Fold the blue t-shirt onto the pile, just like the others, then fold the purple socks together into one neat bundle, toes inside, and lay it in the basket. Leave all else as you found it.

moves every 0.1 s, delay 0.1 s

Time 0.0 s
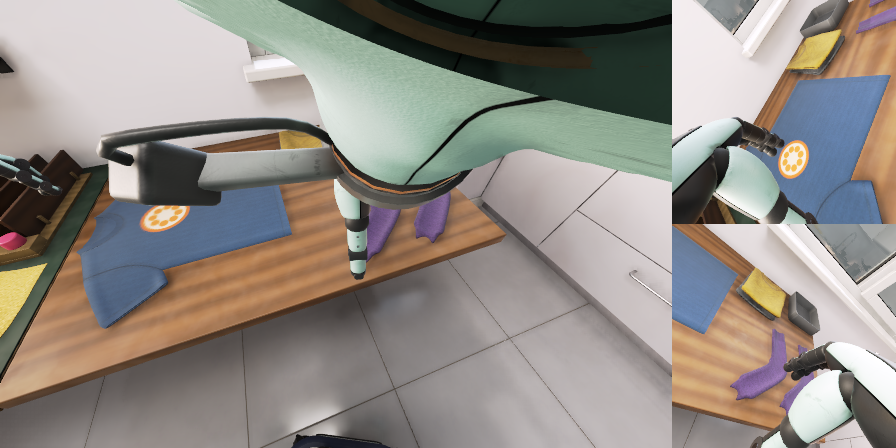C548 R504543287500600500510500600080t513490603i518589604m503590605e576492264 L406544294500600500490500400081t513510603i518411604m503410605e364542224 E506529

R501499499 L501498499
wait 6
R501499498
R500500497498500502500
R498502494495500505500
R496505491492500507500e505507504
R494507488488500510500e507509505
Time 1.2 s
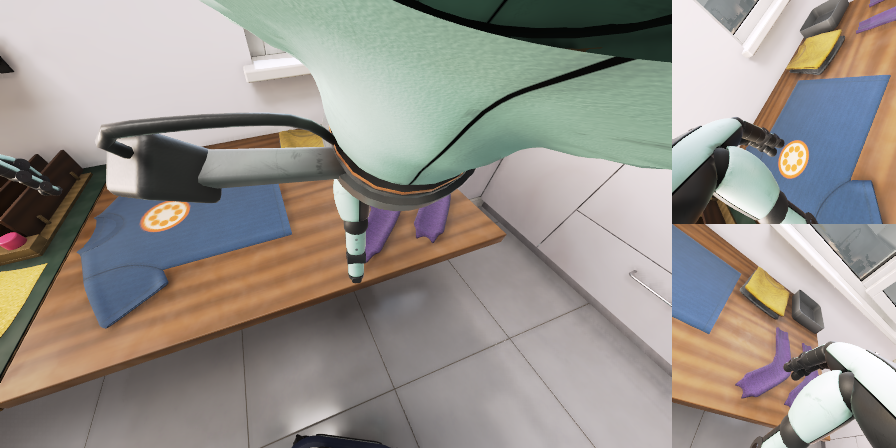C548 R503543286497600496510504599080t513490603i518589604m503590605e577494265 L406544294500600500490500400081t513510603i518411604m503410605e364542224 E506529

R492506484485501513500e510512507
R490505480481502516500e513515508 L501498498
R487503477477503520500e515520509
R486498475474505523500e518525510
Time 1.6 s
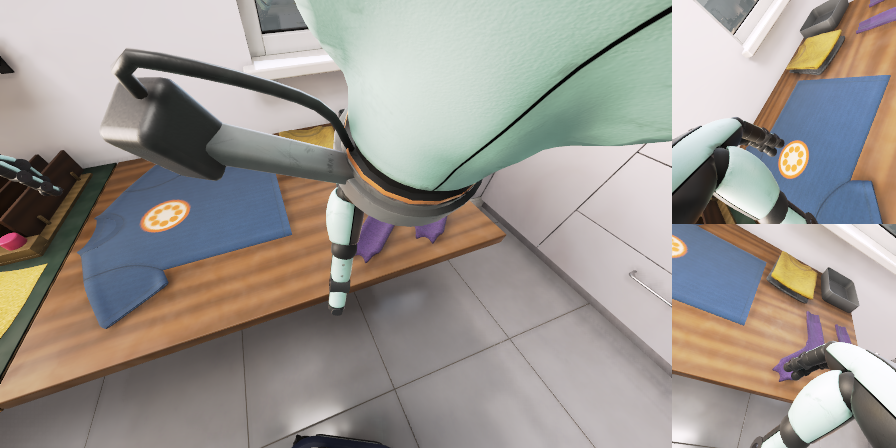C548 R499547278478594474508528596080t513490603i518589604m503590605e581498267 L406545294500600500490500400081t513510603i518411604m503410605e364542224 E506529

R485491473470507525500e520525508
R485482473466509527500e521527507
R487472475461512529500e523530505
R490462481457515530500e525533503
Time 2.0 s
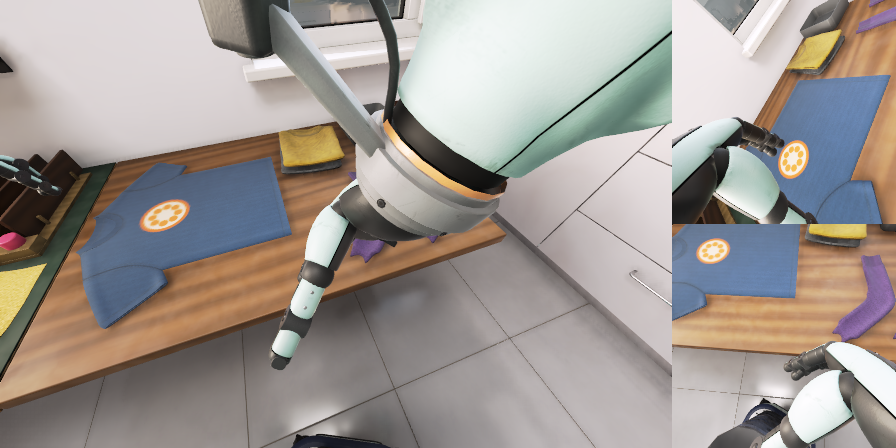C548 R490542266444561444499568574080t513490603i518589604m503590605e589508270 L406545294500600500490500400081t513510603i518411604m503410605e364542224 E506529

R494452492453518531500e525536500
R501445505449520531500e527537498
R510442519445522530500e527536494
R521443534441523529500e528537490
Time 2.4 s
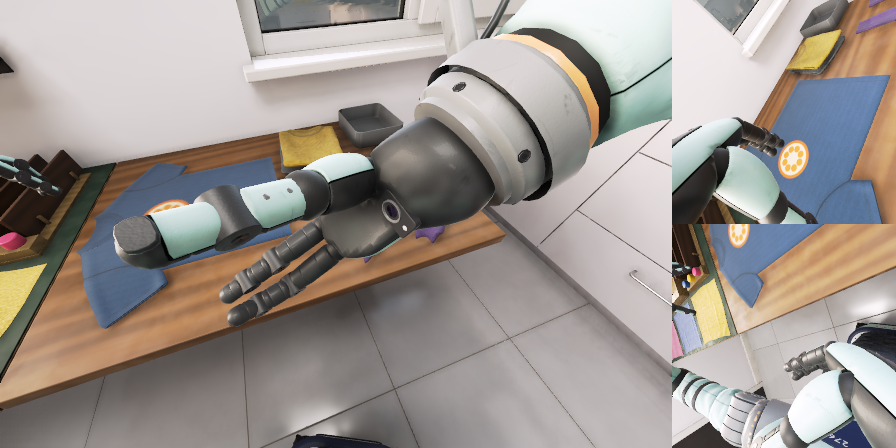C549 R486520262416486447473595517080t513490603i518589604m503590605e600521270 L406544294500600500490500400081t513510603i518411604m503410605e364542224 E506529

R531451549438523529500e526538488
R541464561436523528500e525537485
R550480569434523527500e524533481
R556499572432523526500
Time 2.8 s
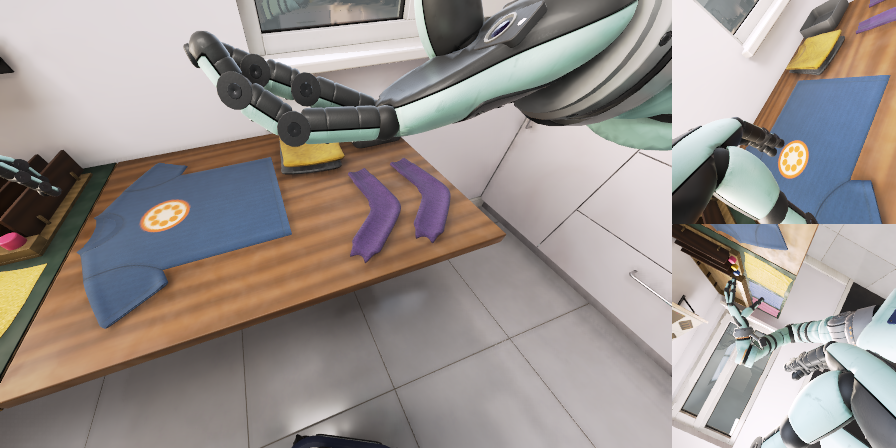C548 R499497286428433520433560457080t513490603i518589604m503590605e612535264 L406544294500600500490500400081t513510603i518411604m503410605e364542224 E506529

R559518570430523526500
R559535562429522526500
R554546549431522527500e511514485
R546549533435523526500e506511492
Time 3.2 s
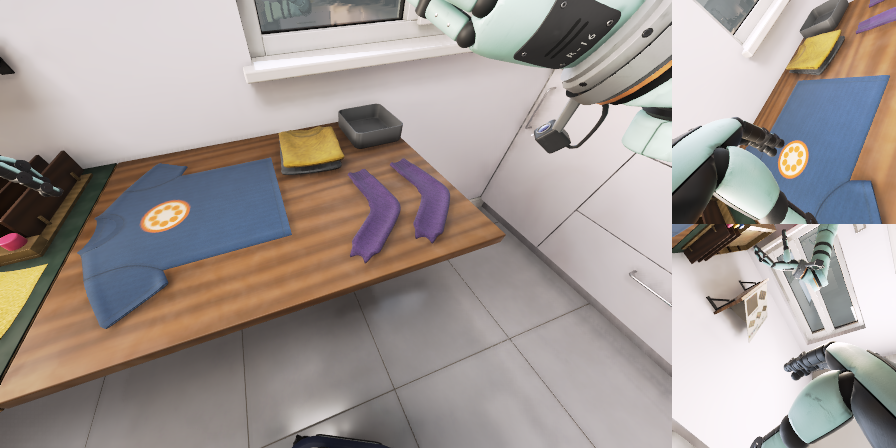C548 R525506319469478592409479464080t513490603i518589604m503590605e620544254 L406545294500600500490500400081t513510603i518411604m503410605e363542224 E506529

R539549519441523525500e503506496
R533545507447524523500e501502499
R529541498453525521500e499499501
R527535491458525518500e498497502
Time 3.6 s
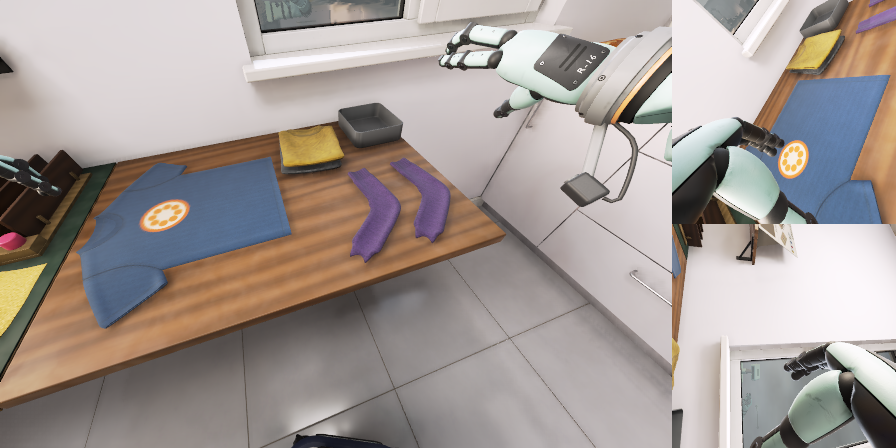C549 R544530329493556582426442534080t513490603i518589604m503590605e622546251 L406544294500600500490500400081t513510603i518411604m503410605e363542224 E506529

R525531486463526515500e499500503
R523526483468525512500e498498503
R522521482472524509500e498498503
R521516482477522506500e498499503
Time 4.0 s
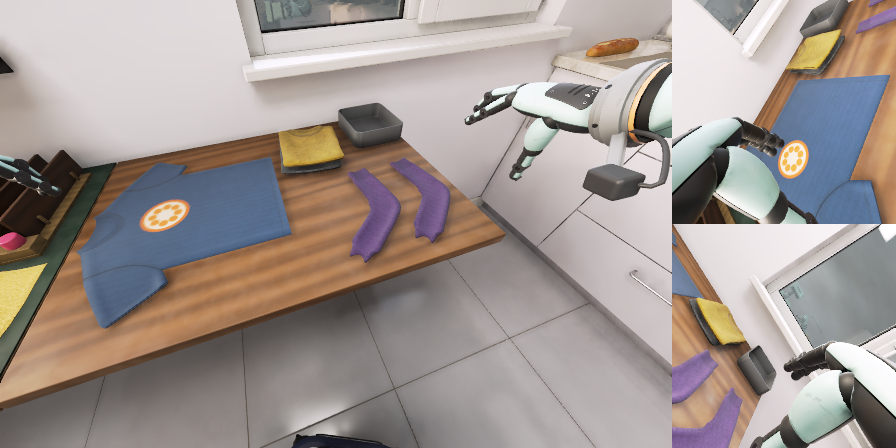C548 R555546322498591541461462584080t513490603i518589604m503590605e623546250 L406544294500600500490500400081t513510603i518411604m503410605e363542224 E506529

R519512482481520504500e498499503
R517509484484518502500e498499504
R514506487488515501500e498498503
R512504489491513500500e498500503
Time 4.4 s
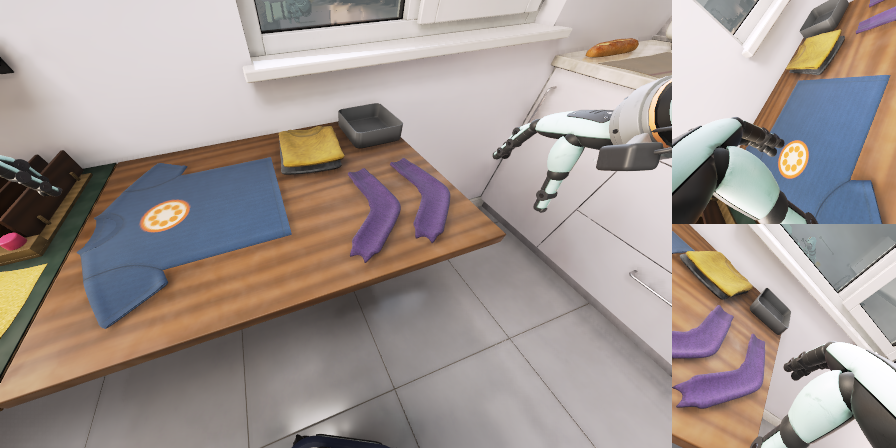C548 R563552314498599512492488599080t513490603i518589604m503590605e622545251 L406544294500600500490500400081t513510603i518411604m503410605e363542224 E506529

R511501490493510499500e498500503
R508501493495507499500e498500503
R505500495497505499500e498500503
R503499497498503500500e499501502
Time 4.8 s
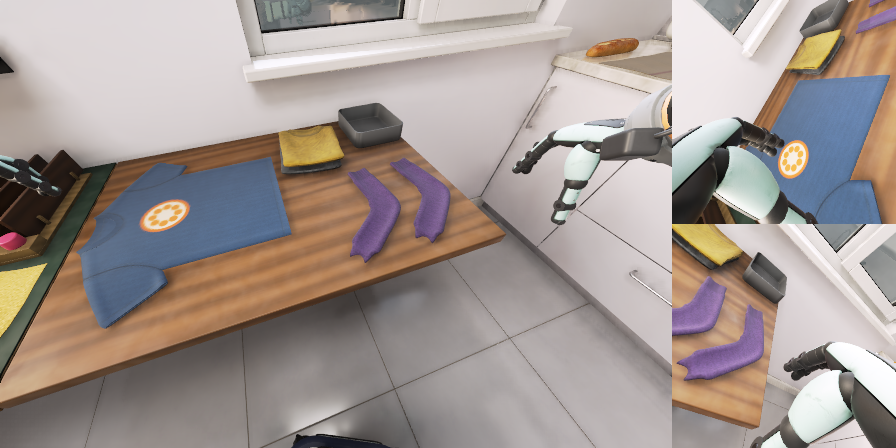C548 R567554310500600502507498600080t513490603i518589604m503590605e622545251 L406544294500600500490500400081t513510603i518411604m503410605e363542224 E506529

hold
hold
hold
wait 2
R501497498
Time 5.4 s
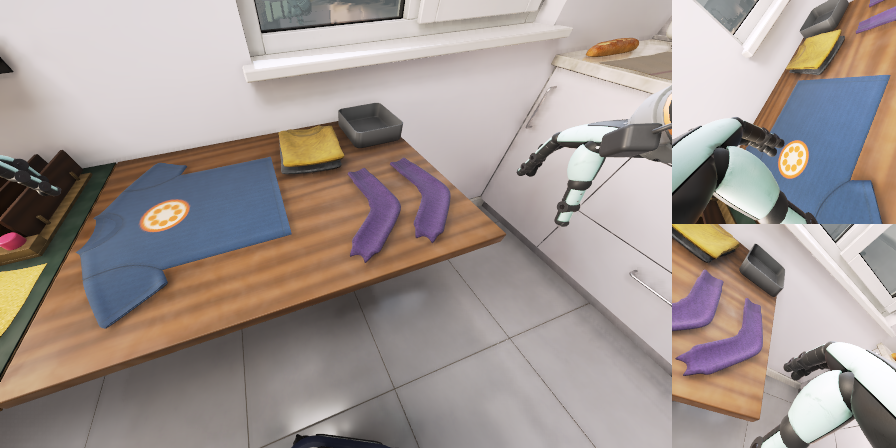C548 R568554309500600500510500600080t513490603i518589604m503590605e622545251 L406544294500600500490500400081t513510603i518411604m503410605e363542224 E506529

hold
R500498498
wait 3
R501499499 L500499499
R501500499e499501500 Le500496498
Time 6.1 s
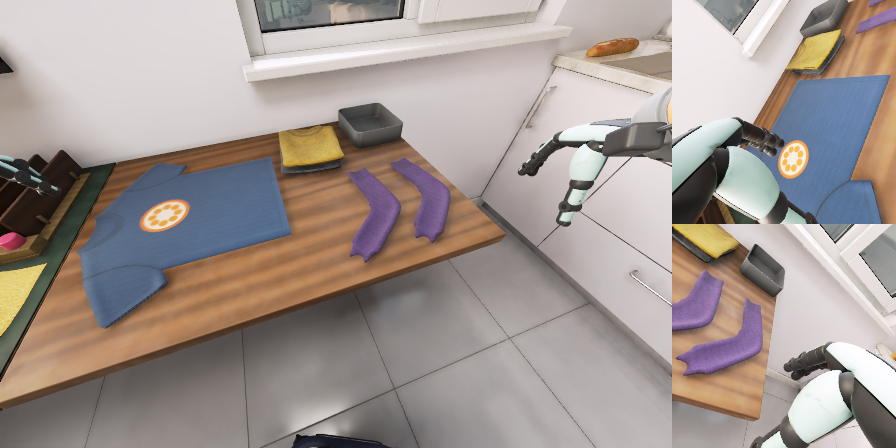C548 R568554309500600500510500600080t513490603i518589604m503590605e622544251 L406544294500600500490500400081t513510603i518411604m503410605e363542224 E506529

Re498500499 L501499499e499492496
R500499499e497500498 Le499490495
Re497500497 Le499488493
Re497499496 L500500499e499487493
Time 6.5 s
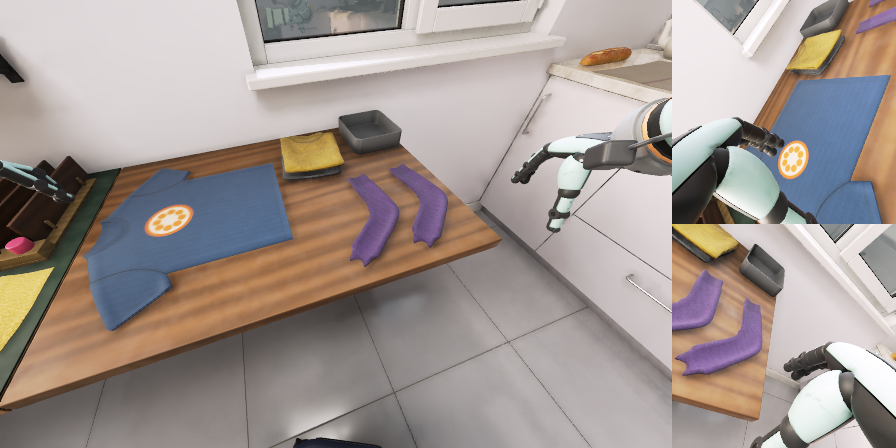C547 R569558312500600500510500599080t513490603i518589604m503590605e622548252 L406549296500600500490500400081t513510603i518411604m503410605e363544225 E506529

Re497499495 Le499486492
Re496499494 Le499483491
Re495498493 Le499482491
R500500498e495497492 Le499481491
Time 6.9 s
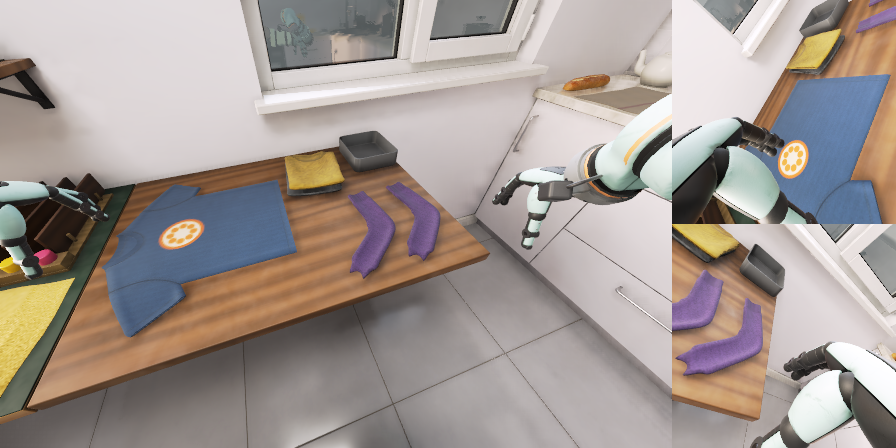C545 R569569317500600500510500599080t513490603i518589604m503590605e622557255 L407559302499600500490500401081t513510603i518411604m503410605e363548227 E506529

Re495498492 Le499481492
Re494497493 Le499481493
Re494496492 L501499499e499481493
Re494496492 Le499480494
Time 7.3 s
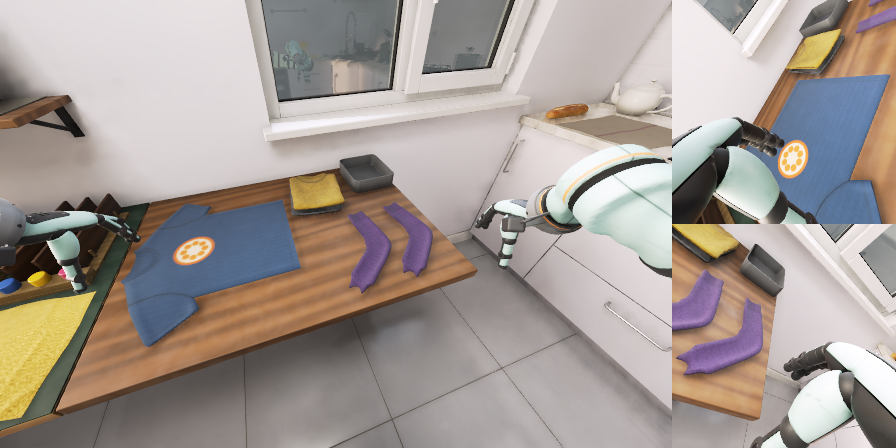C541 R570581324500600500510500599080t513490603i518589604m503590605e621567258 L408571310500600500490500401081t513510603i518411604m503410605e364552230 E506529

Re494496492 Le499480494
Re494496492 L500498498e499480495
R501498499e494495492 Le499480496
Re494494492 Le500481497
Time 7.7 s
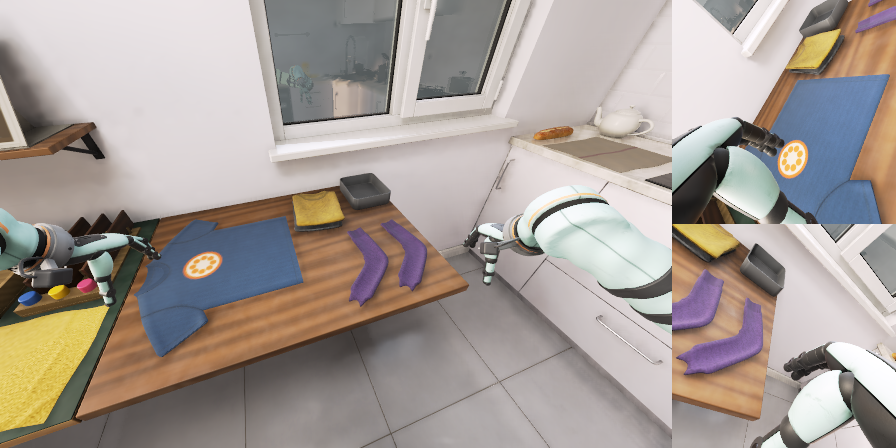C539 R571592330500600500510500599080t513490603i518589604m503590605e619576260 L408582316500600500490500401081t513510603i518411604m503410605e364555233 E506529

R500498499e494494492 Le500481498
Re495495494 L501498499e500484498
Re496496496 L501497498e500488499
R501498499e497497497 Le500492500
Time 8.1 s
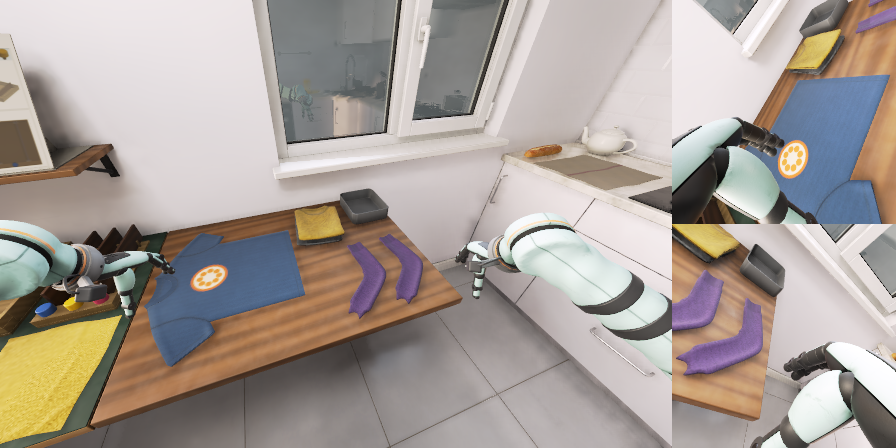C537 R571602335500600500510500599080t513490603i518589604m503590605e618583261 L409592321499600500490500401081t513510603i518411604m503410605e364556237 E506529

R501497499e498497498
hold
hold
hold
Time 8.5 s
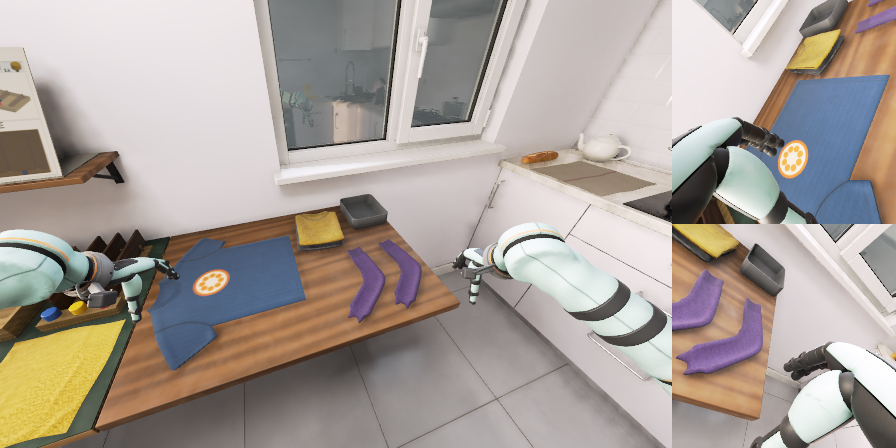C536 R571605337500600500510500599080t513490603i518589604m503590605e617585262 L409595322500600500490500401081t513510603i518411604m503410605e364557238 E506529

E497512
E489537
E482564
E478577
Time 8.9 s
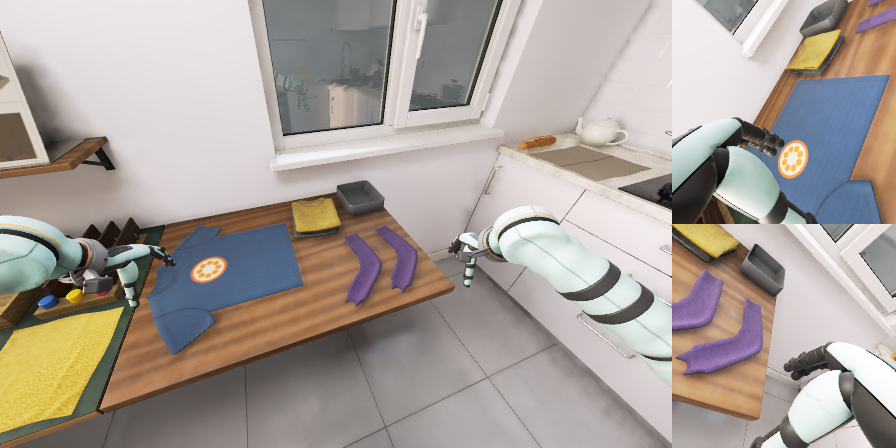C541 R569603339500600500508500600080t513490603i518589604m503590605e616583265 L407593320500600500492500400081t513510603i518411604m503410605e364555235 E505534

E481567
hold
hold
hold
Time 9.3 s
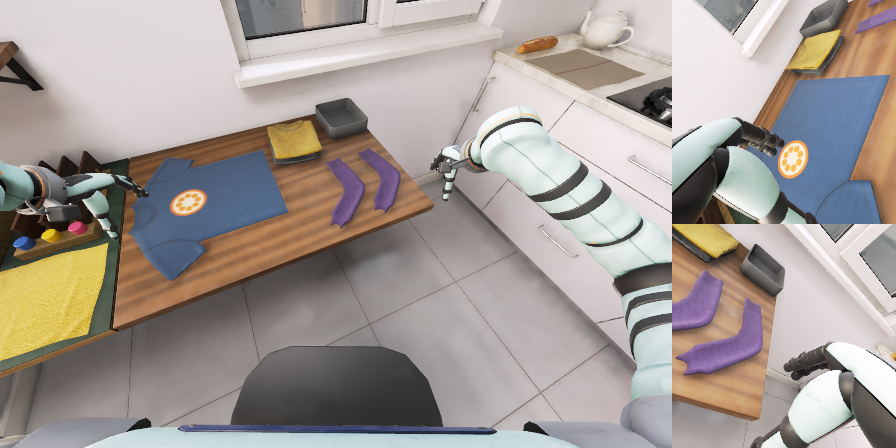C556 R560597347500600500501500600080t513490603i518589604m503590605e613578277 L400588316500600500499500400081t513510603i518411604m503410605e364550228 E500549

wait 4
L500498499
L499500500500499500500
Re499500501 L499503503500497499500e500509504
L499506506500495497500e500520507
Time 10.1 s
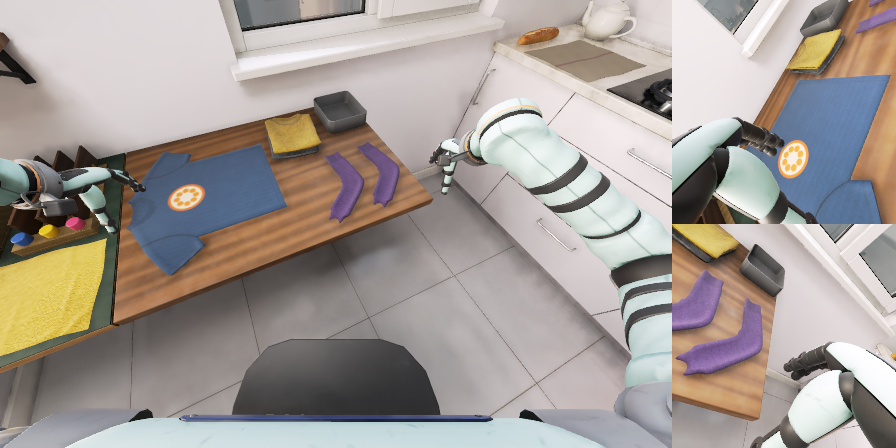C557 R560597347500600500500500600080t513490603i518589604m503590605e613577277 L400588316500600500500500400081t513510603i518411604m503410605e364550228 E500550

L500509510500494496500e502527513
L505513515499494495500e504531521
L514516520499495495500e507536528
L525516525499496495500e512537538
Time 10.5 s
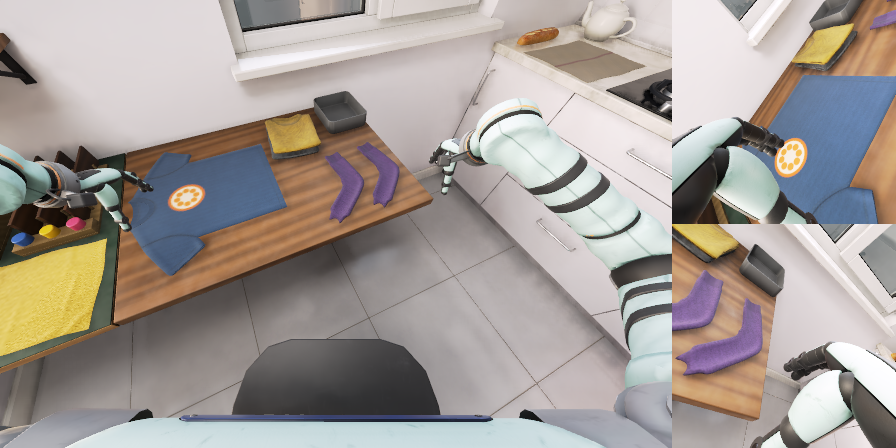C557 R560597347500600500500500600080t513490603i518589604m503590605e613577277 L400593321506600499509498400081t513510603i518411604m503410605e365561234 E500550

L536514529499499496500e517534546
L546510531499502498500e522528552
L554504530500504501500e526520556
L557497528501505503500e529512556
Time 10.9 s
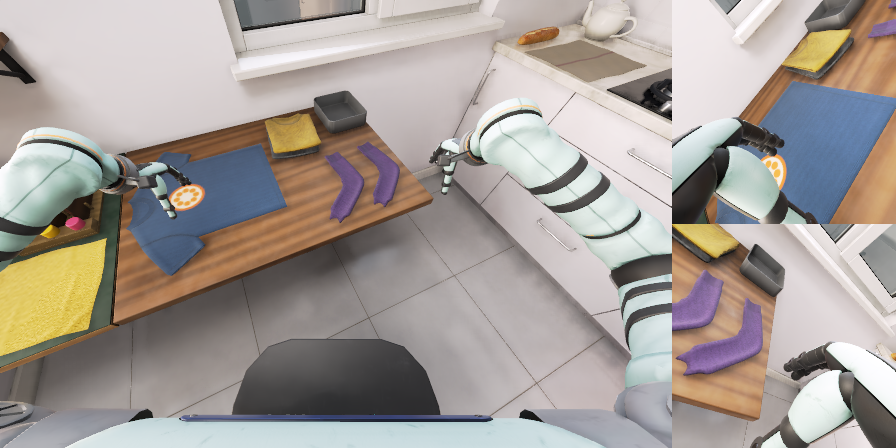C557 R560597347500600500500500600080t513490603i518589604m503590605e613577277 L415600334511599496511495401081t513510603i518411604m503410605e372575253 E500550

L555493524502506504500e530505551
L549490518503506505500e529499543
L540489512504505506500e525497534
L528491508503503504500e518496524
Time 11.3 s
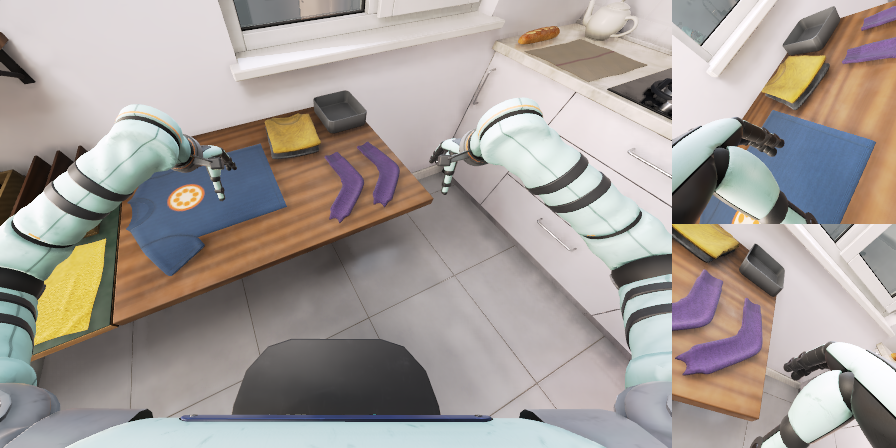C557 R560597347500600500500500600080t513490603i518589604m503590605e613577277 L438598345504600497503497400081t513510603i518411604m503410605e384577275 E500550

L515494504502502502500
hold
hold
hold
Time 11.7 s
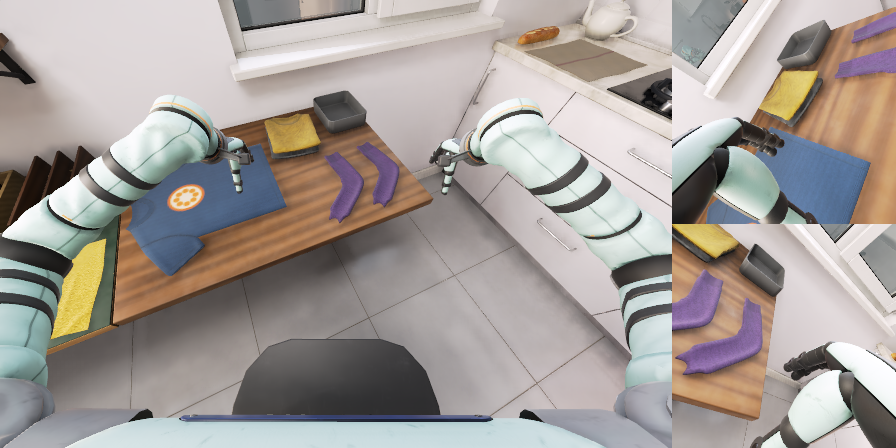C557 R560597347500600500500500600080t513490603i518589604m503590605e613577277 L446596348500600500500500400081t513510603i518411604m503410605e389576282 E500550

L500498499
B501501501
B506506509
B514515523
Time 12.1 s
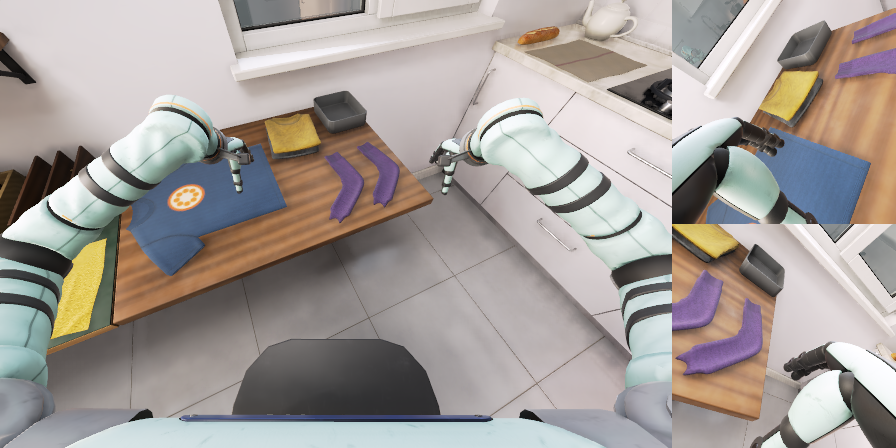C557 R560597347500600500500500600080t513490603i518589604m503590605e613577277 L446596348500600500500500400081t513510603i518411604m503410605e389576282 E500550

R496499502500500499500 B523525538
B531534551
B536540560
B539544565
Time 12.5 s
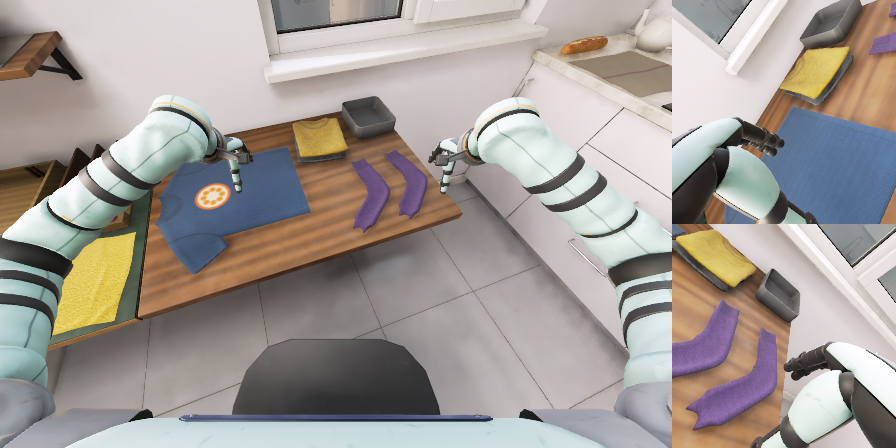C557 R559597348500600500500500600080t513490603i518589604m503590605e610578279 L445596349499600500500500400081t513510603i518411604m503410605e387576283 E500550

B539545566
B538543564
B534538558
B528531548
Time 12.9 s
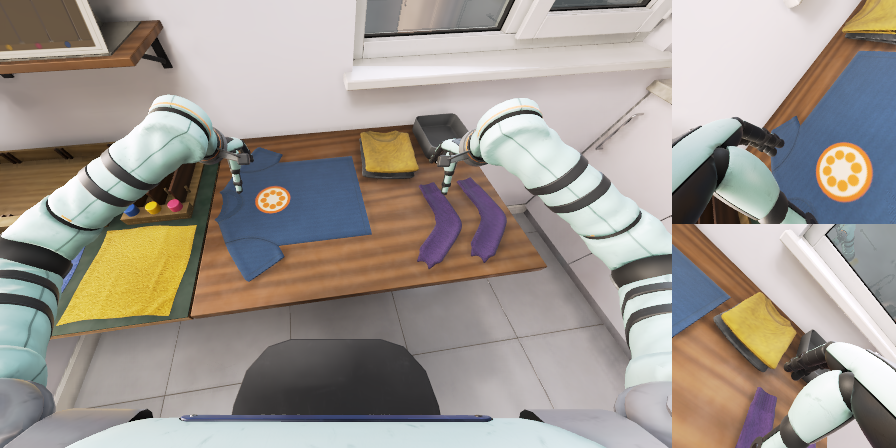C557 R560597347500600500500500600080t513490603i518589604m503590605e613577276 L446596347500600500499500400081t513510603i518411604m503410605e389575281 E500550

B521523535
B513513520
hold
hold
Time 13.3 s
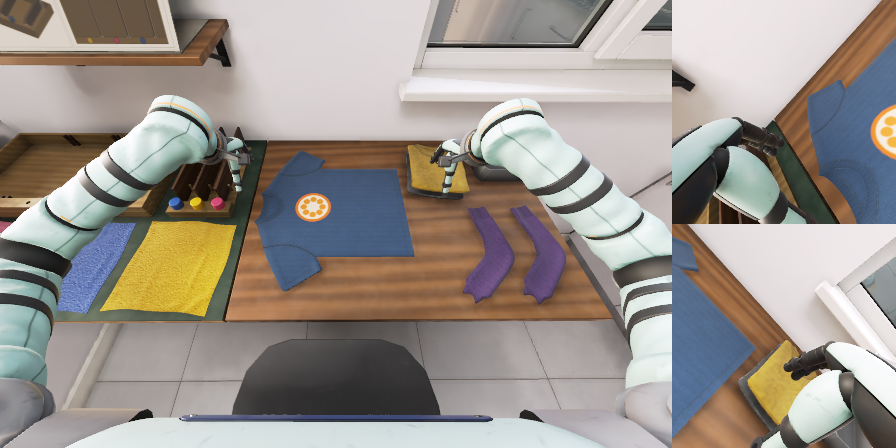C557 R561597346501600500500500600080t513490603i518589604m503590605e615577275 L447596347501600500499500400081t513510603i518411604m503410605e391575280 E500550

L504497497
hold
hold
hold
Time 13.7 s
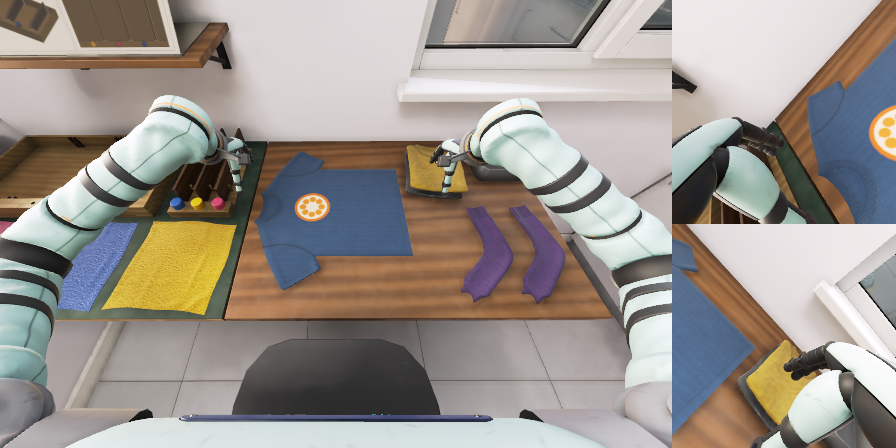C557 R560597347500600500500500600080t513490603i518589604m503590605e612577278 L446596348500600500500500400081t513510603i518411604m503410605e388576283 E500550

hold
hold
hold
hold
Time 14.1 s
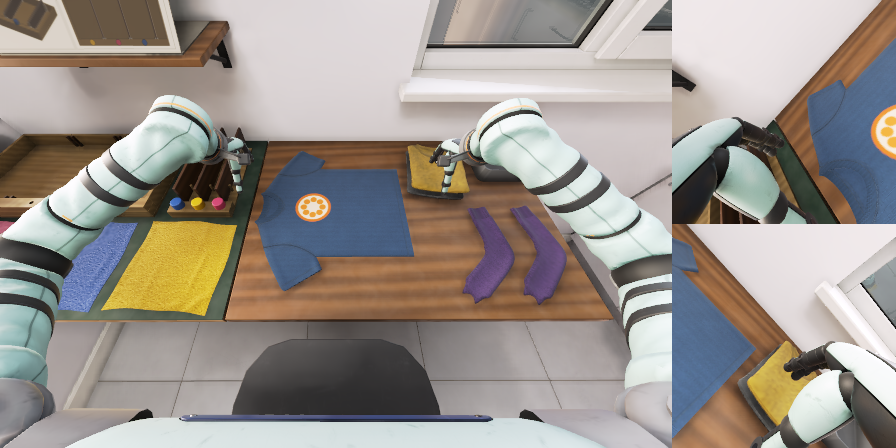C557 R560597347500600500500500600080t513490603i518589604m503590605e613577277 L446596348500600500500500400081t513510603i518411604m503410605e389576282 E500550

R499501501t500502500i500499500m500499500 L500501501t500498500i500501500m500501500
R497503504t500509503i500494502m500497501 L500503504t500491503i500505502m500503501
R496506508t500503501i500497501m500496500 L501506508t500497501i500503501m500504500
R495509511t500503501i500496501m500498500 L502510511t500497501i500504501m500502500
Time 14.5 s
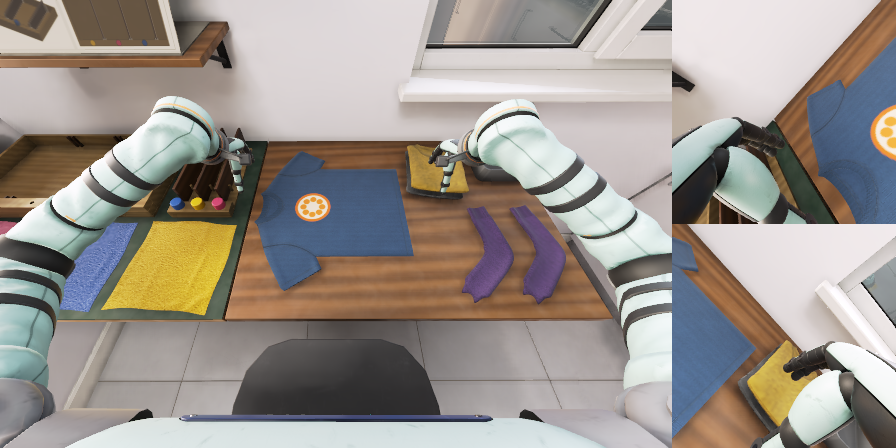C557 R559598348500600500500500600080t513492604i518587605m503589605e612578278 L446597349500600500500500400081t513508604i518413605m503411605e390576282 E500550

R494512514i500498500m500496500 L502513513m500504500
R493515516t500507501i500499500m500499500 L502515516t500493501i500503501m500501500
R491517518t500501500i500504499m500499500 L502517518t500499500i500501500m500501500
R490518521t500503500i500502499m500496500 L503519520t500498499i500503499m500504499
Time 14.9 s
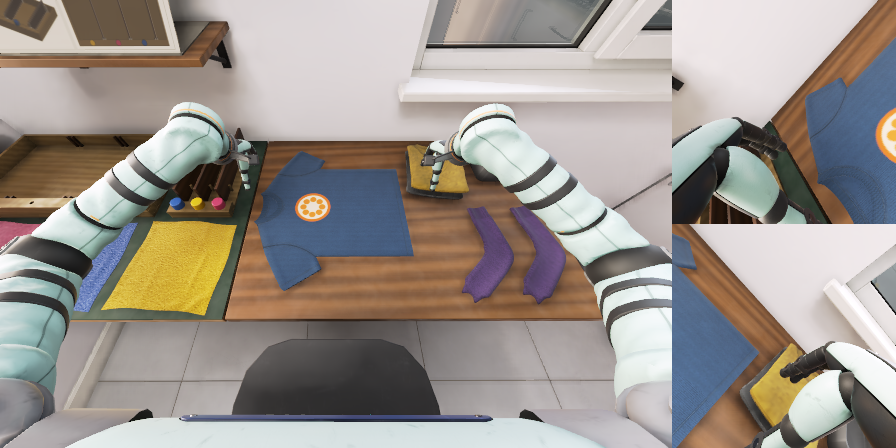C557 R557604355500600500500500600073t513496605i518580607m503585606e607581281 L447603355500600499500499400075t513504605i518417606m504415606e393580284 E500550

R491519522t500501499 L503520521t500499499i500501499m500504500
R491520521i500497499m500496500 L503520521i500502499m500505500
R490519521t500502499m500496499 L503519520t500497500i500502499m500505500
R491518521501501500500t500504500i500497500m500495500 L503519520t500495500i500502500m500502500
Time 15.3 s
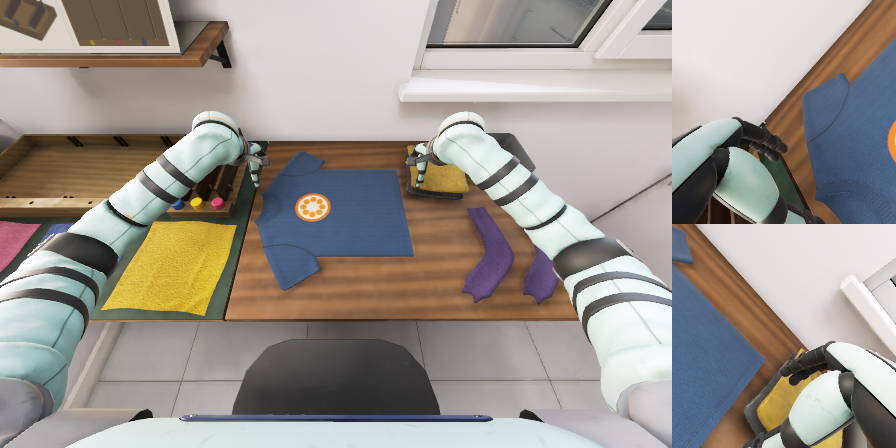C557 R553613364500600499500501600069t513500605i518581606m504581606e599585285 L448613365500600499499499400069t513501605i518419605m504419605e400583287 E500550

R492517519i500496500m500495500 L503518519t500482500i500510501m500505500
R492515517t500505500i500496500m500495500 L502516517501501500500t500496500i500504500
R493513515i500497500m500496500 L502513514i500503500m500505500
R494511512t500504500i500496500m500495500 L502510512t500502500i500502499m500505500
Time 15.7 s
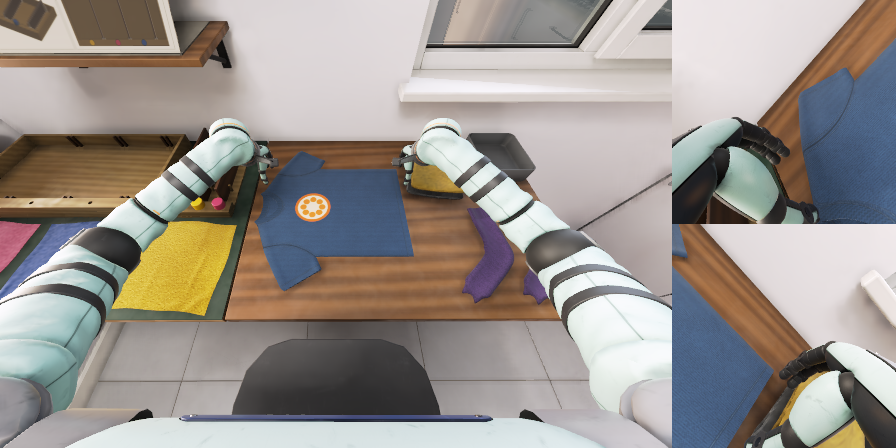C557 R549621373500600499501501600060t513503605i517576606m504575605e591586289 L449621373500600499499499400051t513490605i518427606m504425605e406585290 E500550

R496507508t500503500i500496500m500497500 L501506508t500497500i500501500m500501500
R498503505 L500503504t501486499i500506500m500502500
R499500502t500504500m500498500 L500501501t500499500i500502500
Rt500511500i500494500m500496500 Lt500504500i500501500
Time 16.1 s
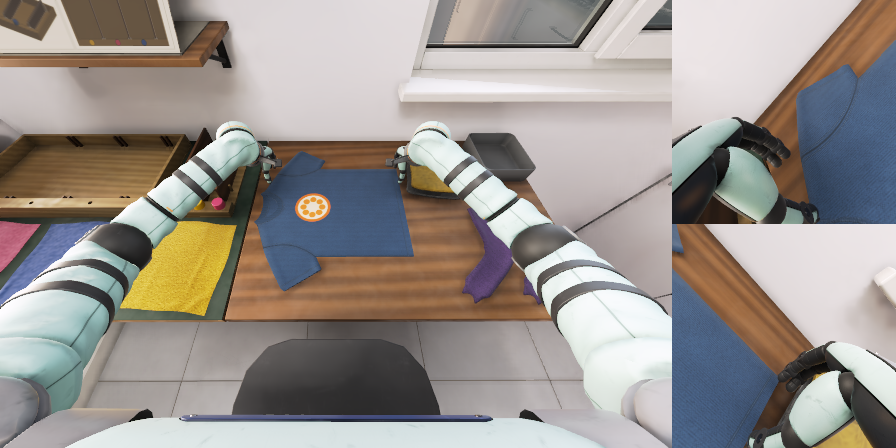C557 R547626378500600500501500600052t513507605i517572606m504571605e587587291 L450625378500600499499499400048t513488605i518429606m504428605e410585291 E500550

Rt500502500i500499500m500499500 L501498499t499507500
Rt500497500m500501500 Li500499500
hold
hold
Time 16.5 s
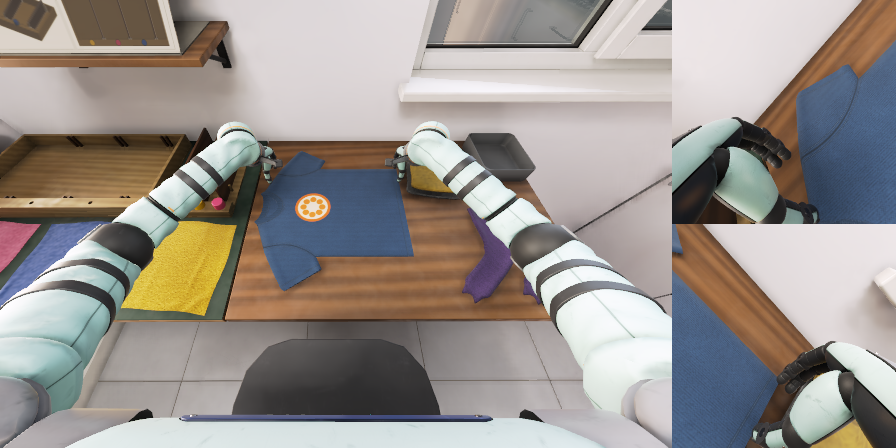C557 R547626378500600500501500600045t513512605i517570606m504569605e587587292 L450626378500600500499500400050t513492605i518430606m504429605e410585292 E500550

L500497498
hold
hold
hold
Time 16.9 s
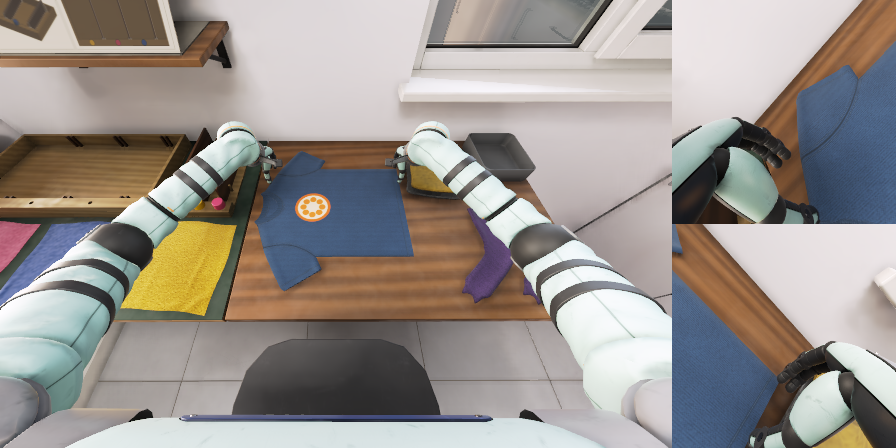C557 R547626378500600500501500600050t513508605i517571606m504570605e587587292 L450625378500600500499500400050t512492605i518430605m504429605e410585291 E500550

R500502499 L500501499
R500506498 L500505499
R500511498 L501511500
R500514499 L501515501
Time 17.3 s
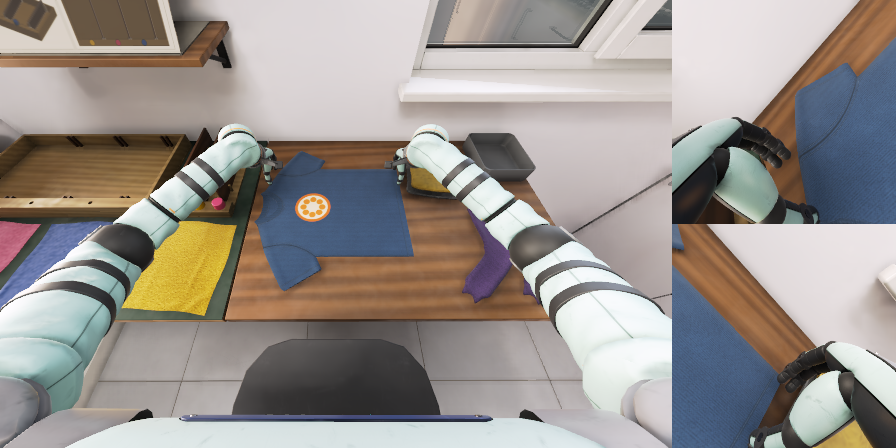C557 R547628378500600500501500600050t513508605i517571606m504570605e586587291 L450627378500600500499500400050t512492605i518430605m504429605e410586291 E500550

R500516498 L500516501
R500515498 L500515500
R500512499 L501511500
R500508498 L501507500
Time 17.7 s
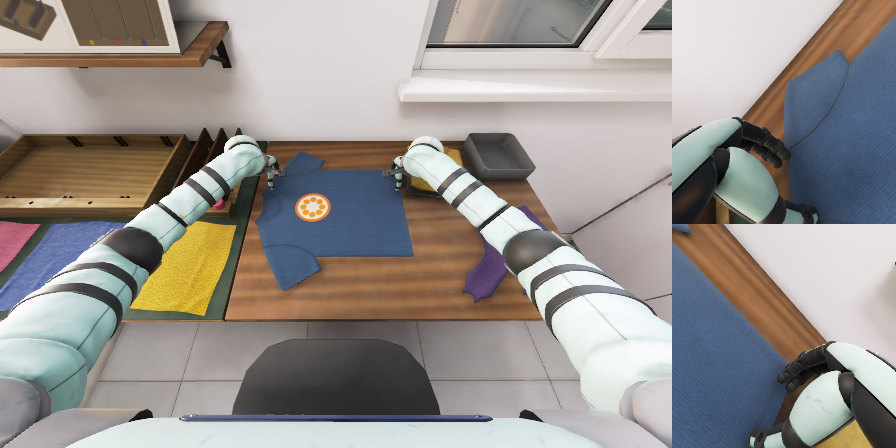C557 R547635378500600500501500600050t513508605i517571606m504570605e585590290 L450635379500600499499499400050t512492605i518430605m504429605e412588291 E500550

L500503499
hold
R500498499 L500498499
hold
hold
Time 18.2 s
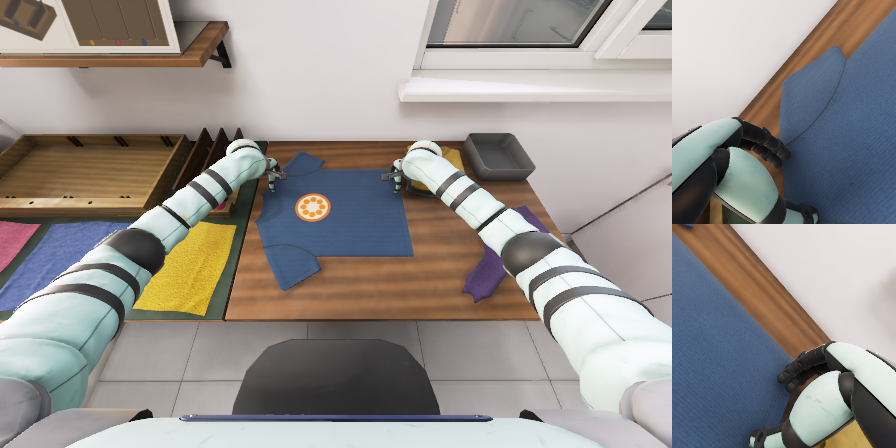C557 R547637378500600500501500600050t513508605i517571606m504570605e585590290 L450637379500600500499500400050t512492605i518430605m504429605e413589291 E500550

hold
R501501499 L502500499
R501503499 L503502499
L502501499
hold
L500499499
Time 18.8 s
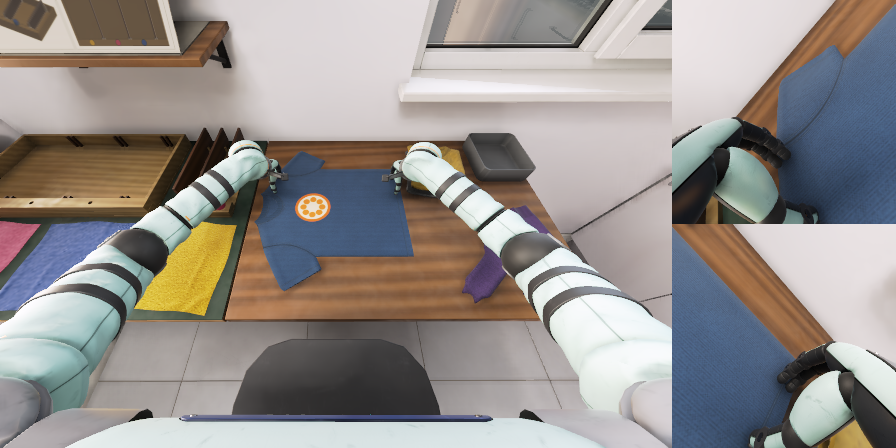C557 R547638378500600500501500600050t513508605i517571606m504570605e584591290 L451638379500600500499500400050t512492605i518430605m504429605e414589291 E500550

hold
L500498499
hold
R500499499 L500499499
R500501499 L500500499
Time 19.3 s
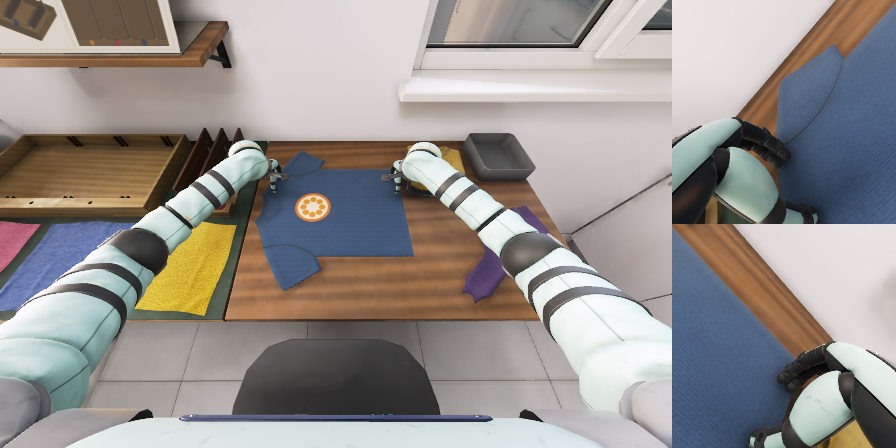C557 R547638378500600500501500600050t513508605i517571606m504570605e584591290 L451638379500600500499500400050t512492605i518430605m504429605e414589291 E500550

L500501499
hold
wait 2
R500500499 L500499499
R500501499 L500500499
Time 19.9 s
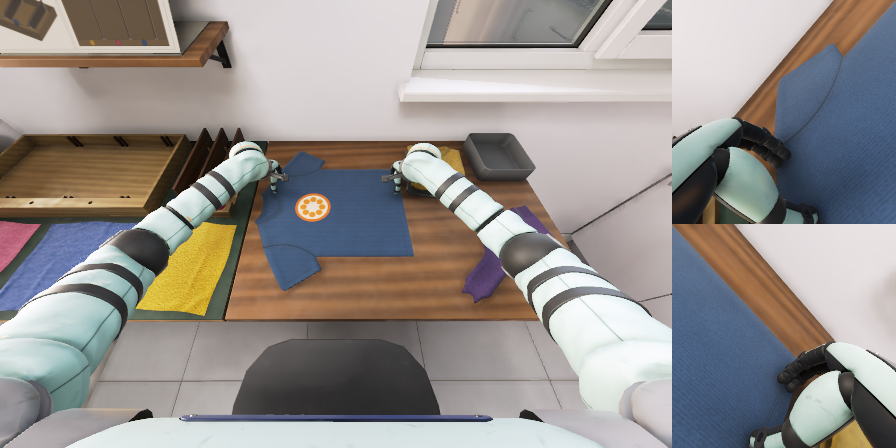C557 R547639378500600500501500600050t513508605i517571606m504570605e584591290 L451639379500600500499500400050t512492605i518430605m504429605e414590291 E500550

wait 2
Rt500502500i500498500m500499500 L500499499t500498500i500502500m500502500
Rt500508500i500496500m500498500 Lt501492500i500505500
Rt501516498i500490499m500495499 Lt501484498i500510499m500505499
Rt501522496i500486498m500492499 Lt501480497i500513499m500507499
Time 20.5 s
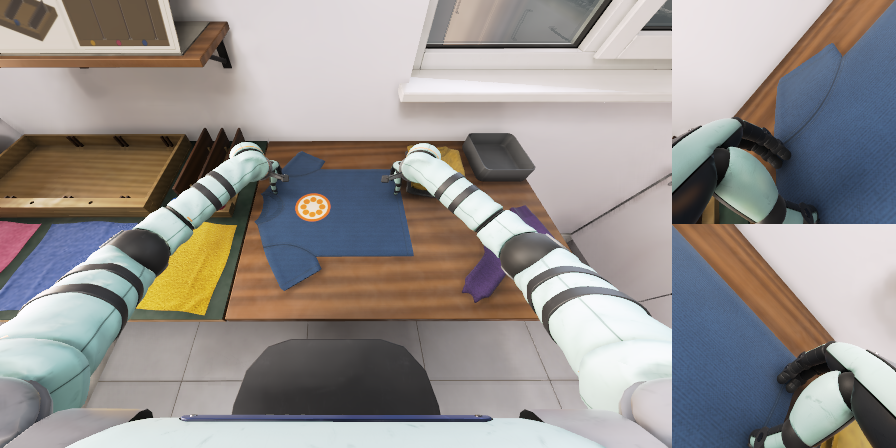C557 R547639378500600500501500600048t513509605i517570605m504570605e584591290 L451639379500600500499500400047t513490605i518431605m504430605e415590291 E500550

Ri500488498m500492499 L500500499t501486497m500507499
Rt500508499i500493499m500494500 Lt500494499m500506500
R500500498t500499501i500498500m500496500 Lt500500501i500502500
Rt500496502i500500501m500498501 Lt499502501
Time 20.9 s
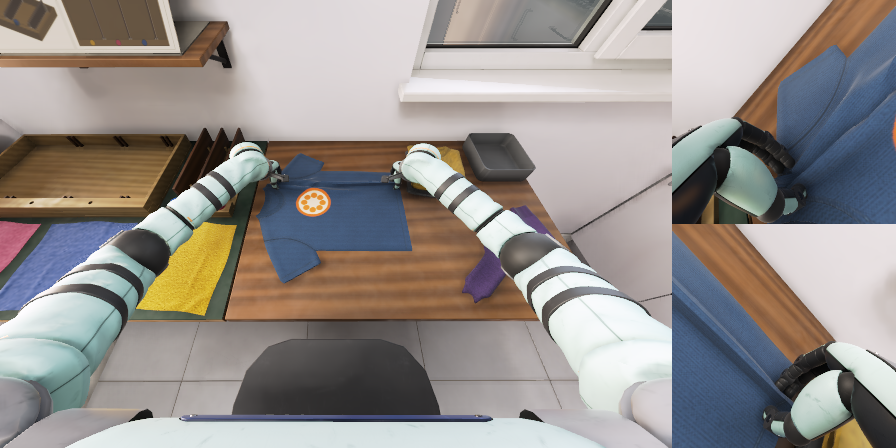C557 R547639378500600500501500600017t514529601i517557604m504561604e584591290 L451639379500600500499500400020t514473602i518442605m504438604e415590291 E500550

Rt499492502i500503501m500502501 Lt499506501i500497500m500499500
Rt499488502i500507501m500505501 Lt499510502i500494501m500497501
Rt499488501i500508501 Lt499511502i500493501m500496501
Rt500489501i500507501m500505501 Lt500510501i500494501m500496501
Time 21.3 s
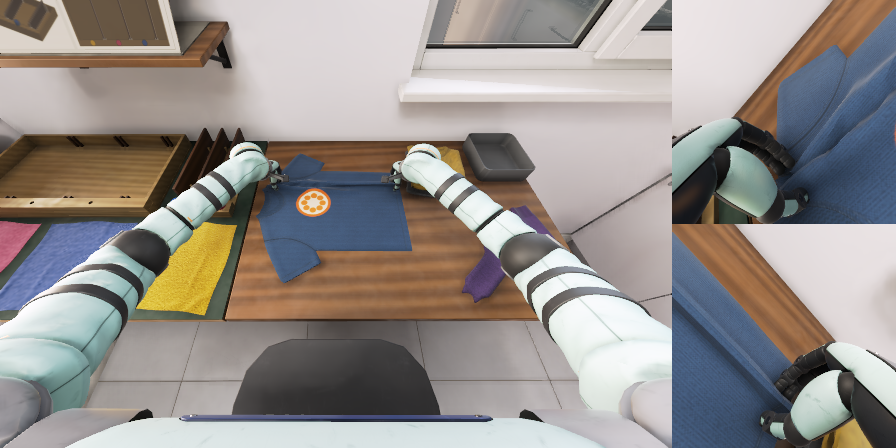C557 R547639378500600500501500600024t513523604i517558605m504561604e584591290 L451639379500600500499500400026t513478604i518441605m504439605e415590291 E500550

Rt500491501i501505501 Lt500508500i500495500
Ri501504500m500503501
Lt500504500i500497500m499498500
Rt500504500i500498500m500500501 Lt500496500i500501500m500501500
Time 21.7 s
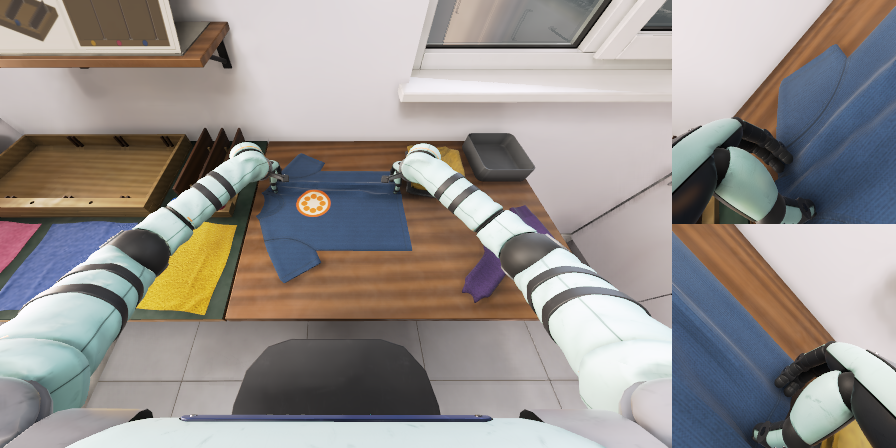C557 R547639378500600500501500600039t513513605i518565605m504564605e584591290 L451639380500600500499500400040t513487604i518435605m504435605e415590292 E500550

Rt501512498i499493499m500497499 Lt501487498i500508499m500504499
Rt501521496i499487498m500494499 Lt502477495i500514497m500507498
Rt502524493i499485496m500492498 Lt502472492i500518496m500509498
Rt502521493i500486496m500492498 Lt502478492i499514496m500509498
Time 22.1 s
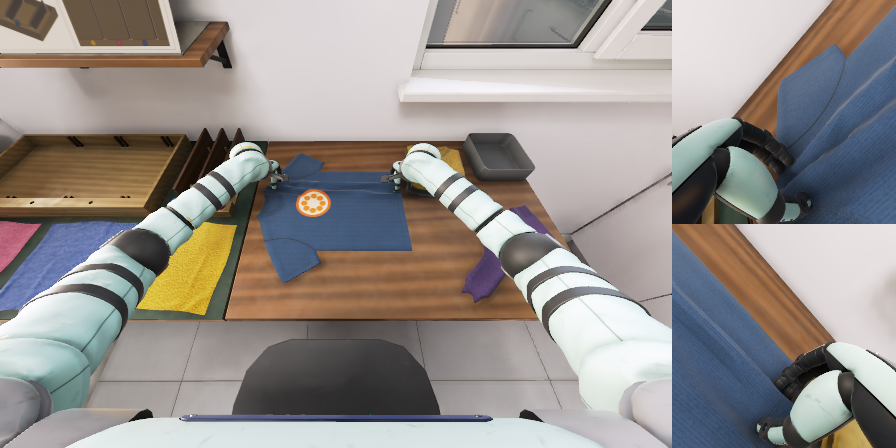C557 R547639378500600500501500600026t513522603i517559604m504562604e584591290 L451639379500600500499500400024t514477603i518442604m504439604e415590291 E500550

Rt501509498i500493499m500495500 L500499499t500491498i500507499
Rt500500501i500498501 Lt500500501i500502500m500503500
Rt499497502i500499501 Lt499504503i500501501m500501502
Rt499497502 Lt499505503i500500501
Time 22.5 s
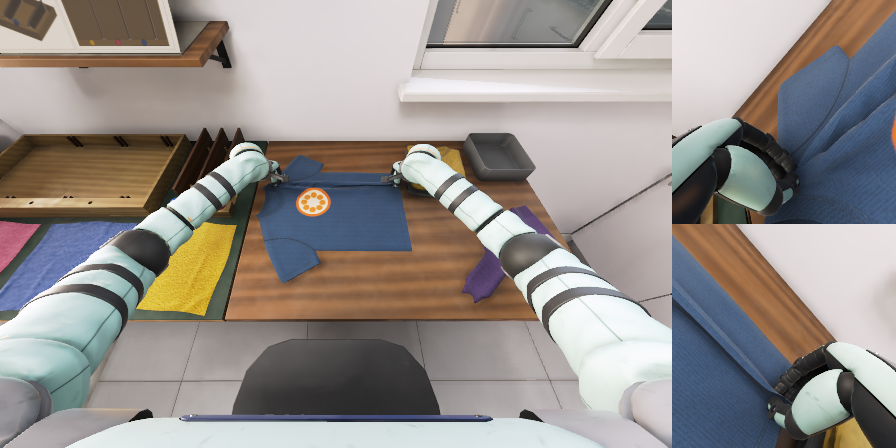C557 R547639378500600500501500600003t514536600i517550603m504555603e584591290 L451639379500600500499500400001t514462600i518450603m504447603e415590291 E500550

Rt499495502i500501501m500500501 Lt499506503i500499501m500499501
Rt499492502i500504501m500501501 Lt499509502i500496501m500497501
Rt499490503i500506502m500502502 Lt499511502i500494501m500496501
Rt499490502 Lt499510502i500494501
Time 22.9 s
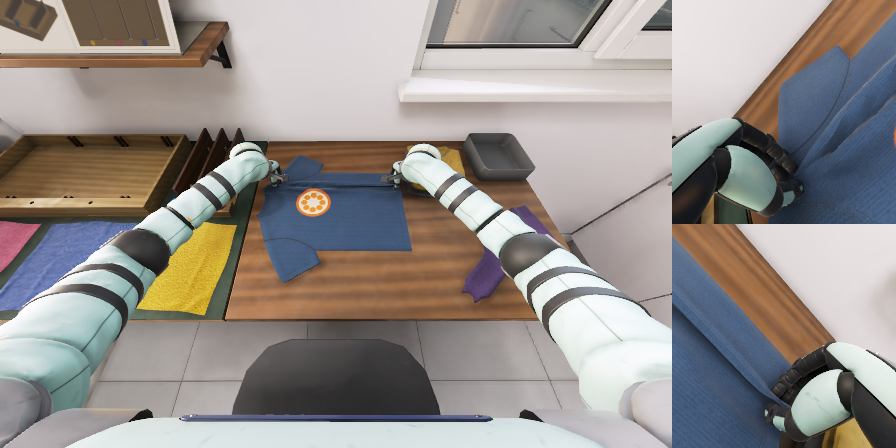C557 R547639378500600500501500600010t513530603i517551604m504554604e584591290 L451639379500600500499500400010t513469603i518448604m504446604e415590291 E500550

Rt499492501i501505501 Lt499509502i500495501
Rt500498501i501502501 Lt500504502i500500501m500501501
Rt500499501i501500501m500499501 Lt500496500i500502500m500501500
Rt500504500i500498500m500499500 Lt501488497i500507498m500504499
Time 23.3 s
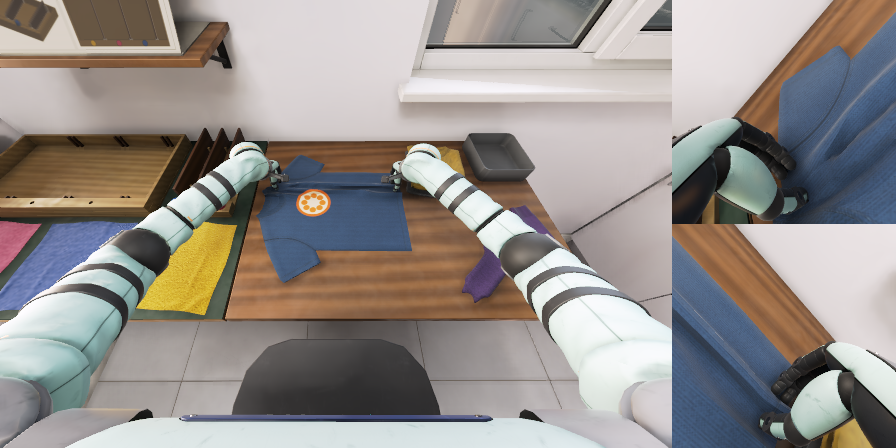C557 R547639378500600500501500600019t513523604i518555605m504555605e584591290 L451639380500600500499500400018t513475604i517444605m504445605e415590292 E500550

Rt501511497i500494498m500496499 Lt501484495i500510497m500505498
Rt501516495i499490497m500494498 Lm500505498
Rt501516495i499490497 Lt501488495i500508497m500505498
Rt501514494i499491496m500495498 Lt502487494i499509496m500505498
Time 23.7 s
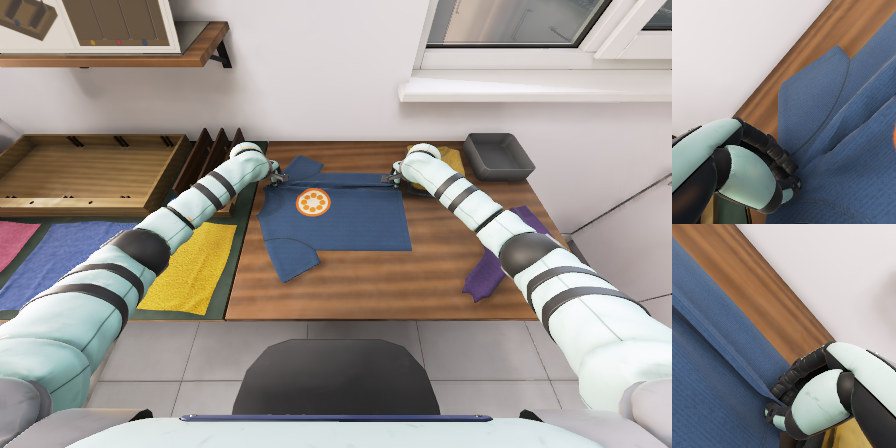C557 R547639378500600500501500600002t513534602i517548604m504550604e584591290 L451639379500600500499500400001t513464602i518451603m504450603e415590291 E500550

Rt503521489i499486493m500493497 Lt503481490i499514494m500506498
Rt503523487i500483492m500491496 Lt503478488i499516493m500507498
Rt504524486i501482491 Lt504476486i499518492m500507497
Rt505525485i503481491m500490496 Lt504475485i499519491m501507497
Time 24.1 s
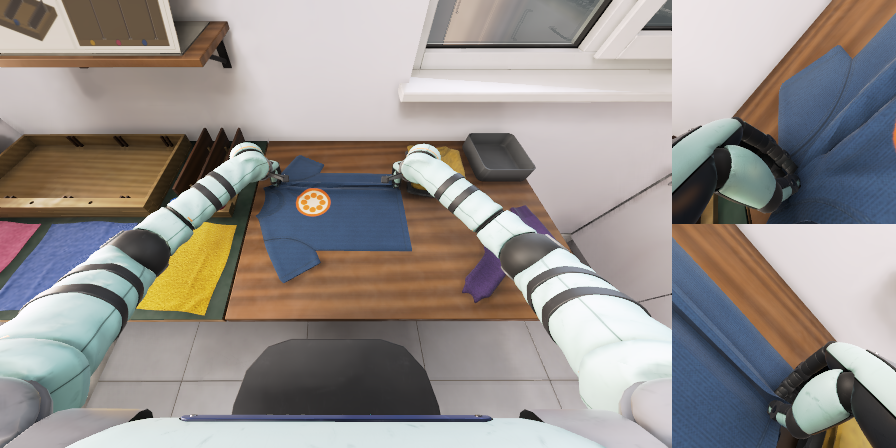C557 R547639378500600500501500600000t512536601i514548603m503549603e584591290 L451639379500600500499500400000t513463601i517451604m503454603e415590291 E500550

Ri503480491 Lt504475485i498520491m501507497
Rt505526485m501490496
Rm501490496 Lt503476485i496520490
Ri500479490m501489496 Li497521490m500507497
R500500499t504527484m501489495
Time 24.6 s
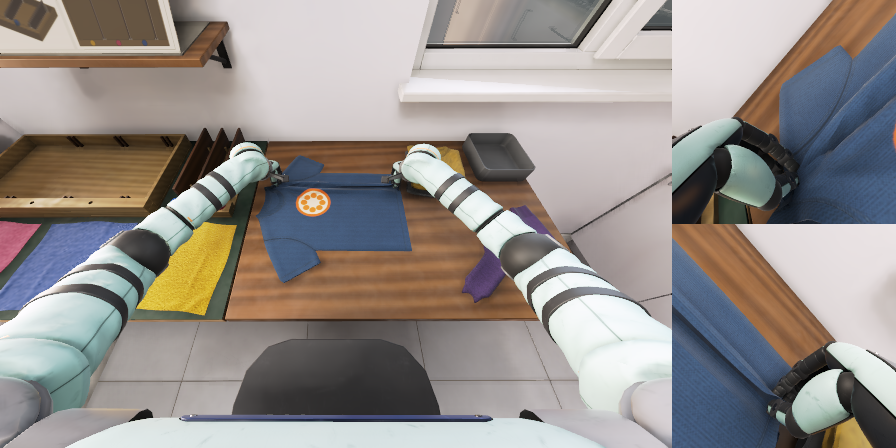C557 R547639378500600500501500600000t513536602i516548604m503549604e584591290 L451639379500600500499500400000t513461601i519451604m504455602e415590291 E500550

hold
Rt504528484i498479489m501489495 Lt505475485i499522489
Ri498479489
Lm501507497
Rt503529483 Lt505474484
Ri498478489m500488494
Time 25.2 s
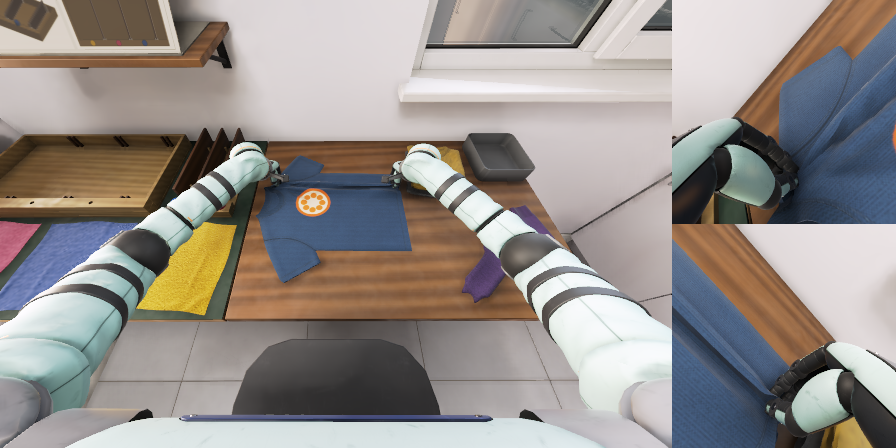C557 R547639378500600500501500600000t514535602i518548604m504548605e584591290 L451639380500600500499500400000t513461601i517452605m504456603e415590291 E500550

R500498499 L500498499m500508496
R500496499 L500495499i499523489
R500493499 L500491499
R500488499 L500487499501500500500
R500484499502500500500 L500483499502500500500t505473483i499523488m500508496
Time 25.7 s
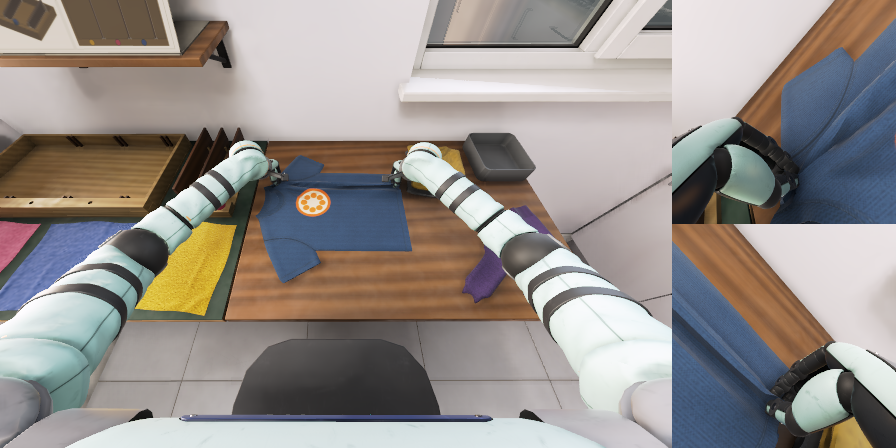C557 R547638378500600500501500600000t514535602i518547605m504548604e584591290 L451638379500600500499500400000t513461602i517452605m504456603e414589291 E500550

R501480499503500500500 L500480499503500500500
R501476500503500500500 L501476499503500500500
R501472501504500500500 L501472500503500500500m499509496
R501470502504500500500 L501470502504500500500
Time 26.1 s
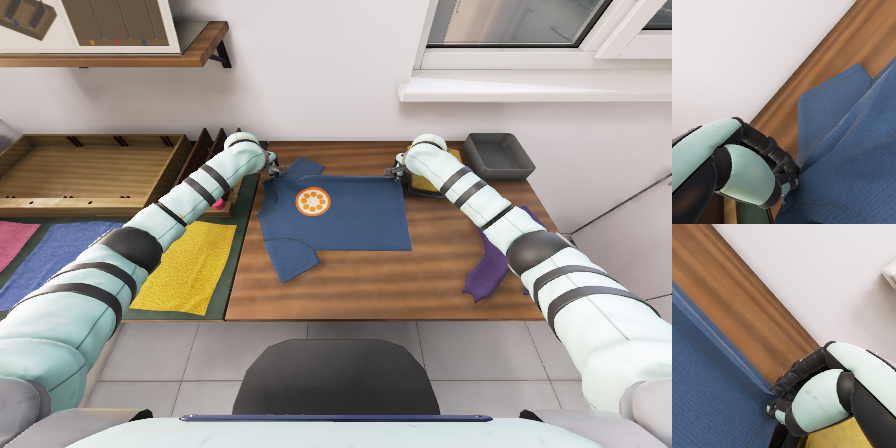C557 R547630378500600503501497600000t514535602i518547605m504548605e587589290 L451629379500600504499504400000t513461602i518452605m505456603e412588291 E500550

R501470502503500500500 L500470502504500500500
R501471501503500500500 L500472501504500500500t505473483i498523488
R501474501504500500500 L501475500504500500500
R501481500504500500500e504493502 L501481500503500500500t505473483
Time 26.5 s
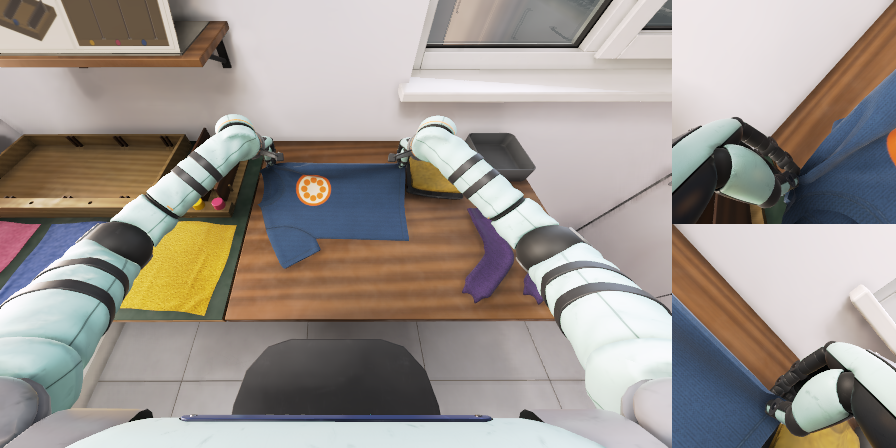C557 R548618380500600509501491600000t514535602i518547605m504548605e589586291 L451617381500600510499510400000t512460602i518453605m502458603e410585292 E500550

R501487500503500500500 L500487500503500500500t505473483
R500493500502500500500 L500493499
R500497499 Lt505473483i497522488m502507496
hold
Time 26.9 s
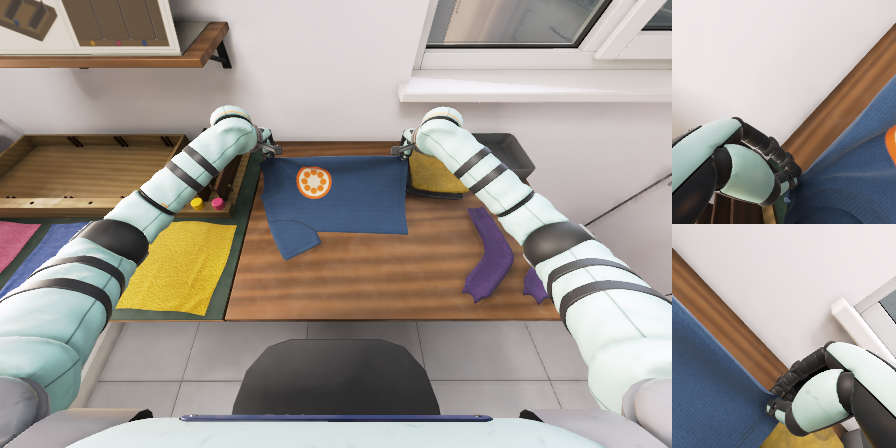C557 R548612381500599514501486599000t514535602i518547605m504548605e590584291 L452612381500599514499514401000t512459602i519454605m502458603e409584292 E500550

L500498499
Lt506472482m503508496
hold
hold
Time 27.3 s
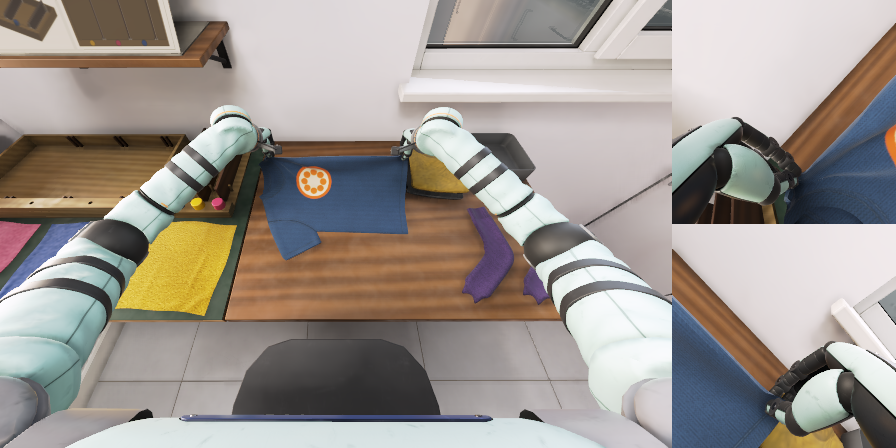C557 R548612380500599514501486599000t514535602i518548605m504548605e591584291 L452611381500599514499514401000t512459602i519454605m503458603e409583292 E500550

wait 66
Ri498477488
hold
hold
hold
hold
hold
hold
hold
R500494500502500500500 L500495500502500500500
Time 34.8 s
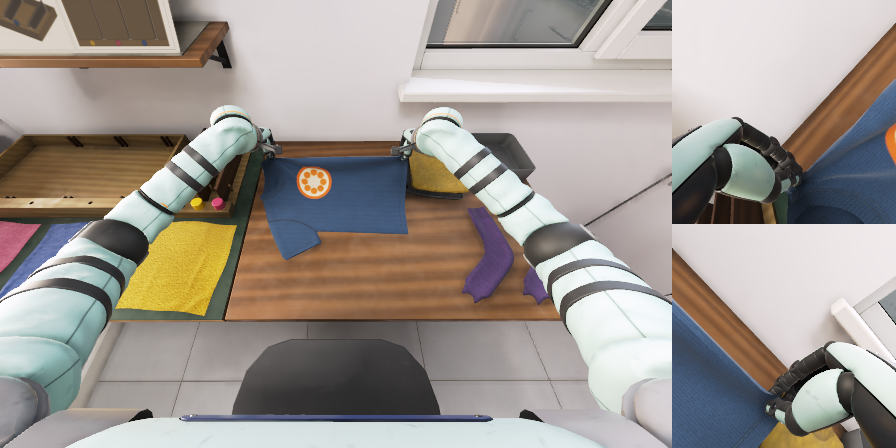C557 R548612380500599514501486599000t514535602i518547605m504548605e591584291 L452612381500599514499514401000t515459602i520454605m506457604e409583292 E500550

R500490501503500500500 L500491501503500500500e498495502
R500485502503500500500 L500485502503500500500
R500480503503500500500 L500479503503500499500
R500475505503500500500 L500474505503500499500
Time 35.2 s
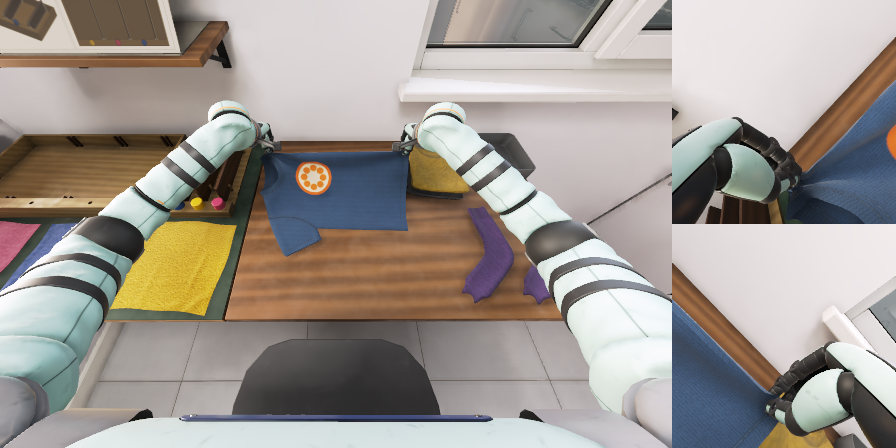C557 R548607382500598518501482598000t514535602i518547605m504548605e591584291 L452607383500598518499518402000t514459602i519455605m506458603e408582293 E500550

R500471506503500500500 L500471506503500500500
R501468507503500500500 L500469507503500500500
R501467507503500500500 L501467507503500500500
R500467507503500500500 L501467507503500500500
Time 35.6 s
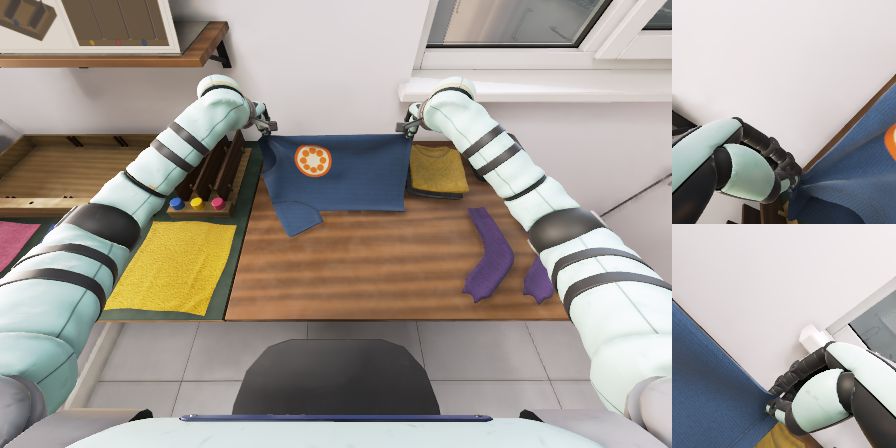C557 R548595385500598522501478598000t514535602i518547605m504548605e591579294 L452595386500598522499522402000t514459602i519454605m506458604e408577295 E500550

R500467507503500500500 L500467507503500500500
R500469506504500500500 L500469506504500500500
R501472506504500500500 L500472506504500500500
R501474505503500500500 L500474505503500500500
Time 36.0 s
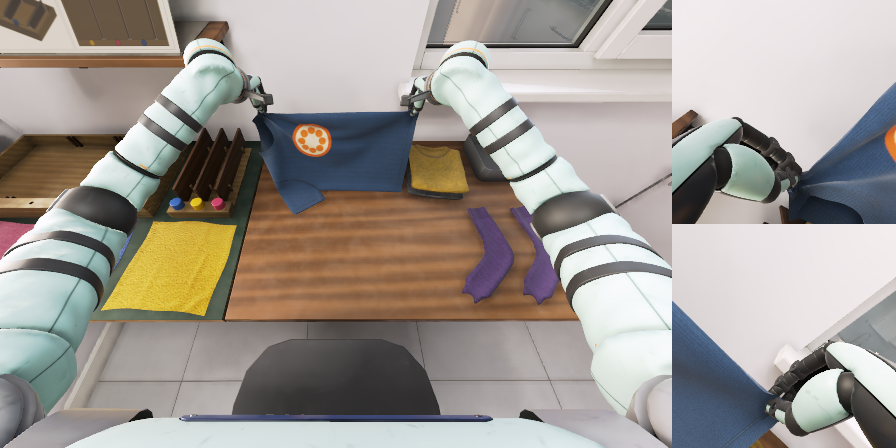C557 R548582389500596527501473596000t514535602i518547605m504548605e589573297 L452581390500596527499527404000t514459602i519455605m506458604e410571298 E500550

R500475505502500500500 L501474505502500500500
R500474505502500500500 L501474505502500500500
R500473505502500500500 L500474505502500500500
R500473505502500500500 L500474505502500500500
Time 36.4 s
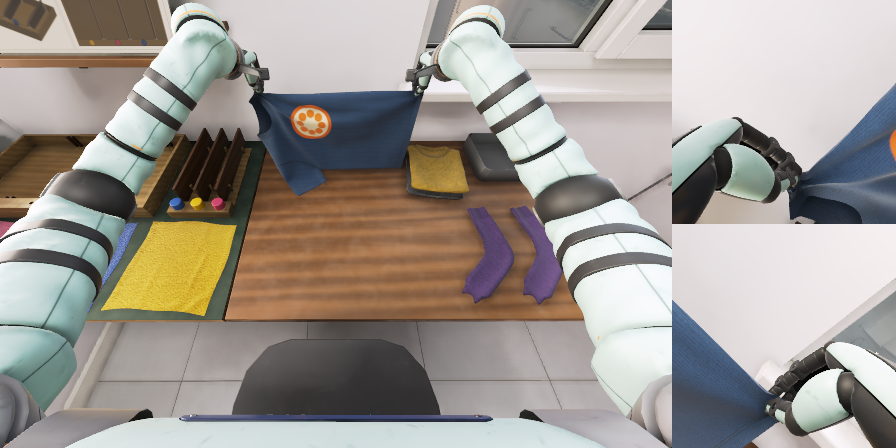C557 R549571392500596530501470596000t514535602i518547605m504548605e587567300 L452571393501596530499530405000t514459602i519455605m506458604e412565301 E500550

R500474505503500500500 L500473505503500500500
R500474505 L500474505
R501475504502500499500 L500475504502500500500
R500478504502500499500 L501477504503500500500
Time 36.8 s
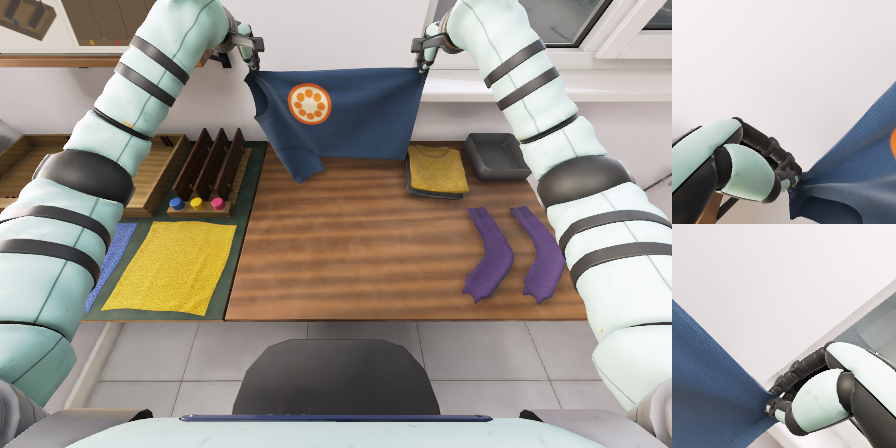C557 R549560395500595532501468595000t514535602i518547605m504548605e585561302 L452560396501595532499532405000t514459602i519455605m506458604e414559303 E500550

R500479503503500500500e496486504 L501479503
R500482502 L500482502502500500500
R500485502502500500500 L500485502503500500500
R500489501503500500500 L500489501
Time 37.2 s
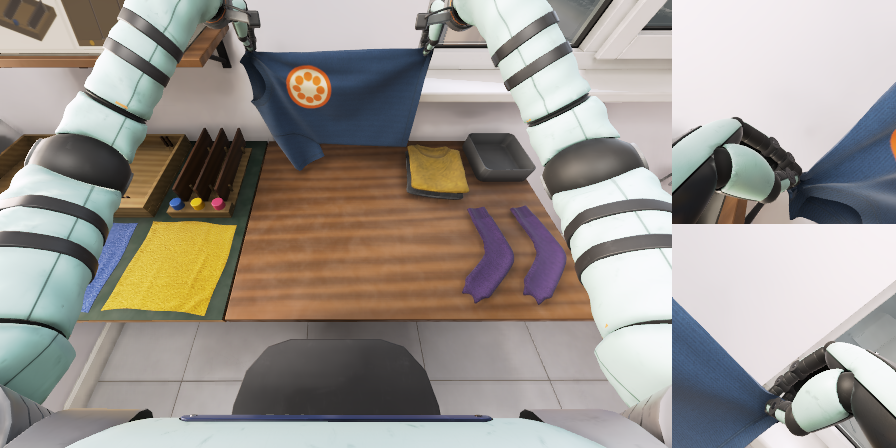C557 R549552397500594535501465594000t514535602i518547605m504548605e584555304 L452552398501594535499535406000t514459602i519455605m506458604e417554305 E500550

R500493500 L500493500502500500500
R500495499 L500496499
R500497498
L500498498
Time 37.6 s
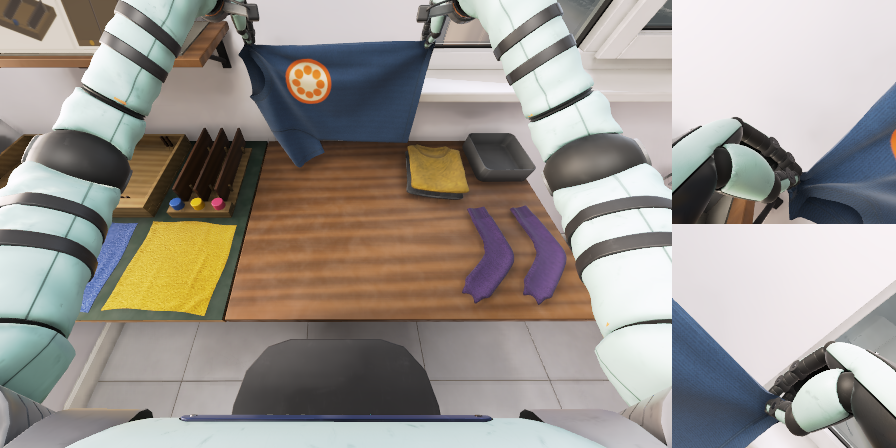C557 R549550398500593537501463593000t514535602i518547605m504548605e583554304 L452550399501593537499537407000t514459602i519455605m506458604e417553305 E500550

hold
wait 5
L500499497
R499501494 L499501493
R499503489 L498504489
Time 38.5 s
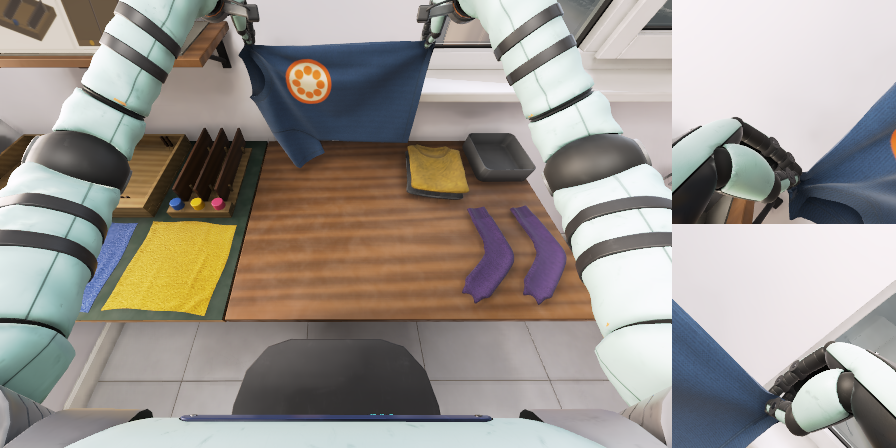C557 R549550397500593537501463593000t514535602i518547605m504548605e583554304 L452550398501593538499538407000t514459602i519455605m506458604e417553305 E500550

R499506485 L498507485499500500500
R498509482 L498509482e487509494
R499511480499500500500 L499511480
R500512478 L499512478
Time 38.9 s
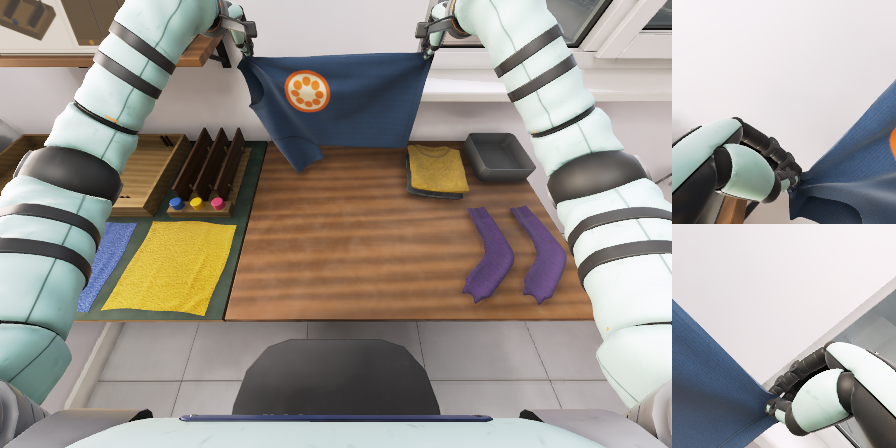C557 R548554391500593538501462593000t514535602i518547605m504548605e587558302 L452554392500593537499537407000t514459602i519455605m506458604e412557303 E500550

R500513477499500500500 L500513477499500500500
R499515477 L500515477
R500516477499500500500 L500516477
R500517476 L499518476499500500500
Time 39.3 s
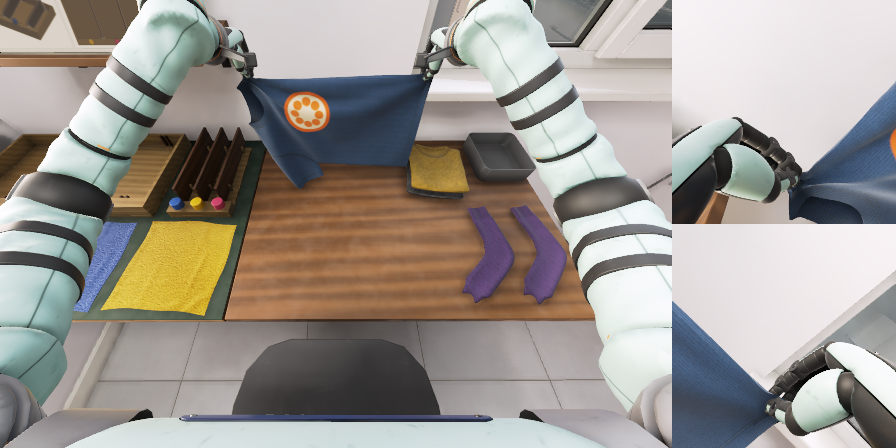C557 R548561381500593537501463593000t514535602i518547605m504548605e592565298 L452561382500593537499537407000t514459602i519455605m506458604e406563299 E500550

R500519476 L499519476
R500520476499500500500 L500520476
R500521476498500500500 L500521475498500500500
R500523475e511513486 L500522475
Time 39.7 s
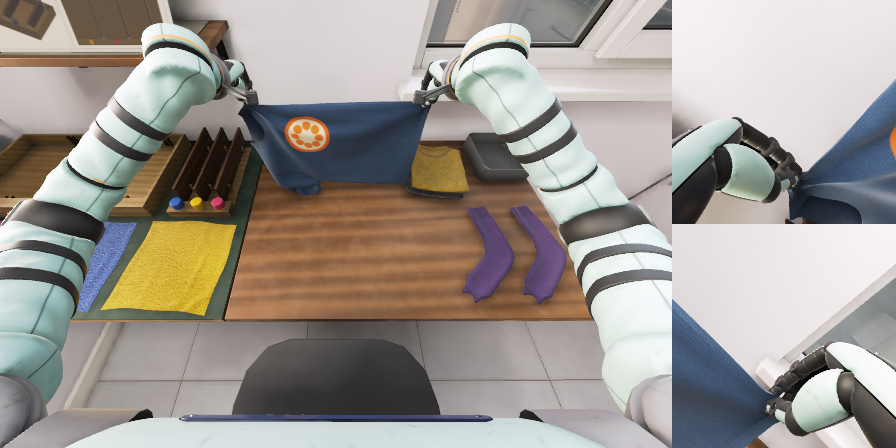C557 R548570371500593536501464593000t514535602i518547605m504548605e598572293 L451570372500593536499536407000t514459602i519455605m506458604e400570293 E500550

R500524474 L500523475
R500524474 L500524474
R499525474499500500500 L499526473
R500526474 L499526474499500500500
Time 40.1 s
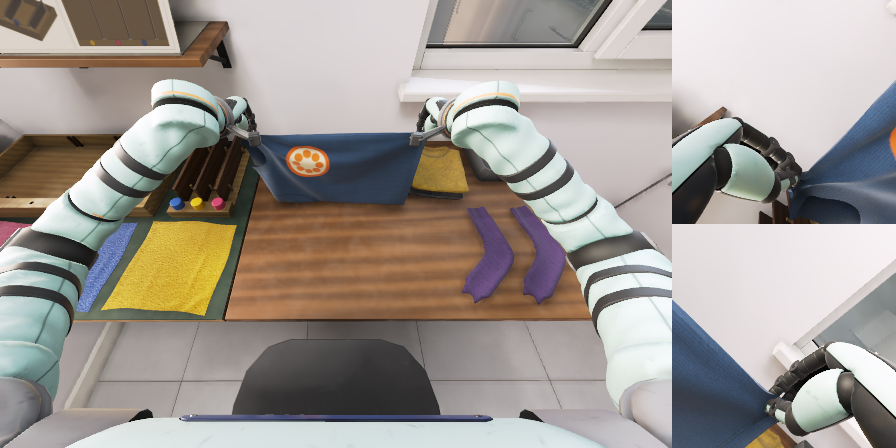C557 R548581360500593536501464593000t514535602i518547605m504548605e603579286 L451581361500593536499536407000t514459602i519455605m506458604e395577286 E500550

R500526474499500500500 L500526474i497522488
R500526474 L500526473i497519489
R500526474499500500500 L500526474499500500500
R500526474 L500527474
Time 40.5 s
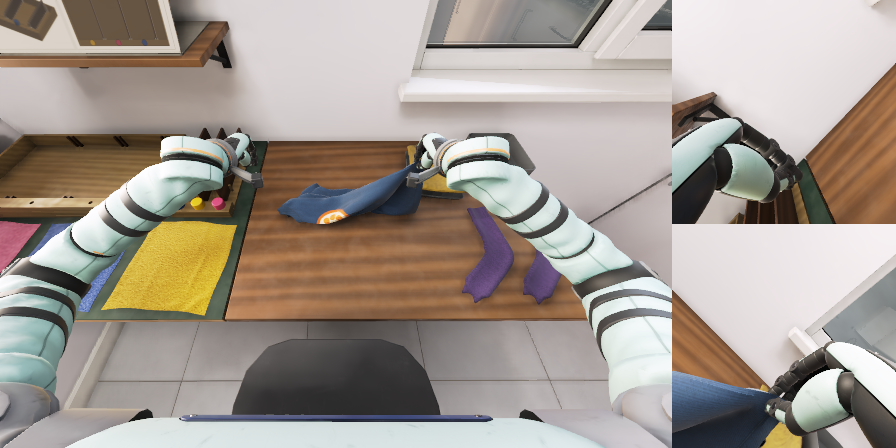C557 R548593349500594535501465594000t514535602i518547605m504548605e607587277 L451593350500594535499535406000t513457601i518459604m506458604e391585277 E500550

R500527474499500500500 L500527474499500500500m498509495
R499527474 L500526474
R499526474499500500500e506510479 L500526474499500500500t504477485i498516491m498508496e494510479
R500526474 L500526475t502484490i498511495m497504498e494509479
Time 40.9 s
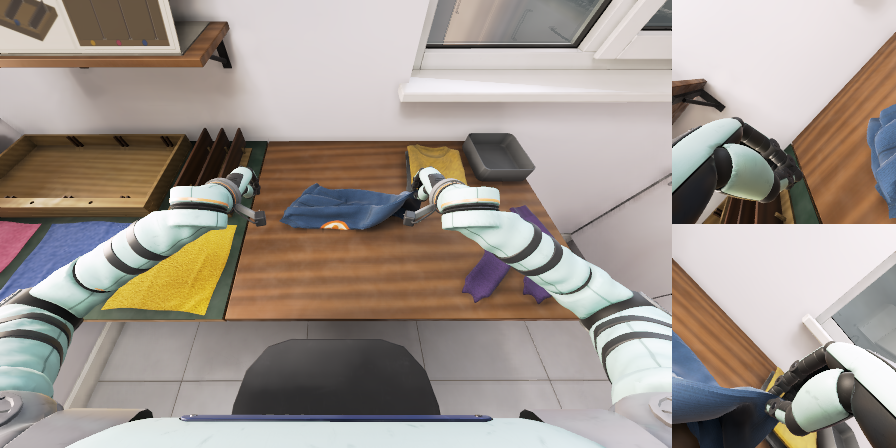C557 R547606338500594534501466594000t514535602i518547605m504548605e609594267 L451606339500594534499534406000t513457601i518459603m506458604e388592268 E500550

R500526475 L499526475499500500500t501492495i500505498m497502500e495510478
R500526475499500500500 L500526475t500500498i501500500m499499501e496510477
R500525475 L500526475499500500500t500506501i501496502m500497502e497509477
R500524475499500500500 L500524475e497508477
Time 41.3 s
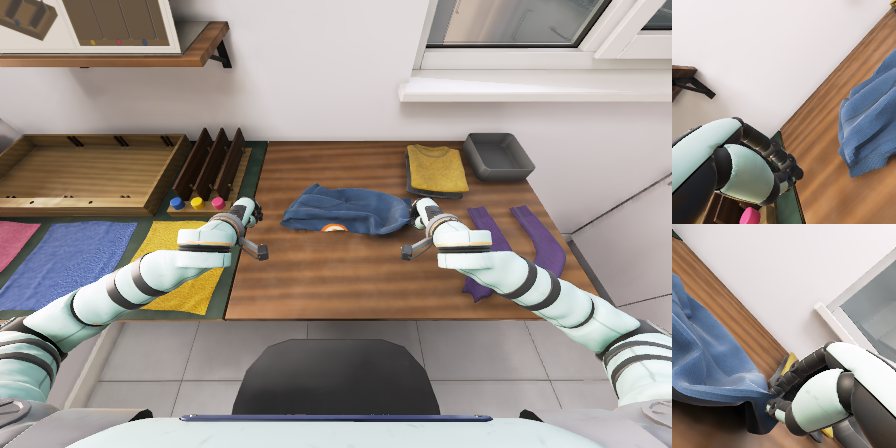C557 R547618327500594533501467594000t514535602i518547605m504548605e612598257 L451618328500594533499533406000t512458601i520457604m503458604e385596258 E500550

R500523476 L499522476e497506479
R499520477 L499520477e498505481
R499517479499500500500 L500518479499500500500e499504482
R500515480 L500515480t500496498i500504498m500502499e499503484
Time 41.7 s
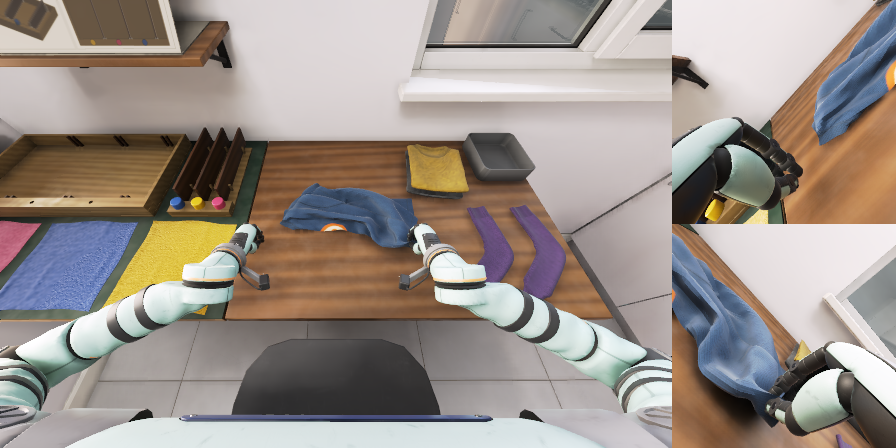C557 R547628317500595532501468595000t514535602i518547605m504548605e613601247 L451628318500595533499533405000t511462602i519454606m503455605e384599248 E500550

R500513482 L500513482t501483491i499513494m500506497
R500511485 L500511485499500500500t504473482i498520488m501511494
R500508489499500500500 L500507489t503480488i497513493m501508496
R500506492 L500505491t501496499i499501500m502502499
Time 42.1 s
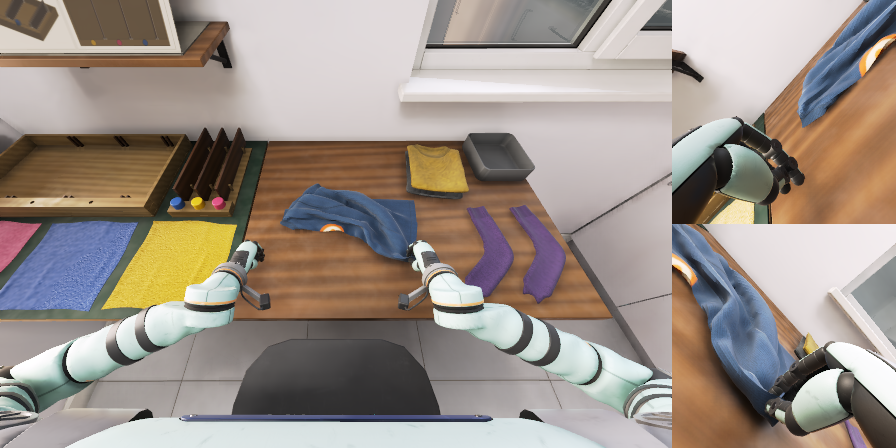C557 R547634310500595532501468595000t514535602i518547605m504548605e614602240 L451634311500595532499532405000t511447594i517466600m502461602e383600241 E500550

R500504494 L500504494t500508506i502495503m501497502
R500502495 L500502496t500515509i504491504m501496503
L500500497t498517509i503492502m500495502
hold
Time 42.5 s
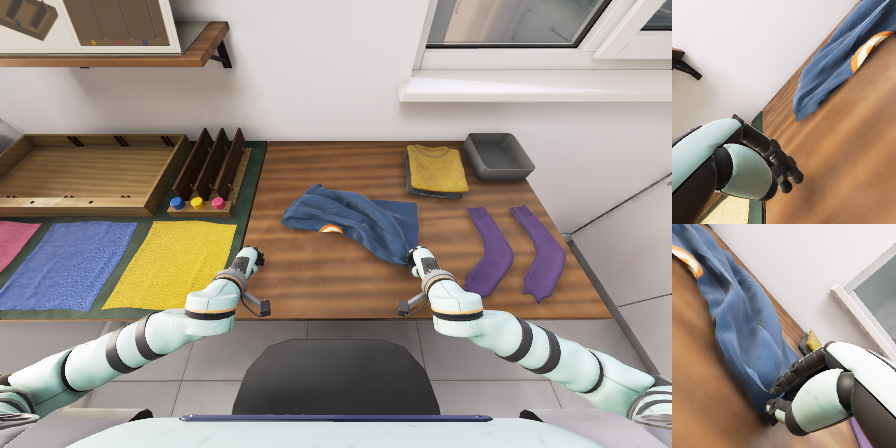C557 R547636308500595531501469595000t514535602i518547605m504548605e614603238 L451636309500595531499531405000t512448596i519461603m503459604e383601239 E500550

Lt497516508i502494501
L500499500t496514506
hold
hold
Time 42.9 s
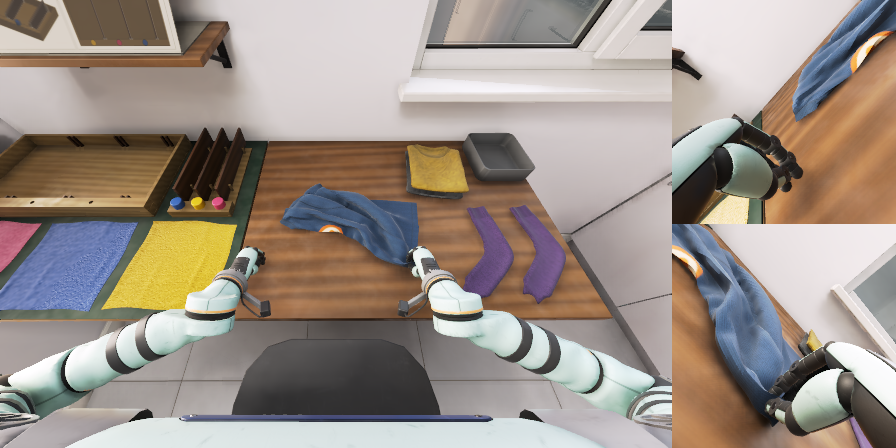C557 R547636308500595531501469595000t514535602i518547605m504548605e614603238 L451636309500595531499531405000t512451599i520457603m503458604e383601239 E500550

hold
L500499500i501497501
hold
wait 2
L501494501498501500500t495513504i502497501m499497501
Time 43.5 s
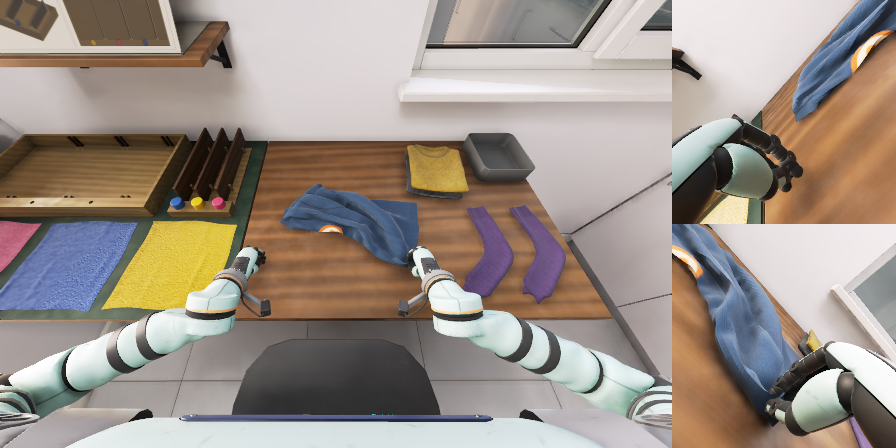C557 R547636308500595531501469595000t514535602i518547605m504548605e614603238 L451636309500595531499531405000t512452599i521457603m503458604e383601239 E500550

L502489503496503500500t495516505i502495502m499495502
L503485506495504500500t495523505i502490502m499489502
L504482508495504500500t495518504i501494501m500493501e498492521
L505483510495504501500t498516502i500493501m501491500e500493522
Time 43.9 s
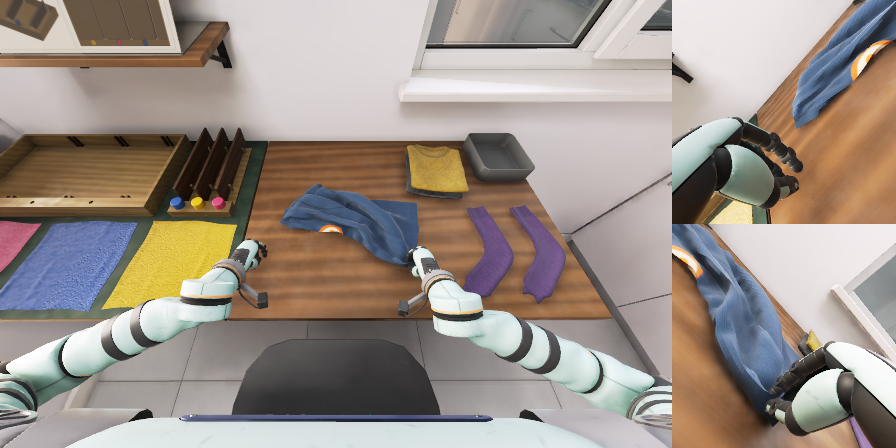C557 R547636308500595531501469595000t514535602i518547605m504548605e614603238 L452631311502597525494526403004t509467603i523450605m502452606e383599243 E500550

L506486512496504501500t501505501i498498501m501497500e502494521
L507490514496504500500t502507500i498495500m501493500
L508494516496505501500t502502500i498499500m500498500
L510495521496506501500t502506500i499494500m500493500
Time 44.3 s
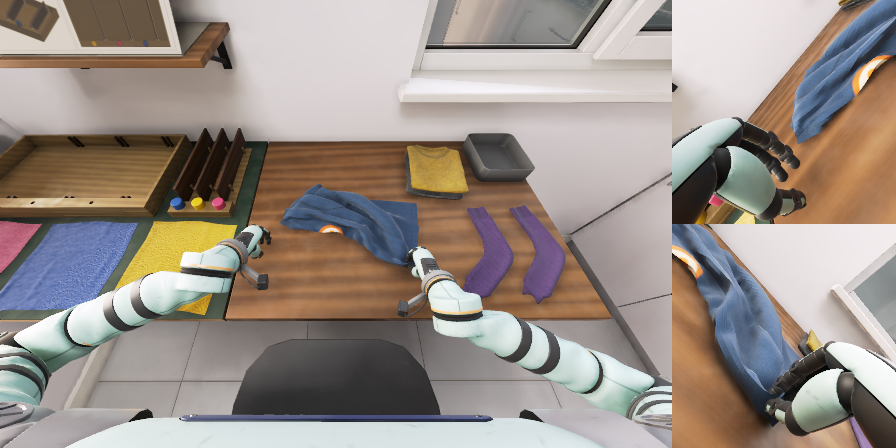C557 R547636308500595531501469595000t514535602i518547605m504548605e614603238 L455627317502598519488519403019t509477604i521445606m503445605e384597252 E500550

L512496525495506501500t502502500i498498500m500498500
L513496528495505501500t502506500i498493500m500493500
L514496530496505501500t501501500i498498500m500499500
L514496529496506500500t501506500i499494500m500494500
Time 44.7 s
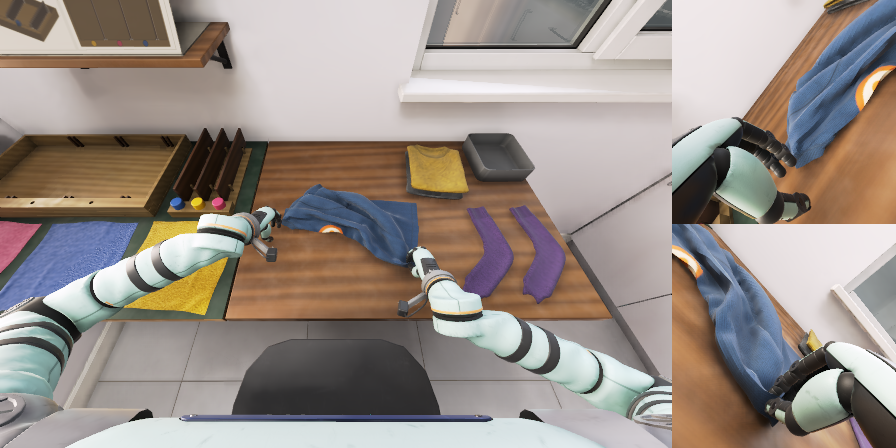C557 R547636308500595531501469595000t514535602i518547605m504548605e614603238 L460626329501599511479511403029t511482604i519440606m503440605e388595265 E500550

L513497527496506500500t501502500i500499500m500499500
L511497524497506501500t501507500i500494500m500493500
L509497521497506501500t501501500i499499500m500499500
L507497515496505501500t500506500i499494500m500494500
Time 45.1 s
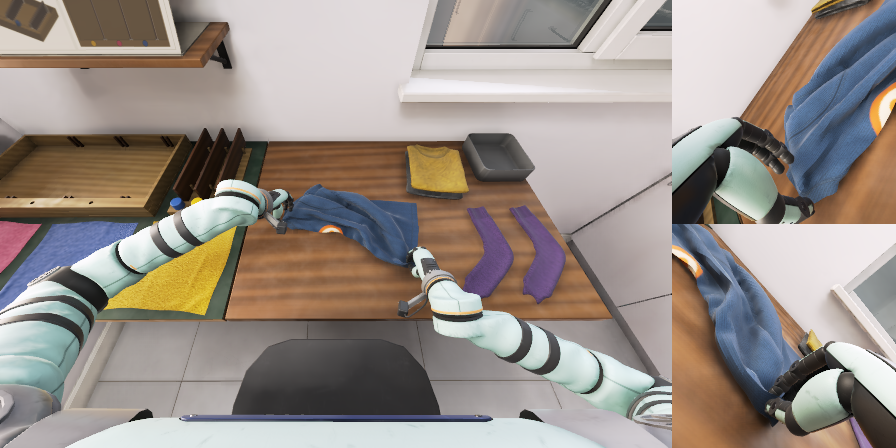C557 R547636308500595531501469595000t514535602i518547605m504548605e614603237 L465625340501600505470504405038t512486604i518435606m503435606e395592276 E500550

L504498510496505501500t500506500i500494500m500494500
L502498504t500506500
hold
hold
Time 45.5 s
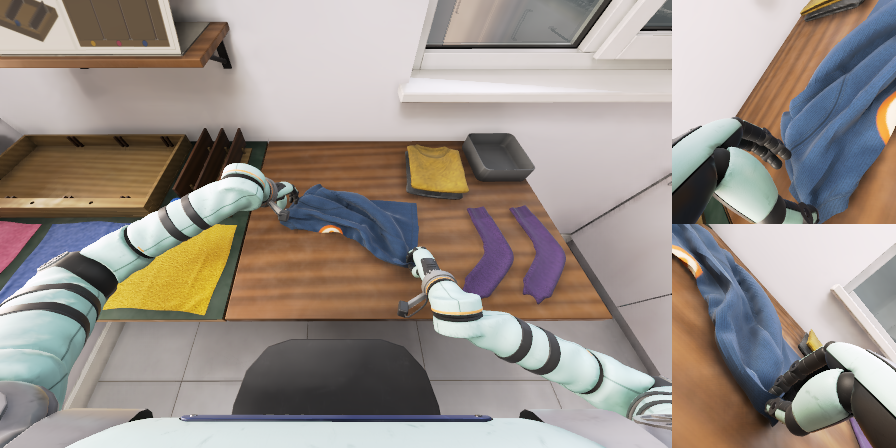C557 R547636308500595531501469595000t514535602i518547605m504548605e614603237 L467625344500600500465500406050t512492604i518429606m503429606e397589281 E500550

hold
L500502500
L501506500
L502510500
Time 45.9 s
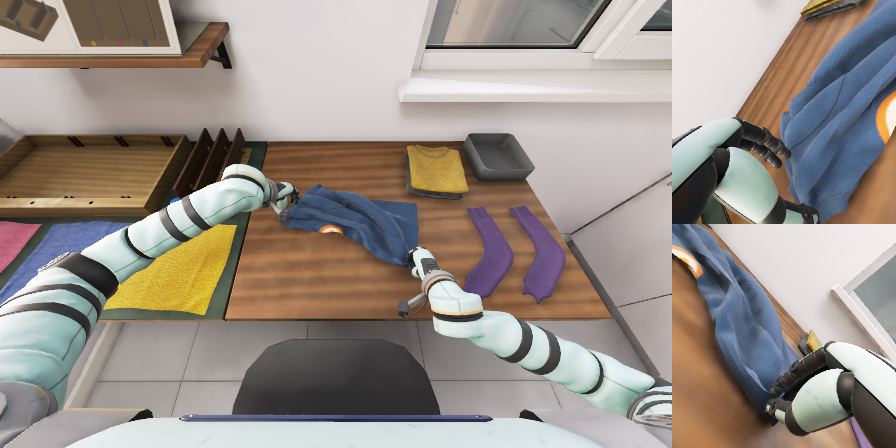C557 R547636308500595531501469595000t514535602i518547605m504548605e614603237 L467626344500600500465500406051t512493604i518429606m503429606e398590281 E500550

L503513500
L504514500
L503514501t500499500m500501500
L502511500
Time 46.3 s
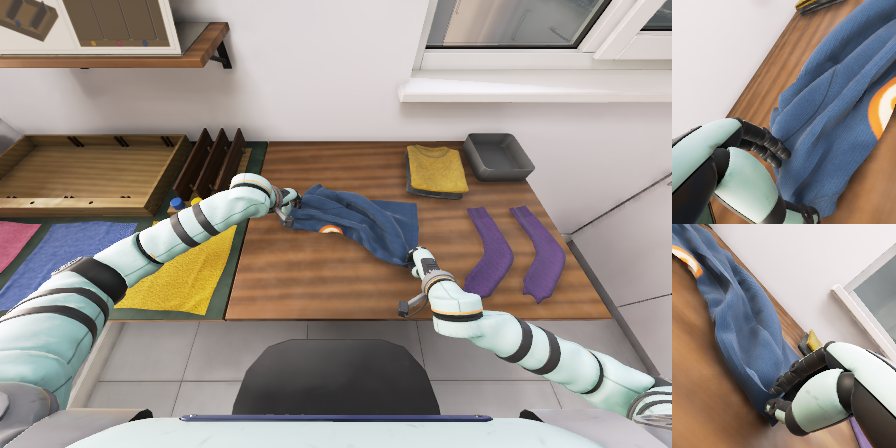C557 R547636308500595531501469595000t514535602i518547605m504548605e614603237 L469633345500600500465500406051t512493604i518429606m503429606e400592280 E500550

L502508500t500497500i500502500m500503500
L501504499t500497500i500501500m500501500
L500501499t501492500i500504500m501502500
L500500499t500497500m500504500
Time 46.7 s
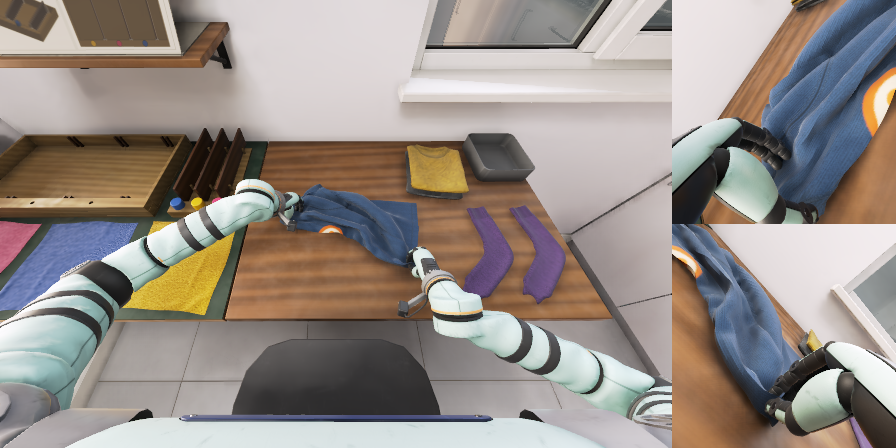C557 R547636308500595531501469595000t514535602i518547605m504548605e614603237 L469636345500600500465500406047t513490604i518430606m503431606e401594279 E500550

L500500499t500497500m500503500
Lt500491499i500506499m500505499
Lt500501500i500502500m500501500
Lt500499500i500502500m500503500
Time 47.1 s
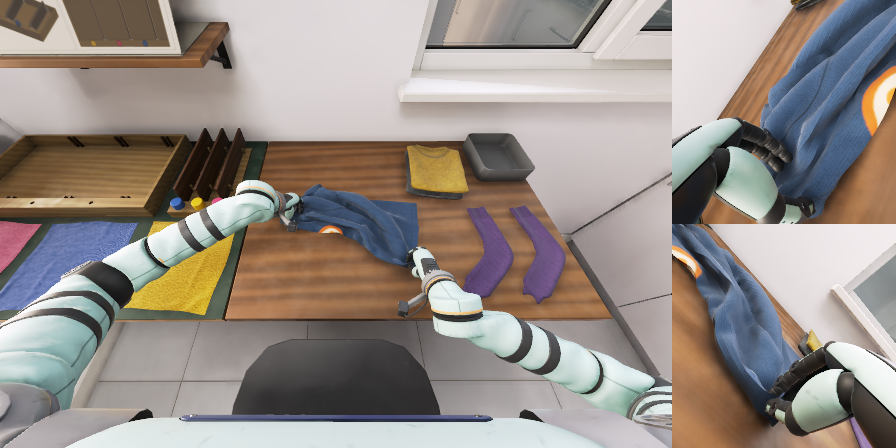C557 R547636308500595531501469595000t514535602i518547605m504548605e614603237 L469637345500600500465500406035t513483604i518435605m503435605e401595279 E500550

L499499499t500498500i500502500
Lt500491499i500506499m500504499
L500499499t501487498i500509499m500504499
Lt501489498i500508499m500504499
Lt501492498i499506499m500504499
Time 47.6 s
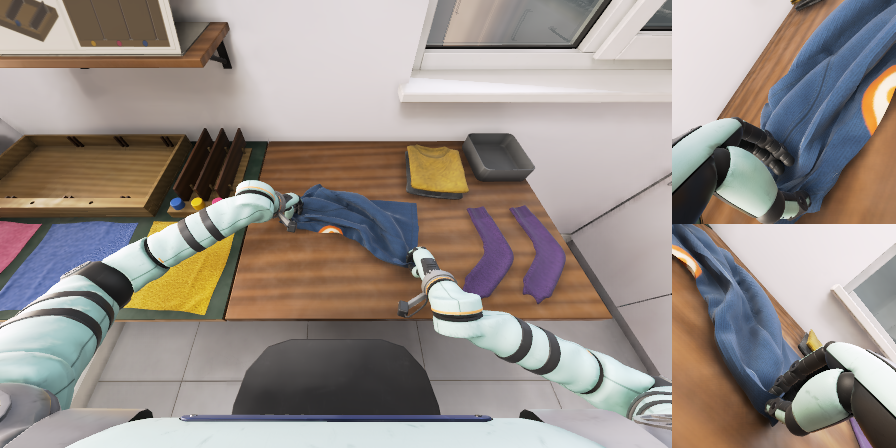C557 R547636308500595531501469595000t514535602i518547605m504548605e614603237 L469637345500600500465500406025t513477604i518441605m503438605e401595279 E500550

L500499500i500504499m500504500
Lt500499500i500502500
Lt499502501i500500501
Lt499501501m500502500
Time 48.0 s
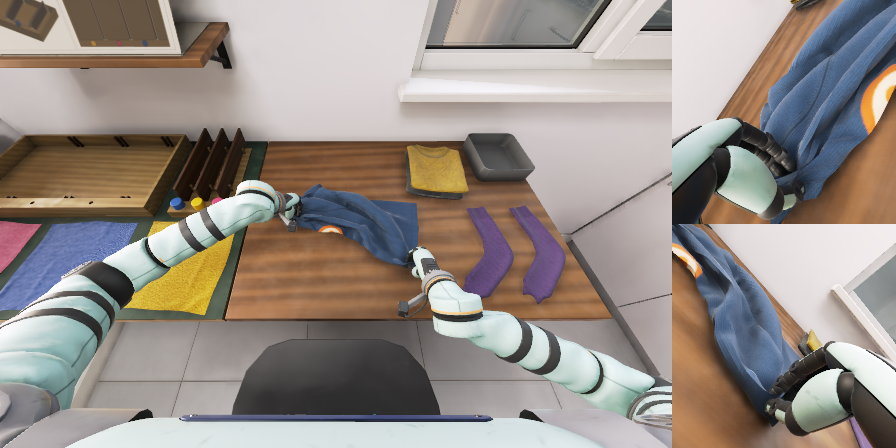C557 R547636308500595531501469595000t514535602i518547605m504548605e614603237 L469637345500600500465500406013t514470602i518447604m503443605e401595279 E500550

Lt500498500i500502500m500503500
Lt500496499i500503499
Lt501491497i500507498m500504499
Lt500491497i500506498m500504499
Lt500492498i500505499m500504499
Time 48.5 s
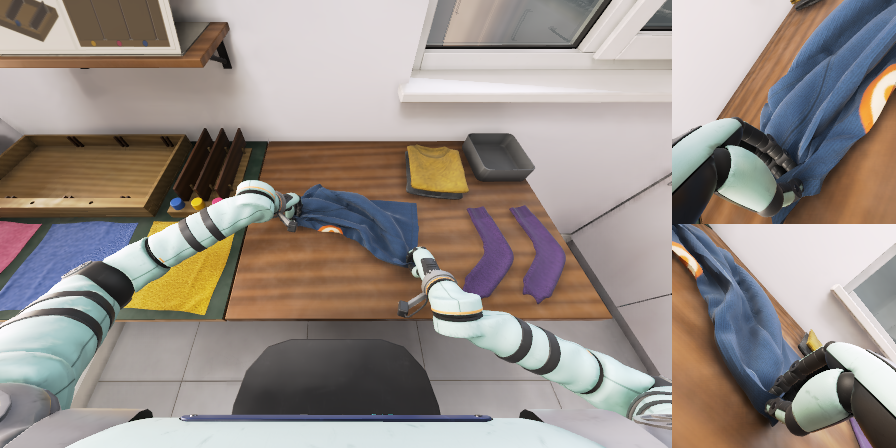C557 R547636308500595531501469595000t514535602i518547605m504548605e614603237 L469637345500600500465500406005t514466601i518451604m503447604e401595279 E500550

Li500505499
Lt501493498m500503499
Lt501492497i499506498m500504499
hold
Li499507498
Lm500504499
Lt501491497
Li500507497
Li500508497
Lt501490496
Lm501504498
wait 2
R500496502t503525487i498481490m500489495 L499495499501499499500m500504499
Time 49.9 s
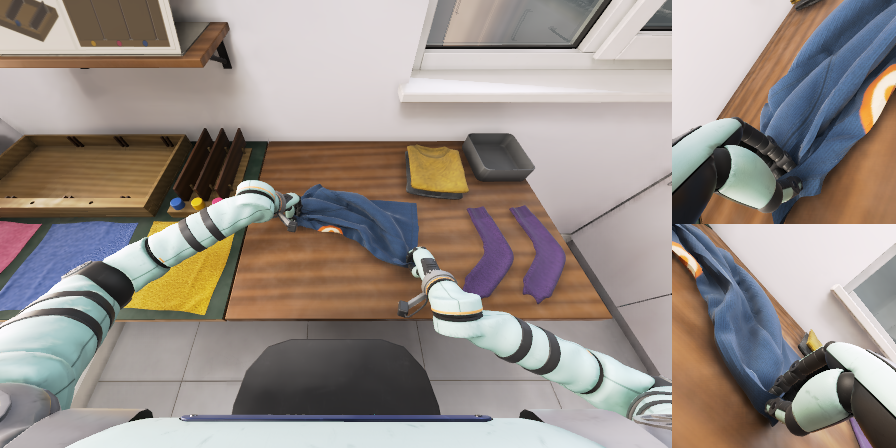C557 R547636308500595531501469595000t514535602i518547605m504548605e614603237 L469637345500600500465500406002t514465602i517451604m504450604e401595279 E500550

R500492507499500500500t502521490i498483492m500491496 L498491500502498499500
R500488512t501519491i498485493 L497486501502497500500
R500485516t501517493i498485494m501496498 L496482501502497500500e495493503
R500483518t501515493i499486494 L496480502502497499500e494492504
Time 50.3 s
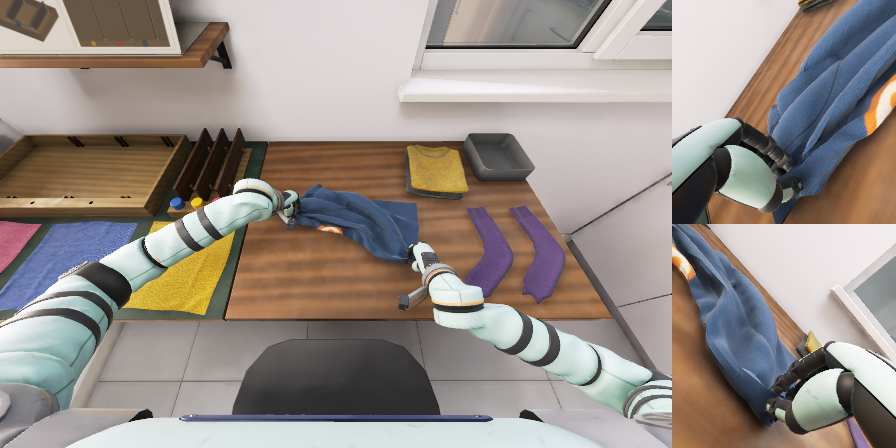C557 R547633311500595530501470595000t514536603i518548605m503544604e613602240 L469634346500600502468502405002t514465602i517451604m504450605e400594279 E500550

R500482520499500500500t502514494i501486495m501497499e498496523 L495479503502497499500e496493503
R500481522e498494525 L494479504503497499500e496493502
R500478524t500513495i499487495e496493525 L494478505503497499500
R500476528499500500500 L493476508503497499500
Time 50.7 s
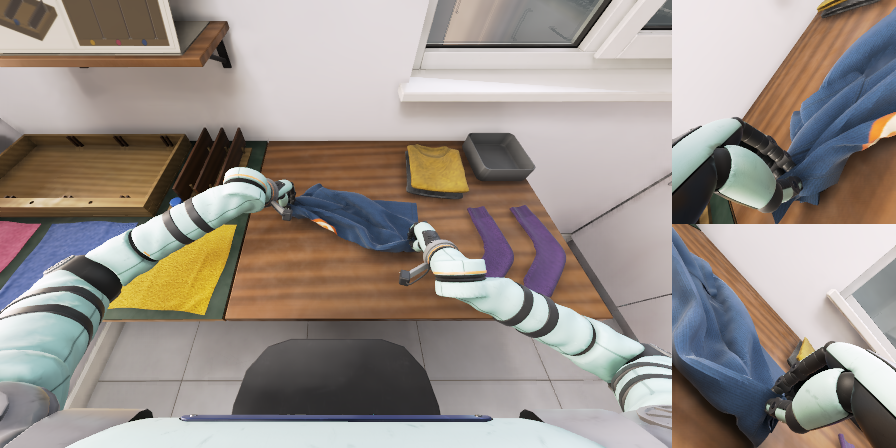C557 R547626320500596529501471596000t514536603i517548606m503544604e612601249 L467625347502600506472506404002t514465602i517451604m503451605e398591280 E500550

R500474532 L492473511504497500500
R500472535 L492472512504496500500
R500470537499500500500 L491471513504496499500
R500469537e492482534 L490472514504497499500
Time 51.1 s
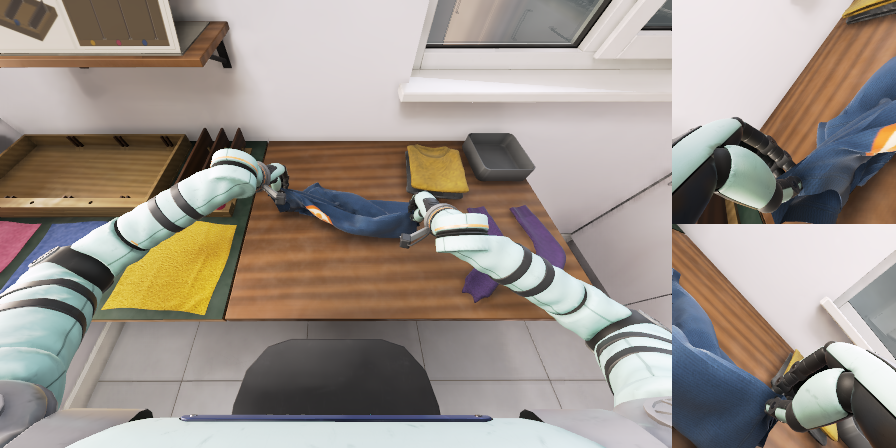C557 R547615335500596528501472596000t514536603i518548606m503545604e610597262 L463614352502599511477512403002t513465602i517451604m503450605e397586283 E500550

R501470537e492480532 L490472514504497499500
R501471535500500500500t500513495 L491474513503497500500
R500474532 L492475513504497500500
R500477527500500500500 L493478511504497499500
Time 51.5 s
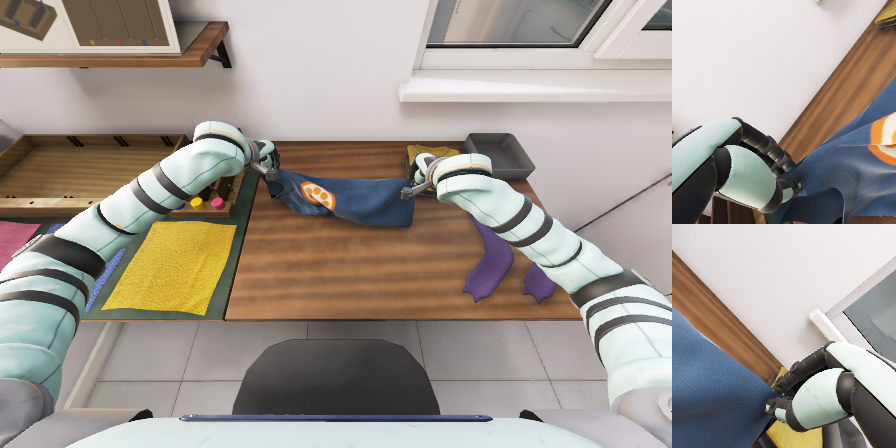C557 R548603351500597526501474597000t514536603i518548606m503545604e606589276 L459602359503599517482517403002t513465602i517451604m503450605e396581285 E500550

R500480522499500500500 L494482509504496499500
R500485516 L496487505504496499500
R501491509 L498491502503497499500
R501495503 L499495501502498500500
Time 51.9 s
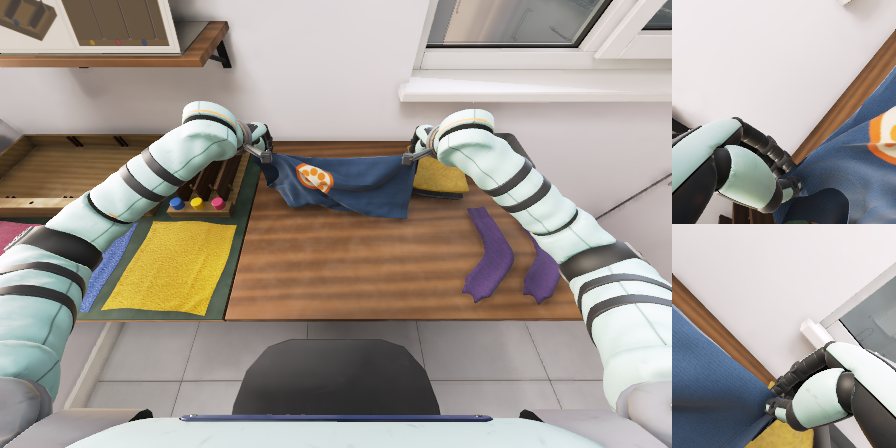C557 R548595362500597524501476597000t514536604i518548606m503545604e602584284 L457595363503597522487523403002t513465602i517451604m503450605e396578287 E500550

R500497500
hold
L500498498
hold
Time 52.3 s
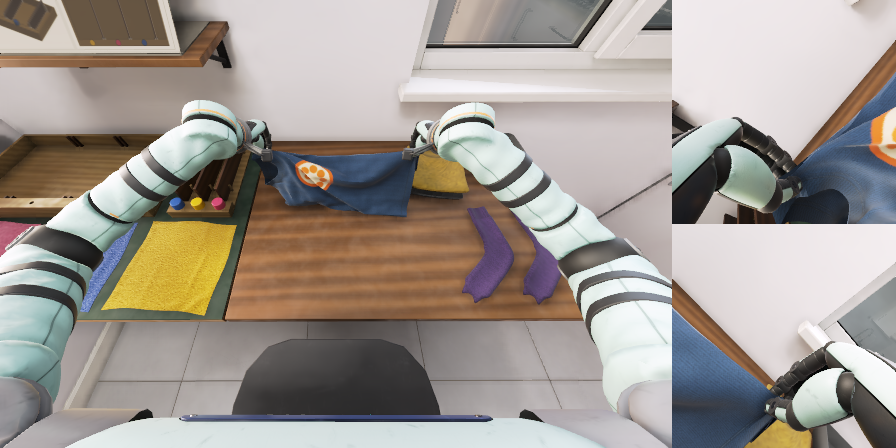C557 R548594363500597525501475597000t514536604i518548606m503545604e601583284 L456594364503597524489524404002t513465602i517451604m503450605e396578287 E500550

hold
hold
hold
hold
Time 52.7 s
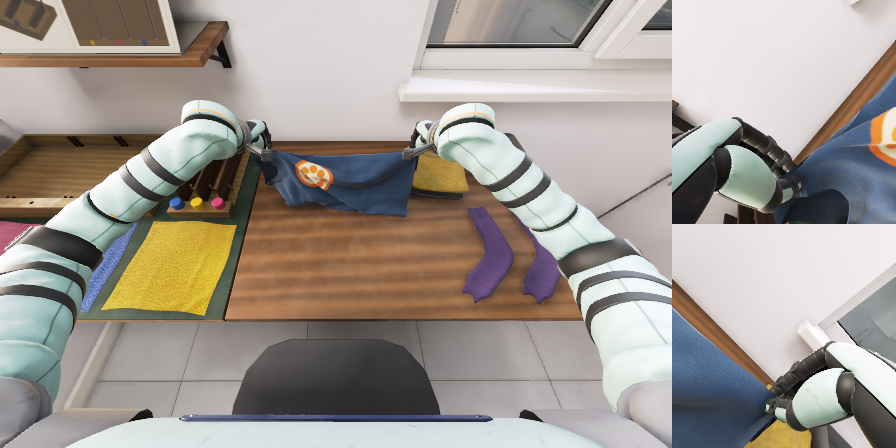C557 R548594363500597525501475597000t514536604i518548606m503545604e602583284 L456594364503597524489524404002t513465602i517451604m503450605e396578287 E500550

hold
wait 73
R500494502 L500495502501500500500
R500490505501500500500 L499490505502499500500
R500485510502500500500 L499484510
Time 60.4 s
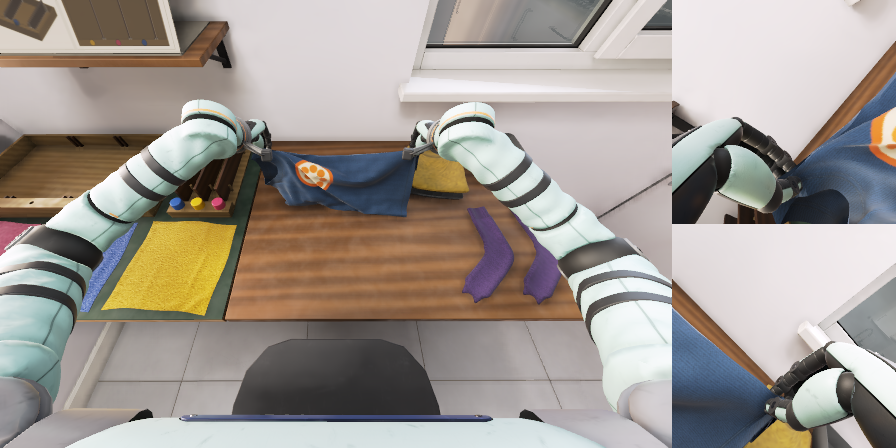C557 R548593364500597525501475597000t514536604i518548606m503545604e601583285 L456593364503597524489525404002t513465602i517451604m503450605e396578287 E500550

R500479514502500500500 L498479514502499500500
R500474518502500500500 L498474518502498500500
R500471520502500500500 L498471520502498500500
R500469521502500500500 L499470521503499500500
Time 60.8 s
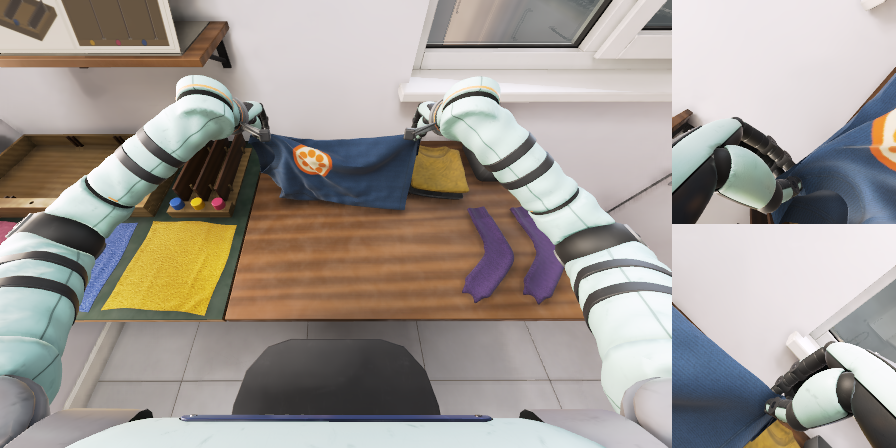C557 R548585370500596527501473596000t514536604i518548606m503545604e599578289 L456585371502596527491527404002t513465602i517451604m503450605e399574291 E500550

R501469521503500500500 L499469522503499500500
R501471520503500500500 L498471520502499499500
R500473518 L499473518502499499500
R500474517502500500500 L499474517503498500500
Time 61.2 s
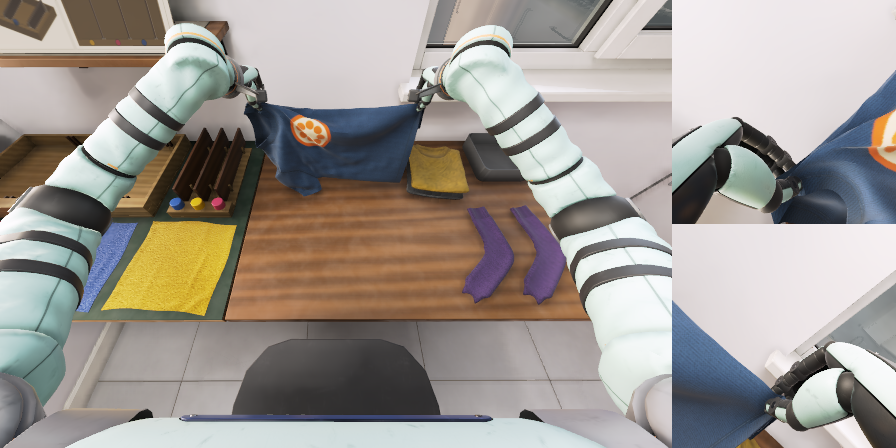C557 R548573380500596530501470596000t514536604i518548606m503545604e594570296 L455573381502596529493529405002t513465602i517451604m503450605e404566297 E500550

R500475517503500500500 L499474517503498500500
R500475517503500500500 L500474517503498500500
R500474517503500500500 L500474518
R501474517503500500500 L500475517502499500500
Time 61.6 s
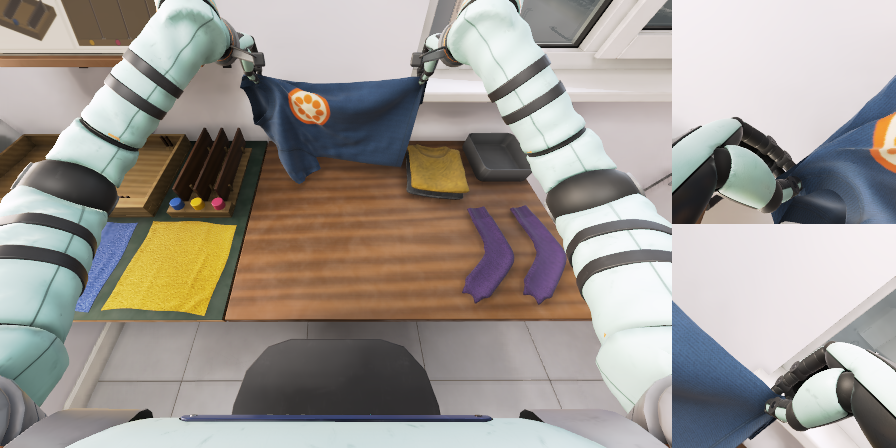C557 R548562389500595532501468595000t514536603i518548606m503545604e589563300 L455562389502595532496532405002t513465602i517451604m503450605e409560301 E500550

R500476516503500500500 L500476516503498500500
R500479514 L499478514503498500500
R500481511502500500500 L500481511503499500500
R500485507503500500500 L500486507503499500500
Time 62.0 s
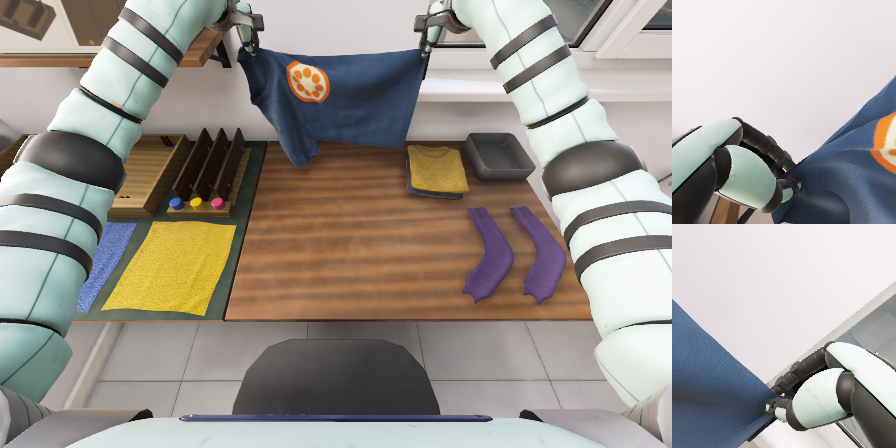C557 R548553396500594534501466594000t514536603i518548606m503545604e583555304 L454552397501594535498535406002t513465602i517451604m503450605e416552305 E500550

R500490504 L500491504
R500495501502500500500 L500495501502499501500
hold
hold
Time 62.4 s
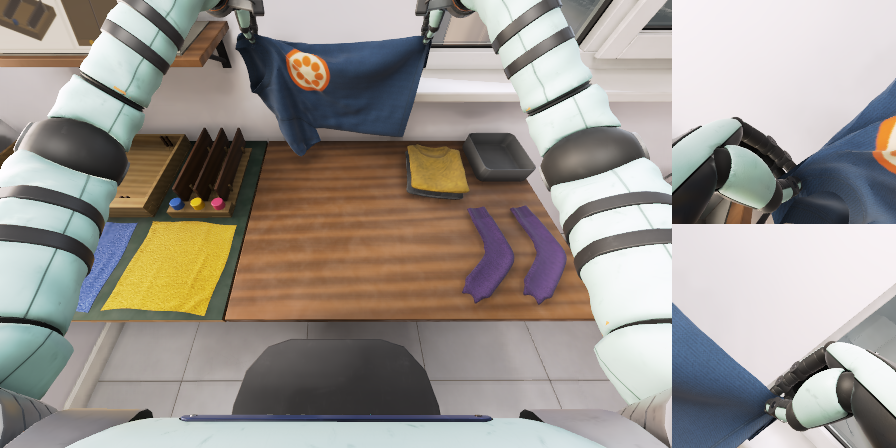C557 R548549399500593537501463593000t514536603i518548606m503545604e581552305 L454549400500593537499537407002t513465602i517451605m503450605e418549306 E500550

hold
hold
hold
R499498498
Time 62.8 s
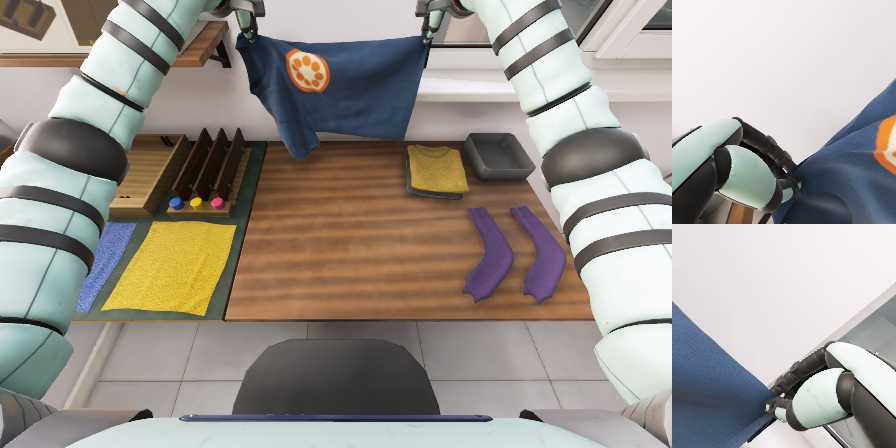C557 R548549399500593538501462593000t514536603i518548606m503545604e581552305 L454549400500593538499538407002t513465602i517451605m503450605e418550306 E500550

L500498497
hold
hold
hold
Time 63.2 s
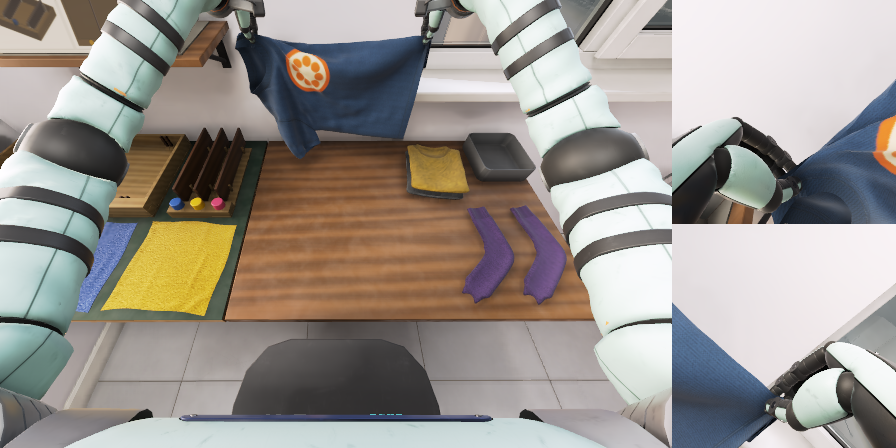C557 R548549399500593538501462593000t514536603i518548606m503545604e581552305 L454548400500593538499538407002t513465602i517451605m503450605e418550306 E500550

hold
hold
hold
hold
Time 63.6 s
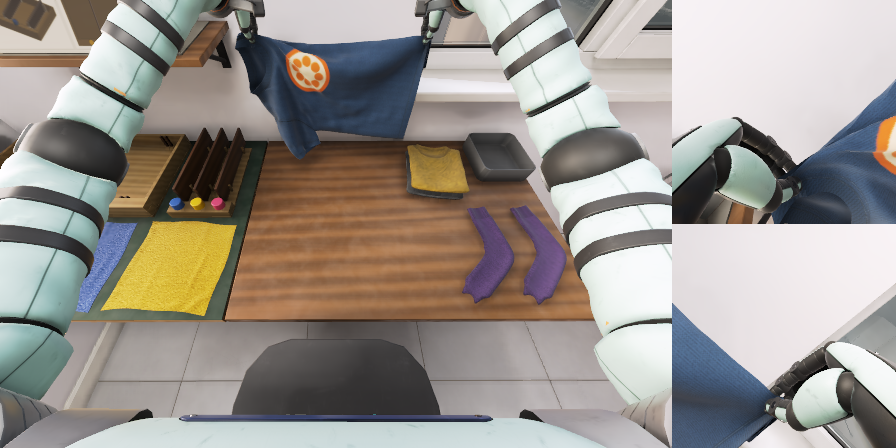C557 R548549399500593538501462593000t514536603i518548606m503545604e581552305 L454549400500593538499538407002t513465602i517451605m503450605e418550306 E500550

hold
hold
hold
hold
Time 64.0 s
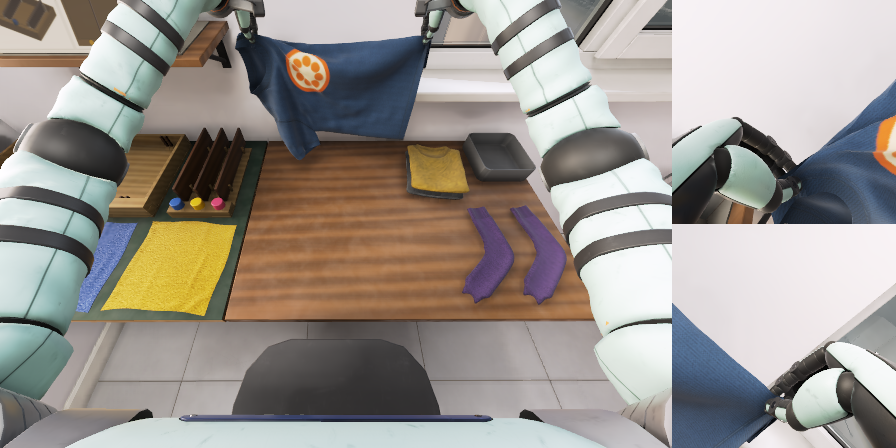C557 R548549399500593538501462593000t514536603i518548606m503545604e581552305 L454548400500593538499538407002t513465602i517451605m503450605e418550306 E500550

hold
hold
hold
hold
hold
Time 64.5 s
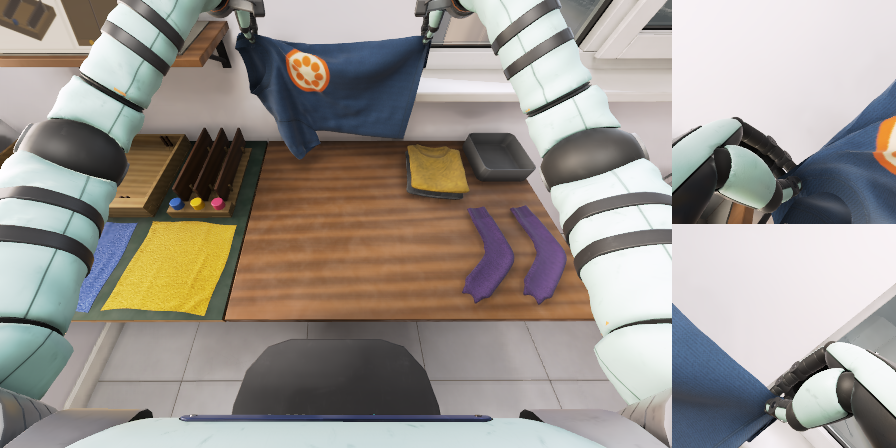C557 R548549399500593538501462593000t514536603i518548606m503545604e581552305 L454548400500593538499538407002t513465602i517451605m503450605e418550306 E500550

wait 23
R500502495 L499501495
R500506490 L499505491499500499500
R500509486499500500500 L498510487
R500511483 L498512484
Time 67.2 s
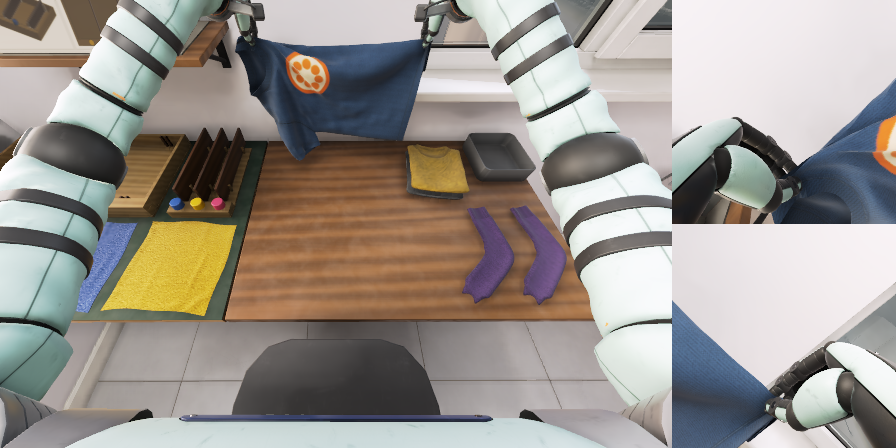C557 R548550398500593538501462593000t514536603i518548606m503545604e583554304 L454550398501593537499537407002t513465602i517451605m503450605e417551305 E500550

R500513481 L499515482
R500515480e513513492 L500516480499500500500
R500517479499500500500 L500517478
R500518477 L500518476
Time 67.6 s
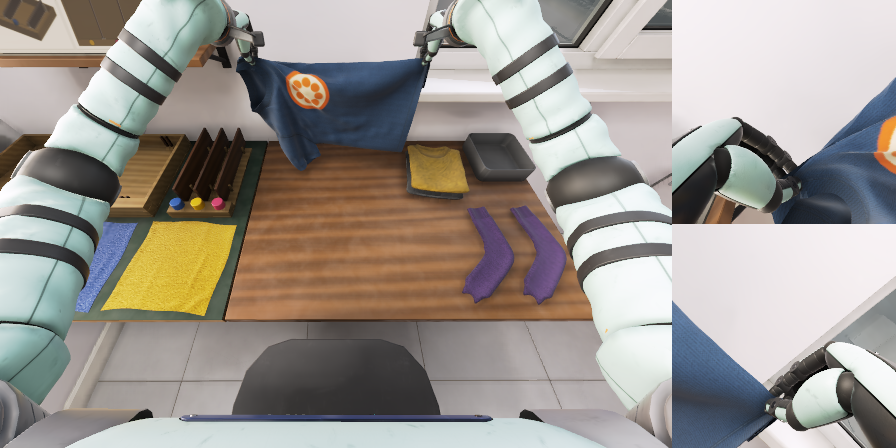C557 R548557390500593537501463593000t514536603i518548606m503545604e589561301 L454557391501593537499537407002t513465602i517451605m503450605e411558302 E500550

R499520476499500500500 L499520476499500500500e485513490
R500521475 L499521476
R500522475 L499522475
R500522475499500500500 L500522475498500500500
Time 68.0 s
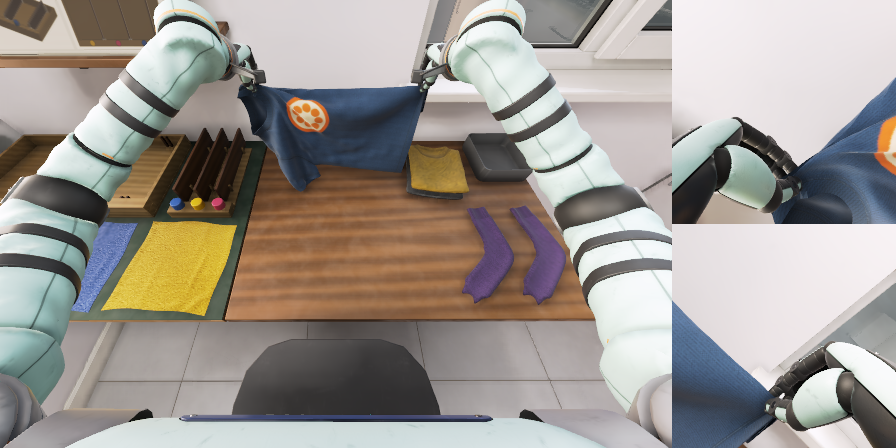C557 R548566380500593537501463593000t514536603i518548606m503545604e595569296 L454566381501593537499537407002t513465602i517451605m503450605e403565297 E500550

R500523474 L500523474
R500524474498500500500 L499524474
R499524473 L499524473
R499524473 L500524473
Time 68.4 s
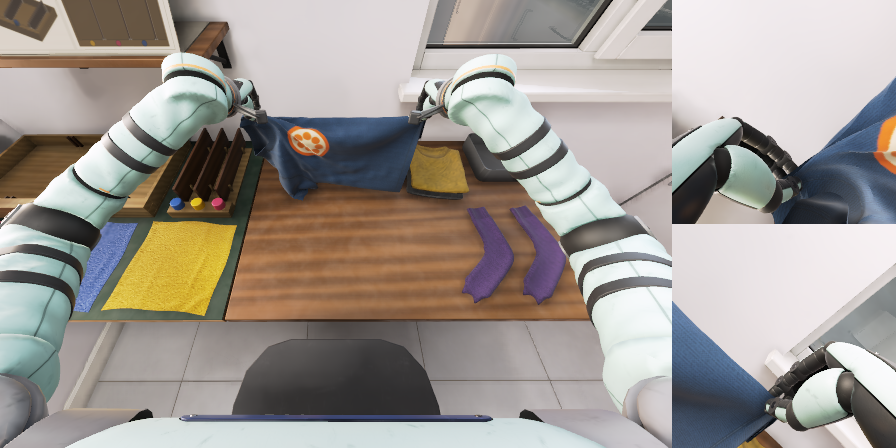C557 R548577369500593536501464593000t514536604i518548606m503545604e600577289 L454577370501593536499536407002t513465602i517451605m503450605e397572291 E500550

R500525472 L500525472
R500525472499500500500 L500525472499500500500
R500525472 L500525472
R500526473499500500500e509513481 L500525472498500500500
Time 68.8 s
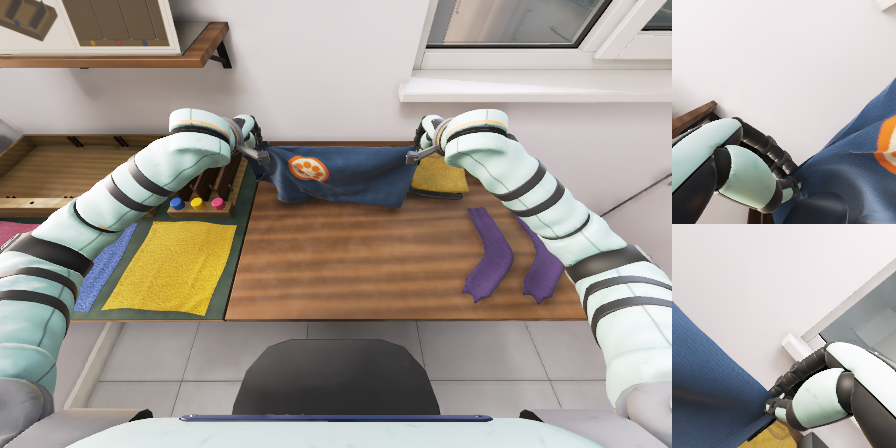C557 R548589358500594535501465594000t514536604i518548606m503545604e604585281 L453589359501593535499535407002t513465602i517451605m503450605e393579283 E500550

R500525473 L499525473
R500524473499500500500 L499525474
R499525473 L500525474
R499525474499500500500 L500525473e494511482
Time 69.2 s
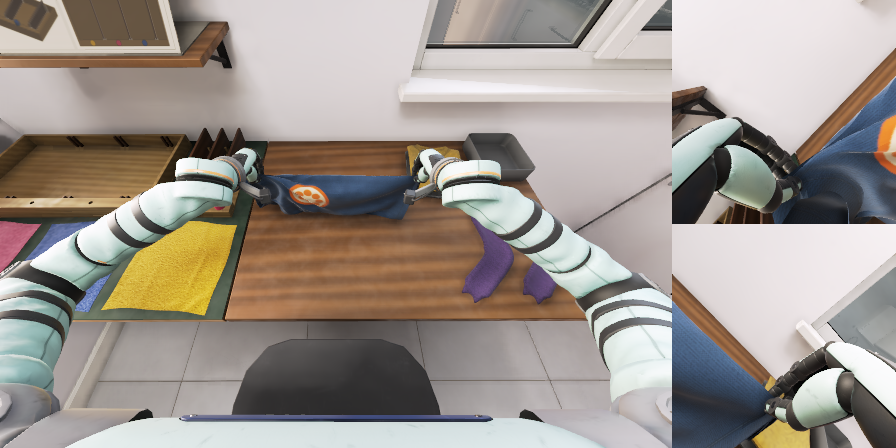C557 R548600346500594534501466594000t514536604i518548606m503545604e608591272 L453600347501594534499534406002t513465602i517451605m503450605e389586275 E500550

R500525475 L500524474
R500525475 L500524475499500500500
R500524474499500500500 L500525475
R500524474e505507479 L500525474499500500500
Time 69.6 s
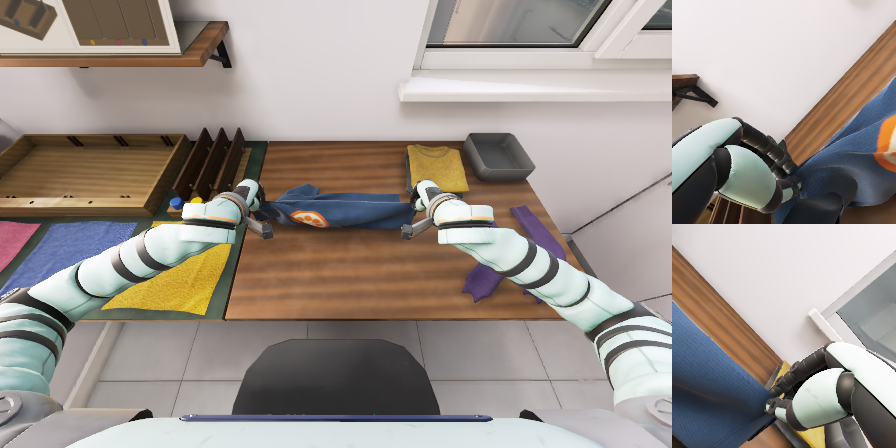C557 R547612335500594534501466594000t514536604i518548606m503545604e610597262 L453612336501594534499534406002t513465602i517451605m503450605e387592266 E500550

R500524475499500500500e505505479 L499524474
R500524476e503506479 L499523475499500501500
R500522476499500500500e502506479 L500522476
R500519477e502505481 L500519478499500500500
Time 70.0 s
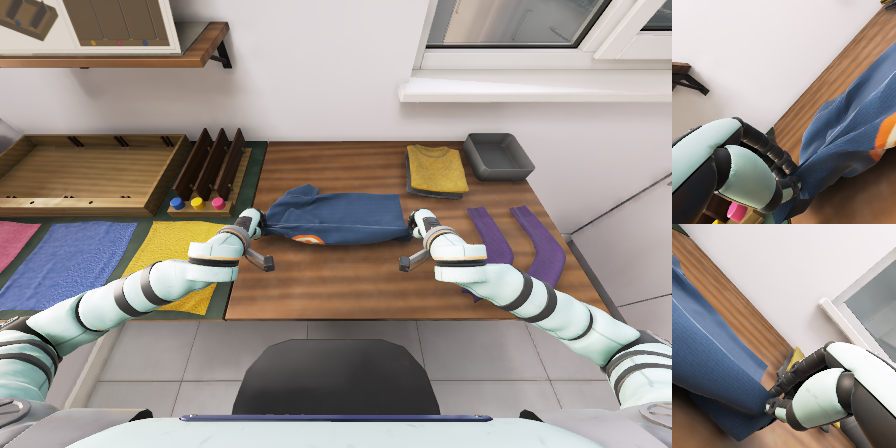C557 R547623324500594533501467594000t514536604i518548606m503545604e612600252 L453623325500595533499533406002t513465602i517451605m503450605e385596256 E500550

R500516478e502503483 L500516479
R500514479 L500514479
R500512482499500500500 L500512481
R499509484 L500509484499500500500
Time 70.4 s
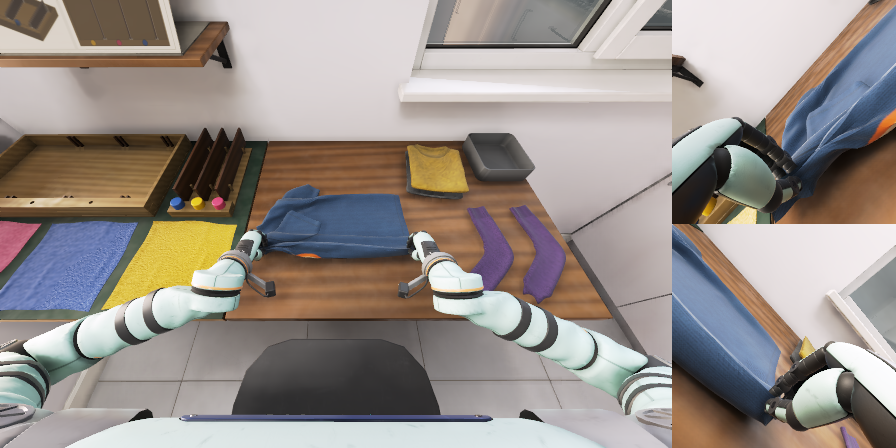C557 R547631314500595532501468595000t514536604i518548606m503545604e613602243 L453631316500595532499532405002t513465602i517451605m503450605e384599248 E500550

R500506488 L500506488e498500494
R500505491 L500505491e498499496
R500504494499500500500 L500503494
R500502495 L500502495
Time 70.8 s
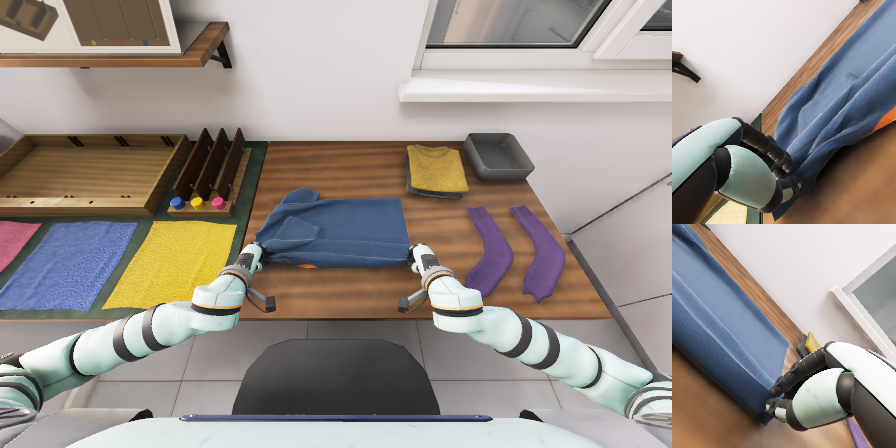C557 R547635309500595532501468595000t514536604i518548606m503545604e614603239 L453635310500595531499531405002t513465602i517451605m503450605e384599245 E500550

hold
hold
hold
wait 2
R500499500 L500499500
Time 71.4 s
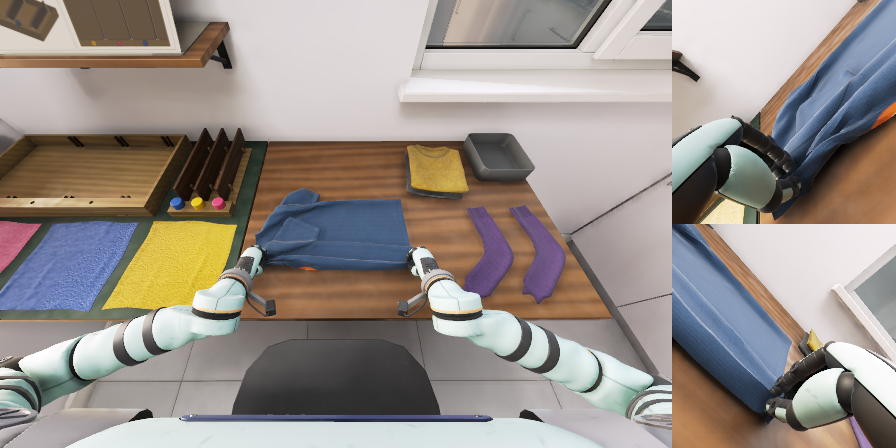C557 R547636308500595531501469595000t514536604i518548606m503545604e614603238 L453636309500595531499531405002t513465602i517451605m503450605e384600244 E500550

hold
R500498500 L500498500
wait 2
R500499498502500500500 L500499498502500500500
R500500496504500500500 L500500496504500500500
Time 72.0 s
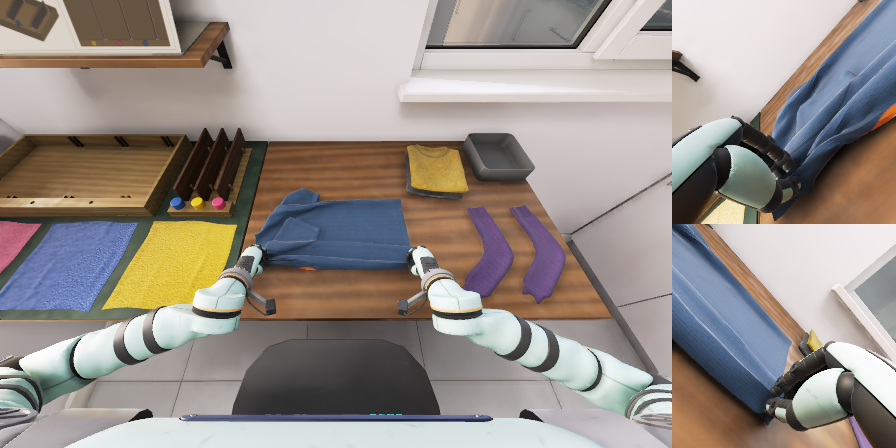C557 R547636309500595531501469595000t514536604i518548606m503545604e613603238 L453636310500595531499531405002t513465602i517451604m503450605e384600244 E500550

R500500493505500500500 L500500494504500500500
R500500492505500500500 L500500494504500500500
R500501491505500500500 L500500494505500499500
R500501491505500500500 L499501493505500499500
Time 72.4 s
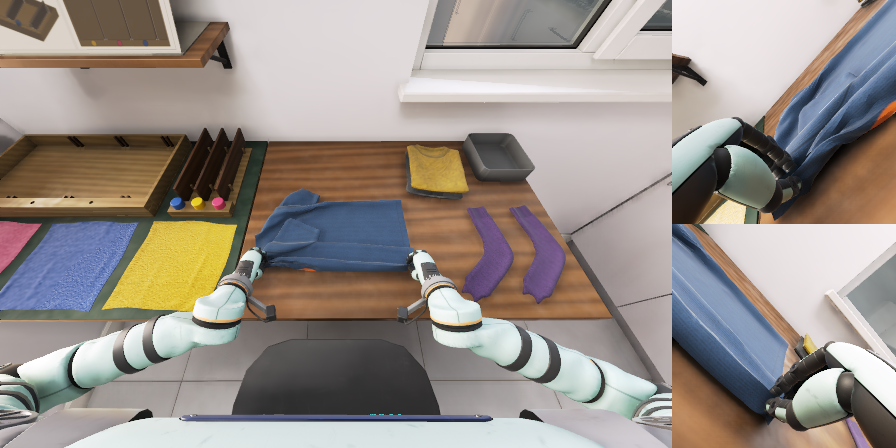C557 R547636307500593537501463593000t514536604i518548606m503545604e614603235 L453636308500593537499537407002t513465602i517451605m503450605e383600241 E500550

R500501491504500500500 L500501493505500500500
R500500492504500500500 L500500493505500500500
R500500493505500500500e502499495 L500500495504500500500
R500500494505500500500 L500500496504500500500
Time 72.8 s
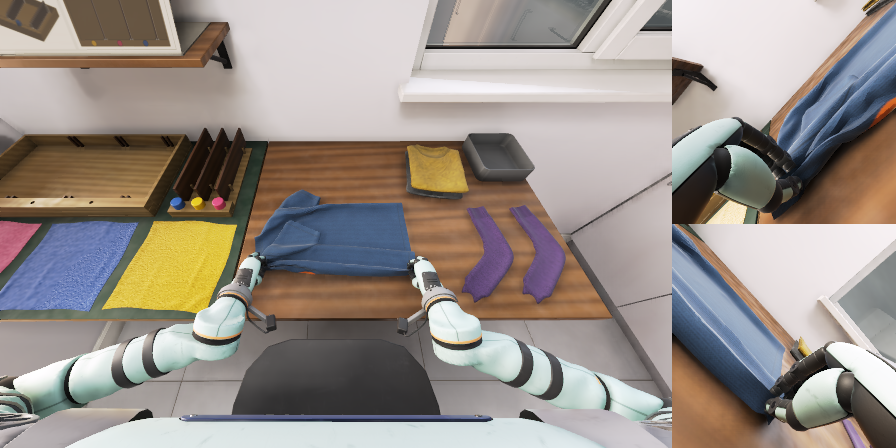C557 R547637303500590543501457590000t514536604i518548606m503545604e614603231 L453637306501590543499544410002t513465602i517451605m503450605e383600237 E500550

R500499497
hold
hold
R500499500499500500500i499487495
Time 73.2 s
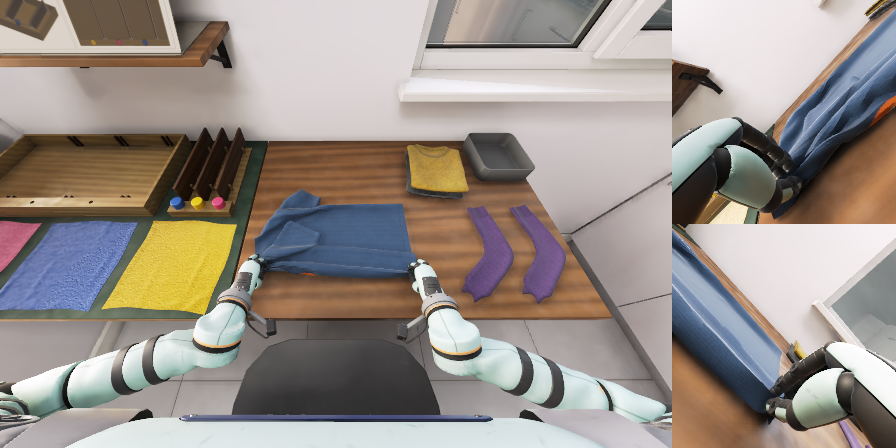C557 R547637302500588547501453588000t514536604i518548606m503545604e614602229 L453637305501588547499547412002t513465602i517451605m503450605e383601236 E500550

R500499500498500500500t500508496i499490496m500498499 L500498500499500500500m500504498
R500498499498500500500t499499499i500497498m500503500 L500498500498500500500t501494498i500506498m500503499
R500497499498500500500t498494501i500500499m500504501 L500498499497500500500t500503501i501500500m500499500
R500498499498500500500t498489501i500505499m500509501 L500498499t500509502i500496501m500497500
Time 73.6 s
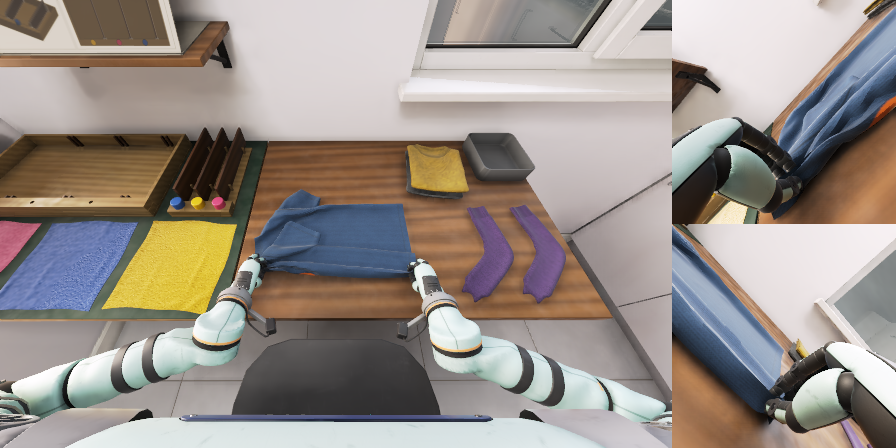C557 R547637302500590545501455590000t514535603i518548605m503546604e614602230 L453637305501590545499545410002t513465602i517451605m503450605e383601236 E500550

R500498499498500499500t498491501i500504500m500506501 L500497499498500500500t499509502m500497500
R500498499498500500500t499491500i500507500m500507500 L500497499498500500500t499511501i500493500m500495500
R500497500498500500500t500497500i500503500m500502500 L500498499498500500500t500505500i500497500m500498500e500498504
R500497500498500500500t501495500i500505500m500505500 L500497499498500501500t500506500i500495500m500495500e500498505
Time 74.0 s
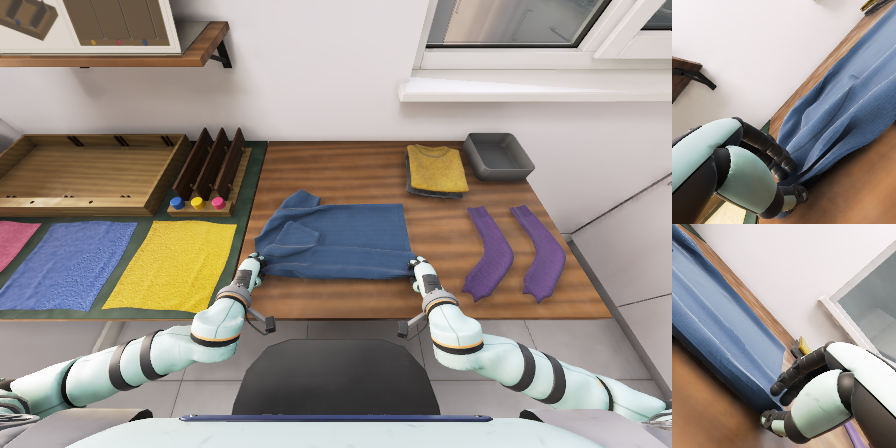C557 R547637302500591541501459591017t512524604i518554605m503554605e614603230 L453637305501591542499542409017t512476604i518446605m503446605e383600237 E500550

R500497499498500500500t501498500m500503500 L500497499497500501500t500502500i500498500m500497500
R500497499497500500500t500495500i500506500m500506500 L500497500t500505500i500495500m500494500
R500497500497500500500t500497500i500502500m500502500 L500497500498500500500t500502500i500498500m500498500
R501496500496500500500t500496500i500503500m500504500 L500496500496500500500t500504500i500496500m500497500
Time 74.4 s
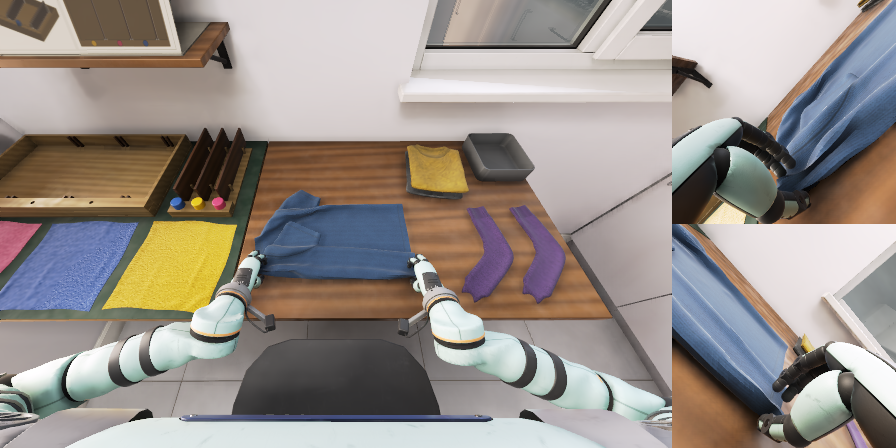C557 R547636302500593538501462593026t513521604i518559605m503559605e614603231 L453636305500592538498538408026t512480604i518442605m503441605e383600239 E500550

R500494500494500500500t500497500i500502500 L500494500494500500500m500498500
R500492500494500500500i500503500 L500492501493499500500i500497500m500497500
R500490501494500500500t500498500m500502500 L500490501493499500500t500502500i500498500
R499489502493500500500e489511498 L500488501493500500500
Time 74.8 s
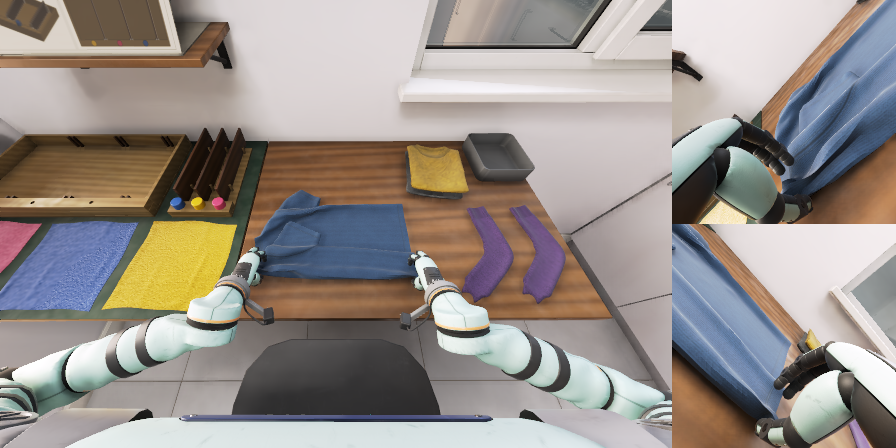C557 R547634302500595530501470595031t512517604i518562605m503562605e614603233 L453634305500596529499529404032t512483604i518438605m503438605e383600241 E500550

R499489501494500500500e479520485 L500489501494500500500
R500492500496500500500e476521478 L500493500497500500500
Re476519476 L500496499
Re475517475
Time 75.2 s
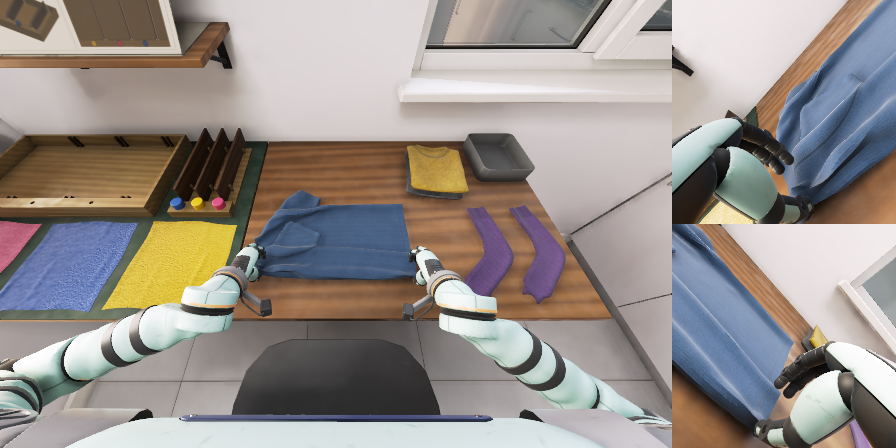C557 R547631303500598522501478598033t512517604i518562605m503563605e607609228 L453631305500597523499523403034t512484604i518437605m503437605e384600243 E500550

R497495501t500498500i500501500m500501500e453526470 L500496500499500500500t501501500i500499500m500499500e502503500
R497490503498500500500e407536462 L501492502496500500500e509511496
R502490503494501500500t500498500i500502500m500502500e398529474 L500489504494500500500t500502500i500498500m500498500e513514498
R503489507494501499500m500501500e441514507 L500486508494500500500e511509508
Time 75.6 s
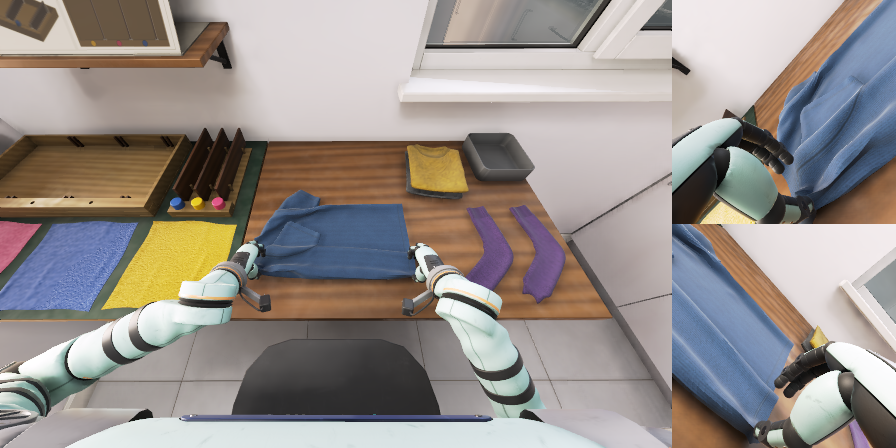C557 R546629304499598519501481598035t512515604i518563605m503564605e582621215 L453629306500598519499519402035t513484604i518437605m503437605e385602243 E500550

R501486516494500499500t500498500i500502500m500502500e483508535 L502485515494500500500t500503500i500498500m500498500
R502484525494500500500e499505550 L504484523494500501500
R502484530495500500500t500498500i500502500m500502500e503501555 L504483527495500501500t500502500i500498500m500498500
R501484530495500500500e506497554 L504484527495500500500
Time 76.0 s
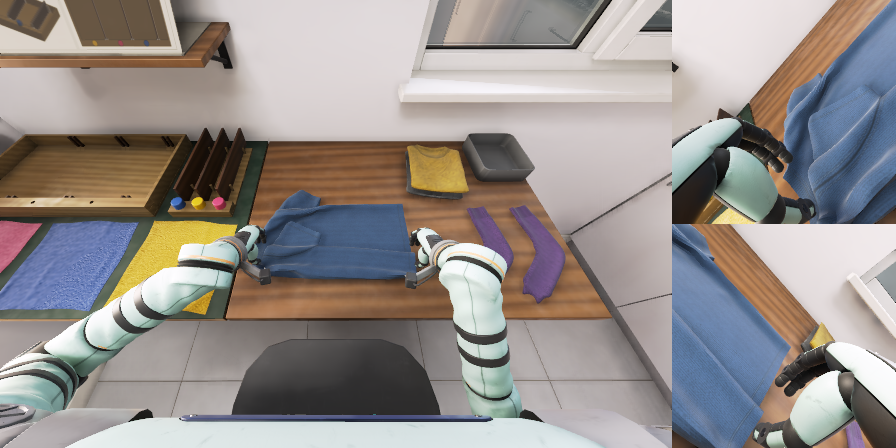C557 R547623312499600509501491600039t512513604i518565605m503566605e568626226 L454623314500600509499509400040t513487604i518435605m503435605e390604251 E500550

R500485526495500500500t500498500i500502500m500502500e507494548 L503486523495500500500t500502500i500498500m500498500
R500489519495500499500e505492537 L502489516495500500500
R500493511496500500500e504494524 L501492510496500500500
R500496504498500500500e503497511
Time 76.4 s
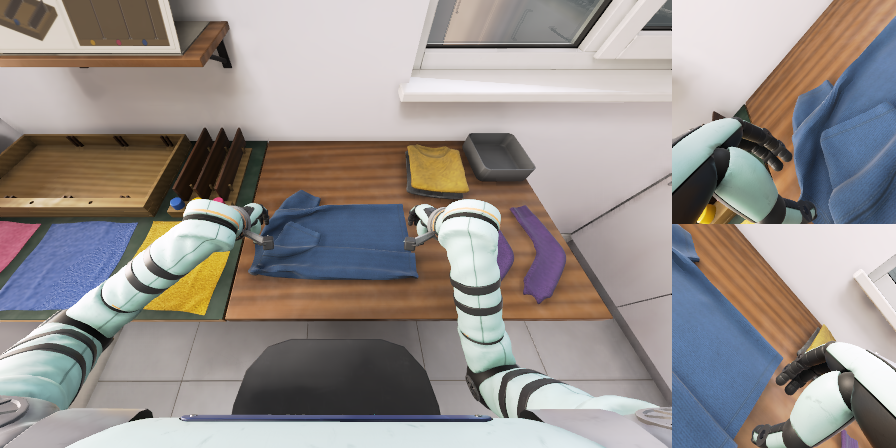C557 R547619322500600501501499600043t512512604i518567605m503568605e570623246 L455618322500600501499501400043t512488604i518433605m503433605e395603262 E500550

hold
L500498499500500500500
hold
R501498499
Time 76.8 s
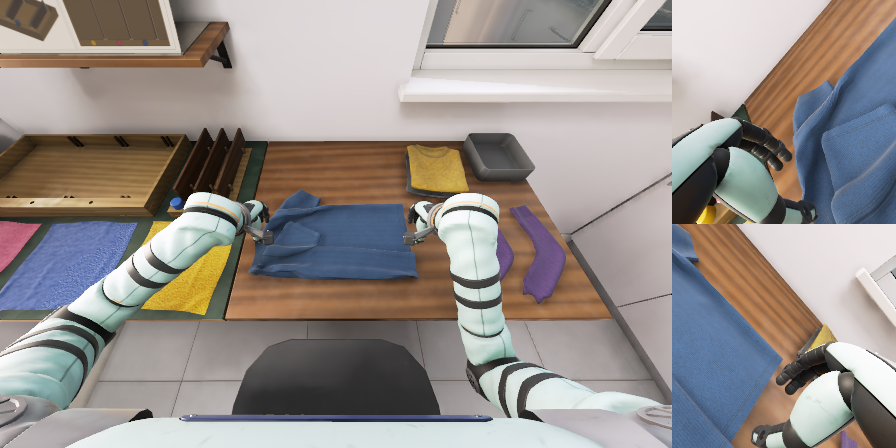C557 R547618323500600500501500600043t512512604i518567605m503568605e571623249 L455618323500600500499500400044t512489604i518433605m503432605e395602264 E500550

hold
hold
R500499499 L502503497m500501500
L504509496t500499500m501500500
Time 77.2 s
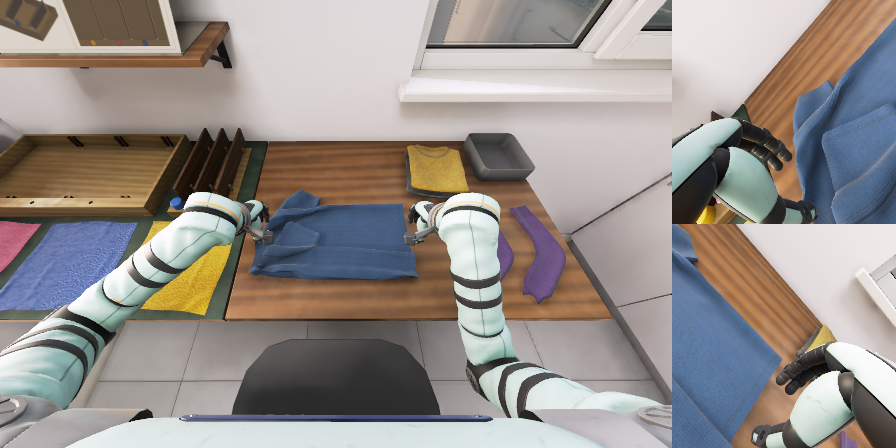C557 R547618322500600500501500600043t512512604i518567605m503568605e571623249 L455618323500600500499500400044t512489604i518433605m503432605e395602264 E500550

L507516495i500501500m500501500
L508521494i500501500
L507521494t500495500i500503500m500502500
L506519495t500499500i500502500
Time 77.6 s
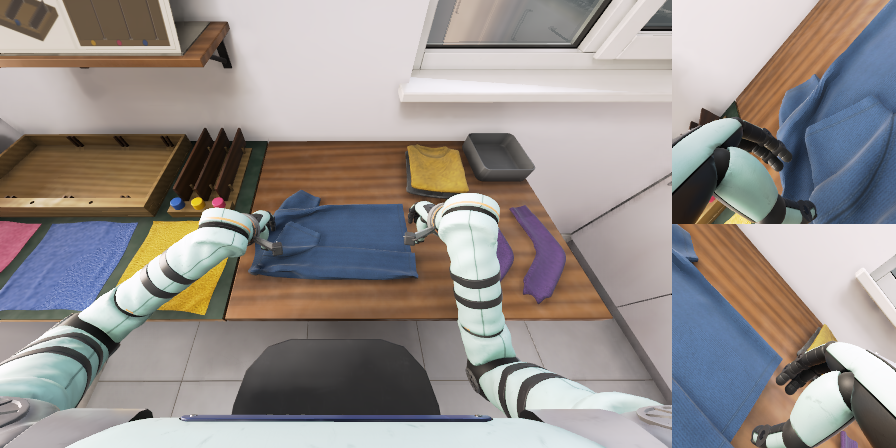C557 R547618322500600500501500600043t512511604i518567605m503568605e571623249 L458626321500600500499500400042t513488604i518433605m503433605e397605261 E500550

L504516497t500496500i500503500
L503513498t500500501i500501500
L502511499t500501500i500499500
L501510499t500501500i500499500
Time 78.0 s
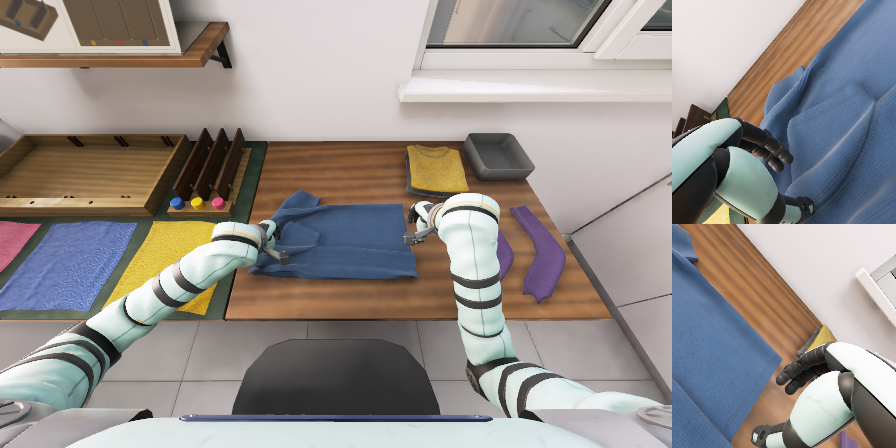C557 R547618323500600500501500600043t512512604i518567605m503568605e571623249 L459634321500600500499500400037t513485605i518436605m504435605e398607258 E500550

L501508499
L501504499
L500501499
hold
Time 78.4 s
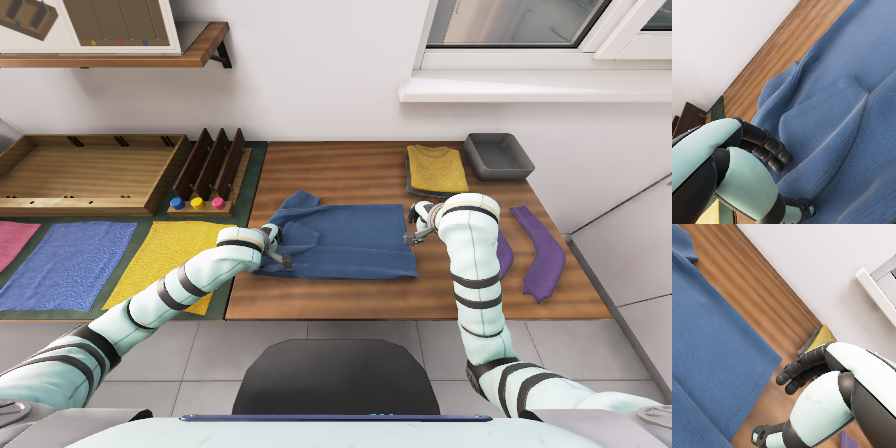C557 R547618323500600500501500600043t512512604i518567605m503568605e571623249 L460637321500600500499500400039t513486604i518435605m504435605e398608257 E500550

hold
Lt500497500i500503500m500503500
Lt500496500i500502500m500501500
Lt501491499i500506500m500503500
Lt501486497i500509498m500504499
Lt501487497i500509498m500505499
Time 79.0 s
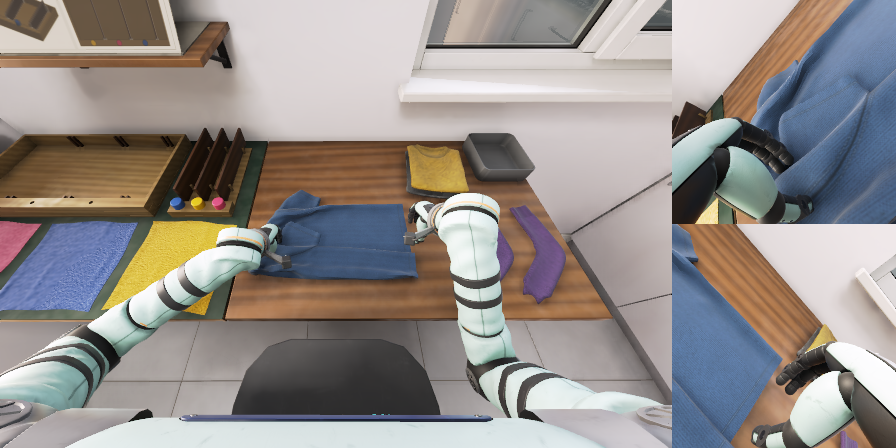C557 R547618323500600500501500600043t512512604i518567605m503568605e571623249 L459637320500600500499500400032t513482604i518438605m504437605e398608257 E500550

Lt500490498i500507499m500505499
Lt500494499m500504500
Li500504500m500504500
Lt500496499i500504499m500504499
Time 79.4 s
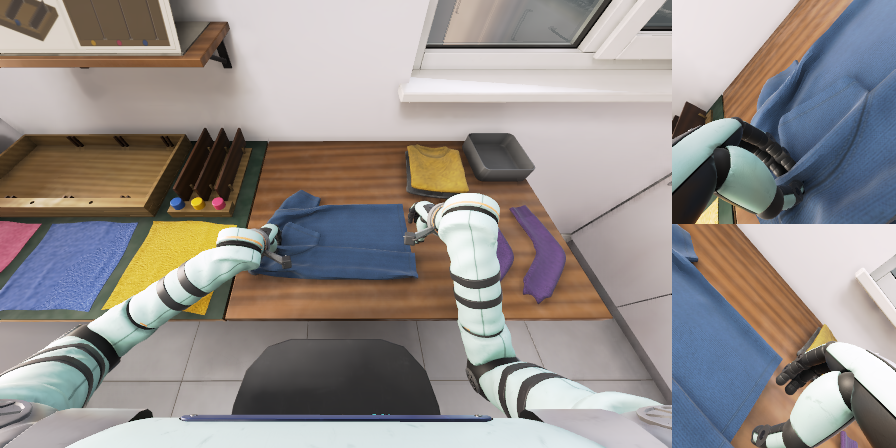C557 R547618323500600500501500600043t512512604i518567605m503568605e571623249 L459637320500600500499500400011t514469602i518447604m504442604e398608257 E500550

Lt500496499i500504499m500504499
hold
Lt500497500i500502500m500503500
Li500502500
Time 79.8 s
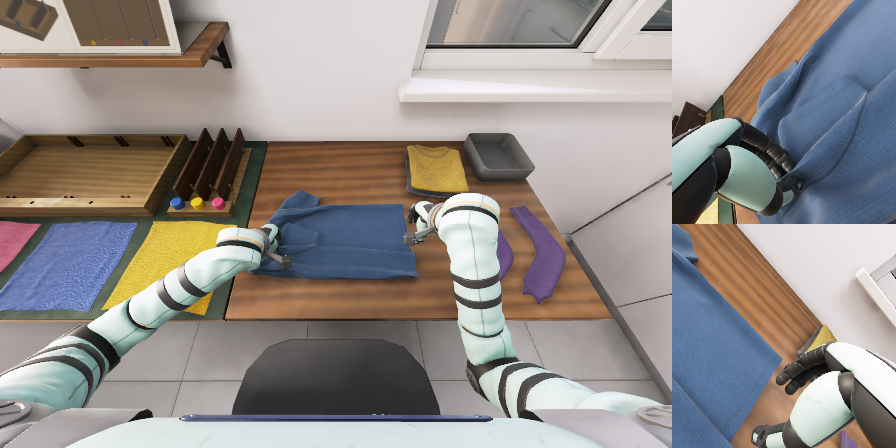C557 R547618323500600500501500600043t512512604i518567605m503568605e571623249 L459637320500600500499500400003t514465601i518451603m504447603e398608257 E500550

Lt500497499i500503499m500502500
Lt500496499i499504499m500502500
Lm500502500
Lm500502500
Lt500496499i500505499m500502500
Lt501495499
Lt501495498
Lt501494498i500506498m500502499
Lm500503499
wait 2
L500496498t500493498
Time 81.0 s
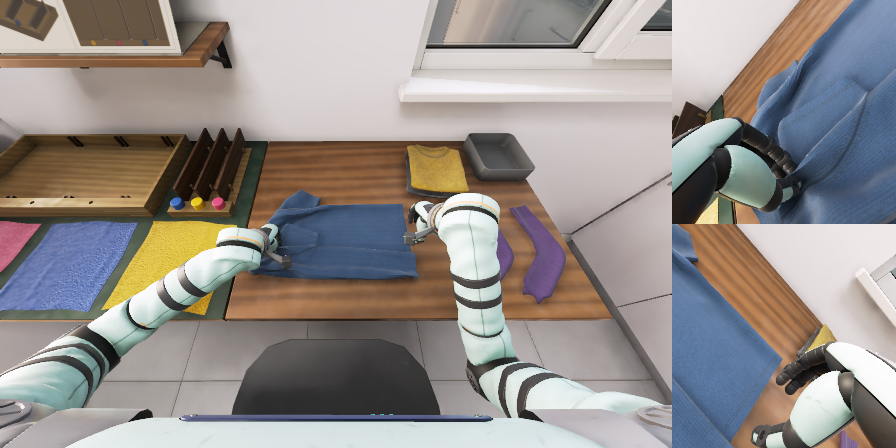C557 R547618323500600500501500600043t512512604i518567605m503568605e571623249 L459637320500600500499500400000t514465602i518452604m504452604e398608257 E500550

L500492497
L501488495
L500487494i499507498
L500489494m500502500
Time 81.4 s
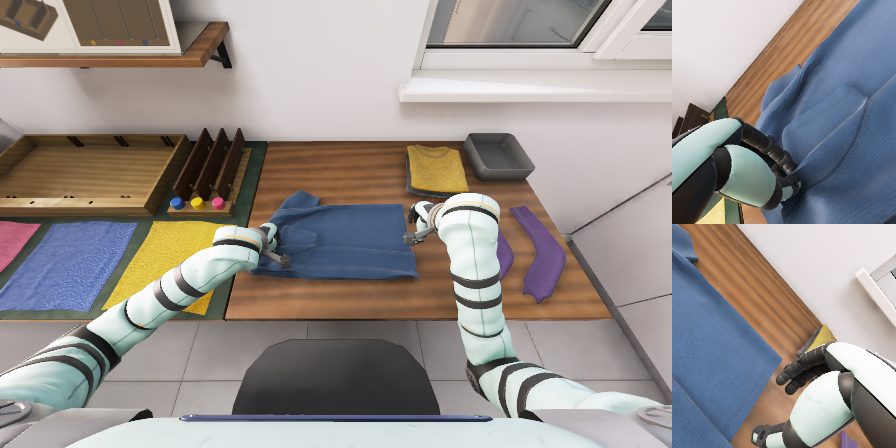C557 R547618323500600500501500600043t512512604i518567605m503568605e571623249 L460634319500600500499500400000t514464603i518452604m504452604e398608257 E500550

L500491493
L501494492t501492497
L500497491i500508497m500503499
L500498490
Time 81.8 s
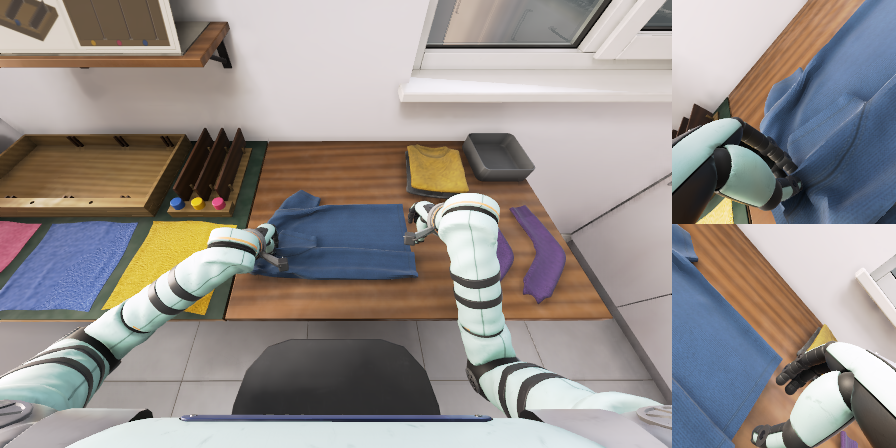C557 R547618323500600500501500600043t512511604i518567605m503568605e571623249 L459631316500600500499500400000t513464603i517452605m504453604e398608256 E500550

L501499490
L501499490
L501499490
L500500491502500500500
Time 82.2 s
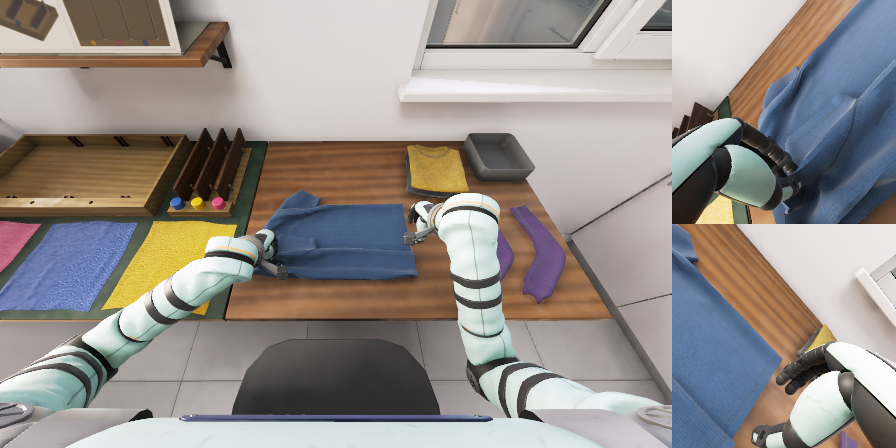C557 R547618323500600500501500600043t512512604i518567605m503568605e571623249 L460631312500600500499500400000t513465603i517452605m504453604e398609253 E500550

L500502492504500500500
L501505493504500500500
L501506493504500500500
L500507493505500500500
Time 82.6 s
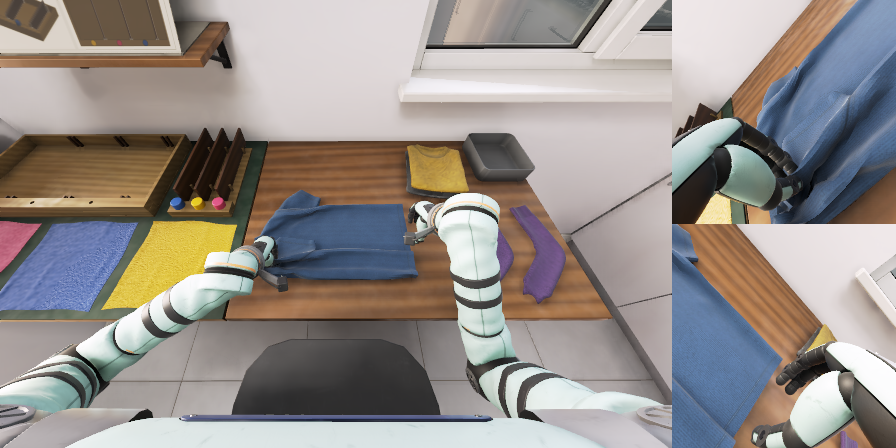C557 R547618323500600500501500600043t512512604i518567605m503568605e571623249 L460633309500600505499505400000t513465603i517452605m504453604e396610250 E500550

L500506494505500500500e493497493
L501505495504500500500
L501503497504500500500
L500501498
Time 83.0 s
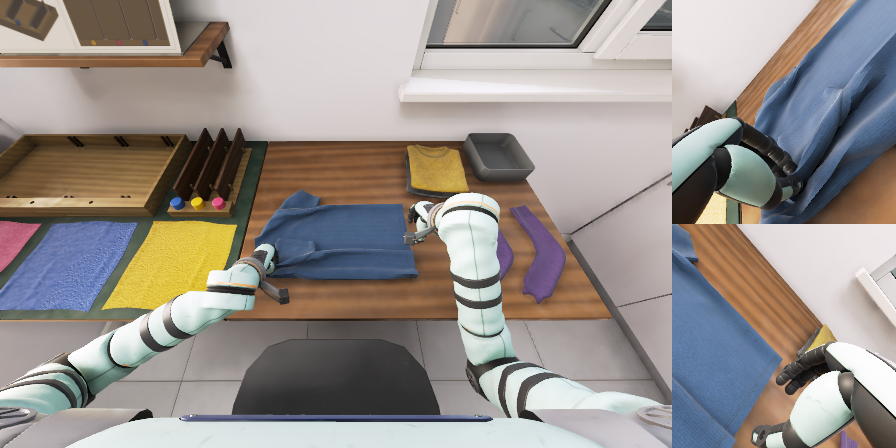C557 R547618323500600500501500600043t512512604i518567605m503568605e571623249 L460636308500599512499512401000t513464603i517452605m504453604e394609246 E500550

hold
L500499499501500500500
hold
hold
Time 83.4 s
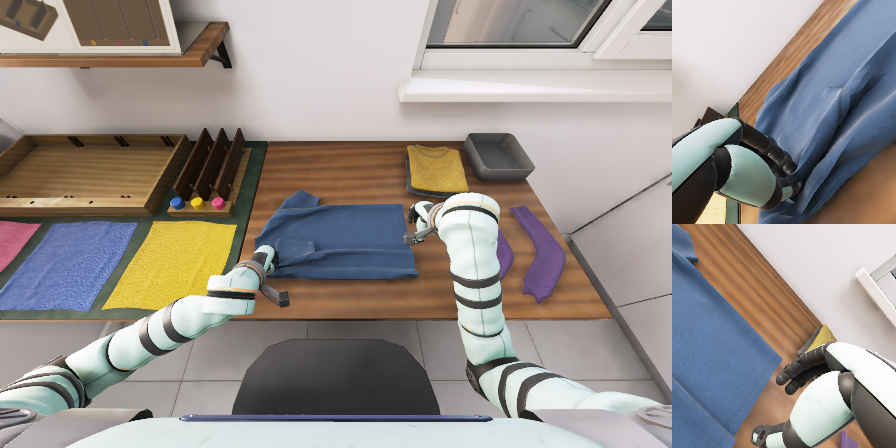C557 R547618323500600500501500600043t512511604i518567605m503568605e571623249 L460636307500599514499514401000t513464603i517452605m504453604e394609245 E500550

L500498499499500500500
L500498500498500500500t500495498i500505498m500501500
L501498500498500500500t500503501i500501500m500497501
Lt499508502i500497501m500495501
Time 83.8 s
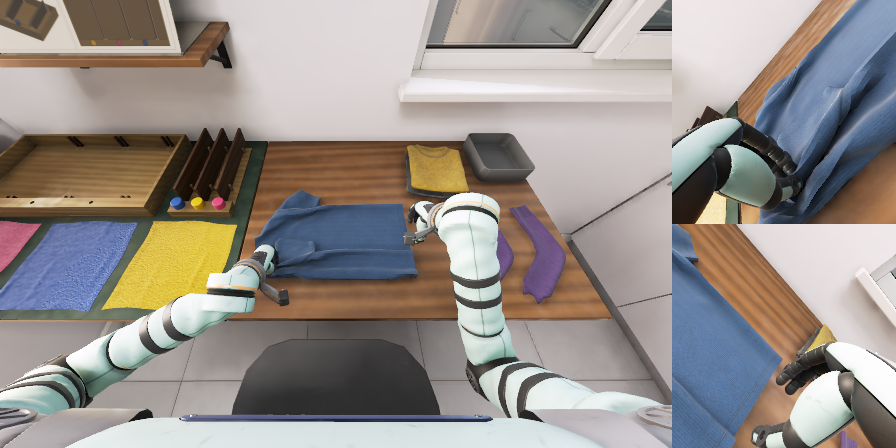C557 R547618323500600500501500600043t512512604i518567605m503568605e571623249 L460636307500599512499512401000t513465603i518452605m504453604e394609245 E500550

L500498499499500500500t499511502i500493501m500493501
L500498499498500500500t500507501i500496500m500497500
L500498500498500500500t500508500i500493500m500494500
L500498500498500500500t500502500i500499500m500499500
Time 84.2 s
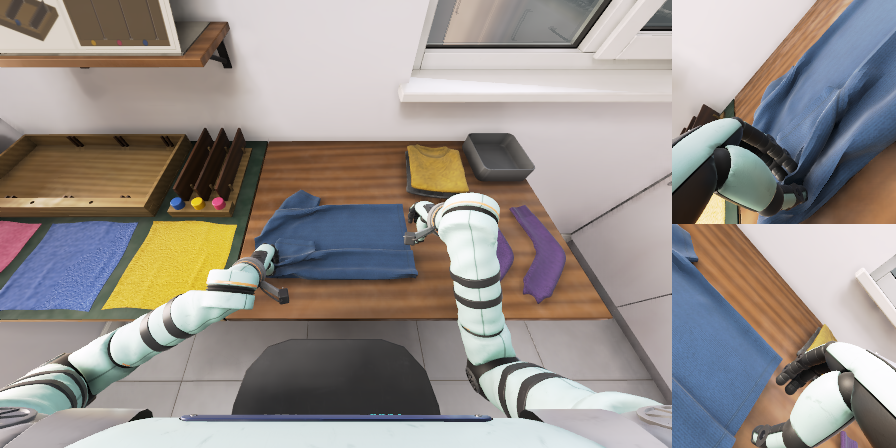C557 R547618323500600500501500600043t512512604i518567605m503568605e571623249 L460636307500600510499510400014t513474605i518447605m503447605e394609246 E500550

L501498499498500500500t500506500i500494500m500494500
L500497499498500500500t500502500i500498500m500498500
L500495499498500500500t500505500i500495500m500495500
L499492499497500500500t500502500i500499500m500498500
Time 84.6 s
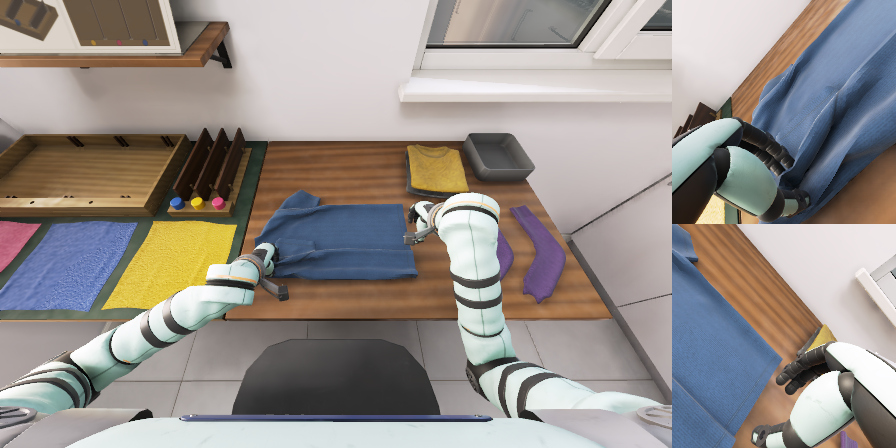C557 R547618323500600500501500600043t512512604i518567605m503568605e571623249 L460635307500600506499506400023t513479605i518443605m503443605e395609247 E500550

L498488500496500500500t500503500i500497500m500497500
L498485500496500500500
L498484499496500501500t500502500
L499485499496500501500t500502500i500499500m500499500
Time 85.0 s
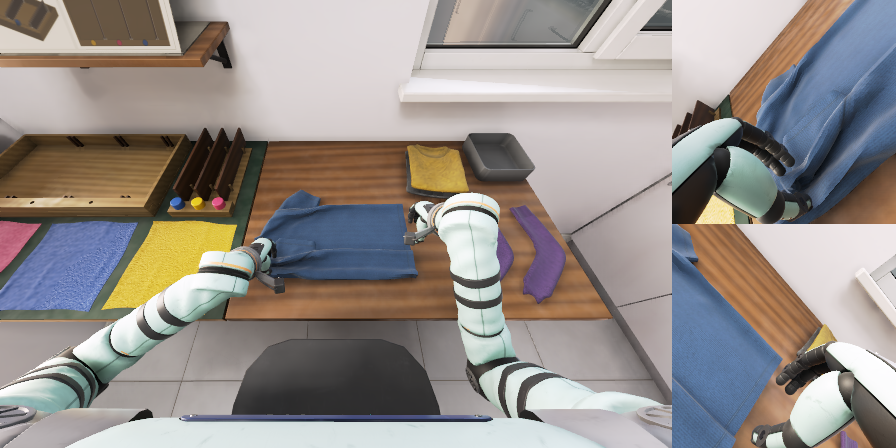C557 R547618323500600500501500600043t512512604i518567605m503568605e571623249 L459630307500600501499501400029t512481605i518440605m503440605e396610249 E500550

L499488499496500500500i500499500m500499500
L499491499496500500500
hold
hold
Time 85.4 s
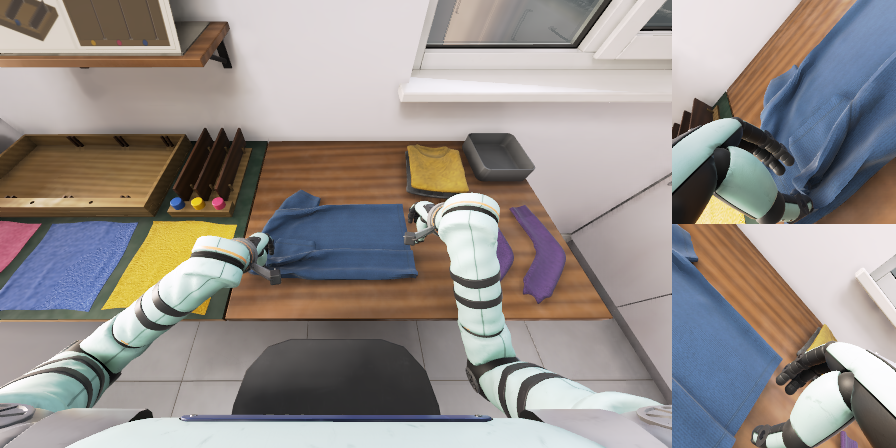C557 R547618323500600500501500600043t512511604i518567605m503568605e571623249 L458626307500600495499495400032t512483605i518439605m503439605e399610252 E500550

L500498499
hold
L500499501
L501500507
L503501514501500500500e501496512
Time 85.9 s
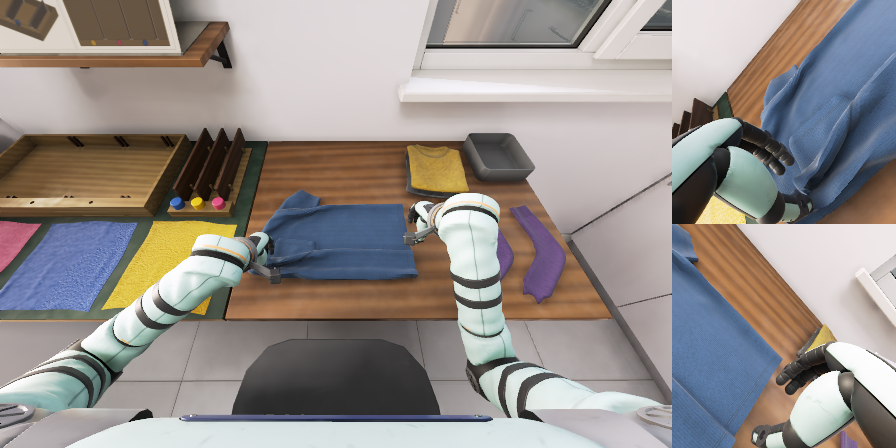C557 R547618323500600500501500600043t512512604i518567605m503568605e571623249 L458626307500600495499495400032t512483605i518438605m503439605e399610252 E500550

L505502522
L506503527501500500500
L506503525
L505504519
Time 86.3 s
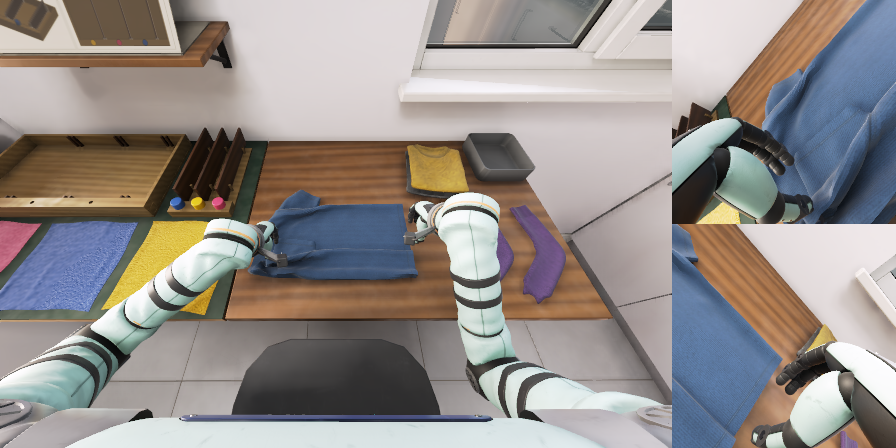C557 R547618323500600500501500600043t512511604i518567605m503568605e571623249 L460628317500600495499495400032t512483605i518438605m503439605e401609259 E500550

L504507511
L503511505
L502513502501500500500
L502514501
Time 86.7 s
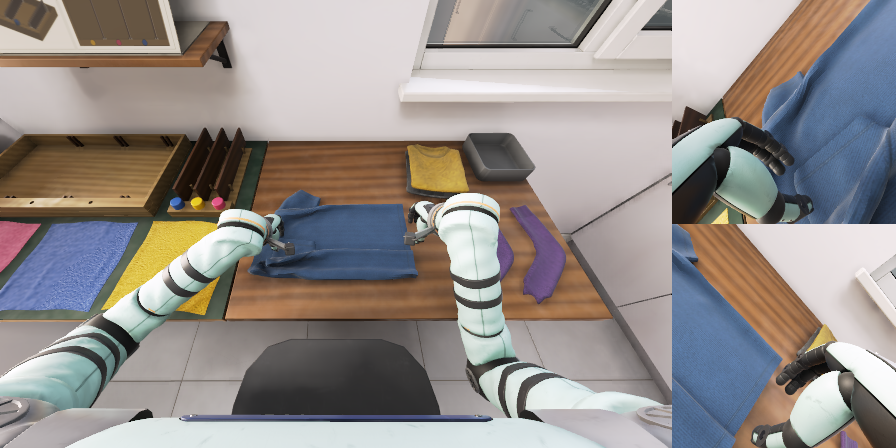C557 R547618322500600500501500600043t512512604i518567605m503568605e571623249 L462631323500600495499495400032t512483605i518438605m503439605e403609261 E500550

L502512501
L501509500
hold
hold
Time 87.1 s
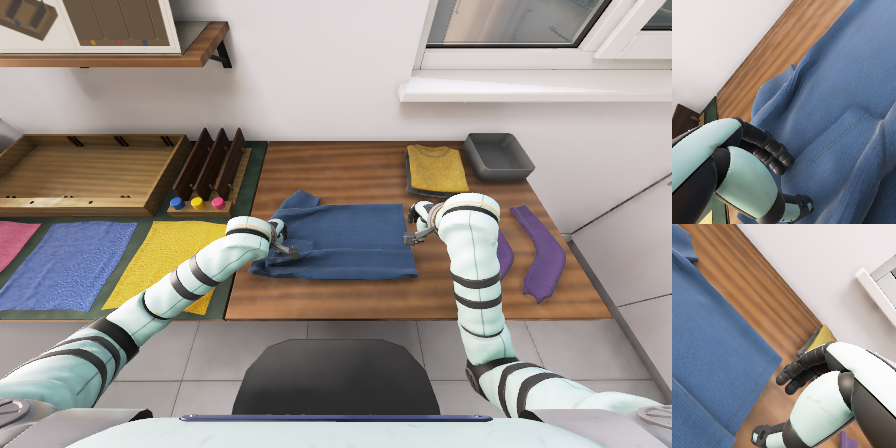C557 R547618322500600500501500600043t512512604i518567605m503568605e571623249 L463637323500600496499496400032t512483605i518438605m503439605e403610260 E500550

hold
L500499500t500498500i500502500m500501500
hold
Li500501500
Lt501493499i500504499m500502500
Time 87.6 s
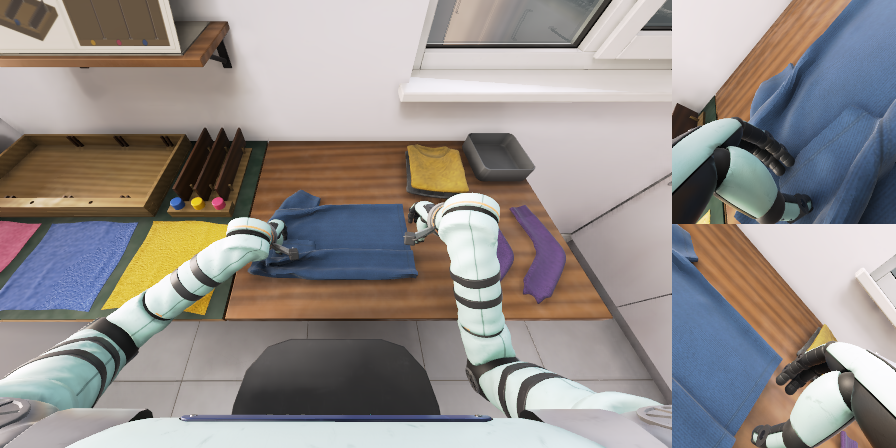C557 R547618322500600500501500600043t512511604i518567605m503568605e571623249 L462638324500600496499496400029t512482605i518440605m503439605e403610260 E500550

Lt501488497i500507498m500504499
Lt501486497i500509498m500505499
Li500507499m500504499
Lt500494498m500503499
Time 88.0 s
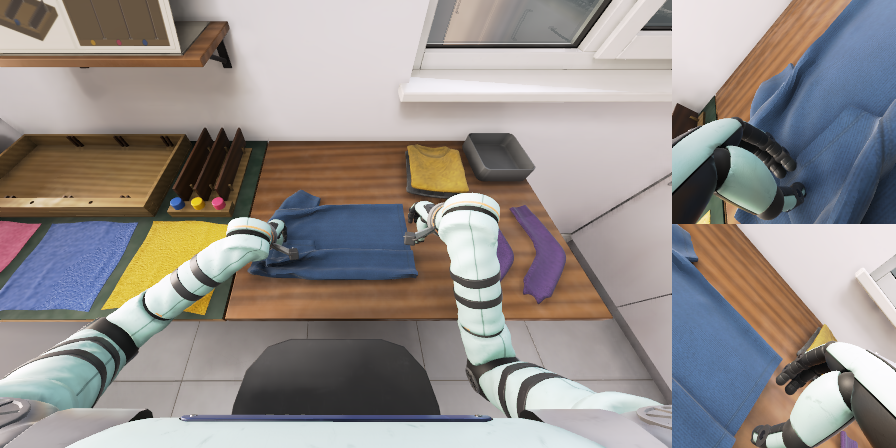C557 R547618322500600500501500600043t512512604i518567605m503568605e571623249 L462638324500600496499496400012t513470602i518447604m503443604e403610260 E500550

Lt500496499i500504500m500503500
Lt500497499i500503499m500503499
Lt500497500i500503499m500503500
Lm500503500
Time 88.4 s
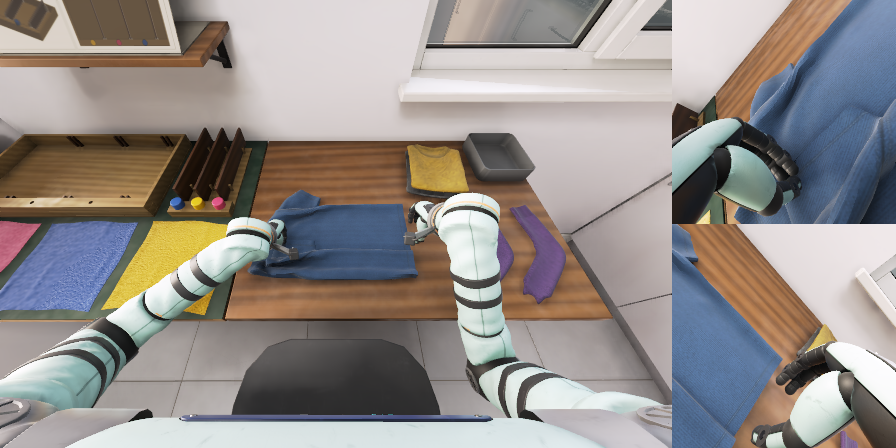C557 R547618322500600500501500600043t512511604i518567605m503568605e571623249 L462638324500600496499496400003t514465601i518452603m503447604e403610260 E500550

Lt500500501
Lt500501501i500500501
Lt500503501i500499501
L500498499501500500500t500504501i500498501m500499500
Lt499507502i500496501m500497501
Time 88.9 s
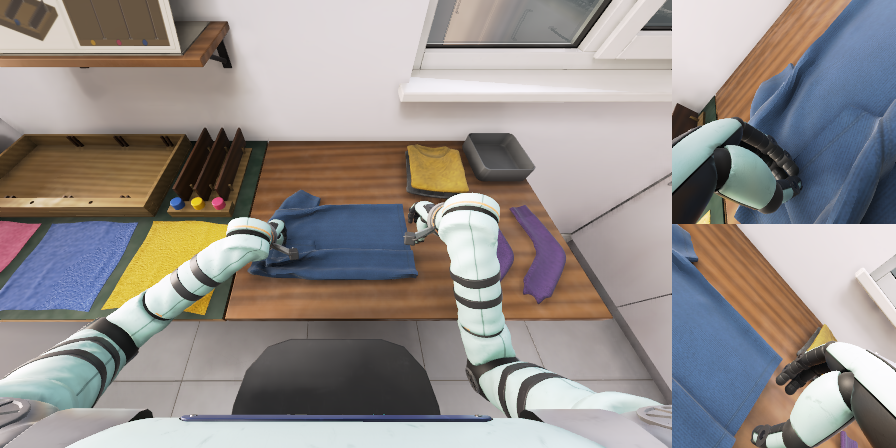C557 R547618322500600500501500600043t512512604i518567605m503568605e571623249 L462638324500600496499496400002t514465602i518452604m503449604e403610260 E500550

L501498498501500500500t499511502i500492501m500494501
Lt499512502i500491501m500493501
L501499498501500500500
L500498498502500500500t500508500i500494500m500495500
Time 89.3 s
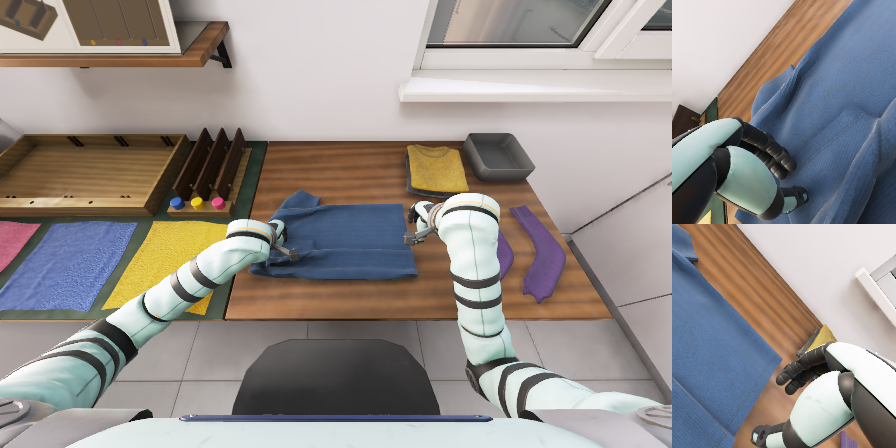C557 R547618322500600500501500600043t512512604i518567605m503568605e571623249 L463638323500600498499498400021t512477604i518444605m503443605e403610260 E500550

L500498498t500504500i500496500
L500499498501500500500t500506500i500495500m500495500
hold
hold
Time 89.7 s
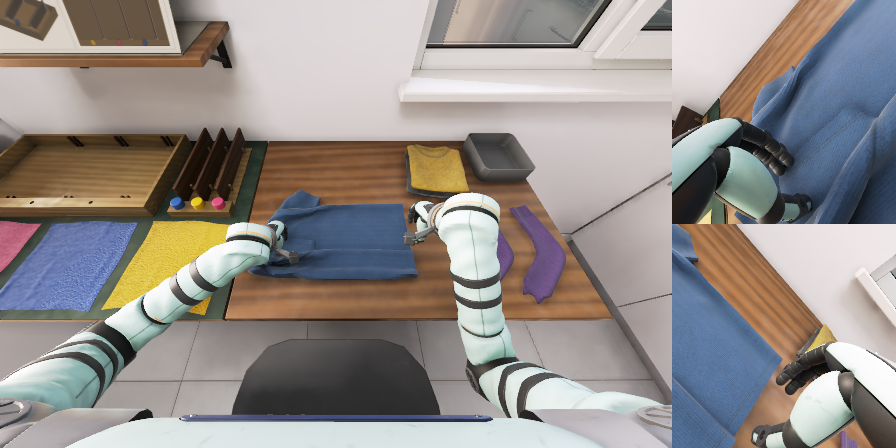C557 R547618322500600500501500600043t512511604i518567605m503568605e571623249 L463638323500600500499500400032t512483604i518438605m503438605e402610259 E500550

hold
hold
L500500499
L500501499
hold
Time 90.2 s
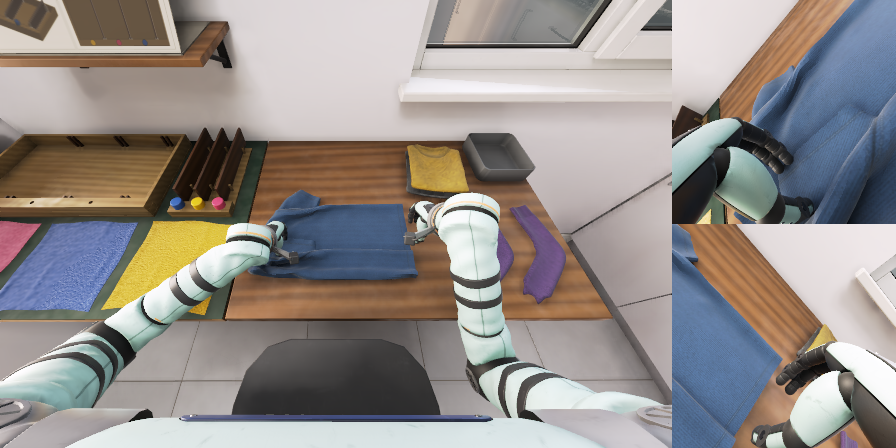C557 R547618322500600500501500600043t512512604i518567605m503568605e571623249 L463638323500600500499500400036t512485604i518437605m503437605e402610259 E500550

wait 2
L501499500
L501500500
L500500499
hold
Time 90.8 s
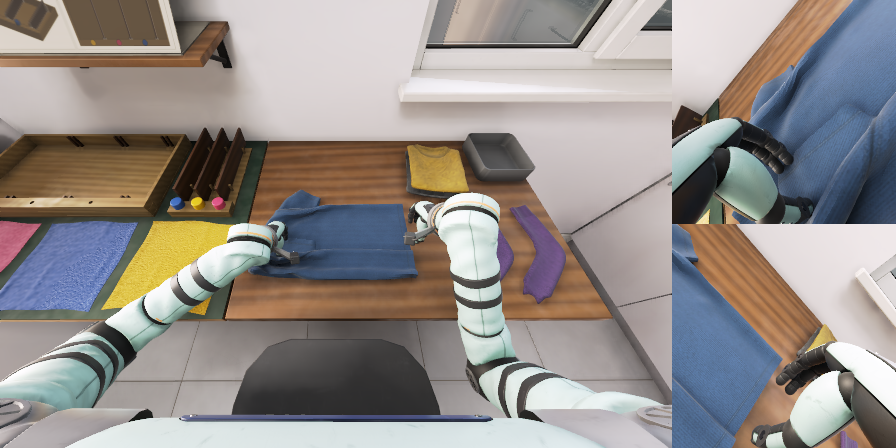C557 R547618323500600500501500600043t512512604i518567605m503568605e571623249 L463638323500600500499500400036t512485604i518437605m503437605e402610259 E500550

Lt501500500i500499501
hold
Lt501498500i500501500m500501500
Lt501494499i500503499
Lt501489499i500506499m500503500
Lt501486497i500508498m500504499
Li500507499m500504499
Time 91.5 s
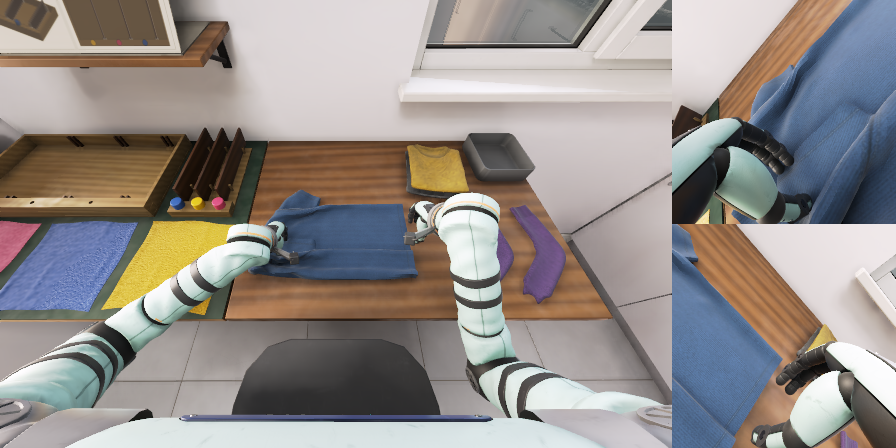C557 R547618323500600500501500600043t512512604i518567605m503568605e571623249 L463638323500600500499500400029t513480604i518439605m503438605e402610259 E500550

Lt500493498i500505499m500504499
Lt500496500i500503500m500503500
Lt500497500i500503500m500503500
Lt500497500i500503500m500503500
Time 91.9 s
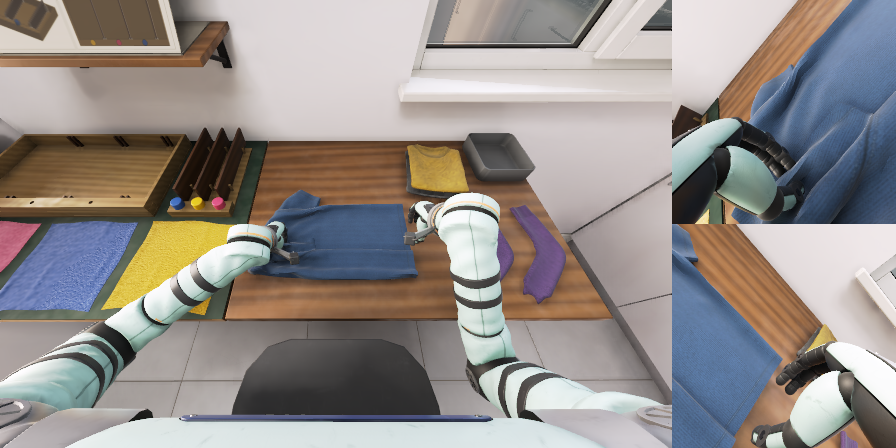C557 R547618322500600500501500600043t512512604i518567605m503568605e571623249 L463639323500600500499500400013t514470602i518446604m503442604e402610258 E500550

Lt500497499i500504499m500503500
Lt500497499m500503500
Lt500496499i500503499m500503500
Li500503500
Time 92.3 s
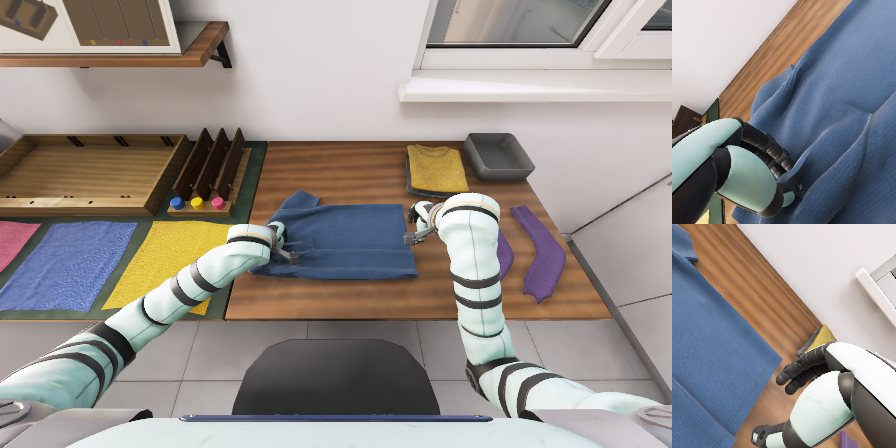C557 R547618322500600500501500600043t512512604i518567605m503568605e571623249 L463639323500600500499500400006t514467601i518450603m504447604e402610258 E500550

Lt500496500i500504500m500502500
Lt500496499m500502500
Lt500496499i500504499m500503500
L500500499t501495499i500505499m500503500
hold
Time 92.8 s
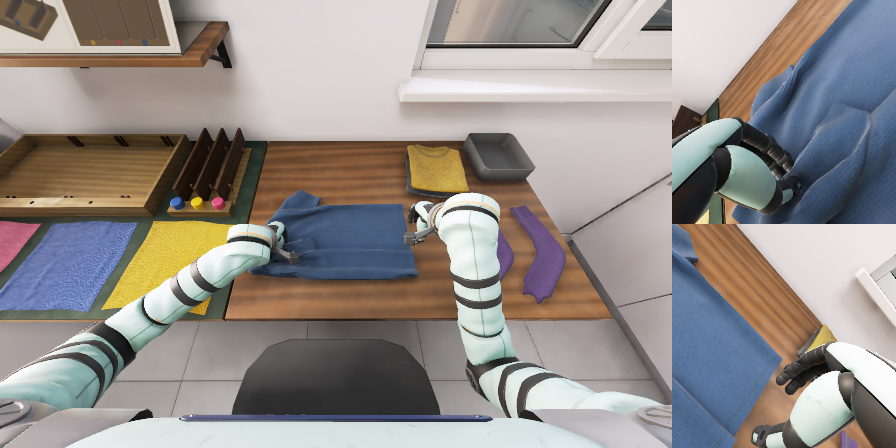C557 R547618322500600500501500600043t512511604i518567605m503568605e571623249 L463639323500600500499500400002t513465602i518451604m504449604e402610258 E500550

Lt501495498m500502499
Lt501494498i499506498m500503499
hold
hold
Lt501493498
hold
hold
Li500507498m500503500
hold
Lt501493497
Lt501492497i499508497m500503499
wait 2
L500499499
L500497498
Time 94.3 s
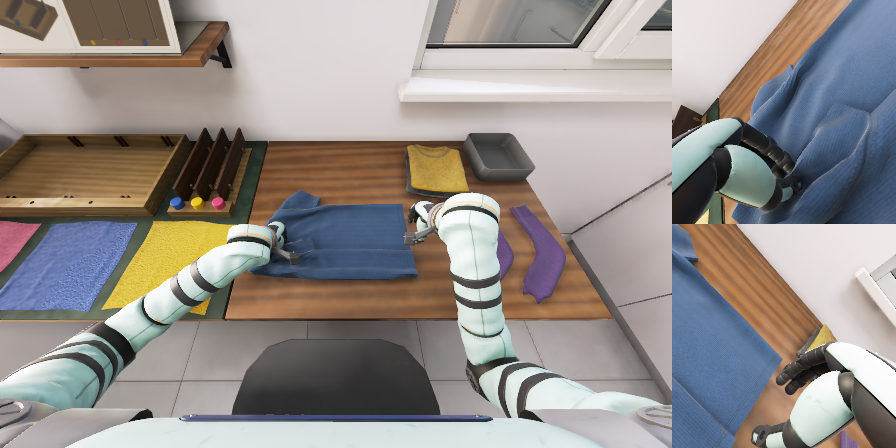C557 R547618323500600500501500600043t512511604i518567605m503568605e571623249 L463639323500600500499500400000t513465603i517452605m503452604e402610258 E500550

L500495498
L500492497
L500489497
L500488496
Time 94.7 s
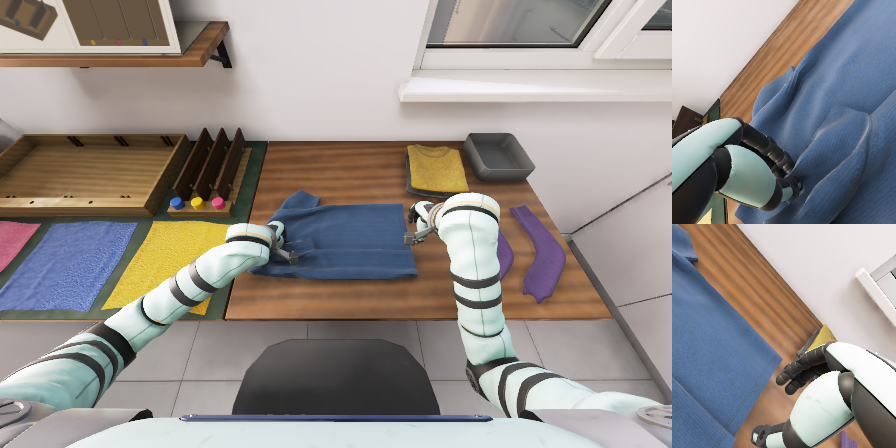C557 R547618322500600500501500600043t512512604i518567605m503568605e571623249 L463637322500600500499500400000t513465603i517452605m503452604e402610258 E500550

L500488496e499497503
L500491497
L501493498
hold
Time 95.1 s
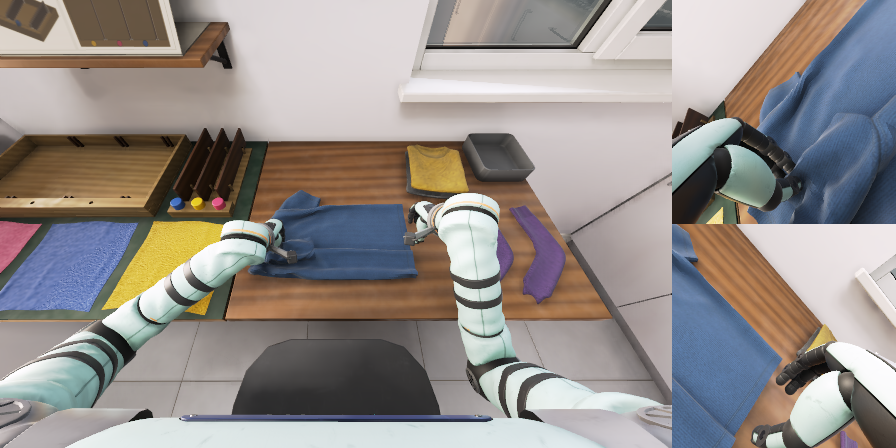C557 R547618323500600500501500600043t512511604i518567605m503568605e571623249 L463633321500600500499500400000t513465603i517452605m503452604e402610259 E500550

L500498499
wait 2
L500498498
L501493497498500500500
L502488495495500500500
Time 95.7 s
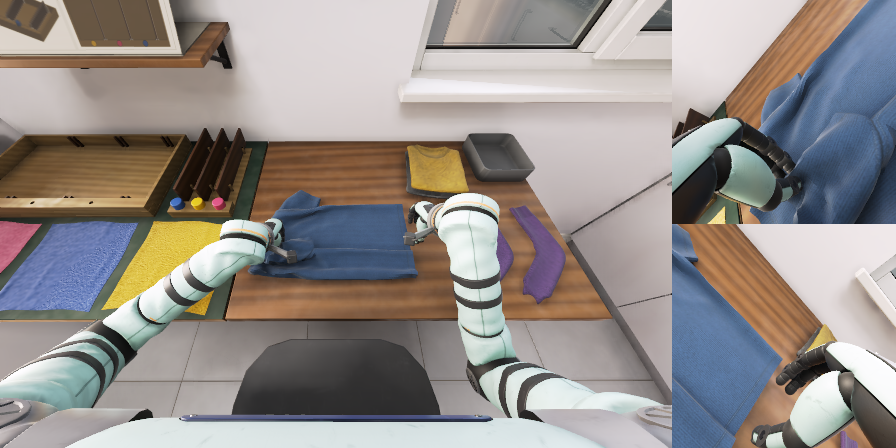C557 R547618323500600500501500600043t512511604i518567605m503568605e571623249 L463632321500600499499499400000t513465603i517452605m503452604e402610259 E500550

L503481491494500500500
L504476488494500500500
L504475486494500500500
L503477485493500501500e511499514
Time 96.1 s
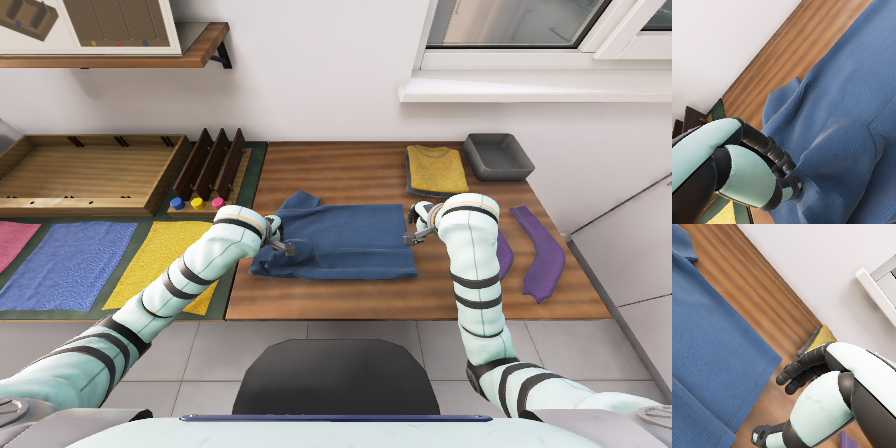C557 R547618323500600500501500600043t512511604i518567605m503568605e571623249 L464624317500600490499490400000t513465603i517452605m503452604e406611262 E500550

L503479486492500501500e501489522
L504481486492500500500e488475529
L503482485491500500500e479463533
L502484484490500501500e477456533
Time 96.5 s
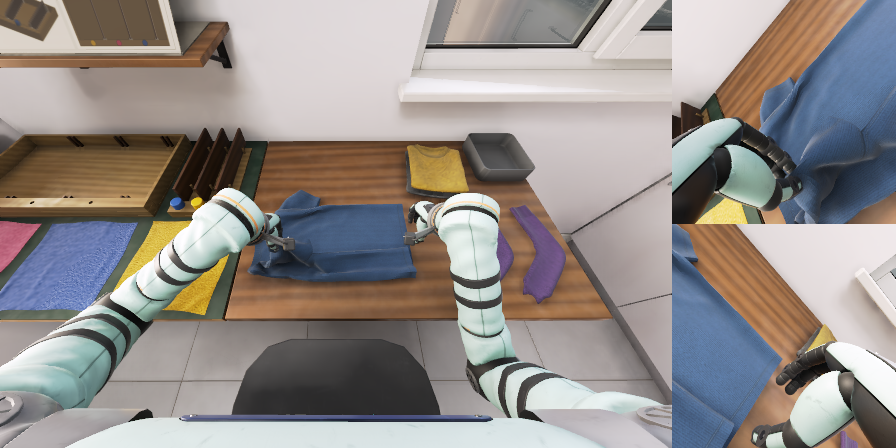C557 R547618323500600500501500600043t512511604i518567605m503568605e571623249 L466615310500598480499480402000t513465603i517452605m503452604e406606270 E500550

L501487484490500501500e481458527
L501491484490500500500e485465520
L501495483490500500500e489472514
L501498483491500500500e492478510
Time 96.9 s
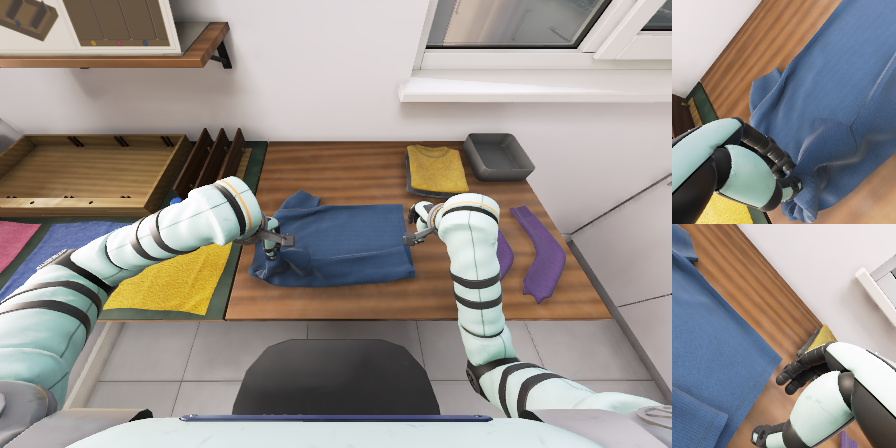C557 R547618322500600500501500600043t512511604i518567605m503568605e571623249 L466611303499594466499466406000t513465603i517452605m503453604e398588282 E500550

L501499483492500500500e495486506
L501500483491499500500e498492503
L501499487491499500500t501491497
L501499491493500500500
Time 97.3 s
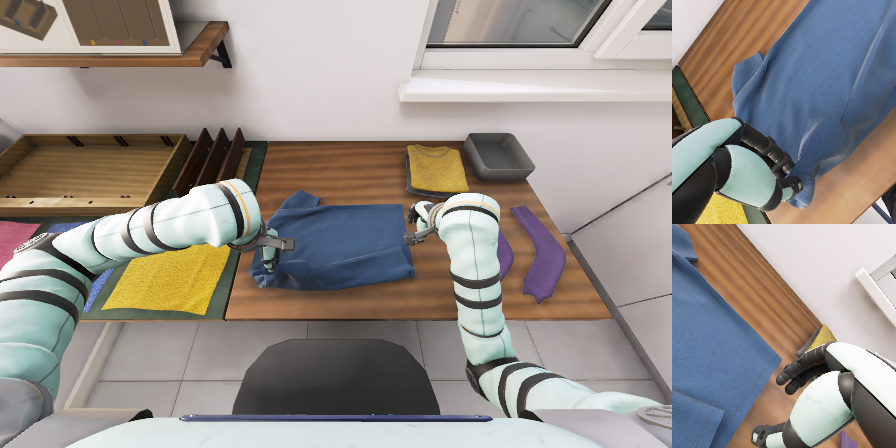C557 R547618322500600500501500600043t512511604i518567605m503568605e571623249 L467611295499589455499455411000t513465603i517452605m503453604e396582285 E500550

L501499495496500500500
hold
Lm500503499
hold
hold
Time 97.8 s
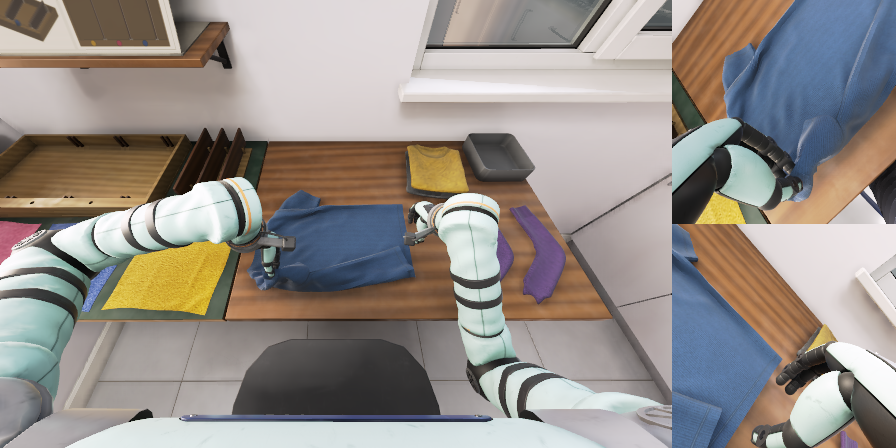C557 R547618322500600500501500600043t512511604i518567605m503568605e571623249 L467611294499587450499450413000t513465603i517452605m503453604e396580286 E500550

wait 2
L500499502504502499500
L501499506507503499500
L501498512509503500500
L501499516510503500500
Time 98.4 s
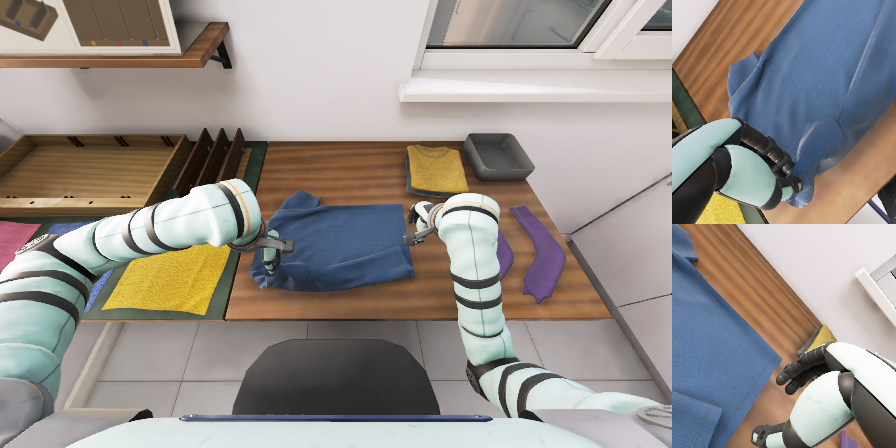C557 R547618322500600500501500600043t512511604i518567605m503568605e571623249 L467611296499590456496456410000t513465603i517452605m503453604e396582285 E500550

L501500518509503500500e505517493
L501500518509503499500
L501501517510503499500
L502504515510504499500
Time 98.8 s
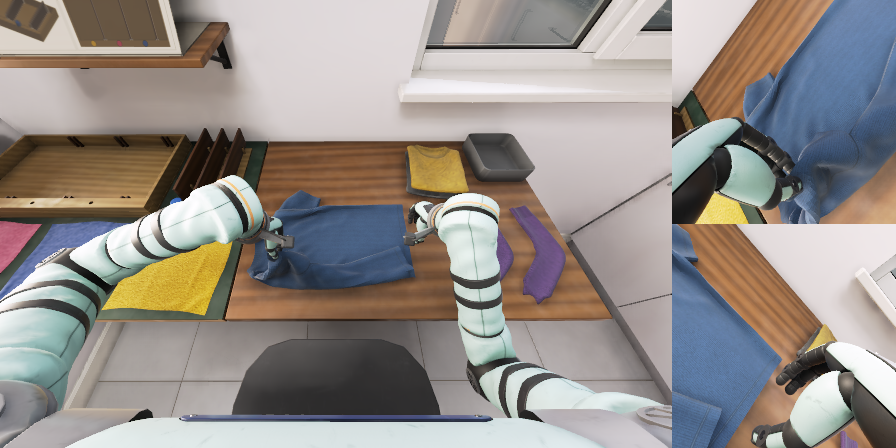C557 R547618323500600500501500600043t512511604i518567605m503568605e571623249 L467612305498595469492469405000t513465603i517452605m503453604e398588282 E500550

L502507515510505499500
L502509515510505499500e513533478
L502511515510504498500
L501512514509504498500
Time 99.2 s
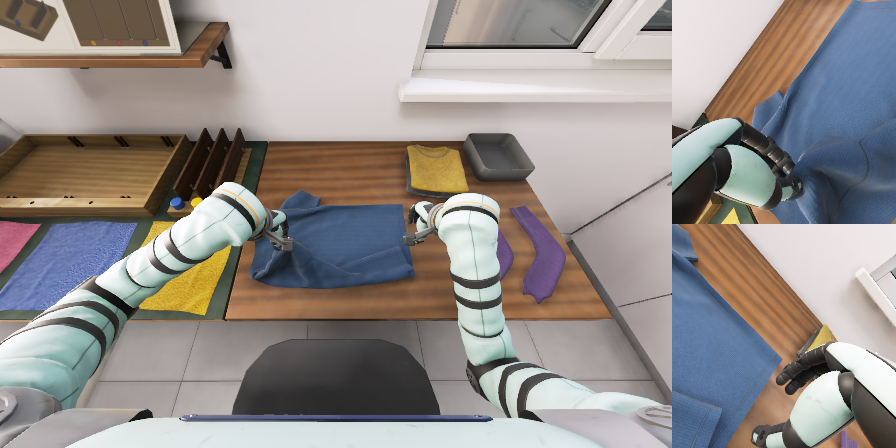C557 R547618322500600500501500600043t512511604i518567605m503568605e571623249 L468616313498598483485482403000t513465603i517452605m503453604e402599275 E500550

L501513513507505499500
L502514513506505500500
L502514513505504499500
L502515512504504499500
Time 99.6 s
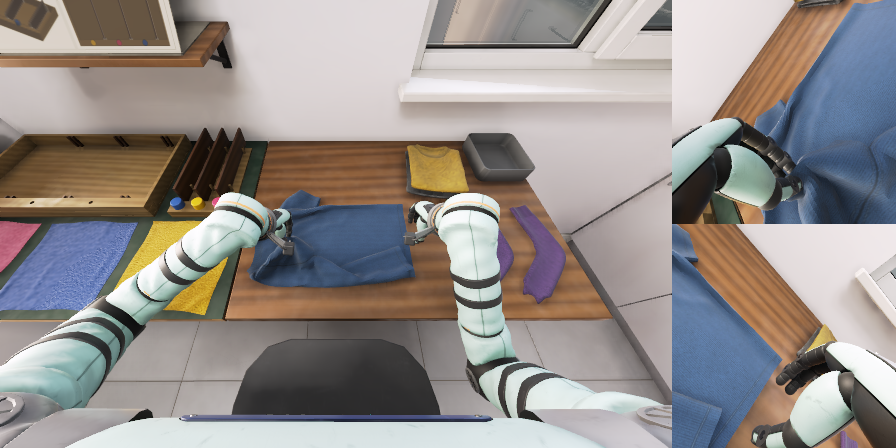C557 R547618322500600500501500600043t512511604i518567605m503568605e571623249 L469622320498600492478492403000t513465603i517452605m503453604e404606269 E500550

L501515510503505499500
L501514508503505499500
L501513506503504499500
L501513505502503499500
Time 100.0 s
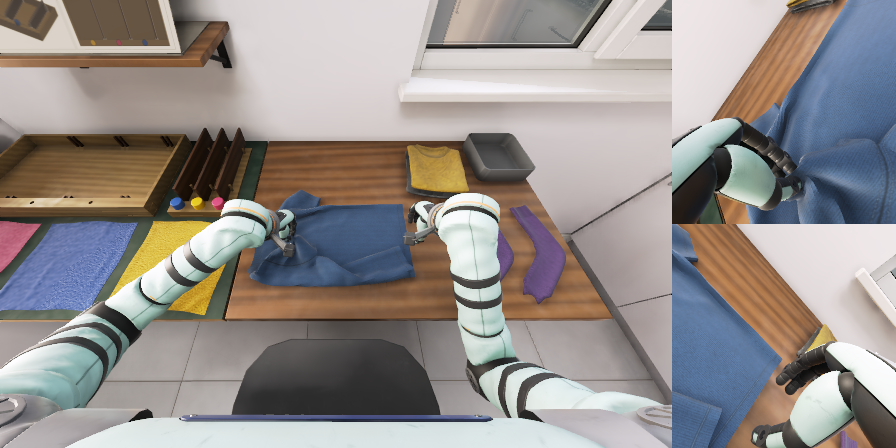C557 R547618322500600500501500600043t512511604i518567605m503568605e571623249 L469629324498600496471496404000t513465603i517452605m503453604e403606266 E500550

L501512504502503499500
L501511503502503499500
L501508502502503499500
L501505501502503499500
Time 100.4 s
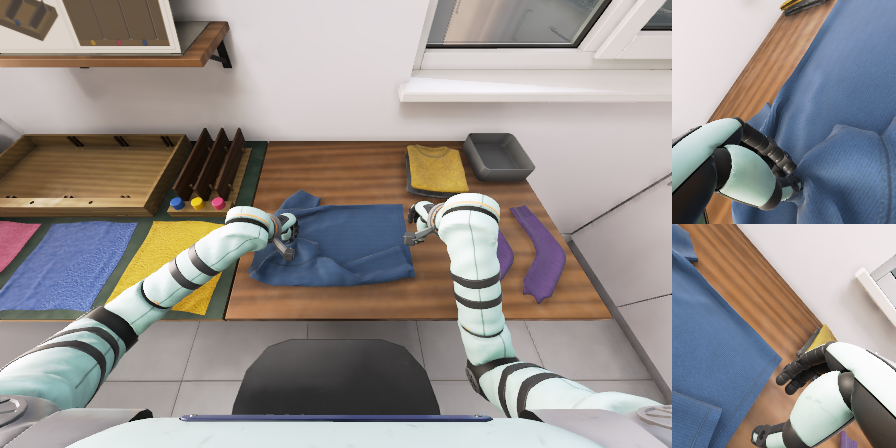C557 R547618322500600500501500600043t512511604i518567605m503568605e571623249 L469635326500600499467499406000t513465603i517452605m503453604e402607264 E500550

hold
hold
hold
R498501498500497500500t501501500i500499500m500499500
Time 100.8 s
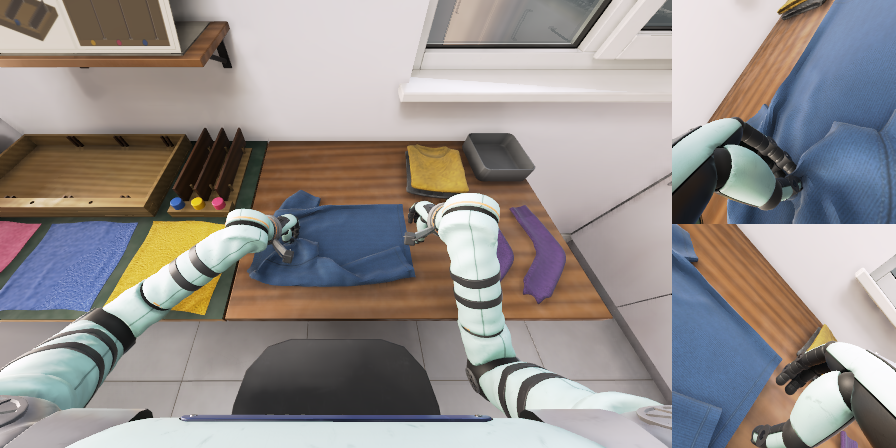C557 R547618322500600500501500600043t512511604i518567605m503568605e571623249 L470636327500600500465500406000t513465603i517452605m503453604e402607263 E500550

R496505496500493500500t501502500i500498500m500497500
R493509494500491500500t501505500m500499500
R490513493500491500500t500502500m500498500
R489516493500491501500t500503500i500498500
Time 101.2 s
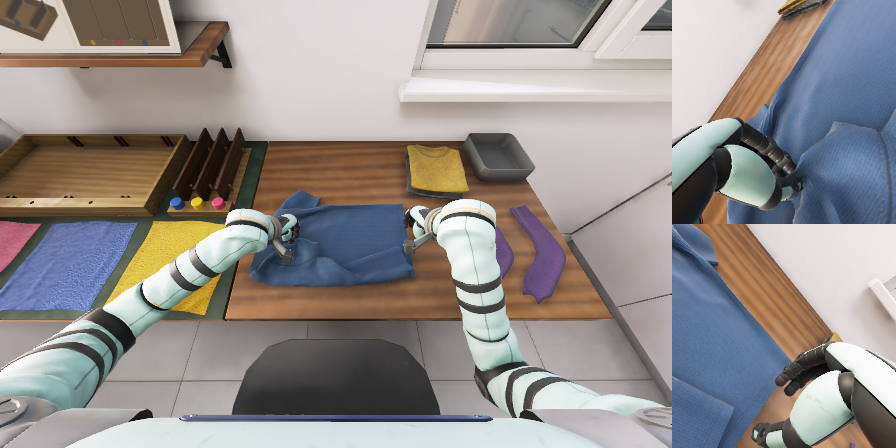C557 R545622321500600500490500600039t513514604i518566605m503566605e574623247 L469636327500600500465500406000t513465603i517452605m503453604e402607263 E500550

R489516493500491501500t500507500i500495500m500497500
R491515493500491500500t500500501i500500501m500499500 L500499500
R494514495500491500500t500505500i500496500m500497500
R496514497500493501500t500498500i499500500m500499500
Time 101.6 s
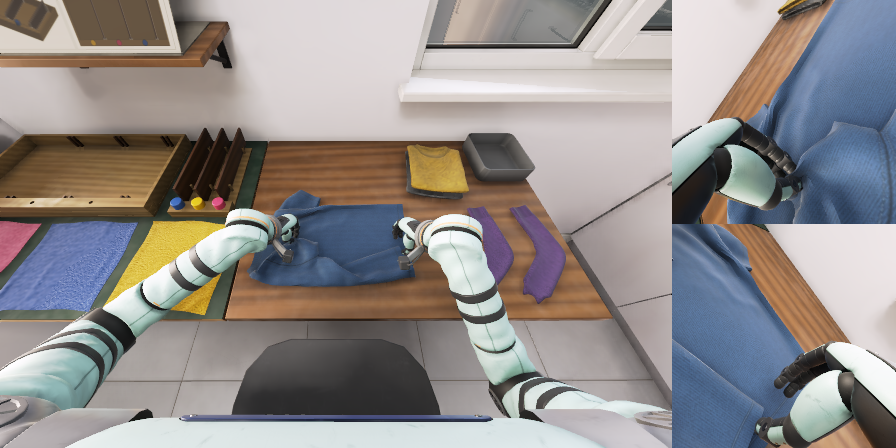C557 R540629318501600500477500597033t513517605i518563605m503564605e579622243 L469636327500600500465500406000t513465603i517452605m503453604e402607264 E500550

R498513497500496501500i500499500
R499511498500497500500i500501500
R499510498501497500500
R499508498501497500500
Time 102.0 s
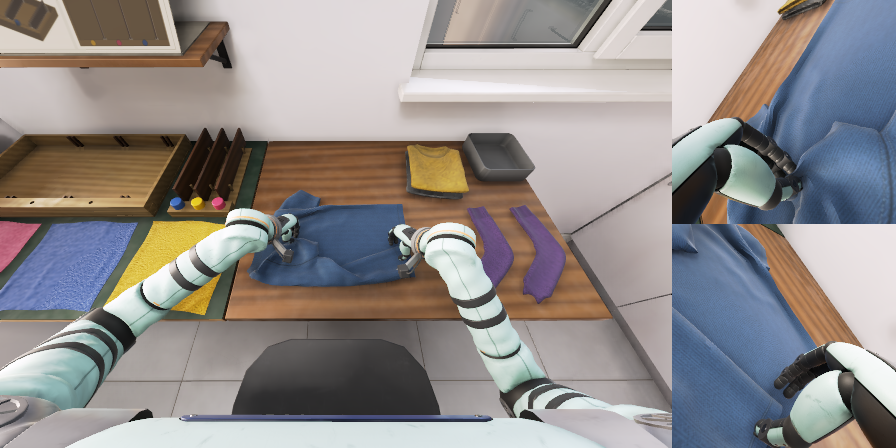C557 R539635318500600500470500595033t513516604i518562605m503563605e582622240 L469636327500600500465500406000t513465603i517452605m503453604e402607264 E500550

R499505499500497500500
hold
R500499499
hold
hold
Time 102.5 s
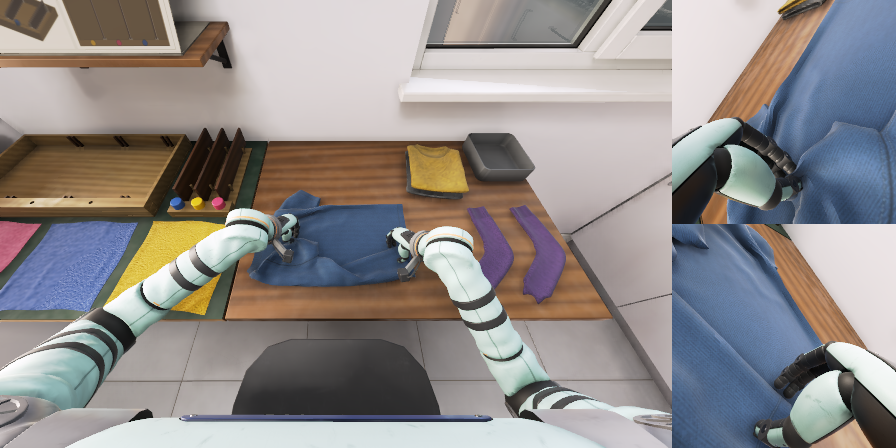C557 R539638317500600500467500594034t513516604i518563605m503563605e584622238 L469636327500600500465500406000t513465603i517452605m503453604e402607264 E500550

R500500499
R500501500
hold
hold
hold
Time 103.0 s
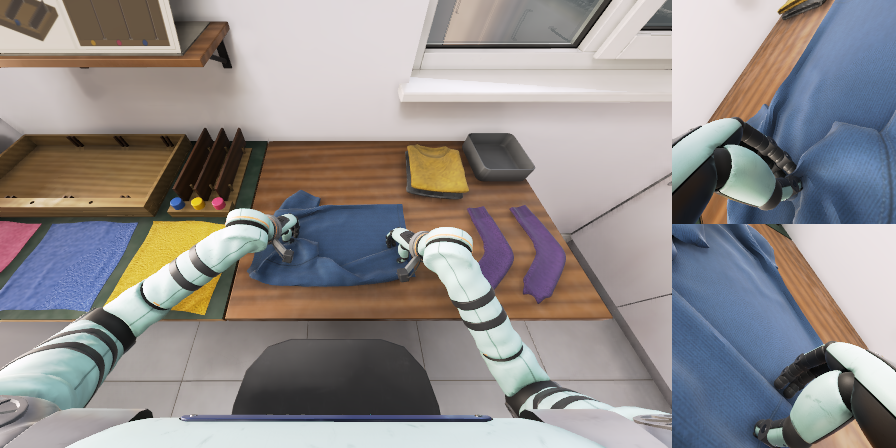C557 R539638318500600500467500594034t513516604i518563605m503563605e584622238 L469636327500600500465500406000t513465603i517452605m503453604e402607264 E500550

R500500499
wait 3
Rt500503500i500498500m500499500
Rt500508499i500495499m500497499
Rt501513498i500492499m500495499
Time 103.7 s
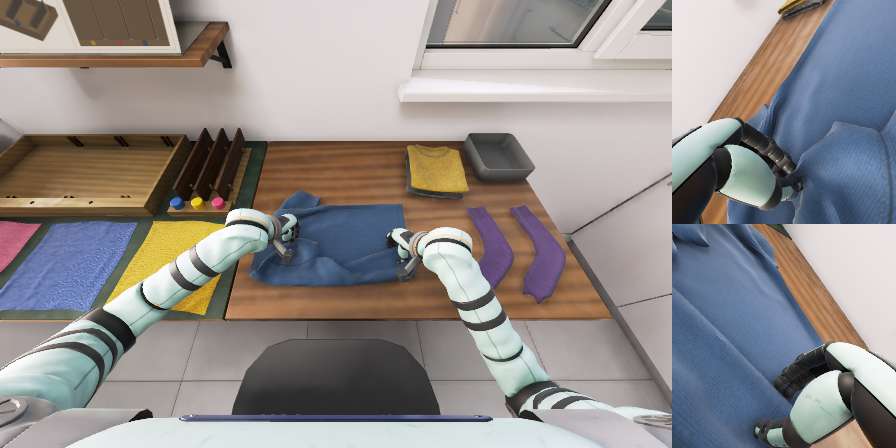C557 R539638318500600500467500594033t513516604i518562605m503563605e584622238 L469636327500600500465500406000t513465603i517452605m503453604e402607264 E500550

Rt501512498i500493499
Rt501510498i500494499m500496500
Rt500504499m500497500
R500499499t500501500i500499500
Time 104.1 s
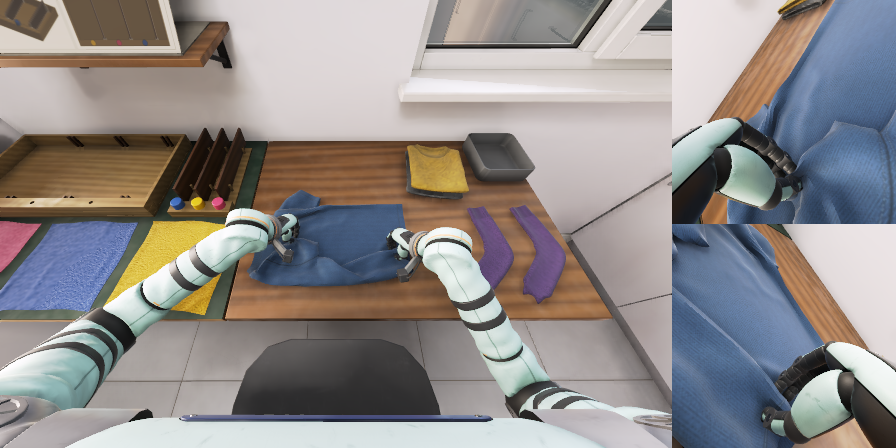C557 R539638318500600500467500594014t514529603i518554604m503558604e584622238 L469636327500600500465500406000t513465603i517452605m503453604e402607264 E500550

Rt499496501i500502501m501500500
Rt499493502i500503502m500500501
Rt499493502i500503501m500501501
R501499499t500498501i500501500
Rt500505499i500496499m500498499
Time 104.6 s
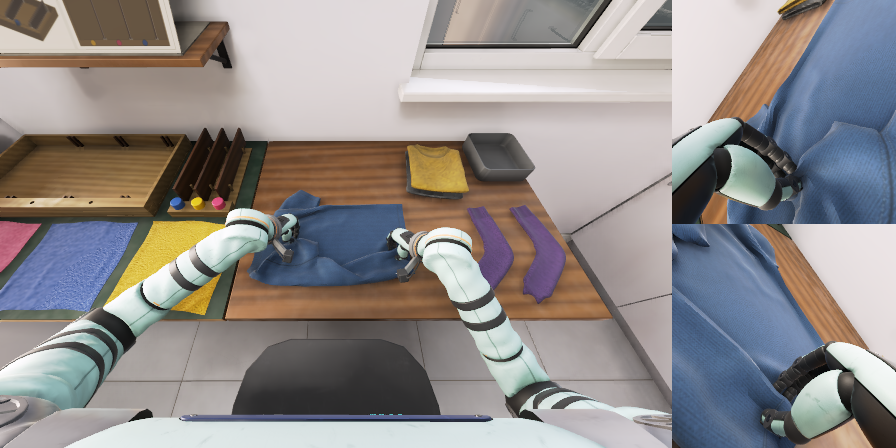C557 R539639318500600500467500594018t513525604i518556605m503557605e584622238 L469636327500600500465500406000t513465603i517452605m503453604e402607264 E500550

R500500499t501511497i500493498m500496499
Rt501512497i500492498
Rm500497499
Rt500506498i499496499m500497499
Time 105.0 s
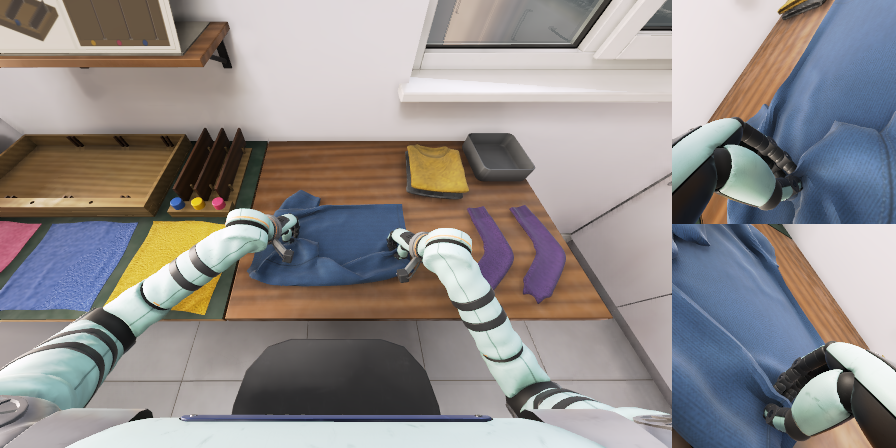C557 R539639318500600500467500594006t514533602i518550604m503554604e584622238 L469636327500600500465500406000t513465603i517452605m503453604e402607264 E500550

hold
Rt500504499i500496499m500498500
Rm500498500
Rt500505499
Ri500495498m500498499
Rt500506498i499495499m500497499
Ri499494499
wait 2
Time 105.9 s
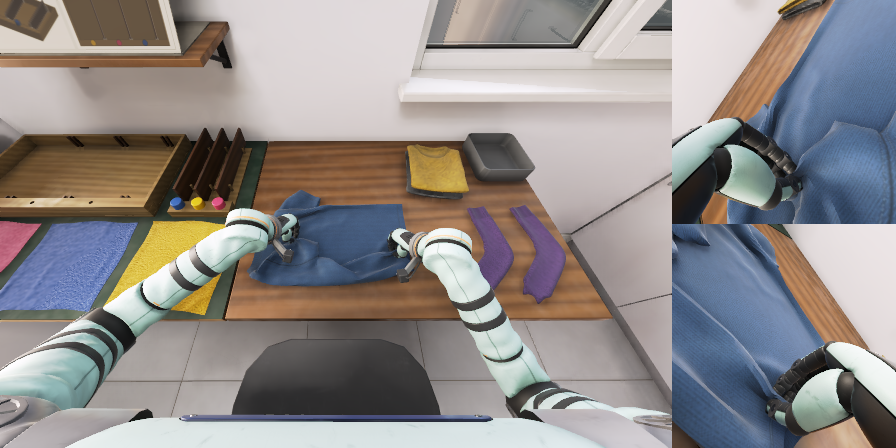C557 R539639318500600500467500594001t514535602i517549605m503550604e584622238 L469636327500600500465500406000t513465603i517452605m503453604e402607264 E500550

Rt500507498i500493498m500497500
hold
hold
Rt500509497m500496499
Ri500492497
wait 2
R501496498500501500500i499492497
R502493497500502500500
R502489497500503500500t500510496m501496498
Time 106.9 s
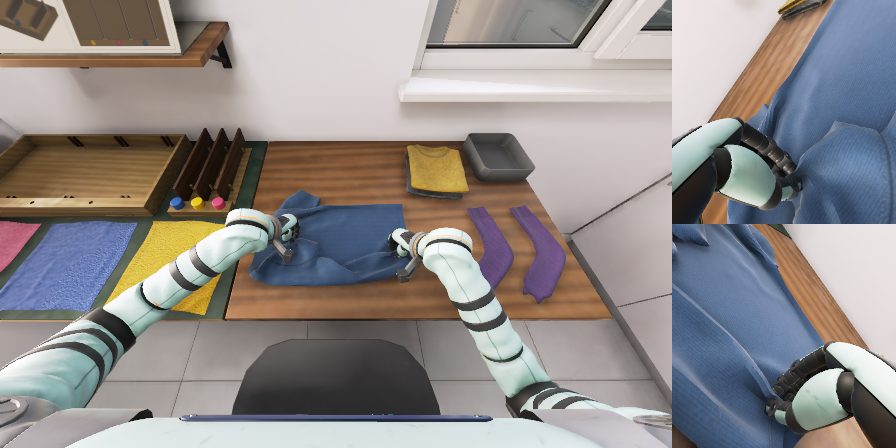C557 R539638317500600500468500595001t514535603i518548605m503549605e584622238 L469636327500600500465500406000t513465603i517452605m503453604e402607264 E500550

R502487497500503500500
R502488497500503500500
R501491497500503500500
R501495498
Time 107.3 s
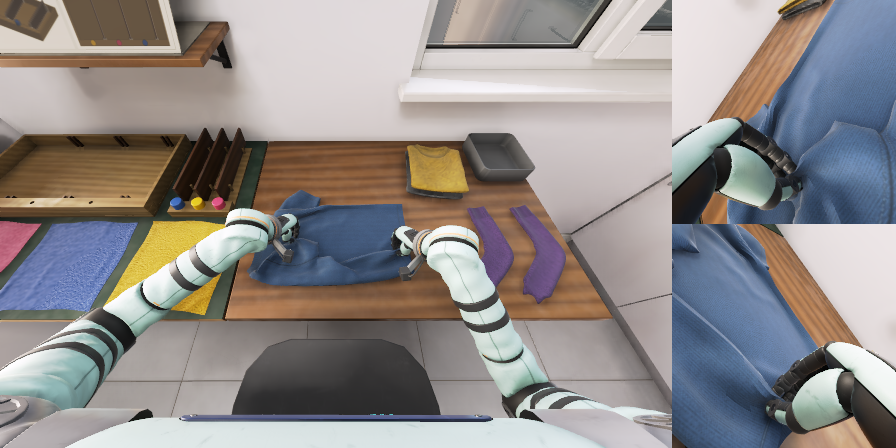C557 R540634316500600500472500596001t514535603i518548605m504549605e582622238 L469636327500600500465500406000t513465603i517452605m503453604e402607264 E500550

hold
R500498499
hold
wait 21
R502498498500503500500
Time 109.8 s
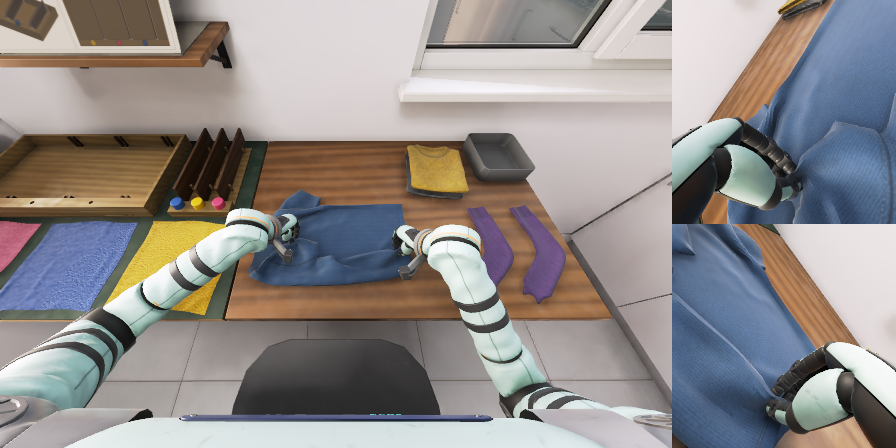C557 R540633316500600500473500596000t514535603i518548605m504549605e581622238 L469636327500600500465500406000t513465603i517452605m503453604e402607264 E500550

R503498496500505500500
R505498493500505500500
R507497491500506500500
R508497490500506500500
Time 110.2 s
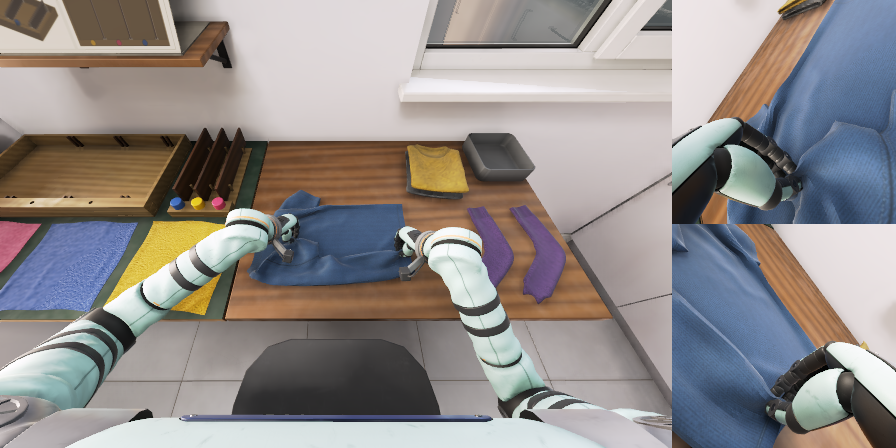C557 R542633315500600500479500598000t514535603i518548605m504549605e581623236 L469636327500600500465500406000t513465603i517452605m503453604e402607264 E500550

R508498490500505500500
R507498493500505500500
R506498495500506500500
R503500497500505500500
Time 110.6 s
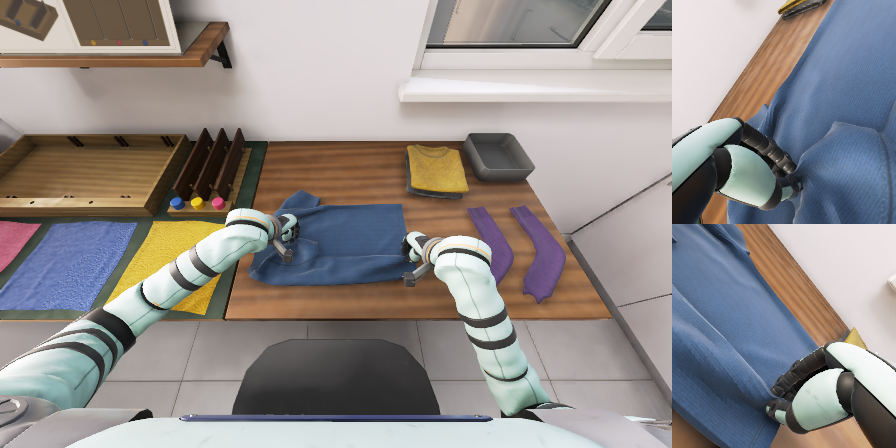C557 R545632311500600500488500599000t514535603i518548605m504549605e580623232 L469636327500600500465500406000t513465603i517452605m503453604e402607264 E500550

R502503499500503499500
R502507500500502499500
R501508500500502500500
R501507499500502500500
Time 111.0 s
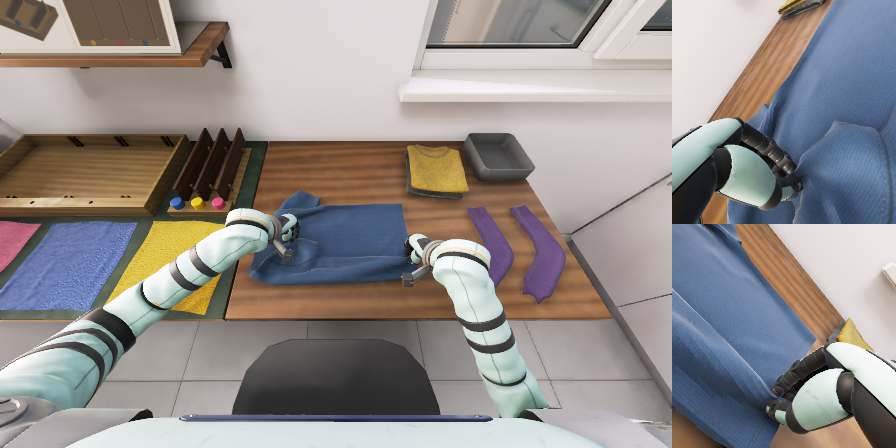C557 R546634311500600500493500600000t513535603i518548605m504549605e579623230 L469636327500600500465500406000t513465603i517452605m503453604e402607264 E500550

R501505499501502500500
hold
hold
hold
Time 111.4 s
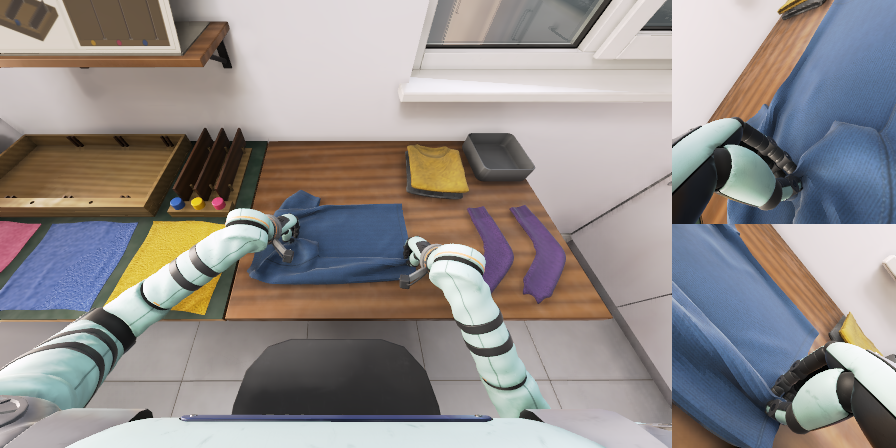C557 R546637311500600500496500600000t513535603i518548605m504549605e580623228 L469636327500600500465500406000t513465603i517452605m503453604e402607264 E500550

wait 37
Rt500508497i499493498m500497499 Lt501492497i500507498
Rt500502499i500497499m500499500 Lt500498499i500504499m501500500
R500499500t499494501i500502500m500502500 L501498500t500506501i501498500m500496501
R500499501m500500501 Li500499500m500498501
R500498501t499489501i500507500m500505500 L501498500t500511501i500493500m500493500
R500498501t500495501i500504501m500502501 L501498501t500506501i500497501m500497500
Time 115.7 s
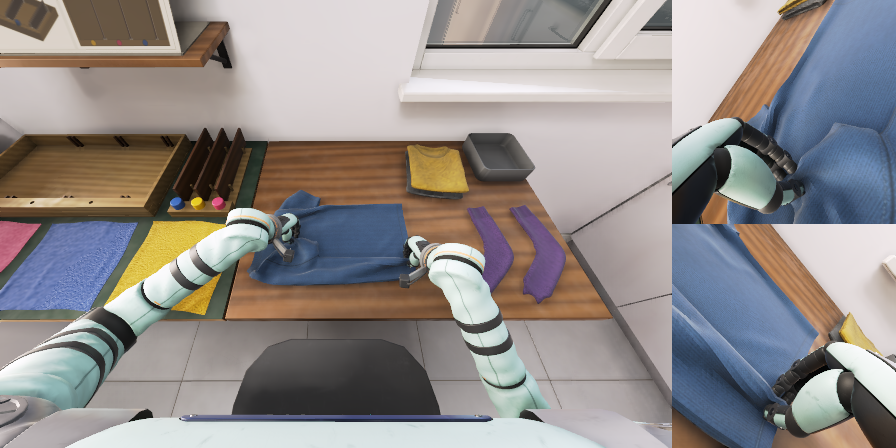C557 R546637311500600500496500600006t513530604i518549605m504550605e580623229 L470636327500600500465500406006t513470604i518451605m503450605e402607264 E500550

R500498502t500493501i500506501m500506500 L501498502t500506500i500494500m500494500
R500498502t500498500i500502500m500502500 L501498502t500502500i500498500m500498500
R500498502t500495500i500505500m500506500 L501498502t500505500i500495500m500494500
R500498502t500495500i500505500m500505500 L501497502t500503500i500497500m500498500
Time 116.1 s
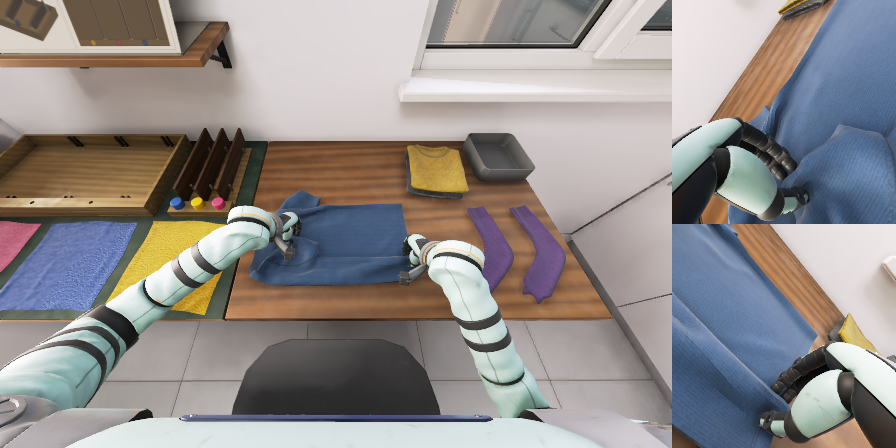C557 R546636312500600500496500600018t512524605i518555605m504555605e579623230 L470636329500600500465500406018t513476604i517445605m503445605e402607265 E500550

R499495503500501500500i500504500 L501494503t500505500i500495500m500495500
R499491504500502500500 L501490503t500501500i500499500m500499500
R499487505500502500500 L501485504t500503500i500497500m500497500
R500483507500502500500 L501481506t500501500i500499500m500499500
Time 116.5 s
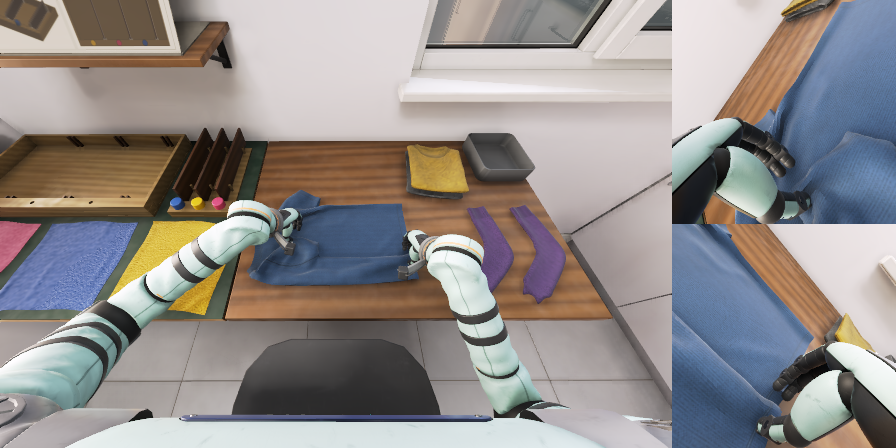C557 R546634314500600500498500600027t512519605i518559605m504559606e578624232 L471633330500600500465500406026t513480604i518441605m503441605e403606267 E500550

R500482509500502500500e492500518 L500482508t500503500i500497500m500497500
R500486509500502500500 L500485509m500498500
R500491512500502500500 L501490511
R499496517 L502495514500501500500
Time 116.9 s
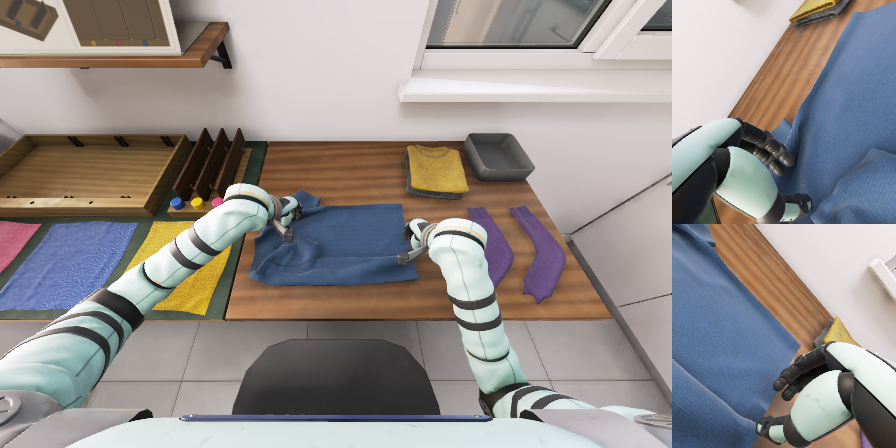C557 R546628319500600500501500600028t512519605i518560605m504560606e574624239 L471627334500600500465500406031t513482604i518438605m503438605e404604271 E500550

R499499524 L502498519t500501500
R500500530 L502499524500502500500
R500500534 L502500527
R499500537 L502499529501501500500
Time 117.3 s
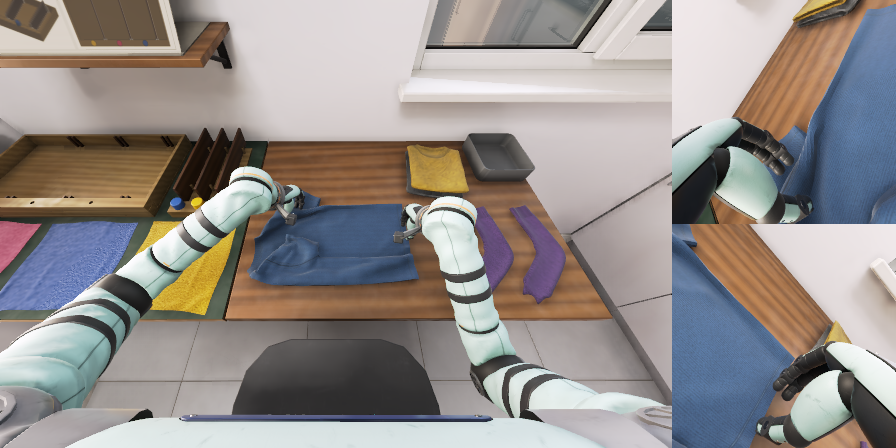C557 R546628330500600499501501600028t512519605i518560605m504560606e572623249 L472626344500600499462499407032t512483604i518438605m503438605e406601277 E500550

R499500538 L502499530501502500500
R500500538 L502499529
R500500535 L502499527501501500500
R500500530 L502499524501501500500t500501500m500499500
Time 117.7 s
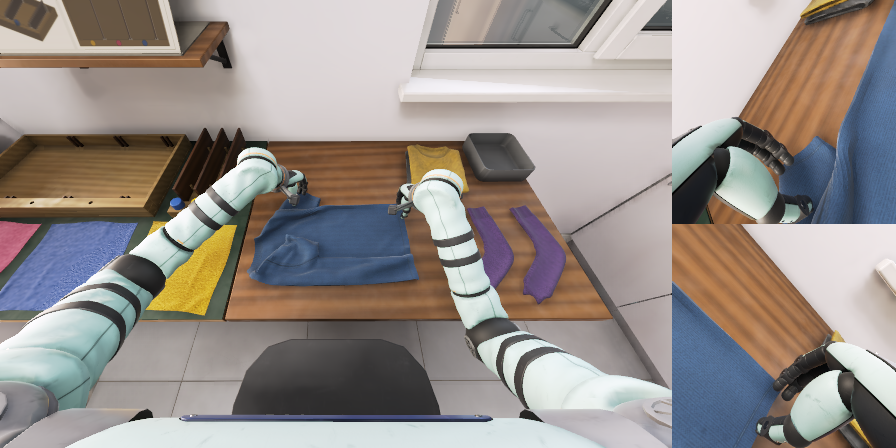C557 R545629347500600499501501600028t512519605i518560605m504560606e572618262 L473627357500600499461499408033t512483604i518438605m503438605e412597284 E500550

R500499523 L501498517501502500500i500499500
R500499515 L501498511
R500499508 L500498506
hold
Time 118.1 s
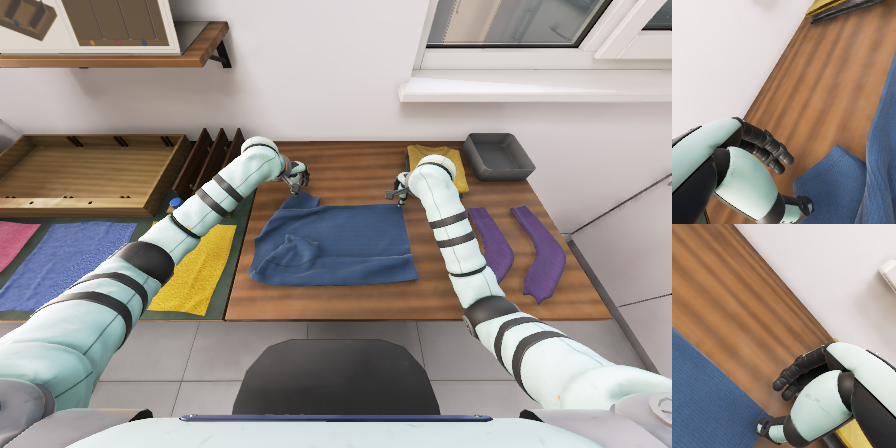C557 R545629357500600499501501600028t512519605i518560605m504560606e572613270 L473627364500600499459499409034t512484604i518437605m503437605e415594288 E500550

hold
hold
R500502498 L500503499
R500506498e505500499 L501508500
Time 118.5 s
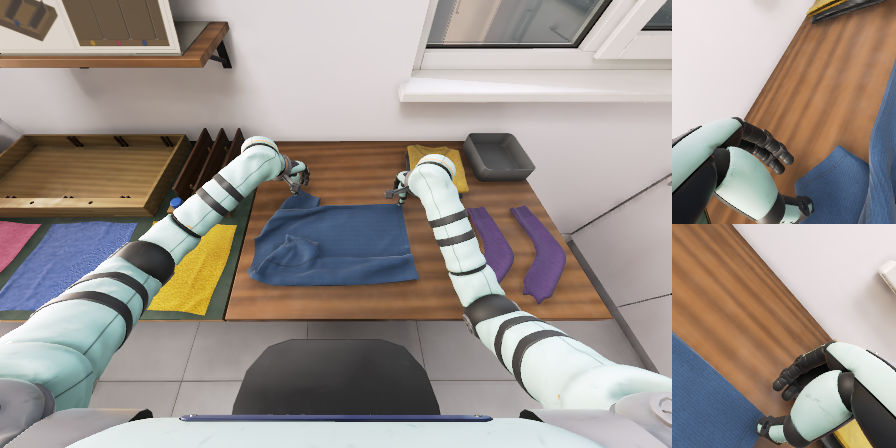C557 R545630357500600500501500600028t512519605i518560605m504560606e572613271 L473627365500600500459500409034t512484604i518437605m503437605e416594288 E500550

R500510498 L501513501
R501513498 L501516501
R501512498 L500516500
R501510498 L500514500
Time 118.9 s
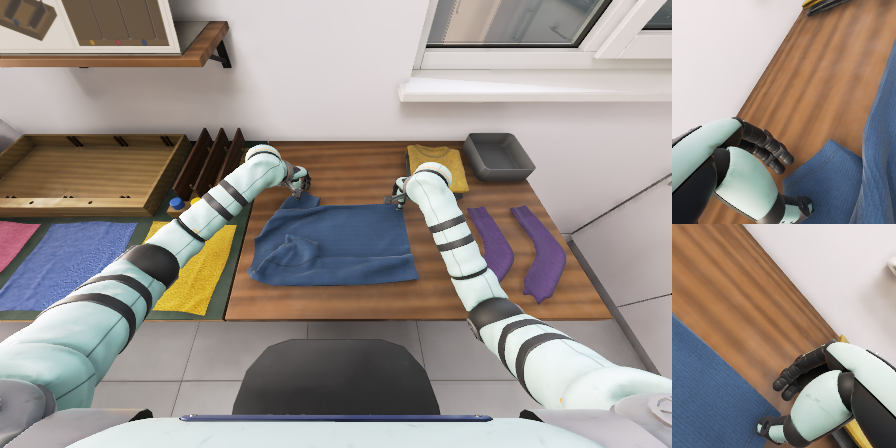C557 R545635357500600500501500600028t512519605i518560605m504560606e573614269 L473634365500600499459499409034t512484604i518437605m503437605e417596287 E500550

R500508498 L500510500
R500506498 L500507499
R500504499 L500504499
R500502499 L500502499
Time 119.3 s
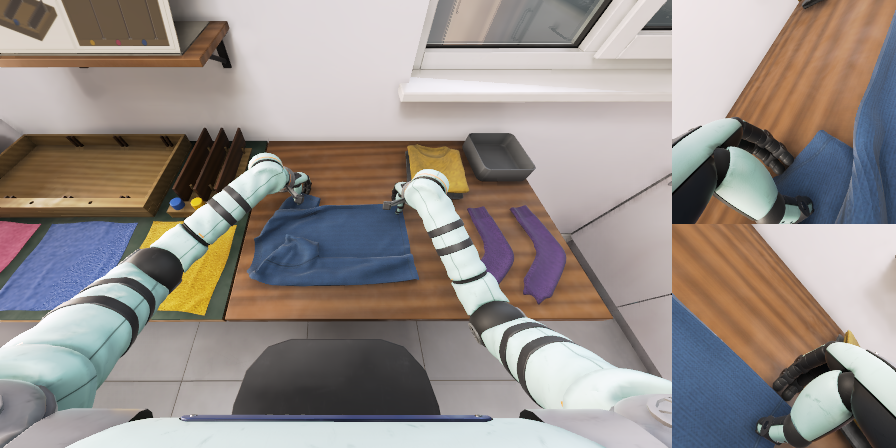C557 R545639356500600500501500600028t512519605i518560605m504560606e574614267 L473639366500600500459500409034t512484604i518437605m503437605e418597287 E500550

hold
hold
R500500500
hold
Rt501501500i500499500m500499500 Lt501499500i500502500m500502500
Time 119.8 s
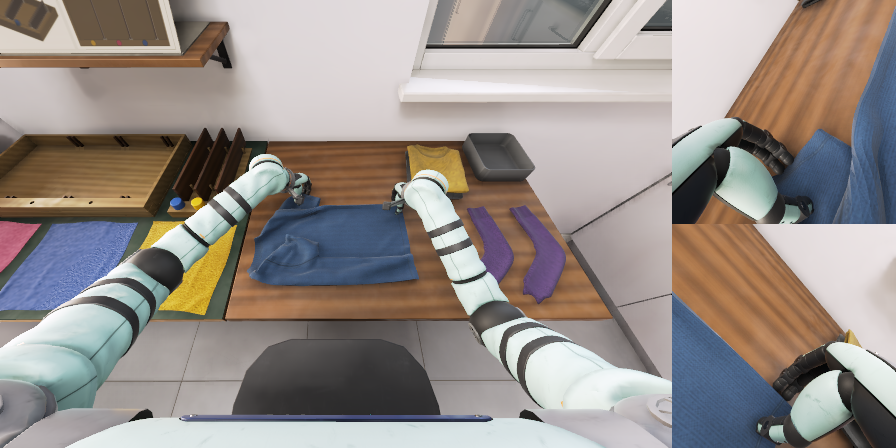C557 R545639357500600500501500600028t512519605i518560605m504560606e574614268 L473639366500600500459500409034t512484604i518437605m503437605e418598287 E500550

Lt501495500i500503500
Lt501490499i500507499m500503500
Rt501502500 Lt501486497i500509498m500504499
Rm500499500 Lt501488497i500508498m500505499
Rt501506499i500497499m500498499 Lt500494498i500504499
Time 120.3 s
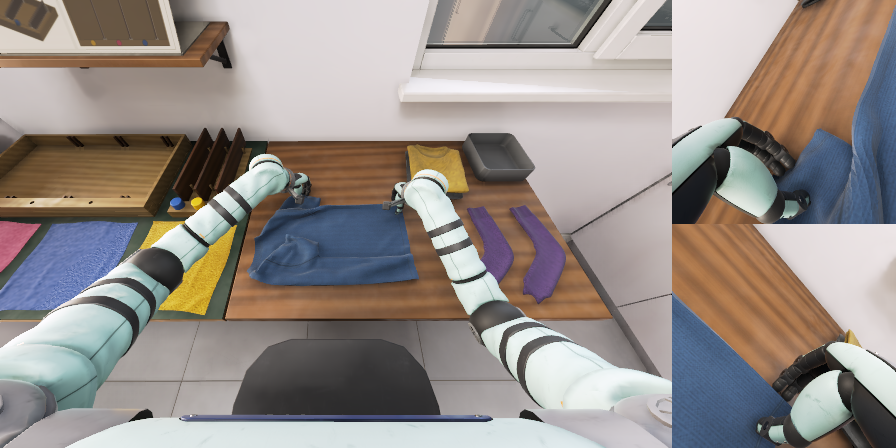C557 R545639357500600500501500600027t512519605i518559605m504559606e574614268 L473639366500600500459500409021t513476603i518444604m503440605e418598287 E500550

Rt500503500i500498500m500497500 Lt500499500i500501500
Rt501504500i500498500m500499500 L500499499t500502502i500499501
R500500499t501507498i500496499m500498499 Lt500503502i500498501m500500501
Rt500502500i500499500m500499500 Lt500503501
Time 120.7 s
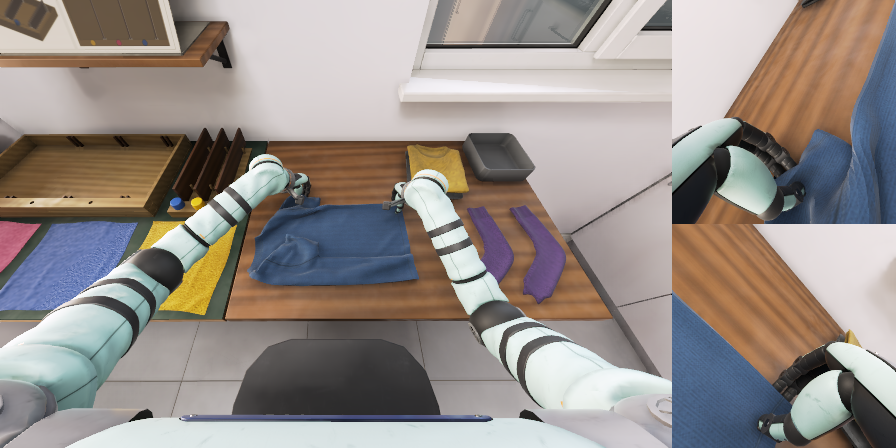C557 R545639357500600500501500600022t513522605i518556605m504556605e574614268 L473639366500600500459500409013t513471603i518447604m503444604e418598287 E500550

Rt500506499i500497500m500498500 Lm500501501
Rt501508498i500495499m500497499 Lt499503501
Rt501511497i500493498m500496499
Rt501508498m500496499 Lt500503501i500499501
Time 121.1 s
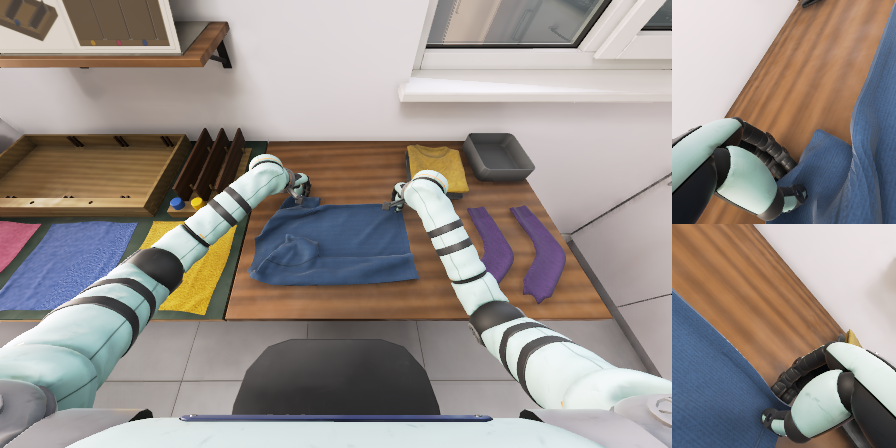C557 R545639357500600500501500600011t513529603i518552604m504554604e574614268 L473639366500600500459500409016t513473603i518446604m503445605e418598287 E500550

Rt500503500i500498500 Lt500504501i500498501m500499500
Rt500504499i500497500m500497500 Lt500503501i500500501m500500501
L500500499
Rt500505499i500497499m500497500 Lt499500500i500502499m500501500
Rt500503499 Lt500494498i500505498m500502499
Rt499501500i500499500 Lt501489497i500508498m500504499
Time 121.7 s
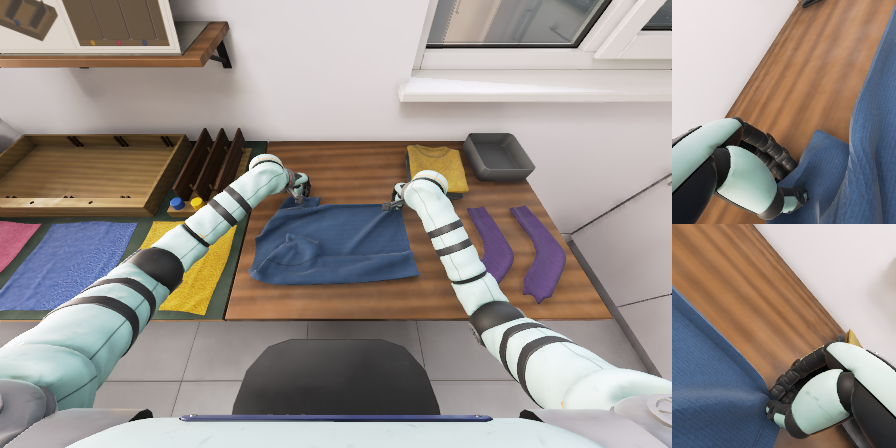C557 R545639356500600500501500600001t514534602i518548604m504550604e574615268 L473639366500600500459500409017t513475604i518445605m503445605e418598287 E500550

Rt499499501i500500501m500499500 Lt501488497i500508498m500504499
Rt500502500i499498500
R500500499m500498500 Lt501494498m500502499
R500500499t500505498i500495498m500497499 Lt501494498i499505499m500502499
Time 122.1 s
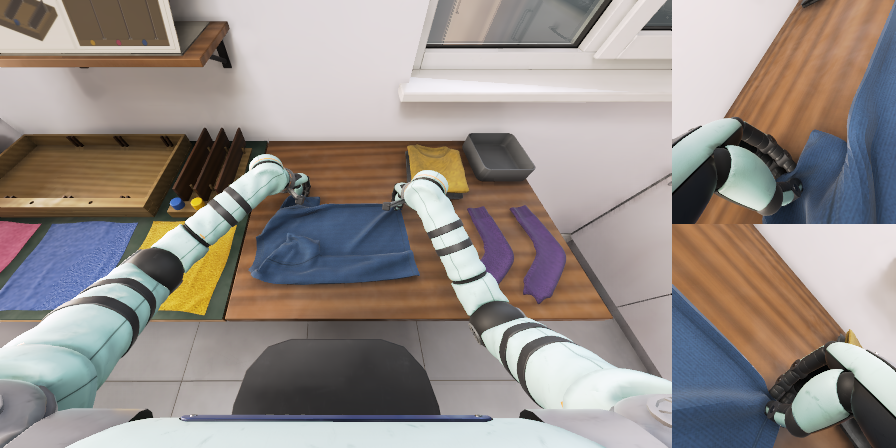C557 R545639356500600500501500600001t514534603i517548604m504549605e574614268 L473639366500600500459500409004t513466602i518451604m503449604e418598287 E500550

hold
Rt500507498i500494498m500497499 Lt501494498
Rm500497499 Lm500503500
Lt501493498i500505498
Rt500508497m500497499
Ri499493498 Li500506498
L500500499t501492497m500503499
hold
Rm500497499
hold
Ri500493497
Rt501509497
Rm501497499
hold
R500499499 L500497499
R500497499 L499492499
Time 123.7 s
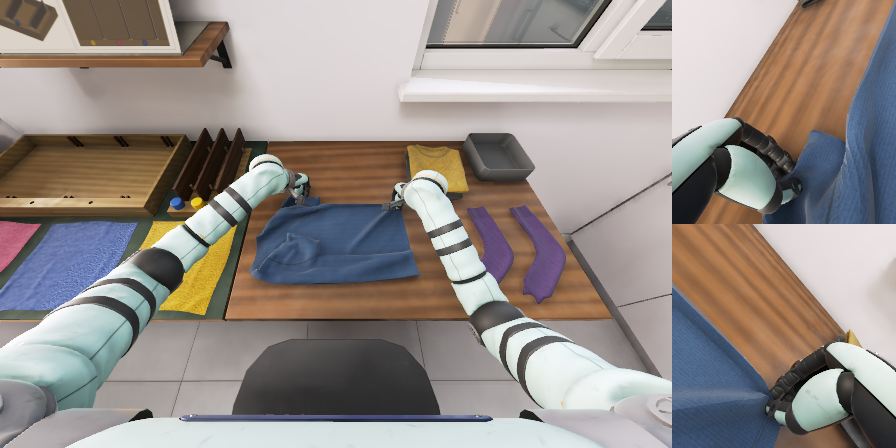C557 R545639357500600500501500600000t514535603i518547605m504547605e574615268 L473639366500600500459500409002t513466603i517452604m503451604e418598287 E500550

R500494499 L499486499
R500491498 L499481498i500507498
R500490496501500500500 L498479496501499500500
R500489495503500500500 L498478494503497499500
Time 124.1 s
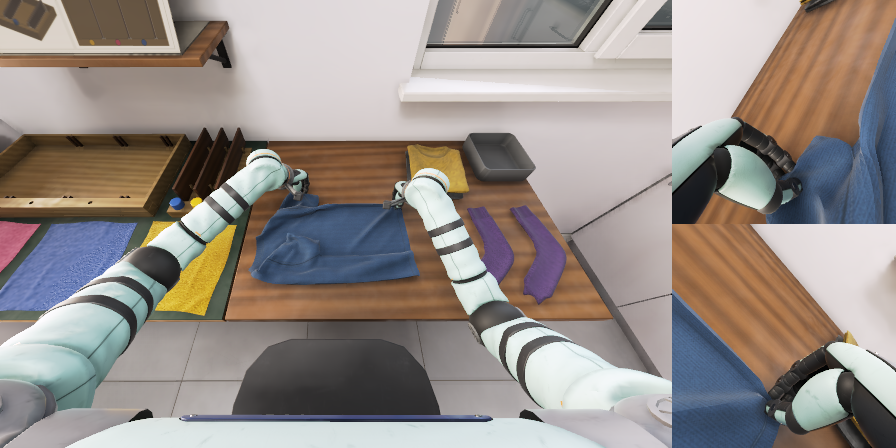C557 R545637356500600500501500600000t514535603i518547605m504546605e574614267 L473635365500600500459500409002t513466603i518452605m503451604e417596287 E500550

R500489494504500500500 L497477491504495498500
R500490493505500500500 L497477488504494498500
R500491491505500500500 L496478487504494499500
R500491491504500500500 L497479486504494499500
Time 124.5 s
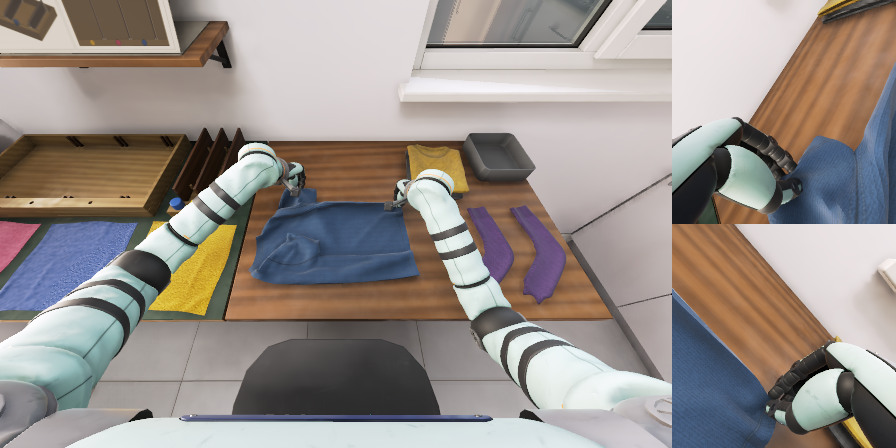C557 R545633354500600506501494600000t514535603i518547605m504546605e575616265 L472625362502600505465506406002t513466603i518452605m503451604e413597285 E500550

R500492490504500500500 L497480483504493498500
R500493489505500500500 L497482480504493499500
R500493487505500500500 L497484477504493499500
R500493487504500500500 L497484475504493499500
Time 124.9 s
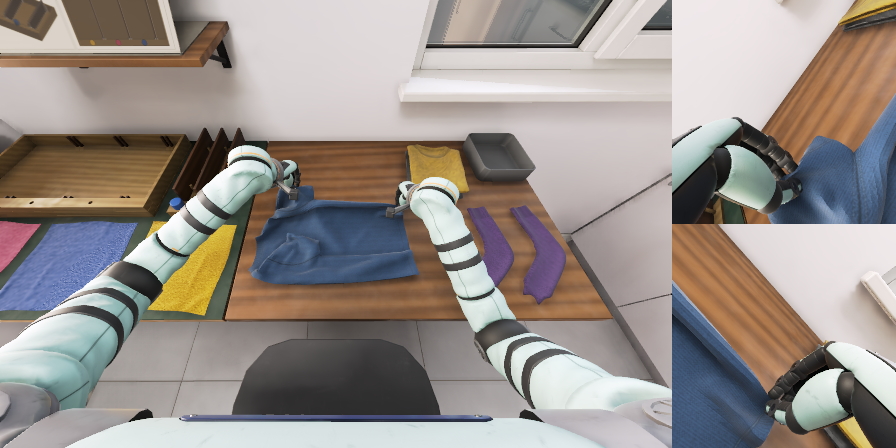C557 R545630350500599513501487599000t514535603i518547605m504546605e576618260 L470617355503599512475513404002t512466603i518452605m503451604e410599281 E500550

R500495488504500500500 L498487477504493500500
R500496490504500500500 L499491482504493500500
R500497493503500500500 L500494488503494499500
hold
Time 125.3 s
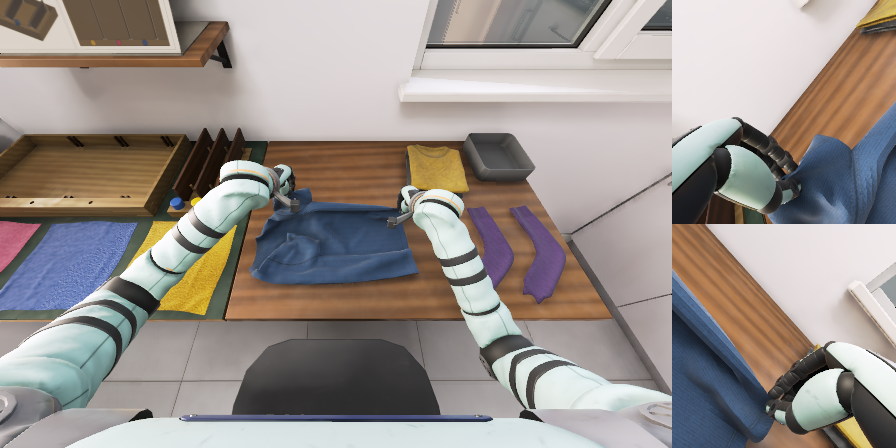C557 R545628346500598519501481598000t514535603i518547605m504546605e577620255 L469611346503598519486520403002t512466603i518452605m503451604e409603276 E500550

hold
hold
hold
hold
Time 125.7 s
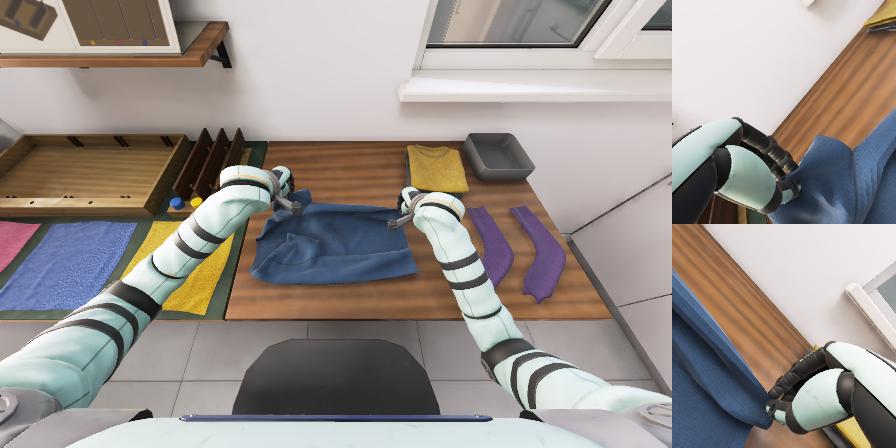C557 R545628345500598520501480598000t514535603i518547605m504546605e578620254 L469611345503598520489521403002t512466603i518452605m503451604e410604275 E500550

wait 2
R500498498502500500500 L500498494501497501500
R500498497 L499498489501493500500
R501498494502500500500 L499497483501492500500
R501498493503500500500 L500496478502493500500
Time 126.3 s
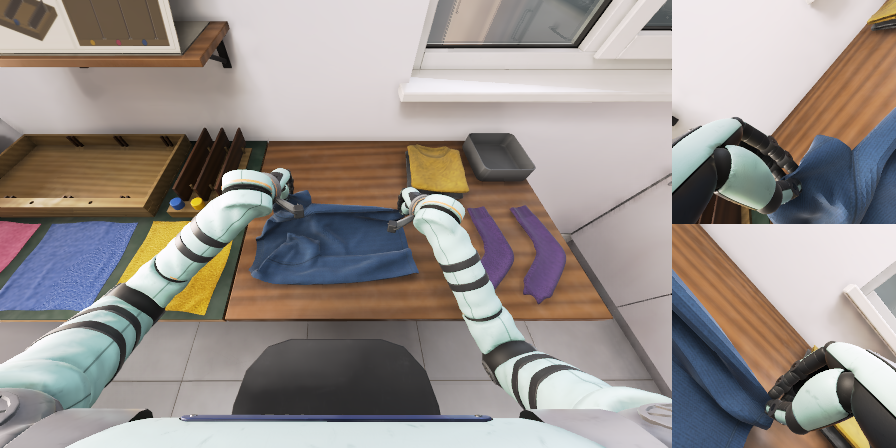C557 R545628345500598522501478598000t514535603i518547605m504546605e578620253 L469611343502598521493521403002t512466603i518452605m503451604e411606274 E500550

R500498493503500500500 L500497476502492500500
R500498493502500500500 L500498477501492500500e510512488
R500499493502500500500 L500500478501492501500
R500500494502500500500 L500503479502492501500
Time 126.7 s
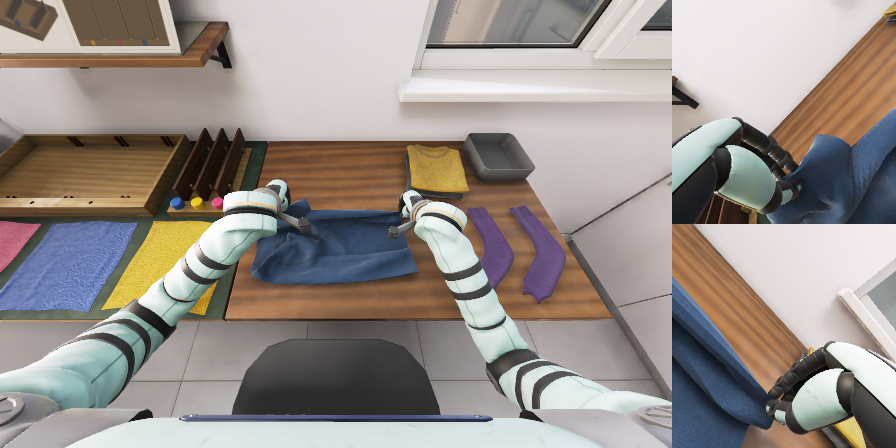C557 R545628342500597526501474597000t514535603i518547605m504546605e579621249 L469610334499597524505524403002t512466602i518452605m503451604e415611268 E500550

R500500494502500500500 L500506480502493500500
R500501494503500500500 L500509480501493500500
R501502494 L500511481501492501500
R501503494502500500500e507499494 L500511482501493501500
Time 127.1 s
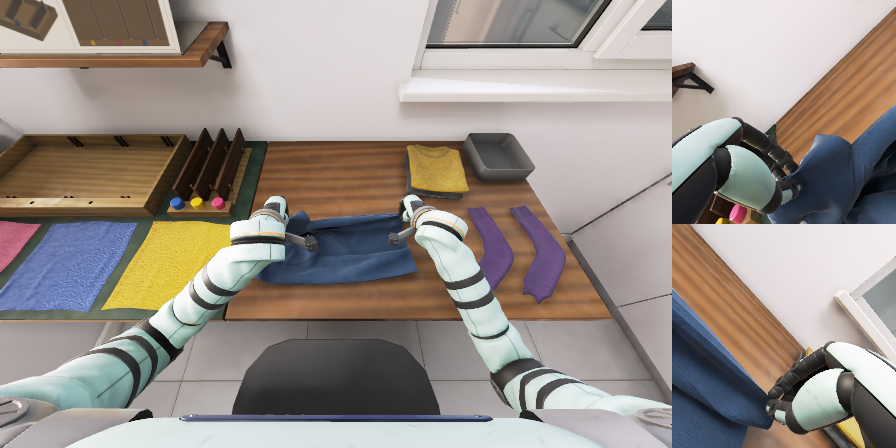C557 R545628340500596529501471596000t514535603i518547605m504546605e580621246 L468613325496596526516526405002t512466602i518452605m503451604e419617260 E500550

R501503495502499500500 L500512483501494501500
R500503495502498500500 L500513484501495500500e498504487
R500504495 L500514485501495500500e496502488
R500504496502499500500 L500515486501495501500
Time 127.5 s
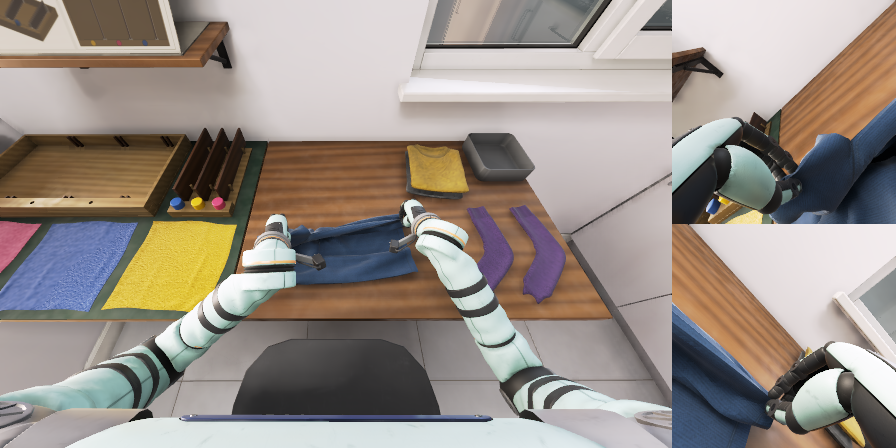C557 R546630338500595532500468595000t514535603i518547605m504546605e583621243 L468619318493596528525528407002t512466602i518452605m503451604e420620253 E500550

R500504496502498500500 L500515488501496501500t502492497
R500504496 L500514490501496500500
R500505496501499500500 L500513492501496500500
R500505496502499500500 L499512493502498501500
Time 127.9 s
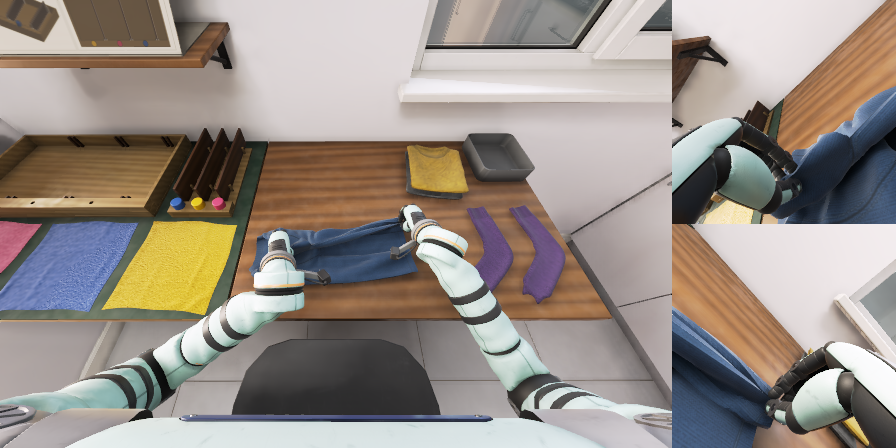C557 R546633337499594534498466594000t514535603i518547605m504546605e585621240 L468626313490595529531530410002t512466602i518452605m503451604e419621248 E500550

R500505497502499500500 L499511494502499501500
R500505497502499500500 L500510495501499500500
R500504497 L500508496501498500500
R500502498501500500500 L500505497
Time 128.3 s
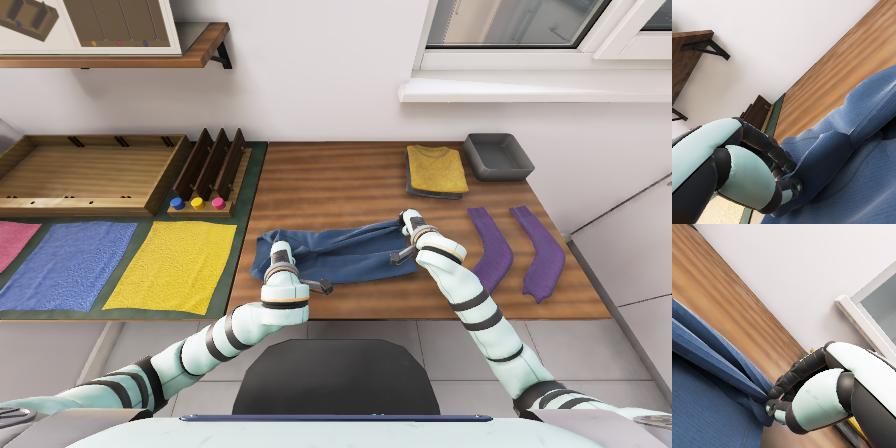C557 R546636336499593536497464593000t514535603i518547605m504546605e586621237 L468632311488594531533533411002t512466602i518452605m503451604e417621245 E500550

R500500499 L500501498501499500500
hold
hold
R500497500499500500500 L499495502498503500500e496498508
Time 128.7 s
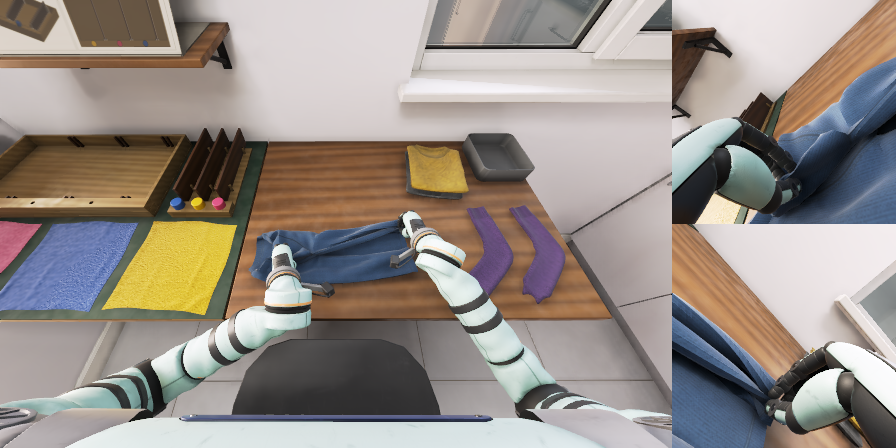C557 R546637335498593537497463593000t514535603i518547605m504546605e586621236 L468633310488594532534534412002t512466602i518452605m503451604e417622244 E500550

R499494502497500500500 L499489505497505499500e494496512
R499492504496500500500 L499483509497506499500
R500491505496501500500 L499478512497506499500
R500490505497501500500 L500477514497506499500
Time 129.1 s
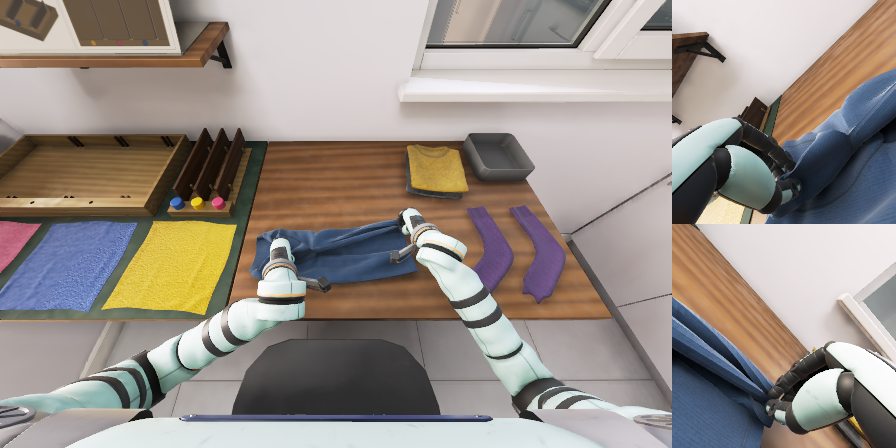C557 R546635336498594533497466594000t514535603i518547605m504546605e586621239 L468629312490595529529531409002t512466602i518452605m503451604e416620248 E500550

R499491505497501500500 L500478516496507499500
R499492507496501499500 L500480520496508499500
R499493508495502499500 L499481523496509499500e497489526
R499493509495502500500 L499482527495510499500e495486530
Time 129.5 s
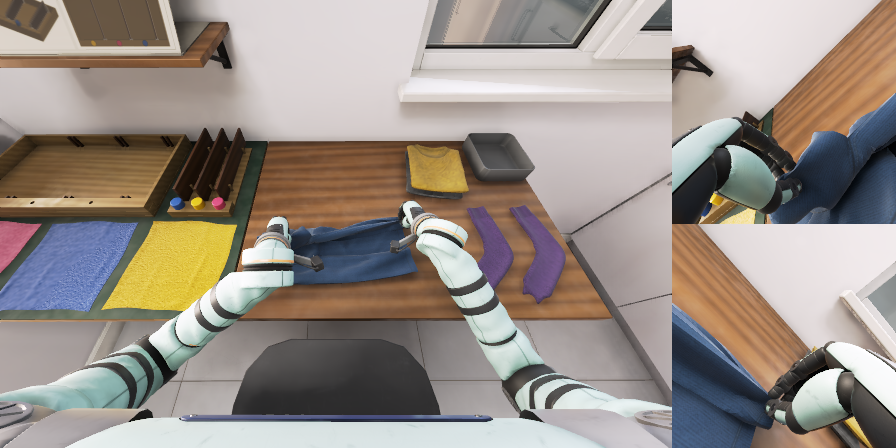C557 R545632339499596528498472596000t514535603i518547605m504546605e583621245 L468620320495597524519524405002t512466602i518452605m503451604e418619256 E500550

R499494510495501500500 L499483531495511499500e495483531
R499495510494501500500 L500486532495511499500e493481530
R500496510494502500500m500497499 L500490532495510499500e491479528
R499497510495501500500 L500496533495510500500
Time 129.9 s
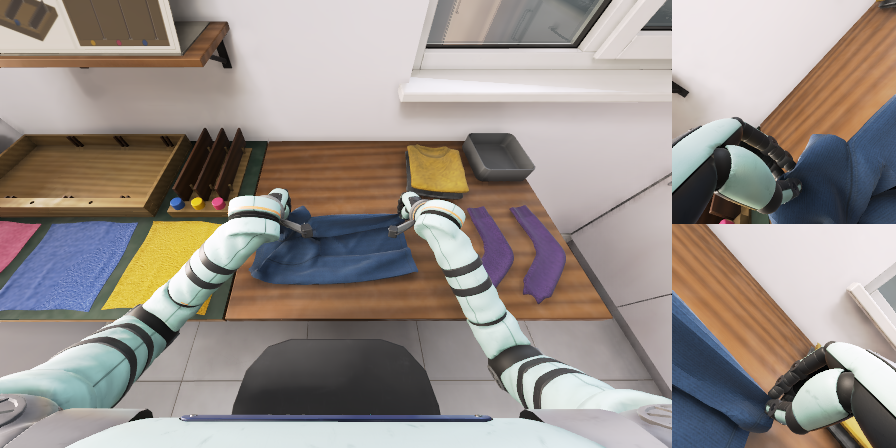C557 R545630343500598520500480598000t514535603i518547605m504546605e579620252 L469614333499599516504516401002t512466603i518452605m503451604e416612268 E500550

R499499511495500500500 L500502533495511500500
R500501512495500500500 L500507533495511500500
R500502511495500500500 L501510533495510501500
R500502510495500500500i500492497 L501512531495510501500
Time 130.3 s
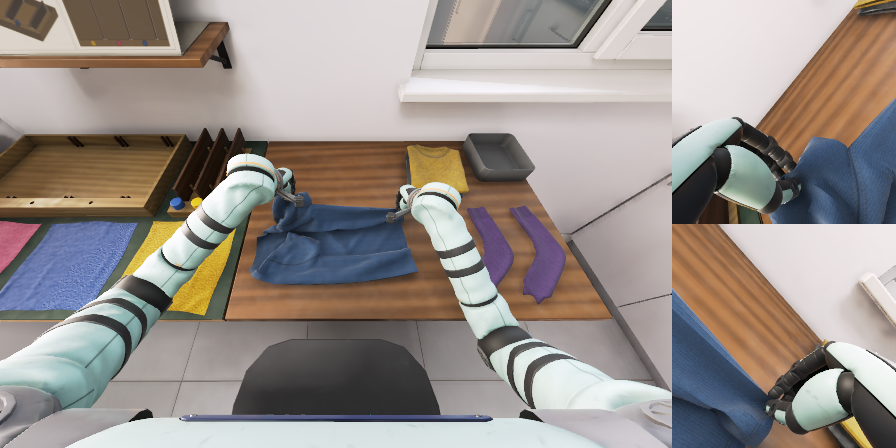C557 R545630348500599511501489599000t514535603i518547605m504546605e576618259 L469615348500600507488507401002t512466603i518452605m503451604e413603279 E500550

R500502510496500500500 L501514528495510500500
R500503509497500500500 L501515525498509500500
R500503507498500500500i499492497 L501516522500507500500
R500504506498500500500 L500518519501506500500
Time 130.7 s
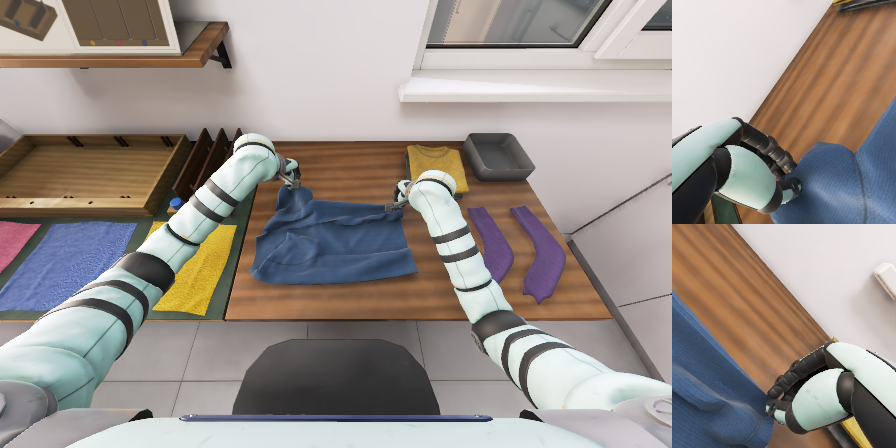C557 R545632353500600505501495600000t514535603i518547605m504545605e575616265 L470621361500600499473499404002t512466603i518452605m503451604e415597285 E500550

R500504506498500500500 L500519517501506500500
R500504505498500500500 L500517515501506500500
R500504504498500500500 L501516512501505500500
R500504502 L501514509501504500500
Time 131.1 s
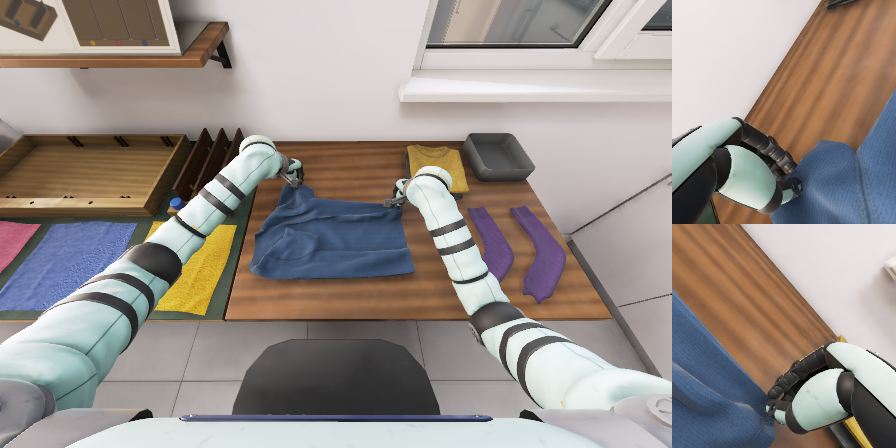C557 R545635356500600501501499600000t514535603i518547605m504545605e574614268 L470629369500600499464500407002t513466603i518452605m503451604e418595288 E500550

R500504501 L502511508
R500503501 L502509506500502500500
R500502501 L502508505
R500502500 L502506504501501500500
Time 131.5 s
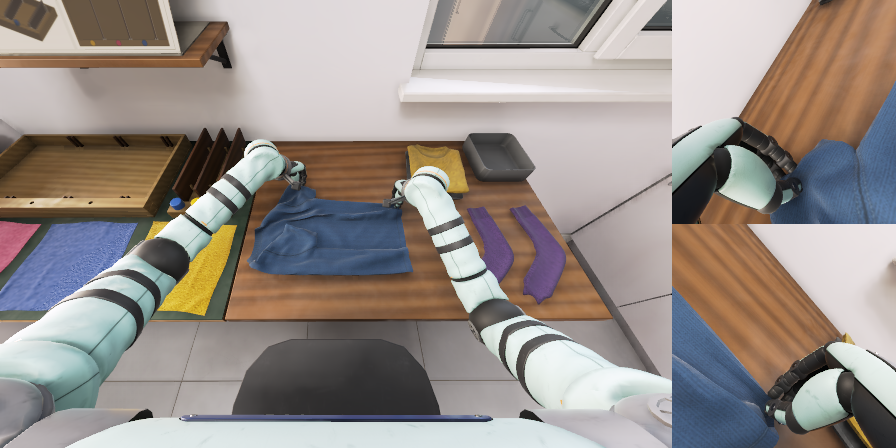C557 R545637357500600500501500600000t514535603i518547605m504545605e574614268 L471635373500600499460500408002t513466603i518452605m503451604e422595290 E500550

L501503502501501500500
L501500500
R500499499
hold
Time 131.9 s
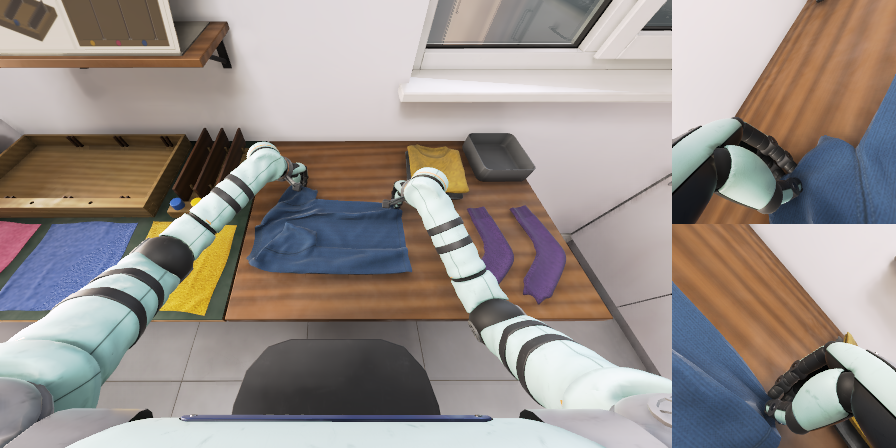C557 R545638357500600500501500600000t514535603i518547605m504545605e574614268 L471638375500600500459500409002t513466603i518452605m503451604e423595291 E500550

hold
hold
R500497498502500500500 L500494496501498500500
R500495497503500500500 L499489493502496499500
R499492496504500500500 L499484490503495499500
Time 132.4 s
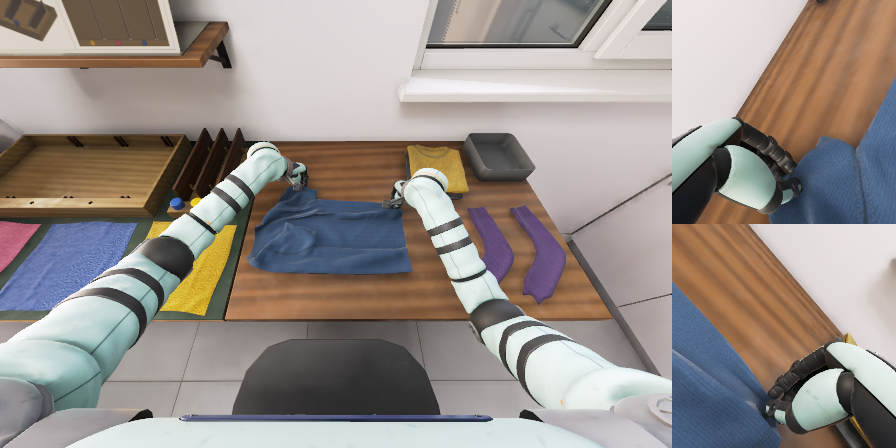C557 R545638357500600501501499600000t514535603i518547605m504545605e574614268 L471637374500600501460501408002t513466603i518452605m503451604e423595290 E500550

R498491495504500500500 L499480487503495499500
R499491494504500500500 L498480485503495499500
R499492494504500500500 L498482483503494499500
R500493493504500500500 L499484482503493499500
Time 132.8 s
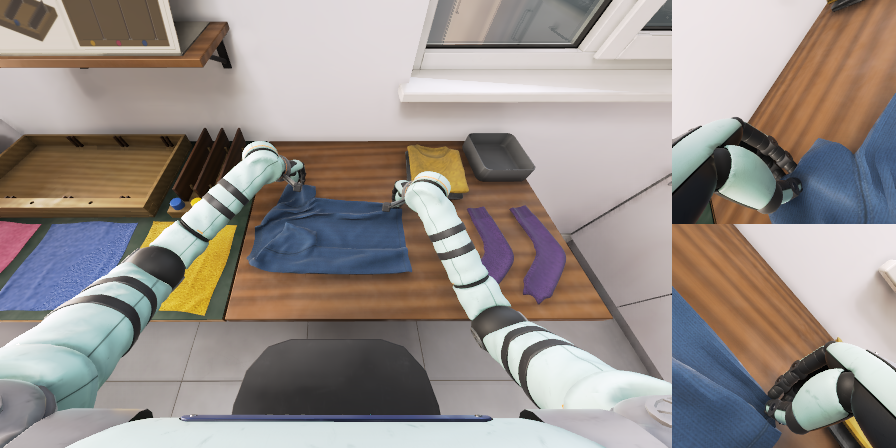C557 R545635356500600507501493600000t514535603i518547605m504545605e575615265 L471629369502600505467506406002t513466603i518452605m503451604e418597287 E500550

R500493492504500500500 L500487481503492499500
R500493491504500500500 L500489479504491499500
R500494490504500500500 L499490477504490499500
R500496489505500500500e507503490 L499492476504490500500
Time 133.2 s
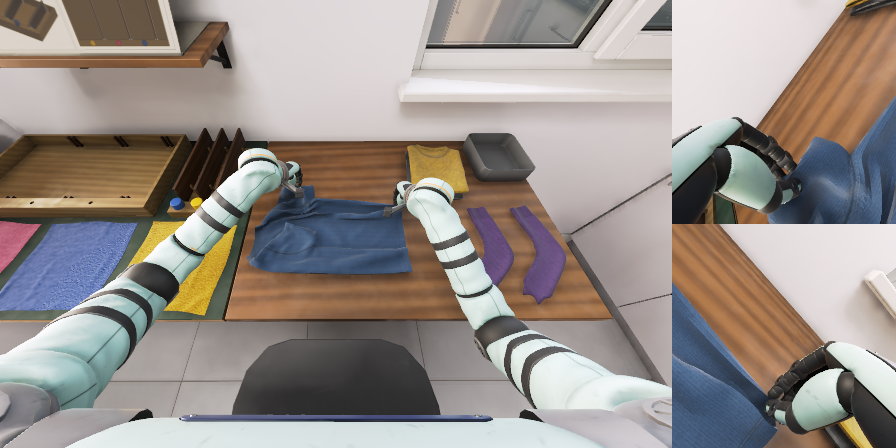C557 R545632353500599513501487599000t514535603i518547605m504545605e576617261 L470624361502599512479512403002t512466602i518452605m503451604e416602281 E500550

R499496490505500500500 L499494476504490500500
R500498490504500500500 L499497476504490500500
R500499490504500500500 L499500477504490500500
R500500490505500500500 L499502477504490500500e504513482
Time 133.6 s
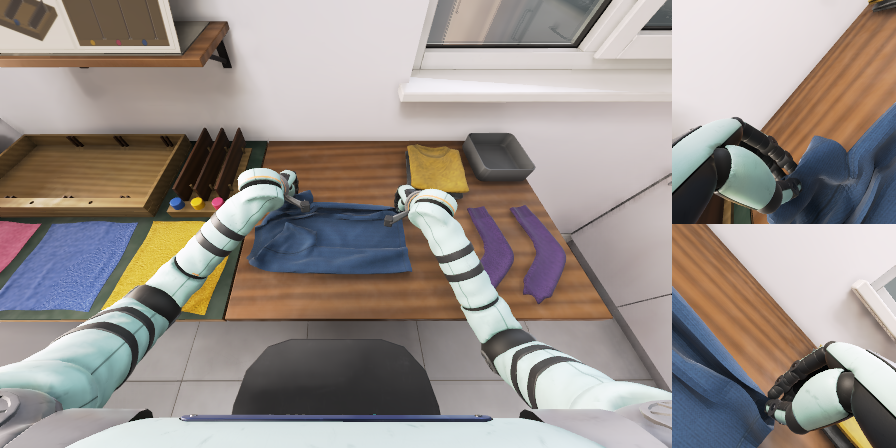C557 R544631349500598520501480598000t514535603i518547605m504545605e578619256 L470621351501598519495519402002t512466602i518452605m503451604e417609273 E500550

R500500490505500500500 L500502476504490500500
R500499489504500500500 L500503477504491501500
R500500489504500500500 L500503479505491501500
R500501490504500500500 L500504480504491501500
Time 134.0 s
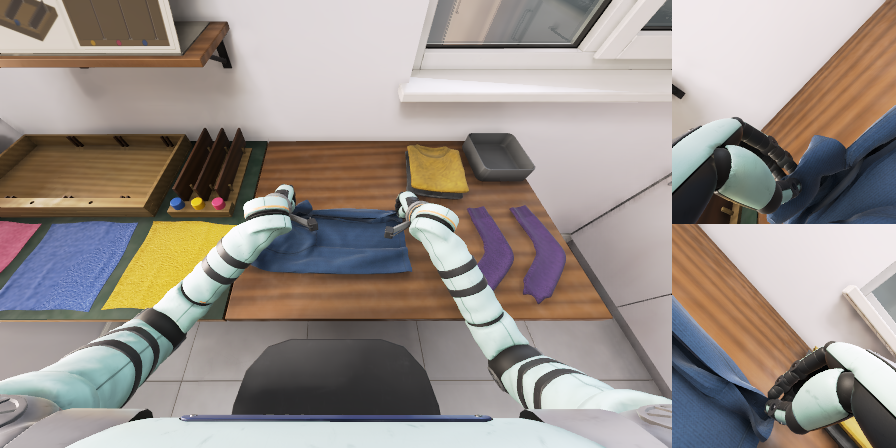C557 R544632345500596527501473596000t514535603i518547605m504545605e580620250 L469623342498597525509525404001t512466602i518452605m503451604e419615264 E500550

R500501491503500500500 L499506481503492501500
R500502491503500500500 L500507482503493501500
R499503491503500500500 L500508483503494501500e503506486
R499503492503500500500 L500508484503494501500e502505487
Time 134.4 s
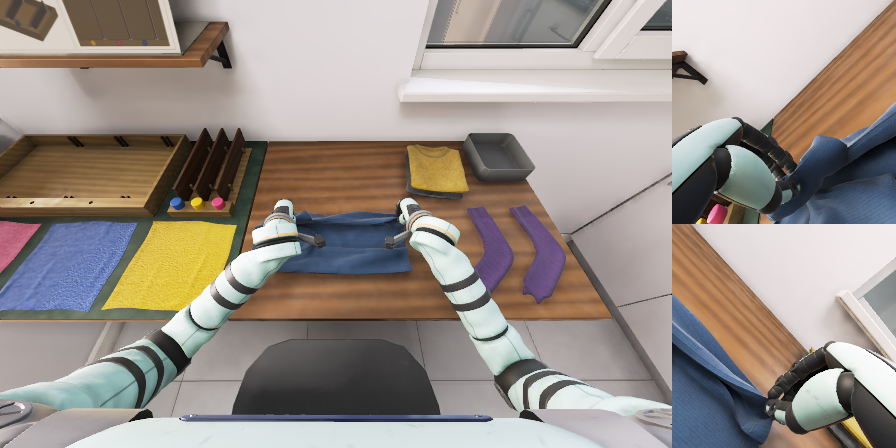C557 R544633341500595532501468595000t514535603i518547605m504545605e581621245 L469626334493595530521531407001t512466602i518452605m503451604e422620256 E500550

R500503493503500500500 L500508485502494501500e504505487
R500503493502500500500 L500507486502495501500m501503499e503504487
R500503493502500500500 L500507486502496501500e500503488
R500503494 L500506488502497500500e499502491
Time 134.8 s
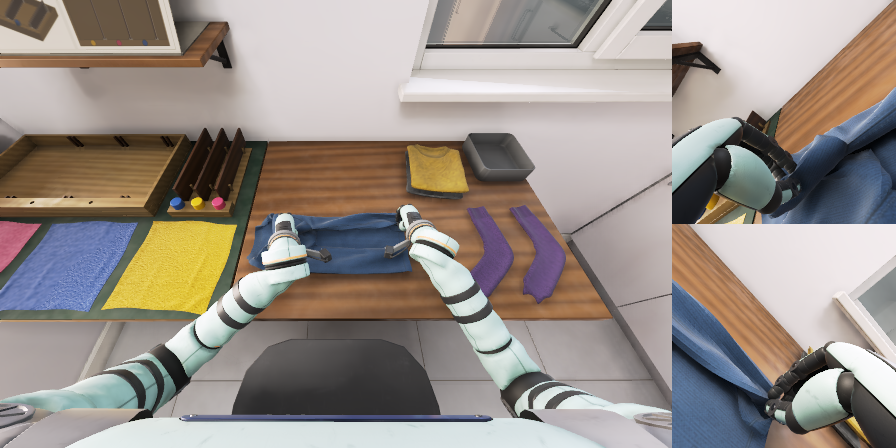C557 R544635338500593536501464593000t514535603i518547605m504545605e582622240 L469630327489594533528535411001t512466602i518452605m503451604e423622250 E500550

R499502496501500500500 L499505492502498500500e499502493
R500501498 L500502496
hold
R500499499
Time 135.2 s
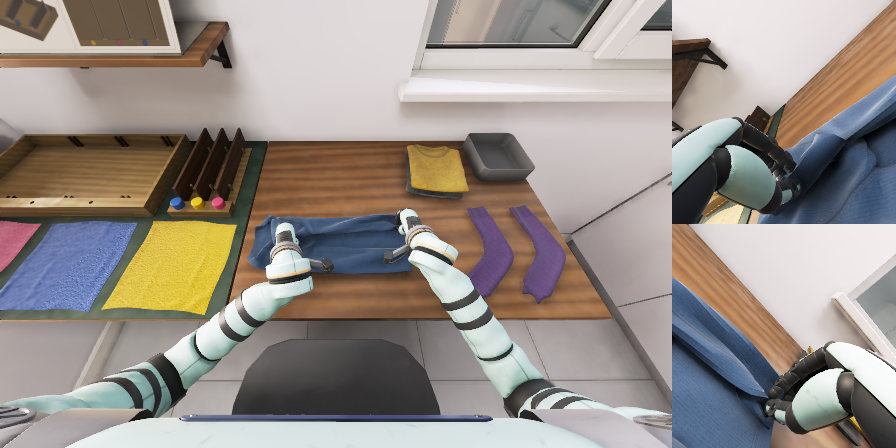C557 R544636337500593537501463593000t514535603i518547605m504545605e583622238 L469632324488593535531537412001t512466602i518452605m504451604e423622247 E500550

L499498499
hold
hold
L499499499
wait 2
R500498498499500500500 L500499499499500500500
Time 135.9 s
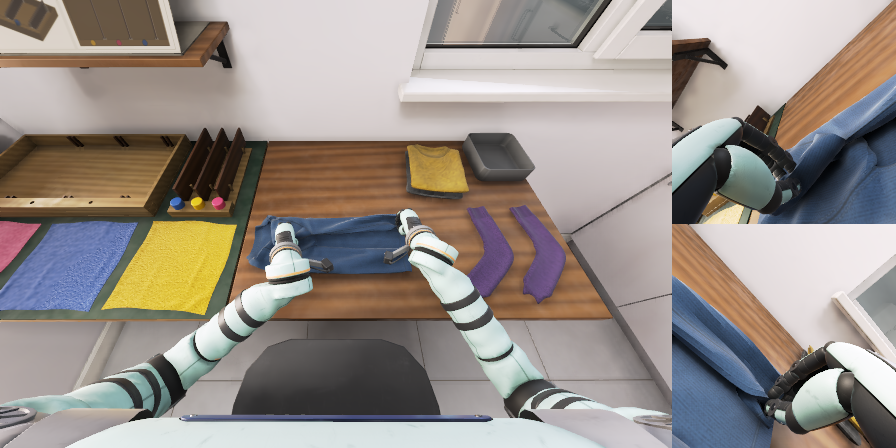C557 R544636337500593537501463593000t514535603i518547605m504545605e583622238 L469632324488593535531537412001t512466602i518452605m504451604e423622246 E500550

R500499497498500500500 L500500499498500500500
R500500495497500500500 L499501498497500499500
R500500494497500500500 L499501497497500499500
R500499494497500500500 L500500497498500499500
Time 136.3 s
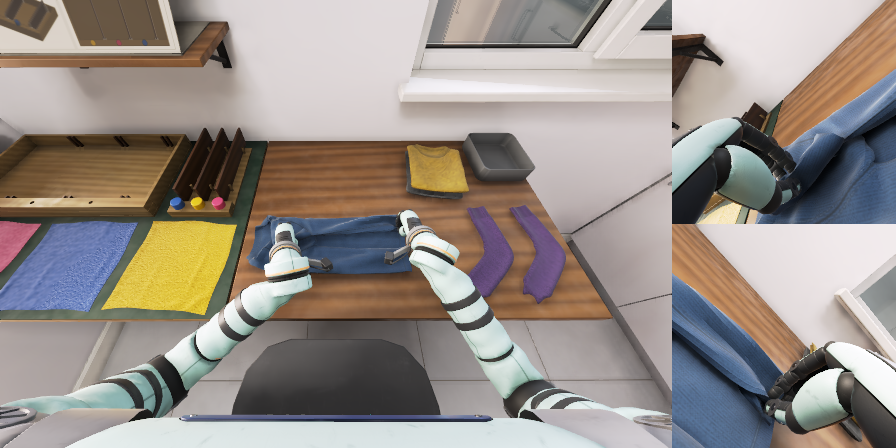C557 R544637335500594534501466594000t514535603i518547605m504545605e582622238 L468633323489594532531534411001t512466602i518452605m504451604e424623246 E500550

R500499495497500500500 L500500498497500499500
R500499496497500500500t500505498i499494498m500499499 L500499498497500499500
R500499497497500500500t499498500i499499499m500503500 L500499498497500499500
R500499498496500500500t499492501i500504500m500506500 L500499498497500499500t502496499i499504498m500502499
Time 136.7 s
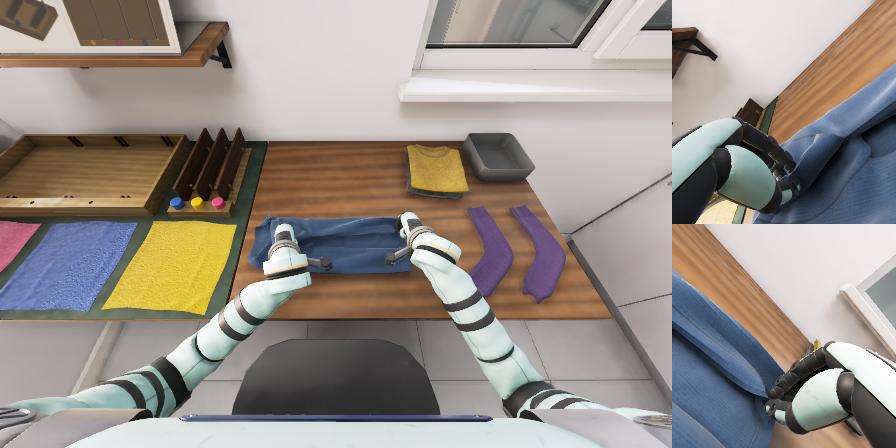C557 R545637334500595530501470595000t514535603i518547605m504545604e582622237 L469633323490596528531529410001t512466602i518452605m504451604e425623246 E500550

R499498498496500500500t499492502m500505501 L500498498497500499500t501503501i499499500m500498500
R499498498497500500500t499490502i500508501m500507501 L501498498497500498500t501510502i500493501m500494501
R500498498497500499500t500495501i500504501m500504501 L501498498497500498500t501508502i500495501m500496501
R500498498497500500500t500494500i500506500m500506500 L501498497497500499500t501512501i500491500m500493500
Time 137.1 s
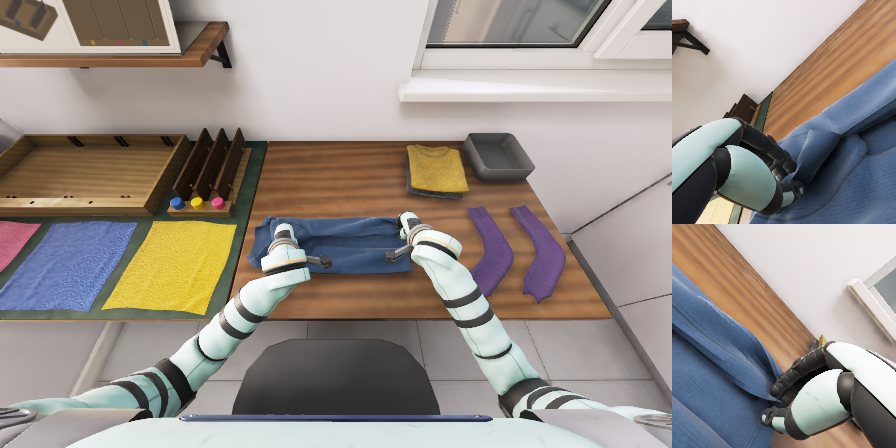C557 R544637333500597524501476597014t512526605i518553605m504552605e581622239 L469633322492597523532524408011t512471604i518449605m504448605e427624245 E500550

R500498497497500500500i500504500 L501498496497500499500t500507500i500495500m500495500
R500498495496500500500 L501499495497500499500t500504500
R500498494496500500500t500498500 L502499493497501499500
R499498493497500500500 L502498490497501499500
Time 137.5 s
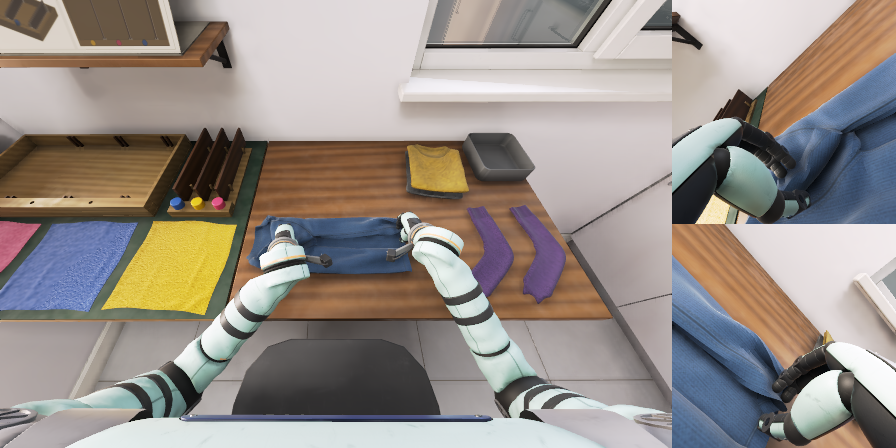C557 R544637331500598519501481598023t512522605i518557605m504557605e580623240 L470633320494598518532519407024t513479604i518443605m504442605e429624244 E500550

R499498492497500500500e501500499 L503498488497501499500
R500498491497500500500 L504497487497501499500
R500498491497500500500 L504497488497501499500e505501495
R500498491496500500500 L503498491497501499500
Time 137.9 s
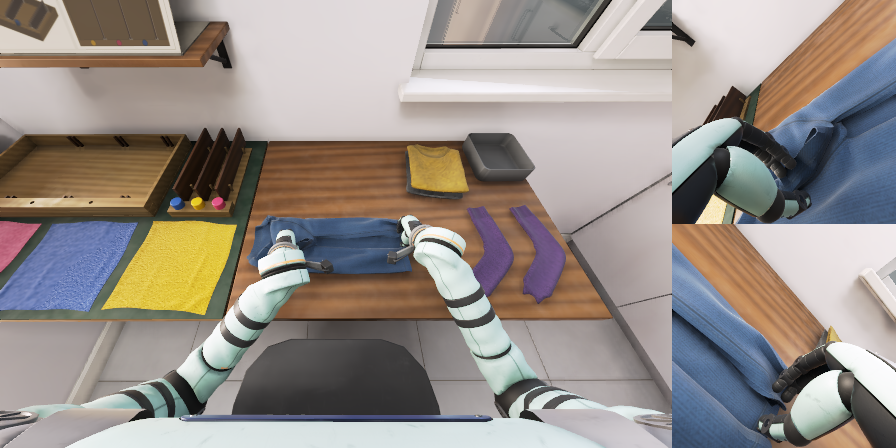C557 R544637328500599514501486599024t512521605i518558605m504557605e580623239 L471633315496599514531514406024t513479604i518443605m504442605e432625241 E500550

R500497493496500500500t500499500i500501500m500501500 L502497494496502499500t500501500i500499500
R500494494497500500500 L502494497496503499500
R500491495497500500500i500501500m500502500 L502491499497504499500i500498500m500499500
R500486495496500500500t500499500 L501487499497504500500t500501500i500499500
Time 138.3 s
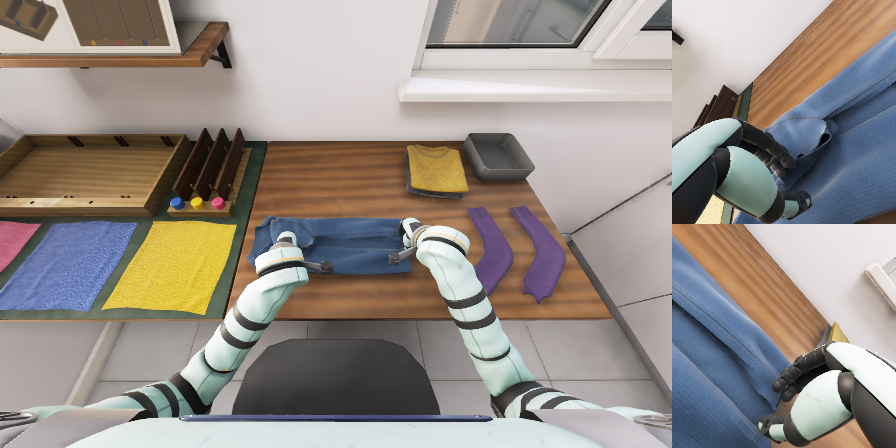C557 R545635325500600509501491600025t512521605i518558605m504558605e578623238 L472631313498600508527509404025t513480604i518442605m504442605e434625240 E500550

R500482495496500500500t500498500i500501500m500502500 L501483499497504500500t500502500i500499500m500498500
R501481496497500499500i500501500 L501482500497504499500i500499500
R501482497497500499500i500502500e496499512 L500483500497505499500i500498500m500498500
R500485497497500500500m500501500e501497514 L500486499497505499500i500499500
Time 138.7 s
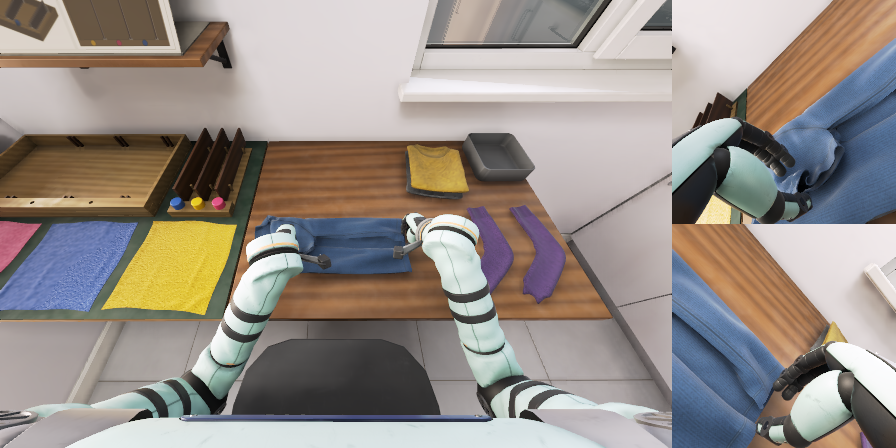C557 R545628323500600504501496600028t512519605i518559605m504560605e573624241 L473625313499600503521503402028t513481604i518440605m504440605e440625242 E500550

R500490498497500500500e500498511 L501490499497504500500
R500494499498500500500e499499507 L500494500
R500497499e500499503 L500497500500501500500
hold
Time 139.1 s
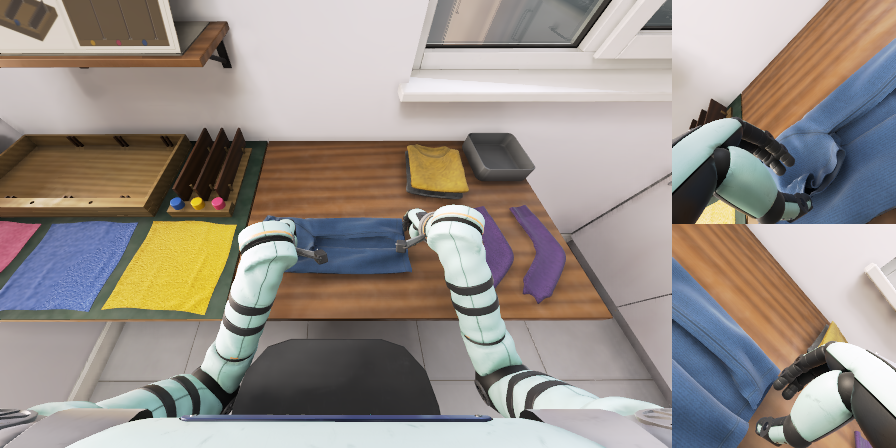C557 R545625322500600500501500600029t512519605i518561605m504561605e573623245 L473621313500600500516500401030t513481604i518440605m504439605e445625243 E500550

hold
L499499499
hold
R500498498500496500500 L500498500500503500500
R500498496500490500500 L502497503500510500500e486498511
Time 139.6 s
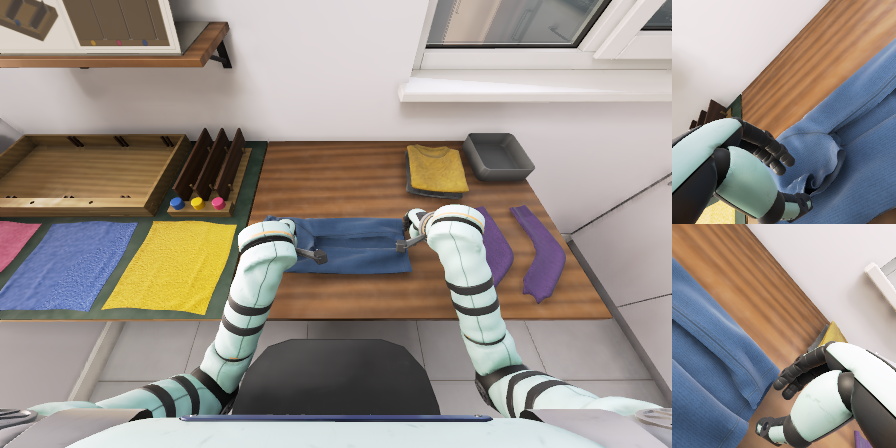C557 R545625323500600500501500600029t512519605i518561605m504561605e574623246 L473621313500600500516500401030t513481604i518440605m504439605e444625243 E500550

R502498492500486500500 L505495507500516500500e476496520
R502498489500485500500 L506494512500517500500e474493527
R503497487500484500500 L509493515500517500500e474490531
R503497487500484500500 L511493516500517499500e478488532
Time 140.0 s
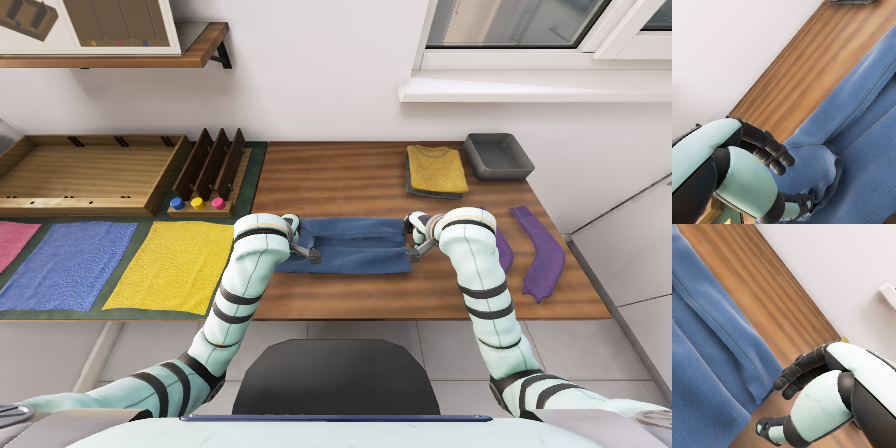C557 R546625320500600500482500598029t512519605i518561605m504561605e580622244 L475620317499600500496500400030t513481604i518440605m504439605e436623251 E500550

R502497487499484500500 L512493516500517499500e484488528
R502497489500484500500 L513495515500517499500
R501498492500484501500t501499500 L516496514500517499500t500501500
R500499494499484501500 L519498512500518500500
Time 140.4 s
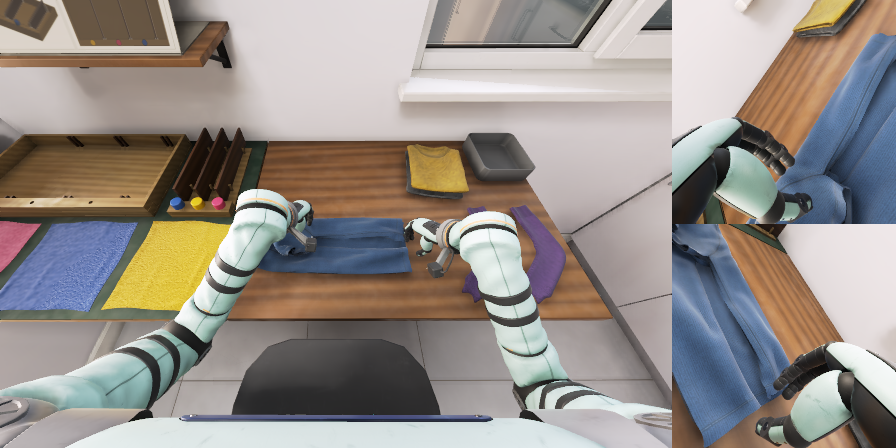C557 R547624314500600501458500591029t512519605i518561605m504561605e588619241 L481618324500600500470500405030t513481604i518440605m504439605e429618263 E500550

R499499496500484500500 L523499511500519500500i500499500
R497499496500484500500t500499500 L528500512500518499500
R497500496500484500500i500501500m500501500e506496505 L532500512501518499500t500501500m500499500
R496500497500483500500e504496506 L535501511501518499500
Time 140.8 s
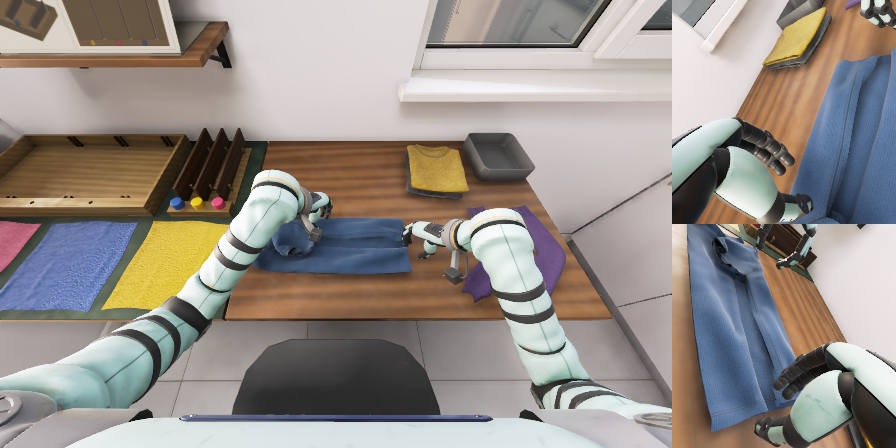C557 R546624312500600500437500578030t513518605i518561605m504561605e594617241 L491618330499600499445499416031t512482604i518439605m504439605e430613272 E500550

R496500497500483500500t500499500e505495508 L538501510500519499500e512484523
R496500497500484500500e505495508 L539501509500519499500e510479526
R495500497500484500500m500501500e504496509 L537502508501518499500t500501500i500499500e510478526
R494500498500483500500e504495510 L536502507501518499500e510475526
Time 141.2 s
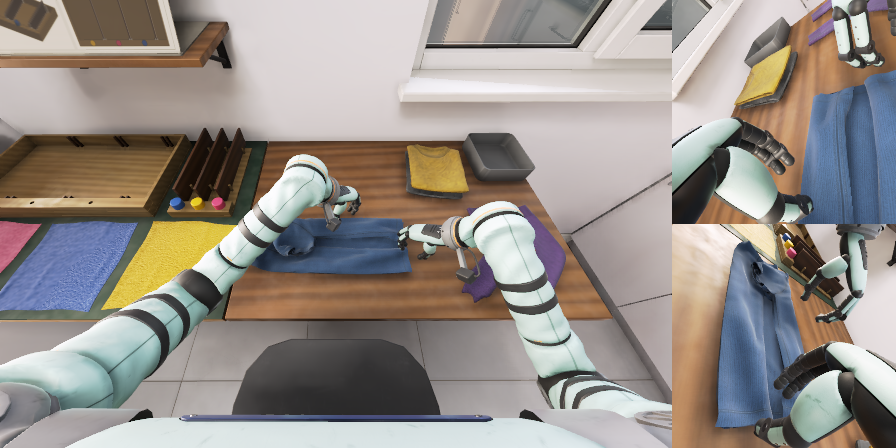C557 R545625311500600500419500559032t513517605i518562605m504562605e596615244 L507619335499600499424499435032t512483604i518439605m504438605e435606283 E500550

R495500498500483500500t500499500i500501500e503495511 L533503505500518499500m500499500e511474524
R496500498500484500500 L530503503500518499500e513477520
R496501499500486500500 L527503501501517499500e514480516
R496502499499488500500 L524504499501515499500e515482512
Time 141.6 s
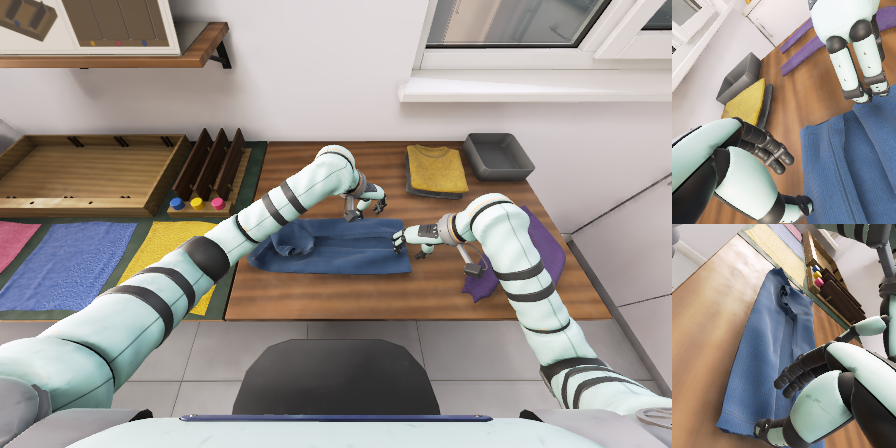C557 R543625311500600500407500537033t513516605i518562605m504563605e598613248 L522621337499600500409499458033t512484604i518438605m504438605e440595293 E500550

R495502499499489500500 L523507498500513499500e518486508
R495503499500490500500 L522509498500512499500
R496504499500490500500 L520509499500512499500
R496503499500490500500 L518508499500513499500
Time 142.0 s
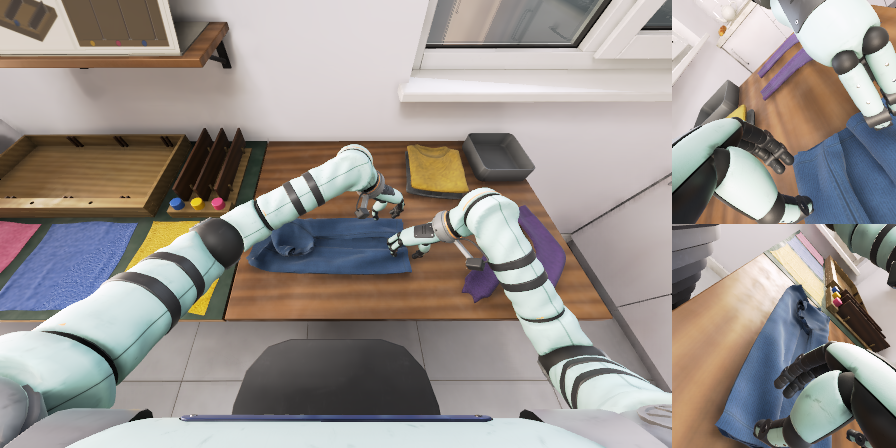C557 R541627311500600500402500520034t513516605i518563605m504563605e597612251 L533625338500600500402500478034t512484604i518438605m504437605e448589297 E500550

R497503499500490500500 L514507498501513500500
R498502499500490500500 L510505498501512500500
R498500499501492500500 L505502499500509500500
hold
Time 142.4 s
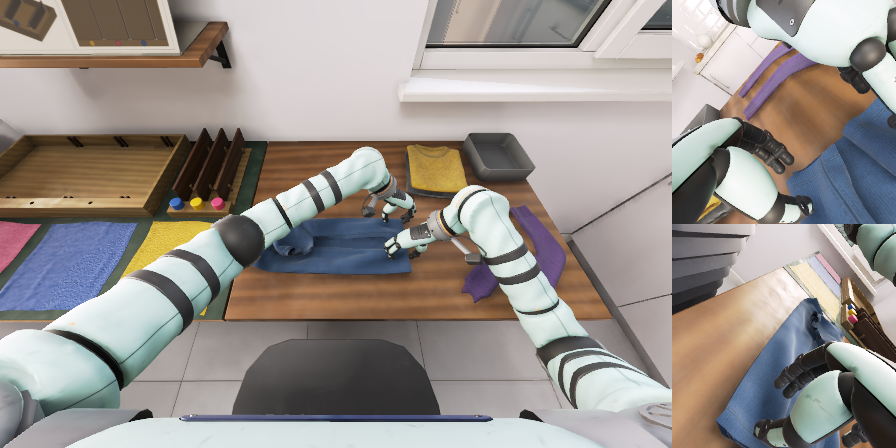C557 R540629311500600499400500504034t513516605i518563605m504563605e597611254 L539629337500600500400500498034t512484604i518438605m504437605e458586296 E500550

hold
hold
hold
hold
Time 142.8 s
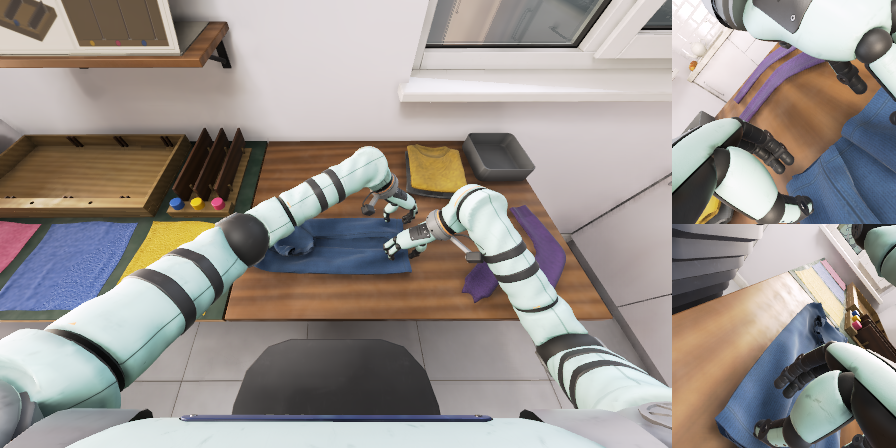C557 R540629311500600500400500501034t513516605i518563605m504563605e597611255 L540629337500600500400500501034t512484604i518438605m504437605e459585296 E500550

R499499499
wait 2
R498501498 L499502499
R498505498 L498506500
R498510498 L498509501
R498512498e491508494 L498512501
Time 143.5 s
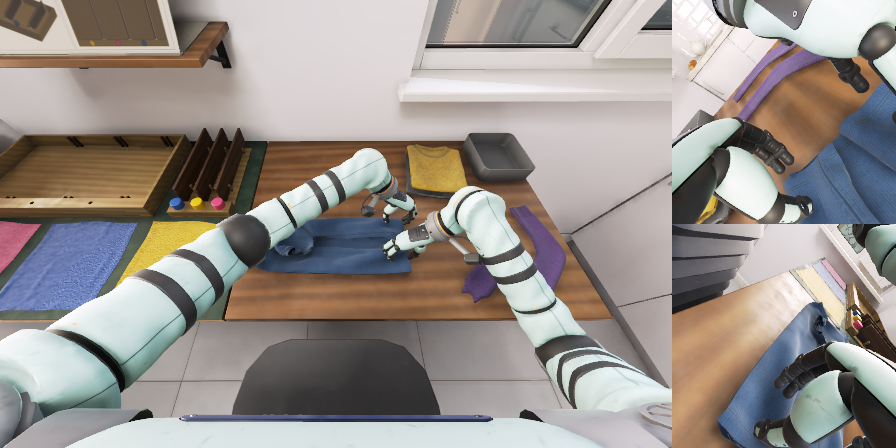C557 R539631310500600500400500501034t513516605i518563605m504563605e597611254 L540631338500600500400500501034t512484604i518438605m504437605e459586296 E500550

R498512498e490507494 L498512500
R499511499e493505496 L498511500
R499507499500500500500e495504497 L499508500e502497501
R499505499 L499506499e500496503
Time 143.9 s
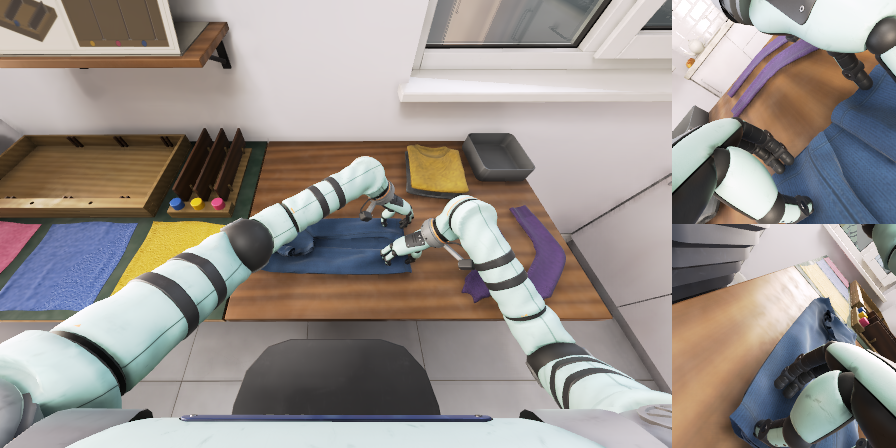C557 R539637310500600500400500501034t513516605i518563605m504563605e593614251 L539637338500600499400500501034t512484604i518438605m504437605e461587295 E500550

R499503499 L499503499
R499502499 L499502499
hold
hold
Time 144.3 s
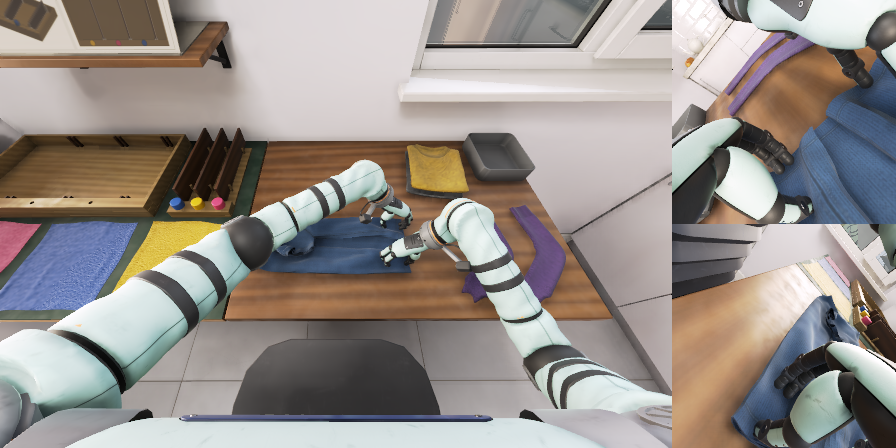C557 R539639310500600500400500501034t513516605i518563605m504562605e593615250 L540639339500600500400500501034t512484604i518438605m504438605e461586296 E500550

Lm499500500
Rt500502500i500499500 L498501499t501498500i500501500
R499501499t500507499i500496500m500498500 Lt501493499i500504499m500501500
R498501499t501513498i500492499m500496499 L497501499t501488498i500507499m500503500
Rt501517496i500489498m500494499 Lt501484496i500511498m500505499
R497501500t501515497i500490498m500494499 L497501499t501486497i500510498m500505499
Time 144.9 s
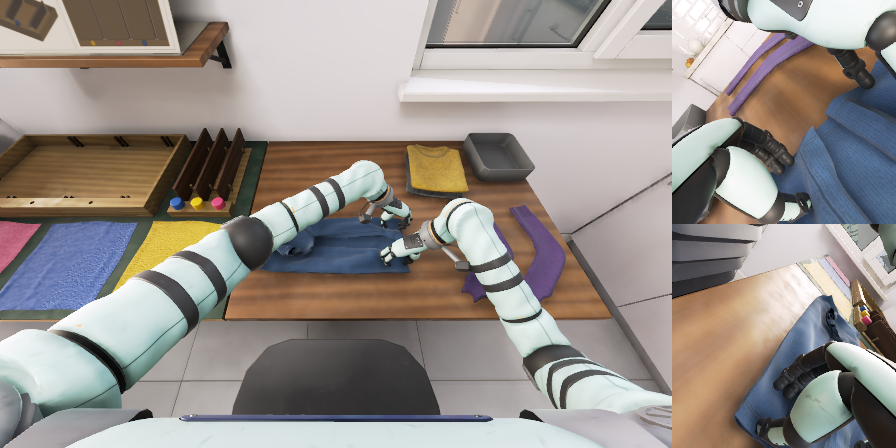C557 R539639310500600500400500501027t513520604i518559605m504561605e592615251 L539639339500600500400500501027t513479604i518440605m503439605e461586296 E500550

Rm500495499 L496500500t501490497i500508498m500505499
R498500499t501506499i500495499m500496500 Lt501493499i500506499m500504500
R498500499t500504499m500497500 L497500499t500496499
R498500499t500504499i500496499m500497500 L497500499t500496499i499505499m500503500
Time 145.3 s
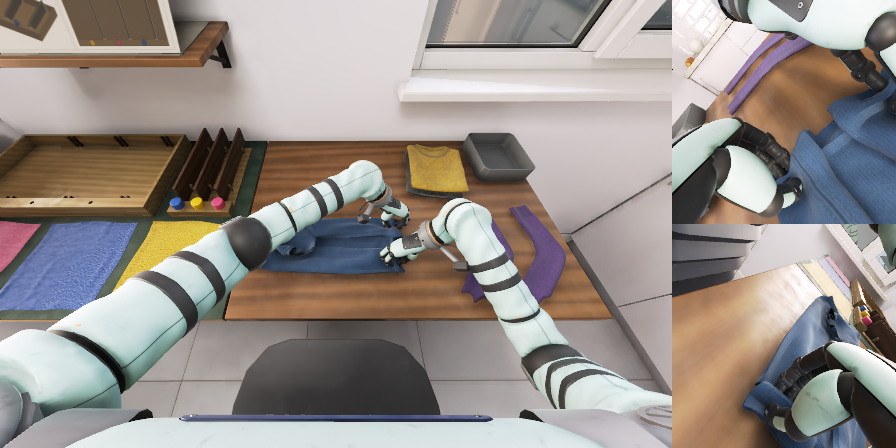C557 R538639310500600500400500501008t514532602i518551604m504555604e592615251 L539639339500600500400500501007t514467601i518449603m503445603e460587296 E500550

R497500499t500503500m500497500 L496500499m500503500
R497500499t500506498i499496499m500497500 L496500499t500495499i500505499m500503500
R497500499t501507498i499495499m500497500 L496500499i500505499m500503500
Rt501509497i500494499m500496499 Lt500494499i500506499
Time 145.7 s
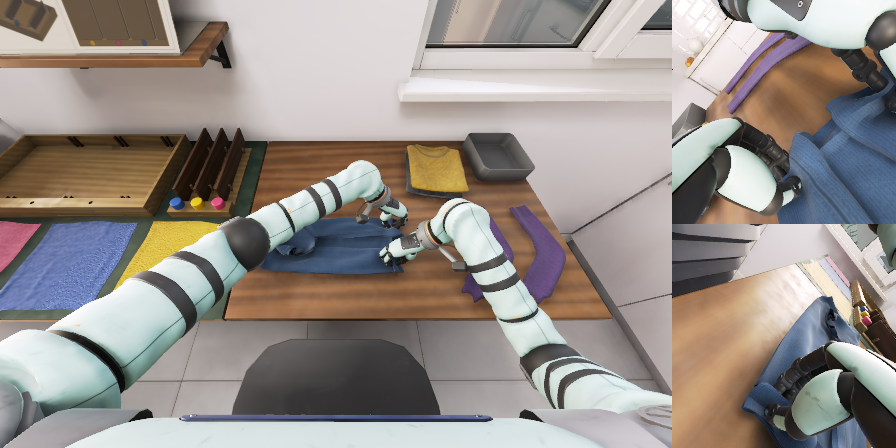C557 R537639310500600500400500501005t513532602i518549603m504552604e591615251 L538639339500600500400500501003t514465601i517451603m503448604e459587296 E500550

R497500499 L496500499t500494498i500507498m500503499
R497501499t501509497i500494498 Lt500493498m500504500
R497501499t501510497m500497500 L496501499m500504499
R497501499i499494498 L496501499
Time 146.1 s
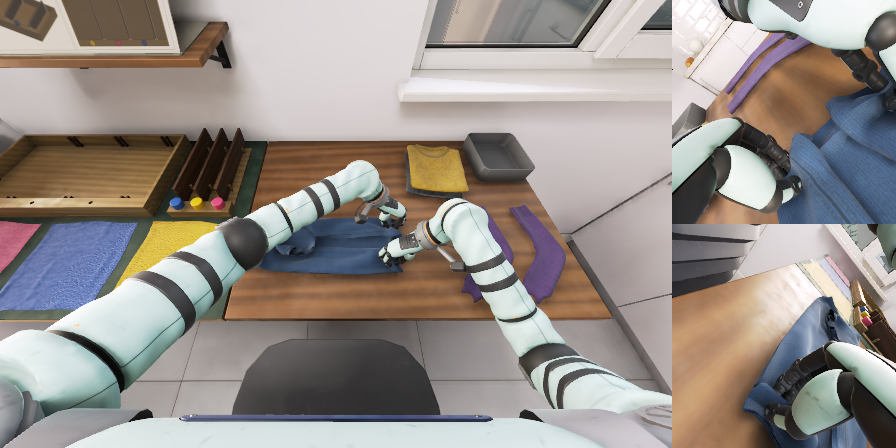C557 R536639310500600500400500501004t513532603i518548604m504550604e591616251 L537639339500600500400500501002t514465602i518451604m503450604e458587296 E500550

Rm500497499 Lt500492497i499508498
Rt501511496i500493498m500497499
Lm501503499
Rm500497499 Lt501491497i500509497
Rm500496499
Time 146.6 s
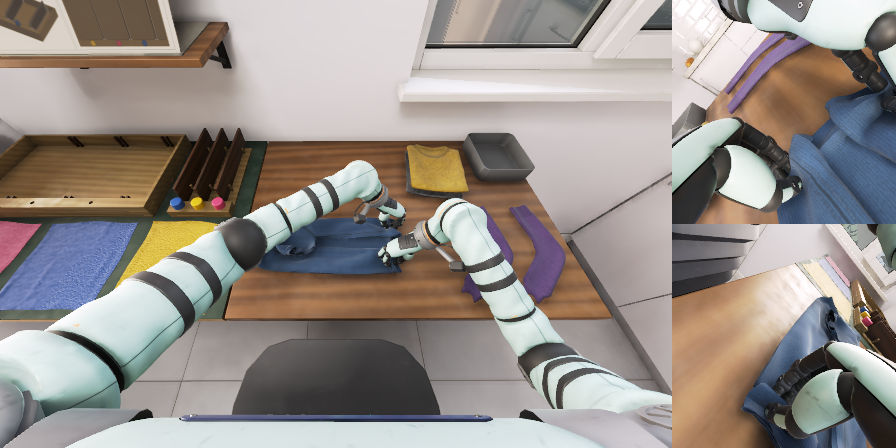C557 R536639311500600500400500501003t513532603i518547604m503549604e591616252 L537639339500600500400500501001t514465602i517452605m504451604e457588296 E500550

Rt501512496 Lm500503500
hold
Lt500490496m500504499
Ri499492498 Li499509497
Ri499492497
Rt501513495m500496499 Li499510497
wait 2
Lt500489496m500504499
R499500500 L498500500
R498498499 L496498500
R496495499 L495495500t500488495i499510496m500504498
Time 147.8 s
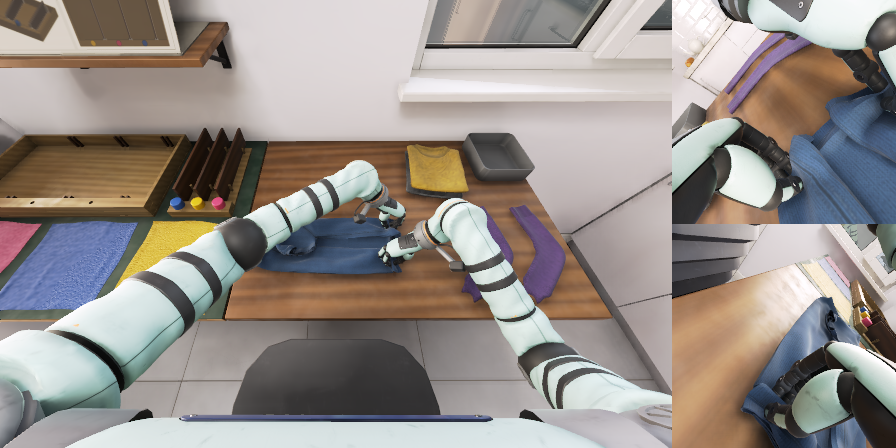C557 R536639311500600500400500501003t513532603i517547604m503548605e591616252 L537639339500600500400500501000t514465603i518452605m504452605e458587296 E500550

R494490498 L494490500
R493486497m501496498 L493486499i500511496
R491484498 L491484498
R488483499e497496512 L488482498t501488495
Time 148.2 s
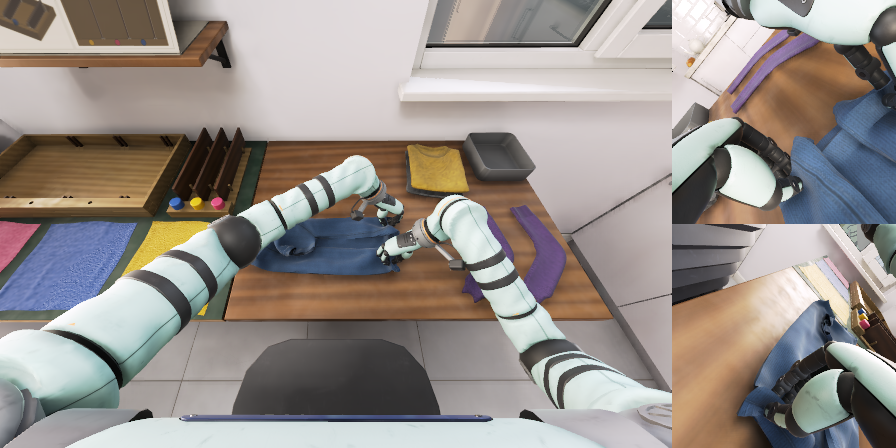C557 R534635310500600500400500501002t513533603i517547604m503548604e592614253 L534635339500600500400500501000t514465603i517452605m504453604e454587296 E500550

R486480499e496496514 L485481499
R484479499e496495516 L484480499
R484481499 L484480499
R486483499 L486483499
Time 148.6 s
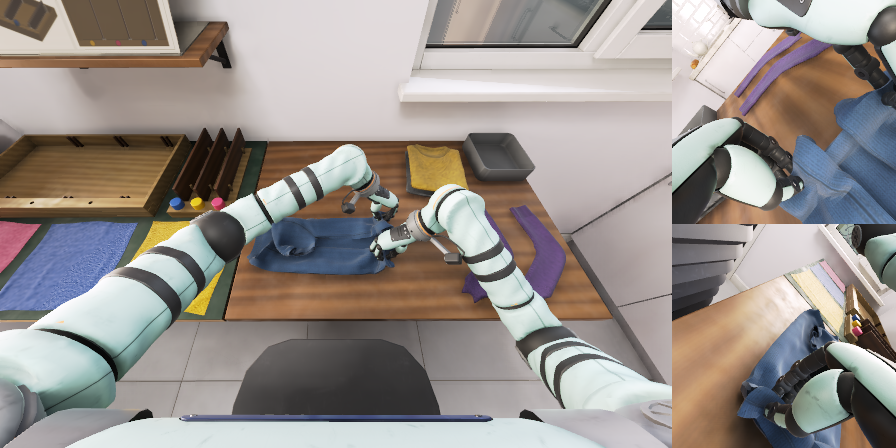C557 R528627310500600500400500501002t513533603i517547604m504548604e591613259 L529627339500600500400500501000t514465603i519452605m504453604e447586299 E500550

R490487499 L490487499
R493491499 L493491500
hold
L499498499
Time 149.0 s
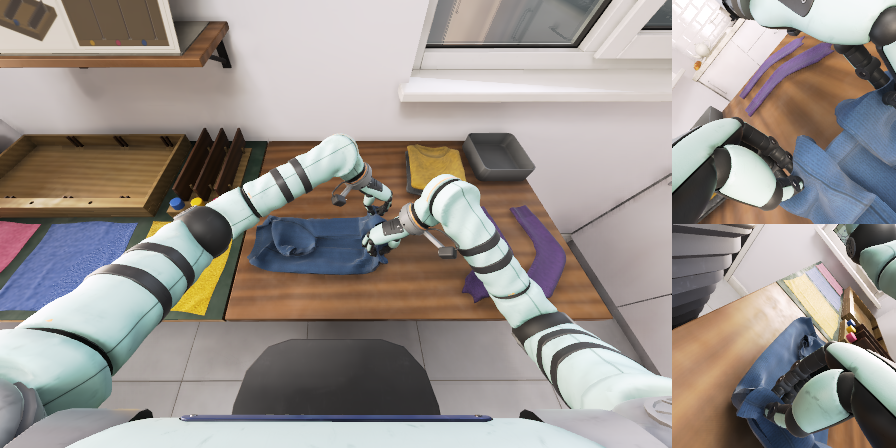C557 R524622310500600500400500501002t513533603i517547604m504548604e590610264 L524622339500600500400500501000t514465603i519452605m504453604e442584300 E500550

hold
hold
R494493499500500499500 L494493499500500499500
R487486499500500498500 L487487499500500498500
R480480499500500497500 L480480500500500497500
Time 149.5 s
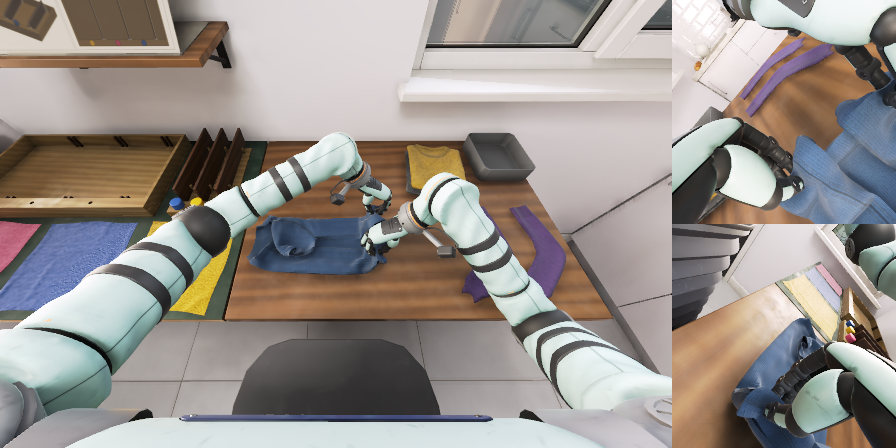C557 R523621310500600500400500501002t513533603i517547604m504548604e590610265 L523621339500600500400500501000t514465603i519452605m504453604e441584300 E500550

R475475499e487487528 L475475500
R474474499500500498500e484487528 L473475500500500498500
R474476499500500498500e483485527 L474476499500500497500
R476479499500500498500e484484525 L476479499499501497500
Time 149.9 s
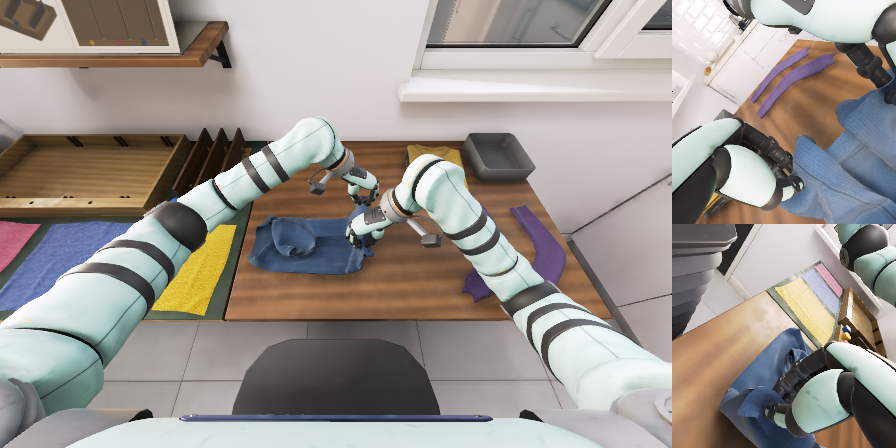C557 R513611310504600500400504501002t513533603i517547604m504548604e585604277 L514611339504600500400504501000t514465603i519452605m504453604e431582300 E500550

R478482499500500498500e484485522 L478482499499501498500
R479484499500500498500e483486520 L479484500500500498500
R479485499500500498500e483486519 L479485500500500497500
R481486499500500497500e483486517 L480486499499500497500
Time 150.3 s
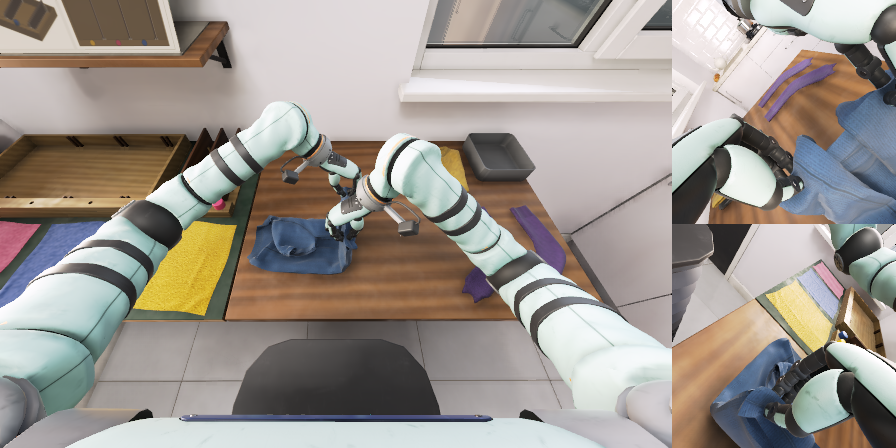C557 R503604310508600500400508501002t513532603i517547604m504548604e579597287 L504604339508600500400508501000t514465603i519452605m504453604e422580299 E500550

R483488499500500497500 L483488499499500497500
R487491499500500498500 L488491499500500497500
R492494498500500498500 L492494499500500498500
R497496498 L496496499500500499500
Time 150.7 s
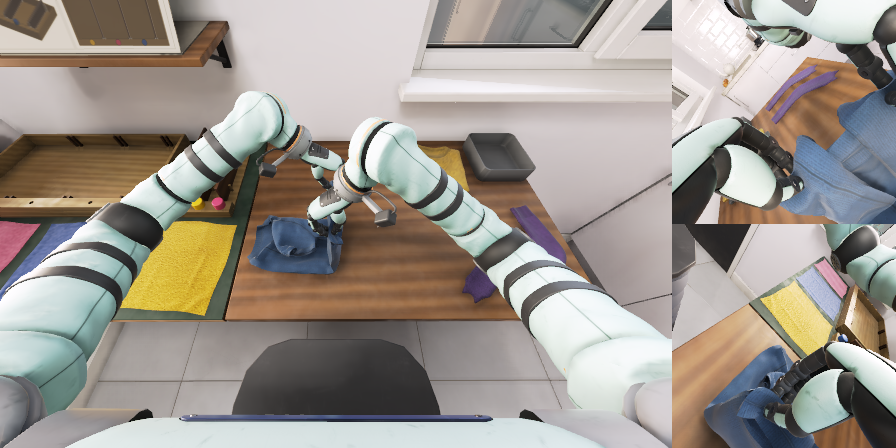C557 R496599310513599499401513501002t513532603i517547604m504548604e572591294 L497599339513599500401513501000t514465603i519452605m504453604e415579297 E500550

R500497499
hold
hold
hold
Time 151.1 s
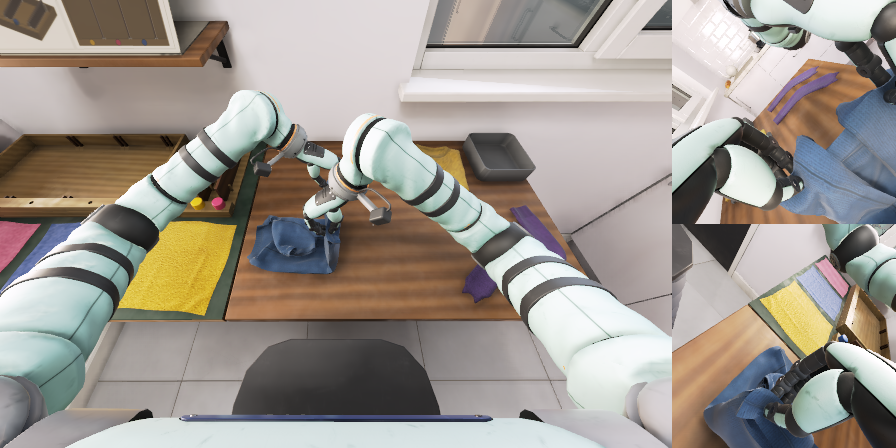C557 R495598310514599499401514501002t513532603i517547604m504548604e571589295 L496598339514599500401514501000t514465603i519452605m504453604e414579297 E500550

hold
hold
R501499499 L502499499
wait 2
L500498498
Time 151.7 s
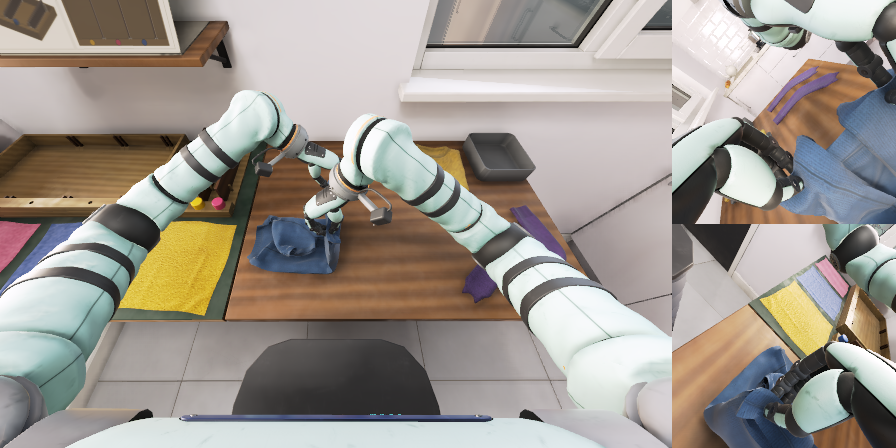C557 R495598310514599499401514501002t513532603i517547604m504548604e571590295 L496598339514599500401514501000t514465603i519452605m504453604e415579297 E500550

hold
hold
R495499499501500498500 L494499499500500498500
R488500499501500496500 L487500499500500496500
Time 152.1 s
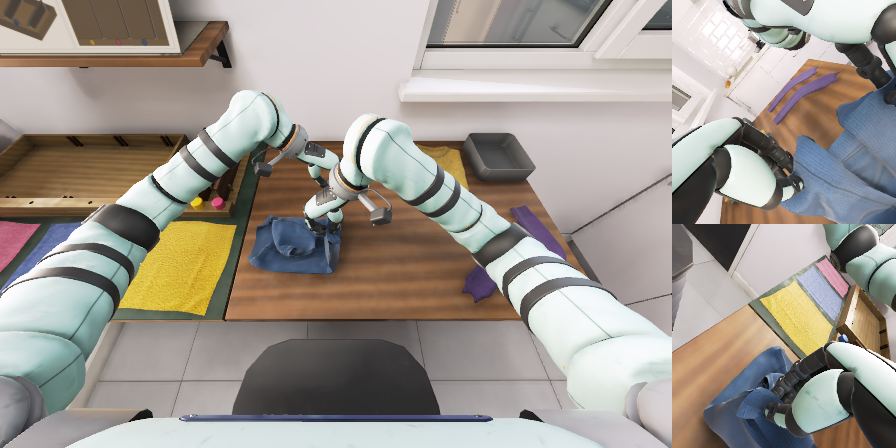C557 R495598310514599499401514501002t513532603i517547604m504548604e571590295 L496598339514599500401514501000t514465603i519452605m504453604e414579297 E500550

R479501499500500495500 L479501500500500495500
R472502500500500495500e472494506 L473503500500500495500
R470503500500500496500e469496504 L471504499500500496500
R472504499500500496500 L472504499500500496500
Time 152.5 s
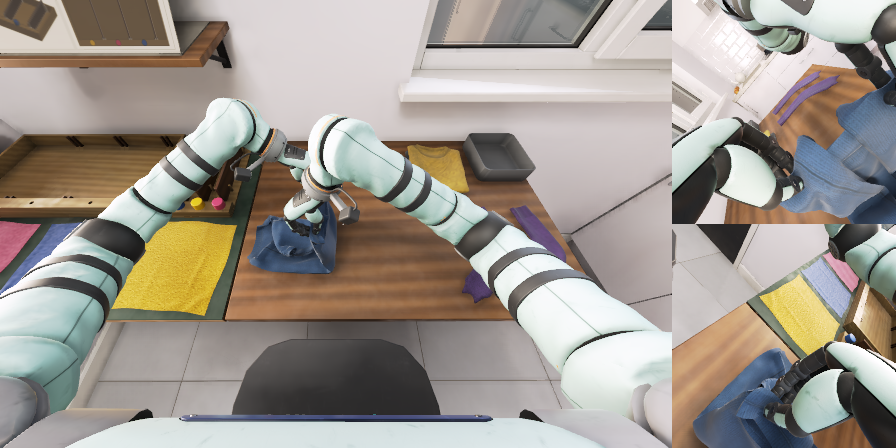C557 R486600310522598499402522501002t513532603i517547604m504548604e563586298 L486600339521598500402521501000t514465603i519452605m504453604e408582292 E500550

R476507498501500496500e477492504 L475507499500500496500
R478509499501500497500e482490504 L478509499500500496500
R479512499500500497500e483490503 L479512500500500497500
R480515499500500497500e483492502 L480515500500500497500
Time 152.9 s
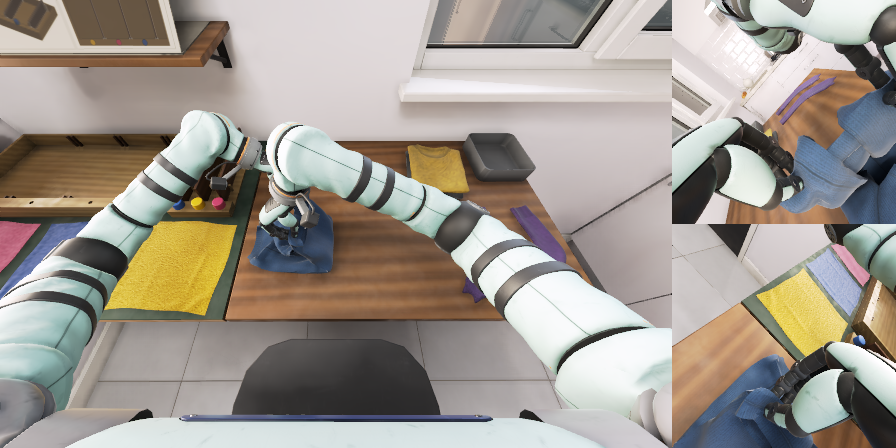C557 R475604310528596499404528501002t513532603i517547604m504548604e552582300 L475604339528596500404528501000t514465603i519452605m504453604e401586286 E500550

R481516499501500497500e482497499 L481517499500500496500
R482517499501500497500 L482517499500500496500
R484516499500500498500 L484517499
R486516499500500499500 L486516499500500499500
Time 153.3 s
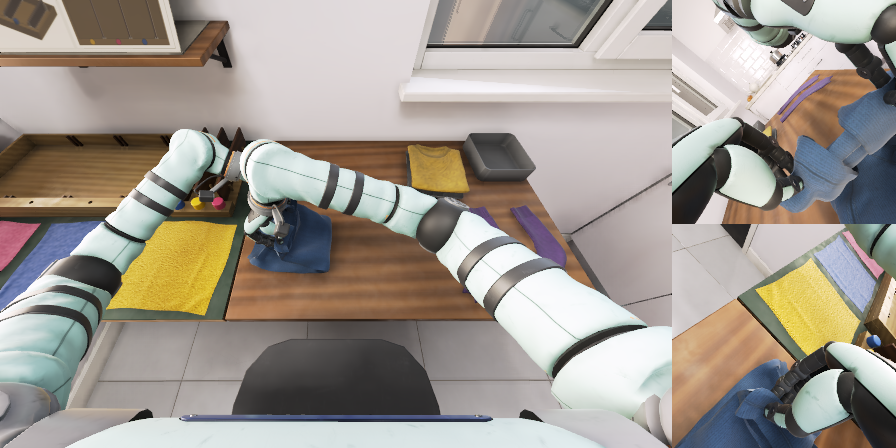C557 R466612310534594499406534501002t513532603i517547604m504548604e544580300 L467612339533594500406533501000t514465603i519452605m504453604e398590280 E500550

R487516499501500499500 L488516499500500498500
R489516499501500498500 L489516499500500498500
R490516498500500498500e488499496 L490516499500500498500
R491515499e491495499 L492515499
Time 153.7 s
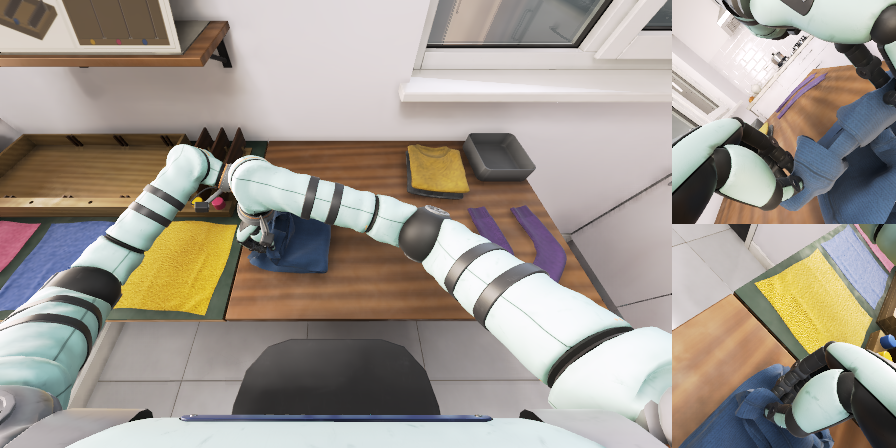C557 R460620310537593499407537501002t513532603i517547604m504548604e537582297 L461620340536593500407536501000t514465603i519452605m504453604e398594276 E500550

R493514499501500499500e493494500 L494514499
R495514499e495495500 L495514499500500500500
R496514499e497495501 L495514500
R497513499500500501500e497495501 L496513500
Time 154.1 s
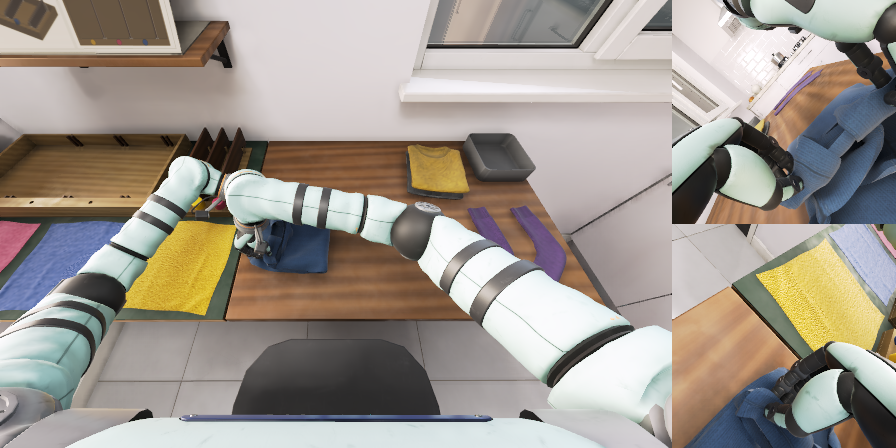C557 R457627310538592500408538501002t513532603i517547604m504548604e533579297 L458627340537593499407537501000t514465603i519452605m504453604e399596274 E500550

R498510499e497496501 L498510499
R499506499e498496501 L499506499
hold
hold
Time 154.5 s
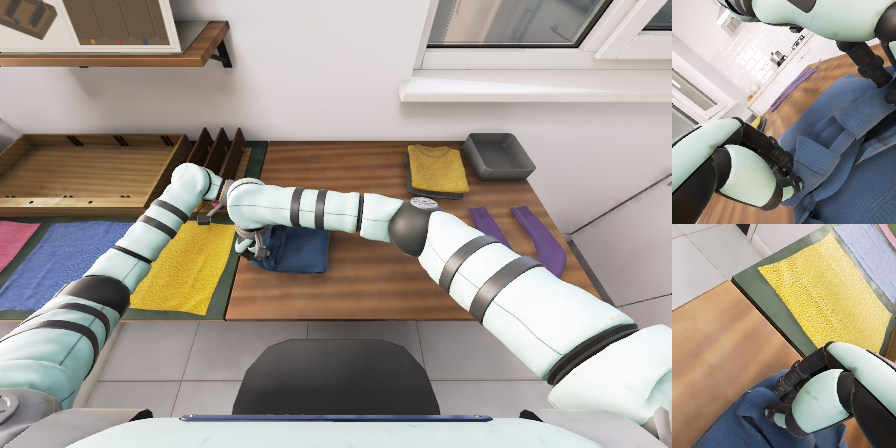C557 R456631310538593499407538501002t513532603i517547604m504548604e532577297 L456631340537593499407537501000t514465603i519452605m504453604e400598273 E500550

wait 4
R502498499
hold
hold
hold
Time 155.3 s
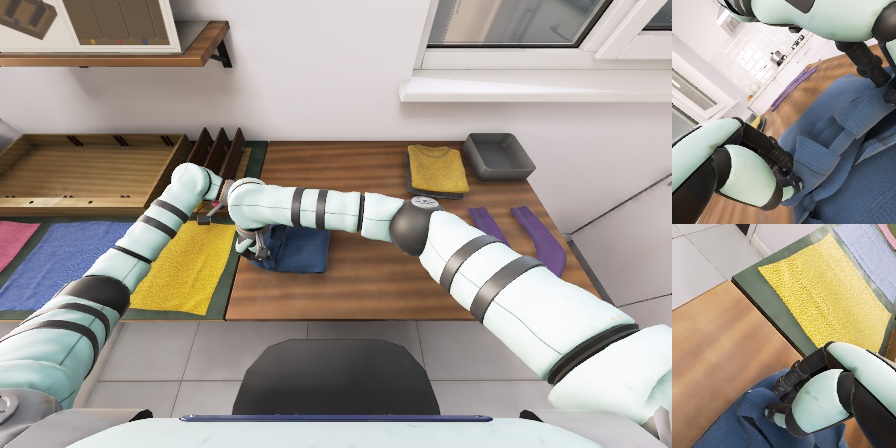C557 R456631310537593499407537501002t513532603i517547604m504548604e533577298 L456631340537593499407537501000t514465603i519452605m504453604e400598273 E500550

R501499499500500502500t501512496i500494498m500497499 L502498499501500502500t500489496i498509496m500503499
R501499499500500504500t501511496 L502499499501500504500t499496499i499504498m500501500
R502499499500500505500t501507498i500497499m500499500 L502499499500500504500t499505501i499498500m500497501
R503500499500500505500t500499500i500501500m500502500 L502499499500500504500t499507501i500497500m500496500
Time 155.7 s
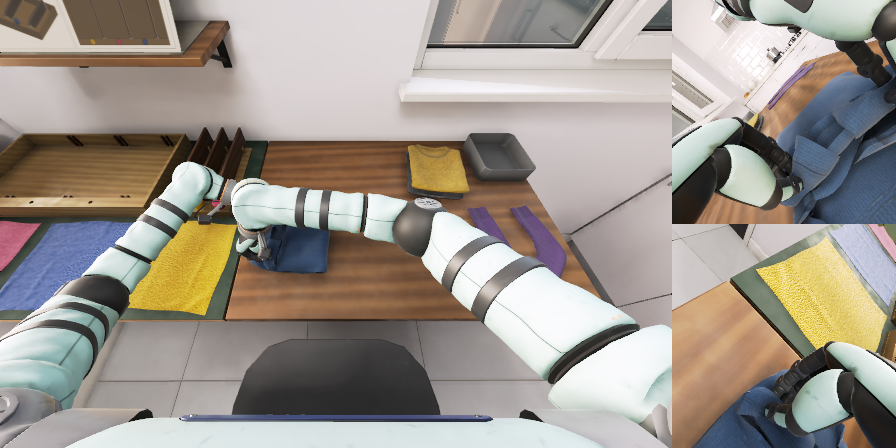C557 R456631311534594499406534501002t513533604i518547604m504548604e534578298 L457631340534594500406534501001t514465603i518452605m503453605e399598274 E500550

R503500500500500504500t499492501i500507501m500506501 L502499498500500505500t499512501i500493500m500492500
R502500500500500504500t499494501i500505501m500504501 L502500498500500505500t499506501i500497500m500497500
R502500499500500505500t500489501i500509501m500508501 L502500499500500505500t500507500i500494500m500494500
R502500499500500505500t500497500i500502500m500502500 L502499499500500505500t500502500i500497500m500498500
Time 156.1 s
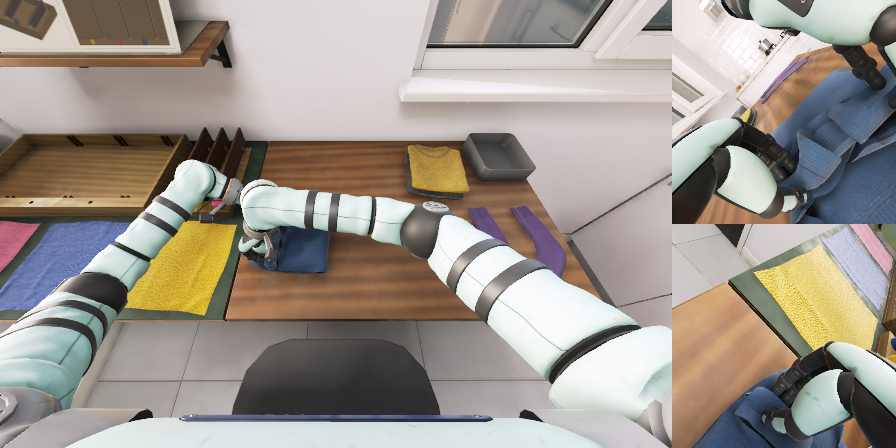C557 R456632311527596499404527501013t512527605i518552605m504553605e538581298 L457632340527596500404527501016t513475605i518447605m503447605e399597274 E500550

R502500500500500505500t500493500i500506500m500506500 L502498499500500504500t500506500i500493500m500493500
R502500500500500504500t500495500i500505500m500505500 L501499499500500504500t500505500
R500499499500500504500 L499499498500500504500
R498499500501500503500 L497498498500500503500
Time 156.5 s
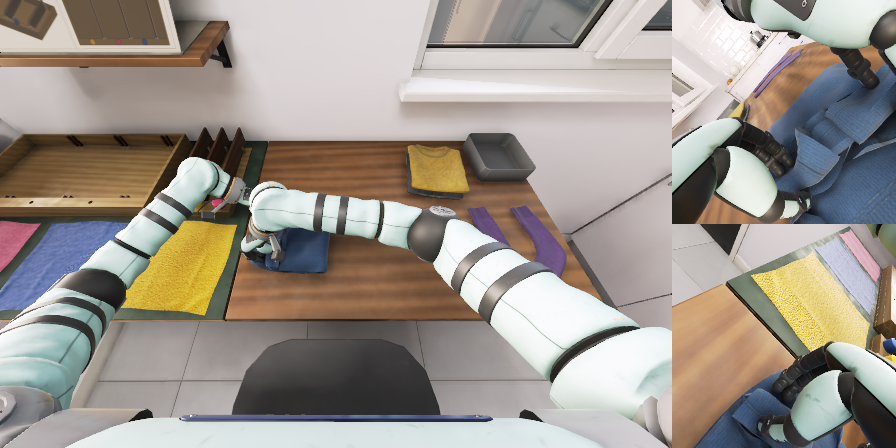C557 R456633311521598499402521501027t513520605i518559605m504559606e541583298 L457632340521598500402521501028t513481605i518440605m503440605e399595275 E500550

R495499500501500503500 L495498498500500503500
R492499500500500503500 L493498498500500503500
R490498500500500503500 L490498498500500503500
R489498500500500503500 L489498498500500503500
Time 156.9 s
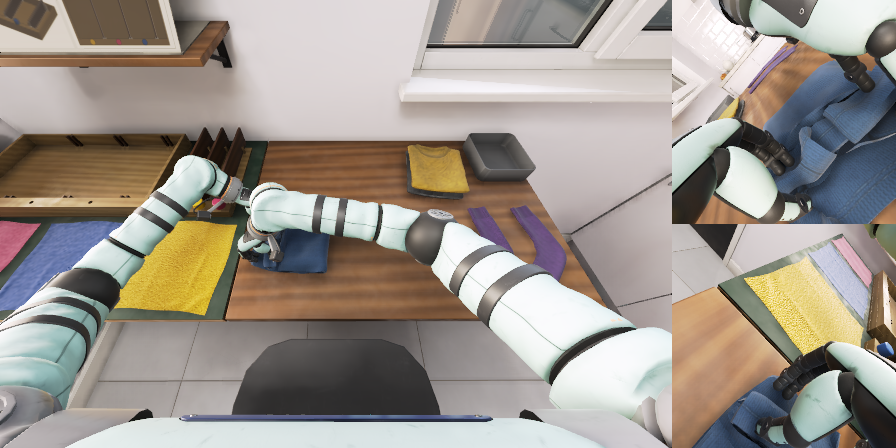C557 R453633311516599500401516501030t513518605i518560606m504561606e541584297 L454632339516599500401516501030t513482604i518440605m503439605e397594275 E500550

R489499500500500503500 L489498499500500502500
R489499500500500503500e491495499 L489498499500500503500
R491498500500500503500e493493501 L491498498500500503500
R493497500501500503500e495495501 L493497498501500503500
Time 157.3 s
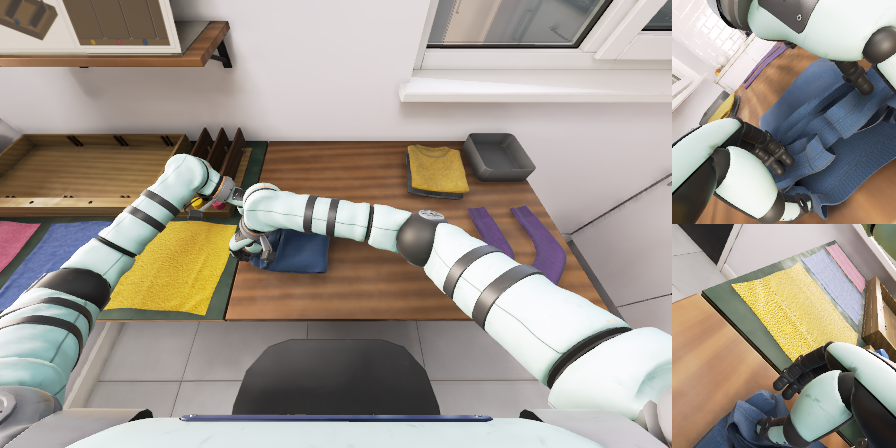C557 R448633312512599499401512501030t513518605i518560606m504561606e537584296 L448632339512599500401512501030t513482604i518440605m503439605e395592275 E500550

R495494499501500504500e498497501 L494494499501500504500
R496489499500500504500e501498502 L496489499500500504500
R497484499500500504500e502498502 L497484499500500504500
R498481499500500505500e503497503 L497482499500500505500
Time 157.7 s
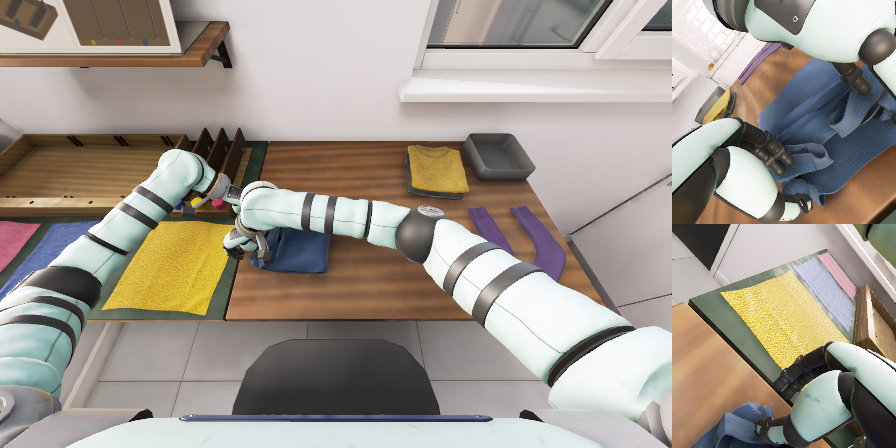C557 R445630312507600500400507501030t513518605i518560606m504561606e536582297 L446629339507600500400507501030t513482604i518440605m503439605e393590275 E500550

R499482499500500505500 L498483499500500505500
R499486499500500505500 L500487499500500504500
R500492499
L501497499
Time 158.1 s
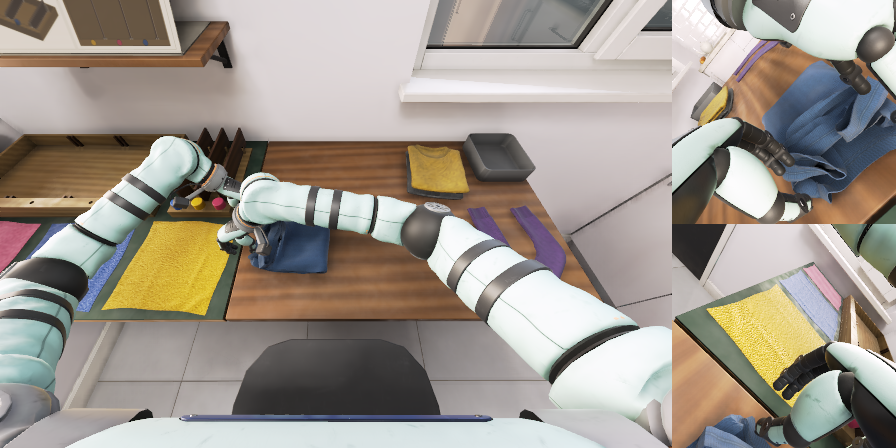C557 R444624312500600500400500501030t513518605i518560606m504561606e538581298 L444624339501600500400501501030t513482604i518440605m503439605e390585276 E500550

hold
L500498499500500501500
hold
hold
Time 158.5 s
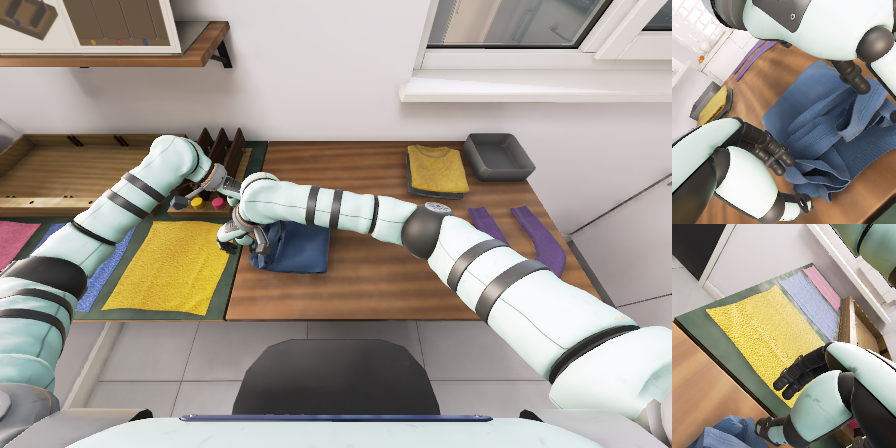C557 R444624312500600500400500501030t513518605i518560606m504561606e538581298 L444624339500600500400500501030t513482604i518440605m503439605e390585276 E500550

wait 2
R505496498500505500500 L502497499t500498500i500502500m500502500
R511494498500510500500 L503496499t500496500m500501500
R518492497500511500500 L504496498t501491498i500505499m500502499
R523490497500511500500 L505496497t500496500i500504500m500504500
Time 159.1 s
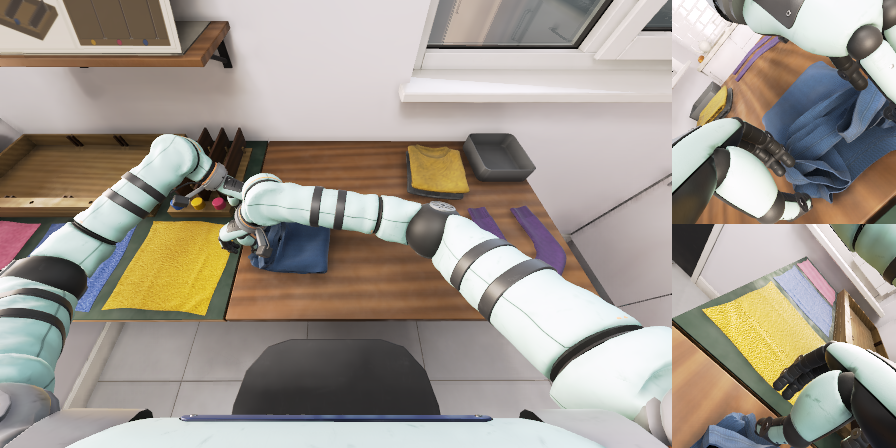C557 R446623312500600500400500509030t513518605i518560606m504561606e541581299 L445623339500600500400500501027t513480604i518441605m503440605e391585277 E500550

R526490497500511500500 L506496497t500497500i500504500
R528492497500512500500 L507496496t500499501i500503501m500503501
R530495498500514500500 L511497494t500498500i500504500m500504500
R532497499500515500500 L516499491t500497500i500504500m500505500
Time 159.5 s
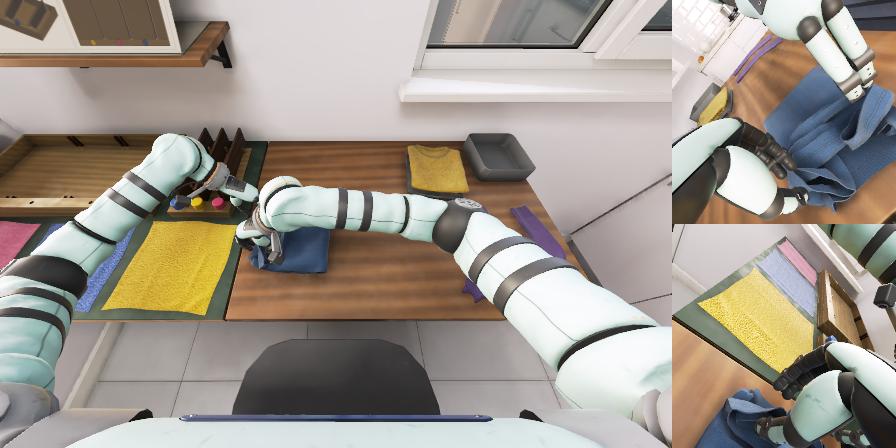C557 R457619311499600500403499526030t513518605i518560606m504561606e553582300 L447622338500600500400500501018t513475604i518445605m503444605e390585277 E500550

R535497499500516499500 L522499488t500497500m500505500
R538497499499517499500 L527499486m500500499
R541498499499517499500 L529500485t500499500i500502500m500501500
R542498500500516499500 L527501484t500499500i500501500
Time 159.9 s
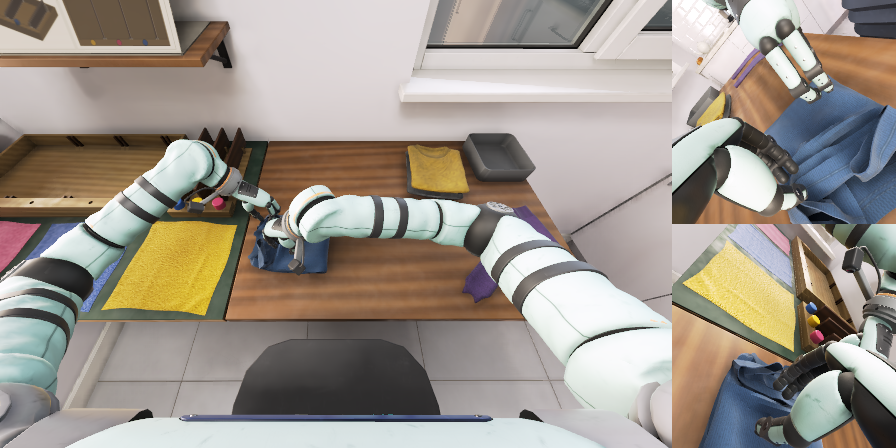C557 R472619311499600500413500549030t513518605i518560606m504561606e566583299 L456622333500600500400500501011t513472604i518449605m503449605e392586277 E500550

R541498500500516500500 L523501487t500494498i500504499m500503500
R539498500500517500500 L518502490t499497500i500502500m500503500e509509501
R535498500500517499500 L512505493t500497499i500502499m500501499
R531499501500516499500t500499500i500501500m500501500 L507509495t501493498i500505498m500502499
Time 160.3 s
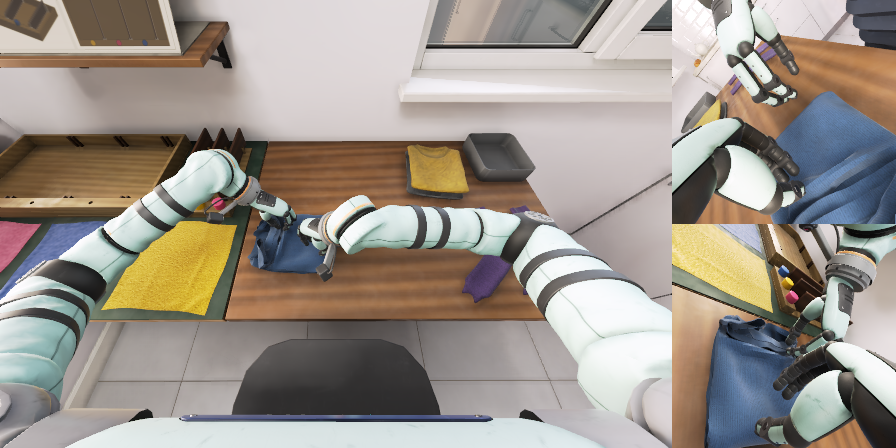C557 R489618311499600500428499570030t513518605i518560606m504561606e581585296 L465623328499600500400499501005t513469604i518452605m503450605e395590278 E500550

R528499501499516499500 L505513496t500501500i501500500m500500501
R525499501498517499500t500498500i500502500 L504515497t500496499i500502500m500502500
R524500502498517499500m500501500 L502514498500501500500t501492497i499505498m500503499
R524500503499516499500t500498500m500502500 L501511498t500503501i500499501m500501500
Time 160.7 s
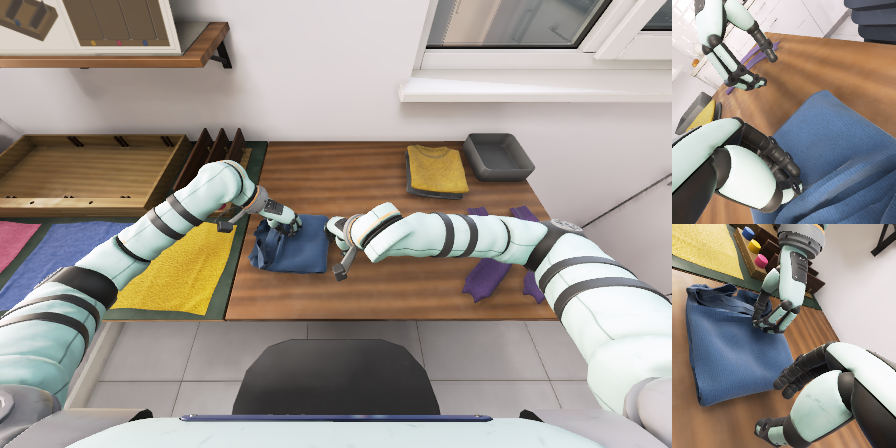C557 R502618312499600499448500585031t512517605i518562606m504562606e588585292 L468629327500600500400500501001t513466603i518454604m503451605e397593276 E500550

R523499503499516499500i500501500 L499505498t500501500i500499500
R523500503498516499500t500498500i500501500 L495501498t501496499i500503499m500502500
R522500504498516499500i500501500 L490500498t501490496i499507497m500503498
R521499504499517499500t500498500i500502500m500501500 L486500498t501492497
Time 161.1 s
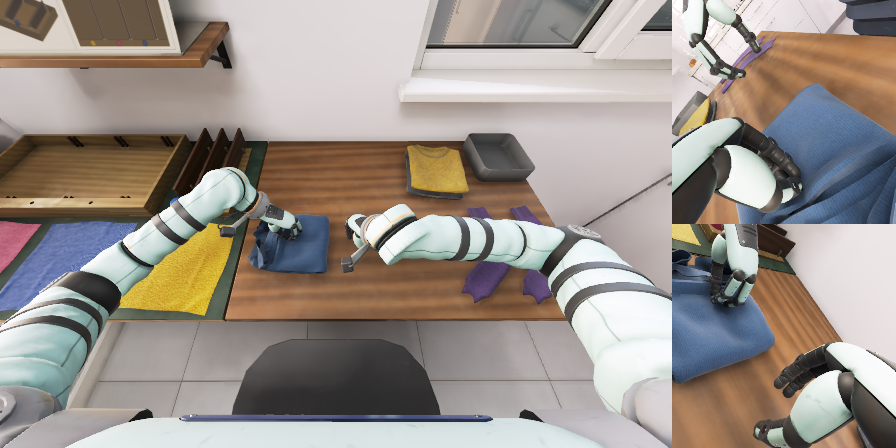C557 R512619314499600497471503596035t512516605i518563606m504563606e594585289 L467633326500600500400500501000t513465603i518455604m503453605e397595275 E500550

R519500503499517499500m500502500 L483499499i500505498m500502499
R518500503499516499500i500502500 L481499499t501496499
R516500504499516499500t500499500 L480500499i500504499m500500501
R514500503498516500500t500498500i500502500m500502500 L480500499
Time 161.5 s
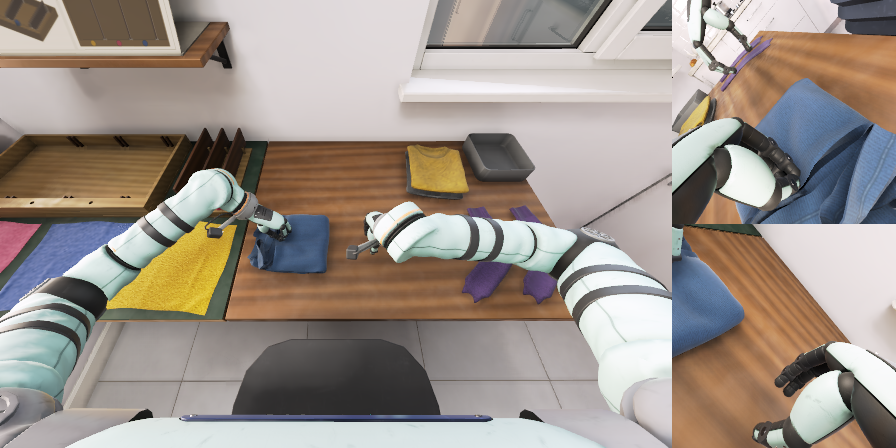C557 R521619316499600495496505600038t512514605i518565606m504565606e597584288 L460633326500600500400500501000t513463602i518455604m503456603e393594272 E500550

R512499502498516500500 L482499499t501497499
R510499502499516499500 L484499499t501499500i500503499
R507499502499516499500t501498500i500501500 L488499499t500506502i500497501m500497501
R504499501499515499500 L493497499t500508502i500495501m500495501
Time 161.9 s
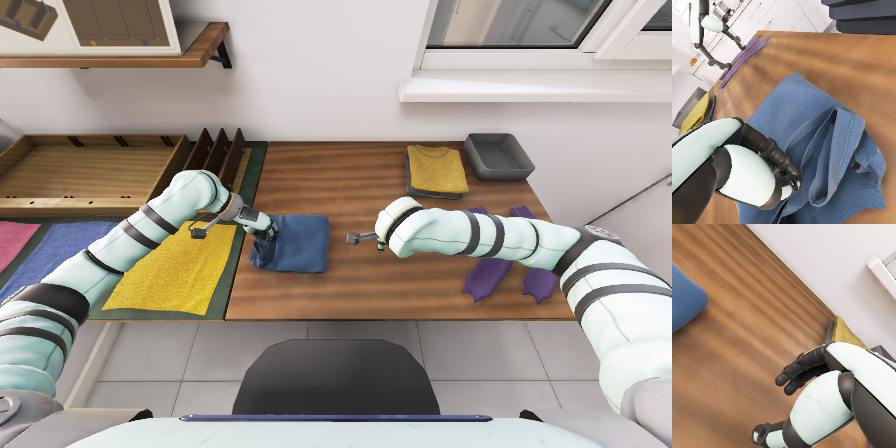C557 R526619317497600493521508597041t512512605i518567606m504567606e597583289 L452634326500600500400500502000t513463602i517455604m503455604e389592269 E500550

R502498500499510499500 L497493500
R501498499500503500500 L500488501i500497500m500497500
L501482502t500504500i500497500m500497500
L501479503e499493506
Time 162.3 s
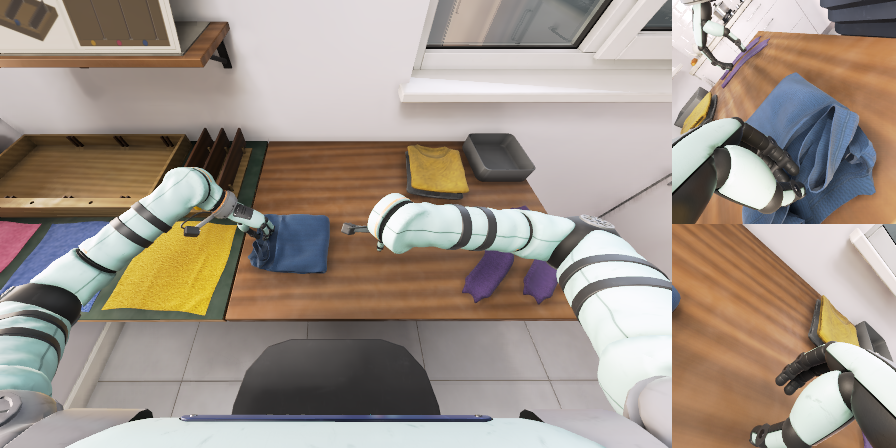C557 R528619317497600492535509593043t513511605i518567606m504567606e595581291 L450631326500600500400500502007t513470604i517451605m503451605e388590269 E500550

L501481503t500504500i500496500m500496500
L501486504
L503492504499500501500t500503500i500497500m500497500
L506496504499501503500t500503500i500497500m500497500
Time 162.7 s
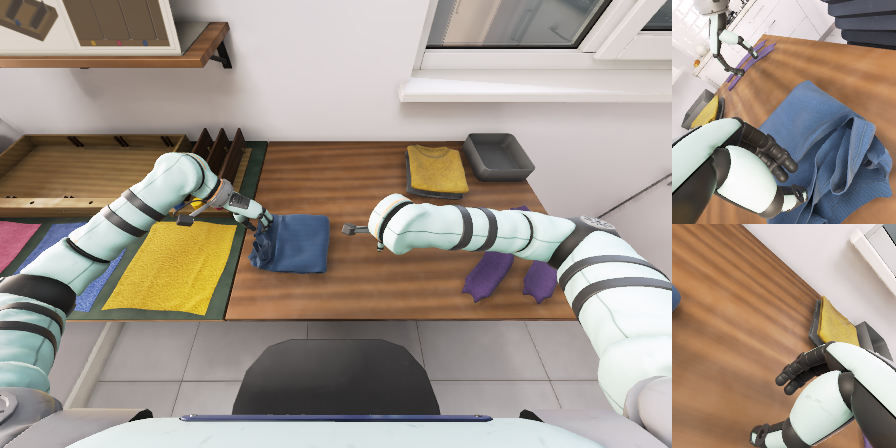C557 R528619317497600492535508593043t513511605i518567606m504567606e595581291 L450624328500600500400500502015t513474604i517447605m503447605e387587271 E500550

L511499505499502504500t500503500i500497500m500497500
L516499505499502504500t500503500
L520500505499502504500t500503500i500497500m500497500
L523500505498502504500t500503500
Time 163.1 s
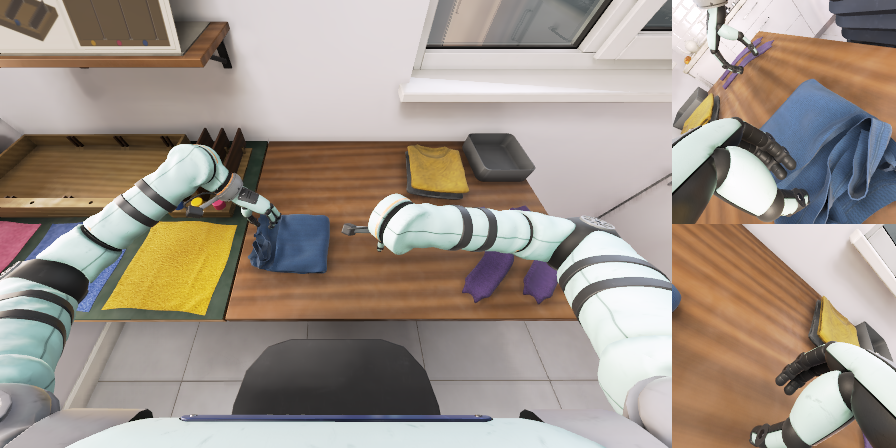C557 R528619317497600492535508593043t513511605i518567606m504567606e595581291 L454624331495600498400495504021t512477604i518444605m503444605e391585277 E500550

L526500506499502504500t500503500i500497500m500497500
L528500506499502504500t500503500
L529500505499501504500t500503500i500497500m500497500
L529500505499501504500t500503500
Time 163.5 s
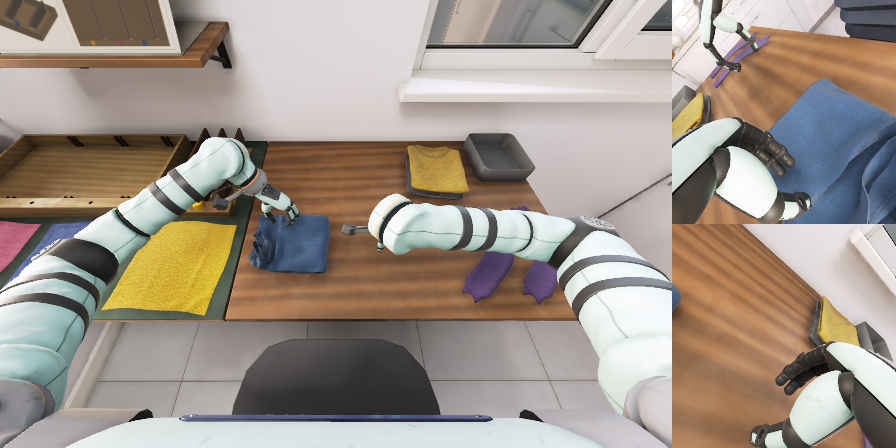C557 R528619317497600492535508593043t513511605i518567606m504567606e595581291 L465625334488599495401489507028t512481604i518441605m503440605e400585286 E500550

L529499505499502503500t501503500i500497500m500497500
L528499505499502503500t501503500
L526500505500502504500t500503500i500497500m500497500
L524500504500502504500t500503500
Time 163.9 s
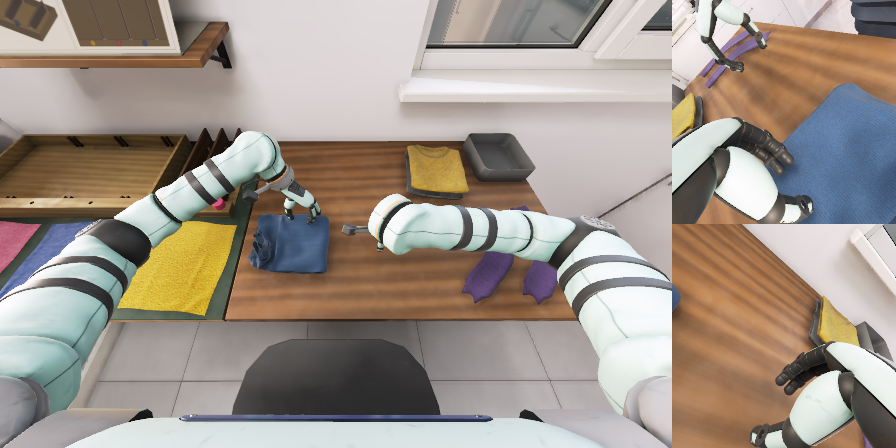C557 R527619317497600492535508593043t513511605i518567606m504567606e595581291 L477625336483598493402483510034t513484604i518437605m503437605e411584293 E500550

L520500503499502504500t500503500i500497500m500497500
L516499502499502504500
L512499501499501503500t500503500i500497500m500497500
L508499500499501503500
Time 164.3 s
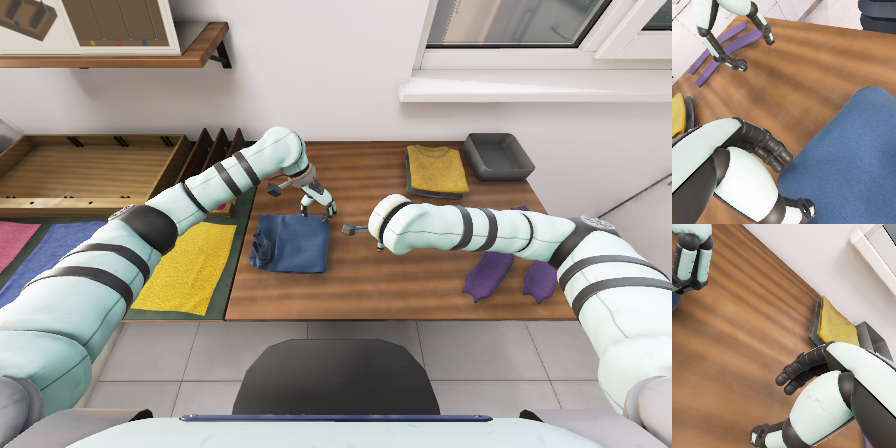C557 R527619317497600492535508593043t513511605i518567606m504567606e594581291 L486626338476597492404477514040t513487604i518434605m503434605e421581299 E500550

hold
hold
hold
hold
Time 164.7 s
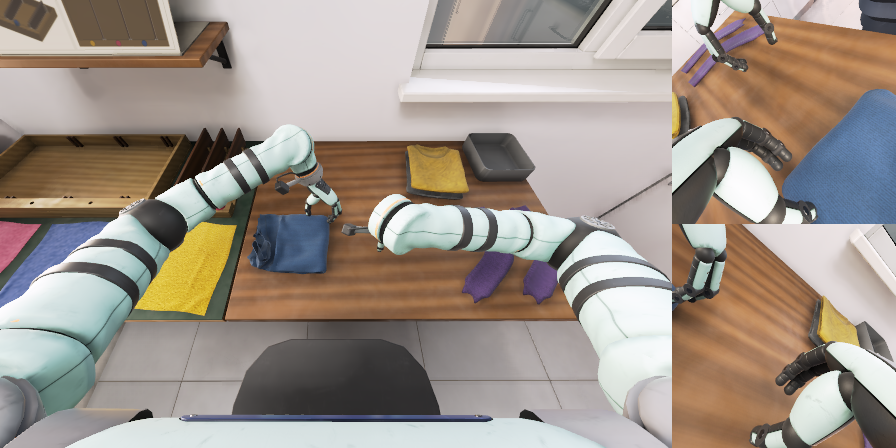C557 R527619317497600492535508593043t513511605i518567606m504567606e595581291 L488626338473596492404475515044t512489604i518432605m503432605e424580300 E500550

hold
R498499498 L499499499
hold
hold
hold
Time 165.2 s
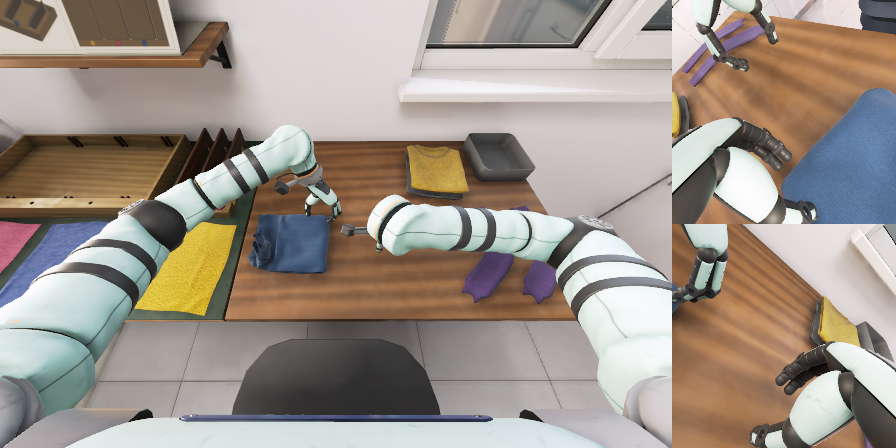C557 R527620317497600492535509593043t513511605i518567606m504567606e594581291 L488626338473596492404475515044t512489604i518432605m503432605e424581300 E500550

L497498497501499498500t500498500i500501500
L494498494502498496500t500494500i500503500m500502500
L490498490502498495500t500497500i500502500
L487498487502498495500t500495500i500505500m500505500e480511487
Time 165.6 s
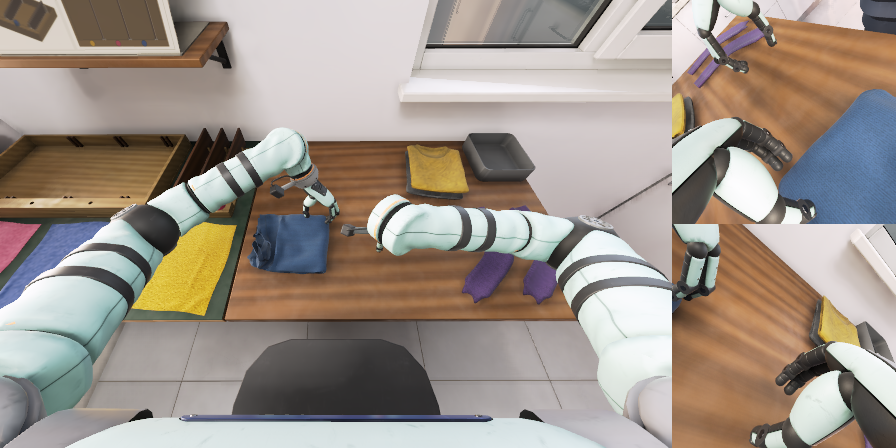C557 R527620317497600492535509593043t513511605i518567606m504567606e594581291 L486626337477597493403478512040t513486604i518434605m503433605e421582298 E500550

L484498484501498495500t500496500i500505500m500505500e477512485
L481498483501498495500i500505500m500505500
L479498482501498495500t500497500i500505500m500505500
L479498481501498495500t500497500i500505500m500505500
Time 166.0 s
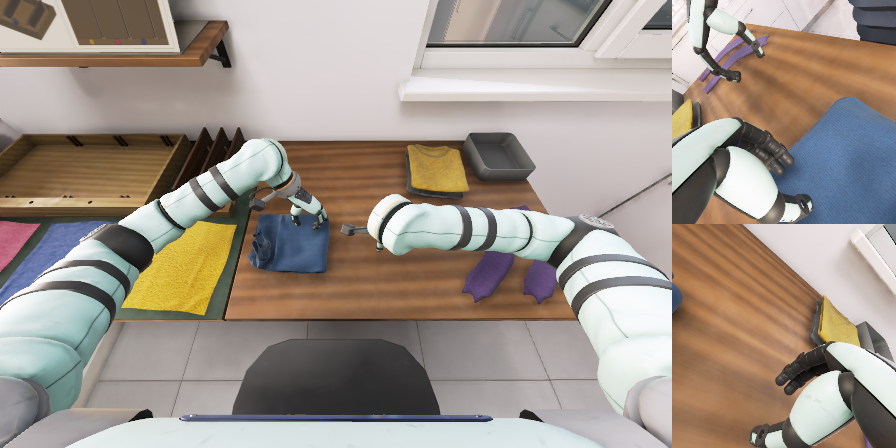C557 R527619317497600492535509593043t513511605i518567606m504567606e594581291 L479625330485599495401485509030t513482604i518439605m503439605e410586291 E500550

L479498480502498495500t500496500i500505500m500505500
L479497481502497495500t500494500i500505500m500505500
L480498483501497495500t500496500i500505500m500505500
L482499485501498495500t500496500i500505500m500505500
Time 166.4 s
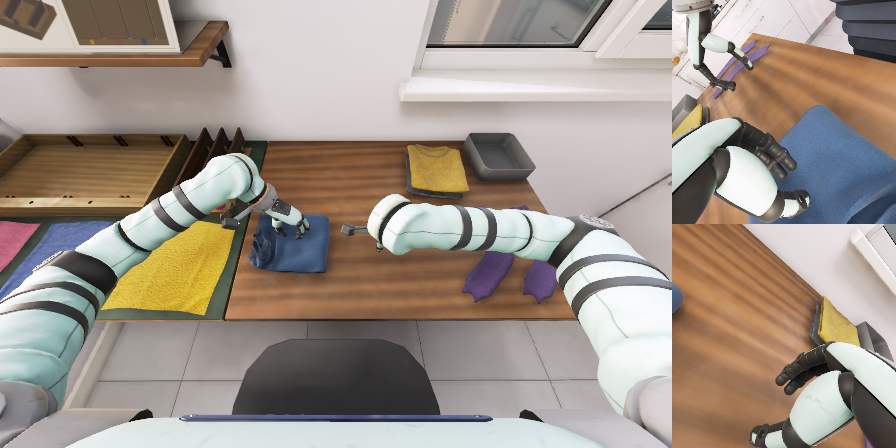C557 R527619317497600492535509593043t513511605i518567606m504567606e594581291 L470625322493600498400493504020t513477604i518446605m503445605e397588281 E500550

L485499488501498496500t500496500i500505500m500505500
L488499492501498496500i500505500m500505500
L492503495t500496500i500503500
L494508496500500499500t500496500
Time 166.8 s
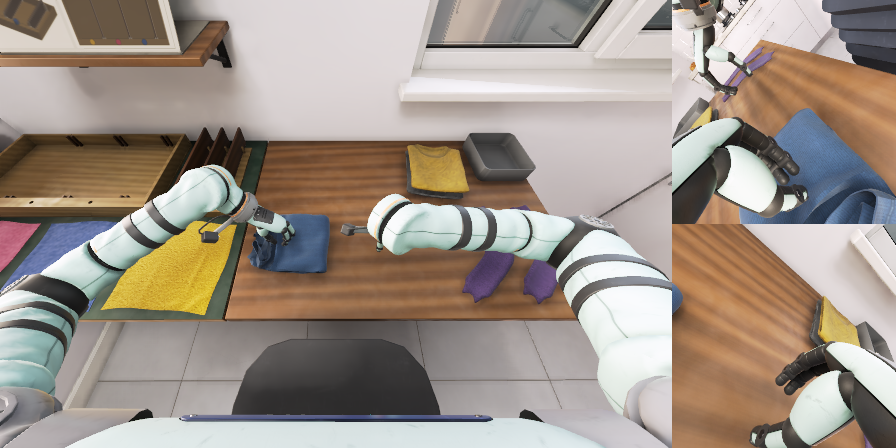C557 R527619317497600492535509593043t513511605i518567606m504567606e594581291 L464625318500600500400500501010t513473604i518451605m503451605e390590272 E500550

L495512497t500498499i500502499
L496515498t500493498i500505498m500503499
L496514498t500499500i500501500m501500500e504510493
L495511498t500495499i500503499m500502499
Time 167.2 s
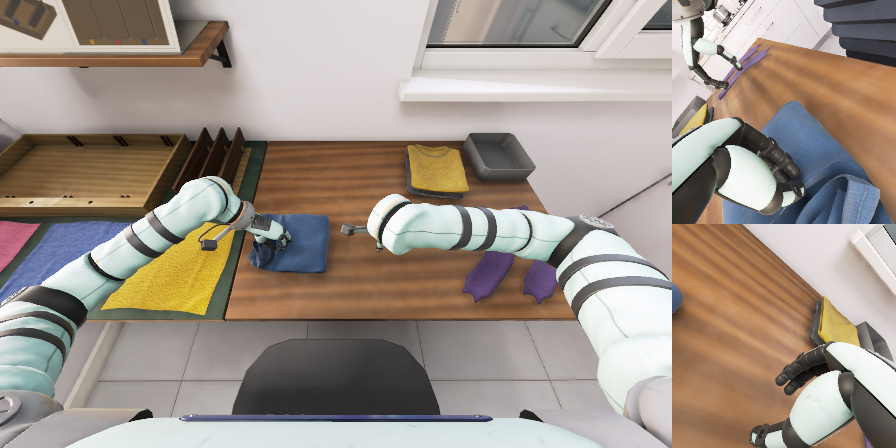C557 R527619317497600492535508593043t513511605i518567606m504567606e594581291 L462631317500600500400500501001t513468603i518455604m503453605e389592268 E500550

L493507498t501491497i500506498m500503499
L491502498t501488496i499508497
L488501498t501492497i499505498
L486501499t501495499i499504499
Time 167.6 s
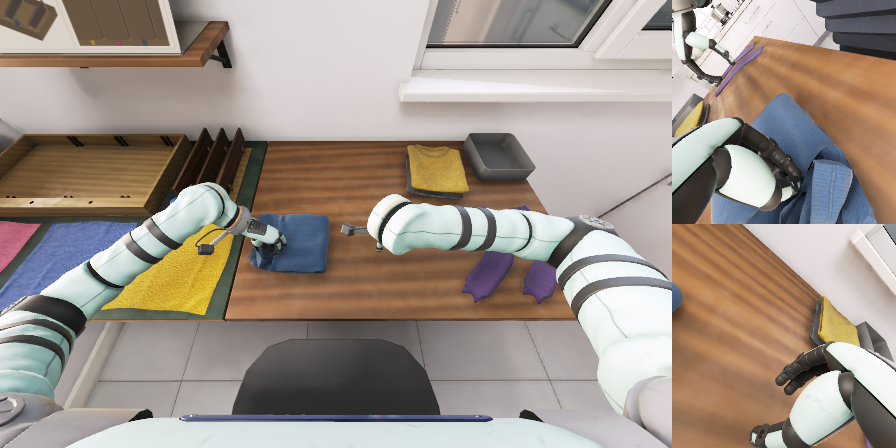C557 R527619317497600492535508593043t513511605i518567606m504567606e594581291 L458634317500600500400500501000t513463602i517457604m503456604e388594265 E500550

L486500499t501498499i500503499
L485500498t501500500i500502499m500500501
L485500498t501501501i500502500m500499501
L486500499t501501501i500501500
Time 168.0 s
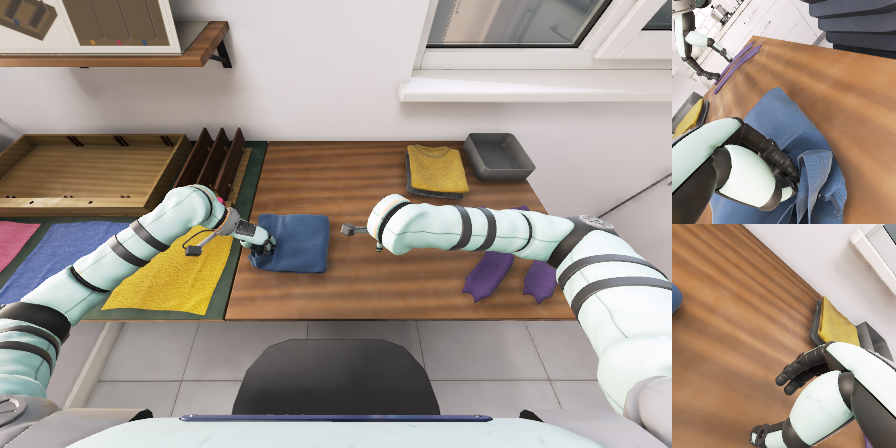C557 R527619317497600492535508593043t513511605i518567606m504567606e594581291 L451635317500600500400500501000t512465603i517456604m503456604e385593262 E500550

L487500499t501501500
L489499498t500501500
L493499498
L496498499i501500500
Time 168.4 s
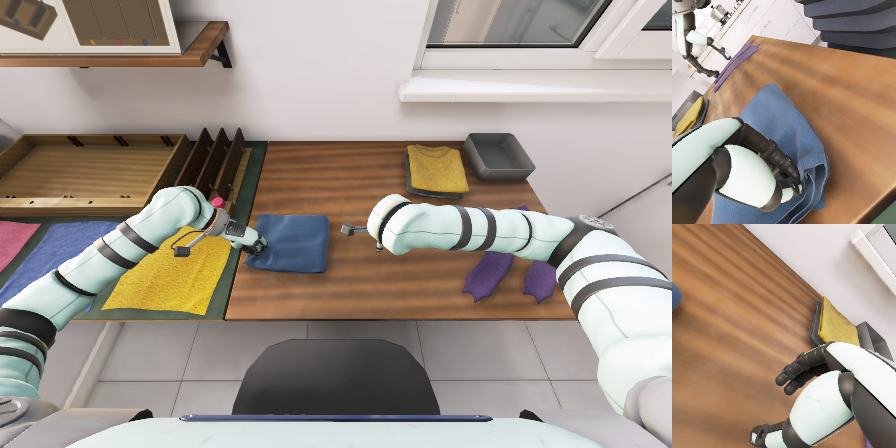C557 R527619317497600492535508593043t513511605i518567606m504567606e594581291 L446636316500600500400500501000t512466603i517456605m503455605e383591260 E500550

L498493500t500501500i500498500m500499500
L500486501t500503501i500496501m500497501
L501480502t500506501i500493501m500494501
L501476503t500504501i500495501m500496501
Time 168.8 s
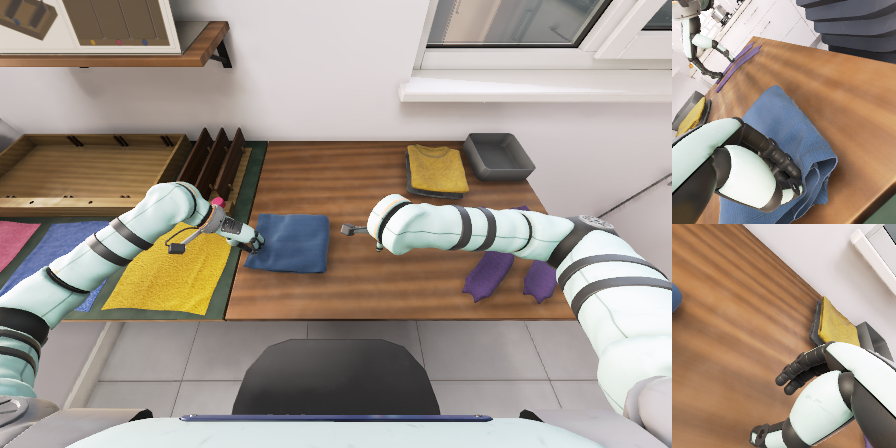C557 R527619317497600492535508593043t513511605i518567606m504567606e594581291 L445632317500600500400500501002t512468604i518454605m503453605e382589260 E500550

L500479504t500506500i500494500m500494500
L501484504t500502500i500498500m500498500
L504490505499500502500t501505500i500495500m500495500
L507496506499501503500t501502500i500498500m500498500
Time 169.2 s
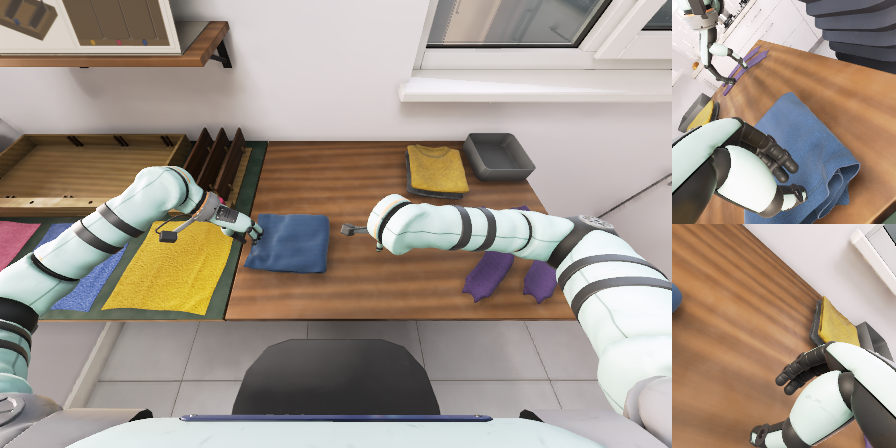C557 R527619317497600492535508593043t513511605i518567606m504567606e594581291 L445624319500600500400500501013t512473604i518448606m503448606e380584263 E500550

L513499508499502504500t500504500i500496500m500496500
L518499509499502504500t500502500i500498500m500499500
L522499511499502504500t500504500i500496500m500496500
L526499512499502504500t500502500i500498500m500498500
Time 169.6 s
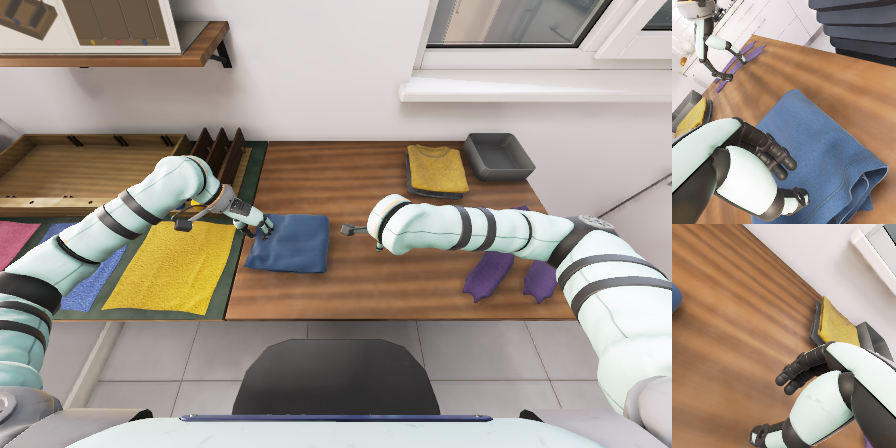C557 R527619317497600492535508593043t513511605i518567606m504567606e594581291 L451624323494600498400494504020t513477604i518444606m503444606e385584271 E500550

L529499512499502504500t500504500i500496500m500496500e526505526
L531500512499502504500t500502500i500499500m500499500
L532500512499502504500t500504500i500497500m500497500
L533499512499502504500t500502500
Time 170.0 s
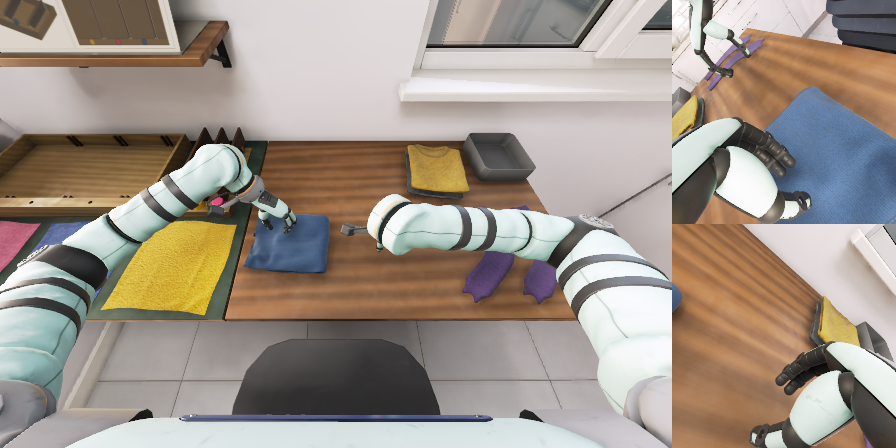C557 R527619317497600492535508593043t513511605i518567606m504567606e594581291 L464625329487599495401488508026t513480604i518441606m503441606e395585282 E500550

L532499512499501503500t500504500i500496500m500496500
L531500512499501503500t500502500i500498500m500498500
L529500511500502504500t500504500i500497500m500497500
L527499509500502504500t500502500
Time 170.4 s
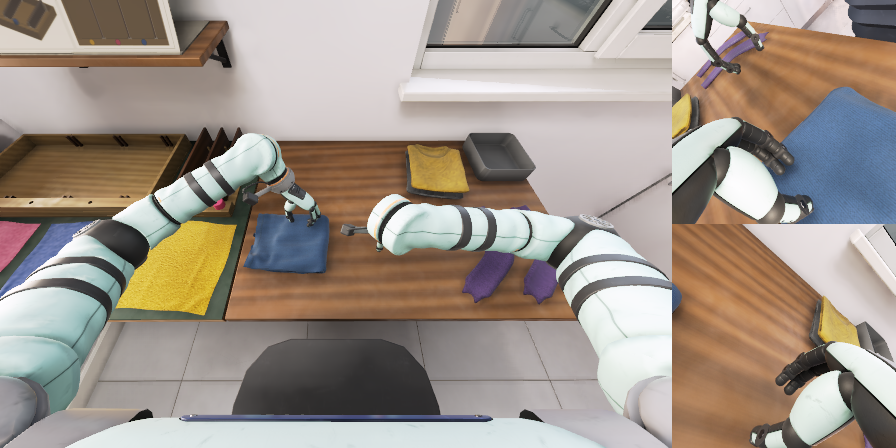C557 R527619317497600492535508593043t513511605i518567606m504567606e594581291 L478625335481598493402482511033t512483604i518438606m503438606e409584292 E500550

L523499507499502503500t500504500i500497500m500496500
L519499506499502503500t500502500m500498499
L513499504500501504500t500504500i500497499m500497499
L508499502500501504500i500497500
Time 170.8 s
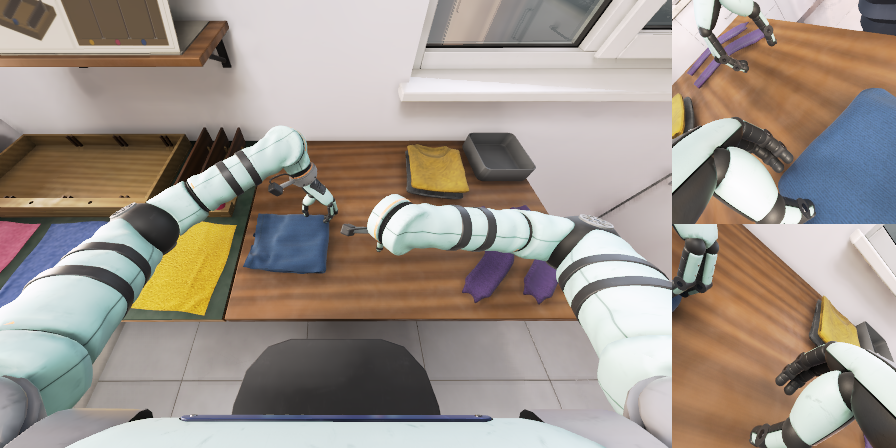C557 R527619317497600492535508593043t513511605i518567606m504567606e594581291 L487626338476597492404477514039t512487604i518435606m503434605e421581298 E500550

L504498501i500498500m500498500
hold
hold
L499502498
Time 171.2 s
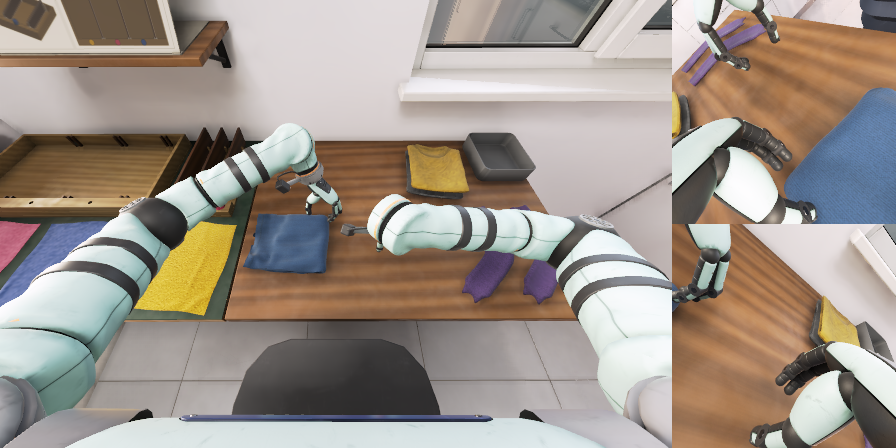C557 R527619317497600492535508593043t513511605i518567606m504567606e594581291 L488626339473596492405474515044t512489604i518432605m503432605e425580300 E500550

L500505499
L501508499
L501512499
L501514499
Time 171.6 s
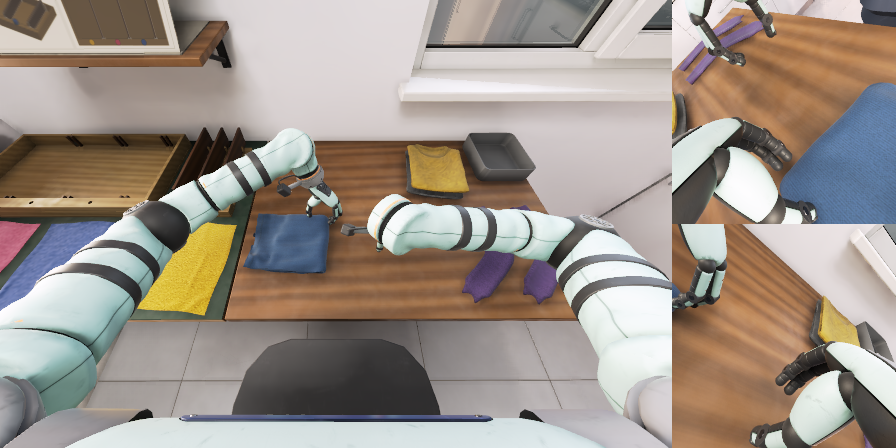C557 R527619317497600492535508593043t513511605i518567606m504567606e594581291 L489629339473596492404474515044t512489604i518432605m503432605e425581300 E500550

L501513499
L500511499
L500509499
L500506499
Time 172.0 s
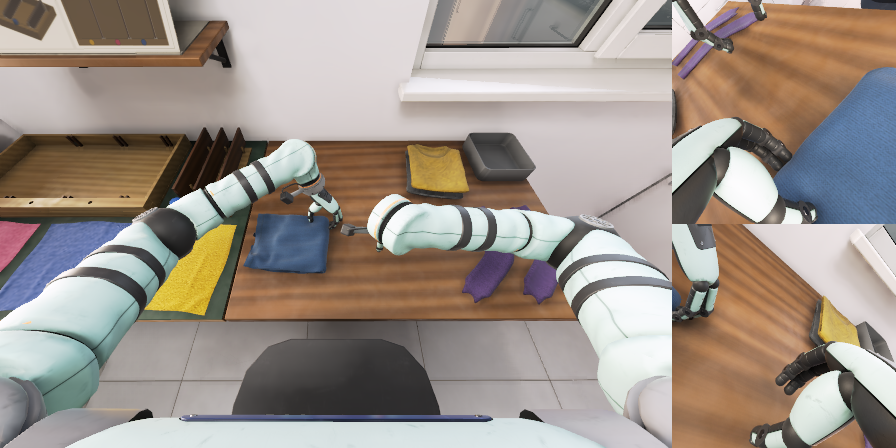C557 R527619317497600492535508593043t513511605i518567606m504567606e594581291 L489635339473596492404474515044t512489604i518432605m503432605e427584298 E500550

L500503500
hold
Lt501500500
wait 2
Lt500496500i500502500m500501500
L499499498t500489499i500507499m500503500
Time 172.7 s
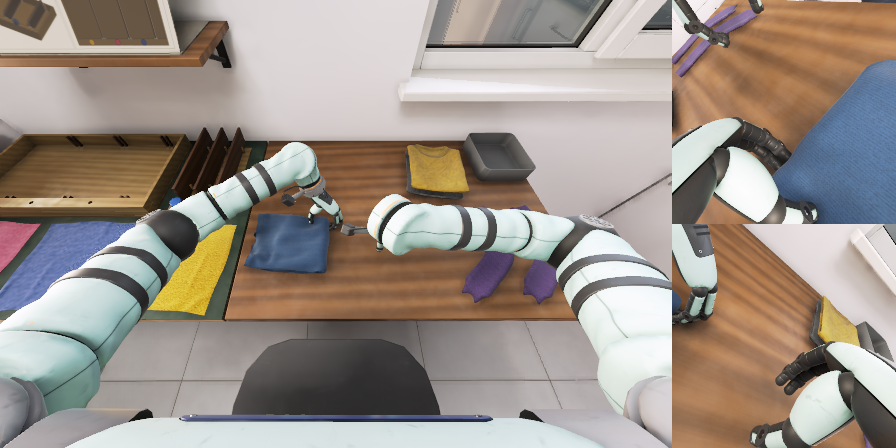C557 R527619317497600492535509593043t513511605i518567606m504567606e594581291 L489637339473596492404474515045t513489604i518432605m503432605e428585298 E500550

Lt501482497i500511498m500506499
Lt501483497i500511498m500506499
Lt500491498i500506499m500505499
L500499499t500498500i500502500m500503500
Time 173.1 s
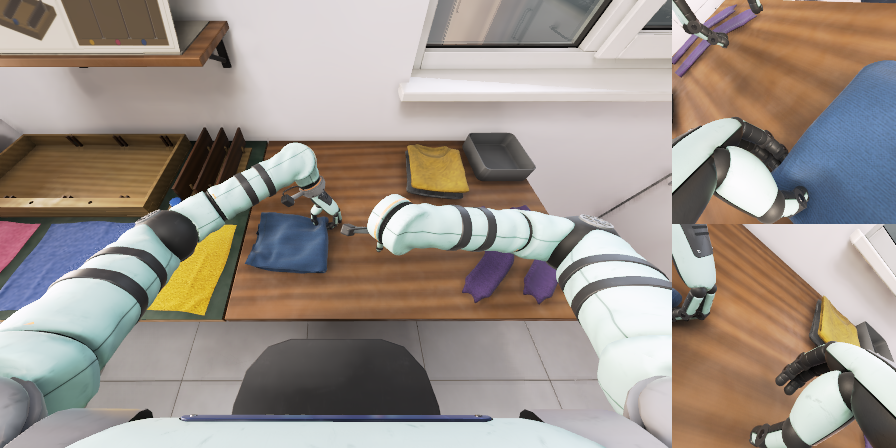C557 R527619317497600492535509593043t513511605i518567606m504567606e594581291 L489637339473596492404474515021t514474602i518443604m503438604e427585298 E500550

Lt499501501
Lt499503501i500499501m500501501
Lt499505501i500498501
L499499499t499506501i500497501m500500501
Lt500503501i500499500m500501500
L499500499t500498500i500501500
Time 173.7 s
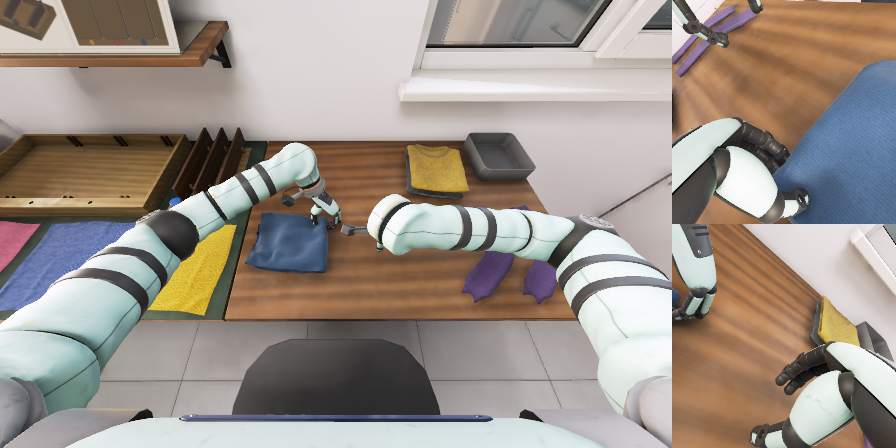C557 R527619317497600492535509593043t513511605i518567606m504567606e594581291 L489637339473596492404474515025t513478604i518441605m503440605e427585298 E500550

Lt501492499i500505499m500502499
Lt501488498i500507499m500503499
Lt501488497i499508498m500504499
Lt501486496i499509498m500505499
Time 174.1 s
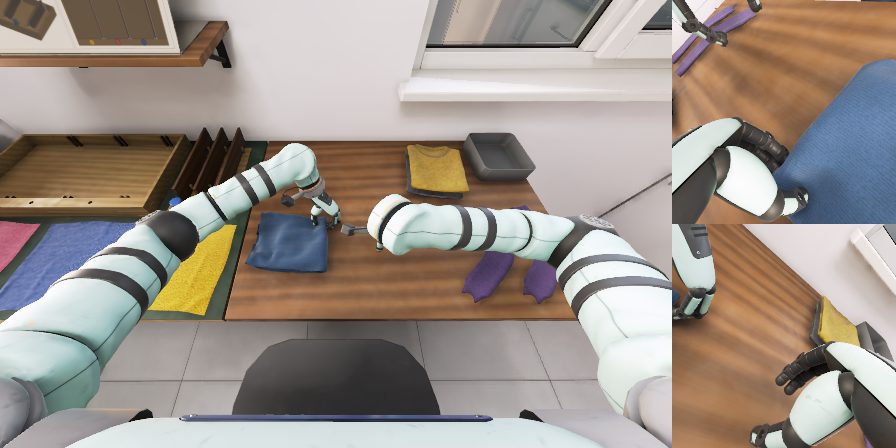C557 R527619317497600492535508593043t513511605i518567606m504567606e594581291 L489637339473596492404474515019t513474604i518445604m503442605e427586298 E500550

Lt501488496m500505499
Lt501488496i500508498m500505499
Lt501488496
L500500499t501487495i500508497m501505499
Li500508497
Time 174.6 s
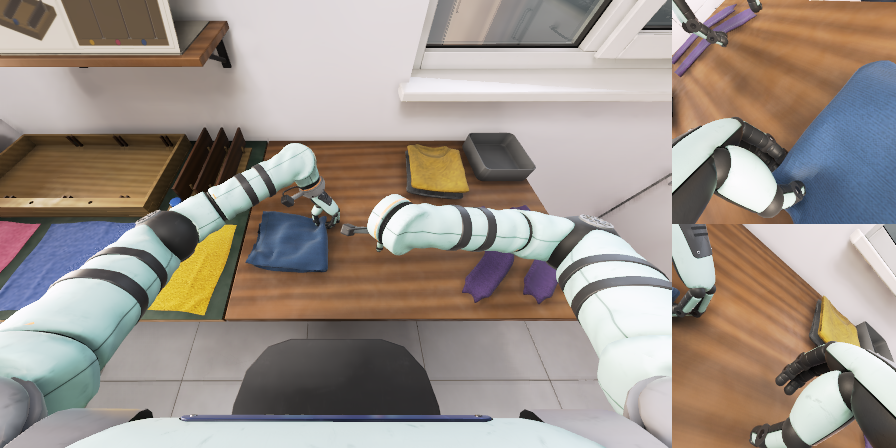C557 R527619317497600492535508593043t513511605i518567606m504567606e594581291 L489638339473596492404474515010t514470603i517448604m503446604e428586298 E500550

hold
hold
Lt501486495i499509498
L500500499
Lm500505499
Li500510497
Lt501485495
Lm500505498
hold
Lt501484494i499510496m500506498
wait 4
R499499500499501501500 L499497500
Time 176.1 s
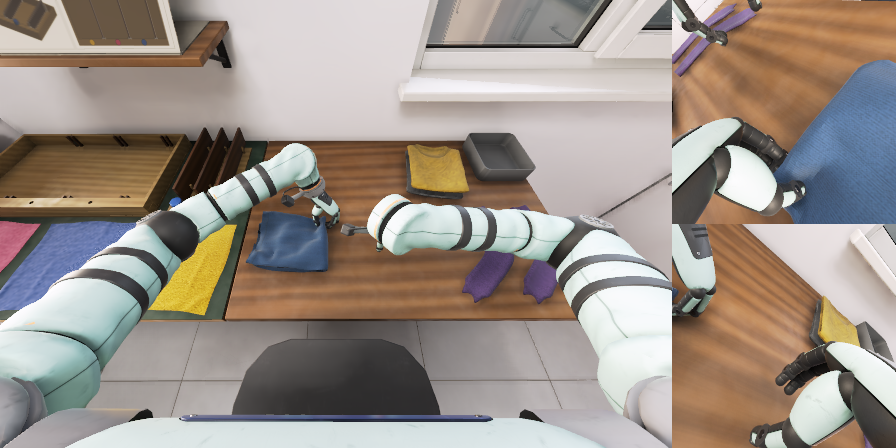C557 R527619317497600492535508593043t513511605i518567606m504567606e594581291 L489638339473596492405474515009t514470604i517449605m504448605e428586298 E500550

R499499502499502502500 L498495501
R498499503499502502500 L498495504500497500500
R497499504 L498496507500493500500
R495499505500502502500e495506499 L497497509500491500500
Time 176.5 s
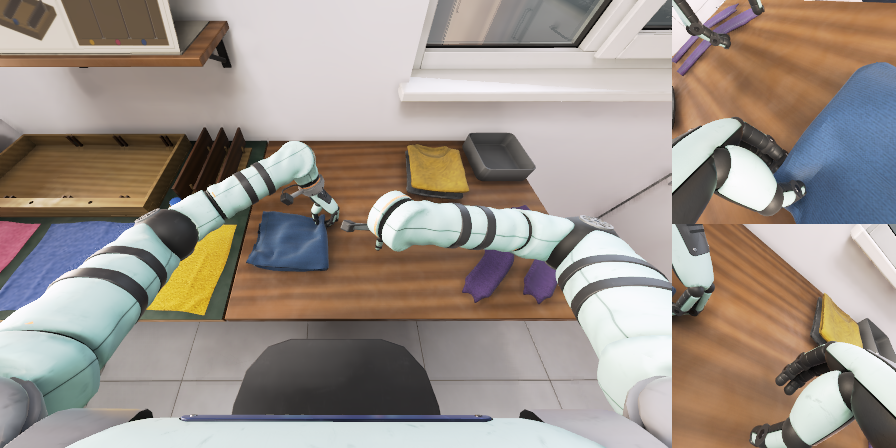C557 R526619318494599491537511592043t513511605i518567606m504567606e594581291 L489636340473596491404474513008t514470603i517450605m504448605e428585298 E500550

R494499506500502502500 L496497512500490500500
R494499507499501502500 L496498514500491500500
R494500508499502502500 L496498515501491500500
R493500509500502502500 L496498515501491500500
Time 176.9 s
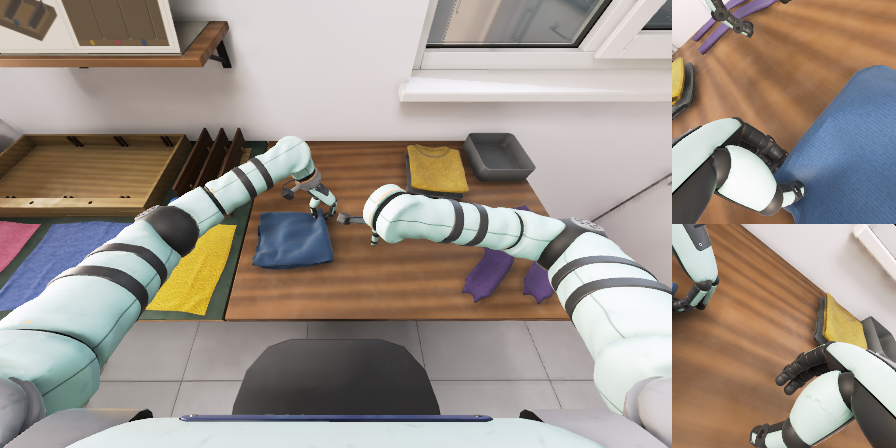C557 R524620321492599490538513591043t513511605i518567606m504567606e592583291 L487636346474596487403474500008t513470603i517450604m504448605e429583299 E500550

R492499509500501502500 L495498514500491500500
R492500509499502502500 L494498513500491500500
R492500509499502502500 L493498512501491500500
R490500509500502503500 L493499512501491500500
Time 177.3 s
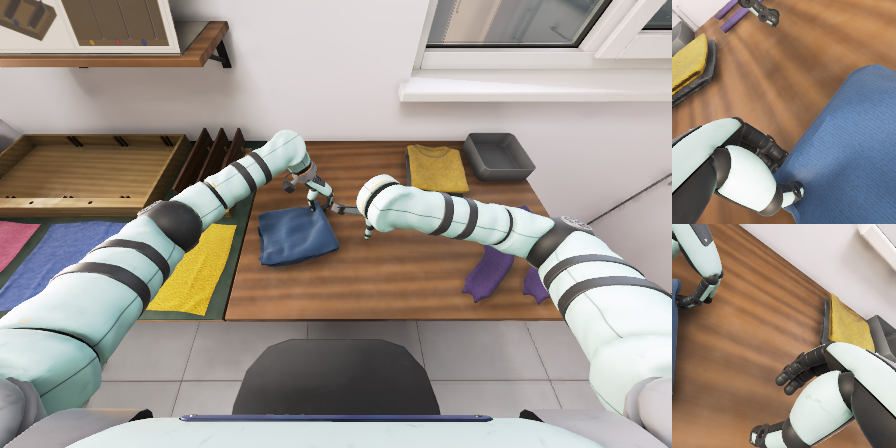C557 R521620326488599489541515590043t513511605i518567606m504567606e589583293 L485636352477596483404474486008t512470603i517450604m504448605e430582300 E500550

R489500510500502503500 L492499513501491500500
R486500512500503503500 L492498513501491500500
R484501514500503503500 L491498512500491500500
R481502515500503503500 L491499511500491500500
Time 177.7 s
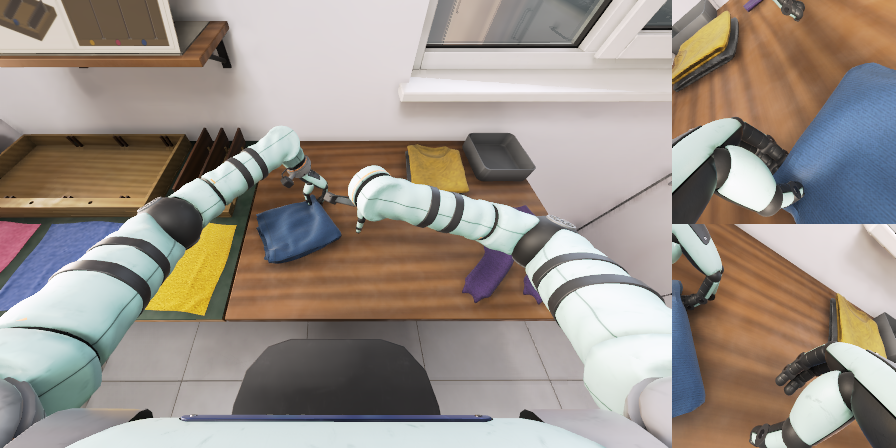C557 R516621331484598488543518588043t513511605i518567606m504567606e584584294 L482636358479596481407474473008t512470603i517450604m504448605e431580301 E500550

R480502516500503503500 L491499510501491500500
R480502516500503503500 L491498509501491500500
R480502515501503503500 L490498508500492500500
R481502514501503503500 L490498508500492500500
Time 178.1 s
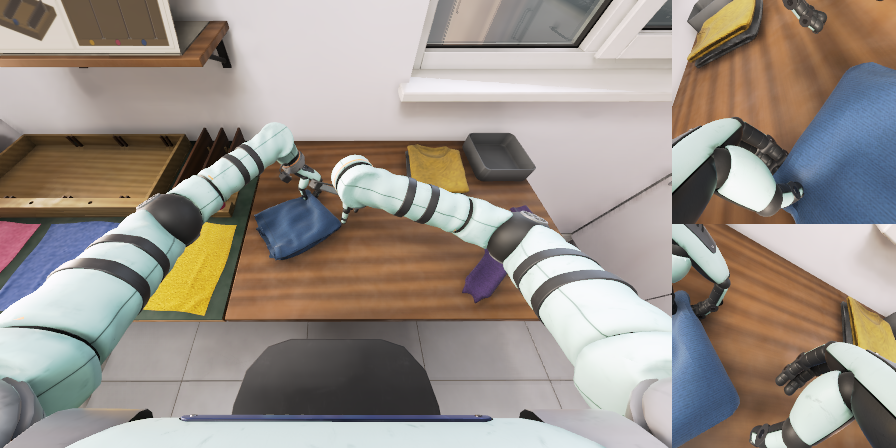C557 R507623339479597488547521586043t513511605i518567606m504567606e575585297 L478636363482596478412475460008t511469603i517450604m504448605e431579302 E500550

R483501514500503503500 L489498508501492501500
R485501512500503504500 L489498507501492501500
R487501509500503504500 L491498506500492500500
R491500506501503503500 L494498504500492500500
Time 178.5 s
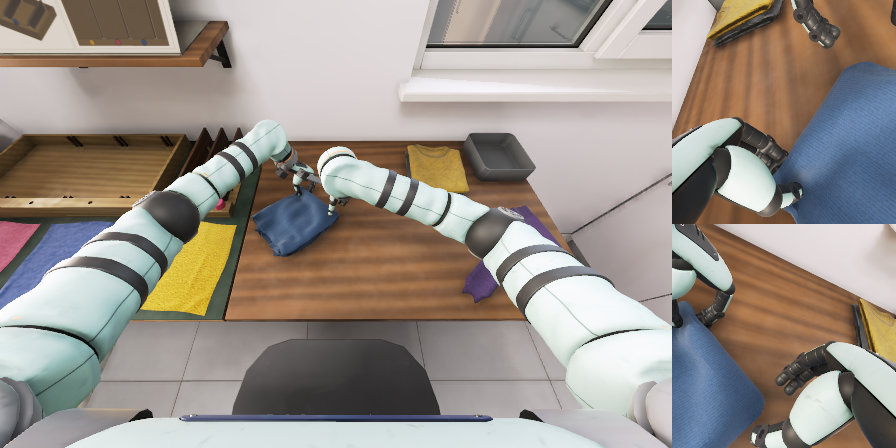C557 R499624345474596488550524584043t513511605i518567606m504567606e566585298 L474636367485596476418474450008t511469603i517450604m504448605e431578302 E500550

R495499503501503503500 L496498501501493500500
L498499499501496500500
hold
hold
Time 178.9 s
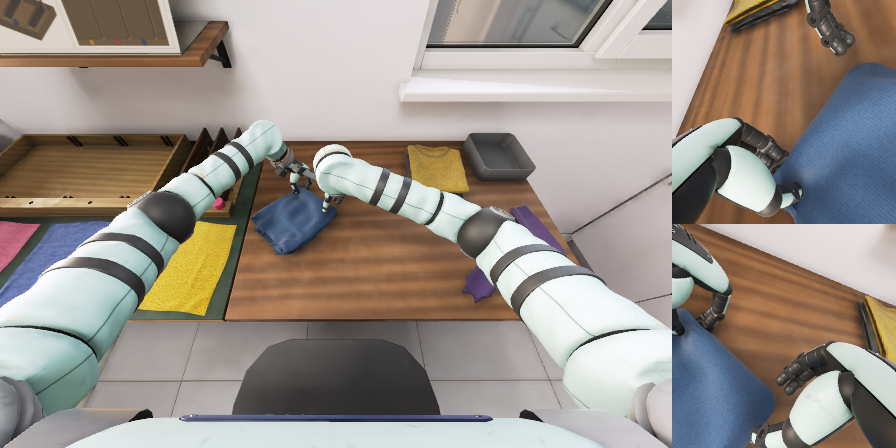C557 R496625347470595490552525582043t513511605i518567606m504567606e564585299 L472636369487596475423475442008t511469603i517450604m504448605e429578302 E500550

L500498499
hold
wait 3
R501498500 L501498498
hold
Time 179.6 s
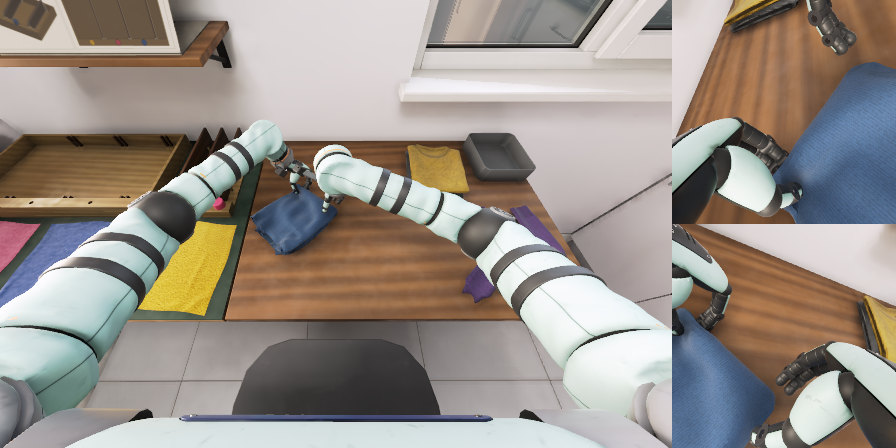C557 R496625347470595490552525582043t513511605i518567606m504567606e564585299 L472636369487596475423475442008t511469603i517450604m504448605e429578302 E500550

L500498498
hold
hold
R499501500500498500500
R497504503500497500500
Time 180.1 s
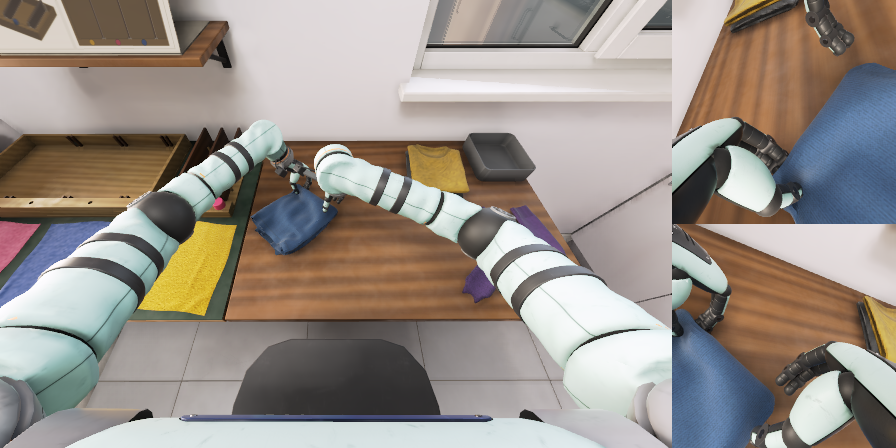C557 R497625347470595490552525582043t513511605i518567606m504567606e564585299 L472636369487596475423475442008t511469603i517450604m504448605e429578302 E500550

R496507505500496500500
R495509507500496500500
R496510506500496500500
R497509504500497500500
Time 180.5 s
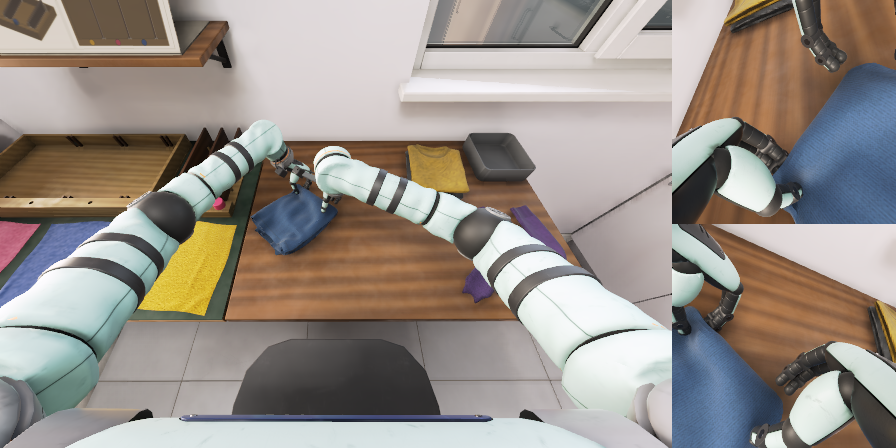C557 R495628350471595488547525584043t513511605i518567606m504567606e562585299 L472636369487596475423475442008t511469603i517450604m504448605e429578302 E500550

R498509502500498500500
R499509500
R500509499
R501509499
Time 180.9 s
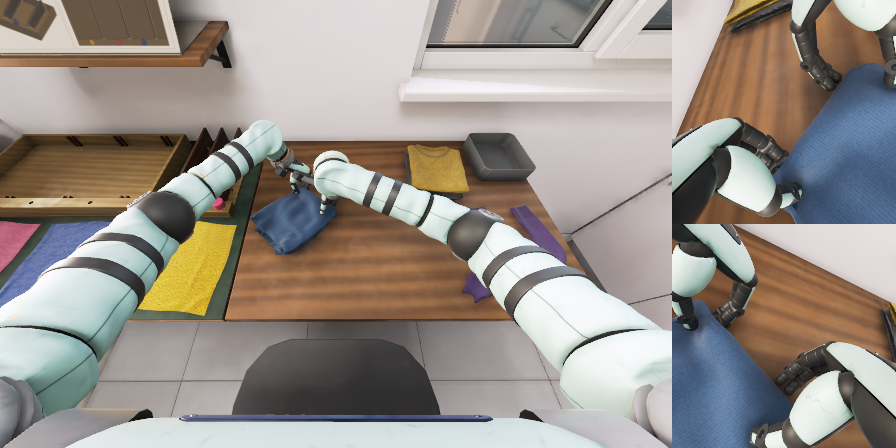C557 R494633351472595486544526586043t513511605i518567606m504567606e560586298 L472636369487596475423475442008t511469603i517450604m504448605e429578302 E500550

R500507499
R500504499
hold
hold
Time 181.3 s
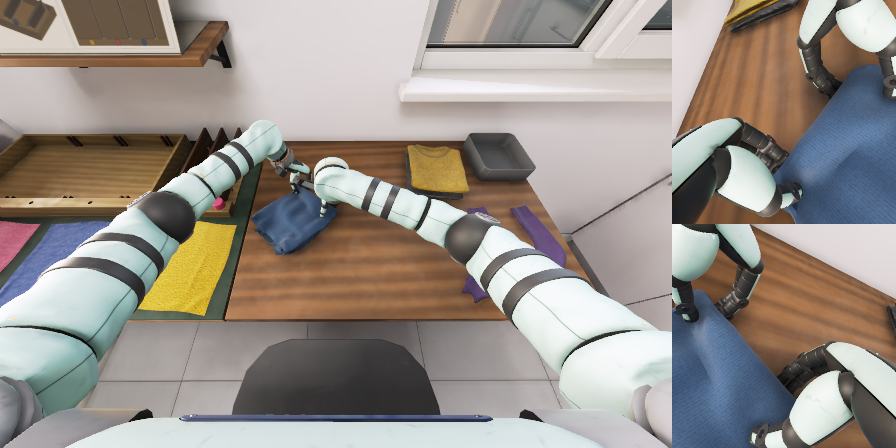C557 R493637352472595486544526586043t513511605i518567606m504567606e559588297 L472636369487596475423475442008t511469603i517450604m504448605e429578302 E500550

R501499499m500501500
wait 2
Rm500501500
Rt500501500i500499500m500499500
Rt500504500i500498500
Rt500508499i500495499m500497499
Rt500513498i500491499m500495499
R500499498t501517497i500488498m500493499
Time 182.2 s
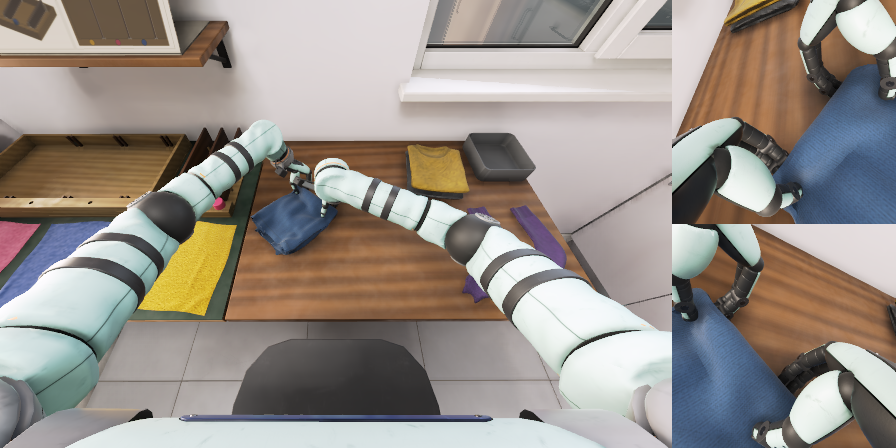C557 R494637352472595486544525586036t513516604i518564605m504565605e560588297 L472636369487596475423475442008t511469603i517450604m504448605e429578302 E500550

Rt501516497i499490498m500493499
Rt500510498i499493499m500494499
Rt500504499i500497500
Rt500498501i500501501m500499501
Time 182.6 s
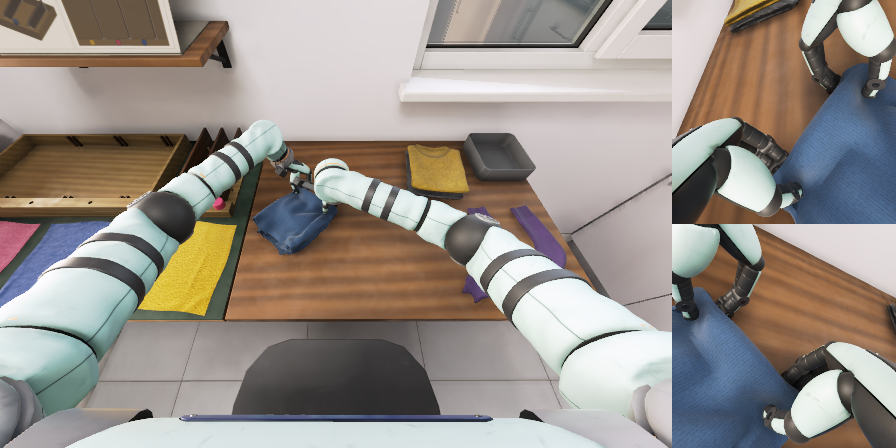C557 R493637351472595486544525586012t514530602i517553604m504557604e560588297 L472636369487596475423475442008t511469603i517450604m504448605e429578302 E500550

R500499499t499493502i500503501m500501501
Rt499491502i500505501m500502501
Rt499492502
Rt499496501i500501500m500499500
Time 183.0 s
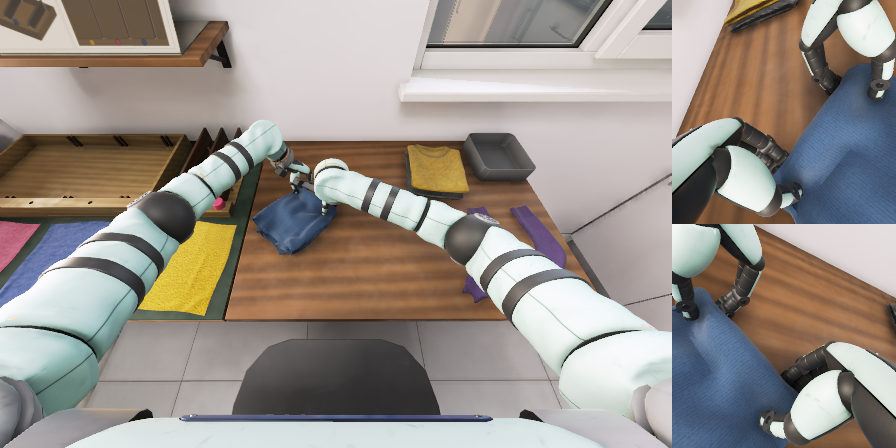C557 R493637352472595486544525586021t513523604i517557605m504558605e559588297 L472636369487596475423475442008t511469603i517450604m504448605e429578302 E500550

Ri500501500m499500500
R500499498t500505499i500498500m500499500
Rt501510498i500496499m500499500
Rt501514496i500492498m500497499
Rt502517494i500490497m500495498
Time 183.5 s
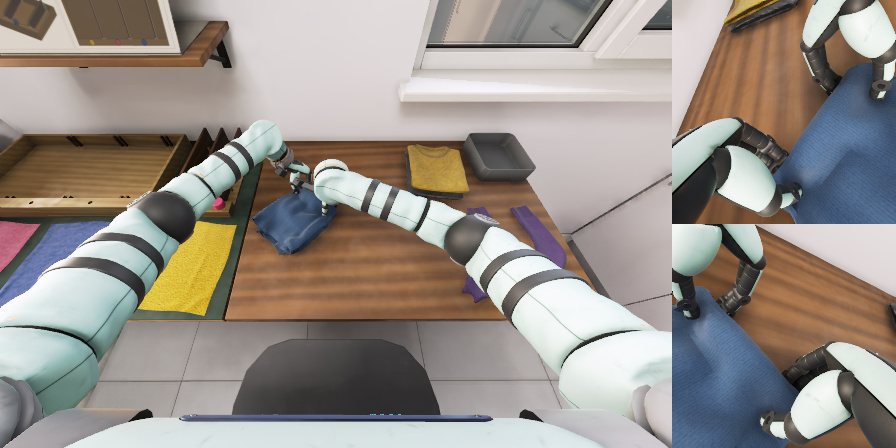C557 R493638351472595486544525586017t513526604i517555604m504557605e559588297 L472636369487596475423475442008t511469603i517450604m504448605e429578302 E500550

Rt501514495m500495498
R501499499i500493498m500496499
hold
Rt501510496m500497499
Rt501511496i499493498m500496499
R500499499
Ri500492498
R501499499t501512496m500496499
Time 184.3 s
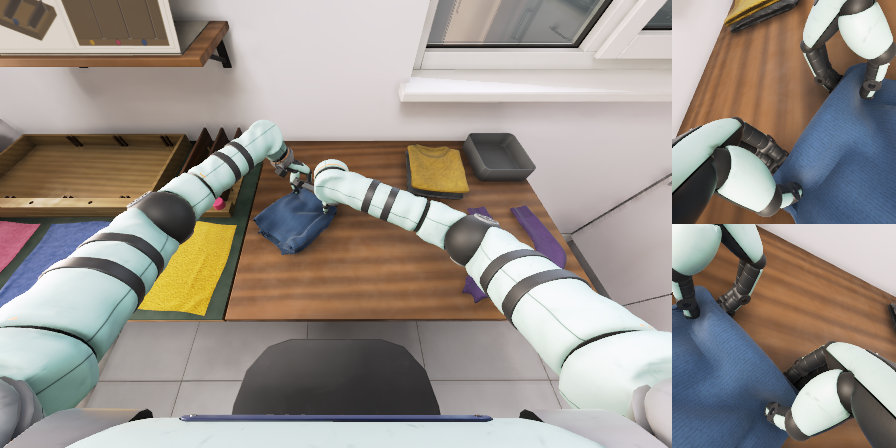C557 R493638351472595486544525586006t513533602i517551604m503553604e559588297 L472636369487596475423475442008t511469603i517450604m504448605e429578302 E500550

hold
Ri499491497
Rt501513495m501495499
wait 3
Rm500495498
hold
hold
R500496498 L500496498
R499493498501500500500 L499494497
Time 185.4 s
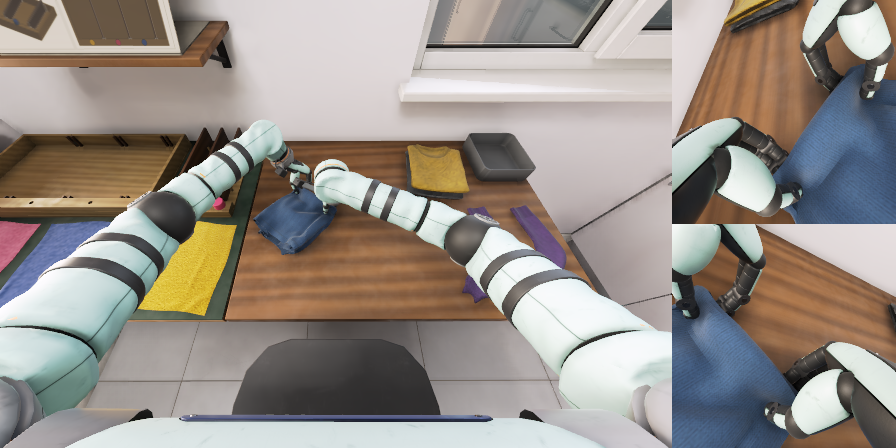C557 R493638351472595486544525586006t514533603i517551604m504552604e559588297 L472636369487596475423475442008t511469603i517450604m504448605e429578302 E500550

R499488497 L499491496
R499484496 L498488496501499499500
R499482496501500499500 L498486496
R498481496501499499500 L498485495
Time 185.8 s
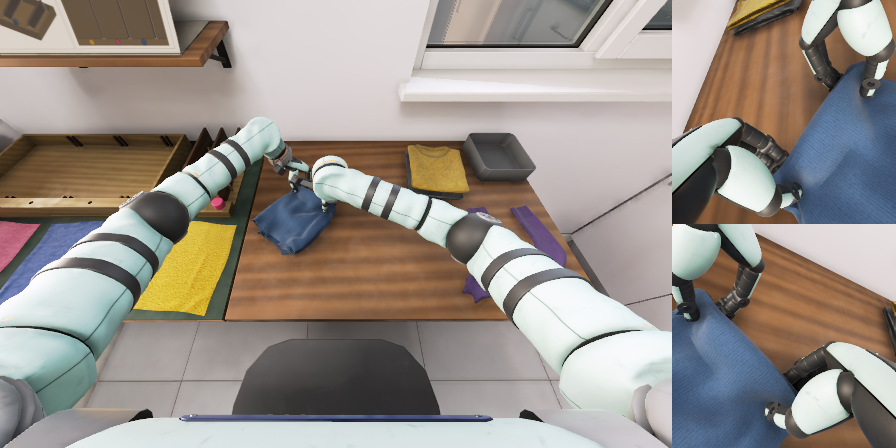C557 R493634350472595487544525586006t514533603i517551604m504552604e560587297 L471633368488596476423475441008t510469603i517450604m504448605e426578301 E500550

R498481495501498499500 L497484495501499499500
R498481495502498498500 L497483494503498498500
R499481494503498498500 L497481493503497498500
R499480493503497498500 L496480492502497497500
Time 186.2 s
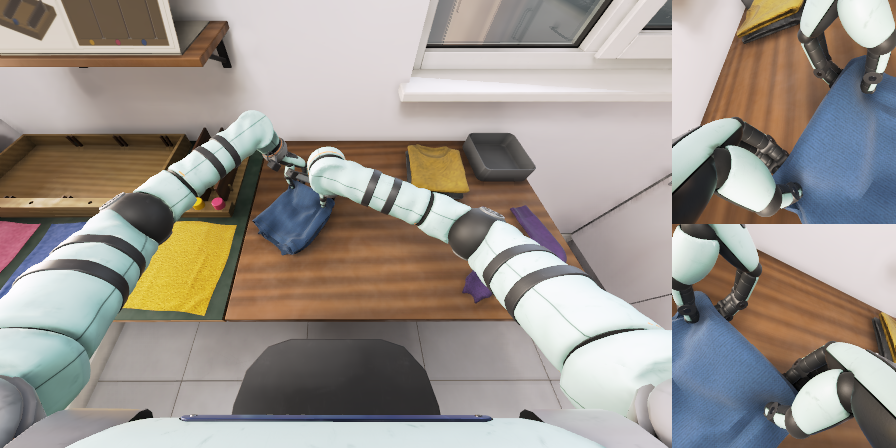C557 R492626349474596489543522588006t514533603i517551604m504552604e560585299 L470626366490597478424478439008t510469603i517450604m504447605e419577300 E500550

R498479494503497498500 L496479492502497497500
R498479494503497497500 L497478492503497498500
R499479494503497497500 L497478492503497498500
R500478495503497498500i500490497 L498478491502498498500
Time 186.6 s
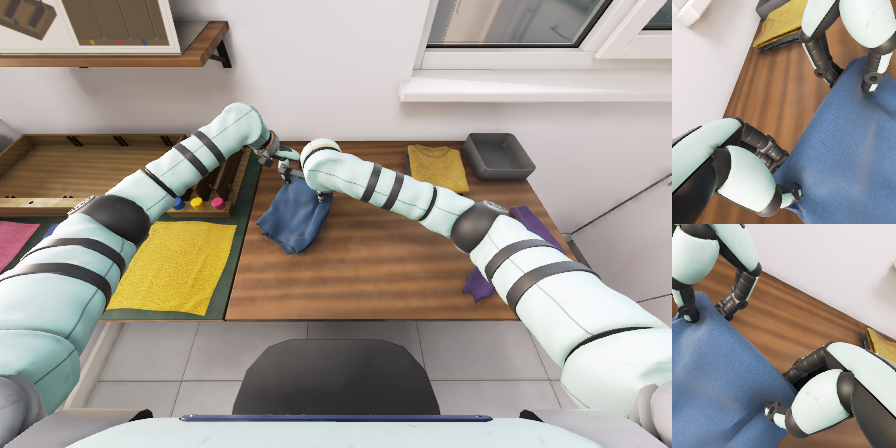C557 R491618347478597493540516590006t514533603i517551604m504552604e560582300 L468618364494598482426484435008t510469603i517450604m504447605e411575297 E500550

R500478496503497498500 L498478492502498498500
R500479497503497498500 L499478493503497498500
R501479497503496498500t501514495 L500479493504496497500
R502478498504495498500 L501479492504494497500
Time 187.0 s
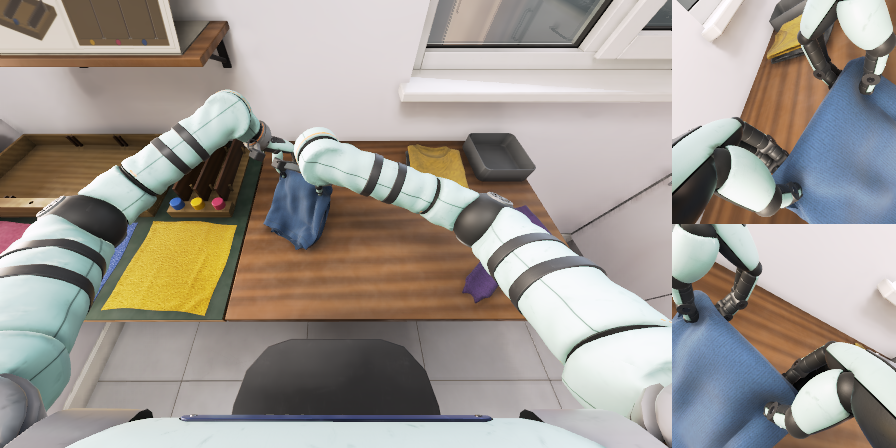C557 R491609346481598496536510593006t514533603i517551605m504552604e560579302 L467609361498599486428489431008t510469603i517450604m504447605e405573295 E500550

R504478499505494498500m500495498 L502478492504494498500
R506478499505494497500m500494498 L504478493505494498500
R508478499505494497500i500489496 L505478493505494498500
R509478499505493498500 L505478493504494497500
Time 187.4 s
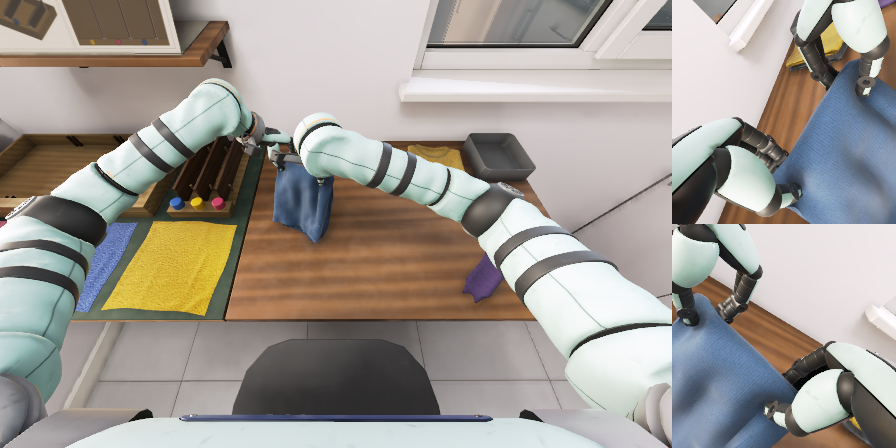C557 R492600346485599502528502596005t514533603i517551605m504552604e563575304 L468600358502600494434497425008t510469603i517450604m504447605e400570293 E500550

R509479500504493498500 L506479493504494497500
R509480500504494498500t500514494 L506480494505493498500
R510481500505494498500 L506481496505493498500
R510482500505494498500 L507482497505494498500i500510497
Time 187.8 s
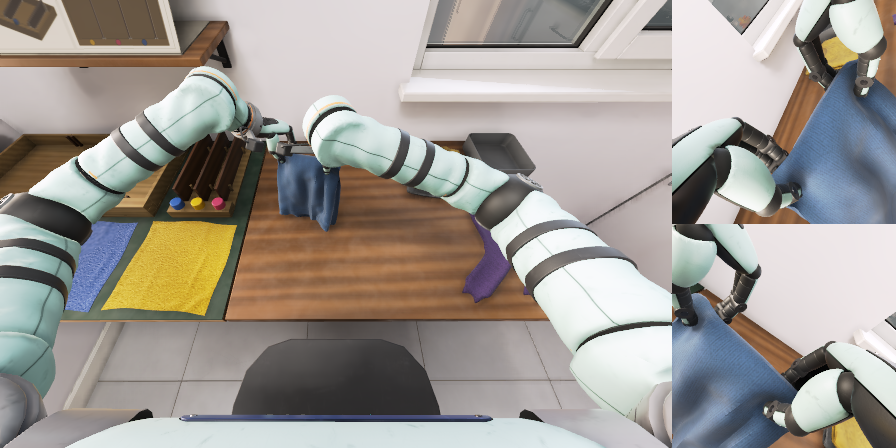C557 R496591346488599508518495598005t515533603i518550605m504551605e567571304 L470591356506600501442505418008t510469603i517450604m504447605e398567293 E500550

R511483501505494498500 L509483497505495498500
R513484504505494498500 L510483499505495498500
R514484506505495499500 L512484500505494499500t505484494i499510496m500506498
R515484508506495499500 L514484501505494499500
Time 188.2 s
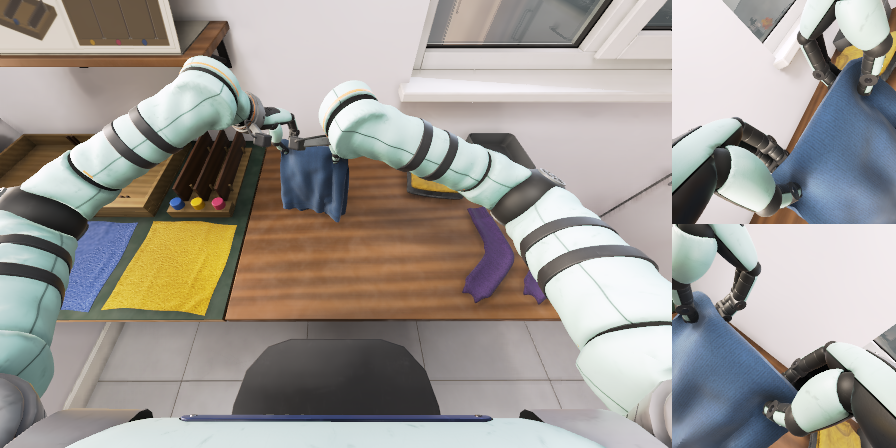C557 R501584348490598514508487599005t515533603i518551605m504551605e573568304 L474584356509599510450513414008t510469603i518450605m504447605e398565294 E500550

R516484509506494499500t500514494 L515484502506494499500
R516485509505494499500 L515485502506494499500m500507497
R515487508505495499500 L514487502505495499500
R513489507506495499500 L512489501505495499500
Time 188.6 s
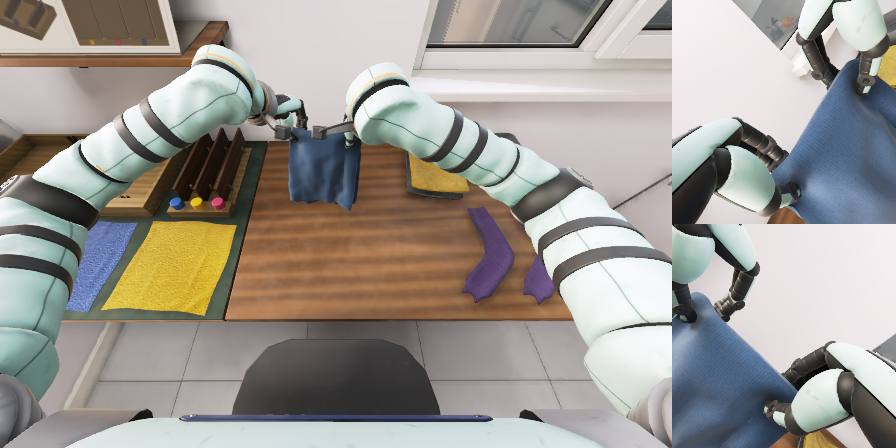C557 R507578352490597521500478598005t515534603i518551605m504551605e580567303 L480578357509598519458521411007t509469603i517450605m504447605e403563297 E500550

R509492505506494499500 L508492500506494499500
R506494503505494499500 L505494500506495499500
R503496501503497499500 L503497499503497499500
hold
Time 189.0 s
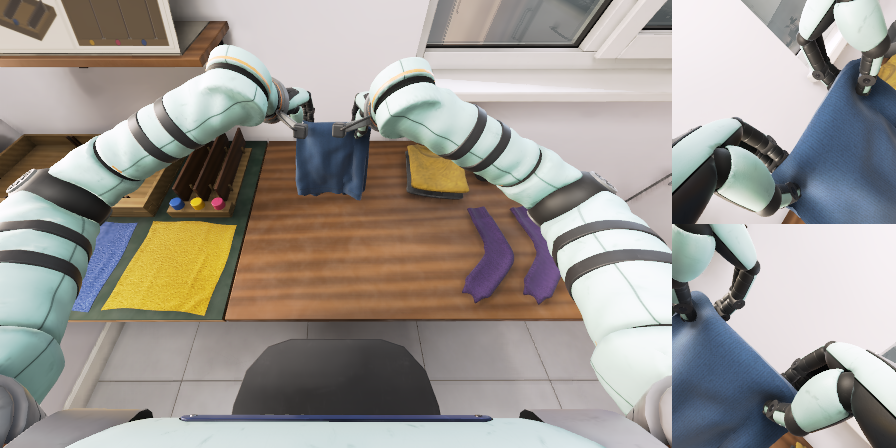C557 R512574356490595528491471595004t515534603i518551605m504551605e585567301 L483574359509596527466529410007t509469603i517450605m504447605e406563299 E500550

hold
hold
L500498499
hold
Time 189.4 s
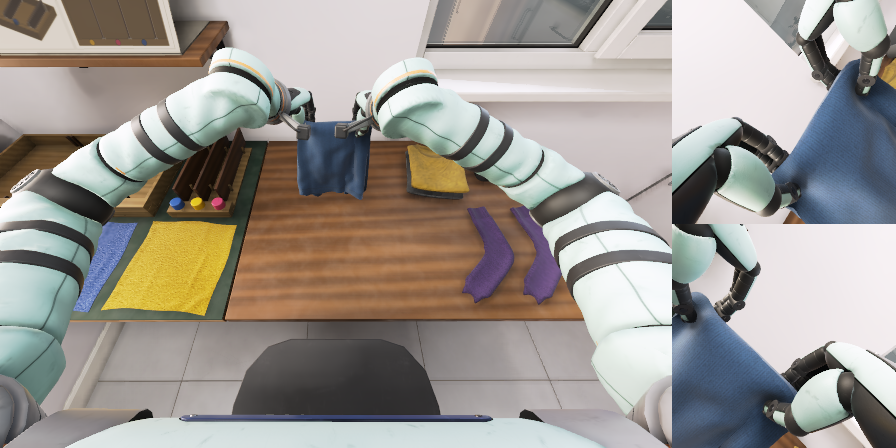C557 R512574356490595529490470595004t515534603i518551605m504551605e586567301 L484574359509596528467529410007t509469603i517450605m504447605e406563299 E500550

L500498499
hold
L500498499
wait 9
B500496500
B501488500
B501477500
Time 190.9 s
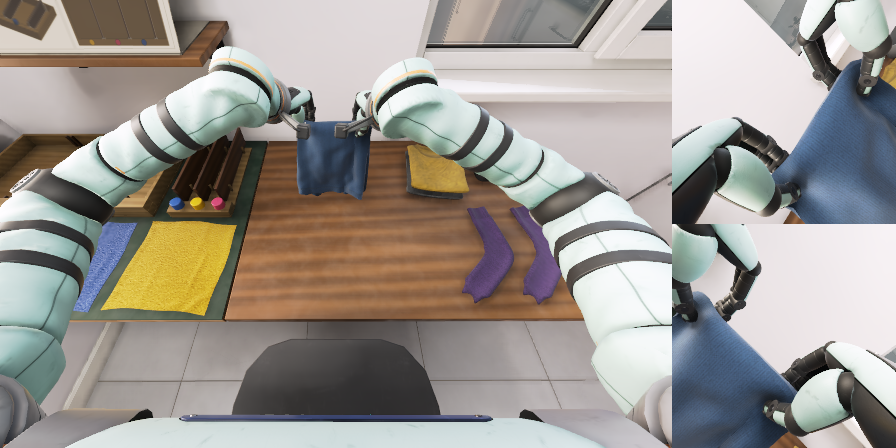C557 R512574356490595529490470595004t515534603i518551605m504551605e586567301 L484574359509596528467529410007t509469603i517450605m504447605e407563299 E500550

B501466499
B502457499
B502449499
B502442499
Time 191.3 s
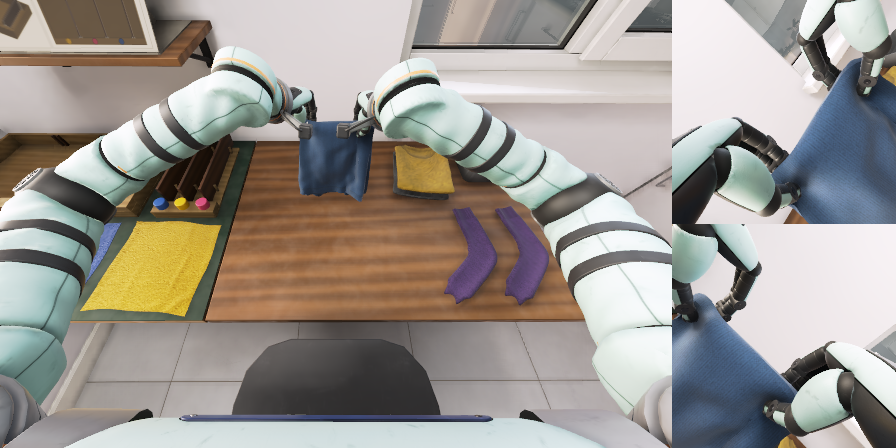C557 R513574356490595529490470595004t515534603i518551605m504551605e587567301 L485574359509596528467529410007t509469603i517450605m504447605e408563300 E500550

B503438499
B503436499
B502435499
B502436499
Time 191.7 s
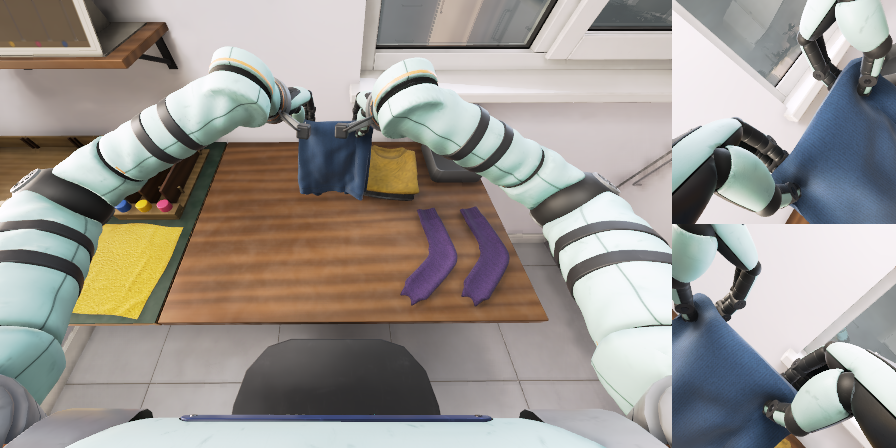C557 R512574356490595529490470595004t515534603i518551605m504551605e586567301 L484574359509596528467529410007t509469603i517450605m504447605e407563299 E500550

B503439499
B502445499
B502452500
B502460500
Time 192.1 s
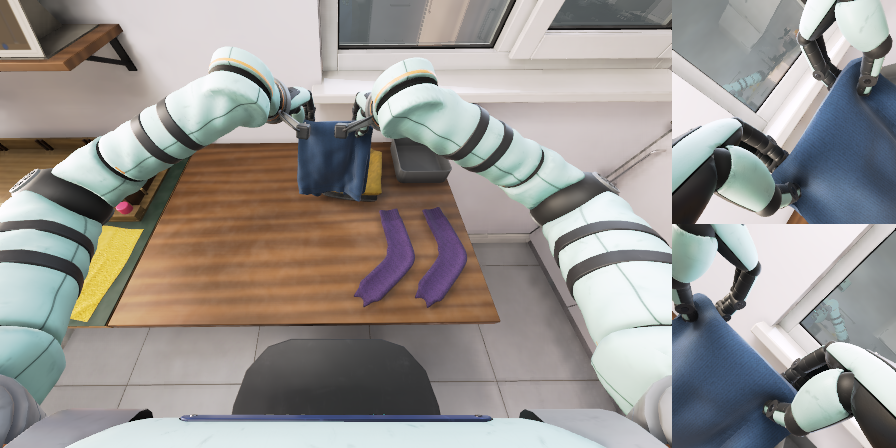C557 R511574356490595529491470595004t515534603i518551605m504551605e584567301 L483574359509596528467529410007t509469603i517450605m504447605e405563299 E500550

B501470499
B501481499
hold
hold
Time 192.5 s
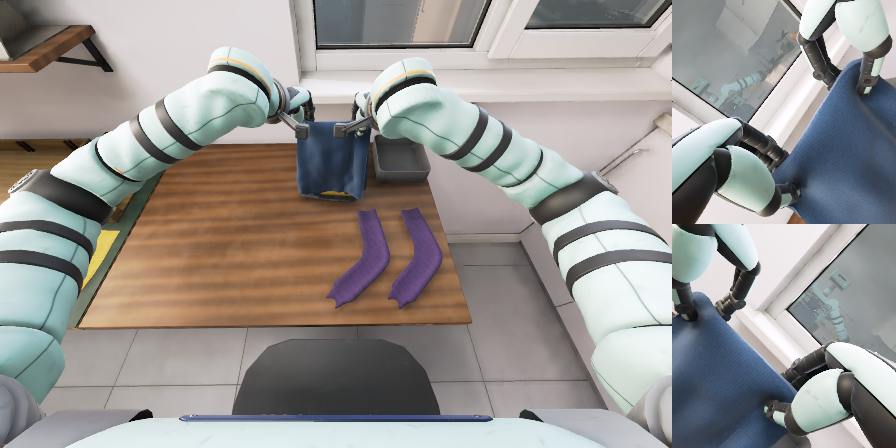C557 R511574356489595529491470595004t515534603i518551605m504551605e583567301 L483574359509596528467529410007t509469603i517450605m504447605e404563299 E500550

hold
hold
hold
hold
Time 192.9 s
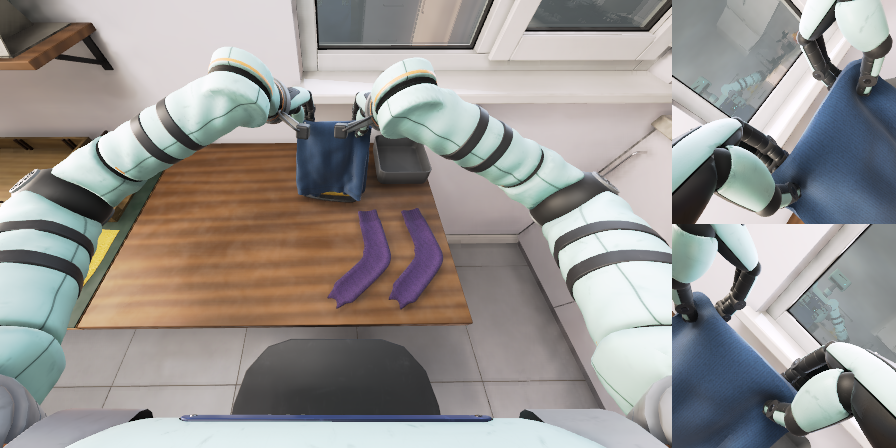C557 R512574356490595529490470595004t515534603i518551605m504551605e586567301 L484574359509596528467529410007t509469603i517450605m504447605e407563299 E500550

hold
hold
hold
hold
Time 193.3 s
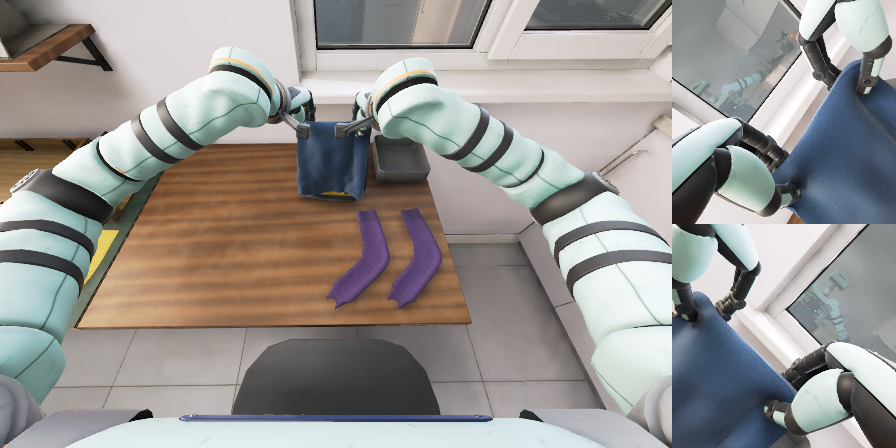C557 R512574356490595529490470595004t515534603i518551605m504551605e585567301 L484574359509596528467529410007t509469603i517450605m504447605e406563299 E500550

hold
hold
hold
hold
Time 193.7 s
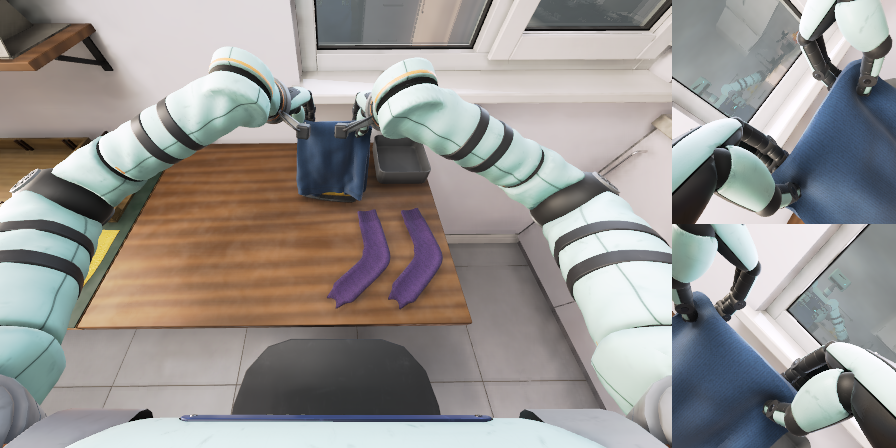C557 R512574356490595529490470595004t515534603i518551605m504551605e585567301 L484574359509596528467529410007t509469603i517450605m504447605e406563299 E500550

hold
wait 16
R500498502502500500500 L500498502502500500500
R500498506504500500500 L500498506504500500500
R500499512504500499500 L500499512504500499500
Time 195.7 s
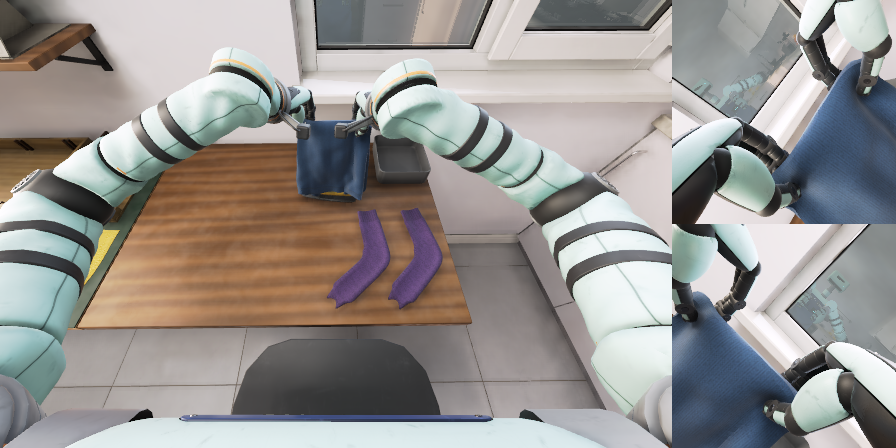C557 R512574357490595531490468594004t515534603i518551605m504551605e585567301 L484574360509595530467531411007t509469603i517450605m504447605e406563299 E500550

R501499518504500499500 L500499518504500499500
R500498523505499500500 L500499523505499499500
R500498527505499500500 L501498527505499500500
R501498531505500500500 L501498531505500500500
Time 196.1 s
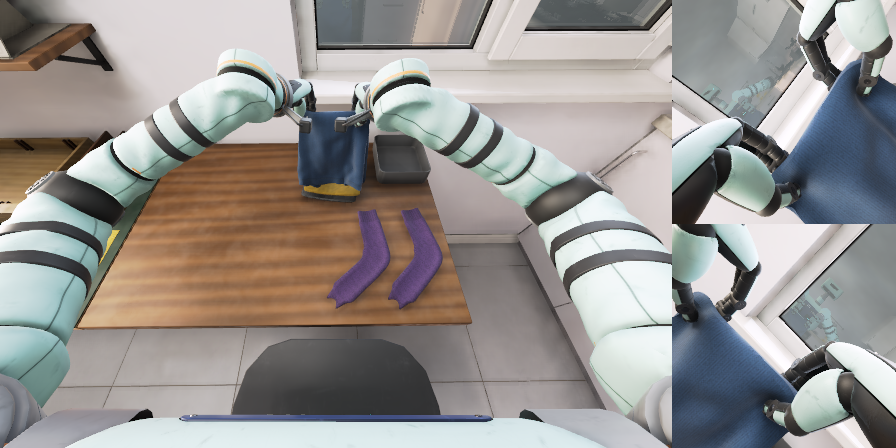C557 R512574366491593537489462592004t515534603i518551605m504551605e584567301 L484574369510593535468537413007t509469603i517450605m504447605e409565300 E500550

R501498534505500500500 L501498533505500499500
R500498535505500500500 L500498535505500499500
R500498536505500500500 L500498536506500499500
R501498536505500500500 L500497535506499499500
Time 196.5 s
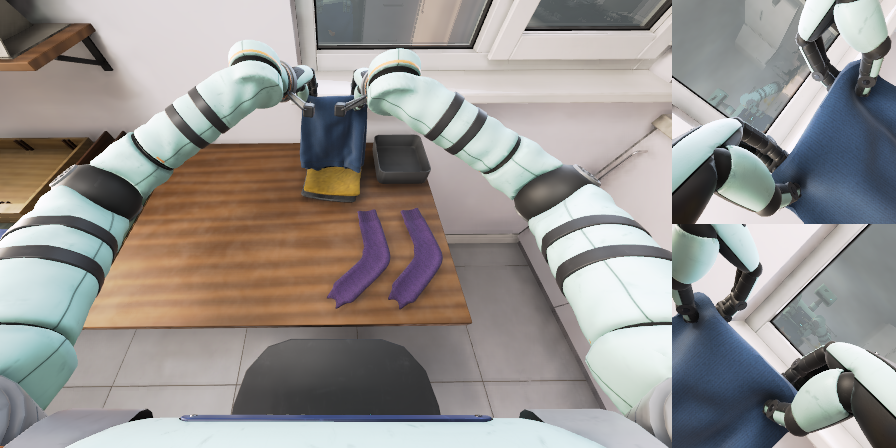C557 R512574382491590542489457590004t515534603i518551605m504551605e580566303 L484574385511591541468542415007t509468603i517450605m504447605e415564302 E500550

R501498534506500500500e485490506 L500497534505499500500
R501498531506499500500 L500497532505500500500
R501497529505499500500 L501497529506500499500
R500497525505500500500 L501497524506499499500
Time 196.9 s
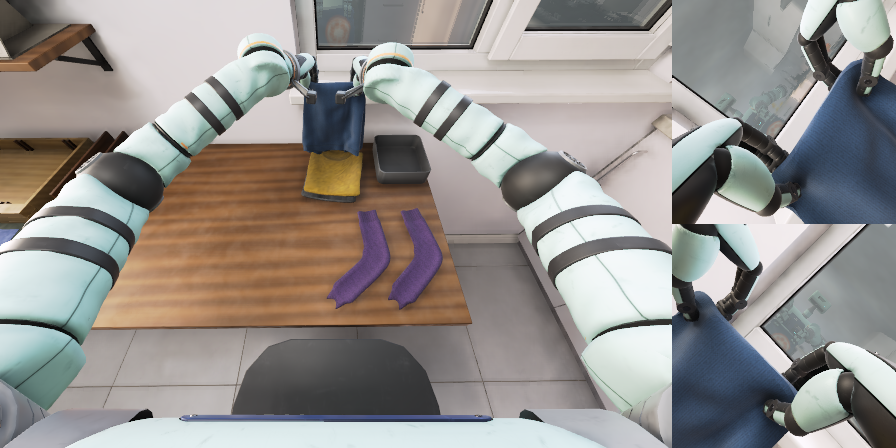C557 R512574398491587548488451587004t515534603i518551605m504551605e573562306 L484574401511588547468548418007t509468603i517450605m504447605e423562305 E500550

R500497520506500500500 L500498519505499499500
R500498513506500500500 L500498513505500499500
R501498507505500499500 L500498507505500500500
R500498502 L500497502
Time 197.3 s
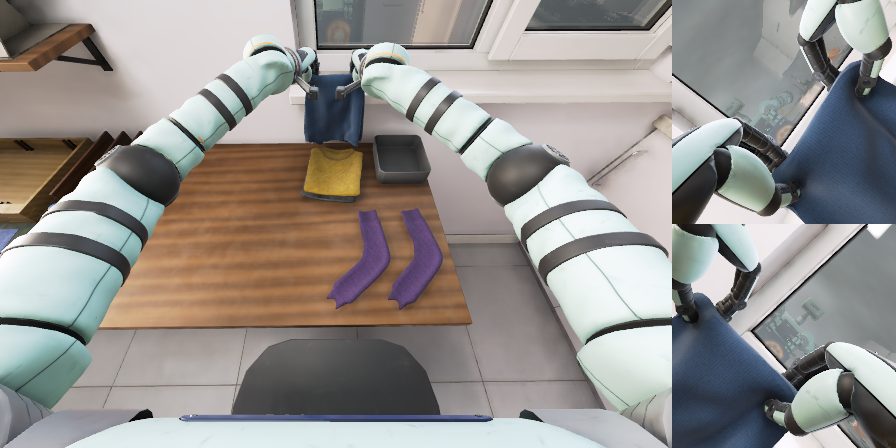C557 R512574406492584554488445583004t515534603i518551605m504551605e567560307 L484574409512584553469553421007t509468603i517450605m504447605e430560307 E500550

hold
L500498498
hold
hold
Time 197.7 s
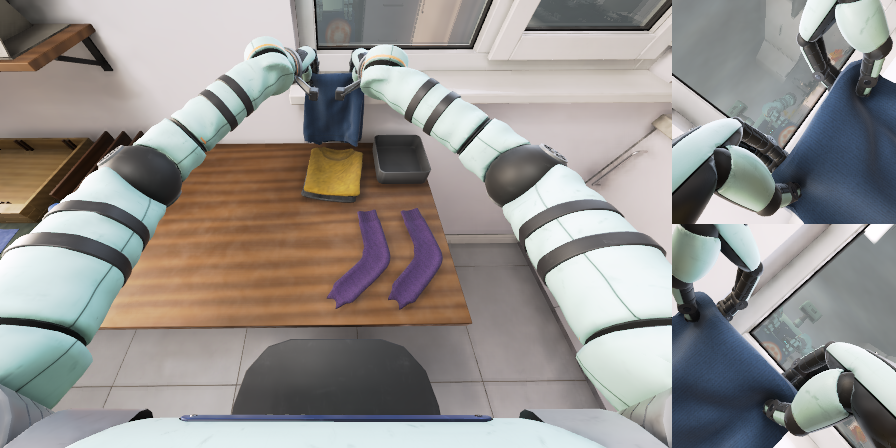C557 R512574407492583556488444582004t515534603i518551605m504551605e567560307 L484574410511583554469555422007t509468603i517450605m504447605e431560307 E500550

hold
hold
hold
hold
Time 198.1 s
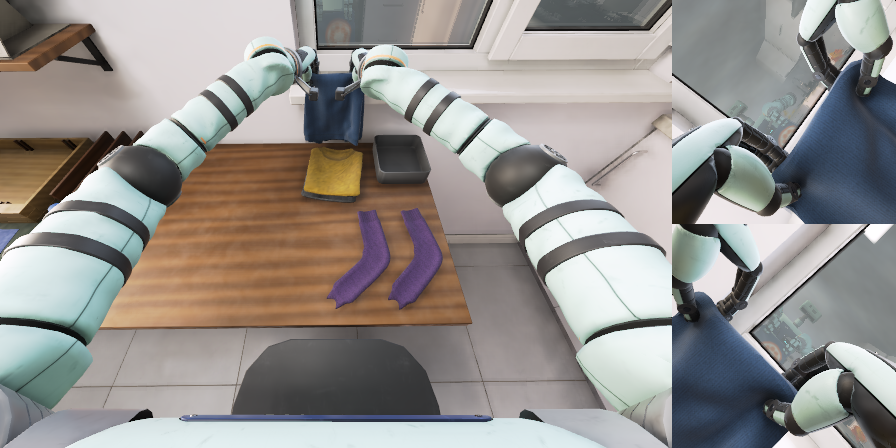C557 R512574407492583556488444582004t515534603i518551605m504551605e567560307 L484574410511583554469555422007t509468603i517450605m504447605e431560307 E500550

L501498498
hold
hold
hold
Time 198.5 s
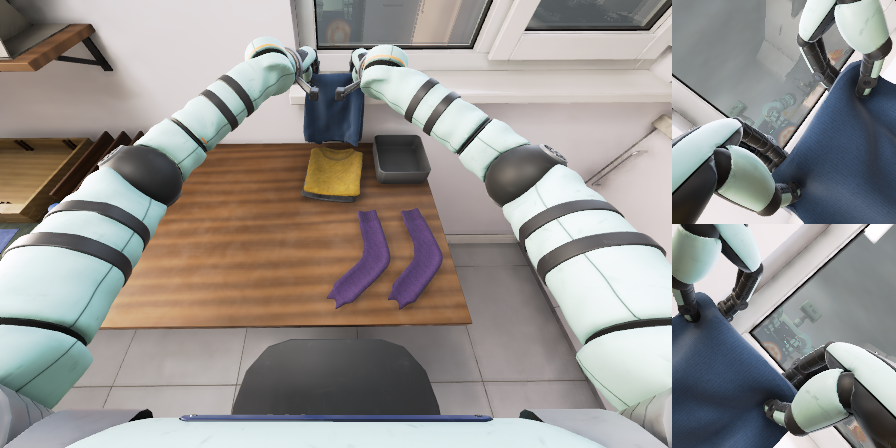C557 R512574407492583556488444582004t515534603i518551605m504551605e567560307 L484574410511583554469555422007t509468603i517450605m504447605e431560307 E500550

hold
hold
hold
hold
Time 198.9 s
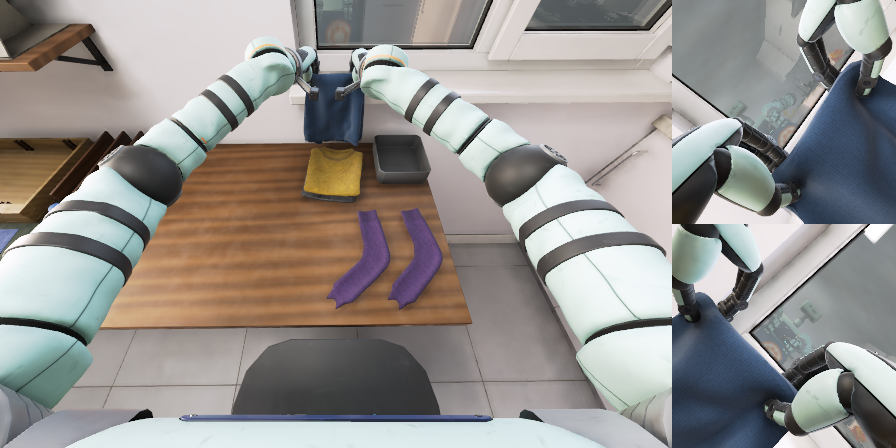C557 R512574407492583556488444582004t515534603i518551605m504551605e567560307 L484574410511583554469555422007t509468603i517450605m504447605e431560307 E500550

hold
hold
hold
hold
R501499501 L501499500
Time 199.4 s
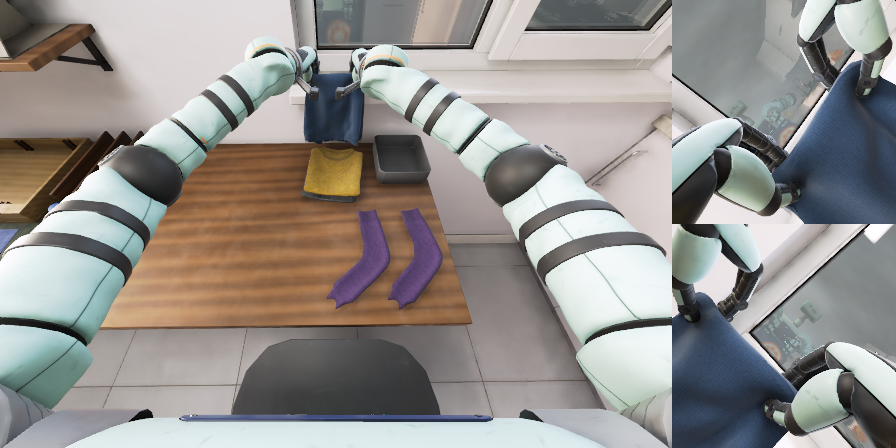C557 R512574407492583556488444582004t515534603i518551605m504551605e567560307 L484574410511583554469555422007t509468603i517450605m504447605e431560307 E500550

R502501505 L501500504501500500500
R503503509 L503503508
R504504511 L504505511
R505505512 L504505513
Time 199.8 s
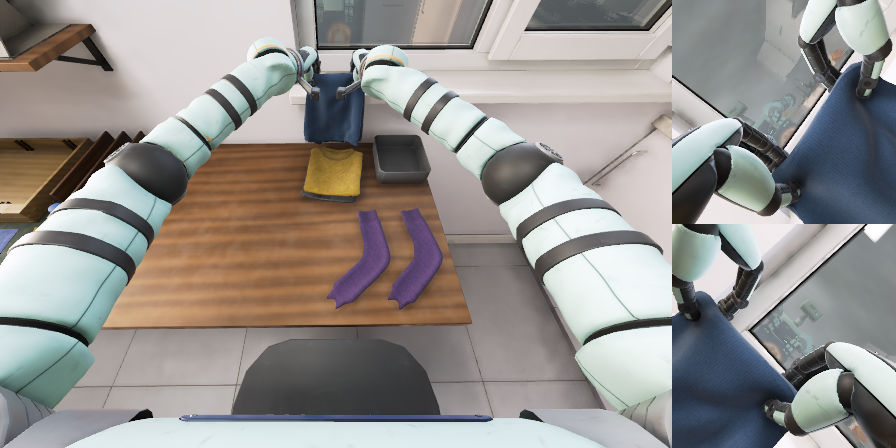C557 R513575410492583555488444582004t515534603i518551605m504551605e565559307 L485575412511583554469555423007t509468603i517450605m504447605e434559308 E500550

R505506512 L504505512
R503507509 L504506508
R503506505 L502507504
R501508499501500500500 L500507498501499500500
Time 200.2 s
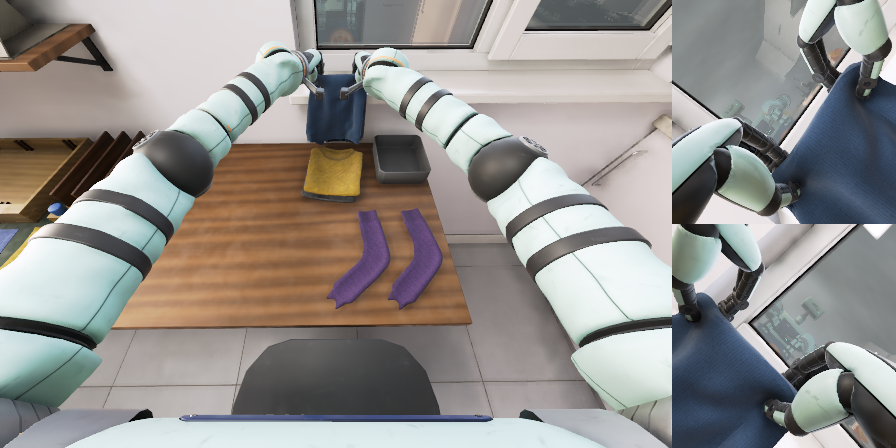C557 R515579416492583555488444582004t515534603i518551605m504551605e558558308 L487579418512583554469555422007t509468603i517450605m504447605e446555308 E500550

R500509494502500500500 L499508493502499500500
R499510491503500500500 L498511489503500499500
R499511489503500500500 L499513487
R499514486502500500500 L498515485502500500500e480519497
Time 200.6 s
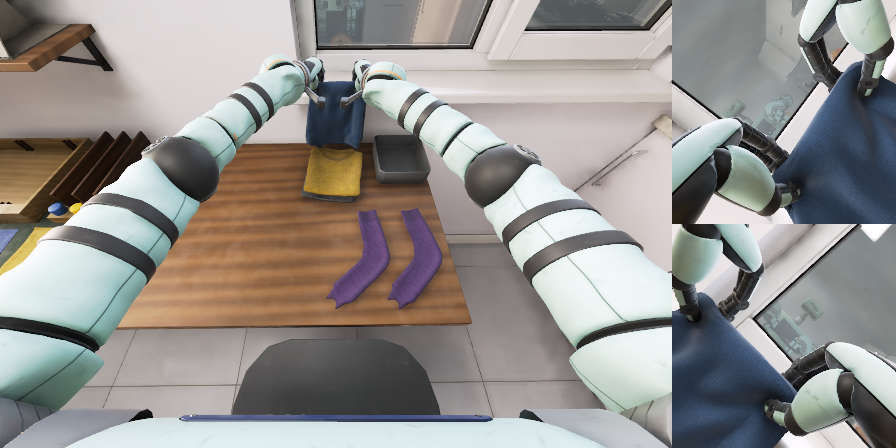C557 R515583415492581557488442581004t515534603i518551605m504551605e560562307 L487583418511582556469557424007t509468603i517450605m504447605e444559308 E500550

R499515484502500500500 L498516483503500500500e480521495
R499516482503500500500 L499517480
R498517479e512518493 L499517478502501499500
R497518478502500500500 L498518478502501499500
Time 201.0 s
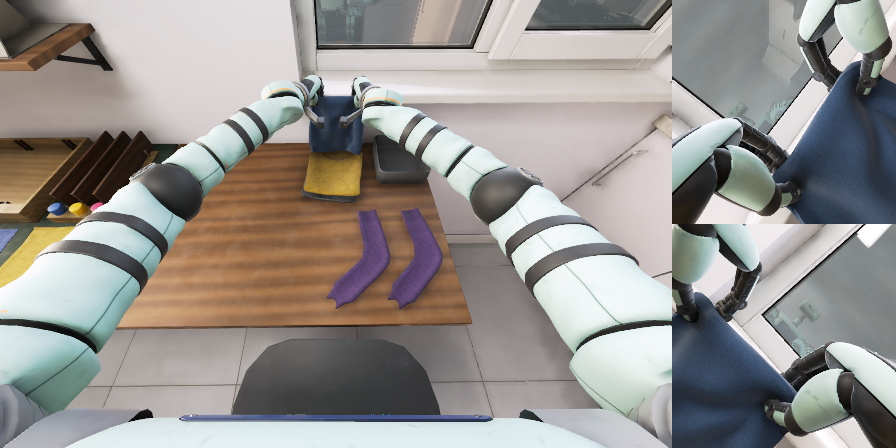C557 R514590409493579560488439578004t515534603i518551605m504551605e566570304 L486590411511580559470559426007t510468603i517450605m504447605e434569305 E500550

R498517478503500499500 L498518478502500500500
R498517479 L498518478503500500500
R498518479502500500500 L498518479
R498518479502500500500 L498518480502500499500
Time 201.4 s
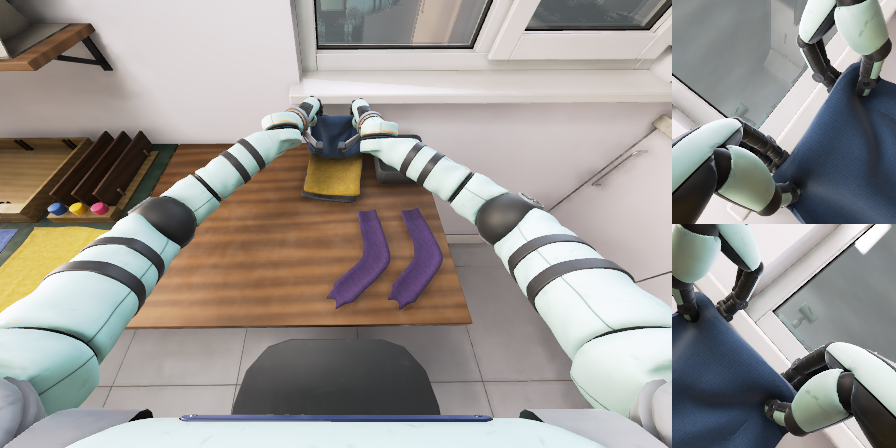C557 R513599400493577563487437576004t515534603i518551605m504551605e571580300 L486599402512578562469562428007t510468603i517450605m504447605e428582300 E500550

R498518479502500500500 L498518479503500500500
R498518479503500500500 L498517479503500500500
R498517480e505515489 L498517480
R499516480502500500500 L498517480502500499500
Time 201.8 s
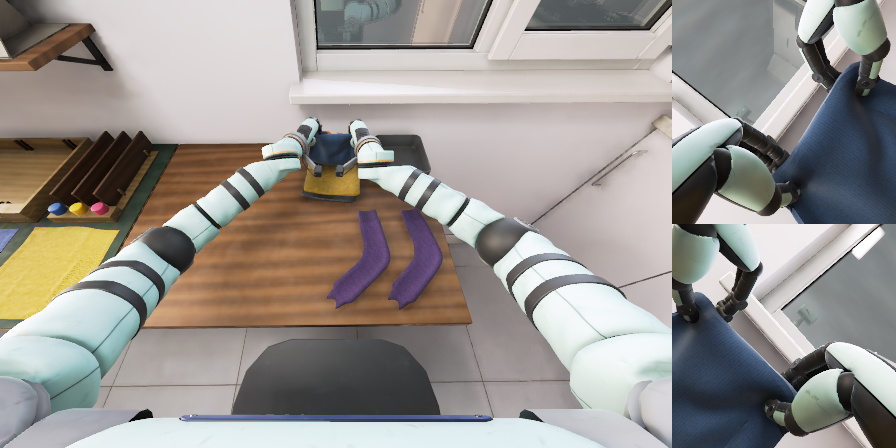C557 R512607391493575566488434574004t515534603i518551605m504551605e574589294 L485607394512575565470565430007t510468603i517450605m504447605e424592292 E500550

R499516481503500500500 L499516480503500499500
R499516481503500499500 L499515481
R498515481502500499500 L498515482502500500500
R498513482502500500500 L499514482503500500500
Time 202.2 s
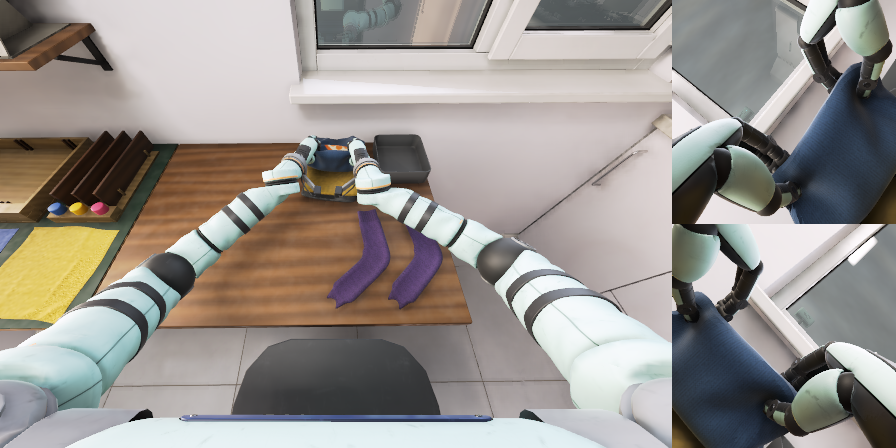C557 R512615383494573568487431572004t515534603i518551605m504551605e575596289 L484615385513573567470567432007t510468603i517450605m504447605e423601284 E500550

R499512483502500500500 L499512483e499512485
R499511484502499500500 L499511484502500500500e498510486
R499511485502500500500 L499510484
R499510485502500500500 L499510485502500499500
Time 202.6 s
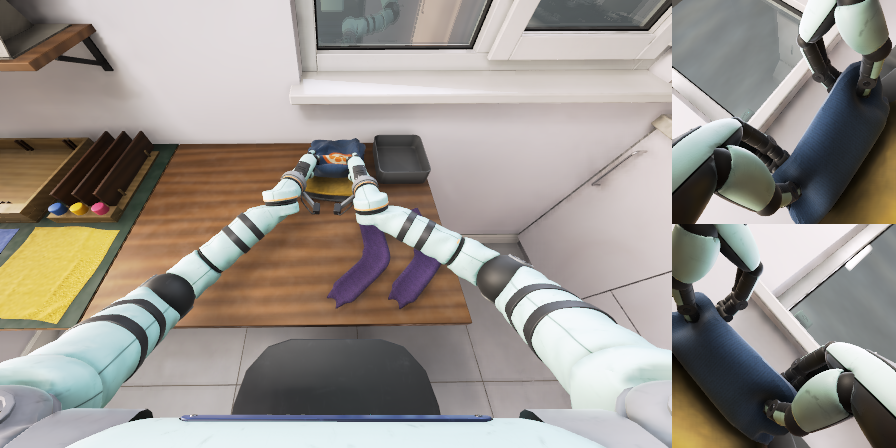C557 R511621376493571570487429570004t515534603i518551605m504551605e576602284 L483621378513571569470569435007t510468603i517450605m504447605e422608277 E500550

R498508486e502506493 L499508486502500499500
R499506489502500500500e501504496 L499506489502500500500
R500504492 L499504493
R499501496 L500501496
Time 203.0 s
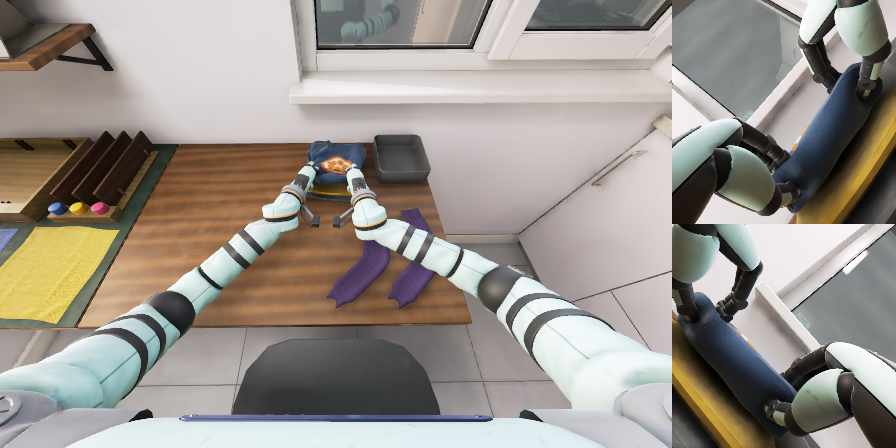C557 R510625371494569572487428568004t515534603i518551605m504551605e577605280 L483625373513569571471571436007t510468603i517450605m504447605e422612271 E500550

R499499498
hold
hold
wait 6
R500499498501500500500 L499499498501500500500
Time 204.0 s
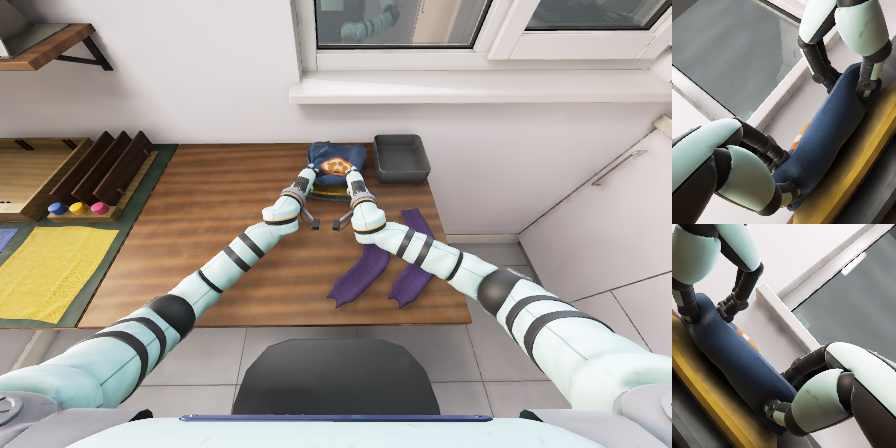C557 R510626370494568573487427567004t515534603i518551605m504551605e577606279 L483626372513569571471571437007t510468603i517450605m504447605e422613270 E500550

R500499497502500499500 L499499496502500500500
R499500495502500499500 L499499495502500500500
R499500493502500500500 L499500494502500499500
R499500493502500500500 L499500493502500499500
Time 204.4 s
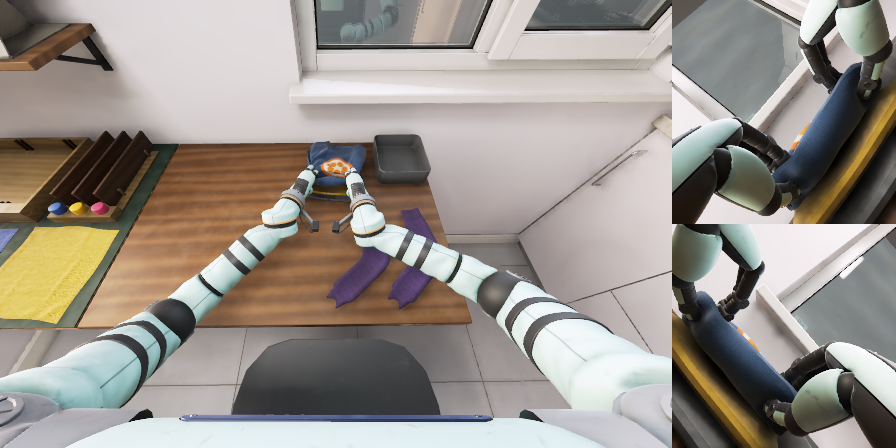C557 R510626368494567574486426566004t515534603i518551605m504551605e577606278 L482626371513567573470573438007t510468603i517450605m504447605e422614268 E500550

R499500493502500500500 L499500492502500500500
R499500493502500500500 L499501492502500500500
R499501493502500500500 L499500493502500500500
R499500494 L499499495502500500500
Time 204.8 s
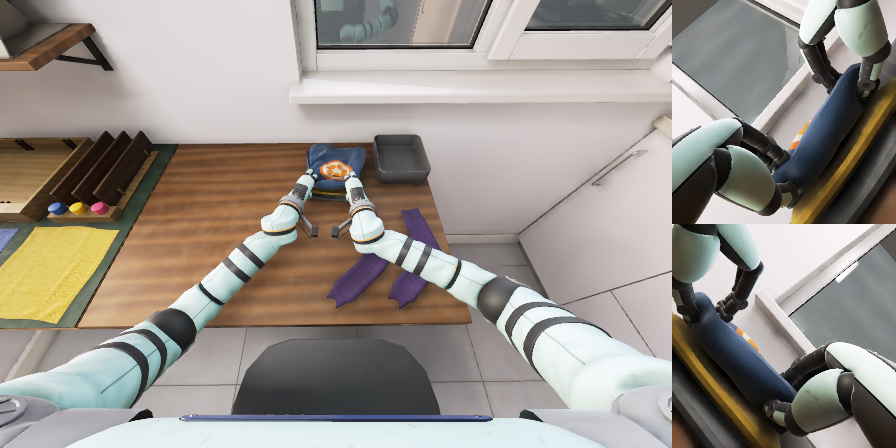C557 R509627366494565576486424564004t515534603i518551605m504551605e577608276 L482627368514565575471575440007t510468603i517450605m504447605e423616264 E500550

R500499496502500500500 L499500497502500500500
R500499498
L500499498
hold
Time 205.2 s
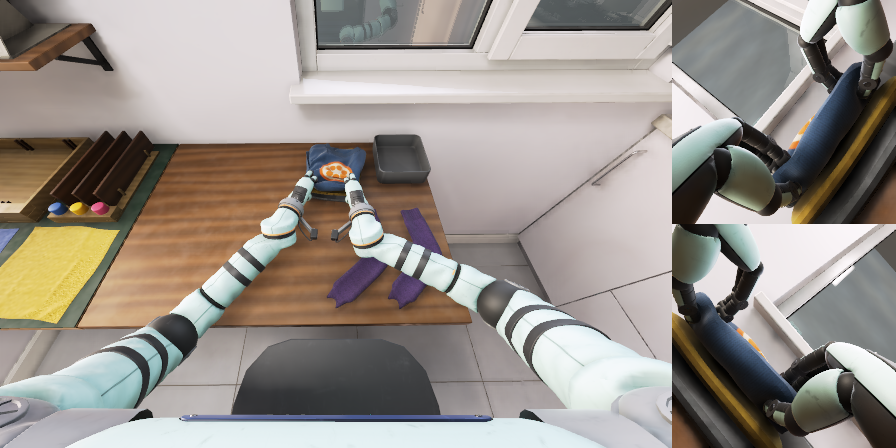C557 R509627365494563577486423562004t515534603i518551605m504551605e577609275 L481627367514563576471576442007t510468603i517450605m504447605e423617262 E500550

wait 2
Li500511496
hold
L500498499
R500498499t499510496i499491497m500496498 Lt504488496i499509497m500506498
Rt498501500i499496499m500499500 L500498499t503497499i499503499m500503499
Rt498492501i500502500m500503500 Lt502506501i500497500m500499500
R500497500t498492501i500501500m500501500 L500497500t502506501m500501500
Rt498488501i500507500m500506500 Lt502510501i500493500m500495500
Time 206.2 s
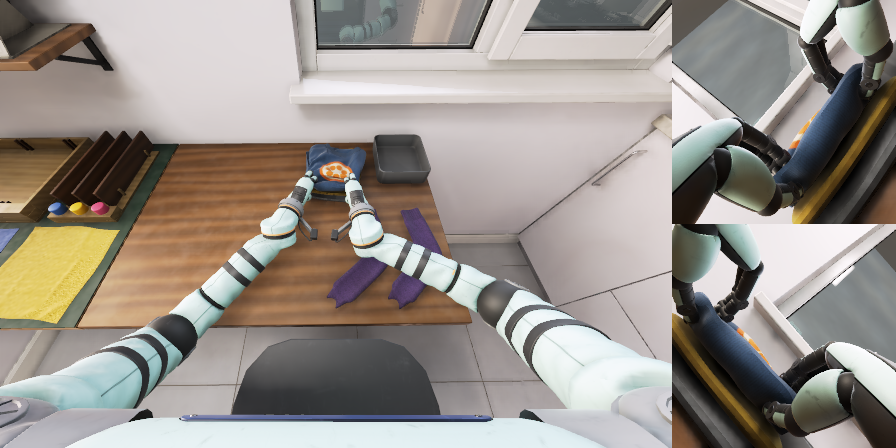C557 R509627365494563577486423562008t514531604i518552605m503552605e577609275 L481627367514563576471576442010t511471604i517449605m504447605e423617262 E500550

R500497499t498493500i500504500m500502500 L500497499t502506501i500497500m500498500
R500497499t498487500i500507500m500506500 L500497499t501508500i500494500m500493500
Rt499491500i500501500m500502500 L500497499t500501500i500499500m500498500
R501497500t499487500i500506500m500507500 L501496500t499505500i500494500m500494500
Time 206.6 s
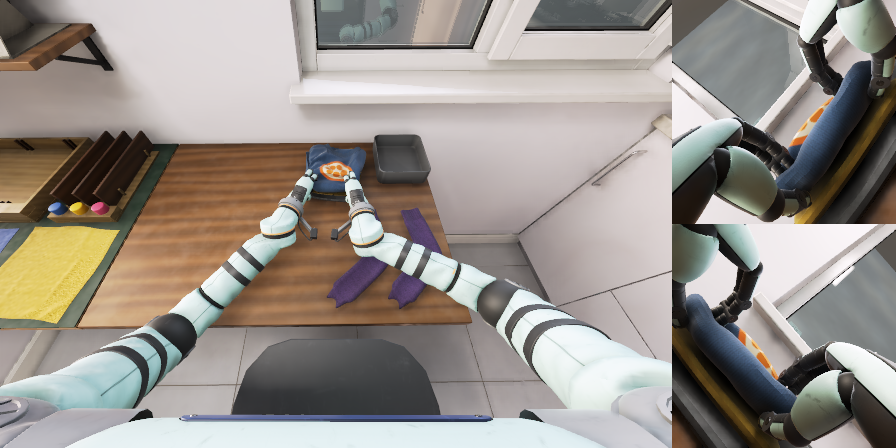C557 R509626365494563577486423562023t513522604i518557605m503557605e577609275 L481627367514563576471576442024t513479605i518443605m503443605e423617262 E500550

R500496499t500497500i500502500m500503500 L501496500t499500500i500499500m500499500
R500496497499500500500i500505500m500505500 L500496497t500504500i500495500m500495500
R500496494498500500500t501502500 L499495494499500500500t500501500i500499500m500499500
R499495490498500500500 L499495490498500500500t500503500i500497500m500497500
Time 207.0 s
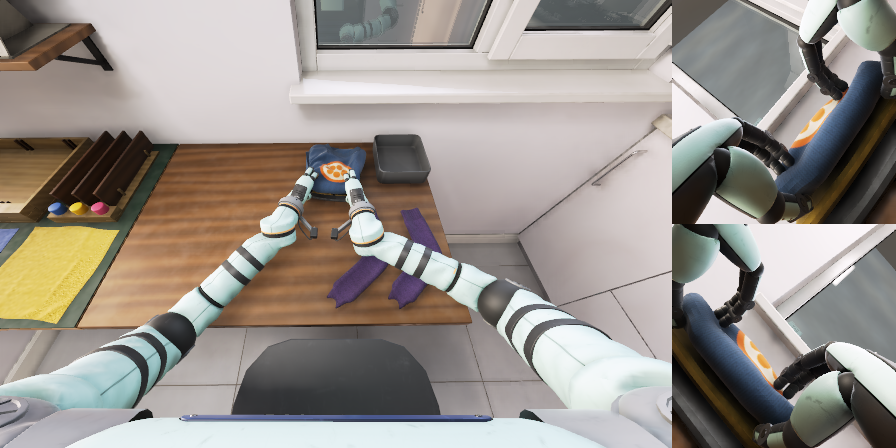C557 R509626365494564577486423563036t512513604i518562605m503562605e577609275 L481626367514563576471576442031t513482605i518439605m503439605e423617262 E500550

R498495487498500500500 L499495487497500500500t500501500i500499500m500499500
R499495485498500500500e505501496 L499495484497500500500t500502500i500498500m500498500
R499494483498500500500 L498495483498500500500m500499500
R499494483498500500500 L498494484498500500500t500502500
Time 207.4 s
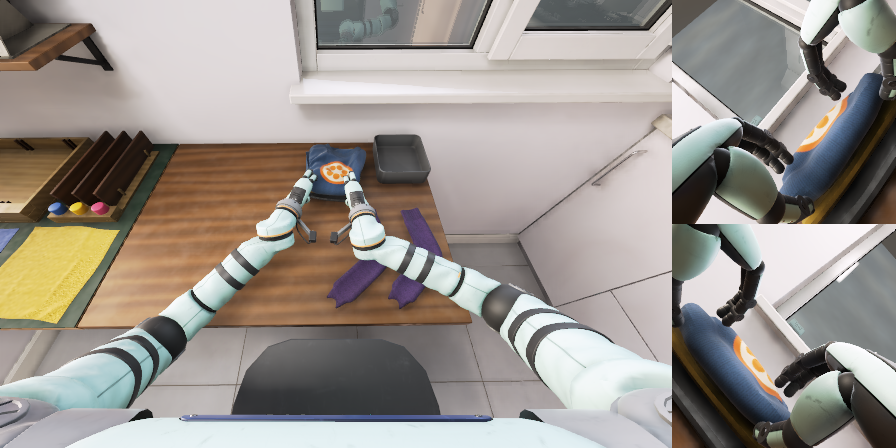C557 R509624360494566575486425565037t512514604i518564605m503564605e579609273 L481624362513566574471574439035t513484605i518437605m503436605e419616261 E500550

R499493485498500500500 L499493485498500501500e490497497
R499491486496500501500 L499491486496500501500
R499490487494500501500 L499489487494500500500
R499488487493500501500 L499487488493500500500
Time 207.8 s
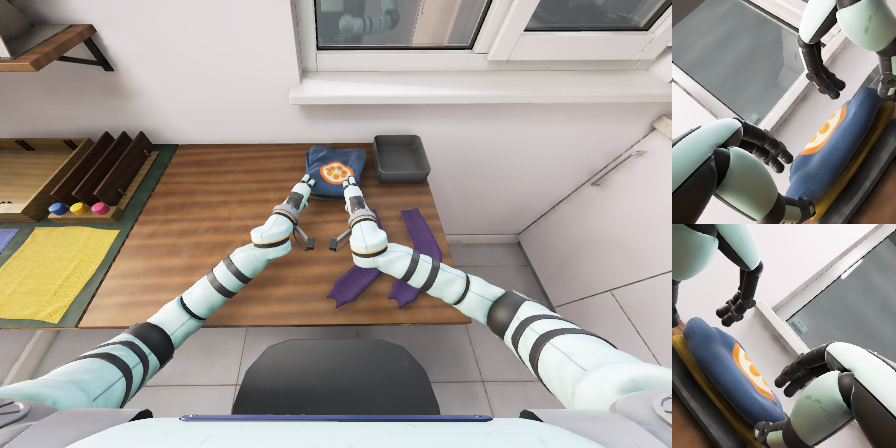C557 R508622353494569572487428568037t512514604i518564605m503564605e580611270 L480622355513570571470571436038t512486605i518436605m503436605e414616259 E500550

R499485488493500501500 L499485488493500501500
R499484488493500500500 L499485488493500501500
R499485489493500500500e498499503 L500485489493500501500
R499488492493500501500 L500487492492500501500
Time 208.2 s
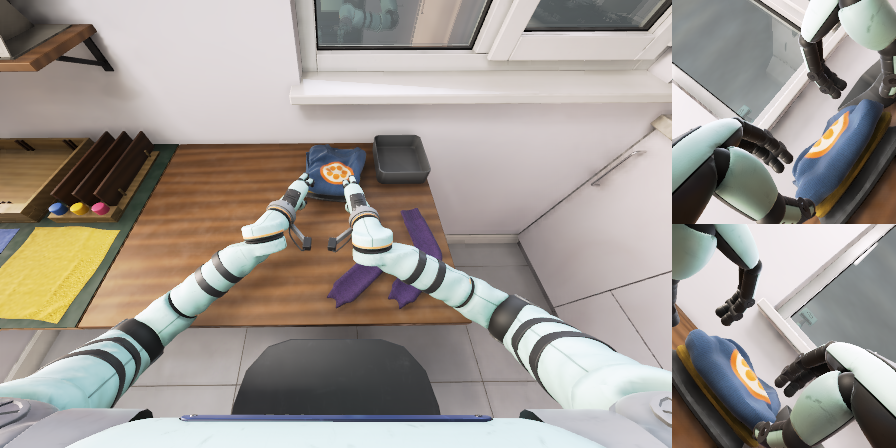C557 R508617348493577564487436576037t512514604i518564605m503564605e580612269 L480617350512577563470563429038t512486605i518436605m503436605e411614261 E500550

R500491496493500501500 L500491495492500501500
R500494497495500500500 L500495497
hold
R500498499 L500498499
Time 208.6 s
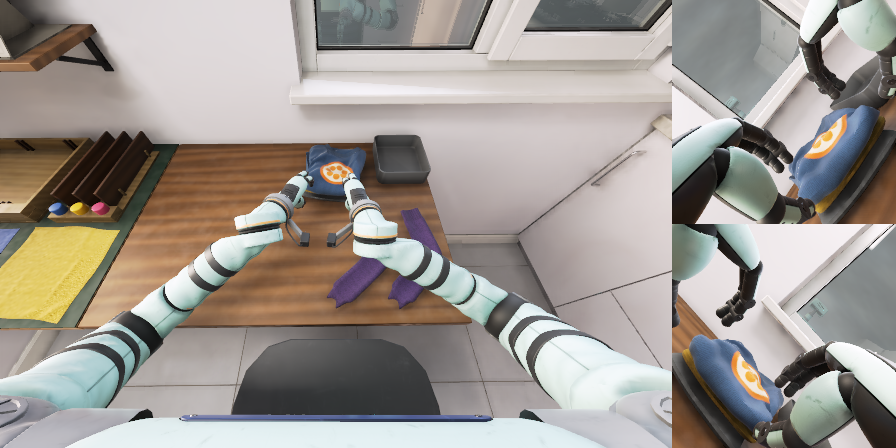C557 R508613345492583556488444582037t512514604i518564605m503564605e579612270 L480613347512583555469556423038t512486605i518436605m503436605e410612263 E500550

hold
hold
B494496500
B483489500
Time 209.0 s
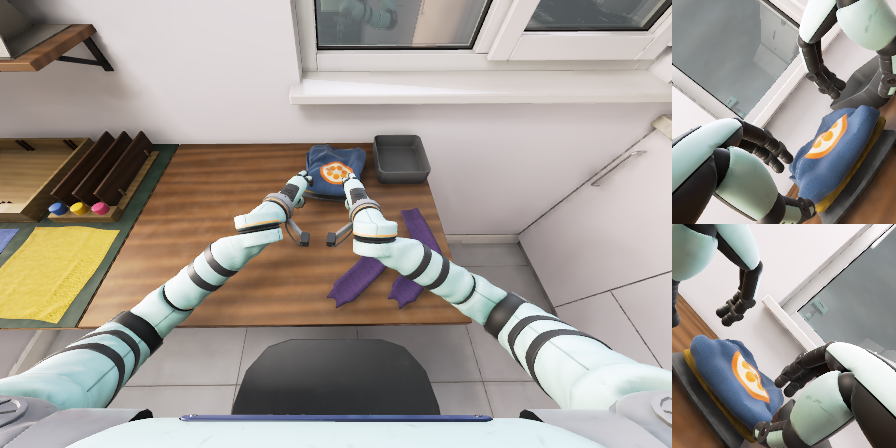C557 R508613345493583556488444582037t512514604i518564605m503564605e578612270 L480613347512583555469555423038t512486605i518436605m503436605e410612263 E500550

B471481500
L504495493500500501500 B462474500
L504495494 B457471500
R502499498500500501500 B458472500
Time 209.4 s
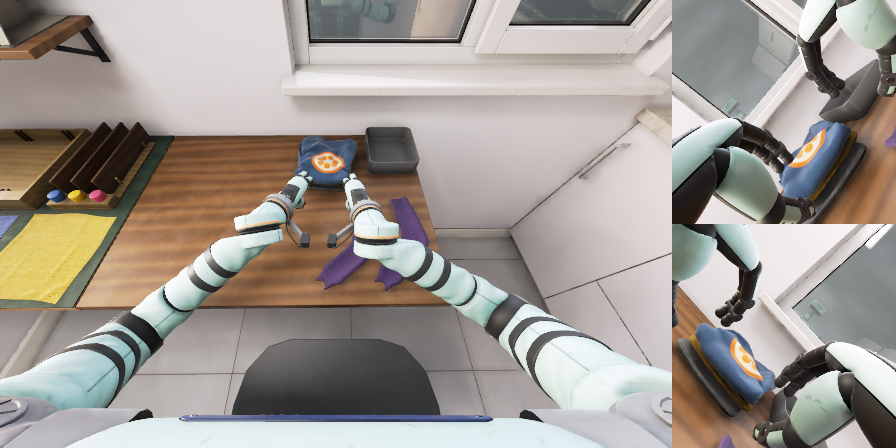C557 R508613344493583556488444582037t512514604i518564605m503564605e578612272 L480613346511583554469555422038t512486605i518436605m503436605e410612265 E500550

B464476500
B474483500
B486491499
hold
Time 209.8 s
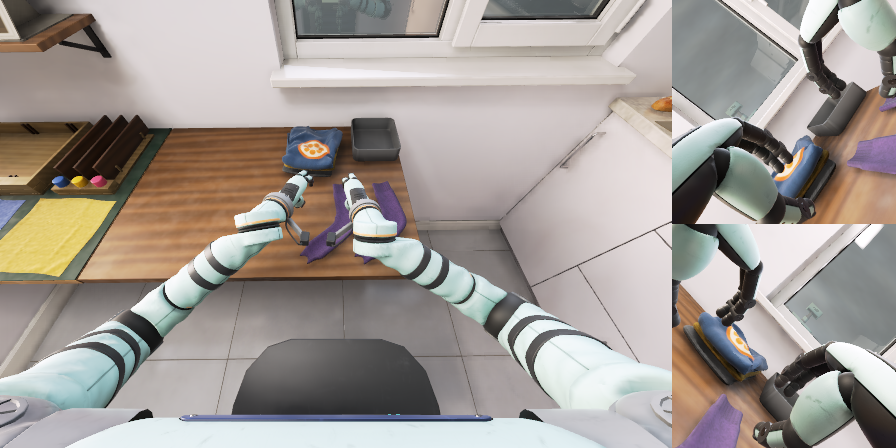C556 R507613346492582556488443582037t512514604i518564605m503564605e577612273 L479613348511583555469555423038t512486605i518436605m503436605e409612267 E500550

hold
R499499501
hold
hold
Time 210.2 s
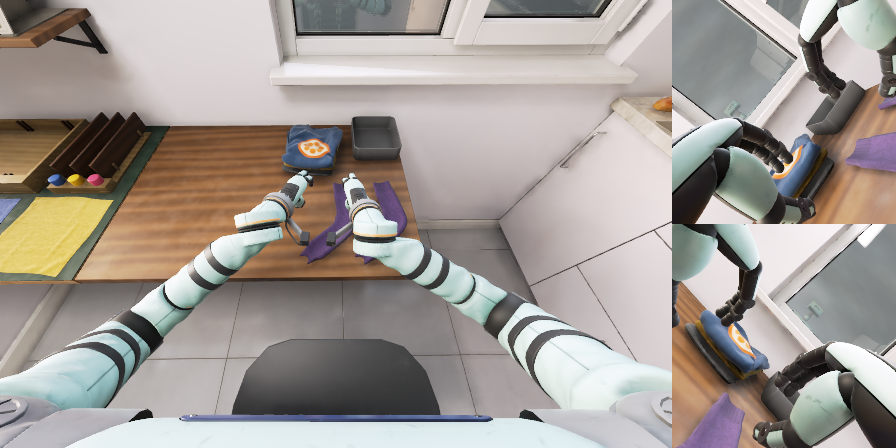C557 R508613345492583555488444582037t512514604i518564605m503564605e579612270 L480614347511583554469555422038t512486605i518436605m503436605e411612263 E500550

hold
hold
hold
R502499503496500499500 L502499497497502501500
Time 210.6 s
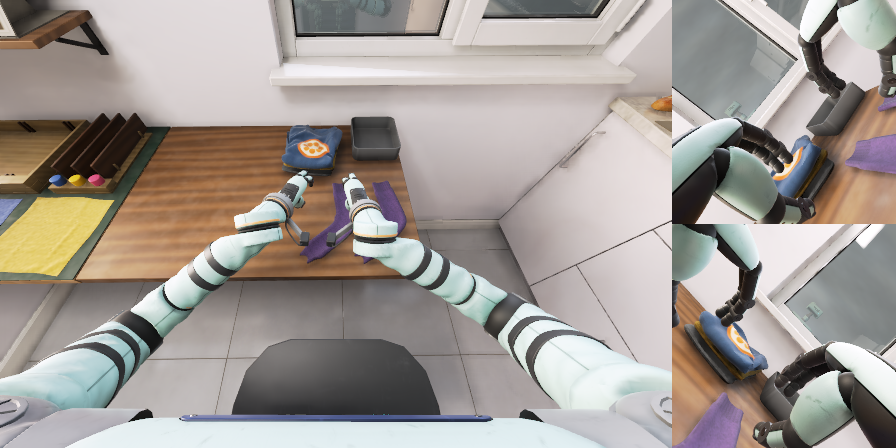C557 R507613345492583556488444582037t512514604i518564605m503564605e578612271 L480613348511583554469555422038t512486605i518436605m503436605e410612264 E500550

R506500505492500499500 L505499493494505502500
R510501509491499499500 L508499489493506502500
R514503514490499498500 L511500486493505502500
R518505519490500498500 L514501484492505502500
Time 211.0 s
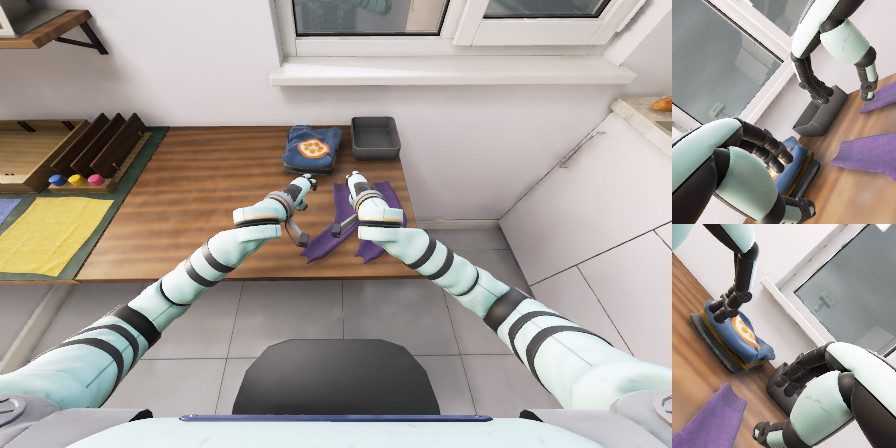C557 R511614348493589546486454588037t512514604i518564605m503564605e579610272 L482614344512588546463547420038t512486605i518436605m503436605e410610266 E500550

R520507522491500499500 L516502483492506502500
R522507524491500499500e512483515 L517502483493506502500
R524508525490500498500 L518502483493505503500
R525509525491499498500 L520504484492506504500
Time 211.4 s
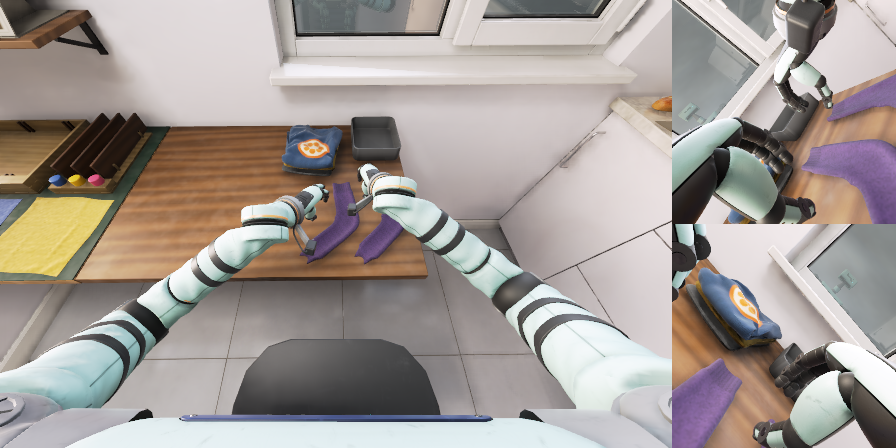C557 R520619358496595532485468594037t513514604i518564605m503564605e583605278 L489615336513593535455537419038t512486605i518436605m503436605e412610268 E500550

R524510525491499499500t500501500i500499500 L524506484491506504500
R523509524491500499500 L529508483492506504500
R521509522491500499500 L533510483492507504500t500499500
R518510519491499498500 L534512483492507504500
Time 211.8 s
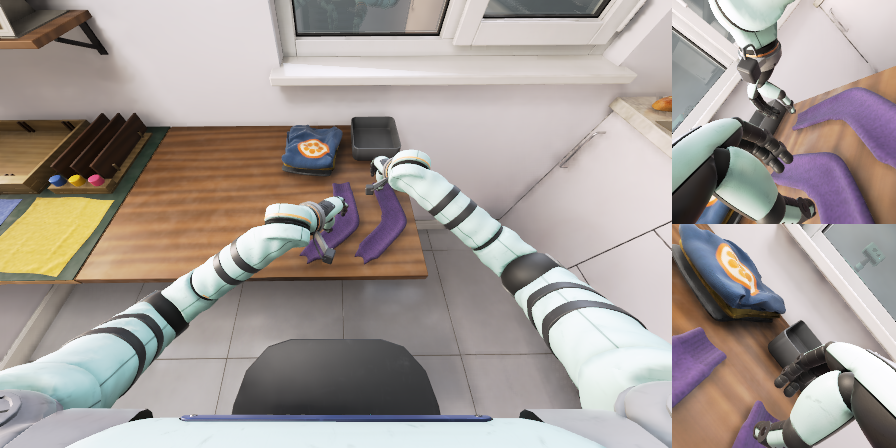C557 R530624369497598518484482597036t513515604i518563605m503564605e586597284 L501620329509597522445524420038t512486605i518436605m503436605e420611272 E500550

R515509516491499498500 L534513483492507504500e527499511
R510508511491500499500m500499500 L532513485492506504500e525497511
R506507507491500499500 L528513488492506504500i500501500m500501500
R502507503495500499500 L520513491492507504500e514491513
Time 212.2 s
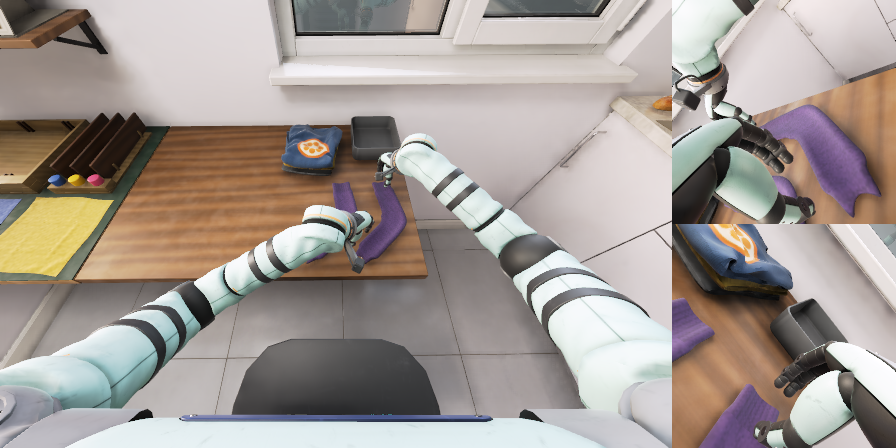C557 R536629375499600503483497598036t513515604i518563605m503564605e584592289 L515626322504600509436510423037t513485605i518436605m503436605e432611276 E500550

R500508500499500499500 L513512494492507504500e505487517
R500506499 L505510497e500491511
R500504499 L500509499
L499505499
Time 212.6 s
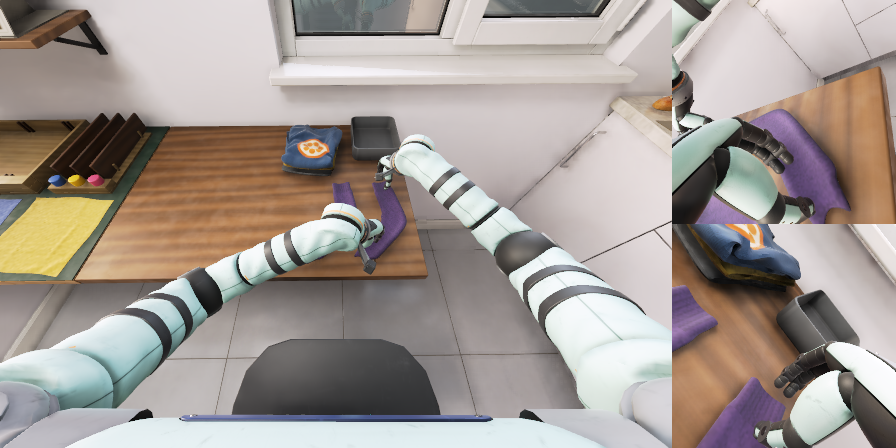C557 R537633376500600500483500598035t513515604i518563605m503563605e582591291 L520632320500600500431500428036t513485605i518437605m503437605e436607281 E500550

R499499498
hold
hold
hold
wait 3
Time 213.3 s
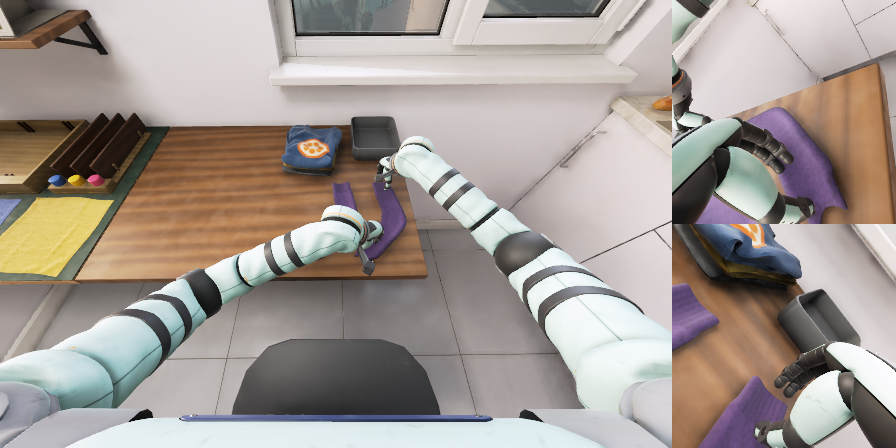C557 R537633376500600500483500598035t513515604i518563605m503563605e582591290 L520633320500600500431500428036t513485605i518437605m503437605e436608280 E500550

L499499500
hold
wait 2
R500501499 L501501499
R500505499 L503505500
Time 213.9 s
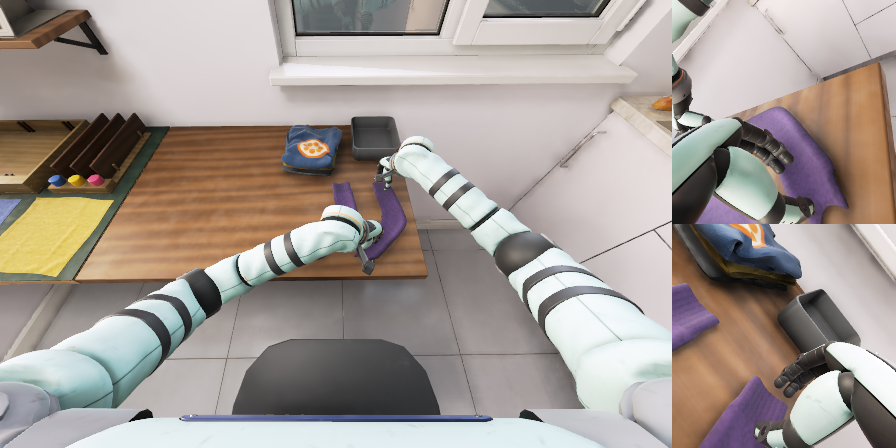C557 R537633376500600500483500598035t513515604i518563605m503563605e582591290 L520633320500600500431500428036t513485605i518437605m503437605e436608280 E500550

R500507498 L504507501
R500508498 L504508501
R499507499 L502507500
R499505499 L500505499
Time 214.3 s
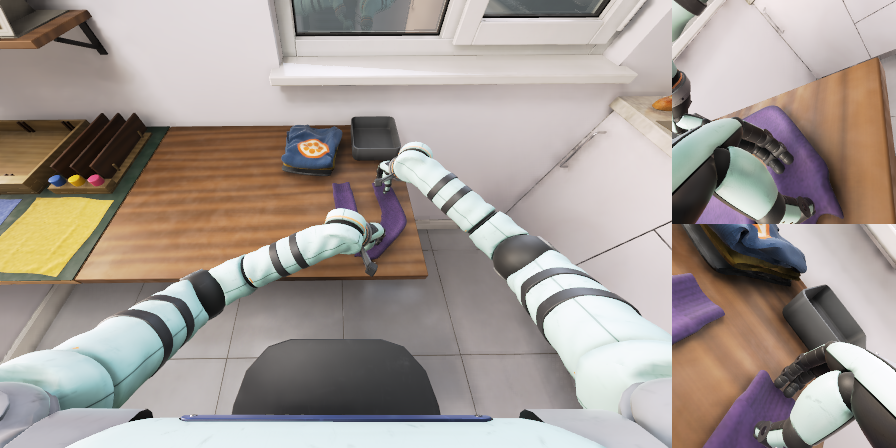C557 R537637376500600500483500598035t513515604i518563605m503563605e581593290 L522637321500600500431500428036t513485605i518437605m503437605e437608280 E500550

R499503499 L499503499
R499501499 L499502499
hold
L500499499
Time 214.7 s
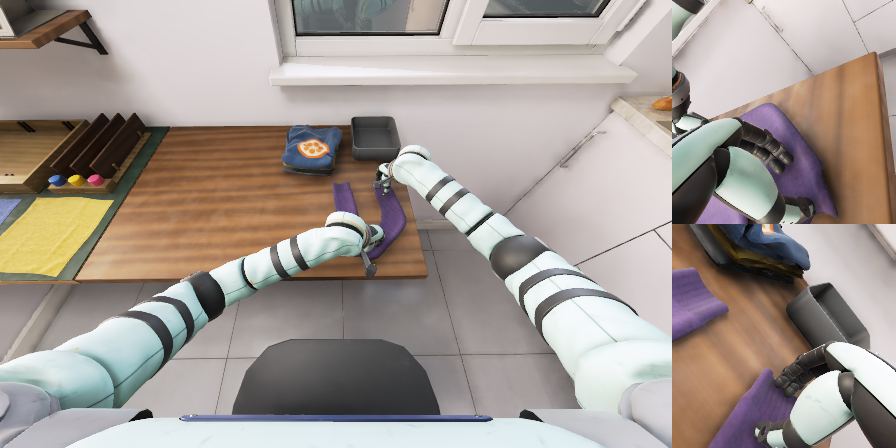C557 R537639376500600500483500598035t513515604i518563605m503563605e580593290 L522639321500600500431500428036t513485605i518437605m503437605e437608279 E500550

hold
R500499499i500501500
Ri499500500 Lt500499500
Ri499500500
hold
R500500499t500505500i500497500m500499500 L500500499i500501500m500501500
Rt501510499i500494499m500497499
Rt501513498i500492499m500496499
Rt501513497i500491498m500495499 Lt500498500i500502500m500502500
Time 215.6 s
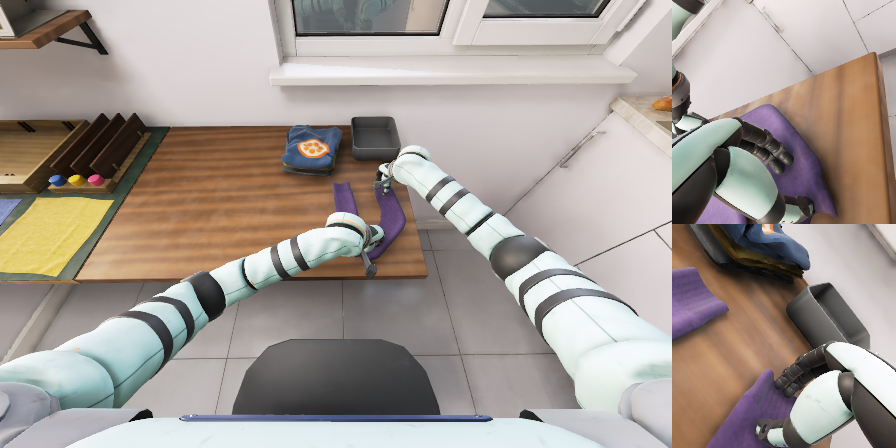C557 R537639376500600500483500598030t513519604i517561605m503562605e581593290 L522639321500600500431500428035t513485605i518437605m503437605e437608280 E500550

Rt500508498i500494499m500496500 Lt500494499i500503500
Rt500501500i500498500 Lt501488498i500507499m500504499
Rt500497502 Lt501484496i500510498m500506498
Ri501501501m500499501 Lt501487497i500509498
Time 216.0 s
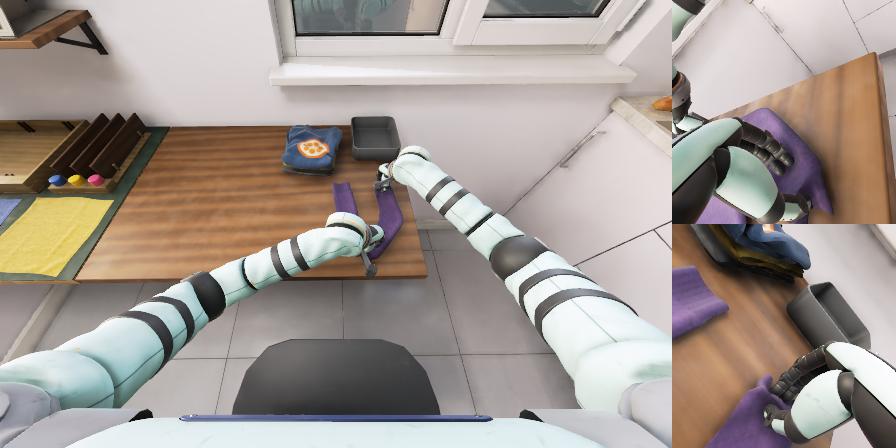C557 R537639376500600500483500598013t514530602i517553604m503557604e580593290 L522639321500600500431500428027t513479604i518440605m503439605e437608279 E500550

Rt499496501i501502501m500500501 Li500506499m500504500
Rt499496501i500503501 Lt500497500
Rt499495501i500503501 Lt500500501m500502500
Rt500498501i500501501m500499501 Lt500500501i500502500m500503500
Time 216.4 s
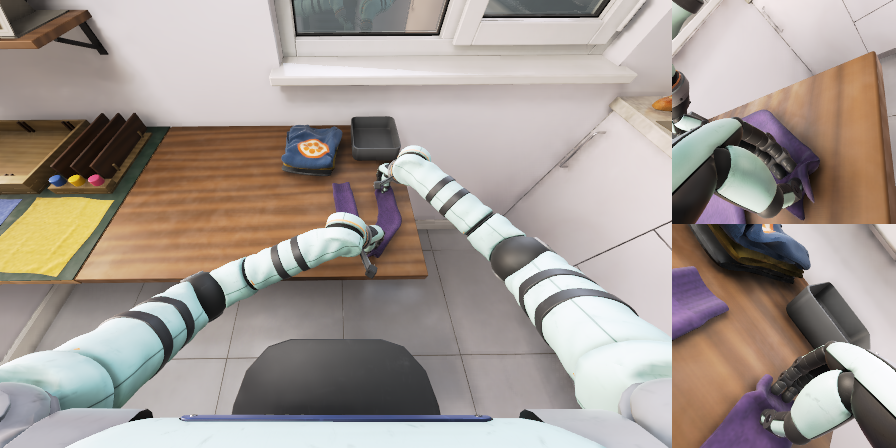C557 R537639376500600500483500598018t513525604i518554605m503557605e581593290 L522639321500600500431500428008t514467601i518448603m503445604e437609279 E500550

R500500499t500498501i500501501 Li500501500
Rt500501500i500499500m500498500 Lt500499500i500502500
Rt500504499i500498499 L499499500t500498500i500502500m500502500
Rt501511497i500494498m500497499 Lt499500500i500501500
Rt501515496i500491498m500496499 Lt499502501i500500501
Rt501513496m500496499 Lt500501500
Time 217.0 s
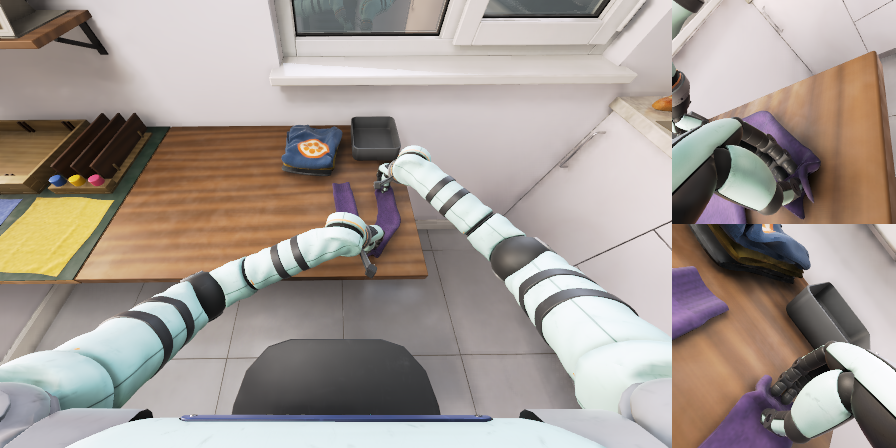C557 R537639376500600500483500598011t513529603i518551604m503554604e581593290 L522639321500600500431500428005t513467602i518450604m503448604e437608280 E500550

Rt501509497i500494498m500497499 Lt500499500i500501500m500501500
Rt501507498m500497500 Lt500496499i500503499m500502500
Ri500495499m500498500 Lt501492497i500506498m500504499
R499499499m500498500 Lt501491497i499507498m500504499
Rt500507497i499494498m500497499 Lt501492497
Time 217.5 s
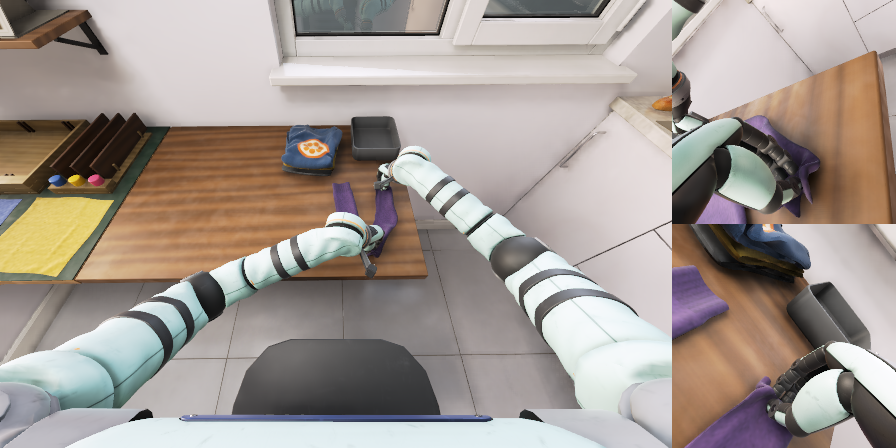C557 R537639376500600500483500598000t514536602i518548604m503550604e580593290 L522639321500600500431500428001t513465602i518452604m503451604e437608279 E500550

Rt500508497i499493498 Lt501492497m500502500
Li500507498m500502500
Lt501491497
R500500499t501509497m500498500 Li500508497m500503499
hold
Ri500492497 Lt501490496
Rt501510496m500498499
Rm500497499
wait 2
R499497499 L499496499
R499493499 L499492499
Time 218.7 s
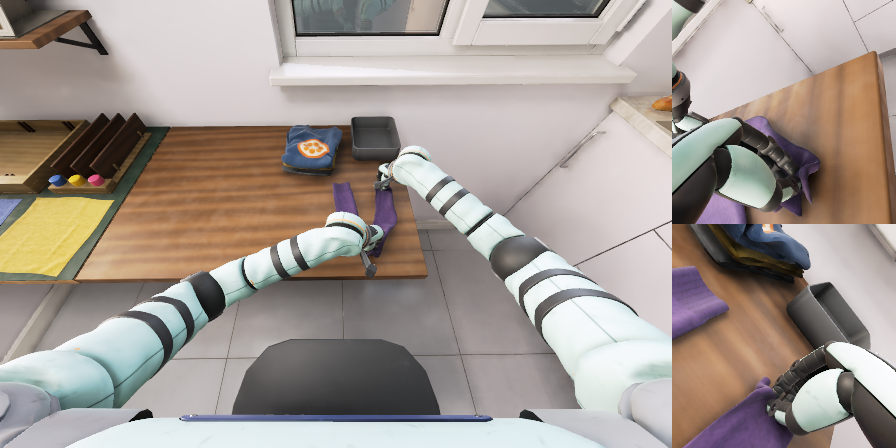C557 R537639376500600500483500598000t514536602i518547604m503546604e580593290 L522639321500600500431500428000t513464602i518452604m503454604e437608280 E500550

R499487499 L499488499
R498482499 L499484498
R498481498 L498483498
R497482498 L497483499
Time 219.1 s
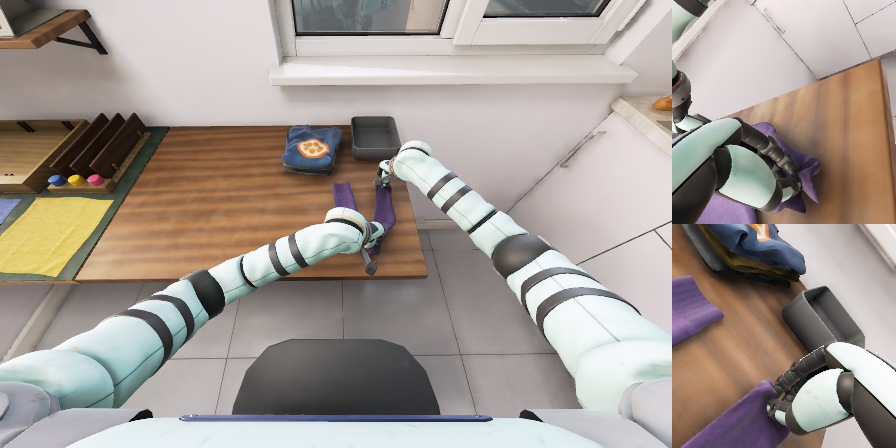C557 R537635375500600500483500598000t514536602i518547604m503545603e581592290 L522635321500600500431500428000t513464602i518452604m503454604e437608280 E500550

R492484499 L492484500
R487486499 L486485499
R481486499 L478486499
R475486499 L473487499
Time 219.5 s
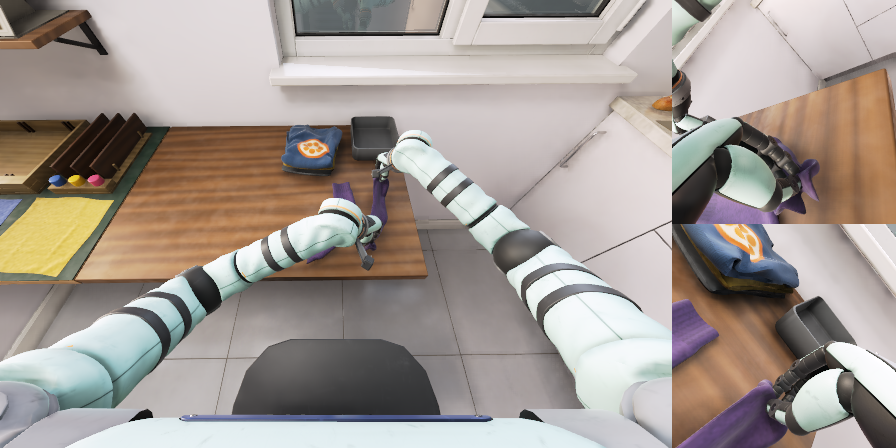C557 R533628375500600500483500598000t514536602i518547604m503545603e580590292 L518628321500600500431500428000t513464602i518452604m503454604e435607281 E500550

R474489498 L472490499
R475492498 L473493499
R477496498500501500500 L475496499499501501500
R479498498 L477499499
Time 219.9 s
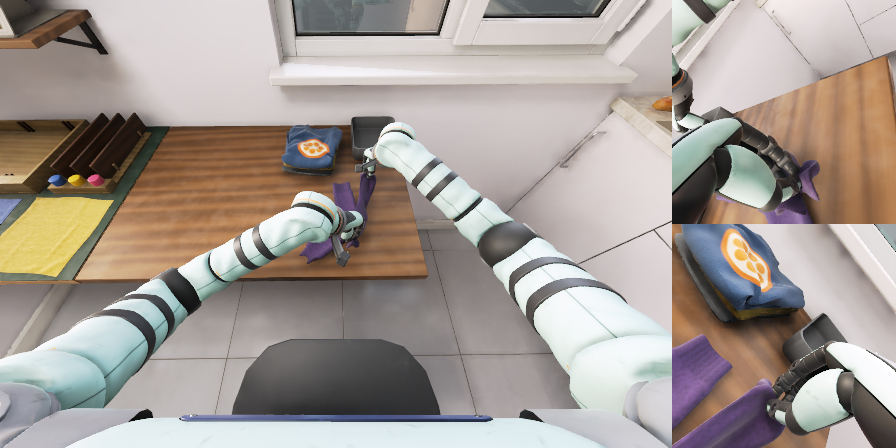C557 R523624375500600500483500598000t514536602i518547604m503545603e574589295 L507624321500600501431501428000t513464602i518452604m503454604e425606280 E500550

R479499498500501500500e485496505 L477500500500502500500
R478500497500502500500e484495505 L477500500
R479500497 L478501500500501500500
R481500497500501500500 L479501500500502500500
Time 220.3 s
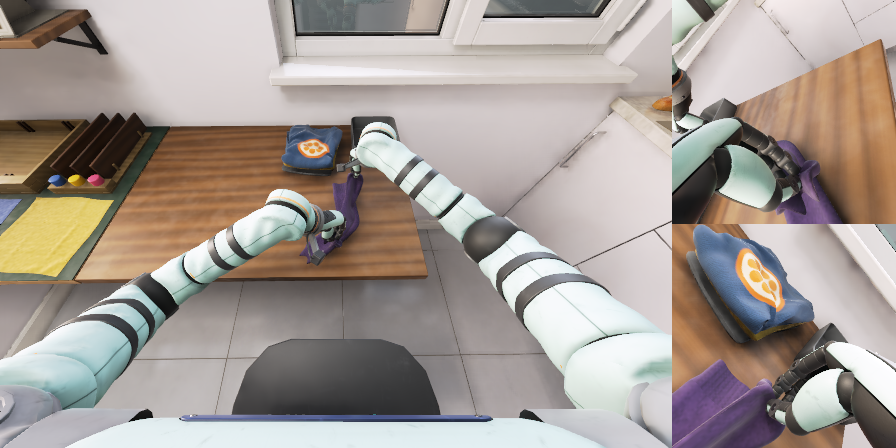C557 R513625375500600500485500599000t514536602i518547604m503545603e567588297 L496625321500600500429500430000t513464602i518452604m503454604e415605277 E500550

R483500498500502500500 L481501499
R486500498 L485500500499501500500
R490500498501502500500 L489500500499502501500
R494499498 L494500499
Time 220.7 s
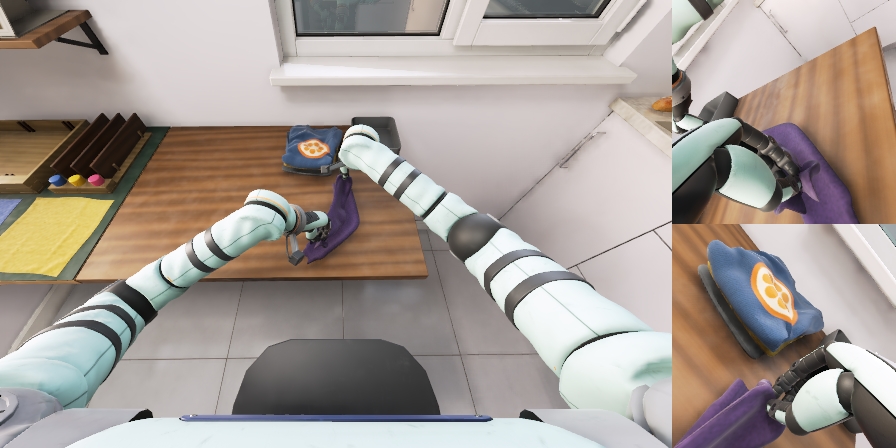C557 R506625374500600500487500599000t514536602i518547604m503545603e561587298 L488625321500600500427500431000t513464602i518452604m503454604e408604274 E500550

L497499499
R500498499
hold
hold
hold
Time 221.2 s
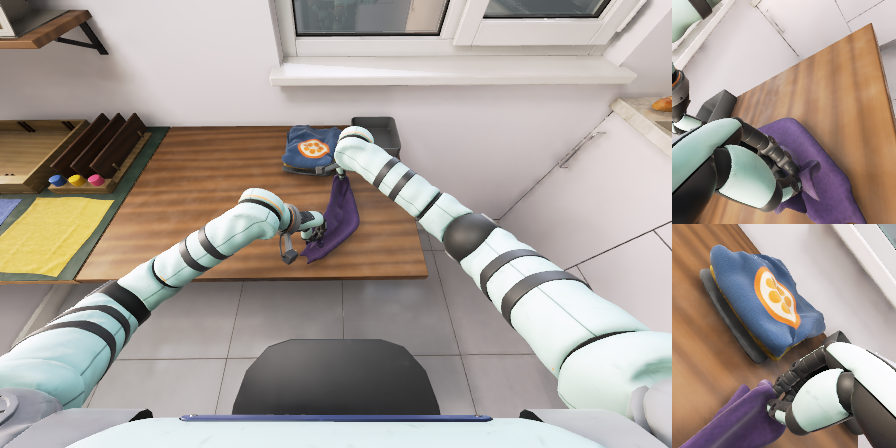C557 R504626374500600500489500599000t514536602i518547604m503545603e559587298 L486626321499600499426499432000t513464602i518452604m503454604e406603274 E500550

hold
L501498499
L502499499
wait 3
R504498497 L503498498
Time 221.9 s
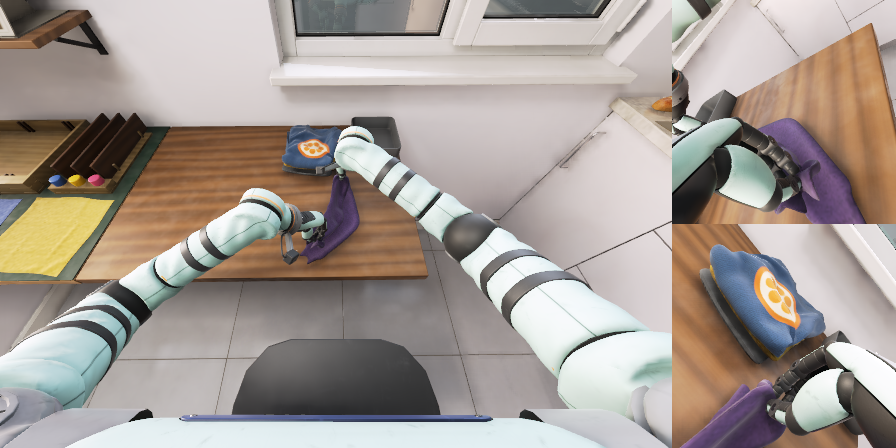C557 R504626374500600500489500599000t514536602i518547604m503545603e559587298 L486626321499600499426499432000t513464602i518452604m503454604e407603274 E500550

R508498496 L507497497
R512497495 L511497495
R515497494 L514497494
R516497494 L516497494501500499500
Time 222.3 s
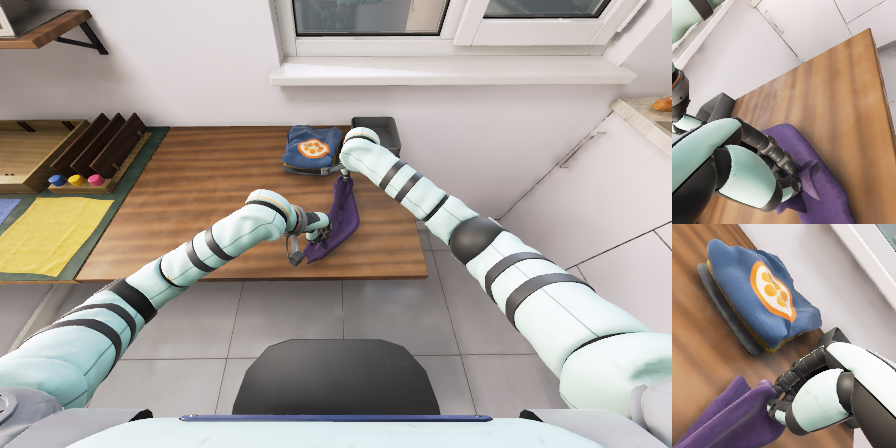C557 R508625373500600501489499599000t514536602i518547604m503545603e562589297 L490625320499600499426499432000t513464602i518452604m503454604e409603275 E500550

R515497493 L516497495
R512497494 L513497495
R509499495499500500500 L509498496
R504501496 L505501498
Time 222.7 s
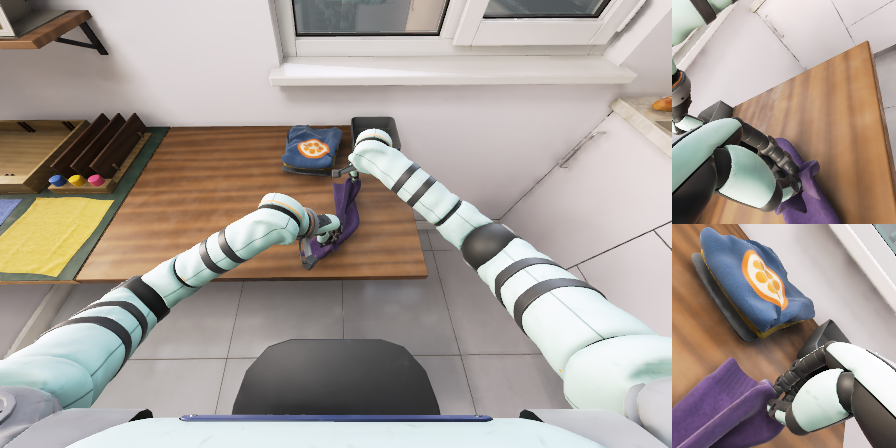C557 R513625371500600500489500599000t514536602i518547604m503545603e568591295 L496625318500600500426500432000t513464602i518452604m503454604e413605277 E500550

R501503496 L502503499
R500504497 L501505500
R500505498 L500506500
R497506498 L498505501
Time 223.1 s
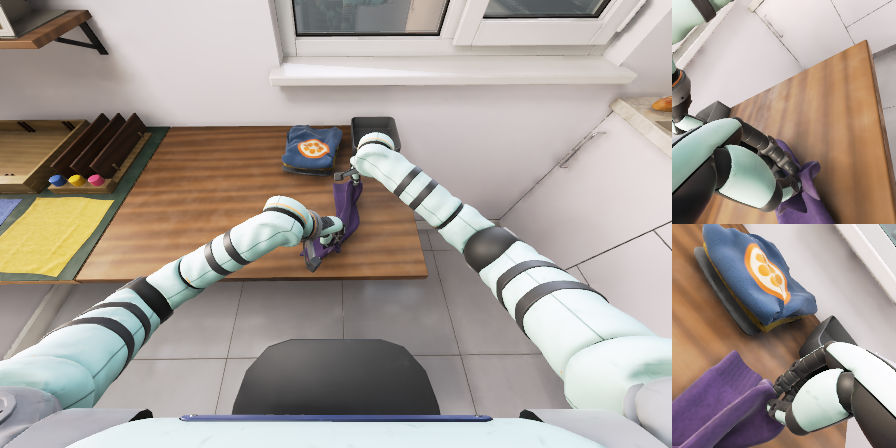C557 R514627370500600500489500599000t514536602i518547604m503545603e569592294 L497627319500600500426500432000t513464602i518452604m503454604e415606276 E500550

R495505499 L496505502
R494503499 L495503502
R494501499 L495502502
R497500499 L497500501
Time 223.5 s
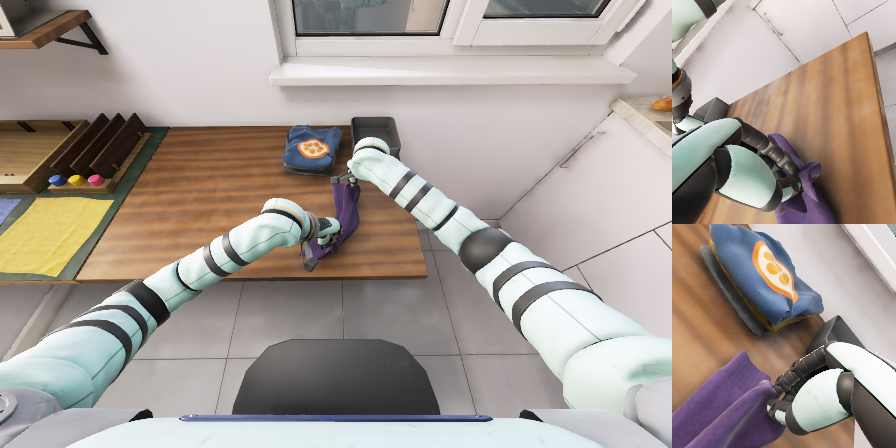C557 R512629369500600500489500599000t514536602i518547604m503545603e567593293 L495629320500600500426500432000t513464602i518452604m503454604e413606275 E500550

hold
hold
hold
R501494499 L501494499
R501488499 L501488499
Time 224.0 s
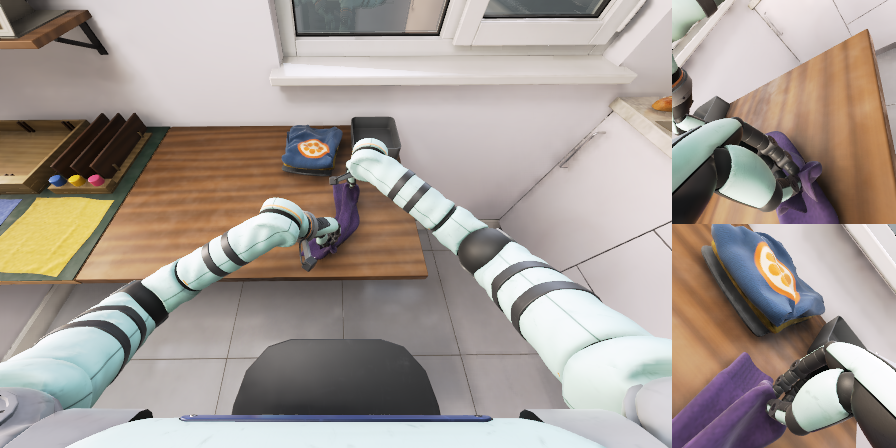C557 R511630369500600500489500599000t514536602i518547604m503545603e567593294 L494630320500600500426500432000t513464602i518452604m503454604e413606275 E500550

R501482498 L502482498
R502478497 L502479498
R503480498 L503481499
R504484498 L504484499
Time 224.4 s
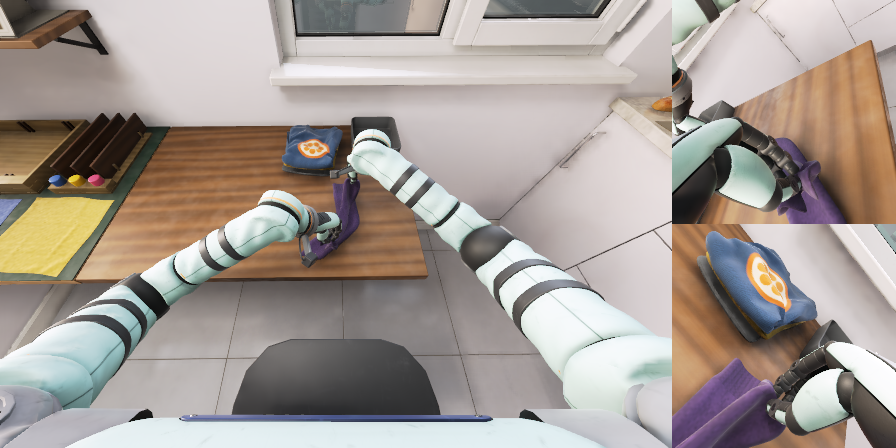C557 R512623369500600500489500599000t514536602i518547604m503545603e568591294 L495623320500600500426501432000t513464602i518452604m503454604e413603278 E500550

R506489496 L506489497
R508493495 L509494496
R511496495 L511496496
R512497494e512500498 L512496496
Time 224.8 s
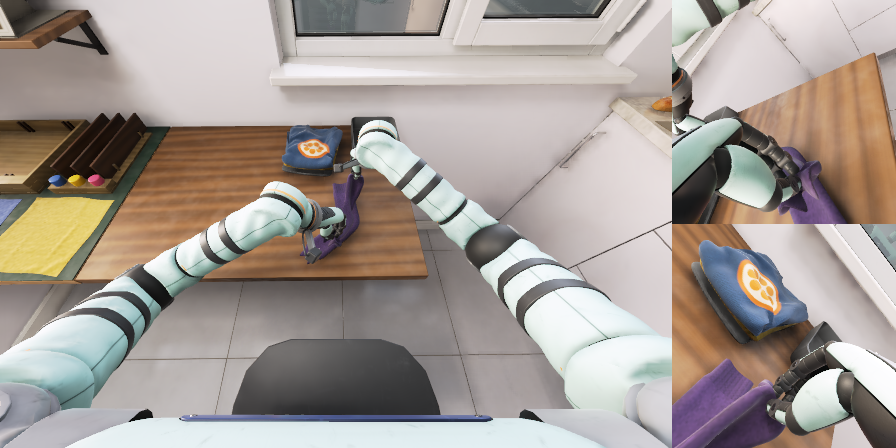C557 R514619368500600500489500599000t514536602i518547604m503545603e570591294 L498619319500600500426500432000t513464602i518452604m503454604e416602281 E500550

R510497494 L511497496
R508498496 L508498497
R504498498
hold
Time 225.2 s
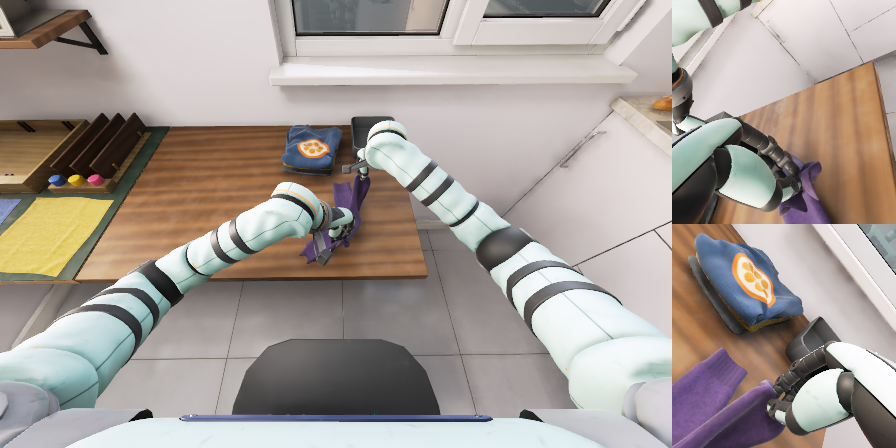C557 R519618366500600500489500599000t514536602i518547604m503545603e574591293 L502618318500600500426500432000t513464602i518452604m503454604e419602283 E500550

hold
hold
hold
R499498499 L500499498
hold
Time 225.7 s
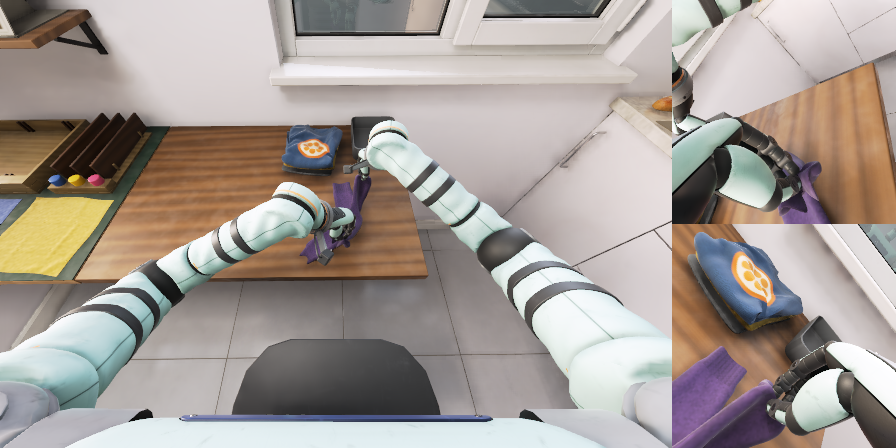C557 R519618366500600500489500599000t514536602i518547604m503545603e574591293 L502618318500600500426500432000t513464602i518452604m503454604e420602283 E500550

hold
hold
hold
R499499500 L498498499
R498499502 L496498499
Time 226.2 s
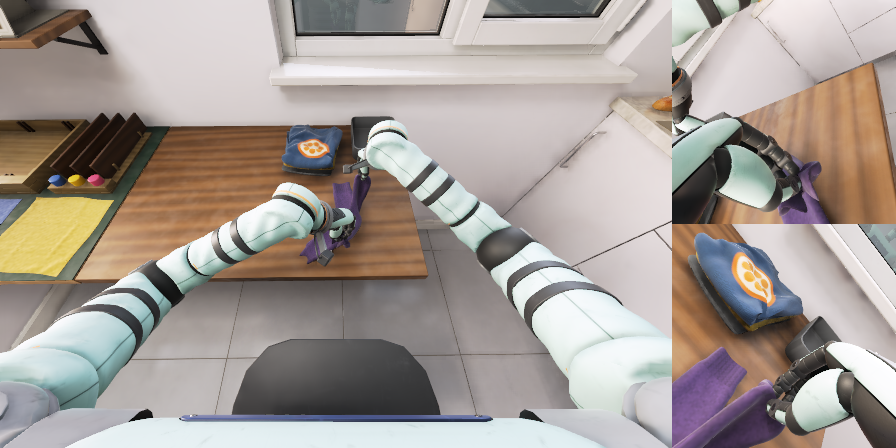C557 R519618366500600500489500599000t514536602i518547604m503545603e574591293 L502618318500600500426500432000t513464602i518452604m503454604e419602283 E500550

R496498504 L494499498
R494498505 L492499498
R494498506 L491498498
R495498506 L492498497
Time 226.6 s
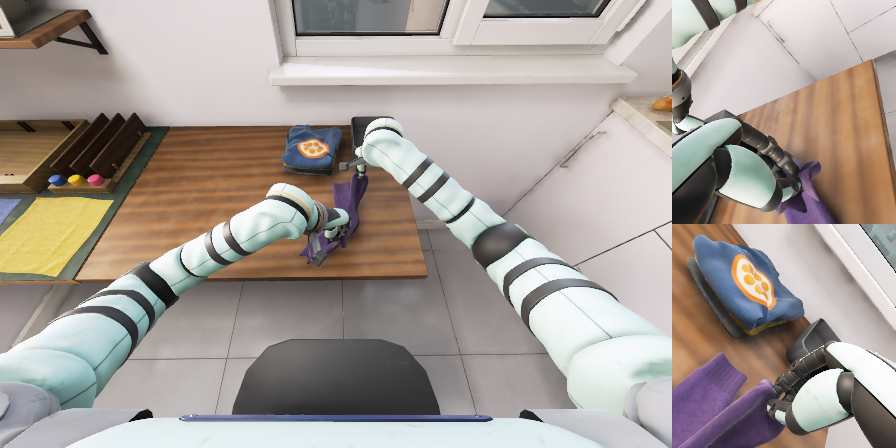C557 R517618369500600499489501599000t514536602i518547604m503545603e572590294 L499618317501600500426501432000t513464602i518452604m503454604e417602282 E500550

R496498504 L494499498500500501500
R497498503 L496499499
hold
hold
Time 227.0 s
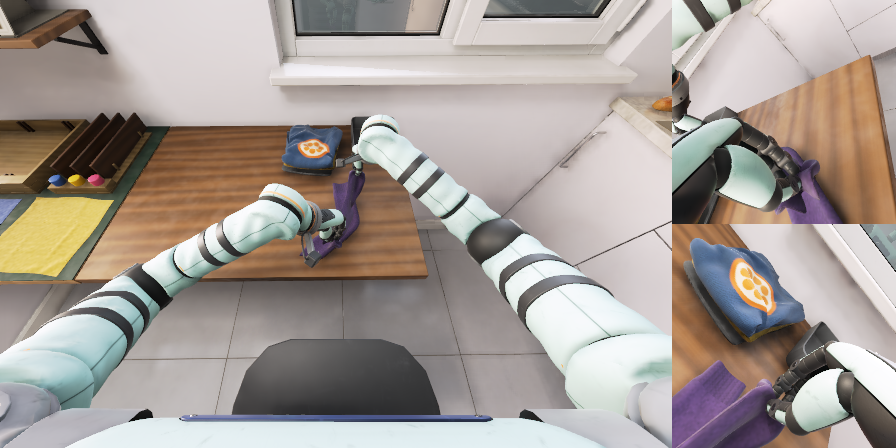C557 R515618371500600499489501599000t514536602i518547604m503545603e570589296 L497618317500600500426500432000t513464602i518452604m503454604e415602281 E500550

L500498498
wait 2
L500499499
R501499498 L501499499
R505499497 L505499497e506503499
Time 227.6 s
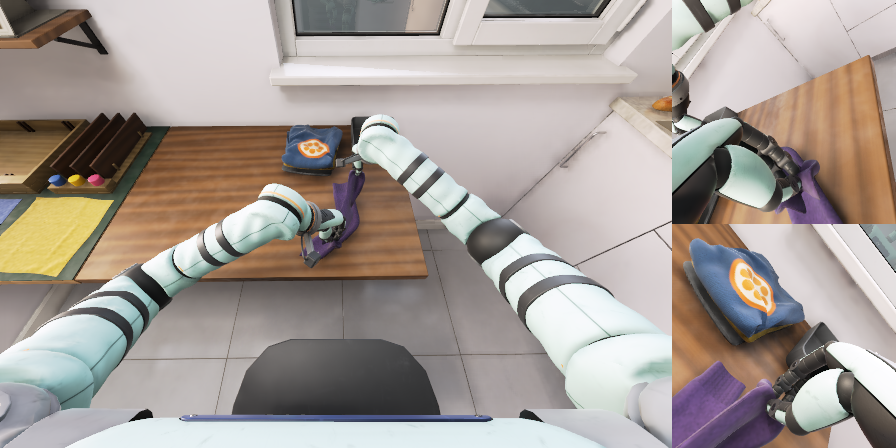C557 R515618371500600500489500599000t514536602i518547604m503545603e570589296 L497618317500600500426500432000t513464602i518452604m503454604e414601281 E500550

R510499496 L510500496e510504500
R514500494 L514501494e512504502
R516502494 L516501493e513504502
R513502495 L513501495
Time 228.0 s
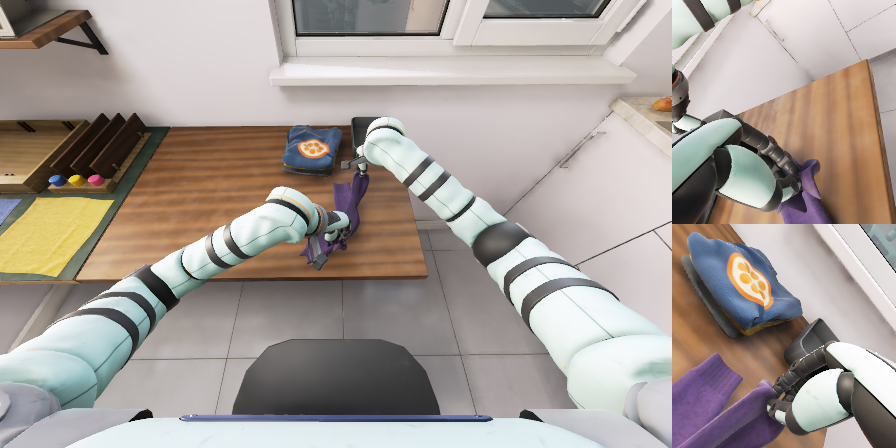C557 R519618369500600500489500599000t514536602i518547604m503545603e573590294 L501619316500600500426500432000t513464602i518452604m503454604e418603281 E500550

R509503496 L509503496
R504505497 L504505497
R500507498 L501507499
R499508499 L499508499
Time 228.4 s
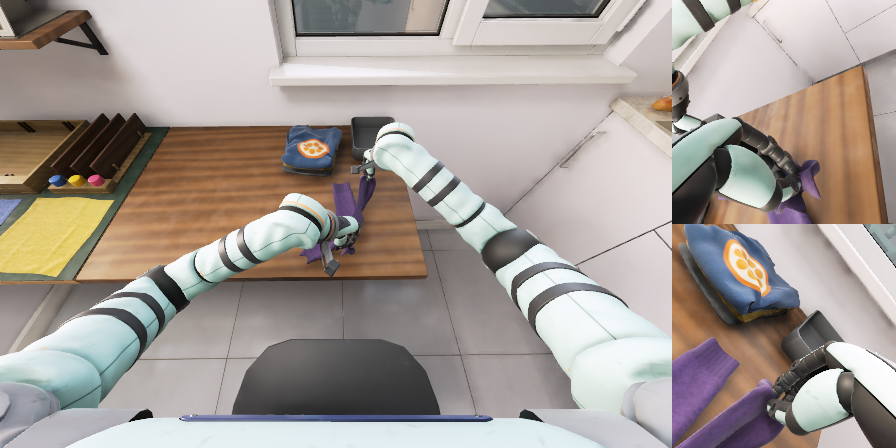C557 R523621368500600500489500599000t514536602i518547604m503545603e576592292 L505621314500600500426500432000t513464602i518452604m503454604e421604281 E500550

R498508500 L498508499
R495505500 L495506501
R491503501 L491503503
R488502502 L488502504
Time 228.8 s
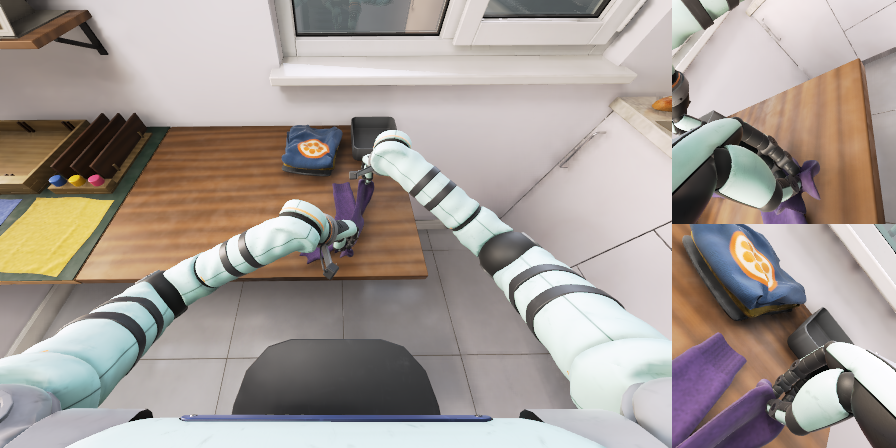C557 R522624368500600500489500599000t514536602i518547604m503545603e575593292 L504624315500600500426500432000t513464602i518452604m503454604e420606279 E500550

R485502501 L487503505
R485503501 L487504506
R486504500 L488504506
R489504500 L490504504
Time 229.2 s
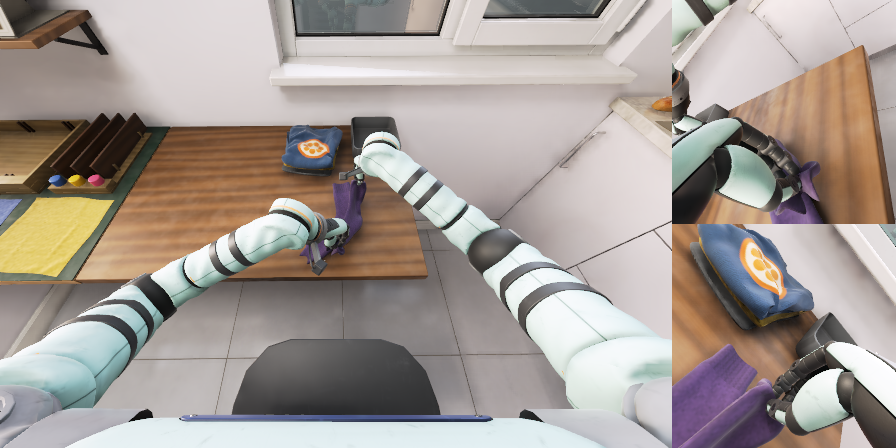C557 R516626370500600499489501599000t514536602i518547604m503545603e570592293 L498626317500600500426500432000t513464602i518452604m503454604e416605277 E500550

R492502500 L493503503
R497500499
L499499500
hold
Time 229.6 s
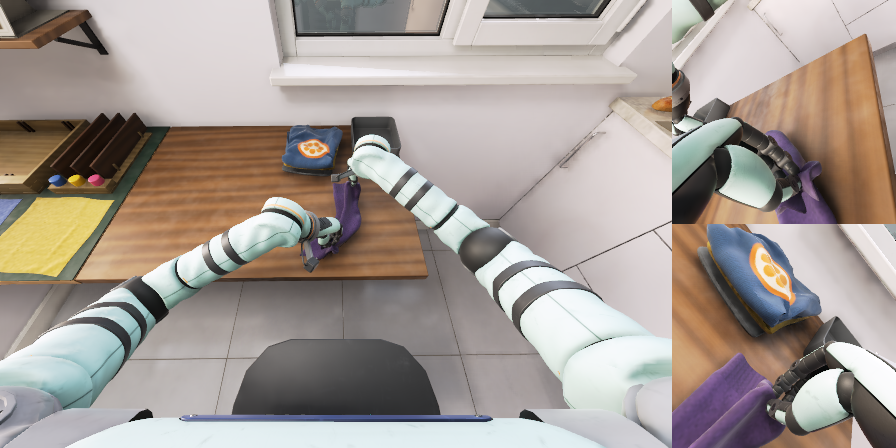C557 R512628370500600500489500599000t514536602i518547604m503545603e567592294 L495628319500600500426500432000t513464602i518452604m503454604e413605276 E500550

hold
hold
R496501499 L497501501
R493504499 L494503503
R490505499 L491506504
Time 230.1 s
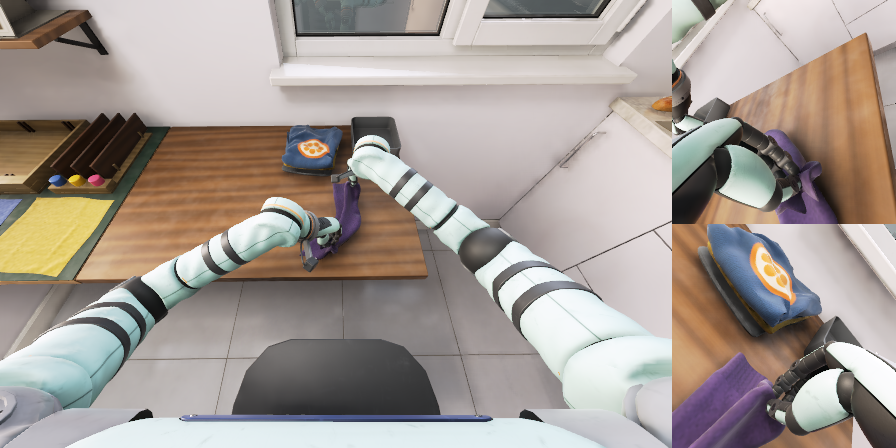C557 R512629370500600500489500599000t514536602i518547604m503545603e567593294 L495629319500600500426500432000t513464602i518452604m503454604e412605276 E500550

R488506499 L491507505
R490507499 L492507504
R492506499 L493507503
R494506499 L495507503
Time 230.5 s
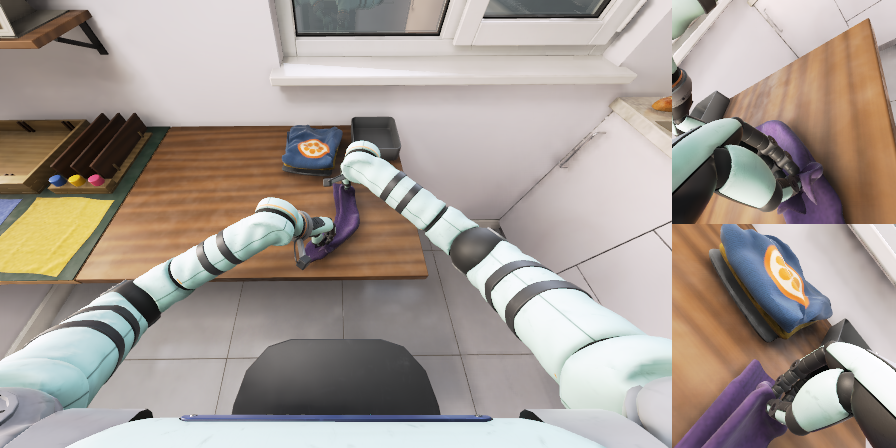C557 R507632370500600499489501599000t514536602i518547604m503545603e563593294 L491632322500600500426500432000t513464602i518452604m503454604e410605274 E500550

R495507499 L496507502
R496507499 L497507501
R498506498 L499506501
R499504498 L500504500
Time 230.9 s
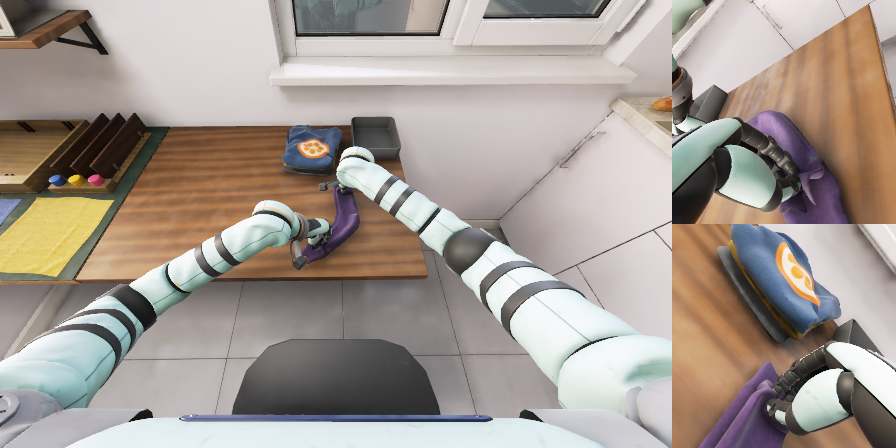C557 R505636370500600500489500599000t514536602i518547604m503545603e560593294 L489636323500600500426500432000t513464602i518452604m503454604e408605272 E500550

R500503499 L500503500
R500501499
L500500499
hold
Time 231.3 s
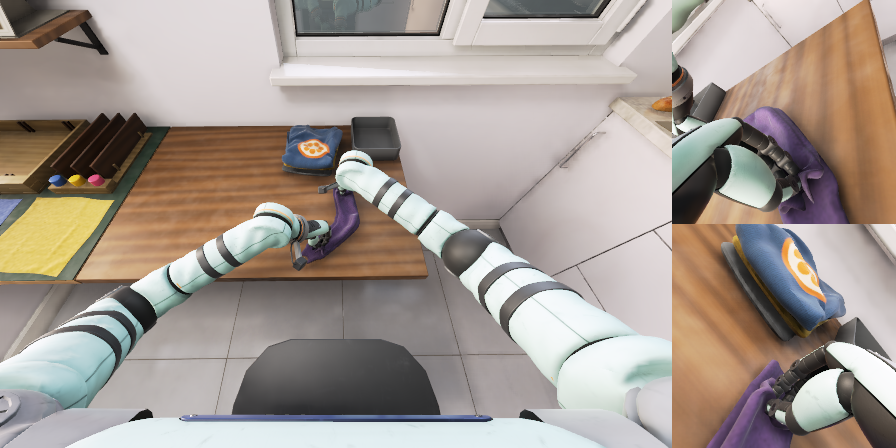C557 R504638370500600500489500599000t514536602i518547604m503545603e560594293 L488638324500600500426500432000t513464602i518452604m503454604e409606272 E500550

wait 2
R501499499t501509497 Lt501491497
R500500499t500507498i499493498m500500501 L500500499t501492498i499507498
R500500500t500504499i499495499m500502501 Lt500496498i500505498m501500500
R500499501t499496501i499500500m500504501 L499499498t500504501i500500499m500497501
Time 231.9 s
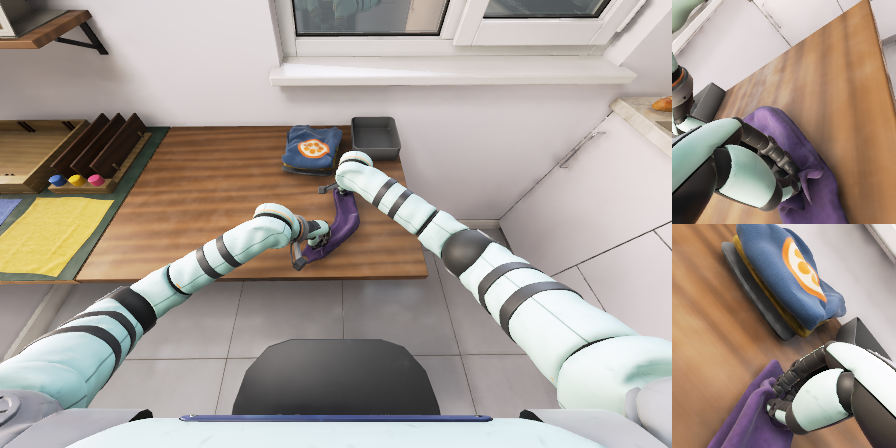C557 R504638370500600500489500599000t514536603i518548605m503545603e559594293 L488638324500600500426500432000t513464603i518452605m503454604e408606272 E500550

R500499502t499491501i500504500m500507501 L498499497t500509502i500496501m500494502
R500499502t499492501m500504501 Lt499509502
R500498502t500489501i500507500m500506501 L499499498t500510501i500494501m500494501
R500498502t500492501i500504500m500503500 L498499498t500504500m500498500
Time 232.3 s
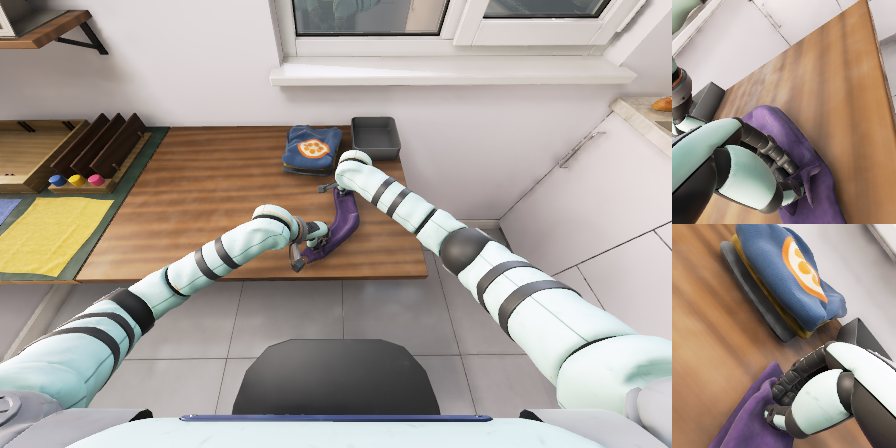C557 R504638371500600500489500599008t513530604i518550605m503551605e559593294 L488638323500600500426500432009t513471604i518449605m503449605e408606271 E500550

R500499502t500490501i500505501m500505501 L498498498t500505500i500494500m500495500
R500499501m500503500 L499498497t500502500
R500498501t500492500i500504500m500505500 L499499497t500504500i500494500m500495500
R500498502i500504500 L499499498i500498500m500498500
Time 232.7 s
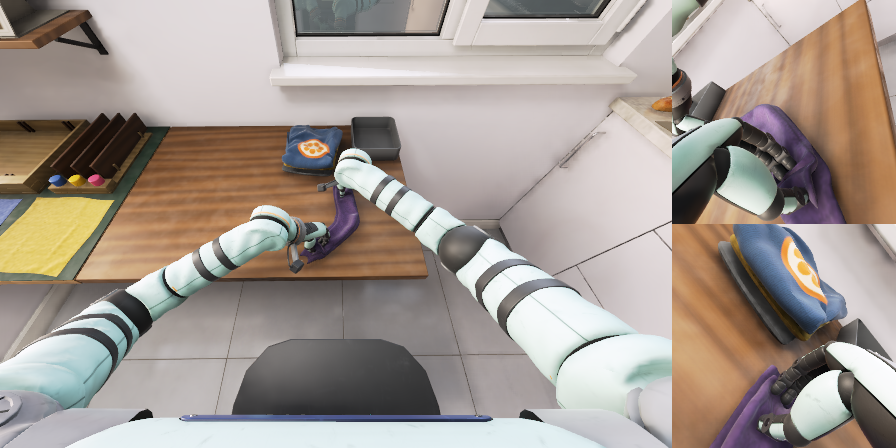C557 R504639372500600500489500599022t513520605i518555605m503555605e558592294 L487638322500600500426500432020t513476604i518444605m503444605e407606270 E500550

R500498502t500494500i500506500m500505501 L498499498t500505500i500497500m500497500
R500499502t500497500i500506500m500504500 L498499498t500503500
R500499502t500501500i500505500m500504500 L499499497t500504500i500496500m500496500
R499498501t500501500m500503500 L499499497
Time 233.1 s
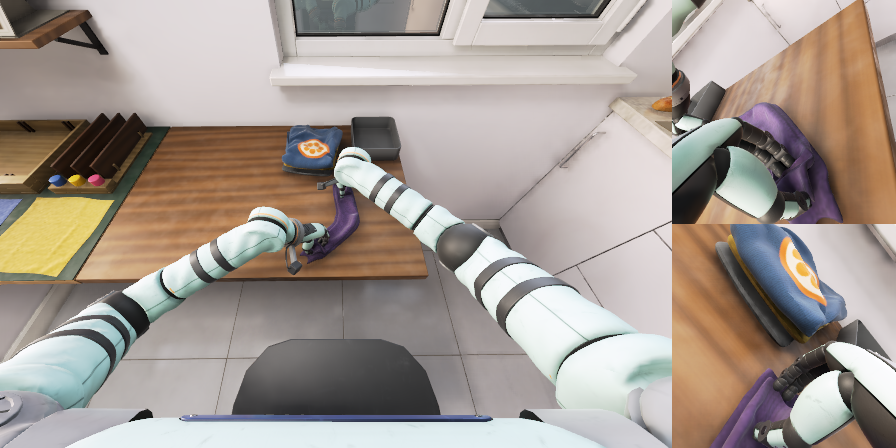C557 R504638374500600500489500599034t512514605i518561605m503560605e557591295 L486638322500600500426500432028t513480604i518440605m503441605e406606270 E500550

R499498501i500502500m500503500 L499499498t500504500i500495500m500496500
R500498502 L499498498m500496500
Li500497500
Li500499500
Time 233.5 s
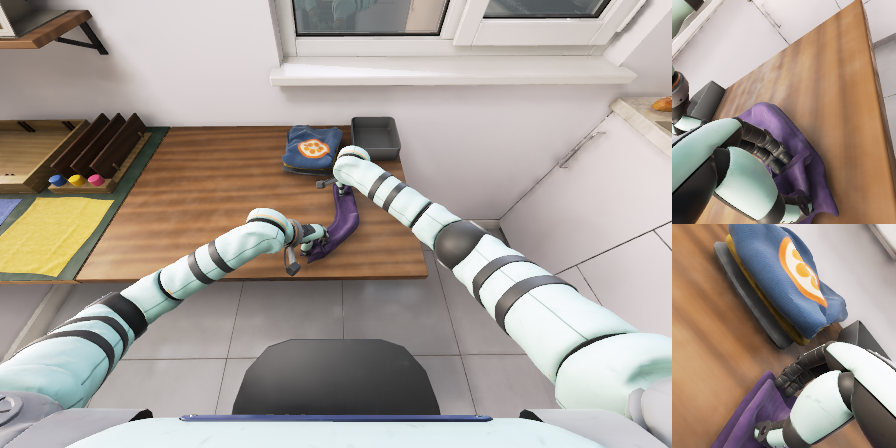C557 R503638375500600500489500599036t513514605i518564605m503564605e555590296 L485638321500600500426500432036t512484604i518435605m503436605e405606269 E500550

L500499499i500501500m500501500
Lm500501500
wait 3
R501499499
hold
Li500501500
hold
hold
L501499499
L501500499i500501500
L501501499
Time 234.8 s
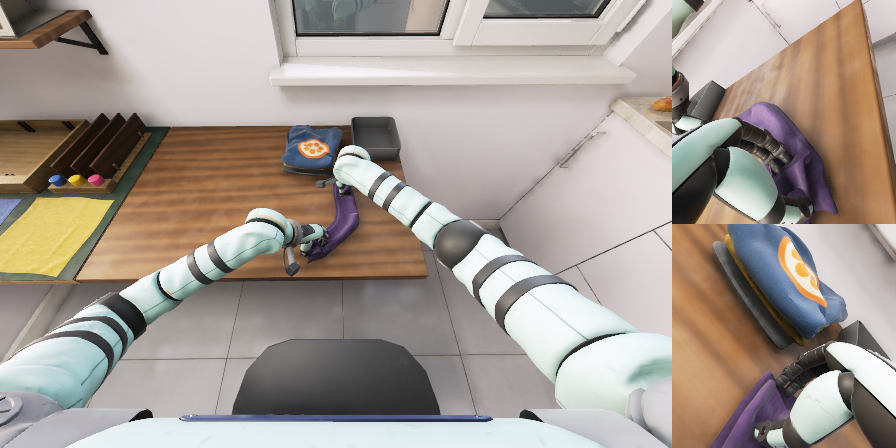C557 R503639375500600500489500599037t513514605i518564605m503564605e555590296 L485639321500600500426500432036t512485604i518436605m503436605e405606269 E500550

L501501499t500498500i500502500m500502500
L501500500t501494500i500504500
L501500500t501487498i500508499m500504499
L502500500t501482496i500512498m500506499
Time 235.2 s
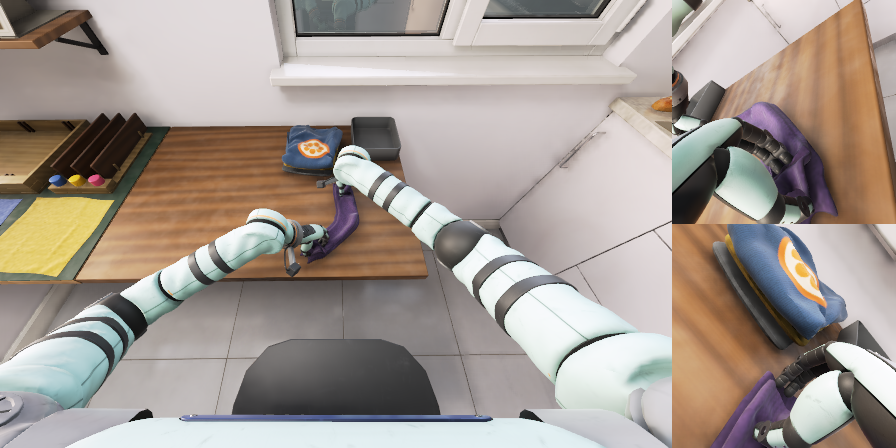C557 R503639375500600500489500599037t513515605i518564605m503564605e555590296 L485639321500600500426500432033t513483604i518437605m503437605e406606269 E500550

Lt501485496i500512497m500506499
L501500500t501490497i500509498m500506499
L501500500t500496499
L502499500t500499501
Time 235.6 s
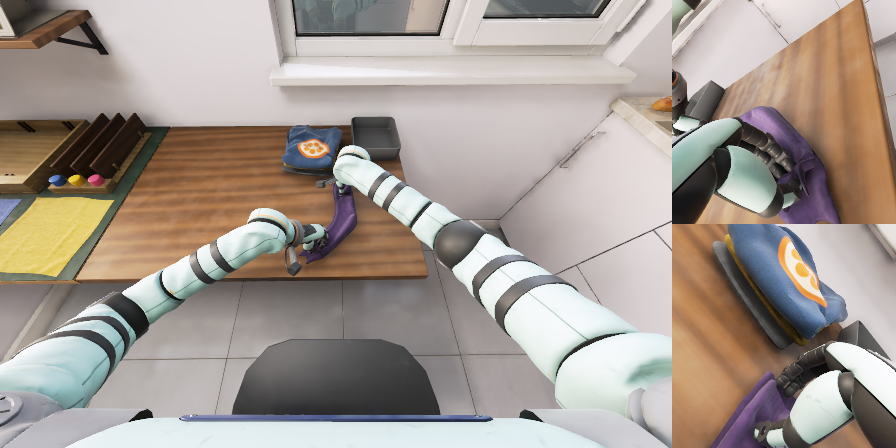C557 R503639375500600500489500599037t513514605i518564605m503564605e555590296 L486639322500600500426500432007t514466601i518449603m503444604e406606269 E500550

Lm500502501
Rt501500499 L501499500i500502500
L501499500t500498499i500503500m500502500
L502499500t500498500m500502500
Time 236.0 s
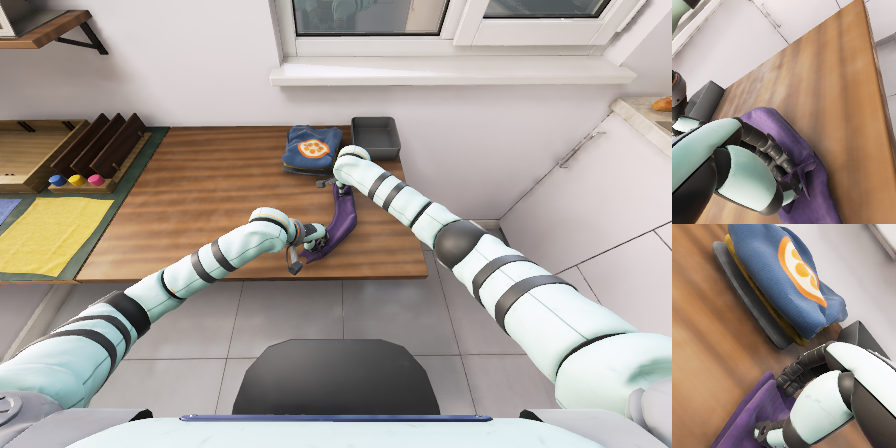C557 R503639375500600500489500599037t513515604i518564605m503564605e555590296 L486639322500600500426500432005t514466602i518451603m503447604e407606270 E500550

Lt500497499i500503500m500502500
Rt499500501 L501499500t500493498i500505499m500503500
L502499501t501492497i500506498m500504499
Lt501491497i499507498
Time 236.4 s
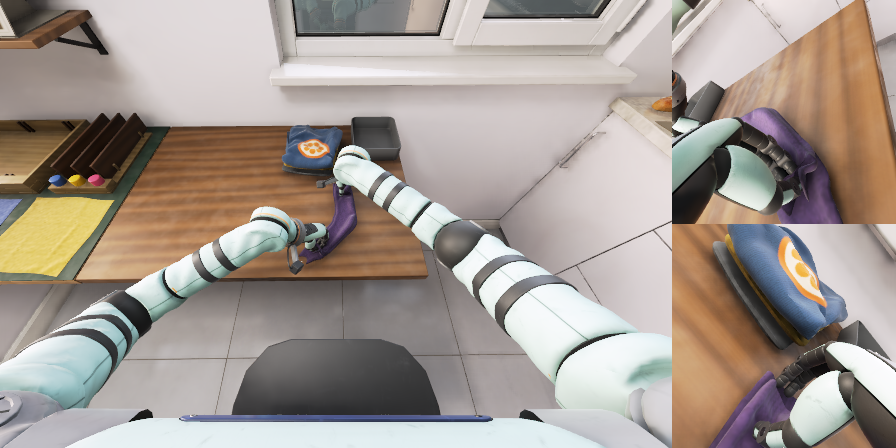C557 R503639375500600500489500599037t513514604i518564605m503564605e555590296 L487639322500600500426500432003t514466602i518452604m503450604e407606270 E500550

L501500500t501490497
L501500500m500502500
L502500500t501489496i500508497m500503500
L502500501i500509497
Lm500503499
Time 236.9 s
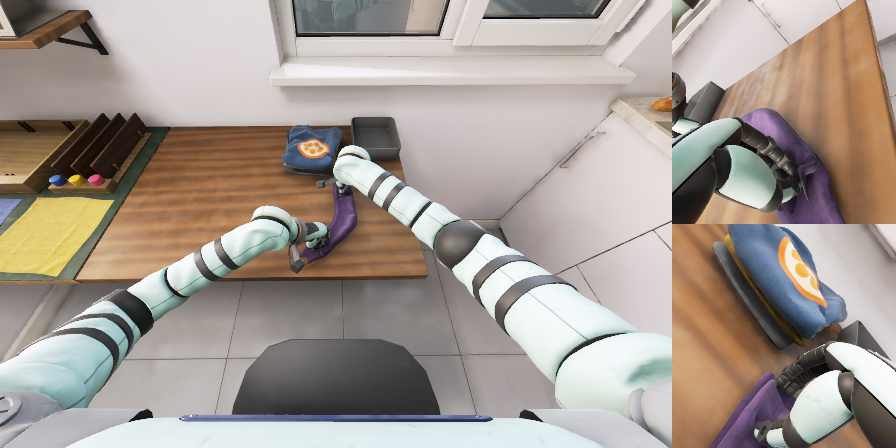C557 R503638375500600500489500599037t513515605i518564605m503564605e555590296 L487639323500600500426500432001t514465603i517452604m503452604e408606271 E500550

L502500501t501488496
Lt501488495
Li499509496m501503499
Li499510496
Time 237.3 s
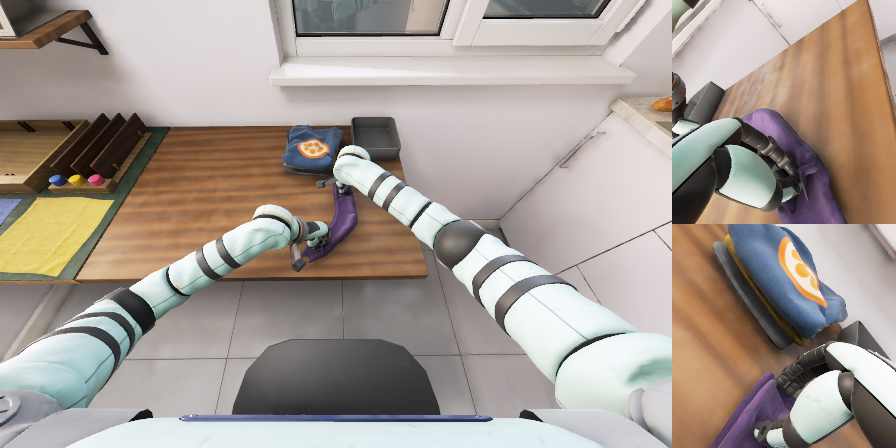C557 R503639375500600500489500599037t513515605i518564605m503564605e555590296 L488639324500600500426500432000t514465603i517452604m504453604e408606271 E500550

Rt500500499
hold
R501498499
R501497499 L501496500
R501495499 L501492500
R500492499t500500501 L502488501
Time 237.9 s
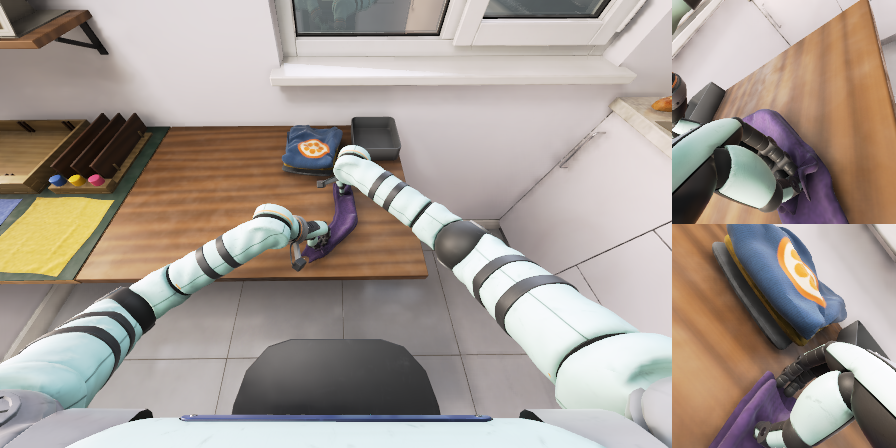C557 R503638375500600500489500599037t513515604i518564605m503564605e556590296 L488638324500600500426500432000t514465603i517452605m504454604e408606272 E500550

R501489499 L503485502
R506485500 L505484504498498501500
R512481502 L507485506497496503500
R518479503e515493505 L510487508496495504500
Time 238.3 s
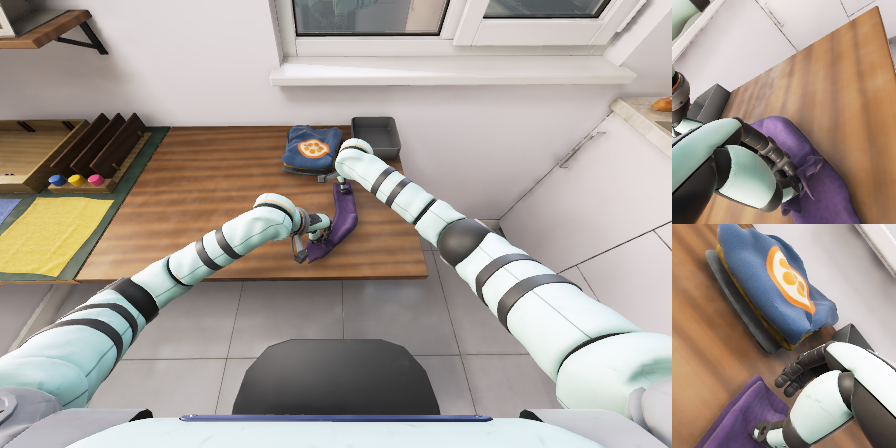C557 R505633375500600500489500599037t513514605i518564605m503564605e557590296 L490632325499600498428498431000t514465603i517452605m504454604e410604275 E500550

R521479504 L511488510496495505500
R522482504500497500500 L512489511496495504500
R522486503500494500500 L512491512496494504500
R523489502500493500500 L512493513496494504500
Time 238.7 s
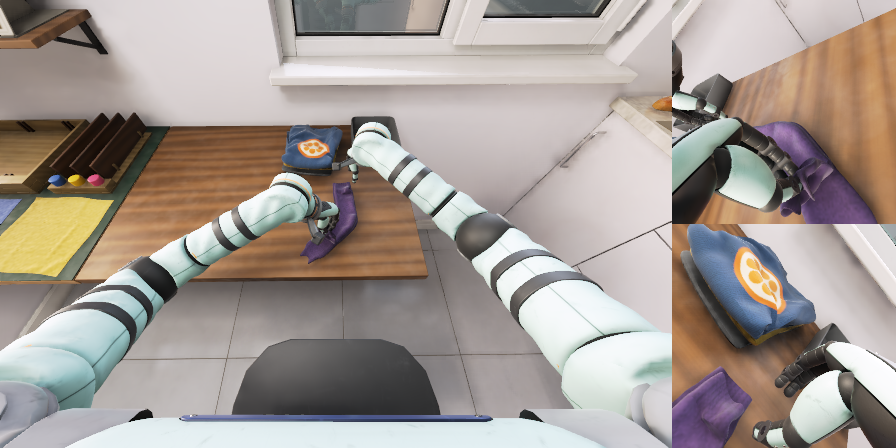C557 R514625377500600500485500599037t513515605i518564605m503564605e564587297 L494628330493599491434489426000t514466603i517452605m504454604e417600283 E500550

R523490502500492500500 L512494513496495504500
R522491502500492500500 L511497514496495503500
R520493502500492500500 L510500515496494503500
R515495501500493500500 L510502514496494503500
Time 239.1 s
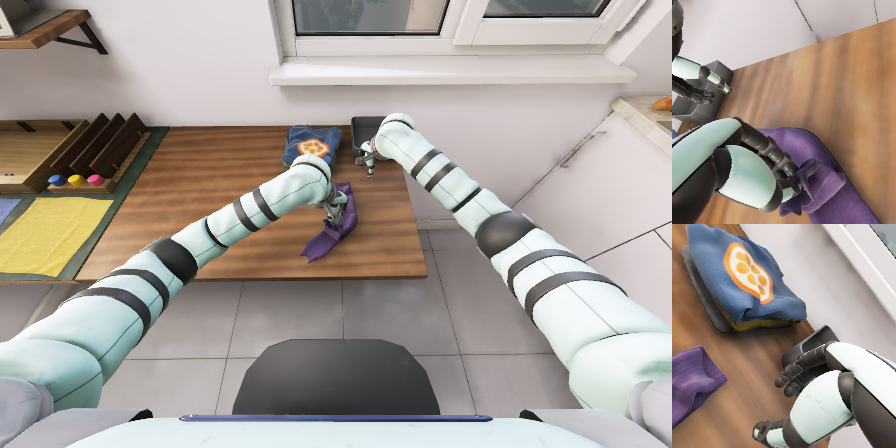C557 R523622379500600500474500596037t513515605i518564605m503564605e573586297 L499627336488598483441479422000t513466603i517453605m504454604e425595290 E500550

R510496500500493500500 L509504513497494503500
L508505512497495503500t501487495
R501498499 L507506512496496503500
L505507511496496503500
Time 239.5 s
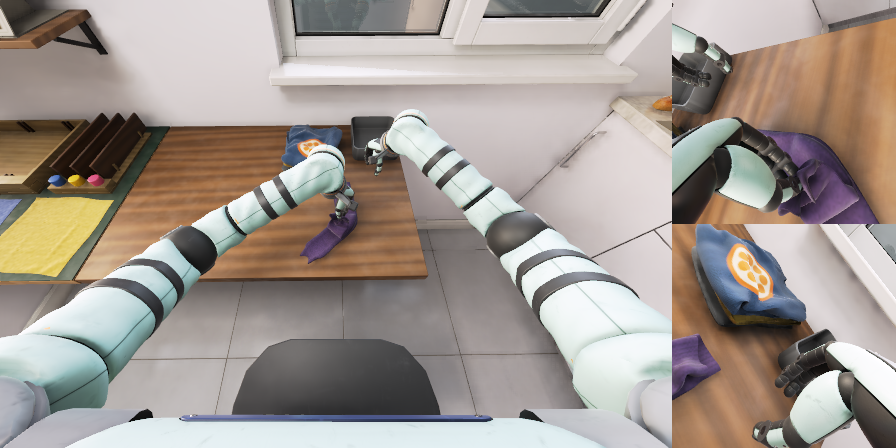C557 R527621379500600500466500594037t513515605i518564605m503564605e576585296 L503629342485596476449471419000t513466603i517453604m504454604e434592294 E500550

L504508508496496502500m500503499
L503508505498497501500
L501507503
L500506502
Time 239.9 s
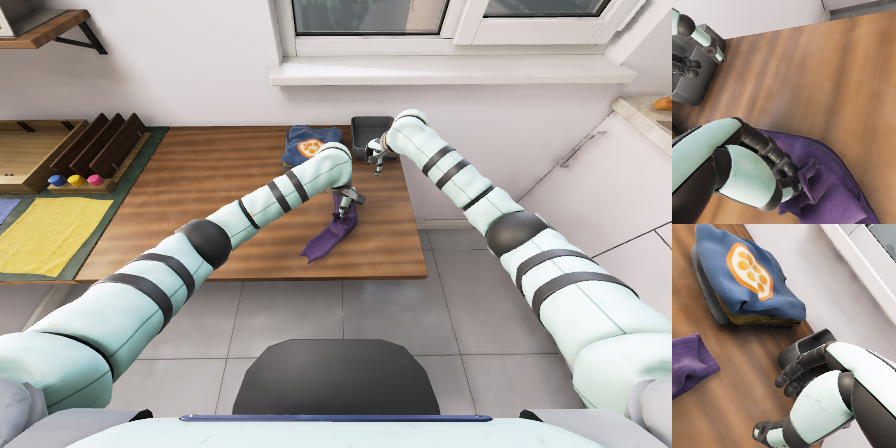C557 R527621379500600500466500594037t513515605i518564605m503564605e576585296 L504634346483594470454465418000t513466603i517453604m504454604e441590296 E500550

L500505501
hold
hold
hold
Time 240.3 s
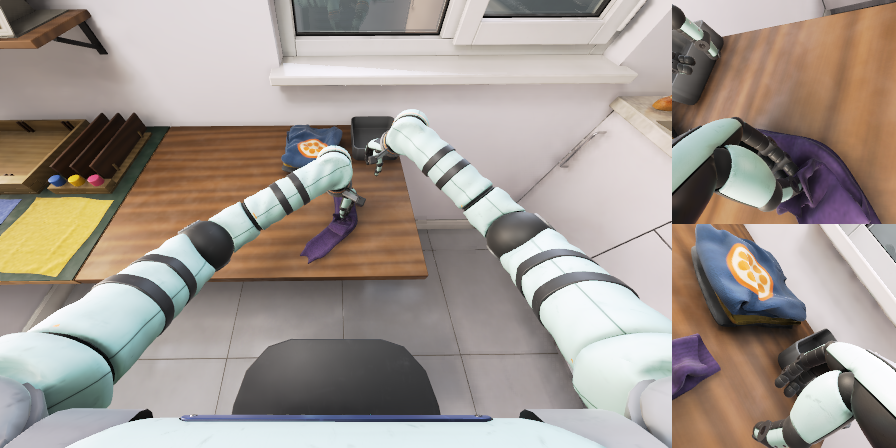C557 R527621379500600500466500594037t513515605i518564605m503564605e577585296 L505636346483594470454466418000t513466603i517453604m504454604e442590296 E500550

hold
hold
R498498498
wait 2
R500499499
hold
L500499499
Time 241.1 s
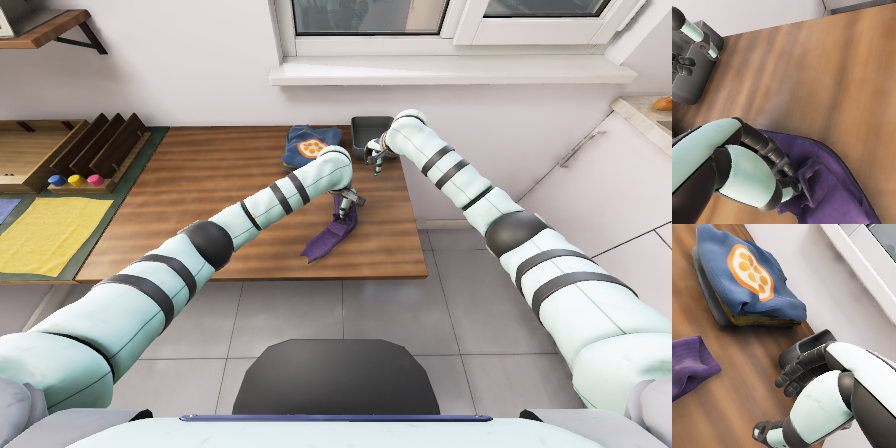C557 R527621379500600500466500594037t513515605i518564605m503564605e576585296 L505636346483594470454466418000t513466603i517453604m504454604e442590296 E500550

L501500499
L502500499
L502501500
L502501501
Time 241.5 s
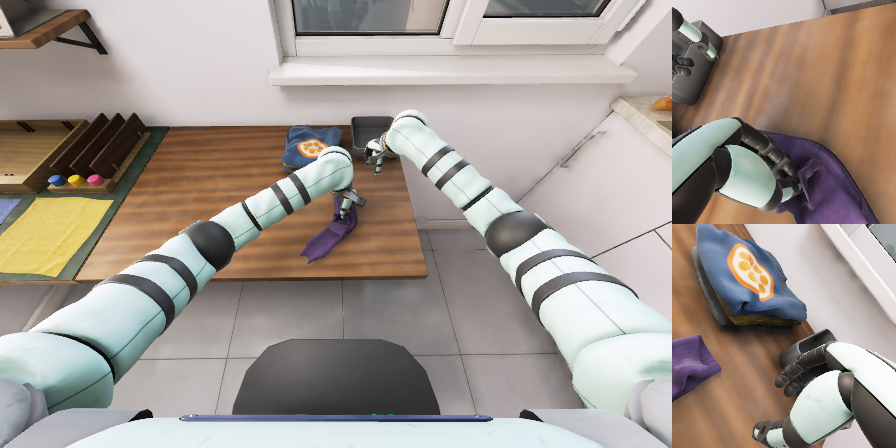C557 R527621379500600500466500594037t513515605i518564605m503564605e576585296 L505636346484594470454466418000t513466603i517453604m504454604e442590296 E500550

L502500501t501491497i500508498m500502500
Lt500501500i500501500m500498501
L501498500t500507501i501496500m500494501
L501498501i500496500m500496500
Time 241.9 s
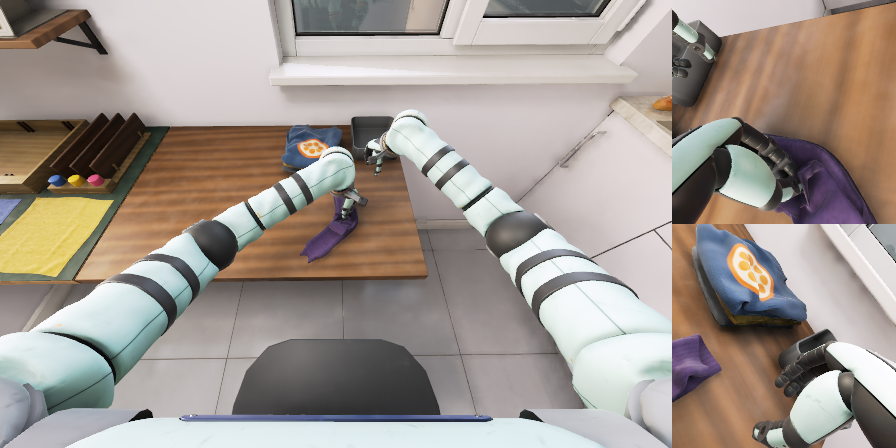C557 R527621379500600500466500594037t513515605i518564605m503564605e576585296 L506637347483594470454466418000t513466603i517453605m504453605e444590296 E500550

L501498501t500511501i500491500m500492500
L500498501t500505501i500496501m500497501
L500498501t500507500i500493500m500493500
L500497502t500502500i500498500m500497500
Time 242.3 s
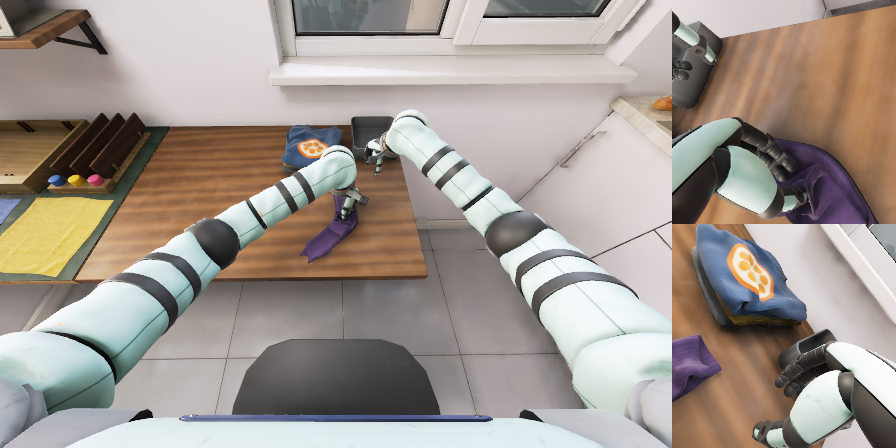C557 R527621379500600500466500594037t513515605i518564605m503564605e576585296 L507637348483594470454466418017t513476605i517446605m504446605e445589296 E500550

L501494502t500504500i500496500m500495500
L501491502
L500493501
hold
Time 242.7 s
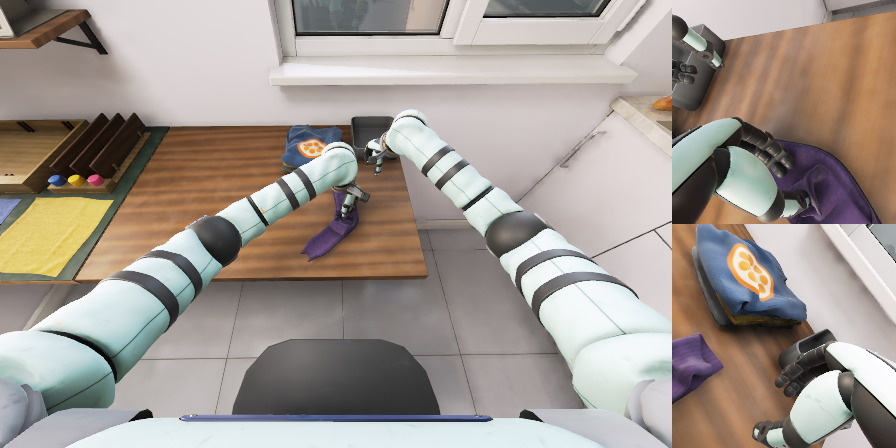C557 R527621379500600500466500594037t513515605i518564605m503564605e576585296 L507635350484594470454466418025t513479605i518442605m504441605e446588297 E500550

hold
hold
L500492500t500501500i500499500
L500486500
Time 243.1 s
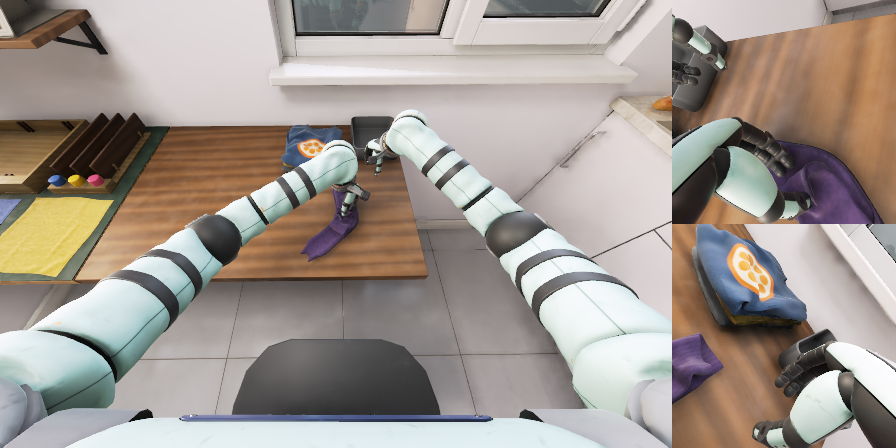C557 R527621379500600500466500594037t513515605i518564605m503564605e576585296 L507635350483594470454466418027t513480605i518441605m504441605e446588297 E500550

L497484496503502498500i500499500
L493484489505504497500t500501500i500499500m500499500
L487485481506505496500
L483485476506506496500t500501500i500499500
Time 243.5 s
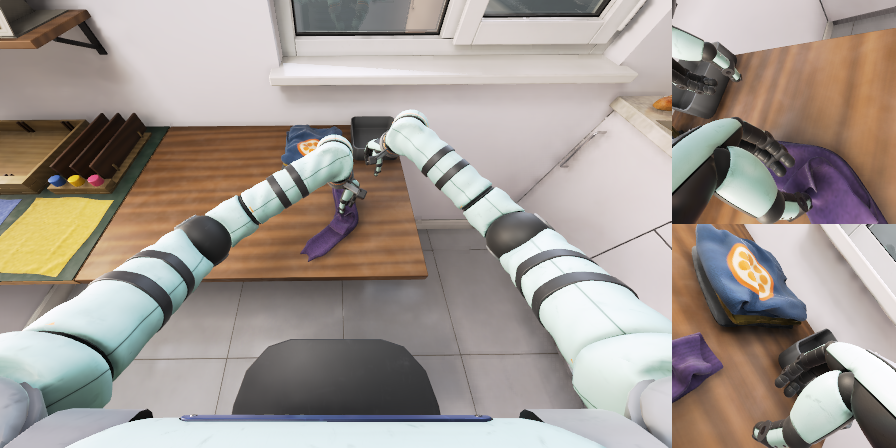C557 R527621379500600500466500594037t513515605i518564605m503564605e576585296 L505628347485596476450472418028t512481605i518440605m504440605e441588297 E500550

L482488474506506496500
L481492474505505496500e471515484
L481497475504505496500
L481501475504505497500
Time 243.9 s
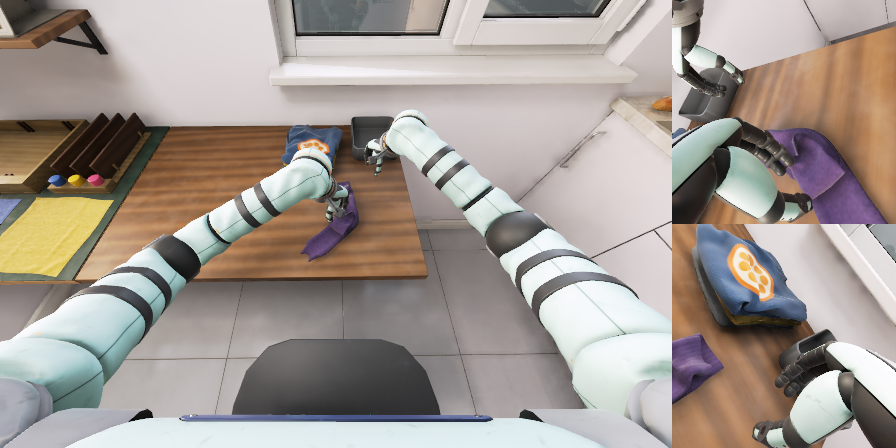C557 R527621379500600500466500594037t513515605i518564605m503564605e576585296 L498624337490599487442484420030t512482605i518439605m504440605e427595291 E500550

L480504473504504497500
L479507472503504496500
L480509474503505496500
L482509477504505497500
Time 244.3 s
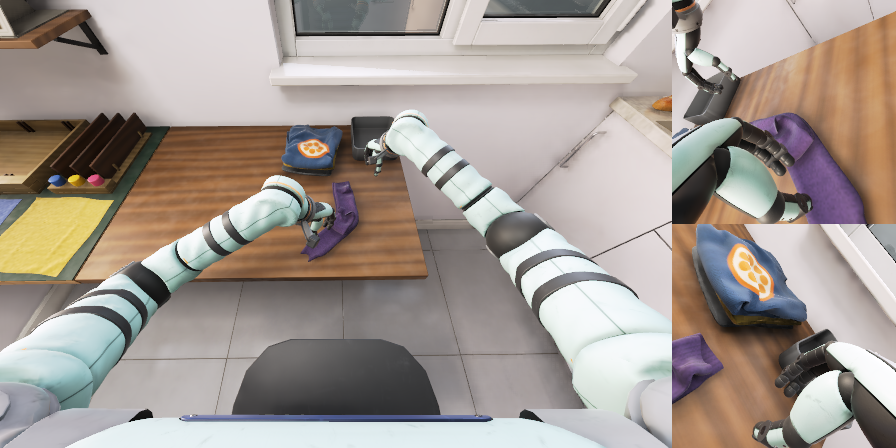C557 R527621379500600500466500594037t513515605i518564605m503564605e576585296 L489627326495600494436492424030t512482605i518439605m504440605e414601281 E500550

R500498499 L486510483504505497500
L491510488503504497500
L496510493502502498500
L499510498
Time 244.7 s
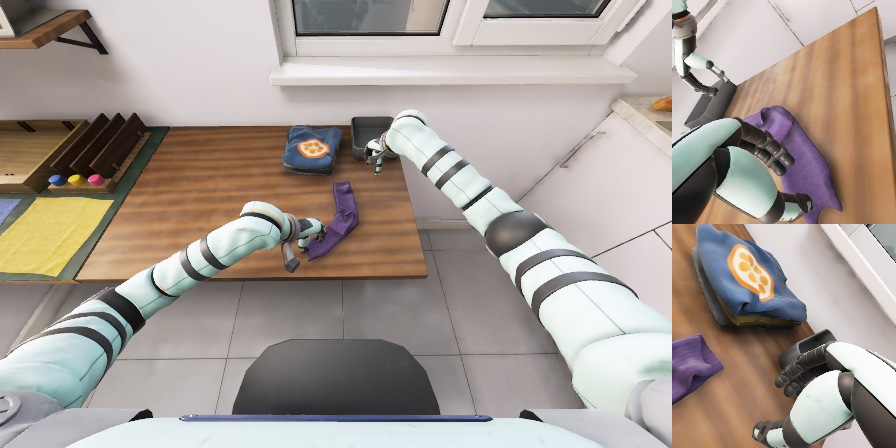C557 R527621379500600500466500594037t513515605i518564605m503564605e577585297 L484632320500600500431500428030t512482605i518439605m504440605e405604271 E500550

hold
L500501499
hold
hold
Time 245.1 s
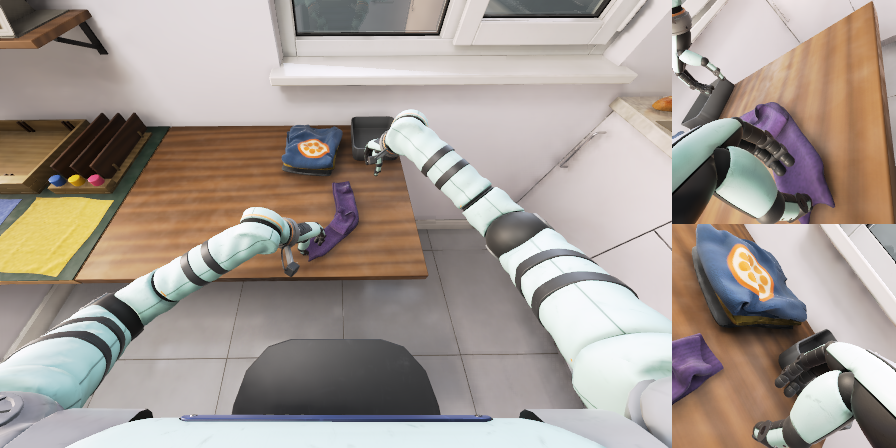C557 R527621379500600500466500594037t513515605i518564605m503564605e576585297 L484634320500600500431500428030t512482605i518439605m504440605e404605269 E500550

L502501501
L503504503
L504506504
L503507503
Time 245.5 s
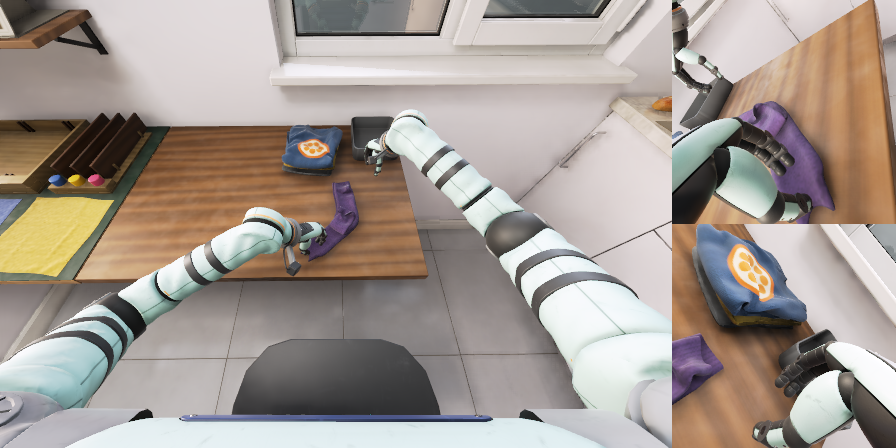C557 R527621379500600500466500594037t513515605i518564605m503564605e576585297 L485636321500600500431500428030t512482605i518439605m504440605e405606269 E500550

L502505501
L501504500
L500503499
L500501499
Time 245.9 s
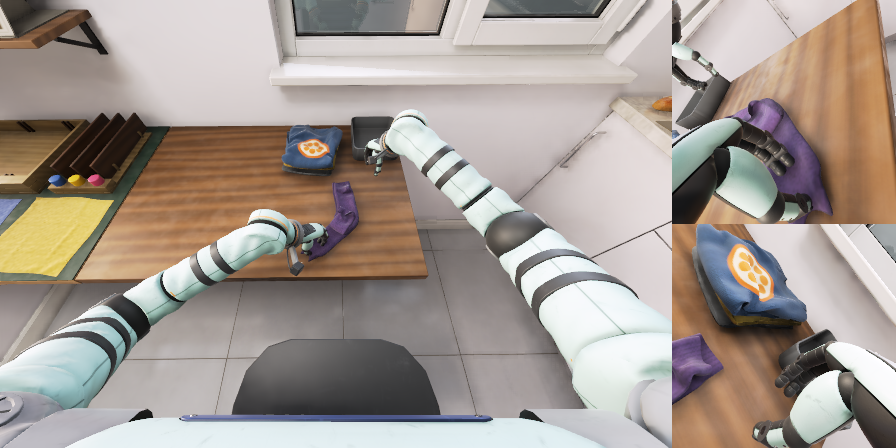C557 R527621379500600500466500594037t513515605i518564605m503564605e576585297 L485639322500600500431500428030t512482605i518439605m504440605e406607269 E500550

L500500499
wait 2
Lm499500500
Li500501500
L500500499t500498500i500502500m500502500
L500500500t501493499i500503500
L501500500t501487497i500507498m500504499
L501500500t501483495i500510497m500505498
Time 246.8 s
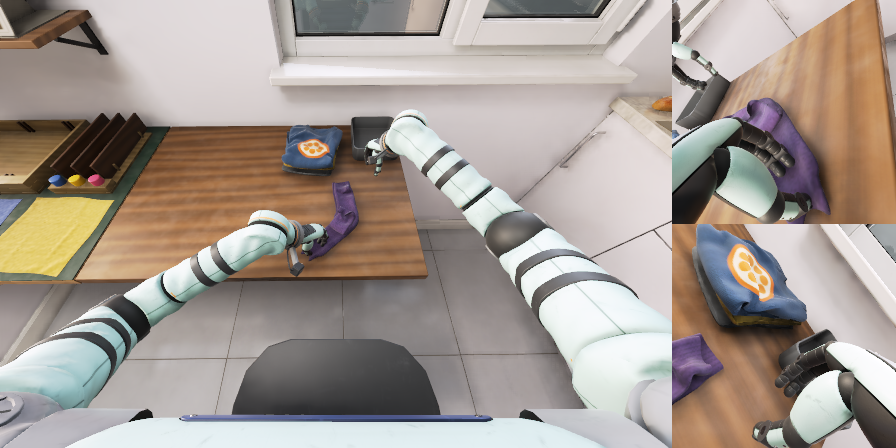C557 R527621379500600500466500594037t513515605i518564605m503564605e576585297 L485639322500600500431500428026t513480604i518441605m503441605e406607269 E500550

Li500509498m500505499
L501499500t501492498
Li500504499m500503500
L501499500t500497500m500503500
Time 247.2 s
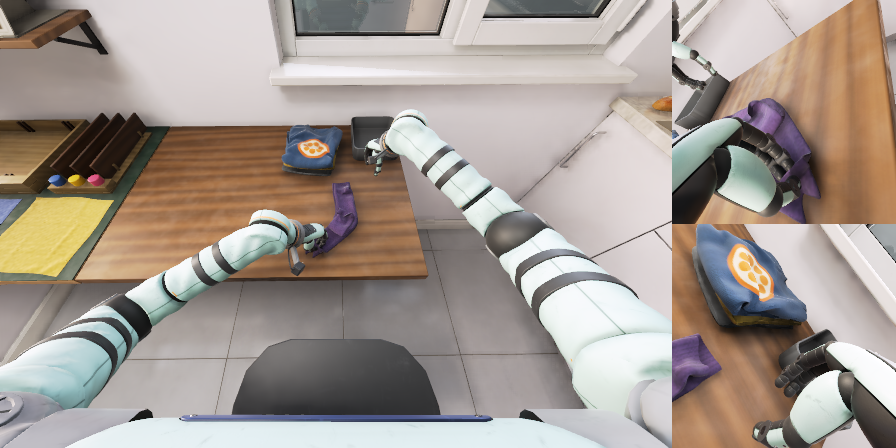C557 R527621379500600500466500594037t513515605i518564605m503564605e576585297 L486639322500600500431500428004t514464600i518450603m503447604e407607269 E500550

L501499500t500496499i500504499m500503500
L501499500i500505499
L501499500t501495499m500502500
L502499500i499506499m500502500
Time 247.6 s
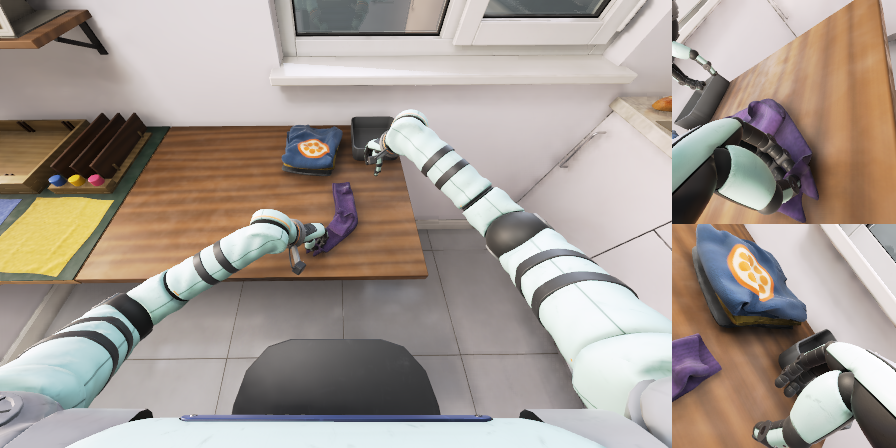C557 R527621379500600500466500594037t513515605i518564605m503564605e576585297 L486640323500600500431500428001t514464601i518451603m503450603e407607269 E500550

L502499500t501494498m500502500
L501499501t501493497i499507498m500502499
L501499501m500502500
hold
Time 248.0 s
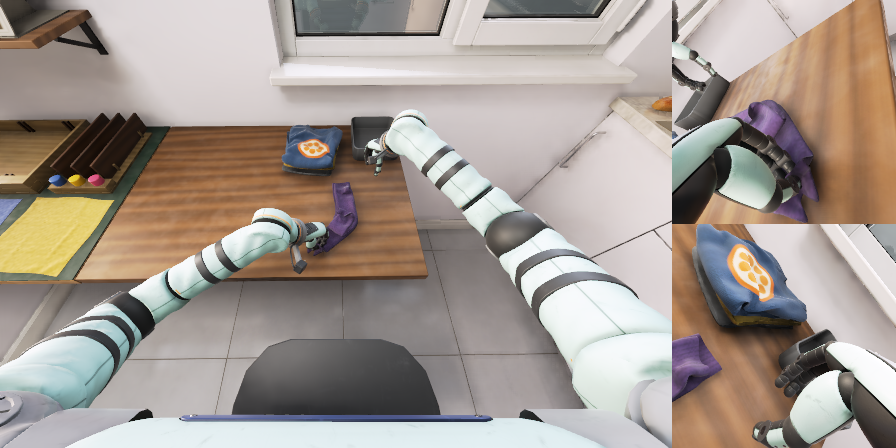C557 R527621379500600500466500594037t513515605i518564605m503564605e576585297 L487639323500600500431500428000t513464602i517451604m503452603e408607270 E500550

L501499500t501492497i500507498
L501499500m500502499
L501500500i500508497
L501500500t501491497
hold
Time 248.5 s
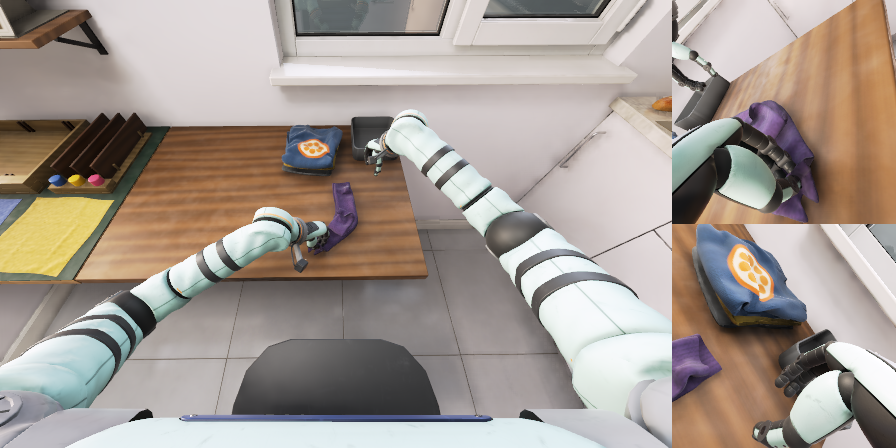C557 R527621379500600500466500594037t513515605i518564605m503564605e576585297 L487639324500600500431500428000t513464602i517452604m503453603e408607270 E500550

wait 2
L501496500
L501491500
L501487501m500502500
L502485501
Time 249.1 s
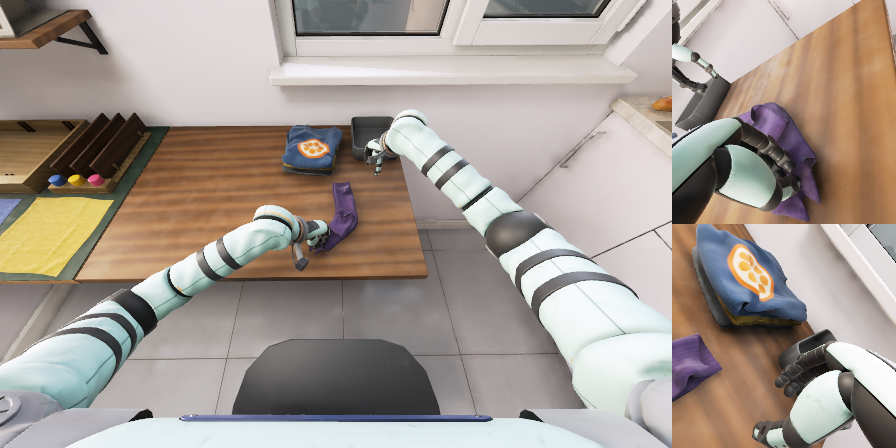C557 R527621379500600500466500594037t513515605i518564605m503564605e576585297 L488638324500600500431500428000t513464602i518451604m503453603e409606271 E500550

L505485503498499502500
L507485506495498505500
L509486509494497506500
L511488511494496505500i499509497
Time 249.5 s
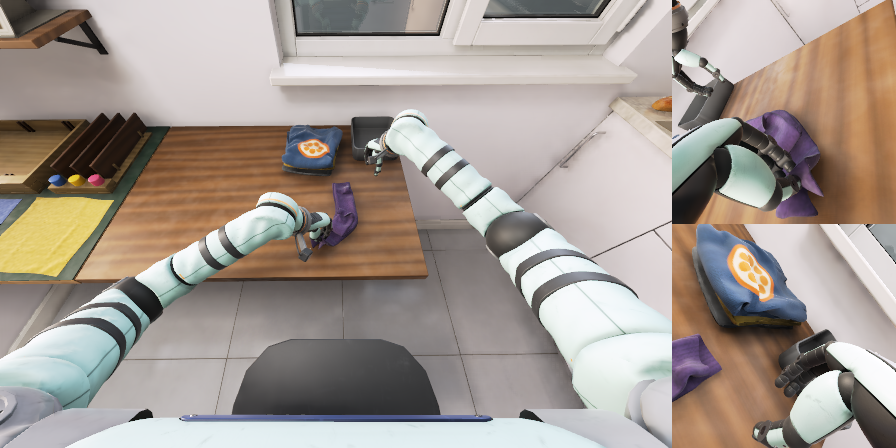C557 R527621379500600500466500594037t513515605i518564605m503564605e577585297 L489632326496600496432495427000t513464602i518451604m503454604e412603277 E500550

L512489511494496505500
L512490512494496505500t501491496
L512492513494495505500i500509497
L512495514495495505500t501490496
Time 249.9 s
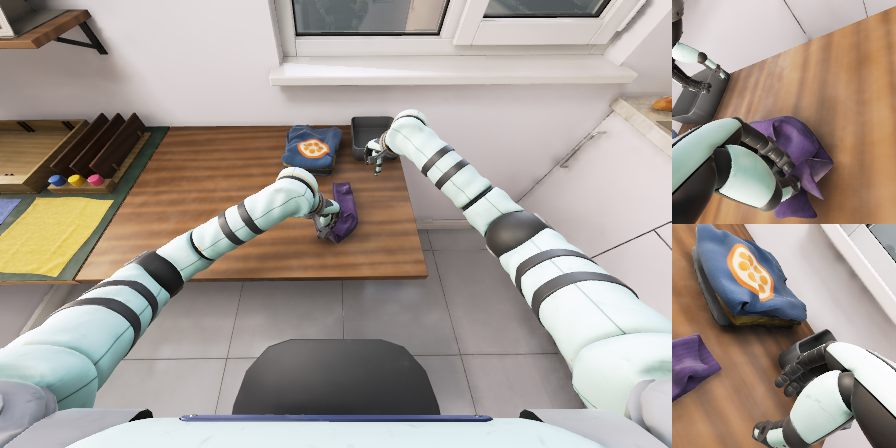C557 R527621379500600500466500594037t513515605i518564605m503564605e576585296 L494628331489598486437482424000t513464602i517452604m503454604e420598287 E500550

L512498514495496505500
L511500514495496504500m500502499
L510502514495495503500
L509503513495495503500
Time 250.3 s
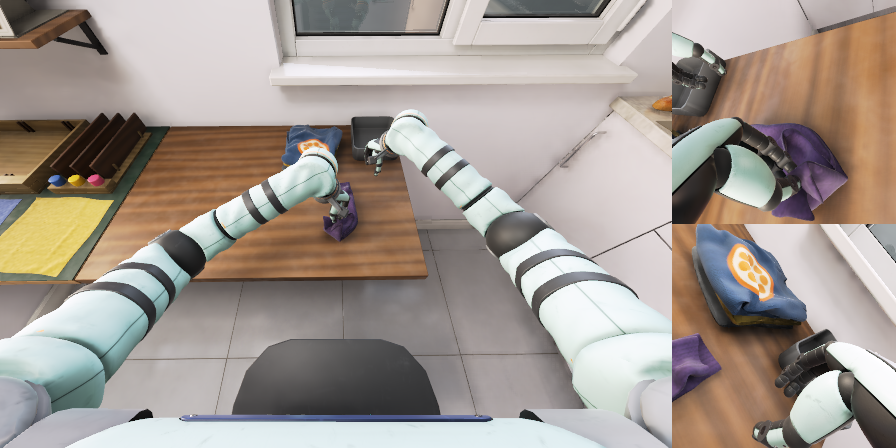C557 R527621379500600500466500594037t513515605i518564605m503564605e576585296 L499627337483596476445471422000t513464602i517452605m503454604e430593294 E500550

L508504512496496503500
L507506511496497503500
L506507509496497503500
L505507508497497503500
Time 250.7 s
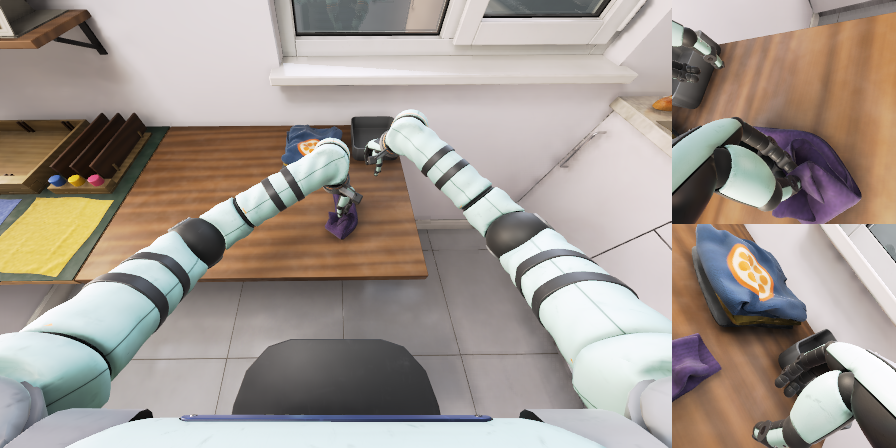C557 R527621379500600500466500594037t513515605i518564605m503564605e576585296 L503630343480592467451462422000t513464602i517452605m503454604e440589297 E500550

L503507506498498502500
L502506504
L502505503
L501503502
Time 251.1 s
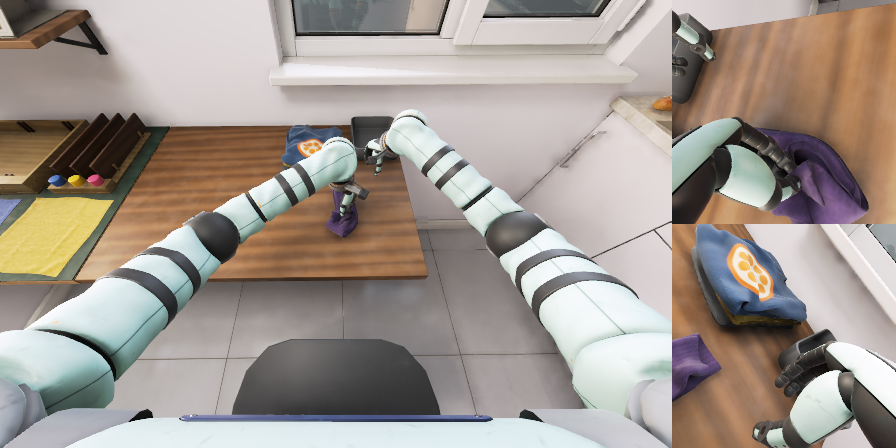C557 R527621379500600500466500594037t513515605i518564605m503564605e576585296 L505634346478590463455457422000t513464602i517452605m503454604e446587298 E500550

L500501500
hold
hold
hold
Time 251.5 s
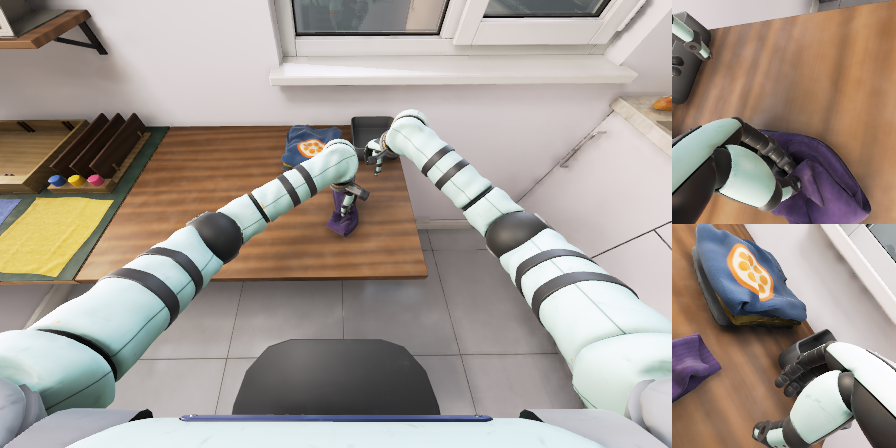C557 R527621379500600500466500594037t513515605i518564605m503564605e576585296 L505635347478590463455457422000t513464602i517452605m503454604e447587298 E500550

L501499500
L502500501
L503500502
L503501502
L502500500t501494498i500506498m500501500
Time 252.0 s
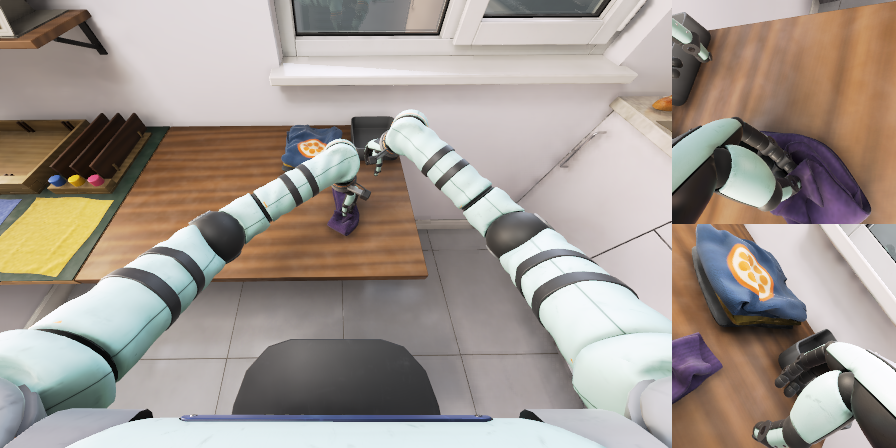C557 R527621379500600500466500594037t513515605i518564605m503564605e576585296 L506636348478590463455457422000t513464602i517452605m503454604e448586298 E500550

Lt500503501i500501500m500497501
Lt500509502i500496501m500494502
Lt500510502i500495501m500494502
Lm500496501
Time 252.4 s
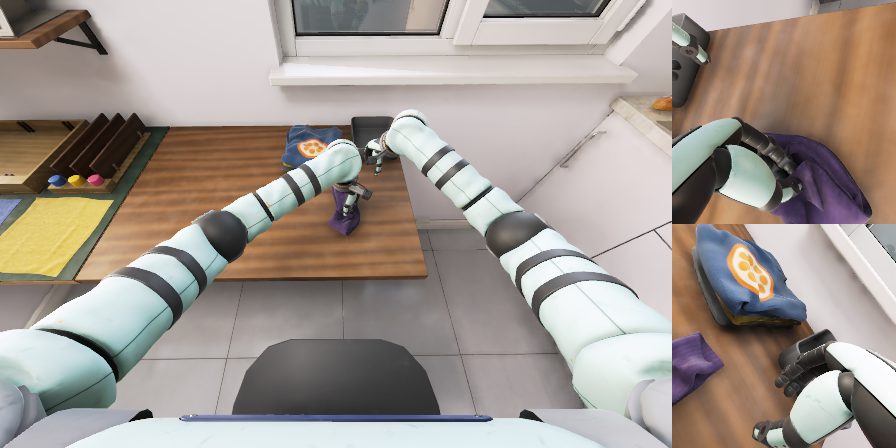C557 R527621379500600500466500594037t513515605i518564605m503564605e576585296 L507636348478590463455457422003t513467603i518452605m503452605e449586298 E500550

Li500497500
Lt500501500i500497500
Lt500501500i500496500m500498500
Lt500503500i500494500m500496500
Li500494500
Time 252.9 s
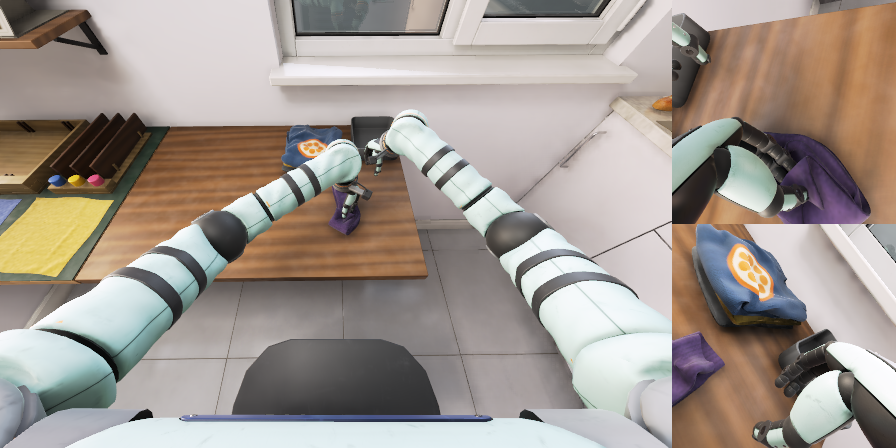C557 R527621379500600500466500594037t513515605i518564605m503564605e576585296 L507636348478590463455457422014t513474605i518447605m503448605e449586298 E500550

hold
L499498499t500502500i500495501m500498500
L499492499m501498500
L499487499t500502500i500495501m501497500
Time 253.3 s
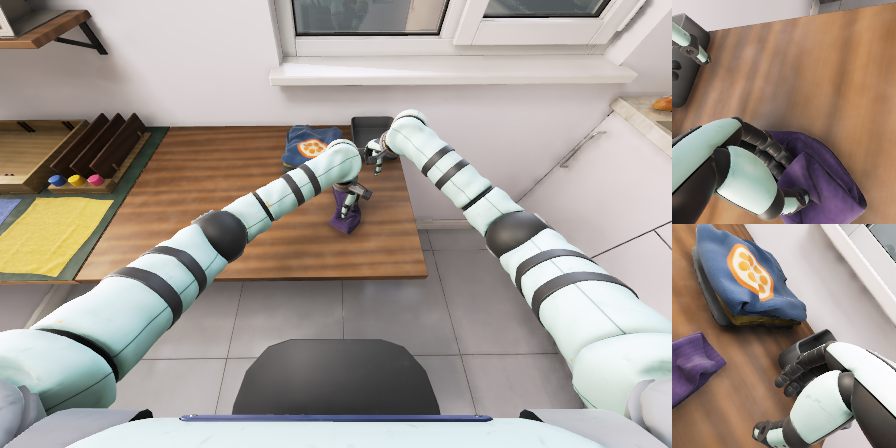C557 R527621379500600500466500594037t513515605i518564605m503564605e576585296 L507636348478590463455457422021t513477605i518443605m503445605e449586298 E500550

L499484500i500497500m500498500
L499484500i500501500
L499490499i500503500
hold
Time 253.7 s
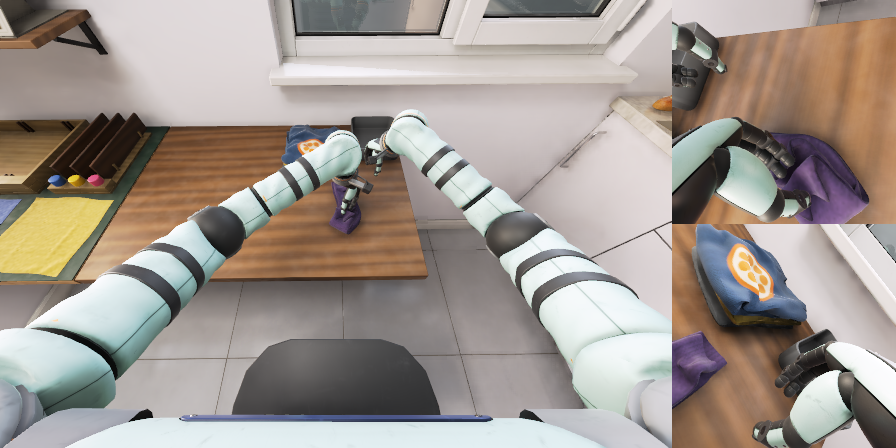C557 R527621379500600500466500594037t513515605i518564605m503564605e576585296 L507630348478590463455457422026t513479605i518439606m503442605e448584299 E500550

hold
hold
L494490496503501498500
L488482493506503496500
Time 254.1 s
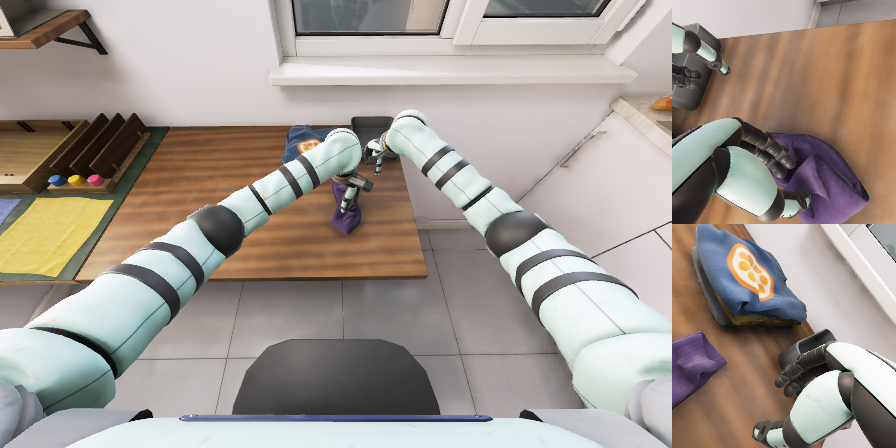C557 R527621379500600500466500594037t513515605i518564605m503564605e576585296 L506629348479591464454458422024t513479605i518442606m503442605e448584299 E500550

L483480490507504496500
L479482489506504496500
L477488489505504495500
L476494489505505495500
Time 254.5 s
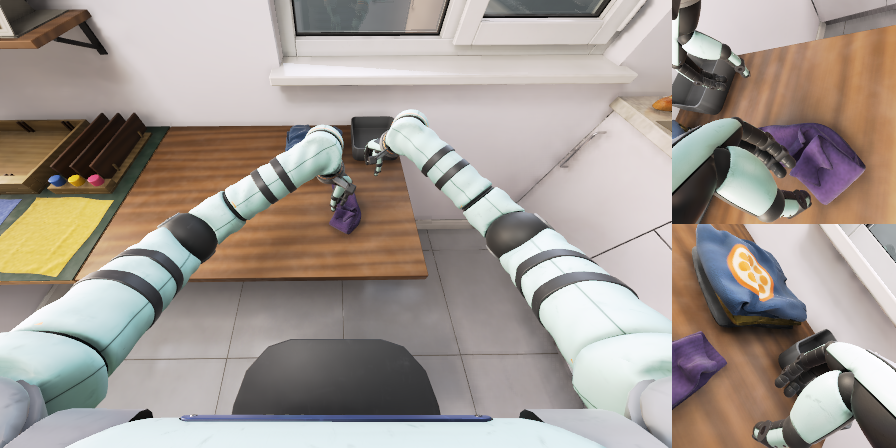C557 R527621379500600500466500594037t513515605i518564605m503564605e576585296 L499622345483595475447470420024t513479605i518442606m503442605e435587298 E500550

R496499498499502500500 L474497488505506496500
R492499498498504500500t500502500 L472498487504507496500e470513483
R487500497498505499500t500501500i500499500m500499500 L470498488504507496500
R482501496499506499500i500500501m501500500 L469498488504506496500
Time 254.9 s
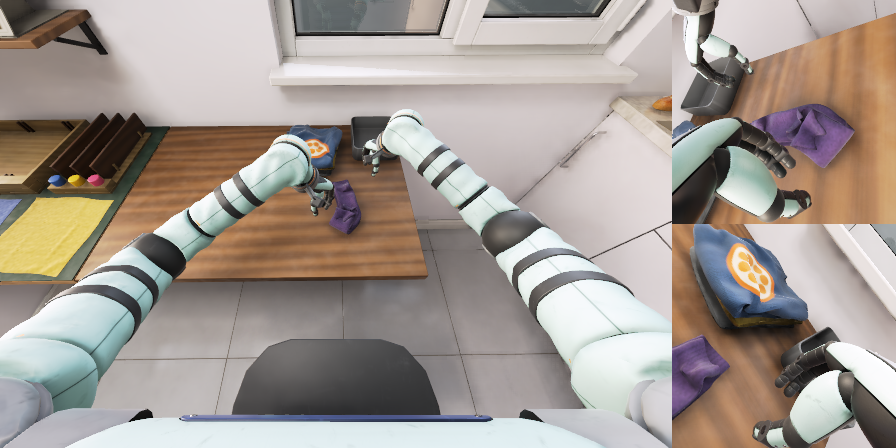C557 R525621379500600498470502595036t513515605i518564605m503564605e575585297 L487621340488598484438480424024t513479605i518442606m503442605e421593291 E500550

R478502496499506500500i500499500m500499500 L470498488504506496500
R476503495498506500500t500501500m500500501 L472499488505506495500
R475504495498506499500m500499500 L476499490505506495500
R475504495499505499500 L480498492505507496500
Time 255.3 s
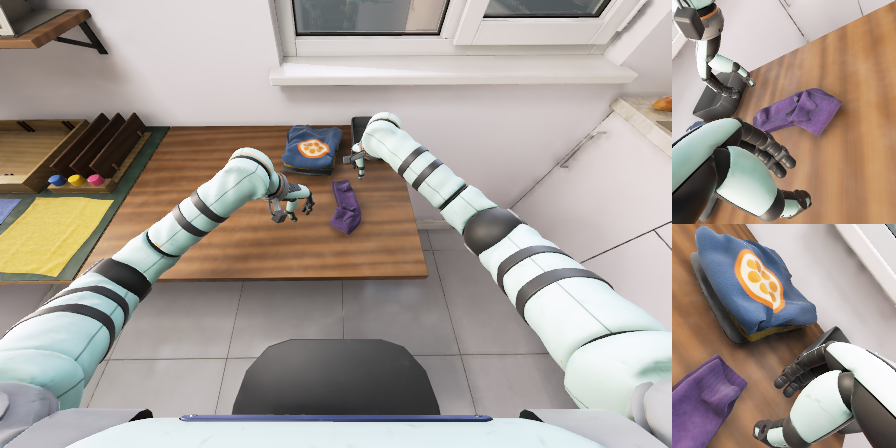C557 R515623377500600495479505598035t513516605i518563605m503564606e567585298 L475621336494600493430491429024t513479605i518442606m503442605e407596281 E500550

R478505496499505500500i500499500m500498500 L486499493504507496500
R481505496498506500500i500500501m500499500 L491499495504506496500
R485505497498506499500t500501500i500499500m500499500
R490506498499505499500 L499499499
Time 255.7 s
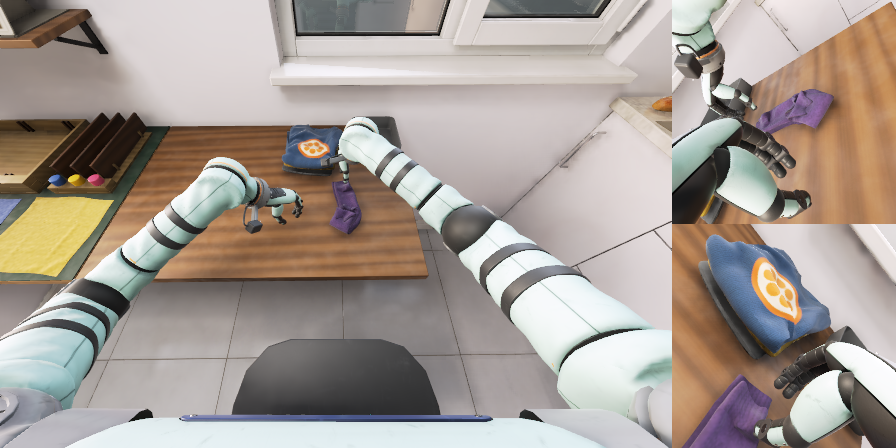C557 R505626376501600492488508599033t513516605i518563606m504562605e558584299 L469621334500600500423500436024t513479605i518442606m503442605e399598274 E500550

R495507498 L501499499500500500500
R499509498
R500508499
R500506499
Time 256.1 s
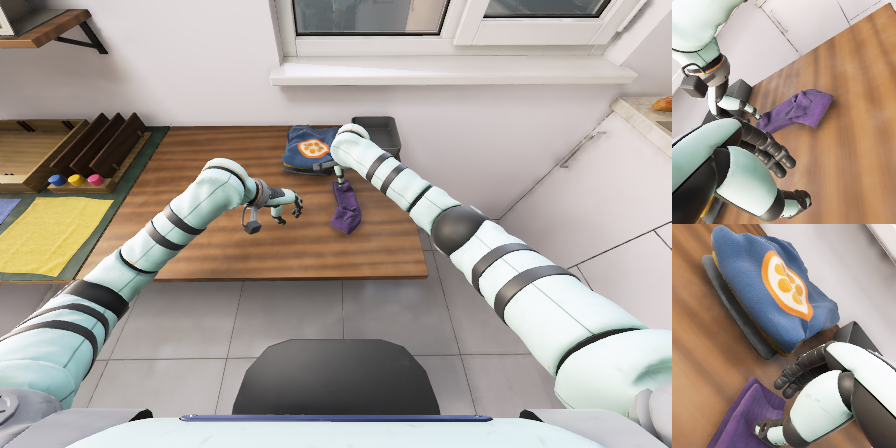C557 R503631376501600491491509599032t513517605i518562605m504562605e553584299 L469621334500600500423500436024t513479605i518442606m503442605e399598273 E500550

R501503499
R501500498
hold
hold
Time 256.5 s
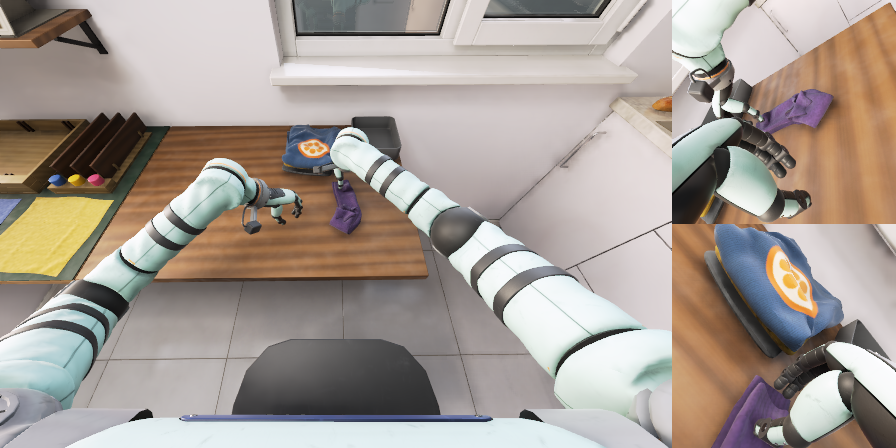C557 R503632376501600491491509599032t513517605i518562605m504562605e553585299 L469621334500600500423500436024t513479605i518442606m503442605e399598273 E500550

R501498499
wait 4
R503502500501497500500
R504506502502494501500
R505508503502492501500
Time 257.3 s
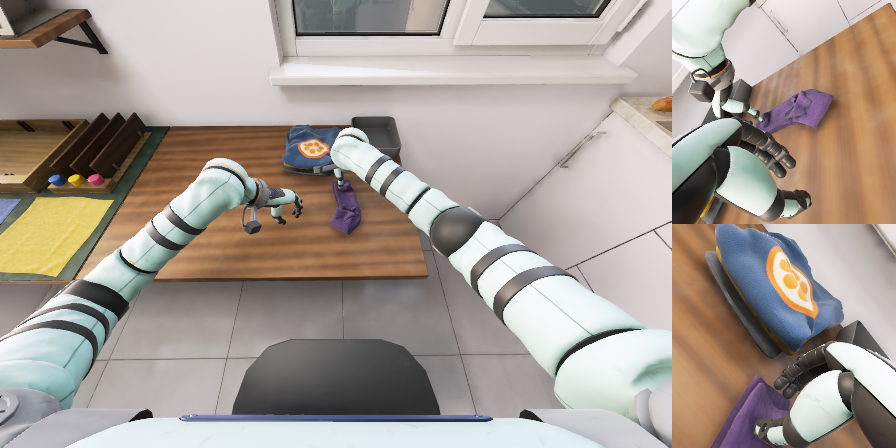C557 R503633376501600492489508599032t513517605i518562605m504562605e553585299 L470621334500600500423500436024t513479605i518442606m503442605e399598273 E500550

R505509502502492500500 L502498499
R503508500
R501506499
R500504499
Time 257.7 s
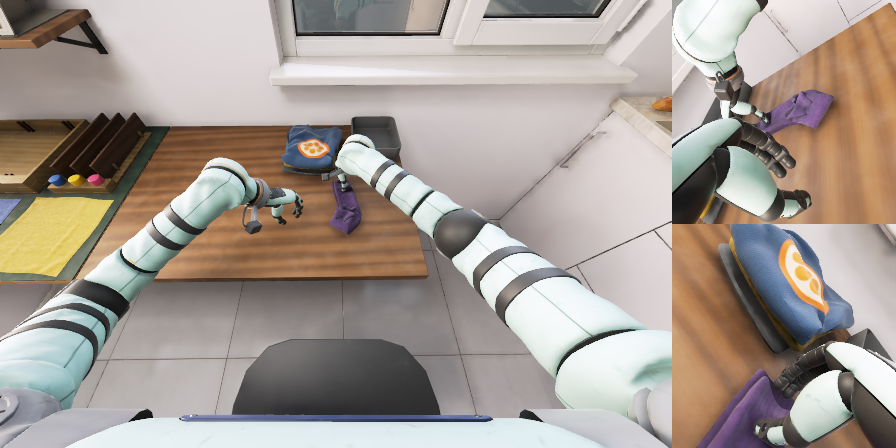C557 R504637378502600495480506598032t513517605i518562605m504562605e554586298 L470621334500600500423500436024t513479605i518442606m503442605e399598273 E500550

R500502499
R501500498
hold
hold
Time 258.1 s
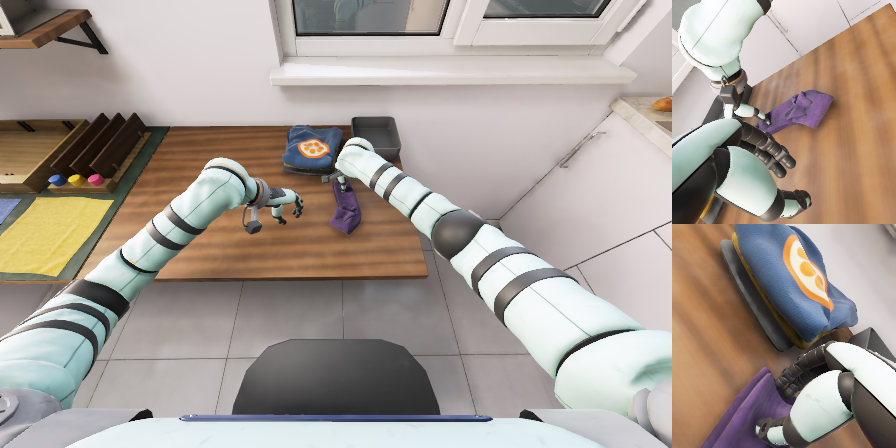C557 R504639378502600495480505598032t513517605i518562605m504562605e554586298 L470621334500600500423500436024t513479605i518442606m503442605e399598273 E500550

hold
R501500499
Ri500499500m500499500
R501501498t500501499
Rt500502499i500498500m500498500
Rt500507499i500497500
Rt501513498i500493499m500497499
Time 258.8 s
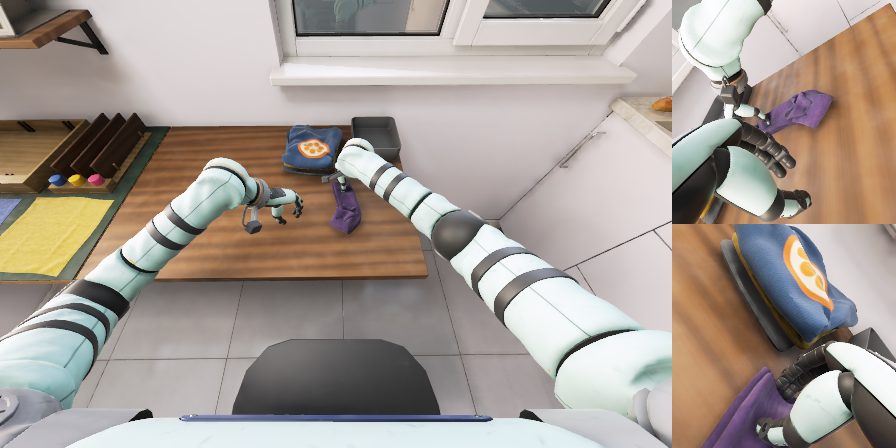C557 R504639378501600495480505598029t513518604i518561605m504560605e554586298 L470621334500600500423500436024t513479605i518442606m503442605e399598274 E500550

Rt501517496i500490498m500496499
Rt501514496i500491498m500495499
R501500497t500507498
Rt500500501i500498500
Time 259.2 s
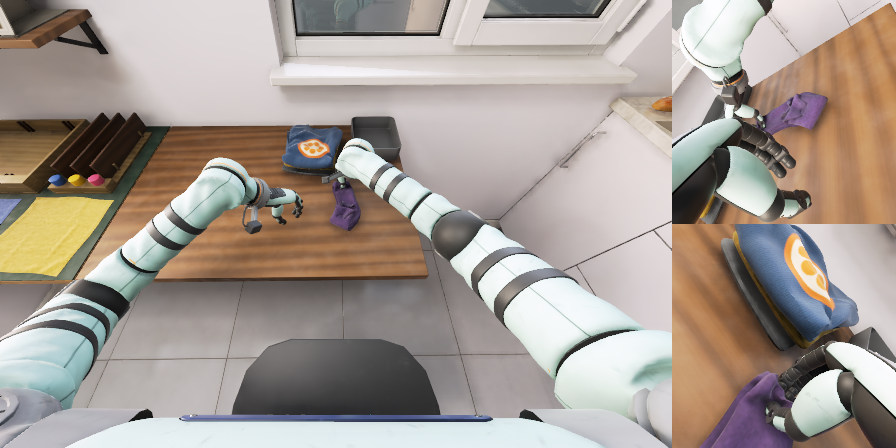C557 R504639378502600495480505598007t514534601i518552603m504555604e554586298 L470621334500600500423500436024t513479605i518442606m503442605e399598273 E500550

Rt500497502i500500501m500499501
R502499498t500498501
R502500497m500499501
Rt499498501
Rt499497501i500501500
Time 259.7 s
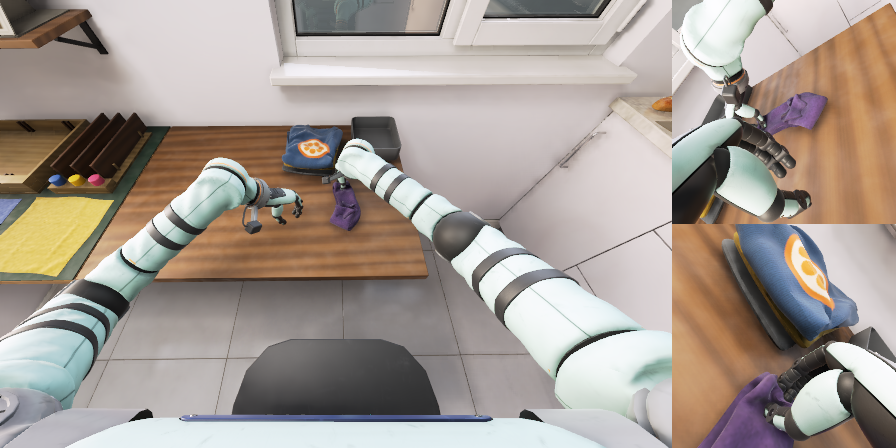C557 R504639377501600495480505598008t514532602i518552604m504554604e554587298 L470621334500600500423500436024t513479605i518442606m503442605e399598274 E500550

R501500498
Rt500497501
Rt500496502i500501501
R501500497t500501500
Rt501508498i500496499m500497499
Rt501512496i500493498m500495499
Ri500493498
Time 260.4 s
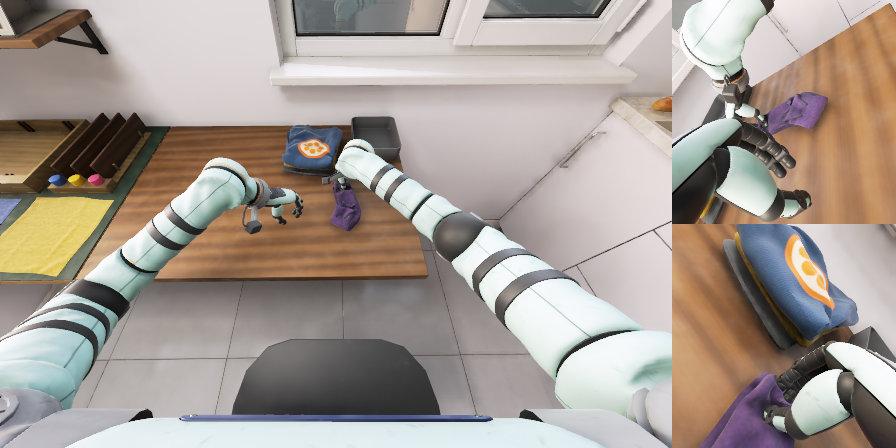C557 R504639377502600495480505598008t513531603i518552605m504553604e554587298 L470621334500600500423500436024t513479605i518442606m503442605e399598274 E500550

R501500498t501509496i500493498m500496499
R501500497t501510496
Rt501511496i499492498m500496499
hold
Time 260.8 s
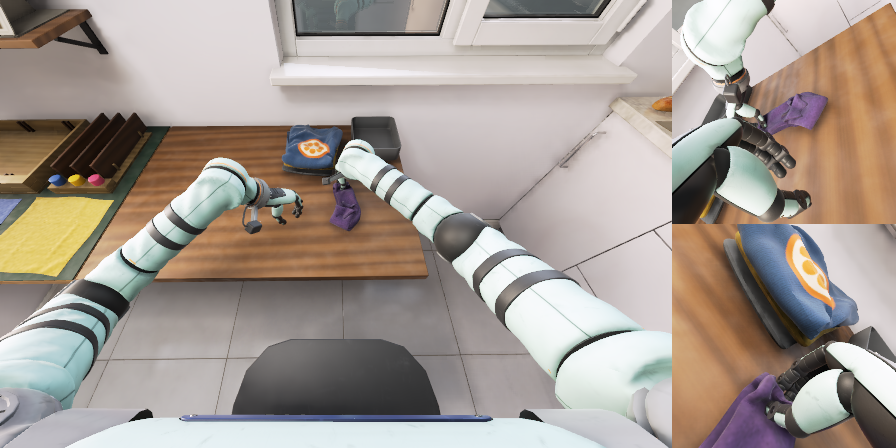C557 R505639377502600495480505598003t514534602i518549604m504550604e555587298 L470621334500600500423500436024t513479605i518442606m503442605e399598273 E500550

Ri499492497
R502501497t501512496i500491497m500495499
Rt501513495m500495498
hold
R501501497
hold
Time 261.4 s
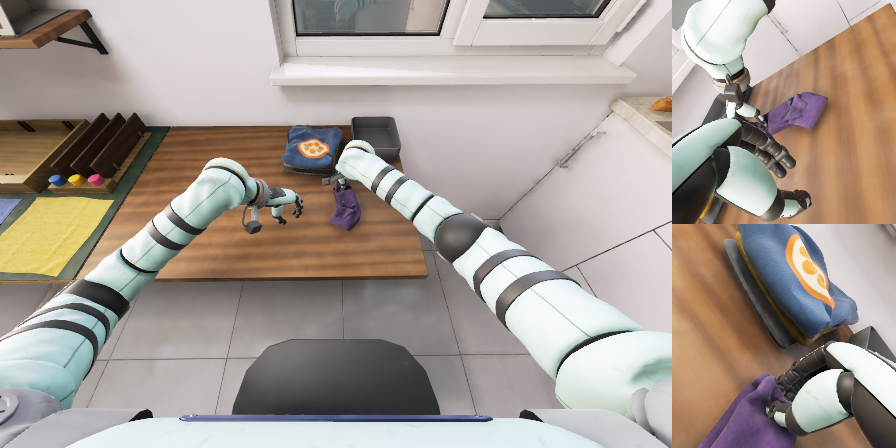C557 R505639376502600495480505598002t514534603i518549605m503549604e555588298 L470621334500600500423500436024t513479605i518442606m503442605e399598274 E500550

hold
R501501497
hold
hold
hold
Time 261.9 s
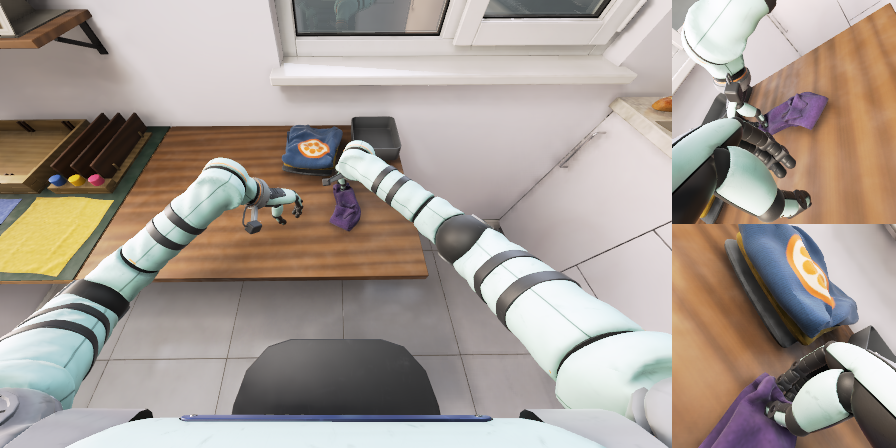C557 R505639376501600495480505598002t513534603i518549605m503549604e555588297 L470621334500600500423500436024t513479605i518442606m503442605e399598274 E500550

R501496498501500501500 L498499500500502500500
R501492497503501501500e507500501 L495498502500505500500
R500486497504501501500 L491497504500506500500
R500482497504501501500 L488497506500506500500
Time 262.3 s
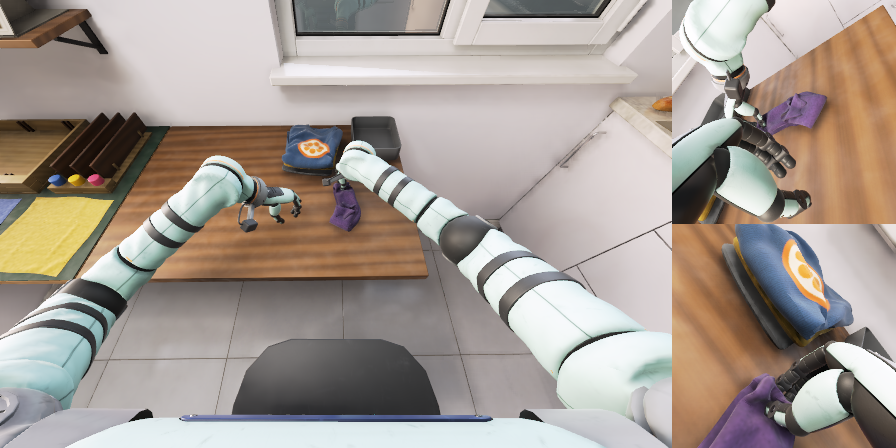C557 R505637375501600498480502598002t513534603i518549605m503549604e557588297 L468621335500600500420500439024t513479605i518442606m503442605e399597273 E500550

R501481495505503501500 L486498507500505500500
R502482493506505501500 L484497508501505500500
R503483490507506501500 L483497509501506500500e497497501
R503484488508506501500 L483497508500506500500e499497502
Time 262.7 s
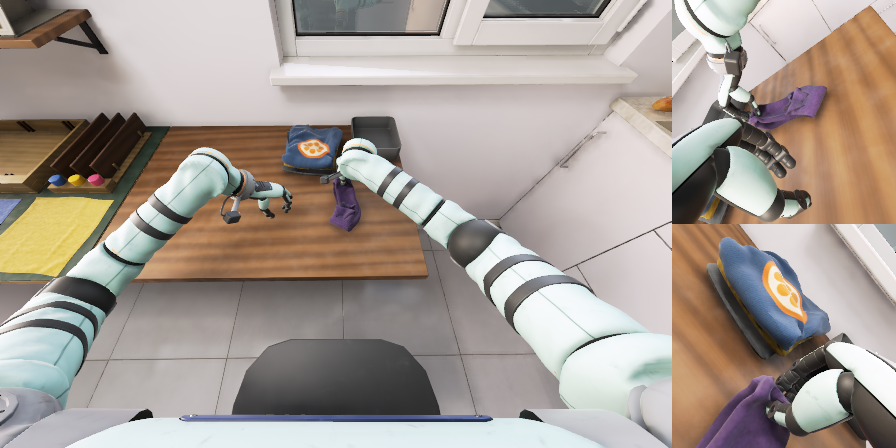C557 R505629374499600506486493599002t513534603i518549605m503549604e562590296 L461620338500600500415500447024t513479605i518442606m503442605e396595273 E500550

R502485486508506501500 L485497507500505501500
R502486484508506500500 L487497506500505501500
R503489483508506500500 L491498505500506500500
R502491482508507500500 L495498503500505500500
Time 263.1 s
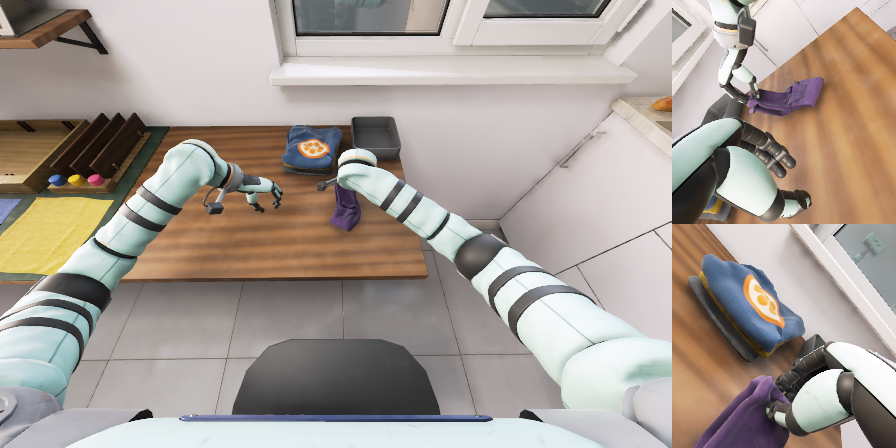C557 R506623368499598519495481598002t513534603i518549605m503549604e566595292 L455620342500600500411500454024t513479605i518442606m503442605e394593274 E500550

R501493481507507500500 L498498501500503500500
R500496480507506500500
R500498480508505500500
R499499480508506499500e499511488
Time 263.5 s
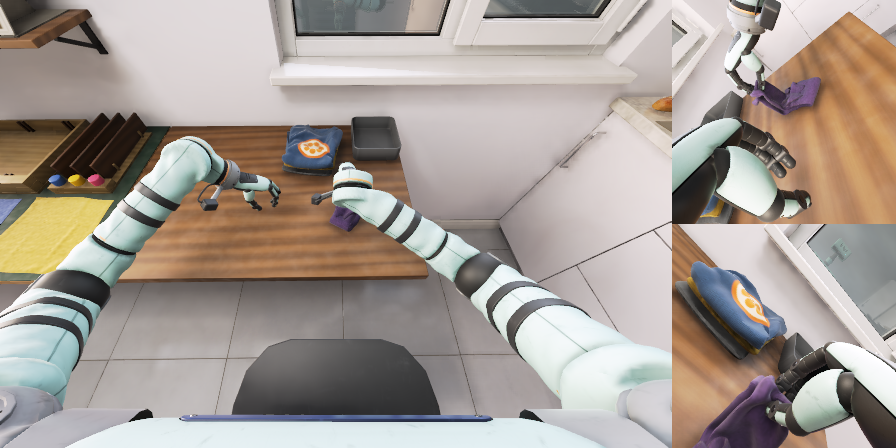C557 R506621360501595530505470595002t513534603i518549605m503549604e566602286 L453620343500600500409500458024t513479605i518442606m503442605e394592275 E500550

R499501480508506499500
R498503481508506499500
R497506481508507498500
R496508482507507498500
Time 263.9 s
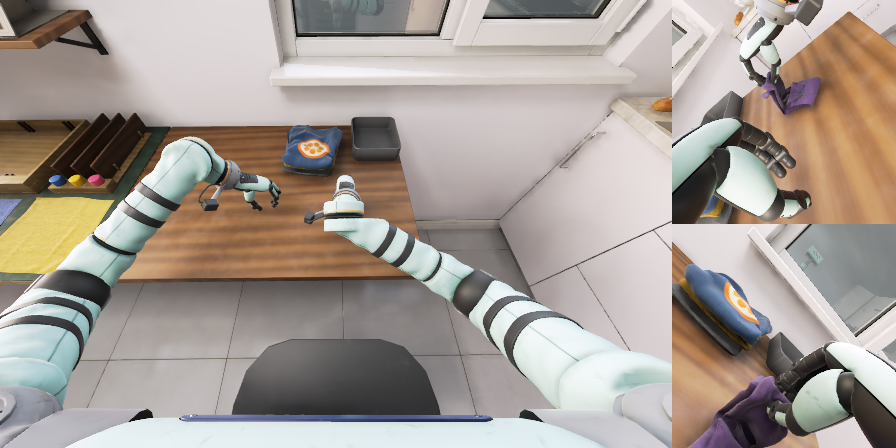C557 R505623352506591542513458590001t513535603i518549605m503549604e565608280 L453620343500600500409500458024t513479605i518442606m503442605e395592275 E500550

R495508484507506499500
R496509485507506499500
R497509487507506498500
R498509489506505498500
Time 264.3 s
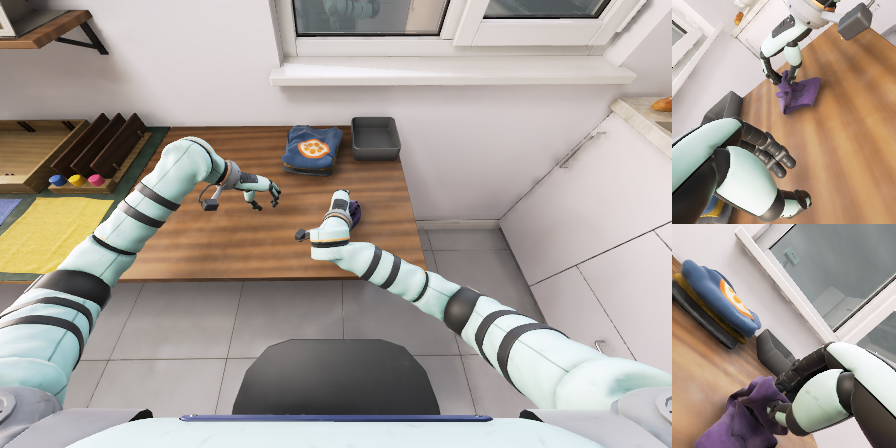C557 R503627346512585550520448583001t513535603i518549605m503549604e561613273 L454620343500600500409500458024t513479605i518442606m503442605e395592275 E500550

R499505493504503499500
hold
hold
hold
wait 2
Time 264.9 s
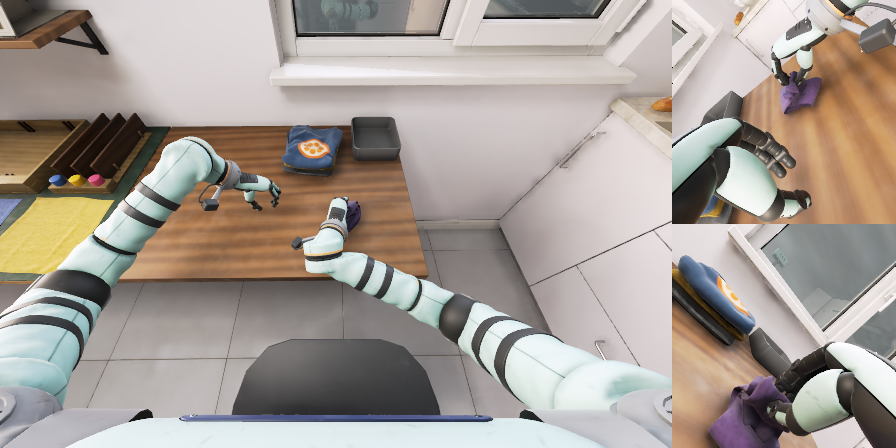C557 R503629344516583554523444580001t513535603i518549605m503548604e559614270 L454620343500600500409500458024t513479605i518442606m503442605e395592275 E500550

R502499500i499491496
hold
hold
Ri499491497
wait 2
Rt502512495
R501499498500501500500m500496499
R501502496502503500500e497500500
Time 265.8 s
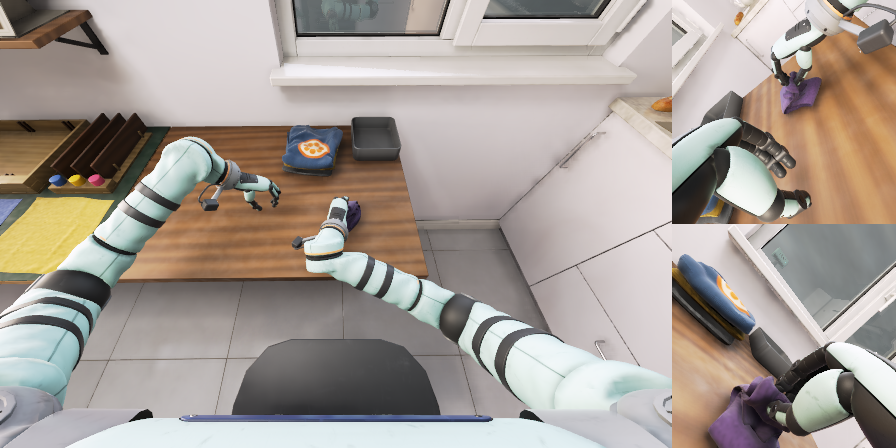C557 R503629344516583554522444580001t512535603i518549605m503548604e559614271 L454620343500600500409500458024t513479605i518442606m503442605e395592275 E500550

R500504493504504499500
R499504491504504498500t502513495
R498505490504504499500
R498506490504503499500i499490496
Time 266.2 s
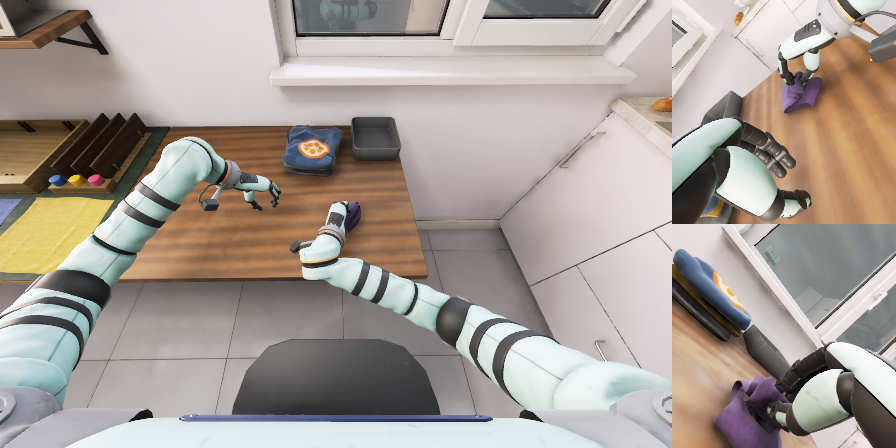C557 R503631342520580556526440576001t512535603i518548605m503548604e557615269 L454620343500600500409500458024t513479605i518442606m503442605e395592275 E500550

R498505491503503499500m501496498
R499503494502503499500
R500502495
R500501497501501500500
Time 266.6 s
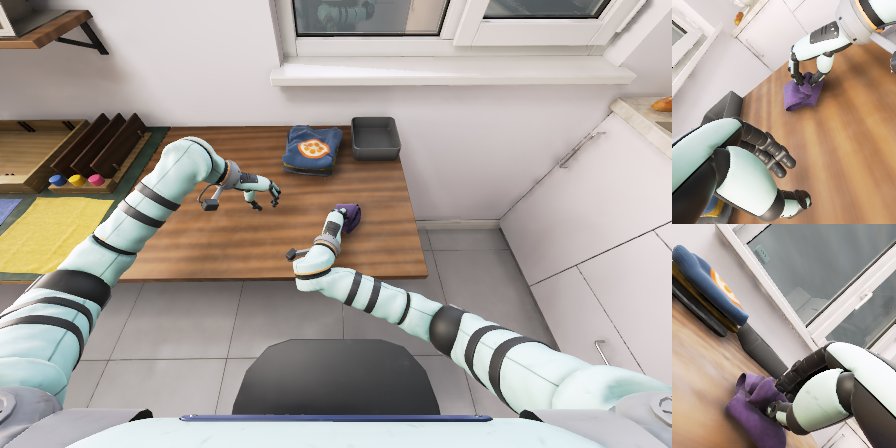C557 R502633339524577559528436572000t512535603i517549605m503548604e554617266 L454620343500600500409500458024t513479605i518442606m503442605e395592275 E500550

hold
hold
hold
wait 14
R501498499497500502500
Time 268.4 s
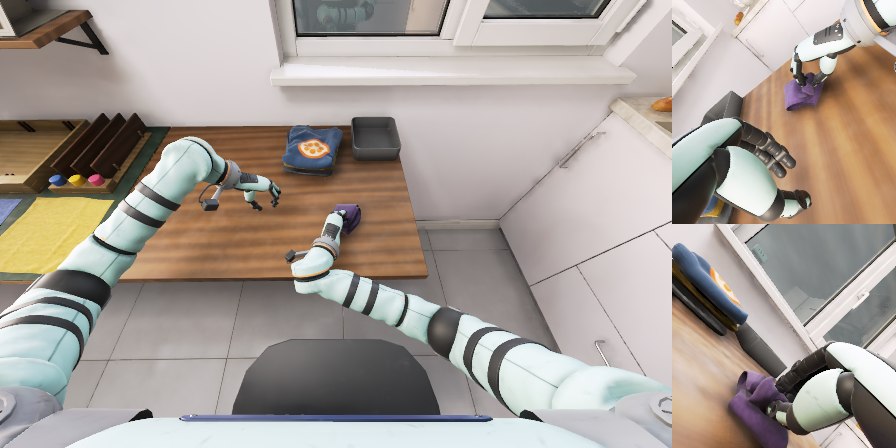C557 R502634338524577559529436571000t512535603i517549605m504548604e553617265 L454620343500600500409500458024t513479605i518442606m503442605e395592275 E500550

R502497500493500503500t502506498i500495498m500499499
R502496501492500504500t501497501i501500500m500502501
R501496501492499504500t501492502i501503501m500504501
R501496501491500503500t501488501i500507501m500507501
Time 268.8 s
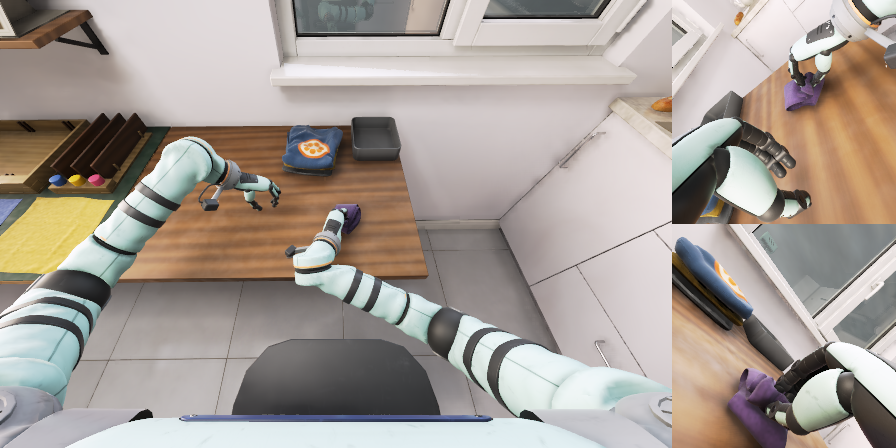C557 R502633339520583551531445577003t512533604i518549605m504549605e553617265 L454620343500600500409500458024t513479605i518442606m503442605e395592275 E500550

R502496501491500503500t500493500i500504500m500503500
R502497501491500504500t500493500i500505500m500505500e498498504
R502498502489500505500t500498500i500501500m500502500
R503497503489500505500t500496500i500505500m500505500
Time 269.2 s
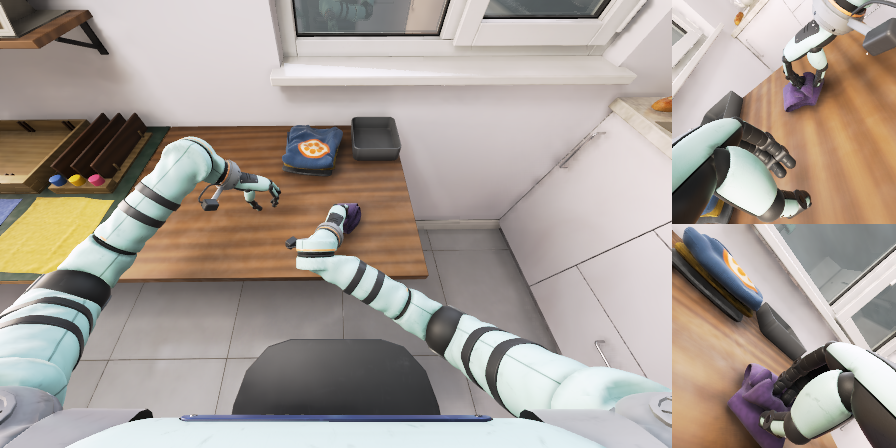C557 R502633339516591539534458584018t513523604i518555605m504555605e552617266 L454620343500600500409500458024t513479605i518442606m503442605e395592275 E500550

R503497503489500504500t500498500i500502500m500502500
R502498503489500504500t500495500i500505500m500505500
R502498503488500505500t500498500i500502500m500502500e496495509
R503498503488500505500t500495500i500505500m500505500e499493513
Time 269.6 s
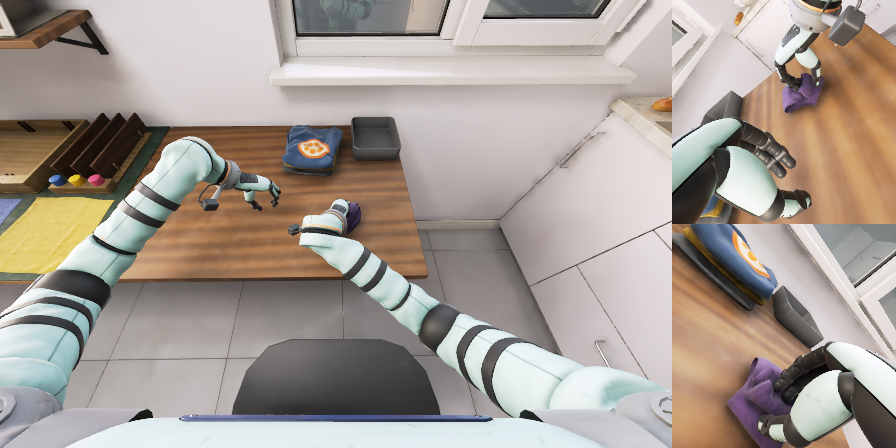C557 R503633340509597522536476590026t513520604i518559605m503559605e549616266 L454620343500600500409500458024t513479605i518442606m503442605e395592275 E500550

R502498503490500504500m500503500e500493512
R501498501494500503500
Ri500501500
hold
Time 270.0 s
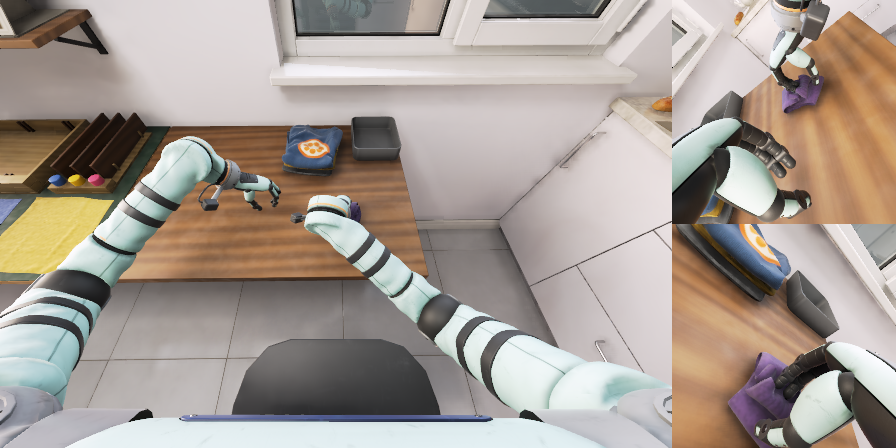C557 R503633341504599510537490592033t513516604i518563605m503562605e549614270 L454620343500600500409500458024t513479605i518442606m503442605e395592275 E500550

hold
R502498498505501498500t500498500i500502500m500502500
R502498498509502496500t500497500i500503500m500503500
R502499499510502496500t500495500i500505500m500505500
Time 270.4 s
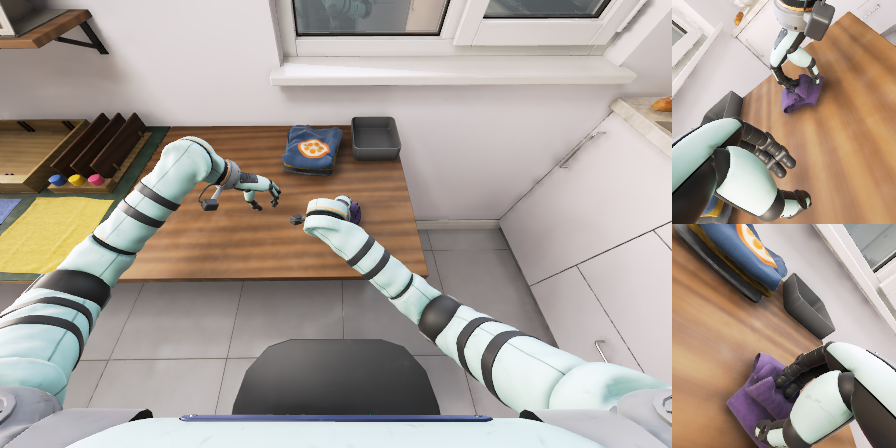C557 R503633341506599514538484591035t513515604i518564605m503563605e549614270 L454620343500600500409500458024t513479605i518442606m503442605e395592275 E500550

R501500500509501496500t500498500i500502500m500502500
R501501500507501497500t500494500i500505500m500506500
R502501500507501497500t500498500i500502500m500502500
R502501501505502498500t500494500i500506500m500506500
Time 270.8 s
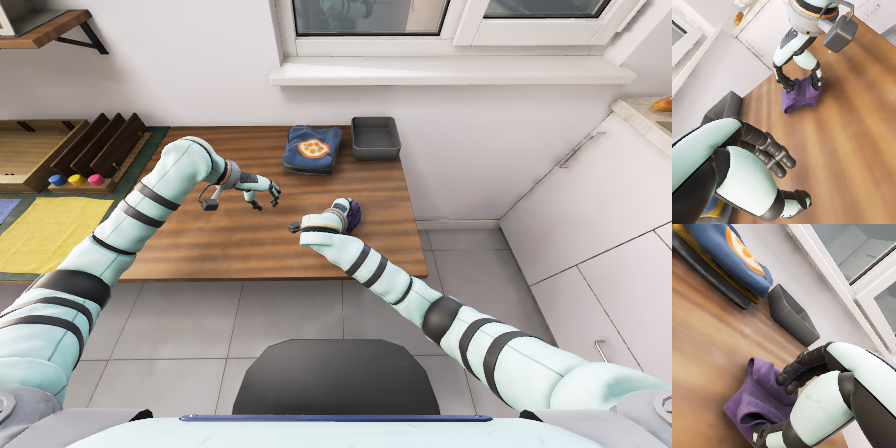C557 R504633342512596526538471588045t512511604i518568605m503568605e551615269 L454620343500600500409500458024t513479605i518442606m503442605e395592275 E500550

R502502501503502499500t500498500i500502500m500502500
R502502501502502499500t500494500i500505500m500505500
R502502501502502499500t500498500i500502500m500502500
R502502501500501500500t500497500i500503500m500503500
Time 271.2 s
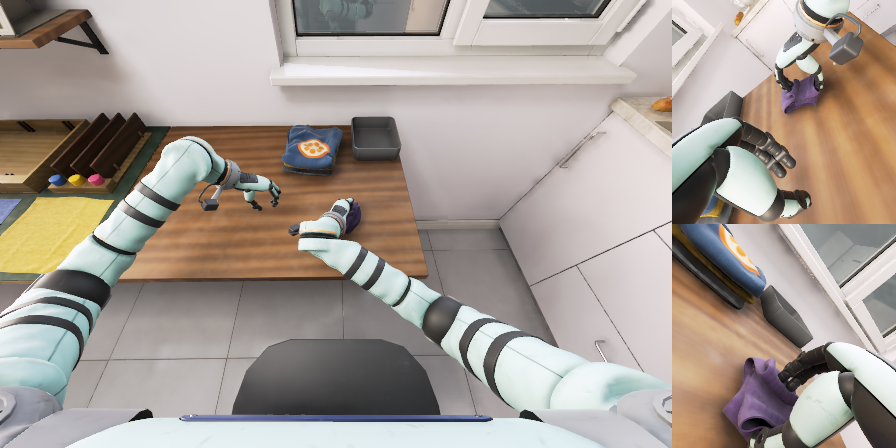C557 R504635343515594531540466585054t512506604i518573605m503573605e551615269 L454620343500600500409500458024t513479605i518442606m503442605e395592275 E500550

R502502500498501501500i500501500m500501500e501498504
R501501500497500502500
R501501500497500502500t501502500i500498500m500498500
R501500498500500501500t501505500m500499500
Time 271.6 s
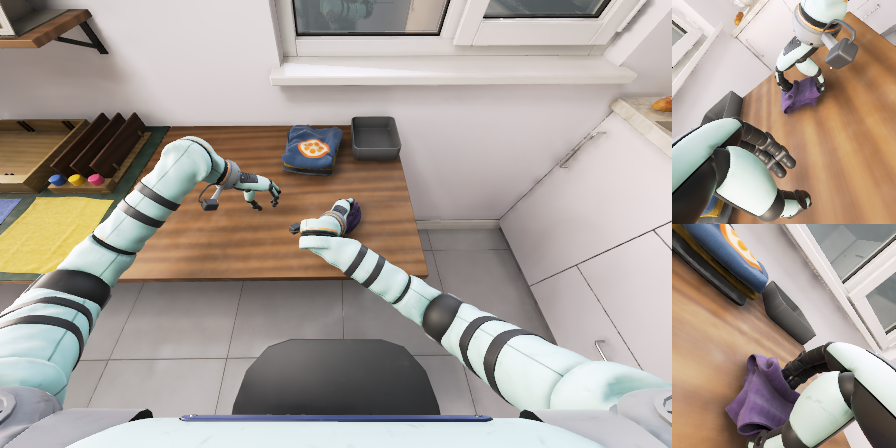C557 R504636343514595528541469586057t512505604i518574605m503574605e551614270 L454620343500600500409500458024t513479605i518442606m503442605e395592275 E500550

R500499496502500499500t501508500i500496500m500498500
R499499496503500498500t500508500i500496500m500497500
R499499496503500499500t500507500i500495500m500496500
R499499496503500499500t500506500i500496500m500496500
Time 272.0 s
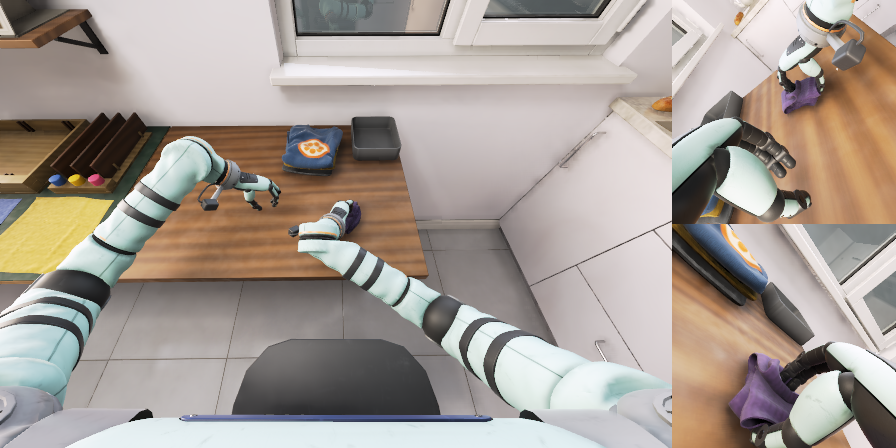C557 R504636342515594531541466585046t513512604i518570605m503571605e551614270 L454620343500600500409500458024t513479605i518442606m503442605e395592275 E500550

R499499496503500498500t500505500i500495500m500496500
R500499496503500498500t500505499i500495499m500495499
R500499496503500499500t500505499i500495499m500495499
R500499496504500499500t500504499i500496499m500495499
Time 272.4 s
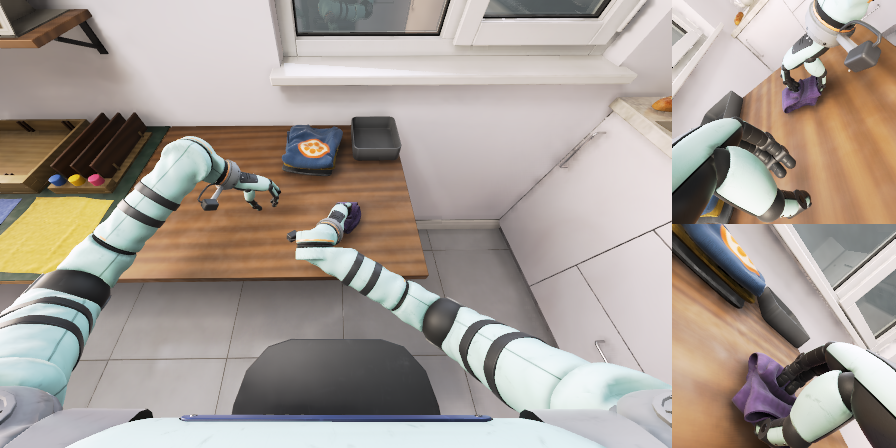C557 R503636341517592535540461583034t513518604i518564605m503566605e551615269 L454620343500600500409500458024t513479605i518442606m503442605e395592275 E500550

R499499496504500498500t500503500i500497500
R499499496504500498500t500503500i500497500m500497500
R499500497505500498500t500503500i500497500
R500500497505500498500t500503500i500497500m500497501
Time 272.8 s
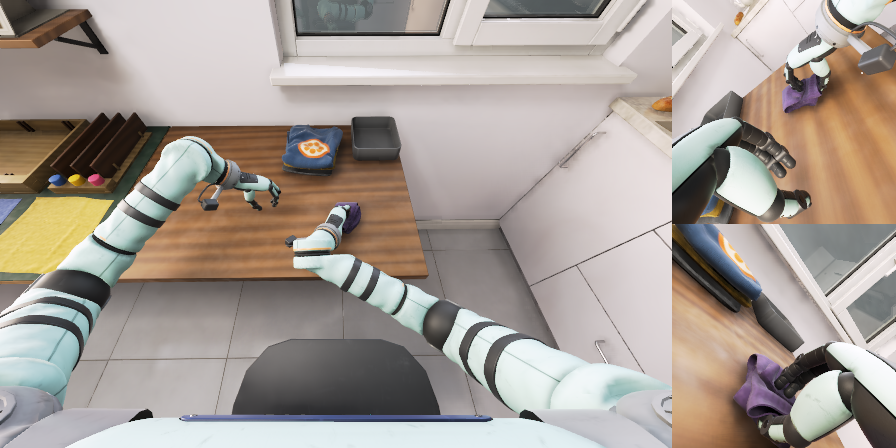C557 R503636340520589540539455580027t513522604i518561605m503562604e551615268 L454620343500600500409500458024t513479605i518442606m503442605e395592275 E500550

R500499496504500498500i500497500m500497500
R500499496504500498500t500503500m500497500
R499500496505500498500t500503500i500497500m500497500
R499500496505500498500t500503499m500497500
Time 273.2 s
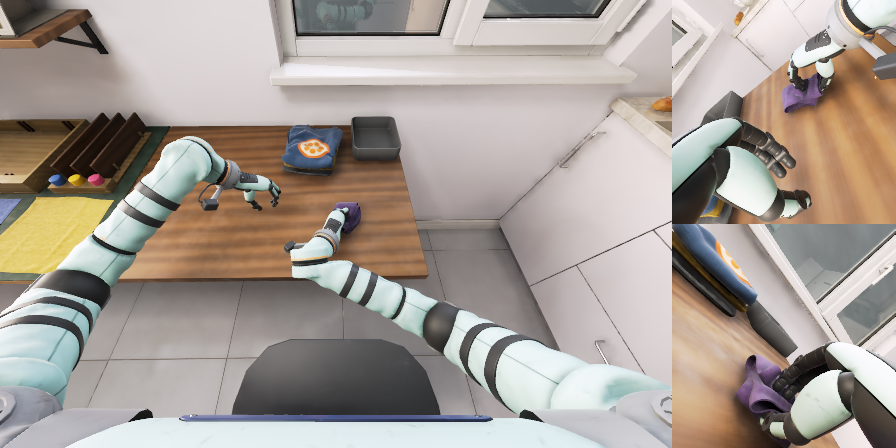C557 R502637339523586547537448577021t513525604i518558605m503559605e551616267 L454620343500600500409500458024t513479605i518442606m503442605e395592275 E500550

R500499497504500498500t500503499i500497500
Rm500497500
Rt500502500i500498500
hold
Rt500502500i500498500m500499500
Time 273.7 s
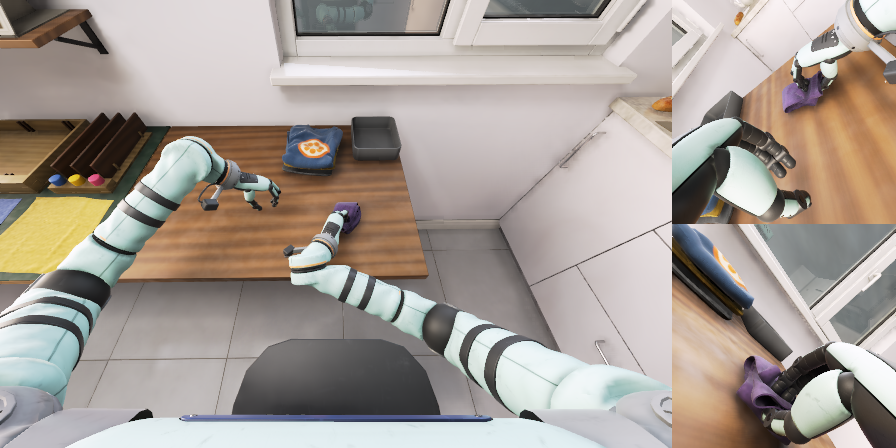C557 R502637338525583550536444574014t514528603i518554605m503555605e551616266 L454620343500600500409500458024t513479605i518442606m503442605e395592275 E500550

Rt500502500m500498500
R500498498
R500498498501500500500t499498501i500501500m500500499
R500497497502500499500t499493501i500504500m500503500
R500496497502500499500t499490501i500506500m500506500
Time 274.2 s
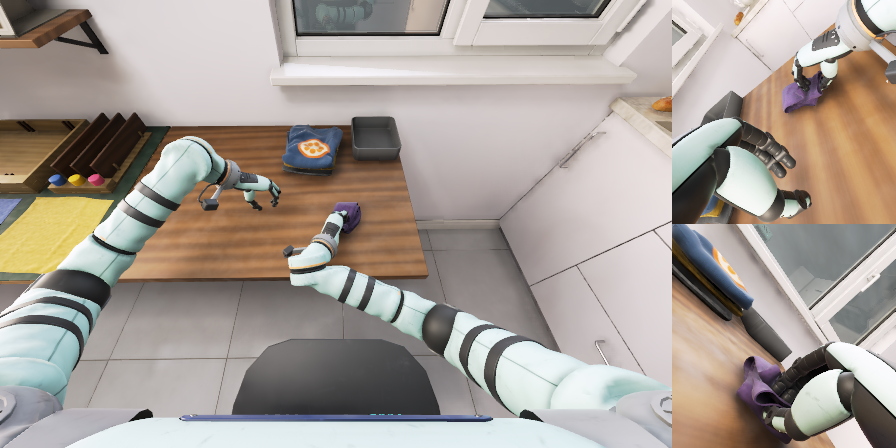C557 R502636338525582551536443574012t513529604i518554605m504554604e551616266 L454620343500600500409500458024t513479605i518442606m503442605e395592275 E500550

R500496497t500493501i500504501m500504501
R500494498499500501500t500492501i500506501m500506501
R500492498497500502500t500496500i500503500m500503500
R501492499495500502500t500492500i500507500m500507500
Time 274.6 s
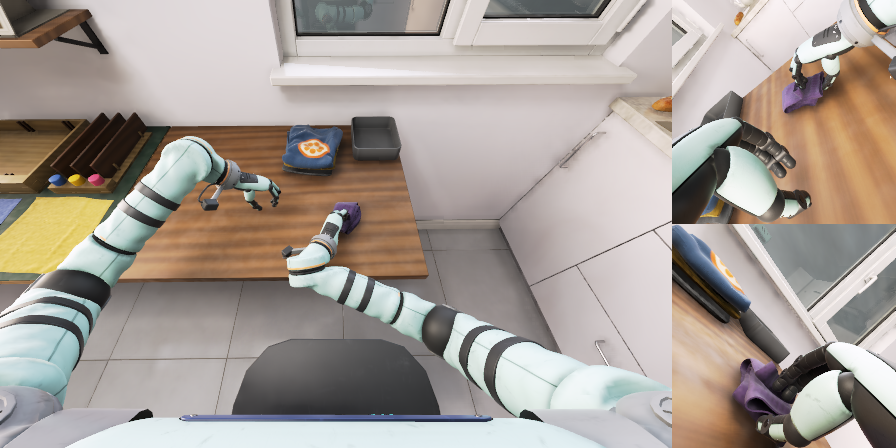C557 R501635337525582551536443574028t513519605i518560606m503560605e551617266 L454620343500600500409500458024t513479605i518442606m503442605e395592275 E500550

R502491500494500502500t500498500i500501500m500501500e500498504
R502489502493500504500t500494500i500506500m500505500e499497505
R503488504491500505500t500498500i500502500m500502500e497497505
R504488506490500505500t500495500i500505500m500505500
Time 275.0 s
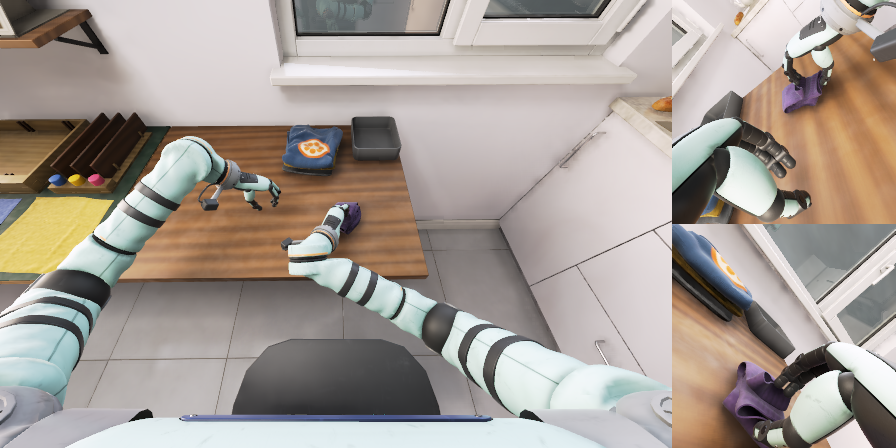C557 R502631338520588542539453580038t513514605i518565606m503565605e550616267 L454620343500600500409500458024t513479605i518442606m503442605e395592275 E500550

R505488507490500505500t500498500i500502500m500502500
R504490506491500505500t500496500i500504500m500504500
R503493504492500504500e497495507
R502495502e499496507
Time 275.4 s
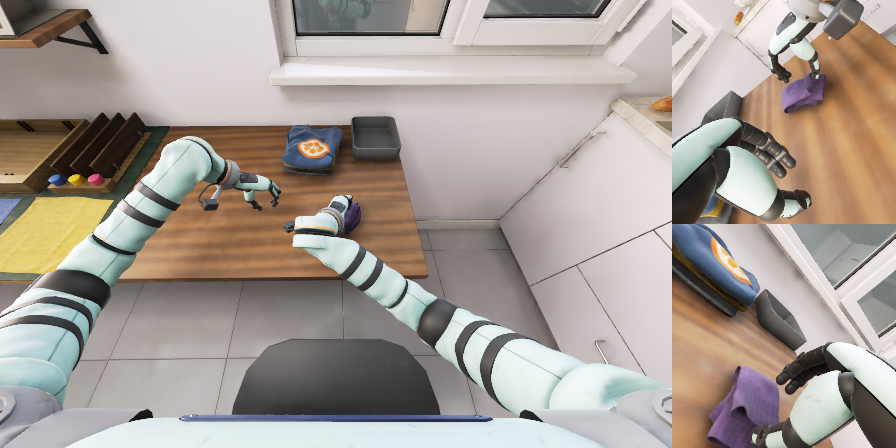C557 R503627340513595528541469585046t512510605i518569606m503569605e548615268 L454620343500600500409500458024t513479605i518442606m503442605e395592275 E500550

Re500498503
R501499499500500500500
hold
hold
R502497499498494501500t500497500i500503500m500503500
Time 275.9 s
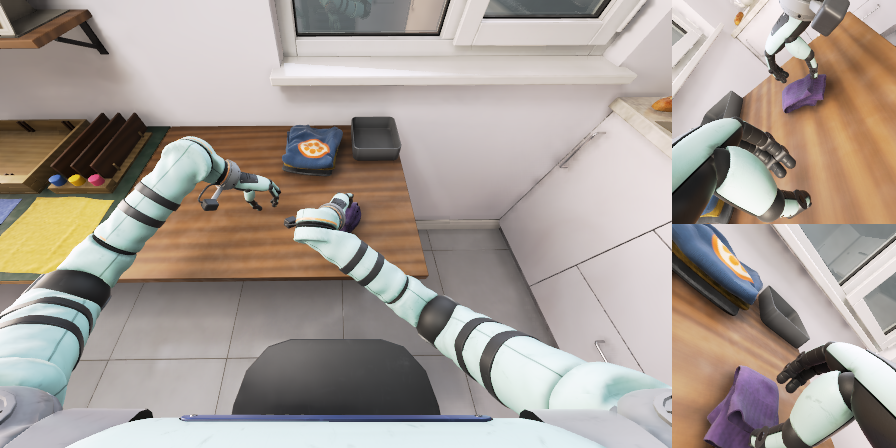C557 R503627341513596526542471586048t512509605i518570606m503570605e548614270 L454620343500600500409500458024t513479605i518442606m503442605e395592275 E500550

R503495500496487501500i500502500m500502500
R503493502495484501500t500495500i500504500m500505500
R503492503495484502500t500497500m500503500e522494512
R503492502495484502500t500495500i500505500m500505500e523493513
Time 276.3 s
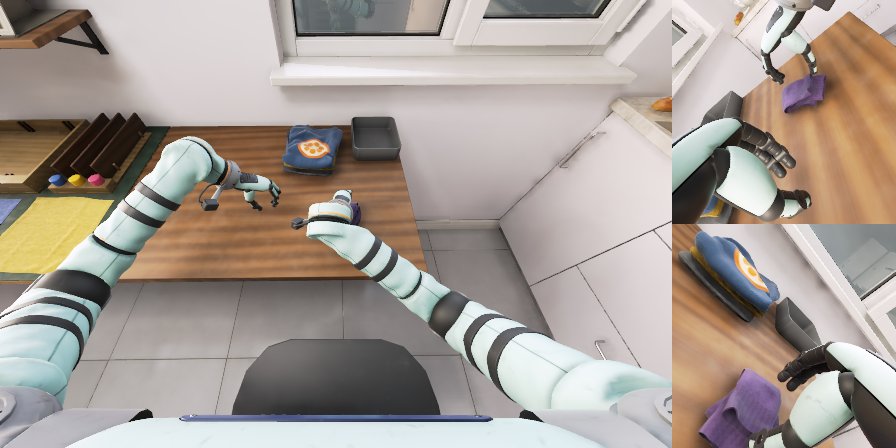C557 R504625341507597522525477594056t512505605i518573606m503574605e554614272 L454620343500600500409500458024t513479605i518442606m503442605e395592275 E500550

R503493502495484502500i500503500m500503500e523492512
R503496502496483501500t500495500i500505500m500505500e526488514
R503498502497483500500e527486515
R504498503497482499500t500495500i500505500m500505500
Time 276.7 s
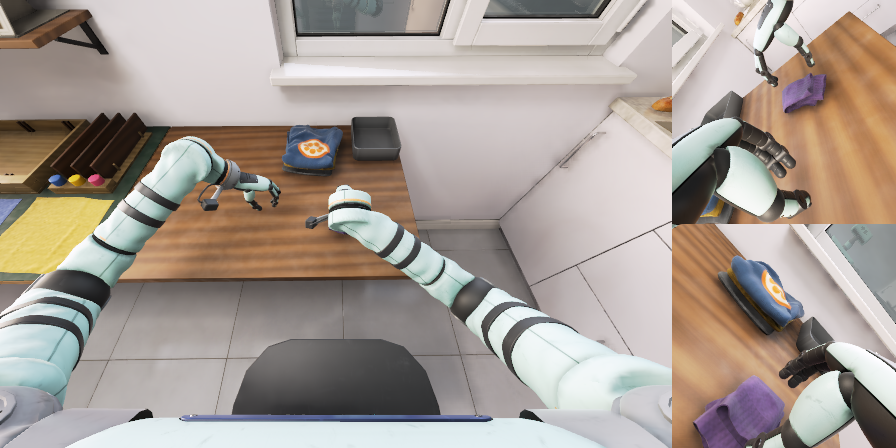C557 R504624342501599516500484599066t512500605i518578606m503579605e565610277 L454620343500600500409500458024t513479605i518442606m503442605e395592275 E500550

R503498503496482500500
R503499503496482500500t501495500i500504500m500505500
R503499502497482500500i500503500
R503499502497482499500t500496499i500504499m500504500
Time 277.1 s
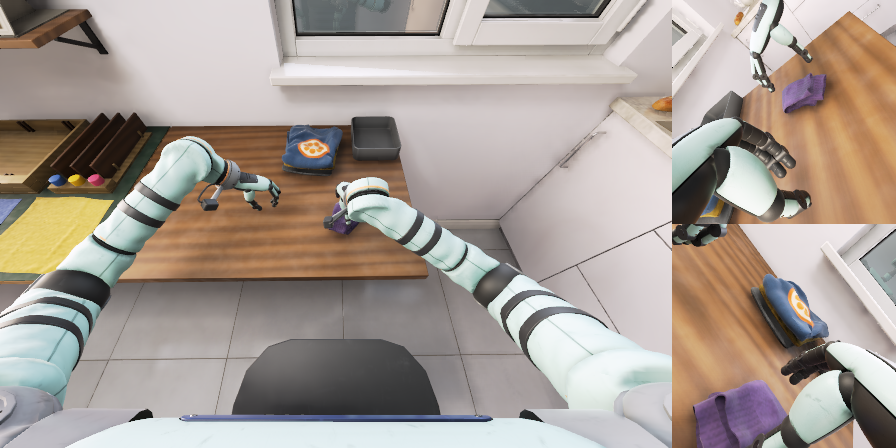C557 R505624344498599511473489596077t513494605i518584606m503584605e574604282 L453620343500600500409500458024t513479605i518442606m503442605e394592275 E500550

R503499503497482499500m500503500
R502499503497482500500t500496499i500504499m500504500
R502499502497482500500
R502500501497483499500
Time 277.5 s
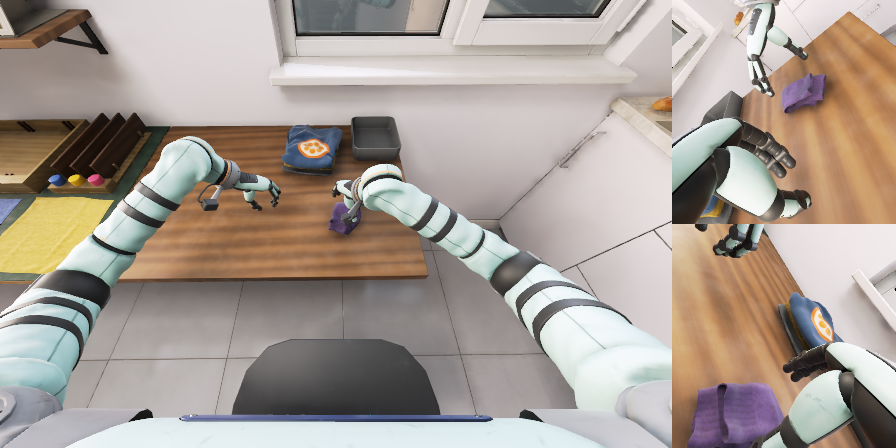C557 R506624345497600506447494585080t513491604i518588604m503588605e581599285 L453620343500600500409500458024t513479605i518442606m503442605e394592275 E500550

R502499501498484499500
R501500501499484500500
R502501501499483500500
R501502501499483499500
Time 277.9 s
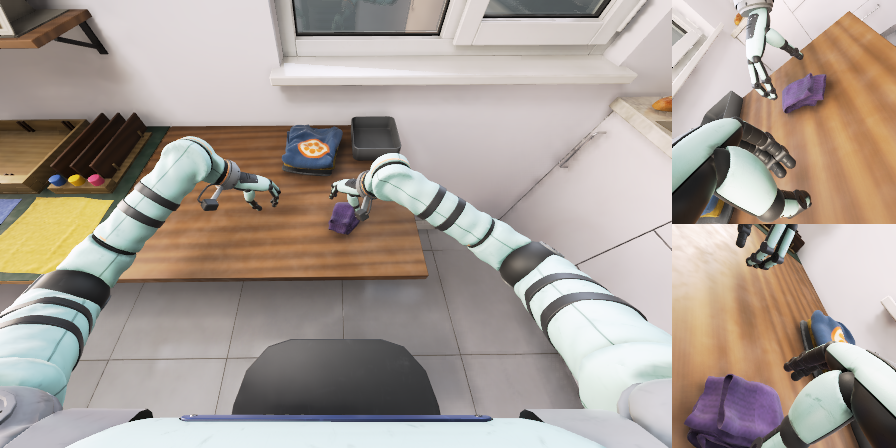C557 R506625346498600503427496569080t513489603i518589604m503589605e584594288 L453620343500600500409500458024t513479605i518442606m503442605e394592275 E500550

R501502500500484499500
R501503500500484499500
R501503500499483499500
R501504500499483499500
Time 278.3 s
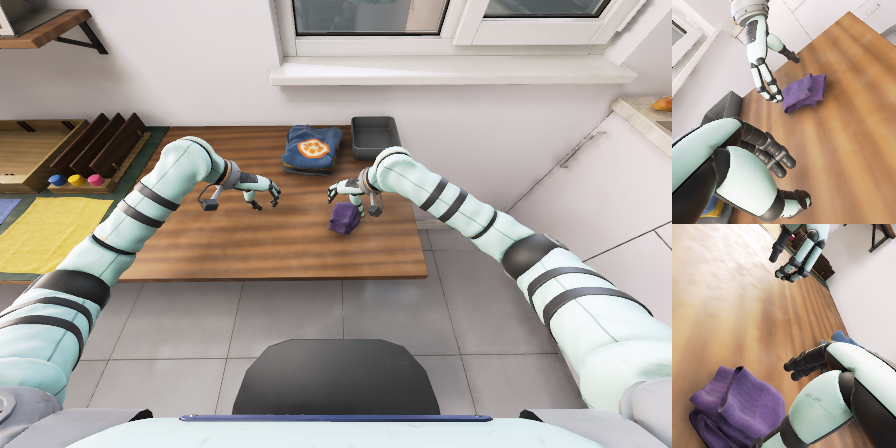C557 R506627346499600501412498548080t513489603i518589604m503589605e585591290 L453620343500600500409500458024t513479605i518442606m503442605e394592275 E500550

R501504500499484499500
R501506499499491499500
R500507498
R500504498500500500500
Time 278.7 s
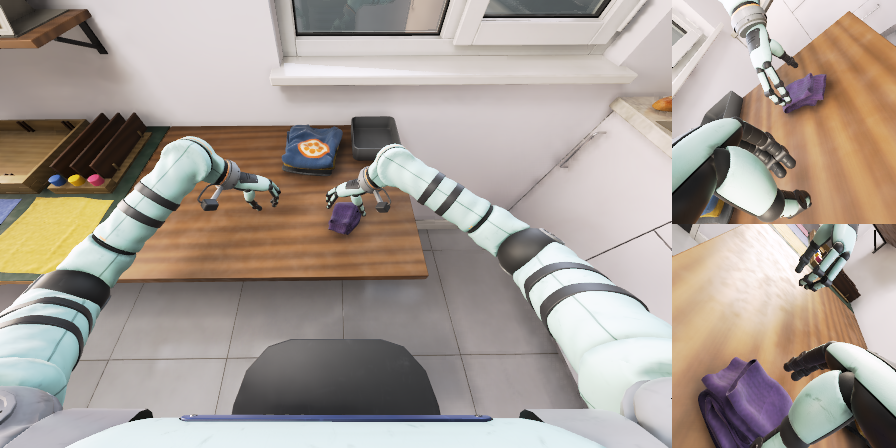C557 R507630346500600500405500531080t513489603i518589604m503589605e583590291 L453620343500600500409500458024t513479605i518442606m503442605e394592275 E500550

hold
R501499499
hold
R500499499
R496502499
R493506499
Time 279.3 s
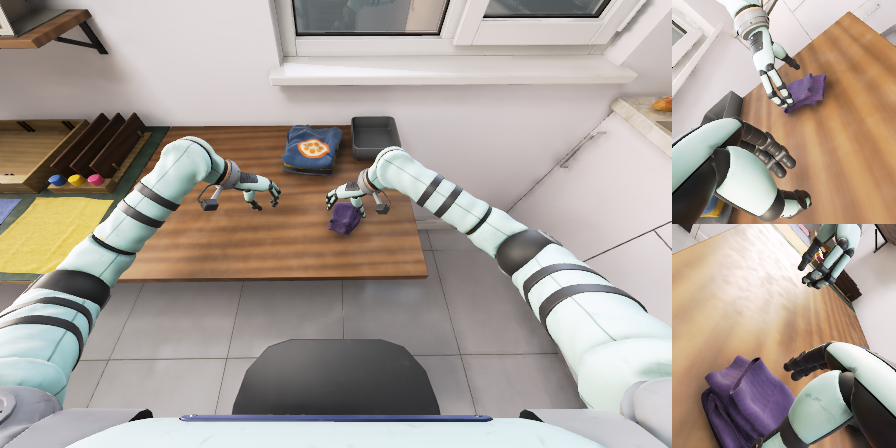C557 R507631346500600500405500531080t513489603i518589604m503589605e582590291 L453620343500600500409500458024t513479605i518442606m503442605e394592275 E500550

R495509499
R498511498
R501509498
R504507498
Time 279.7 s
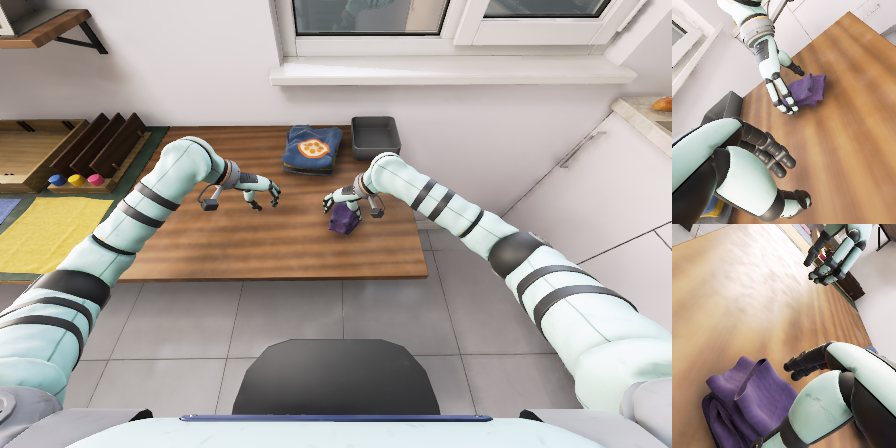C557 R504635346500600500405500531080t513489603i518589604m503589605e580592291 L454620343500600500409500458024t513479605i518442606m503442605e394592275 E500550

R504506498
R504505498t500501501i500499501
R502503499
R501501499
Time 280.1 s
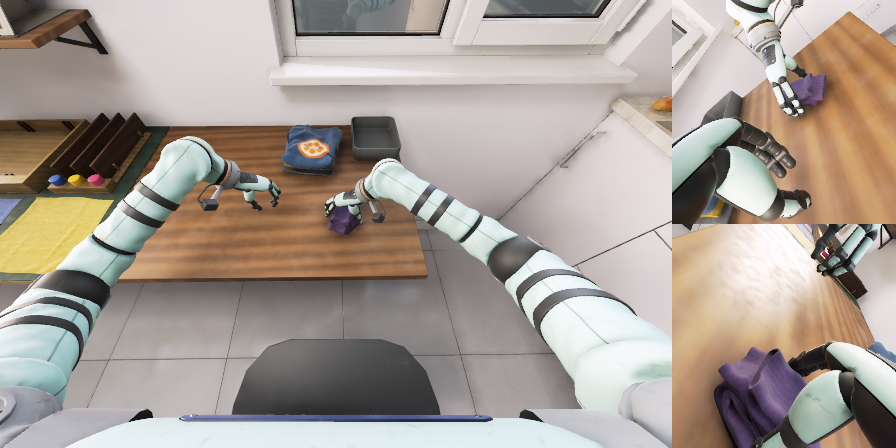C557 R506639346500600500405500531080t513489603i518589604m503589605e580594289 L453620343500600500409500458024t513479605i518442606m503442605e394592275 E500550

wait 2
Rt500502501i499500500m500498500
Ri499500500
Rt500503501i500499500
hold
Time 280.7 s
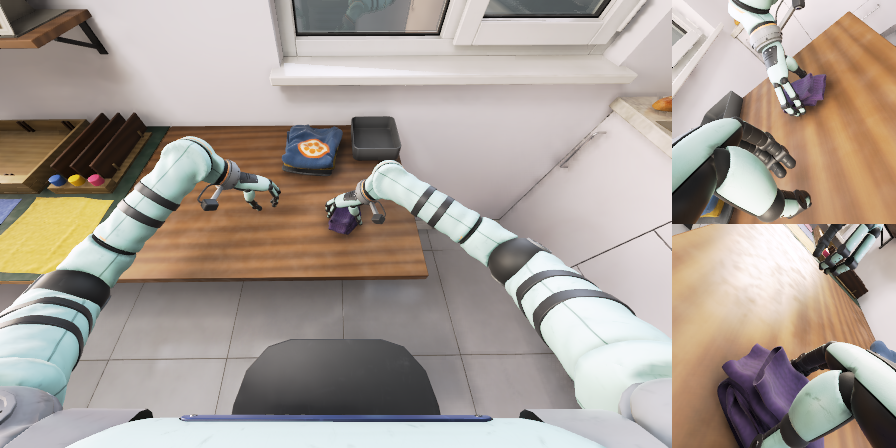C557 R506639346500600500405500531080t513492604i517586605m503588605e580594289 L453620343500600500409500458024t513479605i518442606m503442605e394592275 E500550

Rt500507502i500496501m500497500
Rt500501500i501500500m501500500
Rt500504501i500497501m500499500
Rt500507501i500495501m500498500
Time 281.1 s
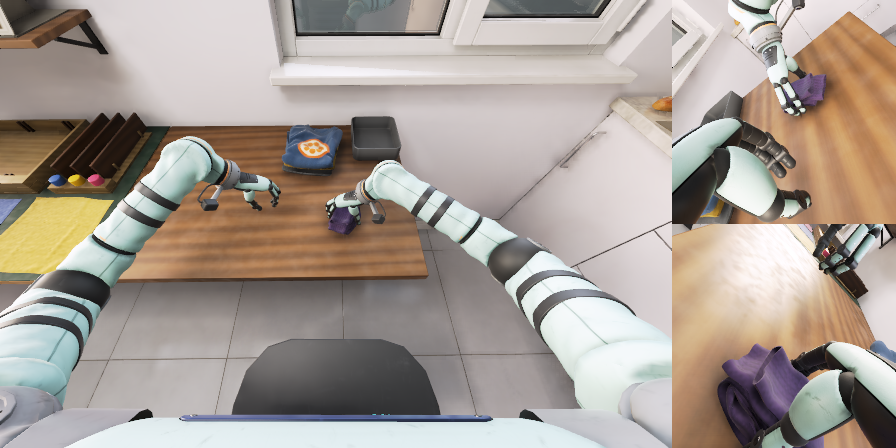C557 R506639346500600500405500531076t513496605i518584606m504586605e580594289 L453620343500600500409500458024t513479605i518442606m503442605e394592275 E500550

Rt500510501i500493501m500496500
Rt500508501
Rt500506500i500497500
Rt500504500i500497500m500498500
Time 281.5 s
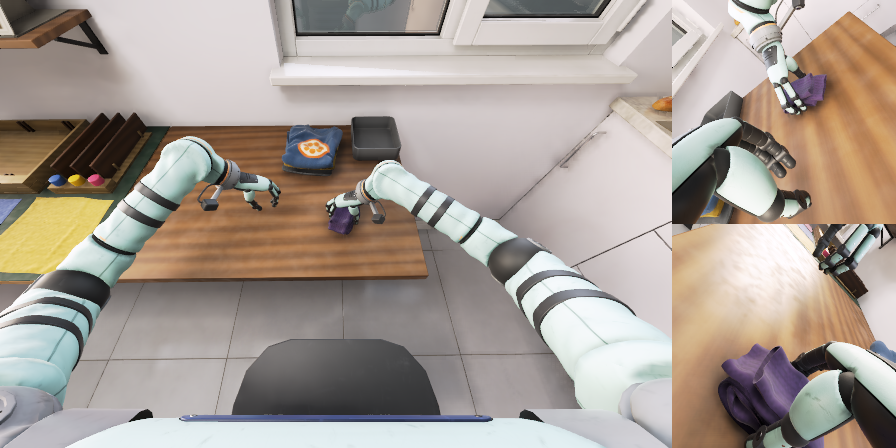C557 R506639346500600500405500531063t513505606i518577607m504583605e580594289 L453620343500600500409500458024t513479605i518442606m503442605e394592275 E500550

Rm500498500
Rt500503500i500498500m500498500
Rm500498500
Rt500503499i500498499
hold
Rt500503499i500498499m500498500
Rt500505499i500496500m500495500
Rt500506499i500495500m500494500
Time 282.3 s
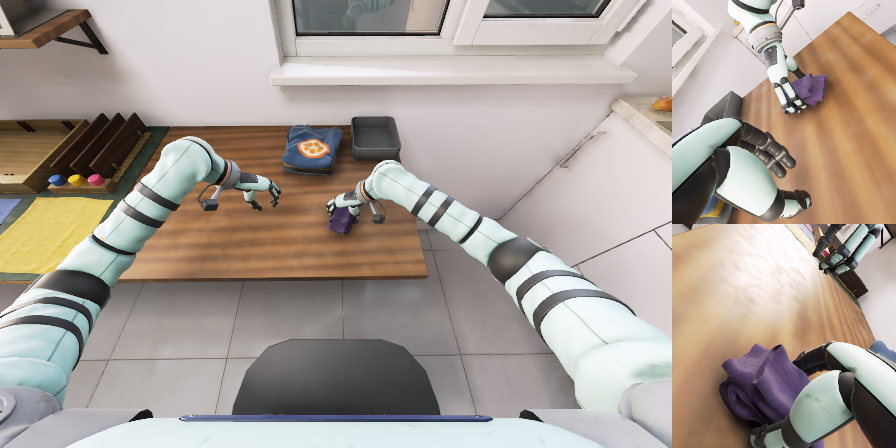C557 R506639346500600500405500531053t513510605i518573606m504579605e580594289 L453620343500600500409500458024t513479605i518442606m503442605e394592275 E500550

Rt500507499i500493500m500493500
Rt500507499i500493499m500493499
Rt500508499i500492499m500492499
Rt500508499i500492499m500493500
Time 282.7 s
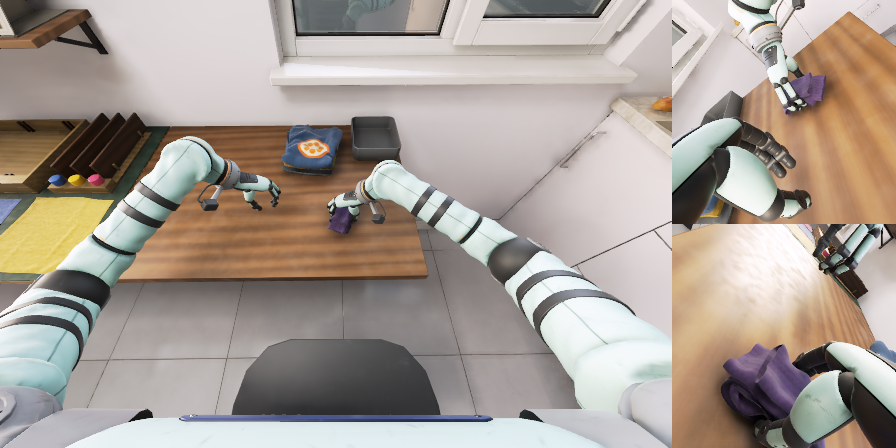C557 R506639346500600500405500531039t513517604i518566606m504572605e580594289 L453620343500600500409500458024t513479605i518442606m503442605e394592275 E500550

Rt500505499i500495499m500494500
Rt500502500i500497500m500496500
Rt500499500m500497500
hold
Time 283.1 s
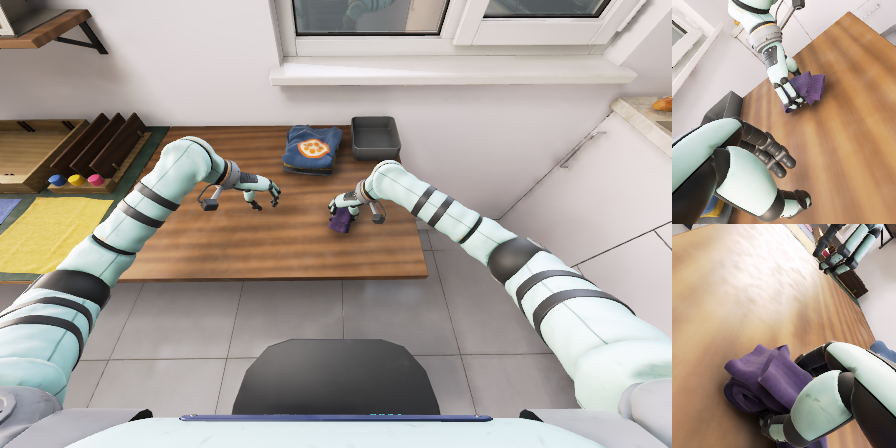C557 R506639346500600500405500531026t513523603i518559605m504564605e580594289 L453620343500600500409500458024t513479605i518442606m503442605e394592275 E500550

hold
R500496499t500499501
R500494499t500498501
R501492499
R501489499m500499500
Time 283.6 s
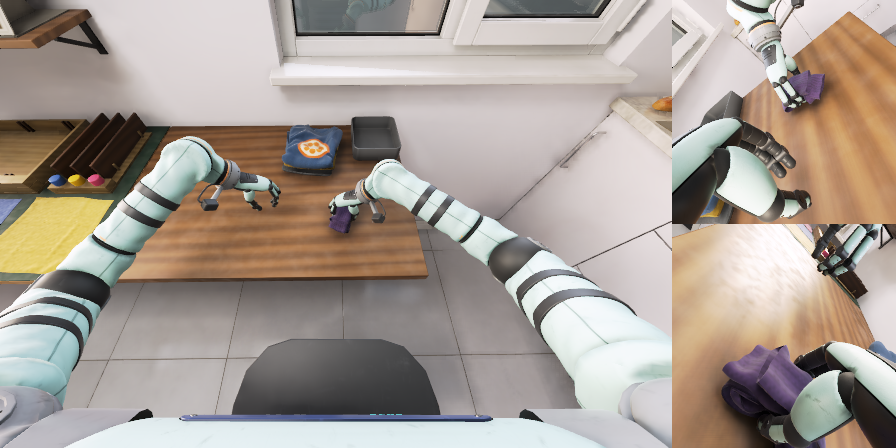C557 R506638346500600500405500531027t513520604i518558605m504562605e580594289 L453620343500600500409500458024t513479605i518442606m503442605e394592275 E500550

R500487499
R500485499
R501482499
R501481499
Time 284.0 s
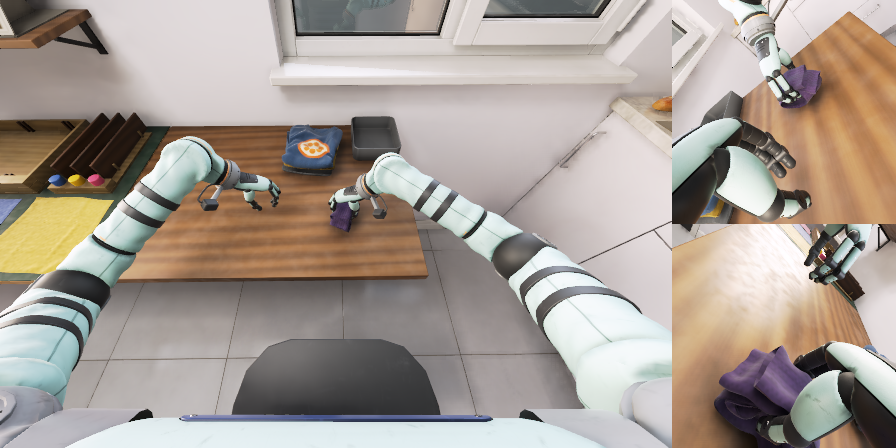C557 R506633346500600500405500531027t513520604i518558605m504562605e581592291 L453620343500600500409500458024t513479605i518442606m503442605e394592275 E500550

R500484499
R500488499
hold
R501497499
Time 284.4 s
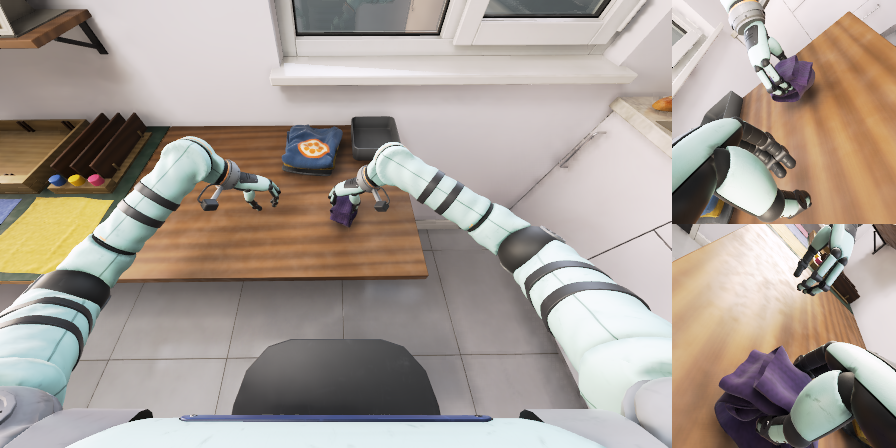C557 R506627346500600500405500531027t513520604i518558605m504561605e583589292 L453620343500600500409500458024t513479605i518442606m503442605e394592275 E500550

hold
hold
R500498499
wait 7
R503495501501503501500
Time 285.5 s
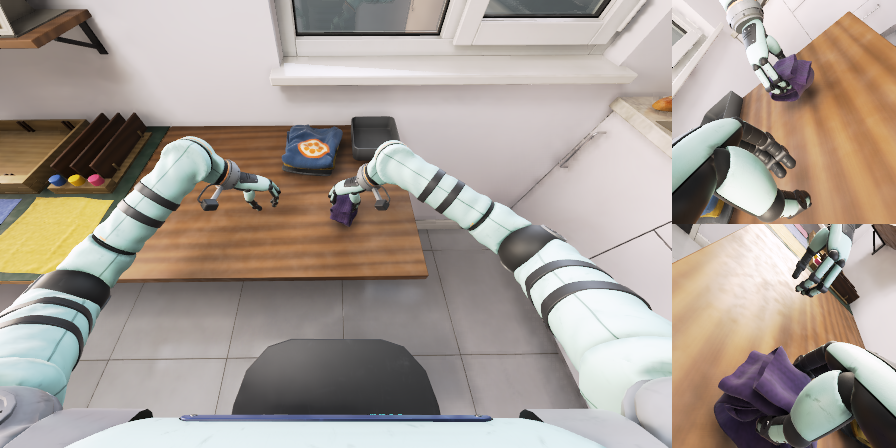C557 R506627346500600500405500531027t513520604i518558605m504561605e583588292 L453620343500600500409500458024t513479605i518442606m503442605e394592275 E500550

R505491504501506501500
R509487508501507501500
R511484512501508502500
R512484514500508502500
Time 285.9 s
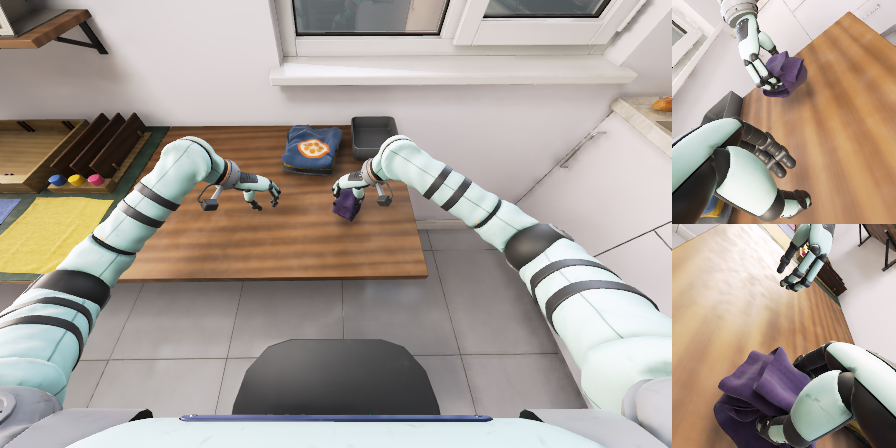C557 R508623349498600501408498540027t513520604i518558605m504561605e585587292 L453620343500600500409500458024t513479605i518442606m503442605e394592275 E500550

R514485515500508501500
R516488516501509501500
R517491518502511502500
R519492520503512502500
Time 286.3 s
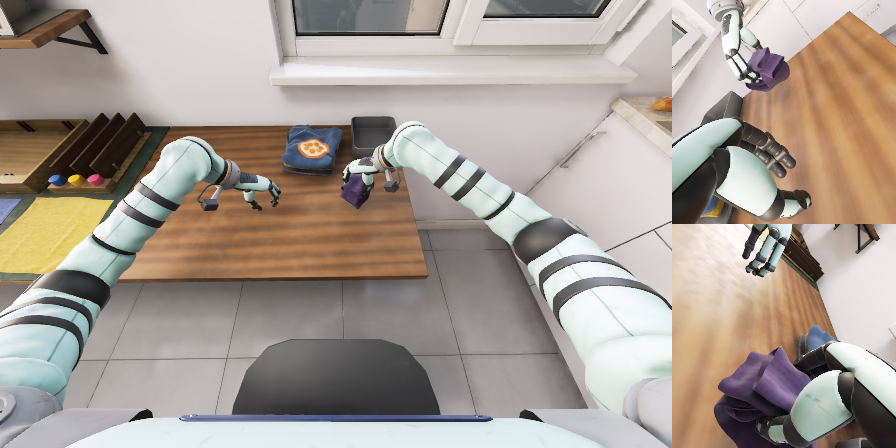C557 R515618356496600502414496552027t513520604i518558605m504561605e587584293 L453620343500600500409500458024t513479605i518442606m503442605e394592275 E500550

R521492523503512502500
R522493525502511502500
R523493526502511502500
R523494526502512502500
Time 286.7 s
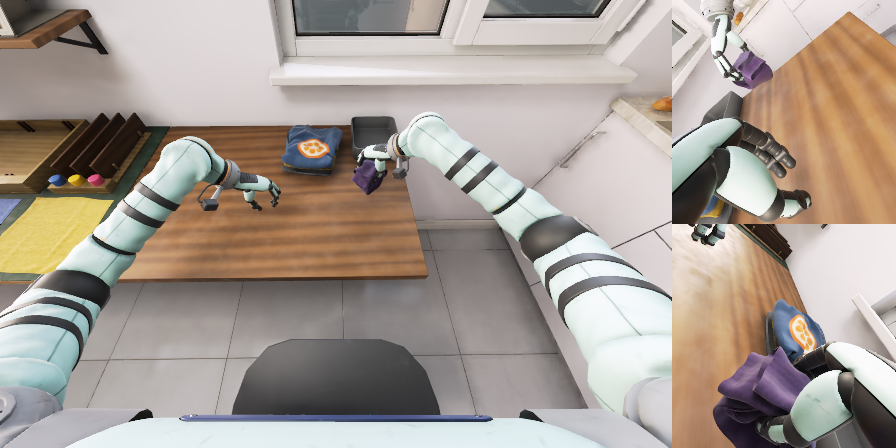C557 R524615367494600506425491566027t513520604i518558605m504561605e589583293 L453620343500600500409500458024t513479605i518442606m503442605e394592275 E500550

R523495525502512502500
R521496524503512502500
R519497522503512501500
R518498521503511501500
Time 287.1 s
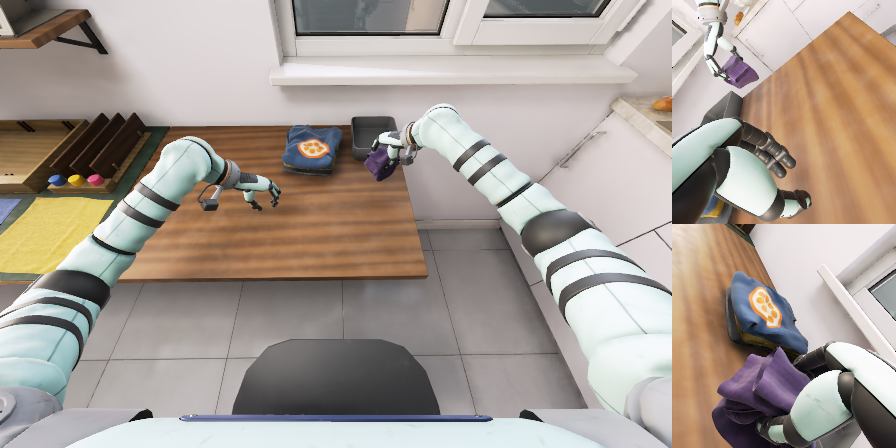C557 R533614379492599510439487578027t513520604i518558605m504561605e589581294 L453620342500600500409500458024t513479605i518442606m503442605e394592275 E500550

R517498521503510501500
R516498521503510501500
R516498521503510501500
R516499521503510500500
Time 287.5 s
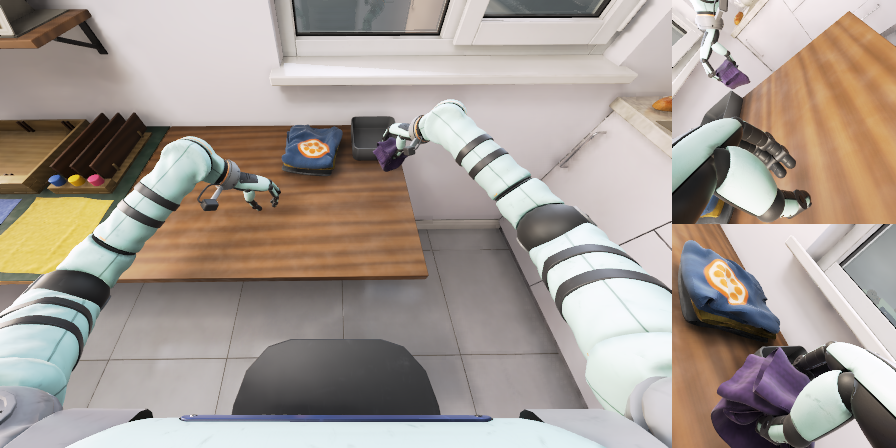C557 R541613389492599514452483586027t513520604i518558605m504561605e587579296 L453620342500600500409500458024t513479605i518442606m503442605e394592275 E500550

R516499520503510500500
R515498519504510501500
R513498517504510501500
R511498515503510501500
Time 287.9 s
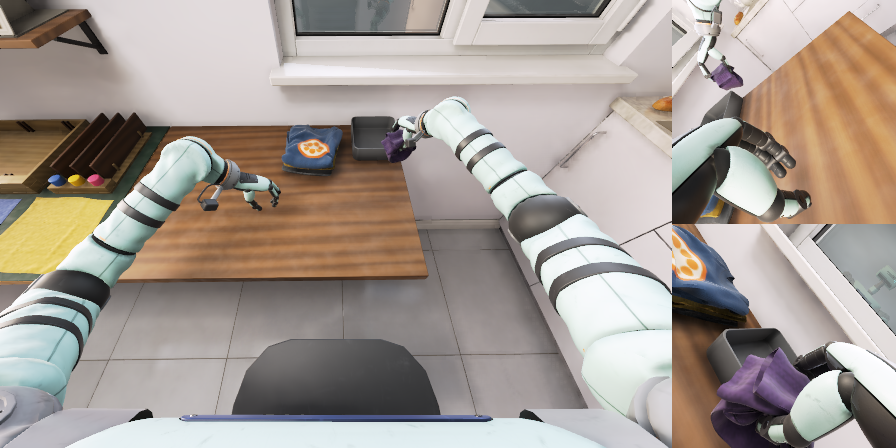C557 R548614399493598520466479592027t513520604i518558605m504561605e583577299 L453620342500600500409500458024t513479605i518442606m503442605e394592275 E500550

R509498512503510500500
R506498508503510500500
R504498504503509501500
R501498501502506501500
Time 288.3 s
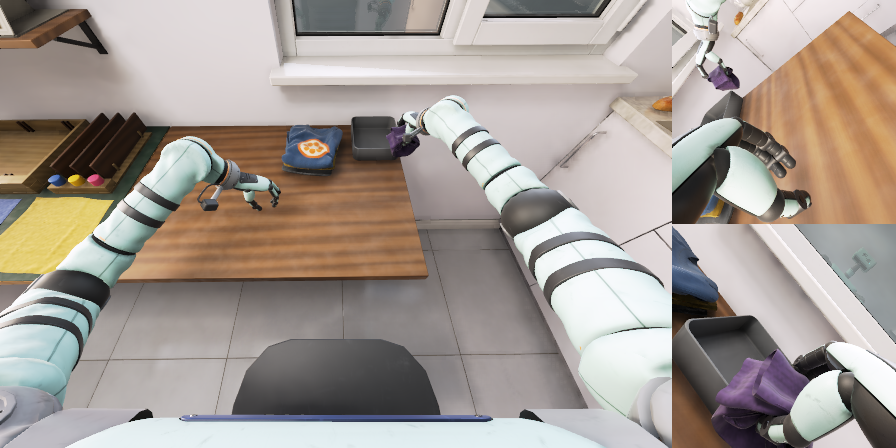C557 R552613404495597524480475595027t513520604i518558605m504561605e579575300 L453620342500600500409500458024t513479605i518442606m503442605e394592275 E500550

R500498499501502500500
R500498498
hold
hold
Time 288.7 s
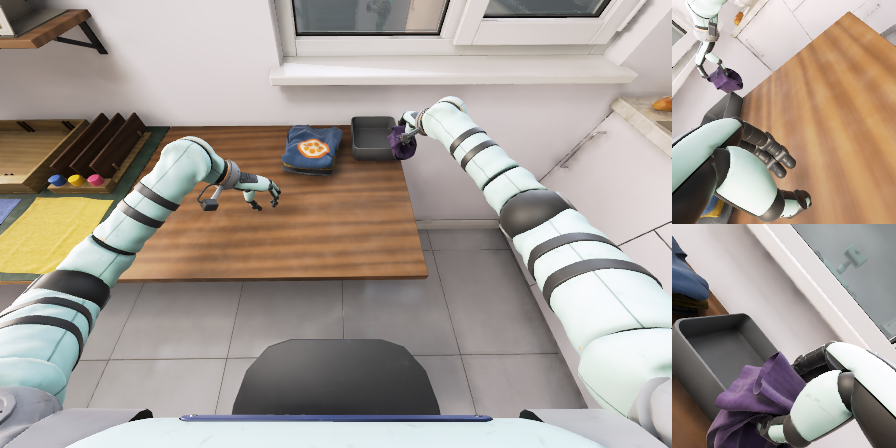C557 R552613405495597526483474595027t513520604i518558605m504561605e579576300 L453620342500600500409500458024t513479605i518442606m503442605e394592275 E500550

hold
hold
hold
hold
B507504500
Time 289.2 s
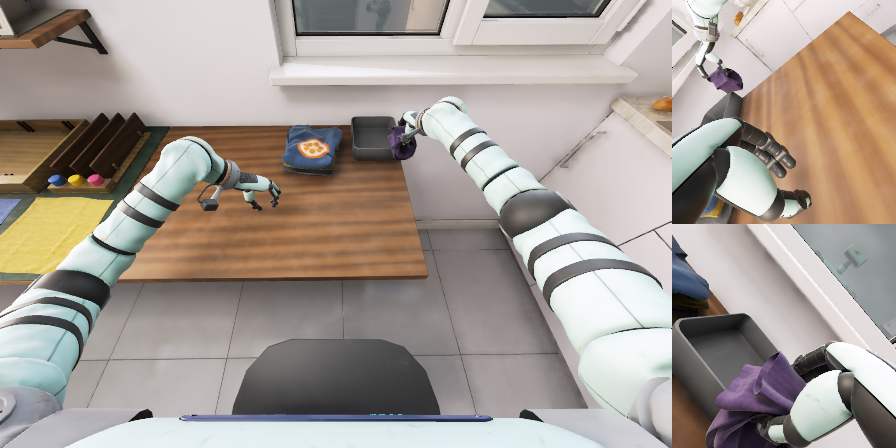C557 R552613405495597526483474595027t513520604i518558605m504561605e579576300 L453620342500600500409500458024t513479605i518442606m503442605e394592275 E500550

B519512500
L498501502 B531519500
B540524500
B543527501
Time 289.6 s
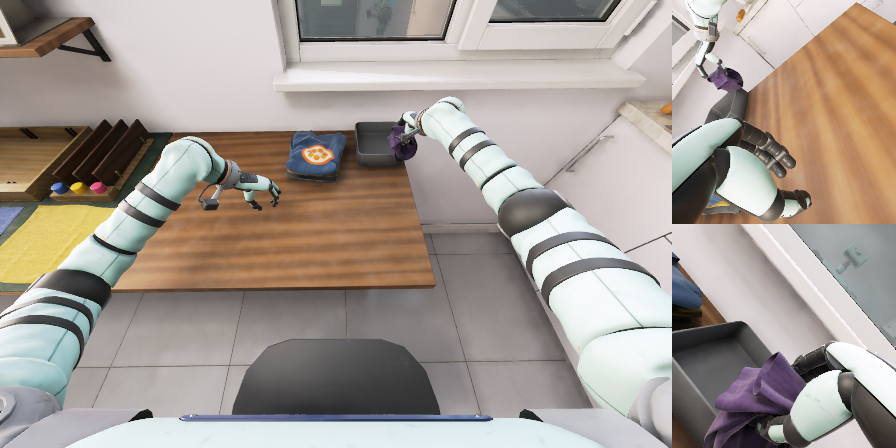C556 R551613406495596526483473595027t513520604i518558605m504561605e578576301 L453619344500600500409500458024t513479605i518442606m503442605e395592275 E500550

B540525501
B532520500
B520512500
hold
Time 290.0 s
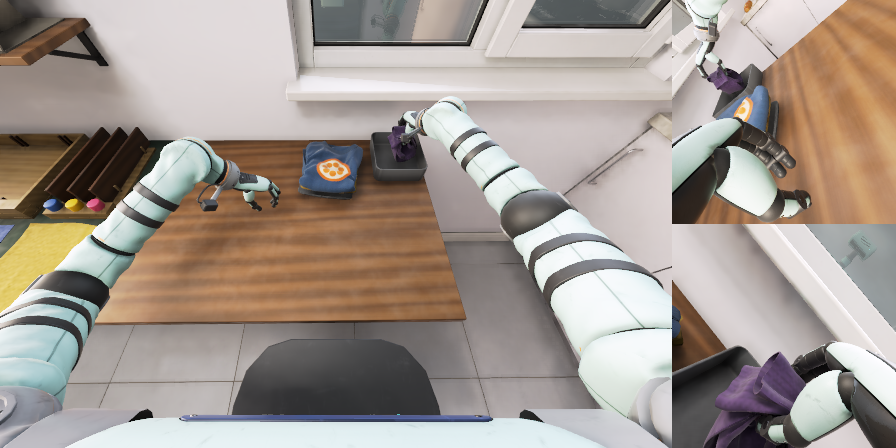C557 R553614403496597525483475595027t513520604i518558605m504561605e581575297 L454620341501600499409500458024t513479605i518442606m503442605e396592271 E500550

hold
hold
hold
hold
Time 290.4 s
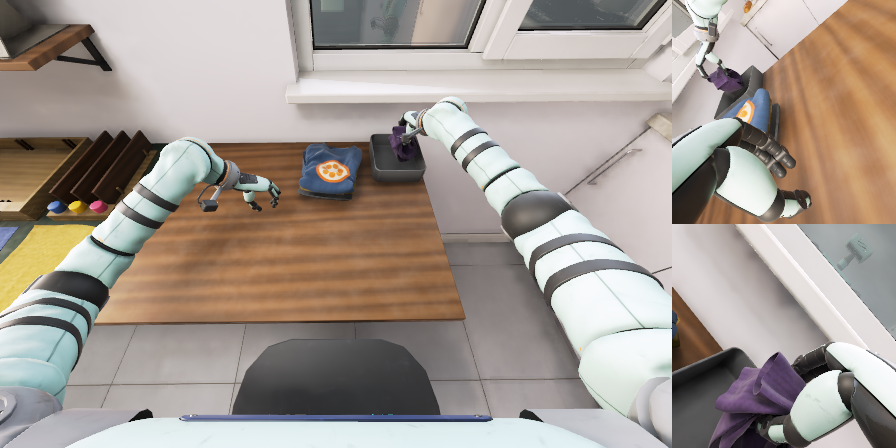C557 R552613405495596526483473595027t513520604i518558605m504561605e579576301 L453619342500600500409500458024t513479605i518442606m503442605e393592275 E500550

hold
hold
hold
hold
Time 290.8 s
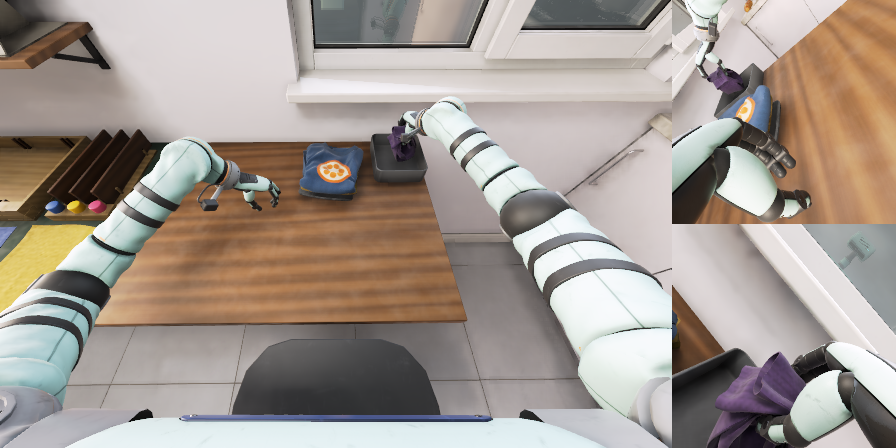C557 R552613404496597526483474595027t513520604i518558605m504561605e579576300 L453620342500600500409500458024t513479605i518442606m503442605e394592274 E500550

hold
hold
hold
R500502499
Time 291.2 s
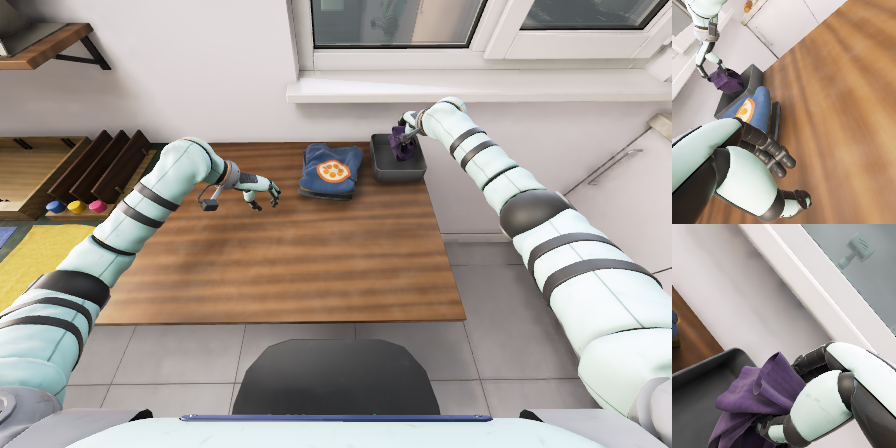C557 R552613405495597526483474595027t513520604i518558605m504561605e579576300 L453620342500600500409500458024t513479605i518442606m503442605e394592275 E500550

R500506499
R500510500
R501513500
R500516499
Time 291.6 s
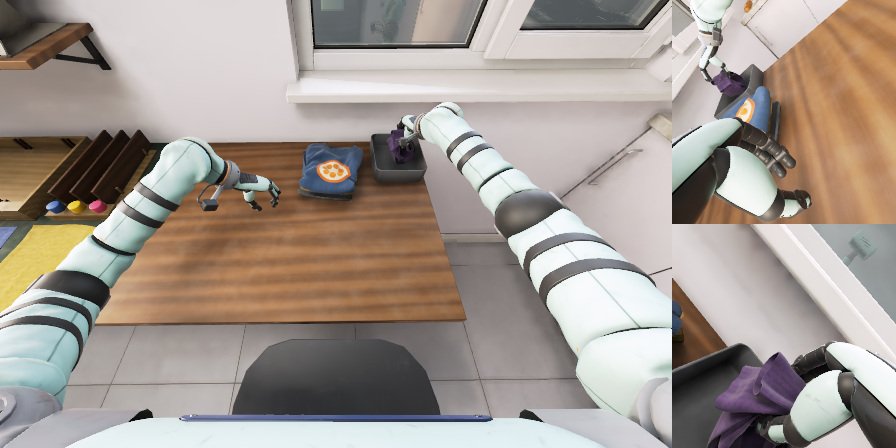C557 R552618405495597526483474595027t513520604i518558605m504561605e577576301 L453620342500600500409500458024t513479605i518442606m503442605e394592275 E500550

R500517499
R501517498
R500517497
R500514497
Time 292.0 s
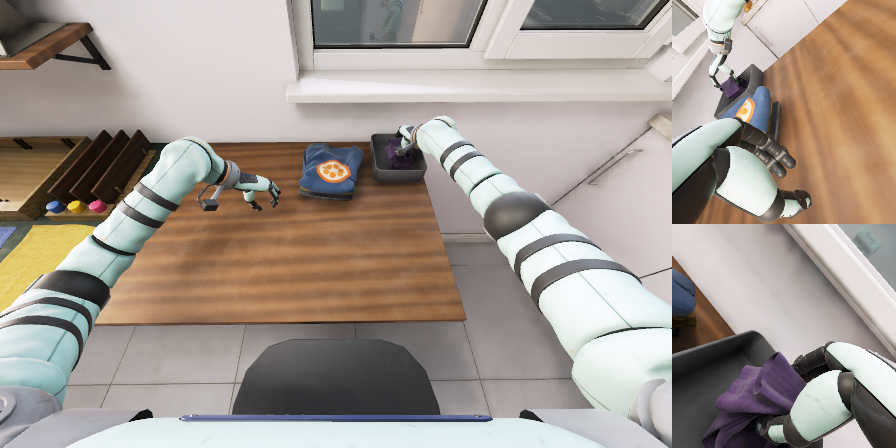C557 R552626405495597526483474595027t513520604i518558605m504561605e573578301 L453620342500600500409500458024t513479605i518442606m503442605e394592274 E500550

R500509498
R501504498
R500499497
hold
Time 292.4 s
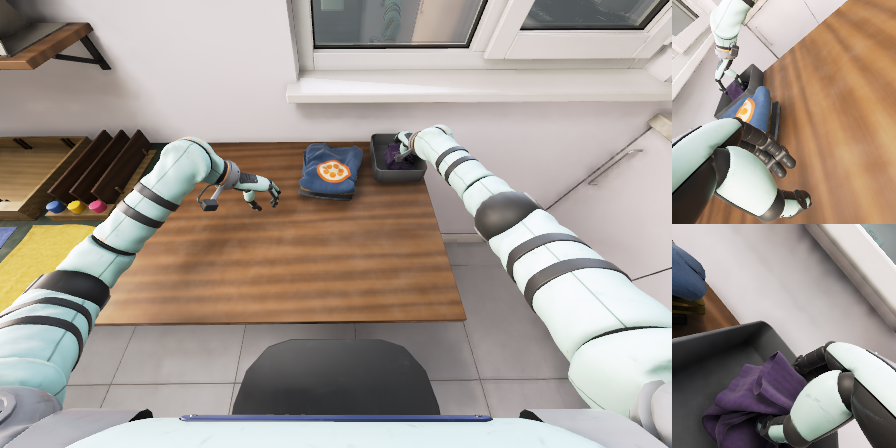C557 R552630406495597526483474595027t513520604i518558605m504561605e570578301 L453620342500600500409500458024t513479605i518442606m503442605e394592274 E500550

hold
hold
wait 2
R499497496
hold
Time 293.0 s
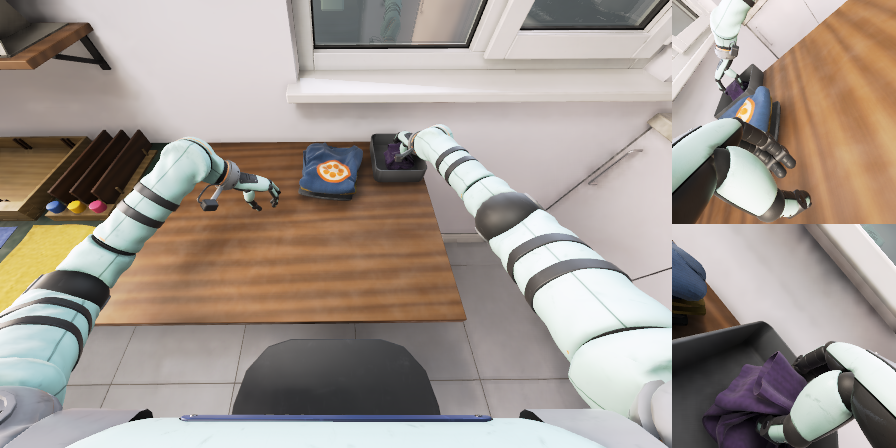C557 R552630406495597526483474595027t513520604i518558605m504561605e570578301 L453620342500600500409500458024t513479605i518442606m503442605e394592274 E500550

hold
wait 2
R500499497
R500501497
R500503497
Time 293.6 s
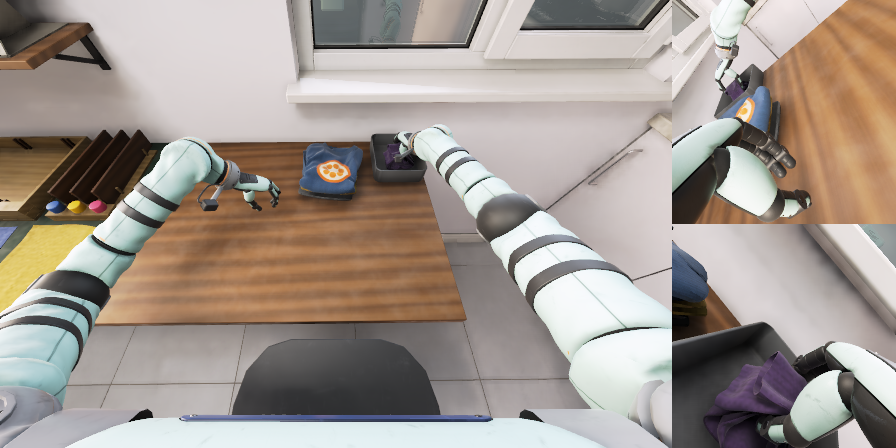C557 R552630405495597526483474595027t513520604i518558605m504561605e571579301 L453620342500600500409500458024t513479605i518442606m503442605e394592274 E500550

R500504496
R500505496
R500505496
R500503496
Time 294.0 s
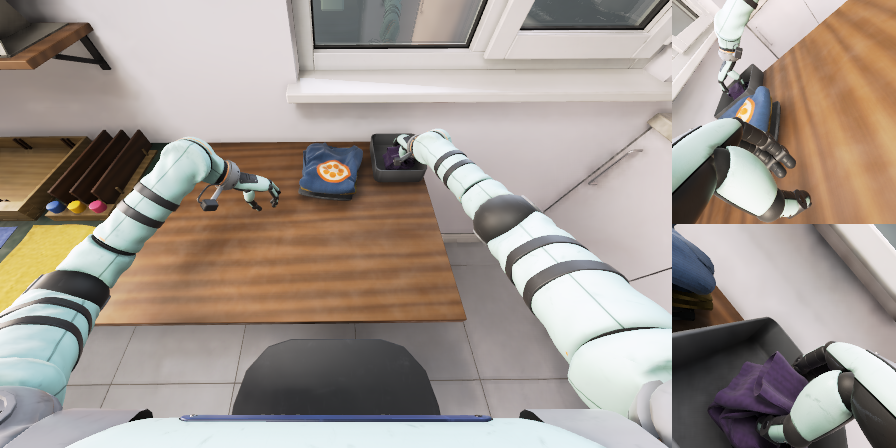C557 R552633405495597526483474595027t513520604i518558605m504561605e569579301 L453620342500600500409500458024t513479605i518442606m503442605e394592275 E500550

R500502496i500501500
R500500497t500498500i500502500m500501500
Rt500495500i500506500m500504500
Rt500493500i500507500m500505500
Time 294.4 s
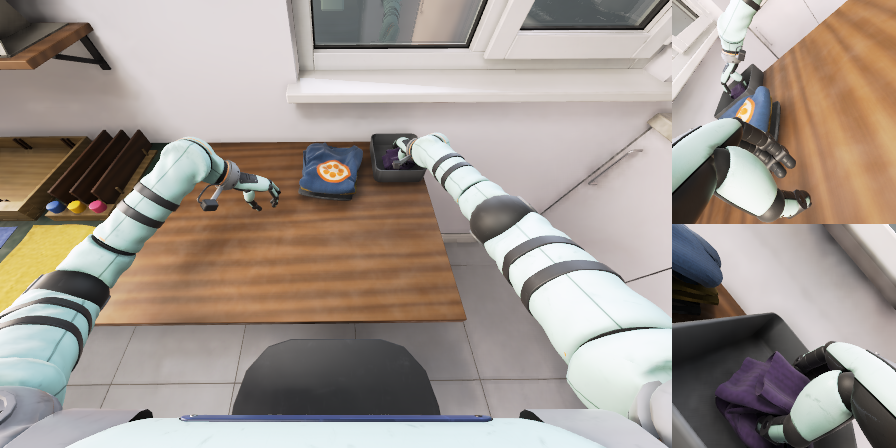C557 R552635405496597526483474595028t513519604i518559605m504562605e568579301 L453620342500600500409500458024t513479605i518442606m503442605e394592275 E500550

Rt500494500
hold
hold
hold
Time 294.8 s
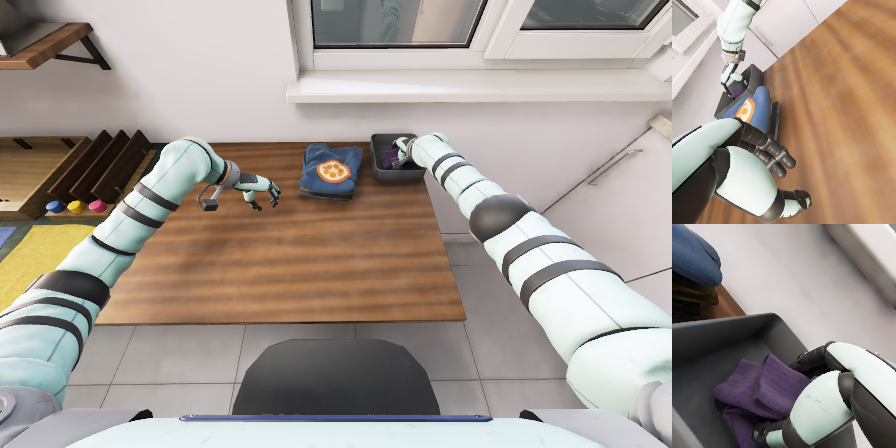C557 R552635405496597526483474595041t513512604i518566605m504566605e568579301 L453620342500600500409500458024t513479605i518442606m503442605e394592274 E500550

Rt500498500i500503500m500502500
Rt500497500
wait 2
Rt500498500i500502500m500503500
Rt500498500i500502500
R500497497t500498500
hold
Rt500497500i500502500m500502500
Ri500503500m500503500
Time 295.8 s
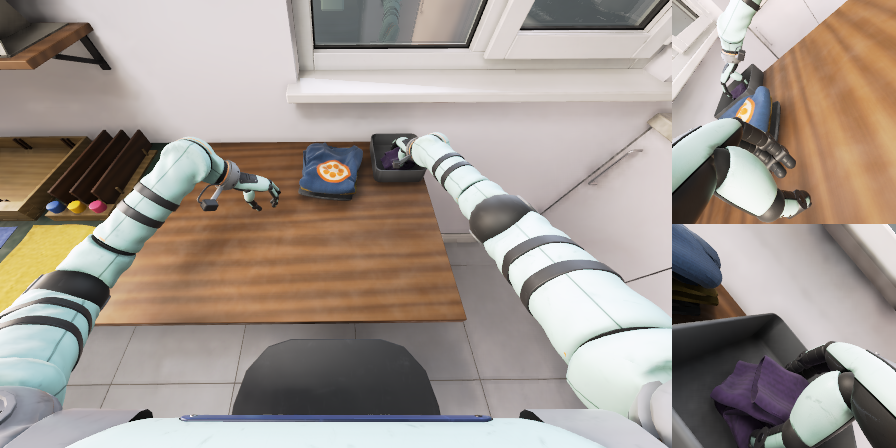C557 R552635405496597526483474595052t512507605i518571605m504572605e568579301 L453620342500600500409500458024t513479605i518442606m503442605e394592275 E500550

R500497497
hold
Rt500497500i500502500m500502500
R501497497i500502500
Ri500502500
R500497497
Rt500498500i500503500m500503500
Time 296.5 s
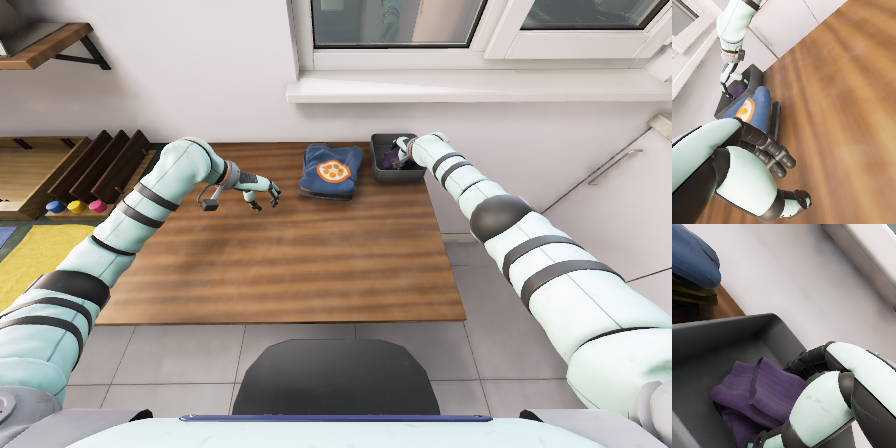C557 R552635405495597526483474595059t512503605i518575605m504575605e568579301 L453620342500600500409500458024t513479605i518442606m503442605e394592275 E500550

R500497497t500497500
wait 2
Rt500497500i500503500m500503500
R500497497
R500496497i500502500
hold
Rt500498500i500502500m500502500
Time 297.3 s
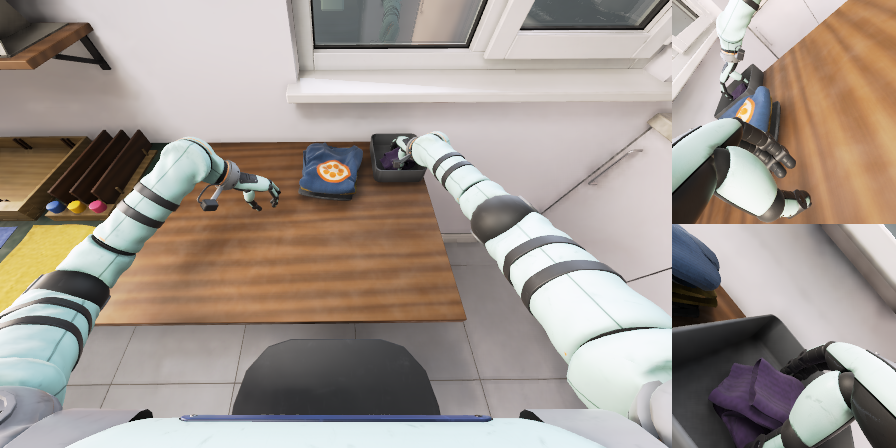C557 R552634405495597526483474595069t512498605i518580605m504580605e569579301 L453620342500600500409500458024t513479605i518442606m503442605e394592274 E500550

hold
hold
hold
Rt500498500i500502500m500503500
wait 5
R500494497t501499500i500501500
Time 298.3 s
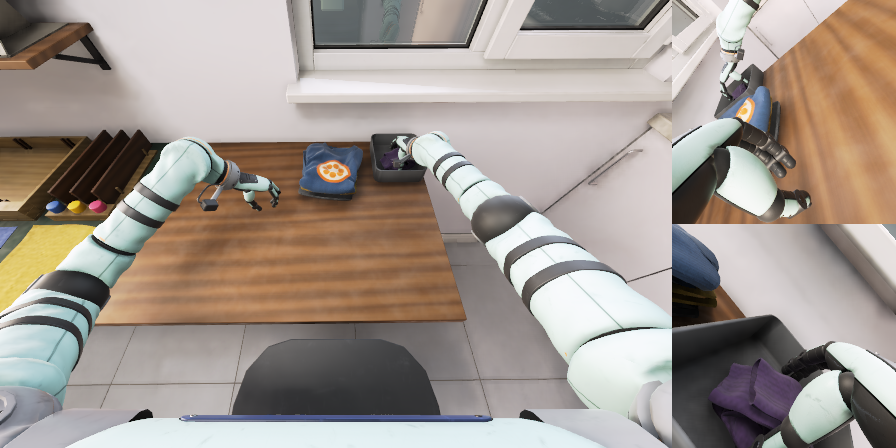C557 R552634405495597526483474595077t512494605i518584605m504585605e569579301 L453620342500600500409500458024t513479605i518442606m503442605e394592275 E500550

R501489497m500501500
R501484496
R500480496
R500479496
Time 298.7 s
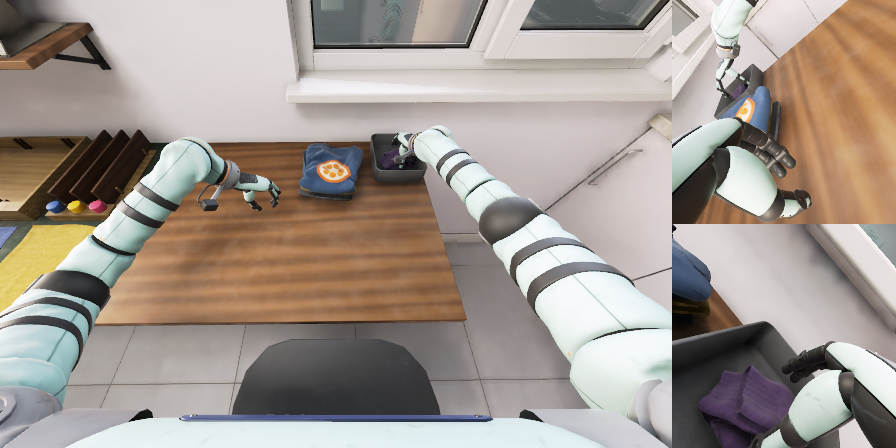C557 R552629404496597526483474595079t513493604i518585605m504585605e572580300 L453620342500600500409500458024t513479605i518442606m503442605e394592274 E500550

R500478496t500499499i500502500m500502500
R502477495499499500500
R503476493498499500500t500498499m500502500
R505475491498498500500t500497500i500501500
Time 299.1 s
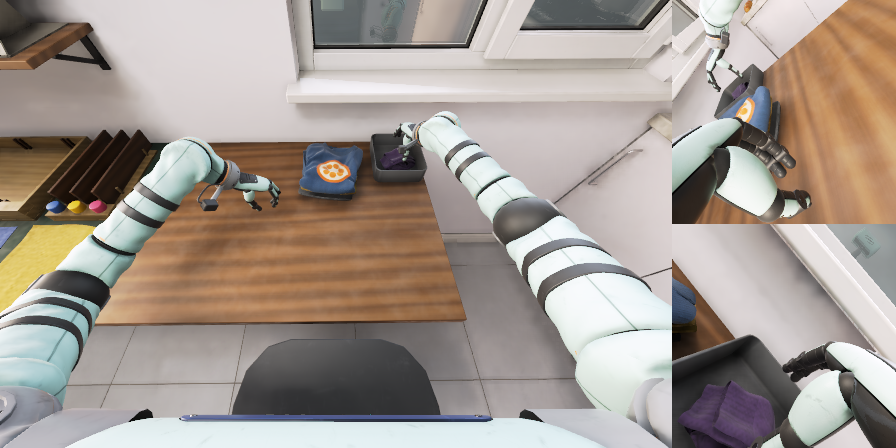C557 R552620403496597525483475595080t513493604i518587605m504587605e578579299 L453620342500600500409500458024t513479605i518442606m503442605e394592274 E500550

R506476489498498500500t500499500i499500500
R506481490498498500500t500498499i500502499m500502500
R505486493498499500500
R502492496t500499500
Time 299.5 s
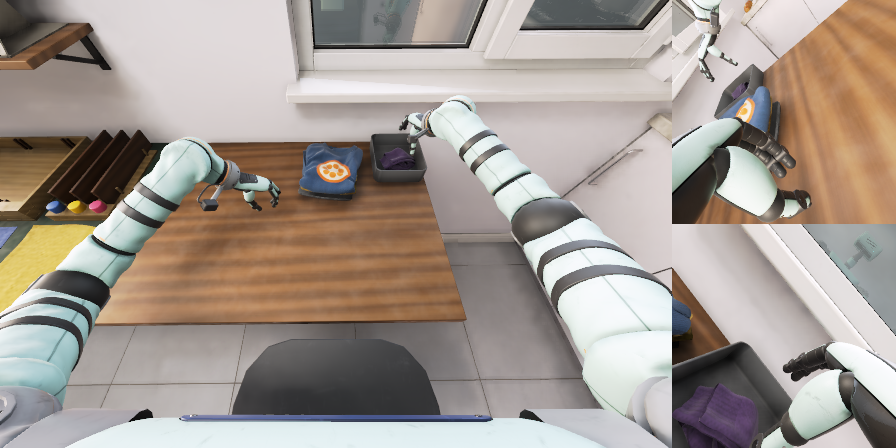C557 R555612400495597522480478595080t513490603i518587605m504588605e584578298 L453620342500600500409500458024t513479605i518442606m503442605e394592275 E500550

R500497498499499500500
Ri500503499
hold
hold
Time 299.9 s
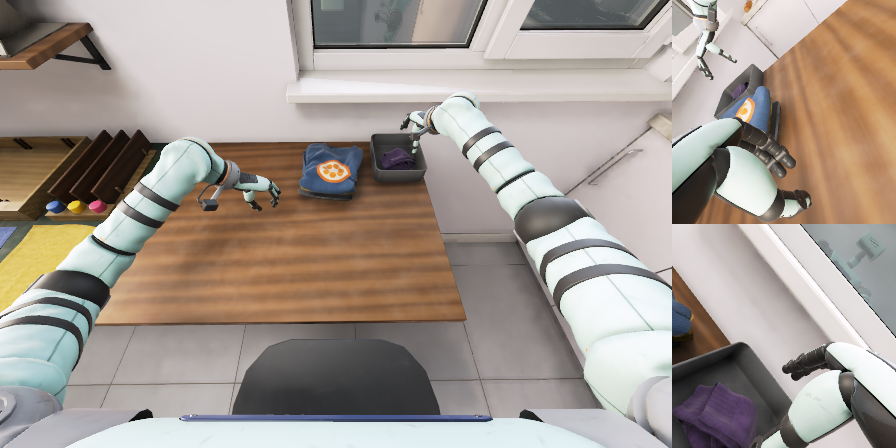C557 R555611399495598520479479596080t513489603i518587605m504589605e585577298 L453620342500600500409500458024t513479605i518442606m503442605e394592275 E500550

hold
R500498499
R500499500
hold
hold
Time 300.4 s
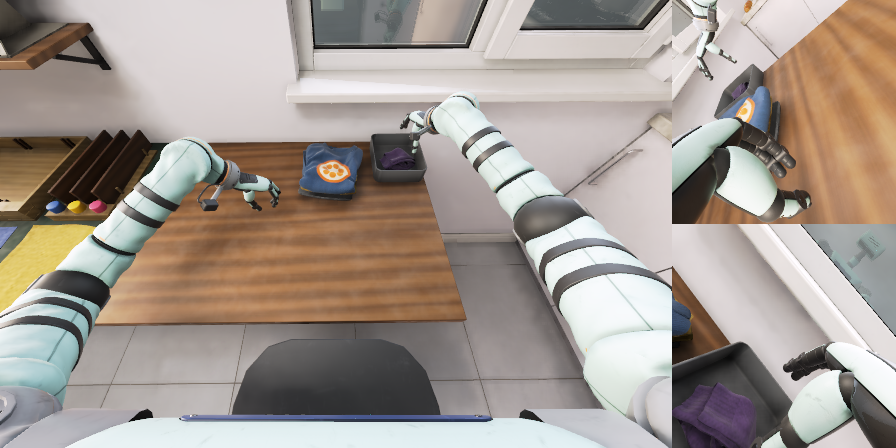C557 R555611399495598520479479596080t513489603i518588605m504589605e584577298 L453620342500600500409500458024t513479605i518442606m503442605e394592275 E500550

hold
R501496494 L500498498500499500500t500503500i500498500m500498500
R503494489e511500495 L499498498501497499500
R504492482 L499497497501496499500t500505500i500496500m500496500
R504491477 L498496495500496500500t500502500i500498500m500498500
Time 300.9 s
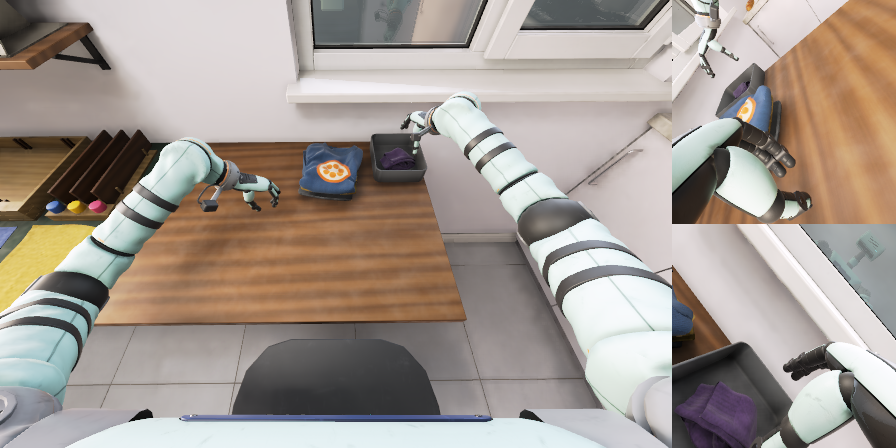C557 R555610397496598521479479596080t513489603i518588605m504589605e587577296 L453619342501600500410501456028t513481605i518441606m503441605e394592274 E500550

R505492476 L497495494500497500500t500505500i500495500m500495500
R505493476 L497495494501497499500t500501500i500499500m500498500
R505496476 L496495493501496499500t500505500i500495500m500495500
R504497477500499500500 L495495493500496499500t500502500i500499500m500499500
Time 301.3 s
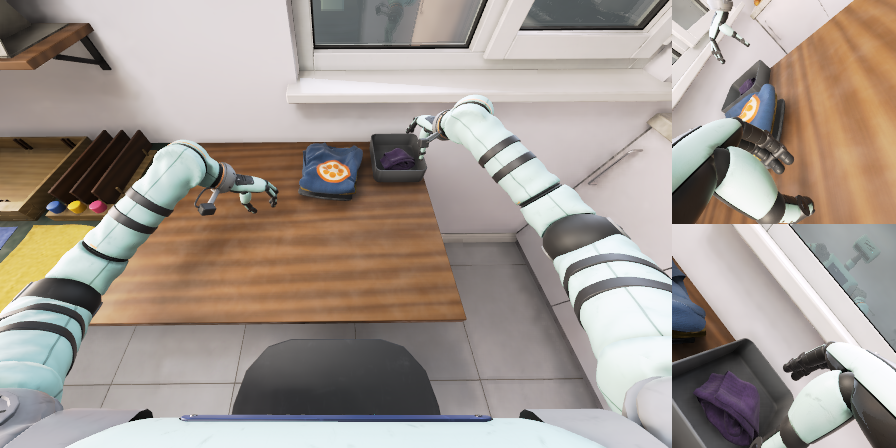C557 R557607388496598521479479595080t513489603i518588605m504589605e596580290 L452618340502600501413502451036t512485605i518436606m503436605e392592271 E500550

R504497476500498500500 L495495492500497499500t500506500i500494500m500494500
R505497475499498500500 L495494491501497499500t500502500i500499500m500499500
R505498473499498500500 L495493491501497499500t500506500i500494500m500494500
R504498472499498500500 L495494491500497500500t500502500i500498500m500499500
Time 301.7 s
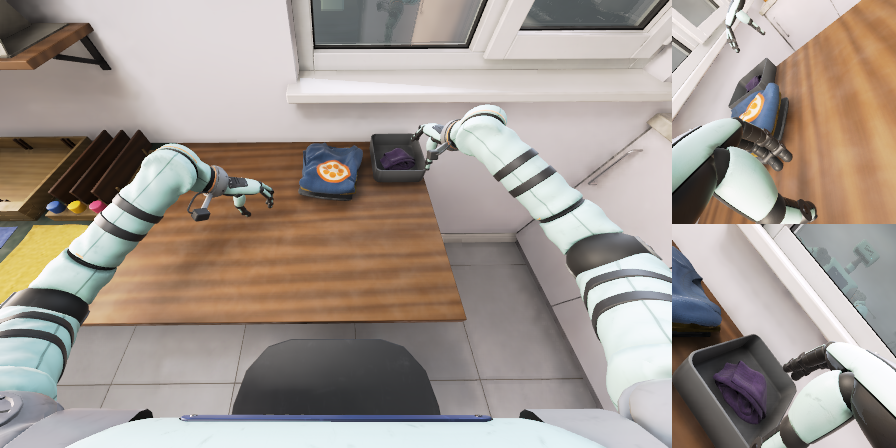C557 R559606377496598521477479595080t513489603i518588605m504589605e604581283 L450616337503600502416504446044t512489605i518432606m503432605e388592268 E500550

R505498472499498500500 L494494491500496500500t500507500i500493500m500493500
R505498472500498501500 L494494490500496499500t500502500i500498500m500498500
R504498472500498501500 L494494490501497499500t500507500i500494500m500493500
R504498472499498500500 L495494491501497499500t501503500i500497500m500497500
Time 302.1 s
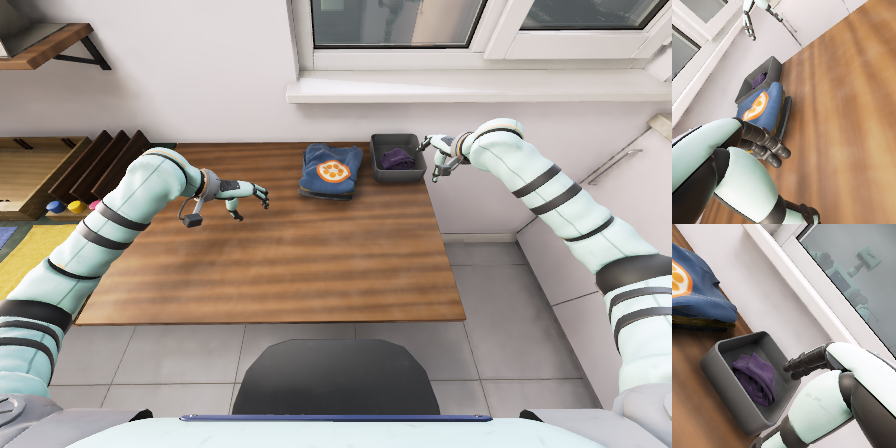C557 R561606365495598521475478594080t513489603i518588605m504589605e612582275 L447614334504600503419505442054t512494605i518427606m503427606e385591264 E500550

R505498473499498500500 L495493491500497499500t501507500i500494500m500494500
R505498474500498500500 L495494491500497500500t500504500
R504499475500498500500 L495495492500496499500t500506500i500494500m500494500
R503499477499498500500 L495495492500496499500
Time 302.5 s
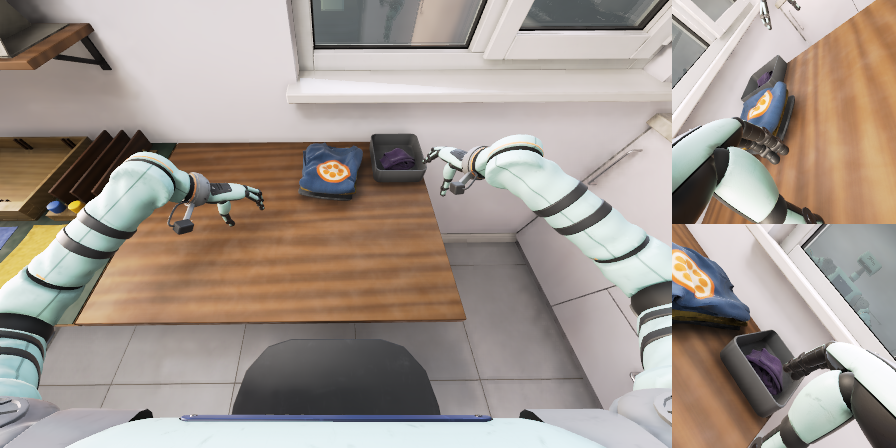C557 R563606354494598521472478594080t513489603i518588605m504589605e619581267 L445612330505600504422506438066t513500605i518422606m503422606e382590260 E500550

R503498479499498500500 L495495493500497500500t500505500i500495500m500495500
R503498482500498500500 L496495494501497499500t500504500m500496500
R502499485500498500500 L497496495501496499500t500504499i500496499m500495500
R502499487499498500500 L498497495500497500500t500503499i500497499e500503496
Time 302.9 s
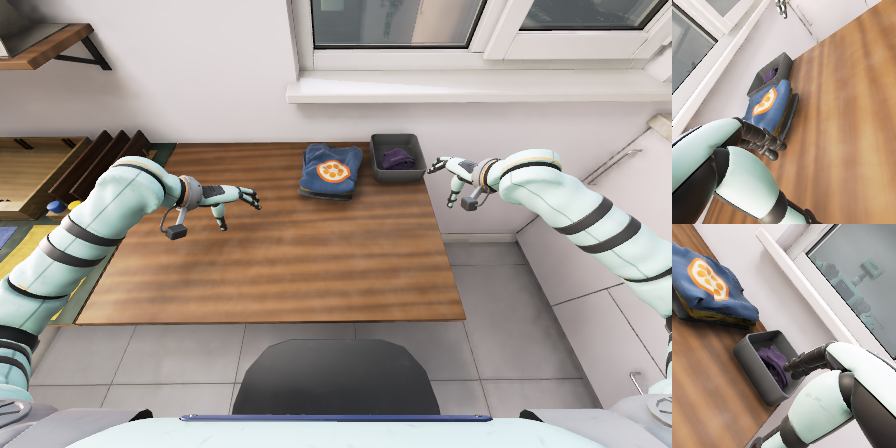C557 R564606345494598521469479593080t513489603i518588605m504589605e623579260 L443610327506600505425508434078t513506605i518415606m503416606e380589256 E500550

R502498491499498500500 L498497496500497499500t500504499i500496499m500496500
R501498495500498500500 L499497498501497499500
R500499497
L500499499500499500500
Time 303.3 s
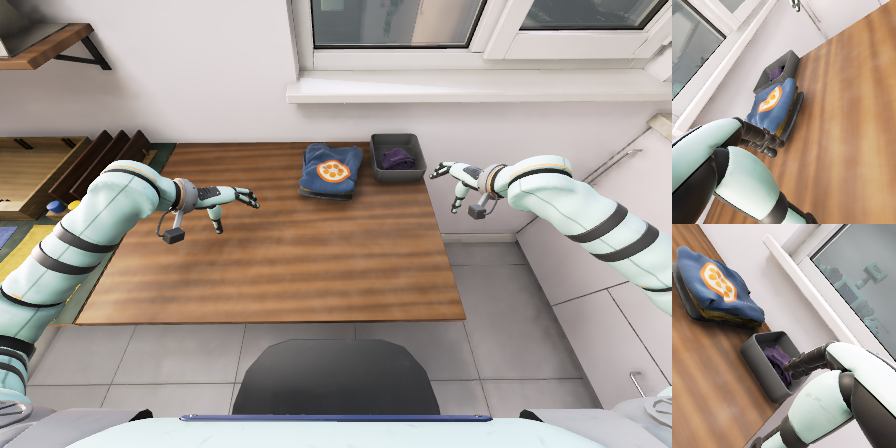C557 R565606341493598520466479592080t513489603i518588605m504589605e625577257 L442609326507600506429509430081t513510603i518411604m503411606e379590254 E500550

hold
hold
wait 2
L499499499
hold
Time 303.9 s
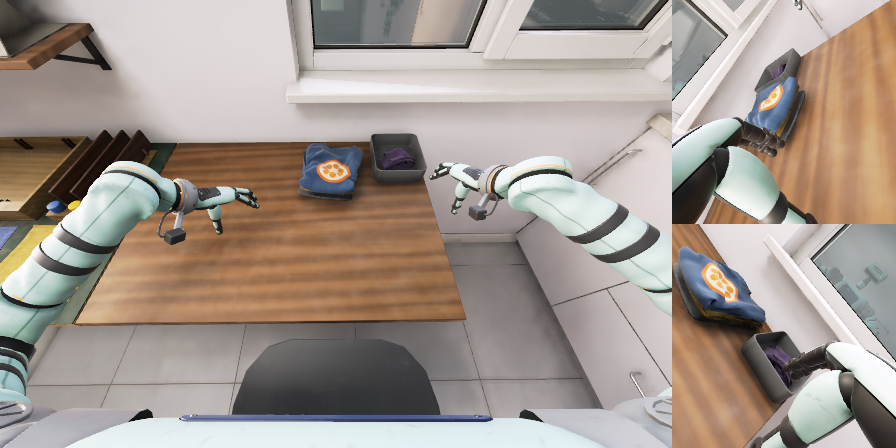C557 R565606341493598520466479592080t513489603i518588605m504589605e625577257 L442610326506600506430509430081t513510603i518412605m503411606e379590254 E500550

hold
hold
hold
hold
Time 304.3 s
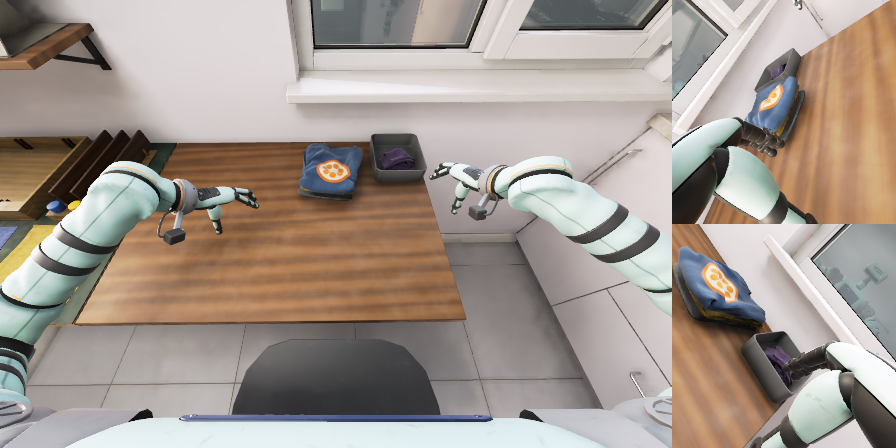C557 R565606341493598520466479592080t513489603i518588605m504589605e625577257 L442610326506600506430509430081t513510603i518412605m503411606e379590254 E500550

hold
hold
hold
hold
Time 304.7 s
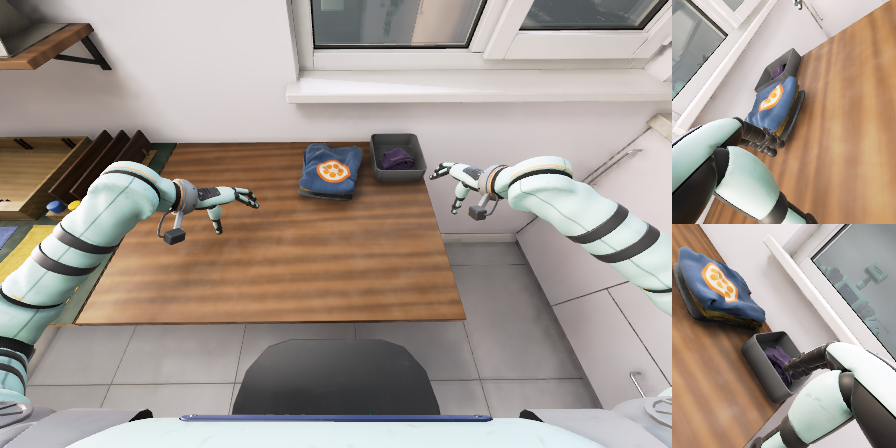C557 R565606341493598520466479592080t513489603i518588605m504589605e625577257 L442610326506600506430509430081t513510603i518412605m503411606e379590254 E500550

done
